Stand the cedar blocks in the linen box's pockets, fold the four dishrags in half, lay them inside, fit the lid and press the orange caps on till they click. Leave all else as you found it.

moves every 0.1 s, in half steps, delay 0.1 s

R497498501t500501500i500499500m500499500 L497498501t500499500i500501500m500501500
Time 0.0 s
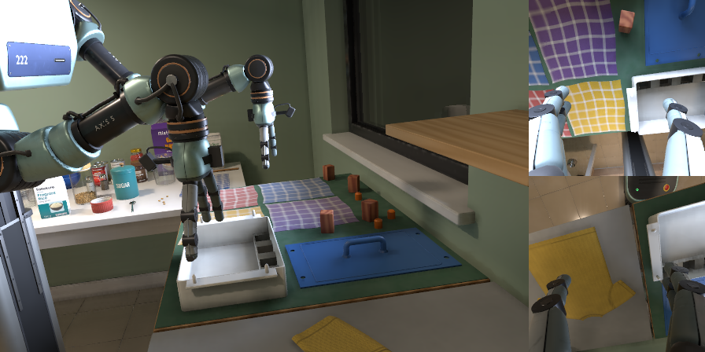C515 R471563403500600500509500600126t500425646i512574647m488574647e395529410 L498562524500600500491500400126t500575645i512426647m488426647e420521534

R499498502t500509500i500491500m500491500 L497498501500504500500t500491500i500509500m500509500
R499498504t500512500i500488500m500488500 L497498501500508500500t500488500i500512500m500512500
R500498506499500497500t500511500i500489500m500489500 L497498501500514500500t500489500i500511500m500511500
R502500507t500508499i500490499m500490499 L497500501500522500500t500491500i500511500m500511500
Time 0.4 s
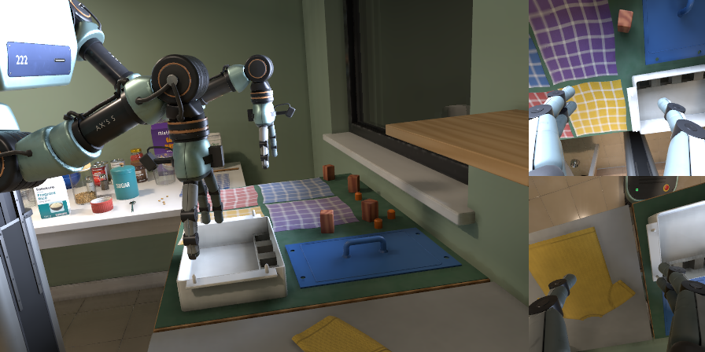C515 R471563403500600500509500600109t500436646i512562647m488562647e395529411 L498562524500600500486500401110t500564646i512437647m488437647e420520534

R505500510t500507500i500489500m500489500 L497500501500530500500t500493500i500511500m500511500
R506500513501500496500t500506500i500489500m500489500 L497500501500534500500t500494500i500511500m500511500
R506500513500500496500t500506500i500488500m500488500 L497500501500538500500t500494500i500511500m500511500
R504500512500500496500t500507500i500489500m500489500 L497500501500540500500t500494500i500511500m500511500
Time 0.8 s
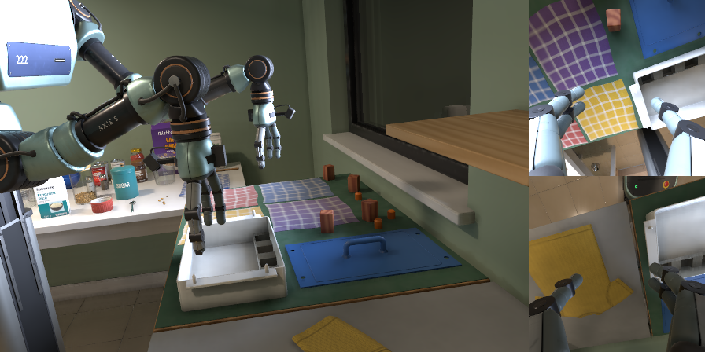C515 R473563405502600500509500600089t500444646i512550647m488550647e396529413 L498562524500600500462500407089t500556646i512450647m488450647e420520534

R506500513t500508500i500489500m500489500 L497500501498540499500t500493500i500511500m500511500
R506500513499500497500t500508500i500495500m500495500 L497500501498540499500t500492500i500504500m500504500
R506500513500500496500t500509500i500496500m500496500 L497500503500540500500t500491500i500505500m500505500
R506500513500500496500t500509500 L497498503501538498500t500491500
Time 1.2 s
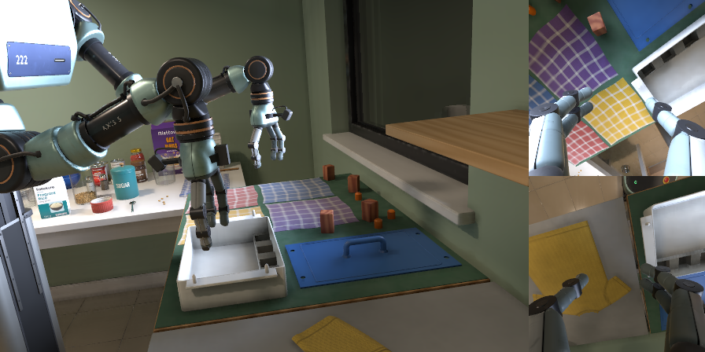C515 R474564407504600499509500600072t500452646i512541647m488541647e396529415 L498563524500600500440500420073t500549646i512458647m488458647e420521534

R504502512t500501500i500496500m500496500 L497498501500538500500t500500499i500504500m500504500
R506500513500500496500t500511498i500488498m500488498 L497500501500540500500t500490498i500512498m500512498
R506500513t500503500i500498500m500498500 L499500502500538500500t500497500i500501500m500501500
R504502512499500497500t500514498i500493499m500493499 L497500501500538500500t500488499i500506499m500506499
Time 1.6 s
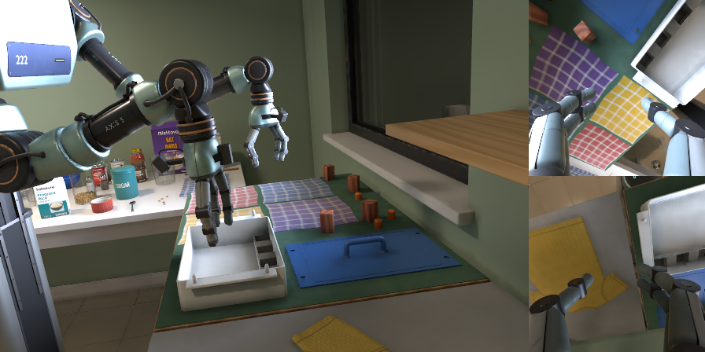C515 R476564410507600499509500600054t500462645i512533646m488533646e396530418 L498563524500600500418500443056t500539645i512467646m488467646e420521535

R504500512499500497500t500498501i500506501m500506501 L497498501500538500500t500501501i500494501m500494501
R506500513500500496500t500497500 L497500501500540500500t500502500
R506500513 L497500501500538500500
R506502513500500496500t500497500 L497500501500538500500i500498500m500498500
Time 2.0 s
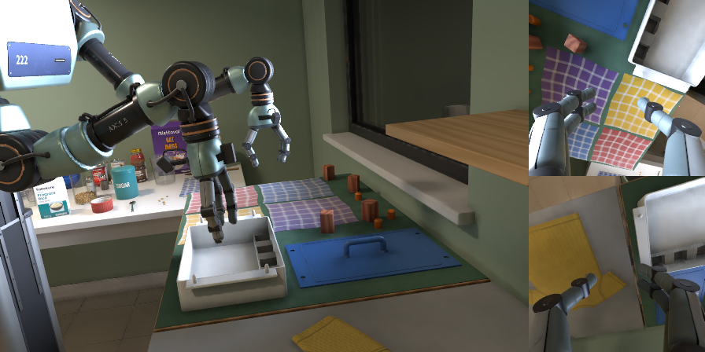C515 R478565413509600499509500600060t500461645i512538647m488538647e396530421 L498563525500600500405500468061t500539645i512462647m488462647e420521535

R506500513 L497500501500538500500
R504500512500500496500 L497500501500540500500
R507500511 L497500501501540498500
R507502511500500496500 L496500500501538498500
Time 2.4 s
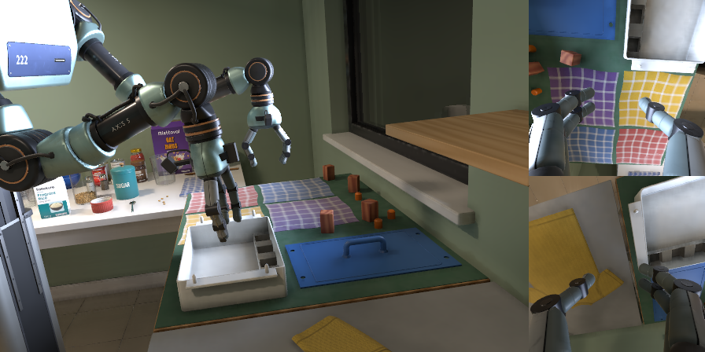C515 R479565415512599499509500600062t500460645i512539647m488539647e396531423 L498564525500600500400500496062t500540645i512461647m488461647e420521534

R506500513 L496500500501538498500
R503500514 L497500501503538497500
R506500513500500496500 L497502501504538495500
R507500511 L498502499504540495500
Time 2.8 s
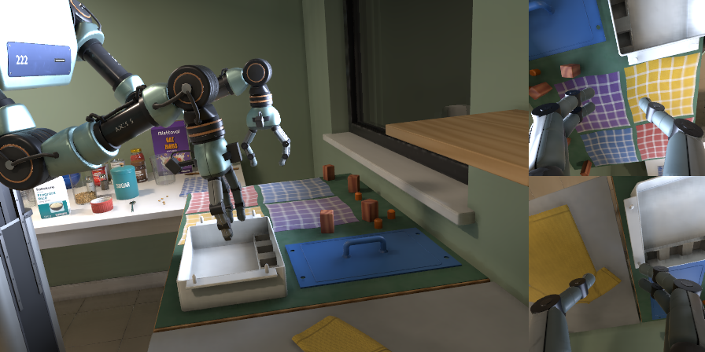C515 R481566418513599499509500600062t500460645i512539647m488539647e396531425 L498564525502600502402501521062t500540645i512461647m488461647e419522534

R504502512500500496500 L496502499504540495500
R506500513 L496502500505538493500
R506500513500500496500 L496502500505538493500
R507500511 L497502501505538493500
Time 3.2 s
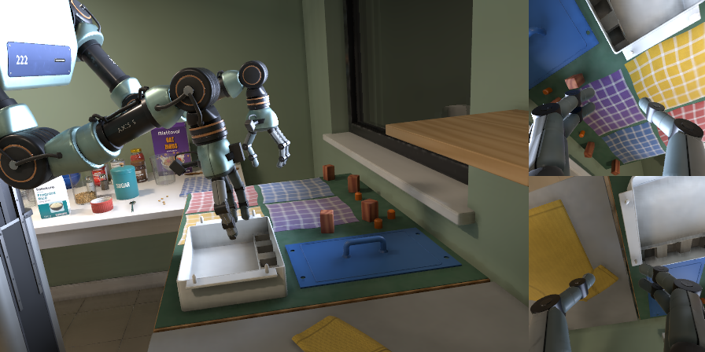C515 R482566420516599499509500600062t500460645i512539647m488539647e396531427 L497565525507600504412504548062t500540645i512461647m488461647e416523533

R504502512500500496500 L497502501505538493500
R506500513 L497504501504538495500
R506500513 L496504500504538495500
R506500513500500496500 L497502501505538493500
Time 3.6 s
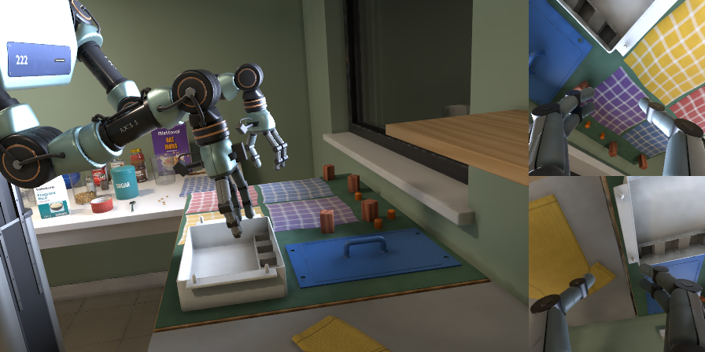C515 R484567423519598498509500600062t500460645i512539647m488539647e397531430 L497566525512599504432506573062t500540645i512461647m488461647e413526532

R506500513 L498502499505538493500
R504500512500500496500 L496502499505538493500
R506500513 L496502500506538496500
R504502512499500497500 L497502501506538496500
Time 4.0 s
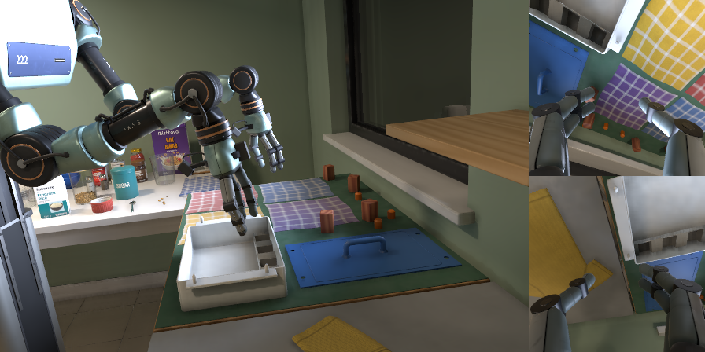C515 R486568425521598498509500600062t500460645i512539647m488539647e396531433 L497567525518598504455505589062t500540645i512461647m488461647e410527532

R507500511500500496500 L497502501505538493500
R506500513 L497502501505538493500
R506500513501500496500 L497502501504538495500
R506500513500500496500 L497502501504540495500
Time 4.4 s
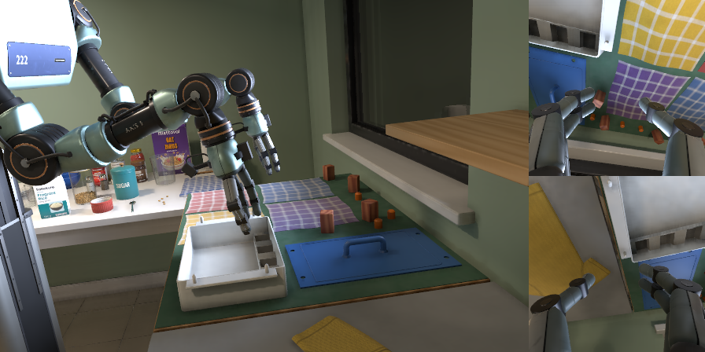C515 R488568428524597498509500600062t500460645i512539647m488539647e396530435 L498568525522597501482503598062t500540645i512461647m488461647e407529533

R505500510 L497504501504536495500
R503500510499500497500 L497502501504530495500
R503500508 L497500501501522496500
R500500504501500498500 L496500500501516496500
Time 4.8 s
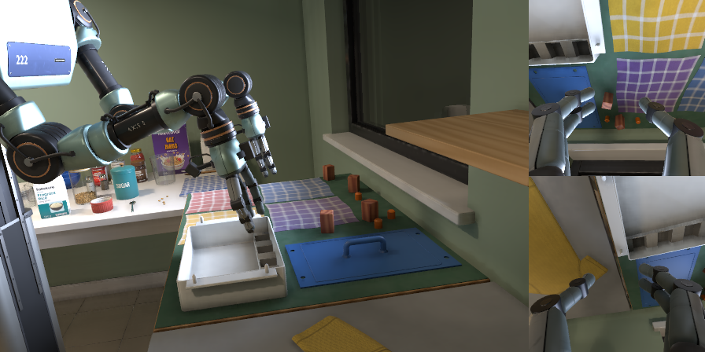C515 R489569430525597498509500600062t500460645i512539647m488539647e396530437 L497569525525597498504501600062t500540645i512461647m488461647e405530534

R501498503 L497500501501510498500
hold
R497498501
hold
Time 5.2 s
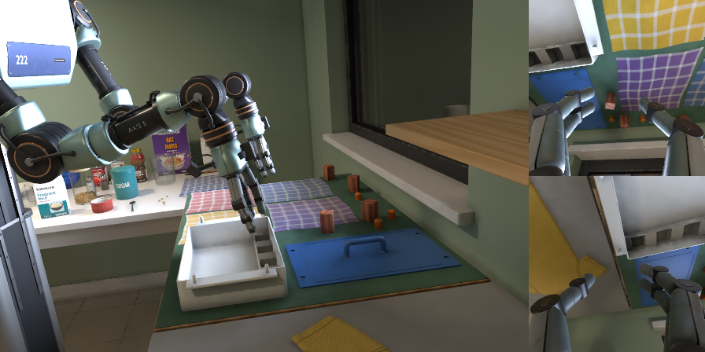C515 R489569430526597498509500600062t500460645i512539647m488539647e396530437 L497569525526597497509500600062t500540645i512461647m488461647e405530534

hold
hold
hold
R496496500 L496496500
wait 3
L496496499
R498496499
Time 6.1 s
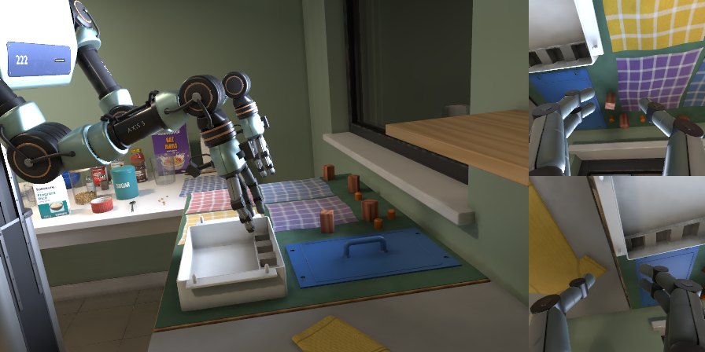C515 R489569430526597498509500600062t500460645i512539647m488539647e396530437 L497569525526597497509500600062t500540645i512461647m488461647e405530534

Re506506500 Le505506498
Re508514501 Le507514498
Re510520502 Le510520497
Re510522502 L499496502e512522496
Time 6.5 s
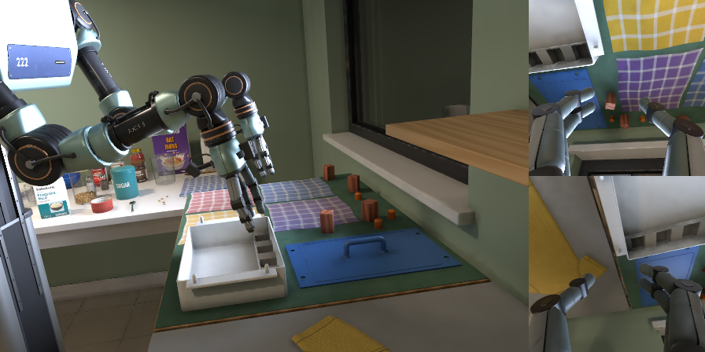C515 R489568430526597498509500600062t500460645i512539647m488539647e397533437 L497568525526597497509500600062t500540645i512461647m488461647e405533534

R497496501e512526502 Le512526496
Re515530501 Le515530495
Re516532502 Le515532495
Re517532500 L498496499e517532494
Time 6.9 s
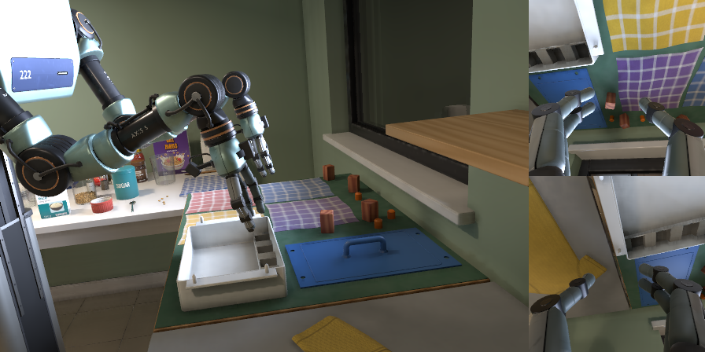C515 R489568430526597498509500600062t500460645i512539647m488539647e399540438 L497568525526597497509500600062t500540645i512461647m488461647e407540533

Re519532501 Le517532494
Re519532501 Le517532494
Re519532501 Le519532496
Re520530499 Le519530496
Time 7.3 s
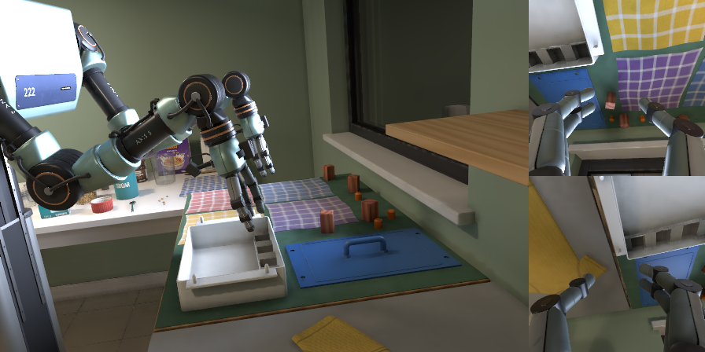C515 R489568430526597498509500600062t500460645i512539647m488539647e402547438 L497568525526597497509500600062t500540645i512461647m488461647e410547532

Re520530499 Le519530496
Re519526501 Le517526496
R498500499e515520499 Le514520497
Re513516499 L497500501e511516498
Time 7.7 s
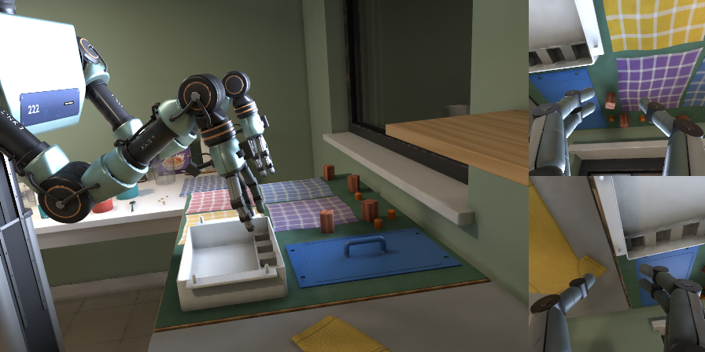C515 R489568430526597498509500600062t500460645i512539647m488539647e405551438 L497568525526597497509500600062t500540645i512461647m488461647e413551532

Re511512500 Le509514499
hold
hold
hold
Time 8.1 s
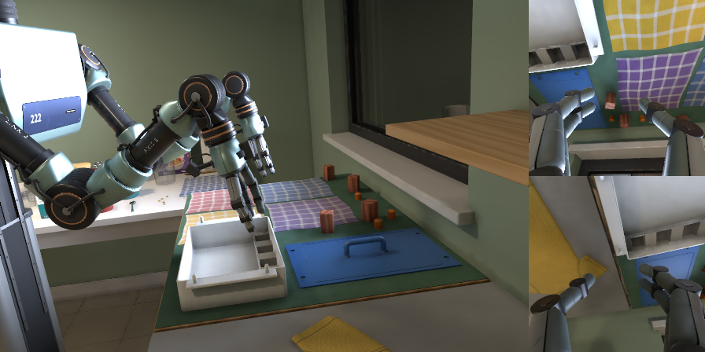C515 R489568430526597498509500600062t500460645i512539647m488539647e406554438 L497568525526597497509500600062t500540645i512461647m488461647e415554531

R497500501
hold
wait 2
B503503501
B509509504
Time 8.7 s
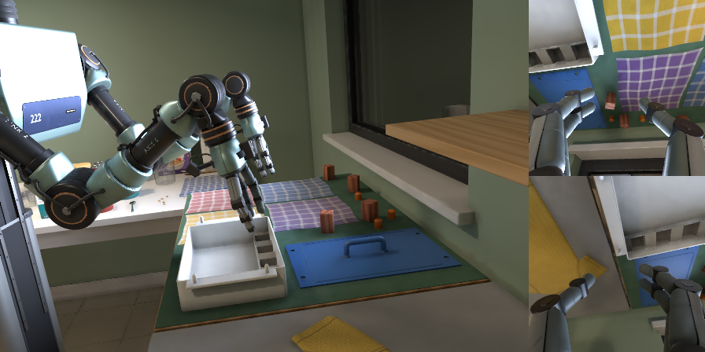C515 R489568430526597498509500600062t500460645i512539647m488539647e407554438 L497568525526597497509500600062t500540645i512461647m488461647e415554532

B516517508
L504502506500500500500 B524525512
B532533516
B538539519
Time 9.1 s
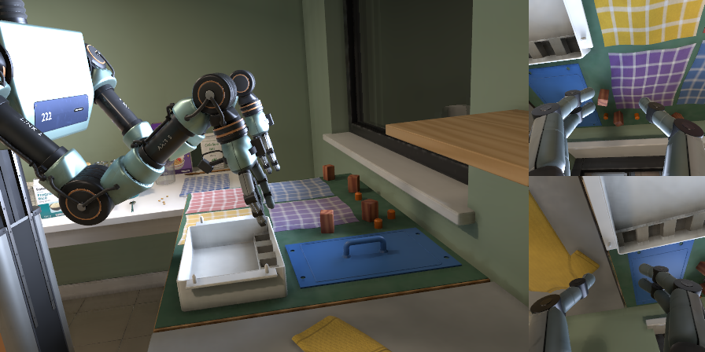C515 R498568440526597499506499600062t500460645i512539647m488539647e419554449 L504568535526596499506500600062t500540645i512461647m488461647e424554543

B542544521
B545547523
B546549523
L496498500 B547550524
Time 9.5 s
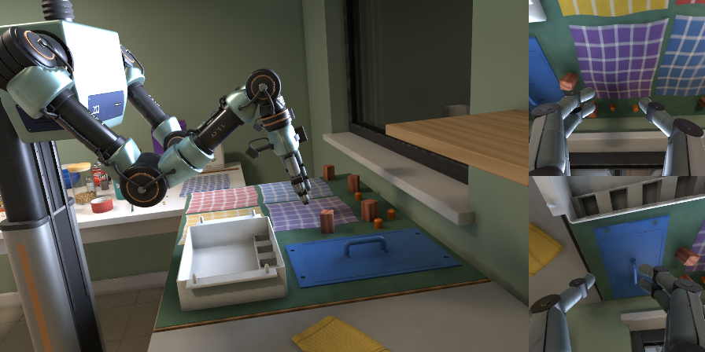C515 R521569468526597500500500600062t500460645i512539647m488539647e441554471 L521568563526597500500500600062t500540645i512461647m488461647e440554565

B547550524
B544546523
B541543521
B536537518
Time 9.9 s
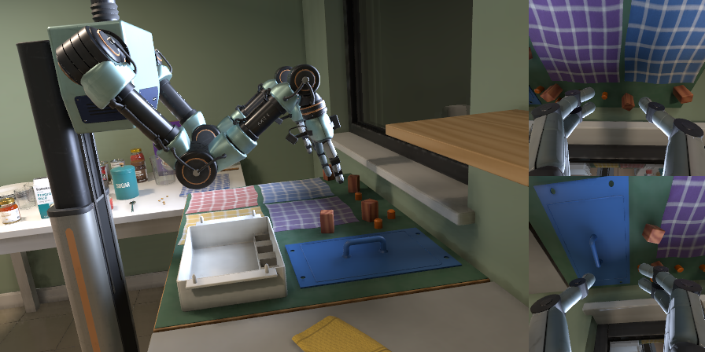C515 R543569499526597502493500600062t500460645i512539647m488539647e462554496 L536569594526597502493500600062t500540645i512461647m488461647e455554589

B530531514
B523524512
B515516508
B507507504
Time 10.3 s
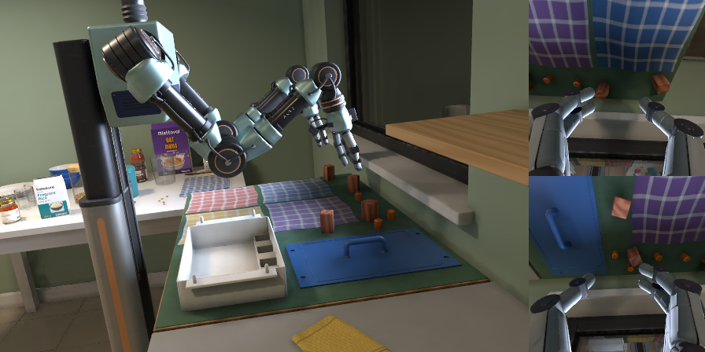C515 R555568518526597503489500599062t500460645i512539647m488539647e473554510 L544569613526597503489500599062t500540645i512461647m488461647e462554603

hold
hold
hold
hold
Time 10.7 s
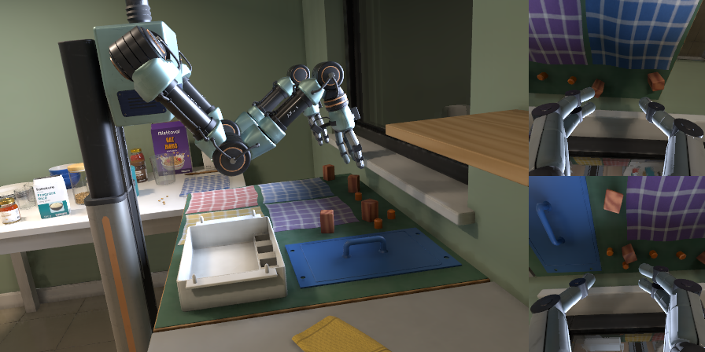C515 R555568519526597503489500599062t500460645i512539647m488539647e473554510 L544568613526596503489500599062t500540645i512461647m488461647e462554603

hold
hold
hold
hold
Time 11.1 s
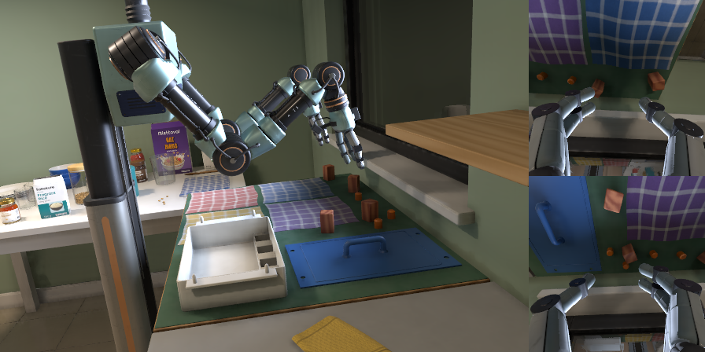C515 R556568519526597503489500599062t500460645i512539647m488539647e473554510 L545569614526597503488500599062t500540645i512461647m488461647e462554603

hold
hold
R501504503500498500500 L503504497500504500500
R504510506499494502500 L511510493500508500500
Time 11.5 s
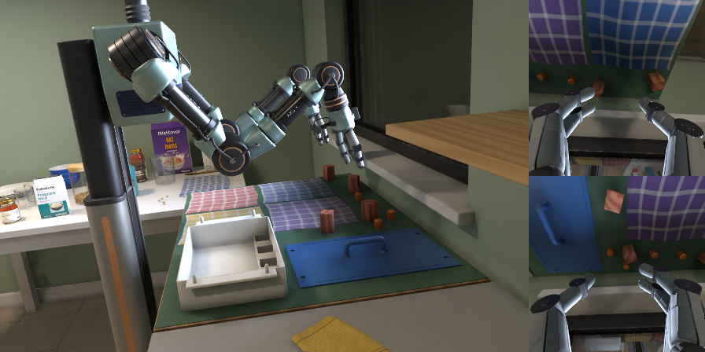C515 R555568519526597503489500599062t500460645i512539647m488539647e473554510 L545568613526597503489500599062t500540645i512461647m488461647e462554603

R507518509499490502500 L517516489501512503500
R510522512499486502500 L523520485501516503500
R513530516499484502500 L530526482501520503500
R517534517499480504500 L536532479499524502500
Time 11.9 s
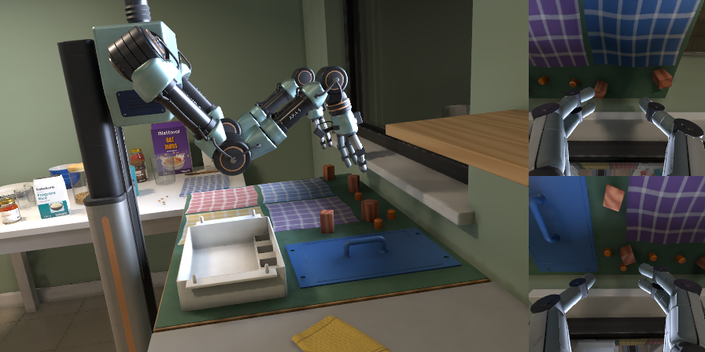C515 R558573521524597504481500598062t500460645i512539647m488539647e474554510 L549573611524597501499499600062t500540645i512461647m488461647e465552603

R516538519499478504500 L538536480500526504500
R516538519499480504500 L538536480500526504500
R516538519499480504500 L538534478501526503500
R519536518499478504500 L538534478501526503500
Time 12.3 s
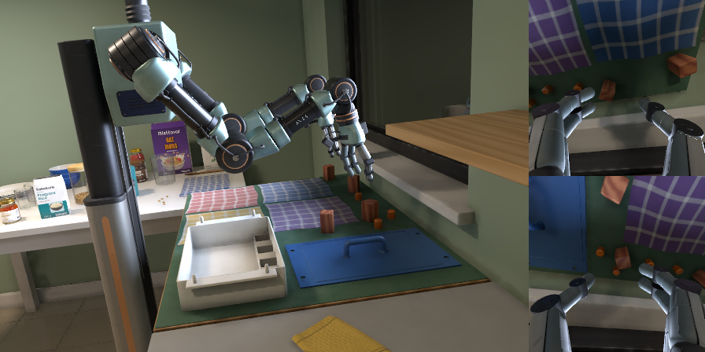C515 R561580525520598506468501595062t500460645i512539647m488539647e475552511 L556580607521598497515499599062t500540645i512461647m488461647e469549603

R516540519499478504500 L538534478500528504500
R515542516499480502500 L536536477499526504500
R513550516499484502500 L533546480499524502500
R509554510499490502500 L525554484500520500500
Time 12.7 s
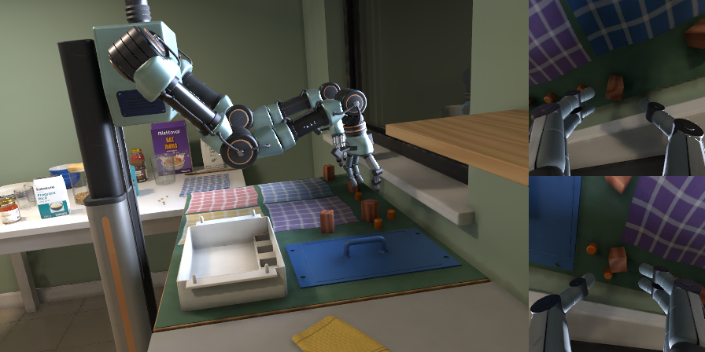C515 R565590529516598508453500588062t500460645i512539647m488539647e479549511 L566589602516598493536500593062t500540645i512461647m488461647e478540604

R502550505 L514554490500512500500
R497540501 L503550497
R496530499 L498538499
R496522499 L496526500
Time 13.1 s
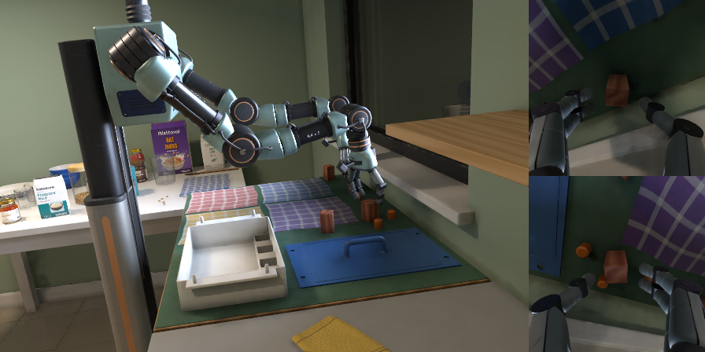C515 R566601530515599508450500587062t500460645i512539647m488539647e479550510 L569600600515599492542500591062t500540645i512461647m488461647e480537605

R498510499 L496512500
hold
hold
L498496499
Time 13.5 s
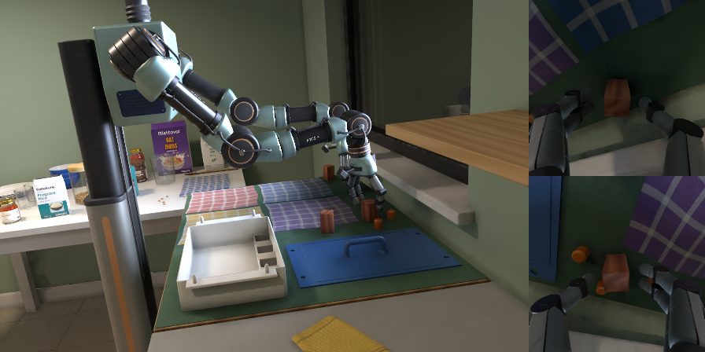C515 R566603530515599508450500587062t500460645i512539647m488539647e479550510 L569603600516598492542500591062t500540645i512461647m488461647e480537606

hold
hold
Rt500504500i500496500m500496500 Lt500496500i500504500m500504500
Rt500505500i500495500m500495500 Lt500495500i500505500m500505500
Rt500505500 Lt500495500i500505500m500505500
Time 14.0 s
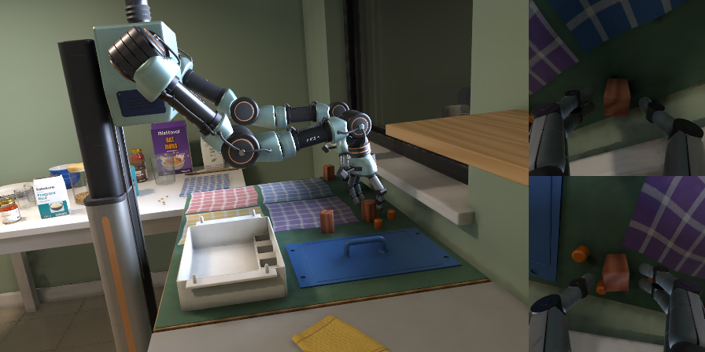C515 R566603530515599508450500587059t500462645i512537647m488537647e479550510 L569603600516598492542500591059t500539645i512463647m488463647e480537606

Rt500505500i500495500m500495500 Lt500495500i500505500m500505500
Rt500505500i500495500m500495500 Lt500495500i500505500m500505500
Rt500505500i500494500m500494500 Lt500495500i500505500m500505500
Rt500505500i500494500m500494500 Lt500495500i500506500m500506500
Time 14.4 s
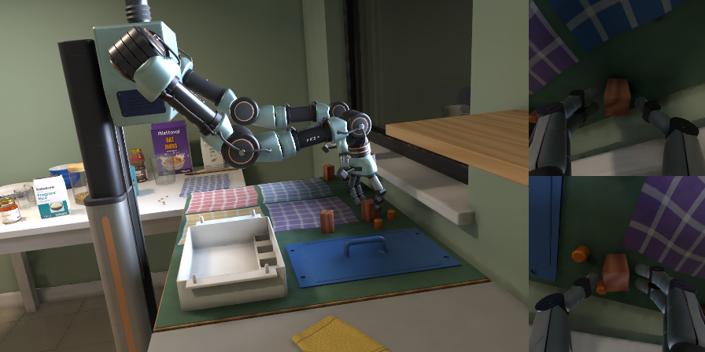C515 R566603530515599508450500587047t500468645i512532647m488532647e479550510 L569603600516598492542500591047t500533645i512468647m488468647e480537606

Rt500505500i500494500m500494500 Lt500495500i500506500m500506500
Rt500505500i500494500m500494500 Lt500495500i500506500m500506500
Rt500505500i500494500m500494500 Lt500495500i500506500m500506500
Rt500505500i500494500m500494500 Lt500495500i500506500m500506500
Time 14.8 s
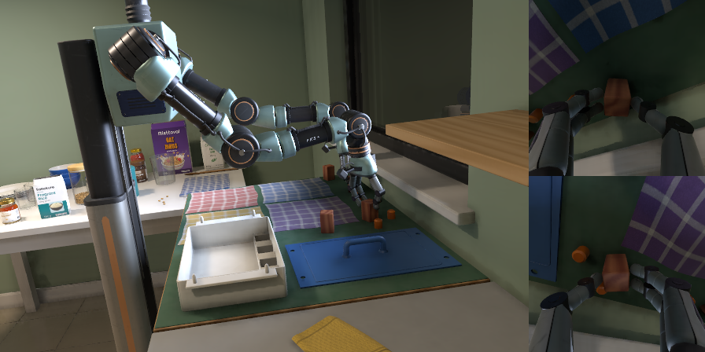C515 R566603530515599508450500587035t500473646i512525647m488525647e479550510 L569603600516598492542500591035t500527645i512475647m488475647e480537606

Rt500501500i500497500m500494500 Lt500500501i500506500m500506500
Rt500503499i500497499m500497499 Lt500497499i500502499m500502499
Rt500507498i500495498m500496498 Lt500493498i500504498m500504498
Rt500511496i500493497m500494497 Lt500489497i500505498m500505498
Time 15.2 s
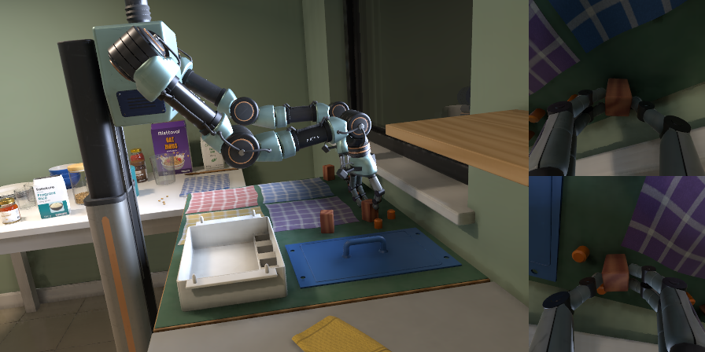C515 R566603530515599508450500587032t500473646i512523647m488522647e479550510 L569603600516598492542500591032t500527646i512477647m488477647e480537605

Rt500510497 Lt500490497i500506498m500506498
Rt500510497i500493498m500493498 Li500507498m500507498
hold
hold
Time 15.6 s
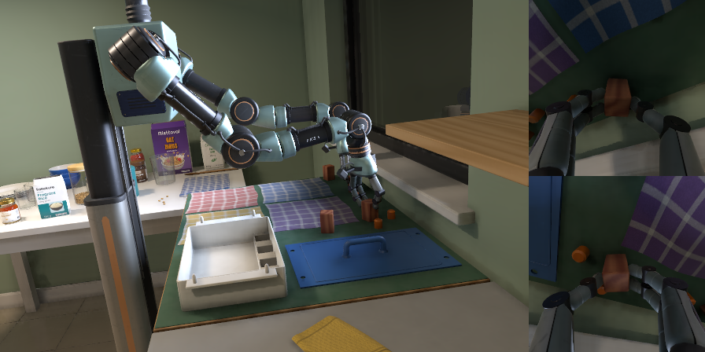C515 R566603530515599508450500587031t500475645i512523646m488523646e479550510 L569603600516598492542500591031t500525645i512477647m488477647e480537606

hold
R496490500 L496488499
R496480500 L496476499
R498470499 L496462499
R500460500 L496452500500498500500
R500450504500502500500 L496444499500492500500
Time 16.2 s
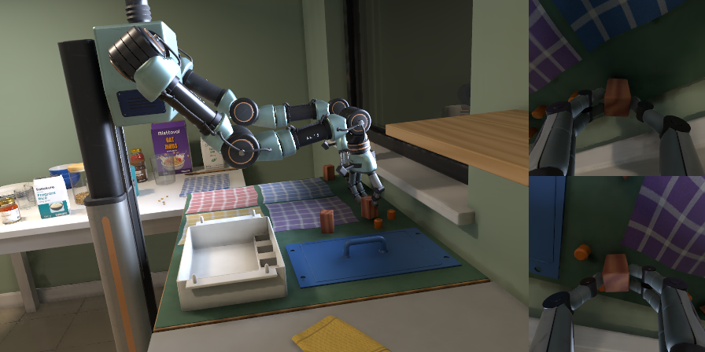C515 R566599530515599508450500587031t500475645i512523646m488523646e479549511 L569598600516598492542500591031t500525645i512477647m488477647e479538605

R503444508500508500500 L495444496502484501500
R507450511500514500500 L493452495502478501500
R508460514500518500500 L493464495500474500500
R511466517500520500500 L494470493500474500500
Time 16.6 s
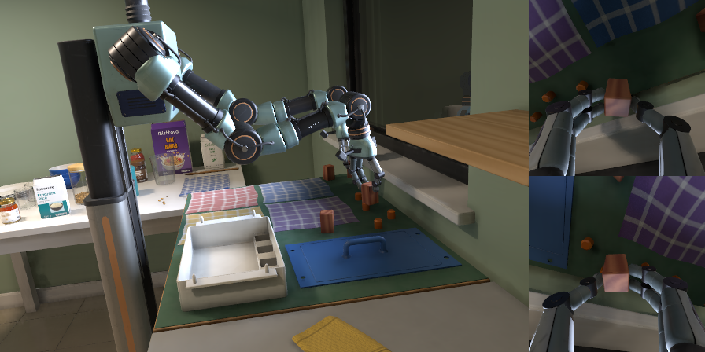C515 R567589532515599507456500590031t500475645i512523646m488523646e482546513 L568588600516599495530500595031t500525645i512477647m488477647e479538603

R511468517500520500500 L494472493500474500500
R510468519500520500500 L494470493500474500500
R509468516500522500500 L493470495500474500500
R511468517500522500500 L494470493500474500500
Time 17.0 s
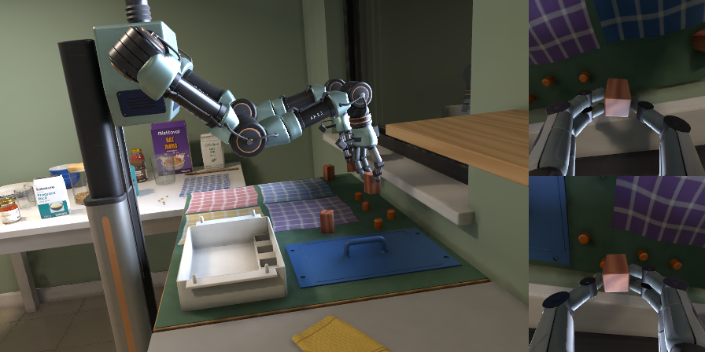C515 R570583535516599505468500595031t500475645i512523646m488523646e484543516 L568583599517598498514500599031t500525645i512477647m488477647e479538601

R511468517501520498500 L494470493500474500500
R510470514501518498500 L496472494500478500500
R505476510500514500500 L495478496502482501500
R503482508500510500500 L495482496500486500500
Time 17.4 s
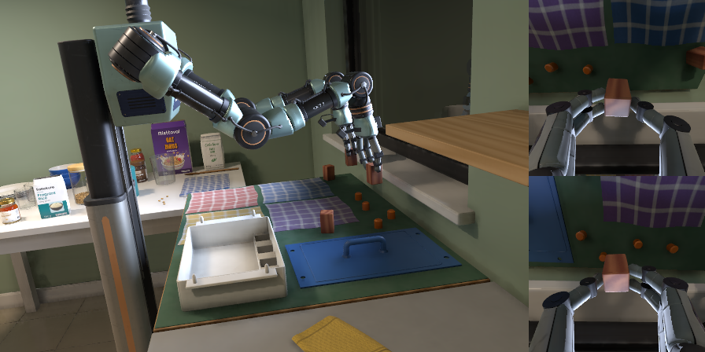C515 R572578539517598503482500598031t500475645i512523646m488523646e487539518 L567577597517598501496500600031t500525645i512477647m488477647e479537599

R502488507500508500500 L496486499500490500500
hold
hold
L496498499
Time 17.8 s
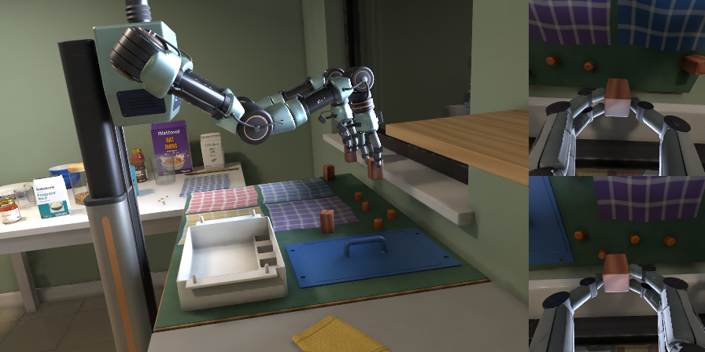C515 R574575540517598502488500599031t500475645i512523646m488523646e488537520 L567575597517599502489500599031t500525645i512477647m488477647e479537598

hold
hold
B497497500
B491492500
B483486500
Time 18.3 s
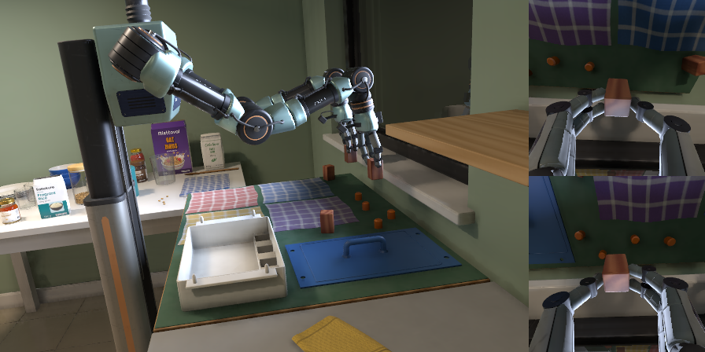C515 R573575539517599502488500599031t500475645i512523646m488523646e487537518 L566575596517599502489500599031t500525645i512477647m488477647e478537596

B476481500
L492492493501500498500 B470475500
B464470500
B459465500
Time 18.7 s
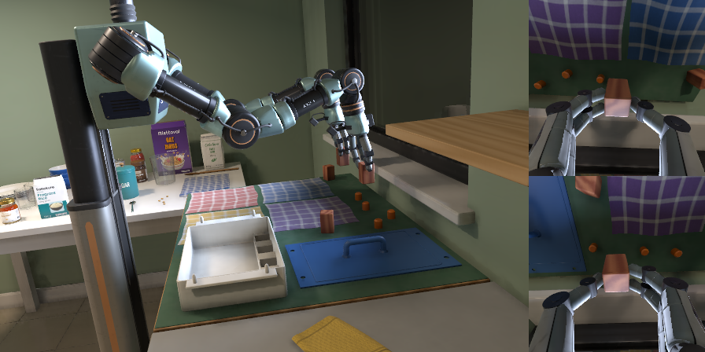C515 R561575528517598502488500599031t500475645i512523646m488523646e476537507 L555575585517599502489500599031t500525645i512477647m488477647e467537585

B455463500
B452460500
B447456500
B445454500
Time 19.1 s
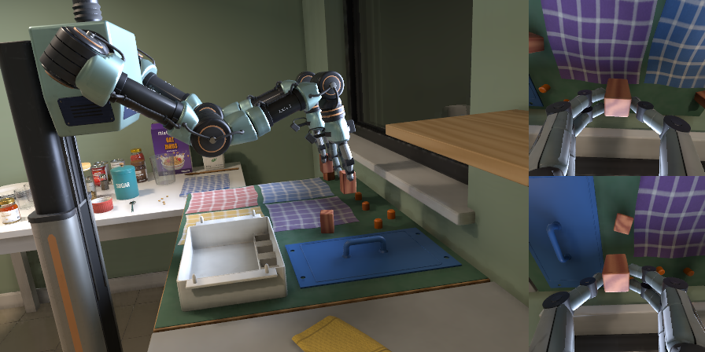C515 R544575509517599502488500599031t500475645i512523646m488523646e458537488 L537575566517599502489500599031t500525645i512477647m488477647e449537566

B444453500
B444453500
B444453500
B445455500
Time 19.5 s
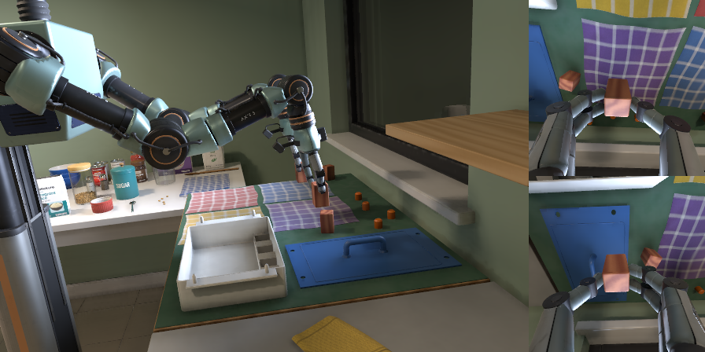C515 R522575486517598502488500599031t500475645i512523646m488523646e437537466 L516575543517598502489500599031t500525645i512477647m488477647e428537544

B449457500
B452459500
R499498502 B455462500
B459466500
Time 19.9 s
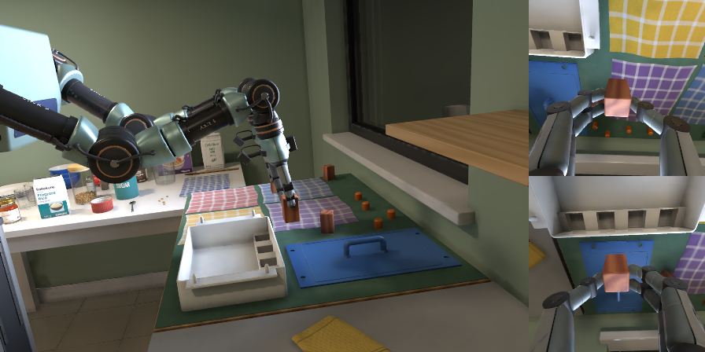C515 R504575467517598502488500599031t500475645i512523646m488523646e419537446 L497575524517598502489500599031t500525645i512477647m488477647e410536524

B465472500
B471476500
B478482500
B484486500
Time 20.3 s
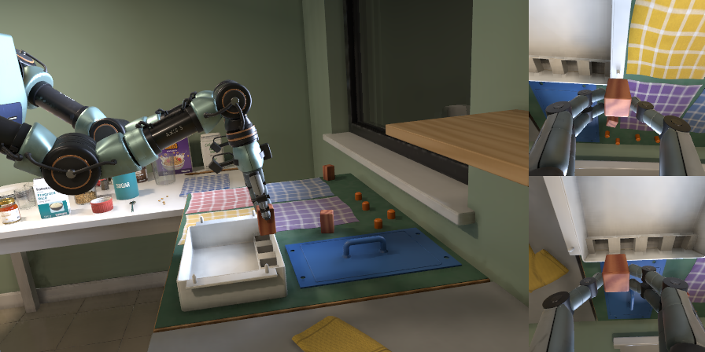C515 R492575454517598502488500599031t500475645i512523646m488523646e407537434 L486574511517598503489499599031t500525645i512477647m488477647e398536513

B491492500
hold
hold
hold
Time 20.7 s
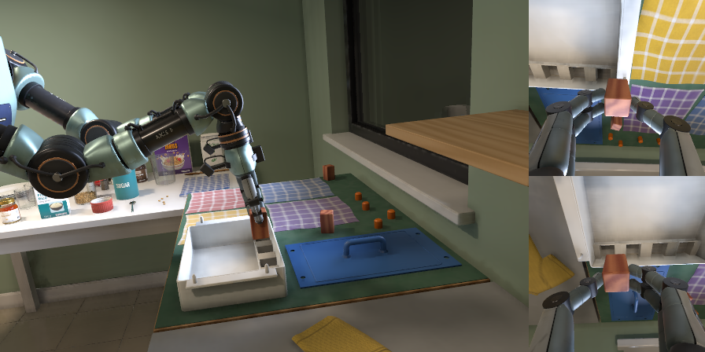C515 R491575452517598502488500599031t500475645i512523646m488523646e405537432 L484575509517598502489500599031t500525645i512477647m488477647e396536510

hold
hold
hold
hold
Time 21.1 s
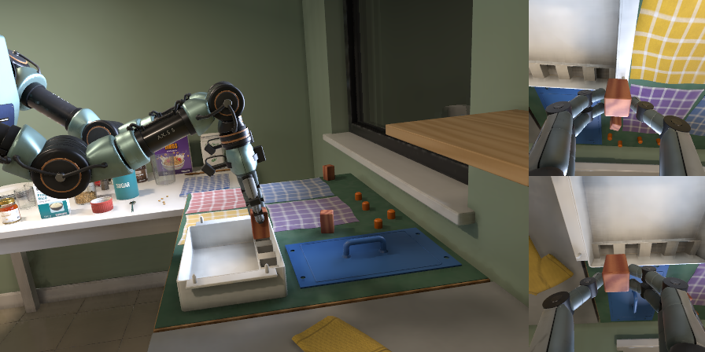C515 R490575453517598502488500599031t500475645i512523646m488523646e405537432 L484575510517598502489500599031t500525645i512477647m488477647e396537510

hold
hold
L497498501
hold
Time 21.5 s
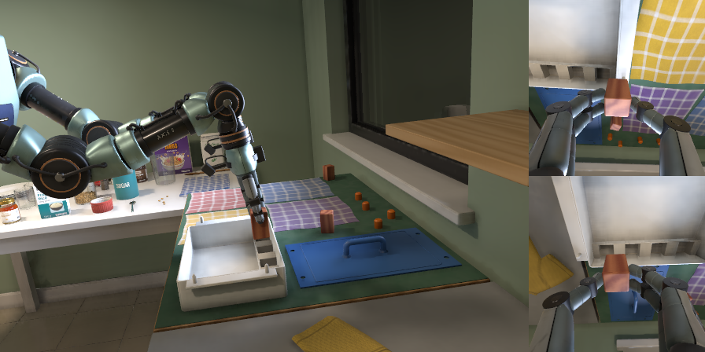C515 R491575453517598502488500599031t500475645i512523646m488523646e405537432 L484575510517598502489500599031t500525645i512477647m488477647e396537510

R498500506 L498500493
R499504513 L502504488
R502510524 L506510479
R501516530 L510516474
R504522536 L510522468
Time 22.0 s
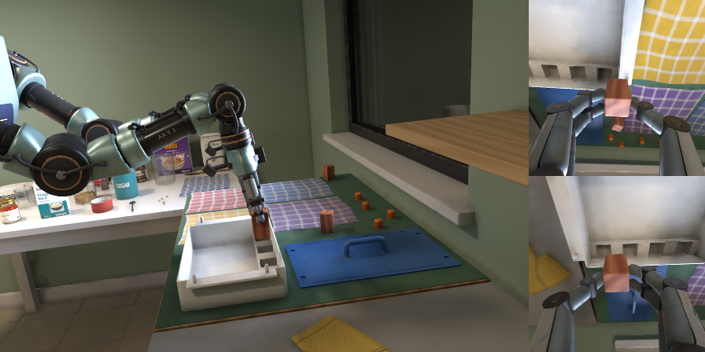C515 R491577456517599502488500599031t500475645i512523646m488523646e406535434 L485577507517599502489500599031t500525645i512477647m488477647e397535509

R504528540 L512528462
R502536533 L509538469
R501546520 L505546482
R499544508501502498500 L500544494
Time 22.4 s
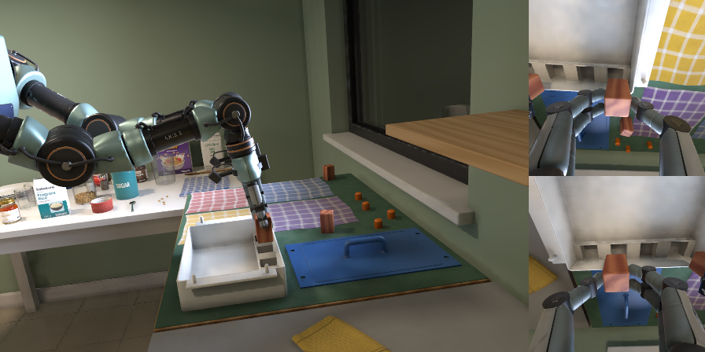C515 R492584463517599502488500599031t500475645i512523646m488523646e407532436 L488584500517599502489499599031t500525645i512477647m488477647e399532507

R497540503 L499538497
R496530499 L496528500
R496518499 L496518500
R496508499 L496510500
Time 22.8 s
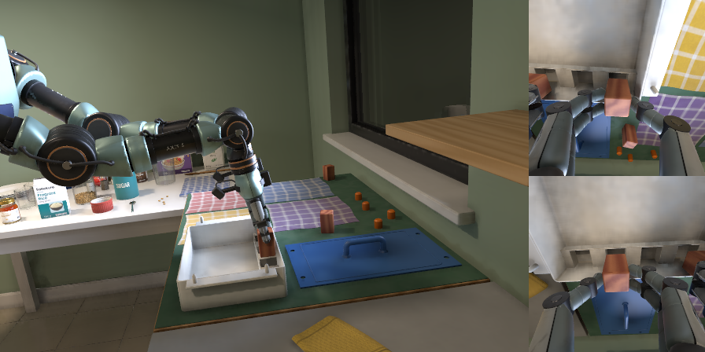C515 R492592464517598502489500599031t500475645i512523646m488523646e407532436 L488592500517599502489500599031t500525645i512477647m488477647e399532507

hold
hold
hold
R496498499 L496498500
R496500499 L496502500
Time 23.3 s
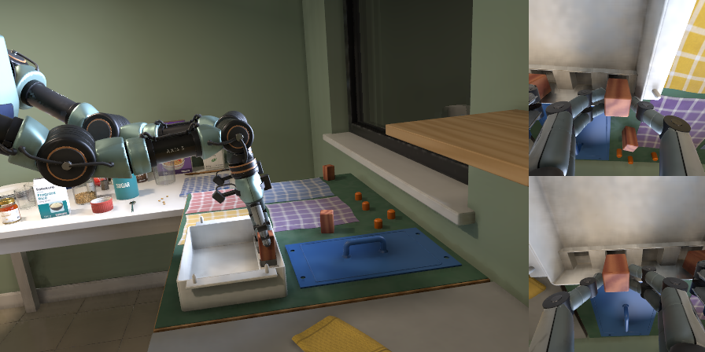C515 R492593464518598502489500599031t500475645i512523646m488523646e407533436 L488593500517598502489500599031t500525645i512477647m488477647e399532507

R496504499 L497504501
R498508499 L498506499
R498508499 L498508499
R496508499 L496510500498502499500
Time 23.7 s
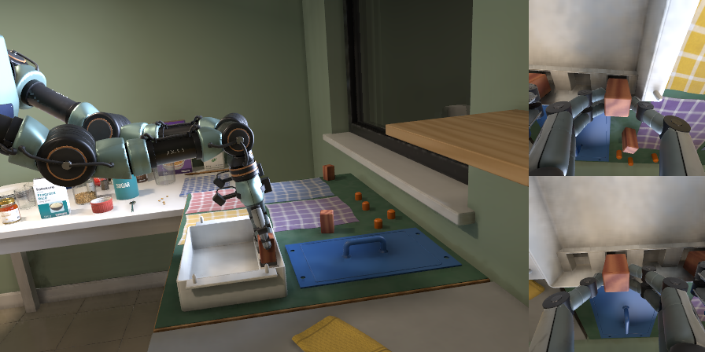C515 R493595464518598502489500599031t500475645i512523646m488523646e407532436 L489595500517598502489500599031t500525645i512477647m488477647e399532508

R496508500 L496508500
R496508500 L496508500
R496508500 L496508499
R496510499 L496508499
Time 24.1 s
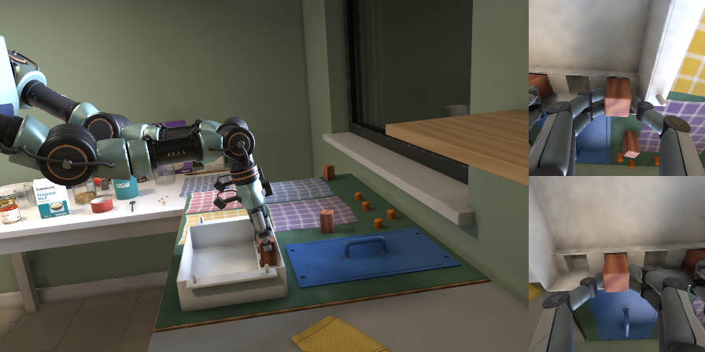C515 R493597464518598502489500599031t500475645i512523646m488523646e407532435 L489597500517598501489500599031t500525645i512477647m488477647e399532508

R496508499 L496508499
R496506499500500500500 L496508500
R494510500 L496510500
R496508499 L496510500
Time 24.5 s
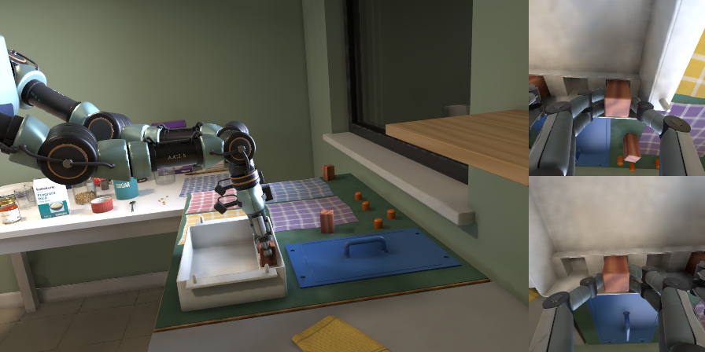C515 R492600464517598502489500599031t500475645i512523646m488523646e408531435 L489600500517598501489500599031t500525645i512477647m488477647e399532509

R496506499 L496506500
R496496499 L496496500
hold
hold
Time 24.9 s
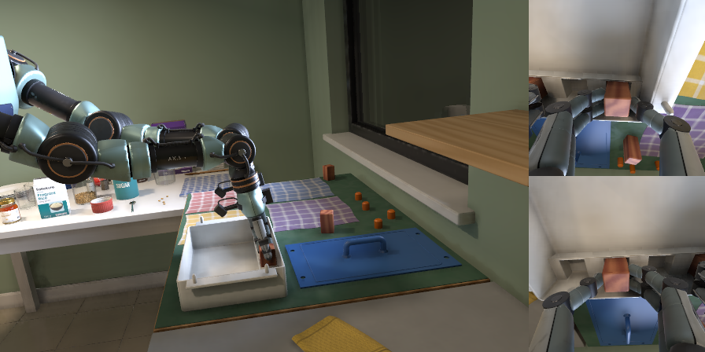C515 R492601464517598502489500599031t500475645i512523646m488523646e408531435 L489601499517598502489500599030t500525645i512477647m488477647e400531509

hold
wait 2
Lt500499500i500495500m500495500
Lt500499500i500496500m500496500
Lt500500499i500496500m500496500
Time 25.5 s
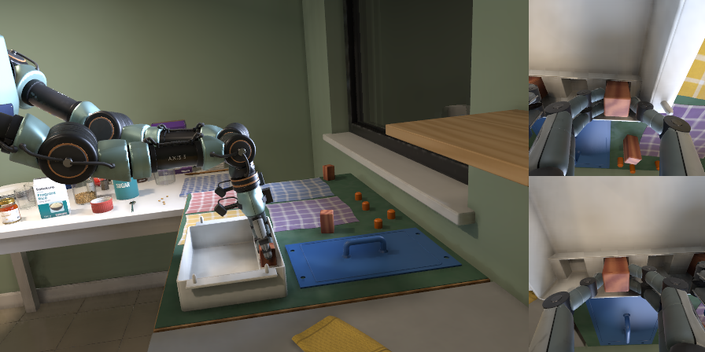C515 R492601464517598502489500599031t500475645i512523646m488523646e408531435 L489601500517598501489500599034t500524645i512474647m488474647e400531509

Lt500501500i500496500m500496500
Lt500501500
Li500498500m500498500
hold
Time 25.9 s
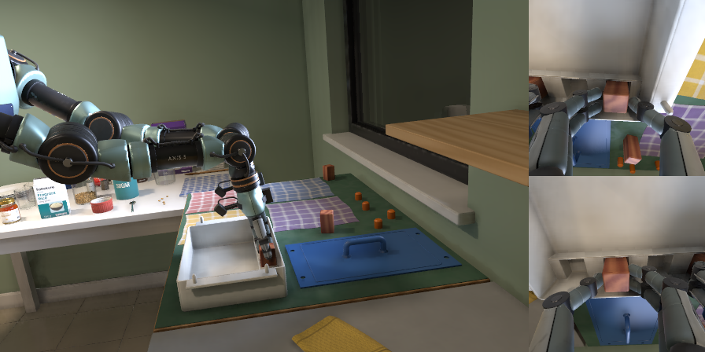C515 R492601464517598502489500599031t500475645i512523646m488523646e408531435 L489600499517598501489500599037t500525645i512470647m488470647e400531509

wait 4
L493498502
hold
hold
hold
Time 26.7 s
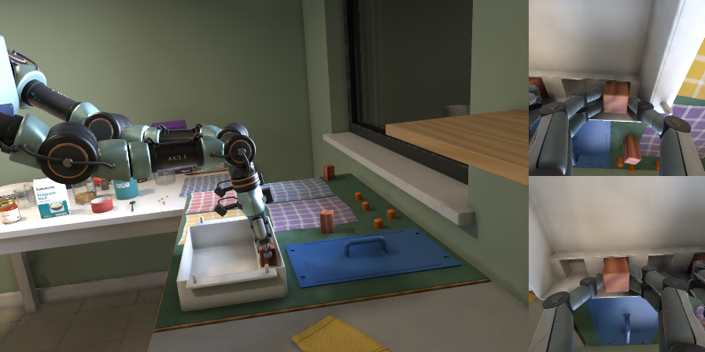C515 R492601464517598502489500599031t500475645i512523646m488523646e408531435 L488601500517598501489500599037t500524645i512470647m488470647e399532509

Rt500505499i500496499m500496499
Rt500501500i500499500m500499500
Rt500498500i500502500m500502500
Rt500497500i500503500m500503500
Rt500496500i500504500m500504500
Rt500496500i500505500m500505500
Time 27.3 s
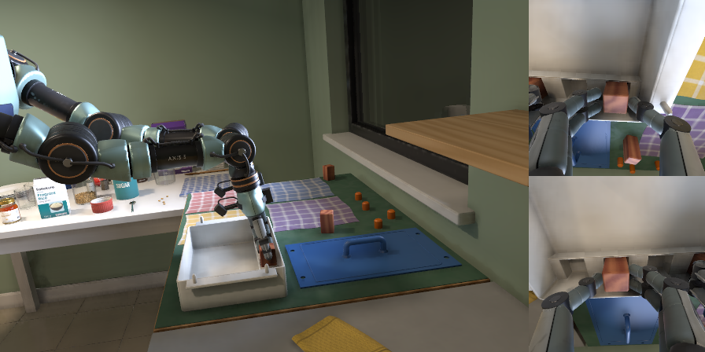C515 R492601464517598502489500599036t500472646i512525647m488525647e408531435 L488601500517598502489500599037t500524645i512470647m488470647e399532509

hold
Ri500503500m500503500
hold
hold
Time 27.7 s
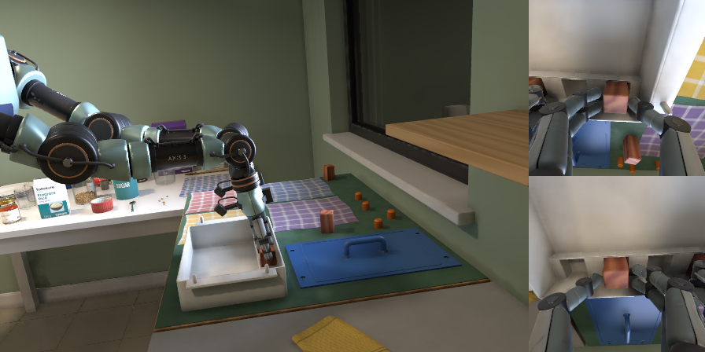C515 R492601464517598502489500599044t500469646i512530647m488530647e408531435 L488601500517598502489500599037t500524645i512470647m488470647e399532509

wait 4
R496496500
hold
hold
hold
R496492499 L496492499
R494486498 L497486497
R494478500 L498478495500498500500
R494474500499498502500 L497474497
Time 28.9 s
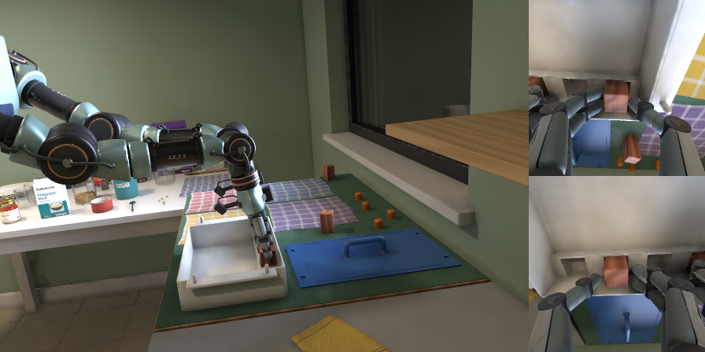C515 R492599464517598502489500599044t500469646i512530647m488530647e407532435 L488600499517598501489500599038t500525645i512470647m488470647e399532508

R496472499 L496470499
R496472499500500500500 L494472500
R496478499 L496476500i500499500m500499500
R496482499 L496482500
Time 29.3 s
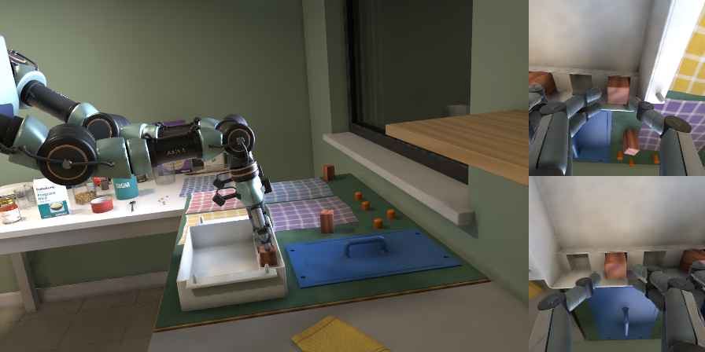C515 R492594464517599502489500599044t500469646i512530647m488530647e407533436 L488594499517599502489500599038t500525645i512470647m488470647e398533507

hold
Li500499500
hold
hold
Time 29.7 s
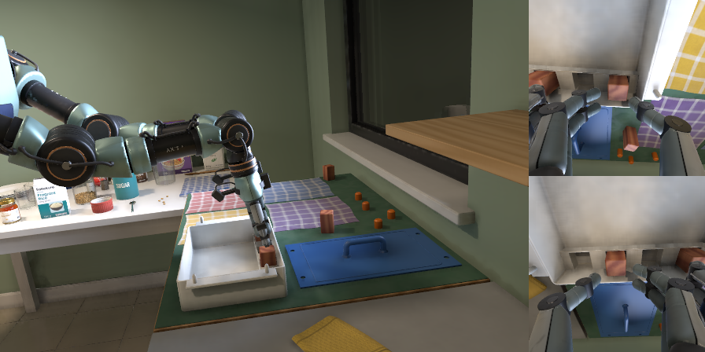C515 R492593464517599502489500599044t500469646i512530647m488530647e407532436 L488593499517599502489500599039t500525645i512469647m488470647e398533507

R496486499t500492500i500508500m500508500 L498484499t500512501i500495500m500495500
R494474498t500491500i500509500m500509500 L497470503t500515501i500492500m500491500
R492462493500502500500 L494460515500498500500t500513500m500492500
R486460482500504500500 L489460530500496500500
R473472460500508500500m500502500 L486470559500490500500
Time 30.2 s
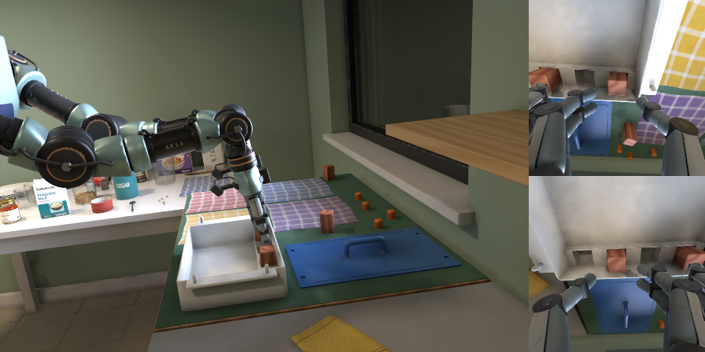C515 R491587463517599502490500599060t500461646i512538647m488537647e405534436 L488587501517599502488500599059t500539646i512463647m488462647e398534508

R461488440500512500500 L482486581500486500500
R455498432500514500500 L480494593500484500500
R455498432500514500500 L480494593500484500500
R456498430497514501500 L480492593502484501500
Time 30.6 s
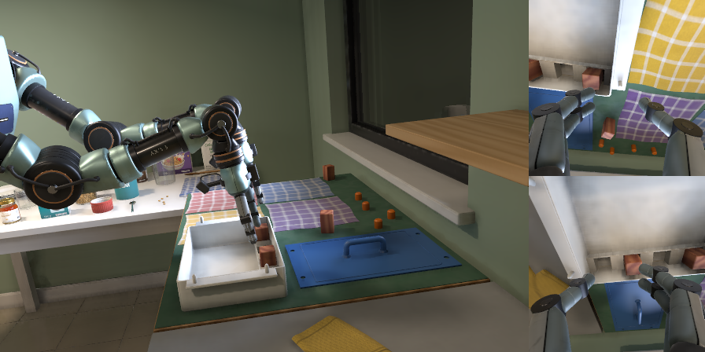C515 R484585451517598501498499600061t500460646i512538647m488538647e397546432 L485584517517598503478501598061t500540645i512462647m488461647e395539516

R458498431497514501500 L480494593502484501500
R457500432500514500500 L481494589500486500500
R459500433500514500500 L482494587500486500500
R463498441499512502500 L483494579500486500500
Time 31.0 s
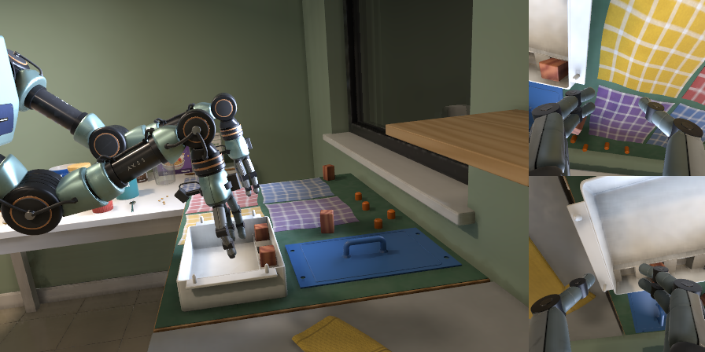C515 R475585436518598499508500600061t500460646i512538647m488538647e390554424 L481583537517598506467500595061t500540645i512462647m488461647e393542528

R469498452499510502500 L486494565500488500500
R476498463500508500500 L490496548500492500500
R483498472 L493496536500494500500
R490498486500502500500 L495496518
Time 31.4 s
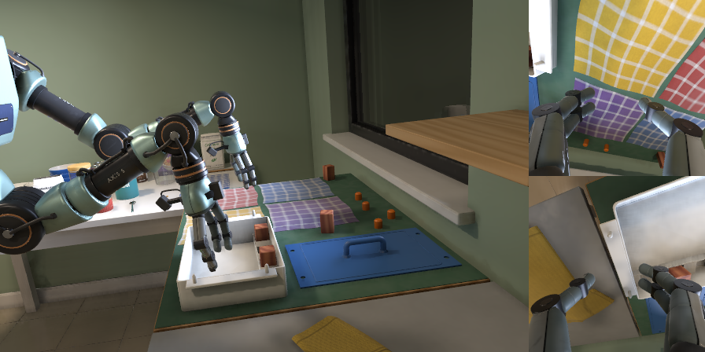C515 R470585427517598498515500599061t500460646i512538647m488538647e386557419 L478582550516598507460500592061t500540645i512462647m488461647e392542535

L496496505
hold
hold
hold
hold
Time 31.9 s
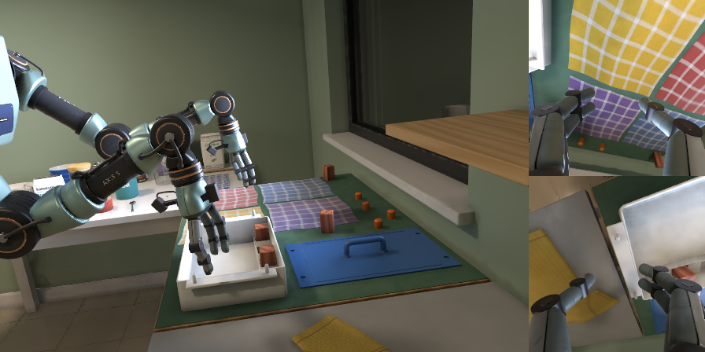C515 R469585426517598497515500599061t500460646i512538647m488538647e386558418 L478582551516598507459500591061t500540645i512462647m488461647e392542536

hold
R501500498 L499498497
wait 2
L498498499
hold
B501501500
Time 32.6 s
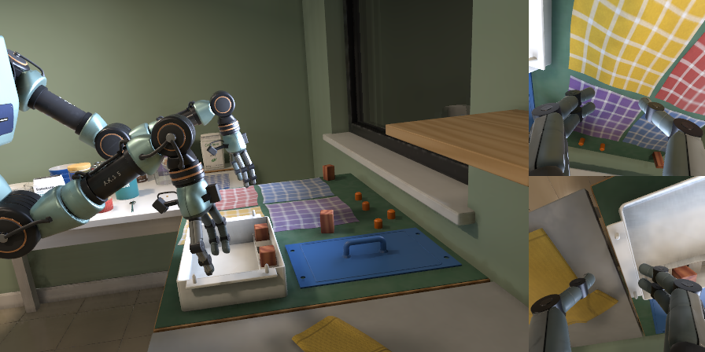C515 R470585426517598497515500599061t500460646i512538647m488538647e386558418 L478582551516598507459500591061t500540645i512462647m488461647e392542535

B506506500
B512512500
B519519500
B524525500
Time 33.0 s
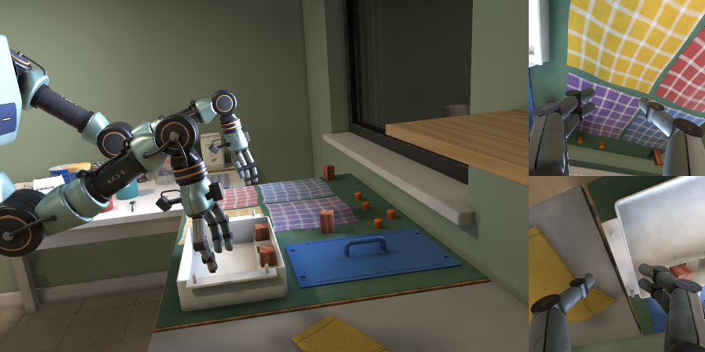C515 R472585428517598498515499599061t500460646i512538647m488538647e388557421 L480582554516598507459500591061t500540645i512462647m488461647e394542538

B530532500
L499500504500500500500 B535537500
B540541500
B543544499
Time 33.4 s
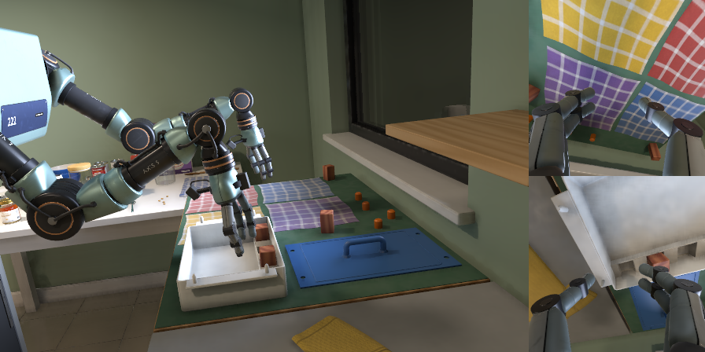C515 R486585447517598498515500599061t500460646i512538647m488538647e403557439 L494582572516598507459500591061t500540645i512462647m488461647e408542557

B546547499
B549551500
B550551500
B551552500
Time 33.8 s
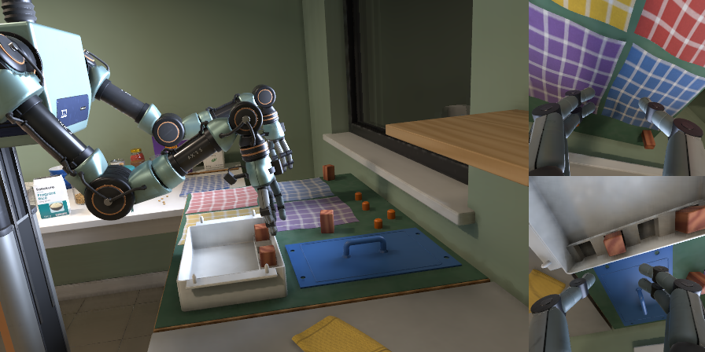C515 R504585469517598497515500599061t500460646i512538647m488538647e420557462 L512582595516598507460500591061t500540645i512462647m488461647e426542579

B551552500
B549551500
B546548500
B544546500
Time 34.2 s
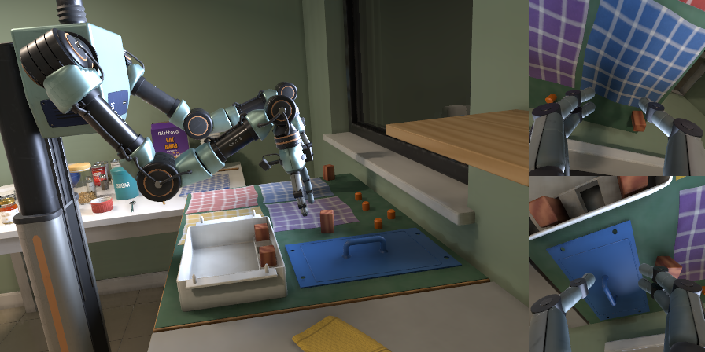C515 R520585491517599497515500599061t500460646i512538647m488538647e434558480 L529583616516599507460500591061t500540645i512462647m488461647e440542597

B541543500
B536537499
B532532499
B527527500
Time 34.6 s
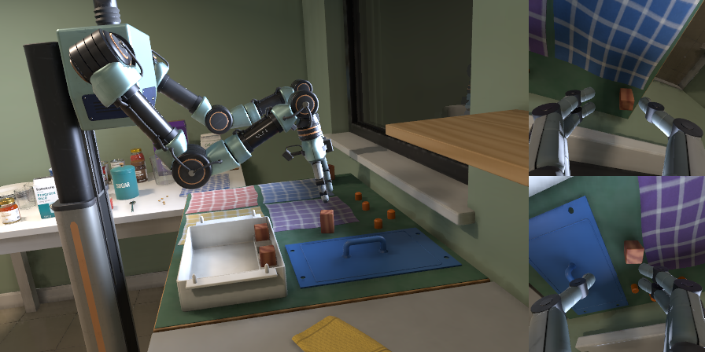C515 R536585511517598497516500599061t500460646i512538647m488538647e452558504 L545583636516599507460500592061t500540645i512462647m488461647e458543621

B520521500
B514515500
B507508500
hold
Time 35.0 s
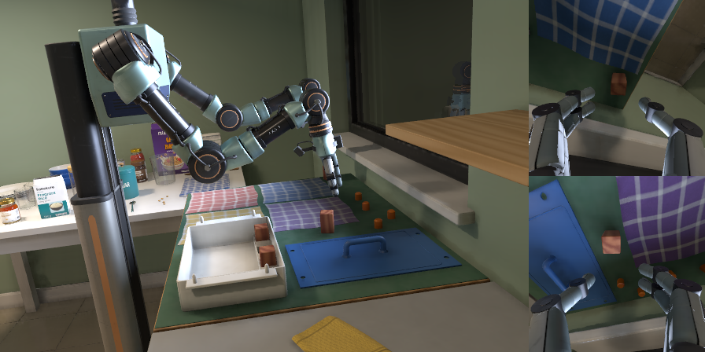C515 R541585519517598497516500599061t500460646i512538647m488538647e457558511 L550583644516599507460500592061t500540645i512462647m488461647e463543628

hold
hold
hold
hold
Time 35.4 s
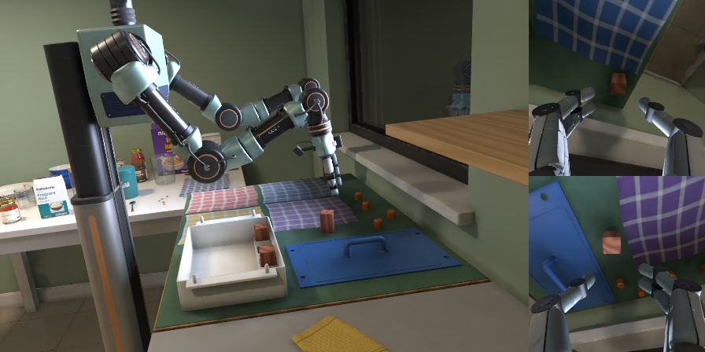C515 R541585518517598497516500599061t500460646i512538647m488538647e458558511 L550582643516598507460500592061t500540645i512462647m488461647e463542628

hold
hold
hold
hold
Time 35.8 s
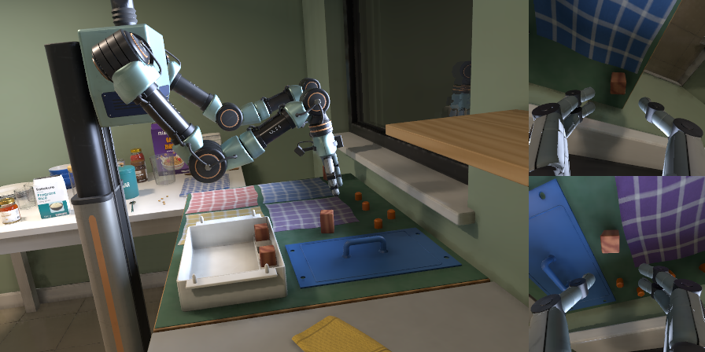C515 R541585518517598497516500599061t500460646i512538647m488538647e458558511 L550582643516598507460500592061t500540645i512462647m488461647e463542628

hold
R490508498 L503510503
R480520497500502500500 L510524508
R469534497 L515542512500498500500
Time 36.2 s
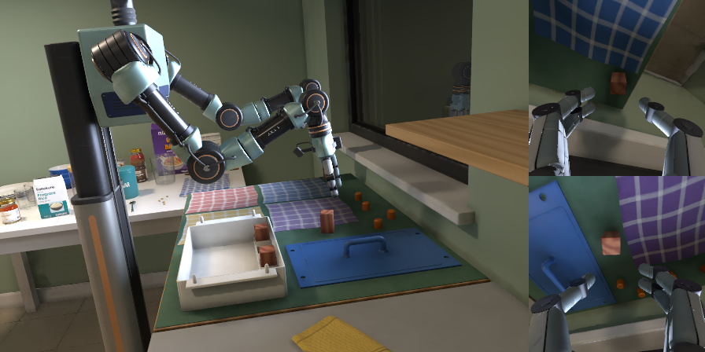C515 R539587518517599497516500599061t500460646i512538647m488538647e455559511 L551585644516599507460500592061t500540645i512462647m488461647e464542628

R465544495500502500500 L517554513
R472554496500502500500 L512562509
R484556496 L507560505
R492548499 L502552501
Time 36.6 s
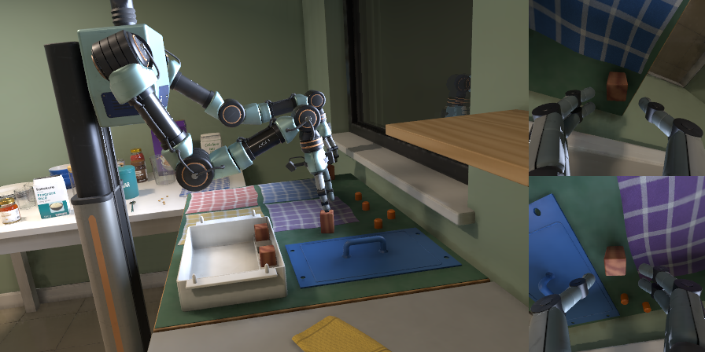C515 R534598517517599497517500598061t500460646i512538647m488538647e448562510 L554598646515599507459500591061t500540645i512462647m488461647e466539629

R496536499 L500536500
R498518499 L498516499
L496504499
hold
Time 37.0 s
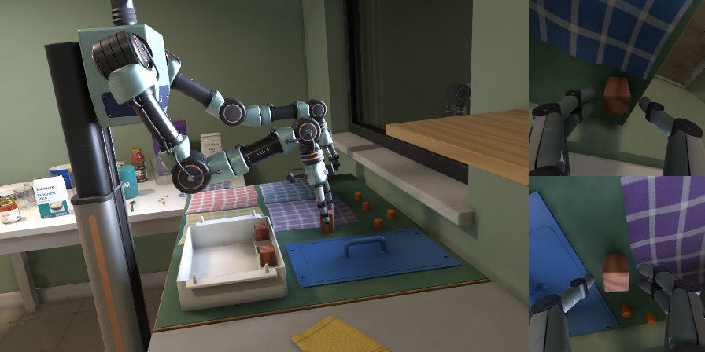C515 R534603517517599497517500598061t500460646i512538647m488538647e446563509 L554603646516599507459500591061t500540645i512462647m488461647e467538629

hold
Rt500504500i500496500m500496500 Lt500496500i500504500m500504500
Rt500505500i500495500m500495500 Lt500495500i500505500m500505500
Rt500505500i500495500m500495500 Lt500495500i500505500m500505500
Rt500505500i500495500m500495500 Lt500495500i500505500m500505500
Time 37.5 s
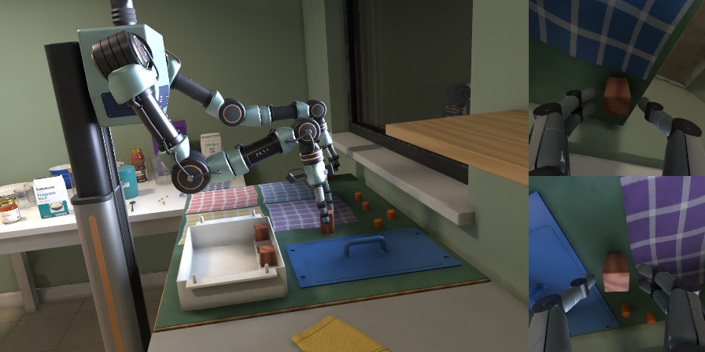C515 R534603517517599497517500598055t500463646i512535647m488535647e446563509 L554603646516598507459500591055t500536645i512465647m488464647e466539629

Rt500505500i500495500m500495500 Lt500495500i500505500m500505500
Rt500505500i500495500m500495500 Lt500495500i500505500m500505500
Rt500505500i500495500m500495500 Lt500495500i500506500m500506500
Rt500505500i500495500m500495500 Lt500495500i500506500m500506500
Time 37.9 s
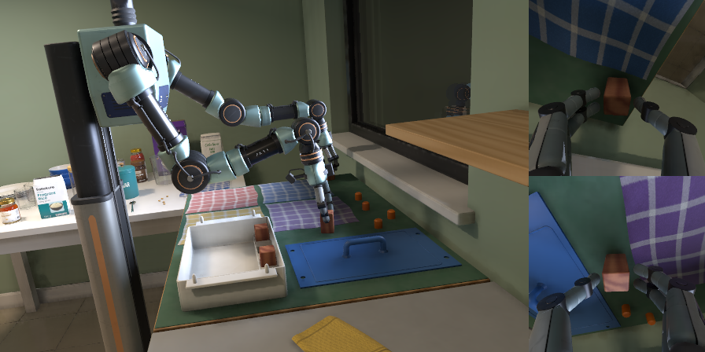C515 R534603517517599497517500598045t500468646i512531647m488531647e446563509 L554603646516598507459500591045t500532646i512469647m488469647e466539629

Rt500505500i500495500m500494500 Lt500495500i500506500m500506500
Rt500505500i500495500m500494500 Lt500495500i500506500m500506500
Rt500505500i500495500m500494500 Lt500495500i500506500m500506500
Rt500501500i500494500m500494500 Lt500499500i500501500m500501500
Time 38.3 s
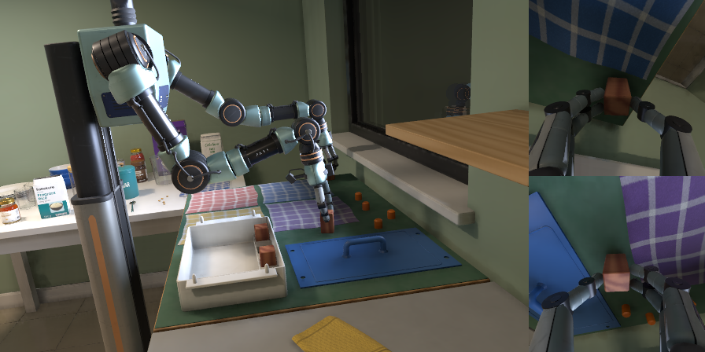C515 R534603517517599497517500598033t500474646i512525647m488524647e446563509 L554603646516598507459500591033t500526646i512476647m488476647e466539629

Rt500502499i500498499m500498499 Lt500496499i500503499m500503499
Rt500506498i500497499m500497499 Lt500493498i500505498m500505498
Rt500511497i500495498m500495498 Lt500490497i500507498m500507498
Rt500511497i500494498m500494498 Lt500491497
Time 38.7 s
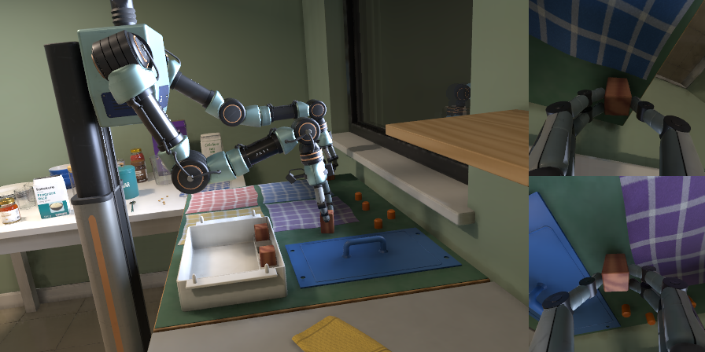C515 R534603517517599497517500598032t500474646i512523647m488523647e446563509 L554603646516598507459500591032t500525646i512477647m488477647e466539629

Ri500493498m500493498 Lt500490497i500507498m500507498
hold
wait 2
R498488499 L496486499
R498474499 L496472499
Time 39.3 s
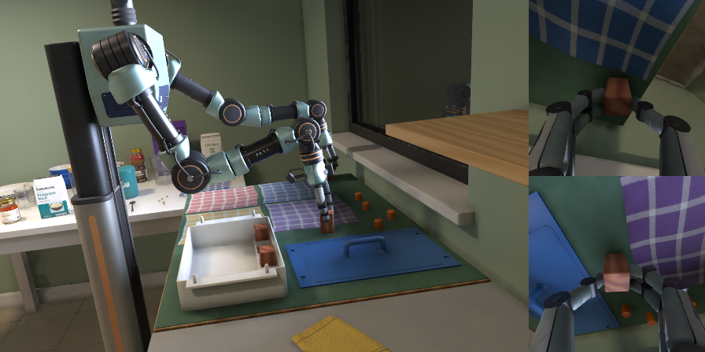C515 R534603517517599497517500598031t500475645i512523647m488523647e447563509 L554603646516599507459500591031t500525645i512477647m488477647e466539629

R498460499 L496456499
R499452502 L498448495
R510442512500498500500 L498444476500504500500
R521440523500494500500 L501446453500508500500
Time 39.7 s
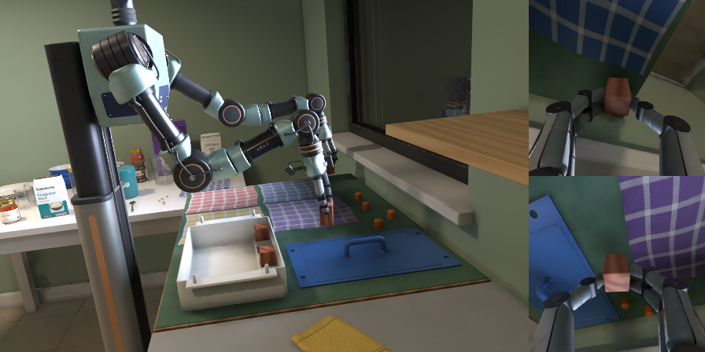C515 R534595517517598497517500598031t500475645i512523647m488523647e450562511 L554594646516598507459500591031t500525645i512477647m488477647e466539628

R535450537500490500500 L501458434500512500500
R544464549500488500500 L502468426500514500500
R548472554500486500500 L501474419500514500500
R548474554500486500500 L501472419500516500500
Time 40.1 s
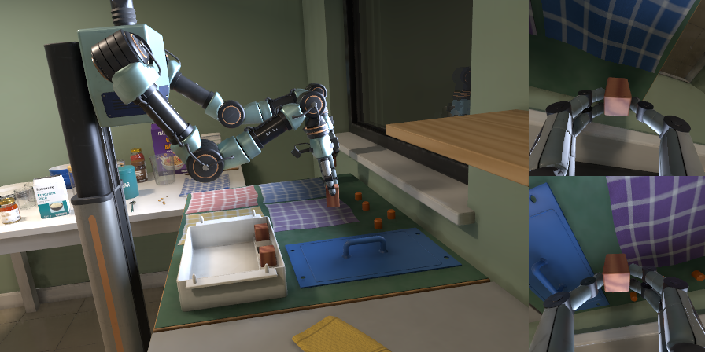C515 R542586526517599498510500599031t500475645i512523647m488523647e459555518 L555586632517598506467500595031t500525645i512477647m488477647e467540620

R548474553501486498500 L501474419500516500500
R548474553501486498500 L503472420500514500500
R548474554501484498500 L501474419500514500500
R545476551500486500500 L501474423500514500500
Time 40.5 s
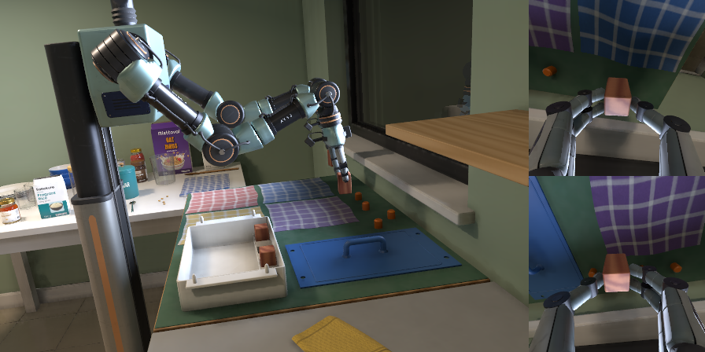C515 R553581537517599500500500600031t500475645i512523647m488523647e469546523 L556581615517598504478500597031t500525645i512477647m488477647e468538610

R542478548501488498500 L501476430500514500500
R535480539501490498500 L500478442500512500500
R524484528501492498500 L499484457500508500500
R514488518501494498500 L498488471500506500500
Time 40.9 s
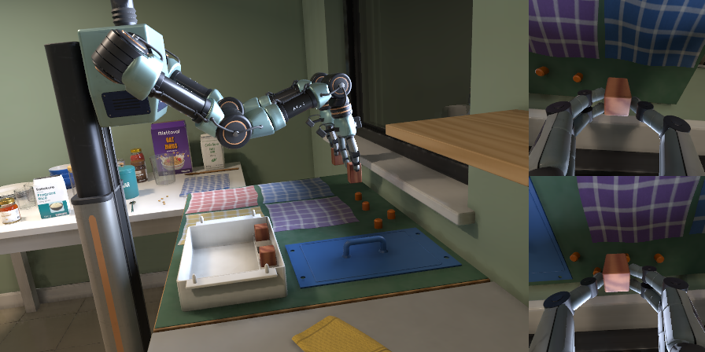C515 R560577546517599501492500600031t500475645i512523647m488523647e475538526 L557577603517598503486500599031t500525645i512477647m488477647e469536604

R507492511 L497494484
hold
hold
hold
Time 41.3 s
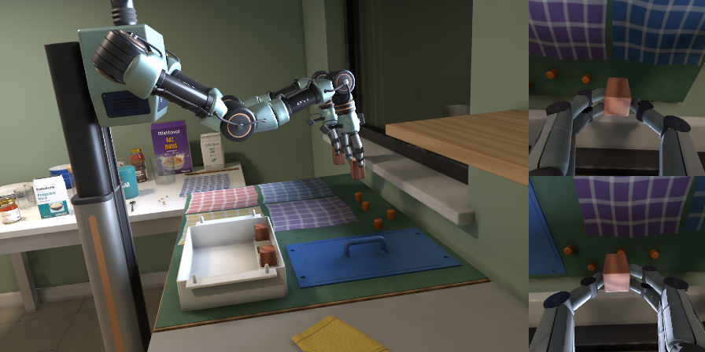C515 R563576549518598502489500599031t500475645i512523647m488523647e477535527 L557576599517598502489500599031t500525645i512477647m488477647e469535601

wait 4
B499499500
B495494500
B490487500
B485480501
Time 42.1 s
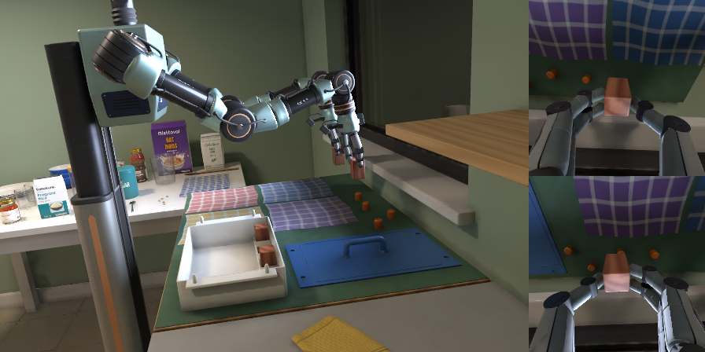C515 R562576548518598502489500599031t500475645i512523647m488523647e475535524 L557577598517599502489500599031t500525645i512477647m488477647e467535599

B480474501
L494494493 B475468500
B470462500
B466457501
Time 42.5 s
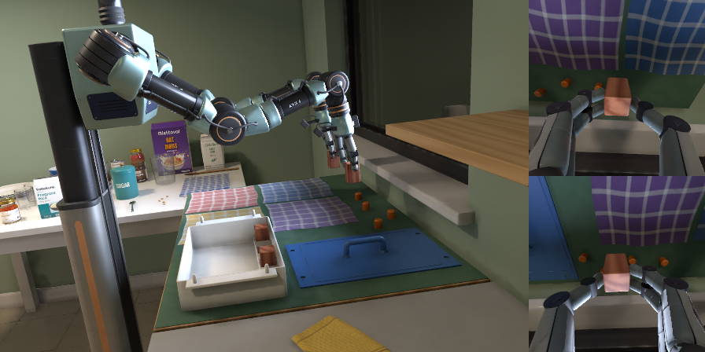C515 R554576535518598502489500599031t500475645i512523647m488523647e467535510 L549576585517598502489500599031t500525645i512477647m488477647e459535585

B463453501
B461450501
B458446501
B456445501
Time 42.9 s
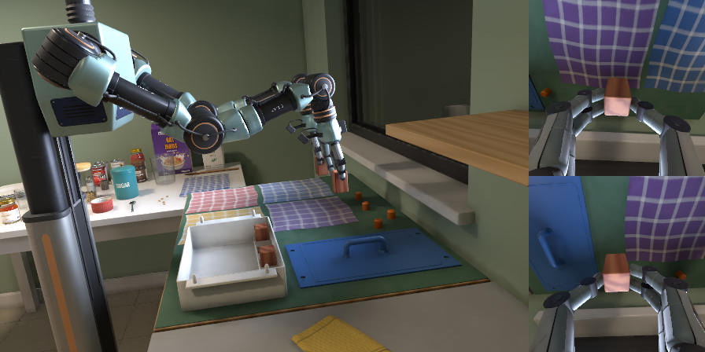C515 R541576514518598502489500599031t500475645i512523647m488523647e453535488 L535576564517598502488500599031t500525645i512477647m488477647e445535563

B454442500
B455443500
B455442501
B457444501
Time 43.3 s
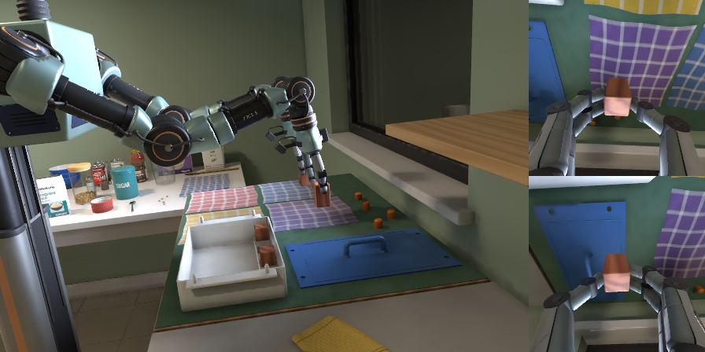C515 R525576488518598502489500599031t500475645i512523647m488523647e437535462 L519576538517598502488500599031t500525645i512477647m488477647e428535537

B458446501
B459448501
B461452501
B464455501
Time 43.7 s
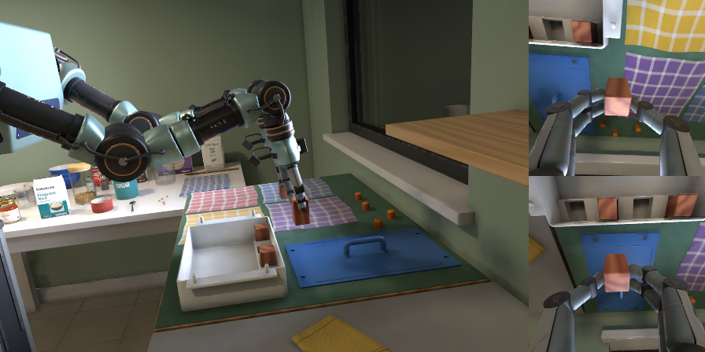C515 R510576464518598502488500599031t500475645i512523647m488523647e423535438 L504576514517598502488500599031t500525645i512477647m488477647e414535513

B469461501
B474466500
B478471500
B483478500
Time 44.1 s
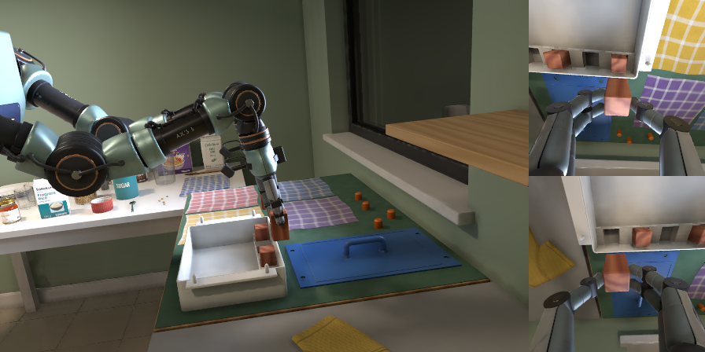C515 R499576446518598502488500599031t500475645i512523647m488523647e413535422 L493576496517598503488500599031t500525645i512477647m488477647e404535497

B487484500
B492490500
hold
hold
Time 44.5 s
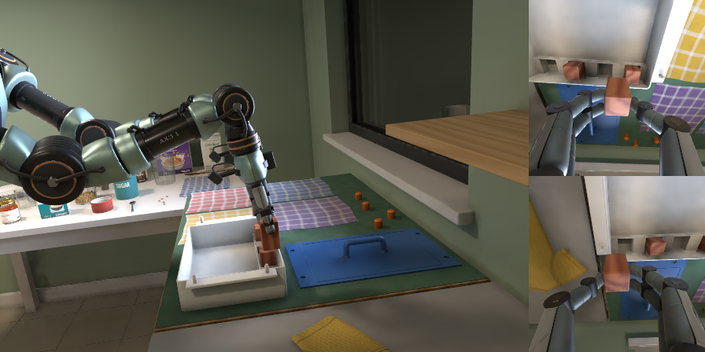C515 R495576439518598502488500599031t500475645i512523647m488523647e410535417 L489576490517598503488500599031t500525645i512477647m488477647e401535492

hold
hold
hold
hold
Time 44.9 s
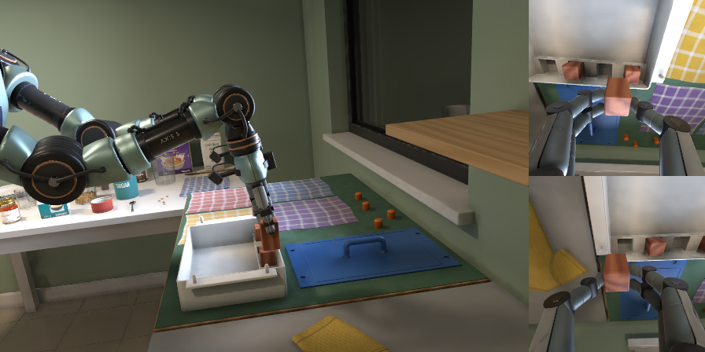C515 R496576440518598502488500599031t500475645i512523647m488523647e410535417 L490576491517598502488500599031t500525645i512477647m488477647e401535492

R495502502 L496500494
R496508509 L498508489
R494516515 L500514483
R494520517 L500518477500502500500
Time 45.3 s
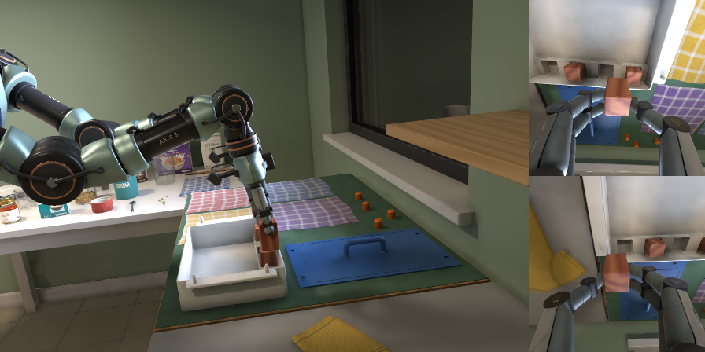C515 R495577441518598502488500599031t500475645i512523647m488523647e409535418 L489577489517598502488500599031t500525645i512477647m488477647e401535491

R493528519 L500524472
R493534519500502500500 L499532470
R492542514 L498540476
R495544509 L497544484
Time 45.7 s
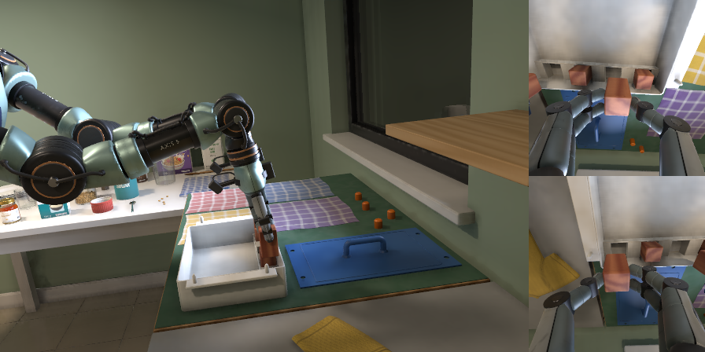C515 R494584445517598502489500599031t500475645i512523647m488523647e408536419 L490584483517599502489500599031t500525645i512477647m488477647e401534489

R497538503 L498538493
R497530501 L497534497
R498520499 L497524501
R496514499 L496516500
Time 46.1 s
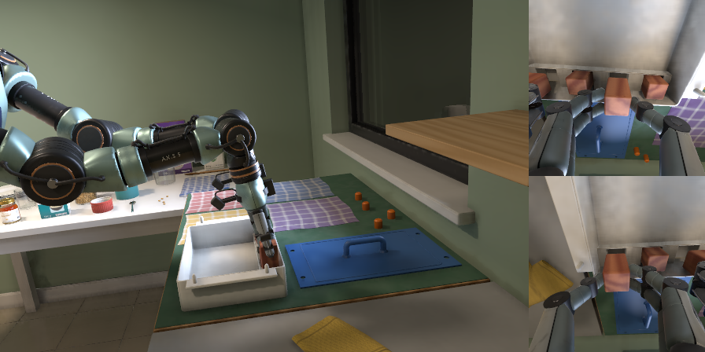C515 R494592446517598502489500599031t500475645i512523647m488523647e408536419 L490592481517599502489500599031t500525645i512477647m488477647e401534489

R496506499 L496506500
hold
hold
hold
R498500499 L498500499
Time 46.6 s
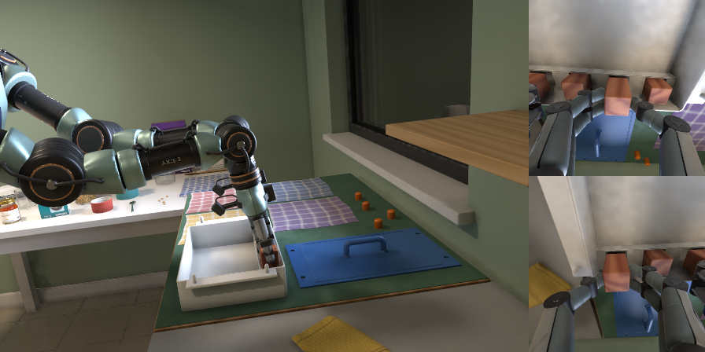C515 R494594446518598502489500599031t500475645i512523647m488523647e408536418 L490594482517599502489500599031t500525645i512477647m488477647e400534489

R498502499 L497502501
R497504501 L497506501
R497504501 L496508500
R497506501 L496508500
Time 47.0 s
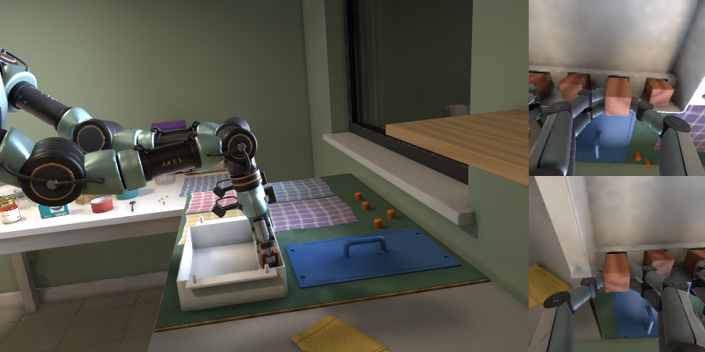C515 R494595446517598502489500599031t500475645i512523647m488523647e408536418 L490596482517599502489500599031t500525645i512477647m488477647e401534489

R496506499 L497508501
R496506499 L497508501
R498496499 L496496500
hold
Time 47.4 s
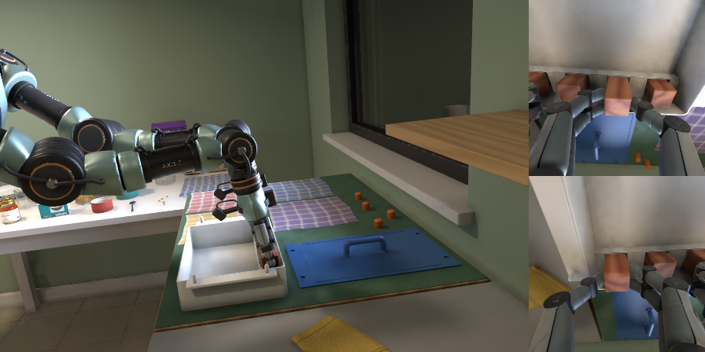C515 R494597446517598502489500599031t500475645i512523647m488523647e409536418 L491596482517598502488500599030t500524645i512477647m488477647e401534490

hold
hold
hold
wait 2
R496498500 L498498499
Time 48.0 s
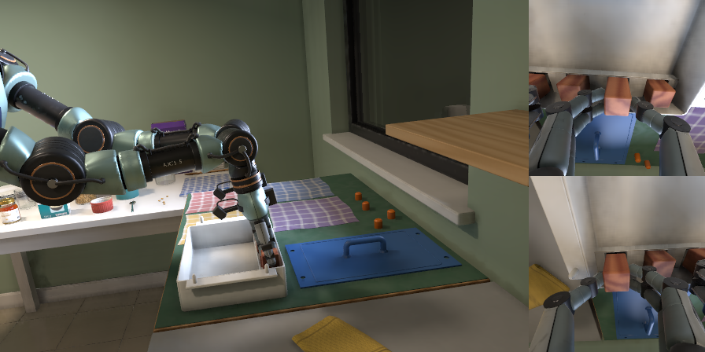C515 R494596446518598502489500599031t500475645i512523647m488523647e409536418 L490596482517599502489500599030t500525645i512477647m488477647e401534490

R496500500 L500498500500502500500
R496502499 L499500502
R496502499 L497502501
R496502499 L496506500
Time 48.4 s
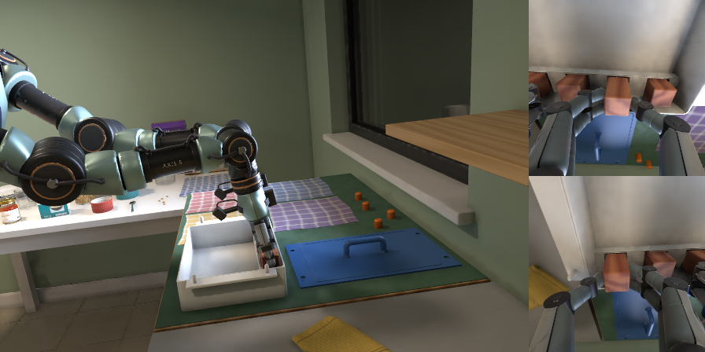C515 R494597446517598502489500599031t500475645i512523647m488523647e409536418 L491597482517599502489500599030t500525645i512477647m488477647e401533490

R496502499 L494504500
R496504499 L494504500
L496504500
R497502501 L496506500
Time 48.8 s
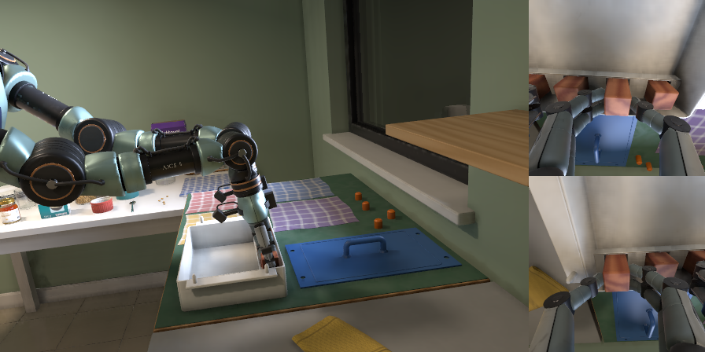C515 R494598446518598502489500599031t500475645i512523647m488523647e408536418 L491599482517599502489500599030t500524645i512477647m488477647e401534490

R497502501 L497506501
R496504500 L496506500
R496502499 L496504500
R496504499 L496504500
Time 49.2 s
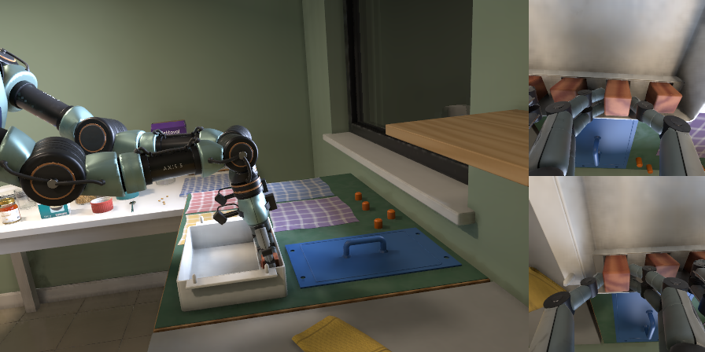C515 R494599446517598502489500599031t500475645i512523647m488523647e409536418 L491600482517599502489500599030t500524645i512477647m488477647e401533490

R496502499 L496504500
L496504500
R496500499 L496502500
hold
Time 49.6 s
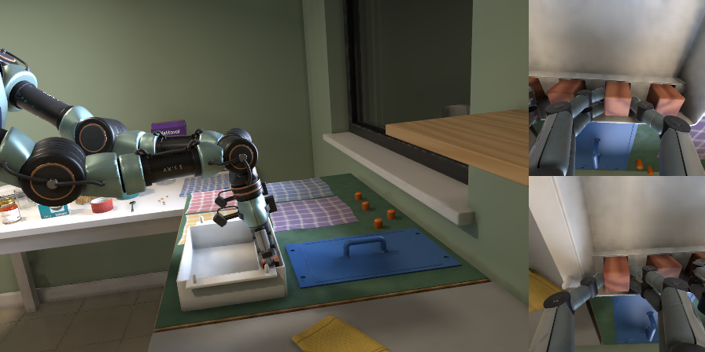C515 R494600446518598502489500599031t500475645i512523647m488523647e409536418 L491602482517599502489500599030t500525645i512477647m488477647e402533490

hold
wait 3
R496496500
hold
hold
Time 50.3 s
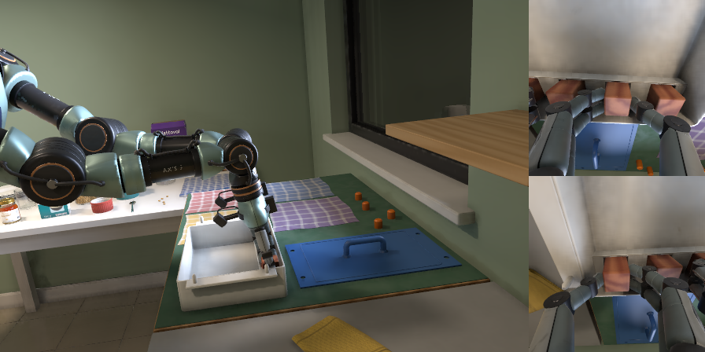C515 R494600446518598502489500599031t500475645i512523647m488523647e409536418 L491602482517599502489500599030t500524645i512477647m488477647e402533490

hold
Rt500499500i500504500m500504500
Rt500500501
Rt500501500i500504500m500504500
Rt500501500i500504500m500504500
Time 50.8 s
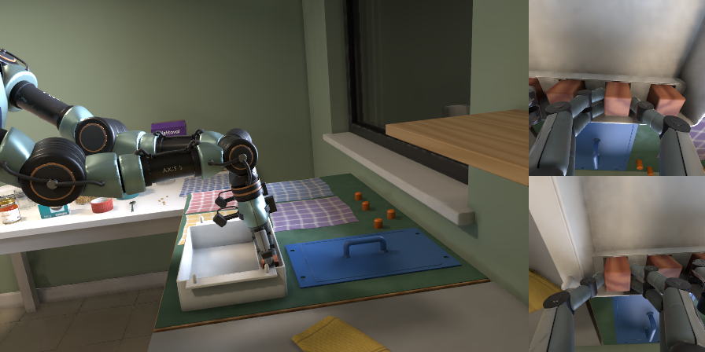C515 R494600446518598502489500599035t500475646i512527647m488527647e409536418 L491602482517599502489500599030t500524645i512477647m488477647e402533490

Ri500504500m500504500
Ri500502500m500502500
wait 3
Lt500495499i500504499m500504499
Lt500501500i500501500m500501500
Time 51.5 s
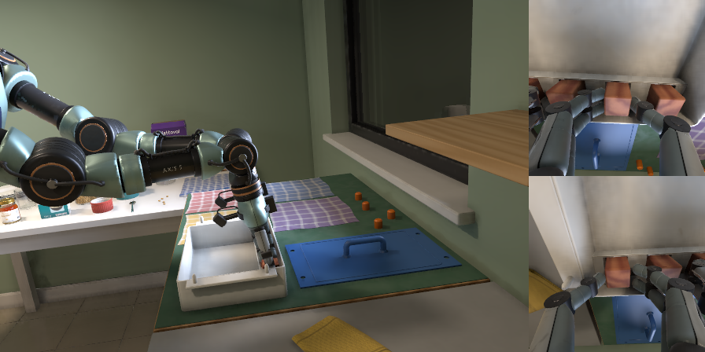C515 R494600446518598502489500599037t500475646i512530647m488530647e409536418 L491602482517599502489500599030t500525645i512477647m488477647e402533490

Lt500502500i500498500m500498500
Lt500502500i500497500m500497500
Lt500503500i500496500m500496500
Lt500503500i500496500m500496500
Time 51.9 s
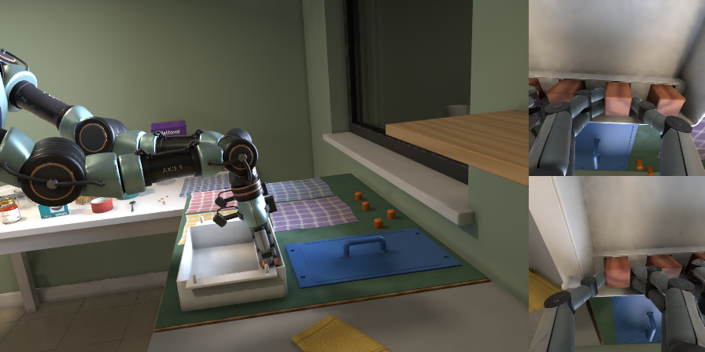C515 R494600446518598502489500599037t500475646i512530647m488530647e409536418 L491602482517599502489500599035t500527646i512475647m488475647e402533490

hold
Li500498500
hold
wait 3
R495484502 L494484500
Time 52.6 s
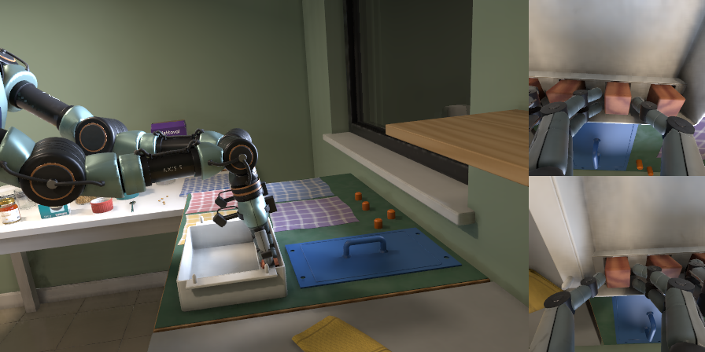C515 R494600446518598502489500599037t500475646i512530647m488530647e409536418 L491602482517599502489500599041t500530646i512471647m488471647e402533490

R494468504 L494466500
R495450502502502501500 L494448500499498497500
R494442498501508503500 L493438502500494500500
R495448492501518503500i500501500m500501500 L491444507499484502500
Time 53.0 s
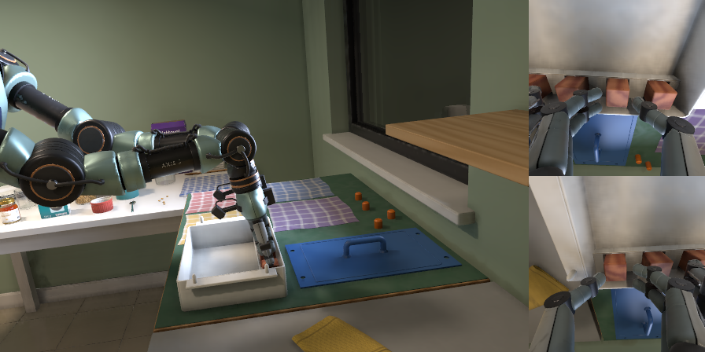C515 R494593447517598502490499600037t500476646i512530647m488530647e408536419 L490594482518598502488500599041t500530646i512471647m488471647e400535489

R495462485501528503500 L491456514499472504500
R496472483500534504500 L488468519499466504500
R496474483500536504500 L488472519499464504500
R494474483500536504500m500501500 L488476519499464504500
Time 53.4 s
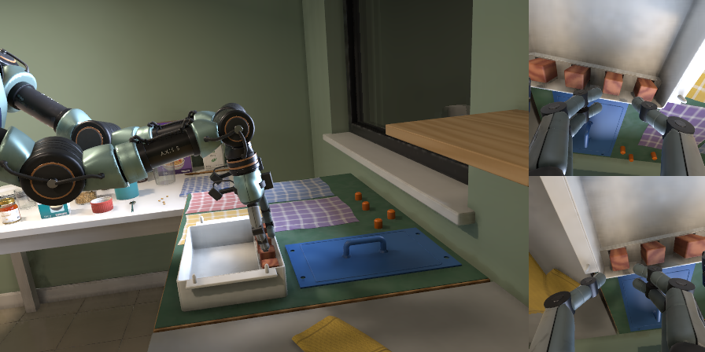C515 R493586444515599500511499599038t500476646i512531647m488530647e409535419 L488586485515599504469501595041t500530646i512471647m488471647e400535489

R492474482500534504500 L488474519499464504500
R493474485500534504500 L488474519497464503500
R493474485500534504500 L488474519497464503500
R494474483500536504500 L488474519499464504500
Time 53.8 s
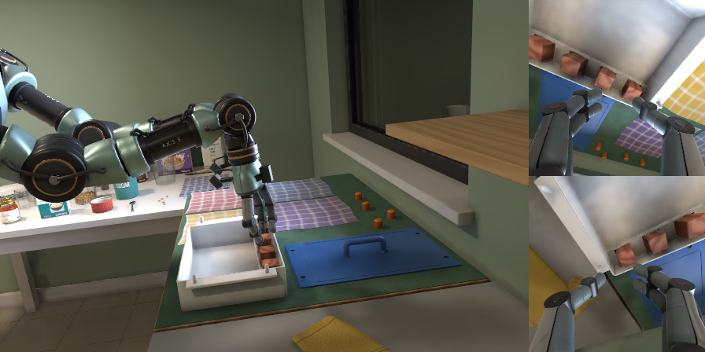C515 R492581441511599497536499593038t500476646i512531647m488531647e410534418 L486581489511599506445502583041t500530646i512471647m488471647e401535491

R494476483500536504500 L489474517499464504500
R493476485501534503500 L489476517499466504500
R493476489501534503500 L490476515499464504500
R491484495503534503500 L488482508497464503500
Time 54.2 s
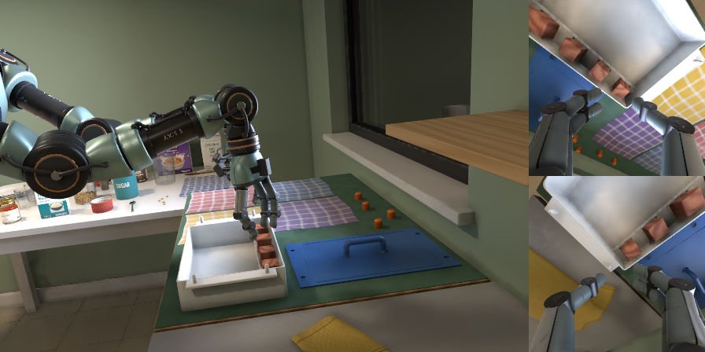C515 R491576438508600495556500583038t500476646i512531647m488531647e411533417 L485577492508599507428501569041t500530646i512471647m488471647e402534492

R490488498503534503500 L489488500495464502500
R489492502503536503500 L491492496496464500500
R490492505504536501500 L491490495497464501500
R490492505504534501500 L489492494497464501500
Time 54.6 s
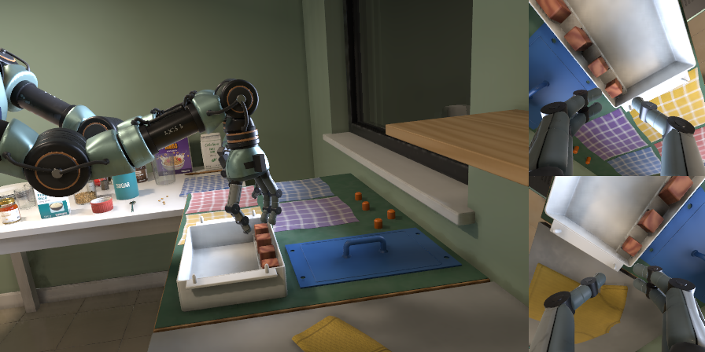C515 R490574437505600496575500566038t500476646i512531647m488531647e412532417 L483574493504600505412501547041t500530646i512471647m488471647e402533493

R489492502504534501500 L489492494496466500500
R489492502504536501500 L489492494495466502500
R488494504503534503500 L489490494495464502500
R490492505503534503500 L491492495496464500500
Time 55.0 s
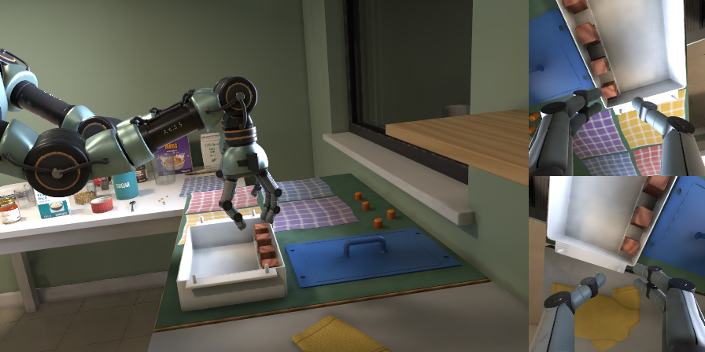C515 R488573438502600498591499542038t500476646i512531647m488531647e412532417 L481573492501600503402501520041t500530646i512471647m488471647e402533493

R490492503504534501500 L491494495496466500500
R490492503504530501500 L491492495497470501500
R490494503502526501500 L491492496497474501500
R493494502502518501500 L493494497497480501500
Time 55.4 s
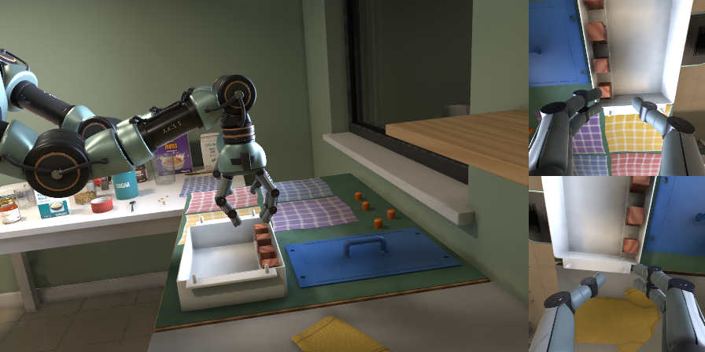C515 R486572439500600500598500520038t500476646i512531647m488531647e412532417 L480571490501600501400501496041t500530646i512471647m488471647e402533492

R493496502502512501500 L494496498498486499500
hold
R496498499500504500500 L496498499500498500500
hold
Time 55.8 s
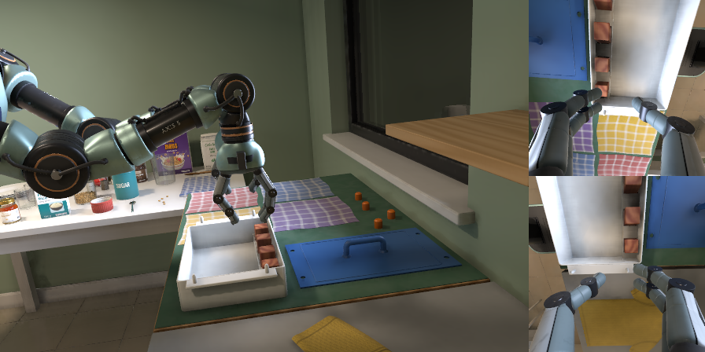C515 R486571439500600500599500513038t500476646i512531647m488531647e412533417 L480571490501600500401501488041t500530646i512471647m488471647e402533492

R498498499500500500500
hold
hold
hold
B499505500
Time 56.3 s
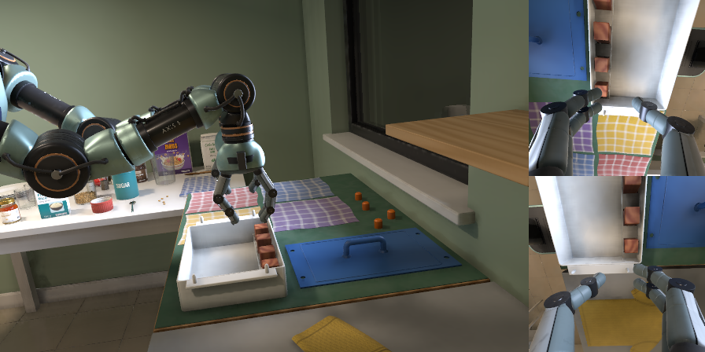C515 R486571439500600500599500512038t500476646i512531647m488531647e412532417 L479571490500600500401500488041t500530646i512471647m488471647e402533492

B498515500
B496526499
B494537499
B493546499
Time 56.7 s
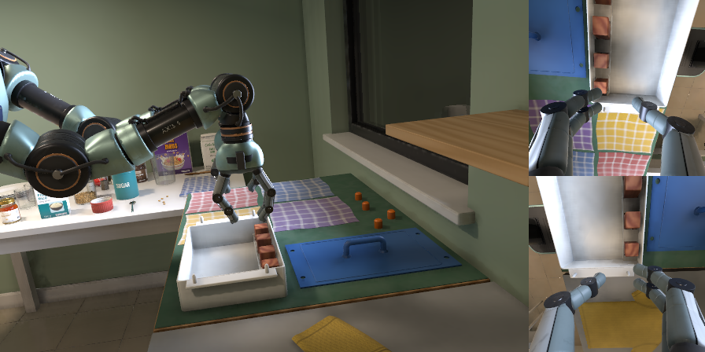C515 R484571445499600501599500512038t500476646i512531647m488531647e409532426 L478571496500600500401500488041t500530646i512471647m488471647e399533502

B492554498
B491561498
B490565498
B489568498
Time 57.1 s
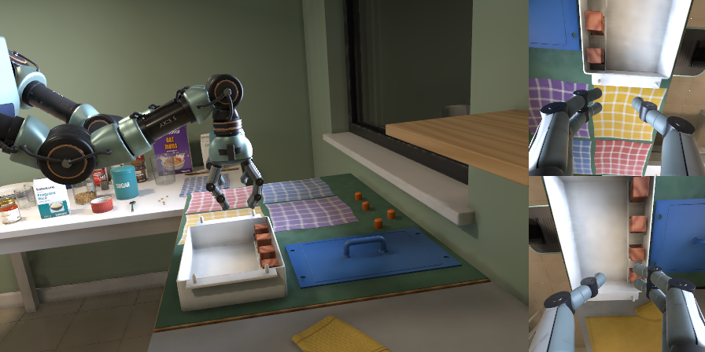C515 R478571468500600501599500512038t500476646i512531647m488531647e402532450 L472571519500600500401500489041t500530646i512471647m488471647e393533525

B489568498
B489569498
B490567498
B491562499
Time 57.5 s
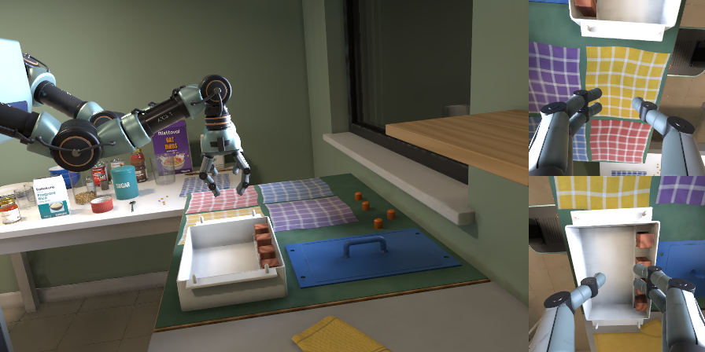C515 R470571495500600500599500511038t500476646i512531647m488531647e394532477 L464571546500600500401500489041t500530646i512471647m488471647e386533552

B491557499
B492550499
B493542499
B495531499
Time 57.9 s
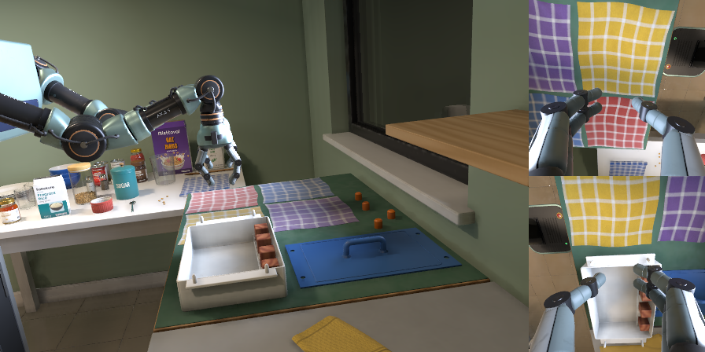C515 R464571518500600500599500511038t500476646i512531647m488531647e389532498 L458571569500600500401500490041t500530646i512471647m488471647e380533573

B497522499
B499511499
hold
hold
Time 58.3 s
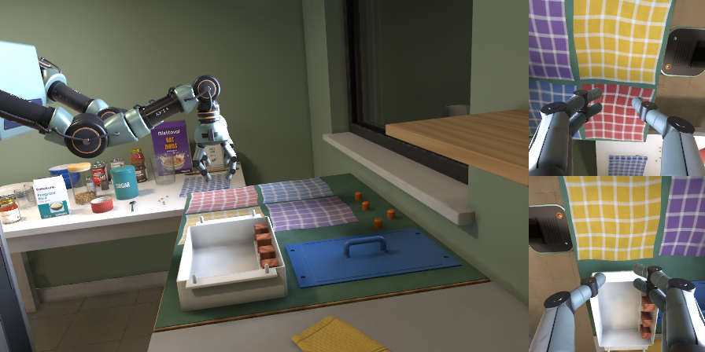C515 R462571525500600500599500510038t500476646i512531647m488531647e387532503 L456571576500600500401500490041t500530646i512471647m488471647e379533579

hold
hold
hold
hold
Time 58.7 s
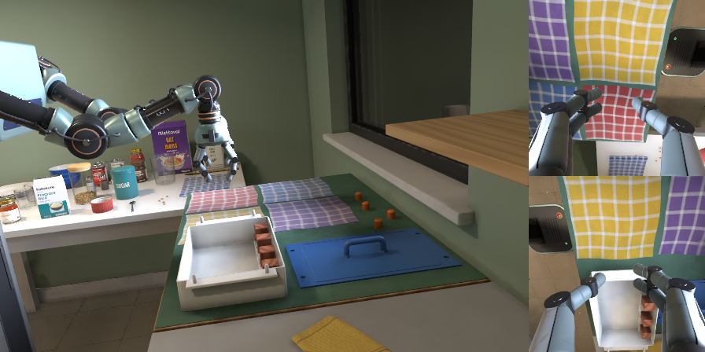C515 R462571524500600500599500510038t500476646i512531647m488531647e387532503 L456571575500600500401500490041t500530646i512471647m488471647e379533579

hold
hold
hold
hold
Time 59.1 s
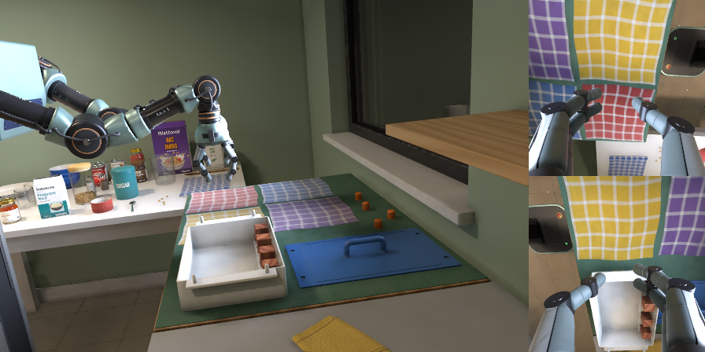C515 R462571524500600500599500510038t500476646i512531647m488531647e387532503 L456571575500600500401500490041t500530646i512471647m488471647e379533579

R496500500 L496500500
R496510500e503508499 L497510501e504508501
R498528499e505524498 L498528499e504526501
R498544499e505538498 L498544499e503540503
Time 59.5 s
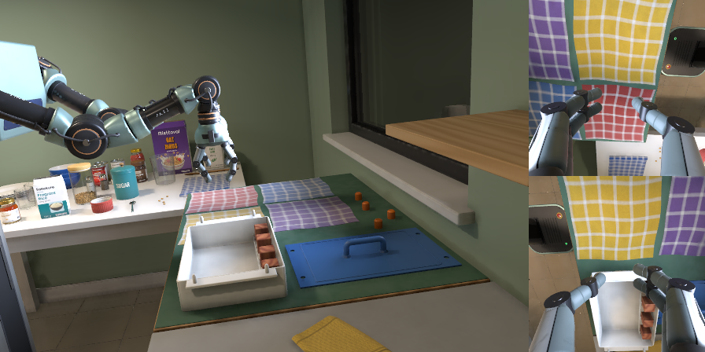C515 R462572524500600500599500510038t500476646i512531647m488531647e387533503 L456572575500600500401500490041t500530646i512471647m488471647e379534579

R498548499e503542497 L498548499e501542503
R498544499e503540499 L497544501e501540503
R496536499e504538500 L496536500e504538501
R496520499e504526500 L496520500e506526502
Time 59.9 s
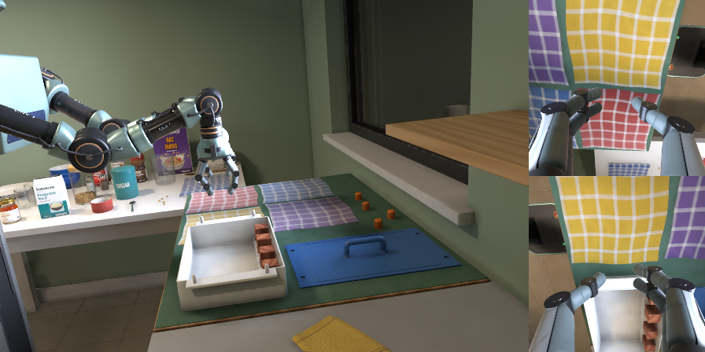C515 R462583524500600500599500510038t500476646i512531647m488531647e387545503 L456583575500600500401500490041t500530646i512471647m488471647e379546579

hold
L498498499
hold
hold
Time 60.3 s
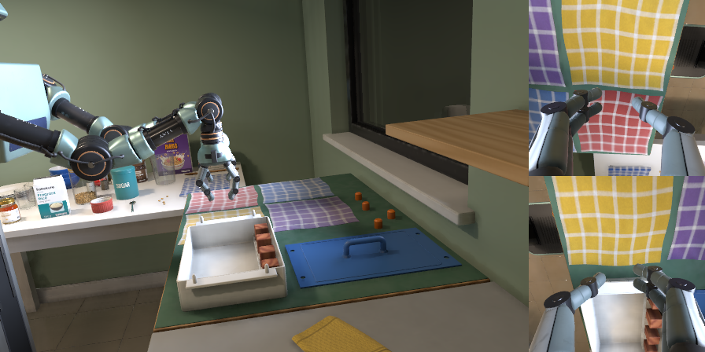C515 R462585524500600500599500510038t500476646i512531647m488531647e387546503 L456585575500600500401500490041t500530646i512471647m488471647e379547579

R497500501t500497500i500497500m500496500
R496508500t500490500i500502500m500502500 L496508499t500504500i500496500m500496500
R496516500 L496516499
R494528500 L494528498
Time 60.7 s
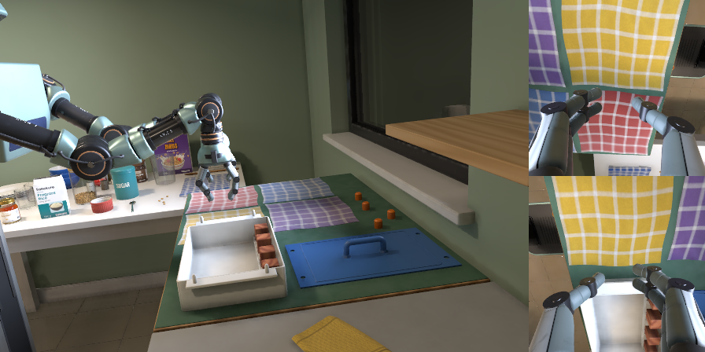C515 R462586524500600500599500510040t500473646i512530647m488529647e387546503 L456585575500600500401500490043t500530646i512471647m488471647e379547579

R492536499501500498500i500502500 L494536498
R490550498 L494550498501498498500
R490556498499498497500 L495556496
R492560499499498497500 L493562495
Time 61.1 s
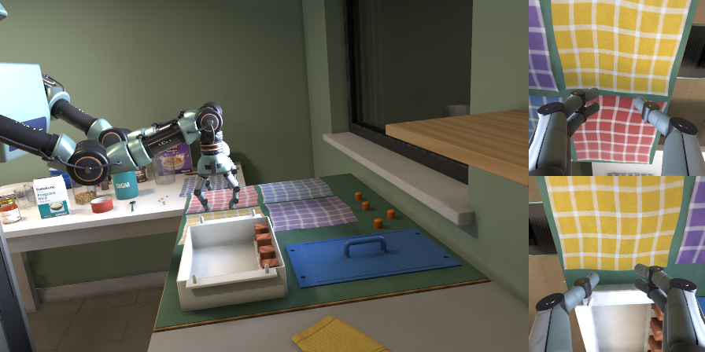C515 R461595524500600501599500511050t500466646i512533647m488533647e384551503 L456595574501600500401501489049t500534646i512468647m488468647e376551579

R494560500 L497558497
R494554500 L496552499
R496542499 L497542501
R498532499 L496534500
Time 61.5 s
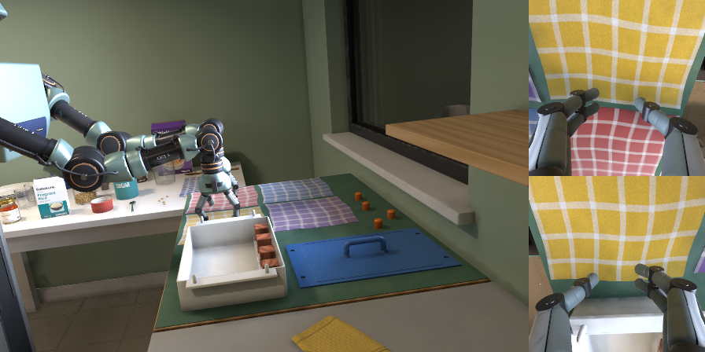C515 R460607524501600500599499511050t500466646i512533647m488533647e382553502 L455607574501600500401501489049t500534646i512468647m488468647e375552579

R498520499 L498520499
R496510500 L498510499
hold
L496498500501500498500
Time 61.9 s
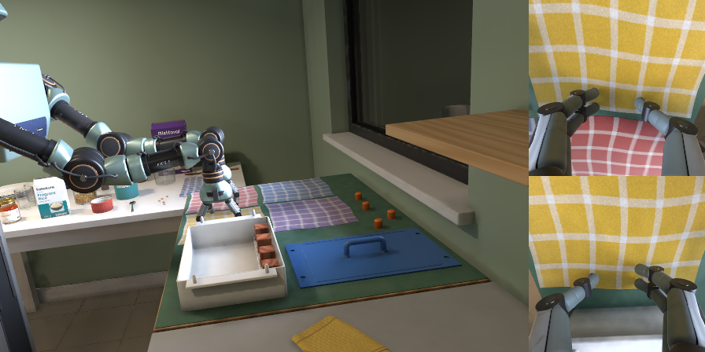C515 R460612524501600500599499511050t500466646i512533647m488533647e382554502 L455612574501600500401501489049t500534646i512468647m488468647e375553580

L496496499
hold
hold
hold
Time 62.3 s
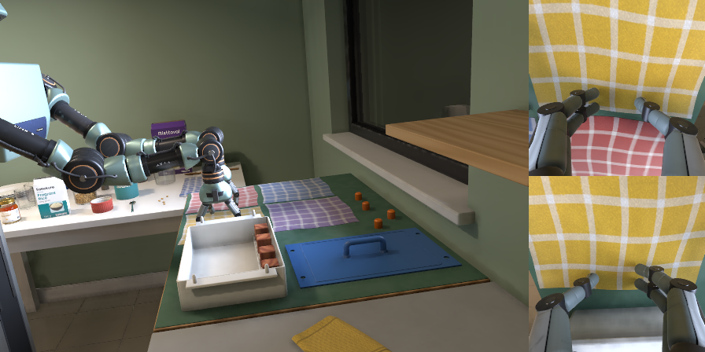C515 R459612524501600500599499511050t500466646i512533647m488533647e382554502 L455612574502600501401502489049t500534646i512468647m488468647e374553579

R500498500
L500498500
hold
L497498501
hold
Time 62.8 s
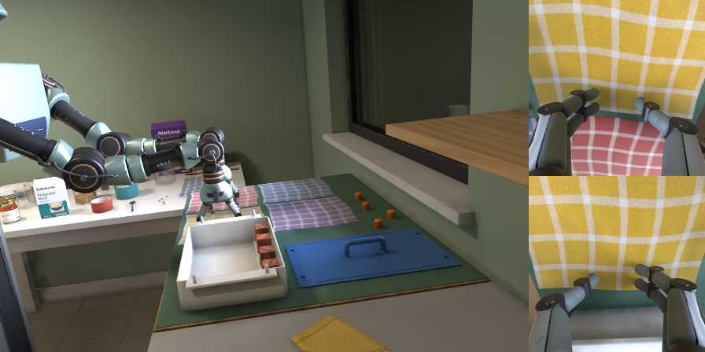C515 R460612524501600500599499511050t500466646i512533647m488533647e382553502 L456612574502600501401502489049t500534646i512468647m488468647e375553579

hold
L498500499
R498502499 L498502499
R498504499 L498504499
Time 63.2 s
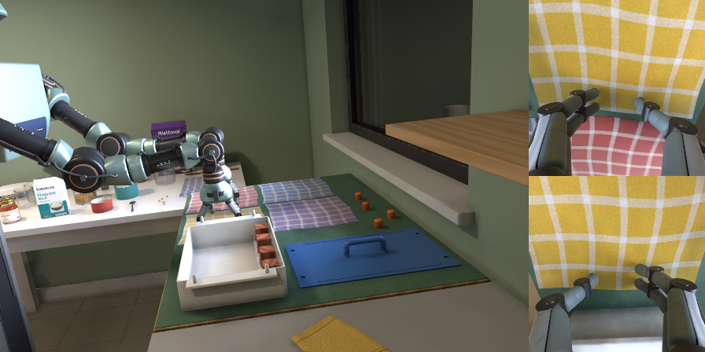C515 R460612524501600500599499511050t500466646i512533647m488533647e382553502 L456612574502600501401502489049t500534646i512468647m488468647e375553579

R498504499 L497504501
R498506499 L497504501
L497506501
Lt500501500m500499500
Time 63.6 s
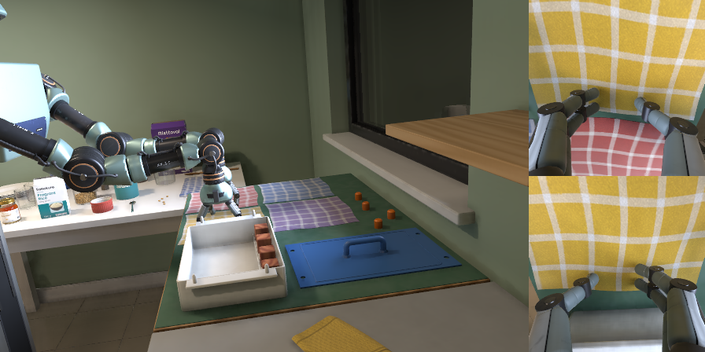C515 R460612524501600500599499511050t500466646i512533647m488533647e383553502 L455612574502600501401502489049t500533645i512468647m488467647e375552580

hold
hold
Rt500501500
Li500499500m500499500
hold
hold
Rm500501499 Lt500501501
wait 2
Rt500505500i500495500m500496500 Lt500495500i500505500m500505500
hold
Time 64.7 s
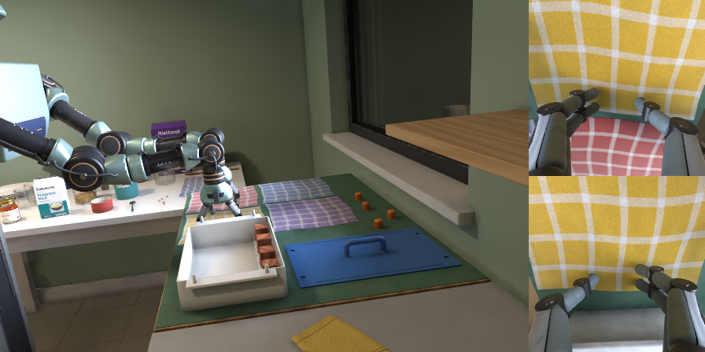C515 R460612524501600500599499511050t500466645i512533647m488533646e383553502 L456612574501600500401502489049t500534646i512468647m488468647e375552580

Li500505500
Rt500499500i500495500m500496501 Lt500499500i500505500m500505500
Rt500499500i500494500m500496501 Li500505500m500505500
Rm500496500 Li500505500m500505500
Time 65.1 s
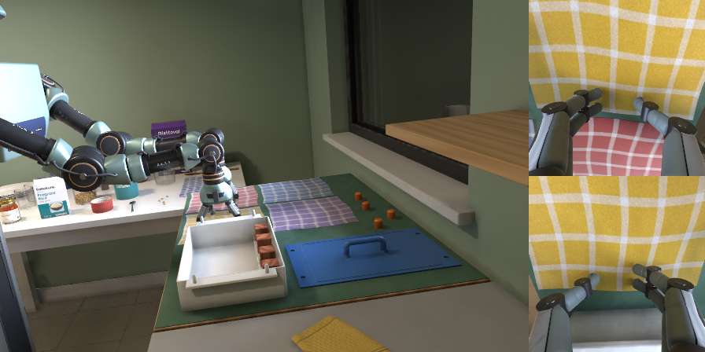C515 R460612524501600500599499511046t500466646i512529647m488529647e383553502 L455612574501600500401501489043t500533646i512473647m488472647e375552580

Ri500494500m500495500 Li500506500m500505500
Ri500494500m500495500 Lt500499500i500506500m500505500
Ri500494500m500495500 Li500506500m500505500
R496506500i500493499m500495500 Lt500499500i500506500m500506500
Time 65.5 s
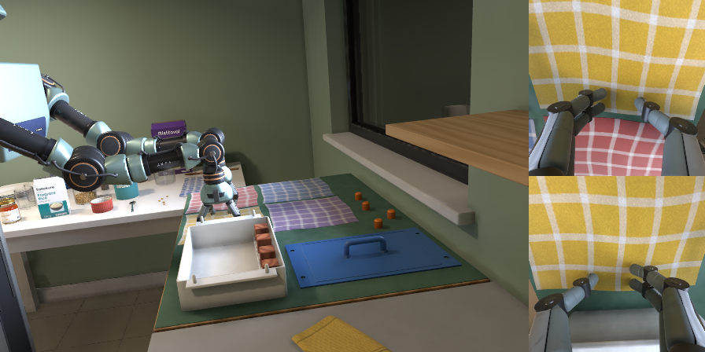C515 R460612524501600500599499511043t500465646i512525647m488523647e383553502 L456612574502600500401502489039t500534646i512480647m488476647e375552580

Ri500498499m500495500 Lt500499500i500506500
R494506500500500500500t500501500m500495500 L496508500t500499500i500506500m500507500
Rm500495500 Li500506500m500502499
Rm500494500 L494506500t500499500i500506500
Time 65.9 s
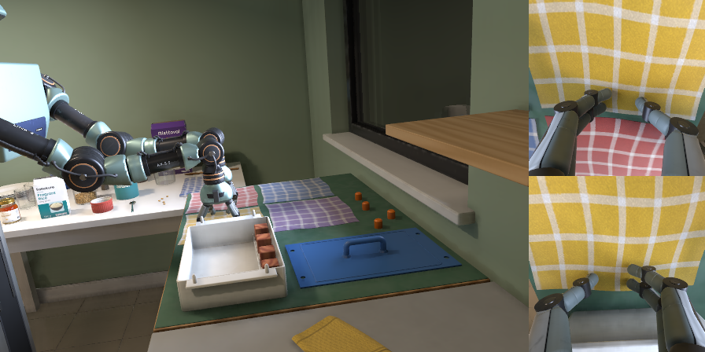C515 R460612524502600500599498511040t500465645i512523647m488521647e382553502 L456612574502600501401502489036t500535646i512486647m488478648e375552580

Rm500493499 Li500506500
Rt500506499i500496499m500494498 Li500506500
Rt500513497i500491497m500490496 L496508500i500502499
Rt500519496i500487496m500487495 Lt500492499i500506497m500505499
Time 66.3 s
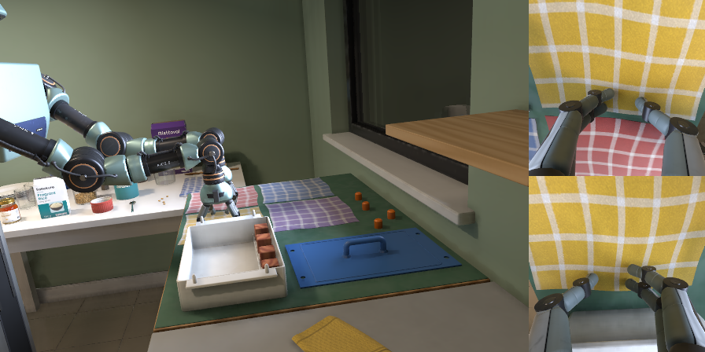C515 R460613524501600500599499511034t500467645i512520646m488516646e382553502 L456612574503600500401503489034t500535646i512489648m488479647e375552580

R500506500t500517496i500489497m500489496 L494506500499500502500t500485497i500511495m500510497
Rt500513497i500491498m500491498 Lt500482495i500513494m500513496
Rt500509498i500493499m500493499 Lt500484496i500511496m500511497
R498502499t500507499i500494500m500494500 L498504499t500489497i500508498m500509498
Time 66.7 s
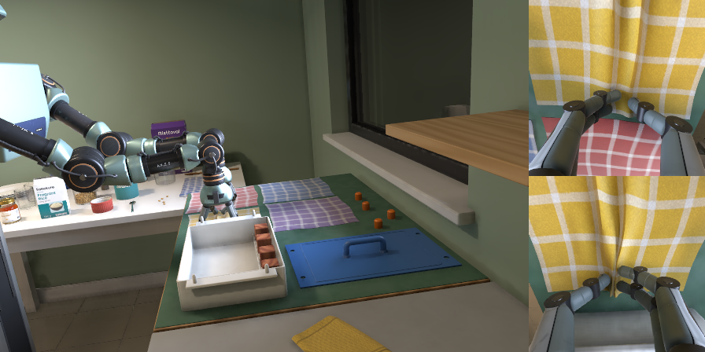C515 R460613524501600500599499511005t500484641i512508642m488505642e382553502 L456613574501600500401501489006t500519642i512501642m488490643e375552580

R496502499t500506499i500495500m500494499 Lt500493499i500506499m500507499
R494504500t500505499i500495500m500494499 L496502499t500493499i500506499m500506499
R496504499t500506498i500495499m500493498 Lt500494499i500507499m500505500
Rt500507498i500495499 L497504501t500494498i500507498m500504499
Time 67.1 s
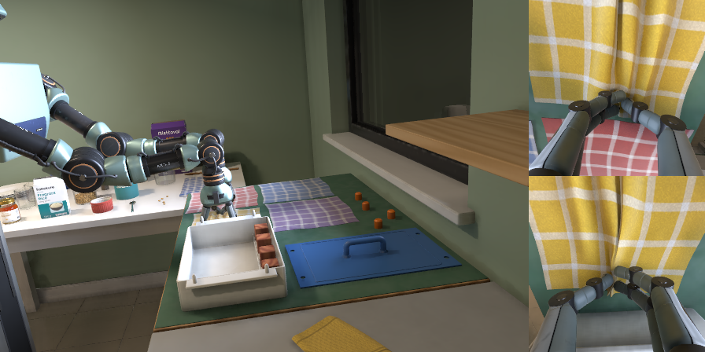C515 R460613524502600500599498511000t500487642i512504643m488502643e382553502 L455613574502600500401502489000t500514642i512505643m488497642e375552580

R496506499i500495499m500493498 Lt500493498i500507498m500504499
Lt500493498m500504499
Rt500508498i500495499
Rm500492497 L500506500
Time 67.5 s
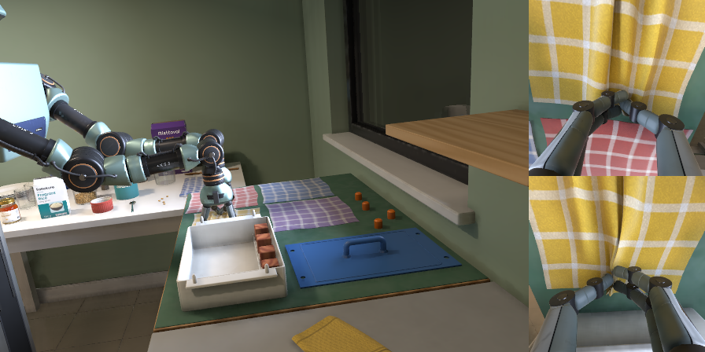C515 R460613524502600500599498511000t500487642i512503644m488502644e382553502 L455613574501600500401501489000t500513642i512507643m488500642e375552580

Ri500494498 Lt500493498m500503499
Rt500509497m500491497
L500504500
Ri500493497
Rm500491496 Lm500503499
R496506499t500510496 Lt500492497
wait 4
Lm500503499
hold
hold
hold
R496508499
hold
R496506499
hold
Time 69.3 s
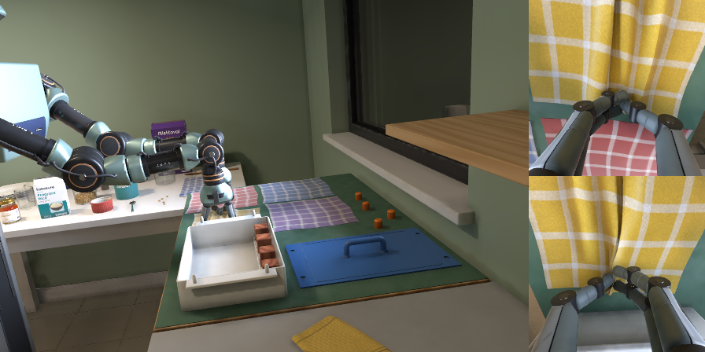C515 R460613524502600500599498511000t500487643i512503644m488501645e383553502 L455613574501600500401501489000t500512642i512507643m488501643e375552580

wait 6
L500496500500500500500t500495498i500501498m500500499
L502490501t500505502i500485503m500487503
R496508499 L502482501t500518504i500470504m500472504
L500474500499500502500t500522503i500467503
Rm500491496 L501470498m500476501
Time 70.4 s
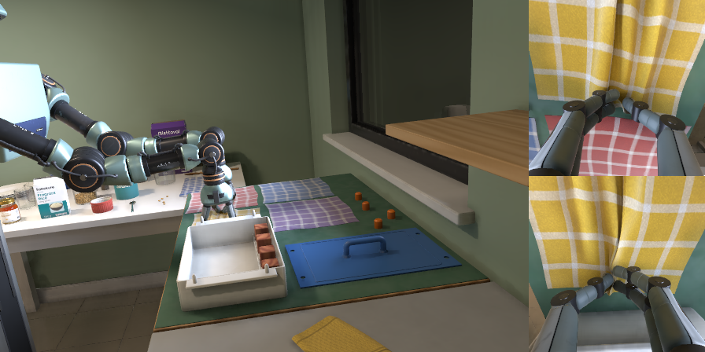C515 R460613524502600500599498511000t500487643i512503644m488501645e382553502 L456610574501600500401501489026t500525645i512484647m488480647e376552580

L504470500501500503500t500509500i500483500
L505478498501500503500
L503484499m500497500
L500492500499500502500
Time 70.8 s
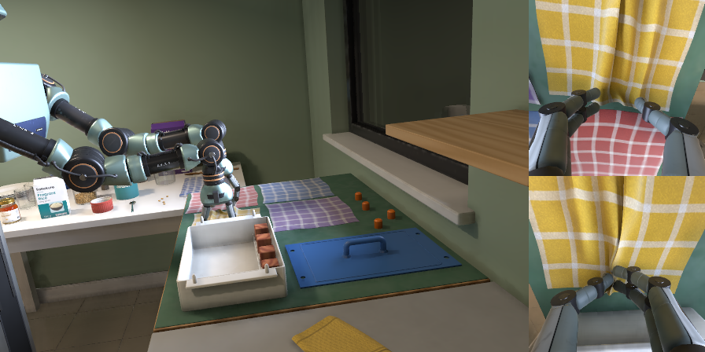C515 R460613524502600500599498511000t500487643i512503644m488501645e382553502 L457606574499600500401499489049t500534645i512468647m488467646e378549580

L500494500
hold
hold
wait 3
L499504497
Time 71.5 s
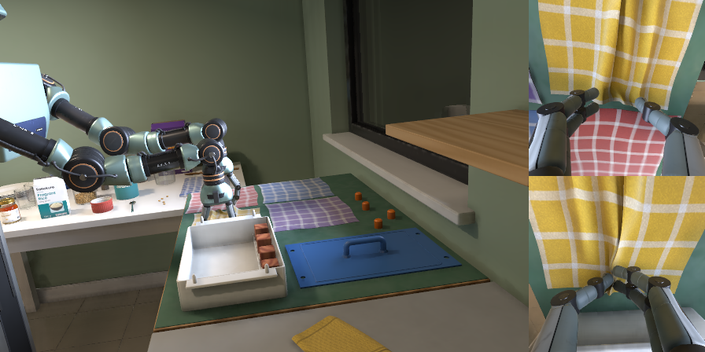C515 R460613524502600500599498511000t500487643i512503644m488501645e382553502 L457605574499600500401499489050t500534645i512467647m488467646e378548580

L500508494
L499512491
L499514491
L498518493
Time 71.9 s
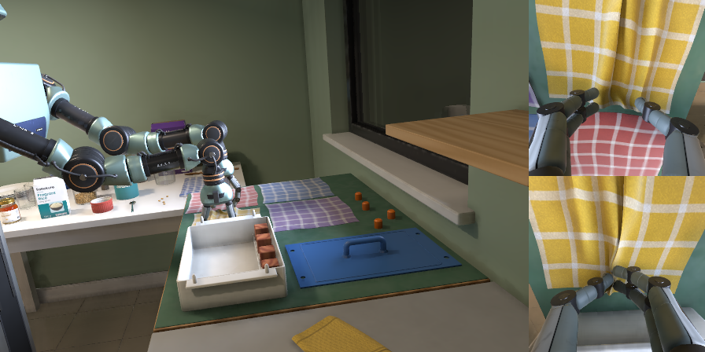C515 R460613524502600500599498511000t500487643i512503644m488501645e382553502 L457608572498600500401498489050t500534645i512467647m488467646e378548580

L500518496499500497500
L499516497
L498512499
hold
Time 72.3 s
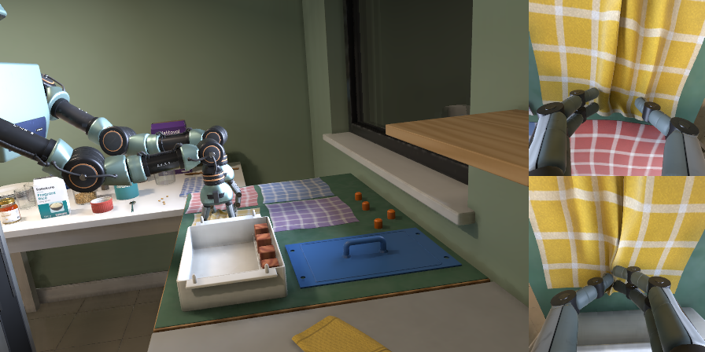C515 R460613524502600500599498511000t500487643i512503644m488501645e382553502 L457611572499600499401499489050t500534645i512467647m488467646e378548580

L497502501
hold
hold
hold
L498502499
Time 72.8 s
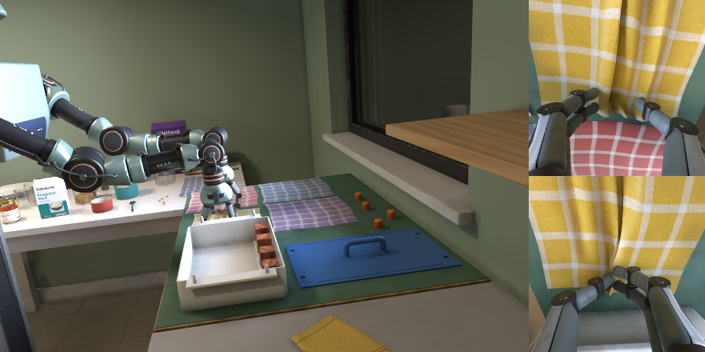C515 R460613524502600500599498511000t500487643i512503644m488501645e382553502 L457612572499600499401499489050t500534645i512467647m488467646e378548580

L498504499
L498506499
L498506499
L498508499
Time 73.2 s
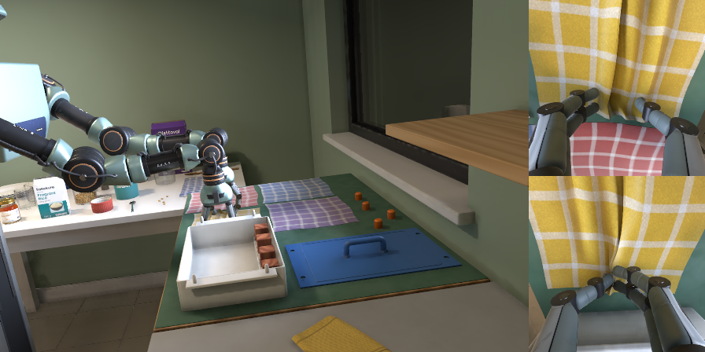C515 R460613524502600500599498511000t500487643i512503644m488501645e382553502 L457613572500600499401500489049t500534645i512468647m488468646e378548580

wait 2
Li500498500m500498501
hold
Li500497500
Lm500497501
hold
Li500498501
Lt500499501i500498501
Lm500496502
hold
Lt500499500
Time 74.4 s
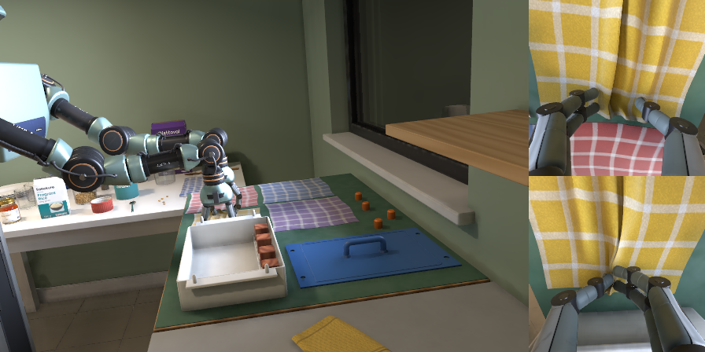C515 R460613524502600500599498511000t500487643i512503644m488501645e383553502 L457612572500600500401500489050t500534646i512467647m488468647e378548580

Lm500496501
hold
Lm500495501
Lt500495499i500504500m500503500
Lt500494500i500505500m500505500
Li500505500
Lt500495500i500505500m500505500
Lt500494500i500506500m500505500
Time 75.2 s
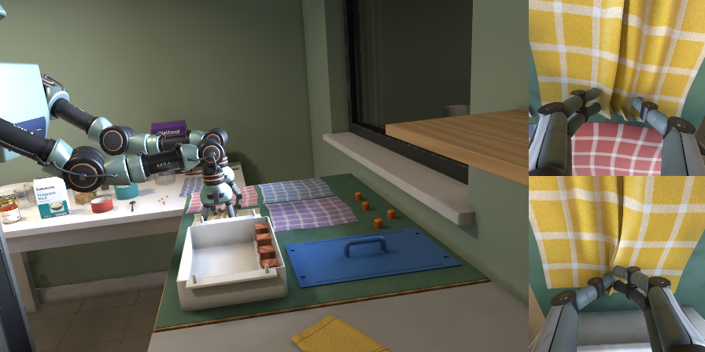C515 R460613524502600500599498511000t500487643i512503644m488501645e383553502 L458612572500600500401500489044t500531646i512470647m488470647e378548580

L494508500500500500500i500506500
Lt500494500i500506500m500501500
Lt500498500i500506500
Li500506500
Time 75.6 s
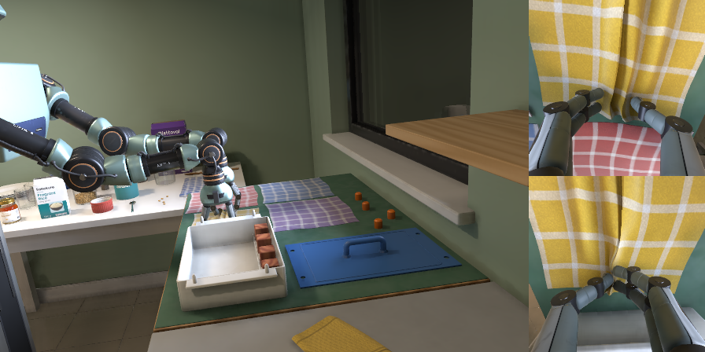C515 R460613524502600500599498511000t500487643i512503644m488501645e383553502 L457612572501600500401501489038t500528646i512475647m488471647e378549580

L498506499i500506500
Li500506500
Lt500499499i500507499
L496508499i500507499
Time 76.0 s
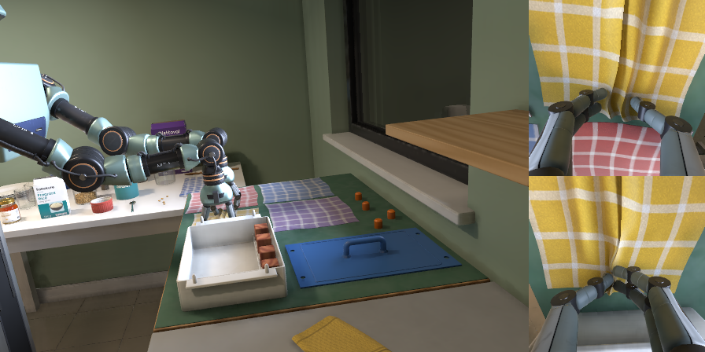C515 R460613524502600500599498511000t500487643i512503644m488501645e383553502 L458612572501600500401501489036t500529646i512480647m488471647e378548580

Lt500497499i500503499m500501500
Lt500491498i500507498m500505499
Lt500485496i500511496m500510498
L494508500t500482494i500514495m500513497
Lt500486495i500511496m500514497
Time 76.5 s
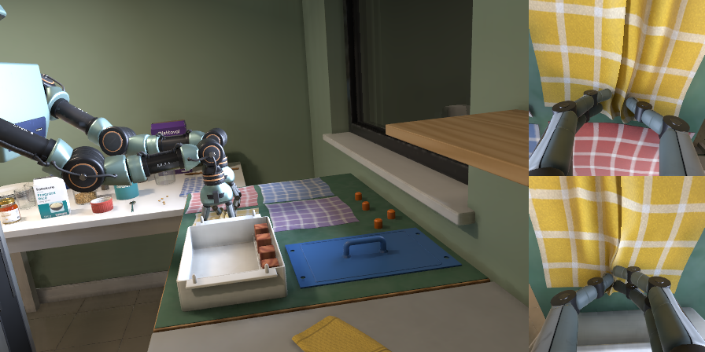C515 R460613524502600500599498511000t500487643i512503644m488501645e382553502 L458613572501600500401501489017t500516642i512489644m488475646e378549580

Li500508498m500513497
L494506500t500495499i500505499m500510498
Lt500496500i500505500m500508499
L494506500t500496500i500505499m500507499
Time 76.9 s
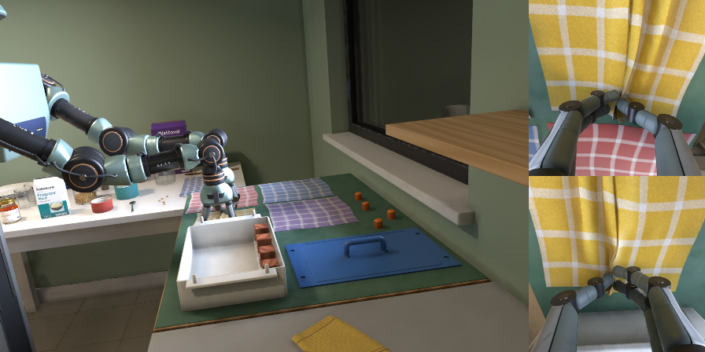C515 R460613524502600500599498511000t500487643i512503644m488501645e382553502 L458613572501600500401501489001t500508640i512495643m488485644e378549580

Lt500496499m500506499
L494508500t500495499i500506499m500507499
Lt500495499
Lt500494498i500506498
Lt500493498i500507498m500508498
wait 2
Lt500493497i500508497m500508498
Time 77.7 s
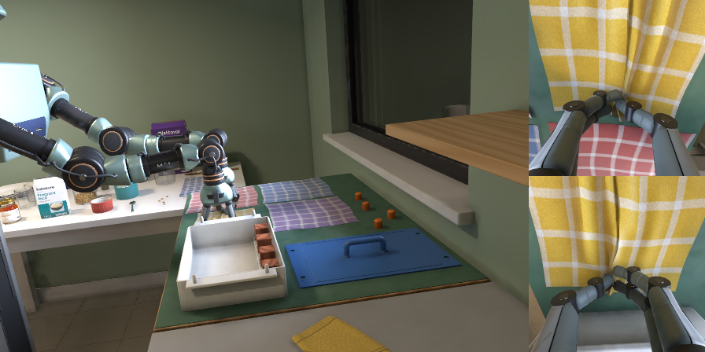C515 R460613524502600500599498511000t500487643i512503644m488501645e382553502 L458613572501600500401501489000t500506642i512498644m488487645e378548580

Lt500492497m500509498
R496506499
R496502499 L493506502i500508497m500509497
R496498499 L491502501t500493497i500508497m500509497
R498492499 L492496499t500493497i500508497m500509497
R497484501 L494488500501500503500t500493497
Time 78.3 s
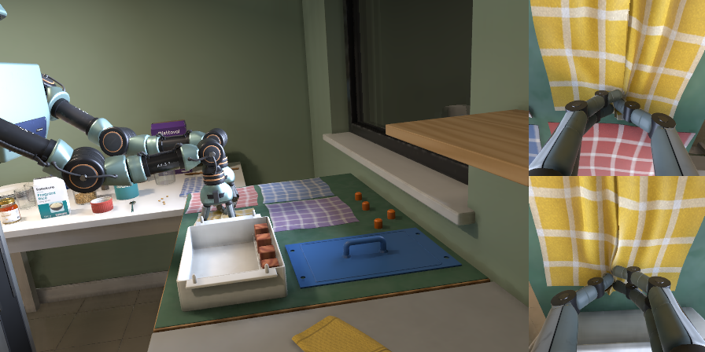C515 R460613524501600500599499511000t500487643i512502644m488501645e382553502 L458613572501600499401501489000t500504641i512499644m488490644e378549579

R497476501i500493497 L493480502t500493497i500508497m500507498
R496470499 L495472502t500493497i500507497
R498468499m500490496 L496466500i500507497m500508497
R498464499 L498462499t500492496i500508496
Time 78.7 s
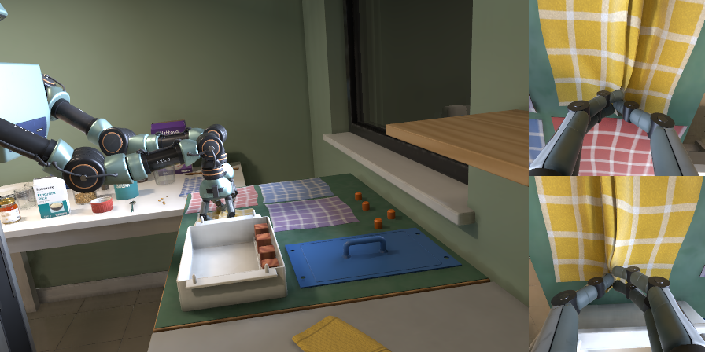C515 R460607524502600500599498511000t500487643i512502644m488501645e382553502 L457608572500600500401500489000t500504642i512501644m488491645e377549579

R500462500499500502500t500510496 L498464499m500508497
R500462500 L496464499
R500462500i500493497 L496462499
R498464499 L496464499
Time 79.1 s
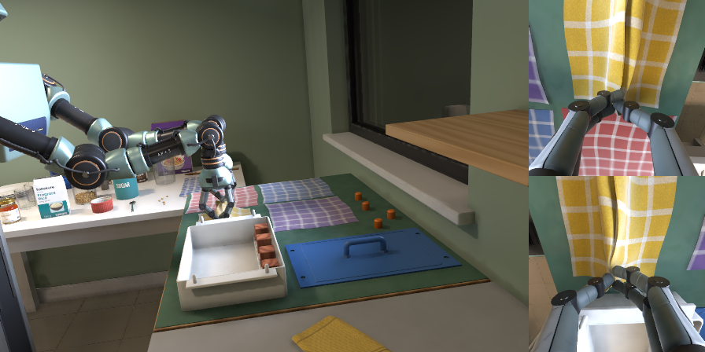C515 R460600524501600500599499511000t500487643i512502644m488500645e383551503 L457600572500600500401500489000t500504642i512502644m488491645e378549578

R498464499 L497462501
R498464499t500511495m500490495 L497462501501502503500
R498462499 L498464499
R498464499499500502500 L496466499
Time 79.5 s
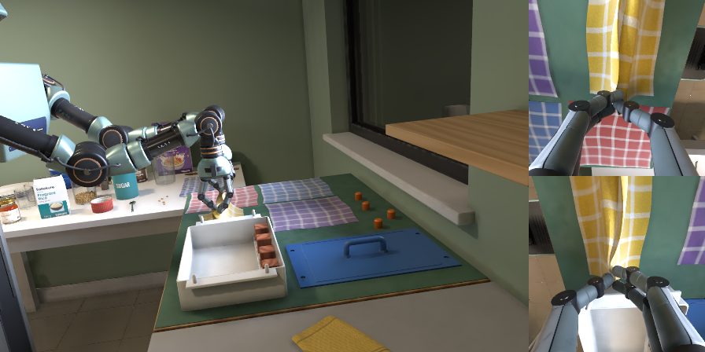C515 R461593524501600500599499511000t500487643i512501644m488500645e384550503 L457594572499600500401499489000t500504642i512502644m488491645e379547578

R498464499 L496464499
R498464499 L497464501
R500466500 L497466501
R497472501 L497472501
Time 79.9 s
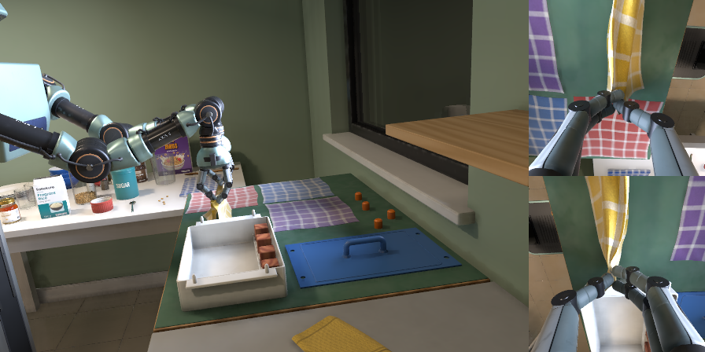C515 R461585524500600500599500511000t500487643i512501644m488500645e386547504 L457586572499600500401499489000t500504642i512502644m488491645e380545577

R497478501 L496476499
R498480499 L496480499
R498484499 L498484499
R498488499 L497488501
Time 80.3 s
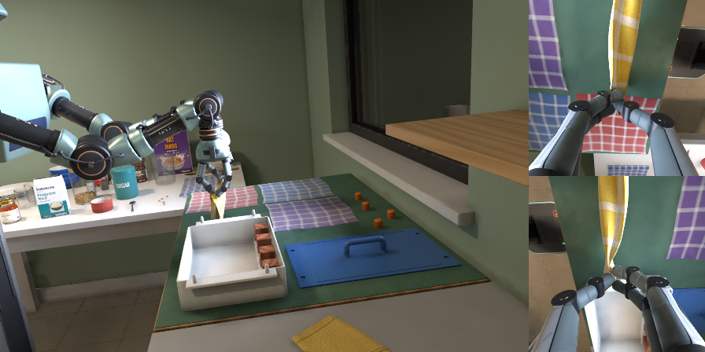C515 R461582524500600500599500511000t500487643i512501644m488500645e387546504 L457582572499600500401499490000t500504642i512502644m488491645e381544577

hold
hold
hold
hold
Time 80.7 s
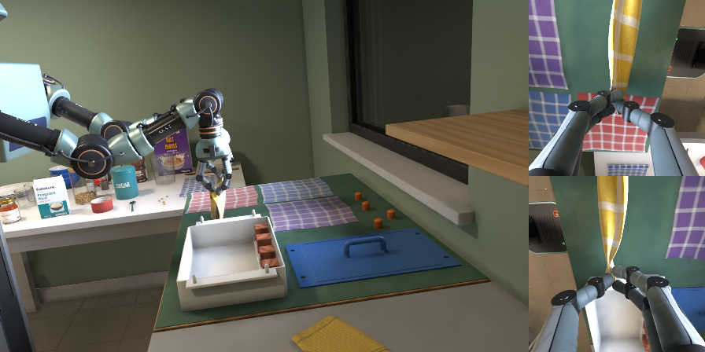C515 R461581524500600500599500511000t500487643i512501644m488500645e387546504 L457581572499600500401499489000t500504642i512502644m488491645e381543577

hold
hold
hold
hold
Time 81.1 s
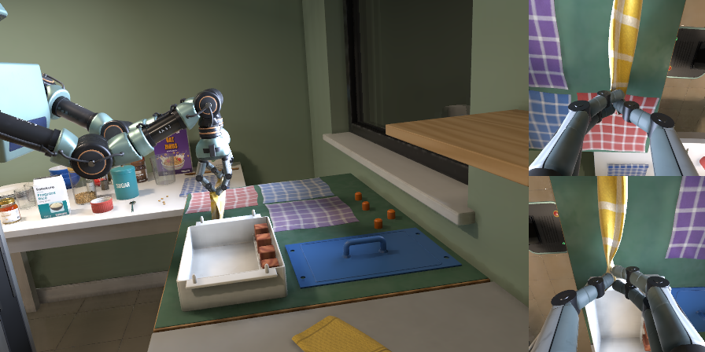C515 R461581524500600500599500511000t500487643i512501644m488500645e387546504 L457581572499600500401499489000t500504642i512502644m488491645e381543577

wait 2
R498494499 L498494499
R500490500501500498500 L500490500501500498500
R502486501 L503486499500500496500
R504484500500500496500 L504482500500500496500
R506480500500500494500 L506478500500500494500
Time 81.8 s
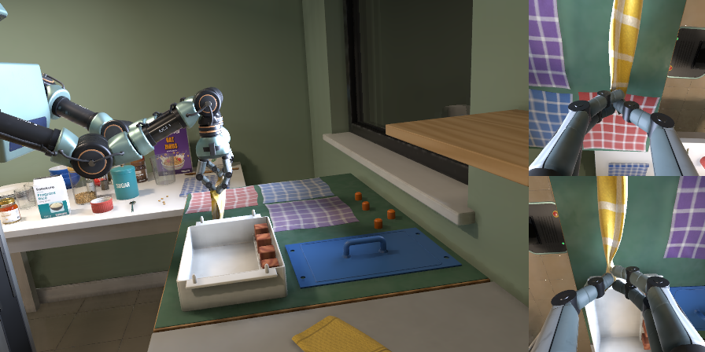C515 R462579524501600500599499511000t500487643i512501644m488500645e388545504 L458580572500600500401500489000t500504642i512502644m488491645e381543577

R508476501500500494500 L508472501500500494500
R510472502500500494500 L510468502501500492500
R513470501501500492500 L514466503501500492500
R513470501501500492500 L515464501501500492500
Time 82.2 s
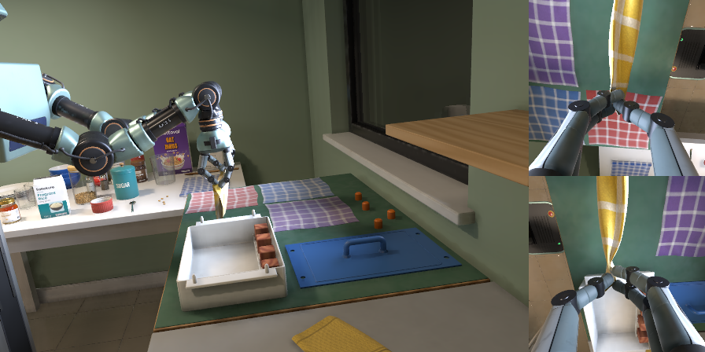C515 R464575525506600500599494511000t500487643i512502644m488500645e389543505 L460574572505600501401505489000t500504642i512502644m488491645e382541577

R513470501501500492500 L513464501501500492500
R515468501501500492500 L513464501501500492500
R515466501502500490500 L513462501502500490500
R513468501502500490500 L512464502499500491500
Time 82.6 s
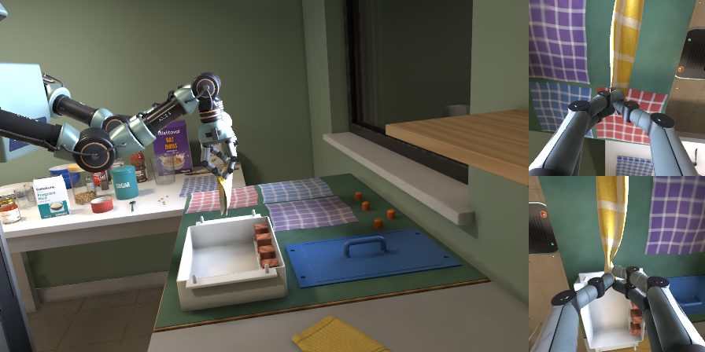C515 R468569525511599501599489511000t500487643i512502644m488500645e390541505 L464567572511599502401511490000t500504642i512502644m488491645e384538577

R513468501501500492500 L513464501499500491500
R510470502500500494500 L512466502501500492500
R508476501500500494500 L510472502501500492500
R506480500500500494500 L508476501500500494500
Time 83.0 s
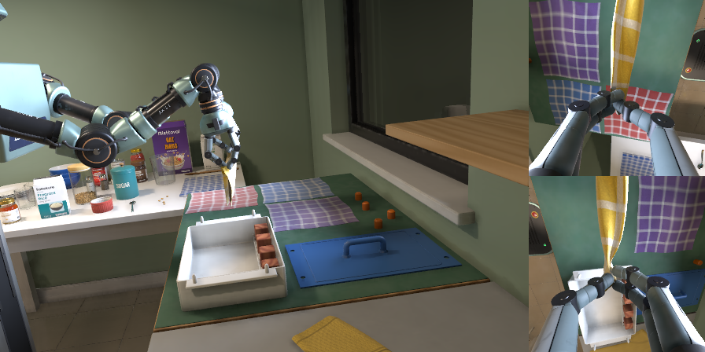C515 R471563525517599502598483511000t500487643i512501644m488500645e391538505 L467560573517599502402517490000t500504642i512502644m488491645e385536577

R506482500502500494500 L504480500500500496500
R504486500501500496500 L503484499501500496500
R503488499 L502488501
hold
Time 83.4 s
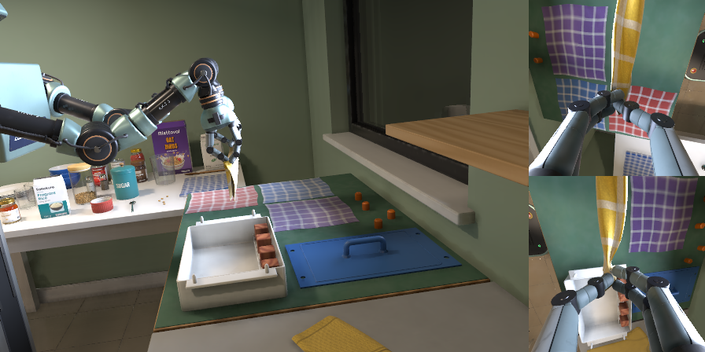C515 R473560525520598503597480510000t500487643i512501644m488500645e392537505 L469557573520598502403520490000t500504642i512502644m488491645e386534577

hold
hold
hold
hold
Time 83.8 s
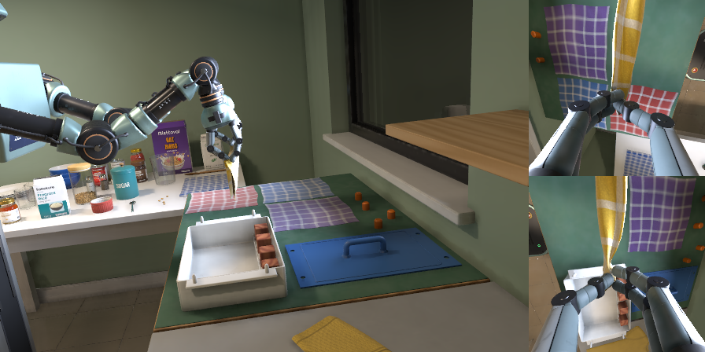C515 R473559525520598502597480510000t500487643i512501644m488500645e392537505 L469556573520598502403520490000t500504642i512502644m488491645e386534577

hold
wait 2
B500499500
B499494500
B496484500
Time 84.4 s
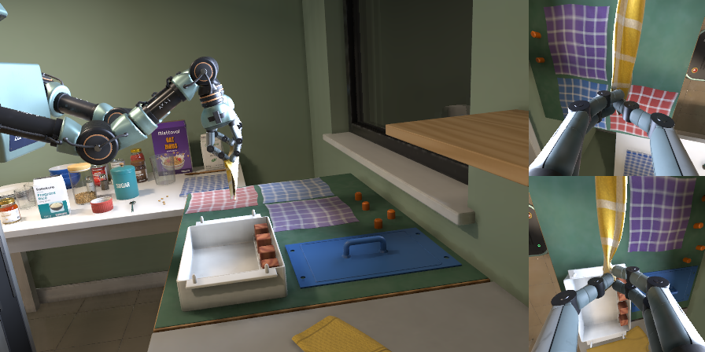C515 R473559525520598502597480510000t500487643i512501644m488500645e392537504 L469557573520598502403520490000t500504642i512502644m488491645e386534576

B493471501
B491461501
B489452500
B487444500
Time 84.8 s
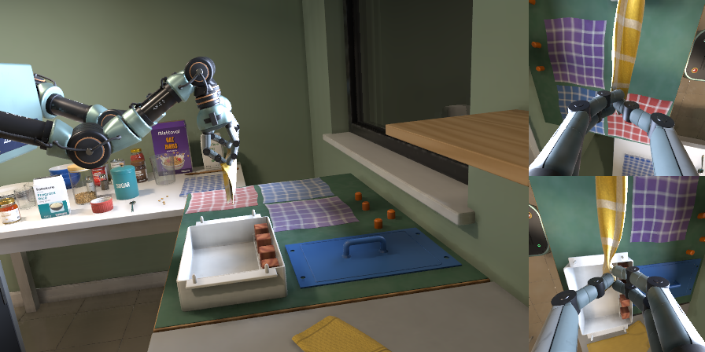C515 R471559509520598502597480511000t500487643i512501644m488500645e390537489 L467556557520598502403520490000t500504642i512502644m488491645e384534561

B486439501
B485434501
B485433501
B485434501
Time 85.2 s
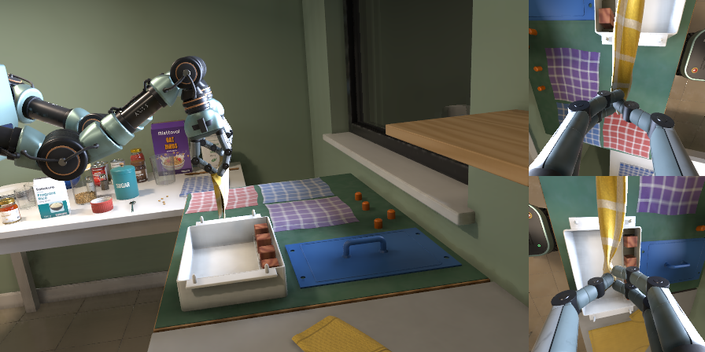C515 R468559483520598503597480511000t500487643i512501644m488500645e387537462 L464556530520598503403521489000t500504642i512502644m488491645e380534534

B485435501
B487441500
B488446500
B490456501
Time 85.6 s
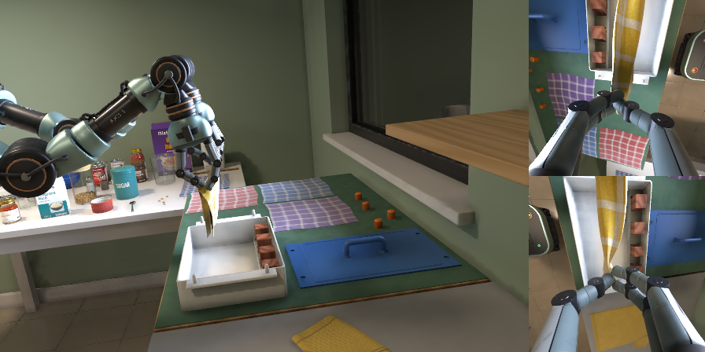C515 R465559456520598503597480511000t500487643i512501644m488500645e384537436 L461556504520598503403521489000t500504642i512502644m488491645e377534508

B492465501
L497498507498500499500 B494475500
B497486500
hold
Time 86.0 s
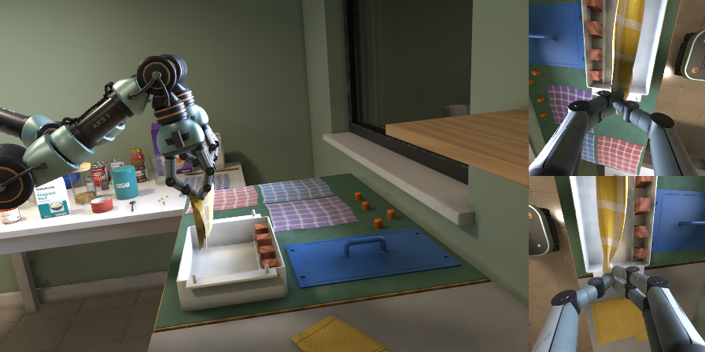C515 R464559445520598503597480511000t500487643i512501644m488500645e383537426 L460556493520598503403521489000t500504642i512502644m488491645e376534498

hold
hold
hold
L495496496
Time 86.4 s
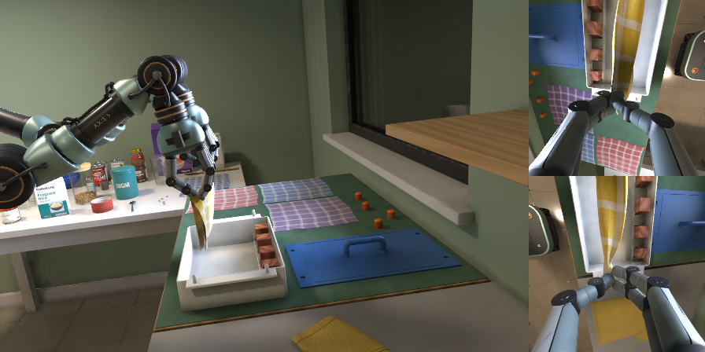C515 R464559446520598503597480511000t500487643i512501644m488500645e383537425 L460557494520598502403521489000t500504642i512502644m488491645e376534497

hold
hold
hold
hold
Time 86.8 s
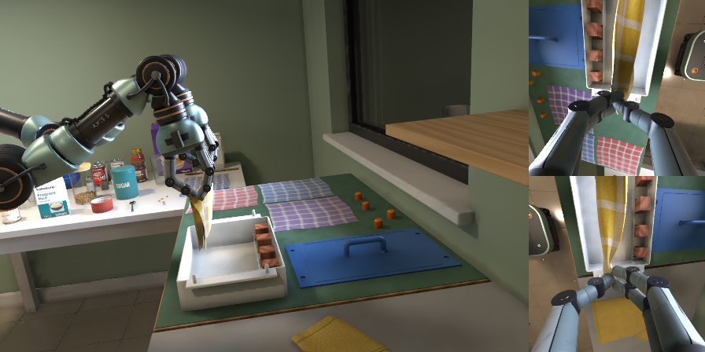C515 R464559446520598503597480511000t500487643i512501644m488500645e383537425 L460556493520598502403521489000t500504642i512502644m488491645e376534497

hold
hold
hold
hold
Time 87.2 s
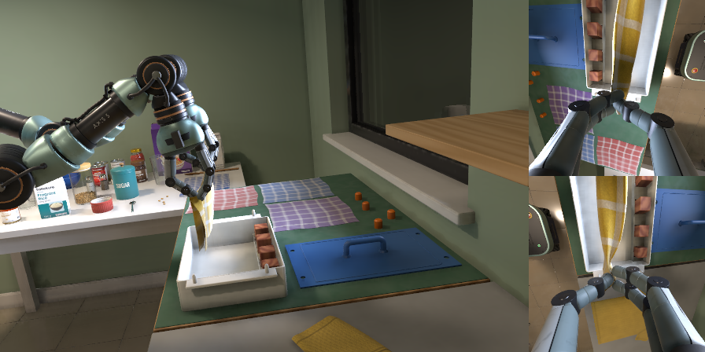C515 R464559446520598503597480511000t500487643i512501644m488500645e383537425 L460556493521598502403521489000t500504642i512502644m488491645e376534497

hold
hold
hold
hold
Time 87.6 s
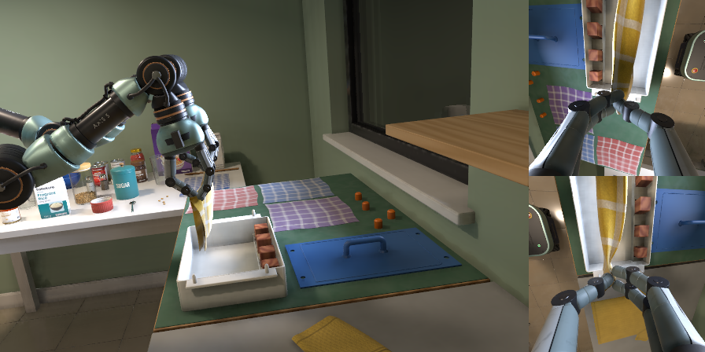C515 R464559446520598503597480511000t500487643i512501644m488500645e383537425 L460556493520598502403521489000t500504642i512502644m488491645e376534497

hold
hold
hold
hold
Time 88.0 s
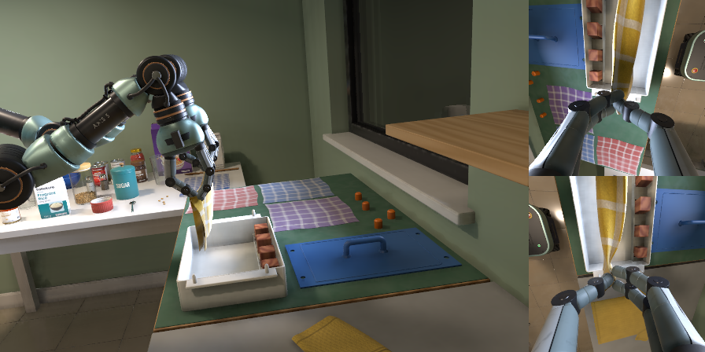C515 R464559446520598503597480511000t500487643i512501644m488500645e383537425 L460556493520598502403521489000t500504642i512502644m488491645e376534497

hold
R500500500 L500500500
R504502501501500498500 L504500501501500498500
R510502502500500496500 L508502501500500496500
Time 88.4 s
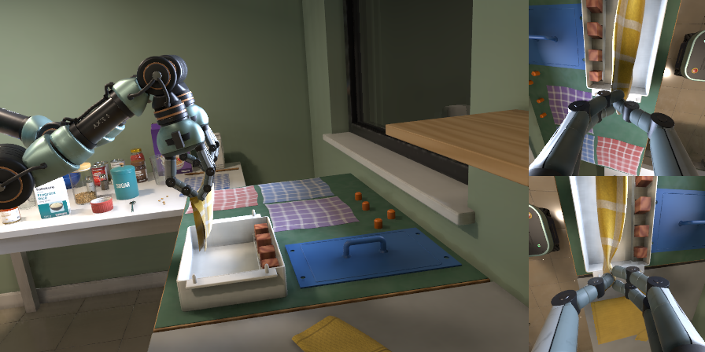C515 R464560446520598503597479511000t500487643i512501644m488500645e383537425 L460557493521598502403521489000t500504642i512502644m488491645e376534497

R513504501500500494500 L512502502500500494500
R516504502500500494500 L516504504500500494500
R520508503501500492500 L520506503501500492500
R526508504502500490500 L525508503501500492500
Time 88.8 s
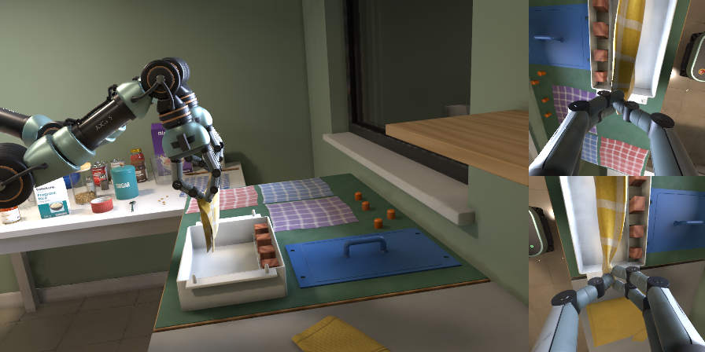C515 R468561447525597503596475511000t500487643i512501644m488500645e383536424 L464558494525597503404525489000t500503642i512502644m488491645e376533498

R528512504502500490500 L526508504502500490500
R530510505502500490500 L528510504502500490500
R530512505500500489500 L526512504502500490500
R529514502500500489500 L526514505500500489500
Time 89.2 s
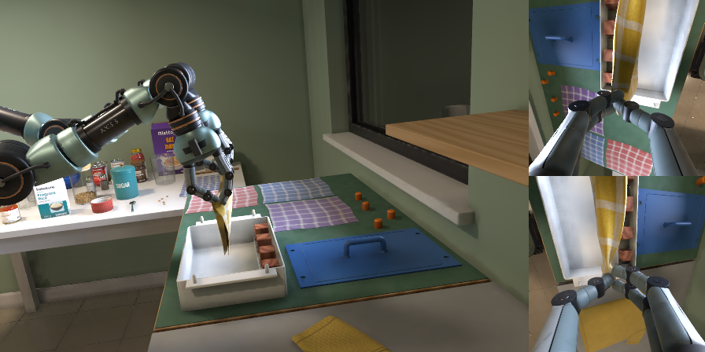C515 R475564448531595504594468511000t500487643i512501644m488500645e385535424 L471561495531595504406532489000t500503642i512502644m488491645e377532499

R526520504502500490500t500511496 L524516505500500489500
R523522502502500490500 L522520504501500492500
R518526503501500492500i500493497 L518522503501500492500
R513530501501500492500 L514526503501500492500
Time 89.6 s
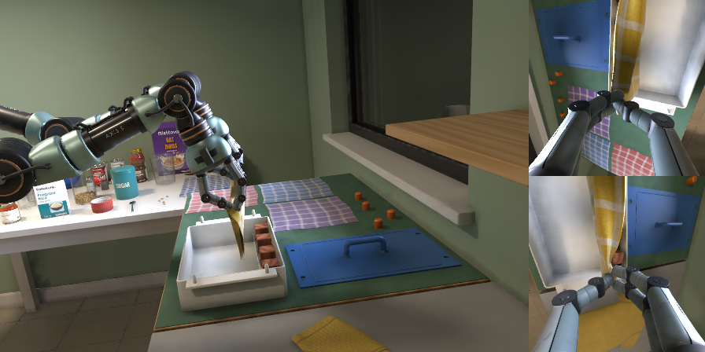C515 R481569449537593504592463511000t500487644i512502644m488500645e385534423 L476565496537593504408537489000t500503642i512502644m488491645e377532500

R510530502500500494500t500511495i500492497 L510530502500500494500
R506534500500500494500m500489495 L506530500500500494500
R504532500 L504532501500500494500
R502532501501500496500i500492496 L502530501
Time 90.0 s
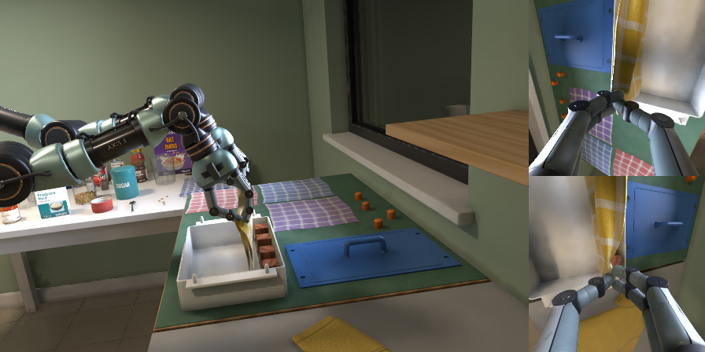C515 R484577449541591504591459510000t500487644i512501645m488500646e384536422 L479572496541591504410541490000t500503642i512502644m488491645e376534500

R504524501501500496500t500512495 L502524501501500496500
R502522501500500496500 L502520501
R500518500 L501516498500500496500
R500512500501500498500i500492496 L500510500
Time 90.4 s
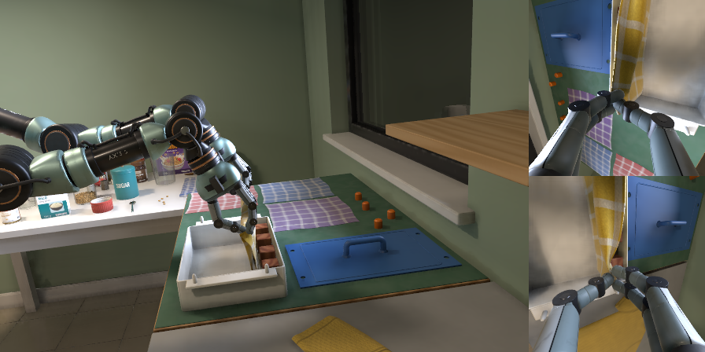C515 R485582449543590504590457510000t500487644i512501645m488500646e384537422 L480577496543590505411543490000t500503642i512502644m488491645e376536500

R498508499501500498500 L498508499
hold
hold
hold
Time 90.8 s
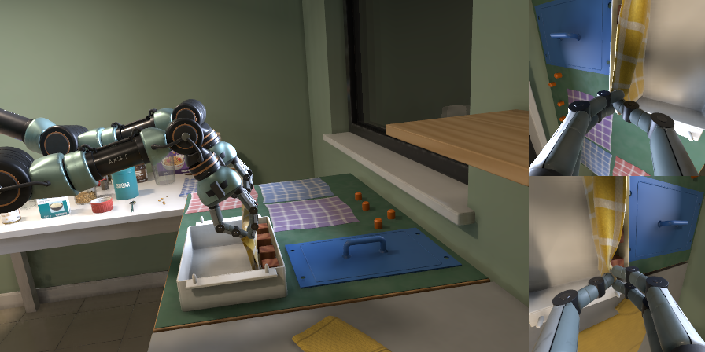C515 R485583449544590505589456510000t500487644i512501645m488500646e383538422 L480578496544590505411544490000t500503642i512502644m488491645e375536500

hold
hold
hold
hold
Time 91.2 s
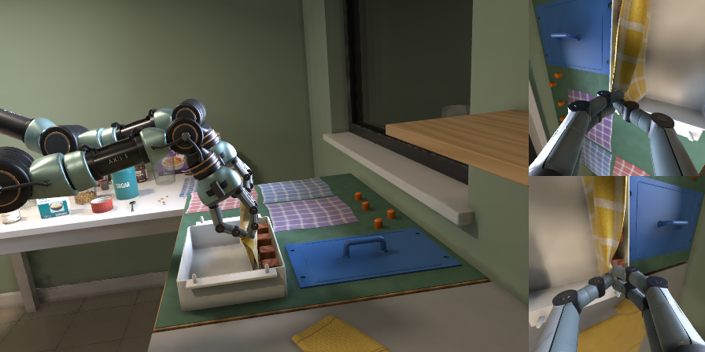C515 R485583449544590505589456510000t500487644i512501645m488500646e383538422 L480578496544590505411544490000t500503642i512502644m488491645e375536500

hold
hold
hold
hold
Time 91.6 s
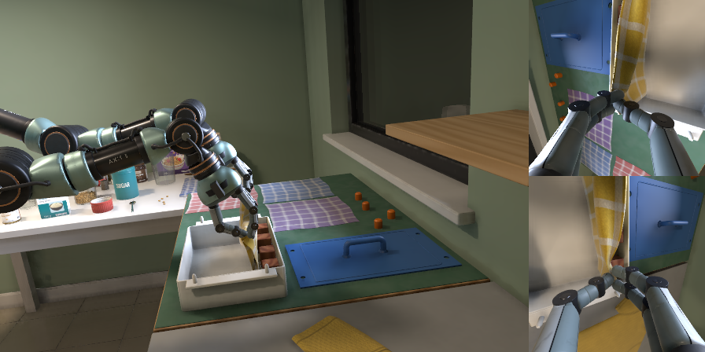C515 R485583449544590505589456510000t500487644i512501645m488500646e383538422 L480578496544590505411544490000t500503642i512502644m488491645e375536500

hold
hold
hold
R496496499 L498498499
R499496497501500498500 L503496499501500498500
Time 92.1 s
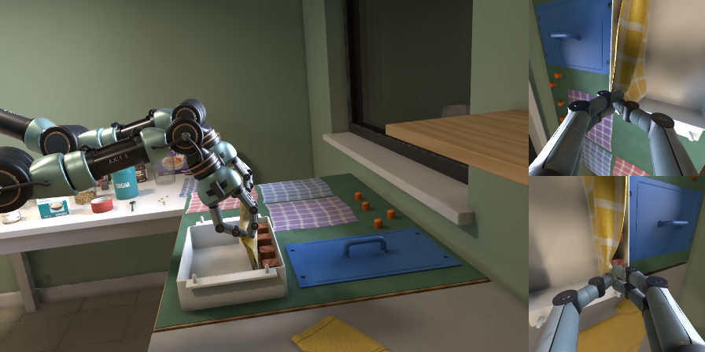C515 R485583449544590505589456510000t500487644i512501645m488500646e383538422 L480578496544590505411544490000t500503642i512502644m488491645e376536500

R503496497501500496500 L507496498502500494500
R506496496500500494500 L509498499502500494500
R504502495 L509504499500500494500
R501510496501500496500 L509506499500500494500
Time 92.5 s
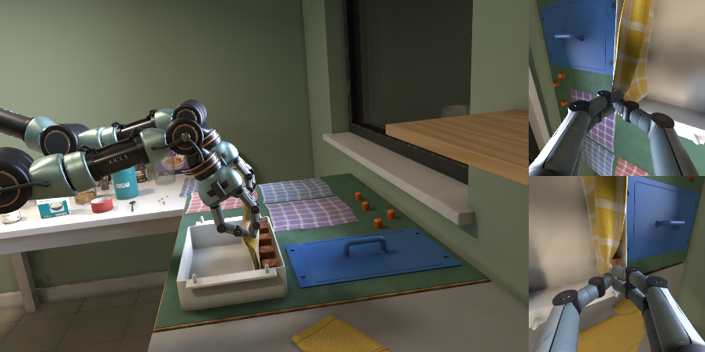C515 R487583448546589505588454510000t500487644i512501645m488500646e383538422 L483578496546588506412547490000t500503642i512502644m488491645e376535500

R495516496501500498500 L499516497
R490520498499500502500 L490518498499500502500
R485518499499500504500 L481520499500500504500
R484518498500500504500 L478520500500500506500
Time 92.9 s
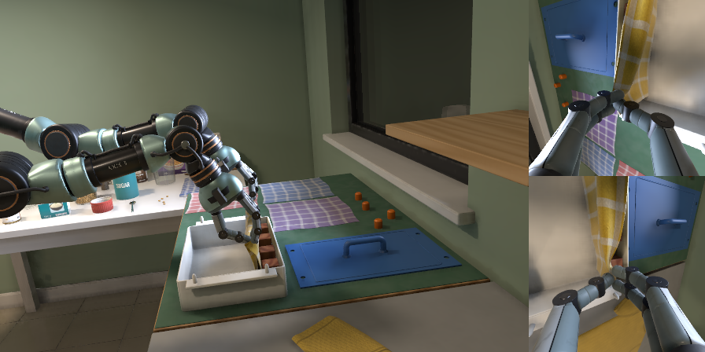C515 R486587448546589505588454510000t500487644i512501645m488500646e383540421 L483582495547588505412547490000t500503642i512502644m488491645e375536500

R482518497500500506500 L477518498500500506500
R482516497500500506500 L477516498499500508500
R481514499500500506500 L475516497499500508500
R479516499500500506500 L477516498499500508500
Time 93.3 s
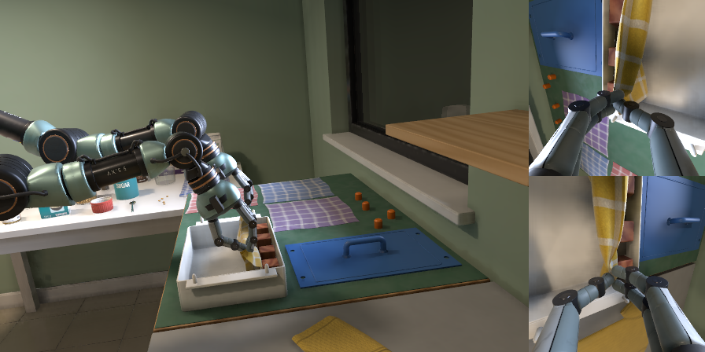C515 R483591448542591505590458510000t500487644i512501645m488500646e382542421 L479586495542590505410543490000t500503642i512502644m488491645e374539500

R480514497500500506500 L477516498499500508500
R480514497500500506500 L475516499499500508500
R480514497500500506500 L475514499499500508500
R479514499498500506500 L477514498499500508500
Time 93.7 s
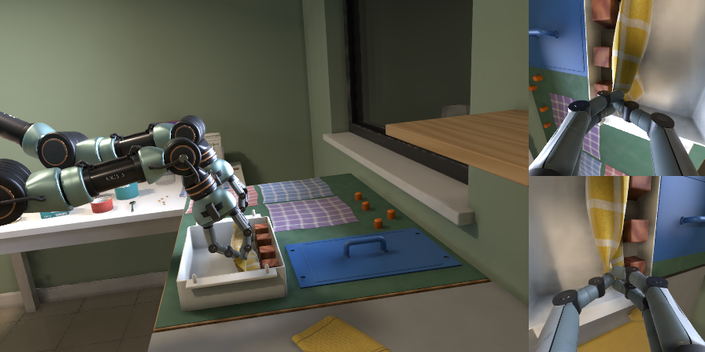C515 R479595447538592505592462510000t500487644i512501645m488500646e380544421 L474590495537593504408537489000t500503642i512502644m488491645e373541499

R479514499497500507500 L477514498499500508500
R479514499499500508500 L475516497499500508500
R480514497500500506500 L475514497499500508500
R480516497500500506500 L475514499500500506500
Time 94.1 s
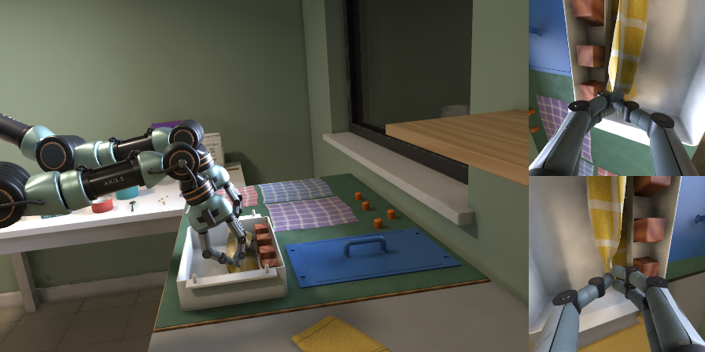C515 R476598447533594504594467510000t500487644i512501645m488500646e379545421 L470594494531595504406532489000t500503642i512502644m488491645e372543499

R479512499499500508500 L475514499500500506500
R477512498499500508500 L473514498500500506500
R477512498499500508500 L475514497500500506500
R477512498500500506500 L475514497500500506500
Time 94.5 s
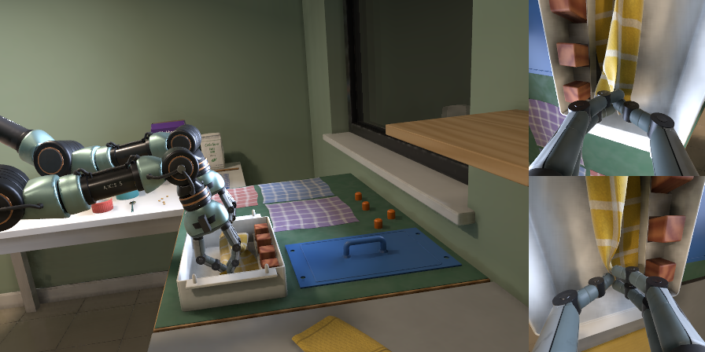C515 R472602446528596503595472511000t500487644i512501645m488500646e379546421 L465597494527596503404527489000t500503642i512502644m488491645e369546498

R477512498500500506500 L475514497499500508500
R479514499499498508500 L475514497499500508500
R480512497499498508500 L475514499500500506500
R480512497499500508500 L475514499500500506500
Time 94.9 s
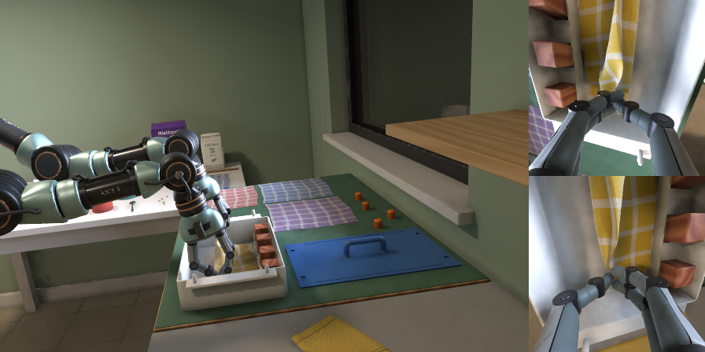C515 R468605446522597503597477511000t500487644i512501645m488500646e378548421 L460601493522598503403522489000t500503642i512502644m488491645e368549498

R480510497500500506500 L479510499500500506500
R484508498500500504500 L482508497
R485506499499500504500 L485506499499500504500
R490504498499500504500 L488506498
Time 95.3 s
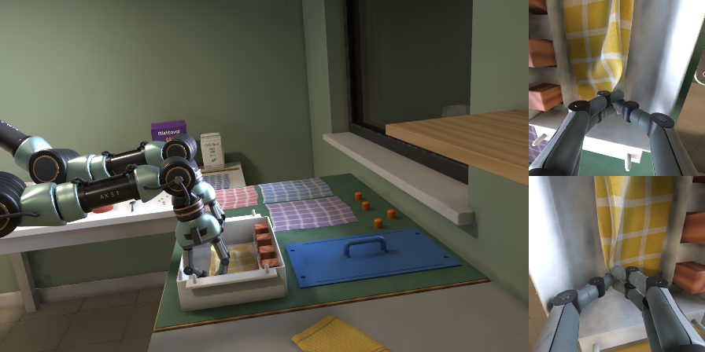C515 R465608445518598503598481511000t500487644i512501645m488500646e377549421 L457604493518598503402518489000t500503642i512502644m488491645e366551497

R494500500
hold
L497496501
hold
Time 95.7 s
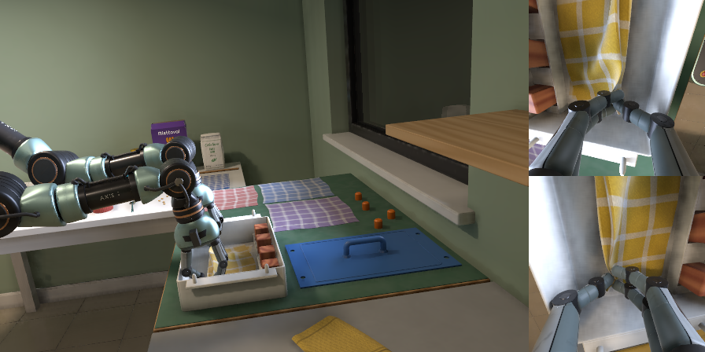C515 R464608445517599502598483512000t500487644i512501645m488500646e377549421 L456604493517598502402517489000t500503642i512502644m488491645e366551497

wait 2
Rt500511496i500494497m500491496 Lt500494497i500506497m500507497
Rt500503499i500504500m500503499 Lt500503500i500495500m500500499
Rt500493501i500516502m500517501 Lt500515503i500483502m500491501
Rt500488502i500521502m500521501 Lt500519504i500479502m500487502
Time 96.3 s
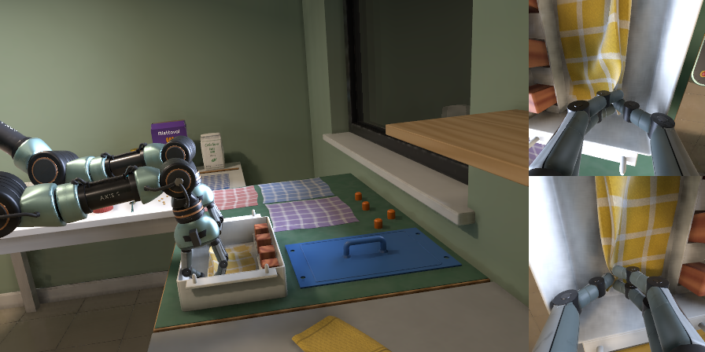C515 R464608445517599502598483512000t500488644i512505645m488504646e377549421 L456604493517598502402517489000t500506642i512498644m488490645e366551498

Ri500519502m500521501 Lt500518504i500481502
Rt500491501i500511500m500512500 Lt500513502i500488501m500493501
Rt500494500i500504500m500505500 Lt500509501
Lt500507501
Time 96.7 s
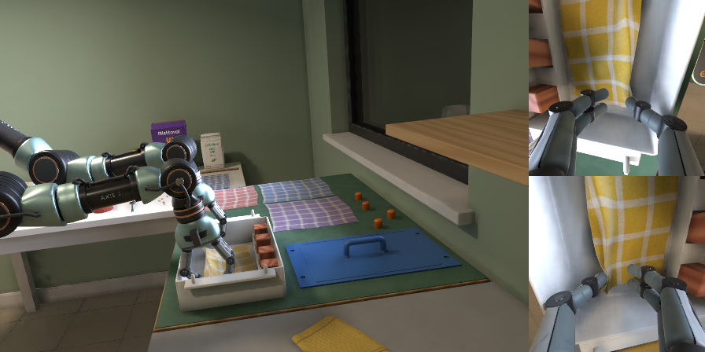C515 R464608445517599502598483512029t500476646i512523647m488523647e377548421 L456604493517599502402517489026t500522645i512480646m488479647e366550498

Rt500497500
hold
Rt500499500
Lt500502500
hold
R494494500t500500499 L494498500t500501500
R492488499t500501500 L492492499
R491480501 L490486498
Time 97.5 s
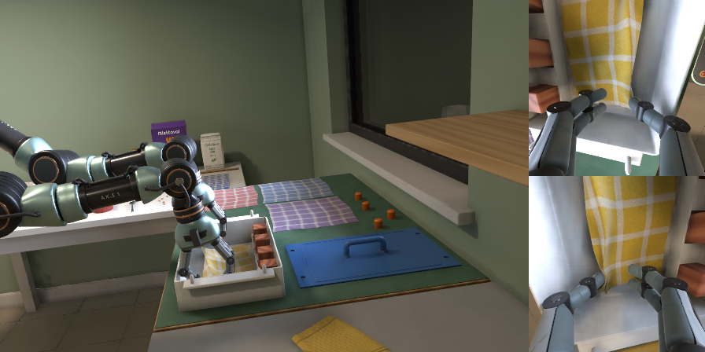C515 R464608445517599502598483512031t500475645i512523647m488523647e377549421 L456604493517599502402517489030t500525646i512478647m488478647e366551497

R489472500501502498500 L491476501t500499500
R489462500 L493470502t500498500
R492456499500500500500 L495462502
R496450499499500502500 L499460502t500498500
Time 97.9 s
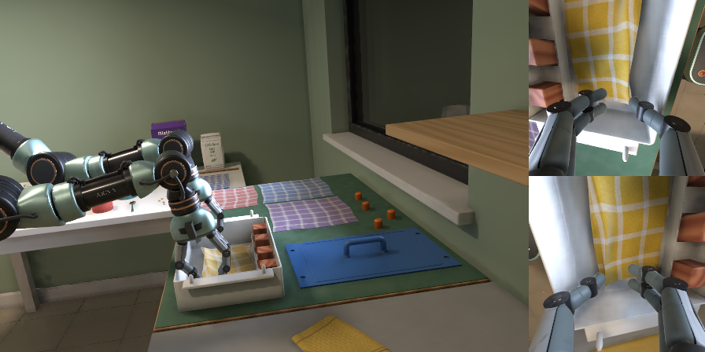C515 R462602445518598502598482511031t500475646i512523647m488523647e375550422 L455599493517598502402517489029t500525646i512478647m488478647e365551497

R497448497t500501500 L501456503501500503500
R497448497499500502500 L501456503
R497448497499500504500 L503454503499500502500
R499450497 L500458504499500504500
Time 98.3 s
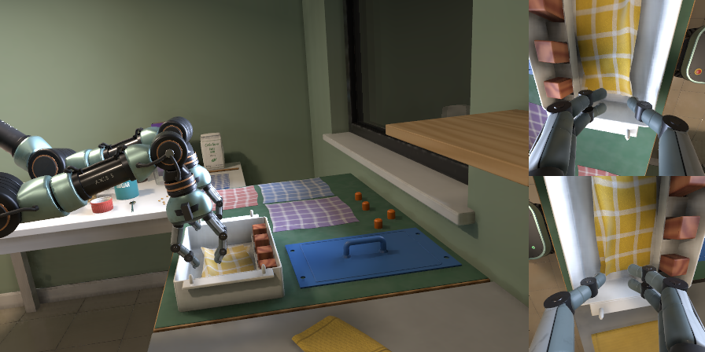C515 R462592445516599502598484511030t500476645i512523647m488523647e377548423 L455591493516599502402516489028t500523646i512478647m488478647e368548497

R496458499499500502500 L500464504
R496466499 L499474502
R498474499 L499478502
R498484499501500503500 L497484501
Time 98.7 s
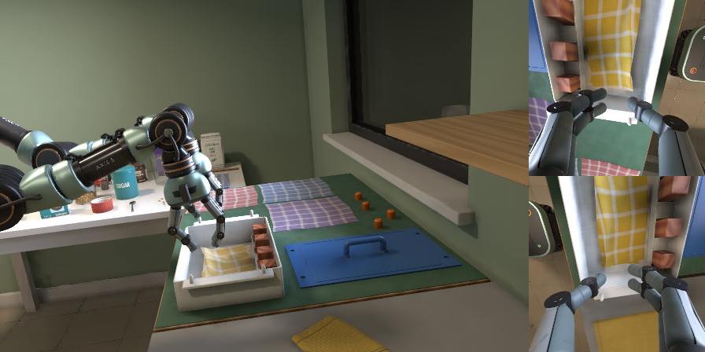C515 R462584445515599501598485511030t500476645i512523647m488523647e379545423 L456584494514599502402515489028t500523646i512478647m488478647e370545498

R496492499 L498492499
R496496499500500500500
R498498499
hold
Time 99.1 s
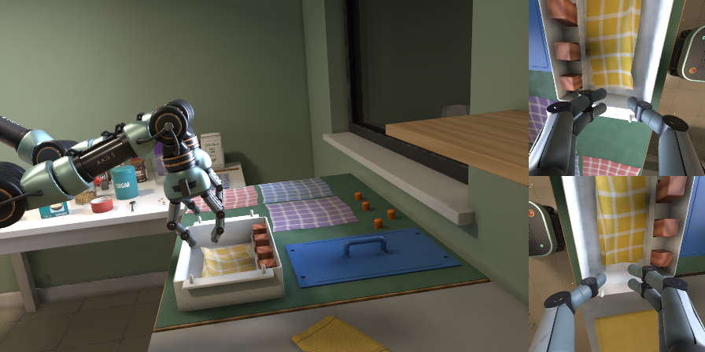C515 R462582445514599502598486511030t500476645i512523647m488523647e379545423 L456583494514599502402515489028t500523646i512478647m488478647e370545498

B501501500
B505505500
L497498501 B512511500
B519518500
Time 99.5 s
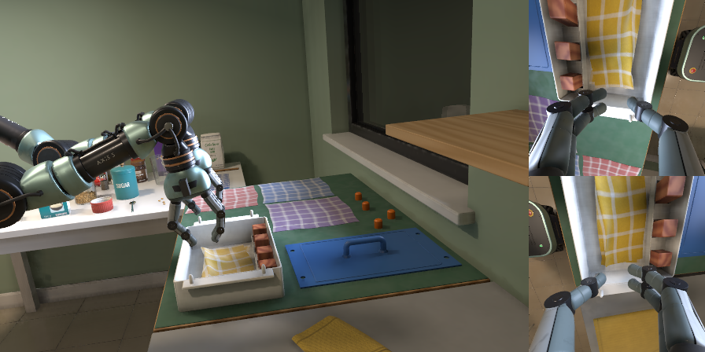C515 R463582445515599502598485511030t500476645i512523647m488523647e381545425 L457582495515599502402515489028t500523646i512478647m488478647e372545500

B525524499
B532530499
B537534499
B541538500
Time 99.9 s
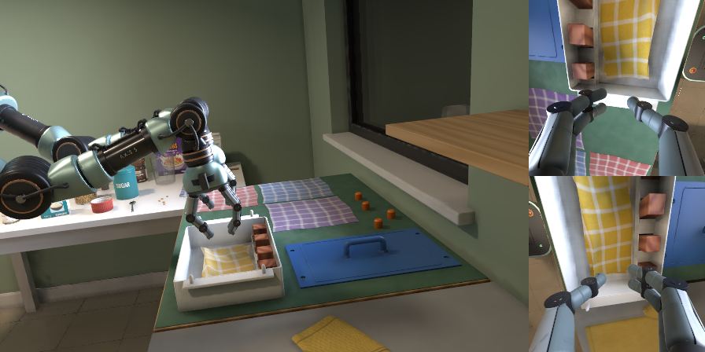C515 R473582457514599502598485511030t500476645i512523647m488523647e392545438 L468583507515599502402515489028t500523646i512478647m488478647e384544513

B544542500
B548545499
B552548499
B554550499
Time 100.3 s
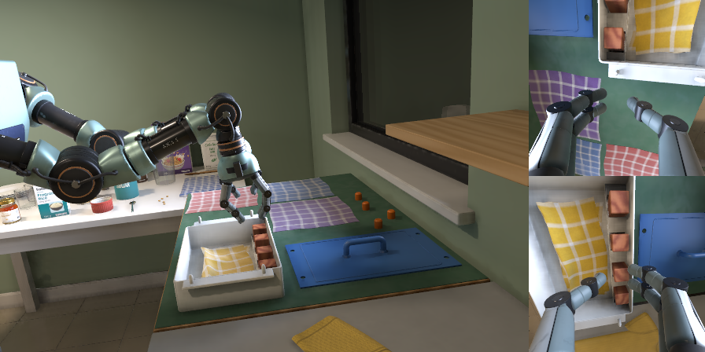C515 R490582477514599502598485511030t500476645i512523647m488523647e410545458 L484583526515599502402515489028t500523646i512478647m488478647e401545533

B553550500
B553550500
R496496500 B551547499
B550546499
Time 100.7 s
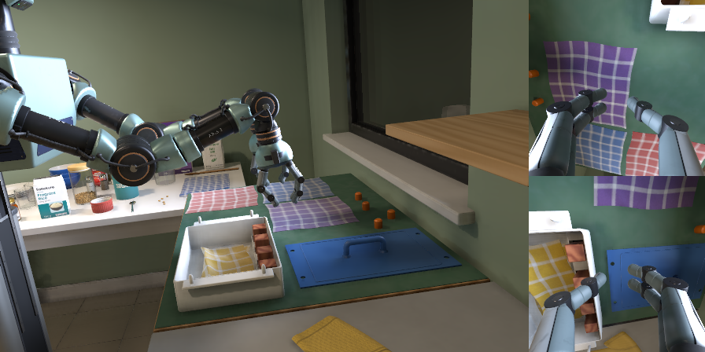C515 R511583500514599502598486511030t500476645i512523647m488523647e430545481 L505583550514599502402514489028t500523646i512478647m488478647e421545556

B545543499
B541540500
B538536500
B533530500
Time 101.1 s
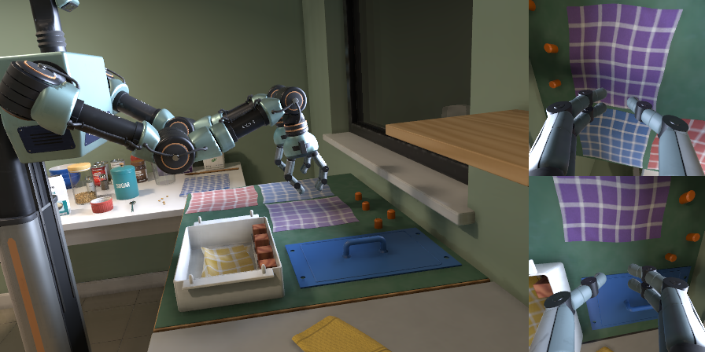C515 R527582520514599502598486510030t500476645i512523647m488523647e445545500 L522583569514599502402514490028t500523646i512478647m488478647e437545575

B527525499
B521519499
B514513500
B507507500
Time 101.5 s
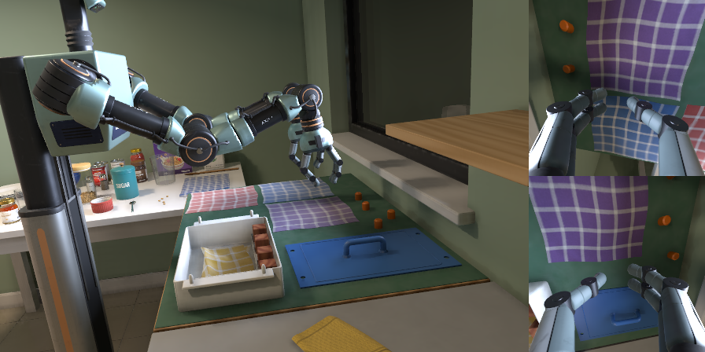C515 R536583530514599501598486510030t500476645i512523647m488523647e453545508 L531583579514599501402514490028t500523646i512478647m488478647e445545583

hold
hold
hold
hold
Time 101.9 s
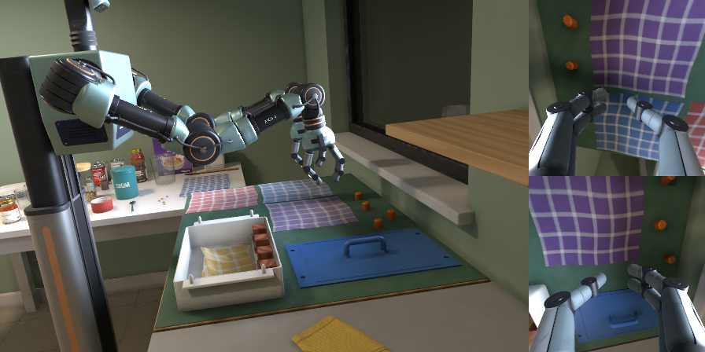C515 R537582531514599502598486510030t500476645i512523647m488523647e454545510 L532583581515599502402515490028t500523646i512478647m488478647e446545585

hold
hold
hold
hold
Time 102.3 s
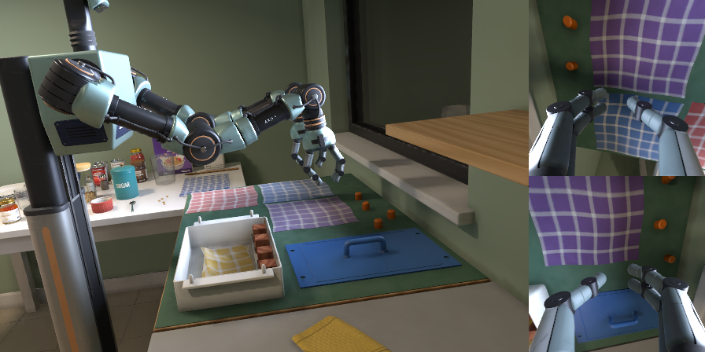C515 R538582531514599502598486510030t500476645i512523647m488523647e454545510 L532583581514599502402514490028t500523646i512478647m488478647e446545585

hold
hold
R494506500499500502500t500495500i500505500m500505500 L496506500499500502500t500505500i500495500m500495500
R491512501t500486500i500513500m500513500 L491514501t500513500i500487500m500487500
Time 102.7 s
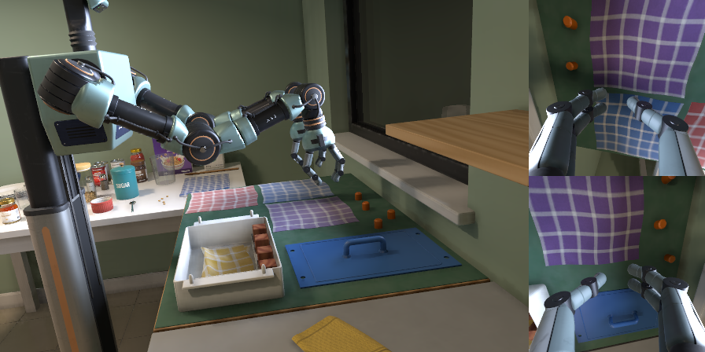C515 R537582531514599502598486510030t500476645i512523647m488523647e454545510 L532583581514599502402514490028t500523646i512478647m488478647e446545585

R484522503500500504500t500483500i500516500m500516500 L487522501500500504500t500517500i500483500m500483500
R481530504500500506500 L482530502500500506500i500486500m500486500
R475542503498500510500 L478540500498500510500
R475548503498500510500 L474548501498500510500
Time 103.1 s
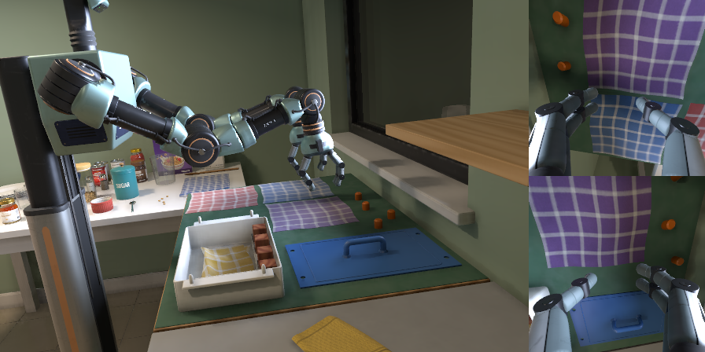C515 R535587531511599501599489510059t500461646i512537647m488537647e453546510 L530587581511599501401511490057t500538646i512464647m488464647e445546585

R473550505498498510500 L474550501498500510500
R473550505500498511500 L476550502498498510500
R475552503499500508500 L480550501499498508500
R482552502500500506500 L482552502500500506500
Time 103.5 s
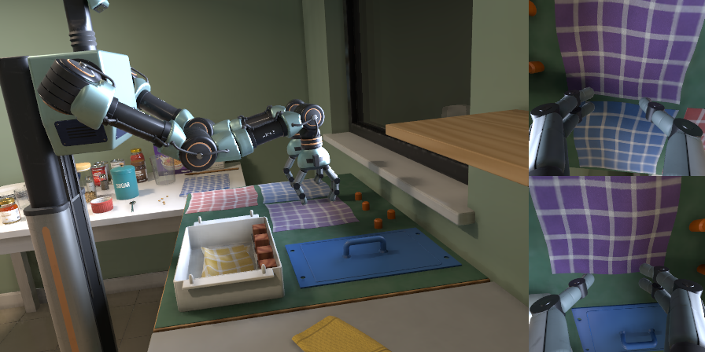C515 R530598532503600500599497511063t500459645i512539647m488539647e451549510 L525598581504600500401504489063t500540646i512460647m488460647e444549586

R489548502 L487548499
R494540500 L494538500
R496530499500500500500 L496528499500500500500
R496520499 L497518501
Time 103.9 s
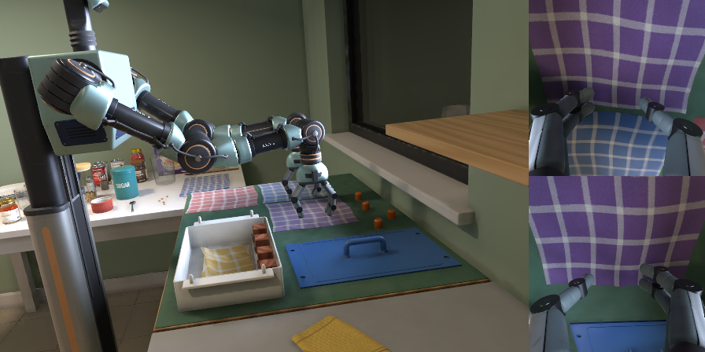C515 R528608533500600500599500511064t500459645i512539647m488539647e451550509 L523608581500600500401500489063t500540646i512460647m488460647e443550587

L497508501
hold
hold
R498498499
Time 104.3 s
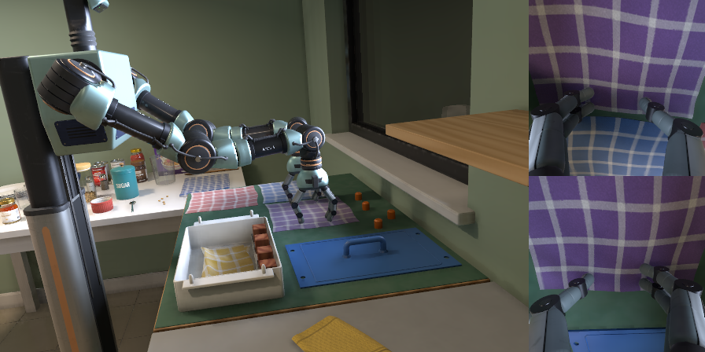C515 R527611533500600500599500511064t500459645i512539647m488539647e451550509 L523611581500600500401500489063t500540646i512460647m488460647e443550587

hold
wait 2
R496500499 L496500499
R496504499 L496504499
R496508499 L498508499
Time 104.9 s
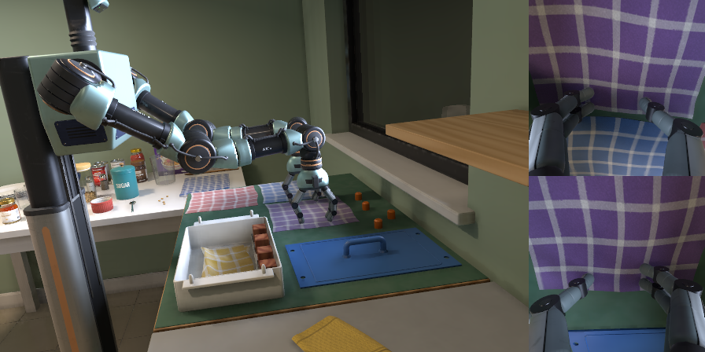C515 R528611533500600500599500511064t500459645i512539647m488539647e451550509 L523611581500600500401500489063t500540646i512460647m488460647e443550587

R498506499 L497506501
R497506501 L497506501
R496508500i500501500m500501500 L497508501
Lt500501500
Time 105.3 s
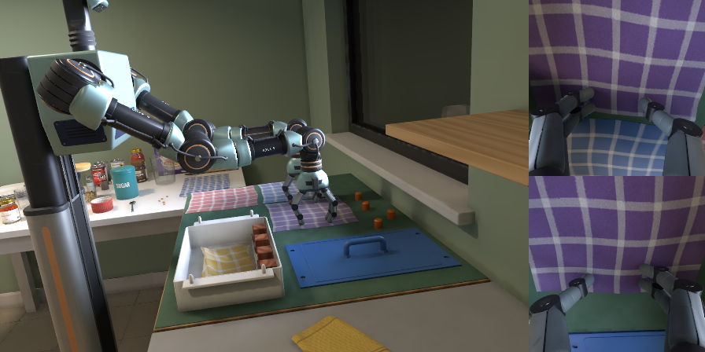C515 R528613533501600500599499511063t500459645i512539647m488539647e451550509 L523613581501600500401501489063t500540646i512460647m488461646e443550588

hold
R498508499i500501500m500501500
L496510500m500498500
Ri500502500m500502500
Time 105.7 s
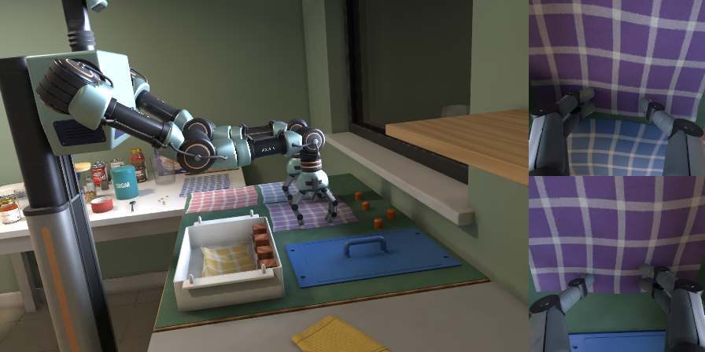C515 R528613533501600500599499511063t500459645i512539646m488539646e451549509 L523613581501600500401501489063t500541645i512460647m488461646e444550588

L496508500t500501500i500499500
hold
Rm500502501 Lm500498501
hold
Ri500503501m500503501
hold
Lt500502500m500497501
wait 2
Rt500505500i500496500m500496500 L497510501t500495500i500505500m500504500
R496508499502500501500i500495500m500495500 Lm500505500
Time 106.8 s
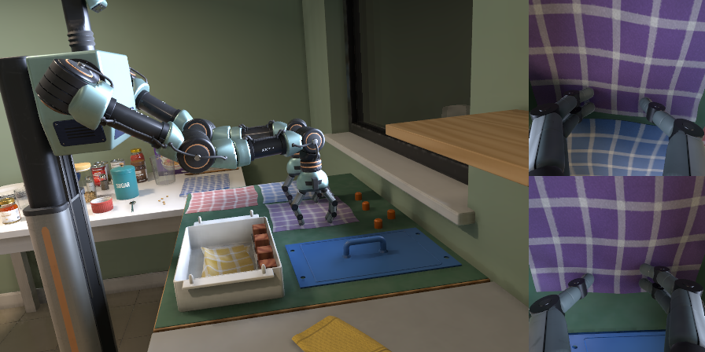C515 R528613533501600500599499511064t500459645i512539647m488539646e451549509 L523613581501600500401501489063t500541645i512460647m488461647e443550588

Li500505500
Rt500501500i500495500m500495500 L496508500t500499500i500505500m500505500
Ri500495500 Li500505500
Ri500495500m500499500 Li500505500m500501500
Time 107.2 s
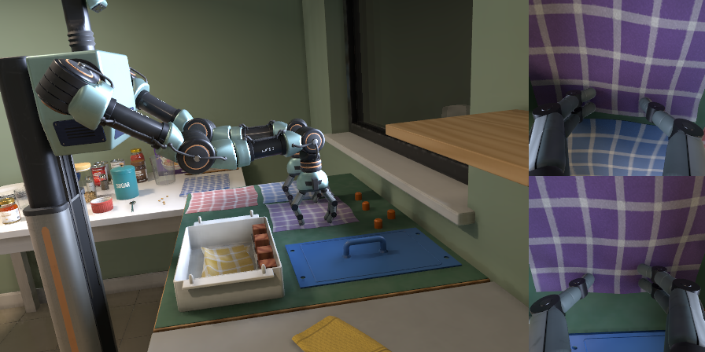C515 R528613532501600501599499511061t500459645i512536647m488538647e451550509 L523613581501600500401501489061t500541645i512463647m488462646e444549588

R496510500t500501500i500495500 Li500505500
Rt500501500i500495500m500501500 Lt500499500i500505500
hold
R494508500t500501500i500495500
L494510500
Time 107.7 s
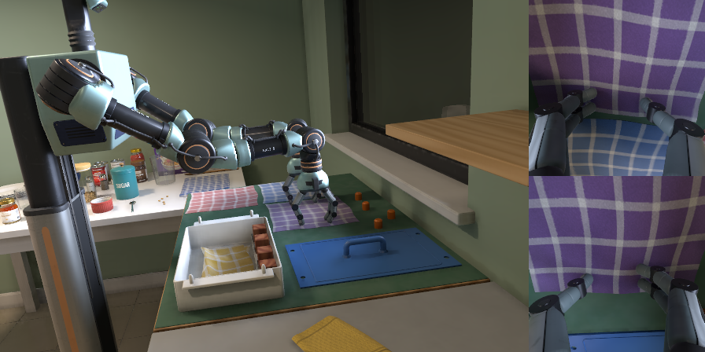C515 R528613533501600501599499511061t500457645i512534647m488537646e451550509 L524613581501600500401501489061t500541645i512464647m488462646e444550588

hold
Li500501500
R494510500t500504500i500497499m500497500 Lt500493500i500506499m500505500
Rt500511499i500492498m500492499 Lt500486498i500511498m500510499
Rt500517498i500487498m500488499 Lt500481497i500514497m500514498
Rt500518497i500487498m500486498 L496508500t500482497i500512498m500515498
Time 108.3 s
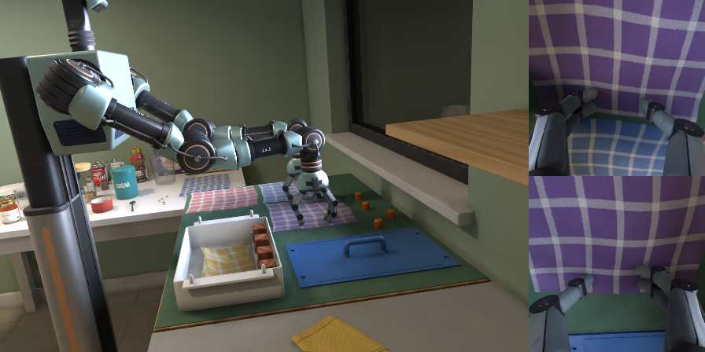C515 R528613532501600501599499511057t500460645i512531646m488537646e451550509 L523613581501600500401501489052t500536645i512470646m488463646e443550588

Rt500518497i500489498m500485498 Lt500486498i500510499m500517498
Rt500514497i500490498m500484497 L494508500t500490498i500509499m500517498
Rt500510498i500491499m500484498 L489508500t500492499i500509499m500517498
R489506500501500503500t500508499i500492499m500484498 Lt500493499i500508499m500516498
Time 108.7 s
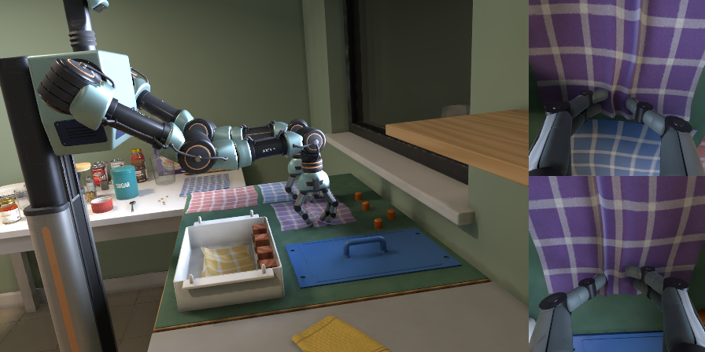C515 R529613533502600501599498511029t500478642i512518644m488530645e451550509 L524613581502600500401502489027t500520642i512481644m488471645e444550588

Rt500506499i500493499m500486498 Lt500494499i500507499m500515498
R492508499t500506499i500494499m500487498 L492510499t500494499i500506499m500514498
Rt500505499i500494499m500489498 Lt500494499i500506499m500512498
R492508499t500505500i500495500m500490499 Lt500494499i500506499m500511498
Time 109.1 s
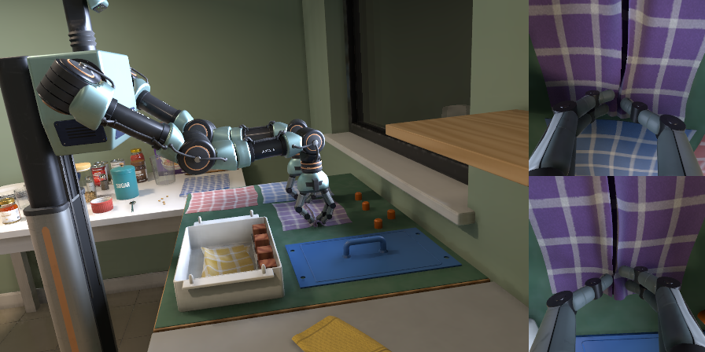C515 R528613533502600501599498511011t500486641i512510643m488518644e451550509 L524613581502600500401502489010t500513641i512489643m488482644e443550588

R492508499t500504500i500496500m500491499 Li500506499m500510498
Rt500504500i500496500m500491499 Lt500494499i500507499m500509498
R492510499t500505499i500495499m500490498 Lm500509498
Ri500495499m500490498 Lt500494498i500507498
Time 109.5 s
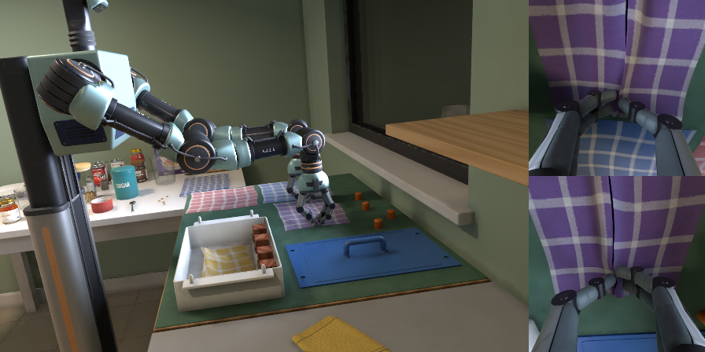C515 R528613533502600501599498511002t500491641i512506643m488513644e451550509 L524613581502600500401502489004t500510642i512492644m488487644e444549588

Rt500505498i500494498m500490498 Lt500493498i500507498m500510498
Ri500493498 L491510501i500507497m500510497
Rt500505498m500493498 Lt500493498i500506498
Rm500493498 Li500506498m500510497
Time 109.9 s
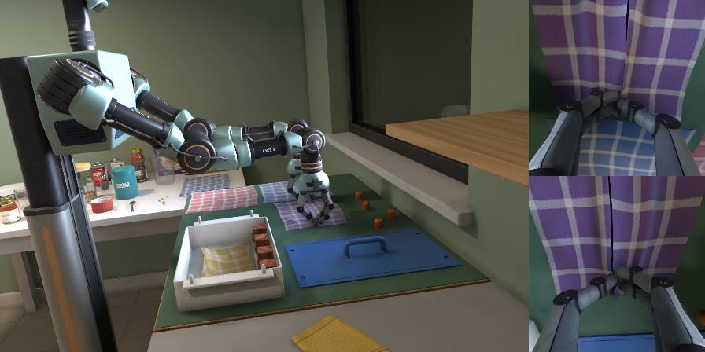C515 R528613533502600501599498511000t500492641i512505644m488508643e451550509 L524613581502600500401502489000t500508642i512494644m488489645e444549588

Rt500506498i500493498m500493498
Lt500493497i500507498
Lm500511497
Ri500492497m500493498
Rt500507497 Lt500495498i500506498m500510497
hold
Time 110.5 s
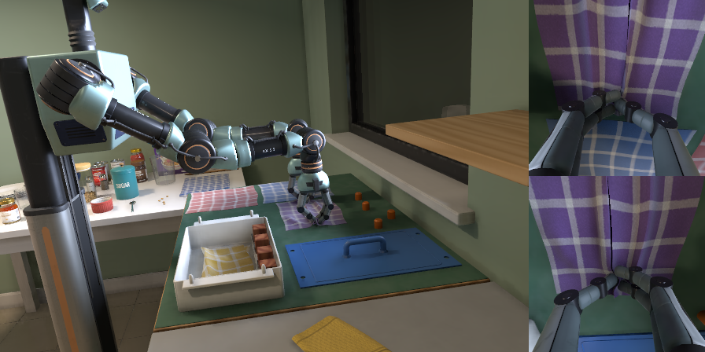C515 R528613533502600502599498511000t500492642i512505644m488508644e451550508 L524613581502600500401502489000t500506641i512497644m488492645e444549588

Lt500495498i500506498
Rm500493498 Lm500509497
L489508500t500494498
R490506498 L489506500
R490502498 L491502501m500509497
R491498496499500504500 L491496501t500494498i500507498
R493492497i500491497m500493497 L491492501501500503500i500507497m500509496
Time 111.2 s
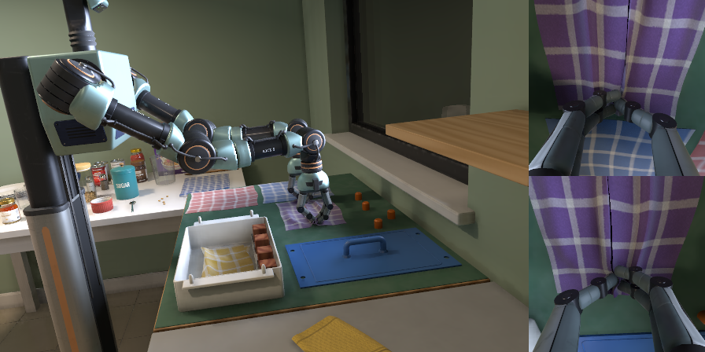C515 R528613533501600501599499511000t500492642i512505644m488507644e451550509 L524613581501600500401501489000t500505641i512497644m488493645e443550587

R494484498 L494486500t500493497i500507497m500509496
R496480500t500508497 L496482500499500502500i500506497m500508497
R496480500m500494498 L496480500t500495498
R496482500499500502500 L496482500
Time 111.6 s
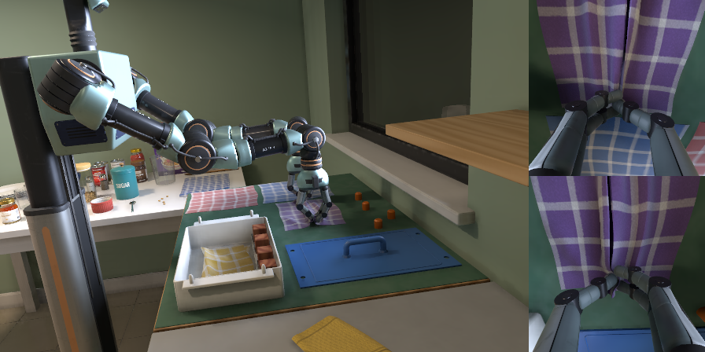C515 R527610533500600501599500511000t500492642i512504645m488505644e451550509 L523610581500600500401500489000t500502641i512499644m488499643e443550587

R496482499t500509496i500491496 L496482499t500494498i500507497
R498484499i500490496m500493497 L498484499m500505498
R498486499 L496486500501500503500
R496488499 L496488500t500494497i500508497m500506498
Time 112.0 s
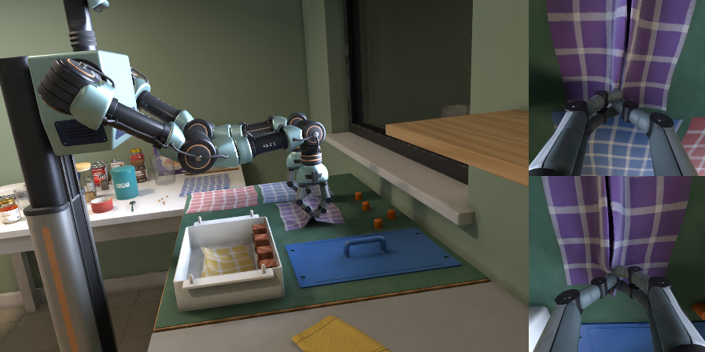C515 R527607533499600501599501511000t500492642i512504645m488505644e451549509 L523607581499600500401499489000t500502641i512499644m488499644e443550587

R496490499497500501500
L498494499
Lt500493497i500508496m500506497
Rt500510496
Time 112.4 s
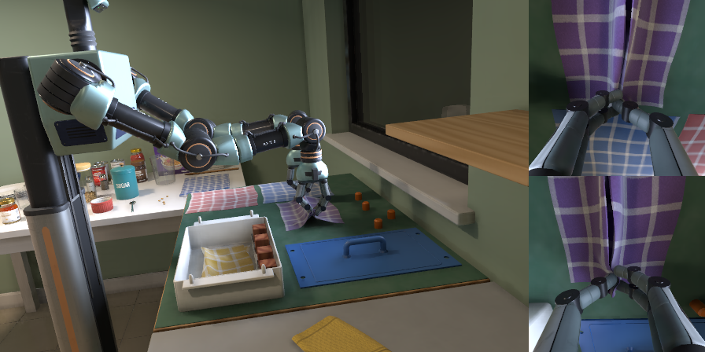C515 R527606532498600499599502511000t500491643i512504645m488505644e452549510 L523606581498600500401498489000t500502641i512500645m488499644e444549587

Lm500507497
Lm500506497
Rm500492497 L497496497499500497500t500501500i500500499m500498500
Ri500489495 L498492493500500496500t500516503i500484502m500483502
Lt500523504i500476502m500479502
Rt500510495 Lt500524504m500475502
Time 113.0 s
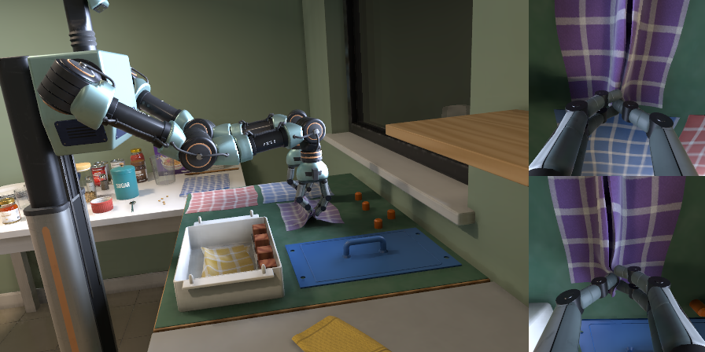C515 R527606532498600499599502511000t500492643i512504646m488505645e452549509 L523605580500600500401500489000t500508643i512494645m488492645e443550586

Rt500511495 L497498501t500517501i500482500m500483501
Lt500509500i500490500
hold
hold
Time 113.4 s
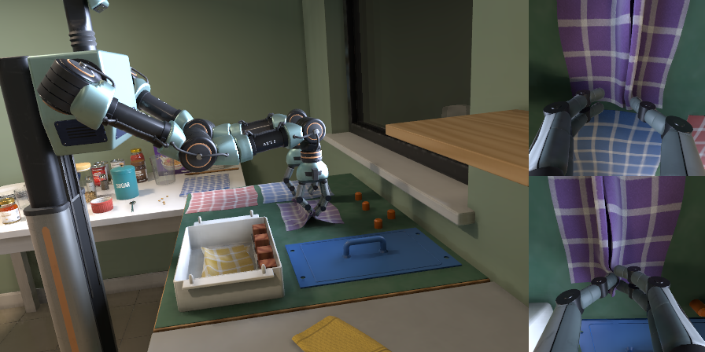C515 R527606532498600499599502511000t500492643i512504646m488505645e452549509 L523605580500600500401500489040t500529645i512473646m488472646e443550586

hold
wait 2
L496502499
L496508499
L496514499
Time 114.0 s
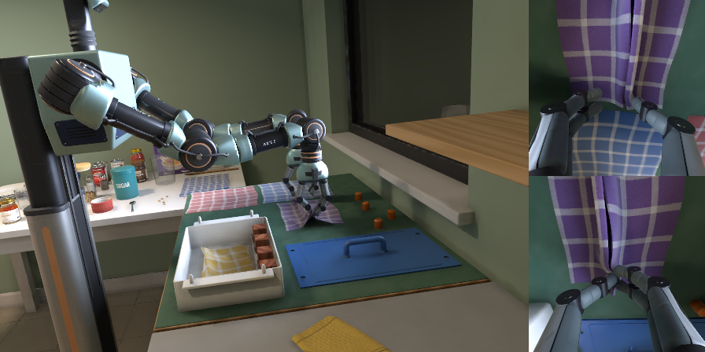C515 R527606532498600499599502511000t500492643i512504646m488505645e452549509 L523606580500600500401500489041t500530645i512471647m488471646e443550586

L498516499
L498518499
L497518501
L497514501
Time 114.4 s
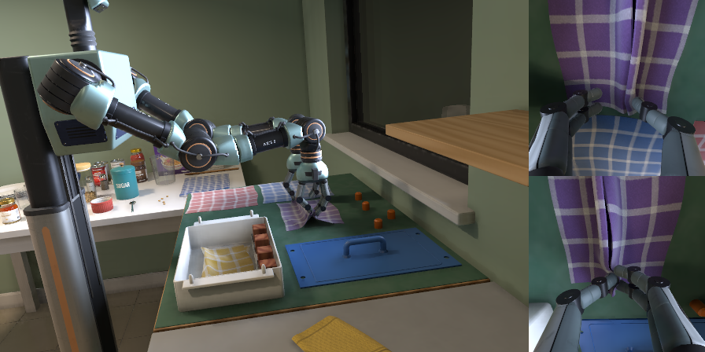C515 R527606532498600499599502511000t500492643i512504646m488505645e452549509 L523610580500600500401500489041t500530645i512471647m488471646e443550587

L496510499
L498504499
hold
hold
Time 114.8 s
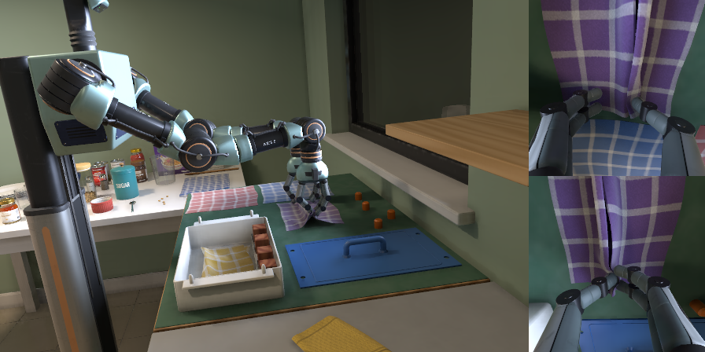C515 R527606532498600499599502511000t500492643i512504646m488505645e452549509 L523612580500600500401500489041t500530645i512471647m488471646e443550587

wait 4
L496498499
hold
hold
L494498500t500496500i500504500m500504500
L492498499t500495500i500505500m500505500
L492498499
L492498499t500495500i500505500m500505500
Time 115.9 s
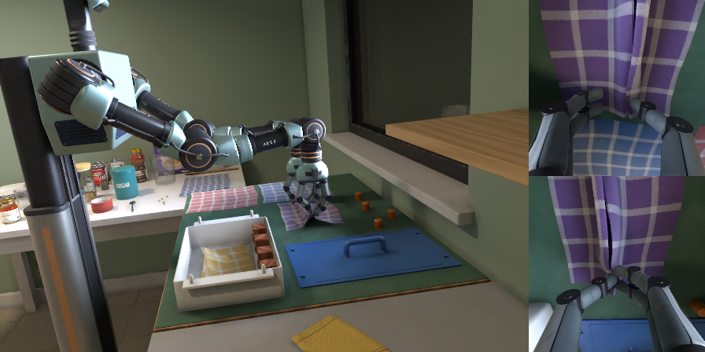C515 R527606532498600499599502511000t500492643i512504646m488505645e452549509 L522612580500600500401500489035t500526645i512475647m488475646e442551586

L491498501t500495500i500505500m500505500
L491498501i500505500m500505500
L492498499t500495500i500505500m500505500
L492498499t500495500i500505500m500505500
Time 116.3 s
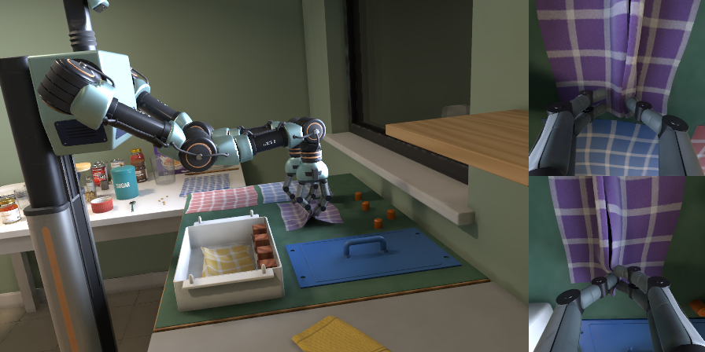C515 R527606532498600499599502511000t500492643i512504646m488505645e452549509 L521612580500600500401500489025t500522645i512479647m488479646e441552586

L492498499i500505500m500505500
L492498499t500495500i500505500m500505500
L492498499t500495500i500505500m500505500
L492498499i500505500m500505500
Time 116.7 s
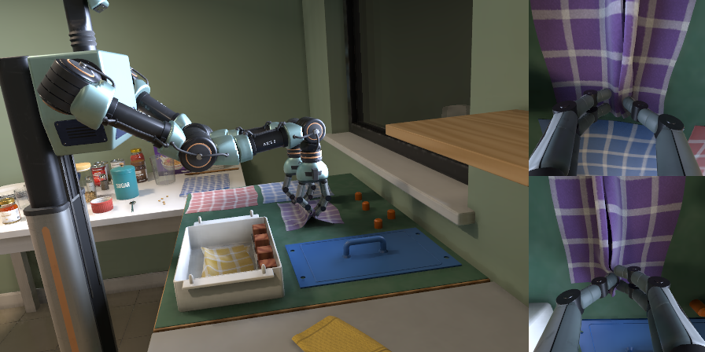C515 R527606532498600499599502511000t500492643i512504646m488505645e452549509 L520612579500600500401500489013t500516645i512486647m488485647e440553586

Lt500495500i500505500m500505500
L496498500t500495500i500505500m500505500
Lt500495500i500505500m500505500
Lt500495500i500505500m500505500
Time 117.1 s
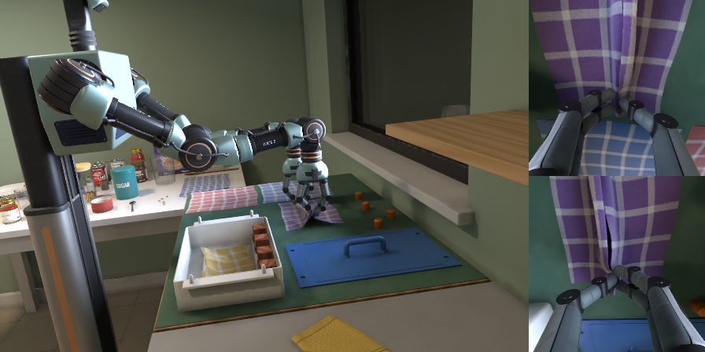C515 R527606532498600499599502511000t500492643i512504646m488505645e452549509 L519612579500600500401500489003t500511646i512491647m488491647e440554585

Lt500495500i500506500m500505500
Lt500494499i500506499m500506499
Lt500498499i500507499m500507499
Lt500495498i500504499m500503499
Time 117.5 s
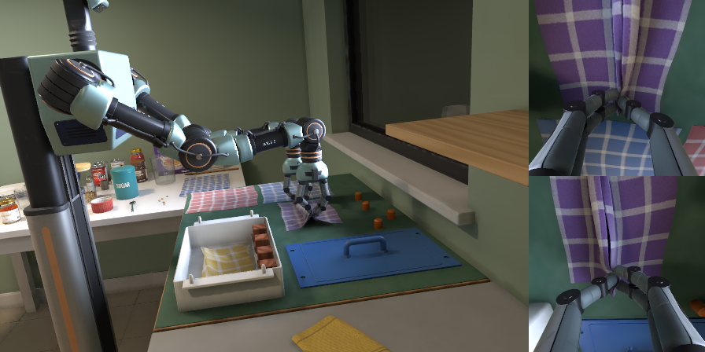C515 R527606532498600499599502511000t500492643i512504646m488505645e452549509 L520612579500600500401500489000t500510647i512495648m488494648e440554585

Lt500491496i500506497m500506497
Lt500487495i500508496m500508496
Lt500487494i500509496
hold
Rt500510496
R498496499t500508496i500491496m500494497 L498496499
R498492499501500498500t500507497i500492497m500495498 L500492500
R498488499t500506497 L500488500
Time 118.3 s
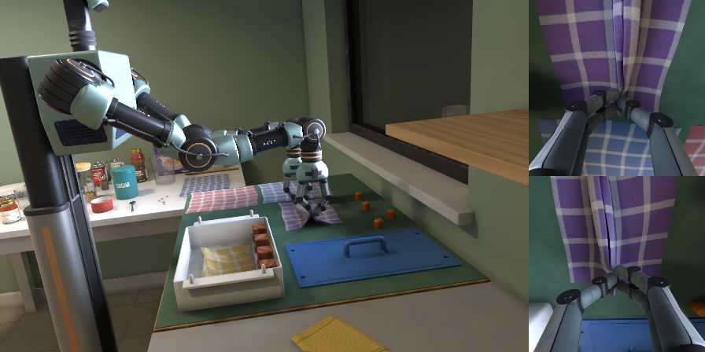C515 R527605532499600500599501511000t500492643i512504646m488505645e451549509 L520611579500600500401500489000t500509646i512495647m488495647e440554585

R497486501t500506498i500493497m500496498 L499484502
R497482501t500505498 L500478500
R498480499 L502476501
R498476499501500498500 L504472501
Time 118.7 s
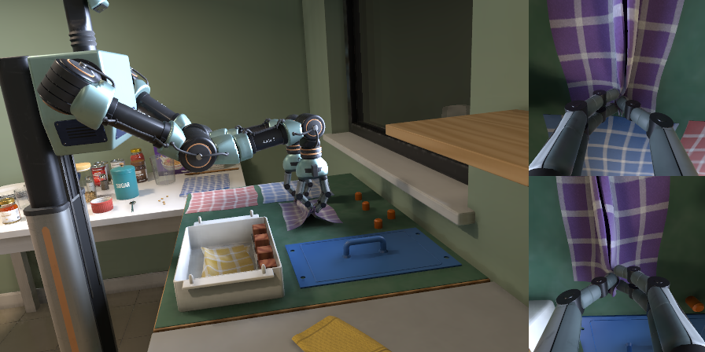C515 R528603533499600500599501511000t500491644i512504646m488505645e451549510 L520608579500600500401500489000t500509646i512495647m488495647e440553585

R498474499 L504470501
R498474499 L504466501501500498500
R500474500501500498500 L502468501
R500472500i500494498m500497499 L500468500
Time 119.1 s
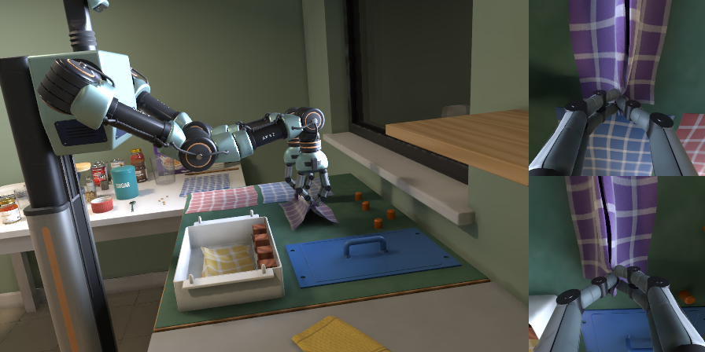C515 R528597533500600500599500511000t500491644i512504646m488505645e451549510 L522602580501600500401501489000t500509646i512495647m488495647e442551585

R498474499 L500468500
R498472499 L500466500499500497500
R498474499499500497500t500505498 L502468501
R500472500m500496498 L500468500
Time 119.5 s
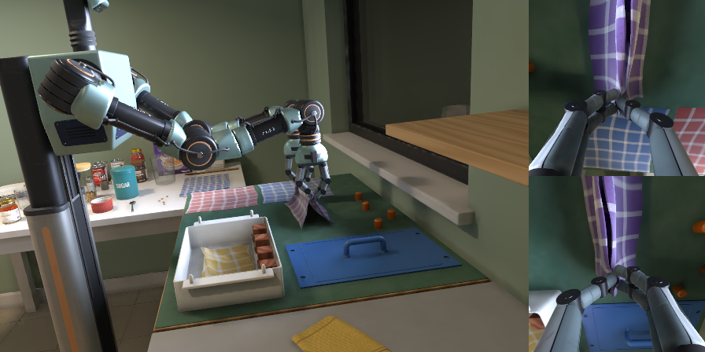C515 R528592532501600500599499511000t500491644i512504646m488505645e452548511 L522595580502600500401502489000t500509646i512495647m488495647e442550585

R497474501 L500466500
R498472499 L500466500501500498500
R498474499501500498500 L500468500
R500474500 L500468500
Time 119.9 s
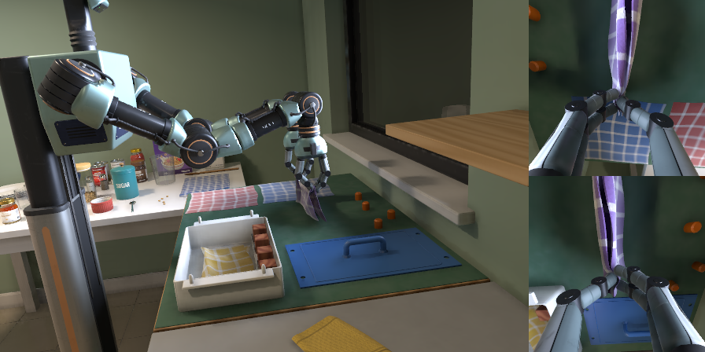C515 R529587533502600500599498511000t500491644i512504646m488505645e452547511 L523589580503600500401503489000t500509646i512495647m488495647e443549585

R498474499501500498500 L500468500501500498500
R500474500 L500470500
R498478499 L500474500
R498482499 L500478500
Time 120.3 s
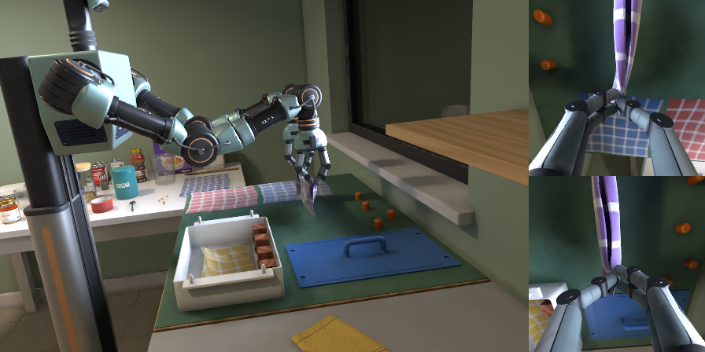C515 R529583533503600501599497511000t500491644i512504646m488505645e453546512 L523583580504600500401504489000t500509646i512495647m488495647e444547584

R498486499 L500482500
R498488499501500498500 L497486501
R498490499 L497490501
hold
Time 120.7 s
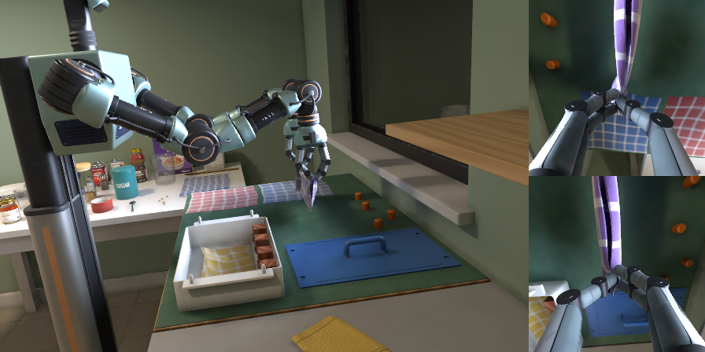C515 R529580533504600501599496511000t500491644i512504646m488505645e453545512 L524580580504600500401504489000t500509646i512495647m488495647e445546584

L498496499
hold
hold
R500494500 L500494500501500498500
R503490499499500497500 L502490501500500496500
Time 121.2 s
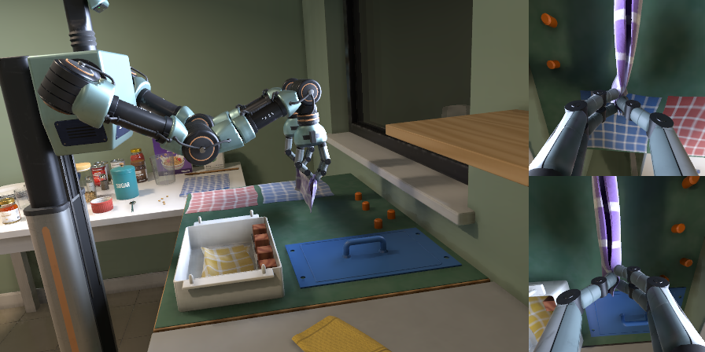C515 R529580533504600501599496511000t500491644i512504646m488505645e453545512 L524580580504600500401504489000t500509646i512495647m488495647e446546584

R504484500500500496500 L504484500500500496500
R506480500500500496500 L506482500501500496500
R509476499500500494500 L511476500502500494500
R513472499501500492500 L513472499501500492500
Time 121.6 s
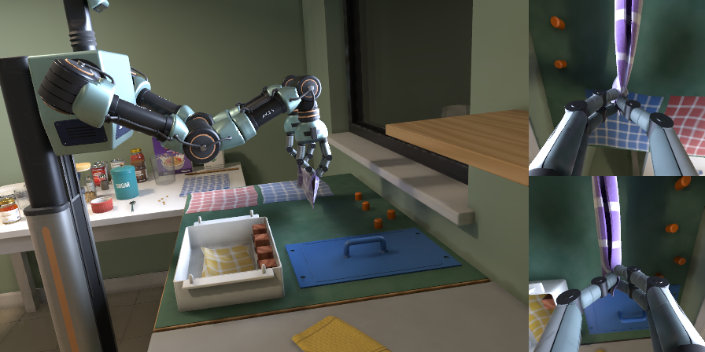C515 R531577533506600501599494511000t500491644i512504646m488505645e454544512 L526577580507600501401507489000t500509646i512495647m488495647e446545584

R515468499501500492500 L515466499501500492500
R518464498501502492500 L517462500501500492500
R518462498501502492500 L518462498502500490500
R518464498502500490500 L518464498500500489500
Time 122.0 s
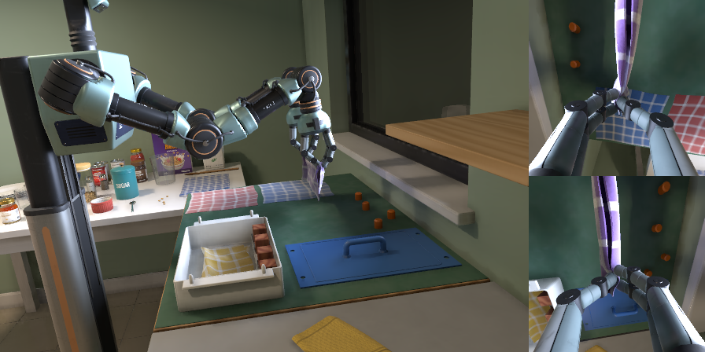C515 R535570533512599501599488510000t500491644i512504646m488505645e456541512 L530570580512599502401512489000t500509646i512495647m488495647e448542584

R515466499500500489500 L517464500499502491500
R513470499499500491500 L515470501501502492500
R511474500500500494500 L511474500
R509478499 L509478499500500494500
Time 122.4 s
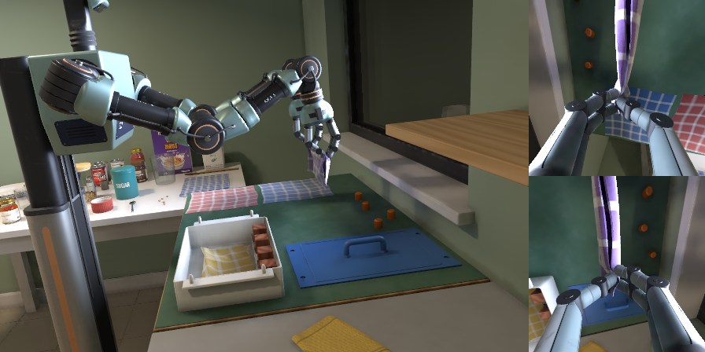C515 R539564532519598502598481510000t500491644i512504646m488505645e458538512 L534564580519598502402519490000t500509646i512495647m488495647e450538584

R504484500501500496500 L506482500
R503488499 L504488501
R500494500 L500492500501500498500
hold
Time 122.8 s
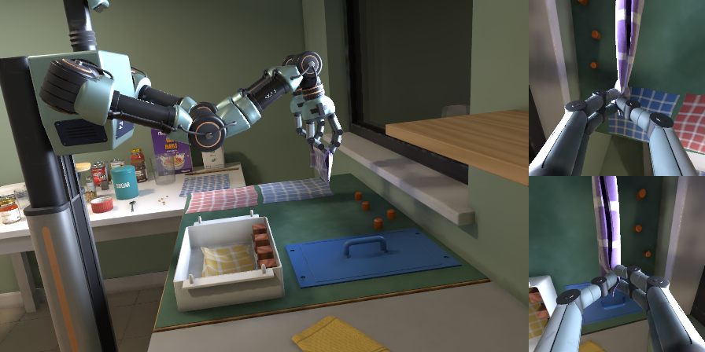C515 R541561532520598502597479510000t500491644i512504646m488505645e458537511 L536561580521598502403521490000t500509646i512495647m488495647e451537584

hold
hold
hold
hold
B497497500
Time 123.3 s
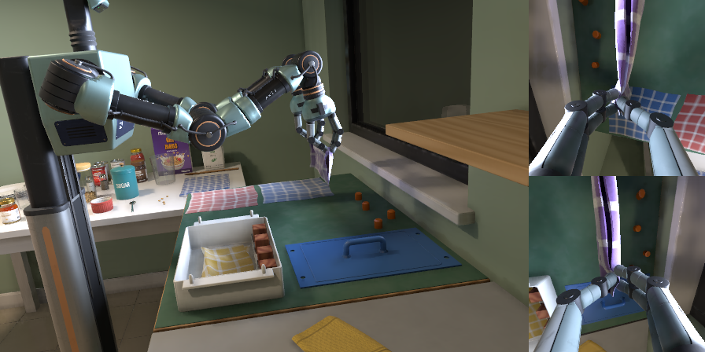C515 R541561532520598502597479510000t500491644i512504646m488505645e458537511 L536561580521598502403521490000t500509646i512495647m488495647e450537584

B491492500
B484486500
B478479500
B472473501
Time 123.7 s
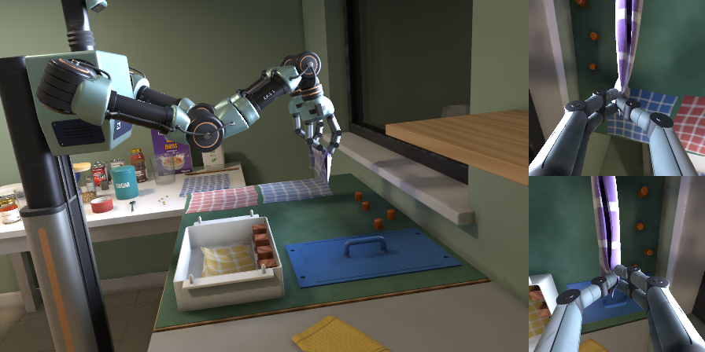C515 R537562529520598502597480510000t500491644i512504646m488505645e453537506 L532561576521598502403521490000t500509646i512495647m488495647e445537578

B466468501
B460463501
B456459501
B452455501
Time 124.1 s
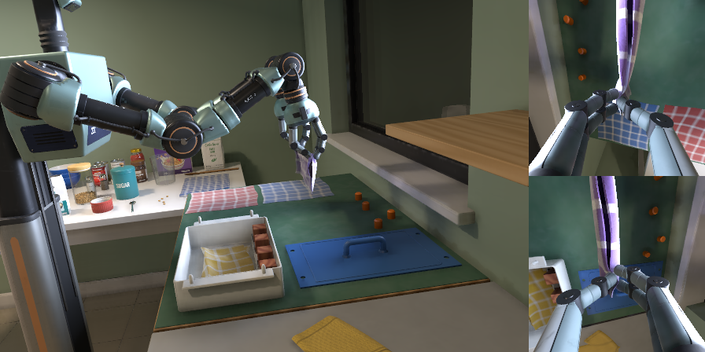C515 R524562514520598502597480510000t500491644i512504646m488505645e439537490 L519561561521598502403521490000t500509646i512495647m488495647e431537562

B450454500
B448452500
B447451501
B448451501
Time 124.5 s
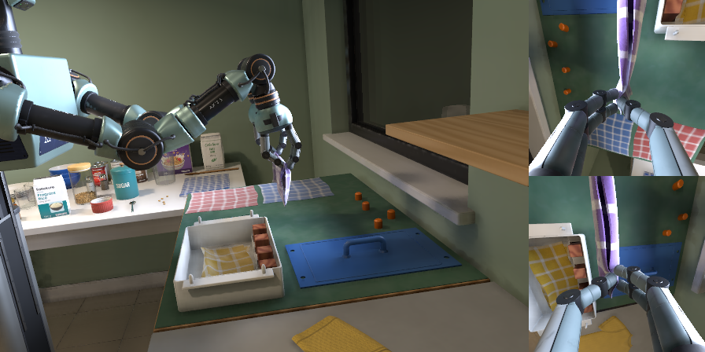C515 R504561492520598502597479510000t500491644i512504646m488505645e420537468 L499561539521598502403521490000t500509646i512495647m488495647e411537540

B448451501
B449452501
B452456501
B456459500
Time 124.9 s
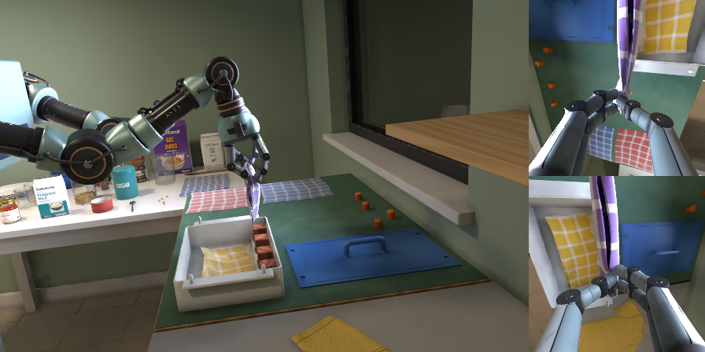C515 R485561469520598503597479511000t500491644i512504646m488505645e401537446 L480561517521598502403522489000t500509646i512495647m488495647e392537518

B460463500
R500498504498500499500 B465467501
B470472501
B477478500
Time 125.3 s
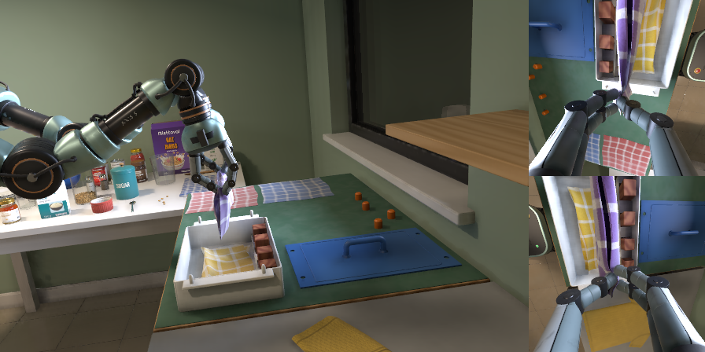C515 R471561453521598502597479511000t500491644i512504646m488505645e387537430 L465561500521598502403522489000t500509646i512495647m488495647e379537503

B483485500
B490491500
hold
hold
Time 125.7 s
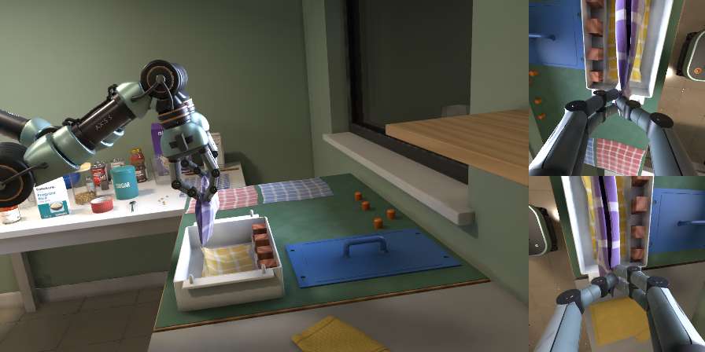C515 R465561446521598502597479511000t500491644i512504646m488505645e383536425 L459561494521598502403522489000t500509646i512495647m488495647e374537498

hold
hold
hold
hold
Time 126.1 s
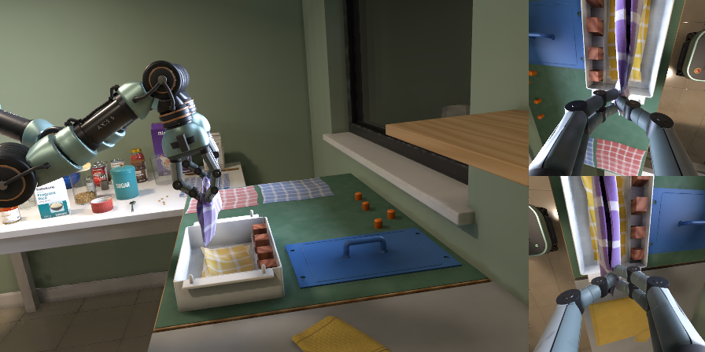C515 R465561447521598502597479511000t500491644i512504646m488505645e383537425 L460561495521598502403521489000t500509646i512495647m488495647e375537498

hold
hold
hold
hold
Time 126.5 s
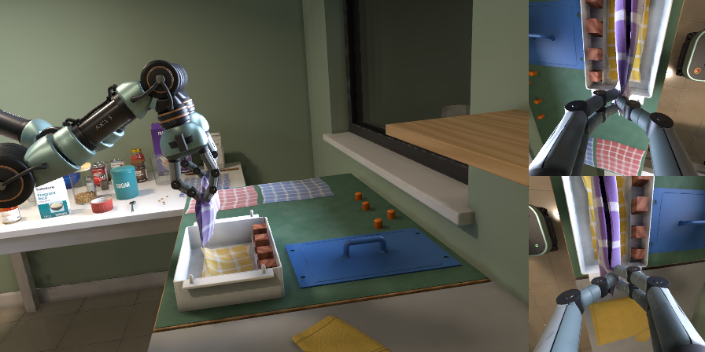C515 R465561447521598502597479511000t500491644i512504646m488505645e383537425 L460561494521598502403521489000t500509646i512495647m488495647e375537498

hold
hold
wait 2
R500500500 L502500501
R504500500501500498500 L504500501501500498500
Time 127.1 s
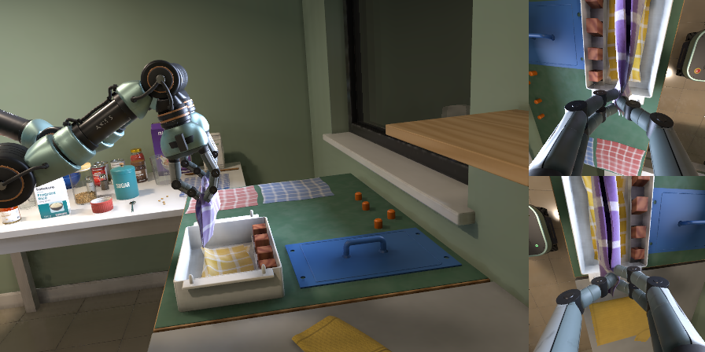C515 R465561447521598502597479511000t500491644i512504646m488505645e383537425 L460561494521598502403521489000t500509646i512495647m488495647e375537498

R509502499500500496500 L508502501500500496500
R513504499500500494500 L511504500500500494500
R517506500500500494500 L517506500500500494500
R520506499501500492500 L522506500500500494500
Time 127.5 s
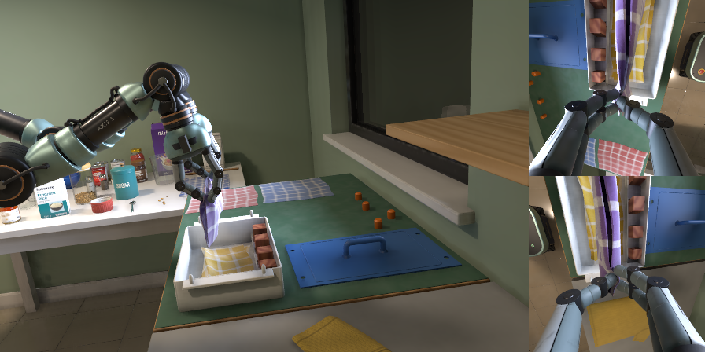C515 R468562447524597502597476511000t500491644i512504646m488505645e384536425 L462562494524597502404524489000t500509646i512495647m488495647e375536498

R525506501502500490500 L525508501501500492500
R528510500502500490500 L527510502502500490500
R530510501502500490500 L530512501502500488500
R528514500502500490500 L530512501502500488500
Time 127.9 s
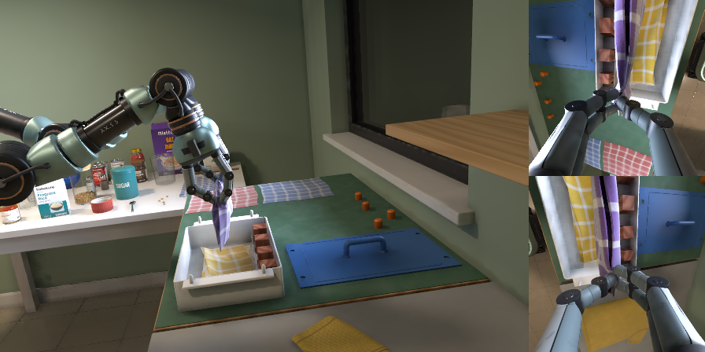C515 R474564447530595503595470511000t500491644i512504646m488505645e385535424 L469565495530595503405530489000t500509646i512495647m488495647e376534499

R526516499502500488500 L526516499502500490500
R523520500502500490500 L523518500499500491500
R519524501501500492500 L521522501499500491500
R516526502501500492500 L516526502501500492500
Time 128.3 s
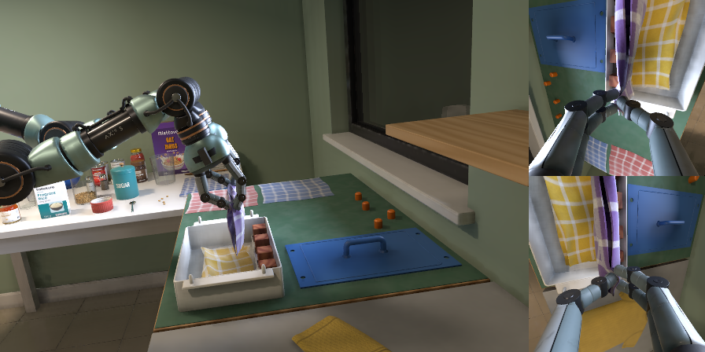C515 R480569447536593504593464510000t500491644i512504646m488505645e385535423 L475568495536593504407536490000t500508646i512495647m488495647e377533500

R511530500501500492500 L510532502501500492500
R507532498500500494500 L506532500500500494500
R504534500500500496500 L506532500500500494500
R504532500500500496500 L504532500
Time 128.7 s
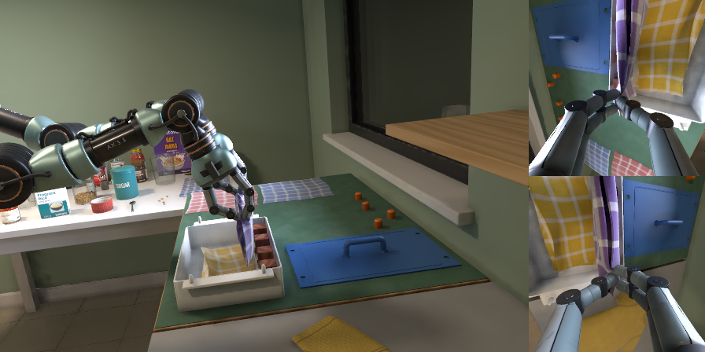C515 R483575448540592505591460510000t500491644i512504646m488505645e384536422 L478574495540592504409540490000t500508646i512495647m488495647e376535500

R503530499500500496500 L502532501501500496500
R502526501501500496500 L502524501501500496500
R502520501501500496500 L500520500
R500516500 L499516502499500497500
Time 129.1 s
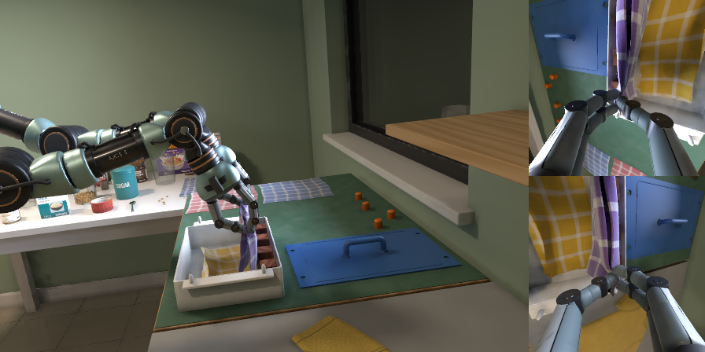C515 R485581448542591505590458510000t500491644i512504646m488505645e384538422 L479581495542591505410543490000t500508646i512495647m488495647e375536500

R498512499499500497500 L499512502
R498506499 L499508502501500498500
hold
hold
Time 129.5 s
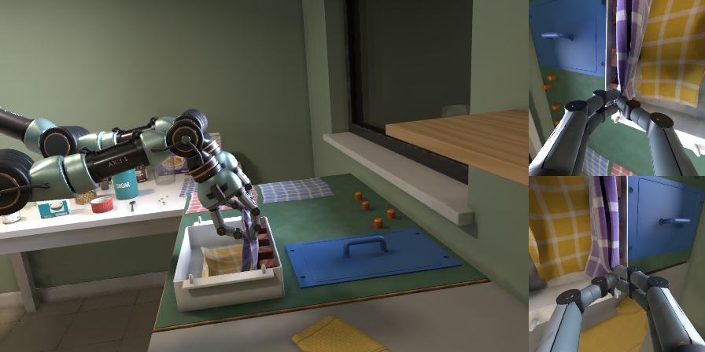C515 R485585448544590504589456510000t500491644i512504646m488505645e383539422 L480585495543590505411544490000t500508646i512495647m488495647e375537500

hold
R496498499
hold
L494498500
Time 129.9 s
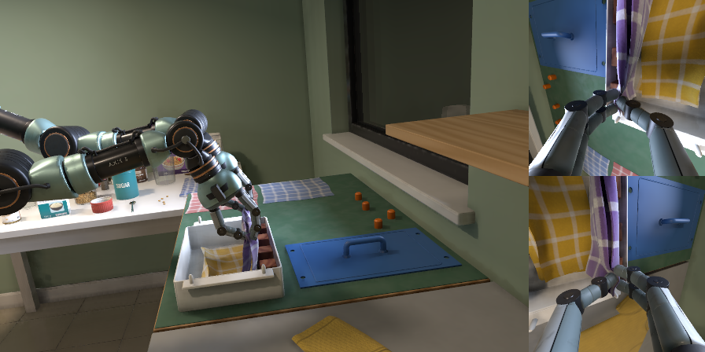C515 R485585448544590504589456510000t500491644i512504646m488505645e383539422 L480585495543590505411544490000t500508646i512495647m488495647e375537500

hold
hold
hold
hold
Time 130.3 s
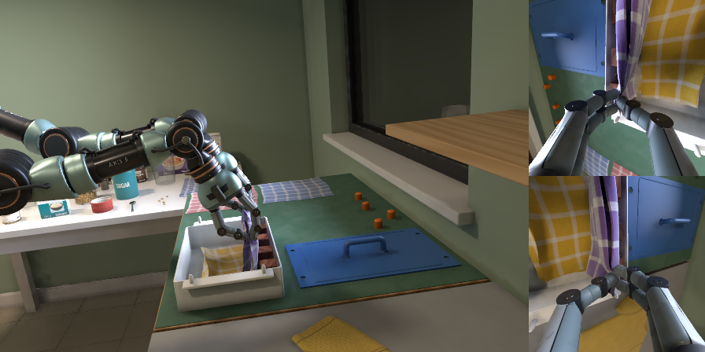C515 R485585448544590504589456510000t500491644i512504646m488505645e383539422 L480585495543590505411544490000t500508646i512495647m488495647e375537500

hold
R500500500501500498500 L497500501
R502502501 L497504501501500498500
R504506501501500496500 L497508501
R504510501 L497514501499502497500
R500518500 L495518502
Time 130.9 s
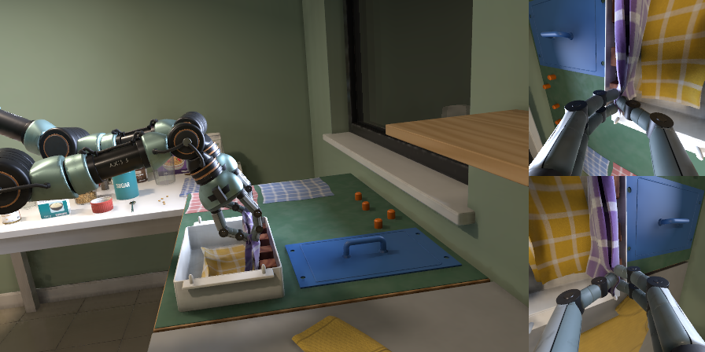C515 R486586448545589505589455510000t500491644i512504646m488505645e384538422 L480586495544590505411544490000t500508646i512495647m488495647e375538500

R496520500 L493520502499500502500
R487522499500500504500 L487518499500500504500
R482520497500500506500 L483518500500500506500
R480518497500500506500 L479518499500500506500
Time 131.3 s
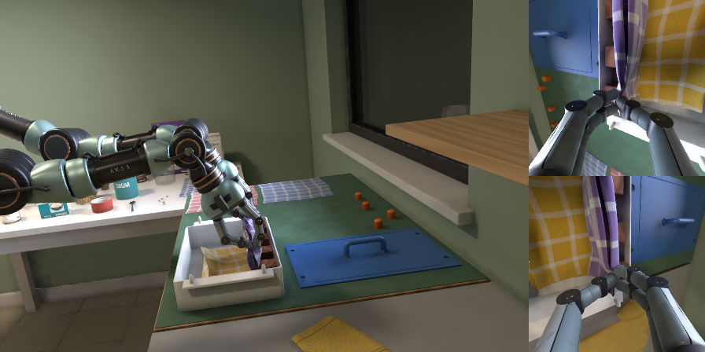C515 R486591448544590505589456509000t500491644i512504646m488505645e384539421 L479591496543590505410543491000t500508646i512495647m488495647e374539501

R477518498499498508500 L479516499499500508500
R477514498499498508500 L479516499499500508500
R478514496498500510500 L479514499499500508500
R475514497498500510500 L477514498499500508500
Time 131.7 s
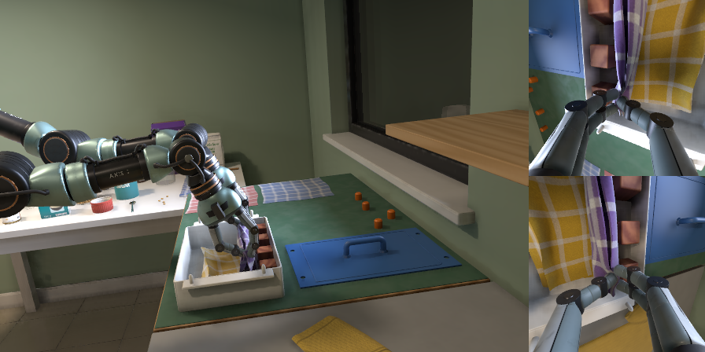C515 R482595448539592505592461510000t500491644i512504646m488505645e383540421 L476595495537593504408538490000t500508646i512495647m488495647e374540501

R475512497499500508500 L475512497499500508500
R475512497499500508500 L475514497499500508500
R477512498498500510500 L475512497499500508500
R477512498498500510500 L477512500498500510500
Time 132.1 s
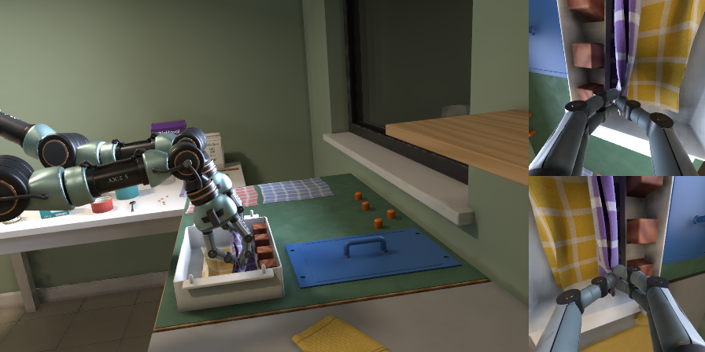C515 R478598447533594504594467511000t500491644i512504646m488505645e382541421 L472598495532595503406533490000t500508646i512495647m488495647e373541501

R475512497498500510500 L477512500498500510500
R474510496501500509500 L477510500501500509500
R473508498501500509500 L475510497501500509500
R472510496498500510500 L474508496499500508500
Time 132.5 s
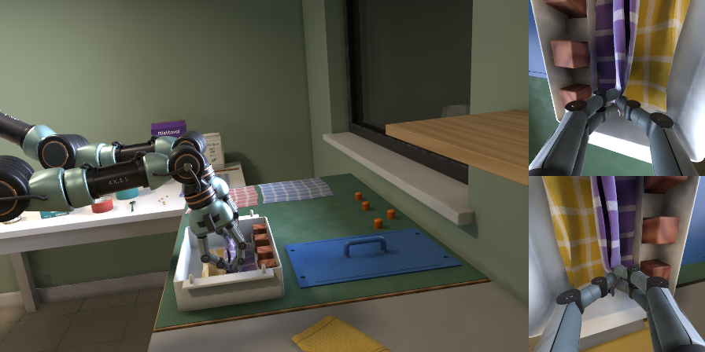C515 R474601447526596503596473511000t500491644i512504646m488505645e382542421 L468601494526597503404526490000t500508646i512495647m488495647e372542501

R474508496498500510500 L473508498499500508500
R471508498498500510500 L475508499499500508500
R474508496499500508500 L477508500498500510500
R475508497499500508500 L477508498499500508500
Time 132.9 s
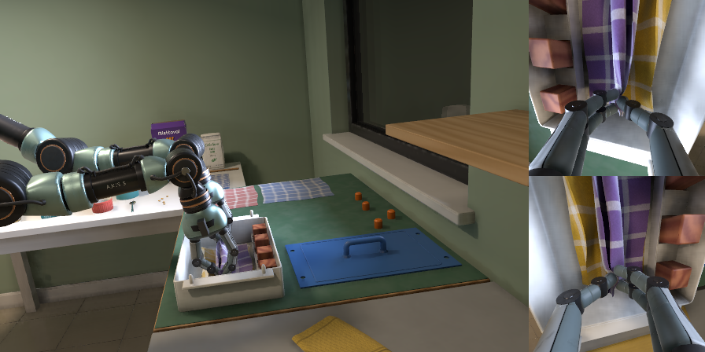C515 R468604446518598503598481511000t500491644i512504646m488505645e380545421 L462604494519598502402519489000t500508646i512495647m488495647e371544500

R480506497500500506500 L481504499500500506500
R484504498500500504500 L484504498
R487502499499500504500 L489502500500500504500
R492500499
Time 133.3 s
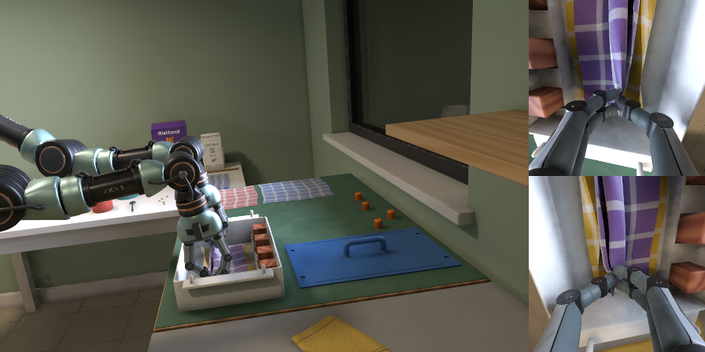C515 R464605446514599502598485511000t500491644i512504646m488505645e379546421 L459606493515599502402515489000t500508646i512495647m488495647e371545500

hold
hold
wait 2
R494496498500500504500 L494496500499500502500
R490494498500500506500t500503499i500497498m500499499 L489494500498500506500t500492496i500505497m500505497
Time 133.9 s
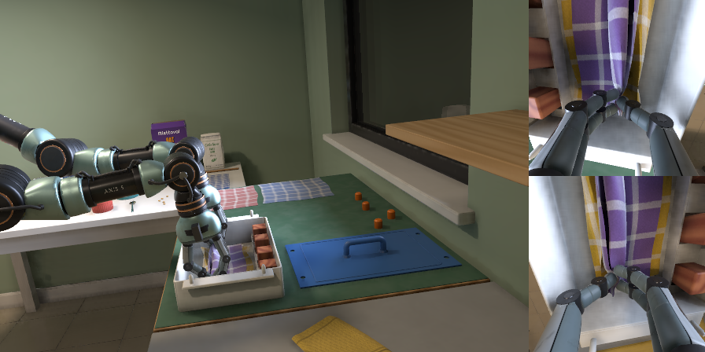C515 R464606446513599502598486511000t500491644i512504646m488505645e380545421 L459606493514599502402514489000t500508646i512495647m488495647e371544500

R488492498499502508500t500496501i500506500m500506501 L487494499498500510500t500501498i500496499m500496499
R487496499499502508500t500489501i500514500m500513501 L487494499498500510500t500510499i500487499m500487499
R492496499500500506500t500488501i500516500m500514501 Lt500513500i500486500m500486500
Rt500491501 Li500487500m500487500
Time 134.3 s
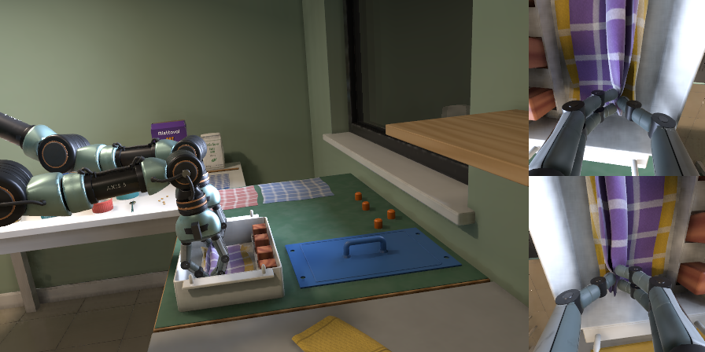C515 R462605446508600501599492510009t500485645i512511646m488512646e382543421 L457605493508600500401508489007t500513645i512489646m488489646e373541501

R496496499 Li500494500m500494500
Lt500502500m500498500
hold
hold
hold
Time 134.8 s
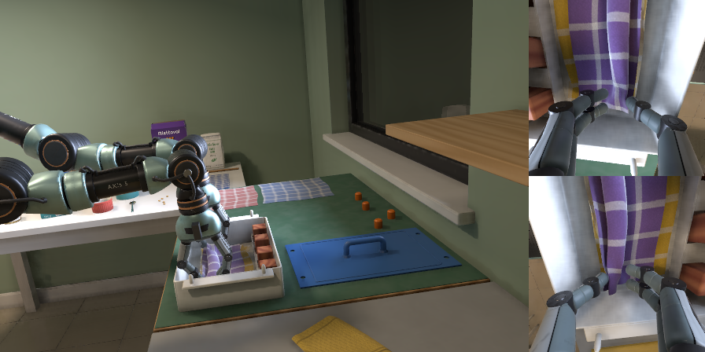C515 R462605445507600501599493511024t500479645i512520646m488520646e382542421 L457605493507600500401507489024t500521646i512480646m488480646e373541501

R496490499 L494490500
R494482500 L494482500
R492472499 L492472499502500501500
R490464498 L492464499
R492454499498500499500 L491456501
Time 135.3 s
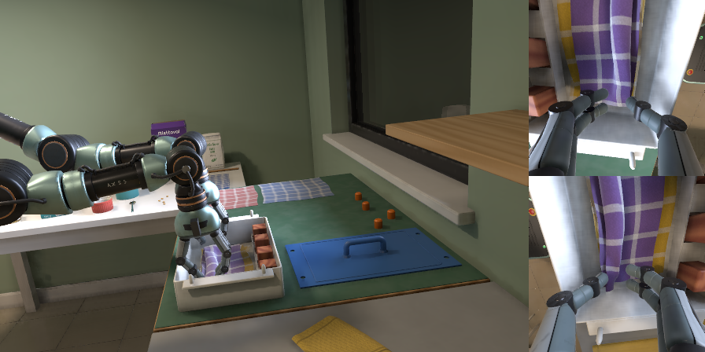C515 R462601445507600501599493511024t500479645i512520646m488520646e381544421 L456601493507600501401507489024t500521646i512480646m488480646e372542500

R490448498 L490448503
R490444498 L490444503
R493446497 L492446503
R494452498 L492452503
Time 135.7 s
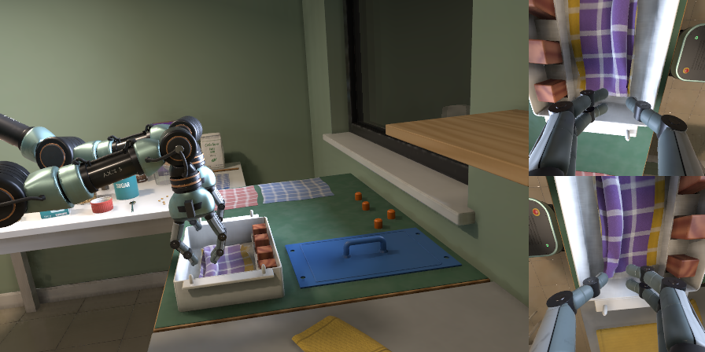C515 R460591445507600501599493511024t500479645i512520646m488520646e380544422 L455591493507600501401507489024t500521646i512480646m488480646e372543499

R494460498 L493460502
R494470498 L495470502
R494476498 L496476500
hold
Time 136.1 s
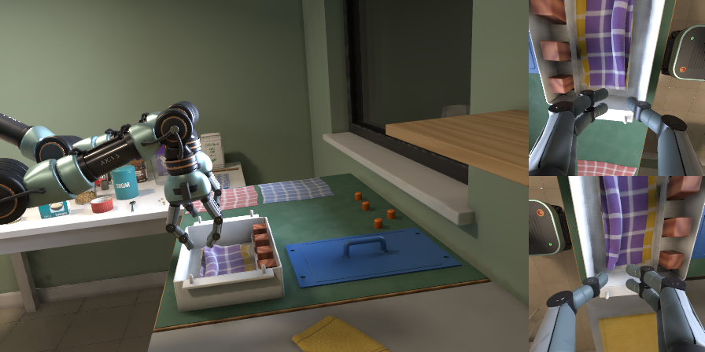C515 R460583445507600500599493511024t500479645i512520646m488520646e380543423 L455583494507600501401507489024t500521646i512480646m488480646e372542499

R498494499
L497498501
hold
R496498499
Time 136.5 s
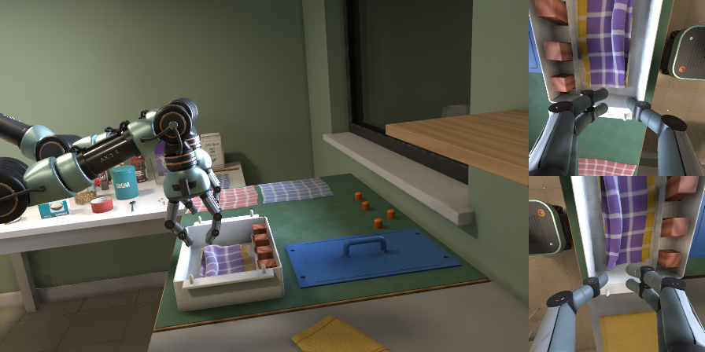C515 R460582444507600500599493511024t500479645i512520646m488520646e381543423 L454582494507600501401507489024t500521646i512480646m488480646e372542499

hold
R498502499 L498502499
R501506503501500498500 L501508498501500498500
R505514504501500496500 L505514498500500496500
R509522505500500494500 L510522497500500494500
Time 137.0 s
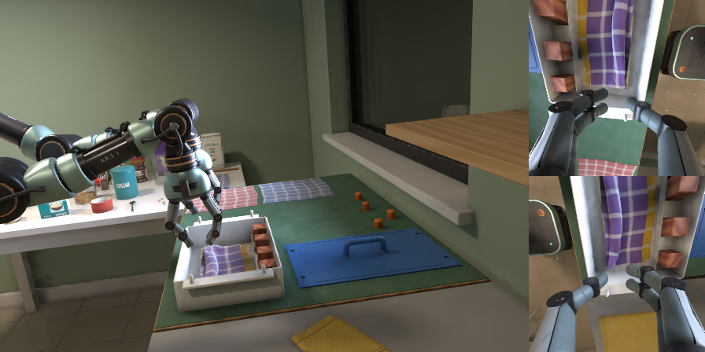C515 R460584445508600501599492511024t500479645i512520646m488520646e381543423 L455584494508600501401508489024t500521646i512480646m488480646e372542499

R513530505501500492500 L515528495501500492500
R516536508502500488500 L517536494500500489500
R518542509502500488500 L519540494501500487500
R518544509501500487500 L519544494501500487500
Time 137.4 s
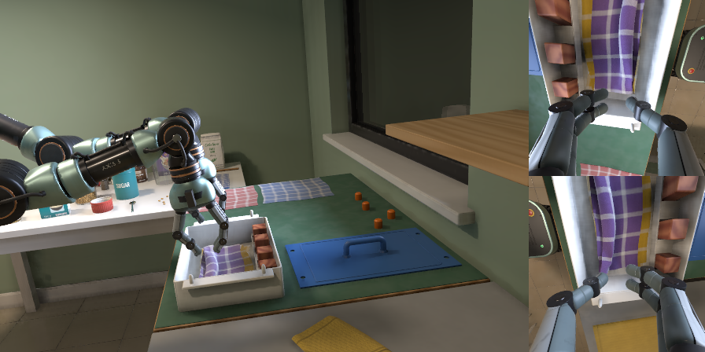C515 R464589446513599501599487511024t500479645i512520646m488520646e380544423 L458589493513599501401513489024t500521646i512480646m488480646e372542499

R514542508502500490500 L517544496502500490500
R509544505500500494500 L510546495500500494500
R506544502500500496500 L505542498500500496500
R502536501 L500536500
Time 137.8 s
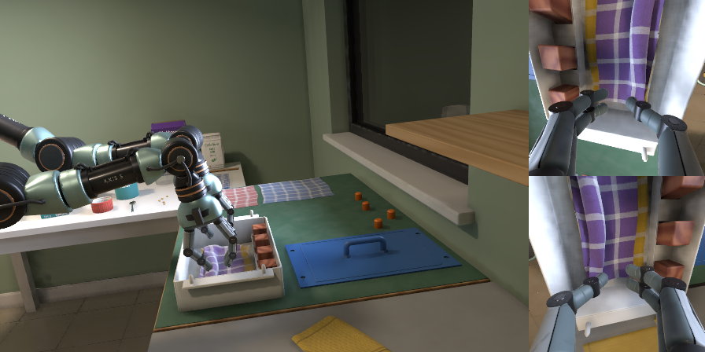C515 R467601448519598502598480510024t500479645i512520646m488520646e380545422 L463601492519598502402519489024t500521646i512480646m488480646e372543499

R498528499 L497530501
R498518499 L497520501501500498500
R496512499 L497510501
hold
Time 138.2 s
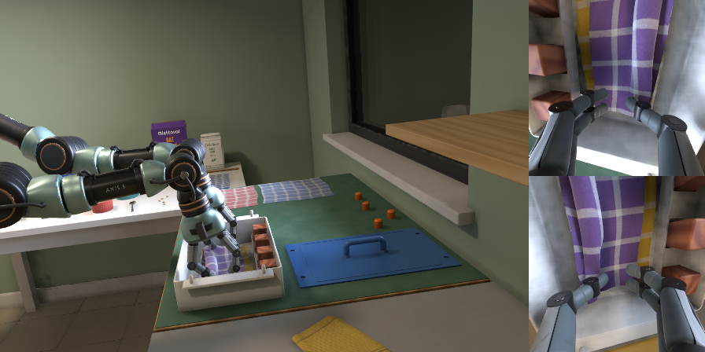C515 R468606448520598502597480511024t500479645i512520646m488520646e380544422 L463606492520598502403520489024t500521646i512480646m488480646e372543500

hold
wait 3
L496498500
R497498501 L496500499
R497500501
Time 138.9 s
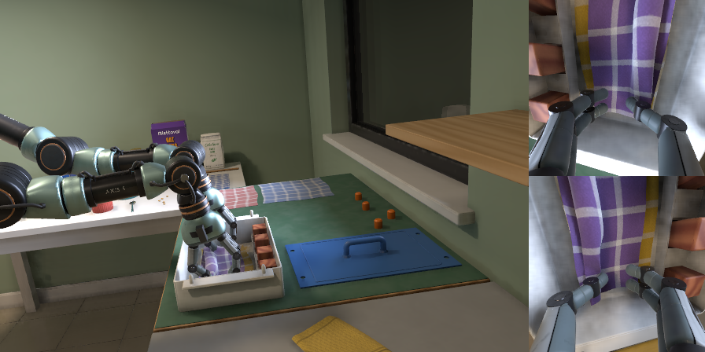C515 R468607448520598502597479511024t500479645i512520646m488520646e380545422 L463607492520598502403521489024t500521646i512480646m488480646e372543500

hold
R496500499 L497498501
hold
L496500500
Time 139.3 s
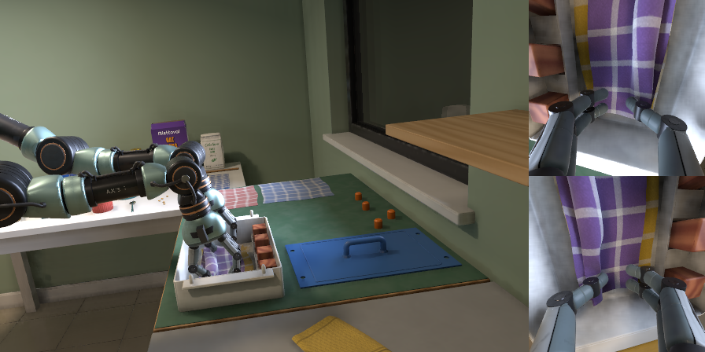C515 R468608448520598502597480511024t500479645i512520646m488520646e380544422 L463608492520598502403521489024t500521646i512480646m488480646e372542500

R496500499 L496500500
L496500500
hold
hold
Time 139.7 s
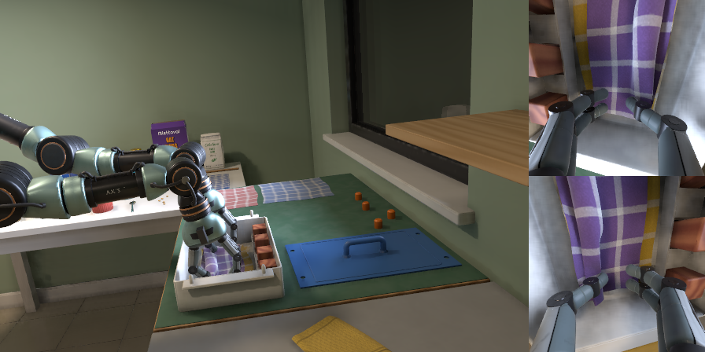C515 R468608448520598502597479511024t500479645i512520646m488520646e380544422 L463608492520598502403521489024t500521646i512480646m488480646e372542500

hold
L496498500
R496500500
L494500500
R494502500 L494502500
hold
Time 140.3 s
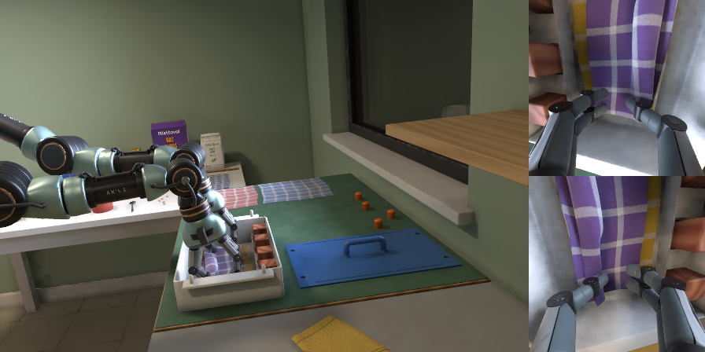C515 R468608448520598502597479510024t500479645i512520646m488520646e380544422 L463609492520598502403521489024t500521646i512480646m488480646e372542500

R494502498 L494500500
R496500499503500499500 L494500500
R494502498
L494500500
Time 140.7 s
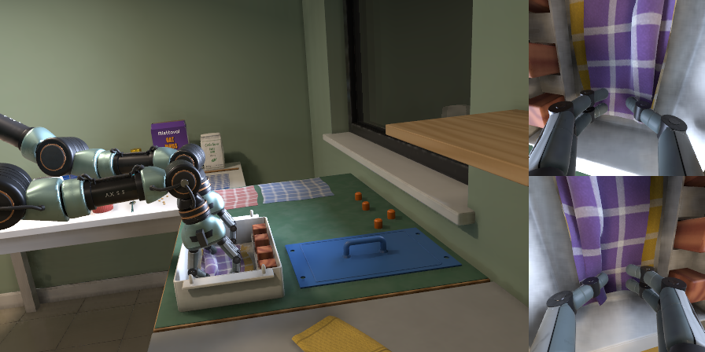C515 R468609448521598503597479510024t500479645i512520646m488520646e380545422 L463609492520598502403521489024t500521646i512480646m488480646e372543500

R494502500 L493502502
hold
R496498499 L496498500
R498496499
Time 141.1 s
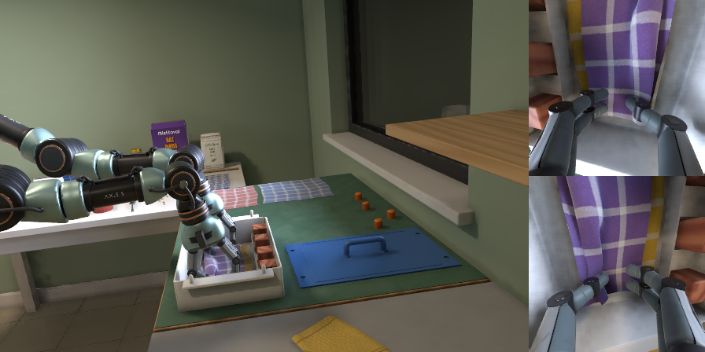C515 R467610448521598503597479510024t500480645i512520646m488520646e379546422 L462610492520598502403521489024t500521646i512480646m488480646e371544500

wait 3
Rt500498500
L497496501
R494498500t500499500
Rt500499501 L496496500
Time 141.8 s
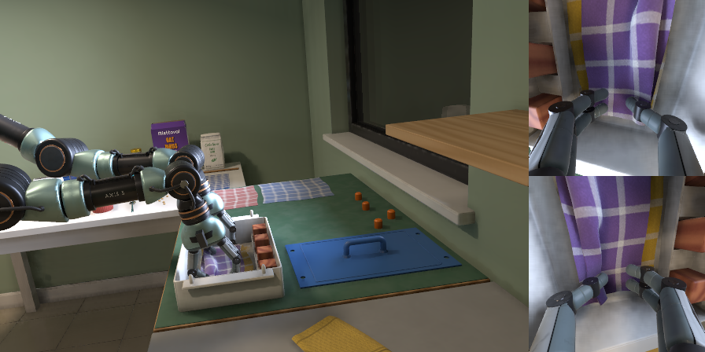C515 R468610448521598503597479510025t500478645i512520646m488520646e379546422 L462610492520598502403521489024t500521646i512480646m488480646e371543500

R492498499 L491498501
R492498499499500502500 L489498500
R490498498 L492498499499500502500
R490498498 L492498499
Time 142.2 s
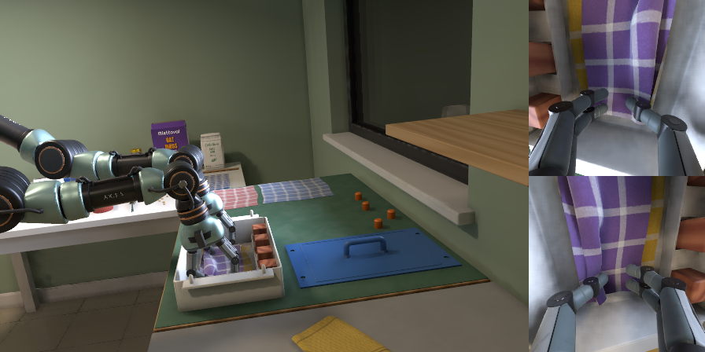C515 R467610448520598503597480510024t500479646i512520646m488520646e379546422 L462610492520598502403520489024t500521646i512480646m488480646e370545500

R490498498499498502500 L491496501
R490498498 L489498500499500502500
R492498499499500502500 L490498498
R491498501 L492498499
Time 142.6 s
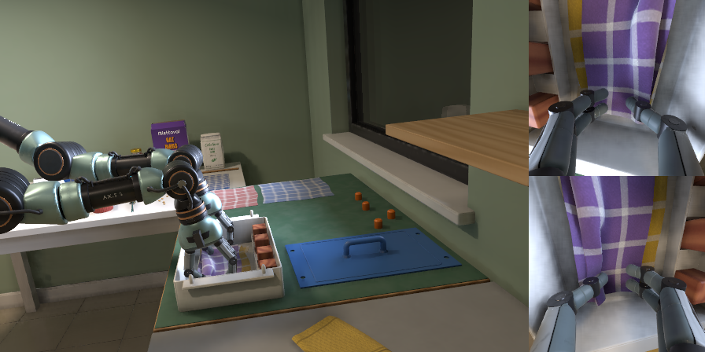C515 R465610447519598502598481511025t500479646i512520646m488520646e378547422 L460610492519598502402519489024t500521646i512480646m488480646e370546499

R489498500 L492498499
R490498498499500502500 L492496499501500503500
R490498498 L490496498
L494496500
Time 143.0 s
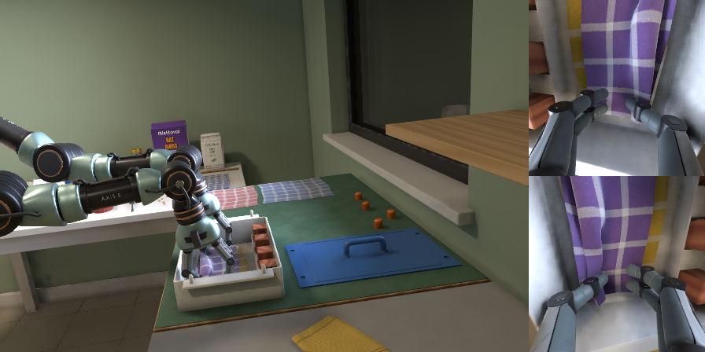C515 R464610447517598502598482511025t500479646i512520646m488520646e377548422 L459610492518598502402518489024t500521646i512480646m488480646e369546499

hold
L496498500
hold
Rt500500499
R496498499
hold
R498498499 L498498499
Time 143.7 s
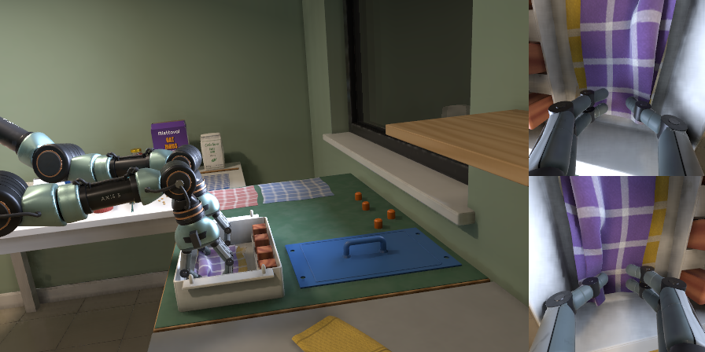C515 R463610447517598502598483511024t500479645i512520646m488520646e377549422 L459610492517598502402518489024t500521646i512480646m488480646e369547499

R503498499 L500500500
R504498500499500497500t500500501 L504500501
R506496500 L506498502499500497500
R506498502501500498500 L504498501
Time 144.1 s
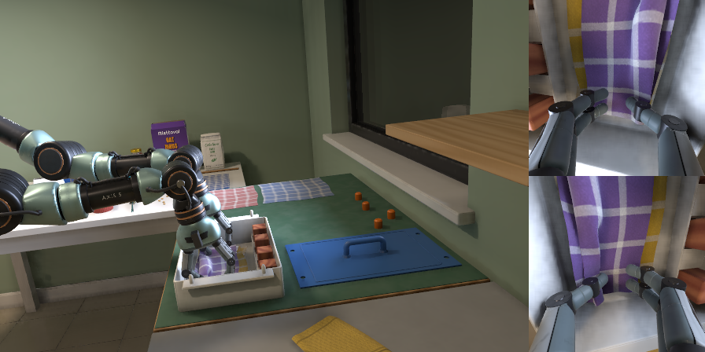C515 R465610447518598501598482511025t500479645i512520646m488520646e378547422 L460610492518598502402518489024t500521646i512480646m488480646e370545499

R506496500501500496500 L504498501501500496500
R504496500 L506498500501500496500
R504498500499500497500 L504498500
R506498500499500497500 L504498501499498497500
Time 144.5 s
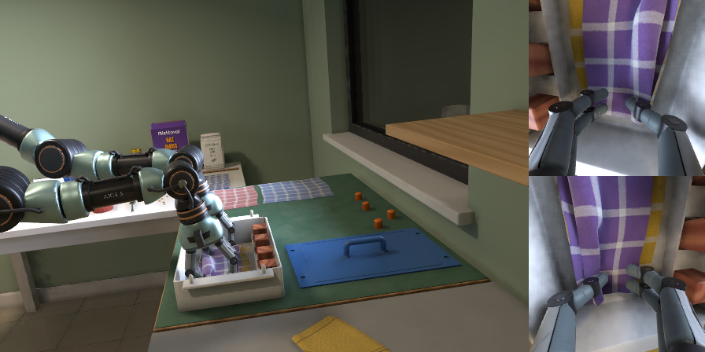C515 R467610448520598502597480511024t500479646i512520646m488520646e379546422 L462610492520598502403520489024t500521646i512480646m488480646e371544500

R506498500501500496500 L506498502500498496500
R506496500501500496500 L506498502501500496500
R504496500 L504498501
R503496499 L502498501501500498500
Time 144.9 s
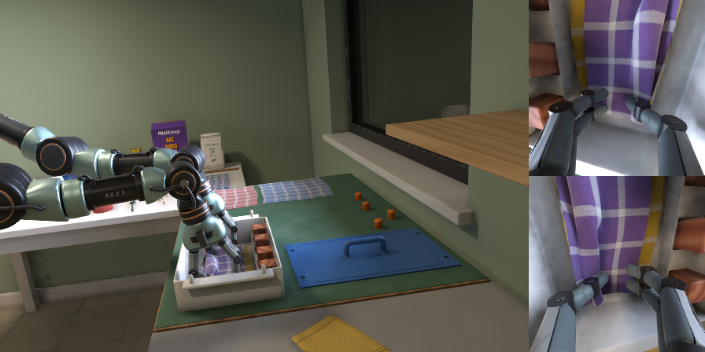C515 R468609448522598502597478511024t500479646i512520646m488520646e380544422 L463610492521598503403521489024t500521645i512480646m488480646e372542500

R501498498501500498500
hold
hold
R496496500 L496496500
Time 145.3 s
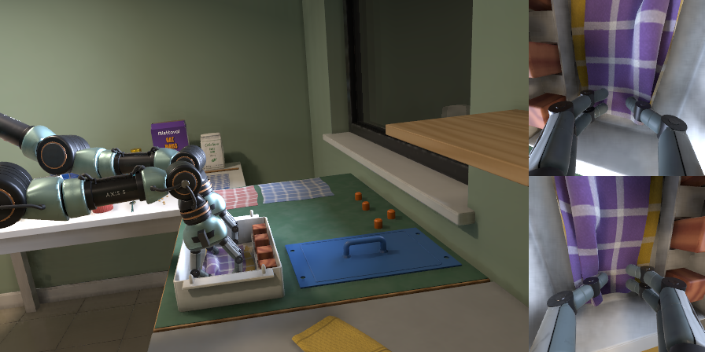C515 R469609448522597502597477511024t500479646i512520646m488520646e380545422 L464610492522598503403522489024t500521645i512480646m488480646e372542500

R497492501 L497492501
R497486501 L497486501
R498478499 L498476499499502497500
R496472499 L496470500
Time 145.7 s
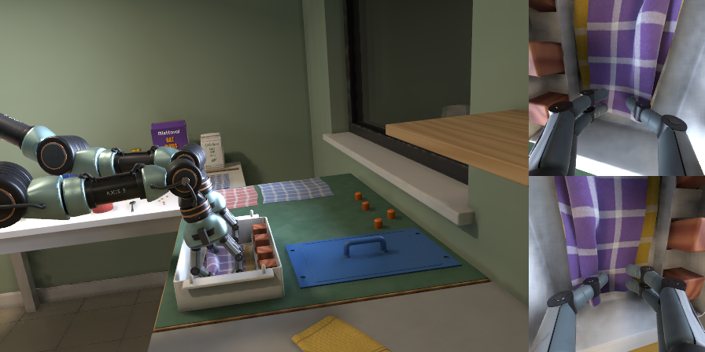C515 R469607448522597502597477511024t500479646i512520646m488520646e380545422 L464608492522597502403523489024t500521646i512480646m488480646e372543500

R494464498499500502500 L493462502499500502500
R491458496499500504500 L490458503500500504500
R489454494500500506500 L488454504500500506500
R486460492499500508500 L485458505499500508500
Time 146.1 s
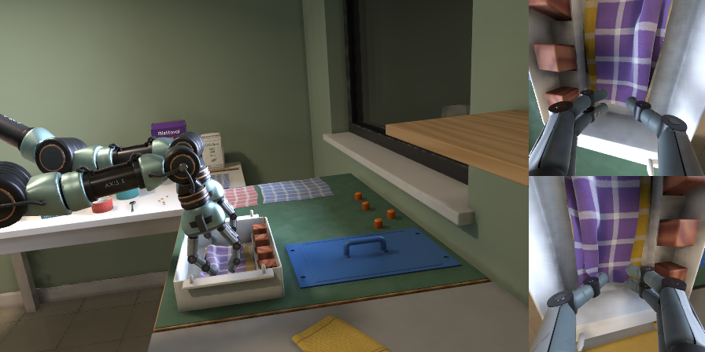C515 R468600447520598502597480511024t500479646i512520646m488520646e380544422 L463600493520598502403520489024t500521646i512480646m488480646e371543499

R488464491499500508500 L485462505499500508500
R488470493499500508500 L488468504500500506500
R489476494 L490476503500500504500
R493482497499500504500 L493480502500500504500
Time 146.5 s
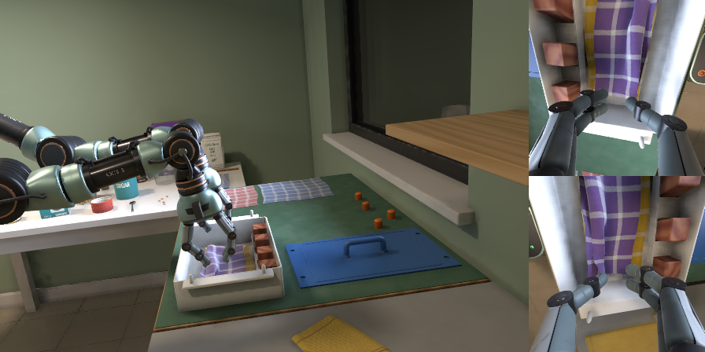C515 R466594446515599501598485511024t500479646i512520646m488520646e381543422 L461594493516599501402516489024t500521646i512480646m488480646e372542500

R494490498
hold
hold
hold
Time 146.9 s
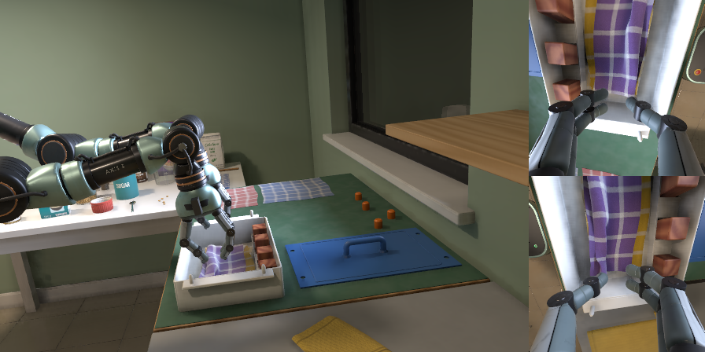C515 R466593446514599501598486511024t500479646i512520646m488520646e381542422 L461592494514599501402514489024t500521646i512480646m488480646e373541500

hold
R495500496501500503500
R493504495500500504500
R494508493500500504500
R494508493500500504500
R494508493500500504500
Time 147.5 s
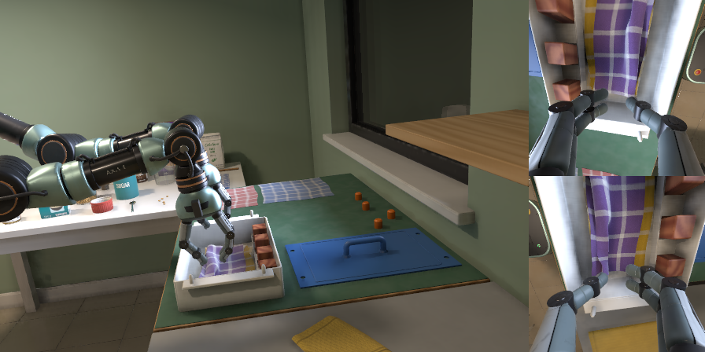C515 R465594445511599501599489511024t500479646i512520646m488520646e382541421 L461592494514599501402514489024t500521646i512480646m488480646e373541500

R493508495500500506500
R493506495
R493506495499500504500
R491508495500500504500
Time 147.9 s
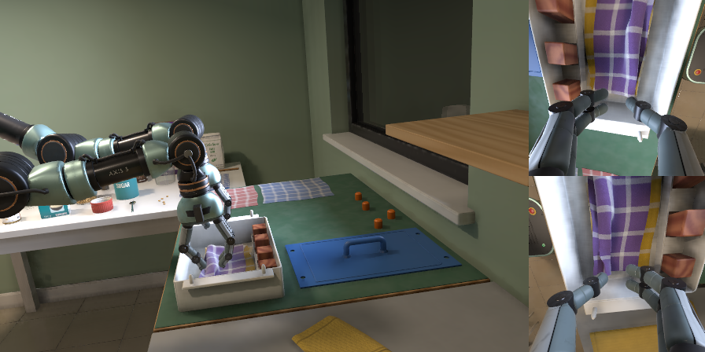C515 R465596444508600501599492511024t500479646i512520646m488520646e383540420 L461592494514599501402514489024t500521646i512480646m488480646e373541500

R493508495500500504500
R493508495500500504500
R493508495499500504500
R493506495499500504500
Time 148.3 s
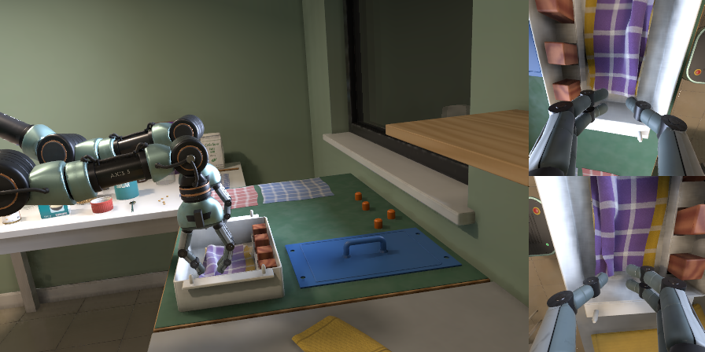C515 R464598443504600501599496511024t500479646i512520646m488520646e385538420 L461592494514599501402514489024t500521646i512480646m488480646e373541500

R493508495
R493508495501500503500
R493510497
R494508498499500502500
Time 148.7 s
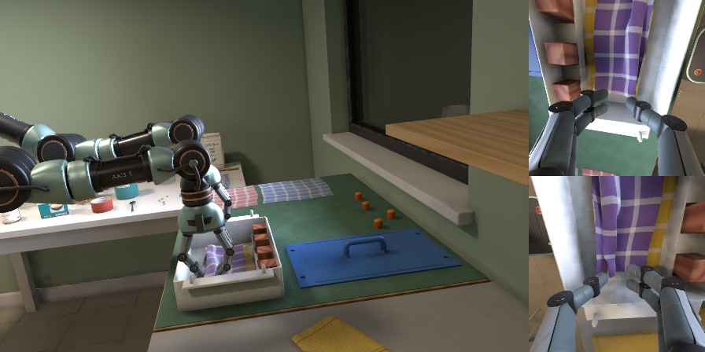C515 R463601442502600501599498511024t500479646i512520646m488520646e386537419 L461592494514599501402514489024t500521646i512480646m488480646e373541500

R494508498
R494506498
R493508497
R493510497501500503500
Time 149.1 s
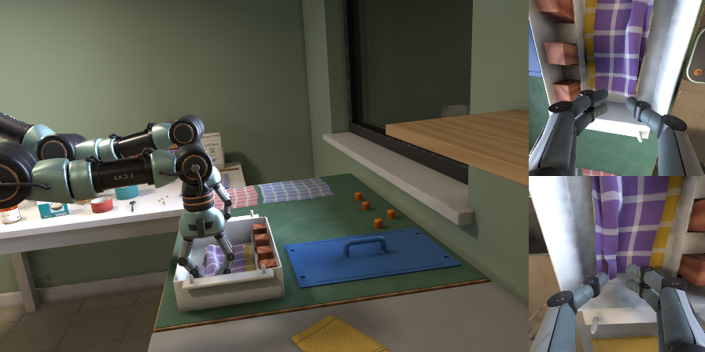C515 R463603442501600500599499511024t500479646i512520646m488520646e386535419 L461592494514599501402514489024t500521646i512480646m488480646e373541500

R494510498
R494506500500500500500
R492508499
R492508499
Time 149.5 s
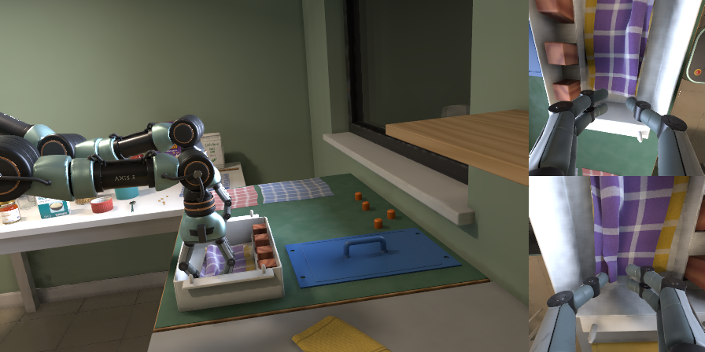C515 R463606442500600500599500511024t500479646i512520646m488520646e387533419 L461593493514599501402514489024t500521646i512480646m488480646e373541500

R494508500
R494508500
R492508499
R493506497
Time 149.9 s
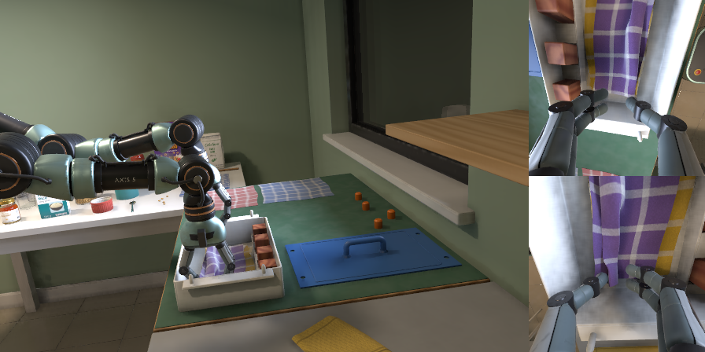C515 R463608442500600500599500511024t500479646i512520646m488520646e388531419 L461592494514599501402514489024t500521646i512480646m488480646e373541500

R493502497
hold
hold
hold
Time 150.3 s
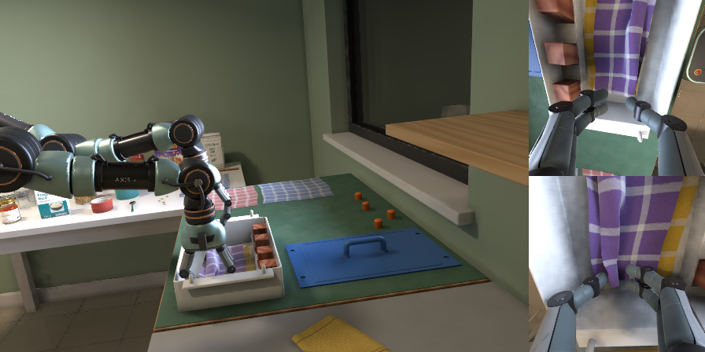C515 R463609442500600500599500511024t500479646i512520646m488520646e389529418 L461592494514599501402514489024t500521646i512480646m488480646e373541500

hold
R492498499t500503499i500498500m500498500
R492500499t500506499i500496500m500496500
Rt500505500
Rt500504500i500496500m500496500
Rt500504500i500496500m500496500
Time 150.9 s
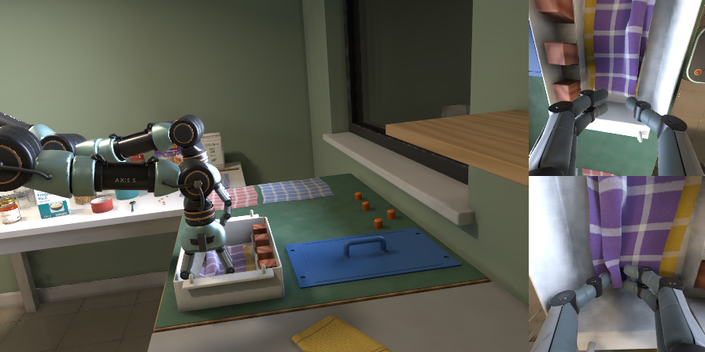C515 R463610442500600500599500511016t500484645i512517646m488516646e389528419 L461592494514599501402514489024t500521646i512480646m488480646e373541500

Rt500505500i500496500m500496500
Ri500496500m500496500
Rt500504500i500496500m500496500
Rt500505500i500496500m500496500
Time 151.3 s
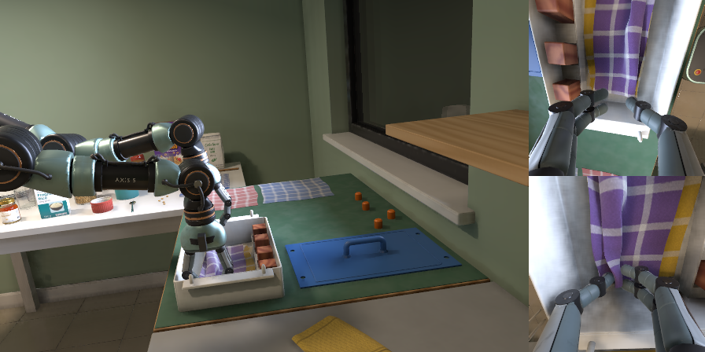C515 R463610442500600500599500511007t500489645i512512646m488512646e389528419 L461592494514599501402514489024t500521646i512480646m488480646e373541500

Ri500496500m500495500
Rt500505500i500496500m500495500
Rt500505500i500495500m500495500
Rt500506500i500494500m500494500
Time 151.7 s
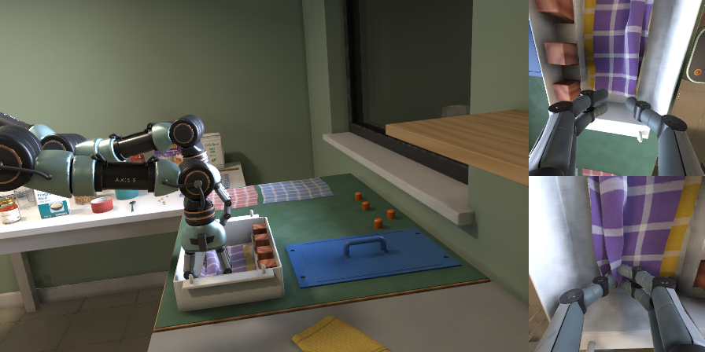C515 R463610442500600500599500511000t500492646i512510647m488508647e389528419 L461592494514599501402514489024t500521646i512480646m488480646e373541500

Rt500506499i500493499m500494499
Rt500501499i500492499m500493499
Rt500504498i500495498m500495498
Rt500508497i500493497m500494498
Rt500512495i500491495m500493496
Rt500514494i500490495m500491496
hold
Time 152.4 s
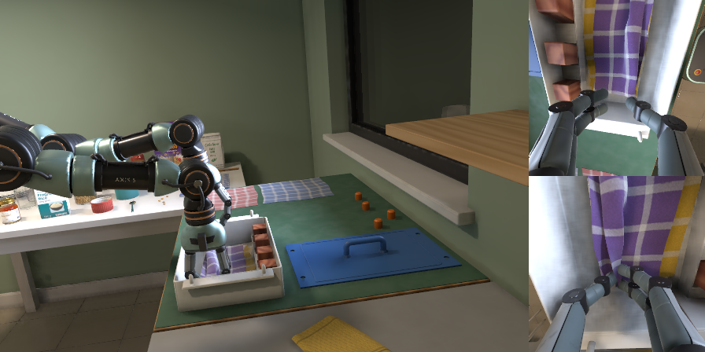C515 R463610442500600500599500511000t500494646i512509648m488506648e389528419 L461592494514599501402514489024t500521646i512480646m488480646e373541500

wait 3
R493494497
R494490498e494508498
R494484498
R494482500
R494478500
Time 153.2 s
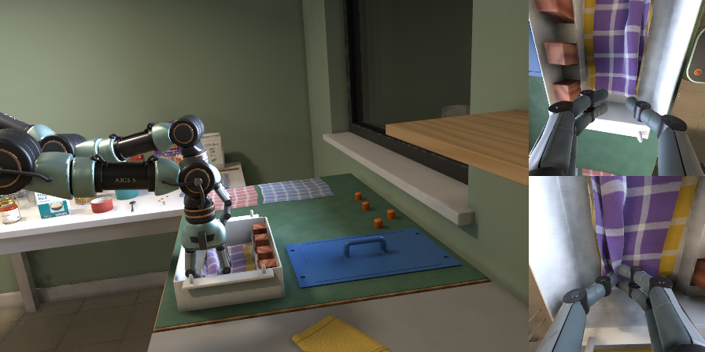C515 R463608442500600500599500511000t500494646i512509648m488506648e388531419 L461593494514599501402514489024t500521646i512480646m488480646e373541500

R494474498
R494474498
R496472499
R496474499
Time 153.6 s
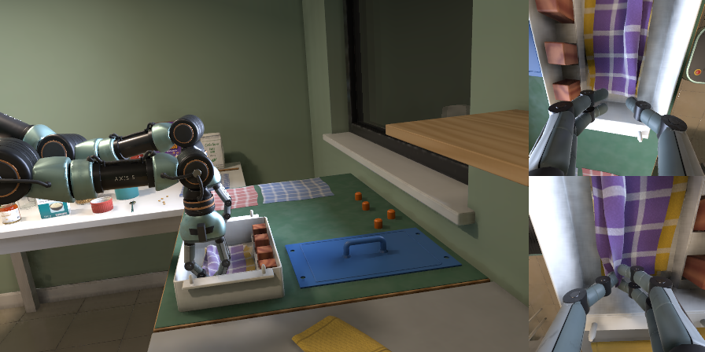C515 R463603442500600500599500511000t500494646i512509648m488506648e387534419 L461592494514599501402514489024t500521646i512480646m488480646e373541500

R496474499
R496476499
R496480499
R496484499
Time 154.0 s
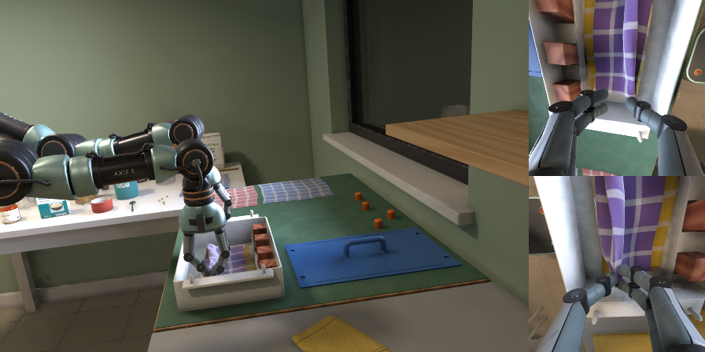C515 R464599442500600500599500511000t500494646i512509648m488506648e387534419 L461592494514599501402514489024t500521646i512480646m488480646e373541500

R496488500
R496492500
hold
hold
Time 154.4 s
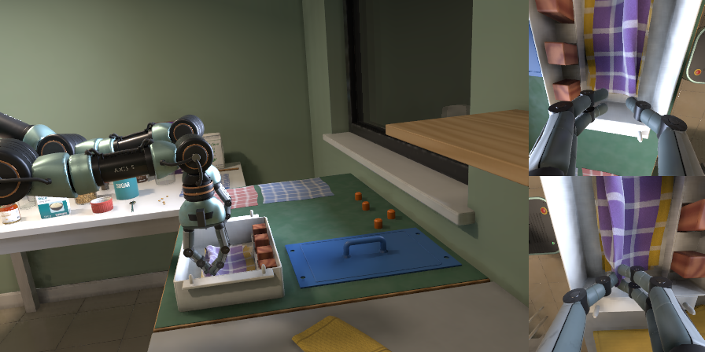C515 R464597442500600500599500511000t500494646i512509648m488506648e387534419 L461592494514599501402514489024t500521646i512480646m488480646e373541500

hold
R496496499 L496500499
R496494499499502497500 L495502496
R498490499 L494506493499500502500
R499490502499500497500 L495508492
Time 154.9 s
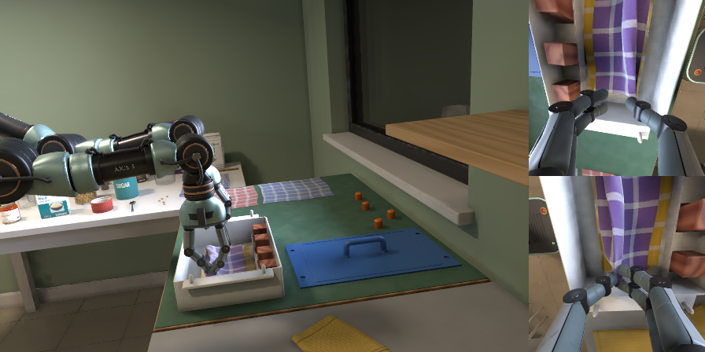C515 R464597442501600500599499510000t500494646i512509648m488506648e387534419 L460593493514599501402514489024t500521646i512480646m488480646e373541500

R504484501500500496500 L495512490499500502500
R504486501500500494500 L494514487499500504500
R504484500 L492514486
R503484499501500496500 L494512487501500503500
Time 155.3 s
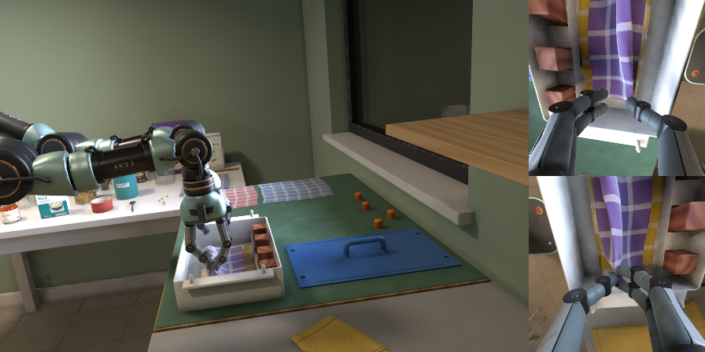C515 R466595442504600500599496510000t500494646i512509648m488506648e387534419 L460596491511599501401511489024t500521646i512480646m488480646e374539499

R503484499500500496500 L493514489501500503500
R500490500500500496500 L493510491499500502500
R501490503 L494506493499500502500
R499492502501500498500 L495504496
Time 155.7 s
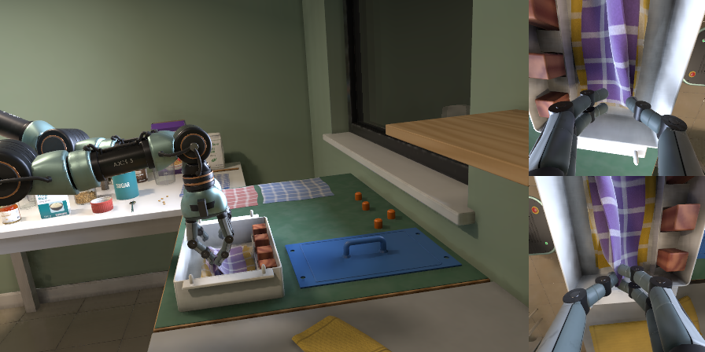C515 R467592442506600500599494510000t500494646i512509648m488506648e387534420 L459599488510600501401510489024t500521646i512480646m488480646e374537499

hold
hold
hold
hold
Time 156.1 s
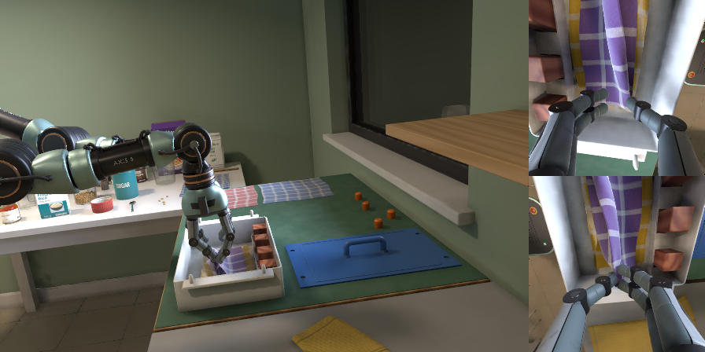C515 R468592443507600500599493510000t500494646i512509648m488506648e387534420 L460600488509600501401509489024t500521646i512480646m488480646e375537498

hold
L494500498
L493502497
L491506496
L491506496
L491508495499500502500
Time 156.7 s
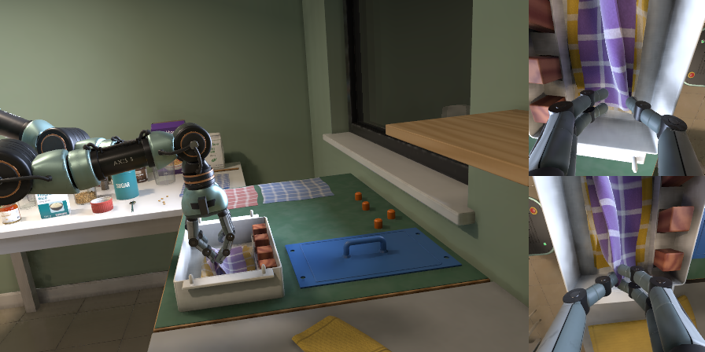C515 R468592443507600500599493510000t500494646i512509648m488506648e387534420 L459601487509600501401509489024t500521646i512480646m488480646e374538498

L491506496
L493506497
L491510496
L493508497
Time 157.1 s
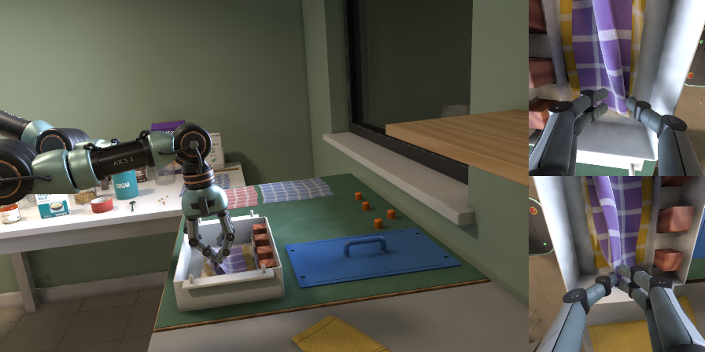C515 R468592443507600500599493510000t500494646i512509648m488506648e387534420 L458603486508600501401508489024t500521646i512480646m488480646e374538498

L494508500
L496508500
L495508502
L493510502
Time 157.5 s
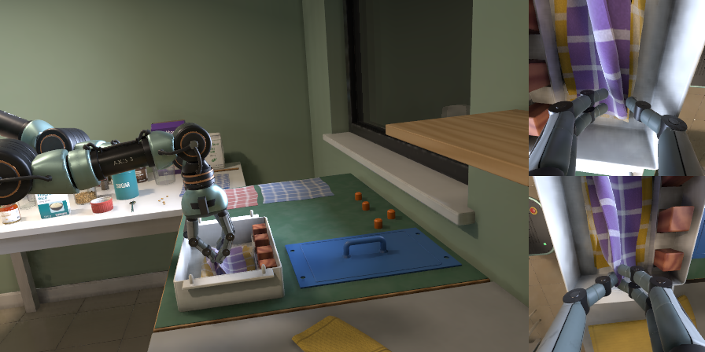C515 R468592443507600500599493510000t500494646i512509648m488506648e387534420 L458606486508600501401508489024t500521646i512480646m488480646e374537498

L496510500
L496508500
L494506500
hold
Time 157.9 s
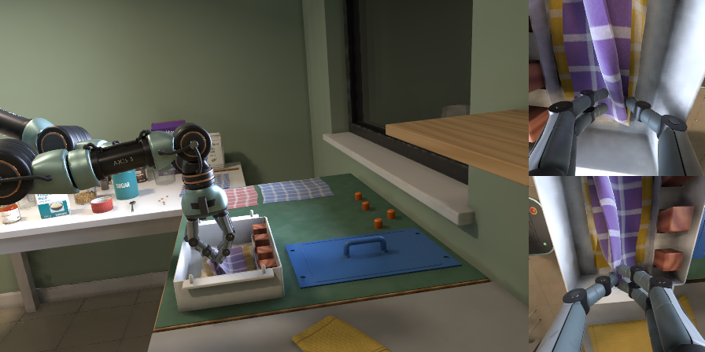C515 R468592443507600500599493510000t500494646i512509648m488506648e387534420 L458608486508600501401508489024t500521646i512480646m488480646e375536498

L494494500
hold
hold
hold
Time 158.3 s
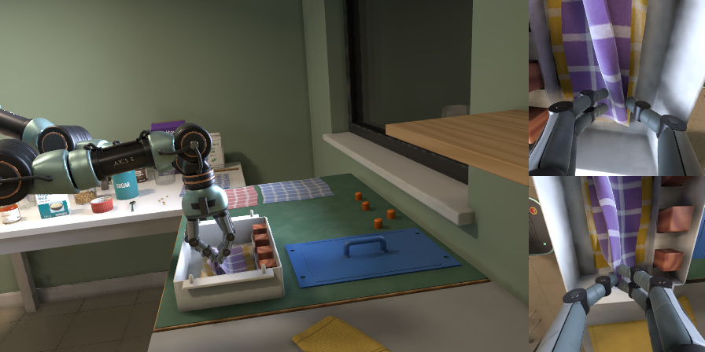C515 R468592443507600500599493510000t500494646i512509648m488506648e387534420 L458608486508600501401508489023t500521645i512480646m488480646e375536498

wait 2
Lt500495500i500505500m500504500
hold
Lt500495500m500504500
Lt500495500i500505500m500504500
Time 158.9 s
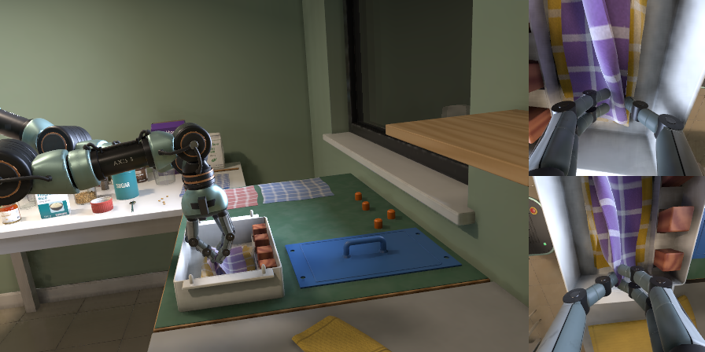C515 R468592443507600500599493510000t500494646i512509648m488506648e387534420 L458608486508600501401508489015t500516646i512484647m488483646e375536498

Lt500495500i500505500m500504500
Lt500495500i500505500m500504500
Lt500495500i500505500m500504500
Lt500495500i500505500m500504500
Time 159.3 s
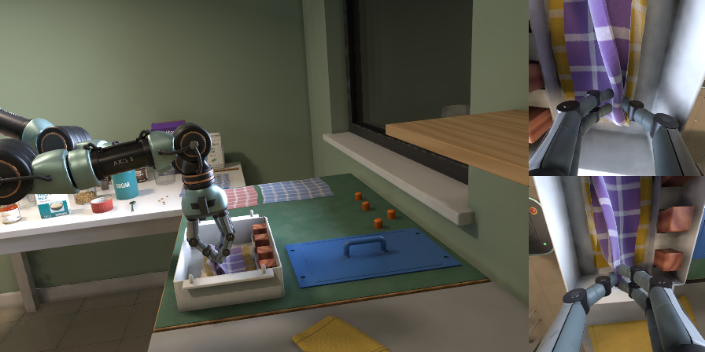C515 R468592443507600500599493510000t500494646i512509648m488506648e387534420 L458608486508600501401508489006t500511646i512489647m488488646e375536498

Lt500495500i500506500m500504500
Lt500495500i500506500m500504500
Lt500494500i500506500m500505500
Lt500494499i500507499m500506500
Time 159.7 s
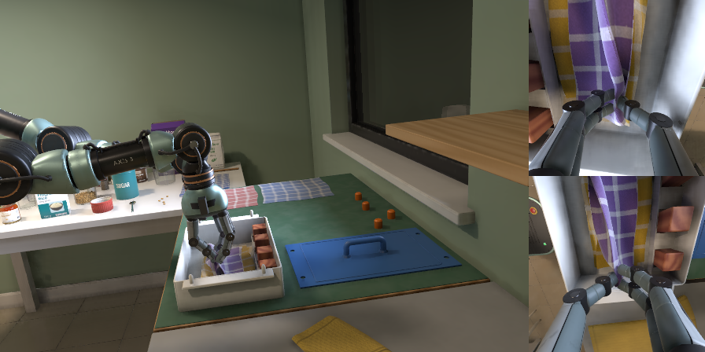C515 R468592443507600500599493510000t500494646i512509648m488506648e387534420 L458608486508600501401508489000t500507647i512493648m488490647e375536498

Lt500498499
Li500505498m500508499
Lm500509498
Lt500492497i500506497m500505497
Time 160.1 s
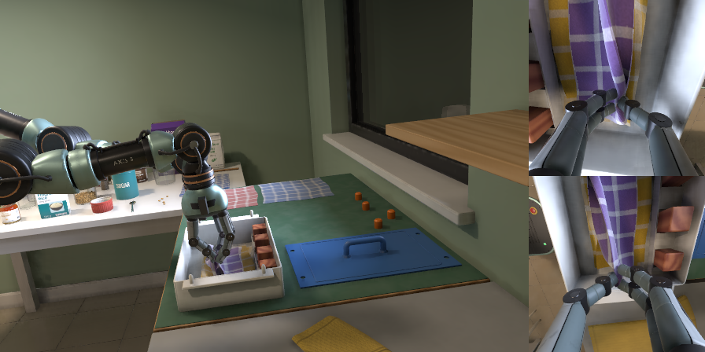C515 R468592443507600500599493510000t500494646i512509648m488506648e387534420 L458608486508600501401508489000t500509647i512494648m488494648e375536498

Lt500488495i500509496m500506496
Lt500486494i500511495m500508495
hold
L495498502
hold
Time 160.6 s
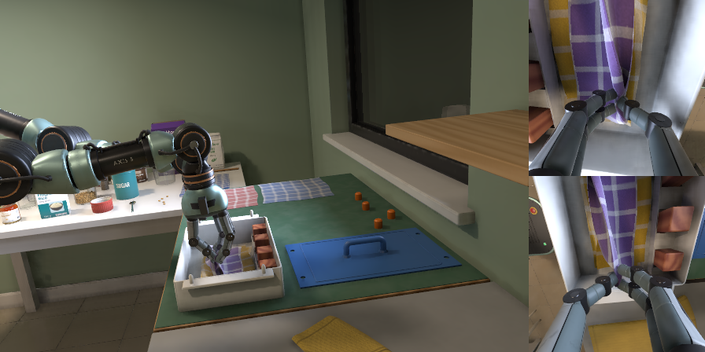C515 R468592443507600500599493510000t500494646i512509648m488506648e387534420 L458608486508600501401508489000t500508647i512494648m488493647e375536498

L497500501
hold
hold
hold
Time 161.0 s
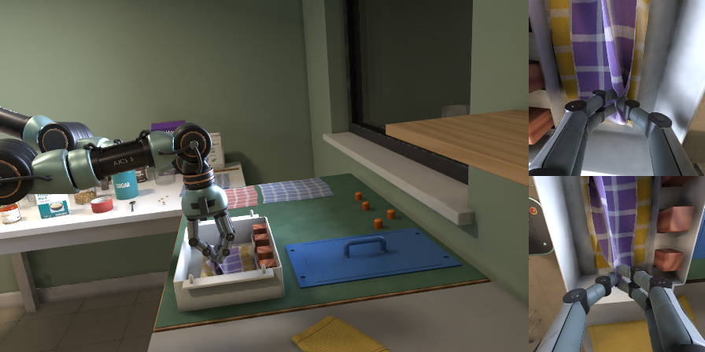C515 R468592443507600500599493510000t500494646i512509648m488506648e387534420 L458608486508600501401508489000t500508647i512494648m488493647e376534498

hold
hold
hold
L493498502
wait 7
L491496501
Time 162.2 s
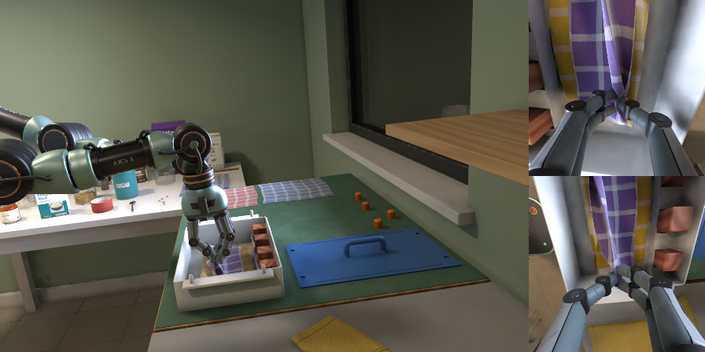C515 R468592443507600500599493510000t500494646i512509648m488506648e387534420 L458609486508600501401508489000t500508647i512494648m488493647e376534498

hold
hold
hold
hold
R498494499 L495492502501500498500
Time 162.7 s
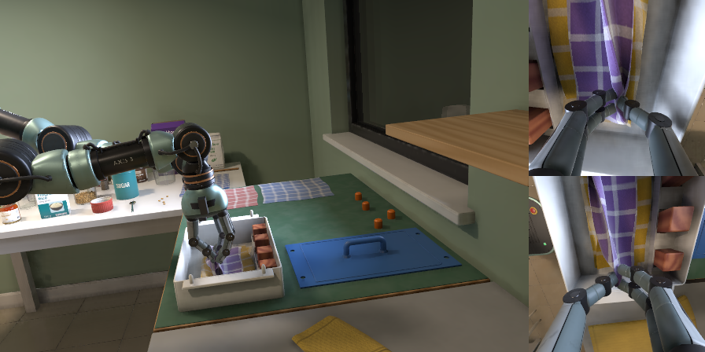C515 R468592443507600500599493510000t500494646i512509648m488506648e387534420 L458609486508600501401508489000t500508647i512494648m488493647e375536498

R500490500501500498500 L497484503
R501486498500500496500 L499478502501500496500
R501486498500500496500 L503472503500500496500
R504482501500500494500 L505466504500500496500
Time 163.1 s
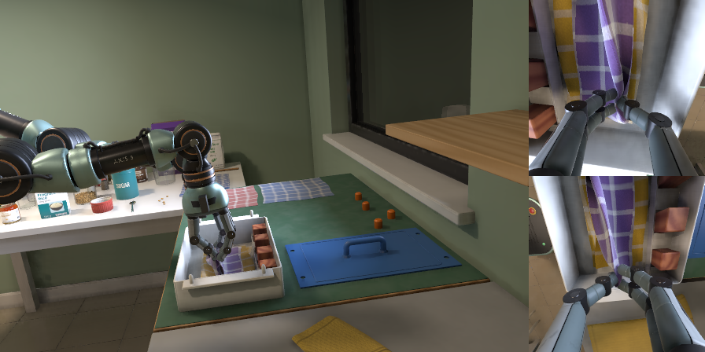C515 R469590443509600500599491510000t500494646i512509648m488506648e386534420 L459606486510599501401510489000t500508647i512494648m488493647e374538498

R508478501501500492500 L509460505500500494500
R508476501501500492500 L511456506501500492500
R508476501500500494500 L509458505502500494500
R508476501500500494500 L511458504502500494500
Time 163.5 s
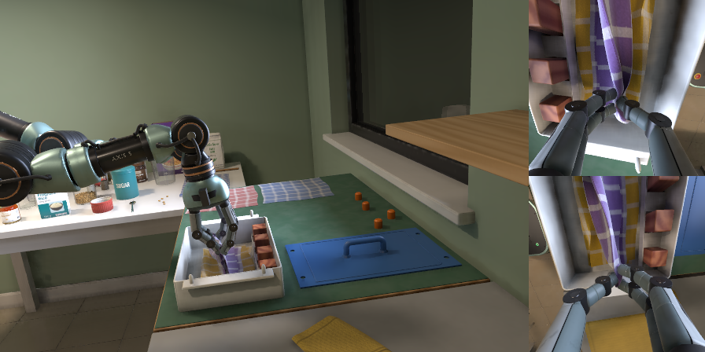C515 R471586443514599501599486510000t500494646i512509648m488506648e386534420 L461598488515599501402515489000t500508647i512494648m488494647e374539497

R508478501500500494500 L513460505500500494500
R508478501503498493500 L515460506500500494500
R510476502501498492500 L515460506500500494500
R509478499501500492500 L516460504501500492500
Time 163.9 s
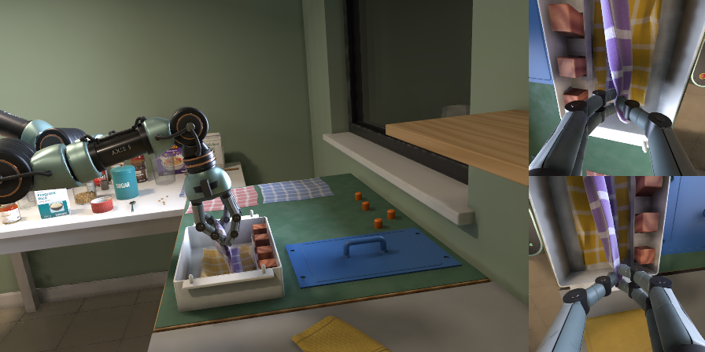C515 R474582443518598502598482511000t500494646i512509648m488506648e387534420 L465590488519598502402519489000t500508647i512494648m488494647e375536498

R508476501500500494500 L516460504501500492500
R509478499500500494500 L516458504501500492500
R508476501501500492500 L515460506500500494500
R508478501501500492500 L515462506500500494500
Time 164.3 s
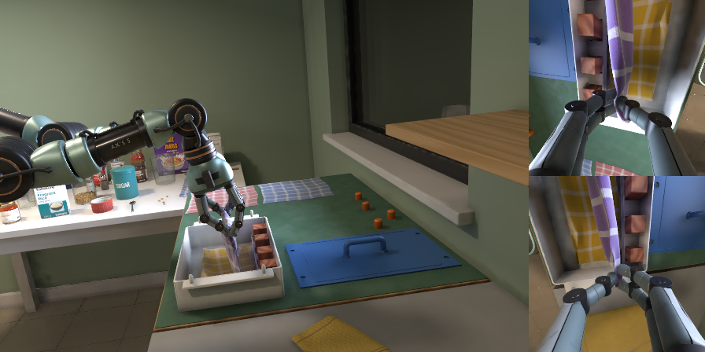C515 R477578443523597502597477511000t500494646i512509648m488506648e387533420 L469582489524597503403524489000t500508647i512494648m488494647e376533498

R508478501500500494500 L515460506500500494500
R506480500500500494500 L511466504502500494500
R504482500 L509470504502500494500
R502486501501500496500 L506478500
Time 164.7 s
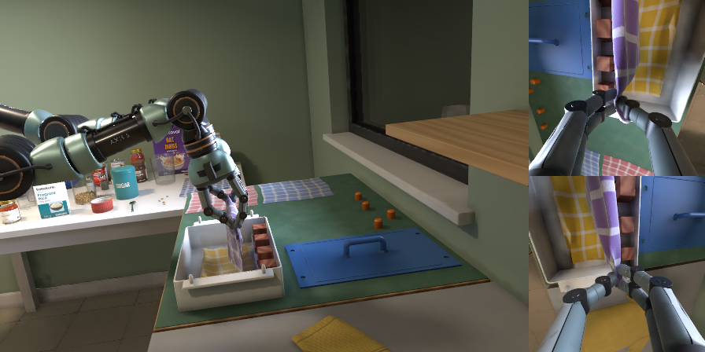C515 R479574444528596503595472510000t500494646i512509648m488506648e387532420 L473575490528596504405528490000t500508647i512494648m488494647e378529499

R502488501 L504482501499500497500
R500494500501500498500
hold
hold
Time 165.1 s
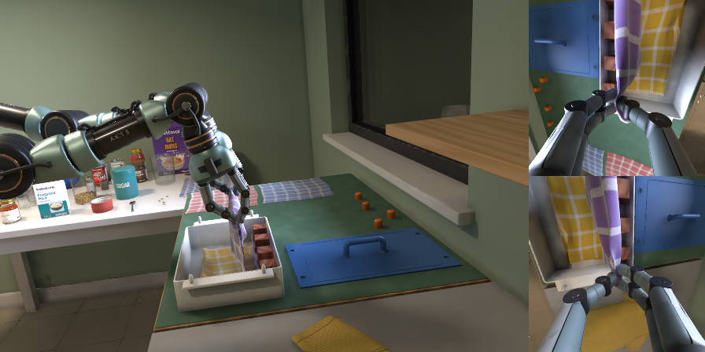C515 R480572444529596503595471510000t500494646i512509648m488506648e387532420 L475572491529596503405529489000t500508647i512494648m488494647e379527499

hold
hold
hold
hold
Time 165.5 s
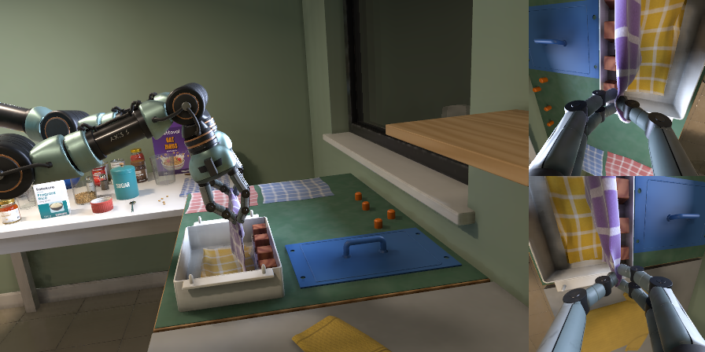C515 R480572444529596503595471510000t500494646i512509648m488506648e387532420 L475572491529596503405529489000t500508647i512494648m488494647e379527499

L498498499
hold
hold
hold
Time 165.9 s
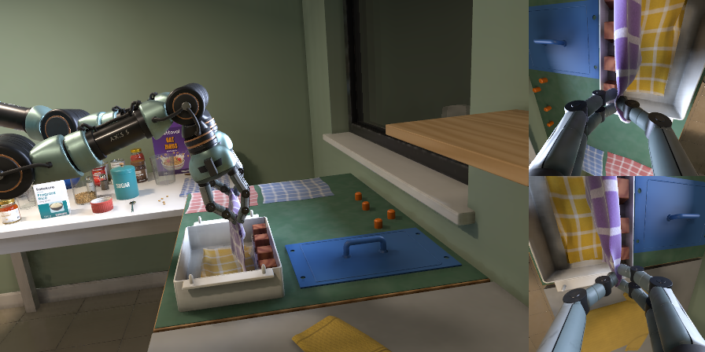C515 R480572444529596503595471510000t500494646i512509648m488506648e387532420 L475572490529596503405529490000t500508647i512494648m488494647e379526499

hold
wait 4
R498498499501500498500 L497498501501500498500
R502500501500500496500 L500500500501500496500
R506502500500500496500 L504502501500500494500
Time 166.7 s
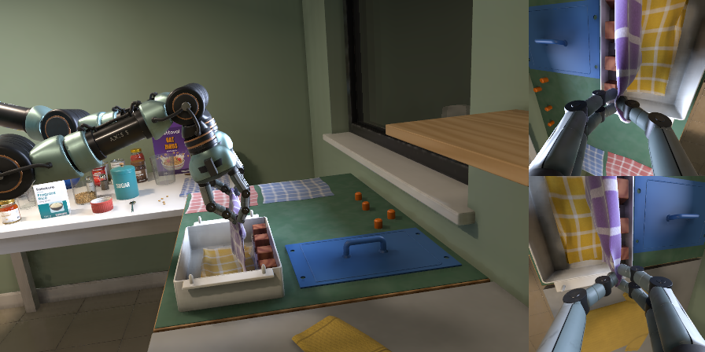C515 R481573444530595503595470510000t500494646i512509648m488506648e387532420 L475573491530595504405530490000t500508647i512494648m488494647e379527499

R508502501500500494500 L507502503500500494500
R513502501501500492500 L511502504501500492500
R512506502502498490500 L514504503502500490500
R515506501501498487500 L514508503501500487500
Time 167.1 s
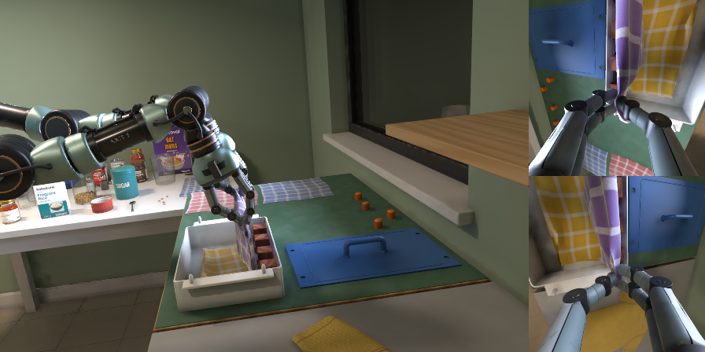C515 R483574444534594504593466510000t500494646i512509648m488506648e387532420 L478573491534594504407535490000t500507647i512494648m488494647e379527499

R515512501500500489500 L514510503500500489500
R510516502501500492500 L509516504501500492500
R504524500 L504522501
R496528499 L494528500
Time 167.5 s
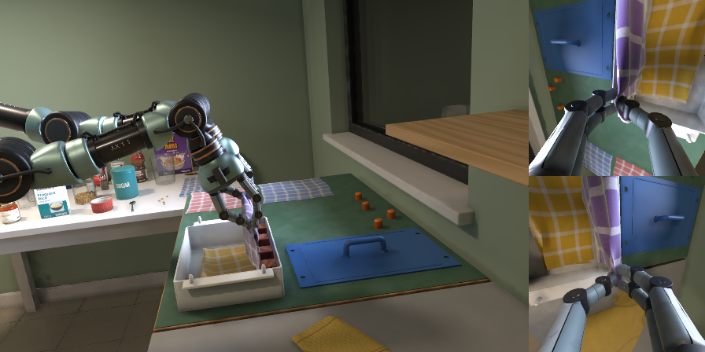C515 R487578445540591505591459511000t500494646i512509648m488506648e387534420 L482578492540591505409541490000t500507647i512494648m488494647e378528499

R490526498 L489526500
R484524498499500502500 L483526500499500502500
R481522499 L481522499
R481524499499500502500 L479524499499500502500
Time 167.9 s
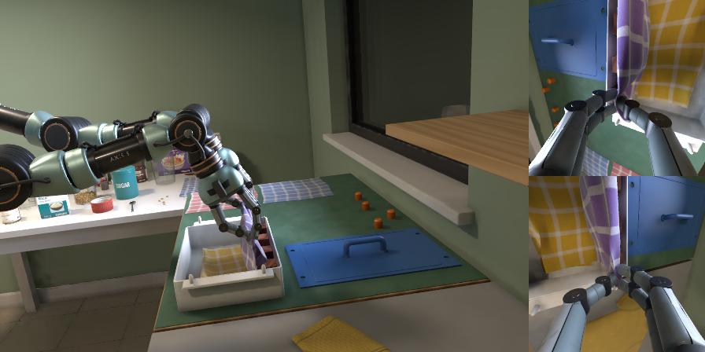C515 R485583444540592504591460511000t500494646i512509648m488506648e385536420 L480583492540592504409540490000t500507647i512494648m488494647e377531499

R482524497499500502500 L481524499501500503500
R485520499501500503500 L485522499
R487518499501500503500 L487518499499502502500
R490514498499500502500 L489512500
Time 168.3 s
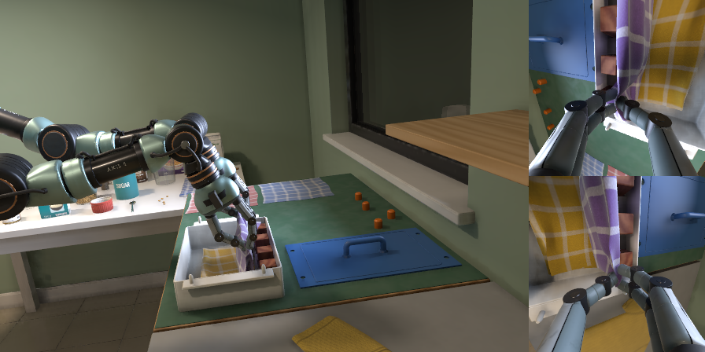C515 R482589444538592505592462511000t500494646i512509648m488506648e383541420 L477589491538592504408538490000t500507647i512494648m488494647e375536499

R492508499 L491506501
hold
L494500500
hold
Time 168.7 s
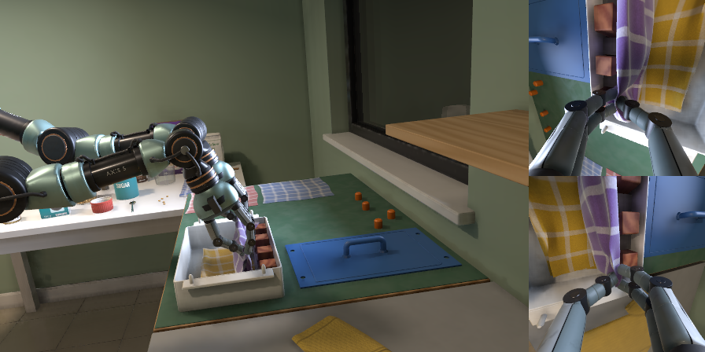C515 R482590444538593504592462511000t500494646i512509648m488506648e383542420 L476590491538592504408538491000t500507647i512494648m488494647e375537499

R496498499
hold
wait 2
R494500500499500502500 L494498500499498502500
R490502498500500504500 L490502498500498504500
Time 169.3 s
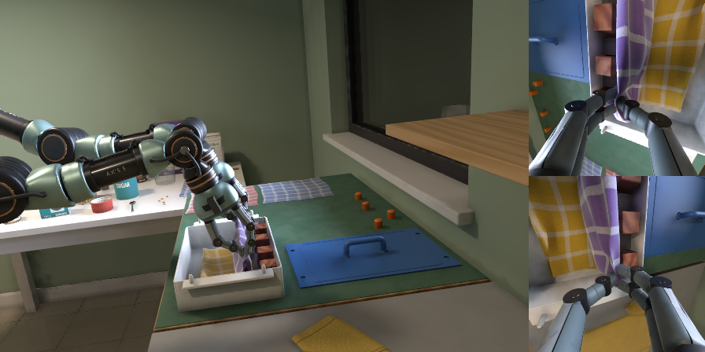C515 R481590444537593504592463511000t500494646i512509648m488506648e383542420 L476590491538593504408538490000t500507647i512494648m488494647e375537499

R487504499500500506500 L485504499500500506500
R484508498500502506500 L481508499500500506500
R479510499499502508500 L480510501499500508500
R475512497498500510500 L477514498498500510500
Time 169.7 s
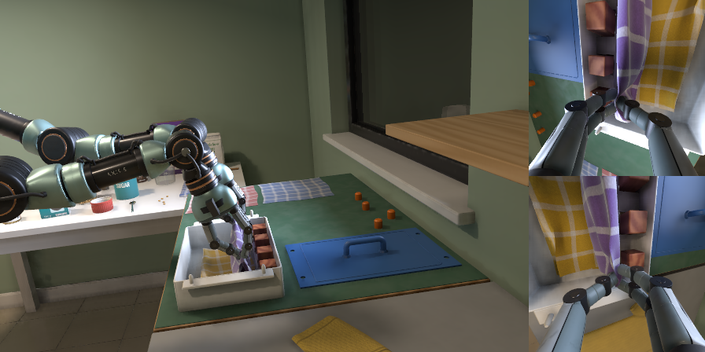C515 R479592444532595504594467510000t500494646i512509648m488506648e383542420 L473592491533594504406533490000t500507647i512494648m488494647e375537499

R475514497498500510500 L475512499498500510500
R475516497500500511500 L473514498500500511500
R474516496500500511500 L474514496500500511500
R474516496499500513500 L474514496498500512500
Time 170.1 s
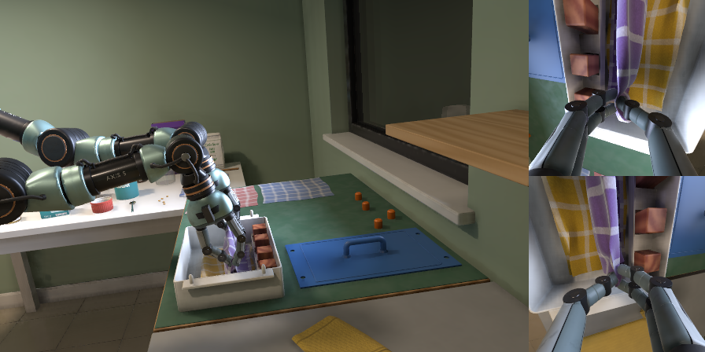C515 R474596443525597503596475510000t500494646i512509648m488506648e382543420 L469596490525597503404526490000t500507647i512494648m488494647e374537499

R473516498498500512500 L473516498498498512500
R475514499498500510500 L474514501500498511500
R473516498500500511500 L473514498500500511500
R474514496500500511500 L471516498498500512500
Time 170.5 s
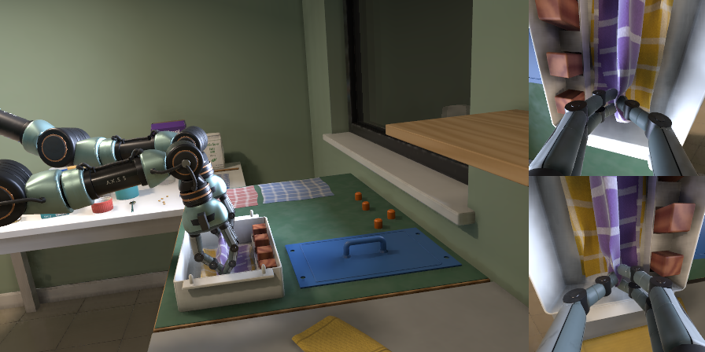C515 R469600443517599502598483510000t500494646i512509648m488506648e382543419 L464599490517598503402517489000t500507647i512494648m488494647e374538499

R475516497498500510500 L473518498498500510500
R477520498498500510500t500511495 L475520499498500510500
R481520499499500508500 L479520499499500508500
R486516497 L485514501500500504500
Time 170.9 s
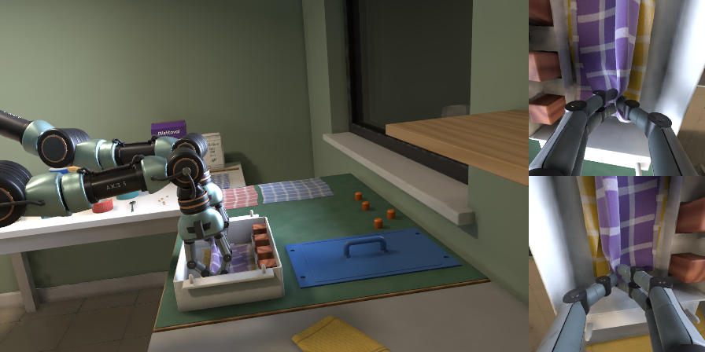C515 R465604442510599501599490511000t500494646i512509648m488506648e382543419 L460604489510599501401510488000t500507647i512494648m488494647e375537499

R488512498499500502500 L487512499
R490508498499500502500 L490508498499500502500
L492502499
hold
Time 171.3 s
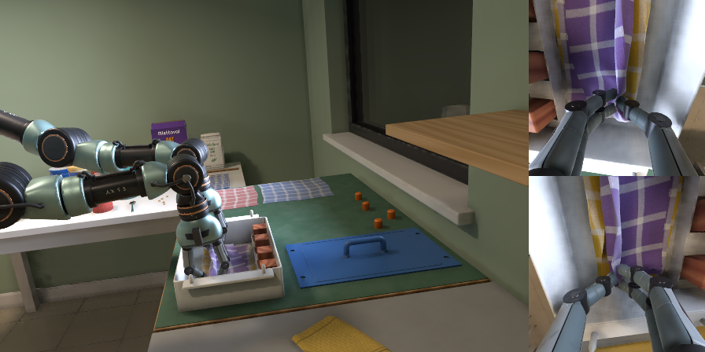C515 R463607442509600501599491511000t500494646i512509648m488506648e381544419 L459606489509600501401509488000t500507647i512494648m488494647e375537499

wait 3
Lm500508496
Rt500505497i500495497m500497497 Lt500494496i500505497m500503498
Rt500493499i500505499m500507499 Lt500506498i500494498m500493499
Rt500485499i500511499m500514499 Lt500514499i500486499m500486500
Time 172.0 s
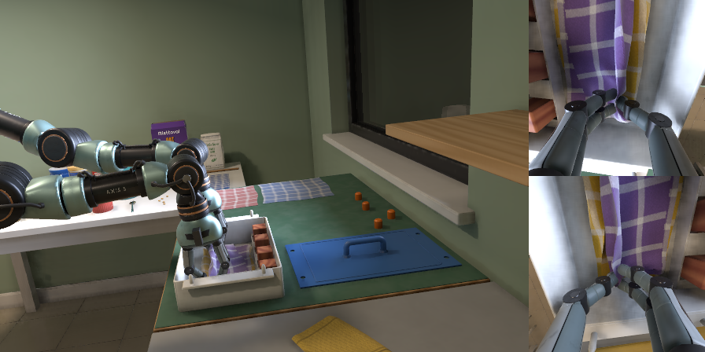C515 R463607442509600501599491511000t500494646i512510647m488508647e381544419 L458607489509600501401509488000t500508646i512493647m488493646e374538499

Rt500483500i500512499m500515500 Lt500515500i500485499m500485500
Rt500488500m500511500
Rt500495500i500504500m500505500 Lt500504500i500495500m500496500
Rm500501500
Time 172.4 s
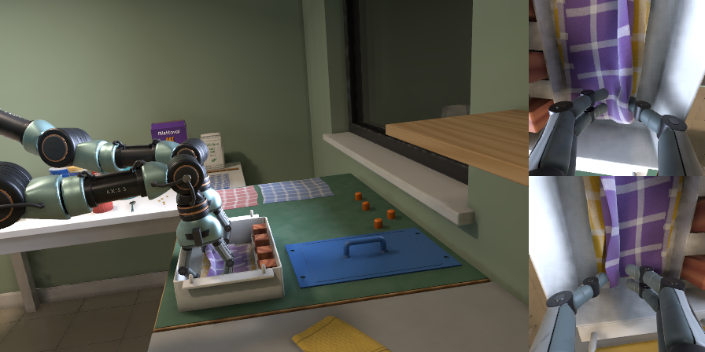C515 R463607442509600501599491511026t500478645i512520646m488521647e381544419 L458606489509600501401509488025t500522646i512480646m488479646e374538499

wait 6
R496490499 L496490500
R496482499 L496482500
R498472499 L496472500500502500500
R498466499 L497466503
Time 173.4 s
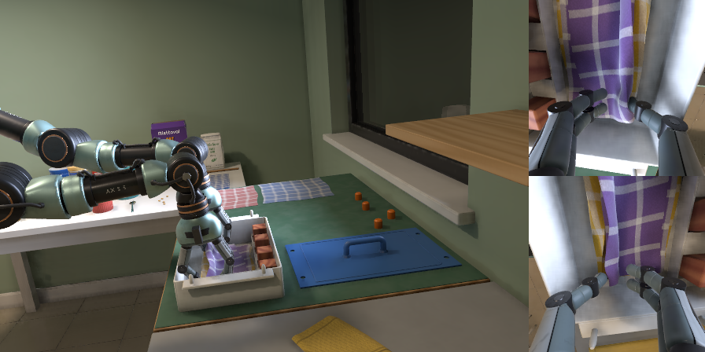C515 R463605442509600501599491511027t500478645i512521647m488521647e381544419 L458605489509600501401509488026t500522645i512479647m488479646e374538499

R499456502 L496456505
R499448504 L495448507
R499444504 L495448509
R496446505 L496448511
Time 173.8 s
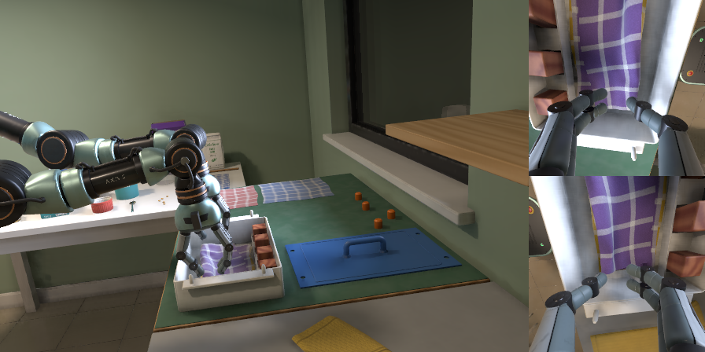C515 R464597442509600501599491511027t500478645i512521647m488521647e382543420 L459597490509600501401509489026t500522645i512479647m488479646e374539499

R496454505 L496454511
R496462505 L496460509
R497470503 L495472507
R497478503 L496478505
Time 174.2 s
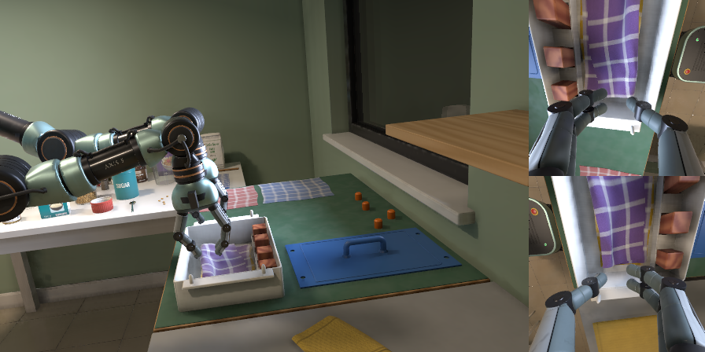C515 R464587443509600501599491511027t500478645i512521647m488521647e383541421 L458587492509600501401509489026t500522645i512479647m488479646e374538499

R496488500
hold
hold
hold
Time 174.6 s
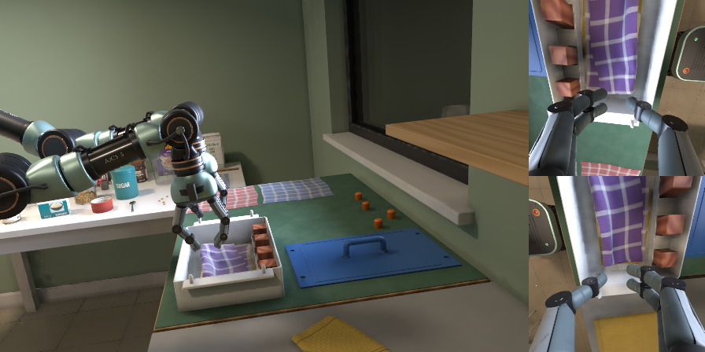C515 R464585444509600501599491511027t500478645i512521647m488521647e383540421 L458585492509600501401509489026t500522645i512479647m488479646e374538499

hold
Lt500497501i500503501m500496500
Lt500491497i500507498m500493501
Lt500490496
Lt500490496i500507498m500493501
Lt500490496i500507498m500493501
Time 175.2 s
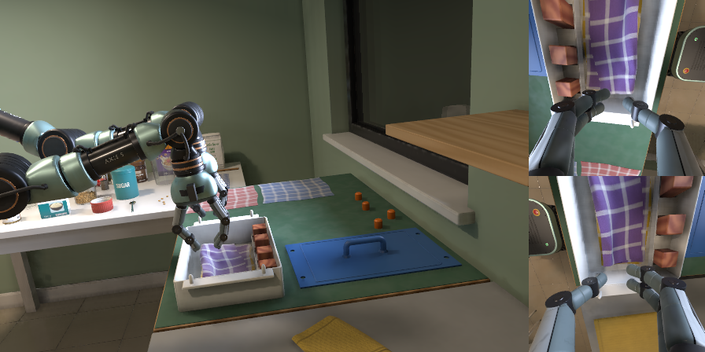C515 R464585444509600501599491511027t500478645i512521647m488521647e383540421 L458585492509600501401509489019t500515644i512484646m488474647e374538499

Lt500490495i500506498m500493501
Lt500491495i500506498m500493501
Lt500491494i500506497m500493500
Lt500491494i500506497m500493500
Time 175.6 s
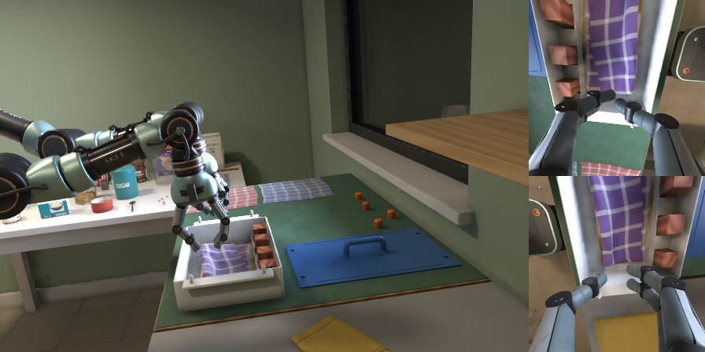C515 R464585444509600501599491511027t500478645i512521647m488521647e383540421 L458585492509600501401509489007t500503638i512492643m488465648e374538499

Lt500491494i500506497m500493500
Lt500492493i500506497m500493500
Lt500492493i500506497m500493500
Lt500513506i500483504m500515498
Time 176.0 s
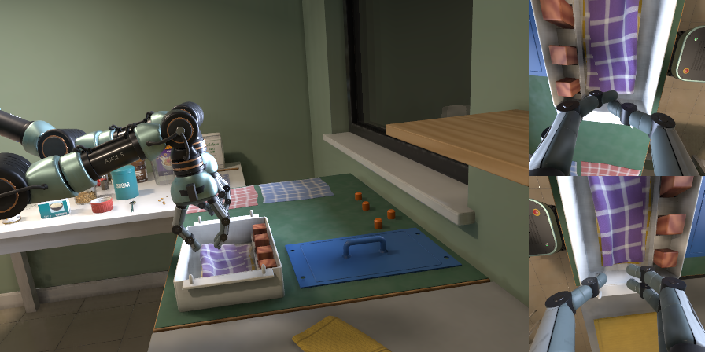C515 R464585444509600501599491511027t500478645i512521647m488521647e383540421 L458585492509600501401509489003t500496633i512494642m488458648e374538499

L499496502t500536512i500476505m500509498
L503496503501500498500t500540513i500469505m500499498
L507496505502500494500t500541508i500466502m500483500
L509498505501500492500t500536502i500467500m500475500
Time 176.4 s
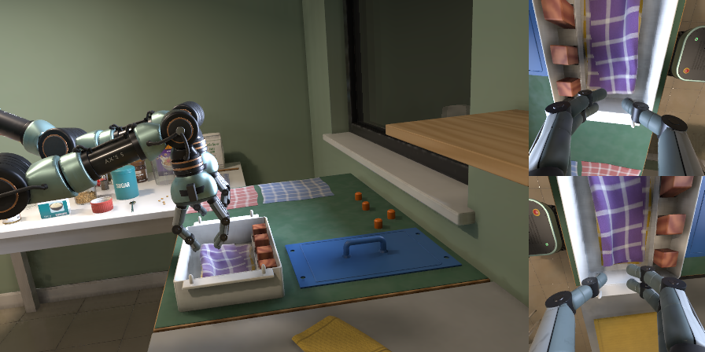C515 R464585444509600501599491511027t500478645i512521647m488521647e383540421 L459585493509600502401510489045t500528644i512470647m488463647e375538499

L511496506502500490500t500529501i500472500m500478500
L516496508502500490500t500520499i500483499
L516496508504500491500
L518496509504498489500
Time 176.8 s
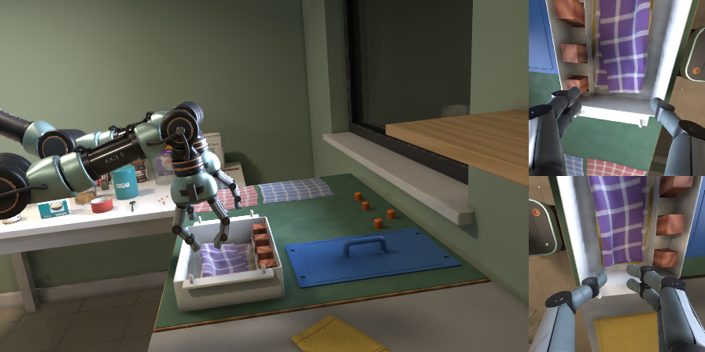C515 R464585444509600501599491511027t500478645i512521647m488521647e383540421 L462585494515599503402515489103t500560646i512440647m488439647e374538500

L516496508504498489500t500502500
L516496508502500488500t500501500
L516496508502500488500
L518496509502500488500
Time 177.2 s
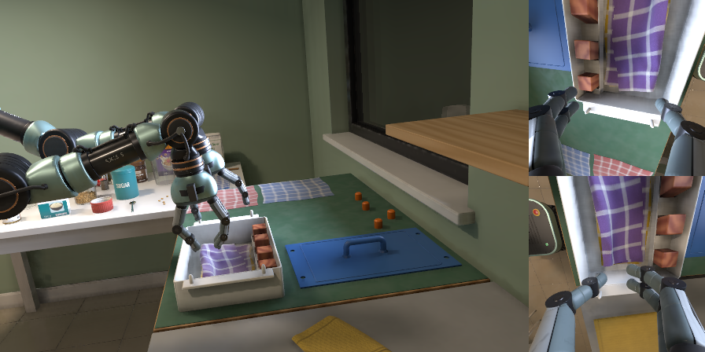C515 R464585444509600501599491511027t500478645i512521647m488521647e383540421 L467584496522597505403523489110t500564645i512437647m488438647e374538500

L518496509504500489500
L515496510504498489500
L516496508504498489500
L516496508502500488500
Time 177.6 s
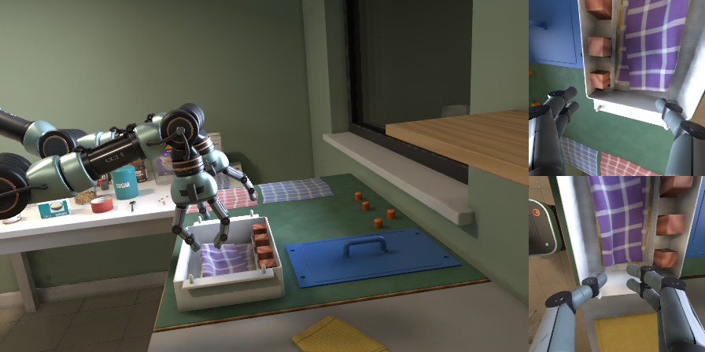C515 R464585444509600501599491511027t500478645i512521647m488521647e383541421 L472584498531595508406532489110t500564645i512437646m488438647e374539500

L514498508502500490500
L512500509502500490500
L512500509502500488500
L510500508502500488500
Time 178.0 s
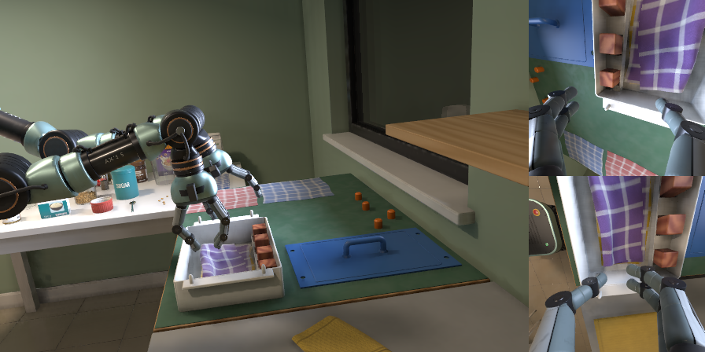C515 R464585444509600501599491511027t500478645i512521647m488521647e383541421 L475584500538592510408539490110t500564645i512437646m488438647e374540501

L507502505502500488500
L505502504502500488500
L502506505502500488500
L500506504502498490500
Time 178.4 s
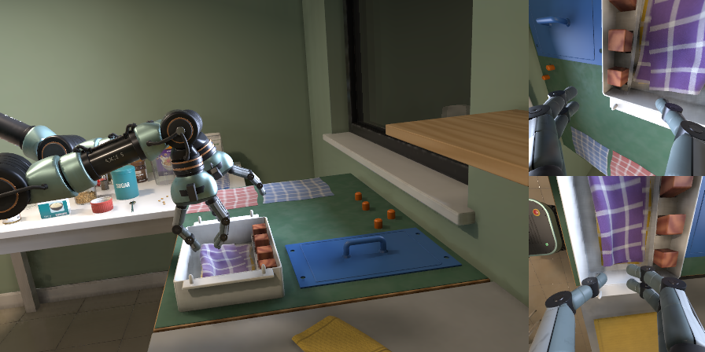C515 R464585444509600501599491511027t500478645i512521647m488521647e383541421 L478585501545588511412546491110t500564645i512437646m488438647e371544500

L499508504502500490500
L499506504502500488500
L499508504501500487500
L499508504500500489500
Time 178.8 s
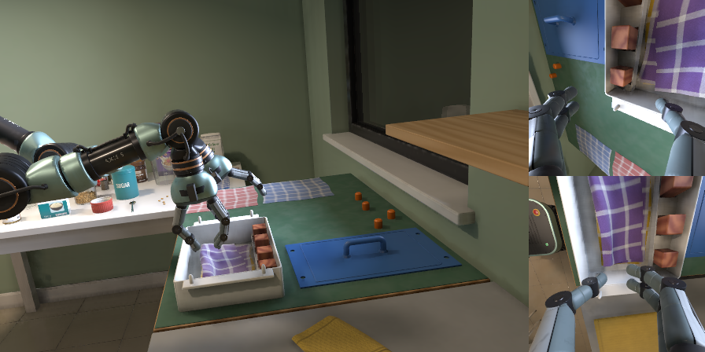C515 R464585444509600501599491511027t500478645i512521647m488521647e383540421 L478587502552584513416553491110t500564645i512437646m488438647e368549499

L498508506502500490500
L498508506502500488500
L499510504501500487500
L499514504500500489500
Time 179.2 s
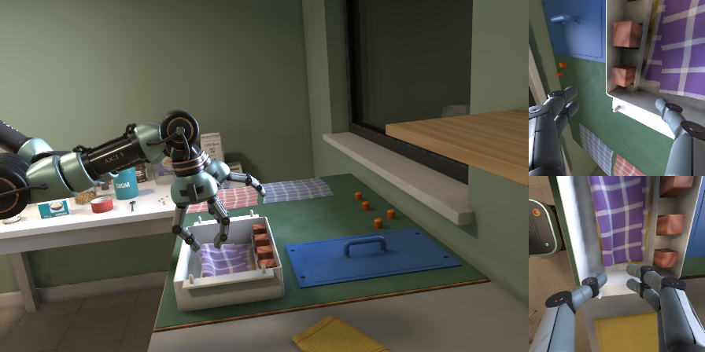C515 R464585444509600501599491511027t500478645i512521647m488521647e383540421 L479589503559580513421560491110t500564645i512437646m488438647e364553499

L499520504501500492500
L499528504502500494500
L497526501
L497522501
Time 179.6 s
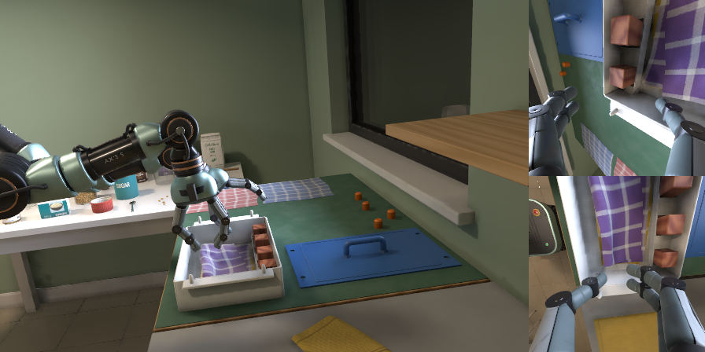C515 R464585444509600501599491511027t500478645i512521647m488521647e383540421 L479594504563577514424564492110t500564645i512437646m488438647e362555499

L497514501
L496510500
hold
hold
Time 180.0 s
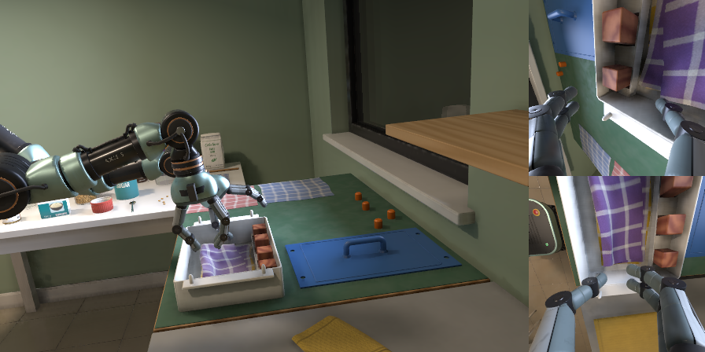C515 R464585444509600501599491511027t500478645i512521647m488521647e383540421 L479597504563577514424564492110t500564645i512437646m488438647e362556500

hold
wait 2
L500496500
hold
hold
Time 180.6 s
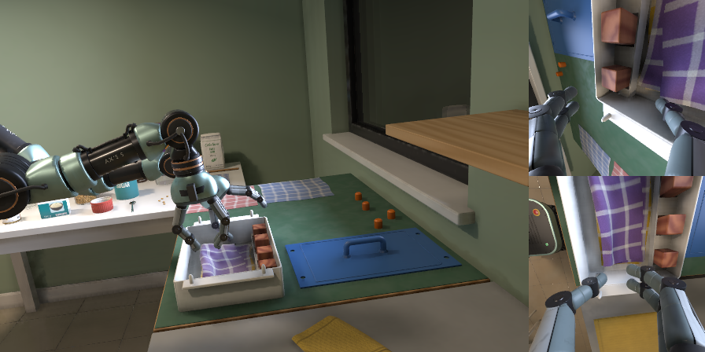C515 R464585444509600501599491511027t500478645i512521647m488521647e383540421 L479597504563576514424564492110t500564645i512437646m488438647e363555500

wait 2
L498500499
L498502499
L498504499
L496506500
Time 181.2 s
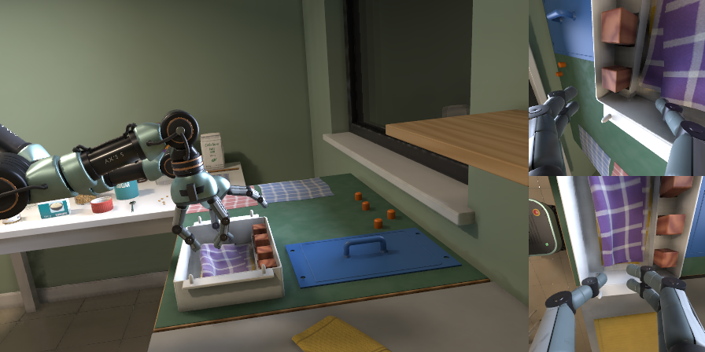C515 R464585444509600501599491511027t500478645i512521647m488521647e383540421 L479598504563576514424564492110t500564645i512437646m488438647e363555500

L496508500
L496508500
L497508501
L497510501
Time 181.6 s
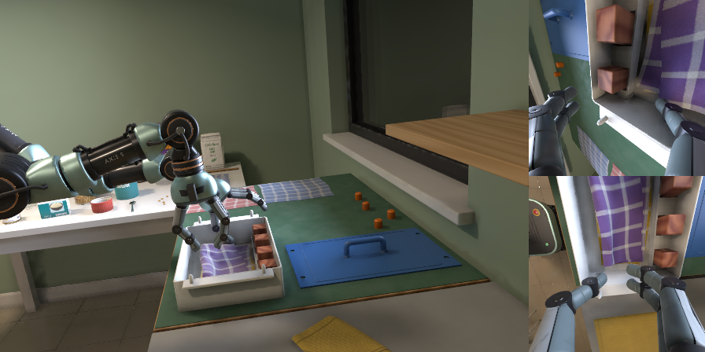C515 R464585444509600501599491511027t500478645i512521647m488521647e383540421 L479600504563577514424564492110t500564645i512437646m488438647e362556500

L496510499498498499500
L496508499
L496506499500500500500
L497496501
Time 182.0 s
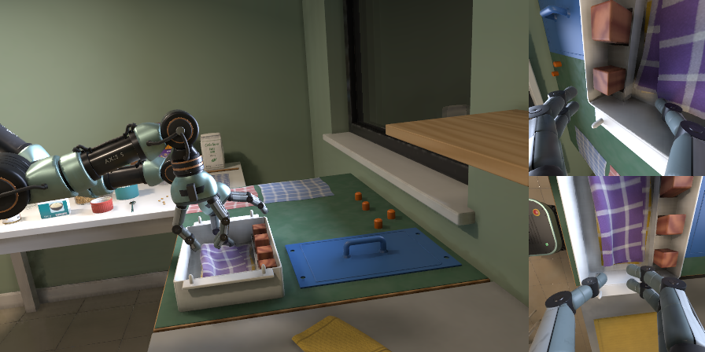C515 R464585444509600501599491511027t500478645i512521647m488521647e383540421 L479602504563577514424564491109t500563645i512437646m488438647e362556500

hold
Lt500502500
Lt500501500
hold
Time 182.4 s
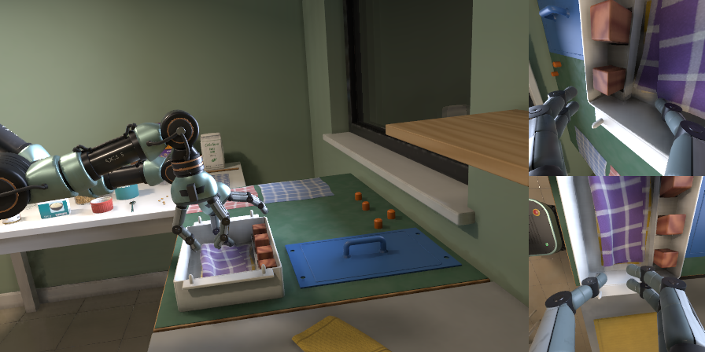C515 R464585444509600501599491511027t500478645i512521647m488521647e383540421 L479602504563577514424564491109t500564645i512437646m488438647e362556500

hold
hold
L499498497
L501500498
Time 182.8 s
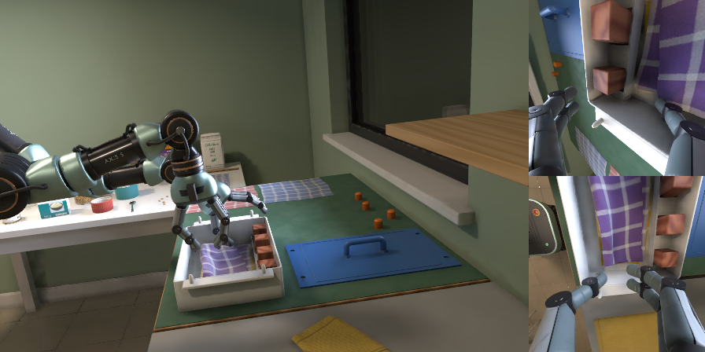C515 R464585444509600501599491511027t500478645i512521647m488521647e383540421 L479601504563577514424564491110t500564646i512437646m488438647e362556500

L504500500501502498500
L507500503
L510500502
L512500502
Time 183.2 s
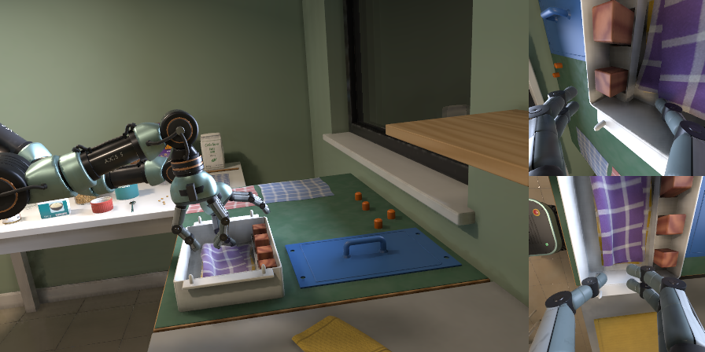C515 R463585444509600501599491511027t500478645i512521647m488521647e383540421 L481601504563576514424564492109t500564646i512437646m488438647e364554501

L514500503
L515498501
L515498501t500501500
L515498501
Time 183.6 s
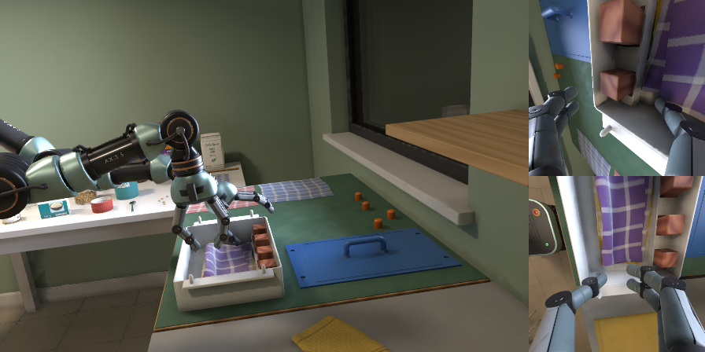C515 R464585444509600501599491511027t500478645i512521647m488521647e383540421 L484602504563576514424564492109t500564646i512437646m488438647e368549502

L512498502
L507498503
L506500502t500501500
L504500501
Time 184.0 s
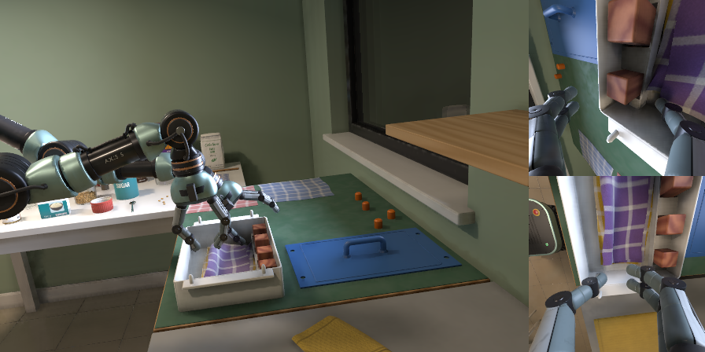C515 R464585444509600501599491511027t500478645i512521647m488521647e383540421 L487602505563576514424564492109t500564646i512437646m488438647e371545503

hold
hold
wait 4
L496492500t500498500i500503500m500502500
L494482500t500489500i500511500m500510500
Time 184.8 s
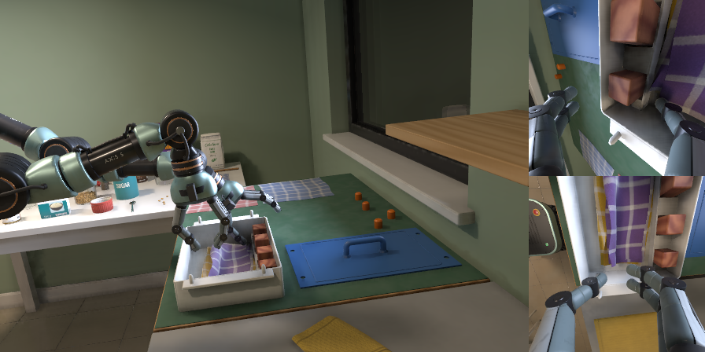C515 R464585444509600501599491511027t500478645i512521647m488521647e383540421 L488601505563576514424564492109t500564646i512437646m488438647e372544503

L494468498t500488500i500512500m500511500
L493460497500498500500t500490500i500512500m500511500
L489450494499498504500t500494500i500512500m500511500
L485448490498500510500t500496500i500512500m500511500
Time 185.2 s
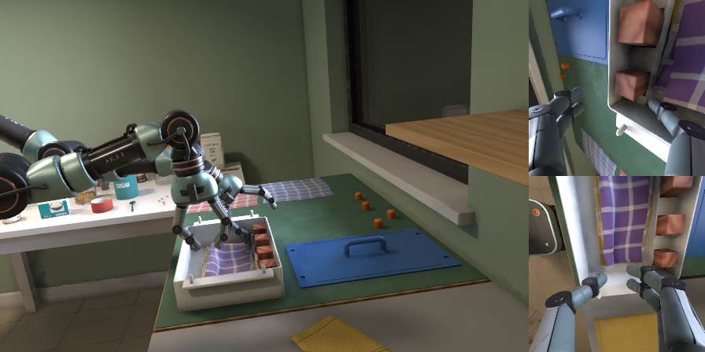C515 R464585444509600501599491511027t500478645i512521647m488521647e383541421 L487595504563577514424564491086t500552646i512450646m488449647e370546502

L482452487499500515500t500495500i500512500m500511500
L480460486499500519500t500493500i500512500m500512500
L478468485499500521500t500492500i500512500m500512500
L475472486497500520500t500491500i500512500m500512500
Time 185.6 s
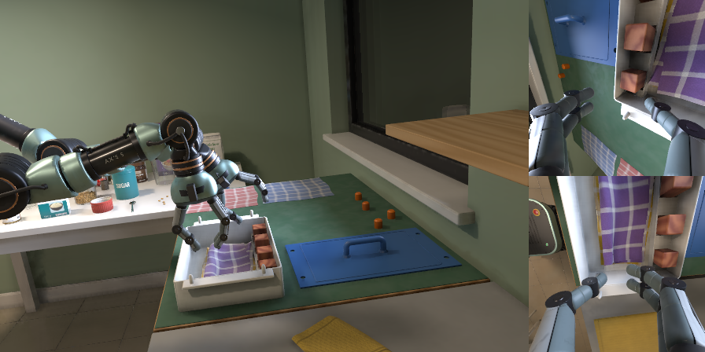C515 R464585444509600501599491511027t500478645i512521647m488521647e383540421 L483587502554583513417555491066t500546646i512464647m488462647e373542501

L471478487497500520500t500491500i500505500m500511500
L466484487497500520500t500488500i500505500m500506500
L462488488497500520500t500488500i500504500m500504500
L459492491495502519500t500499500i500502500
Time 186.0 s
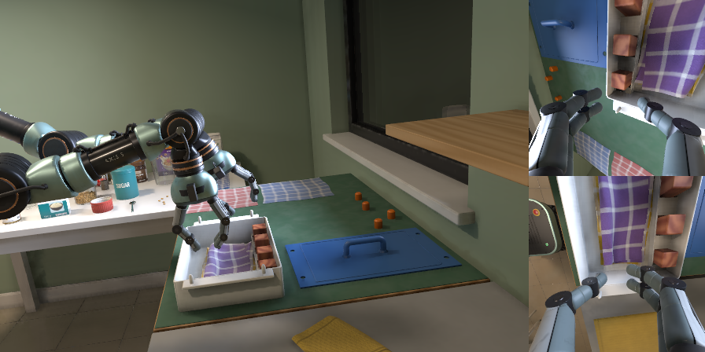C515 R464585444509600501599491511027t500478645i512521647m488521647e383540421 L477583499541591511410542489045t500534646i512472647m488473647e374539500

L457496490495502519500t500497499i500506499m500505499
L457498490494502521500i500501500m500501500
L457496490495500519500t500493499i500502500m500503499
L457496490495500519500t500497500i500499500m500499500
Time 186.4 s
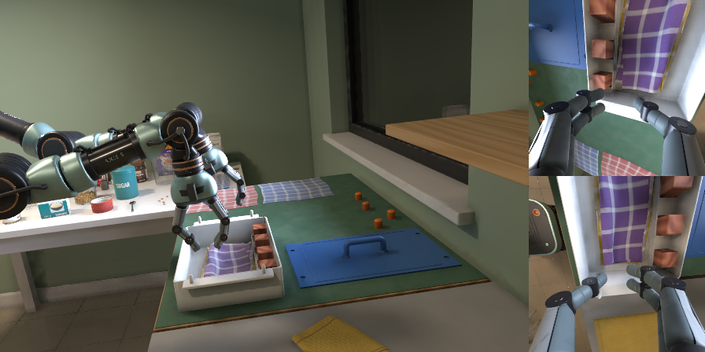C515 R464585444509600501599491511027t500478645i512521647m488521647e383540421 L469583496528596506405528489037t500530645i512476646m488476647e373540499

L455498489495500519500t500499500i500501500m500501500
L457496490495502519500t500497499i500503499m500502499
L463498490495502518500t500499500i500499500m500499500
L471496493497500514500
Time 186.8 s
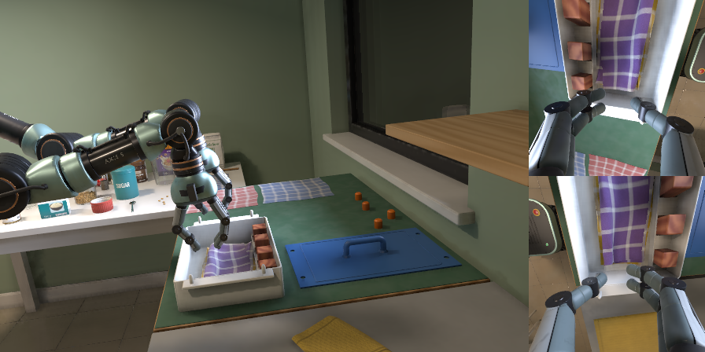C515 R464585444509600501599491511027t500478645i512521647m488521647e383540421 L460583494515599502402515489032t500527645i512477646m488477646e373540499

L476496495498500512500t500500501
L481498495497500507500
L488498498499500504500
L494498500499500502500
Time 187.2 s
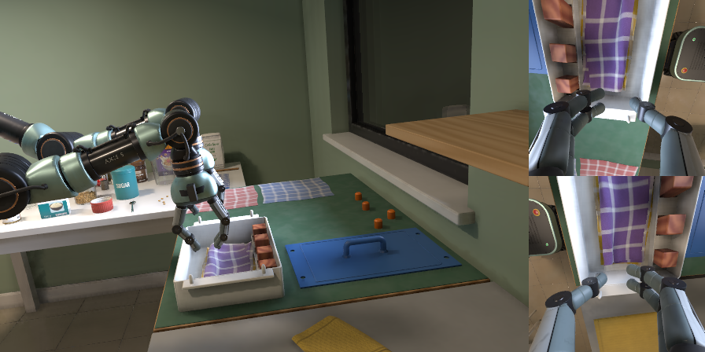C515 R464585444509600501599491511027t500478645i512521647m488521647e383540421 L456583493508600501401508489034t500526645i512476646m488476646e373540499

hold
hold
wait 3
L496500500
hold
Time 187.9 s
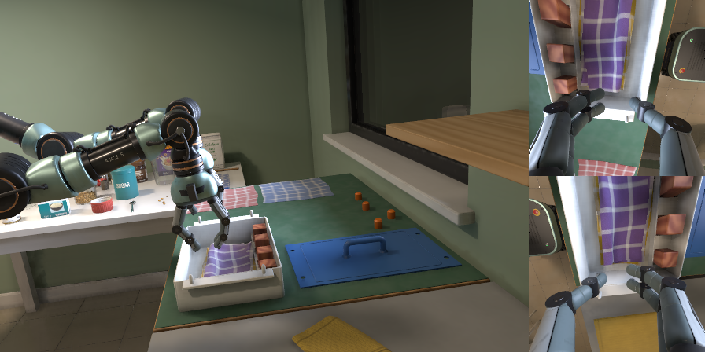C515 R464585444509600501599491511027t500478645i512521647m488521647e383540421 L456583493507600500401507489034t500526645i512475646m488476646e373540499

hold
hold
B500502500
B501507501
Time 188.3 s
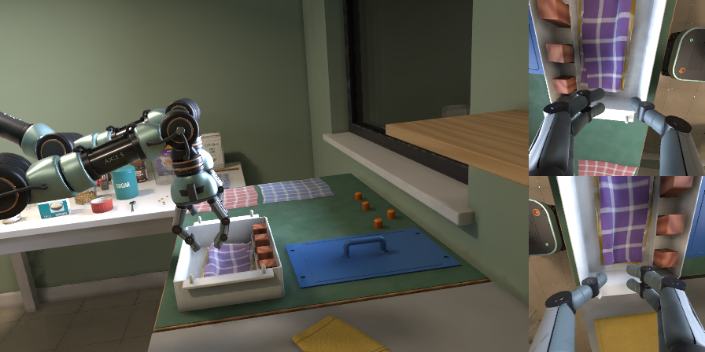C515 R464585444509600501599491511027t500478645i512521647m488521647e383540422 L456583493507600501401507489034t500526645i512475646m488476646e373540499

B502515501
L498498506 B504524501
B505532502
B506539503
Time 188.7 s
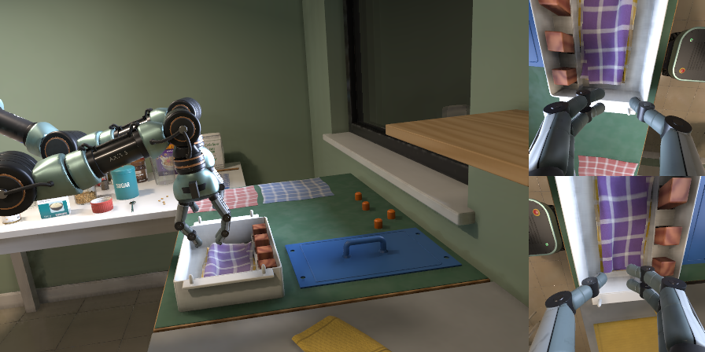C515 R464585451509600501599491511027t500478645i512521647m488521647e383540427 L456583500507600501401507488034t500526645i512475646m488476646e373540505

B507547504
B508553504
B509558504
B509563505
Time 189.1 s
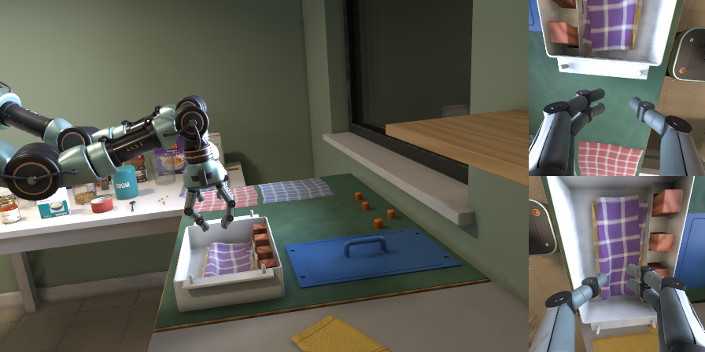C515 R465585477509600501599491512027t500478645i512521647m488521647e384540453 L456583526507600501401507487034t500526645i512475646m488476646e374540531

B510568505
B510571505
B511572505
B510572505
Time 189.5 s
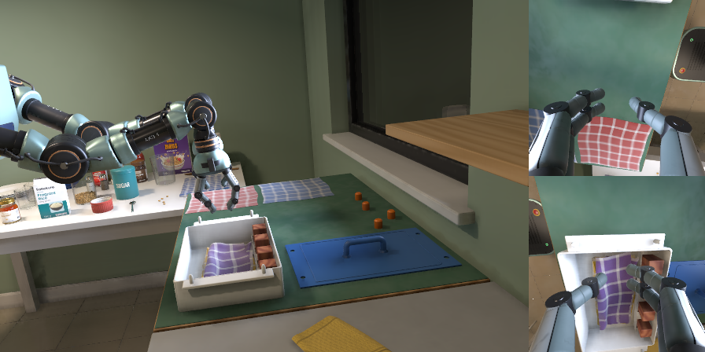C515 R465585509509600501599491514027t500478645i512521647m488521647e385540484 L456583558507600501401507486034t500526645i512475646m488476646e373540562

B511572505
B511572505
B511571506
B510568505
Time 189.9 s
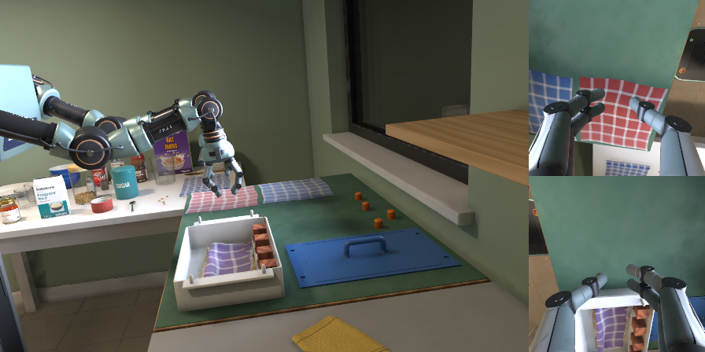C515 R466585542509600501598491515027t500478645i512521647m488521647e386541516 L455583591507600501402507484034t500526645i512475646m488476646e373540593

B509564505
B508559504
B508553504
B507547504
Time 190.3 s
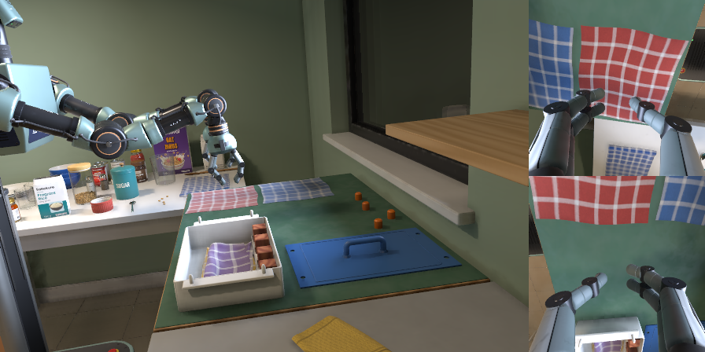C515 R465585570509600501598491516027t500478645i512521647m488521647e385541543 L454583619507600500402507483034t500526645i512475646m488476646e371540620

B506541503
B505533502
B504525502
B503518501
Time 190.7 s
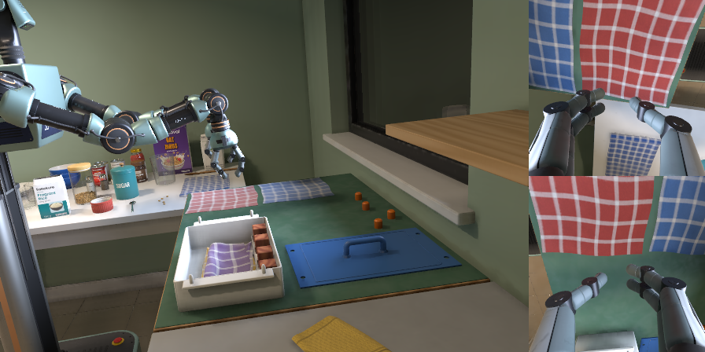C515 R465585587509600501598491517027t500478645i512521647m488521647e385541558 L454583635507600501402507482034t500526645i512475646m488476646e371540635

B501509501
hold
hold
hold
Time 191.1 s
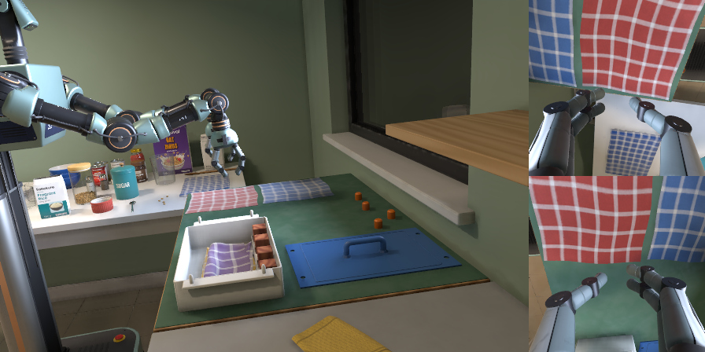C515 R465585589509600502598491517027t500478645i512521647m488521647e385541561 L453583637507600501402507482034t500526645i512475646m488476646e371540638

hold
hold
hold
hold
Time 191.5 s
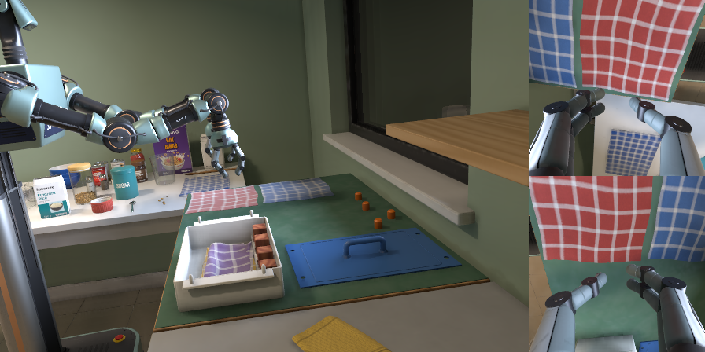C515 R465585589509600502598491517027t500478645i512521647m488521647e385540561 L453583637507600501402507482034t500526645i512475646m488476646e371540638

hold
R492504499t500496500i500504500m500504500 L494504500
R487512501499502502500 L493514502499502502500
R482520502499504504500 L490524503499504502500
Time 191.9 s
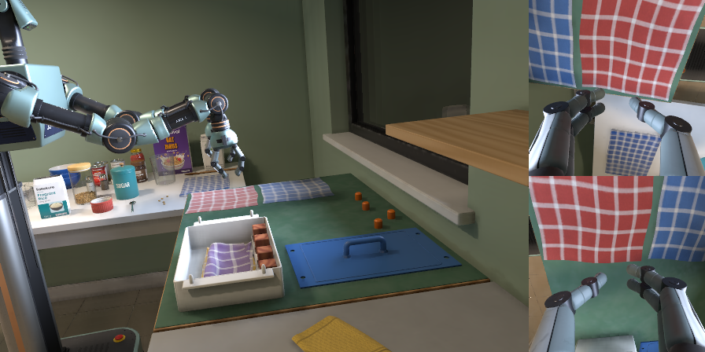C515 R464586588508600502598492517030t500476645i512522647m488523647e385541561 L453584637507600501402507482034t500526645i512475646m488476646e370541638

R478526502500504504500 L490530505501506503500
R471534504500506504500 L485540505500506504500
R466540504500506506500 L483548506500506506500
R464544504500506506500 L483552506500506506500
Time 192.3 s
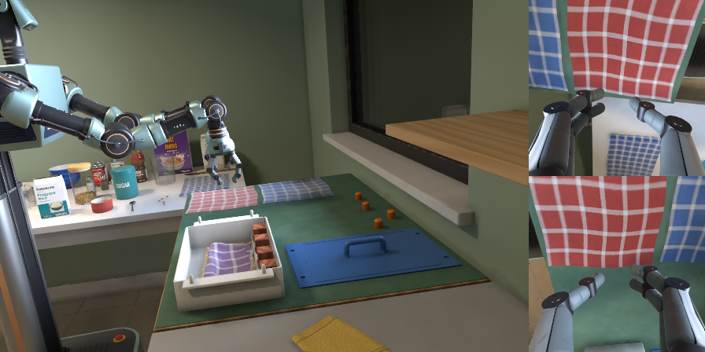C515 R458594589504600501599496513034t500474645i512525647m488525647e381546561 L451593638503600501401503487034t500526645i512475646m488476646e369543639

R466544504498506506500 L483552506500508504500
R471548504499506504500 L485552505499506504500
R477550504500504504500 L488550504499504502500
R487544501 L493542502500502500500
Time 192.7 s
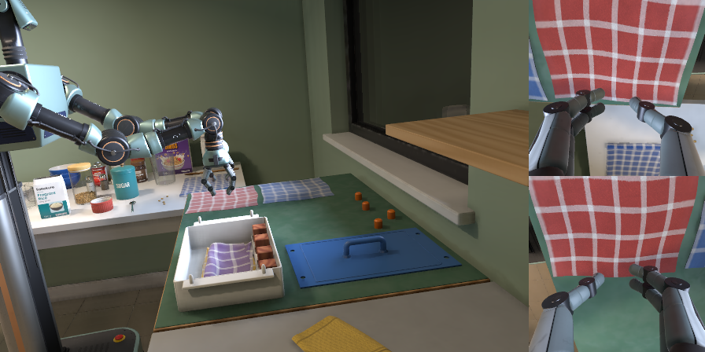C515 R453604590501600500600499509034t500474645i512525647m488525647e378551562 L448604640500600500400500491034t500526645i512475646m488476646e368545640

R494536498 L494538498
R497528497 L496528499
R496518499 L497518501
R497508501
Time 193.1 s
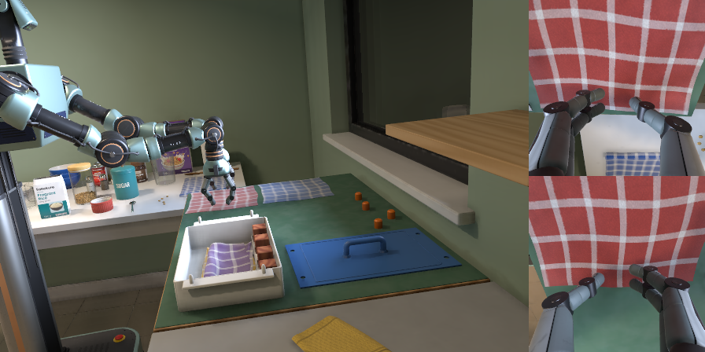C515 R452611590500600501600500509034t500474645i512525647m488525647e377551561 L448611639500600500400500491034t500526645i512475646m488476646e368545640

hold
R498498499
L496498499
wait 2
R496500499
R496502499 L496502500
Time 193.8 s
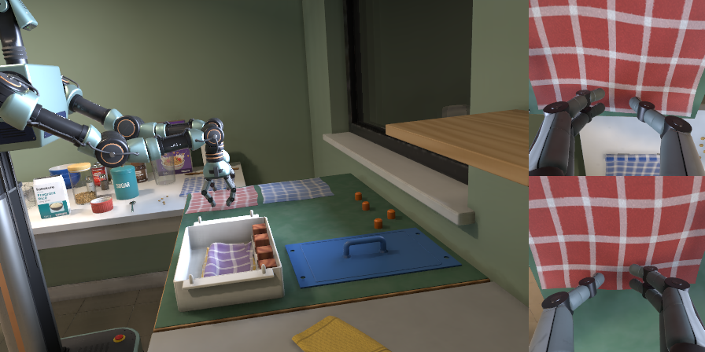C515 R452611590500600501600500509034t500474645i512525647m488525647e377551561 L448611639500600500400500491034t500526645i512475646m488476646e368545641

R496504499 L496506499
R498506499 L496508500
R498508499 L497506501
R498508499 L496506500
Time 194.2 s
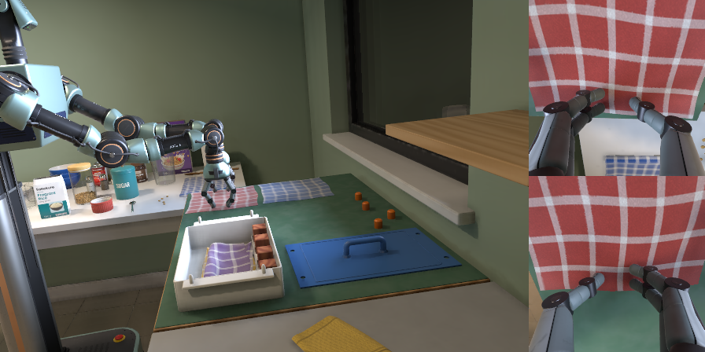C515 R452612590500600501600500509034t500473645i512525646m488525646e378551561 L448613639500600500400500491034t500526645i512475646m488476646e368545641

L497508501
Rt500501500 Lm500499500
hold
Lm500499501
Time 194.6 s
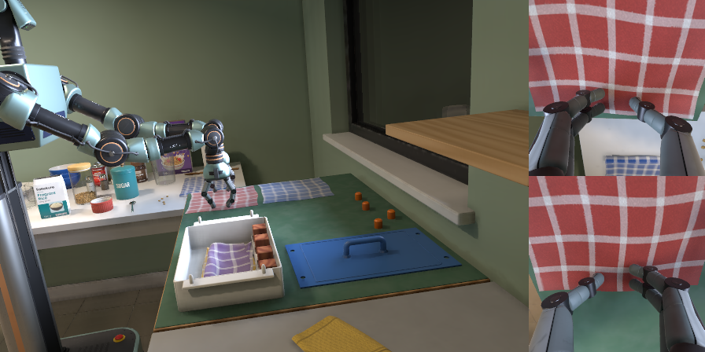C515 R452613590500600501600499509034t500473645i512525646m488525646e378551561 L448613639501600500400501491034t500526645i512475646m488476646e369544641

Ri500501500
hold
Rm500501501 L496510500i500499501m500498501
L496508500
hold
Rt500502501i500501501
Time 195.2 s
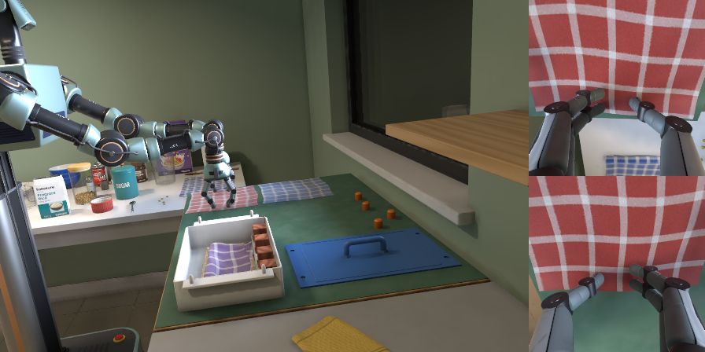C515 R452613590500600501600500509034t500473645i512525646m488525646e378550561 L448613639501600500400501491034t500526645i512475647m488476646e369544641

hold
Lm500497501
R498510499t500502500 Lt500499501
Ri500501500 Li500499500
hold
Rt500507500i500495500m500495500 Lt500494500i500505500m500505500
R498508499
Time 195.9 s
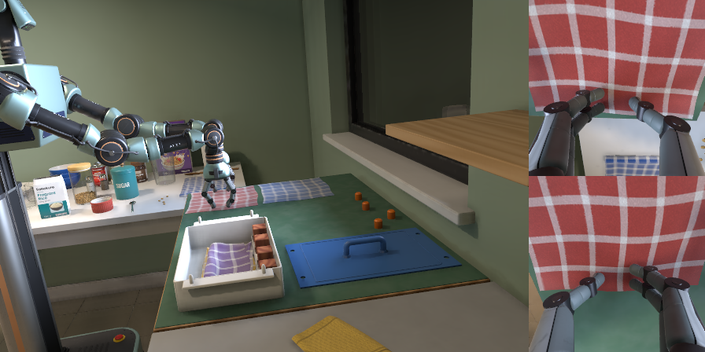C515 R452612590500600500600500509034t500474646i512525647m488525647e378550561 L448612639501600500400501491033t500525646i512475647m488475647e369544641

Rt500502500i500494500 Lt500497500
R498508499t500501499i500494500m500494500 Lt500499499i500506500m500506500
Ri500494500m500494500 L499508502i500505500m500506500
R498506499i500494500 Li500506500m500506500
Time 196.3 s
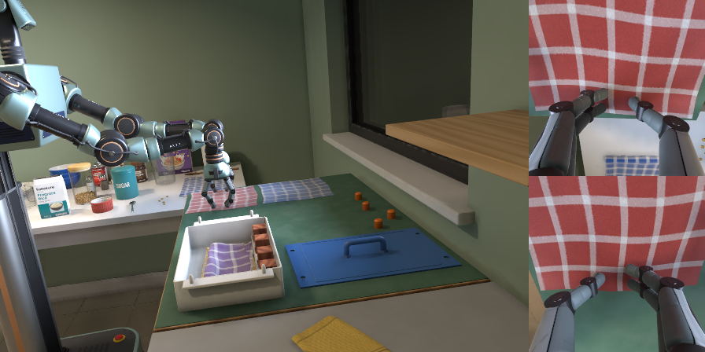C515 R452612590500600501600500509029t500474646i512518647m488521647e378550561 L448612639501600500400501491028t500526646i512482647m488479647e369544641

Ri500494499m500494499 Li500506500m500506500
Ri500494499m500493499 Lt500499500i500506500m500506500
R494508500i500494500m500498500 Li500506500m500506500
Li500506499m500501499
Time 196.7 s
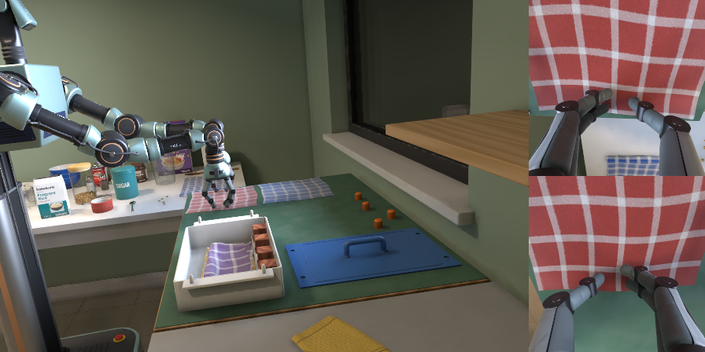C515 R453612590501600501600499509024t500474646i512511646m488518647e378551561 L449612639502600500400502491023t500525646i512487647m488482647e369544641

R494506500i500496500 Li500507499
Rt500501500i500495500 Li500506499
Ri500495500 L492508499i500505500
Ri500495500 Li500505500m500501500
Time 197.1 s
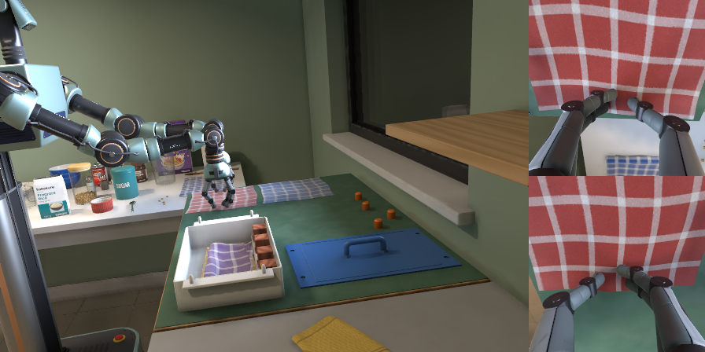C515 R453612590501600500600499509022t500474646i512506647m488519647e378551561 L449613639501600500400501491020t500524645i512494646m488481647e369544641

R496508500i500494500 Li500505500
Rt500504499i500498499m500496499 Li500506500
Rt500508498i500497498m500494498 L491510501t500496499i500503498m500502499
R496506500t500511497i500495497m500491497 Lt500492498i500505497m500505498
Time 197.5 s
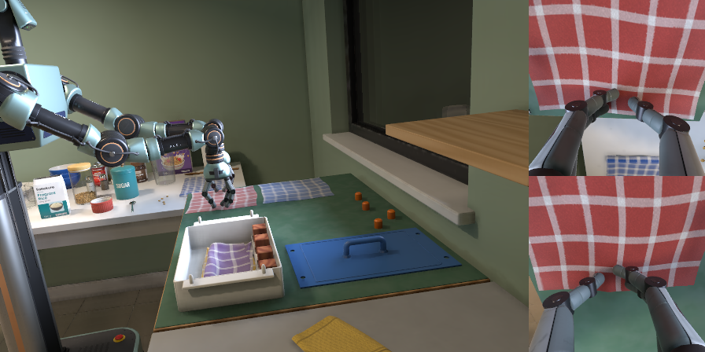C515 R453612590501600500600499509018t500475646i512502646m488518647e378551561 L449612639502600500400502491018t500524646i512496647m488482647e369544641

Rt500510497 L489510500t500490497i500507496m500507498
Rm500492498
R492504499t500504499i500497499m500494499
R492504499m500495499 Lt500497499i500506498m500503499
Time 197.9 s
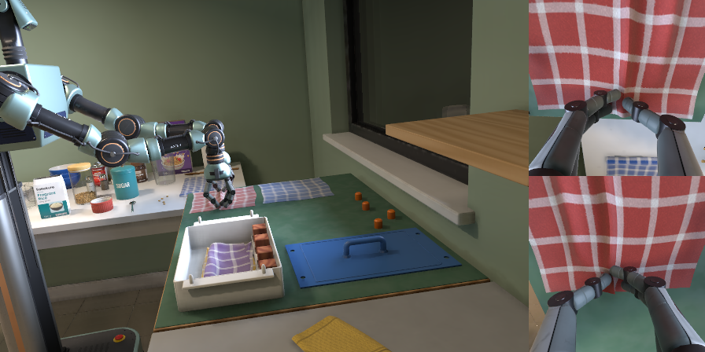C515 R453613590501600501600499509004t500484643i512499644m488512645e378551561 L449613640501600500400501491005t500515643i512499645m488487645e369545641

R492506499i500497499 Li500505499
Rt500502500i500496499m500497499 L492508499
Rt500502500 Lt500498500
Rm500498500 Lm500502500
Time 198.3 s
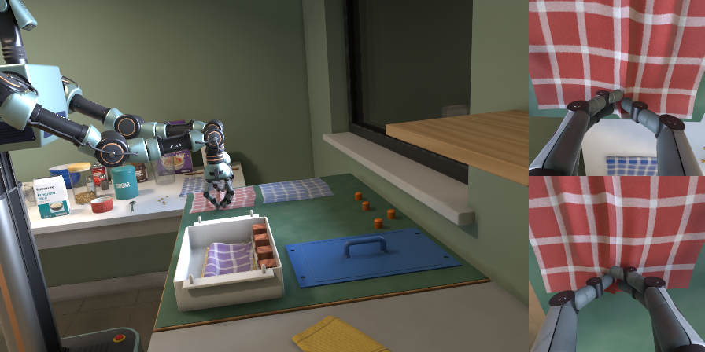C515 R453613590501600501600499509001t500486643i512498644m488508644e378551561 L449613639501600500400501491003t500515643i512500645m488489644e369544641

R494508498t500503499i500496499m500498500
Lt500497499i500505498
Ri500495499 Lm500502500
Rm500499500
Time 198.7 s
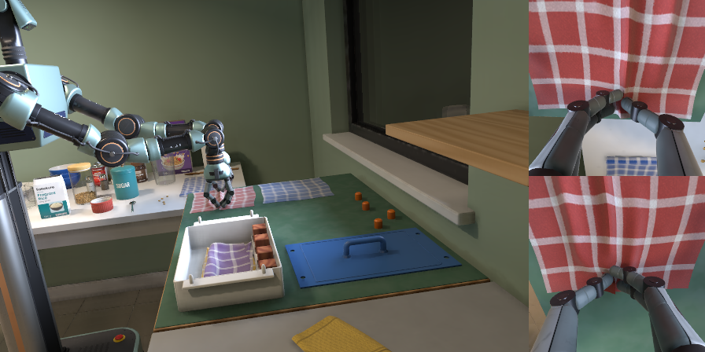C515 R453613590501600501600499509000t500486643i512498645m488506644e378551561 L449613639501600500400501491002t500515643i512500645m488490644e369544641

hold
Lt500497499
Rt500503499m500499500
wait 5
R493506497
hold
R493508497
Rt500503499
hold
hold
R493506497 L492506499
R492502499497500501500 L492502499
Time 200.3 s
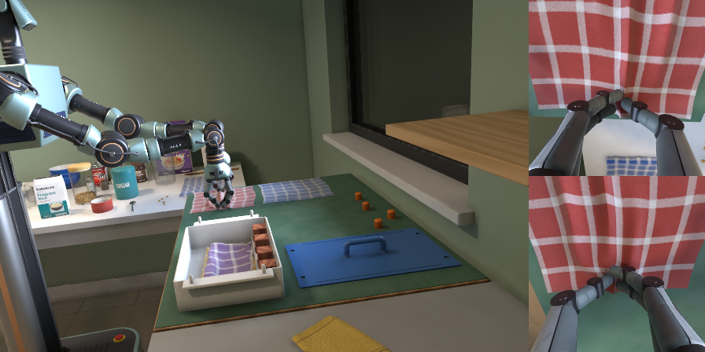C515 R453613590501600501600499509000t500486643i512498645m488505644e378551561 L449613640501600500400501491001t500514643i512500645m488492644e369544641

R494498500 L492498499
R494492498 L492492499i500506498
R494486498t500503499 L494484500t500497500
R496480500 L494480498i500504499
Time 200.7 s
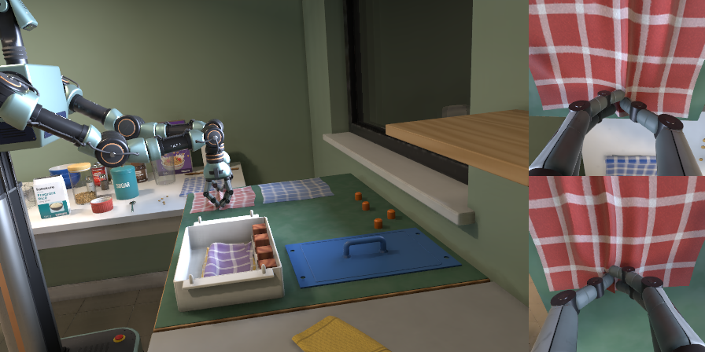C515 R452612590500600500600500509000t500487643i512497645m488505644e377551561 L448612639500600500400500491000t500512643i512504644m488492644e368545641

R497478501m500499500 L496478499m500501500
R497478501 L496478499499502502500t500497499i500503499m500502500
R498482499 L498480499t500497499
R498486499 L498484499t500500502i500496502m500500502
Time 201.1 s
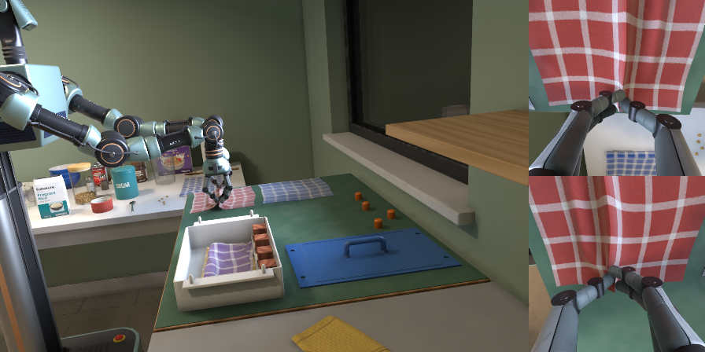C515 R452608590500600500600500509000t500487643i512497645m488505644e377551562 L448608639500600500400500492000t500512643i512504645m488493644e368545640

Lm500500502
Lt500499502i500493502m500501502
Lt500497501m500503501
Lt500496500i500496500m500503500
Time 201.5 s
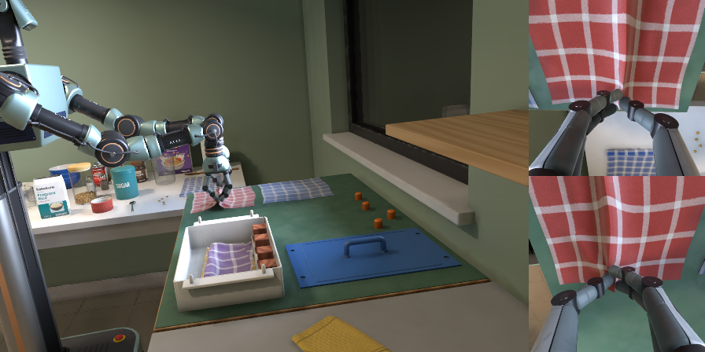C515 R452607590500600500600500509000t500487643i512497645m488504644e377551562 L448607639499600500400499492000t500511645i512498647m488493647e368545640

Lt500504500i500489500m500493500
Lt500513500i500481500m500484500
Lt500518500i500479500m500480500
hold
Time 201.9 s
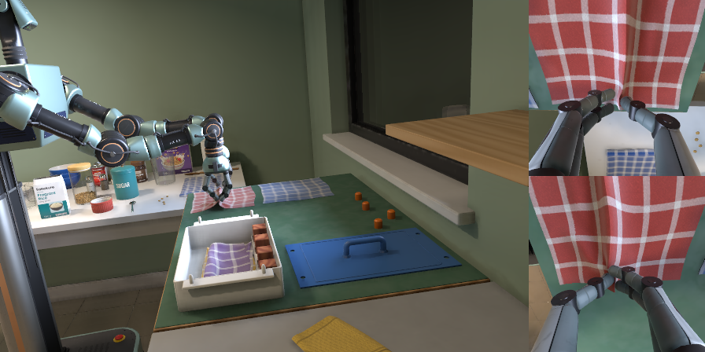C515 R452607590500600500600500509000t500487643i512497645m488504644e377551562 L448607639499600500400499492020t500520646i512482647m488483647e368545640

Lt500507500
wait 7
R496498499i500497498m500501500
Rt500497501i500507500m500507501 L496498500
R496500500t500490502i500521501m500516502 L494500500
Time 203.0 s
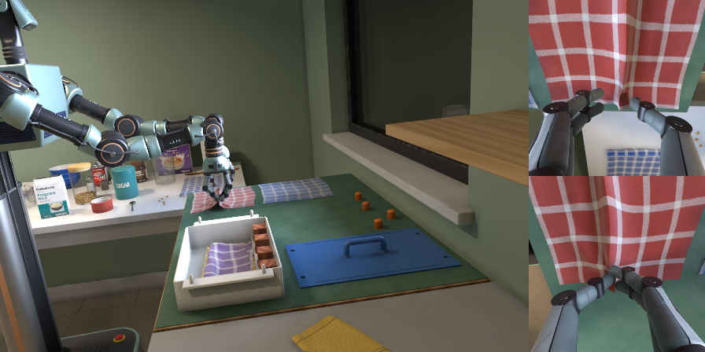C515 R452607590500600500600500509000t500487643i512497645m488505644e377551562 L448607639499600500400499492036t500527646i512474647m488474647e368545640

R494502500t500486502i500527501m500520502 L492502499
R494506500t500488502i500523502 L492504499
R494506500i500514501m500509501 L492504499501498498500
R494506500 L494506500
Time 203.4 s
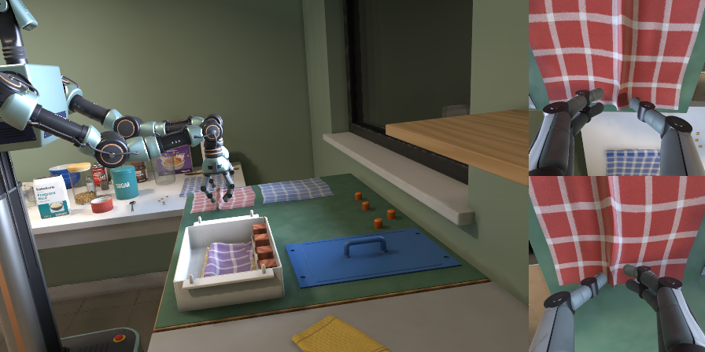C515 R452608590500600500600500509031t500474645i512522647m488524646e377552562 L447608639500600500400500492036t500527646i512474647m488474647e367546640

R494506498 L494506500
R496506499 L496506500
R496506499 L496506500
R498504499 L496506500
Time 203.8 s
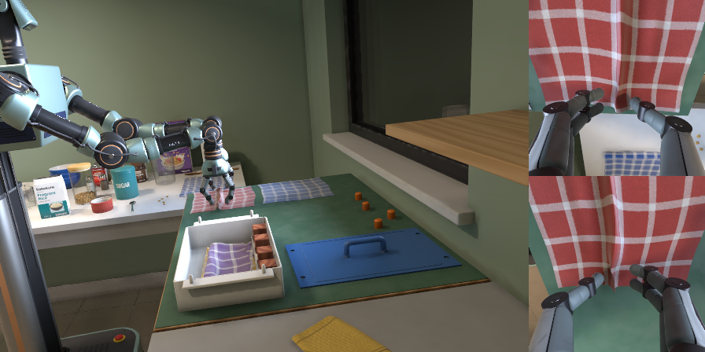C515 R451610590500600500600500509036t500473646i512526647m488525647e376552562 L447610639500600500400500491036t500527646i512474647m488474647e367547640

R498504499 L496504499
R498502499 L496502499
hold
R496500499
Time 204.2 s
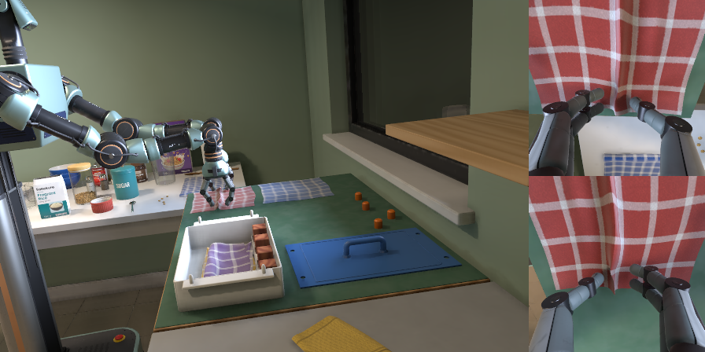C515 R451611590500600500600500509036t500473646i512526647m488525647e376552562 L447611639500600500400500491036t500527646i512474647m488474647e367547640

hold
hold
hold
R498498499 L497500501
R498502499 L497504501
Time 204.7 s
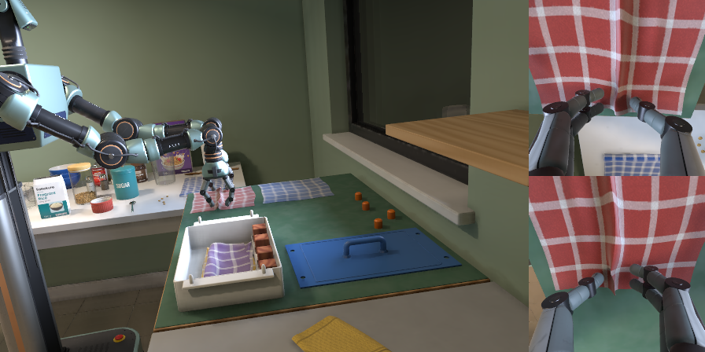C515 R451611590500600500600500509036t500473646i512526647m488525647e376552562 L447611639500600500400500491036t500527646i512474647m488474647e367547640

R498504499 L497504501
R496506499 L496504499
R496504499 L496504499
R496506499 L496506499
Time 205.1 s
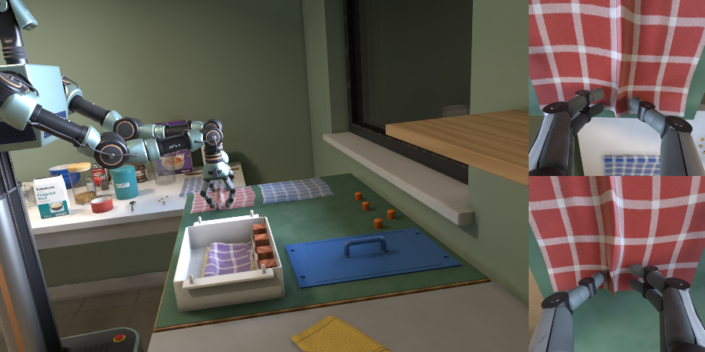C515 R451612590500600500600500509036t500473646i512526647m488525647e376552562 L447612639500600500400500491036t500527646i512474647m488474647e367547640

L496508499
R498508499
hold
Rm500501500
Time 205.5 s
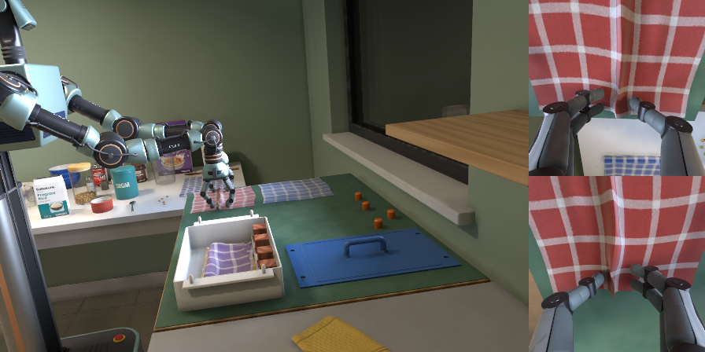C515 R451612590501600500600499509036t500473645i512526647m488526647e377552561 L447613639501600500400501491036t500527645i512474646m488474646e367546640

hold
R496506499 Li500499500
hold
Ri500500499
L496508500m500499501
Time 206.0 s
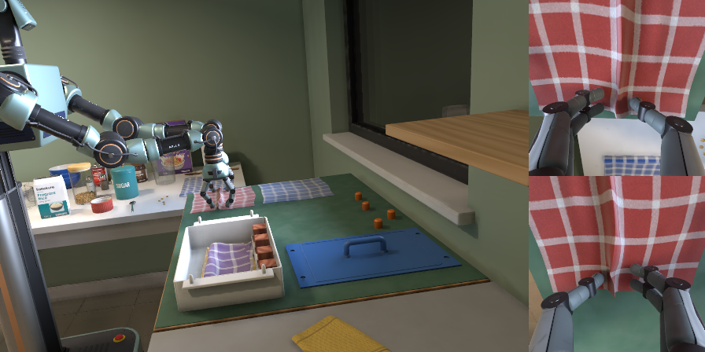C515 R451612590500600500600500509036t500473645i512526646m488526646e377552561 L447613639501600500400501491036t500527645i512474646m488474646e367546640

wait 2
Rt500504500i500497500m500496500 Lt500495500i500504500m500504500
Ri500497501 Lm500505500
R498504499t500505500i500497501m500495500 L496506499i500504500
Rt500505500i500496501m500495500 Lt500500499i500504500m500505500
Rt500500499i500495500m500495500 Lt500501500i500504500m500505500
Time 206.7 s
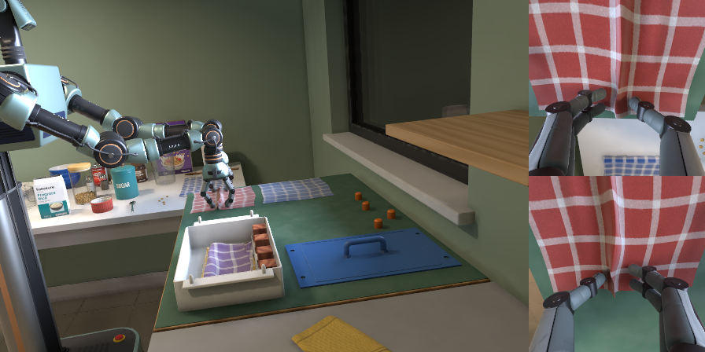C515 R451612590500600500600500509031t500475646i512523647m488524647e377552561 L447612639500600500400500491032t500526646i512478646m488477647e367546640

Ri500495500m500495500 L496504499i500504500m500505500
Ri500494500m500494500 Li500504500m500505500
Rt500499501i500494500m500495500 L494506500i500504500m500506500
Rt500499501i500494500m500495500 Li500504501
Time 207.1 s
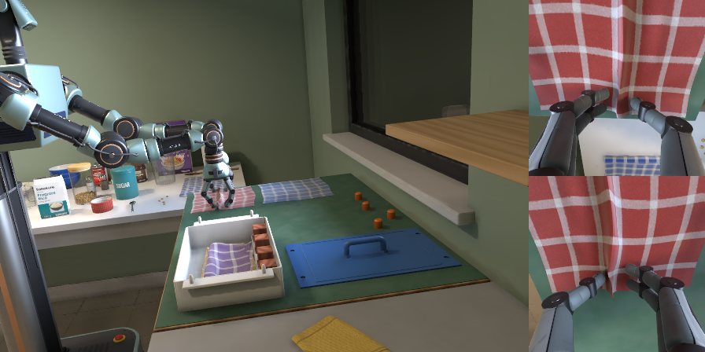C515 R452612590501600500600499509028t500475645i512519647m488520647e377552561 L447612639501600500400501491031t500528646i512482646m488479647e367546640

Ri500493500m500494500 Li500504500m500502499
Rt500499500i500498499m500494500 L492506499i500505500
Ri500498499m500494500 Li500506499
Rm500494500 Li500505500m500501500
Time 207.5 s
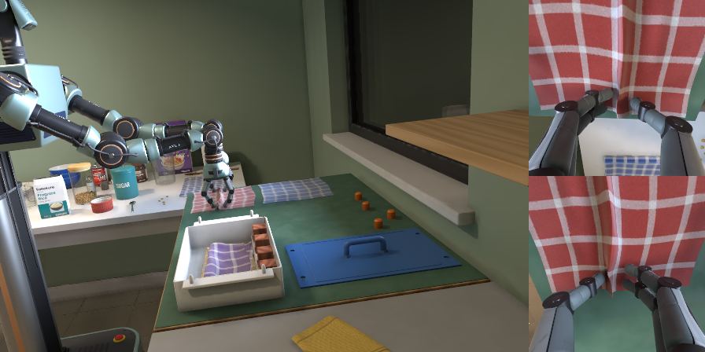C515 R452612590501600500600499509025t500474645i512519647m488513647e377552561 L447612639501600500400501491027t500527646i512488647m488479647e367547640

R492506499m500494499 Li500505500
Rt500501500m500498499 Li500505500
Rt500504499i500496499m500495498 Li500505500
Rt500507498i500494498m500493497 L494504500i500506500
Rt500509498i500493498m500491497 Lt500497500i500503499m500502500
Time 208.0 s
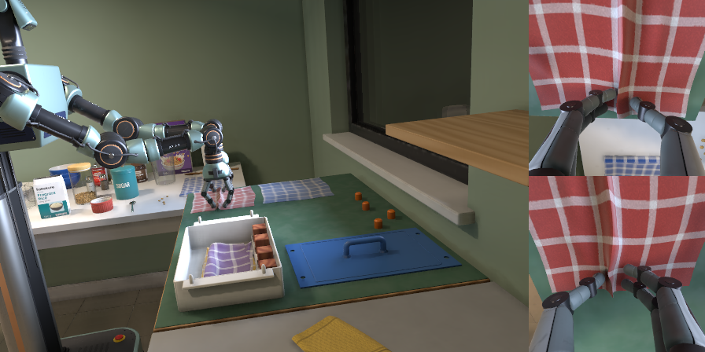C515 R452612590501600500600499509022t500475645i512516647m488513647e377552562 L447612639501600500400501491025t500528646i512491647m488480647e367547640

R494506500 Lt500493498i500505497m500505498
Ri500496499 Lt500490497i500508496m500507498
Rt500506499i500497499m500496499 Lt500491497m500507498
Ri500497499 L498504499
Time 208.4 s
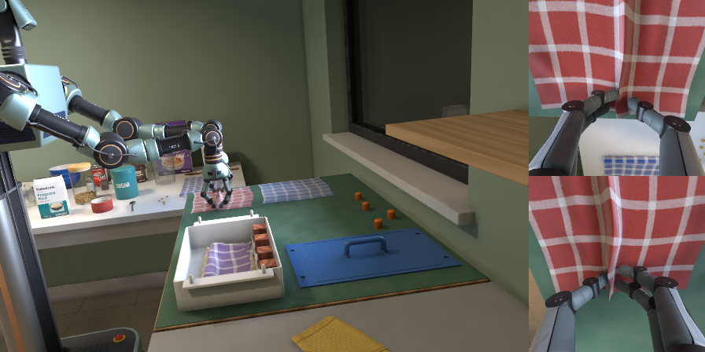C515 R451613590500600500600500509010t500480644i512510645m488505644e377552561 L447613639500600500400500491013t500521644i512496645m488484645e367547640

Rt500506499 L498504499t500496499i500503499m500505499
Ri500498500m500498500 Li500503500
Lt500503503i500498503m500499502
Rt500505499i500498500 L496504500t500501503i500500503m500501502
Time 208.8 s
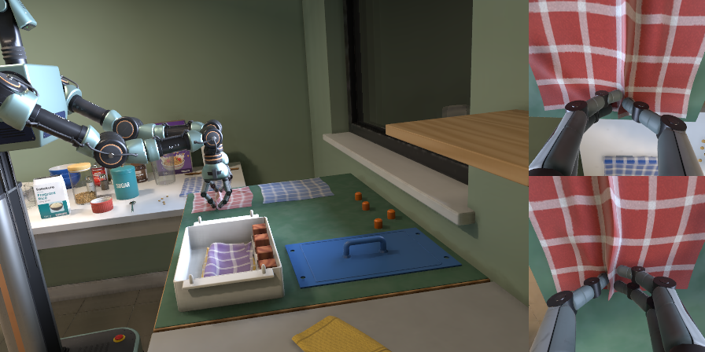C515 R451613590500600500600500509006t500482644i512508644m488502644e377552561 L447613639501600500400501491005t500516643i512500644m488487645e367546640

Rt500505499m500498500 Lm500497502
Rt500505499i500498500 Lt500498501
Rt500505499m500498500 Lt500497501
Ri500498500 Lt500496500
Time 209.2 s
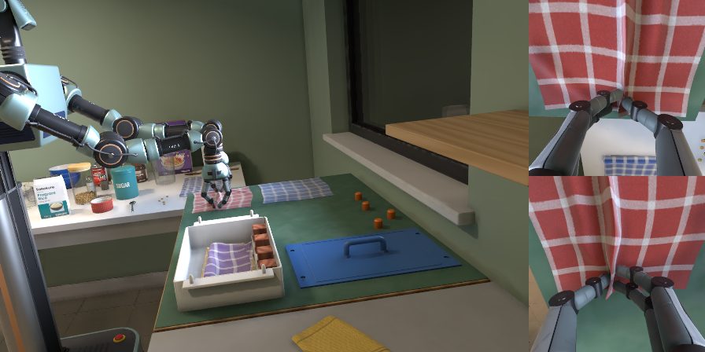C515 R451613590500600500600500509002t500484644i512506645m488501644e377552561 L447613639501600500400501491005t500515645i512500647m488486646e367546640

Rt500505499m500498500 Lt500496500
Rm500497499 Lt500499500i500502500m500501500
Rt500506498 L497506501t500496498i500504498m500504499
Ri500498499 Lt500492497i500507497m500506498
Lt500491496i500507496m500507498
L496504500
Ri500499500
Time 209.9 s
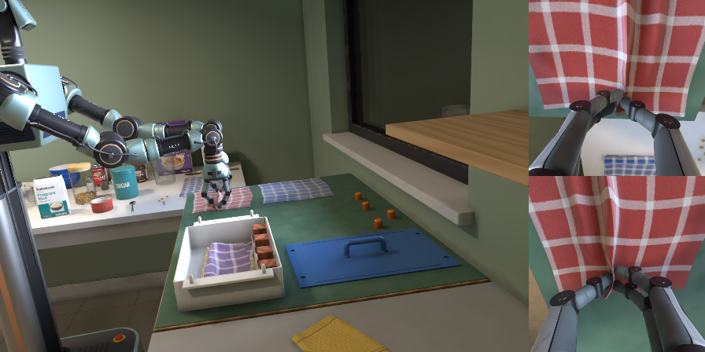C515 R451613590500600500600500509000t500485644i512504644m488500645e377552561 L447613639500600500400500491000t500513645i512500646m488491645e367546640

L496504500
hold
L496506500
R501502498
hold
R500504500
Rm500497499 L496504500
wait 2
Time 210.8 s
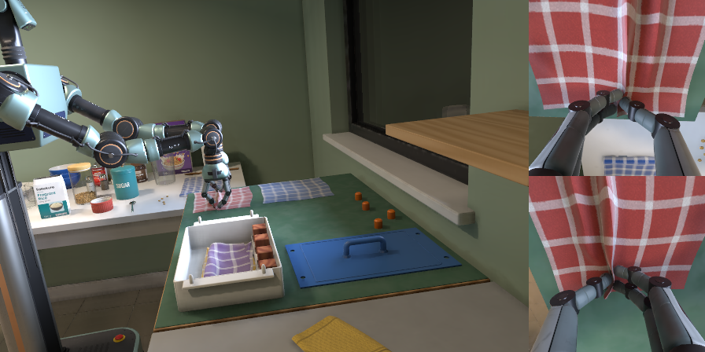C515 R451613590500600500600500509000t500485644i512504644m488500645e377552561 L447613639501600500400501491000t500512644i512500646m488493644e367546640

L496506500
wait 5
L496504500
hold
hold
hold
R500500500 L496502500
R500496500 L496498499
R500490500 L496492499
R498484499 L496486499
R496478499t500505499 L496478500t500494498
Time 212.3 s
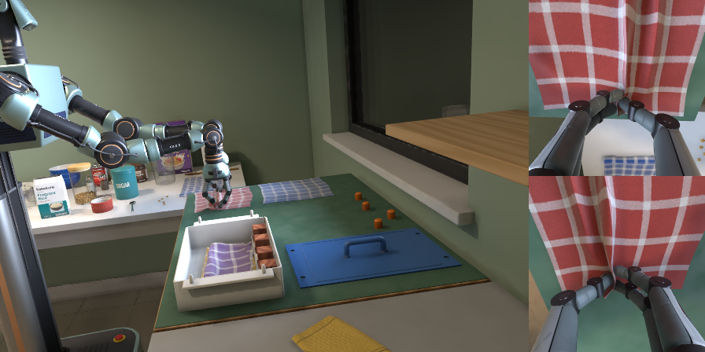C515 R452612590500600500600500509000t500486644i512504644m488500645e377552562 L447612639500600500400500491000t500511644i512500646m488493644e367547640

R496476500 L496476499
R497476501i500499500m500496499 L498476499
R498476499501502498500i500498499 L498476499
R498478499t500505498m500495498 L498478499
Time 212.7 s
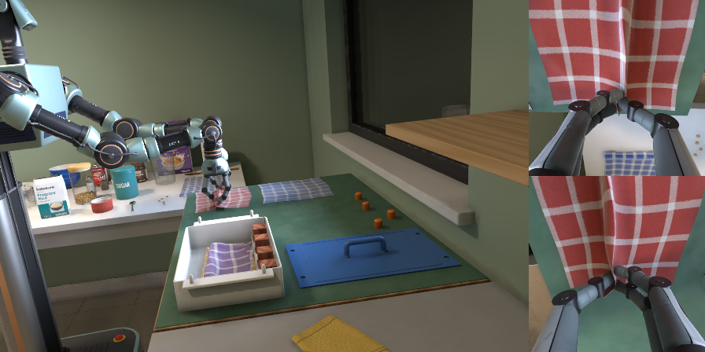C515 R452607591501600500600499509000t500487644i512504644m488501646e376552562 L447608639500600500400500491000t500511644i512500646m488493644e367547640

R498482499m500494498 L498480499
R498484499i500498500 L498484499
R498490499 L498488499
R498494499
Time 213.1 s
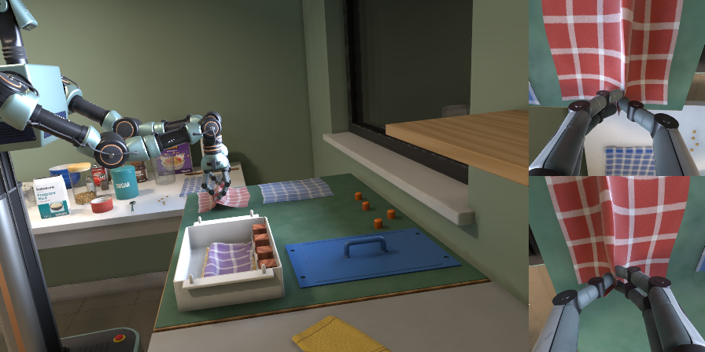C515 R452604590501600500600499508000t500487644i512503644m488501646e376552562 L447604639500600500400500491000t500511644i512500646m488493644e367547639

Rt500505498
Ri500498499
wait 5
L498498499501502498500
hold
L496498499500500500500
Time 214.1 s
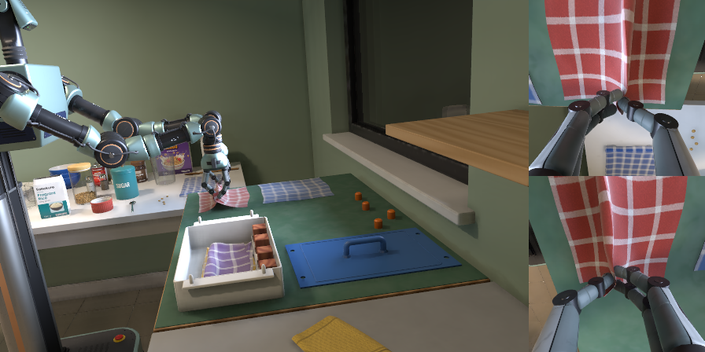C515 R452604590501600500600499508000t500487644i512502644m488501646e376552562 L447604639501600500400501492000t500510644i512500646m488493644e367547639

hold
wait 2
R498490499 L497490501501500498500t500495498
R500480500501498498500 L497480501
R502470501 L498470499501500498500
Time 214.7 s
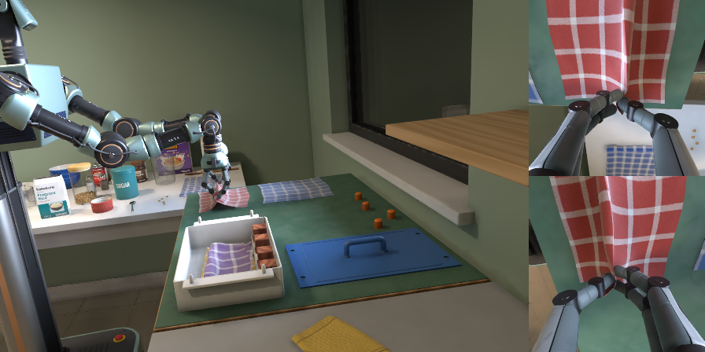C515 R452602591502600500600498508000t500487644i512502644m488501646e376552563 L447603639501600500400501491000t500510644i512500646m488493644e367547639

R502464501501498498500 L500464500500500496500
R504452501500500496500 L500454500500500496500
R506446502500500496500 L500448500500498496500
R507442503500498496500 L503442499502498494500
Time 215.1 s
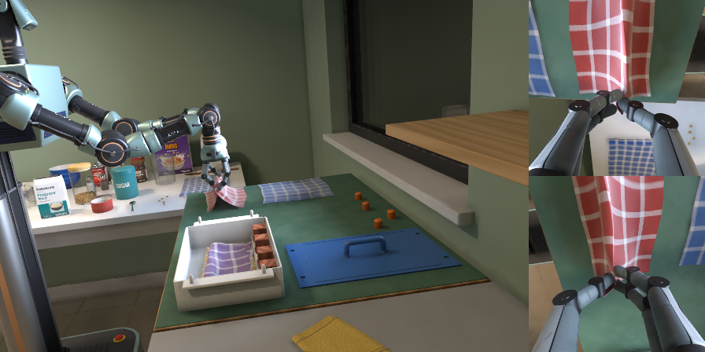C515 R453593591504600501600496509000t500487644i512502644m488501646e377550564 L448594639504600500401504491000t500510644i512500646m488493644e366547638

R508442501500498496500 L504442500502498494500
R508442501500498494500 L507442498500498494500
R513444501501496492500 L506444500500498494500
R515446499501496492500 L509444499500498494500t500495498
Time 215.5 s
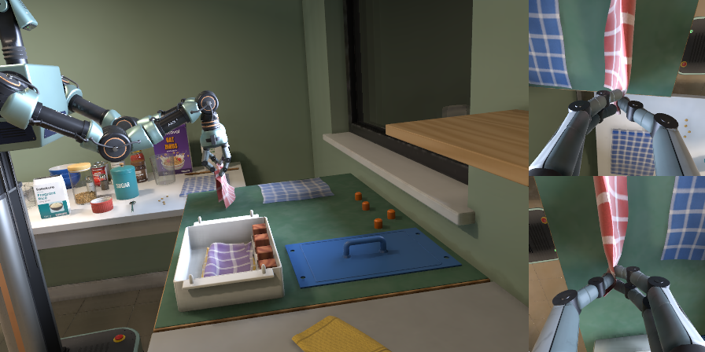C515 R456582591508600501599491511000t500487644i512502644m488501646e379547565 L450582639509600501401509489000t500510644i512500646m488493644e368545637

R517446500500496494500 L511444498501496492500
R519444501501496492500 L513442499501496492500
R519446501501494492500 L511446498501496492500
R518448498501494492500 L513446499501494492500
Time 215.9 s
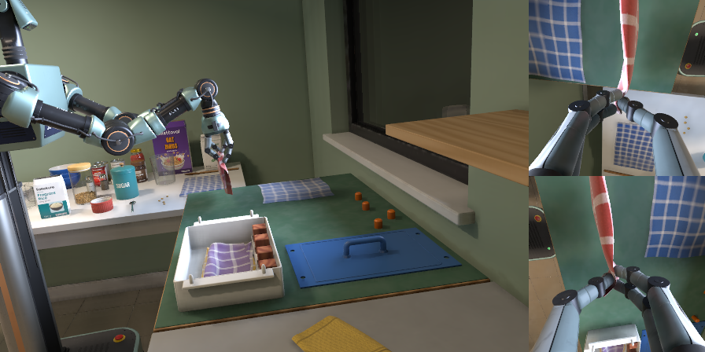C515 R461571592514599502598486514000t500487644i512502644m488501646e382542565 L453571639514599502402514487000t500510644i512500646m488493644e370541637

R520446499501496492500 L513446499501494492500
R515452499503496493500 L511452498501496492500
R513460501502496494500 L507460498500498494500
R509472499500498496500 L504470500501498496500
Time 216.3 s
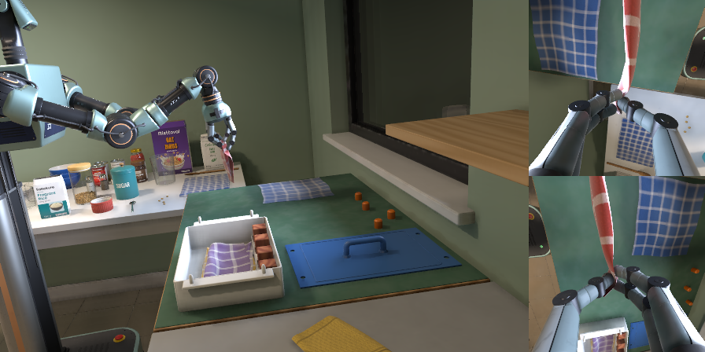C515 R465561592519598504597481517000t500487644i512502644m488501646e385537565 L456561639519598503403520484000t500510644i512500646m488493644e372537636

R506478500500498496500 L504478500501498496500
L500490500
L498494499
hold
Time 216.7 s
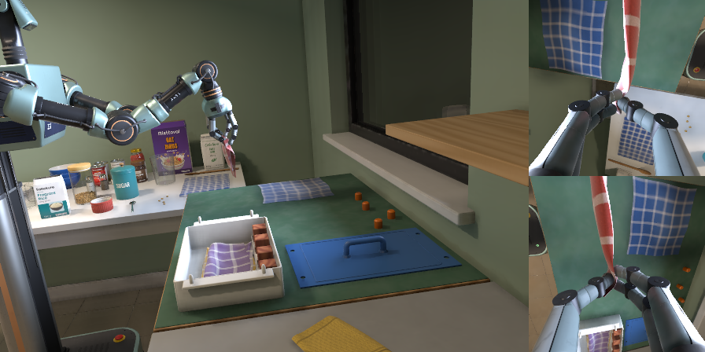C515 R466559592520598504596479518000t500487644i512502644m488501646e386536565 L457559639521598504404521483000t500510644i512500646m488493644e373536636

hold
hold
hold
hold
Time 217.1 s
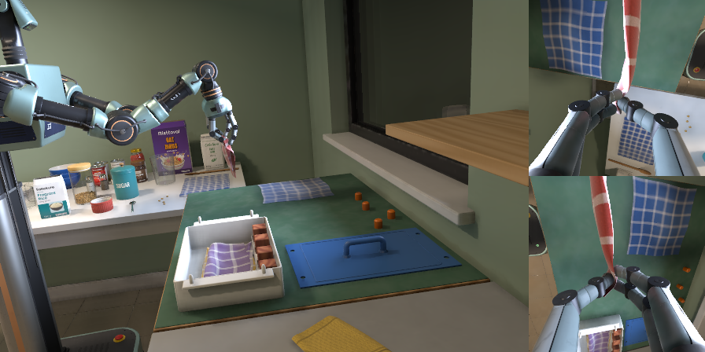C515 R466559592520598504596479518000t500487644i512502644m488501646e386536565 L457559639521598504404521483000t500510644i512500646m488493644e373536636

hold
hold
hold
hold
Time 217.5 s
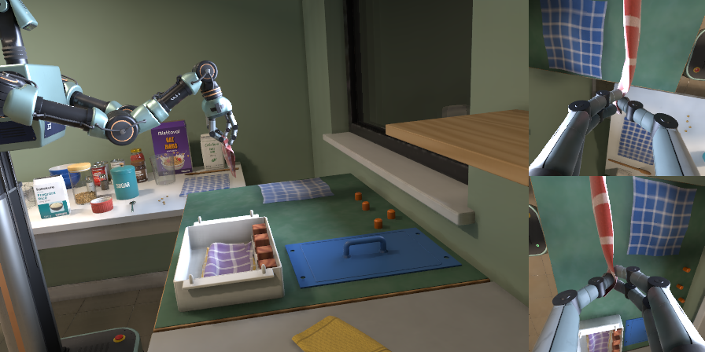C515 R466559592520598504596479518000t500487644i512502644m488501646e386536565 L457559639521598504404521483000t500510644i512500646m488493644e373536636

hold
hold
hold
hold
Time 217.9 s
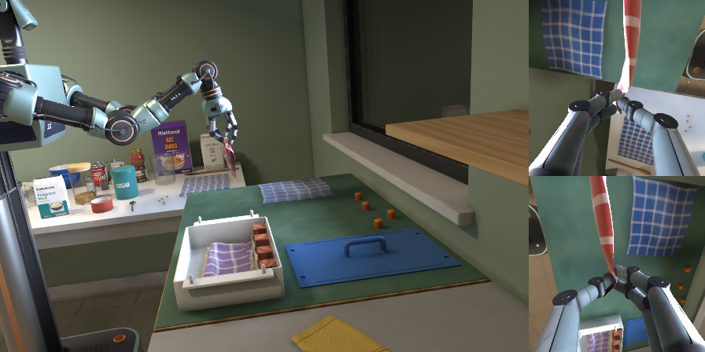C515 R466559592520598504596479518000t500487644i512502644m488501646e386536565 L457559639521598504404521483000t500510644i512500646m488493644e373536636

hold
B500499500
B499494500
B498486499
L497496497 B497477498
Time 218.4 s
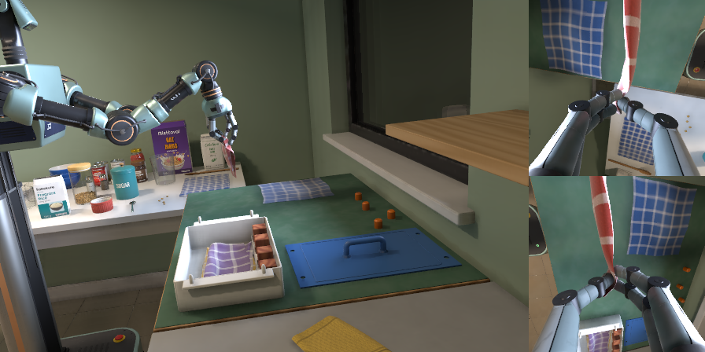C515 R466559591520598504596479518000t500487644i512502644m488501646e386536562 L457559638521598504404521483000t500510644i512500646m488493644e373536634

R497496490 B496470497
B494462497
B493455497
B493449497
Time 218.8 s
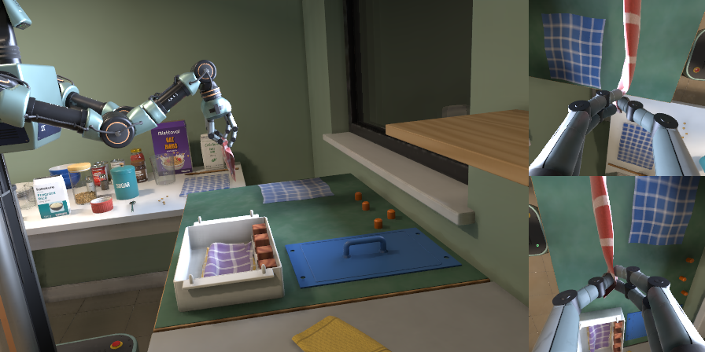C515 R466559576520598503596479517000t500487644i512502644m488501646e386536546 L458559622521598504404521484000t500510644i512500646m488493644e374536618

B492443496
B491439495
B491434495
B490431495
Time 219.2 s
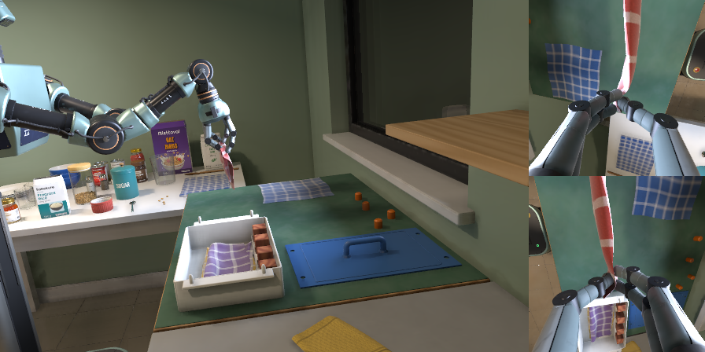C515 R467559549520598503597479516000t500487644i512502644m488501646e387536519 L459559596521598503403521485000t500510644i512500646m488493644e375536591

B490429494
B490428494
B490426495
B489429495
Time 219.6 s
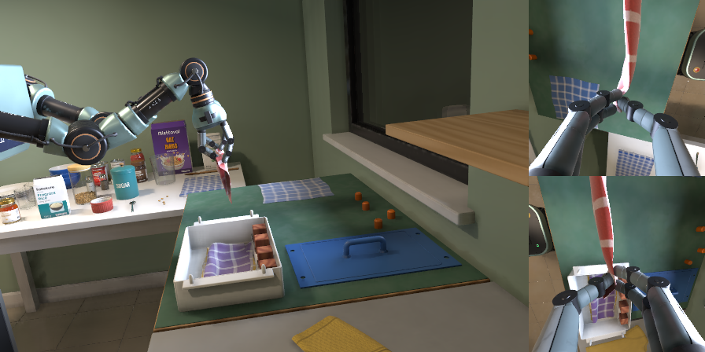C515 R468559515521598503597479515000t500487644i512502644m488501646e387536487 L461559563521598503403521487000t500510644i512500646m488493644e376536559

B489430494
B490432495
B491435495
B492440495
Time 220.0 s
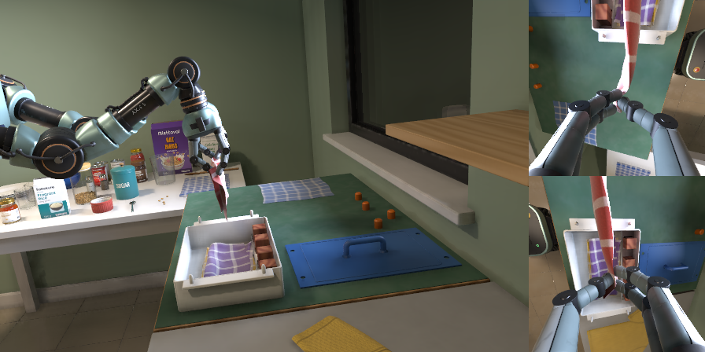C515 R467559487521598503597479513000t500487644i512502644m488501646e386536464 L461558534521598503403521488000t500510644i512500646m488493644e376536536

B492444496
B493452497
B494459497
B495465497
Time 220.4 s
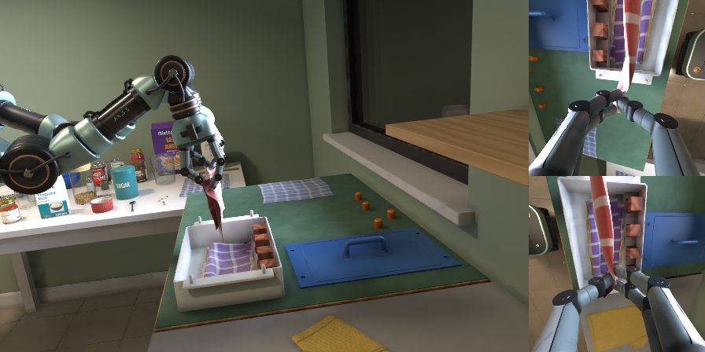C515 R467559458521598503597479512000t500487644i512502644m488501646e386536435 L461558505521598503403521489000t500510644i512500646m488493644e377536507

B496473498
B497481498
B499490499
hold
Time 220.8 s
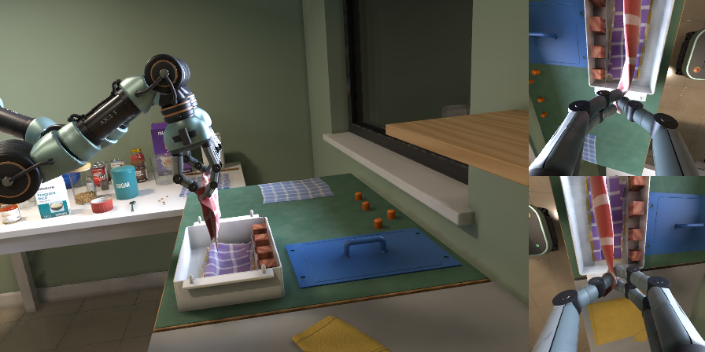C515 R467559447521598503597479511000t500487644i512502644m488501646e385536426 L461558494521598503403521490000t500510644i512500646m488493644e377536498

hold
hold
hold
hold
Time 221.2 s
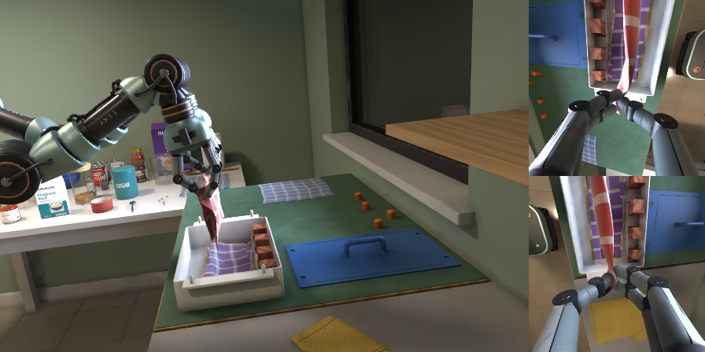C515 R467559448521598502597479511000t500487644i512502644m488501646e385536426 L461559495521598502403521490000t500510644i512500646m488493644e377536498

hold
hold
hold
hold
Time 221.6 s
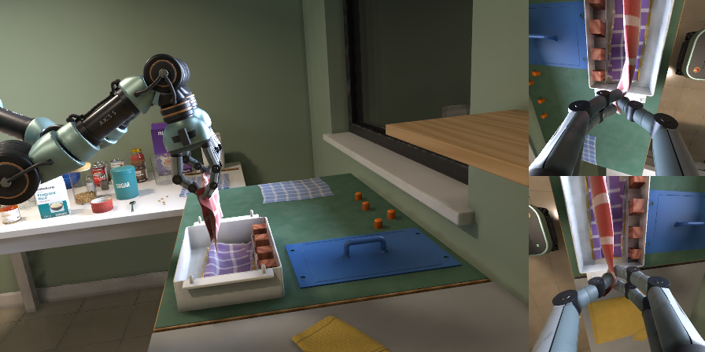C515 R467559447521598502597479511000t500487644i512502644m488501646e385536426 L461559494521598503403521490000t500510644i512500646m488493644e377536498

hold
hold
R501500498501500498500 L500500500501500498500
R504504500 L506502500
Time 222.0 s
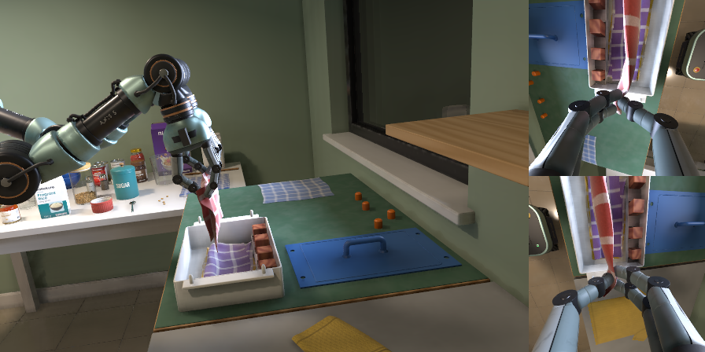C515 R467559447521598503597479511000t500487644i512502644m488501646e385536426 L461559495522598503403522490000t500510644i512500646m488493644e377536498

R511510500500500496500 L513508501500500496500
R517512500500500494500 L517508500500500494500
R521518501501500492500 L522514500501500492500
R523518500502500490500 L528514500500500489500
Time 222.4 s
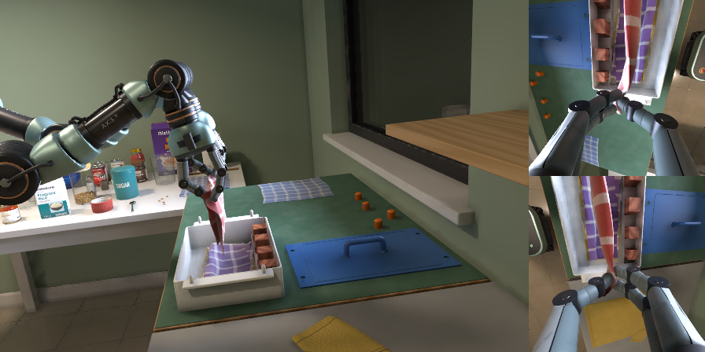C515 R471562447525597503596475511000t500487644i512502644m488501646e385536425 L466561495525597503404525490000t500510644i512500646m488493644e377535498

R526522499502500490500 L530516501500498489500
R526522499502502490500 L530516501500498489500
R525522501502502490500 L525518501502500490500
R523524500501500492500 L523522502502500490500
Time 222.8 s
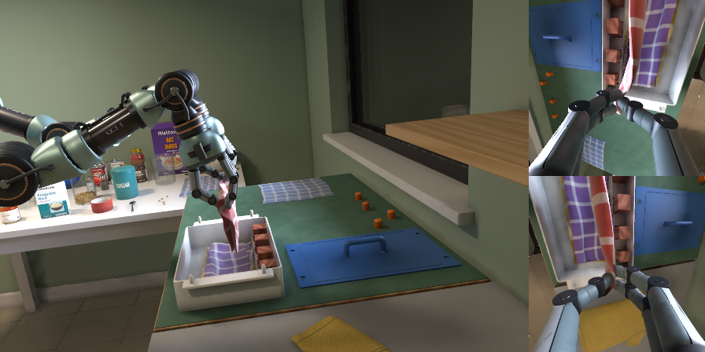C515 R476566448530595504595469510000t500487644i512502644m488501646e386536424 L472564495531595503406531489000t500510644i512500646m488493644e378534499

R519526501501500492500 L521524501502500490500
R516526502501500492500 L521524501501500492500
R516530502501500492500 L521526501499500491500
R516530502501500492500 L520526503499500491500
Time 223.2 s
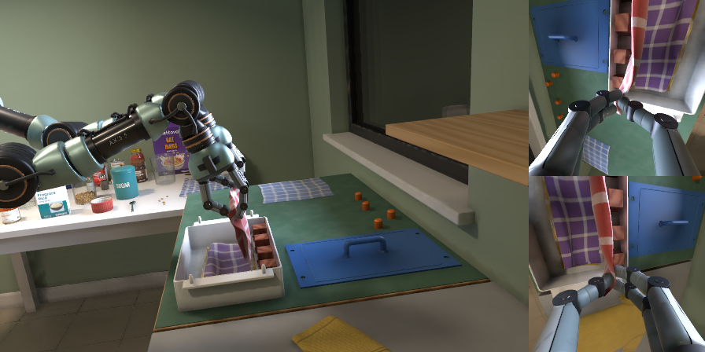C515 R482573448536593504593464510000t500487644i512502644m488501646e386537423 L478571495538593504408538490000t500510644i512500646m488493644e378534500

R515530501501500492500 L516528502501500492500
R513530501500500494500 L513528501501500492500
R506532500500500496500 L500530500
R500534500 L489532500499500502500
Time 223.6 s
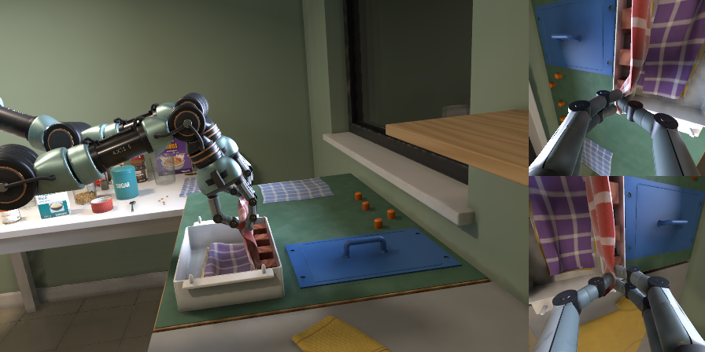C515 R485580448540592504591460510000t500487644i512502644m488501646e386537423 L481577496542591505410542490000t500510644i512500646m488493644e377535501

R490536498499500502500 L483532500500500506500
R484532498500500504500 L479528499500500506500
R478528496500500506500 L475528497499500508500
R475526497499500508500 L474526496498500510500
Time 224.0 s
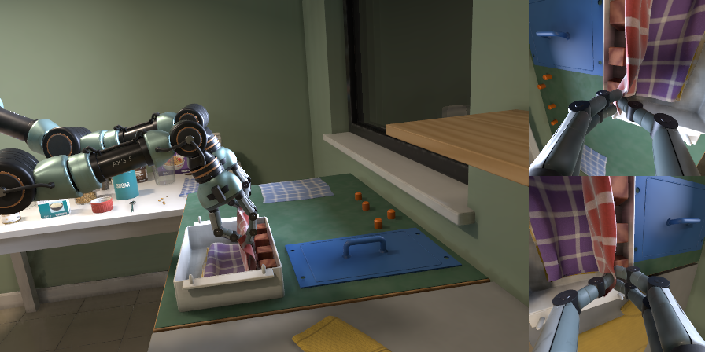C515 R483587448538592504592462510000t500487644i512502644m488501646e385539422 L478583495538592504408538490000t500510644i512500646m488493644e377537501

R475520497499500508500 L477520498499500508500
R477516498499500508500 L478518500499500508500
R484510498500500506500 L483512500500500506500
R487508499500500506500 L487508499500500504500
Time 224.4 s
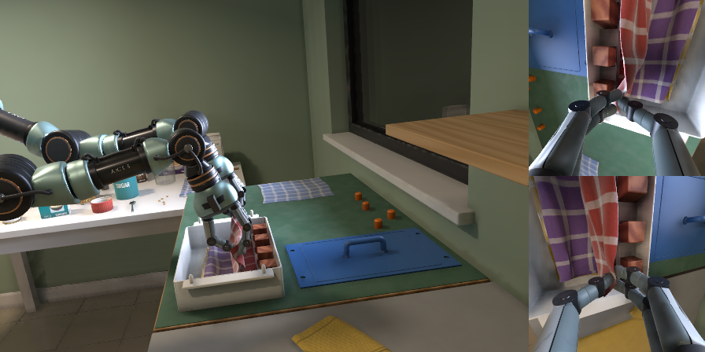C515 R479592448532595504594468510000t500487644i512502644m488501646e384541422 L474588495532595503406532489000t500510644i512500646m488493644e376539500

R492504499 L492504499
hold
hold
hold
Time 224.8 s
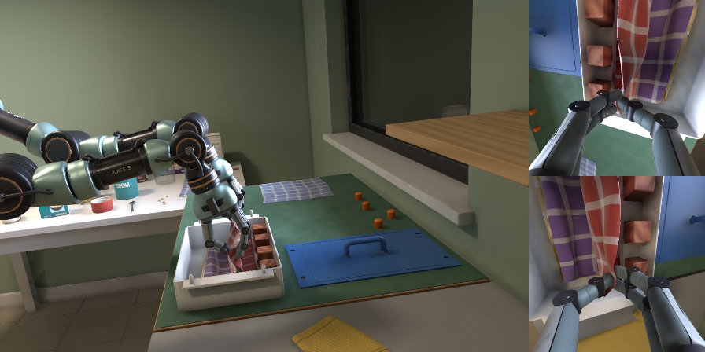C515 R478593448530595503595469510000t500487644i512502644m488501646e384541422 L473589495531595504406531489000t500510644i512500646m488493644e375540500

hold
R492498499 L494500500499500502500
R488500498499500502500 L489502500499500504500
R484504498498500506500 L483506500500500506500
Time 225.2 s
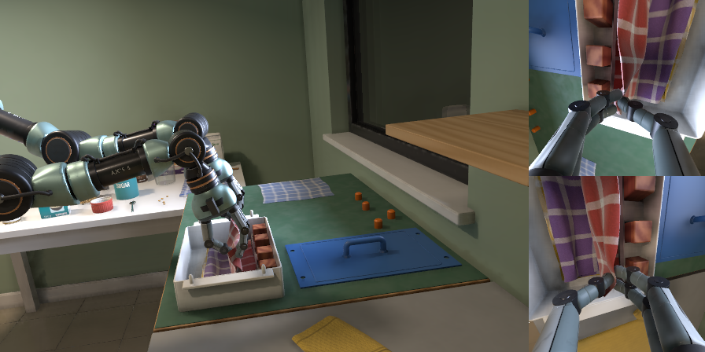C515 R478593447530595503595470510000t500487644i512502644m488501646e383542422 L472590495529596503405530489000t500510644i512500646m488493644e375540500

R482508497499500508500 L479508499500500506500
R477510498499498508500 L474512496499502508500
R474510496498498510500 L470514495498502510500
R469512497499500513500 L469516497499500513500
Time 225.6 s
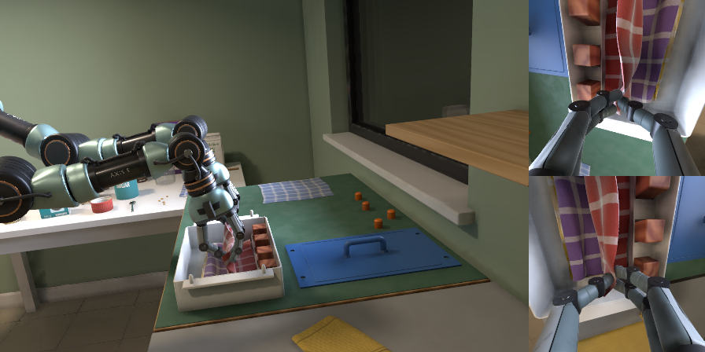C515 R474595447525597503596475511000t500487644i512502644m488501646e383542422 L469592494525597502404525490000t500510644i512500646m488493644e375541500

R469512497499500513500 L469516497499500513500
R470514495498500512500 L469516497499500513500
R472512496498500510500 L469518497498500512500
R471514498498500510500 L469518497498500512500
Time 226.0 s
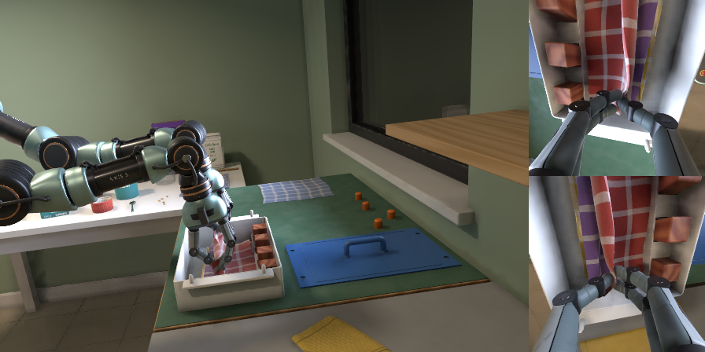C515 R468598446516599501598484511000t500487644i512502644m488501646e382544422 L462597493515599501402515490000t500510644i512500646m488493644e373543500

R469514497500500511500 L468518499499500513500
R473512498499500508500 L471516498500500511500
R478510496499500508500 L477514498499500508500
R482506497 L482510497500500506500
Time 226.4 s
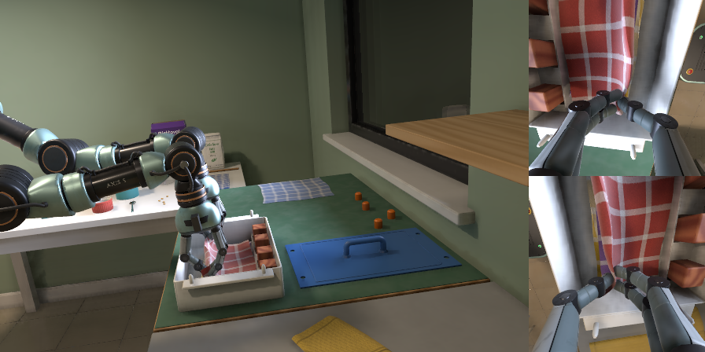C515 R463602446509600501599491511000t500487644i512502644m488500646e380546422 L456601493507600501401507490000t500510644i512500646m488493644e372545500

R486504497500500504500 L487506499
L492500499499500502500
hold
hold
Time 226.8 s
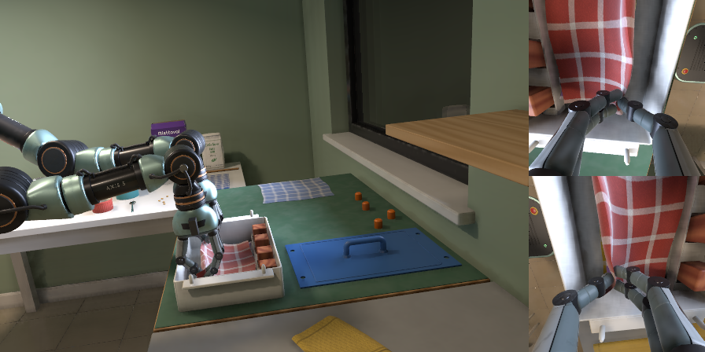C515 R461602445507600501599493511000t500487644i512502644m488500646e380547422 L455602493505600500401505489000t500510644i512500646m488493644e372545500

hold
Rt500504499i500500499m500496498 L497498501t500497498i500505497m500499500
Rt500499500i500507501m500506499 Lt500502500i500495499m500494501
Rt500494501i500515502m500516500 Lt500509501i500484500m500489502
Rt500491502i500517503m500519501 Lt500511502i500481501m500488502
Lt500510501i500484501
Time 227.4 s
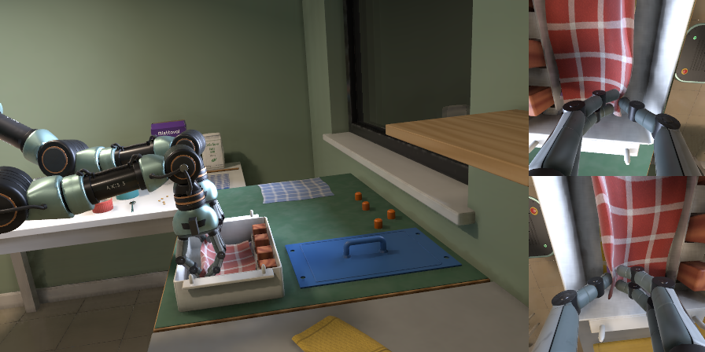C515 R461602445507600501599493511013t500483645i512514646m488512646e380547422 L455602493505600500401505489013t500516645i512488646m488484646e372545500

Rt500496501i500506501 Lt500505501
Rm500503500 Li500497500
hold
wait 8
R497492501 L496492500
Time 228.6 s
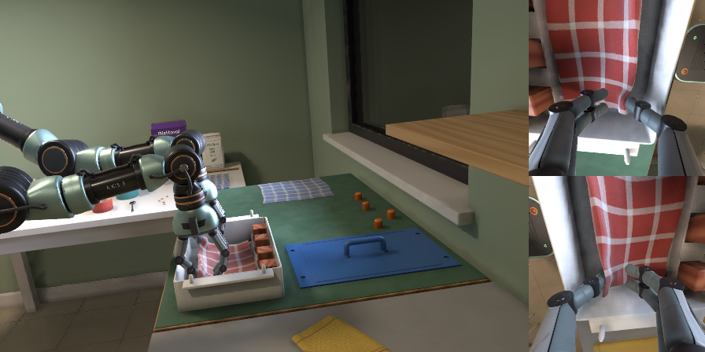C515 R461602445507600501599493511023t500479646i512519647m488520647e380547422 L455602493505600500401505489024t500521646i512480647m488480647e372545500

R497486501 L496486500
R497476501499500502500 L498478499
R498470499 L498472499
R497464501499500502500 L500464500500498500500
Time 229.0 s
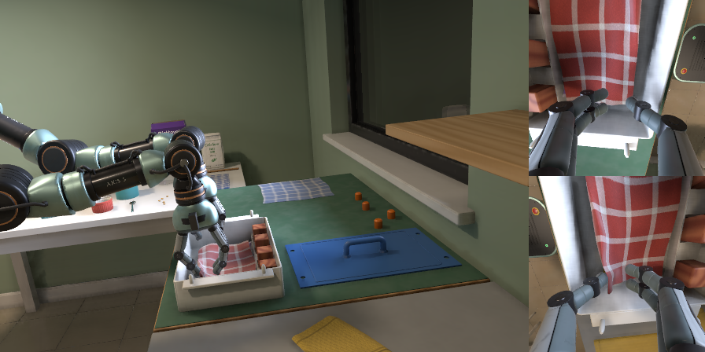C515 R461599445506600501599494511024t500479646i512519647m488520647e381545422 L455598493505600500401505489024t500521646i512480647m488480647e372544500

R497460501499502502500 L498460499
R497456501 L498456499
R496456500499500502500 L497458501
R494462500 L497464501499500502500
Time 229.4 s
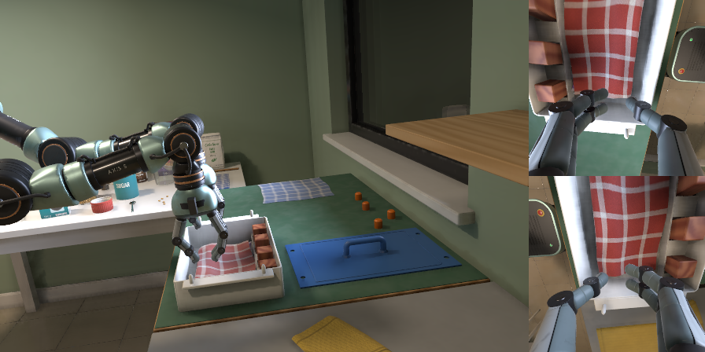C515 R461590446505600500599495511024t500479646i512519647m488520647e382543423 L455590493505600500401505489024t500521646i512480647m488480647e373543499

R494468498499500502500 L498470499
R496476499 L498478499
R498482499 L498482499
R496490500
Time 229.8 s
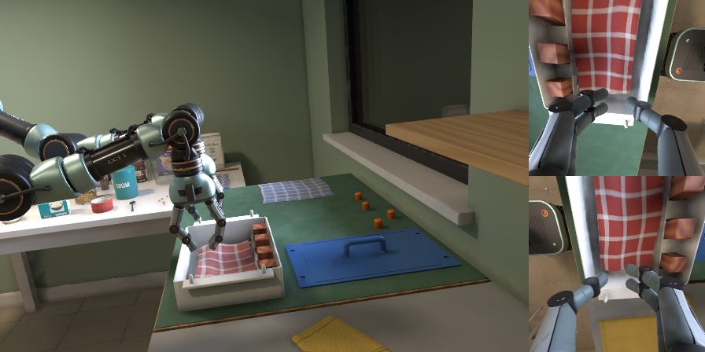C515 R461585446504600500599496511024t500479646i512519647m488520647e383542423 L456585493504600500401504488024t500521646i512480647m488480647e375541499

L496494500
hold
hold
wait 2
B501501500
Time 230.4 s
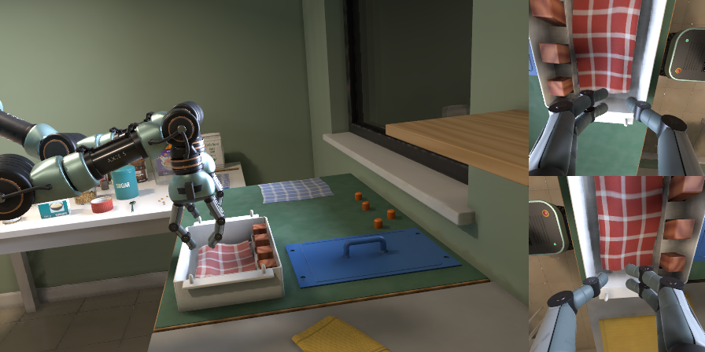C515 R461585446504600500599496511024t500479646i512519647m488520647e383542423 L456585493504600500401504488024t500521646i512480647m488480647e375541499

B504505501
B508512501
B513519502
B518524503
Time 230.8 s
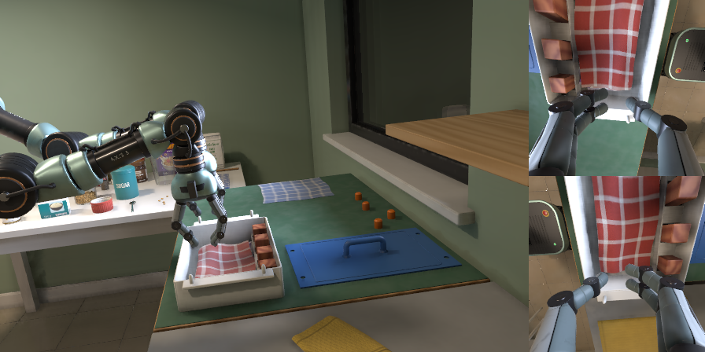C515 R462585448504600500599496511024t500479646i512519647m488520647e384541426 L457585495504600501401504488024t500521646i512480647m488480647e376541502

B523530504
B526536505
B529541505
B532545506
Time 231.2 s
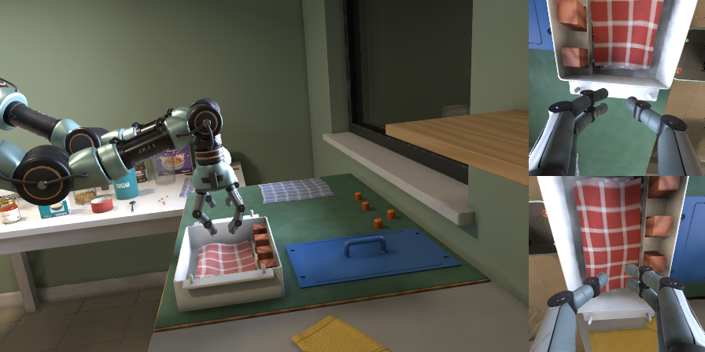C515 R471585465504600500599496512024t500479646i512519647m488520647e392541440 L465585512504600500401504487024t500521646i512480647m488480647e383541516

B535549506
B538552507
B541557507
B541557507
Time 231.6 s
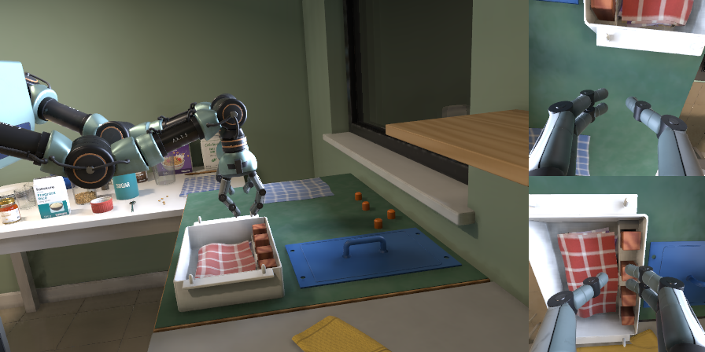C515 R485585495504600500599496514024t500479646i512519647m488520647e408541470 L478585542504600500401504485024t500521646i512480647m488480647e397541546

B542560507
B544561508
B544561508
B543559508
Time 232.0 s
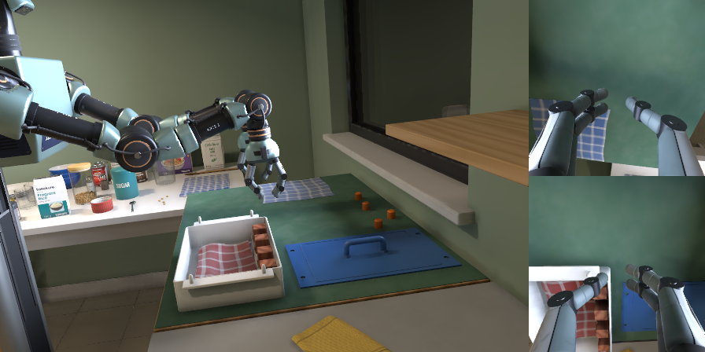C515 R499585527504600500599496516024t500479646i512519647m488520647e423542500 L491585573504600500402504483024t500521646i512480647m488480647e410541575

B542559508
B541557507
L495496496502500501500 B540556507
B538553506
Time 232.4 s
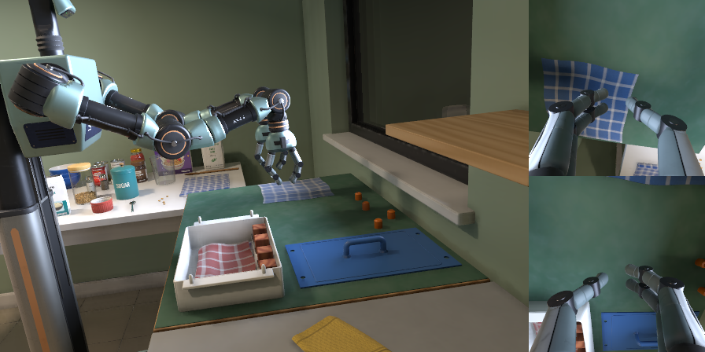C515 R512585557504600500598496518024t500479646i512519647m488520647e436542529 L503585603504600501402504481024t500521646i512480647m488480647e422541604

B534548506
B533545506
B529540505
B525534504
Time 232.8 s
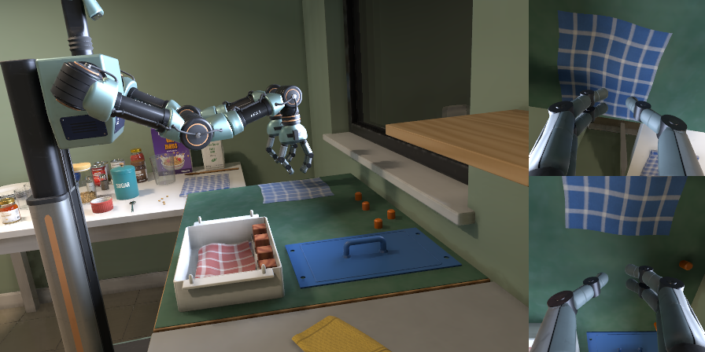C515 R522585582504600500598496520024t500479646i512519647m488520647e446542551 L512585628504600501402504479024t500521646i512480647m488480647e431540626

L495496496 B521529504
B517524503
B512518502
B508511502
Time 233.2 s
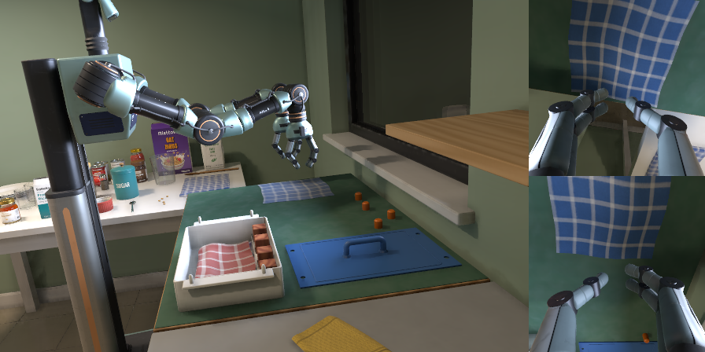C515 R527585595504600500598496521024t500479646i512519647m488520647e452542564 L517585641503600501402504478024t500521646i512480647m488480647e435540639

R496496494
hold
hold
hold
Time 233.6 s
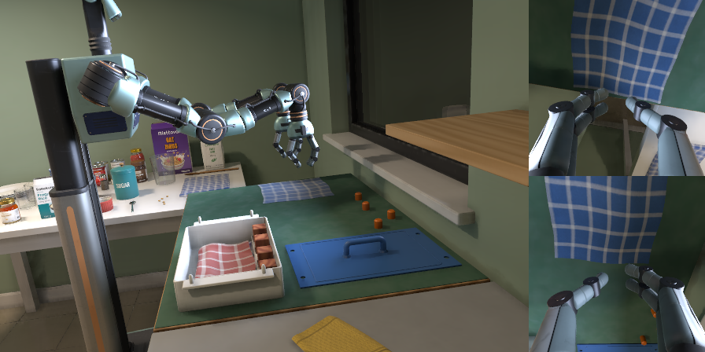C515 R527585596504600500598496521024t500479646i512519647m488520647e452542566 L517585642504600501403504478024t500521646i512480647m488480647e436541640

hold
hold
R497502501 L497502501
R496512499e503510499 L496512499e503510503
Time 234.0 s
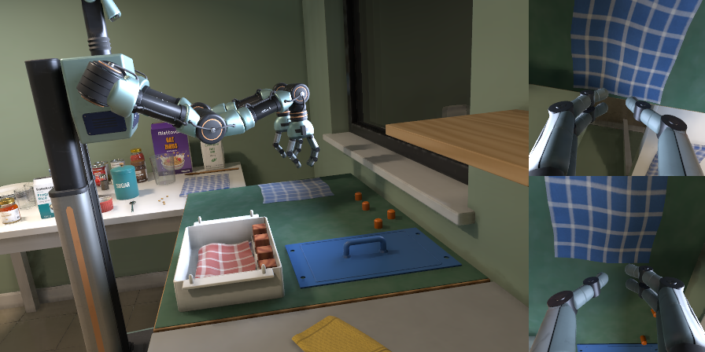C515 R527585596504600500598496521024t500479646i512519647m488520647e452542565 L517585642504600501403504478024t500521646i512480647m488480647e436540640

R494526498e504526500 L496526499e504526501
R496532499e504532500 L496532499e504532501
R498524499e504522500 L498524499e504522501
hold
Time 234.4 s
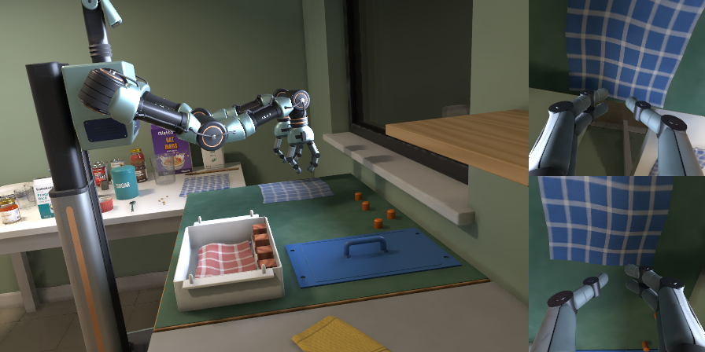C515 R527591596504600500598496521024t500479646i512519647m488520647e452548565 L517591642503600501403504478024t500521646i512480647m488480647e436547640

hold
hold
hold
hold
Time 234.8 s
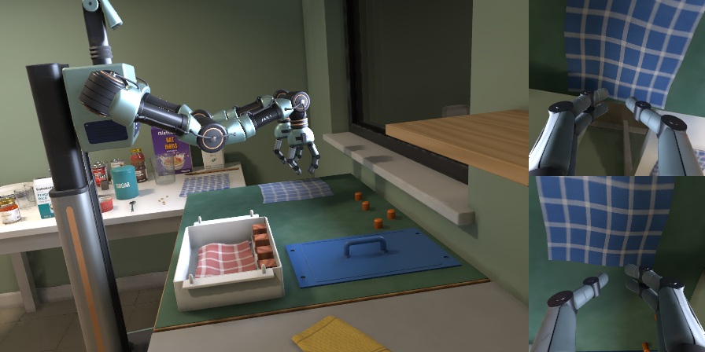C515 R527591596504600500598496521024t500479646i512519647m488520647e452548565 L517591642504600501403504478024t500521646i512480647m488480647e436547640

R496506500500502500500t500495500i500506500m500505500 L499504504500502500500t500506500i500494500m500494500
R493512502500504500500t500489500i500512500m500511500 L498510506499504502500t500511500i500489500m500489500
R488520504499506502500 L496520509499508502500
R483524506500510504500 L498526512499510502500
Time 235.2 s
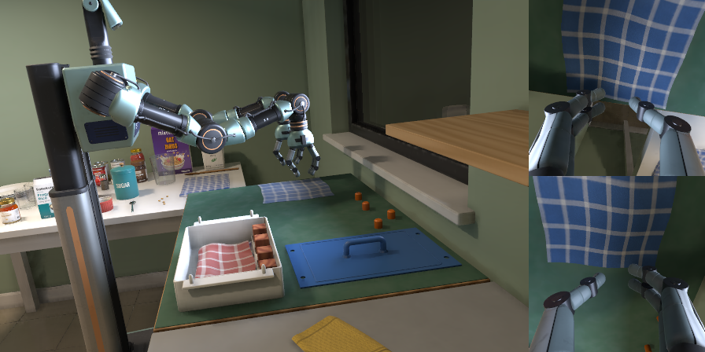C515 R526594596503600500598497519040t500471646i512528647m488528647e452549566 L517594643503600501402503481041t500530646i512472647m488472647e436547641

R478532507500512504500 L496534516499512502500
R478540507501512503500 L497538518499514504500
R483546506499510502500 L497546514499512504500
R488546504499508502500 L498544510499508502500
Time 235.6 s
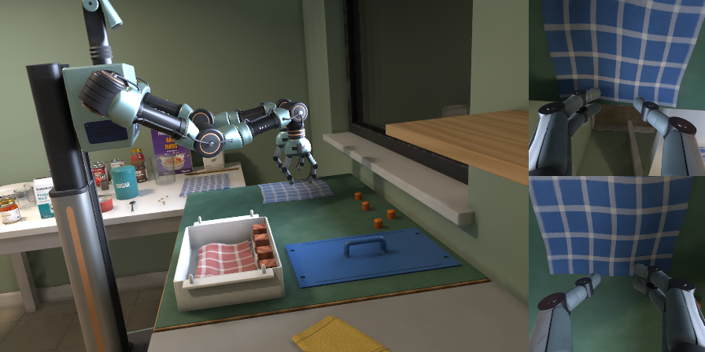C515 R523602598501600500599499511046t500468646i512531647m488531647e449552566 L517602646500600500401500490046t500532646i512469647m488469647e437545644

R491542501 L498540506
R494534500 L497532501
R496522499 L496524499
R496516499 L494516498
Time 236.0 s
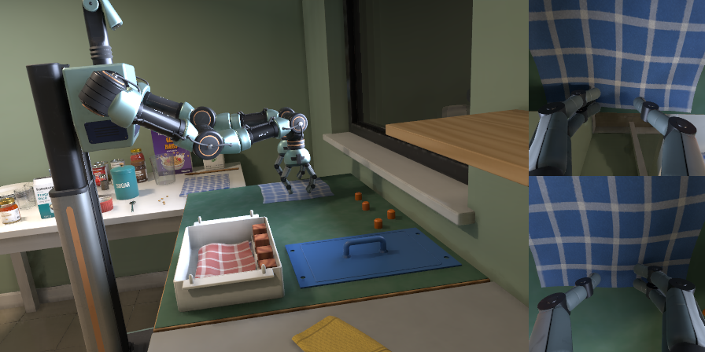C515 R522610598500600500600500509046t500468646i512531647m488531647e448553566 L517610647499600500400499491046t500532646i512469647m488469647e438544645

L496506499
R498502499
hold
hold
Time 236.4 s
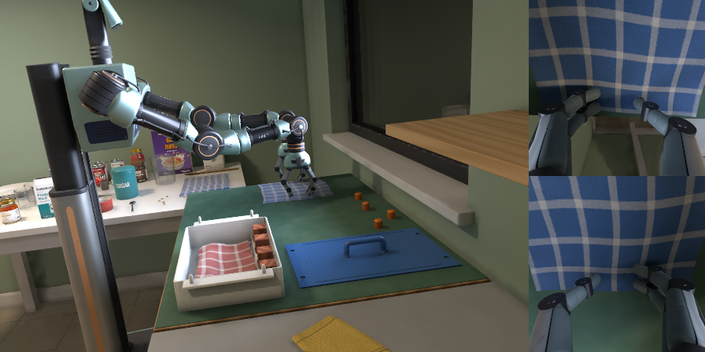C515 R522612598500600500600500509046t500468646i512531647m488531647e448553566 L518611647500600500400500491046t500532646i512469647m488469647e438544645

hold
R496496499
L494496500
L492496499
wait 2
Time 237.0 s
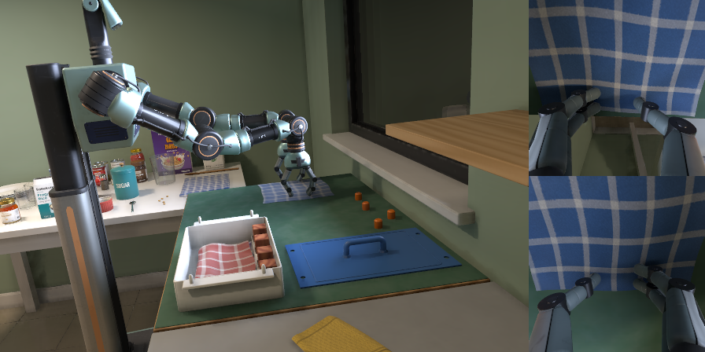C515 R522611598500600500600500509046t500468646i512531647m488531647e448554566 L517611647500600500400500491046t500532646i512469647m488469647e437545645

hold
R498500499 L496500499
R498502499 L496502499
R496504499 L496504499
R496506499 L496506500
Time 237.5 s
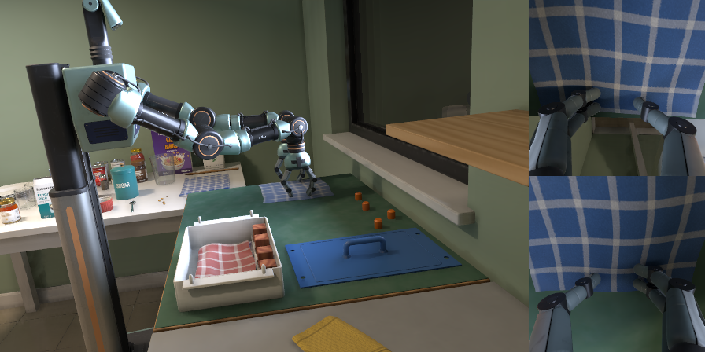C515 R522612598500600500600500509046t500468646i512531647m488531647e449553566 L517612647500600500400500491046t500532646i512469647m488469647e438544645

R496508499 L494506500
R496508499 L494508500
hold
hold
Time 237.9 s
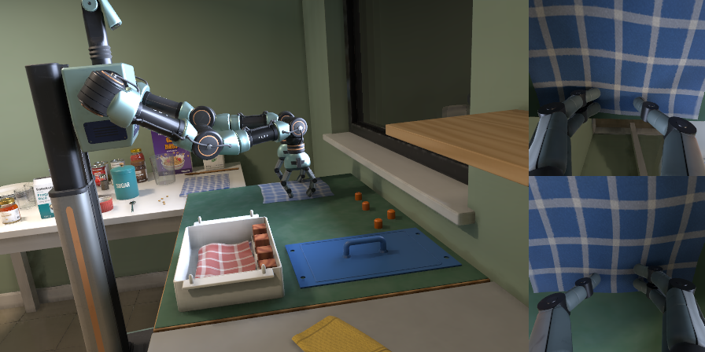C515 R522612598501600500600499509046t500468646i512531647m488531647e449553565 L517613647500600500400500491046t500532646i512469647m488469646e438543645

L496510500
R496510499i500499500
L494508500
Lm500499501
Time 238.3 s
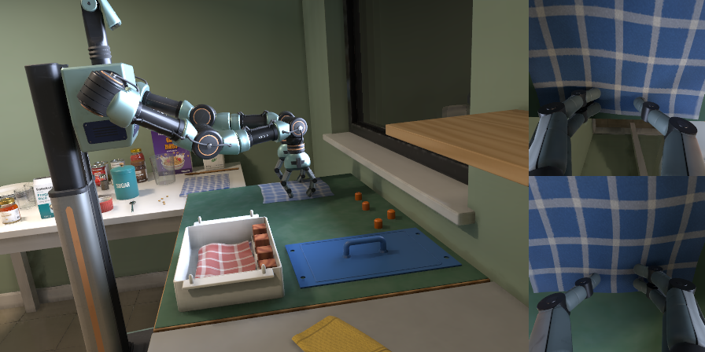C515 R522612598501600500600499509046t500468646i512531647m488531647e449553565 L517613647500600500400500491046t500532645i512470646m488470646e438543646

R496508499
Li500499500
hold
Ri500499499 Lt500499500
Li500499501
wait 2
Rt500505500i500496501m500495500 Lt500495500i500505500m500504500
Lm500505500
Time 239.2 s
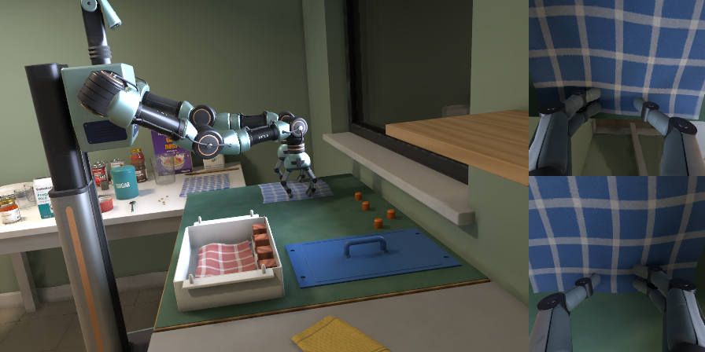C515 R522612598501600500600499509045t500468645i512530646m488531646e449553565 L517613647501600500400501491046t500532645i512470647m488470646e438543645

R496510499 Li500505500
Rt500501500i500495500 L494508500t500500499i500506500m500505500
Ri500495500m500495500 Li500506500
R498508499i500494500m500495500 Lt500501500i500506500m500501500
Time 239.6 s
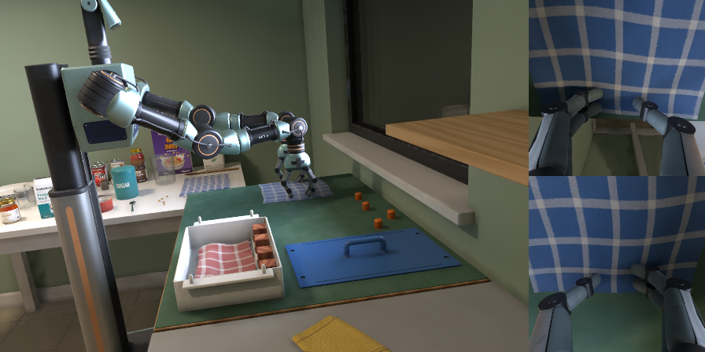C515 R522612598501600500600499509043t500468646i512527647m488529647e449553565 L518612647501600500400501491042t500531645i512474647m488471647e438543645

R496508499t500501500i500494500m500495500 Li500506500
Ri500494500m500494500 Li500506500m500499500
Ri500494500m500494500 Lt500498500i500502499m500501500
Ri500498499m500494499 Lt500495499i500505499m500504500
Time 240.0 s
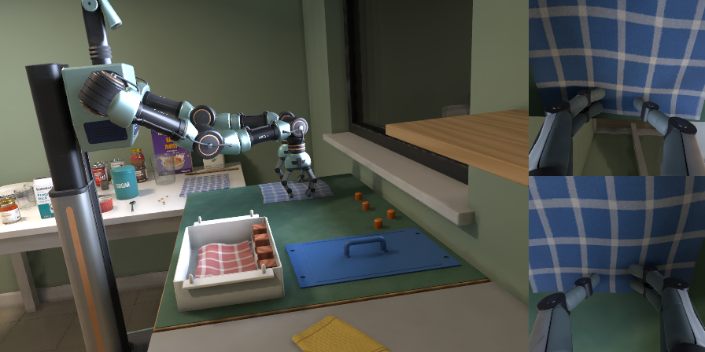C515 R522612598501600500600499509041t500467646i512525647m488525647e449553565 L518612647501600500400501491041t500532646i512476647m488472646e438543645

Rm500494499 Lt500491498i500507498m500507499
R493510497m500494499 L489508500t500491498i500508498
Rt500501500m500495500 Li500507498m500508498
Rm500495500 Lt500495499i500505499m500509498
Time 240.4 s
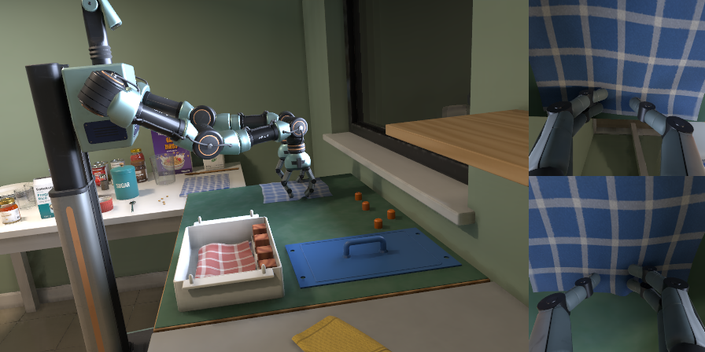C515 R522612598501600500600499509037t500468646i512524647m488521647e449553565 L518613647501600500400501491031t500525644i512481646m488473646e438543645

Rm500495500 L489508500i500504500m500510499
Rt500504499i500498499m500498499 L489508500t500497500
Rt500507498i500496499m500496498 Li500503500m500509499
Rt500511498i500493499m500493498 L487510499t500497500m500510499
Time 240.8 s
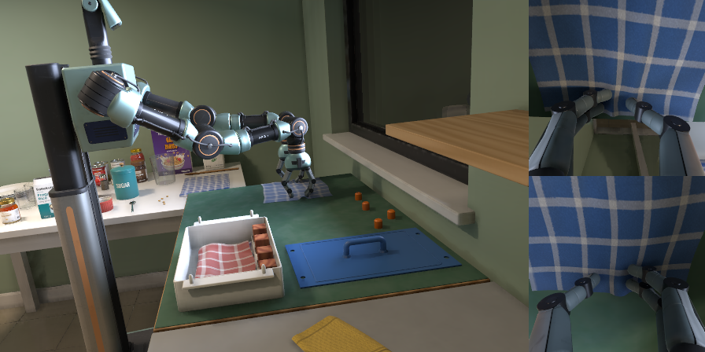C515 R522612598501600500600499509037t500468646i512522646m488521647e449553565 L518613647501600500400501492023t500520644i512486645m488475646e438543645

Li500503500
Ri500496499 Lt500497500m500511499
Rt500506499i500496499m500493499 Lt500498499i500502499
Rt500505499i500496499m500493499 Lt500497499i500502499m500511498
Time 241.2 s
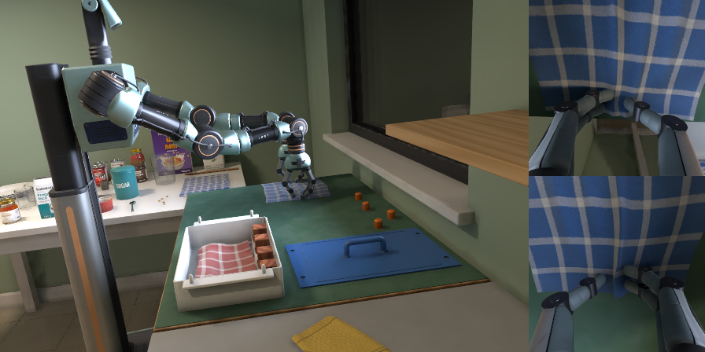C515 R522613598501600500600499509024t500477644i512517645m488518646e449553565 L518613647502600500400502492018t500518644i512488645m488476646e438543645

Rm500493499 Li500503499m500511498
R493508497t500504499i500497500m500492499 Li500502500
R492510499i500497500
Rt500503500m500492499 Lt500499500m500511498
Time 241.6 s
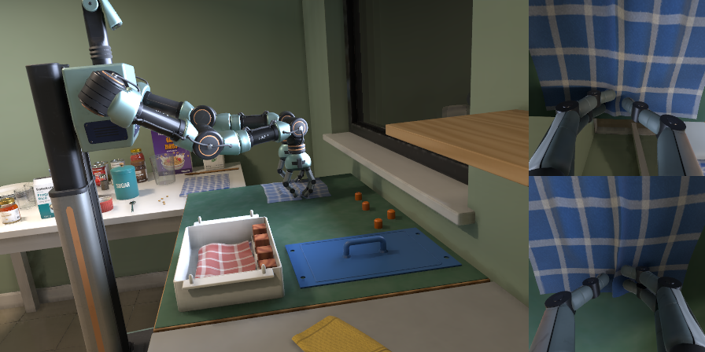C515 R523613598501600500600499509017t500481643i512513644m488516646e449553565 L519613647502600500400502492015t500515643i512491644m488477646e438543645

R498498499500500500500t500498502i500501502m500502501 L496498500500500500500i500501500
Rt500499503i500499502 Lm500511498
Rt500501502 Lt500499500i500501500
Rt500502501i500497501 Lt500498500i500502500m500504500
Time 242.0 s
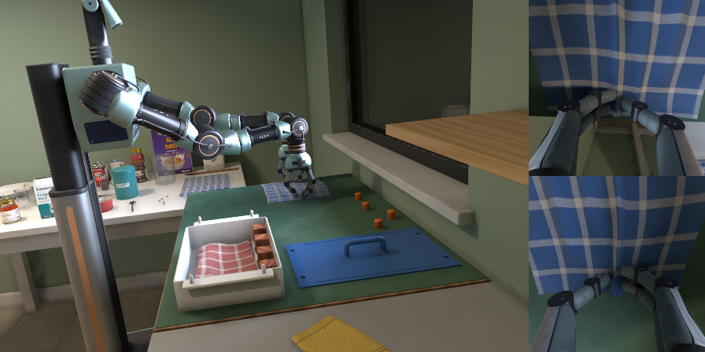C515 R523613598502600500600498509015t500482644i512512646m488515646e449553566 L519613647502600500400502492009t500515643i512492644m488486645e438543645

Rt500504500i500495500
Rt500504500i500495500 Lt500498500i500502500m500502500
Rt500505500i500494499 Lt500498500i500502500m500503500
Rt500504500i500494499 L496496500t500500501i500499500m500499500
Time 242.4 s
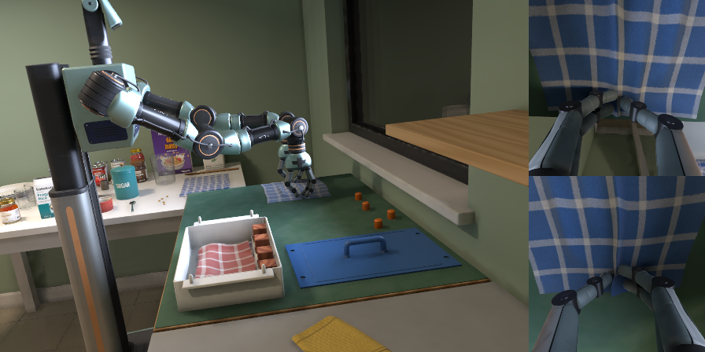C515 R523612598502600500600498509010t500486645i512509647m488517646e449553565 L519613647502600500400502492004t500513643i512493644m488489645e438543645

Rt500504500i500494499 L494494500t500509502i500489502m500491501
Rt500505500i500494500 L494492500t500517503i500479503m500483502
R496500499499500502500i500495500 L494492498499500502500t500517502i500478502m500482502
Rt500505500i500495500 L494490498t500512501
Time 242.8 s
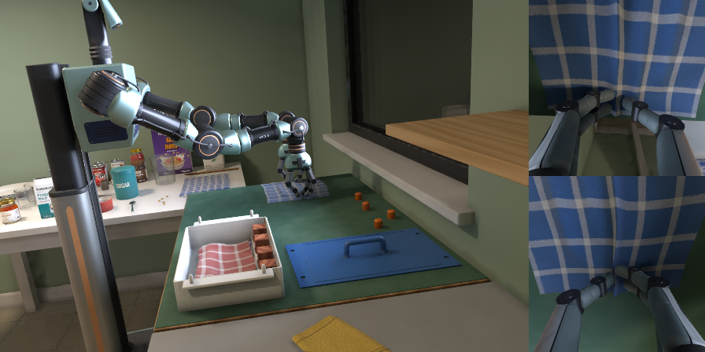C515 R523612598502600500600498509004t500490646i512505647m488517646e449553565 L518612647502600500400502492025t500523645i512481646m488480646e438543645

Rt500506500 L494490498
Ri500498499 L492494499499500502500
R494502498501500503500t500505498i500495498m500497500 L494496500i500499500
Rt500508495i500491496m500494498 L496500500
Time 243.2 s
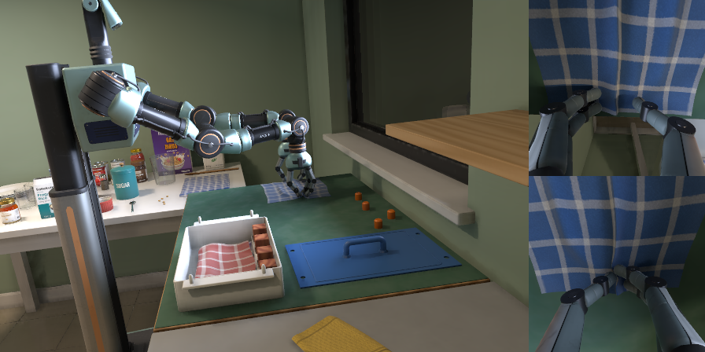C515 R523612598501600500600499509002t500491647i512504648m488517646e450552565 L518611647500600500400500492043t500531646i512470647m488471647e438543645

Rt500511494i500488495m500492498
hold
hold
hold
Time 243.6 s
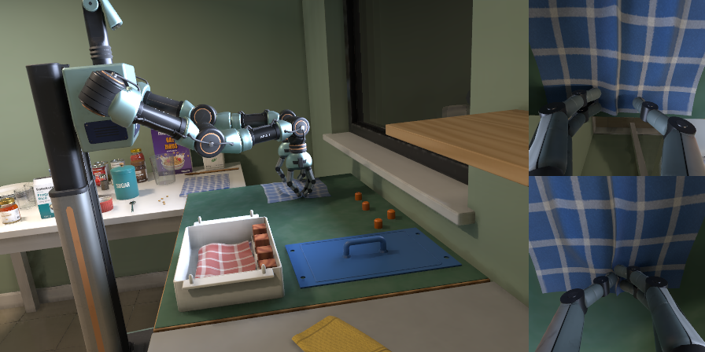C515 R523612598500600500600500509000t500492646i512504648m488510645e450552565 L518611647500600499400500491044t500531646i512470647m488470647e439542645

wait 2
R496500499t500510496i500489496
Rt500502498i500499498m500505501
R496498499t500488500i500514500m500513502
R496496499498500499500t500480500i500520499m500518502
R496492499t500479500i500523500
R496490500t500487499
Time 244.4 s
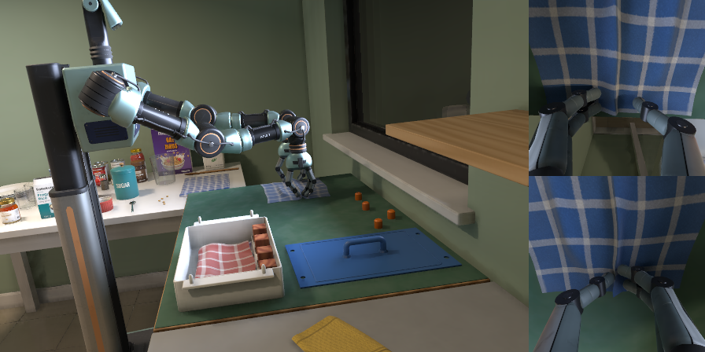C515 R523612598500600500600500509023t500479646i512517647m488522647e450552565 L518611647500600500400500491044t500531646i512470647m488470647e439542645

Ri500508500
Rt500499500
R496500499
hold
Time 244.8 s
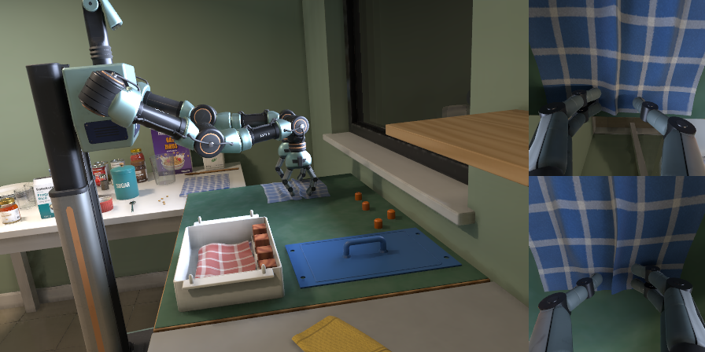C515 R523611598500600500600500509040t500471645i512528647m488528647e450552566 L518611647500600499400500491044t500531646i512470647m488470647e439542645

hold
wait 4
R496500499
R496502499 L494500500
R496504499 L494504500
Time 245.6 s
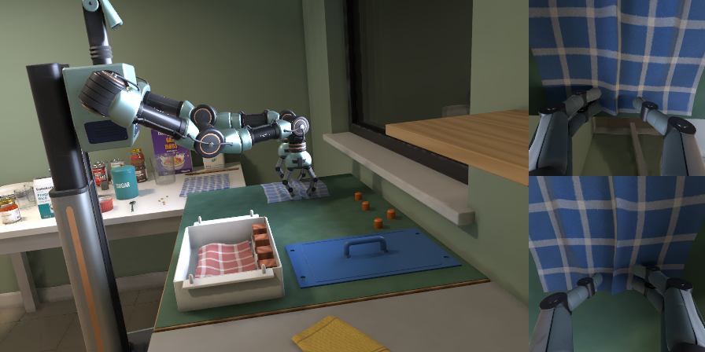C515 R523612598500600500600500509040t500471645i512528647m488528647e450552566 L518611647500600499400500491044t500531646i512470647m488470647e438543645

R496504499 L496506500
R496504499 L496504500
R496506499 L496504500
Rm500501500 Lm500499500
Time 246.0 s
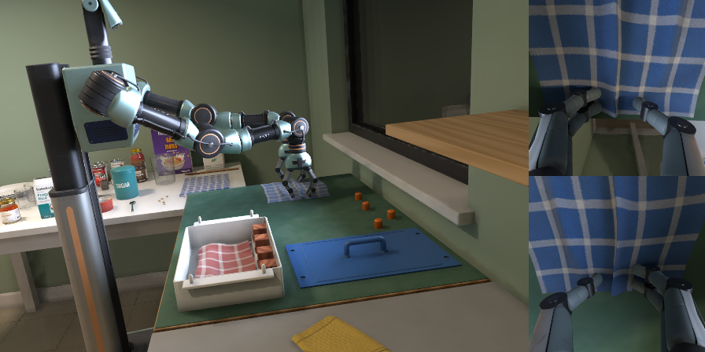C515 R523612598500600500600500509040t500471645i512528647m488527647e450552565 L518612647500600500400500491044t500531646i512470647m488471647e439542646

L494504500
hold
Lm500498500
R496506499 L494506500
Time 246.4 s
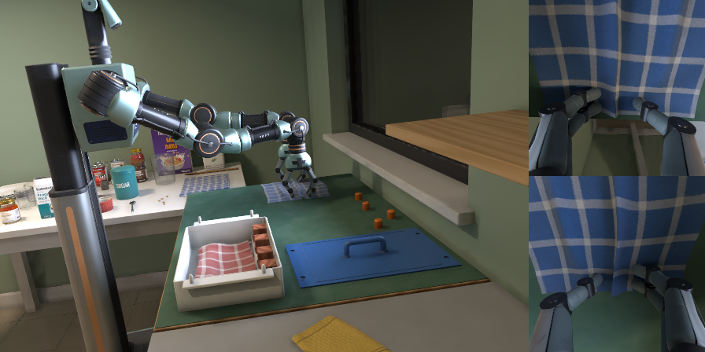C515 R523612598500600500600500509040t500471645i512528647m488528646e450552565 L518613647500600500400500492044t500531645i512470647m488471646e439541646

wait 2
Lm500498501
hold
Rt500499500
hold
Rt500505500i500495500m500496500 Lt500495500i500505500m500504500
L494504500
R496504499m500496500
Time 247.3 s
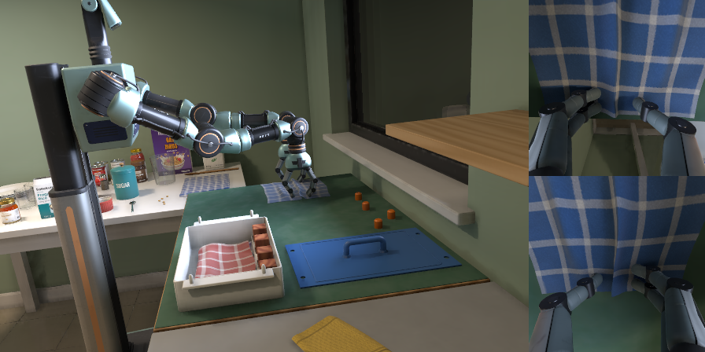C515 R523612598501600500600499509038t500472645i512528647m488527646e450552565 L518613647500600500400500491043t500531646i512471647m488471646e439541646

Rt500505500i500495500m500495500 Lt500495500i500505500m500505500
Rt500505500i500495500m500495500 Lt500499500i500505500
Rt500505500i500494500m500495500 L494504500i500505500m500500501
Rt500505500i500499500m500495500 Li500505500
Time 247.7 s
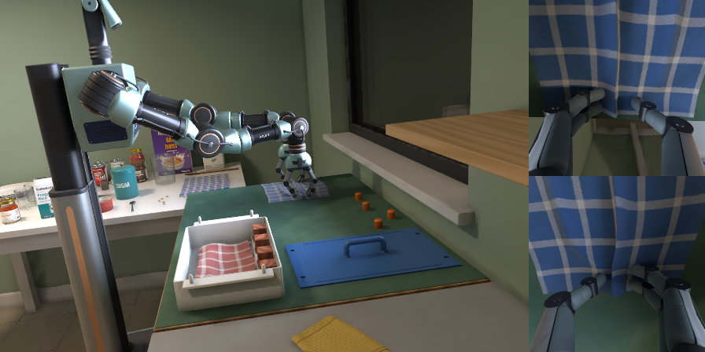C515 R523612598501600500600499509030t500477646i512526647m488523647e450552565 L518612647500600500400500492038t500529646i512477647m488472647e439541646

R494506498t500505500m500495500 L494504500i500505500
Rt500505500m500495500 Li500505500
Rt500506500m500495500 Li500505500
Rt500506500m500495500 Li500505500
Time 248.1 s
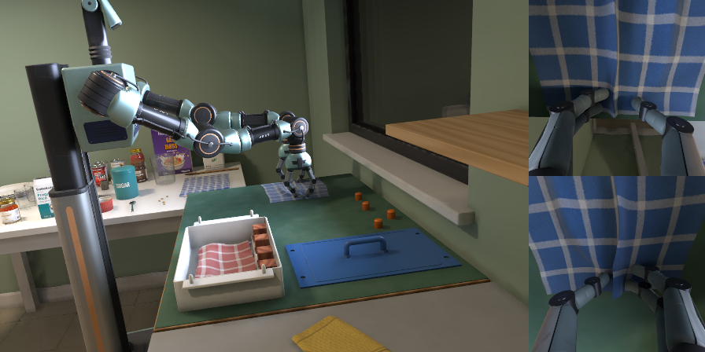C515 R523612598501600500600499509025t500481646i512527647m488518647e450552565 L518612647501600500400501492035t500529646i512482647m488471647e439541646

Rt500501499m500494499 Li500505500
R498506499m500494500 Li500505500
R498504499m500494500 Li500505500
Rm500494500 Li500505500
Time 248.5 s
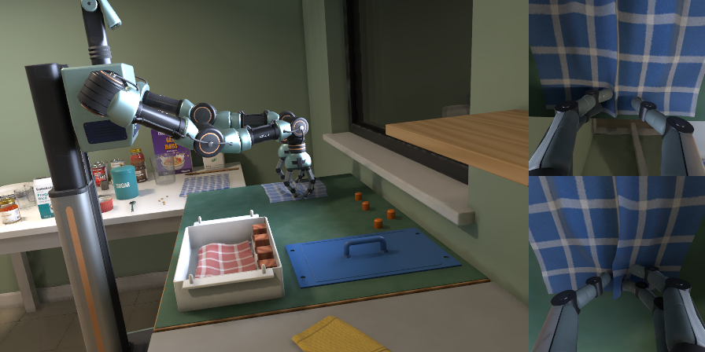C515 R523612598500600500600500509021t500482646i512526647m488514647e450552565 L518612647501600500400501492033t500529646i512487647m488472647e439541646

Rt500501500i500499500m500498499 Li500506500m500499500
R494506498t500504499i500496499m500496498 Li500506500
Rt500507497i500494498m500494497 Lt500498500i500503499m500502500
R494504498t500509497i500492498m500492497 L490504498t500494499i500505498m500505499
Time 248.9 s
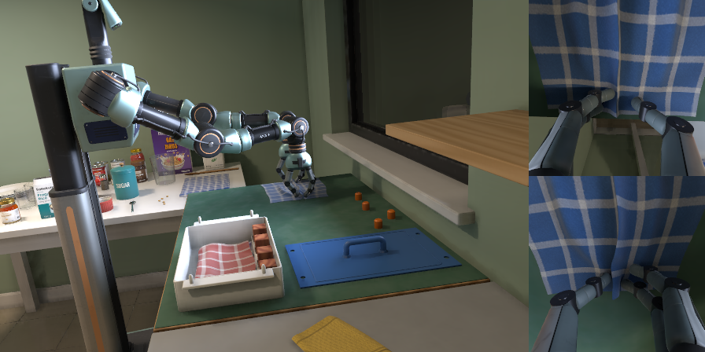C515 R523612598501600500600499509018t500484645i512525647m488512647e450552565 L519612647501600500400501491031t500529646i512490648m488472647e439541646

Rt500506498m500494498 Lt500491498i500507497m500508499
Rm500496499 Lt500490497i500508497m500509498
R494504498t500502499i500495499m500497499 Li500506498
Rt500502499 Lt500495499i500505499m500508499
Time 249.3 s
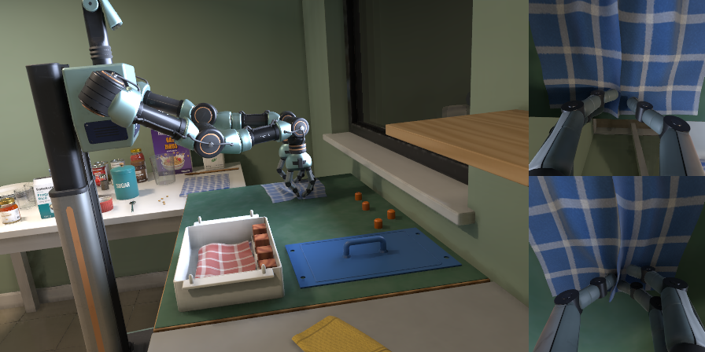C515 R523613598500600500600500509006t500491643i512521645m488507645e450552565 L519613647501600500400501491019t500521644i512495645m488475646e439541646

R494504500499500502500 Li500504499
Rt500502500 L490502498t500497500m500506499
L490504498t500497500i500503499m500506499
Lm500506499
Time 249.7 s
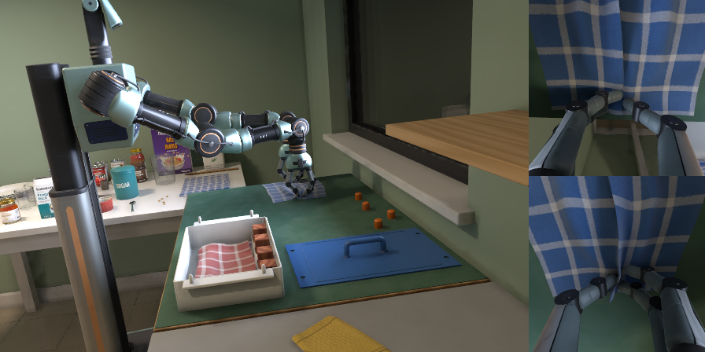C515 R523613598500600500600500509005t500491643i512520645m488506644e450551565 L519613647501600500400501491010t500517643i512500644m488480646e439541646

Ri500496500 Lt500498500i500503500m500506499
R492506499t500502499m500497500 Lt500498499m500506499
L489504500t500498499i500502500m500506499
R492504499t500503499 Lt500498499i500502499m500506499
Ri500495499m500496499 Lt500498500
L492506499
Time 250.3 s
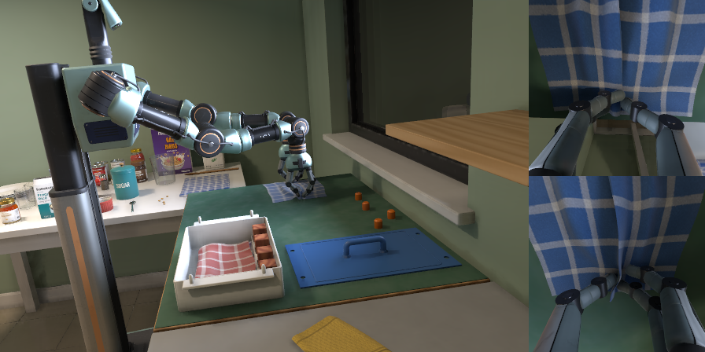C515 R523613598501600500600499509005t500491643i512520645m488506645e450552565 L519613647501600500400501492004t500514643i512503644m488483645e439541646

R498498499500500500500 L496498500500500500500t500503503i500497503m500497502
Lt500501503m500496502
Rt500504499i500498500 Lt500500502
Rm500496499 Lt500497501
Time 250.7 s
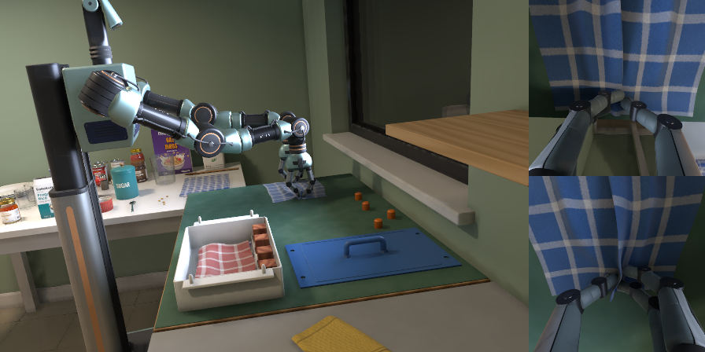C515 R523613598501600500600499509002t500492643i512516644m488506645e450552565 L519613647501600500400501492004t500514644i512502645m488483646e439541646

Lt500496501
Ri500499500m500495498 L494500500t500498501i500496501m500501501
R496498499t500504498i500498500m500494498 Lt500510500i500475500m500499500
R498496499 L496500500t500522499i500465499m500490500
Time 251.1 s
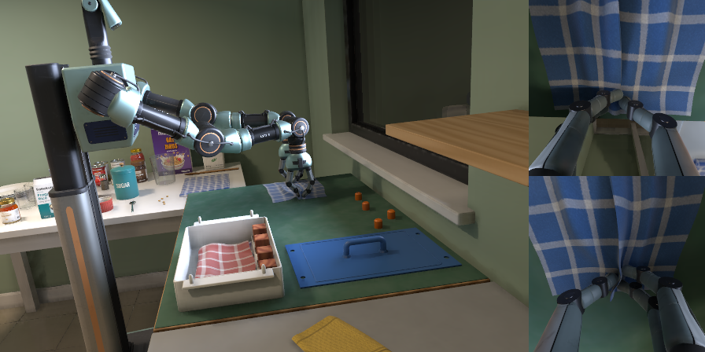C515 R523613598501600500600499509001t500492644i512514645m488506646e450552565 L519612647501600500400501492006t500512646i512497646m488481647e439541646

R498492499 L494496500t500528498i500466497m500486499
R498488499 L494494500t500523498i500464497m500484500
R496484499t500504499 L494490500t500506500i500476496m500492500
R496482500 L494486500t500496501i500498501m500498500
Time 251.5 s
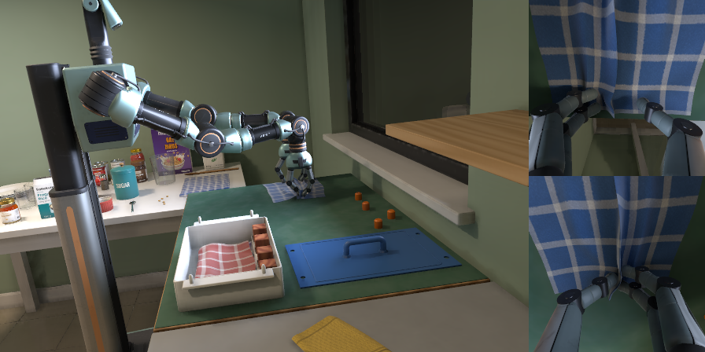C515 R523611598501600500600500509000t500492643i512513645m488506646e450552565 L519612647501600500400501492057t500538644i512461644m488468646e439542646

R496482499 L494486498i500510503m500502500
R496482499t500505498i500499500m500494498 L496486499i500513504
R496482499m500493498 L496486500i500509502
R496482499 L494486500
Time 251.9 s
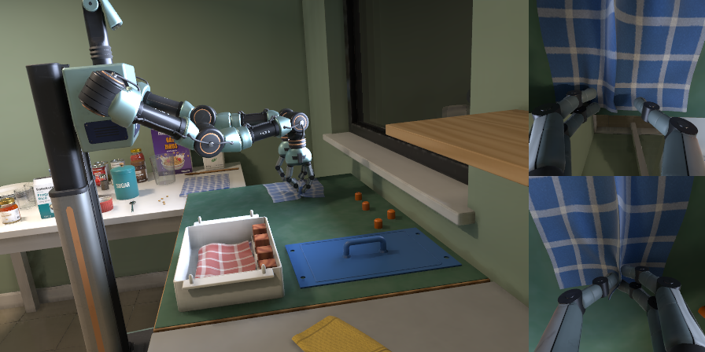C515 R523608598501600500600500509000t500493644i512513645m488506646e450552566 L519609647501600500400501492048t500533645i512467646m488469646e438543645

R498482499 L494488500
R496484499i500499500 L494490498
R496488499 L494492498
R496492499t500506498 L496492500501500503500
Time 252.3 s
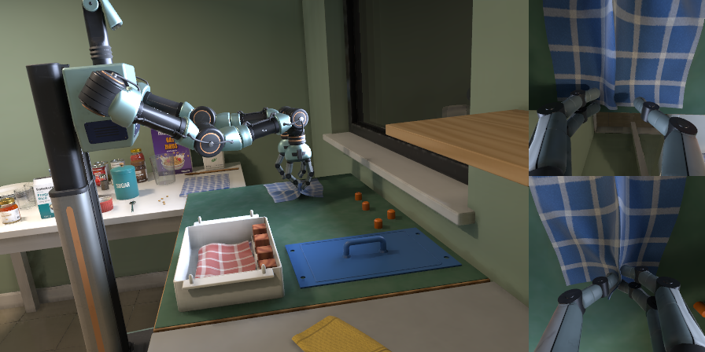C515 R523605598501600500600499509000t500493644i512512645m488506646e450552566 L518608647501600500400501492047t500532645i512469646m488469646e438544645

R498494499m500493497 L496494500
hold
Ri500498499m500492497
hold
hold
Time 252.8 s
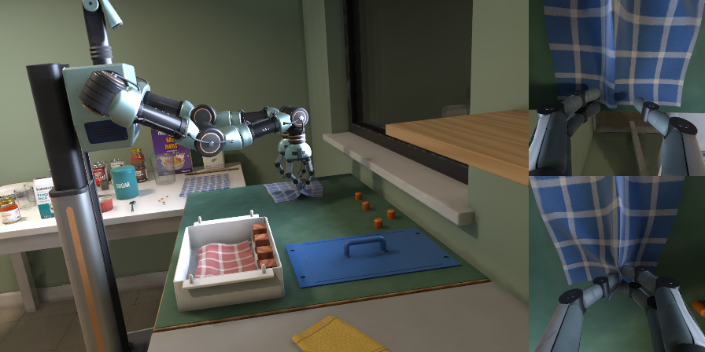C515 R523604598500600500600500509000t500493644i512512644m488506647e450551566 L518607647500600500400500492047t500532645i512469646m488469646e439542645

hold
Ri500499500 L497500497
L500502494499500497500
L504506491
L504510489
L504510491501500498500
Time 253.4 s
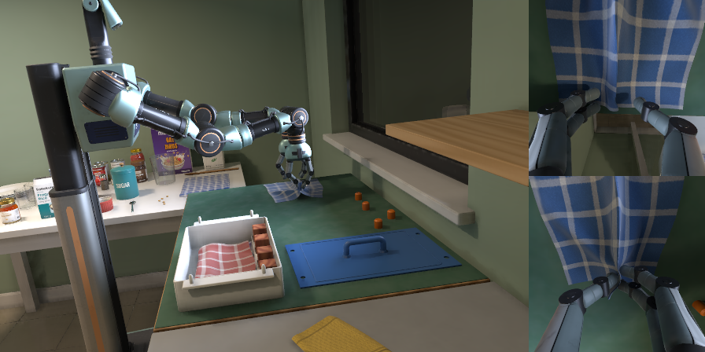C515 R523604598501600500600500509000t500493644i512512645m488506647e450551566 L519609645500600500400500492047t500532645i512469646m488469646e440538645

L498512495
L494512498
L494506500
Le499496502
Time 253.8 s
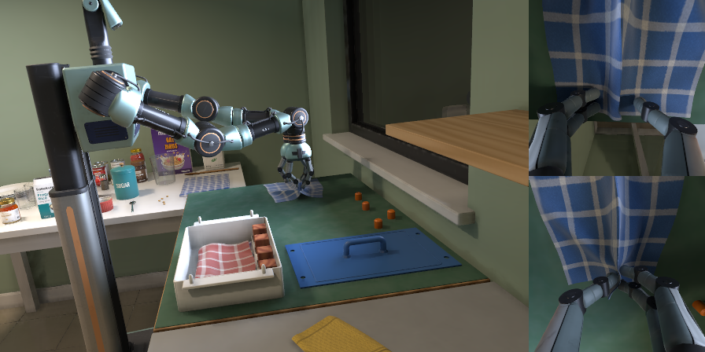C515 R523604598501600500600500509000t500493644i512512645m488506647e450551566 L521612644501600500400501492047t500532645i512469646m488469646e442534645

L492498499
hold
hold
Lt500496500i500504500m500504500
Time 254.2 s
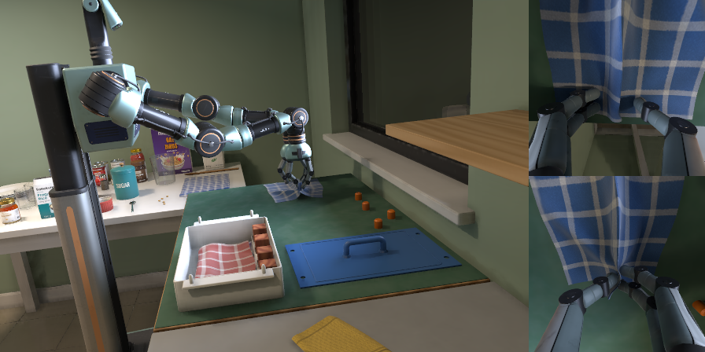C515 R523604598501600500600500509000t500493644i512512645m488506647e450552566 L520612644501600500400501491047t500532645i512469646m488469646e442534645

Lt500495500m500505500
Lt500495500i500504500
Lt500495500i500504500m500505500
Lt500495500i500504500m500505500
Lt500495500i500504500
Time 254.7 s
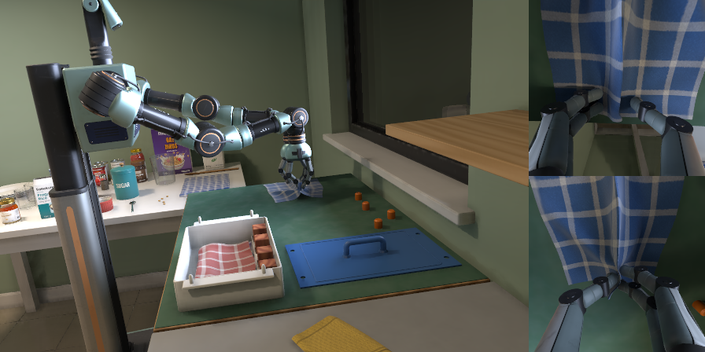C515 R523604598500600500600500509000t500493644i512512645m488506647e450552566 L521612644501600500400501492035t500526645i512474646m488474646e442534645

Lt500495500i500504500m500505500
Lt500495500i500504500m500505500
Lt500495500i500504500
Lt500495500i500504500m500505500
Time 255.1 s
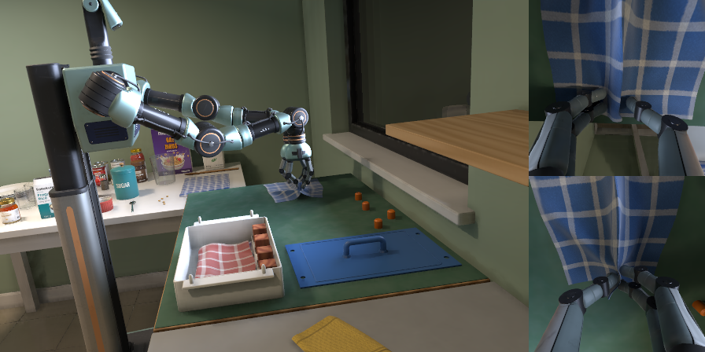C515 R523604598500600500600500509000t500493644i512512645m488506647e450552566 L521612644501600500400501492024t500520645i512478646m488480646e442534645

Lt500495500i500504500m500505500
Lt500495500i500504500
Lt500495500i500504500m500505500
Lt500495500i500504500m500505500
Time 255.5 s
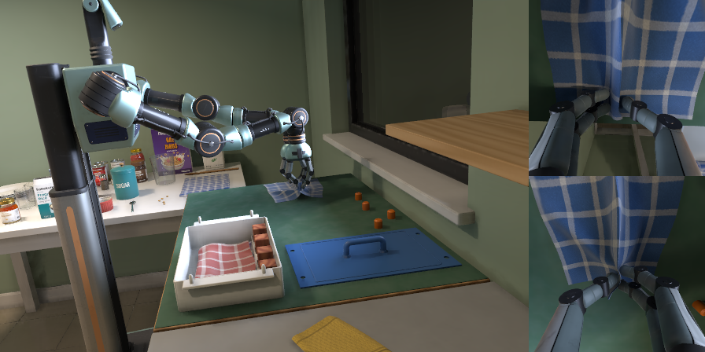C515 R523604598500600500600500509000t500493644i512512645m488506647e450552566 L521612644501600500400501492014t500514645i512483646m488485646e442534645

Lt500495500i500504500m500505500
Lt500495500i500504500m500505500
Lt500495500i500504500m500505500
Lt500495500i500504500m500505500
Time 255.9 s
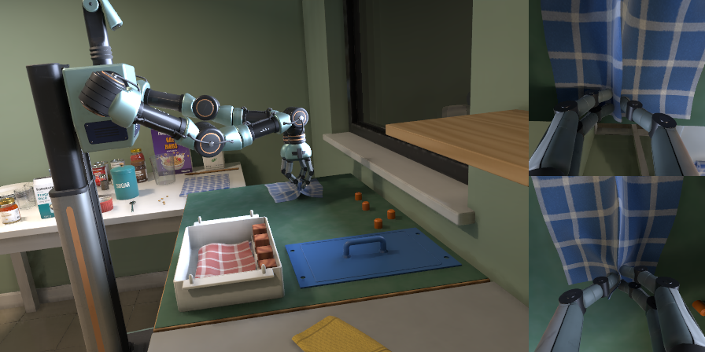C515 R523604598500600500600500509000t500493644i512512645m488506647e450552566 L521612644501600500400501492003t500509645i512487646m488490647e442534645

Lt500495500i500504500m500505500
Lt500495500i500505500m500506500
Lt500494499i500505500m500507499
Lt500498499i500506500m500508499
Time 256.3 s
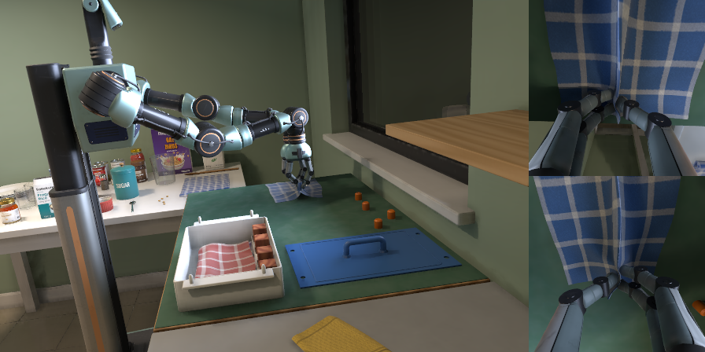C515 R523604598501600500600500509000t500493644i512512645m488506647e450552566 L521612644501600500400501491000t500507647i512490648m488493648e442534645

Li500507499m500504498
Li500508499
L491498501i500508499
Lt500494497i500504498m500506498
Lt500490496i500507496m500508497
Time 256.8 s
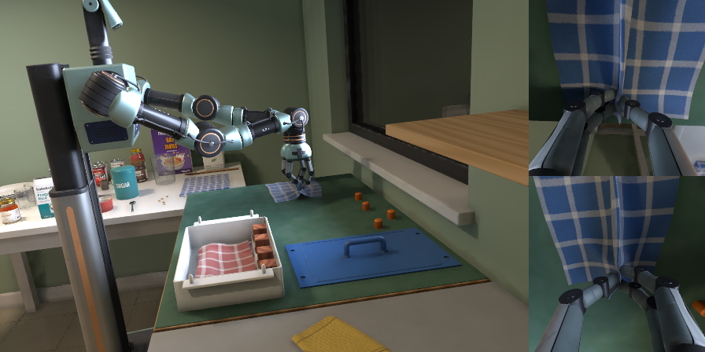C515 R523604598500600500600500509000t500493644i512512645m488506647e450552566 L521612644501600500400501492000t500509647i512492649m488493648e442534645

Lt500487494i500509495m500511496
Lt500487494
hold
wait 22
R498490499 L494490500
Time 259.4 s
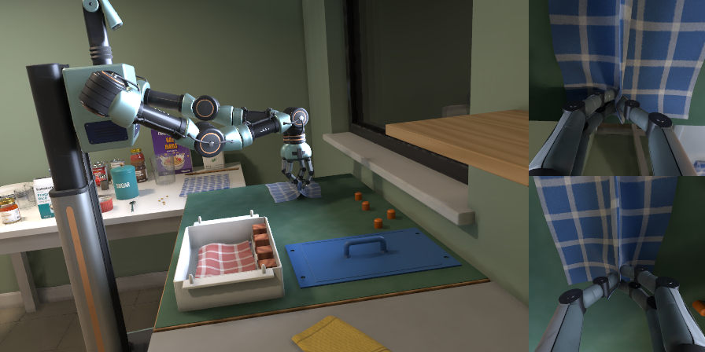C515 R523604598500600500600500509000t500493644i512512645m488506647e450552566 L520612644501600500400501492000t500508647i512493648m488494648e442534645

R498482499 L494482500
R500474500 L494470500
R503468499501500498500 L491464501501498498500
R504458500 L493452502
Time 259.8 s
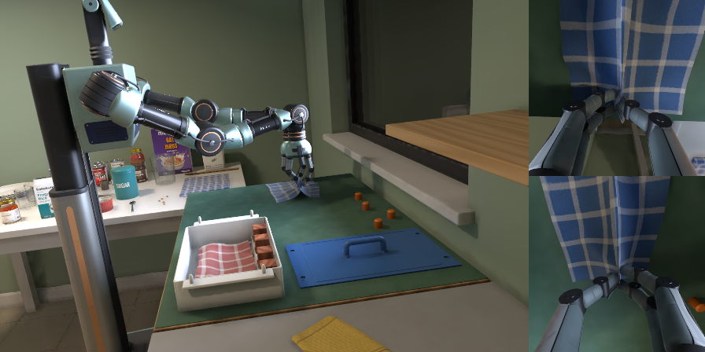C515 R524600599501600500600499509000t500493644i512512645m488506647e450550566 L521607644502600500400502491000t500508647i512494647m488494648e440540644

R505452498501498496500 L493446502
R504450500501498496500 L496440500501500498500
R504450500500498494500 L496444500501498498500
R504448500500498494500 L497442501500498496500
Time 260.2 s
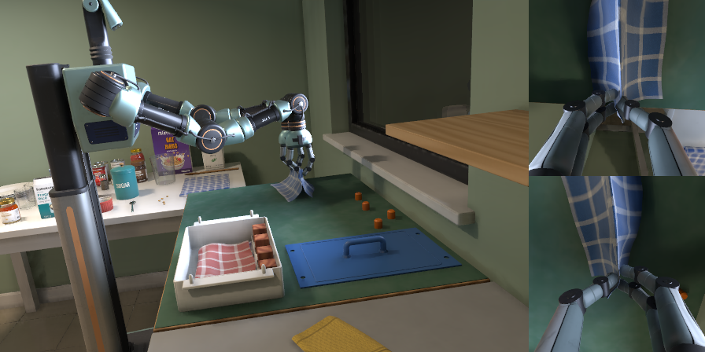C515 R526590599504600501599496510000t500493644i512512645m488506647e451548567 L520596645503600500401503490000t500508647i512494647m488494648e438543643

R506450500500496494500 L497440501500498494500
R508450501500496494500 L497442501500498494500
R509452499500496494500 L500444500502496494500
R511452500502494494500 L502444501502494494500
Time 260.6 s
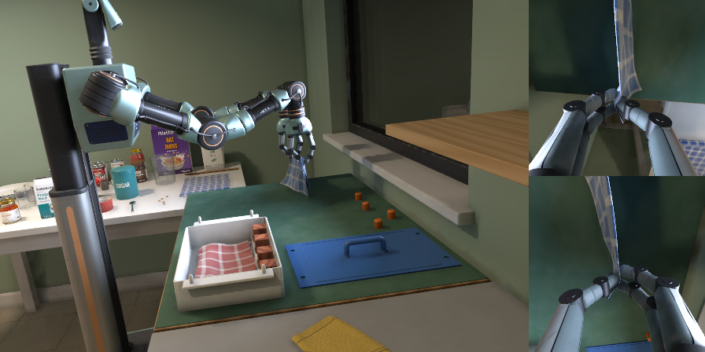C515 R528580599509600501599491512000t500493644i512512645m488506647e452546568 L521584645508600501401508488000t500508647i512494647m488494648e438543642

R513452501503494493500 L502444501501494492500
R513452501501494492500 L504442501501494492500
R510454502501494492500 L504444501501494492500
R512452502501494492500 L506442502502492490500
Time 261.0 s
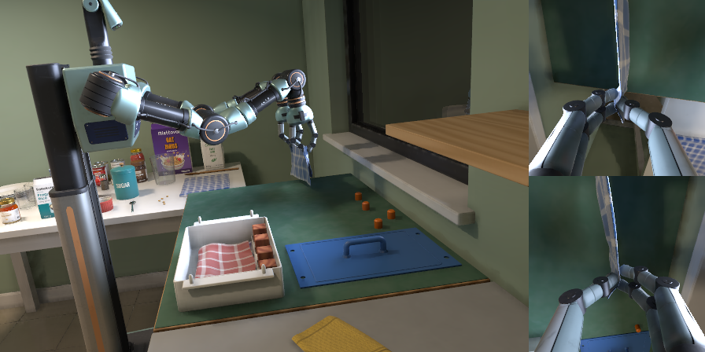C515 R531571599514599503598486517000t500493644i512512645m488506647e454542568 L522573645513599502402513484000t500508647i512494647m488494648e439541641

R513454501501494492500 L504446501502492490500
R511458500500496494500 L504450501503494493500
R509466499500496496500 L502460501502496494500
R506472500501498496500 L502468501
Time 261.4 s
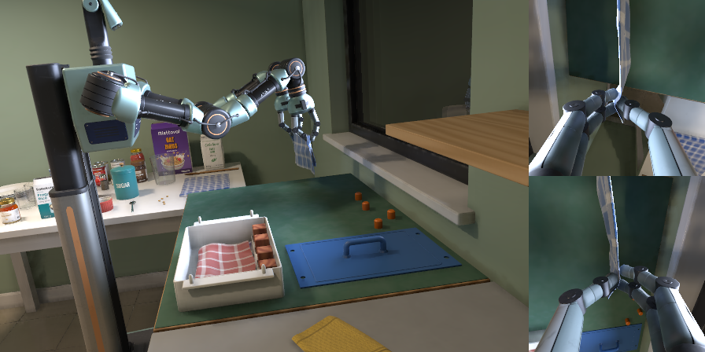C515 R534563600518598504596482520000t500493644i512512645m488506647e456539568 L524564646518598504404519480000t500508647i512494647m488494648e440539641

R503480499501498496500 L500478500500498496500
L499486502
hold
R498498499
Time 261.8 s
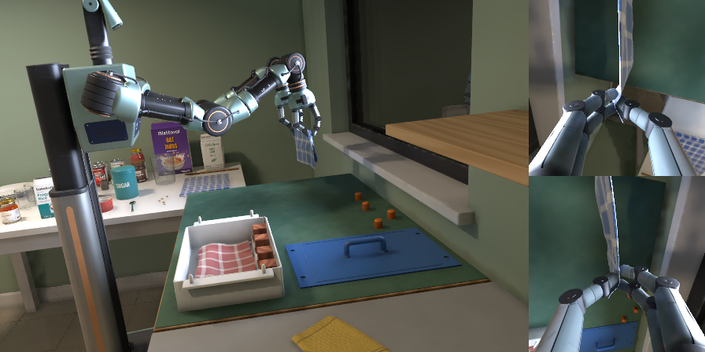C515 R535560600520598505596480521000t500493644i512512645m488506647e457537568 L524560646521598504405521479000t500508647i512494647m488494648e440538641

hold
L496498499
hold
hold
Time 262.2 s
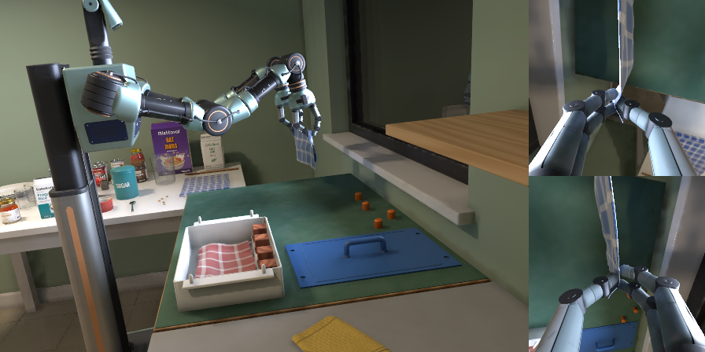C515 R535560600520598505596480521000t500493644i512512645m488506647e457536568 L524560646521598504405521479000t500508647i512494647m488494648e440538641

hold
hold
hold
hold
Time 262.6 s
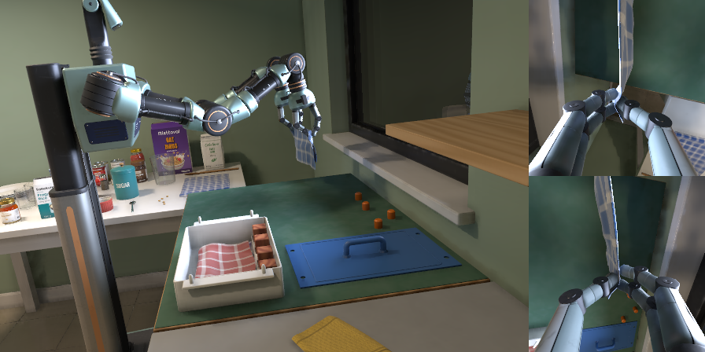C515 R535560600520598505596480521000t500493644i512512645m488506647e457536568 L524560646521598504405521479000t500508647i512494647m488494648e440538641

B499498500
B495494499
B490487498
B486481498
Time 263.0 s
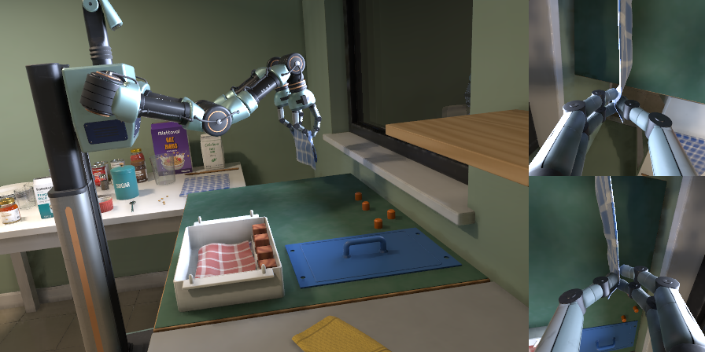C515 R534560598519598504596480521000t500493644i512512645m488506647e455537565 L523560643521598504405521479000t500508647i512494647m488494648e439538638

B482474497
L496496494 B477469496
B473464496
B469459495
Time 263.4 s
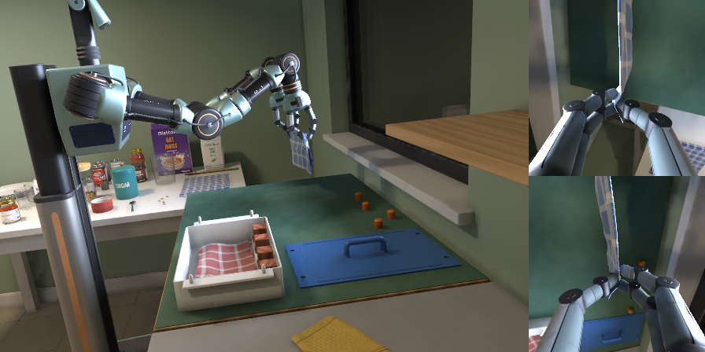C515 R528560581520598504596480520000t500493644i512512645m488506647e449537550 L517560627521598504404521480000t500508647i512494647m488494648e433538623

B467454494
B464451494
B461448494
B458444493
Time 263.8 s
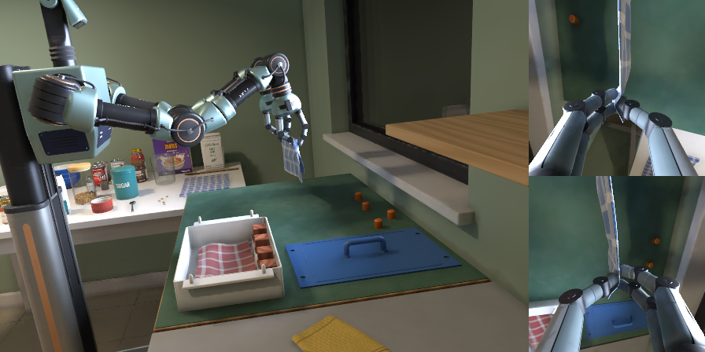C515 R517560555520598504596480518000t500493644i512512645m488506647e438537526 L508560601521598503404521481000t500508647i512494647m488494648e424538599

B458443493
B457442493
B456441493
B455440492
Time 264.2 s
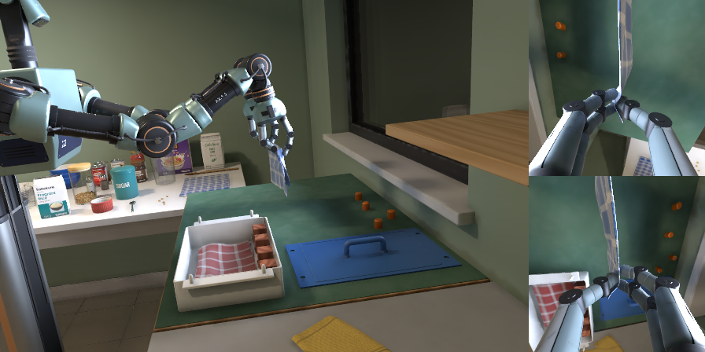C515 R505560528520598504597480516000t500493644i512512645m488506647e428537504 L497560574521598503404521483000t500508647i512494647m488494648e415538577

B456441492
B456441493
B459445493
B459445493
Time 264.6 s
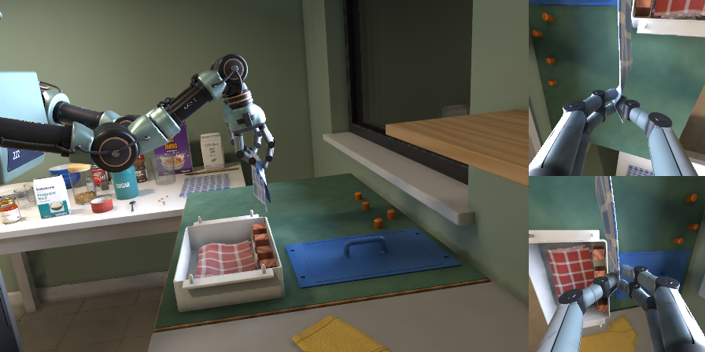C515 R490560493520598503597480514000t500493644i512512645m488506647e410536467 L482560539521598503403521486000t500508647i512494647m488494648e398538541

B462449494
B465452494
B468456494
B472462495
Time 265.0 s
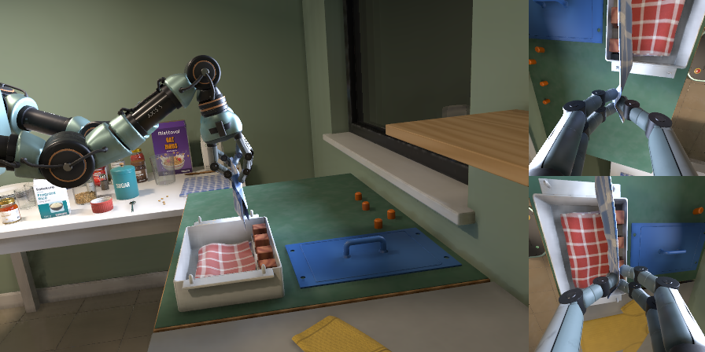C515 R479560470520598503597480512000t500493644i512512645m488506647e400536448 L472560517521598502403521487000t500508647i512494647m488494648e390538522

B476467496
B478471497
B484478498
B488484498
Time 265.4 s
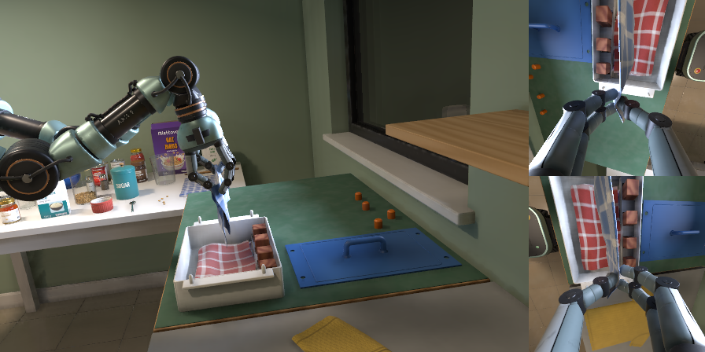C515 R470560452520598503597480511000t500493644i512512645m488506647e390536429 L464560499521598502403521488000t500508647i512494647m488494648e380538503

B492489499
hold
hold
hold
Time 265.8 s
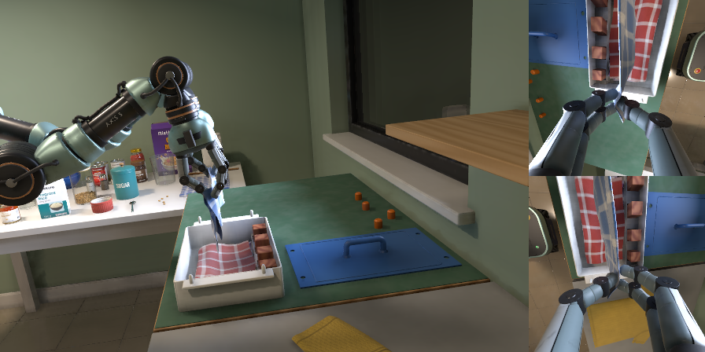C515 R469560449520598503597480511000t500493644i512512645m488506647e388536426 L463560496521598502403521488000t500508647i512494647m488494648e379538500

hold
hold
hold
hold
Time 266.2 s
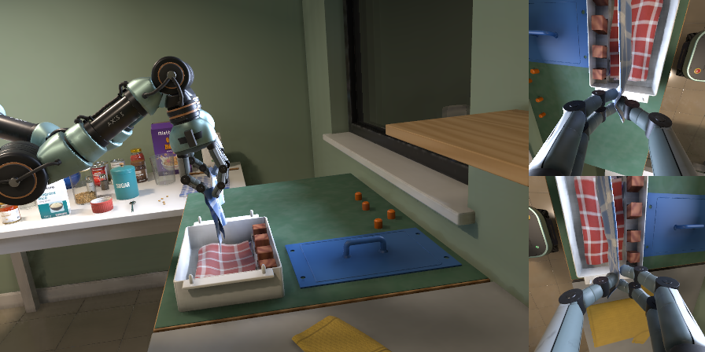C515 R469560450520598503597480511000t500493644i512512645m488506647e388536426 L463560496521598502403521488000t500508647i512494647m488494648e379538500

hold
hold
hold
hold
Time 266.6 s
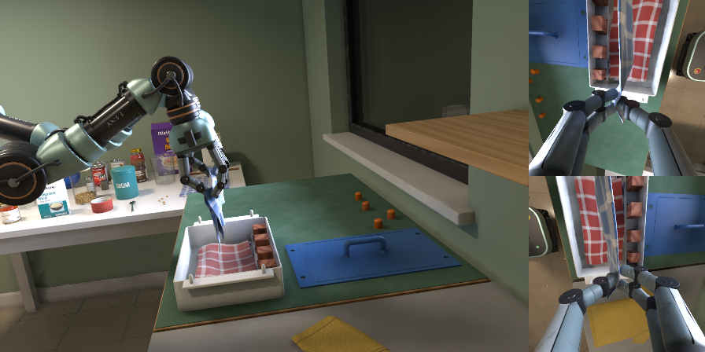C515 R469560450520598503597480511000t500493644i512512645m488506647e388536426 L463560496521598502403521488000t500508647i512494647m488494648e379538500

hold
hold
hold
hold
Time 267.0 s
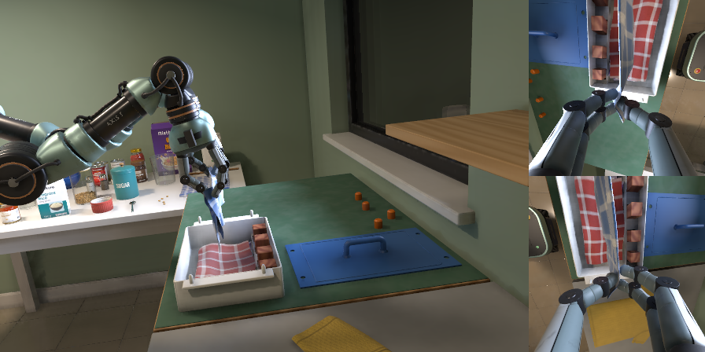C515 R469560450520598503597480511000t500493644i512512645m488506647e388536426 L463560496521598502403521488000t500508647i512494647m488494648e379538500

R498502499 L498502499
R501506498501500498500 L501506498501500498500
R504512495500500496500 L504512495
R507514494500500496500 L507514494500500496500
R508520495500500496500 L510518495500500494500
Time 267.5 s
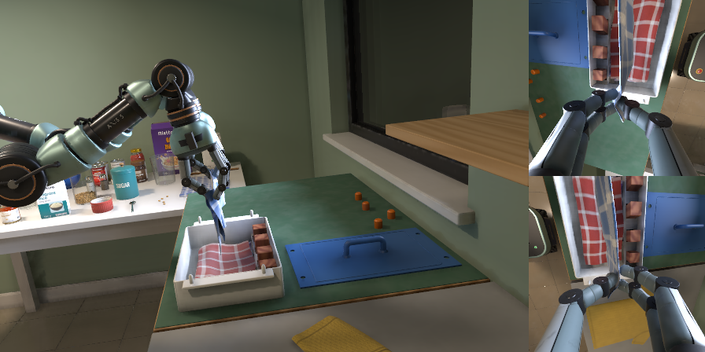C515 R469561449521598503597478511000t500493644i512512645m488506647e387537426 L463562496522598502403522488000t500507647i512494647m488494648e378538499

R509524493500500494500 L513524494500500494500
R511526493501500492500 L513526494502502494500
R511526493501500492500 L511526493502502494500
R511526493500500494500 L511524493500500494500
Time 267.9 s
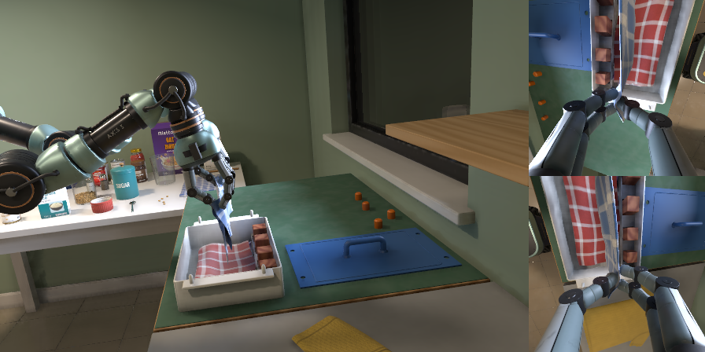C515 R473567448526597503596474511000t500493644i512512645m488506647e386541425 L467567494526597503404526489000t500507647i512494647m488494648e377540498

R511526493500500494500 L513526494500500494500
R512526496500500494500 L514524497500500494500
R513526499500500494500 L513524499500500494500
R515522501500500494500 L515524501500500494500
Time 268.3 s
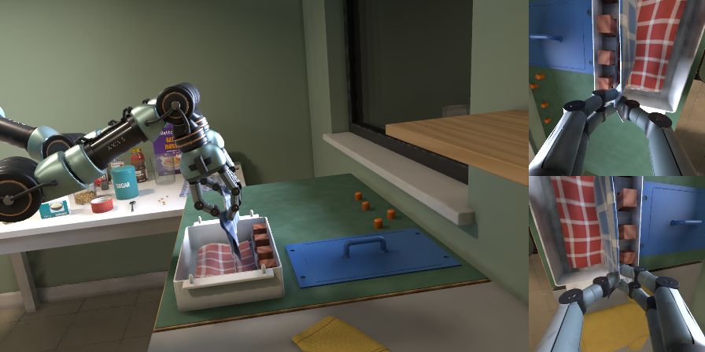C515 R476573447530595503595470511000t500493644i512512645m488506647e386544424 L471573493530595503405530489000t500507647i512494647m488494648e377541498

R516522502501500492500 L516526504500500494500
R518520503501500492500 L518522503501500492500
R521518501501500492500 L520518503501500492500
R523512502501500492500 L523512502501500492500
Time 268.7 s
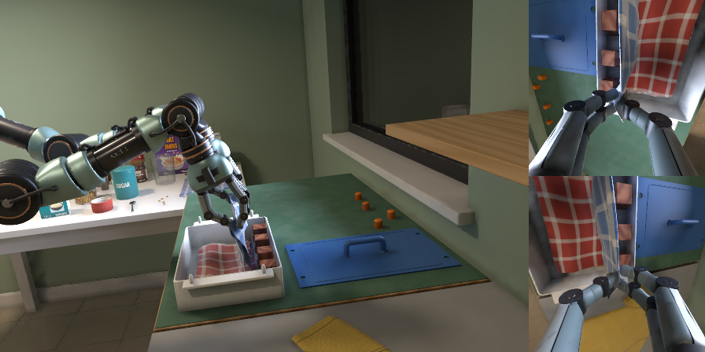C515 R480578448535594504593465511000t500493644i512512645m488506647e386544423 L475578494534594504407534489000t500507647i512494647m488494648e377541499

R523512502501500492500 L523510502501500492500
R513518501 L515516501
R500524500 L500524500
R488528498501500503500 L489528500499500502500
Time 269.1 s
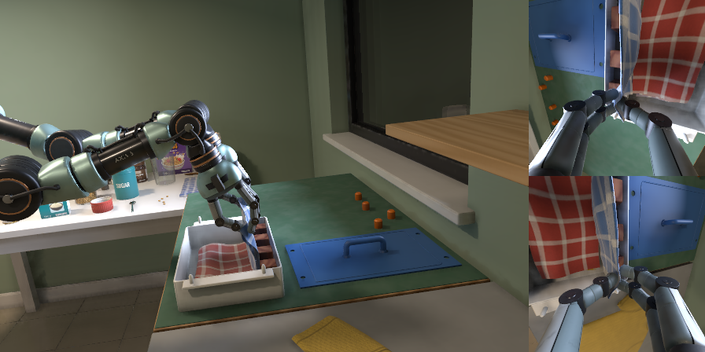C515 R484582448538592504592461511000t500493644i512512645m488506647e386543423 L479582494538592504408538490000t500507647i512494647m488494648e378540500

R482526497500500506500 L481526499499500504500
R480524497500500506500 L479524499500500506500
R477522498500500506500 L477524498499500508500
R479518499500500506500 L479518499500500506500
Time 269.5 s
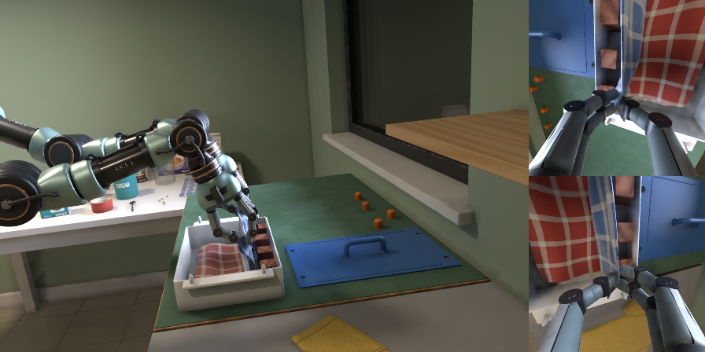C515 R481588448535594504593465511000t500493644i512512645m488506647e385546422 L476588494534594504407535489000t500507647i512494647m488494648e377543500

R484514498498500506500 L481514499500500504500
R485512499499500504500 L485510499499500504500
R488506498 L487508499499500504500
R492502499499500502500
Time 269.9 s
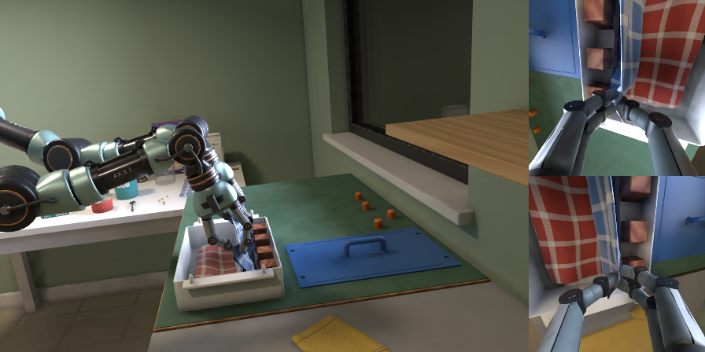C515 R478592447532595503594468511000t500493644i512512645m488506647e384548423 L473591494531595503406531489000t500507647i512494647m488494648e376545500

hold
hold
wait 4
L497498501
hold
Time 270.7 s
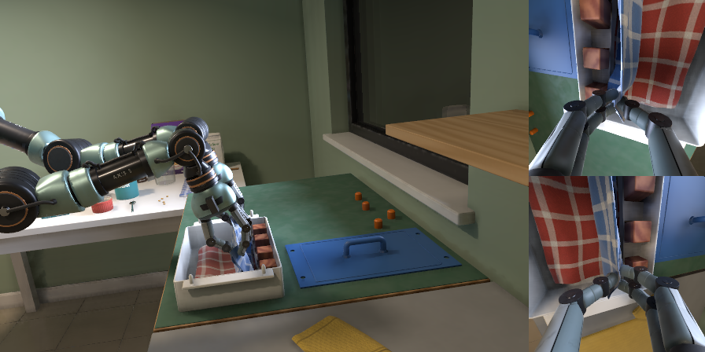C515 R478592447531595503594469511000t500493644i512512645m488506647e384547423 L473592494530595503405531489000t500507647i512494647m488494648e376545500

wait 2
R494500498 L494498500
R490502498501500503500 L490502498501500503500
R485506499500500504500 L485506499500500504500
R482506497500500506500 L481508499500500506500
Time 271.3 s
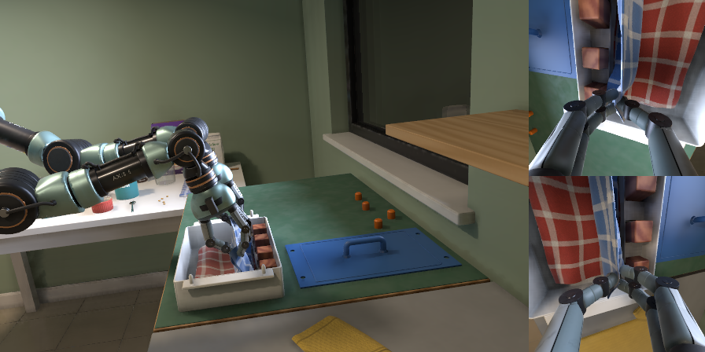C515 R477593447529595503595470511000t500493644i512512645m488506647e384548422 L472593493529596504405529489000t500507647i512494647m488494648e376545499

R477512498499500508500 L477510498499502508500
R475514497498500510500 L474514496498502510500
R474516496500500511500 L471516498498500510500
R474514496500500511500 L471516498500500511500
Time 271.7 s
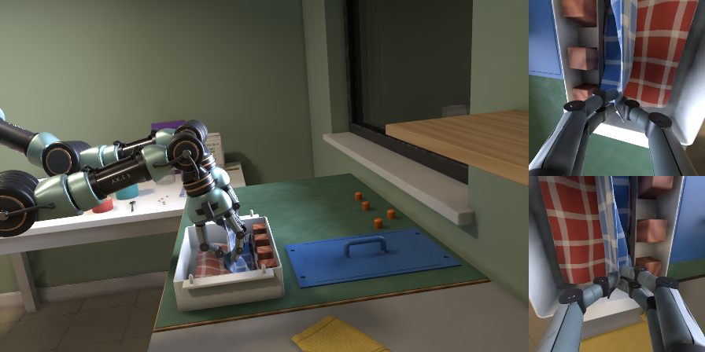C515 R473596447524597503597476511000t500493644i512512645m488506647e383549422 L468596493523597502403524490000t500507647i512494647m488494648e374547499

R474514496498502510500 L474514496500500511500
R474516496498502510500 L473514498500500511500
R473516498500500511500 L475516499498500510500
R475516497500500511500 L475516499498500510500
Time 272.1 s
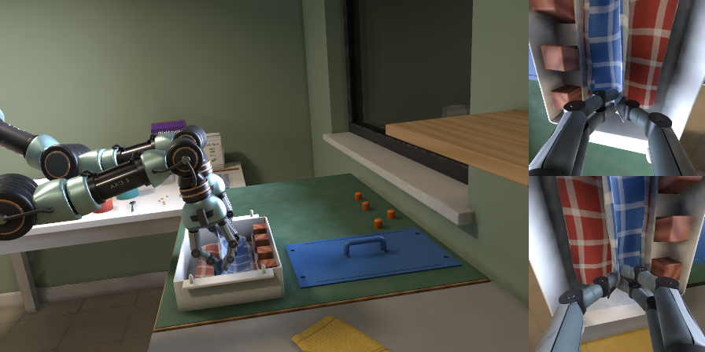C515 R468599446517598502598483510000t500493644i512512645m488506647e382551422 L463599492517599502402517489000t500507647i512494647m488494648e374548499

R479514499499500508500 L479514499499500508500
R482512497499500508500 L481510499499500508500
R485506499 L485506499500500506500
R490502498499500504500 L487504499
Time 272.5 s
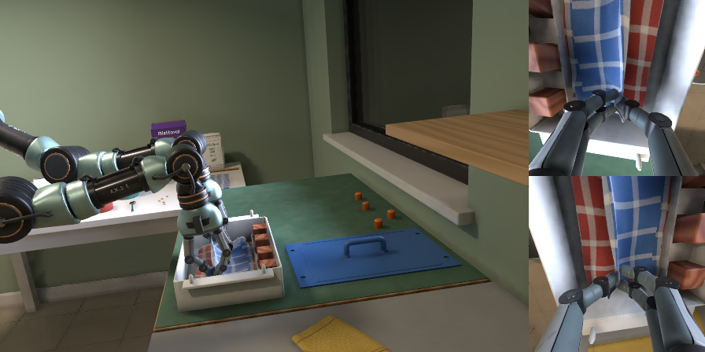C515 R464603446510600502599490511000t500493644i512512645m488506647e381552422 L459602492510600501401510489000t500507647i512494647m488494648e373549499

R492502499 L492502499499500502500
hold
L497496501
hold
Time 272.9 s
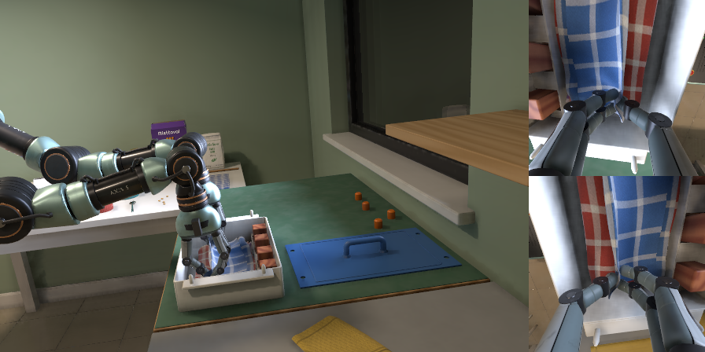C515 R463603446509600501599491511000t500493644i512512645m488506647e381552422 L458603492508600501401508489000t500507647i512494647m488494648e373549499

hold
R498498499 L497500501501500498500
R500500500501500498500 L500500500
R500502500 L502502501501500498500
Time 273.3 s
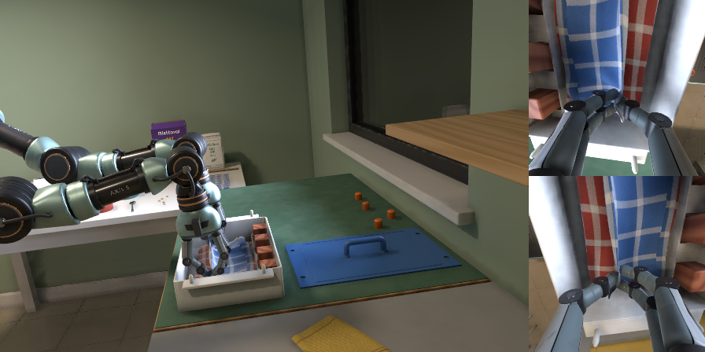C515 R463603446509600501599491511000t500493644i512512645m488506647e381552422 L458604492509600501401509489000t500507647i512494647m488494648e373549499

R500504500501500498500 L504504501501500496500
R501506498500498496500 L502506501500500496500
R501506498 L502506501500500496500
R500504500 L502504501
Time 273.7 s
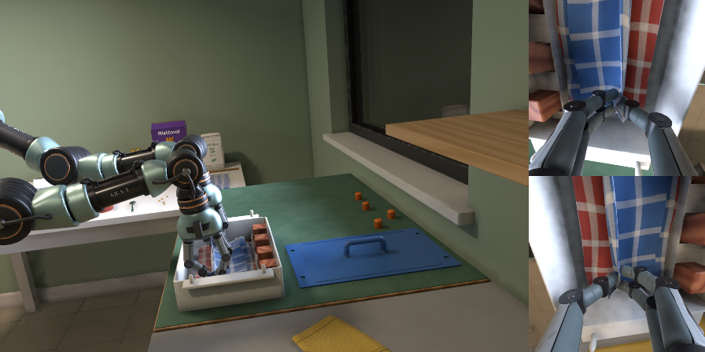C515 R464605446511599501599489511000t500493644i512512645m488506647e381552422 L459605492511599501401511489000t500507647i512494647m488494648e373549499

R500502500501500498500 L502502501501500498500
hold
R498498499 L497498501
hold
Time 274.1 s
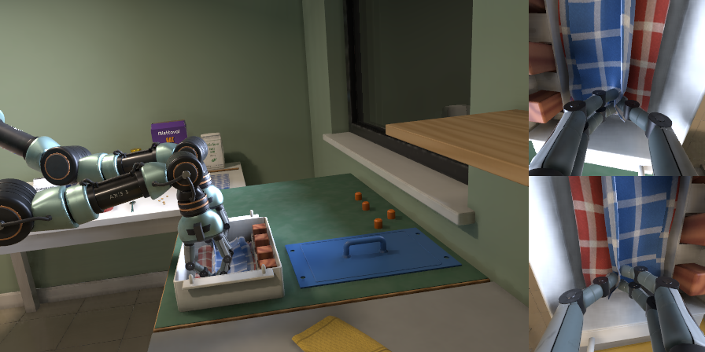C515 R465606446512599502599488511000t500493644i512512645m488506647e381553422 L460606492512599502401512489000t500507647i512494647m488494648e373549499

hold
Rt500504498m500494497 Lt500490495i500505497m500508496
Rt500496500i500504501m500503499 Lt500500498i500497499m500499498
Rt500487501i500509502m500513500 Lt500512499i500487500m500488499
Rt500485501i500510502m500516500 Lt500516499i500484500m500484499
Rt500487501 Lt500515500m500485500
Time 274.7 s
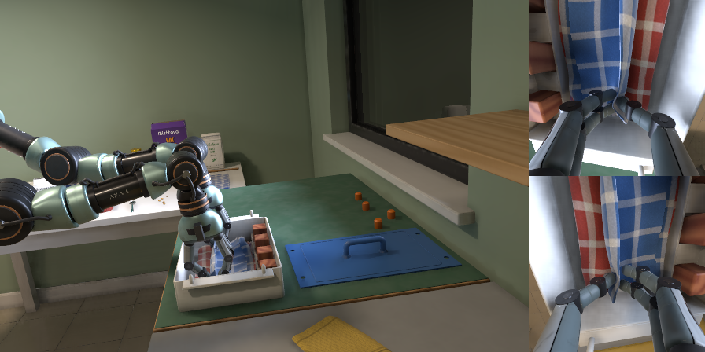C515 R465606446512599502599488511011t500486645i512516646m488512646e381552422 L460606492512599502401512489006t500512645i512488646m488489647e373549499

Rt500494500 Lt500508500
Lm500497500
Li500499500
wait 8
R496492500 L496492500
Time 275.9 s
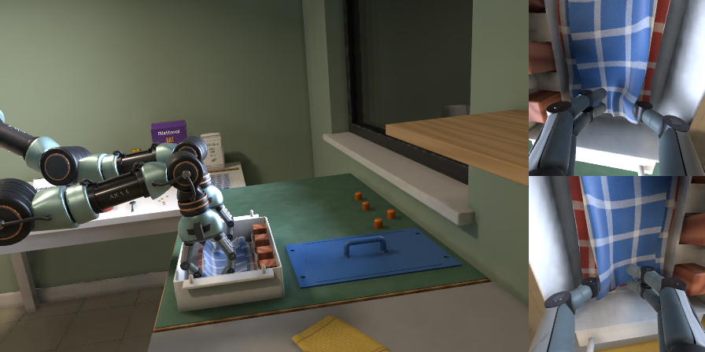C515 R465606446512599502599488511028t500477645i512522647m488522647e381552422 L460606492512599502401512489028t500523645i512478647m488478647e373549499

R496486500 L496486500
R494480500 L494478498
R494474498 L494472498499500502500
R496466499499502502500 L494466500
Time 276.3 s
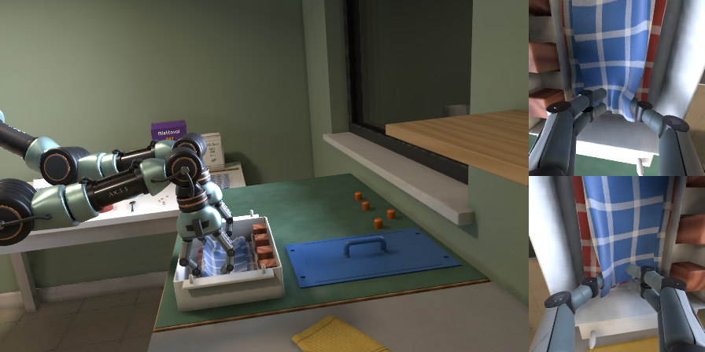C515 R464602446512599502599488511028t500477645i512522647m488522647e381553422 L460602492512599501401512489028t500523645i512478647m488478647e373549499

R496460500 L495460502
R496458500 L496458500
R498458499 L496458500499500502500
R501458498 L496458500
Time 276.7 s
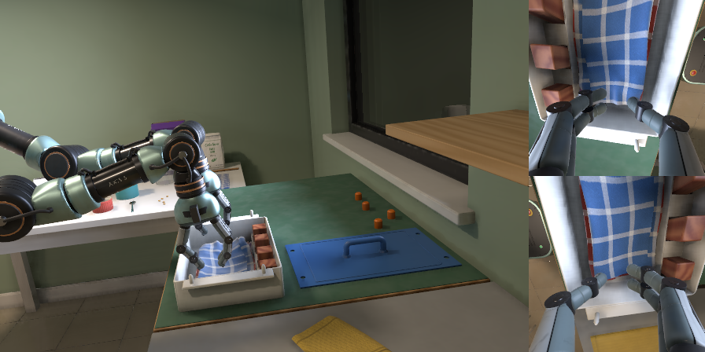C515 R464594446511599501599489511028t500477645i512522647m488522647e382551423 L459594492511599501401511489028t500523645i512478647m488478647e374548499

R501460498 L497460501
R501464498 L499464502
R500470500 L499470502
R498478499 L497478501
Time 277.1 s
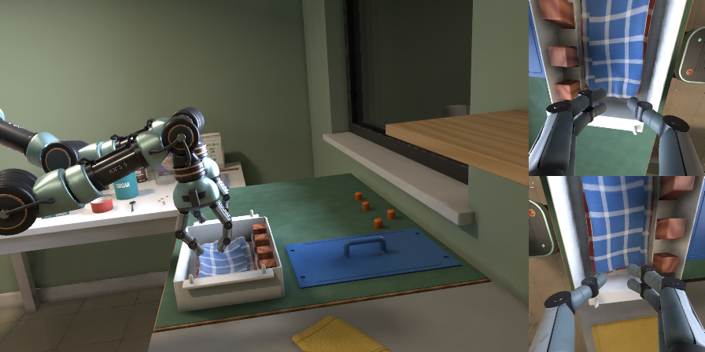C515 R465587446511599501599489511028t500477645i512522647m488522647e384548423 L460587492511599501401511489028t500523645i512478647m488478647e375545499

R498482499 L497482501
hold
R498494499
hold
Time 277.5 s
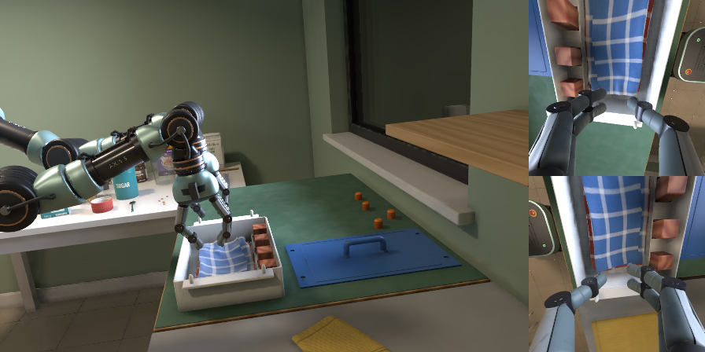C515 R465585446511599501599489511028t500477645i512522647m488522647e384547423 L460585492510599501401511489028t500523645i512478647m488478647e376544499

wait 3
R496492499 L496492500
R496482499e504478500 L496482500e502480501
R498470499e504464500 L496470499e502466501
R497460501e504454500 L496460499e502456501
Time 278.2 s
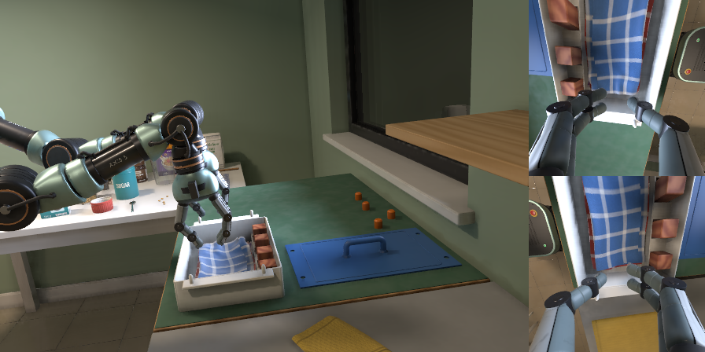C515 R465583445511599501599489511028t500477645i512522647m488522647e384546423 L460583492510599501401510489028t500523645i512478647m488478647e376543499

R496452500e504452500 L496452500e504452501
R496442500e506446500 L497442501e506446502
R498444499e504446500 L497442501e506446502
R498452499e504448500 L496450500e504450501
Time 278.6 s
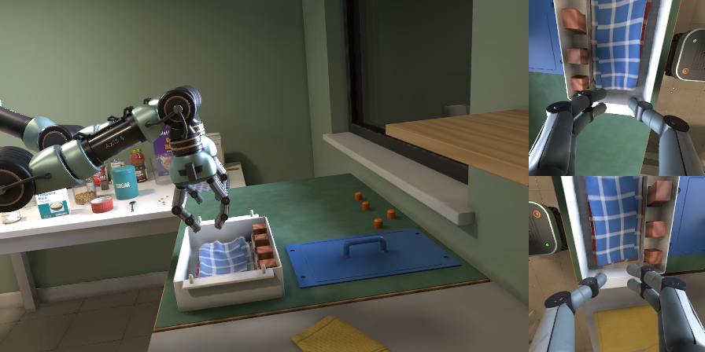C515 R465574445511599501599489511028t500477645i512522647m488522647e384537423 L460574492511599501401511489028t500523645i512478647m488478647e376534499

R496458499e504452500 L496456499e504452501
R496458499e503452499 L498460499e504452501
R496458500e503452499 L497458501e503452503
R497454501e504450500 L496454500e503452503
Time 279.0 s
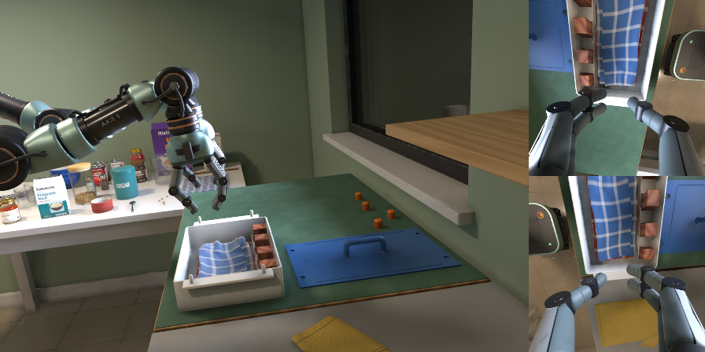C515 R465563445511599501599489511028t500477645i512522647m488522647e384525423 L460563492511599501401511489028t500523645i512478647m488478647e376523499

R496456500e504452500 L496456500e504454501
R496454499e504450500 L496456499e504452501
R496456499e504450500 L497456501e504450501
R498454499e504448500 L496454500e504450501
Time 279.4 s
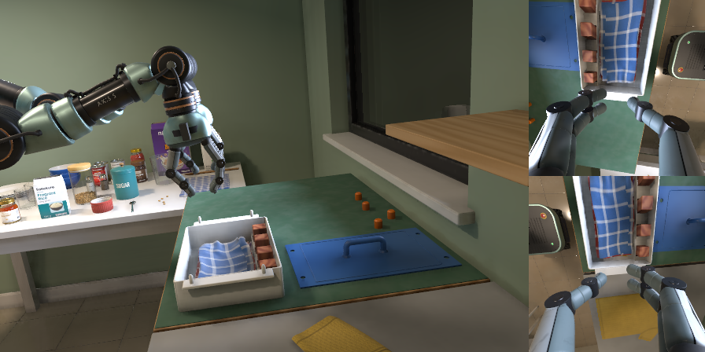C515 R465554445511599501599489511028t500477645i512522647m488522647e384516423 L460554492511599501401511489028t500523645i512478647m488478647e376514499

R496454499e504448500 L496452500e504450501
R496452500e504448500 L496452499e504450501
R496454500e504450500 L498454499e504450501
R496456500e504450500 L497456501e504452501
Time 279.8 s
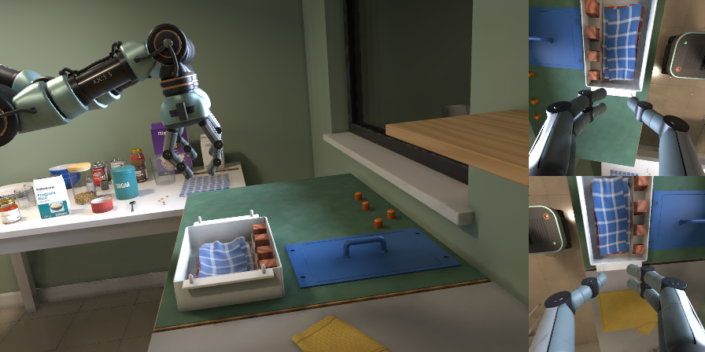C515 R465545446511599501599489511028t500477645i512522647m488522647e384507423 L460545492511599501401511489028t500523645i512478647m488478647e376504499

R496456499e505450498 L496456500e503452503
R498458499e503450497 L496460500e501452503
R498468499e503454497 L496468499e501456503
R496480499e503468499 L497478501e503468503
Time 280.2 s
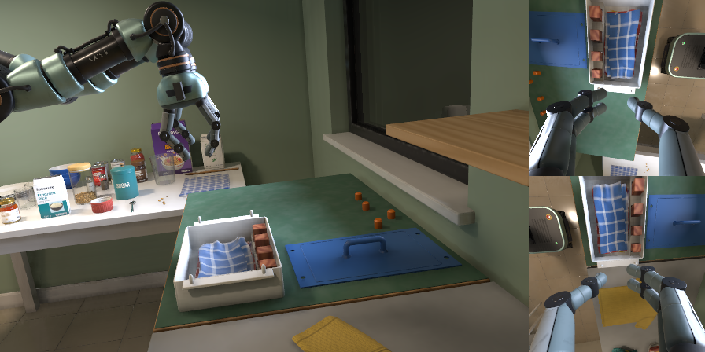C515 R465536446511599501599489511028t500477645i512522647m488522647e384498423 L460537492510599501401511489028t500523645i512478647m488478647e376496499

L497490501
hold
R497494501
hold
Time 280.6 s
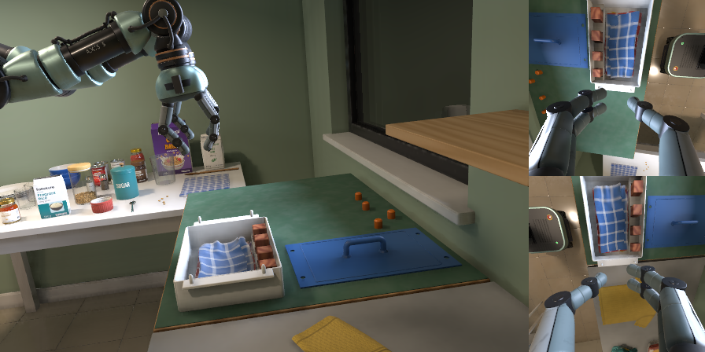C515 R465535445511599501599489511028t500477645i512522647m488522647e384497423 L460535492510599501401510489028t500523645i512478647m488478647e376495499

hold
R494500498500496500500t500495500i500506500m500505500 L494496500500506500500t500505500i500495500m500495500
R492504493500492500500t500493500i500507500m500507500 L494498500500512500500t500506500i500494500m500494500
R491508490497488501500 L493500502503518499500t500505500
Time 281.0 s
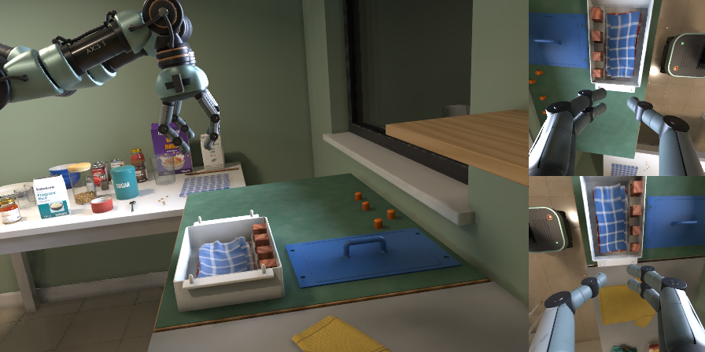C515 R465535446511599501599489512029t500476645i512522647m488523647e384497423 L460535492510599501401510490030t500524645i512477647m488477647e376495499

R490512488497484501500 L493502502503524499500
R487516484499480502500 L491502501502532501500
R484518481500476500500i500501500 L490502503502536501500
R484518481498474499500 L490502505502540501500
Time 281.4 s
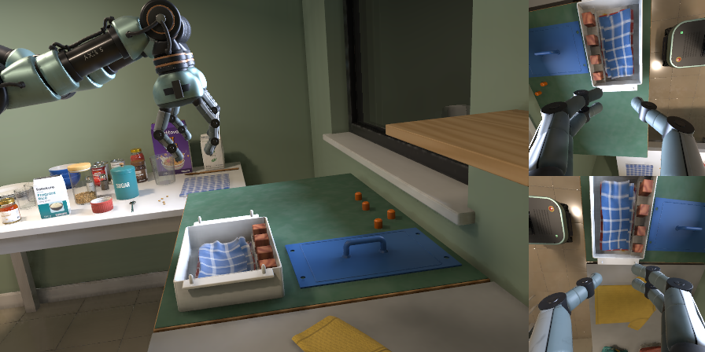C515 R463538443510600502597490523041t500470645i512528647m488529647e383500422 L459536493511599500401511508040t500529645i512472647m488472647e375496499

R484520481497474501500 L490504505502540501500
R486520482497474501500 L490504505502540501500
R486520482499474502500 L490504503502540501500
R486520482499476502500 L490504503502538501500
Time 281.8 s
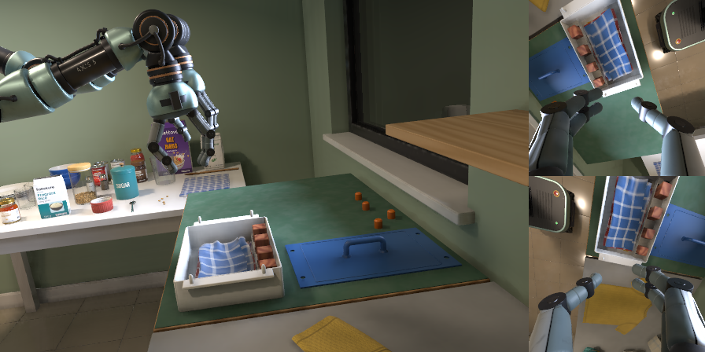C515 R460543439509600502590491543042t500470645i512529647m488529647e379506419 L457537494510600498409510539040t500529645i512472647m488472647e374498500

R484520481497476501500 L490504503502538501500
R484520481497474501500 L490504503504540501500
R483520483497474501500 L490502503504540501500
R486520482499474502500 L490502503502540501500
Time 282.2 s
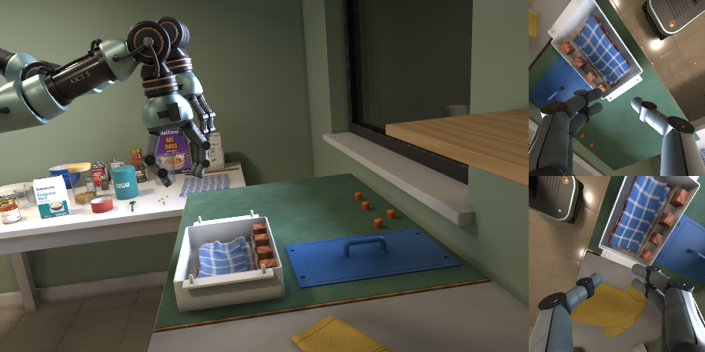C515 R458548435507600502580493559042t500470645i512529647m488529647e377510417 L456538494508600498424508564040t500529645i512472647m488472647e373499500

R486520482499474502500 L490502503502538501500
R486518482497476501500 L492504505502538501500
R483520483497476501500 L492504503502538501500
R484520481498474499500 L490504505502540501500
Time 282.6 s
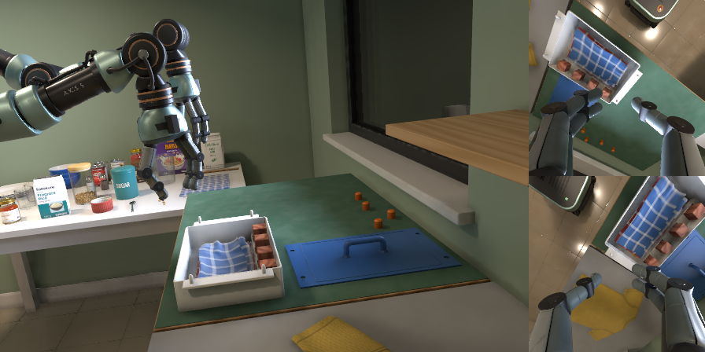C515 R455553431506600503568494573042t500470645i512529647m488529647e375514414 L455540495507600497445507583040t500529645i512472647m488472647e373500501

R486520482500474500500 L490504503502540501500
R486518482499474502500 L490504503502540501500
R486520482497476501500 L490502503502540501500
R486520482497476501500 L490504503502540501500
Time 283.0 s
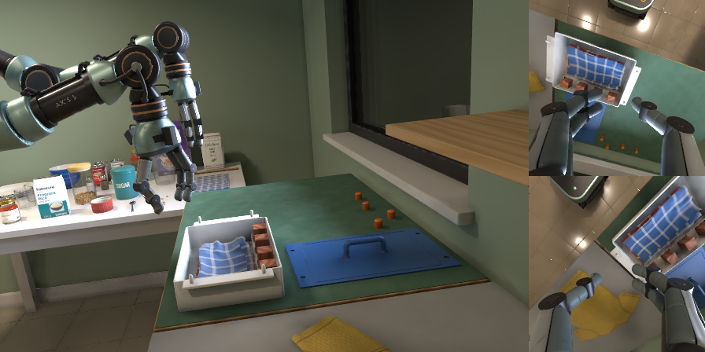C515 R452557427505600503553495585042t500470645i512529647m488529647e372517412 L453541495505600496471505596040t500529645i512472647m488472647e372501501

R485520484497474501500 L490504503502538501500
R483520483499474502500 L490504503502538501500
R486520482499476502500 L492502503503538499500
R486520482497474501500 L490502503503540499500
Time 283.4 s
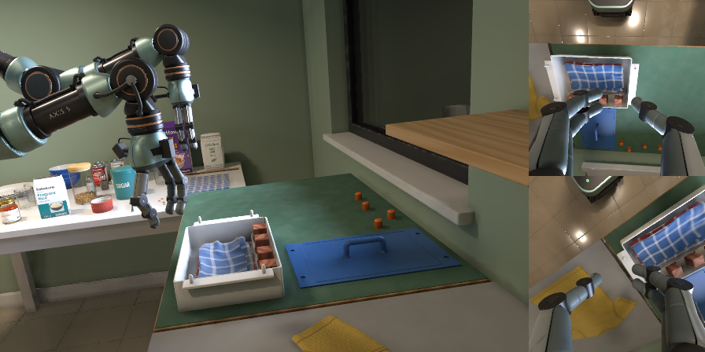C515 R450562423503600502537497593042t500470645i512529647m488529647e370520409 L452542496504600496499504600040t500529645i512472647m488472647e372502501

R484520481497474501500 L490504503504540501500
R486518482500474500500 L490504503504540501500
R486520482500474500500 L490504503502540501500
R486520482497476501500 L490504503502540501500
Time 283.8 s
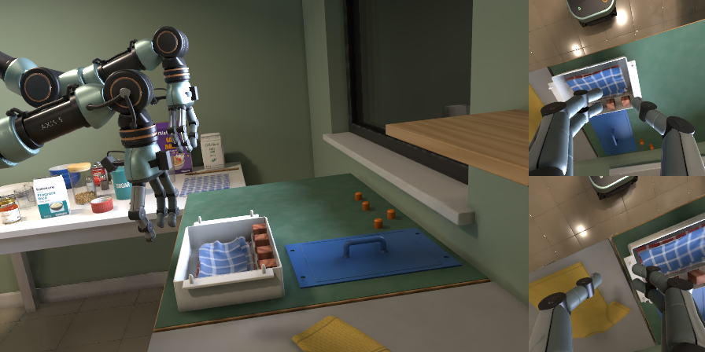C515 R447567419502600502519497598042t500470645i512529647m488529647e368522406 L451543496502600498528501596040t500529645i512472647m488472647e371503501

R485520484497474501500 L490504505502540501500
R485520484497474501500 L490502505502538501500
R484520481497474501500 L492504503502540501500
R486520482499474502500 L492502503502540501500
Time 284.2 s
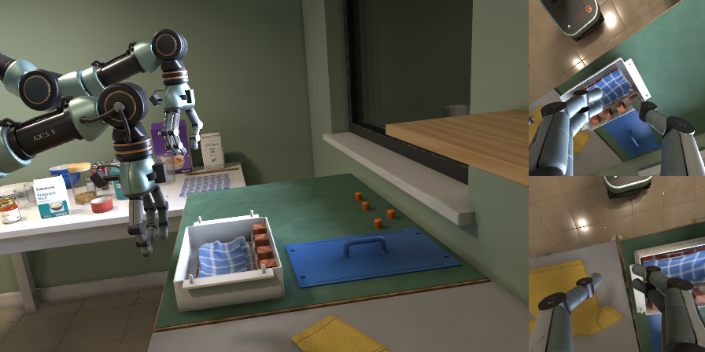C515 R445571415501600501500499600042t500470645i512529647m488529647e365524404 L449544497501600498554501584040t500529645i512472647m488472647e371504501

R485520484499476502500 L490504503502538501500
R487516484498478499500 L490502503502534501500
R488512487498482499500 L493502502502528501500
R491510490500486500500 L493500502502522501500
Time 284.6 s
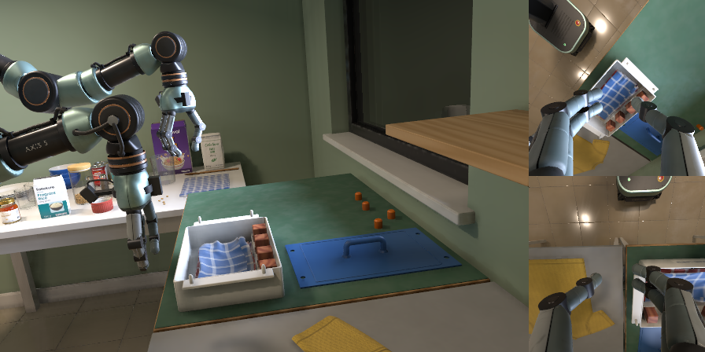C515 R443575412500600500485500599042t500470645i512529647m488529647e363526402 L448545497500600499573500569040t500529645i512472647m488472647e370505501

R494506493500490500500 L495502502500516500500
R495502496
hold
R497498501
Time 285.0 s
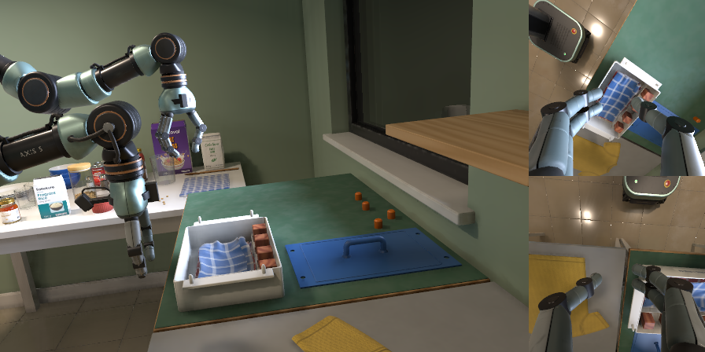C515 R441577410500600500477500597042t500470645i512529647m488529647e362527401 L448546498500600500580500560040t500529645i512472647m488472647e370505501

L496496500
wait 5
R499498502
hold
hold
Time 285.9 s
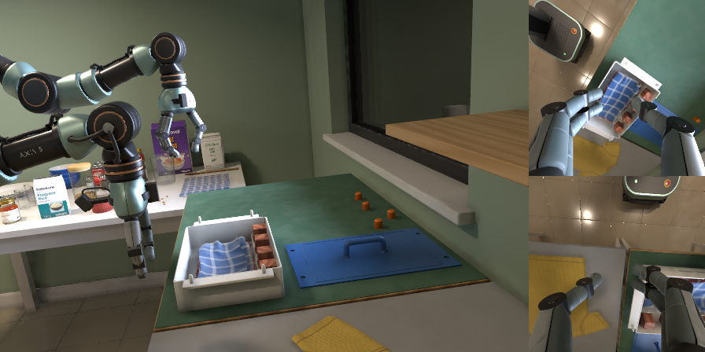C515 R442577411500600500478500597042t500470645i512529647m488529647e362527401 L448546498500600500580500560040t500529645i512472647m488472647e370505501

hold
B502501500
B506504499
B512508498
B519513497
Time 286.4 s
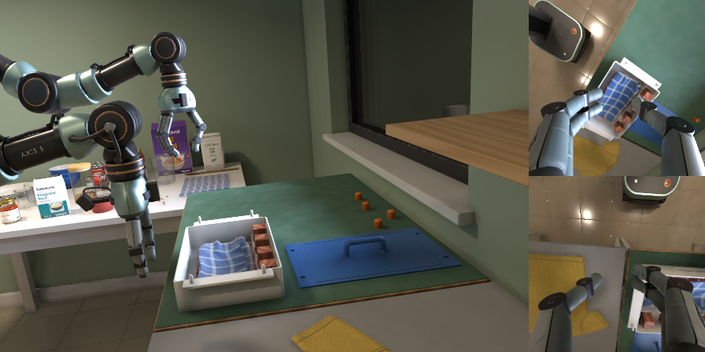C515 R442577411500600500478500597042t500470645i512529647m488529647e364526403 L449545498500600500580500560040t500529645i512472647m488472647e372505502

L502502507500500500500 B526517496
B533521495
B539525494
B543528493
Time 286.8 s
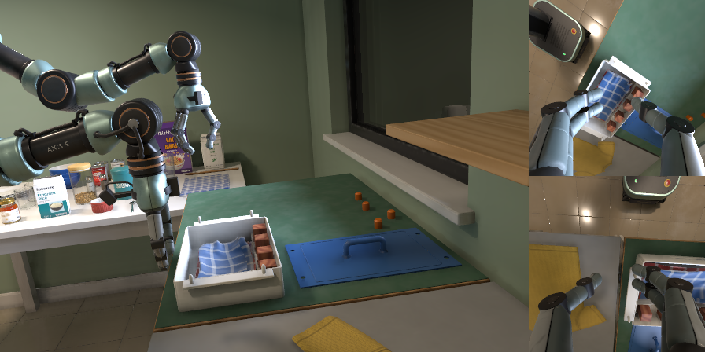C515 R453577418500600500479500598042t500470645i512529647m488529647e376526412 L460546505500600500581500559040t500529645i512472647m488472647e385505511

B548531492
B551533492
L497498501 B555535492
B558537491
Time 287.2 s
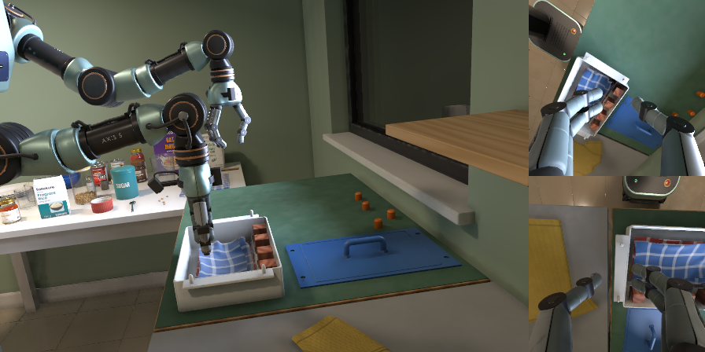C515 R471577430500600500481500598042t500470645i512529647m488529647e394526426 L480546517500600500582500557040t500529645i512472647m488472647e405505525

B562539490
B561539491
B563540491
B563541490
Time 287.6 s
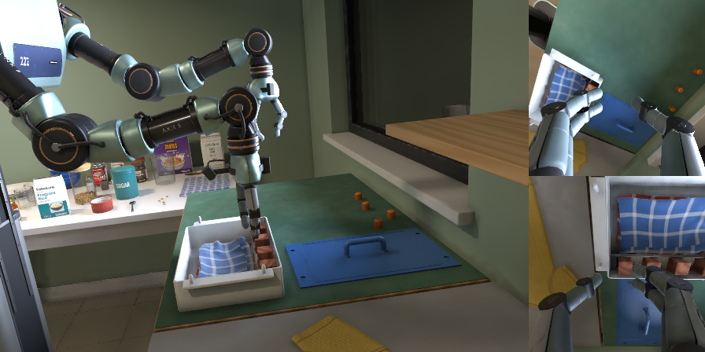C515 R494577444500600500484500599042t500470645i512529647m488529647e417526442 L506546531500600500584500555040t500529645i512472647m488472647e431505541

B562540490
B560539491
B557536491
B553534492
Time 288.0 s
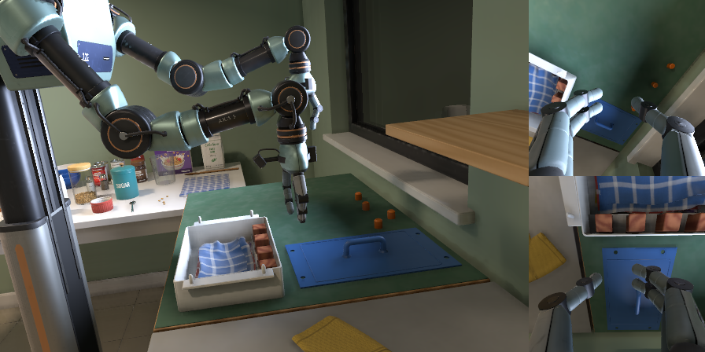C515 R518577458500600500487500599042t500470645i512529647m488529647e440527458 L532546545500600500585500552040t500529645i512472647m488472647e457505556

R496496499500500500500 B550532492
R494496498 B546529493
B541526493
B534522495
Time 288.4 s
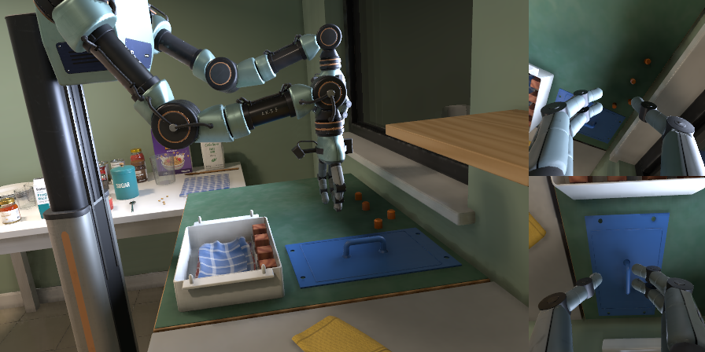C515 R537577469500600500489500599042t500470645i512529647m488529647e458527469 L552546554500600500586500550040t500529645i512472647m488472647e477505567

B530520495
B523515497
B515510498
B509506499
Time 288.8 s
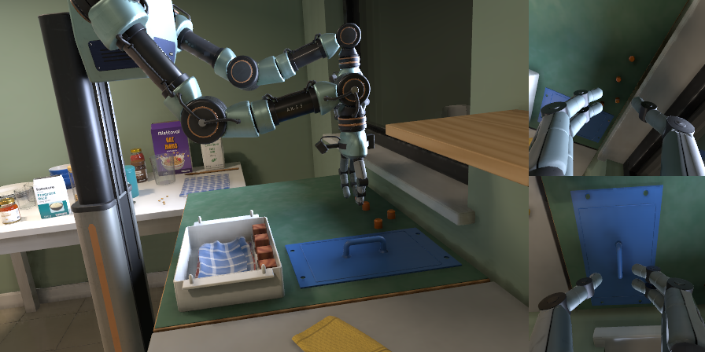C515 R548577475500600500490500599042t500470645i512529647m488529647e468527475 L565546560500600500587500549040t500529645i512472647m488472647e487505573

hold
hold
hold
hold
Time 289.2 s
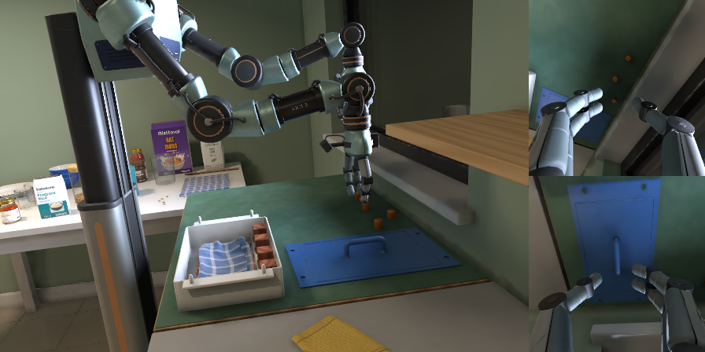C515 R548577475500600500490500600042t500470645i512529647m488529647e469527476 L565546560500600500587500549040t500529645i512472647m488472647e488505573

hold
hold
hold
hold
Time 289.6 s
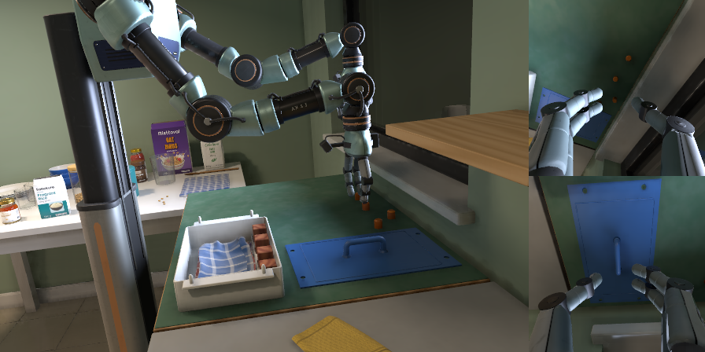C515 R549577475500600500490500600042t500470645i512529647m488529647e469526476 L566546561500600500587500549040t500529645i512472647m488472647e489505573

hold
hold
R497506501t500502500i500497500m500498500
R499514502t500504500i500495500m500495500
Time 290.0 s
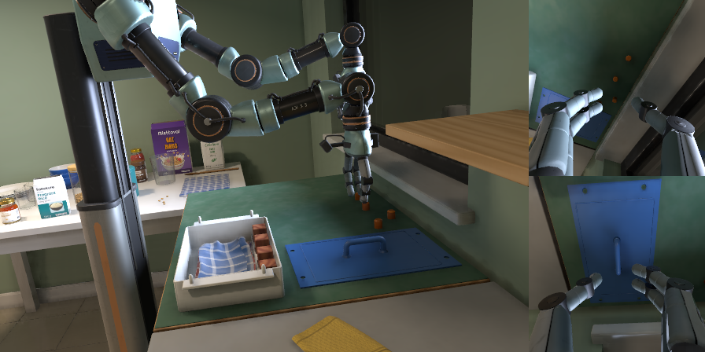C515 R548577475500600500490500600042t500470645i512529647m488529647e469526476 L565546560500600500587500549040t500529645i512472647m488472647e488505573

R501524503t500504500
R501530503i500497499m500497499
R501542503i500499500m500499500
R502550501t500502499i500497499m500498499
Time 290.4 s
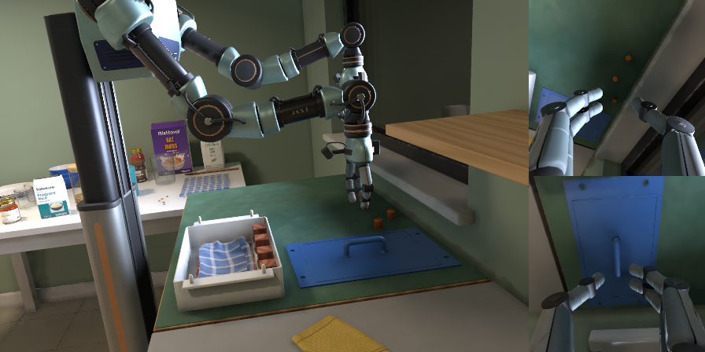C515 R549583475500600500490500600033t500474645i512524646m488524646e469526476 L566546561500600500587500549040t500529645i512472647m488472647e489505573

R502552501t500499500i500501500m500501500
R499552502t500503500i500498500m500498500
R499552502501500498500t500506499i500496499m500496499
R499550502t500508498i500494499m500494499
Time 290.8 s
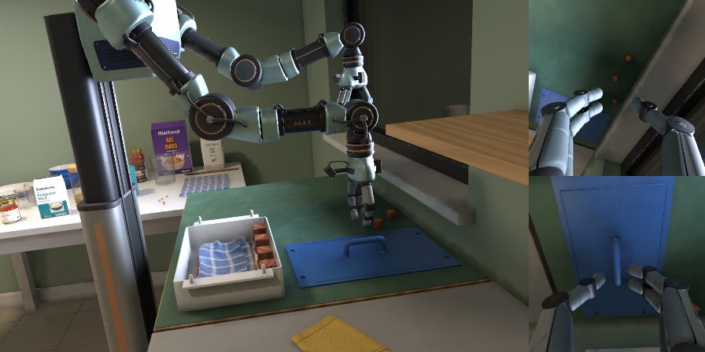C515 R550595475500600500490500600031t500476645i512523646m488524646e471525476 L566546560500600500587500549040t500529645i512472647m488472647e488505573

R498544499t500498501i500502501m500501501
R497536501i500504501
R497526501
R497518501i500502500
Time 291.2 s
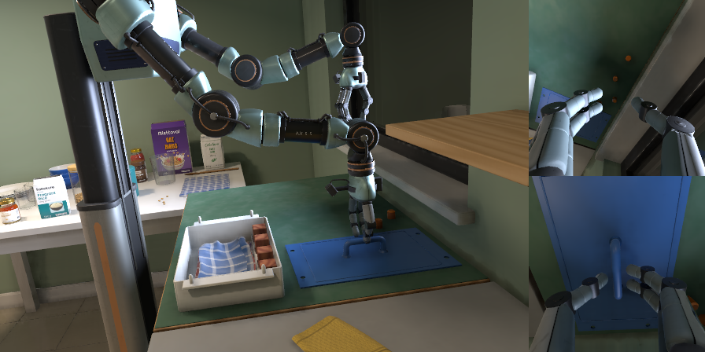C515 R550604475500600500490500600029t500476645i512523647m488523647e473523476 L566546560500600500587500549040t500529645i512472647m488472647e488505573

R497508501t500499500m500501500
hold
hold
hold
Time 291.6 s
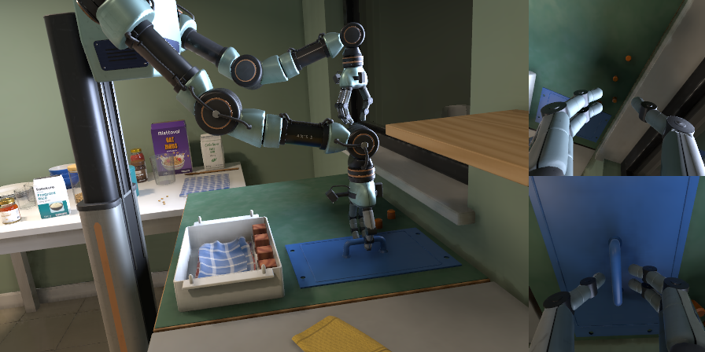C515 R550606476500600500490500600032t500475646i512524647m488524647e474523476 L566546560500600500587500549040t500529645i512472647m488472647e488505573

Rt500505500i500496500m500495500
Ri500495500
Rt500505500i500495500m500495500
Rt500505500i500495500m500494500
Rt500505500i500495500m500495500
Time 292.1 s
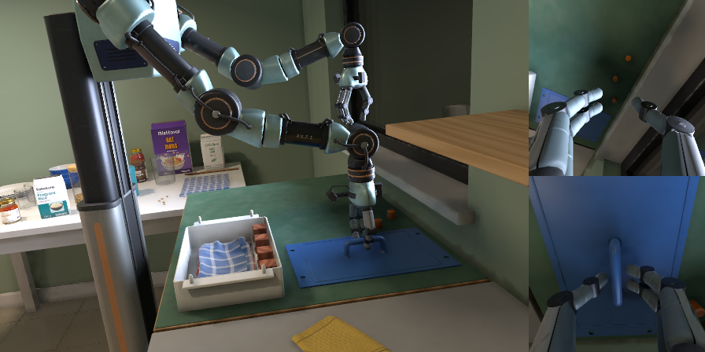C515 R550606476500600500490500600022t500480646i512519647m488519647e473523476 L566546560500600500587500549040t500529645i512472647m488472647e488505573

Rt500505500i500495500m500494500
Rt500505500i500495500m500494500
Rt500505500i500495500m500494500
Rt500500499i500495500m500497500
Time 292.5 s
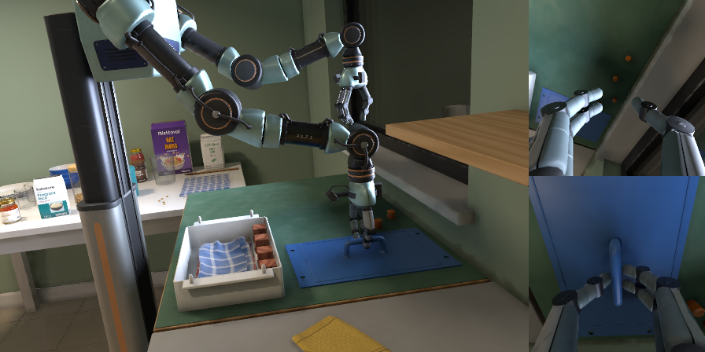C515 R550606476500600500490500600012t500485646i512514647m488513647e473523476 L566546560500600500587500549040t500529645i512472647m488472647e488505573

Rt500502499i500499500m500498499
Rt500510496i500494497m500492496
Rt500519491i500488494m500486493
Rt500525488i500483492m500481492
Rm500482492
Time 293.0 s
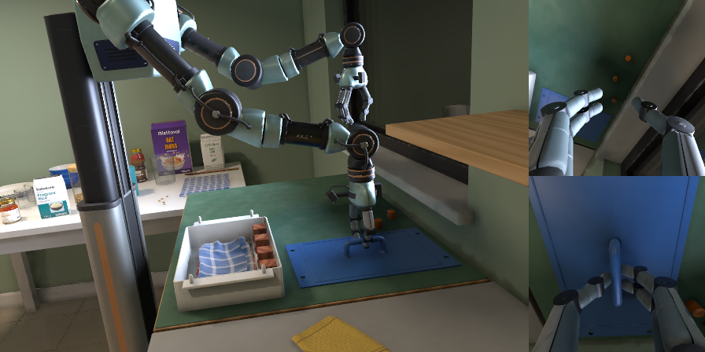C515 R550607476500600500490500600008t500486645i512512646m488512646e473523476 L566546560500600500587500549040t500529645i512472647m488472647e488505573

hold
Rt500522489m500481492
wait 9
R497494501
hold
hold
hold
R496488500
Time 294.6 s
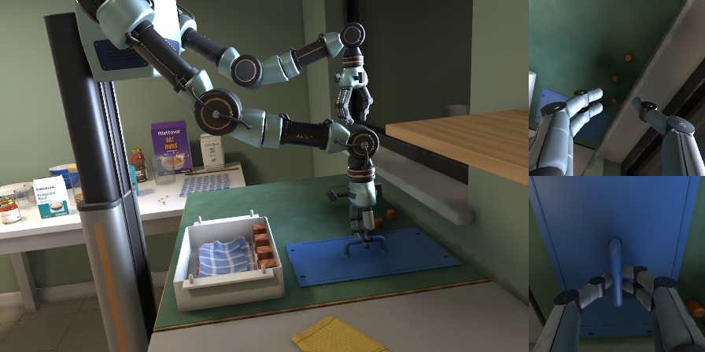C515 R550606476500600500490500600007t500487645i512512646m488512647e473523476 L566546560500600500587500549040t500529645i512472647m488472647e488505573

R496480500
R496470500
R494462500
R491454501499500502500
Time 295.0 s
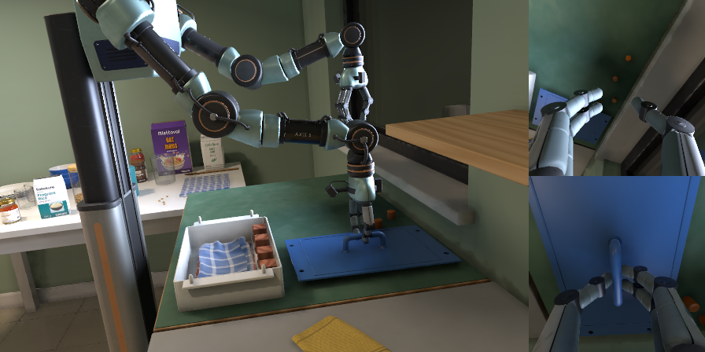C515 R550601475501600500490500600007t500487645i512512646m488512647e471525476 L566546560500600500587500549040t500529645i512472647m488472647e488505573

R489448500
R489444500
R487448499
R489446500
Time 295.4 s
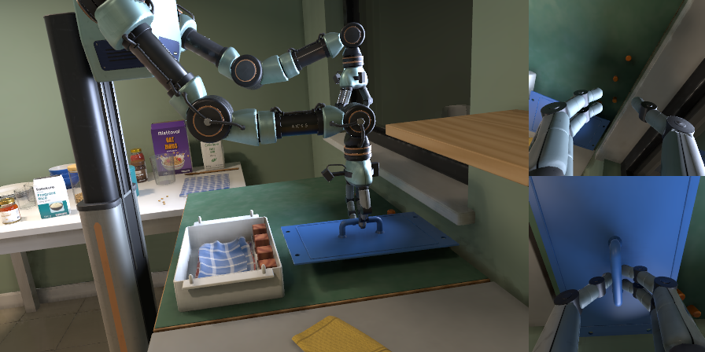C515 R548593475500600500490500600007t500487645i512512646m488512647e469527476 L566546560500600500587500549040t500529645i512472647m488472647e488505573

R489448500
R489454500
R492460499
R494468500
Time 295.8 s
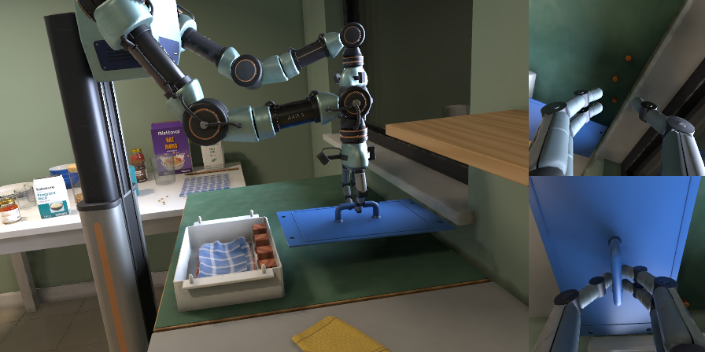C515 R546582475500600500490500600007t500487645i512512646m488512647e466528476 L566546560500600500587500549040t500529645i512472647m488472647e488505573

R494478500
R496486500
hold
hold
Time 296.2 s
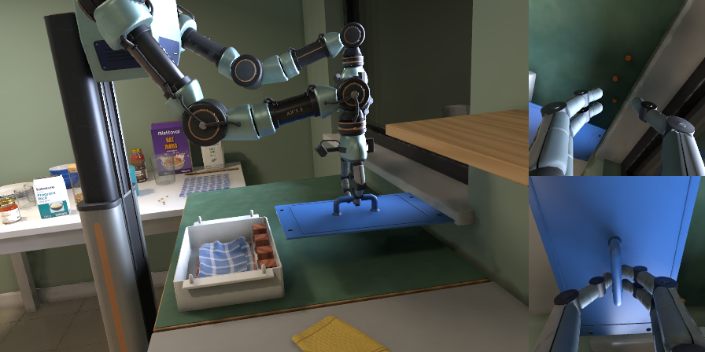C515 R546579475500600500490500600007t500487645i512512646m488512647e466528476 L566546560500600500587500549040t500529645i512472647m488472647e488505573

hold
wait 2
R497498501
hold
hold
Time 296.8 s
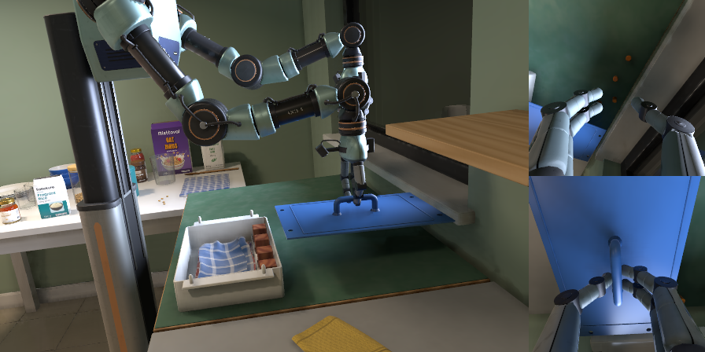C515 R546580475499600500490500600007t500487645i512512646m488512647e466528476 L566546560500600500587500549040t500529645i512472647m488472647e488505573

hold
R489496502500504500500
R477496500500508500500
R463496497501512498500
R453496495501516498500
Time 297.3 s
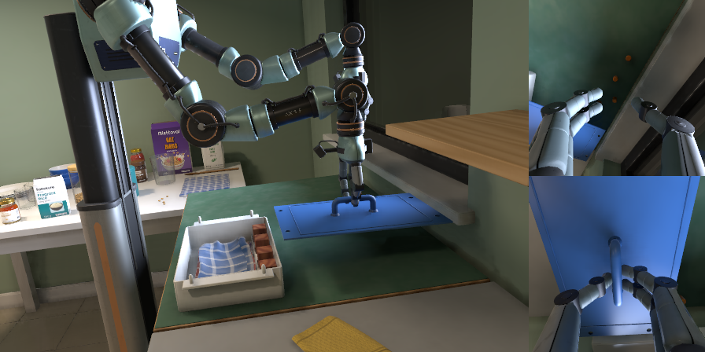C515 R543580475499600500494500600007t500487645i512512646m488512647e462530475 L566546560500600500587500549040t500529645i512472647m488472647e488505573

R442496495500522500500
R433496496500526500500
R429496495500526500500
R430496493500526500500
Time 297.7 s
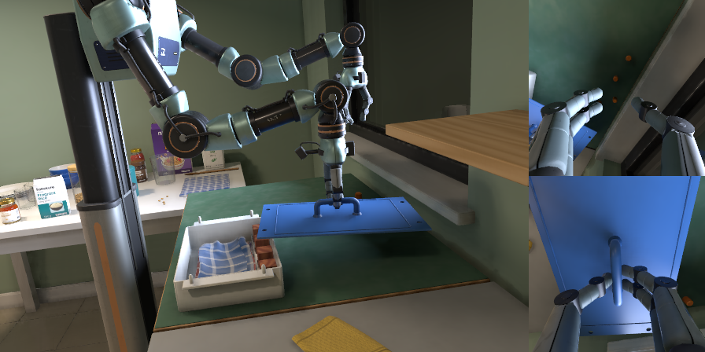C515 R531580473500600500510500599007t500487645i512512646m488512647e450536474 L566546560500600500587500549040t500529645i512472647m488472647e489505573

R434496494500528500500
R446496497500528500500
R453498499499526502500
R458498499499526502500
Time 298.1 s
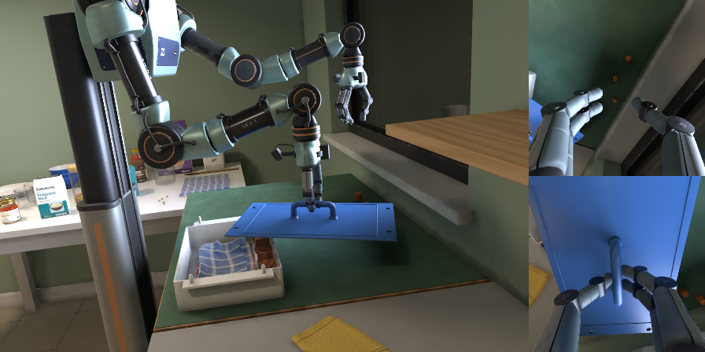C515 R518580472501600500530500595007t500487645i512512646m488512647e439538473 L566546560500600500587500549040t500529645i512472647m488472647e489505573

R460496500500526500500
R460496500500526500500i500483492m500481490
R458496499500528500500
R458498499500528500500
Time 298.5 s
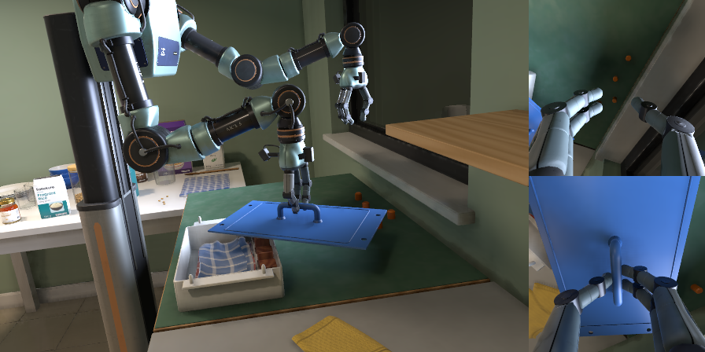C515 R511580472501600500545500589007t500487645i512512646m488512647e433539472 L566546560500600500587500549040t500529645i512472647m488472647e489505573

R458498499500526500500
R459496501500526500500
R459496501500528500500
R460496500500528500500
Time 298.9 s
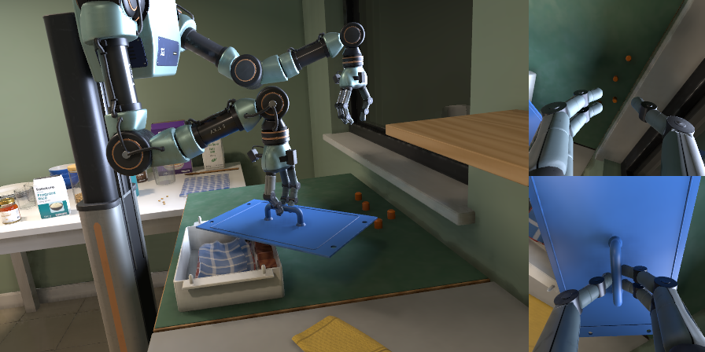C515 R502580471501600500564500577007t500487645i512512646m488511646e423540471 L566546560500600500587500549040t500529645i512472647m488472647e489505573

R460498500500526500500
R460496500500526500500
R457498501500528500500
R459498501500528500500
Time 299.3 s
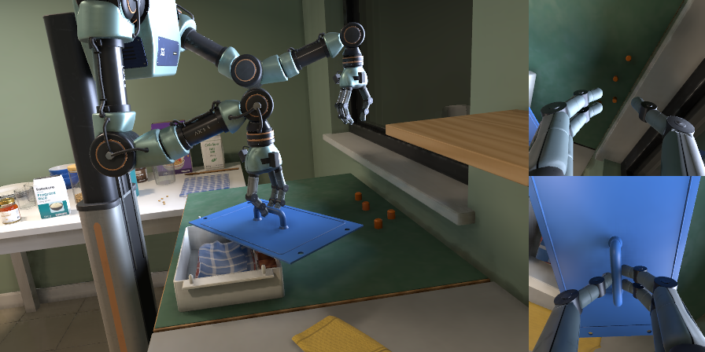C515 R494580471501600500578500563007t500487645i512512646m488511646e414539469 L566546560500600500587500549040t500529645i512472647m488472647e489505573

R459498501500528500500
R461498502500526500500
R459498501500526500500
R459498501500526500500
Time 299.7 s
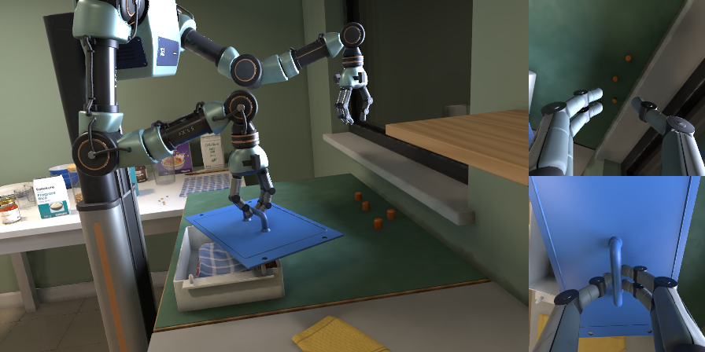C515 R486580471501600500589500546007t500487645i512512646m488511646e406537468 L566546560500600500587500549040t500529645i512472647m488472647e489505573

R458498503500528500500
R458498503502526501500
R458498503502526501500
R461498502500526500500
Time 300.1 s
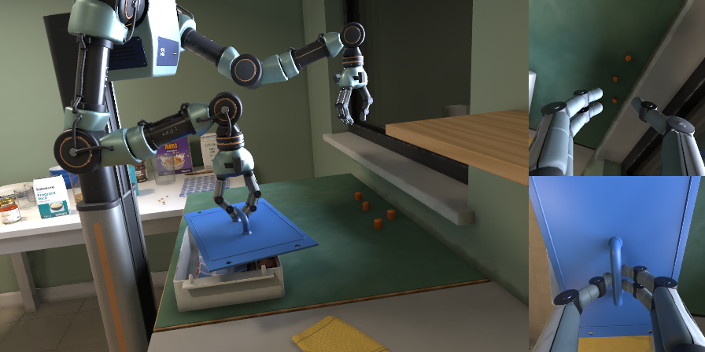C515 R477580471500600500596500528007t500487645i512512646m488511646e397535467 L566546560500600500587500549040t500529645i512472647m488472647e489505573

R465498502500524500500
R471498502499520502500
R480504501500512500500
R489510502500506500500
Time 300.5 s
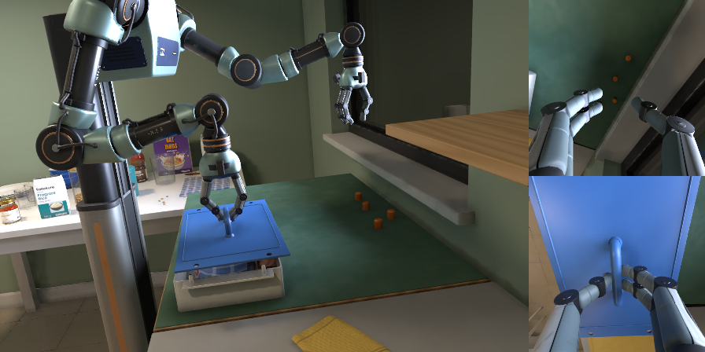C515 R471581471500600500599500512007t500487645i512512646m488511646e391532466 L565546560500600500587500549040t500529645i512472647m488472647e489505573

R494508500
hold
R497498501
hold
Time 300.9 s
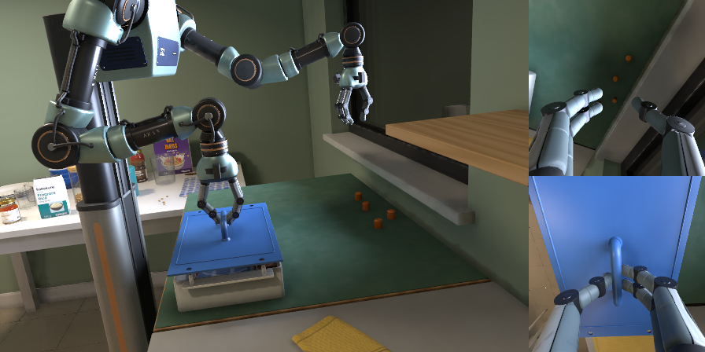C515 R470583471500600500599500511007t500487645i512512646m488511646e391532466 L566546560500600500587500549040t500529645i512472647m488472647e489505573

hold
hold
hold
R499498502
R499500502
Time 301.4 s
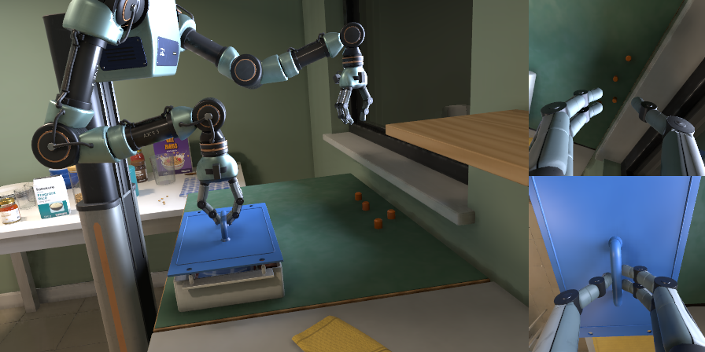C515 R470583471500600500599500511007t500487645i512512646m488511646e391532467 L566546560500600500587500549040t500529645i512472647m488472647e489505573

R499502502
R499504502
R499506502
R497506501
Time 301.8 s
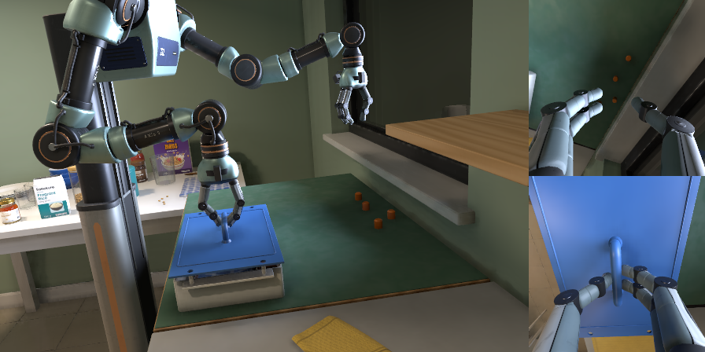C515 R470584471500600500599500511007t500487645i512512646m488511646e391532467 L566546560500600500587500549040t500529645i512472647m488472647e489505573

R497506501
R497508501
R497508501
R497506501
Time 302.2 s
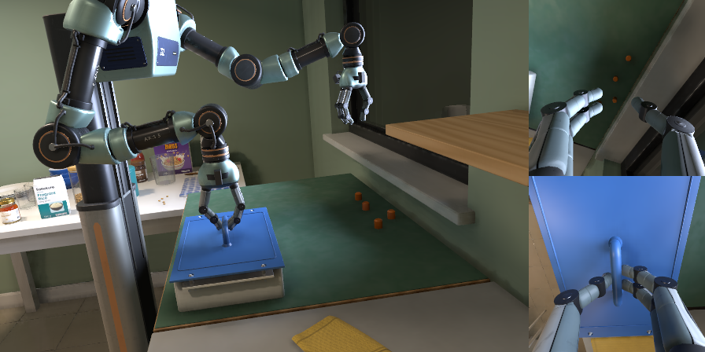C515 R470586471500600500599500511007t500487645i512512646m488511646e391532467 L566546560500600500587500549040t500529645i512472647m488472647e489505573

R497506501
R499506502
R499508502
R497506501
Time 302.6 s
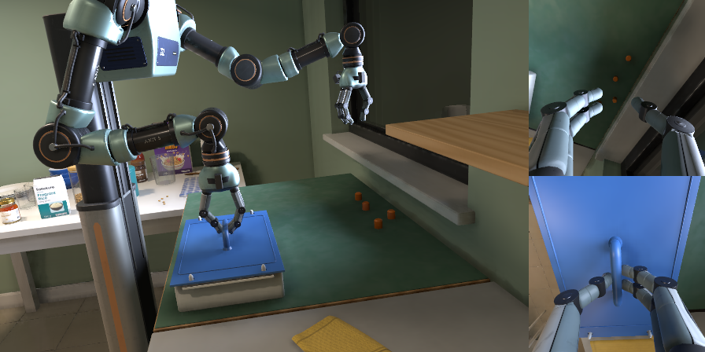C515 R470589471500600500599500511007t500487645i512512646m488511646e391532468 L566546560500600500587500549040t500529645i512472647m488472647e489505573

R497504501
R497504501
hold
R497496501t500521489m500482492
hold
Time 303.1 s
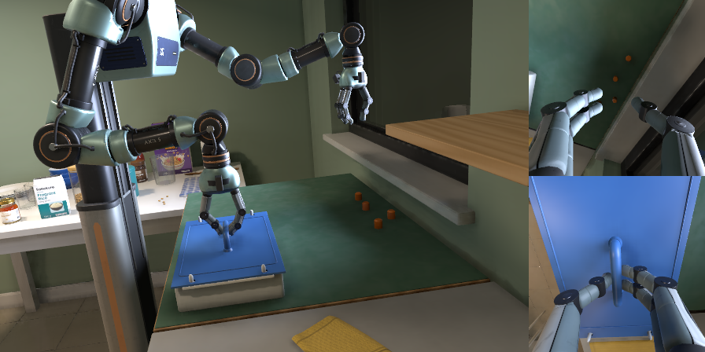C515 R470589471500600500599500511007t500487645i512511646m488511646e391532468 L565546560500600500587500549040t500529645i512472647m488472647e489505573

hold
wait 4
R497500501
R497502501
hold
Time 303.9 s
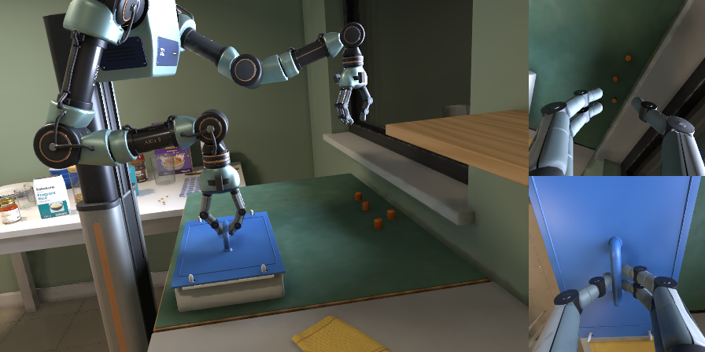C515 R470589471500600500599500511007t500487645i512511646m488511646e390532468 L566546560500600500587500549040t500529645i512472647m488472647e489505573

hold
R498502499
hold
hold
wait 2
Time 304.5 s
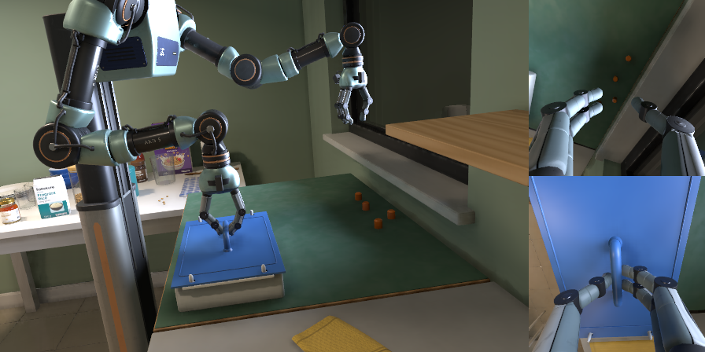C515 R470589471500600500599500511007t500487645i512511646m488511646e391532468 L565546561500600500587500549040t500529645i512472647m488472647e489505573

hold
hold
R498496499
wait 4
R497500501t500512495i500490496m500490496
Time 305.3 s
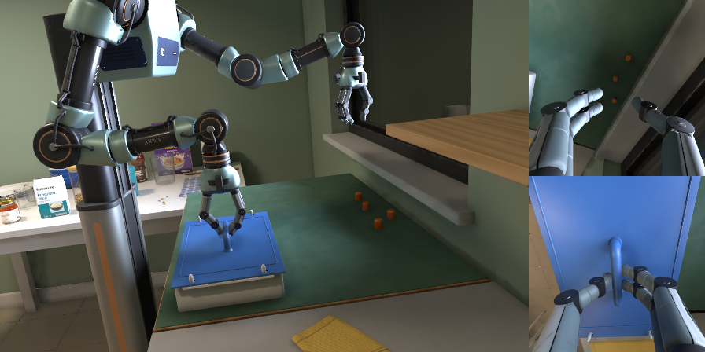C515 R470589471500600500599500511008t500487645i512512646m488512646e391532468 L566546561500600500587500549040t500529645i512472647m488472647e489505573

Rt500501500i500499500m500499500
Rt500499500i500501500m500501500
Rt500498500i500502500m500502500
Rt500497500i500503500m500503500
Rt500493500i500507500m500508500
Rt500487500i500513500m500513500
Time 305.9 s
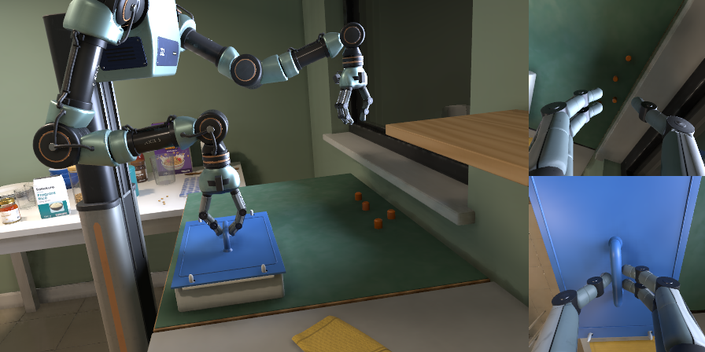C515 R470589471500600500599500511014t500484645i512515646m488515647e391532468 L566546560500600500587500549040t500529645i512472647m488472647e489505573

Rt500489500i500511500
hold
R499498502
hold
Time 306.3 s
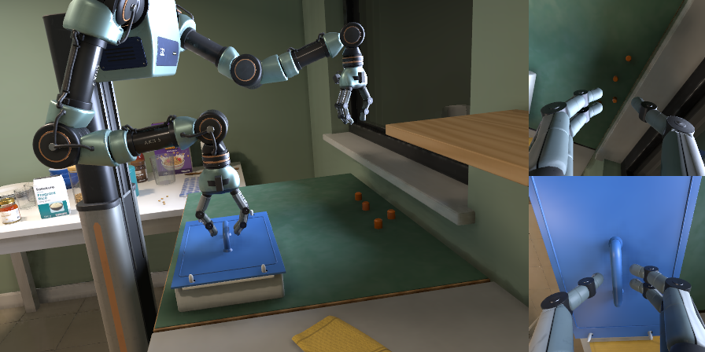C515 R470589471500600500599500511037t500472646i512526646m488526647e391532468 L566546560500600500587500549040t500529645i512472647m488472647e489505573

hold
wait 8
R497488501 Lt500499500i500501500m500501500
R497474501
R500454500498498499500 L498500499500498500500
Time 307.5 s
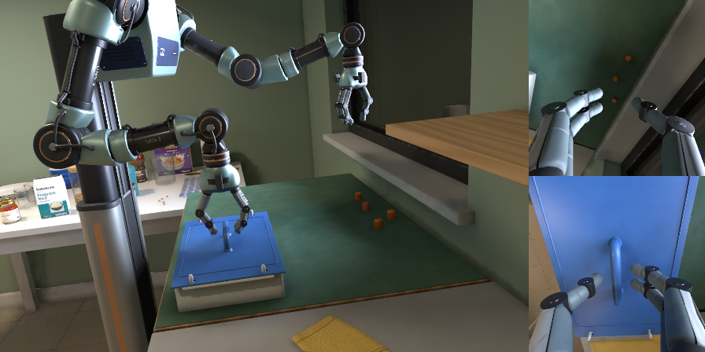C515 R470587471500600500599500511038t500472646i512527646m488527647e391532468 L566546560500600500587500549039t500529645i512473647m488472647e489505573

R508442501498494499500
R531454503500482500500 L497500497500496500500
R552470503500470500500 L497500497
R561486502500464500500 L499502497500496500500
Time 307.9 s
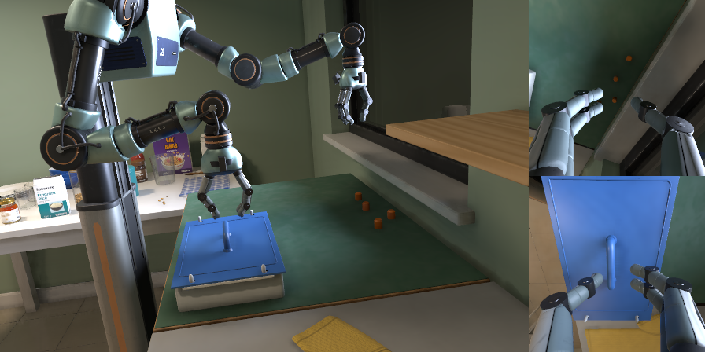C515 R476578471501600500597499523038t500472645i512527646m488527647e398535468 L565546560500600500586500551038t500528645i512473647m488473647e489505573

R561492504500464500500 L499502497500496500500
R562494504500464500500 L497500497
R561492504500466500500 L497500497500496500500
R561492504500464500500 L496502499
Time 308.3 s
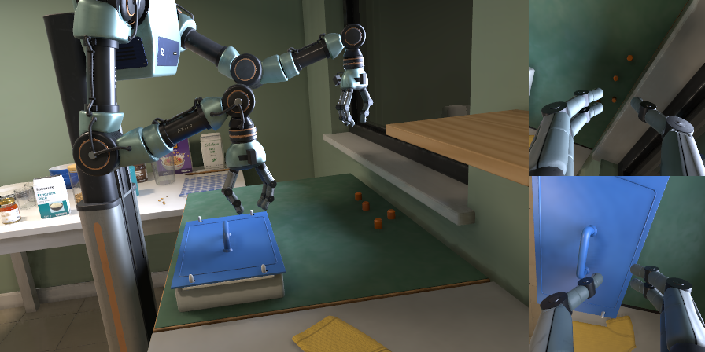C515 R490577472500600500588500547038t500472646i512527646m488527647e412539471 L566547559500600500585500553038t500528645i512473647m488473647e489505573

R561494504500464500500 L497502497500496500500
R559494503500464500500
R559492503498466499500 L499500497500496500500
R557492509498466499500 L497500497
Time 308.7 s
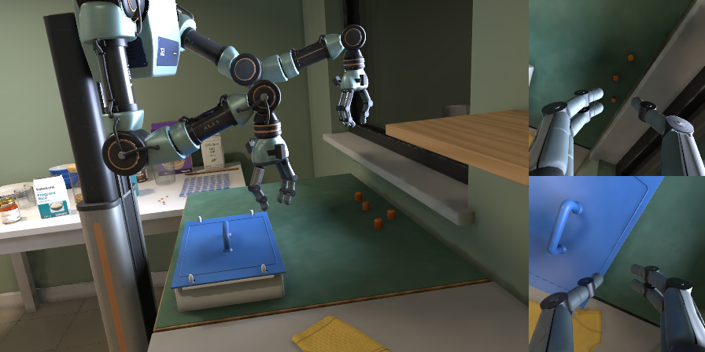C515 R501576473500600500575500566038t500472645i512527646m488527647e423540472 L566548558500600500584500555038t500528645i512473647m488473647e489504572

R554492516500464500500 L497500497500496500500
R552490520501464498500 L496502499
R552490522501466498500 L497502497498496499500
R550490521498466499500
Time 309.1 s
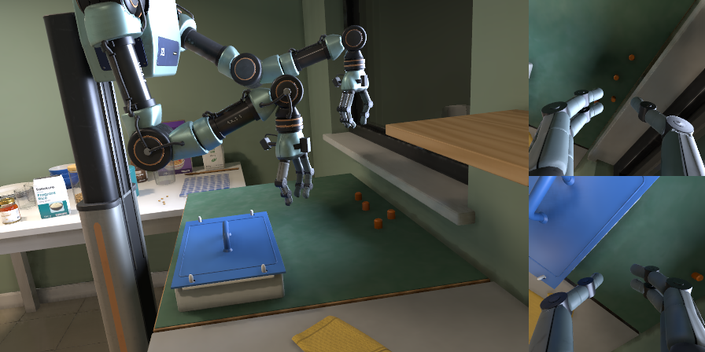C515 R515574476500600500553500585038t500472645i512527646m488527647e438539478 L566548557500600500582500558038t500528645i512473647m488473647e489504572

R549490523500464500500 L497500497501496498500
R551488524500464500500 L497500497
R552488522501464498500 L497502497500496500500
R552490522499464497500 L497500497
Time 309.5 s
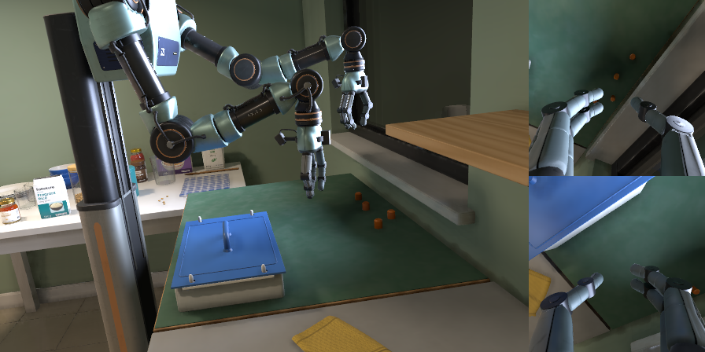C515 R524573481500600500532500595038t500472645i512527646m488527647e446537482 L566549557500600500581500559038t500528645i512473647m488473647e488505571

R549490523500466500500 L497500497500496500500
R549490523500466500500 L497500497500496500500
R550490521501464498500 L496502499500496500500
R552490522501464498500 L497500497500496500500
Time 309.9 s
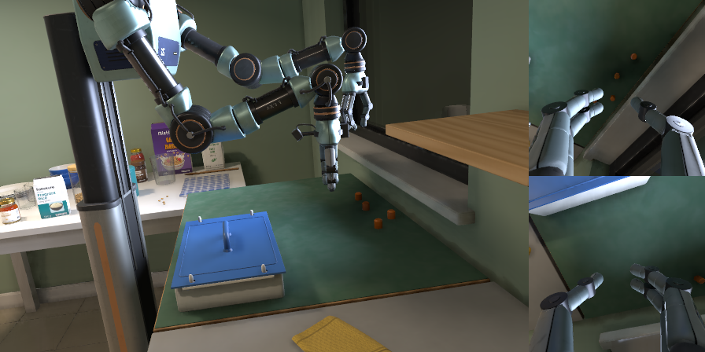C515 R537571486500600500503500600038t500472645i512527646m488527647e459531486 L566550556500600500579500562038t500528645i512473647m488473647e488504571

R549488523500466500500 L497502497500496500500
R546486524498464499500
R541482526499464497500 L496502499500496500500
R537478533501464498500 L497500497
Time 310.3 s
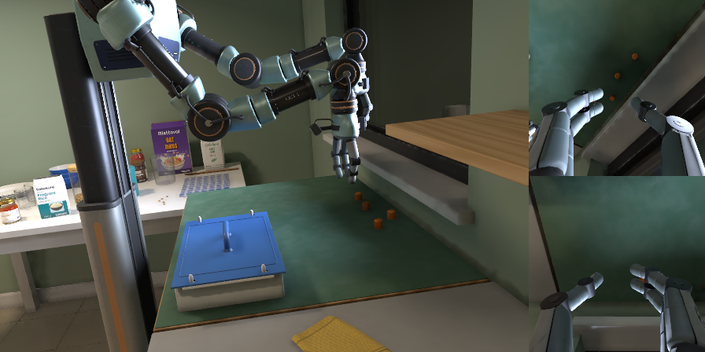C515 R546569490500600499481501598038t500472645i512527646m488527647e466527488 L566550555500600500577500563038t500528645i512473647m488473647e488504571

R531476537500466500500 L497500497500496500500
R528474538500464500500 L497500497
R528474538500464500500 L497502497500496500500
R527474536500466500500 L497502497500496500500
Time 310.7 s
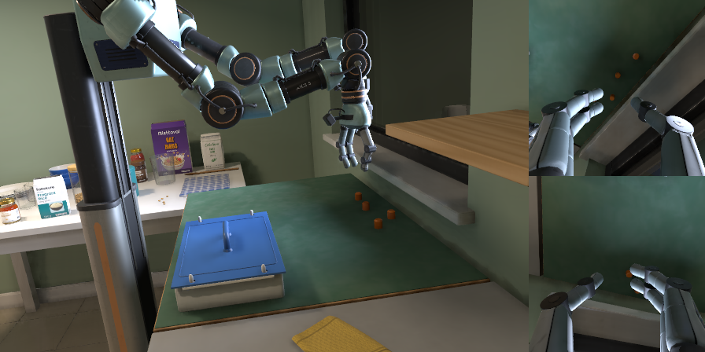C515 R554564499500600499453500588038t500472645i512527646m488527647e475519493 L566551554500600500575500566038t500528645i512473647m488473647e488504570

R527474536501466498500 L497500497500496500500
R527474536501464498500 L497500497
R529472537500464500500 L497500497500496500500
R528472538500464500500 L497500497
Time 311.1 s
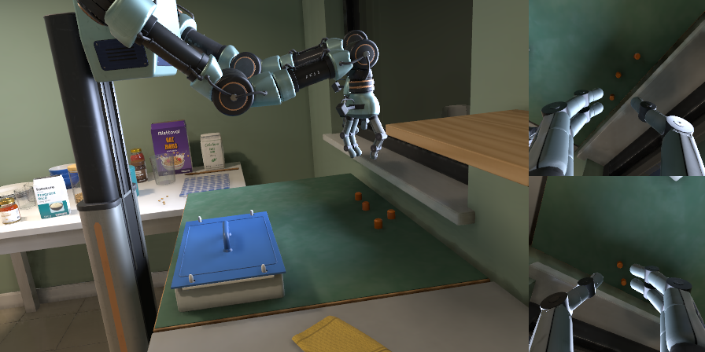C515 R560559506500600500432500573038t500472645i512527646m488527647e482512496 L566552553500600500574500568038t500528645i512473647m488473647e489503570

R527474536500466500500 L497500497501496498500
R524476533501470498500 L497500497
R520480527501474498500 L494500498500498500500
R512486519500480500500 L494500498
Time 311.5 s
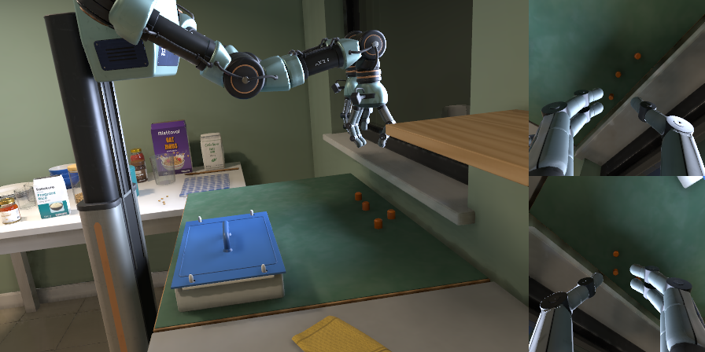C515 R566554513500600500417500556038t500472645i512527646m488527647e487504498 L566552553500600500572500569038t500528645i512473647m488473647e488504569

R508488514500486500500 L496498499500498500500
R503492508
hold
hold
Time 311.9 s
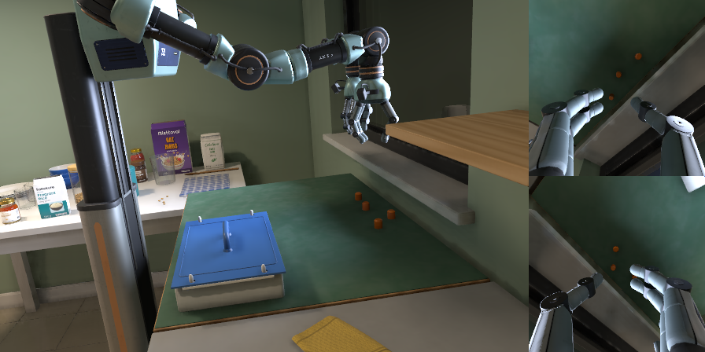C515 R567553515500600500414500551038t500472645i512527646m488527647e489501499 L566552552500600500571500570038t500528645i512473647m488473647e488504569

hold
hold
hold
R494498498
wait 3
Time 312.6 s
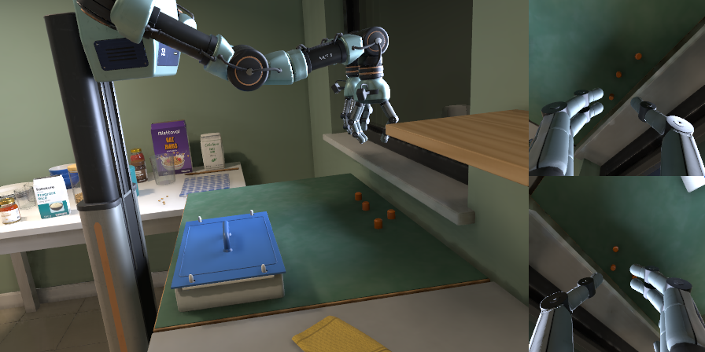C515 R567553515500600500414500551038t500472645i512527646m488527647e489502499 L566552552500600500572500570038t500528645i512473647m488473647e488504569

R496500499 L496502500
R498508499e505504498 L497510501e505506504
R496520499e505518498 L497520501e506518502
R496532499e505532498 L497532501e506530502
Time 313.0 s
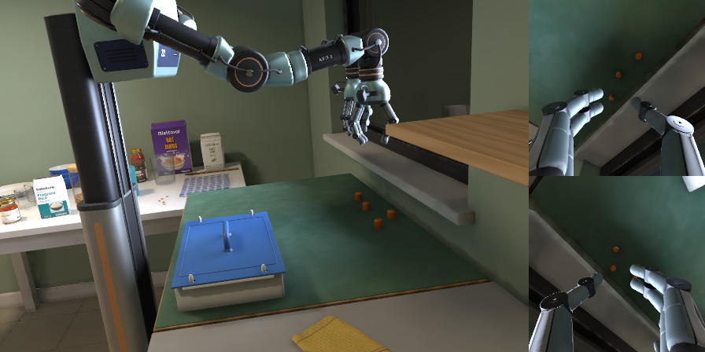C515 R567555515500600500414500551038t500472645i512527646m488527647e489502499 L566554553500600500572500570038t500528645i512473647m488473647e488504569

R498542499e503538497 L498542499e504538501
R497552501e503542497 L496552499e503544503
R497552501e503540497 L496552500e503542503
R496548500e503540497 L496548500e503540503
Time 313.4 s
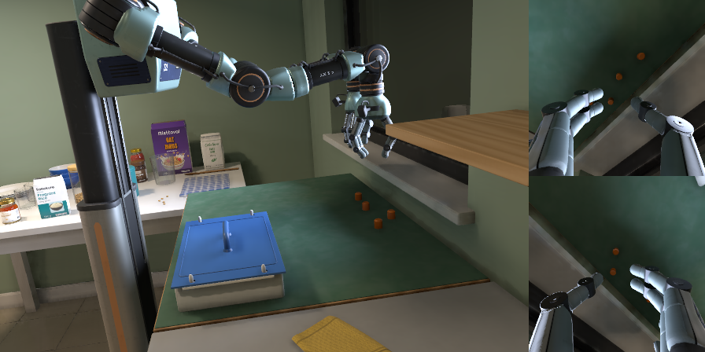C515 R567565515500600500414500551038t500472645i512527646m488527647e489511499 L566564552500600500571500570038t500528645i512473647m488473647e488513569

R496546500e503540497 L496546500e505540504
R496542499e503540497 L497542501e505540504
R496542499e503540497 L497542501e505540504
R498542499e505538498 L497542501e506540502
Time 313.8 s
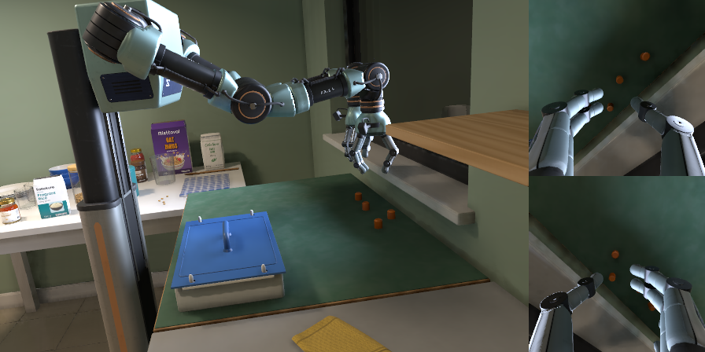C515 R567576515500600500414500551038t500472645i512527646m488527647e489523499 L566575553500600500572500570038t500528645i512473647m488473647e488525570

R497542501e505538498 L496542499e504540501
R496544500e503540497 L496544500e504542501
R496540500e503540499 L496542500e504540501
R496540499e503538497 L497542501e505538504
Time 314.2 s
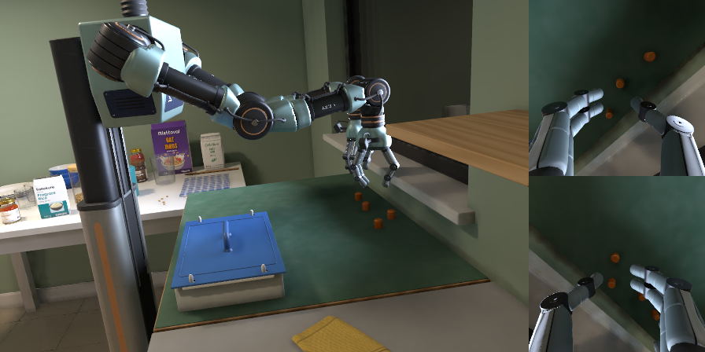C515 R567586515500600500414500551038t500472645i512527646m488527647e489532499 L566585552500600500572500570038t500528645i512473647m488473647e488534570

R498538499e505536498 L498538499e506536502
R498542499e505538498 L498540499e506538502
R497540501e503540499 L497540501e504540501
R496536500e503542499 L496536500e504542501
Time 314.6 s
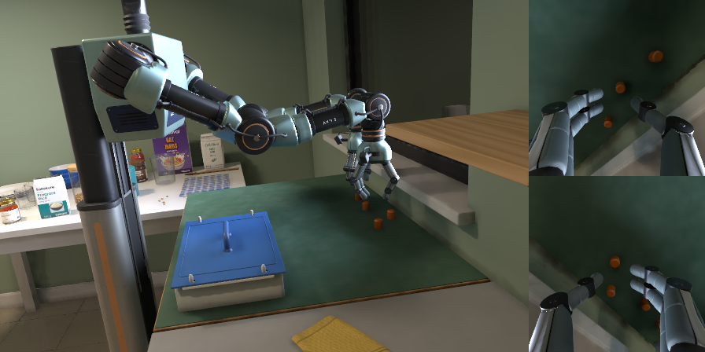C515 R567595515500600500414500551038t500472645i512527646m488527647e489542499 L566594552500600500572500570038t500528645i512473647m488473647e488544570

R496522499e504532500 L497522501e504532501
R496512499 L496512499
hold
hold
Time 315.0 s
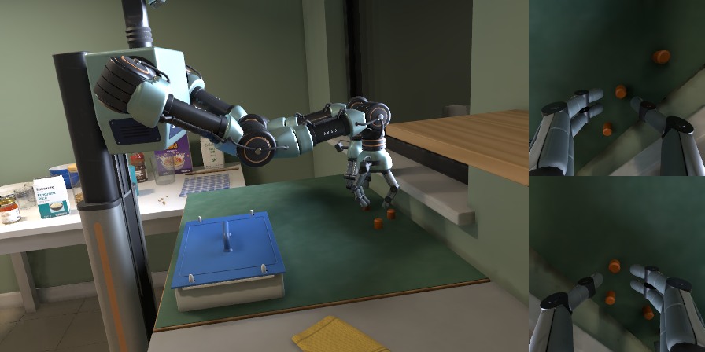C515 R567598515500600500414500551038t500472645i512527646m488527647e489547499 L566597552500600500572500570038t500528645i512473647m488473647e488549569

hold
hold
hold
R497502501 L499502502
R500508500 L501506503
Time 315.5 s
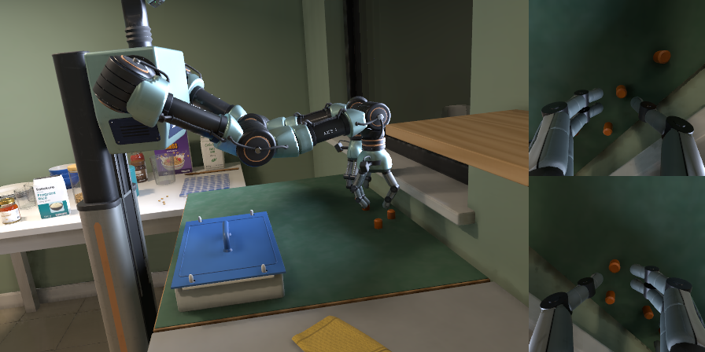C515 R567598515500600500414500551038t500472645i512527646m488527647e489546499 L566597552500600500572500570038t500528645i512473647m488473647e488548569

R500514500 L501514503
R503516499 L503518503
R503522499 L507524503498500499500
R504526500 L509528504
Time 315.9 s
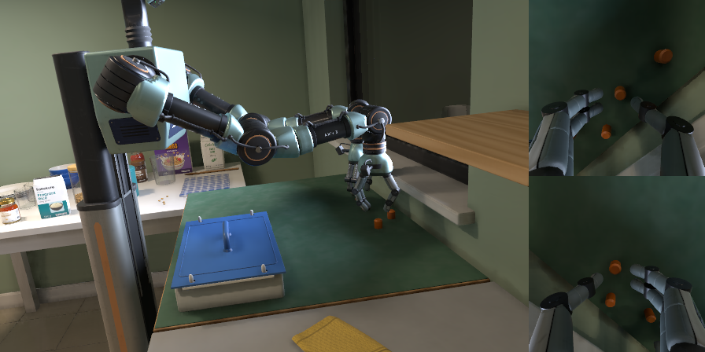C515 R568601515500600500414500551038t500472645i512527646m488527647e490545498 L567601553500600500572500570038t500528645i512473647m488473647e490547571

R500530500 L507532503
R500530500 L506530502
R497526501 L502526501
R496520500501498498500 L500522500
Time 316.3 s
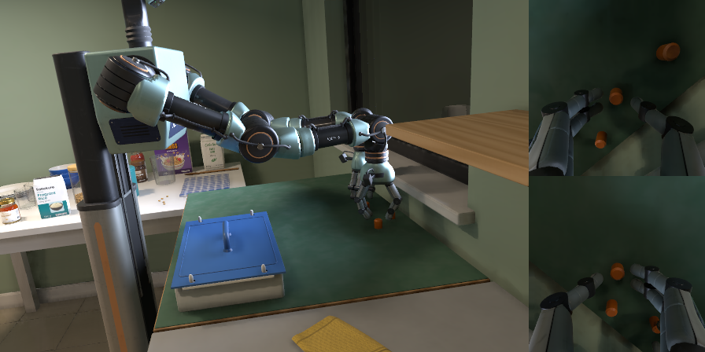C515 R569608515500600500414500551038t500472645i512527646m488527647e491543497 L569608553500600500572500570038t500528645i512473647m488473647e492545572

R494514500 L498516499
R496510499 L496510500
L496504500
hold
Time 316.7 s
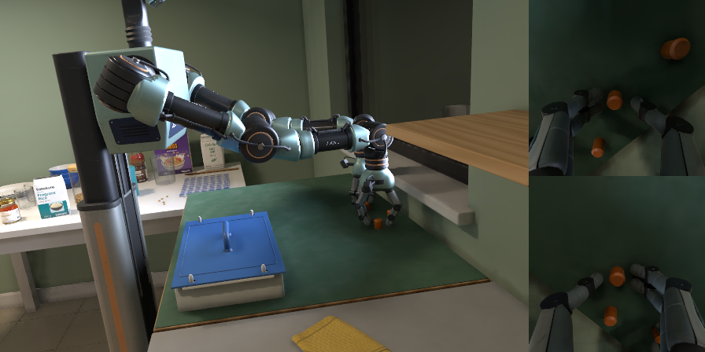C515 R569611515500600500414500550038t500472646i512527646m488527647e491543497 L569611553500600500572500570038t500528645i512473647m488473647e492544572

R496498500
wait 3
Rt500505500i500495500m500495500 Lt500495500i500505500m500505500
hold
Rt500505500m500495500 Lt500495500i500505500m500505500
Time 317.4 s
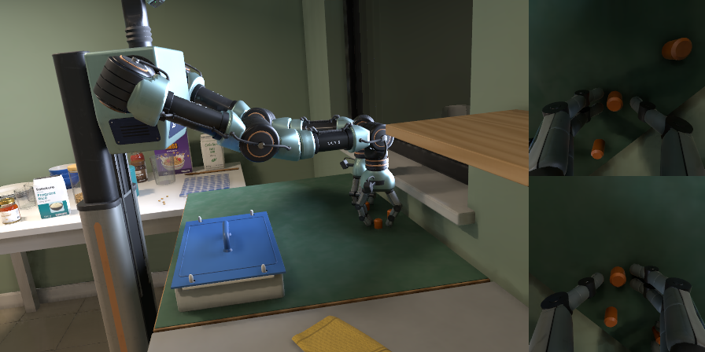C515 R569612515500600500414500551032t500475645i512524646m488524647e491543497 L570611553500600500572500570032t500525645i512476647m488476647e492544572

Rt500505500i500495500m500495500 Lt500495500i500505500m500505500
Rt500505500i500496500m500495500 Lt500495500i500505500m500505500
Rt500505500i500496500m500495500 Lt500495500i500505500m500505500
Rt500505500i500495500m500495500 Lt500495500i500505500m500505500
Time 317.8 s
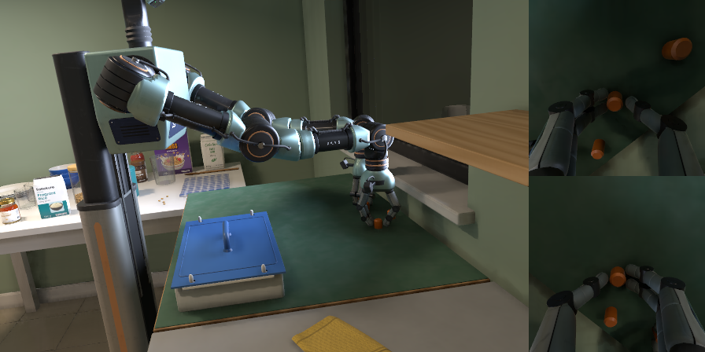C515 R569612515500600500414500551021t500481645i512519646m488519647e491543497 L569611553500600500572500570021t500519645i512481647m488481647e492544572

Rt500505500m500495500 Lt500495500i500505500m500505500
Rt500505500i500495500m500495500 Lt500495500i500505500m500505500
Rt500501500i500495500m500495500 Lt500501500i500505500m500503500
Rt500504498i500497499m500497499 Lt500496498i500503498m500504498
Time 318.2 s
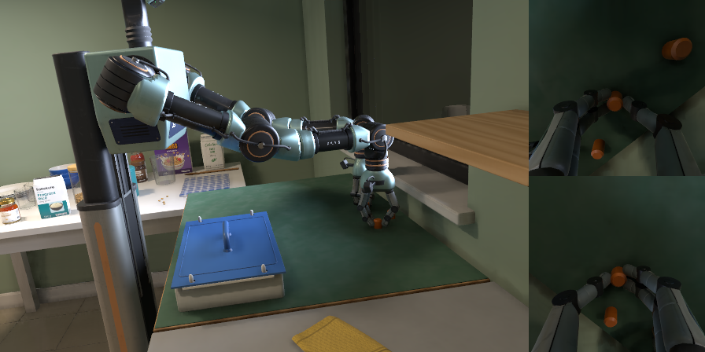C515 R569612515500600500414500551014t500484646i512515647m488514647e491543497 L569611553500600500572500570014t500516646i512485647m488485647e492544572

Rt500512494i500492496m500492496 Lt500487494i500509496m500510496
Rt500520490i500487494m500487494 Lt500479490i500513494m500514494
Rt500521490i500485493m500485493 Lt500479490i500514494m500515494
Rt500519491i500485494 Li500515494
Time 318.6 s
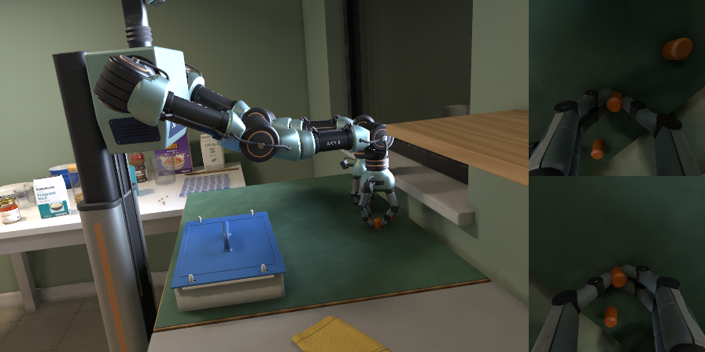C515 R569612515500600500414500551010t500487644i512514646m488513646e491543497 L570612553500600500572500570010t500513644i512486646m488486646e492544572

Lt500482492
hold
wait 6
Lm500516493
hold
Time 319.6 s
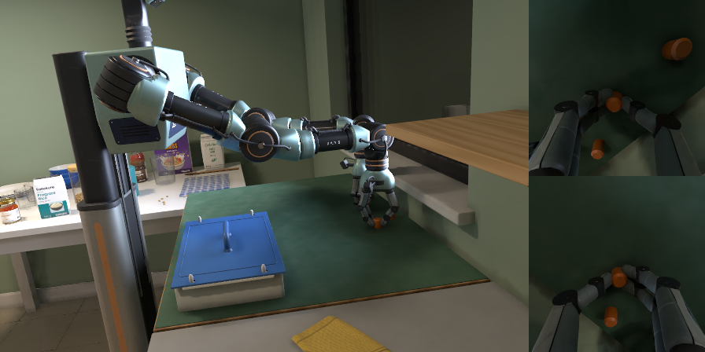C515 R569612515500600500414500551010t500487644i512514646m488513646e491543497 L569611553500600500572500570010t500513644i512486646m488486646e492544572

hold
R494486498500502500500 L496488500
R494474500500504500500 L493478502500498500500
R494458500500506500500 L491468501500496500500
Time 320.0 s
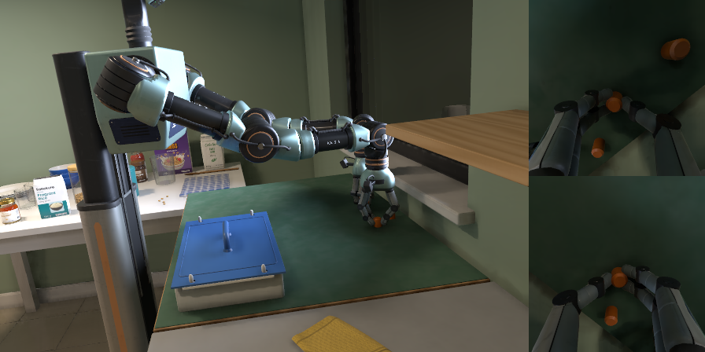C515 R569609515500600500414500552010t500487644i512514646m488513646e491544497 L569610553500600500571500570010t500513644i512486646m488486646e492545572

R494448498500508500500 L491460501500496500500
R495440492500514500500 L490448503501492498500
R494442487499522502500 L489440507503488499500
R494446481499526502500 L489444511502484501500
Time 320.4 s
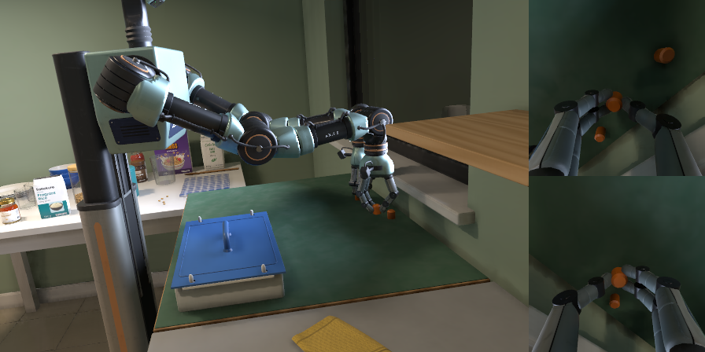C515 R568598514500600500420500560010t500487644i512514646m488513646e490545498 L568600554501600500567499574010t500513644i512486646m488486646e489548571

R497454480500528500500 L492452514499480502500
R498460478500528500500 L494458517500478500500
R498460478500528500500 L494458517500478500500
R498464478500528500500 L494462517500478500500
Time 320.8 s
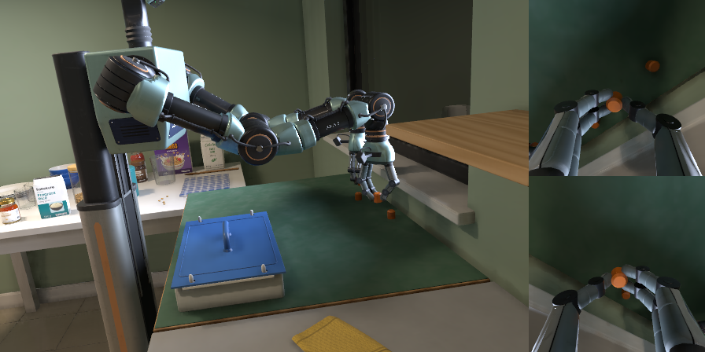C515 R568590509500600500434500575010t500487644i512514646m488513646e491545496 L567591557500600500555500583010t500513644i512486646m488486646e489548571

R498470478500528500500 L497464518500478500500
R498478478500528500500 L499472519500478500500
R500484478500528500500 L502480522500478500500
R500488477500528500500 L503486525500478500500
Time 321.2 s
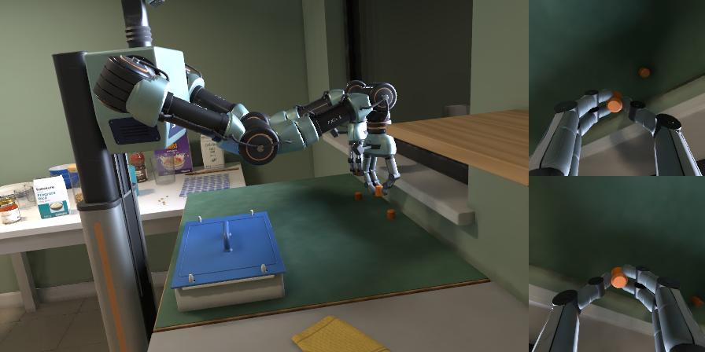C515 R569585505500600500448500586010t500487644i512514646m488513646e491545494 L567585560501600500543500590010t500513644i512486646m488486646e490547573

R500488477500528500500 L503488525500478500500
R498488476500528500500 L504488523500478500500
R498488478500528500500 L506488524500480500500
R500488478500528500500 L506488524500480500500
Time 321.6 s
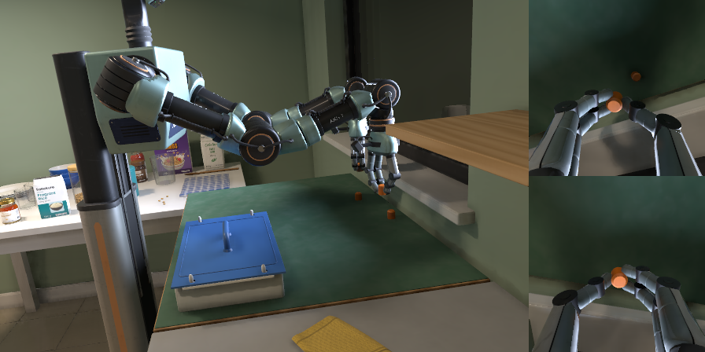C515 R569583500500600500467500594010t500487644i512514646m488513646e492545491 L568583565501600500528500596010t500513644i512486646m488486646e492547576

R500488477500528500500 L503488525500478500500
R500490477500526500500t500517492i500484493 L503488525500478500500
R498490478500526500500 L504488523500480500500
R497490480500524500500 L503490520500482500500
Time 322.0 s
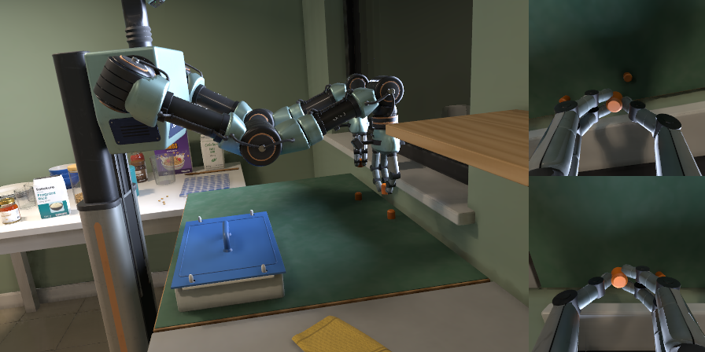C515 R570581495500600500489500599010t500487644i512514646m488513646e493544488 L570581571500600500511500599010t500513644i512486646m488486646e494545580

R497492484500520500500 L502490518500484500500
R498492489500514500500 L501492513500488500500
R499494491500510500500 L501494509500492500500
R498496495500506500500
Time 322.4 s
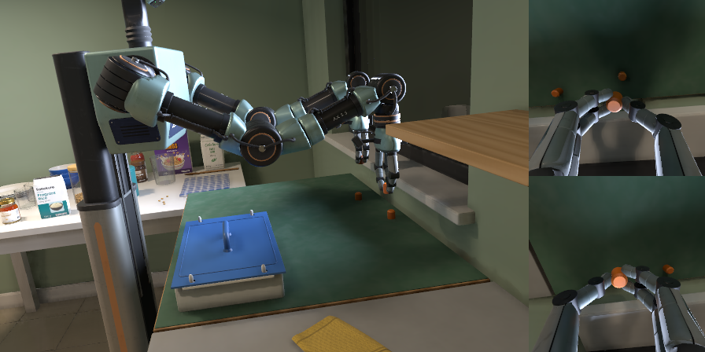C515 R570580492500600500500500600010t500487644i512514646m488513646e493544486 L571580574500600500502500600010t500513644i512486646m488486646e494544582

L497496501500498500500
hold
hold
hold
B497497501
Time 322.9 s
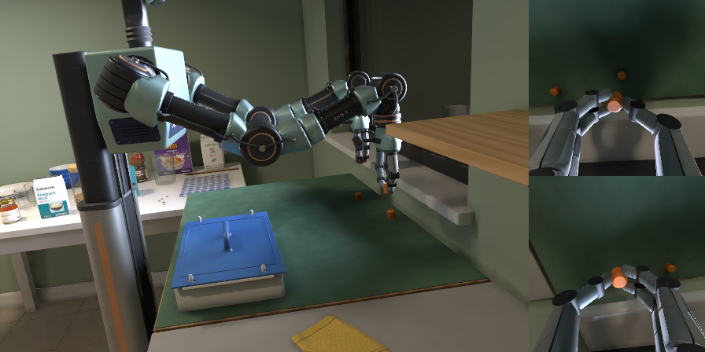C515 R570580492500600500501500600010t500487644i512514646m488513646e494544486 L571580574500600500501500600010t500513644i512486646m488486646e495544582

B490492502
R496496499 Lt500483492i500516493 B483485503
B476479504
B470474506
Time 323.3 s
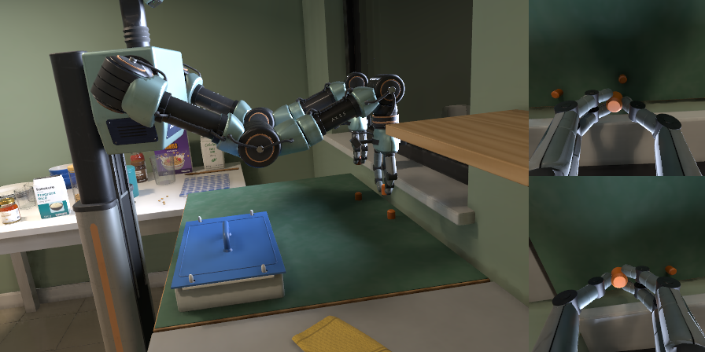C515 R566580490499600500501500600010t500487644i512514646m488513646e488544481 L567580572500600500500500600010t500513644i512486646m488486646e488544577

B464469507
B459464508
B454460509
B451457509
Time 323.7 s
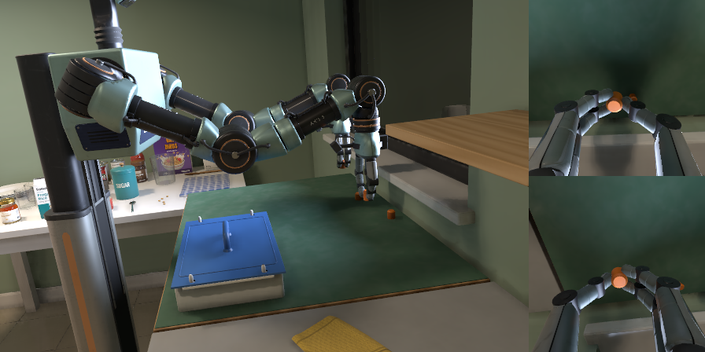C515 R551580479500600500499500600010t500487644i512514646m488513646e472544469 L550580561500600500498500600010t500513644i512487646m488486646e470544565

B448455510
B446453510
B445452511
B445452510
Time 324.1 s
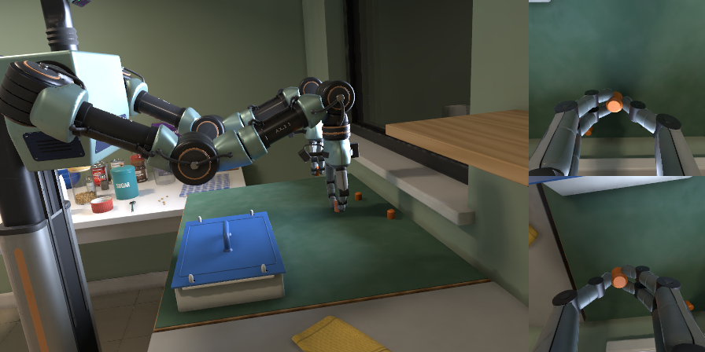C515 R530580464500600500496500600010t500487644i512514646m488513646e452544451 L527580546500600500495500600010t500513644i512487646m488486646e447544547

B447454510
B449455510
B452458510
B456462508
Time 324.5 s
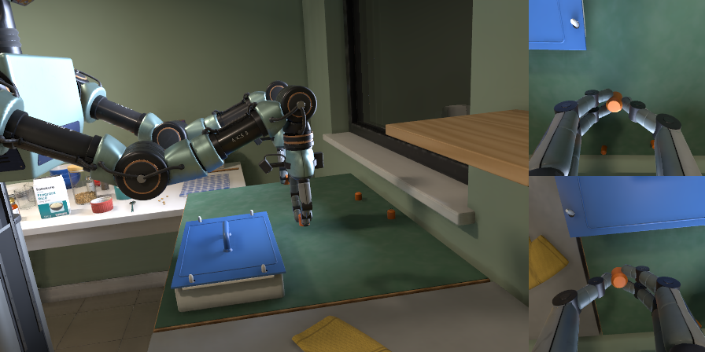C515 R512580450500600500493500600010t500487644i512514646m488513646e437544438 L506580532500600500493500600010t500513644i512487646m488486646e430544534

B459465507
L499500504 B464468507
B471475506
B477480505
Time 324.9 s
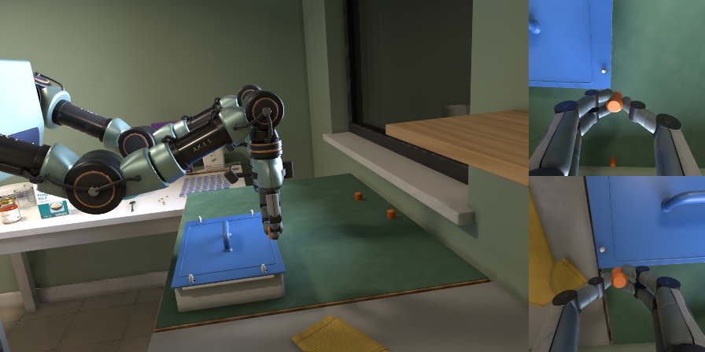C515 R495580436500600500491500600010t500487644i512514646m488513646e419544421 L487579518500600500490500600010t500513644i512487646m488486646e410544517

B484486503
B492492502
hold
hold
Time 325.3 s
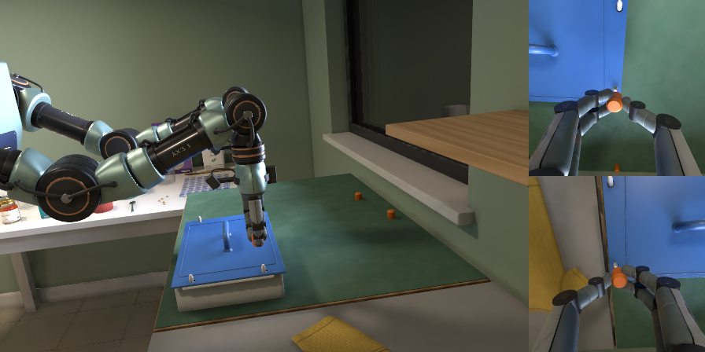C515 R490580432500600500490500599010t500487644i512514646m488513646e415544418 L482580514500600500489500599010t500513644i512487646m488486646e405544513

hold
hold
hold
hold
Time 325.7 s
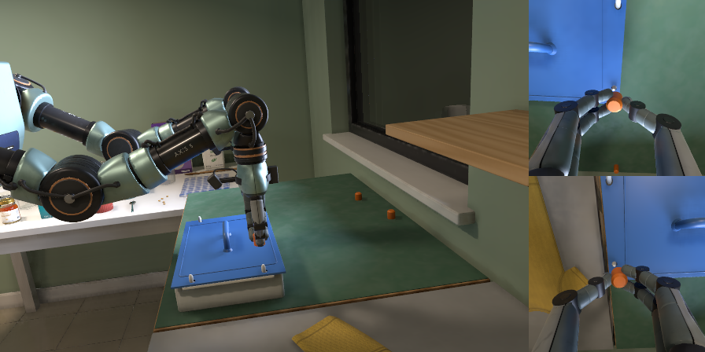C515 R491580433500600500490500599010t500487644i512514646m488513646e415544418 L482580515500600500489500599010t500513644i512487646m488486646e405544513

hold
hold
hold
hold
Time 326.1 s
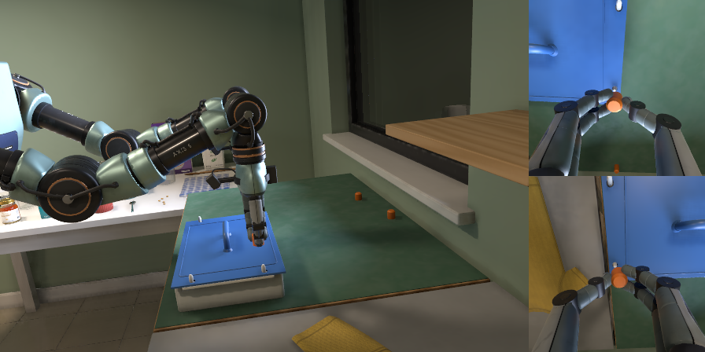C515 R491580433500600500490500599010t500487644i512514646m488513646e415544418 L482580514500600500489500599010t500513644i512487646m488486646e405544513

R497502497 L498502499498500499500
R498510495503500499500 L498510499496500499500
R501520492506500500500 L500520500492500499500
R501524492506500500500 L500524500490500498500
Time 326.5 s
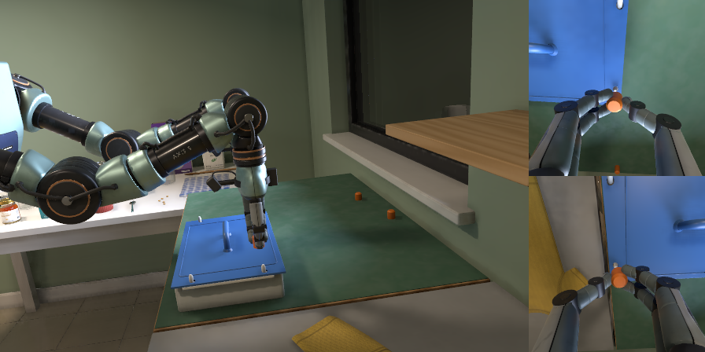C515 R491582432500600501490499599010t500487644i512514646m488513646e415544417 L482581514500600498489502599010t500513644i512487646m488486646e405544514

R500526494506500500500 L500526500492500499500
R500526496 L500526500494500498500
R499520497 L497520501
R496514499 L497516501
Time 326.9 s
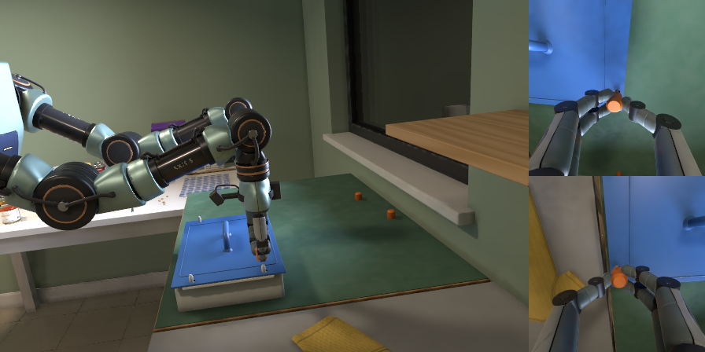C515 R492588431499600505490495599010t500487644i512514646m488513646e415546415 L483588514501600493489507599010t500513644i512487646m488486646e404546516

R496508499t500516493i500483492m500485493
hold
L496498499
hold
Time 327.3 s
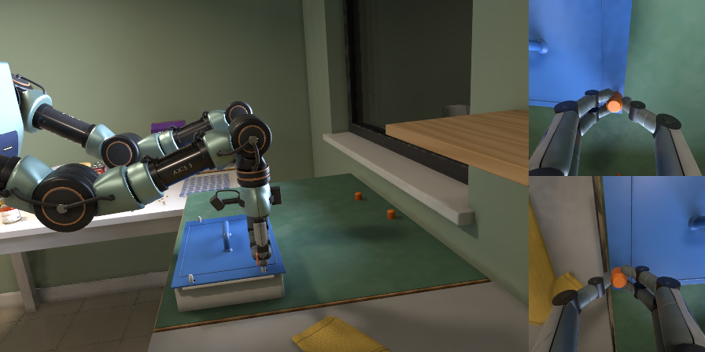C515 R492589431499600505490495599010t500486645i512514645m488512645e414547414 L483589514501600493489507599010t500513644i512487646m488486646e404547516

hold
Rt500518492i500485493m500486494 L498498499
R497498501 L498500499
R497500501 L498500499
R497502501 L498502499
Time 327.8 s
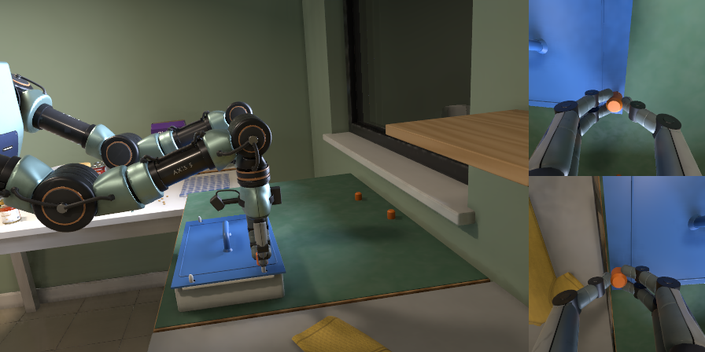C515 R492589431499600505490495599010t500486645i512514645m488512645e414547415 L483589514501600493489507599010t500513644i512487646m488486646e404547516

R498504499 L498504499
R498506499 L498506499
R498506499 L497506501
R496506500 L496506500
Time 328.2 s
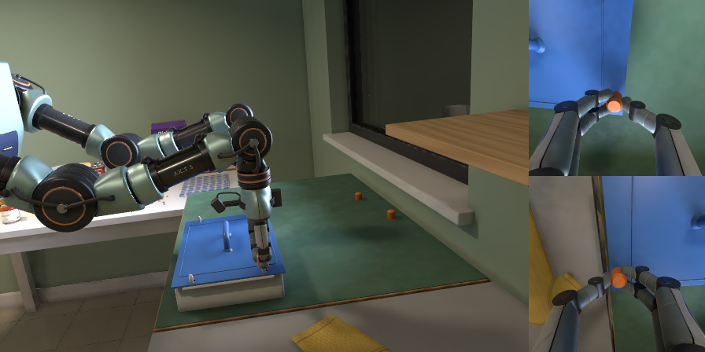C515 R492591431500600505490495599010t500486645i512514645m488512645e414547415 L483591514501600493489507599010t500513644i512487646m488486646e404547516

R496504500 L496506500
R498504499 L496506499
R498506499 L498504499
R496506499 L498504499
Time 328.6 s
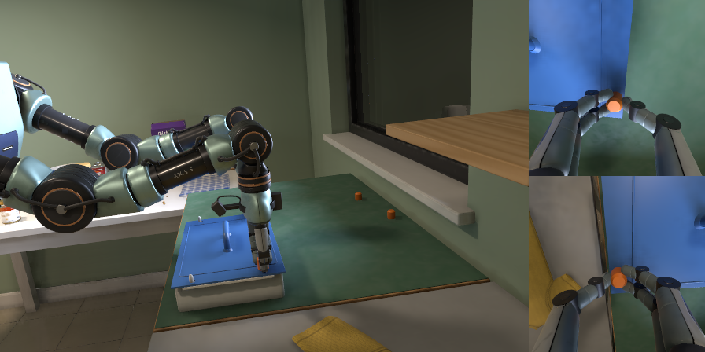C515 R492592431500600505490495599010t500486645i512514645m488512645e414547414 L483593514501600493489507599010t500513644i512487646m488486646e403547516

R496504500 L497504501
R498502499 L497504501
R498502499
R498502499 L498504499
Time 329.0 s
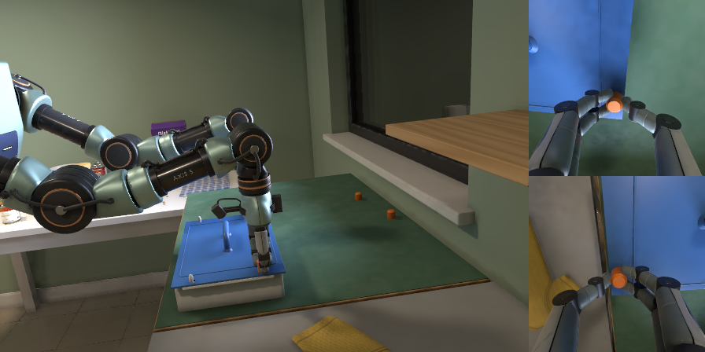C515 R492593431500600505490495599010t500486645i512513645m488512645e414547414 L483593514502600493489507599010t500513644i512487646m488486646e403547516

hold
R498498499 L498498499
hold
hold
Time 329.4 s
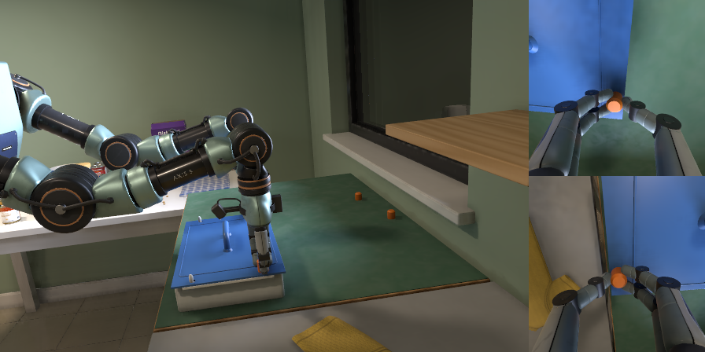C515 R492593431500600505490495599010t500486645i512513645m488512645e414547414 L483593514501600493489507599010t500513644i512487646m488487646e403547516

hold
hold
hold
hold
R497504501 L496504499
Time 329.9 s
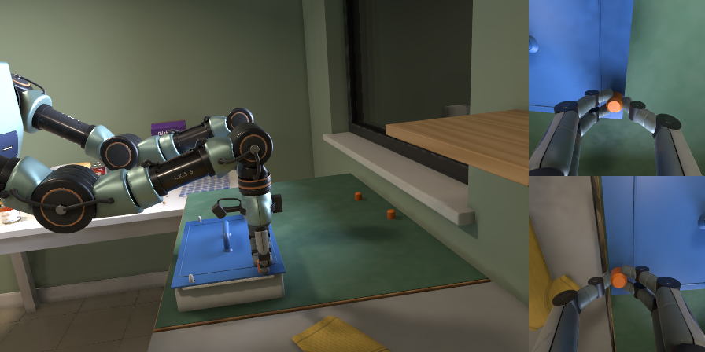C515 R492593431500600505490495599010t500486645i512513645m488512645e414547414 L483593514501600493489507599010t500513644i512487646m488487646e403547516

R497510501 L496510499
R496514499 L496514499t500484493m500516493
R496516499 L498516499499500502500
R498518499 L498518499
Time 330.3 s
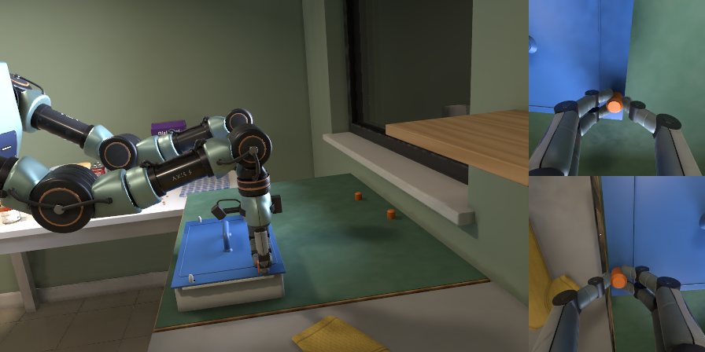C515 R492594431500600505490495599009t500486645i512513645m488512645e414547414 L483594514502600493489507599009t500513644i512487645m488487646e403547516

R498520499 L498520499
R498522499
L498522499
R498524499 L498524499
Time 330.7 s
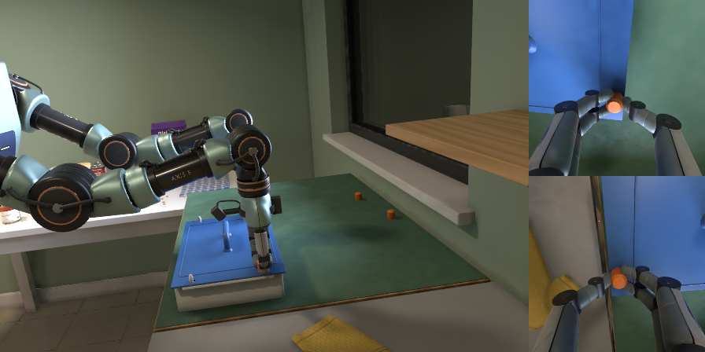C515 R492594431501600505490495599009t500486644i512513644m488512645e414547414 L483594514502600493489507599009t500513644i512487645m488487645e404547516

Rt500519491i500487496m500487495 Lt500481491i500514494m500514494
hold
R498524499 L498524499
L498524499
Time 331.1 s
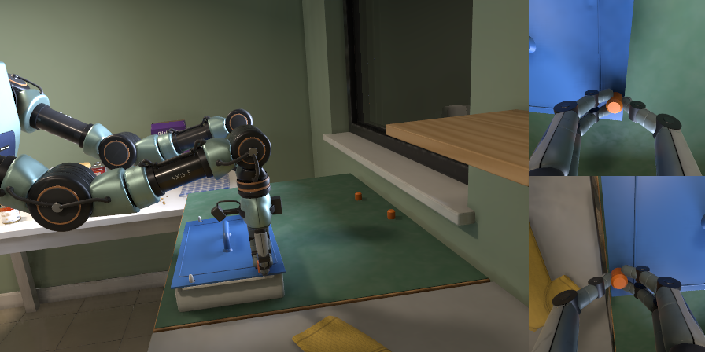C515 R492594431501600505490495599009t500487644i512514645m488512645e415547414 L483594514503600493489508599009t500513644i512487645m488487645e404547516

hold
R497526501 L498526499
hold
hold
L498524499
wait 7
R498522499 L498522499
R498520499 L498518499
R498518499 L498516499
R497514501 L498514499
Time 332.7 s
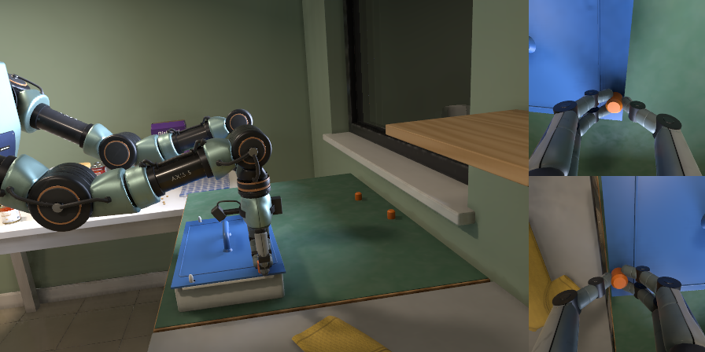C515 R492594431501600505490495599009t500487644i512514645m488512645e415547414 L483594514502600493489508599009t500513644i512487645m488487645e404547516

R497512501 L498512499
L498510499
R497510501
L498508499
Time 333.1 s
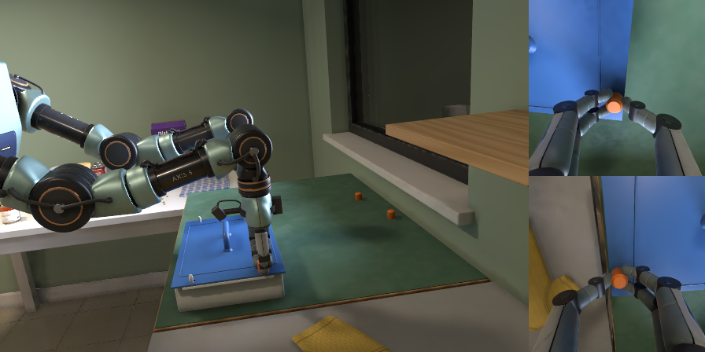C515 R492594431500600505490495599009t500487644i512514645m488512645e414547414 L483594514502600493489507599009t500513644i512487645m488487645e404547516

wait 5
R498506499 L498506499
R498502499 L498504499
R497500501 L498502499
R496498500 L496500499
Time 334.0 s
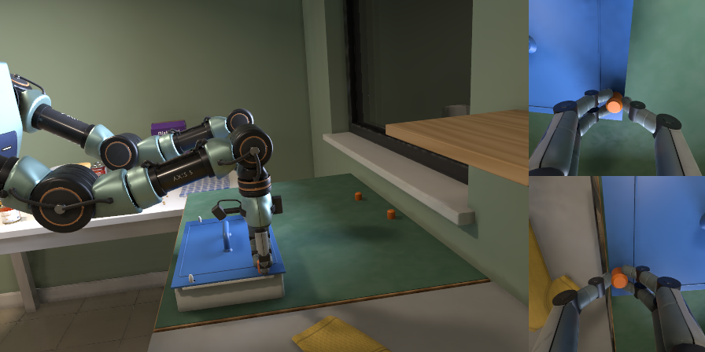C515 R492594431500600505490495599010t500487644i512514645m488513645e414547414 L483594514501600493489507599009t500513644i512487645m488487645e404547516

L496498499
R497496501
hold
L498496499
hold
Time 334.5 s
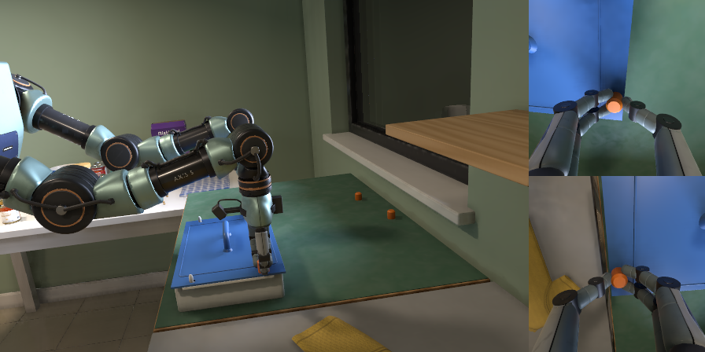C515 R492594431499600505490495599010t500487644i512514646m488512646e414547414 L483594514501600493489507599009t500513644i512487645m488487645e403547516

hold
hold
R496496499
R496494499
L496494499
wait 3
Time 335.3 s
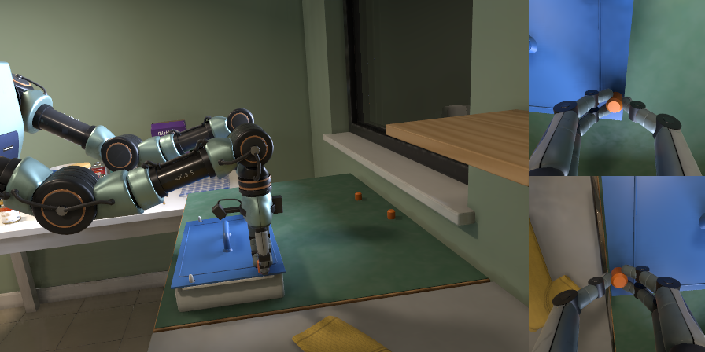C515 R492594431499600505490495599010t500487644i512514646m488513646e414548414 L483594514501600493489507599010t500513644i512487645m488487645e403548516

hold
R497496501t500510496i500492497m500493497 L498498499t500490496i500507497m500508497
R497498501t500499500i500499500m500499500 Lt500499500i500501500m500501500
Rt500499500i500502500m500502500 Lt500501500i500499500m500498500
Rt500498500i500503500m500503500 L498500499t500502500i500497500m500497500
Rt500497500i500504500m500504500 Lt500503500i500496500m500496500
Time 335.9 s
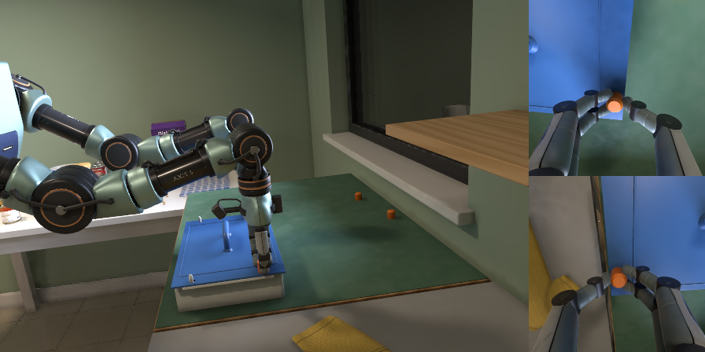C515 R492593431500600505490495599014t500484645i512515646m488514646e414547414 L483594514501600493489507599013t500515645i512485646m488485646e403547516

Rt500492500i500509500m500509500 Lt500509500i500491500m500491500
Rt500488500i500511500m500512500 Lt500513500i500488500m500490500
Rt500491500i500508500 Lt500510500i500491500
Li500495501m500495501
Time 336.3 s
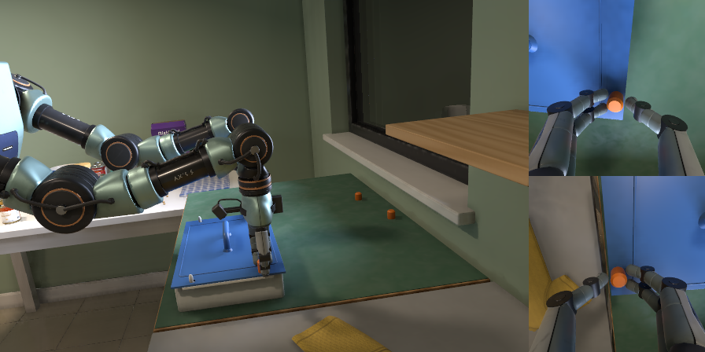C515 R492594431500600505490495599032t500475645i512524646m488523646e414547414 L483594514501600493489508599032t500525645i512476646m488477646e403547516

hold
R496498499 L496498500
Rm500500501
hold
R496492499 L496492500
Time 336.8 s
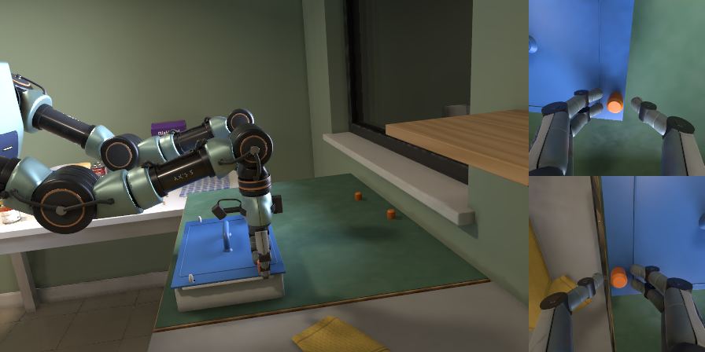C515 R492594431500600505490495599038t500472645i512527646m488527647e414547414 L483594514501600493489507599038t500528645i512473647m488473647e403547516

R496484499i500500501 L496484500
R497474501 L498476499
R497468503 L499470497
R496464516499502497500 L496466488502502501500
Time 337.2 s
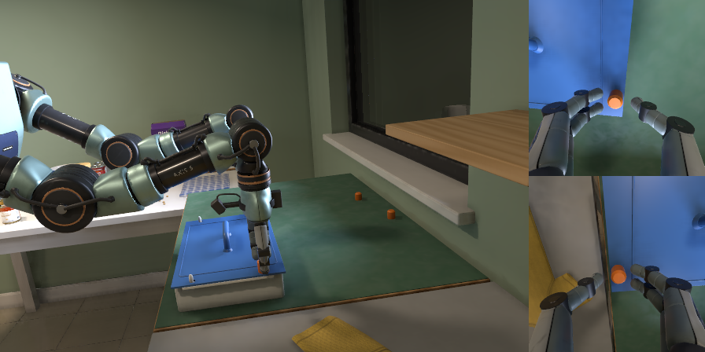C515 R492590431500600505490495599038t500472645i512527647m488527647e414547414 L483591514501600493489507599038t500528645i512473647m488473647e404547516

R494466528 L493466478503502499500
R491472540498502495500 L493470467505502498500
R494480545497504492500 L491478462505504498500
R493484547497504492500 L492482459505504498500
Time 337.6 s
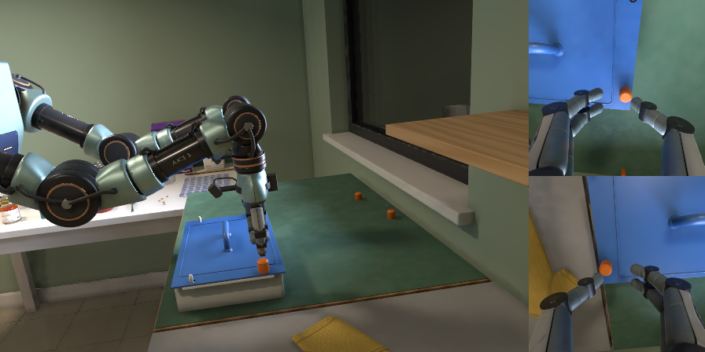C515 R491584439503600503492497600038t500472645i512527647m488527647e413546420 L482584508502600496491505600038t500528645i512473647m488473647e404546511

R493486547498504495500 L492484459505504498500
R493488540498504495500 L493486463504504500500
R494488534498502495500 L492488469504504500500
R495490526500502496500 L494490476504502500500
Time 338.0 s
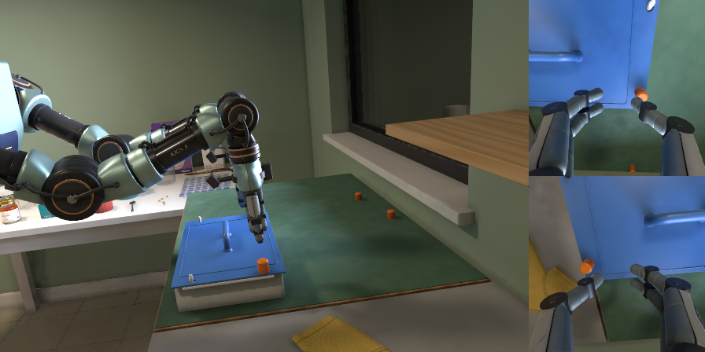C515 R490582446507600501494499600038t500472645i512527647m488527647e412545425 L482582501503600498494502600038t500528645i512473647m488473647e403546506

R495492518499502497500 L496492483503502499500
R496496509 L497494492
hold
hold
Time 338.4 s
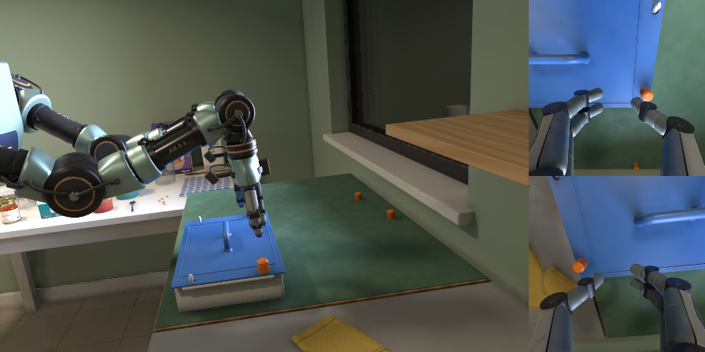C515 R490581450509600501495500600038t500472645i512527647m488527647e411545428 L481581498503600500495500600038t500528645i512473647m488473647e403545503

hold
B502501500
B507504501
B514508501
B523513502
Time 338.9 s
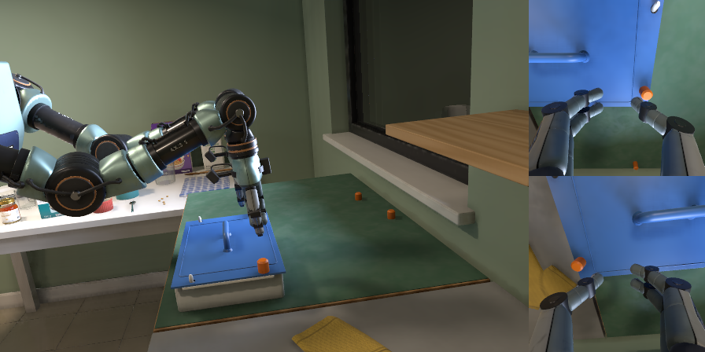C515 R492580451509600501495500600038t500472645i512527647m488527647e414545430 L483580500504600500495500600038t500528645i512473647m488473647e405545505

B531518503
B537522504
B543526504
B549529504
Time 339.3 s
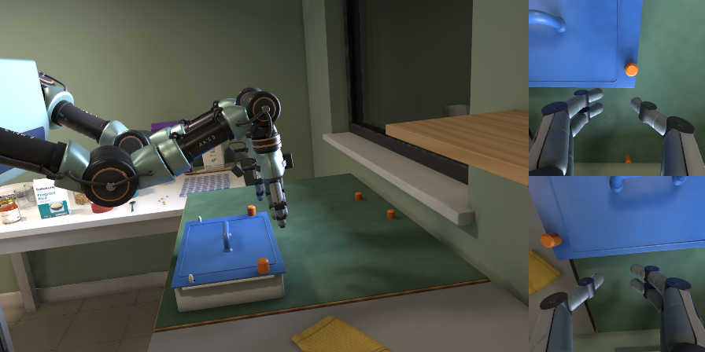C515 R506581463509600501494500600038t500472645i512527647m488527647e428545441 L497581512503600500494500600038t500528645i512473647m488473647e419545516

B554532505
B556533505
B558534505
B562536506
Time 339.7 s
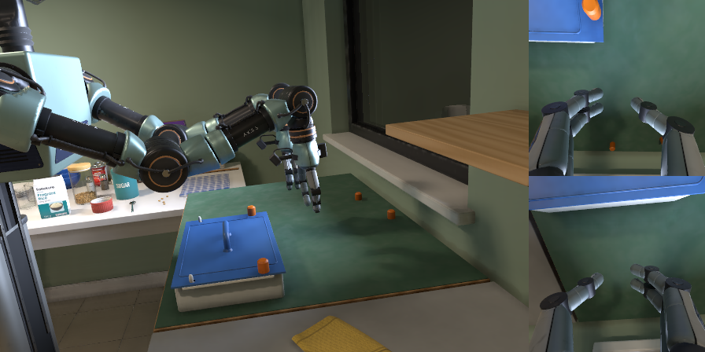C515 R528581482509600501492500600038t500472645i512527647m488527647e450545459 L518581531503600500492500600038t500528645i512473647m488473647e440545533

B561536506
B561536506
B561536506
B558534505
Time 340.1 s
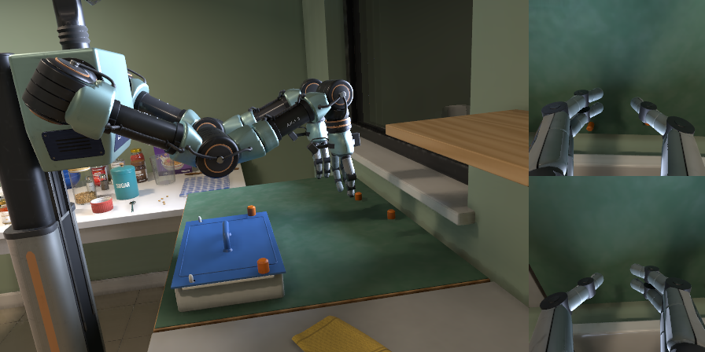C515 R552581504509600501491500600038t500472645i512527647m488527647e474545479 L541581552503600500491500600038t500528645i512473647m488473647e462545553

B554532505
B549529504
B544526504
B537522504
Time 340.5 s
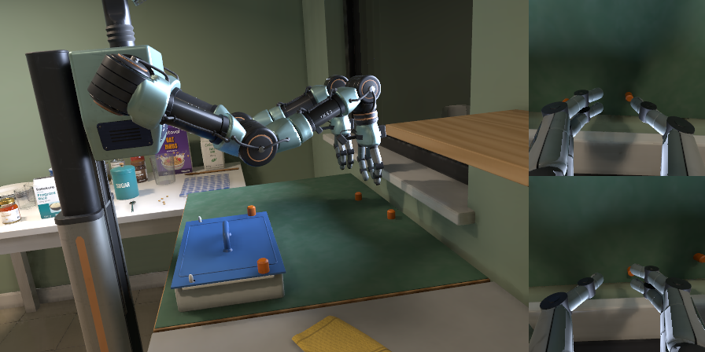C515 R569581520508600501489500599038t500472645i512527647m488527647e489545492 L558581568503600500490500599038t500528645i512473647m488473647e477546566

B531518503
L495496496 B524514502
B516509501
B508505501
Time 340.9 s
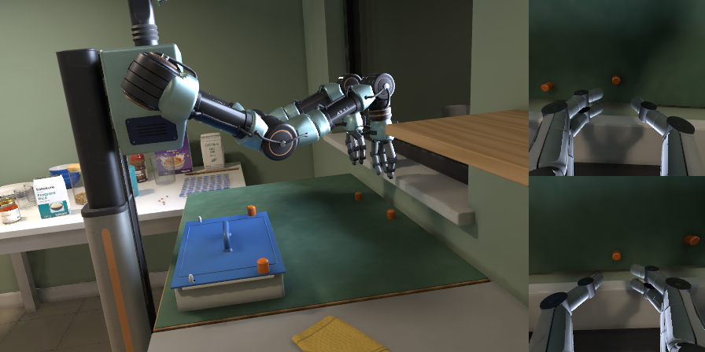C515 R580581531508600501489500599038t500472645i512527647m488527647e502545504 L569581579503600500489500599038t500528645i512473647m488473647e490546578

hold
hold
hold
hold
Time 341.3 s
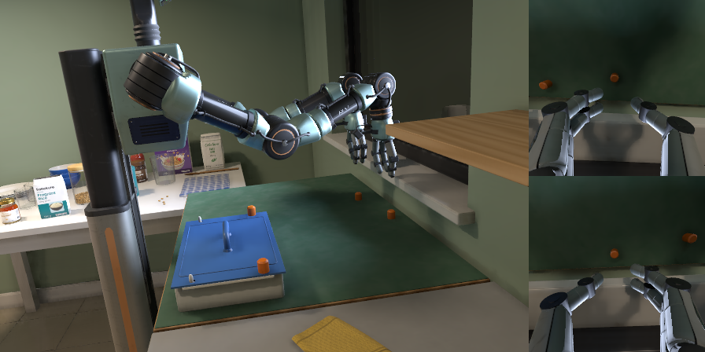C515 R580580531509600501488500599038t500472645i512527647m488527647e503545505 L568580579503600500489500599038t500528645i512473647m488473647e490546578

hold
hold
hold
hold
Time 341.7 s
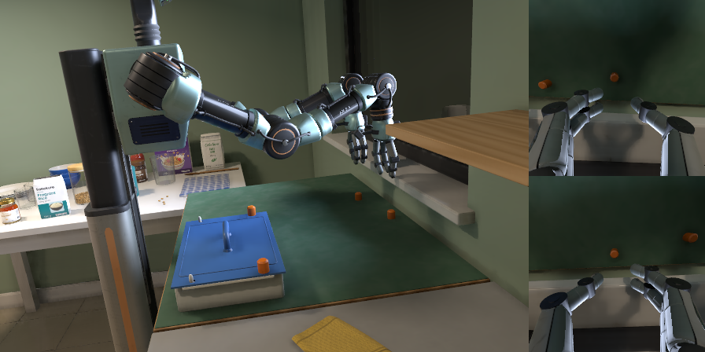C515 R581581531508600501488500599038t500472645i512527647m488527647e503545505 L569581579503600500489500599038t500528645i512473647m488473647e490545578

hold
hold
R498504499 L498504499
R497512497 L498512499
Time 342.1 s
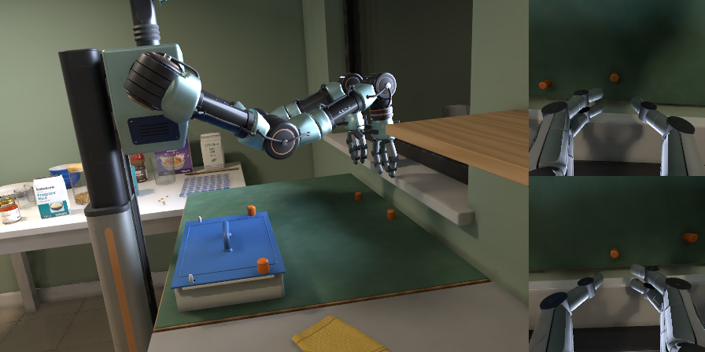C515 R581581531509600501488500599038t500472645i512527647m488527647e503545505 L569581579503600500489500599038t500528645i512473647m488473647e490545578

R498522495 L496522499
R498528495 L496528499
R496536494 L496536499
R496542494 L496544499
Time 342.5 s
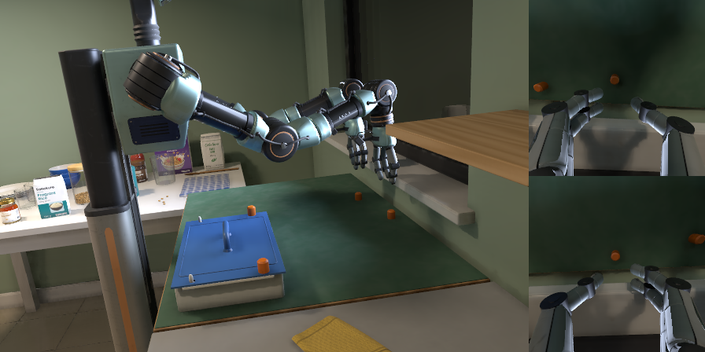C515 R580586530508600501488500599038t500472645i512527647m488527647e502546504 L569586579503600500489500599038t500528645i512473647m488473647e489547578

R497546492 L497546497
R498548493 L497546497
R500546496 L496546499
R502546501 L496548500
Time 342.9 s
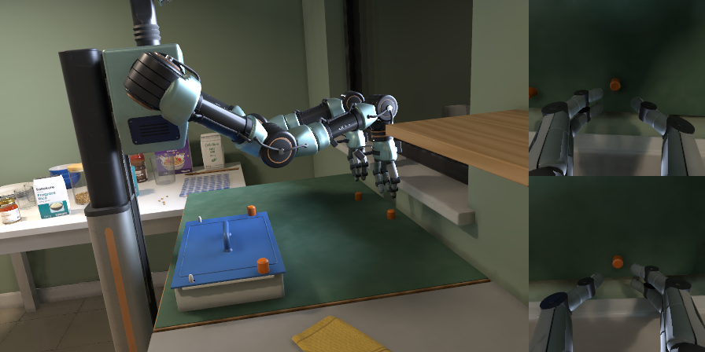C515 R581597529508600501488500599038t500472645i512527647m488527647e501550502 L569597578503600500489500599038t500528645i512473647m488473647e487550578

R502546501 L497546501
R502544501 L498544499
R500540500 L498538499
R500532500 L498534499
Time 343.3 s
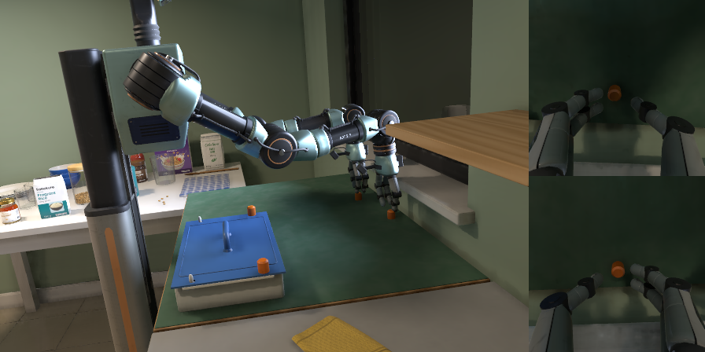C515 R581606529508600501488500599038t500472645i512527647m488527647e501550502 L569606578503600500489500599038t500528645i512473647m488473647e487551579

R499522497 L497524501
R498514499 L496516500
R496508499
L496500499
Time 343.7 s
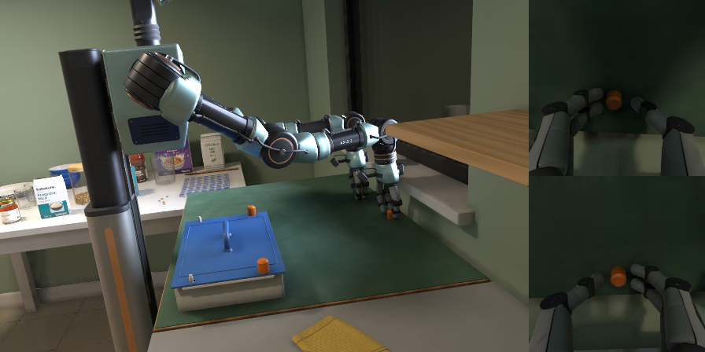C515 R582611529508600501489500599038t500472645i512527647m488527647e502550501 L569611578503600500489500599038t500528645i512473647m488473647e487551580

L498498499
R498496499
hold
Rt500503501i500495500m500495500 Lt500497501i500504500m500505500
Rt500504501i500494500m500494500 Lt500496501i500505500
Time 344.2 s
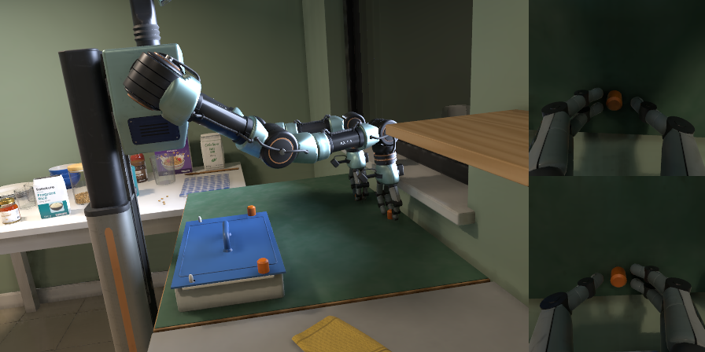C515 R582611529509600501488500599038t500472645i512527647m488527647e502550501 L569611578503600500489500599038t500528645i512473647m488473647e487551580

Rt500504500 Li500505500m500506500
Rt500506500i500494500m500494500 Lt500495500i500505500m500506500
Rt500506500i500494500m500494500 Lt500494500i500505500m500506500
Ri500494500m500494500 Lt500494500i500505500m500506500
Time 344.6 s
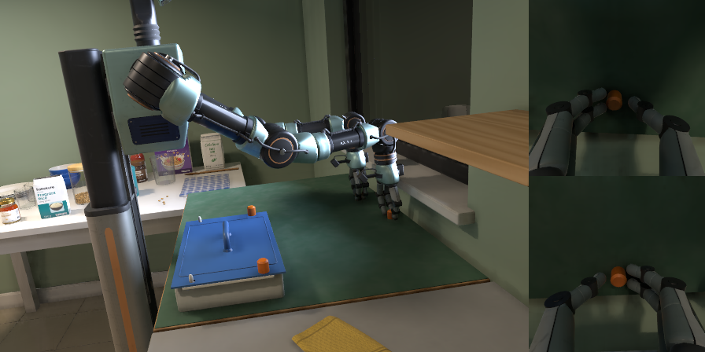C515 R582611529509600501488500599025t500478646i512520647m488520647e502550501 L569611578503600500489500599027t500523646i512479647m488480647e487551580

Rt500506500i500494500m500494500 Lt500494500i500505500m500506500
Rt500506500i500494500m500494500 Lt500494500i500505500m500506500
Rt500506500i500494500m500494500 Lt500494500i500505500m500506500
Rt500502499i500498499m500498499 Lt500499500i500502500m500501500
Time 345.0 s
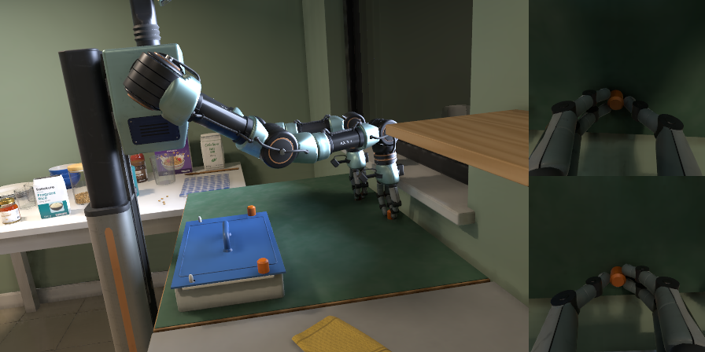C515 R582611529509600501488500599015t500483646i512514647m488515648e502550501 L569611578503600500489500599015t500517646i512484647m488486647e487551580

Rt500510496i500493497m500492497 Lt500492496i500506497m500507497
Rt500518492i500487494m500486494 Lt500484492i500512495m500513494
Rt500523489i500483492m500483492 Lt500478489i500516493m500517492
Rt500521489
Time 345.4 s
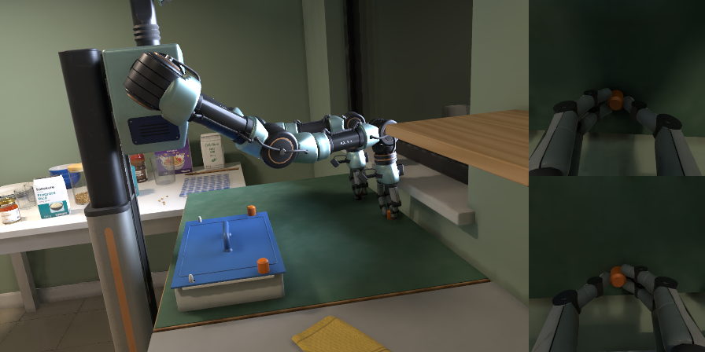C515 R582611529509600501488500599012t500485646i512513647m488514647e502550501 L569611578503600500489500599012t500515645i512485646m488487647e487551580

Rt500521490i500482493m500483493 Li500516493
Rt500520490m500483493 Lt500481491i500517493
hold
hold
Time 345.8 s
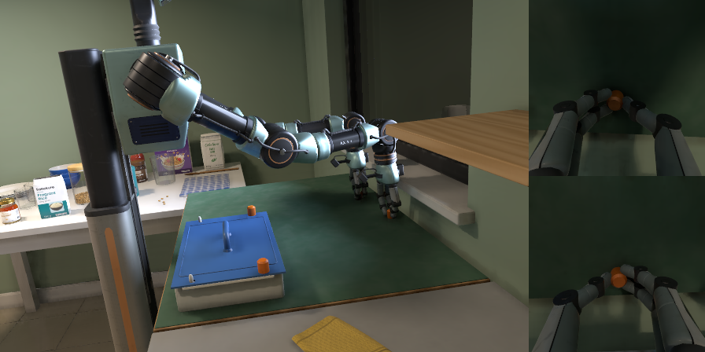C515 R582611529509600501488500599010t500486645i512513647m488513647e502550501 L569611578503600500489500599010t500514644i512485646m488488646e487551580

hold
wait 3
R494490498 L496488500
R493480497500502500500 L496480500
R491470496 L495468502
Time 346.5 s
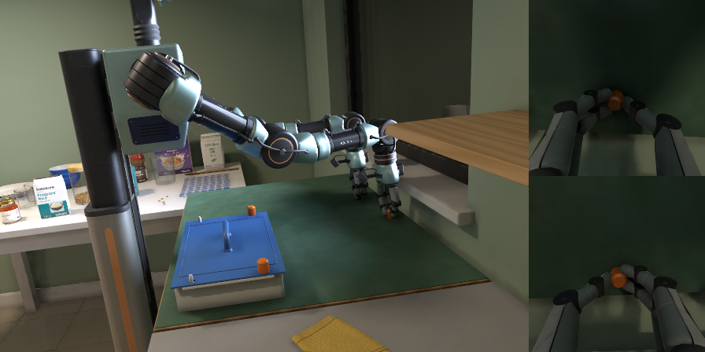C515 R582610529509600501489500599010t500486645i512513647m488513647e501550501 L569610578503600500489500599010t500514644i512485646m488488646e486551579

R489464496 L494460504
R487454489 L495450509
R487448484 L494444511
R486444480499498502500 L496440516
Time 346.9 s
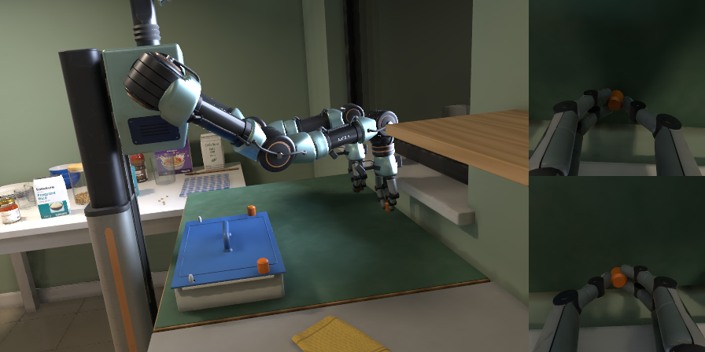C515 R580604528509600501489500599010t500486645i512513647m488513647e499552501 L568603579503600500489500599010t500514644i512485646m488488646e486552579

R489444479 L495440519500498500500
R491448477499498502500 L497444525
R497448475499498502500 L499448532500496500500
R505448470499496504500 L500454540500496500500
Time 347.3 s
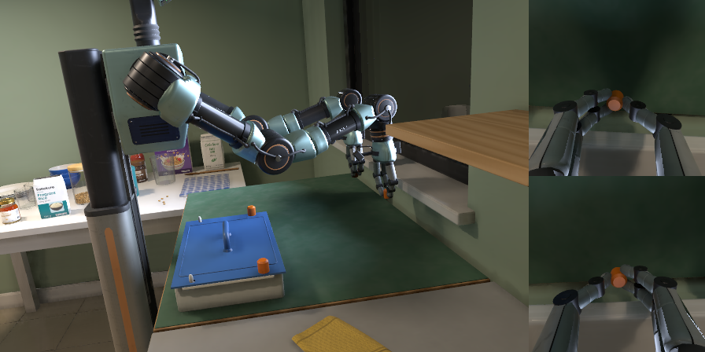C515 R578592523508600501488500599010t500486645i512513647m488513647e500553500 L568590584504600500488500599010t500514644i512485646m488488646e488550582

R514452469499496504500i500482492 L501460543500496500500
R515462471499496502500 L502466539500496500500
R511470476499496502500 L502472533
R507476481 L499478525500498500500
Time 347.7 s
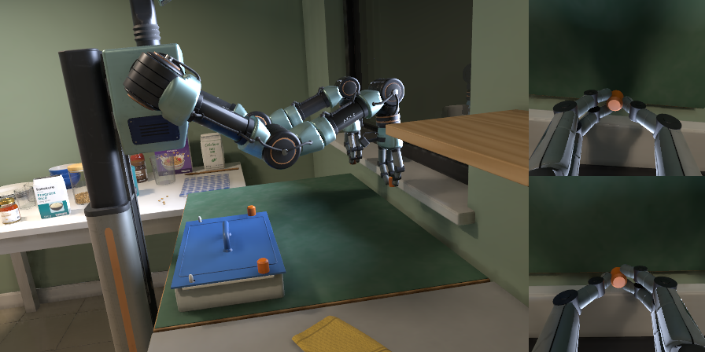C515 R581583518506600501485500599010t500486645i512513647m488513647e504549497 L568583592504600500485500599010t500514644i512485646m488488646e490548586

R505482487500498500500 L497482518
R500488494 L496490509
hold
hold
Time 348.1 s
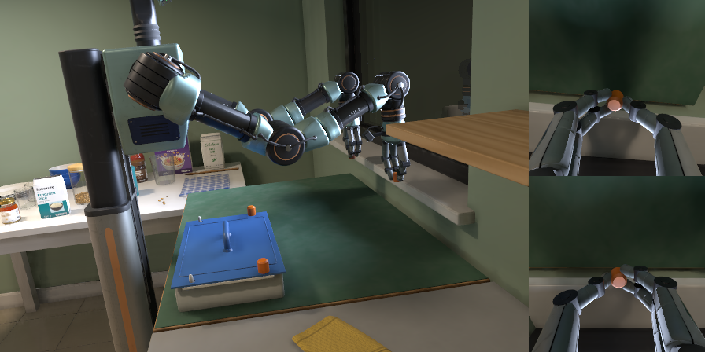C515 R582580515506600501484500599010t500486645i512513647m488513647e506547495 L569580596504600500484500599010t500514644i512485646m488488646e491546589

L498498499
hold
R498498499 Lt500482492m500516493
B498499500
B494497500
B487494499
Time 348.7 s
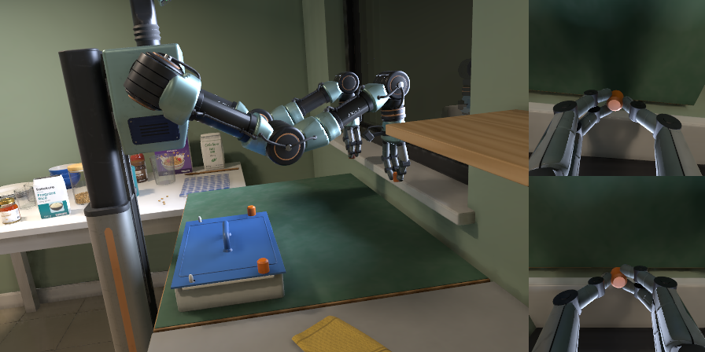C515 R582580515505600501484500599010t500486645i512513647m488513647e505547495 L568580595504600500484500599011t500514645i512485646m488488646e490546588

B479491498
B472488498
B466486498
B459483497
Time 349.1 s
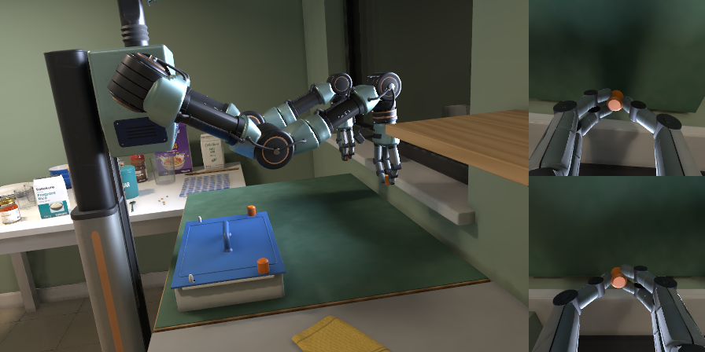C515 R572580507505600500484500599010t500486645i512513647m488513647e495547488 L558580588504600500484500599011t500514645i512485646m488488646e480546581

Rt500519491i500481491 B454481497
B449478497
B443476496
B441475495
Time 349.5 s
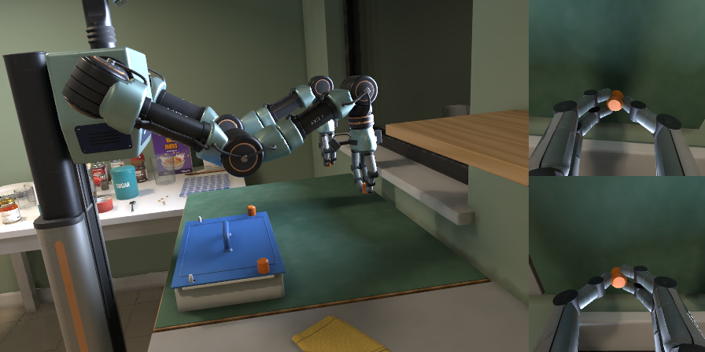C515 R555580496505600500485500599010t500486645i512512647m488513647e481547479 L542580577504600500485500599011t500514645i512485646m488488646e467546572

B437474495
R496498499 B435473496
B432471496
B433471495
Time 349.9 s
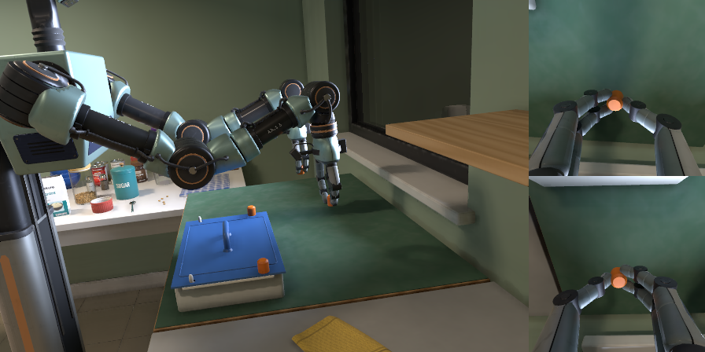C515 R526580476506600500487500599010t500486645i512512647m488513647e449547458 L515580557504600500487500599011t500514645i512485646m488488646e437546552

B432471495
B432471495
B434472495
B437473496
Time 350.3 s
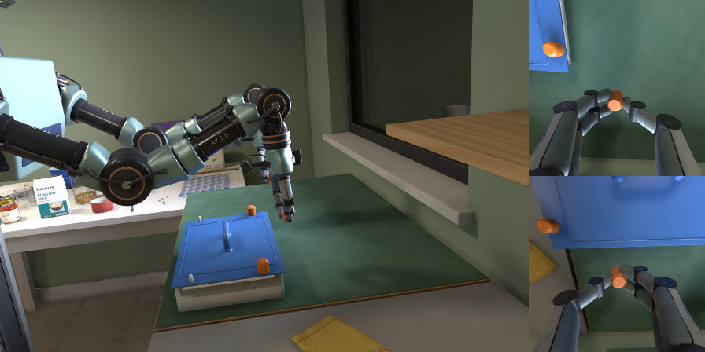C515 R499580457506600501488500599010t500486645i512512647m488513647e422547441 L489580538504600500488500599011t500514645i512485646m488488646e411546535

B439474496
Li500518492 B442476496
B447478496
B452480497
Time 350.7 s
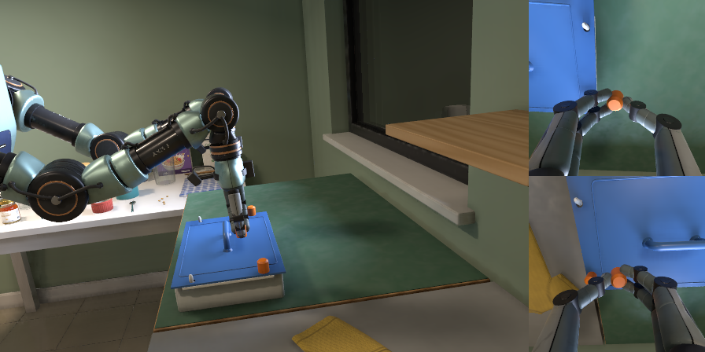C515 R479580443506600500489500599010t500486645i512512647m488513647e404547430 L469580525504600500489500599010t500514645i512485646m488488646e394546524

B458482497
B463484497
B469487498
B476490498
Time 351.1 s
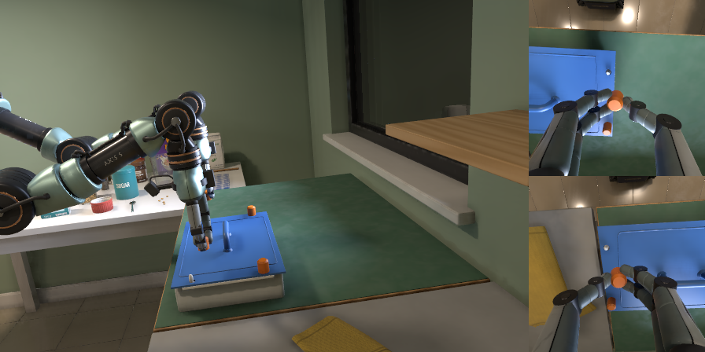C515 R461580432506600500490500600010t500486645i512512647m488513647e383547417 L452580513504600500490500600010t500514645i512485646m488488646e374546512

B483493499
B490496499
hold
hold
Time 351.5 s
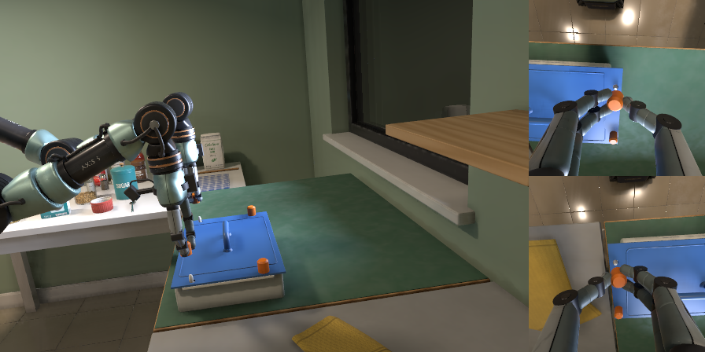C515 R456580429506600500490500600010t500486645i512512647m488513647e378547414 L447580510504600500490500600010t500514645i512485646m488488646e369546509

hold
hold
hold
R494498498 L494498498498500499500
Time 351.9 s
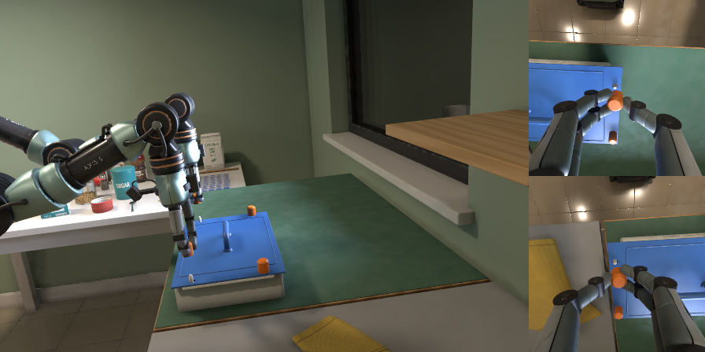C515 R456580429505600500490500600010t500486645i512512647m488513647e378547414 L448580511504600500490500600010t500514645i512485646m488488646e370546509

R497504497502500501500 L498502499
R499508497504500501500 L499508502496500499500
R500512496506500502500 L499510502494500500500
R498514495506500502500 L497512501492500499500
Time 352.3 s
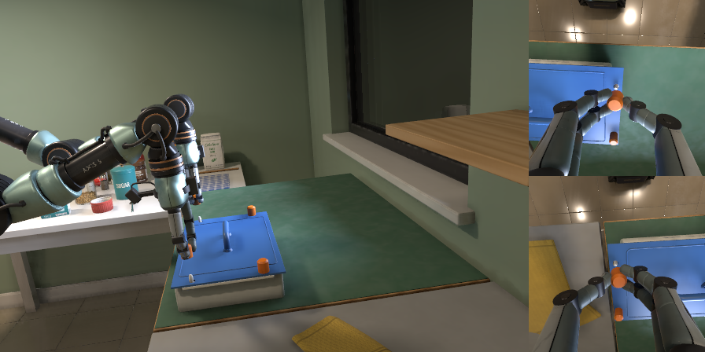C515 R456582429504600503490498600010t500486645i512512647m488513647e378547413 L448582511504600497490503599010t500514645i512485646m488488646e369547510

R498516493506500500500 L498514499492500499500
R498518495508500501500 L496518499492500499500
R498518495 L498518499492500499500
R497518497 L498518499
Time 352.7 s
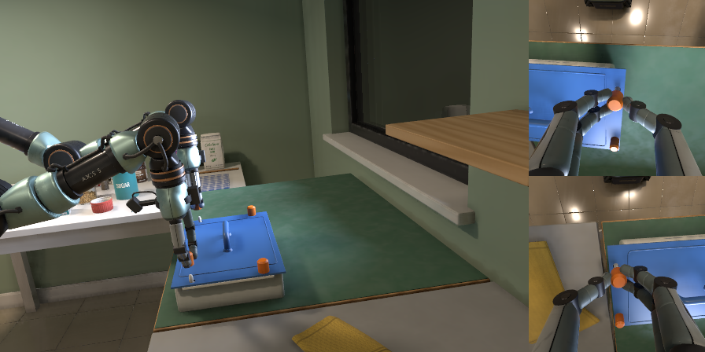C515 R456585428504600507490494599010t500486645i512512647m488513647e378549411 L448585510505600492490508599010t500514645i512485646m488488646e368548512

R498516499 L498516499496500499500
R498510499 L498512499
R496506499 L497508501
hold
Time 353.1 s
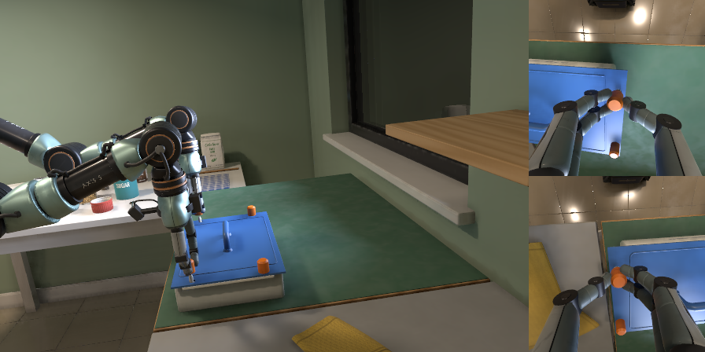C515 R456589427503600507490493599010t500486645i512512647m488513647e378550410 L448589510505599490490511599010t500514645i512485646m488488646e368549513

L498500499
hold
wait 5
R499498502
hold
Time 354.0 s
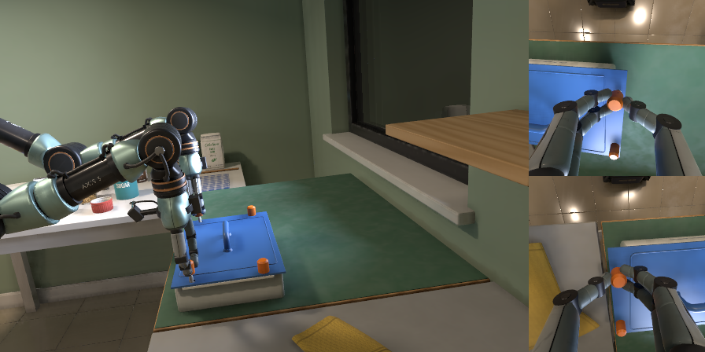C515 R456589427503600507490493599010t500486645i512512647m488513647e378550410 L448589510505599490491511599010t500514645i512485646m488488646e368549513

R498496499
hold
R496498499
R498500499
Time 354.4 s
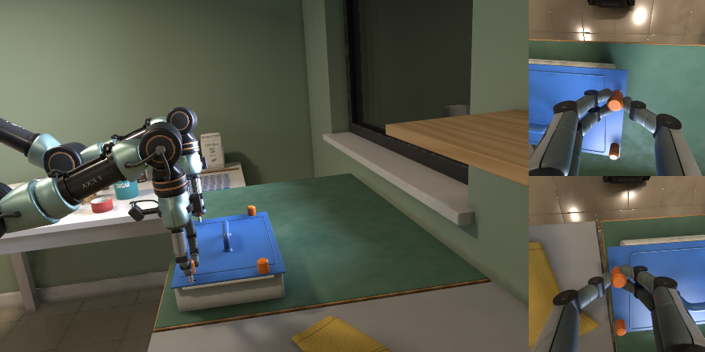C515 R457589427503600507490493599010t500486645i512512647m488513647e378550410 L448589510505599490491511599010t500514645i512485646m488488646e368549513

R498502499 L497500501
R498502499 L497504501
R498504499 L497506501t500483493
R498506499 L498506499
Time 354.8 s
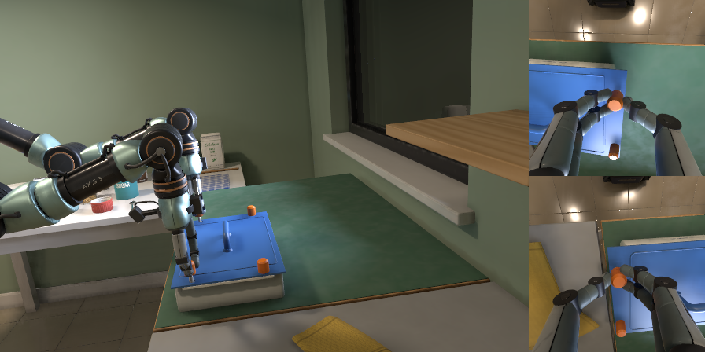C515 R457589427503600507490493599010t500486645i512512647m488513647e378550410 L448590510505599490491511599010t500514645i512485646m488488646e367549513

R496506499 L498504499
R496506500 L496504499
R497506501 L496506500
R497506501 L497506501
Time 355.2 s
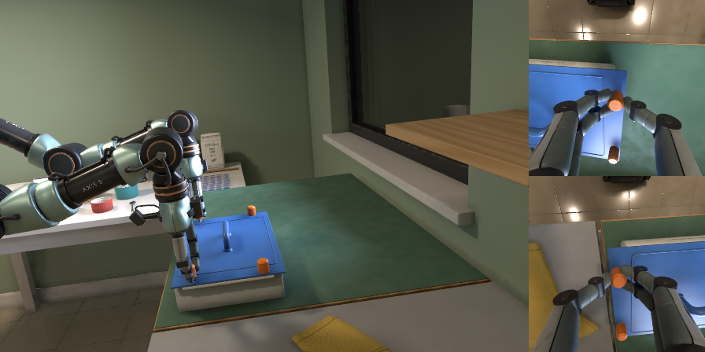C515 R457591427503600507490493599010t500486645i512512647m488513647e377550410 L448591510505599490490511599011t500515645i512486646m488488646e367550513

R498506499 L497506501
R498504499 L498506499
R496504499 L498506499
R496504499 L496504499
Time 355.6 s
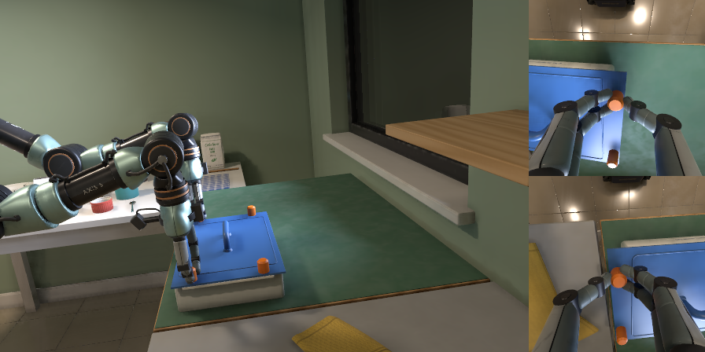C515 R457593427503600507490493599010t500486645i512512647m488513647e377550410 L449593511505599490491511599011t500515645i512486646m488488646e367550513

R498504499 L496504500
L496506500
R498506499
R498500499 L498498499
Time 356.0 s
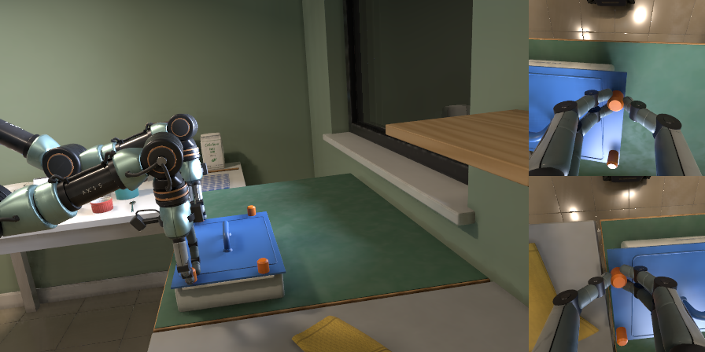C515 R457593427504600507490493599009t500486645i512512647m488513646e377550410 L448593510506599490491511599010t500515645i512486646m488489646e367550513

hold
L498500499
hold
hold
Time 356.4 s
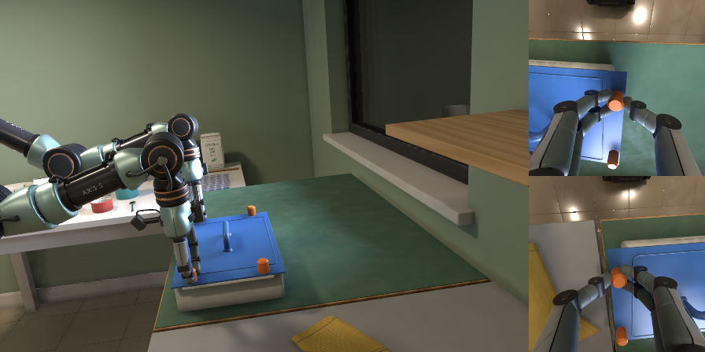C515 R457593427503600507490493599009t500486645i512512647m488513646e377550410 L449593510505599490491511599010t500515645i512486646m488489646e367550513

hold
Rt500518492i500481491
R497506501 L497506501
R497510501 L497510501
R498514499 L497514501
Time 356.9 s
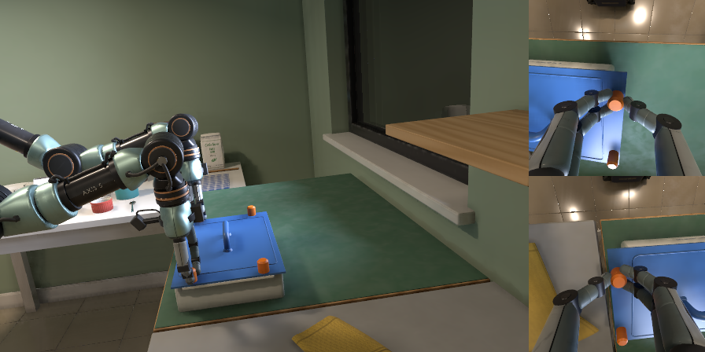C515 R457593427504600507490493599009t500486645i512512646m488512646e377550410 L449593510506599490491511599010t500515645i512486646m488489646e367550513

R498518499 L498516499
R498518499 L498518499
R498520499 L498520499
R498522499501500503500
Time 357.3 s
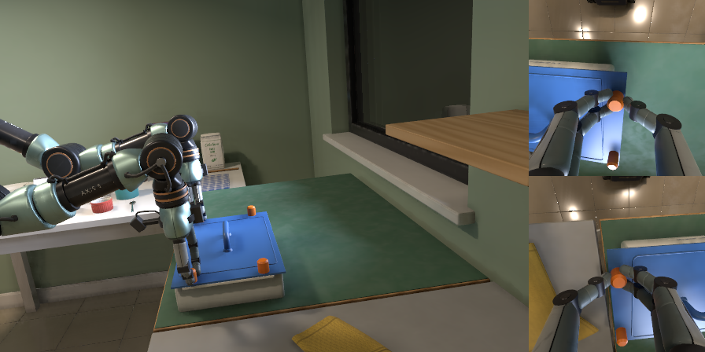C515 R457594427504600507490493599009t500486645i512512646m488512646e377550410 L449594510506599490491511599010t500515645i512486645m488489646e367550513

L500522500
R498524499t500521490i500484493
L497522501t500480490i500514495
R498524499 L497524501
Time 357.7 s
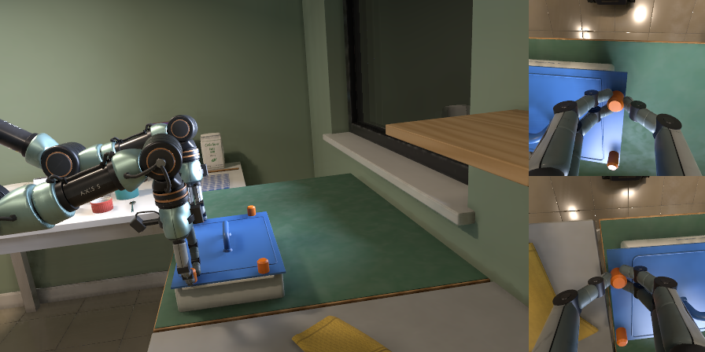C515 R457594427505600508490493599009t500486645i512512646m488512646e378550410 L449594510506599490491511599010t500515645i512486645m488489646e367549513

hold
R498526499
L498524499
R498524499
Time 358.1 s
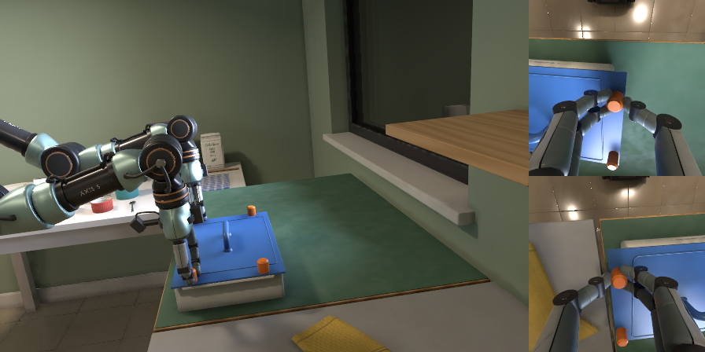C515 R457594427505600508490493599009t500487645i512512646m488512646e378550410 L449594511507599490491511599010t500514644i512485645m488488646e367550513

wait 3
R498526499
hold
hold
R498520499 L498520499
R498514499 L498516499
R500510500 L498510499
R498504499 L498506499
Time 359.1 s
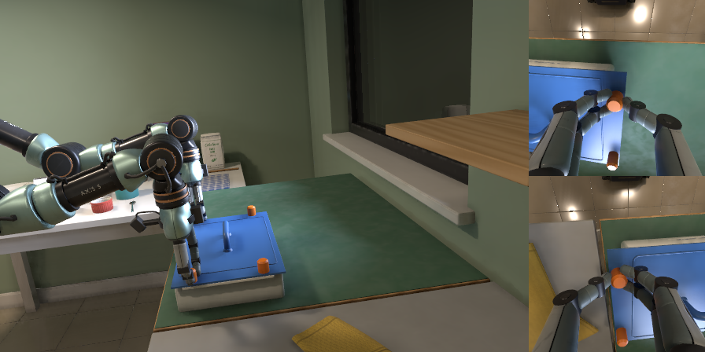C515 R457594427504600508490493599009t500487645i512512646m488512646e378550410 L449594511506599489491511599010t500514644i512485646m488488646e367550513

R498502499 L498502499
R498498499 L498500499
R498496499 L498498499
R498494499 L498496499
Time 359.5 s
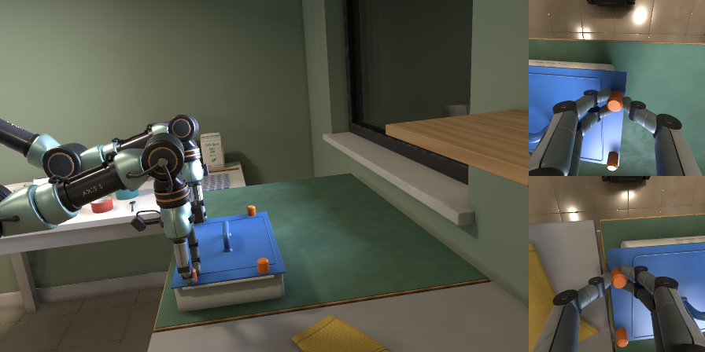C515 R457593427503600508490493599009t500486645i512513646m488513646e378550410 L449594511505599489491511599010t500514644i512485646m488488646e367550513

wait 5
L498496499
L498494499
hold
hold
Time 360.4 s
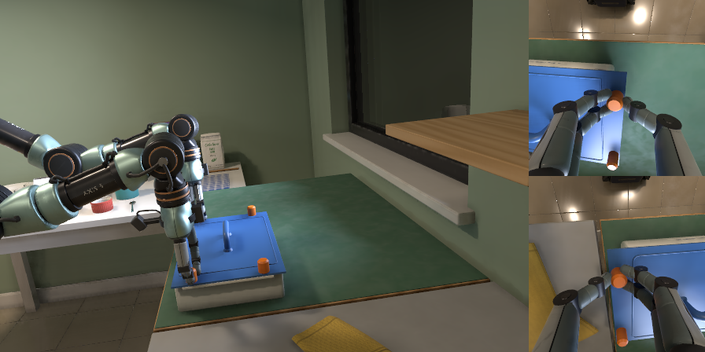C515 R457593427503600508490493599009t500486645i512513646m488513647e377550410 L449593511505599490491511599010t500514644i512485646m488488646e367550513

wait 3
R497498501 L496498499
R497500501 L496500499
R497500501 L498500499
R498500499 L498500499
hold
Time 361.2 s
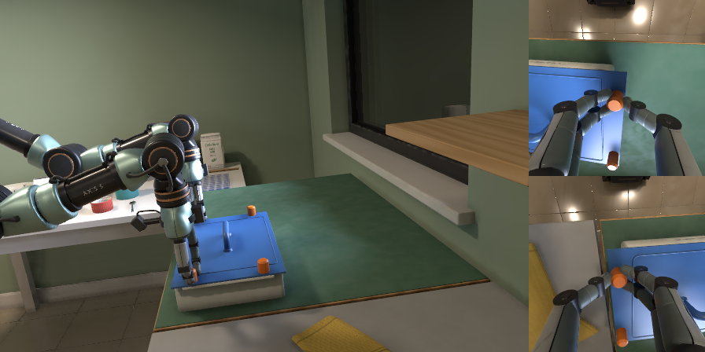C515 R457593427503600508490493599009t500486645i512513646m488513647e377550410 L449593510505599490491511599010t500514644i512485646m488488646e367550513

hold
Rt500510496i500491497m500491497 Lt500490496i500508497m500508497
Rt500499500i500499500m500499500 Lt500501500i500501500m500501500
Rt500499500i500501500m500501500 Lt500501500i500499500m500499500
Rt500498500i500503500m500503500 Lt500502500i500497500m500497500
R498500499t500497500i500504500m500504500 Lt500503500i500496500m500496500
Rt500492500i500509500m500509500 Lt500508500i500492500m500489500
Rt500485500i500517499m500516499 Lt500515500i500486500m500484500
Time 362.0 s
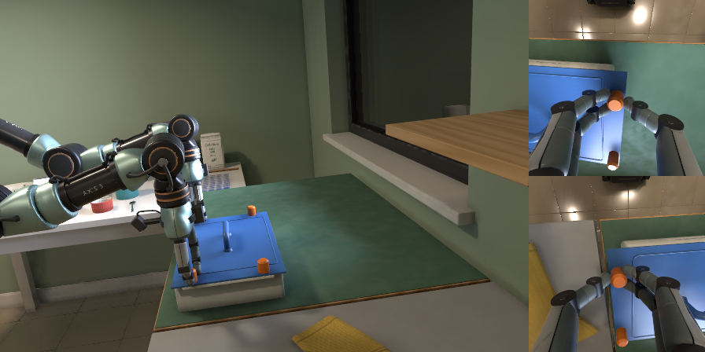C515 R457593427503600508490493599016t500483645i512516647m488516647e378550410 L449594510505599490491511599016t500517645i512482646m488486646e367550513

Rt500488500m500513499 Lt500512500i500489500m500487500
Ri500509500m500508500 Li500493500
Ri500502500 Li500498500
hold
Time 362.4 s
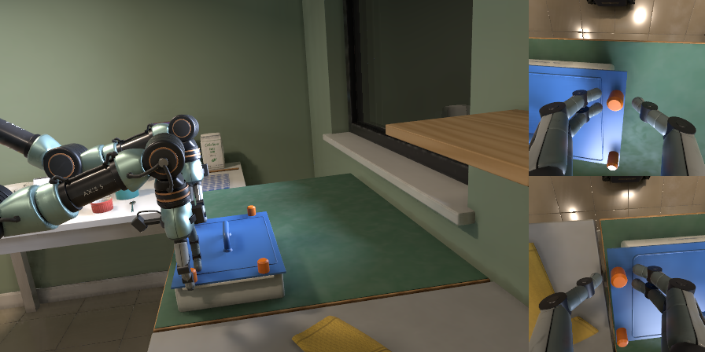C515 R457594427503600508490493599044t500469645i512531646m488530647e377550410 L449594510505599490491511599044t500531645i512470646m488471646e367550513

hold
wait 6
R498492499t500491500i500508500m500508500 L498492499t500509500i500491500m500491500
R496484499t500483500i500516500m500517500 L498484499t500517500i500483500m500482500
R496472500t500476500i500524500m500524500 L496472499t500524500i500475500m500475500
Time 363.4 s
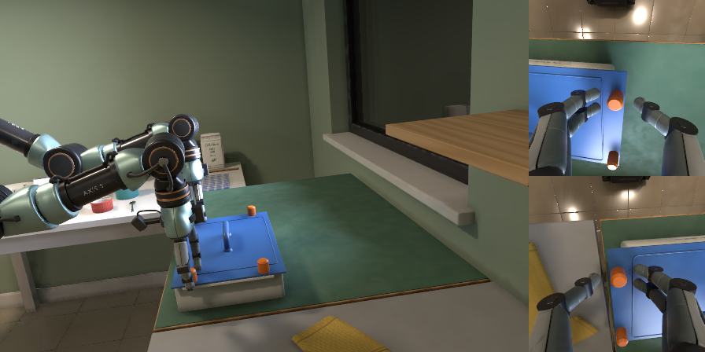C515 R457592427503600508490493599057t500462646i512536646m488536647e378550410 L449592510505599490491511599058t500538645i512463647m488464647e367550513

R496466499t500473500i500527500m500527499 L496466500t500526500i500473500m500473500
R497456497499500497500t500472500i500528500m500524500 L495456502503500499500t500529500i500472500m500473500
R495454492500500496500t500480500i500521500m500518500 L493452508503500497500t500522500i500484501m500483501
R489456485498500493500i500513500m500512500 L484456515503500493500t500512500i500488499m500488499
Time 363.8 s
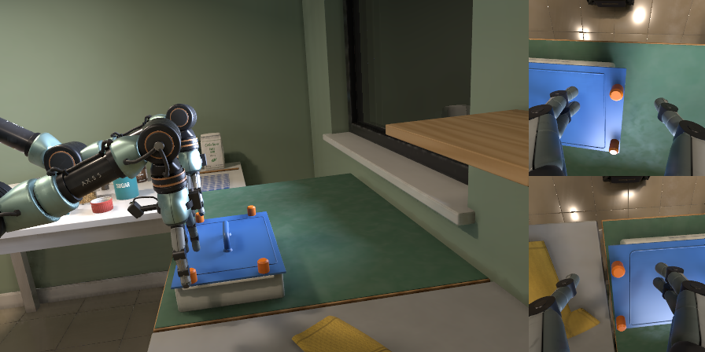C515 R457584427505600507490493599121t500430646i512569647m488566647e378549410 L448584511506599491491510599123t500571646i512431647m488431647e368549513

R482462474498500489500t500495499m500508499 L478464524504498489500m500495499
R480468469497500484500i500501500 L475470527508498486500
R479474464496500483500 L472472530508498484500m500498500
R479476464496500483500t500499500 L472476530508498486500i500499500
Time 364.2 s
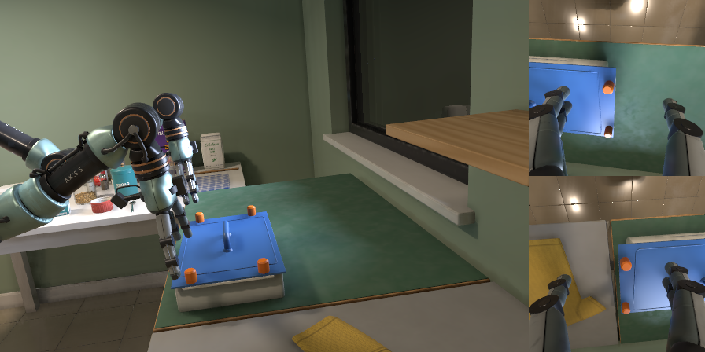C515 R454578420515599506490496599126t500425645i512574647m488574646e374556408 L444577517517599495490506599126t500575646i512427647m488427646e363555514

R479476464497500484500 L473476531508500486500
R479476464497500484500 L473476531508500484500
R479476464498500482500 L473476532508498484500
R477478466498500482500 L471478532508498486500
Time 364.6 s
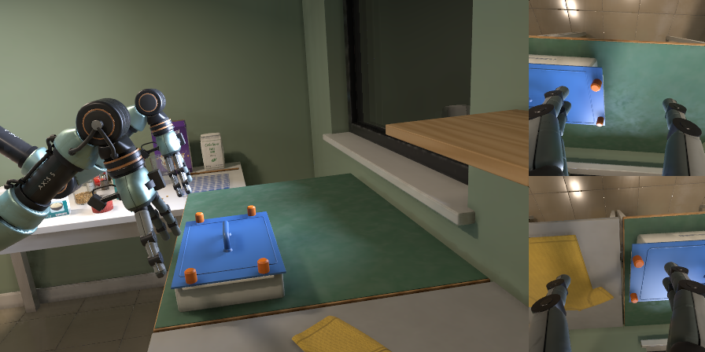C515 R450573413528596504489499599126t500425645i512574647m488574646e369562404 L439573523528596501490502599126t500575646i512426647m488426647e357562516

R473480464498500482500 L467478530506500485500
R472482462500502483500 L465482531505500482500
R470482461502502484500 L464484533503500482500
R470484461502500484500 L464484533500500483500
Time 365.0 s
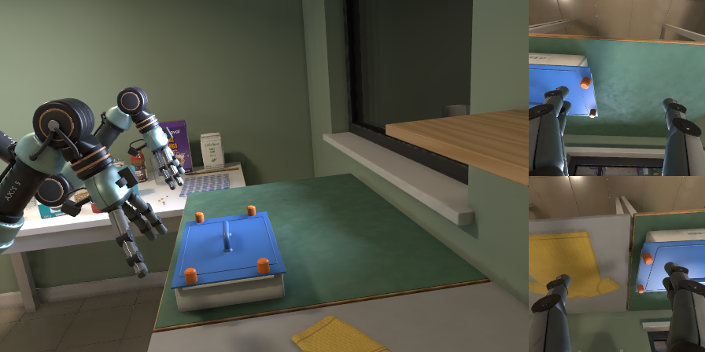C515 R445569405540592504490500600126t500425645i512574647m488574646e362568396 L432569530539592504490499599126t500575646i512426647m488426647e350568522

R470484461500500483500 L463482535502500484500
R470484461500500483500 L461482535502500484500
R469484463502500484500 L463484531502500484500
R472486466501500485500 L468486528501500485500
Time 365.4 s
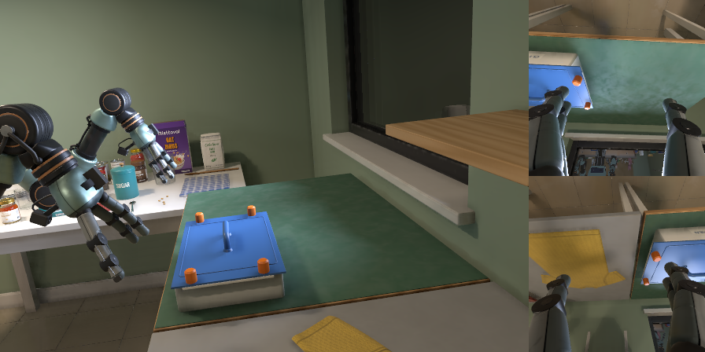C515 R439566397551586505490500600126t500425645i512574647m488574646e355572383 L425566537550586506490499599126t500575646i512426647m488426647e340572533

R477488470501500487500 L472488524501500487500
R484490479502500490500 L480492518500500489500
R488492487502500494500 L485494511500500494500
R492496493501500496500 L491496507
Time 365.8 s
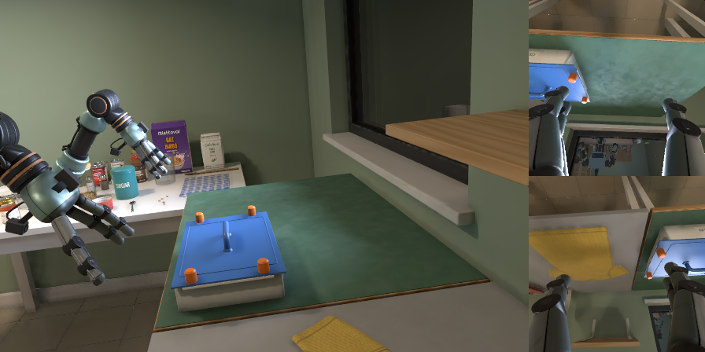C515 R436564392557582505490500600126t500425645i512574647m488574646e350572372 L421564541556582506490500599126t500575646i512426647m488426647e332572543

L497498503501500498500
hold
L498498499
hold
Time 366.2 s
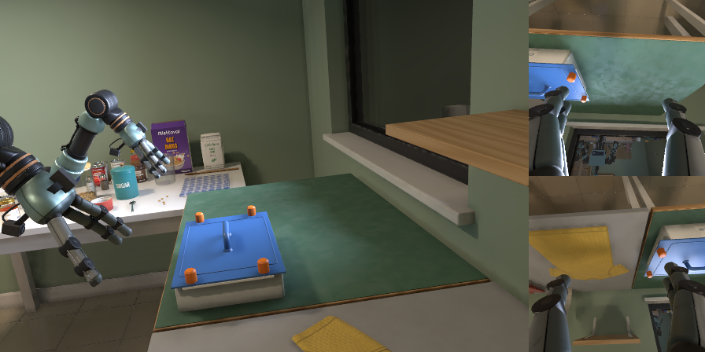C515 R436564392557582506490500600126t500425645i512574647m488574646e349572370 L421564541557582506490499599126t500575646i512426647m488426647e332572544

hold
hold
hold
hold
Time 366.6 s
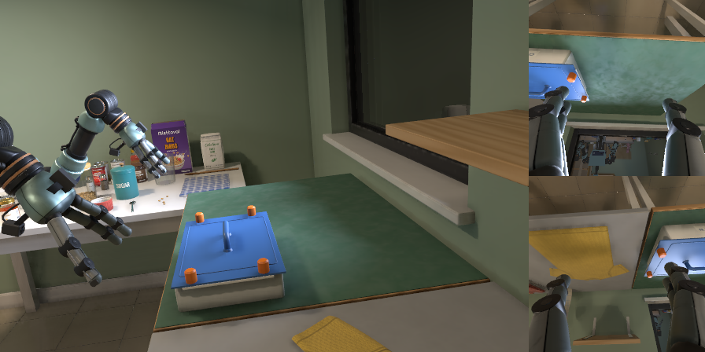C515 R436564392557582506490500600126t500425645i512574647m488574646e349572370 L421564541557582506490499599126t500575646i512426647m488426647e332572544

hold
hold
hold
hold
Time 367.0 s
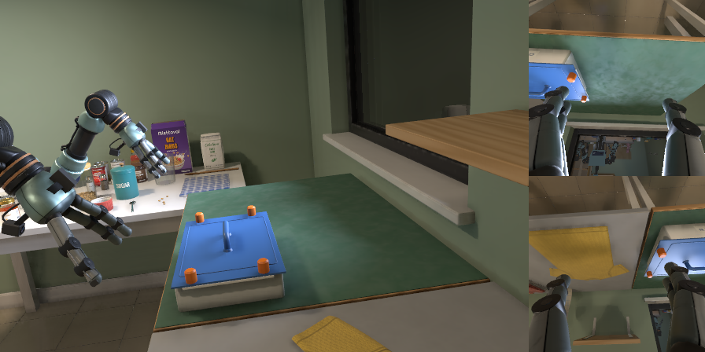C515 R436564392557582506490500600126t500425645i512574647m488574646e349572370 L421564541557582506490499599126t500575646i512426647m488426647e332572544

done
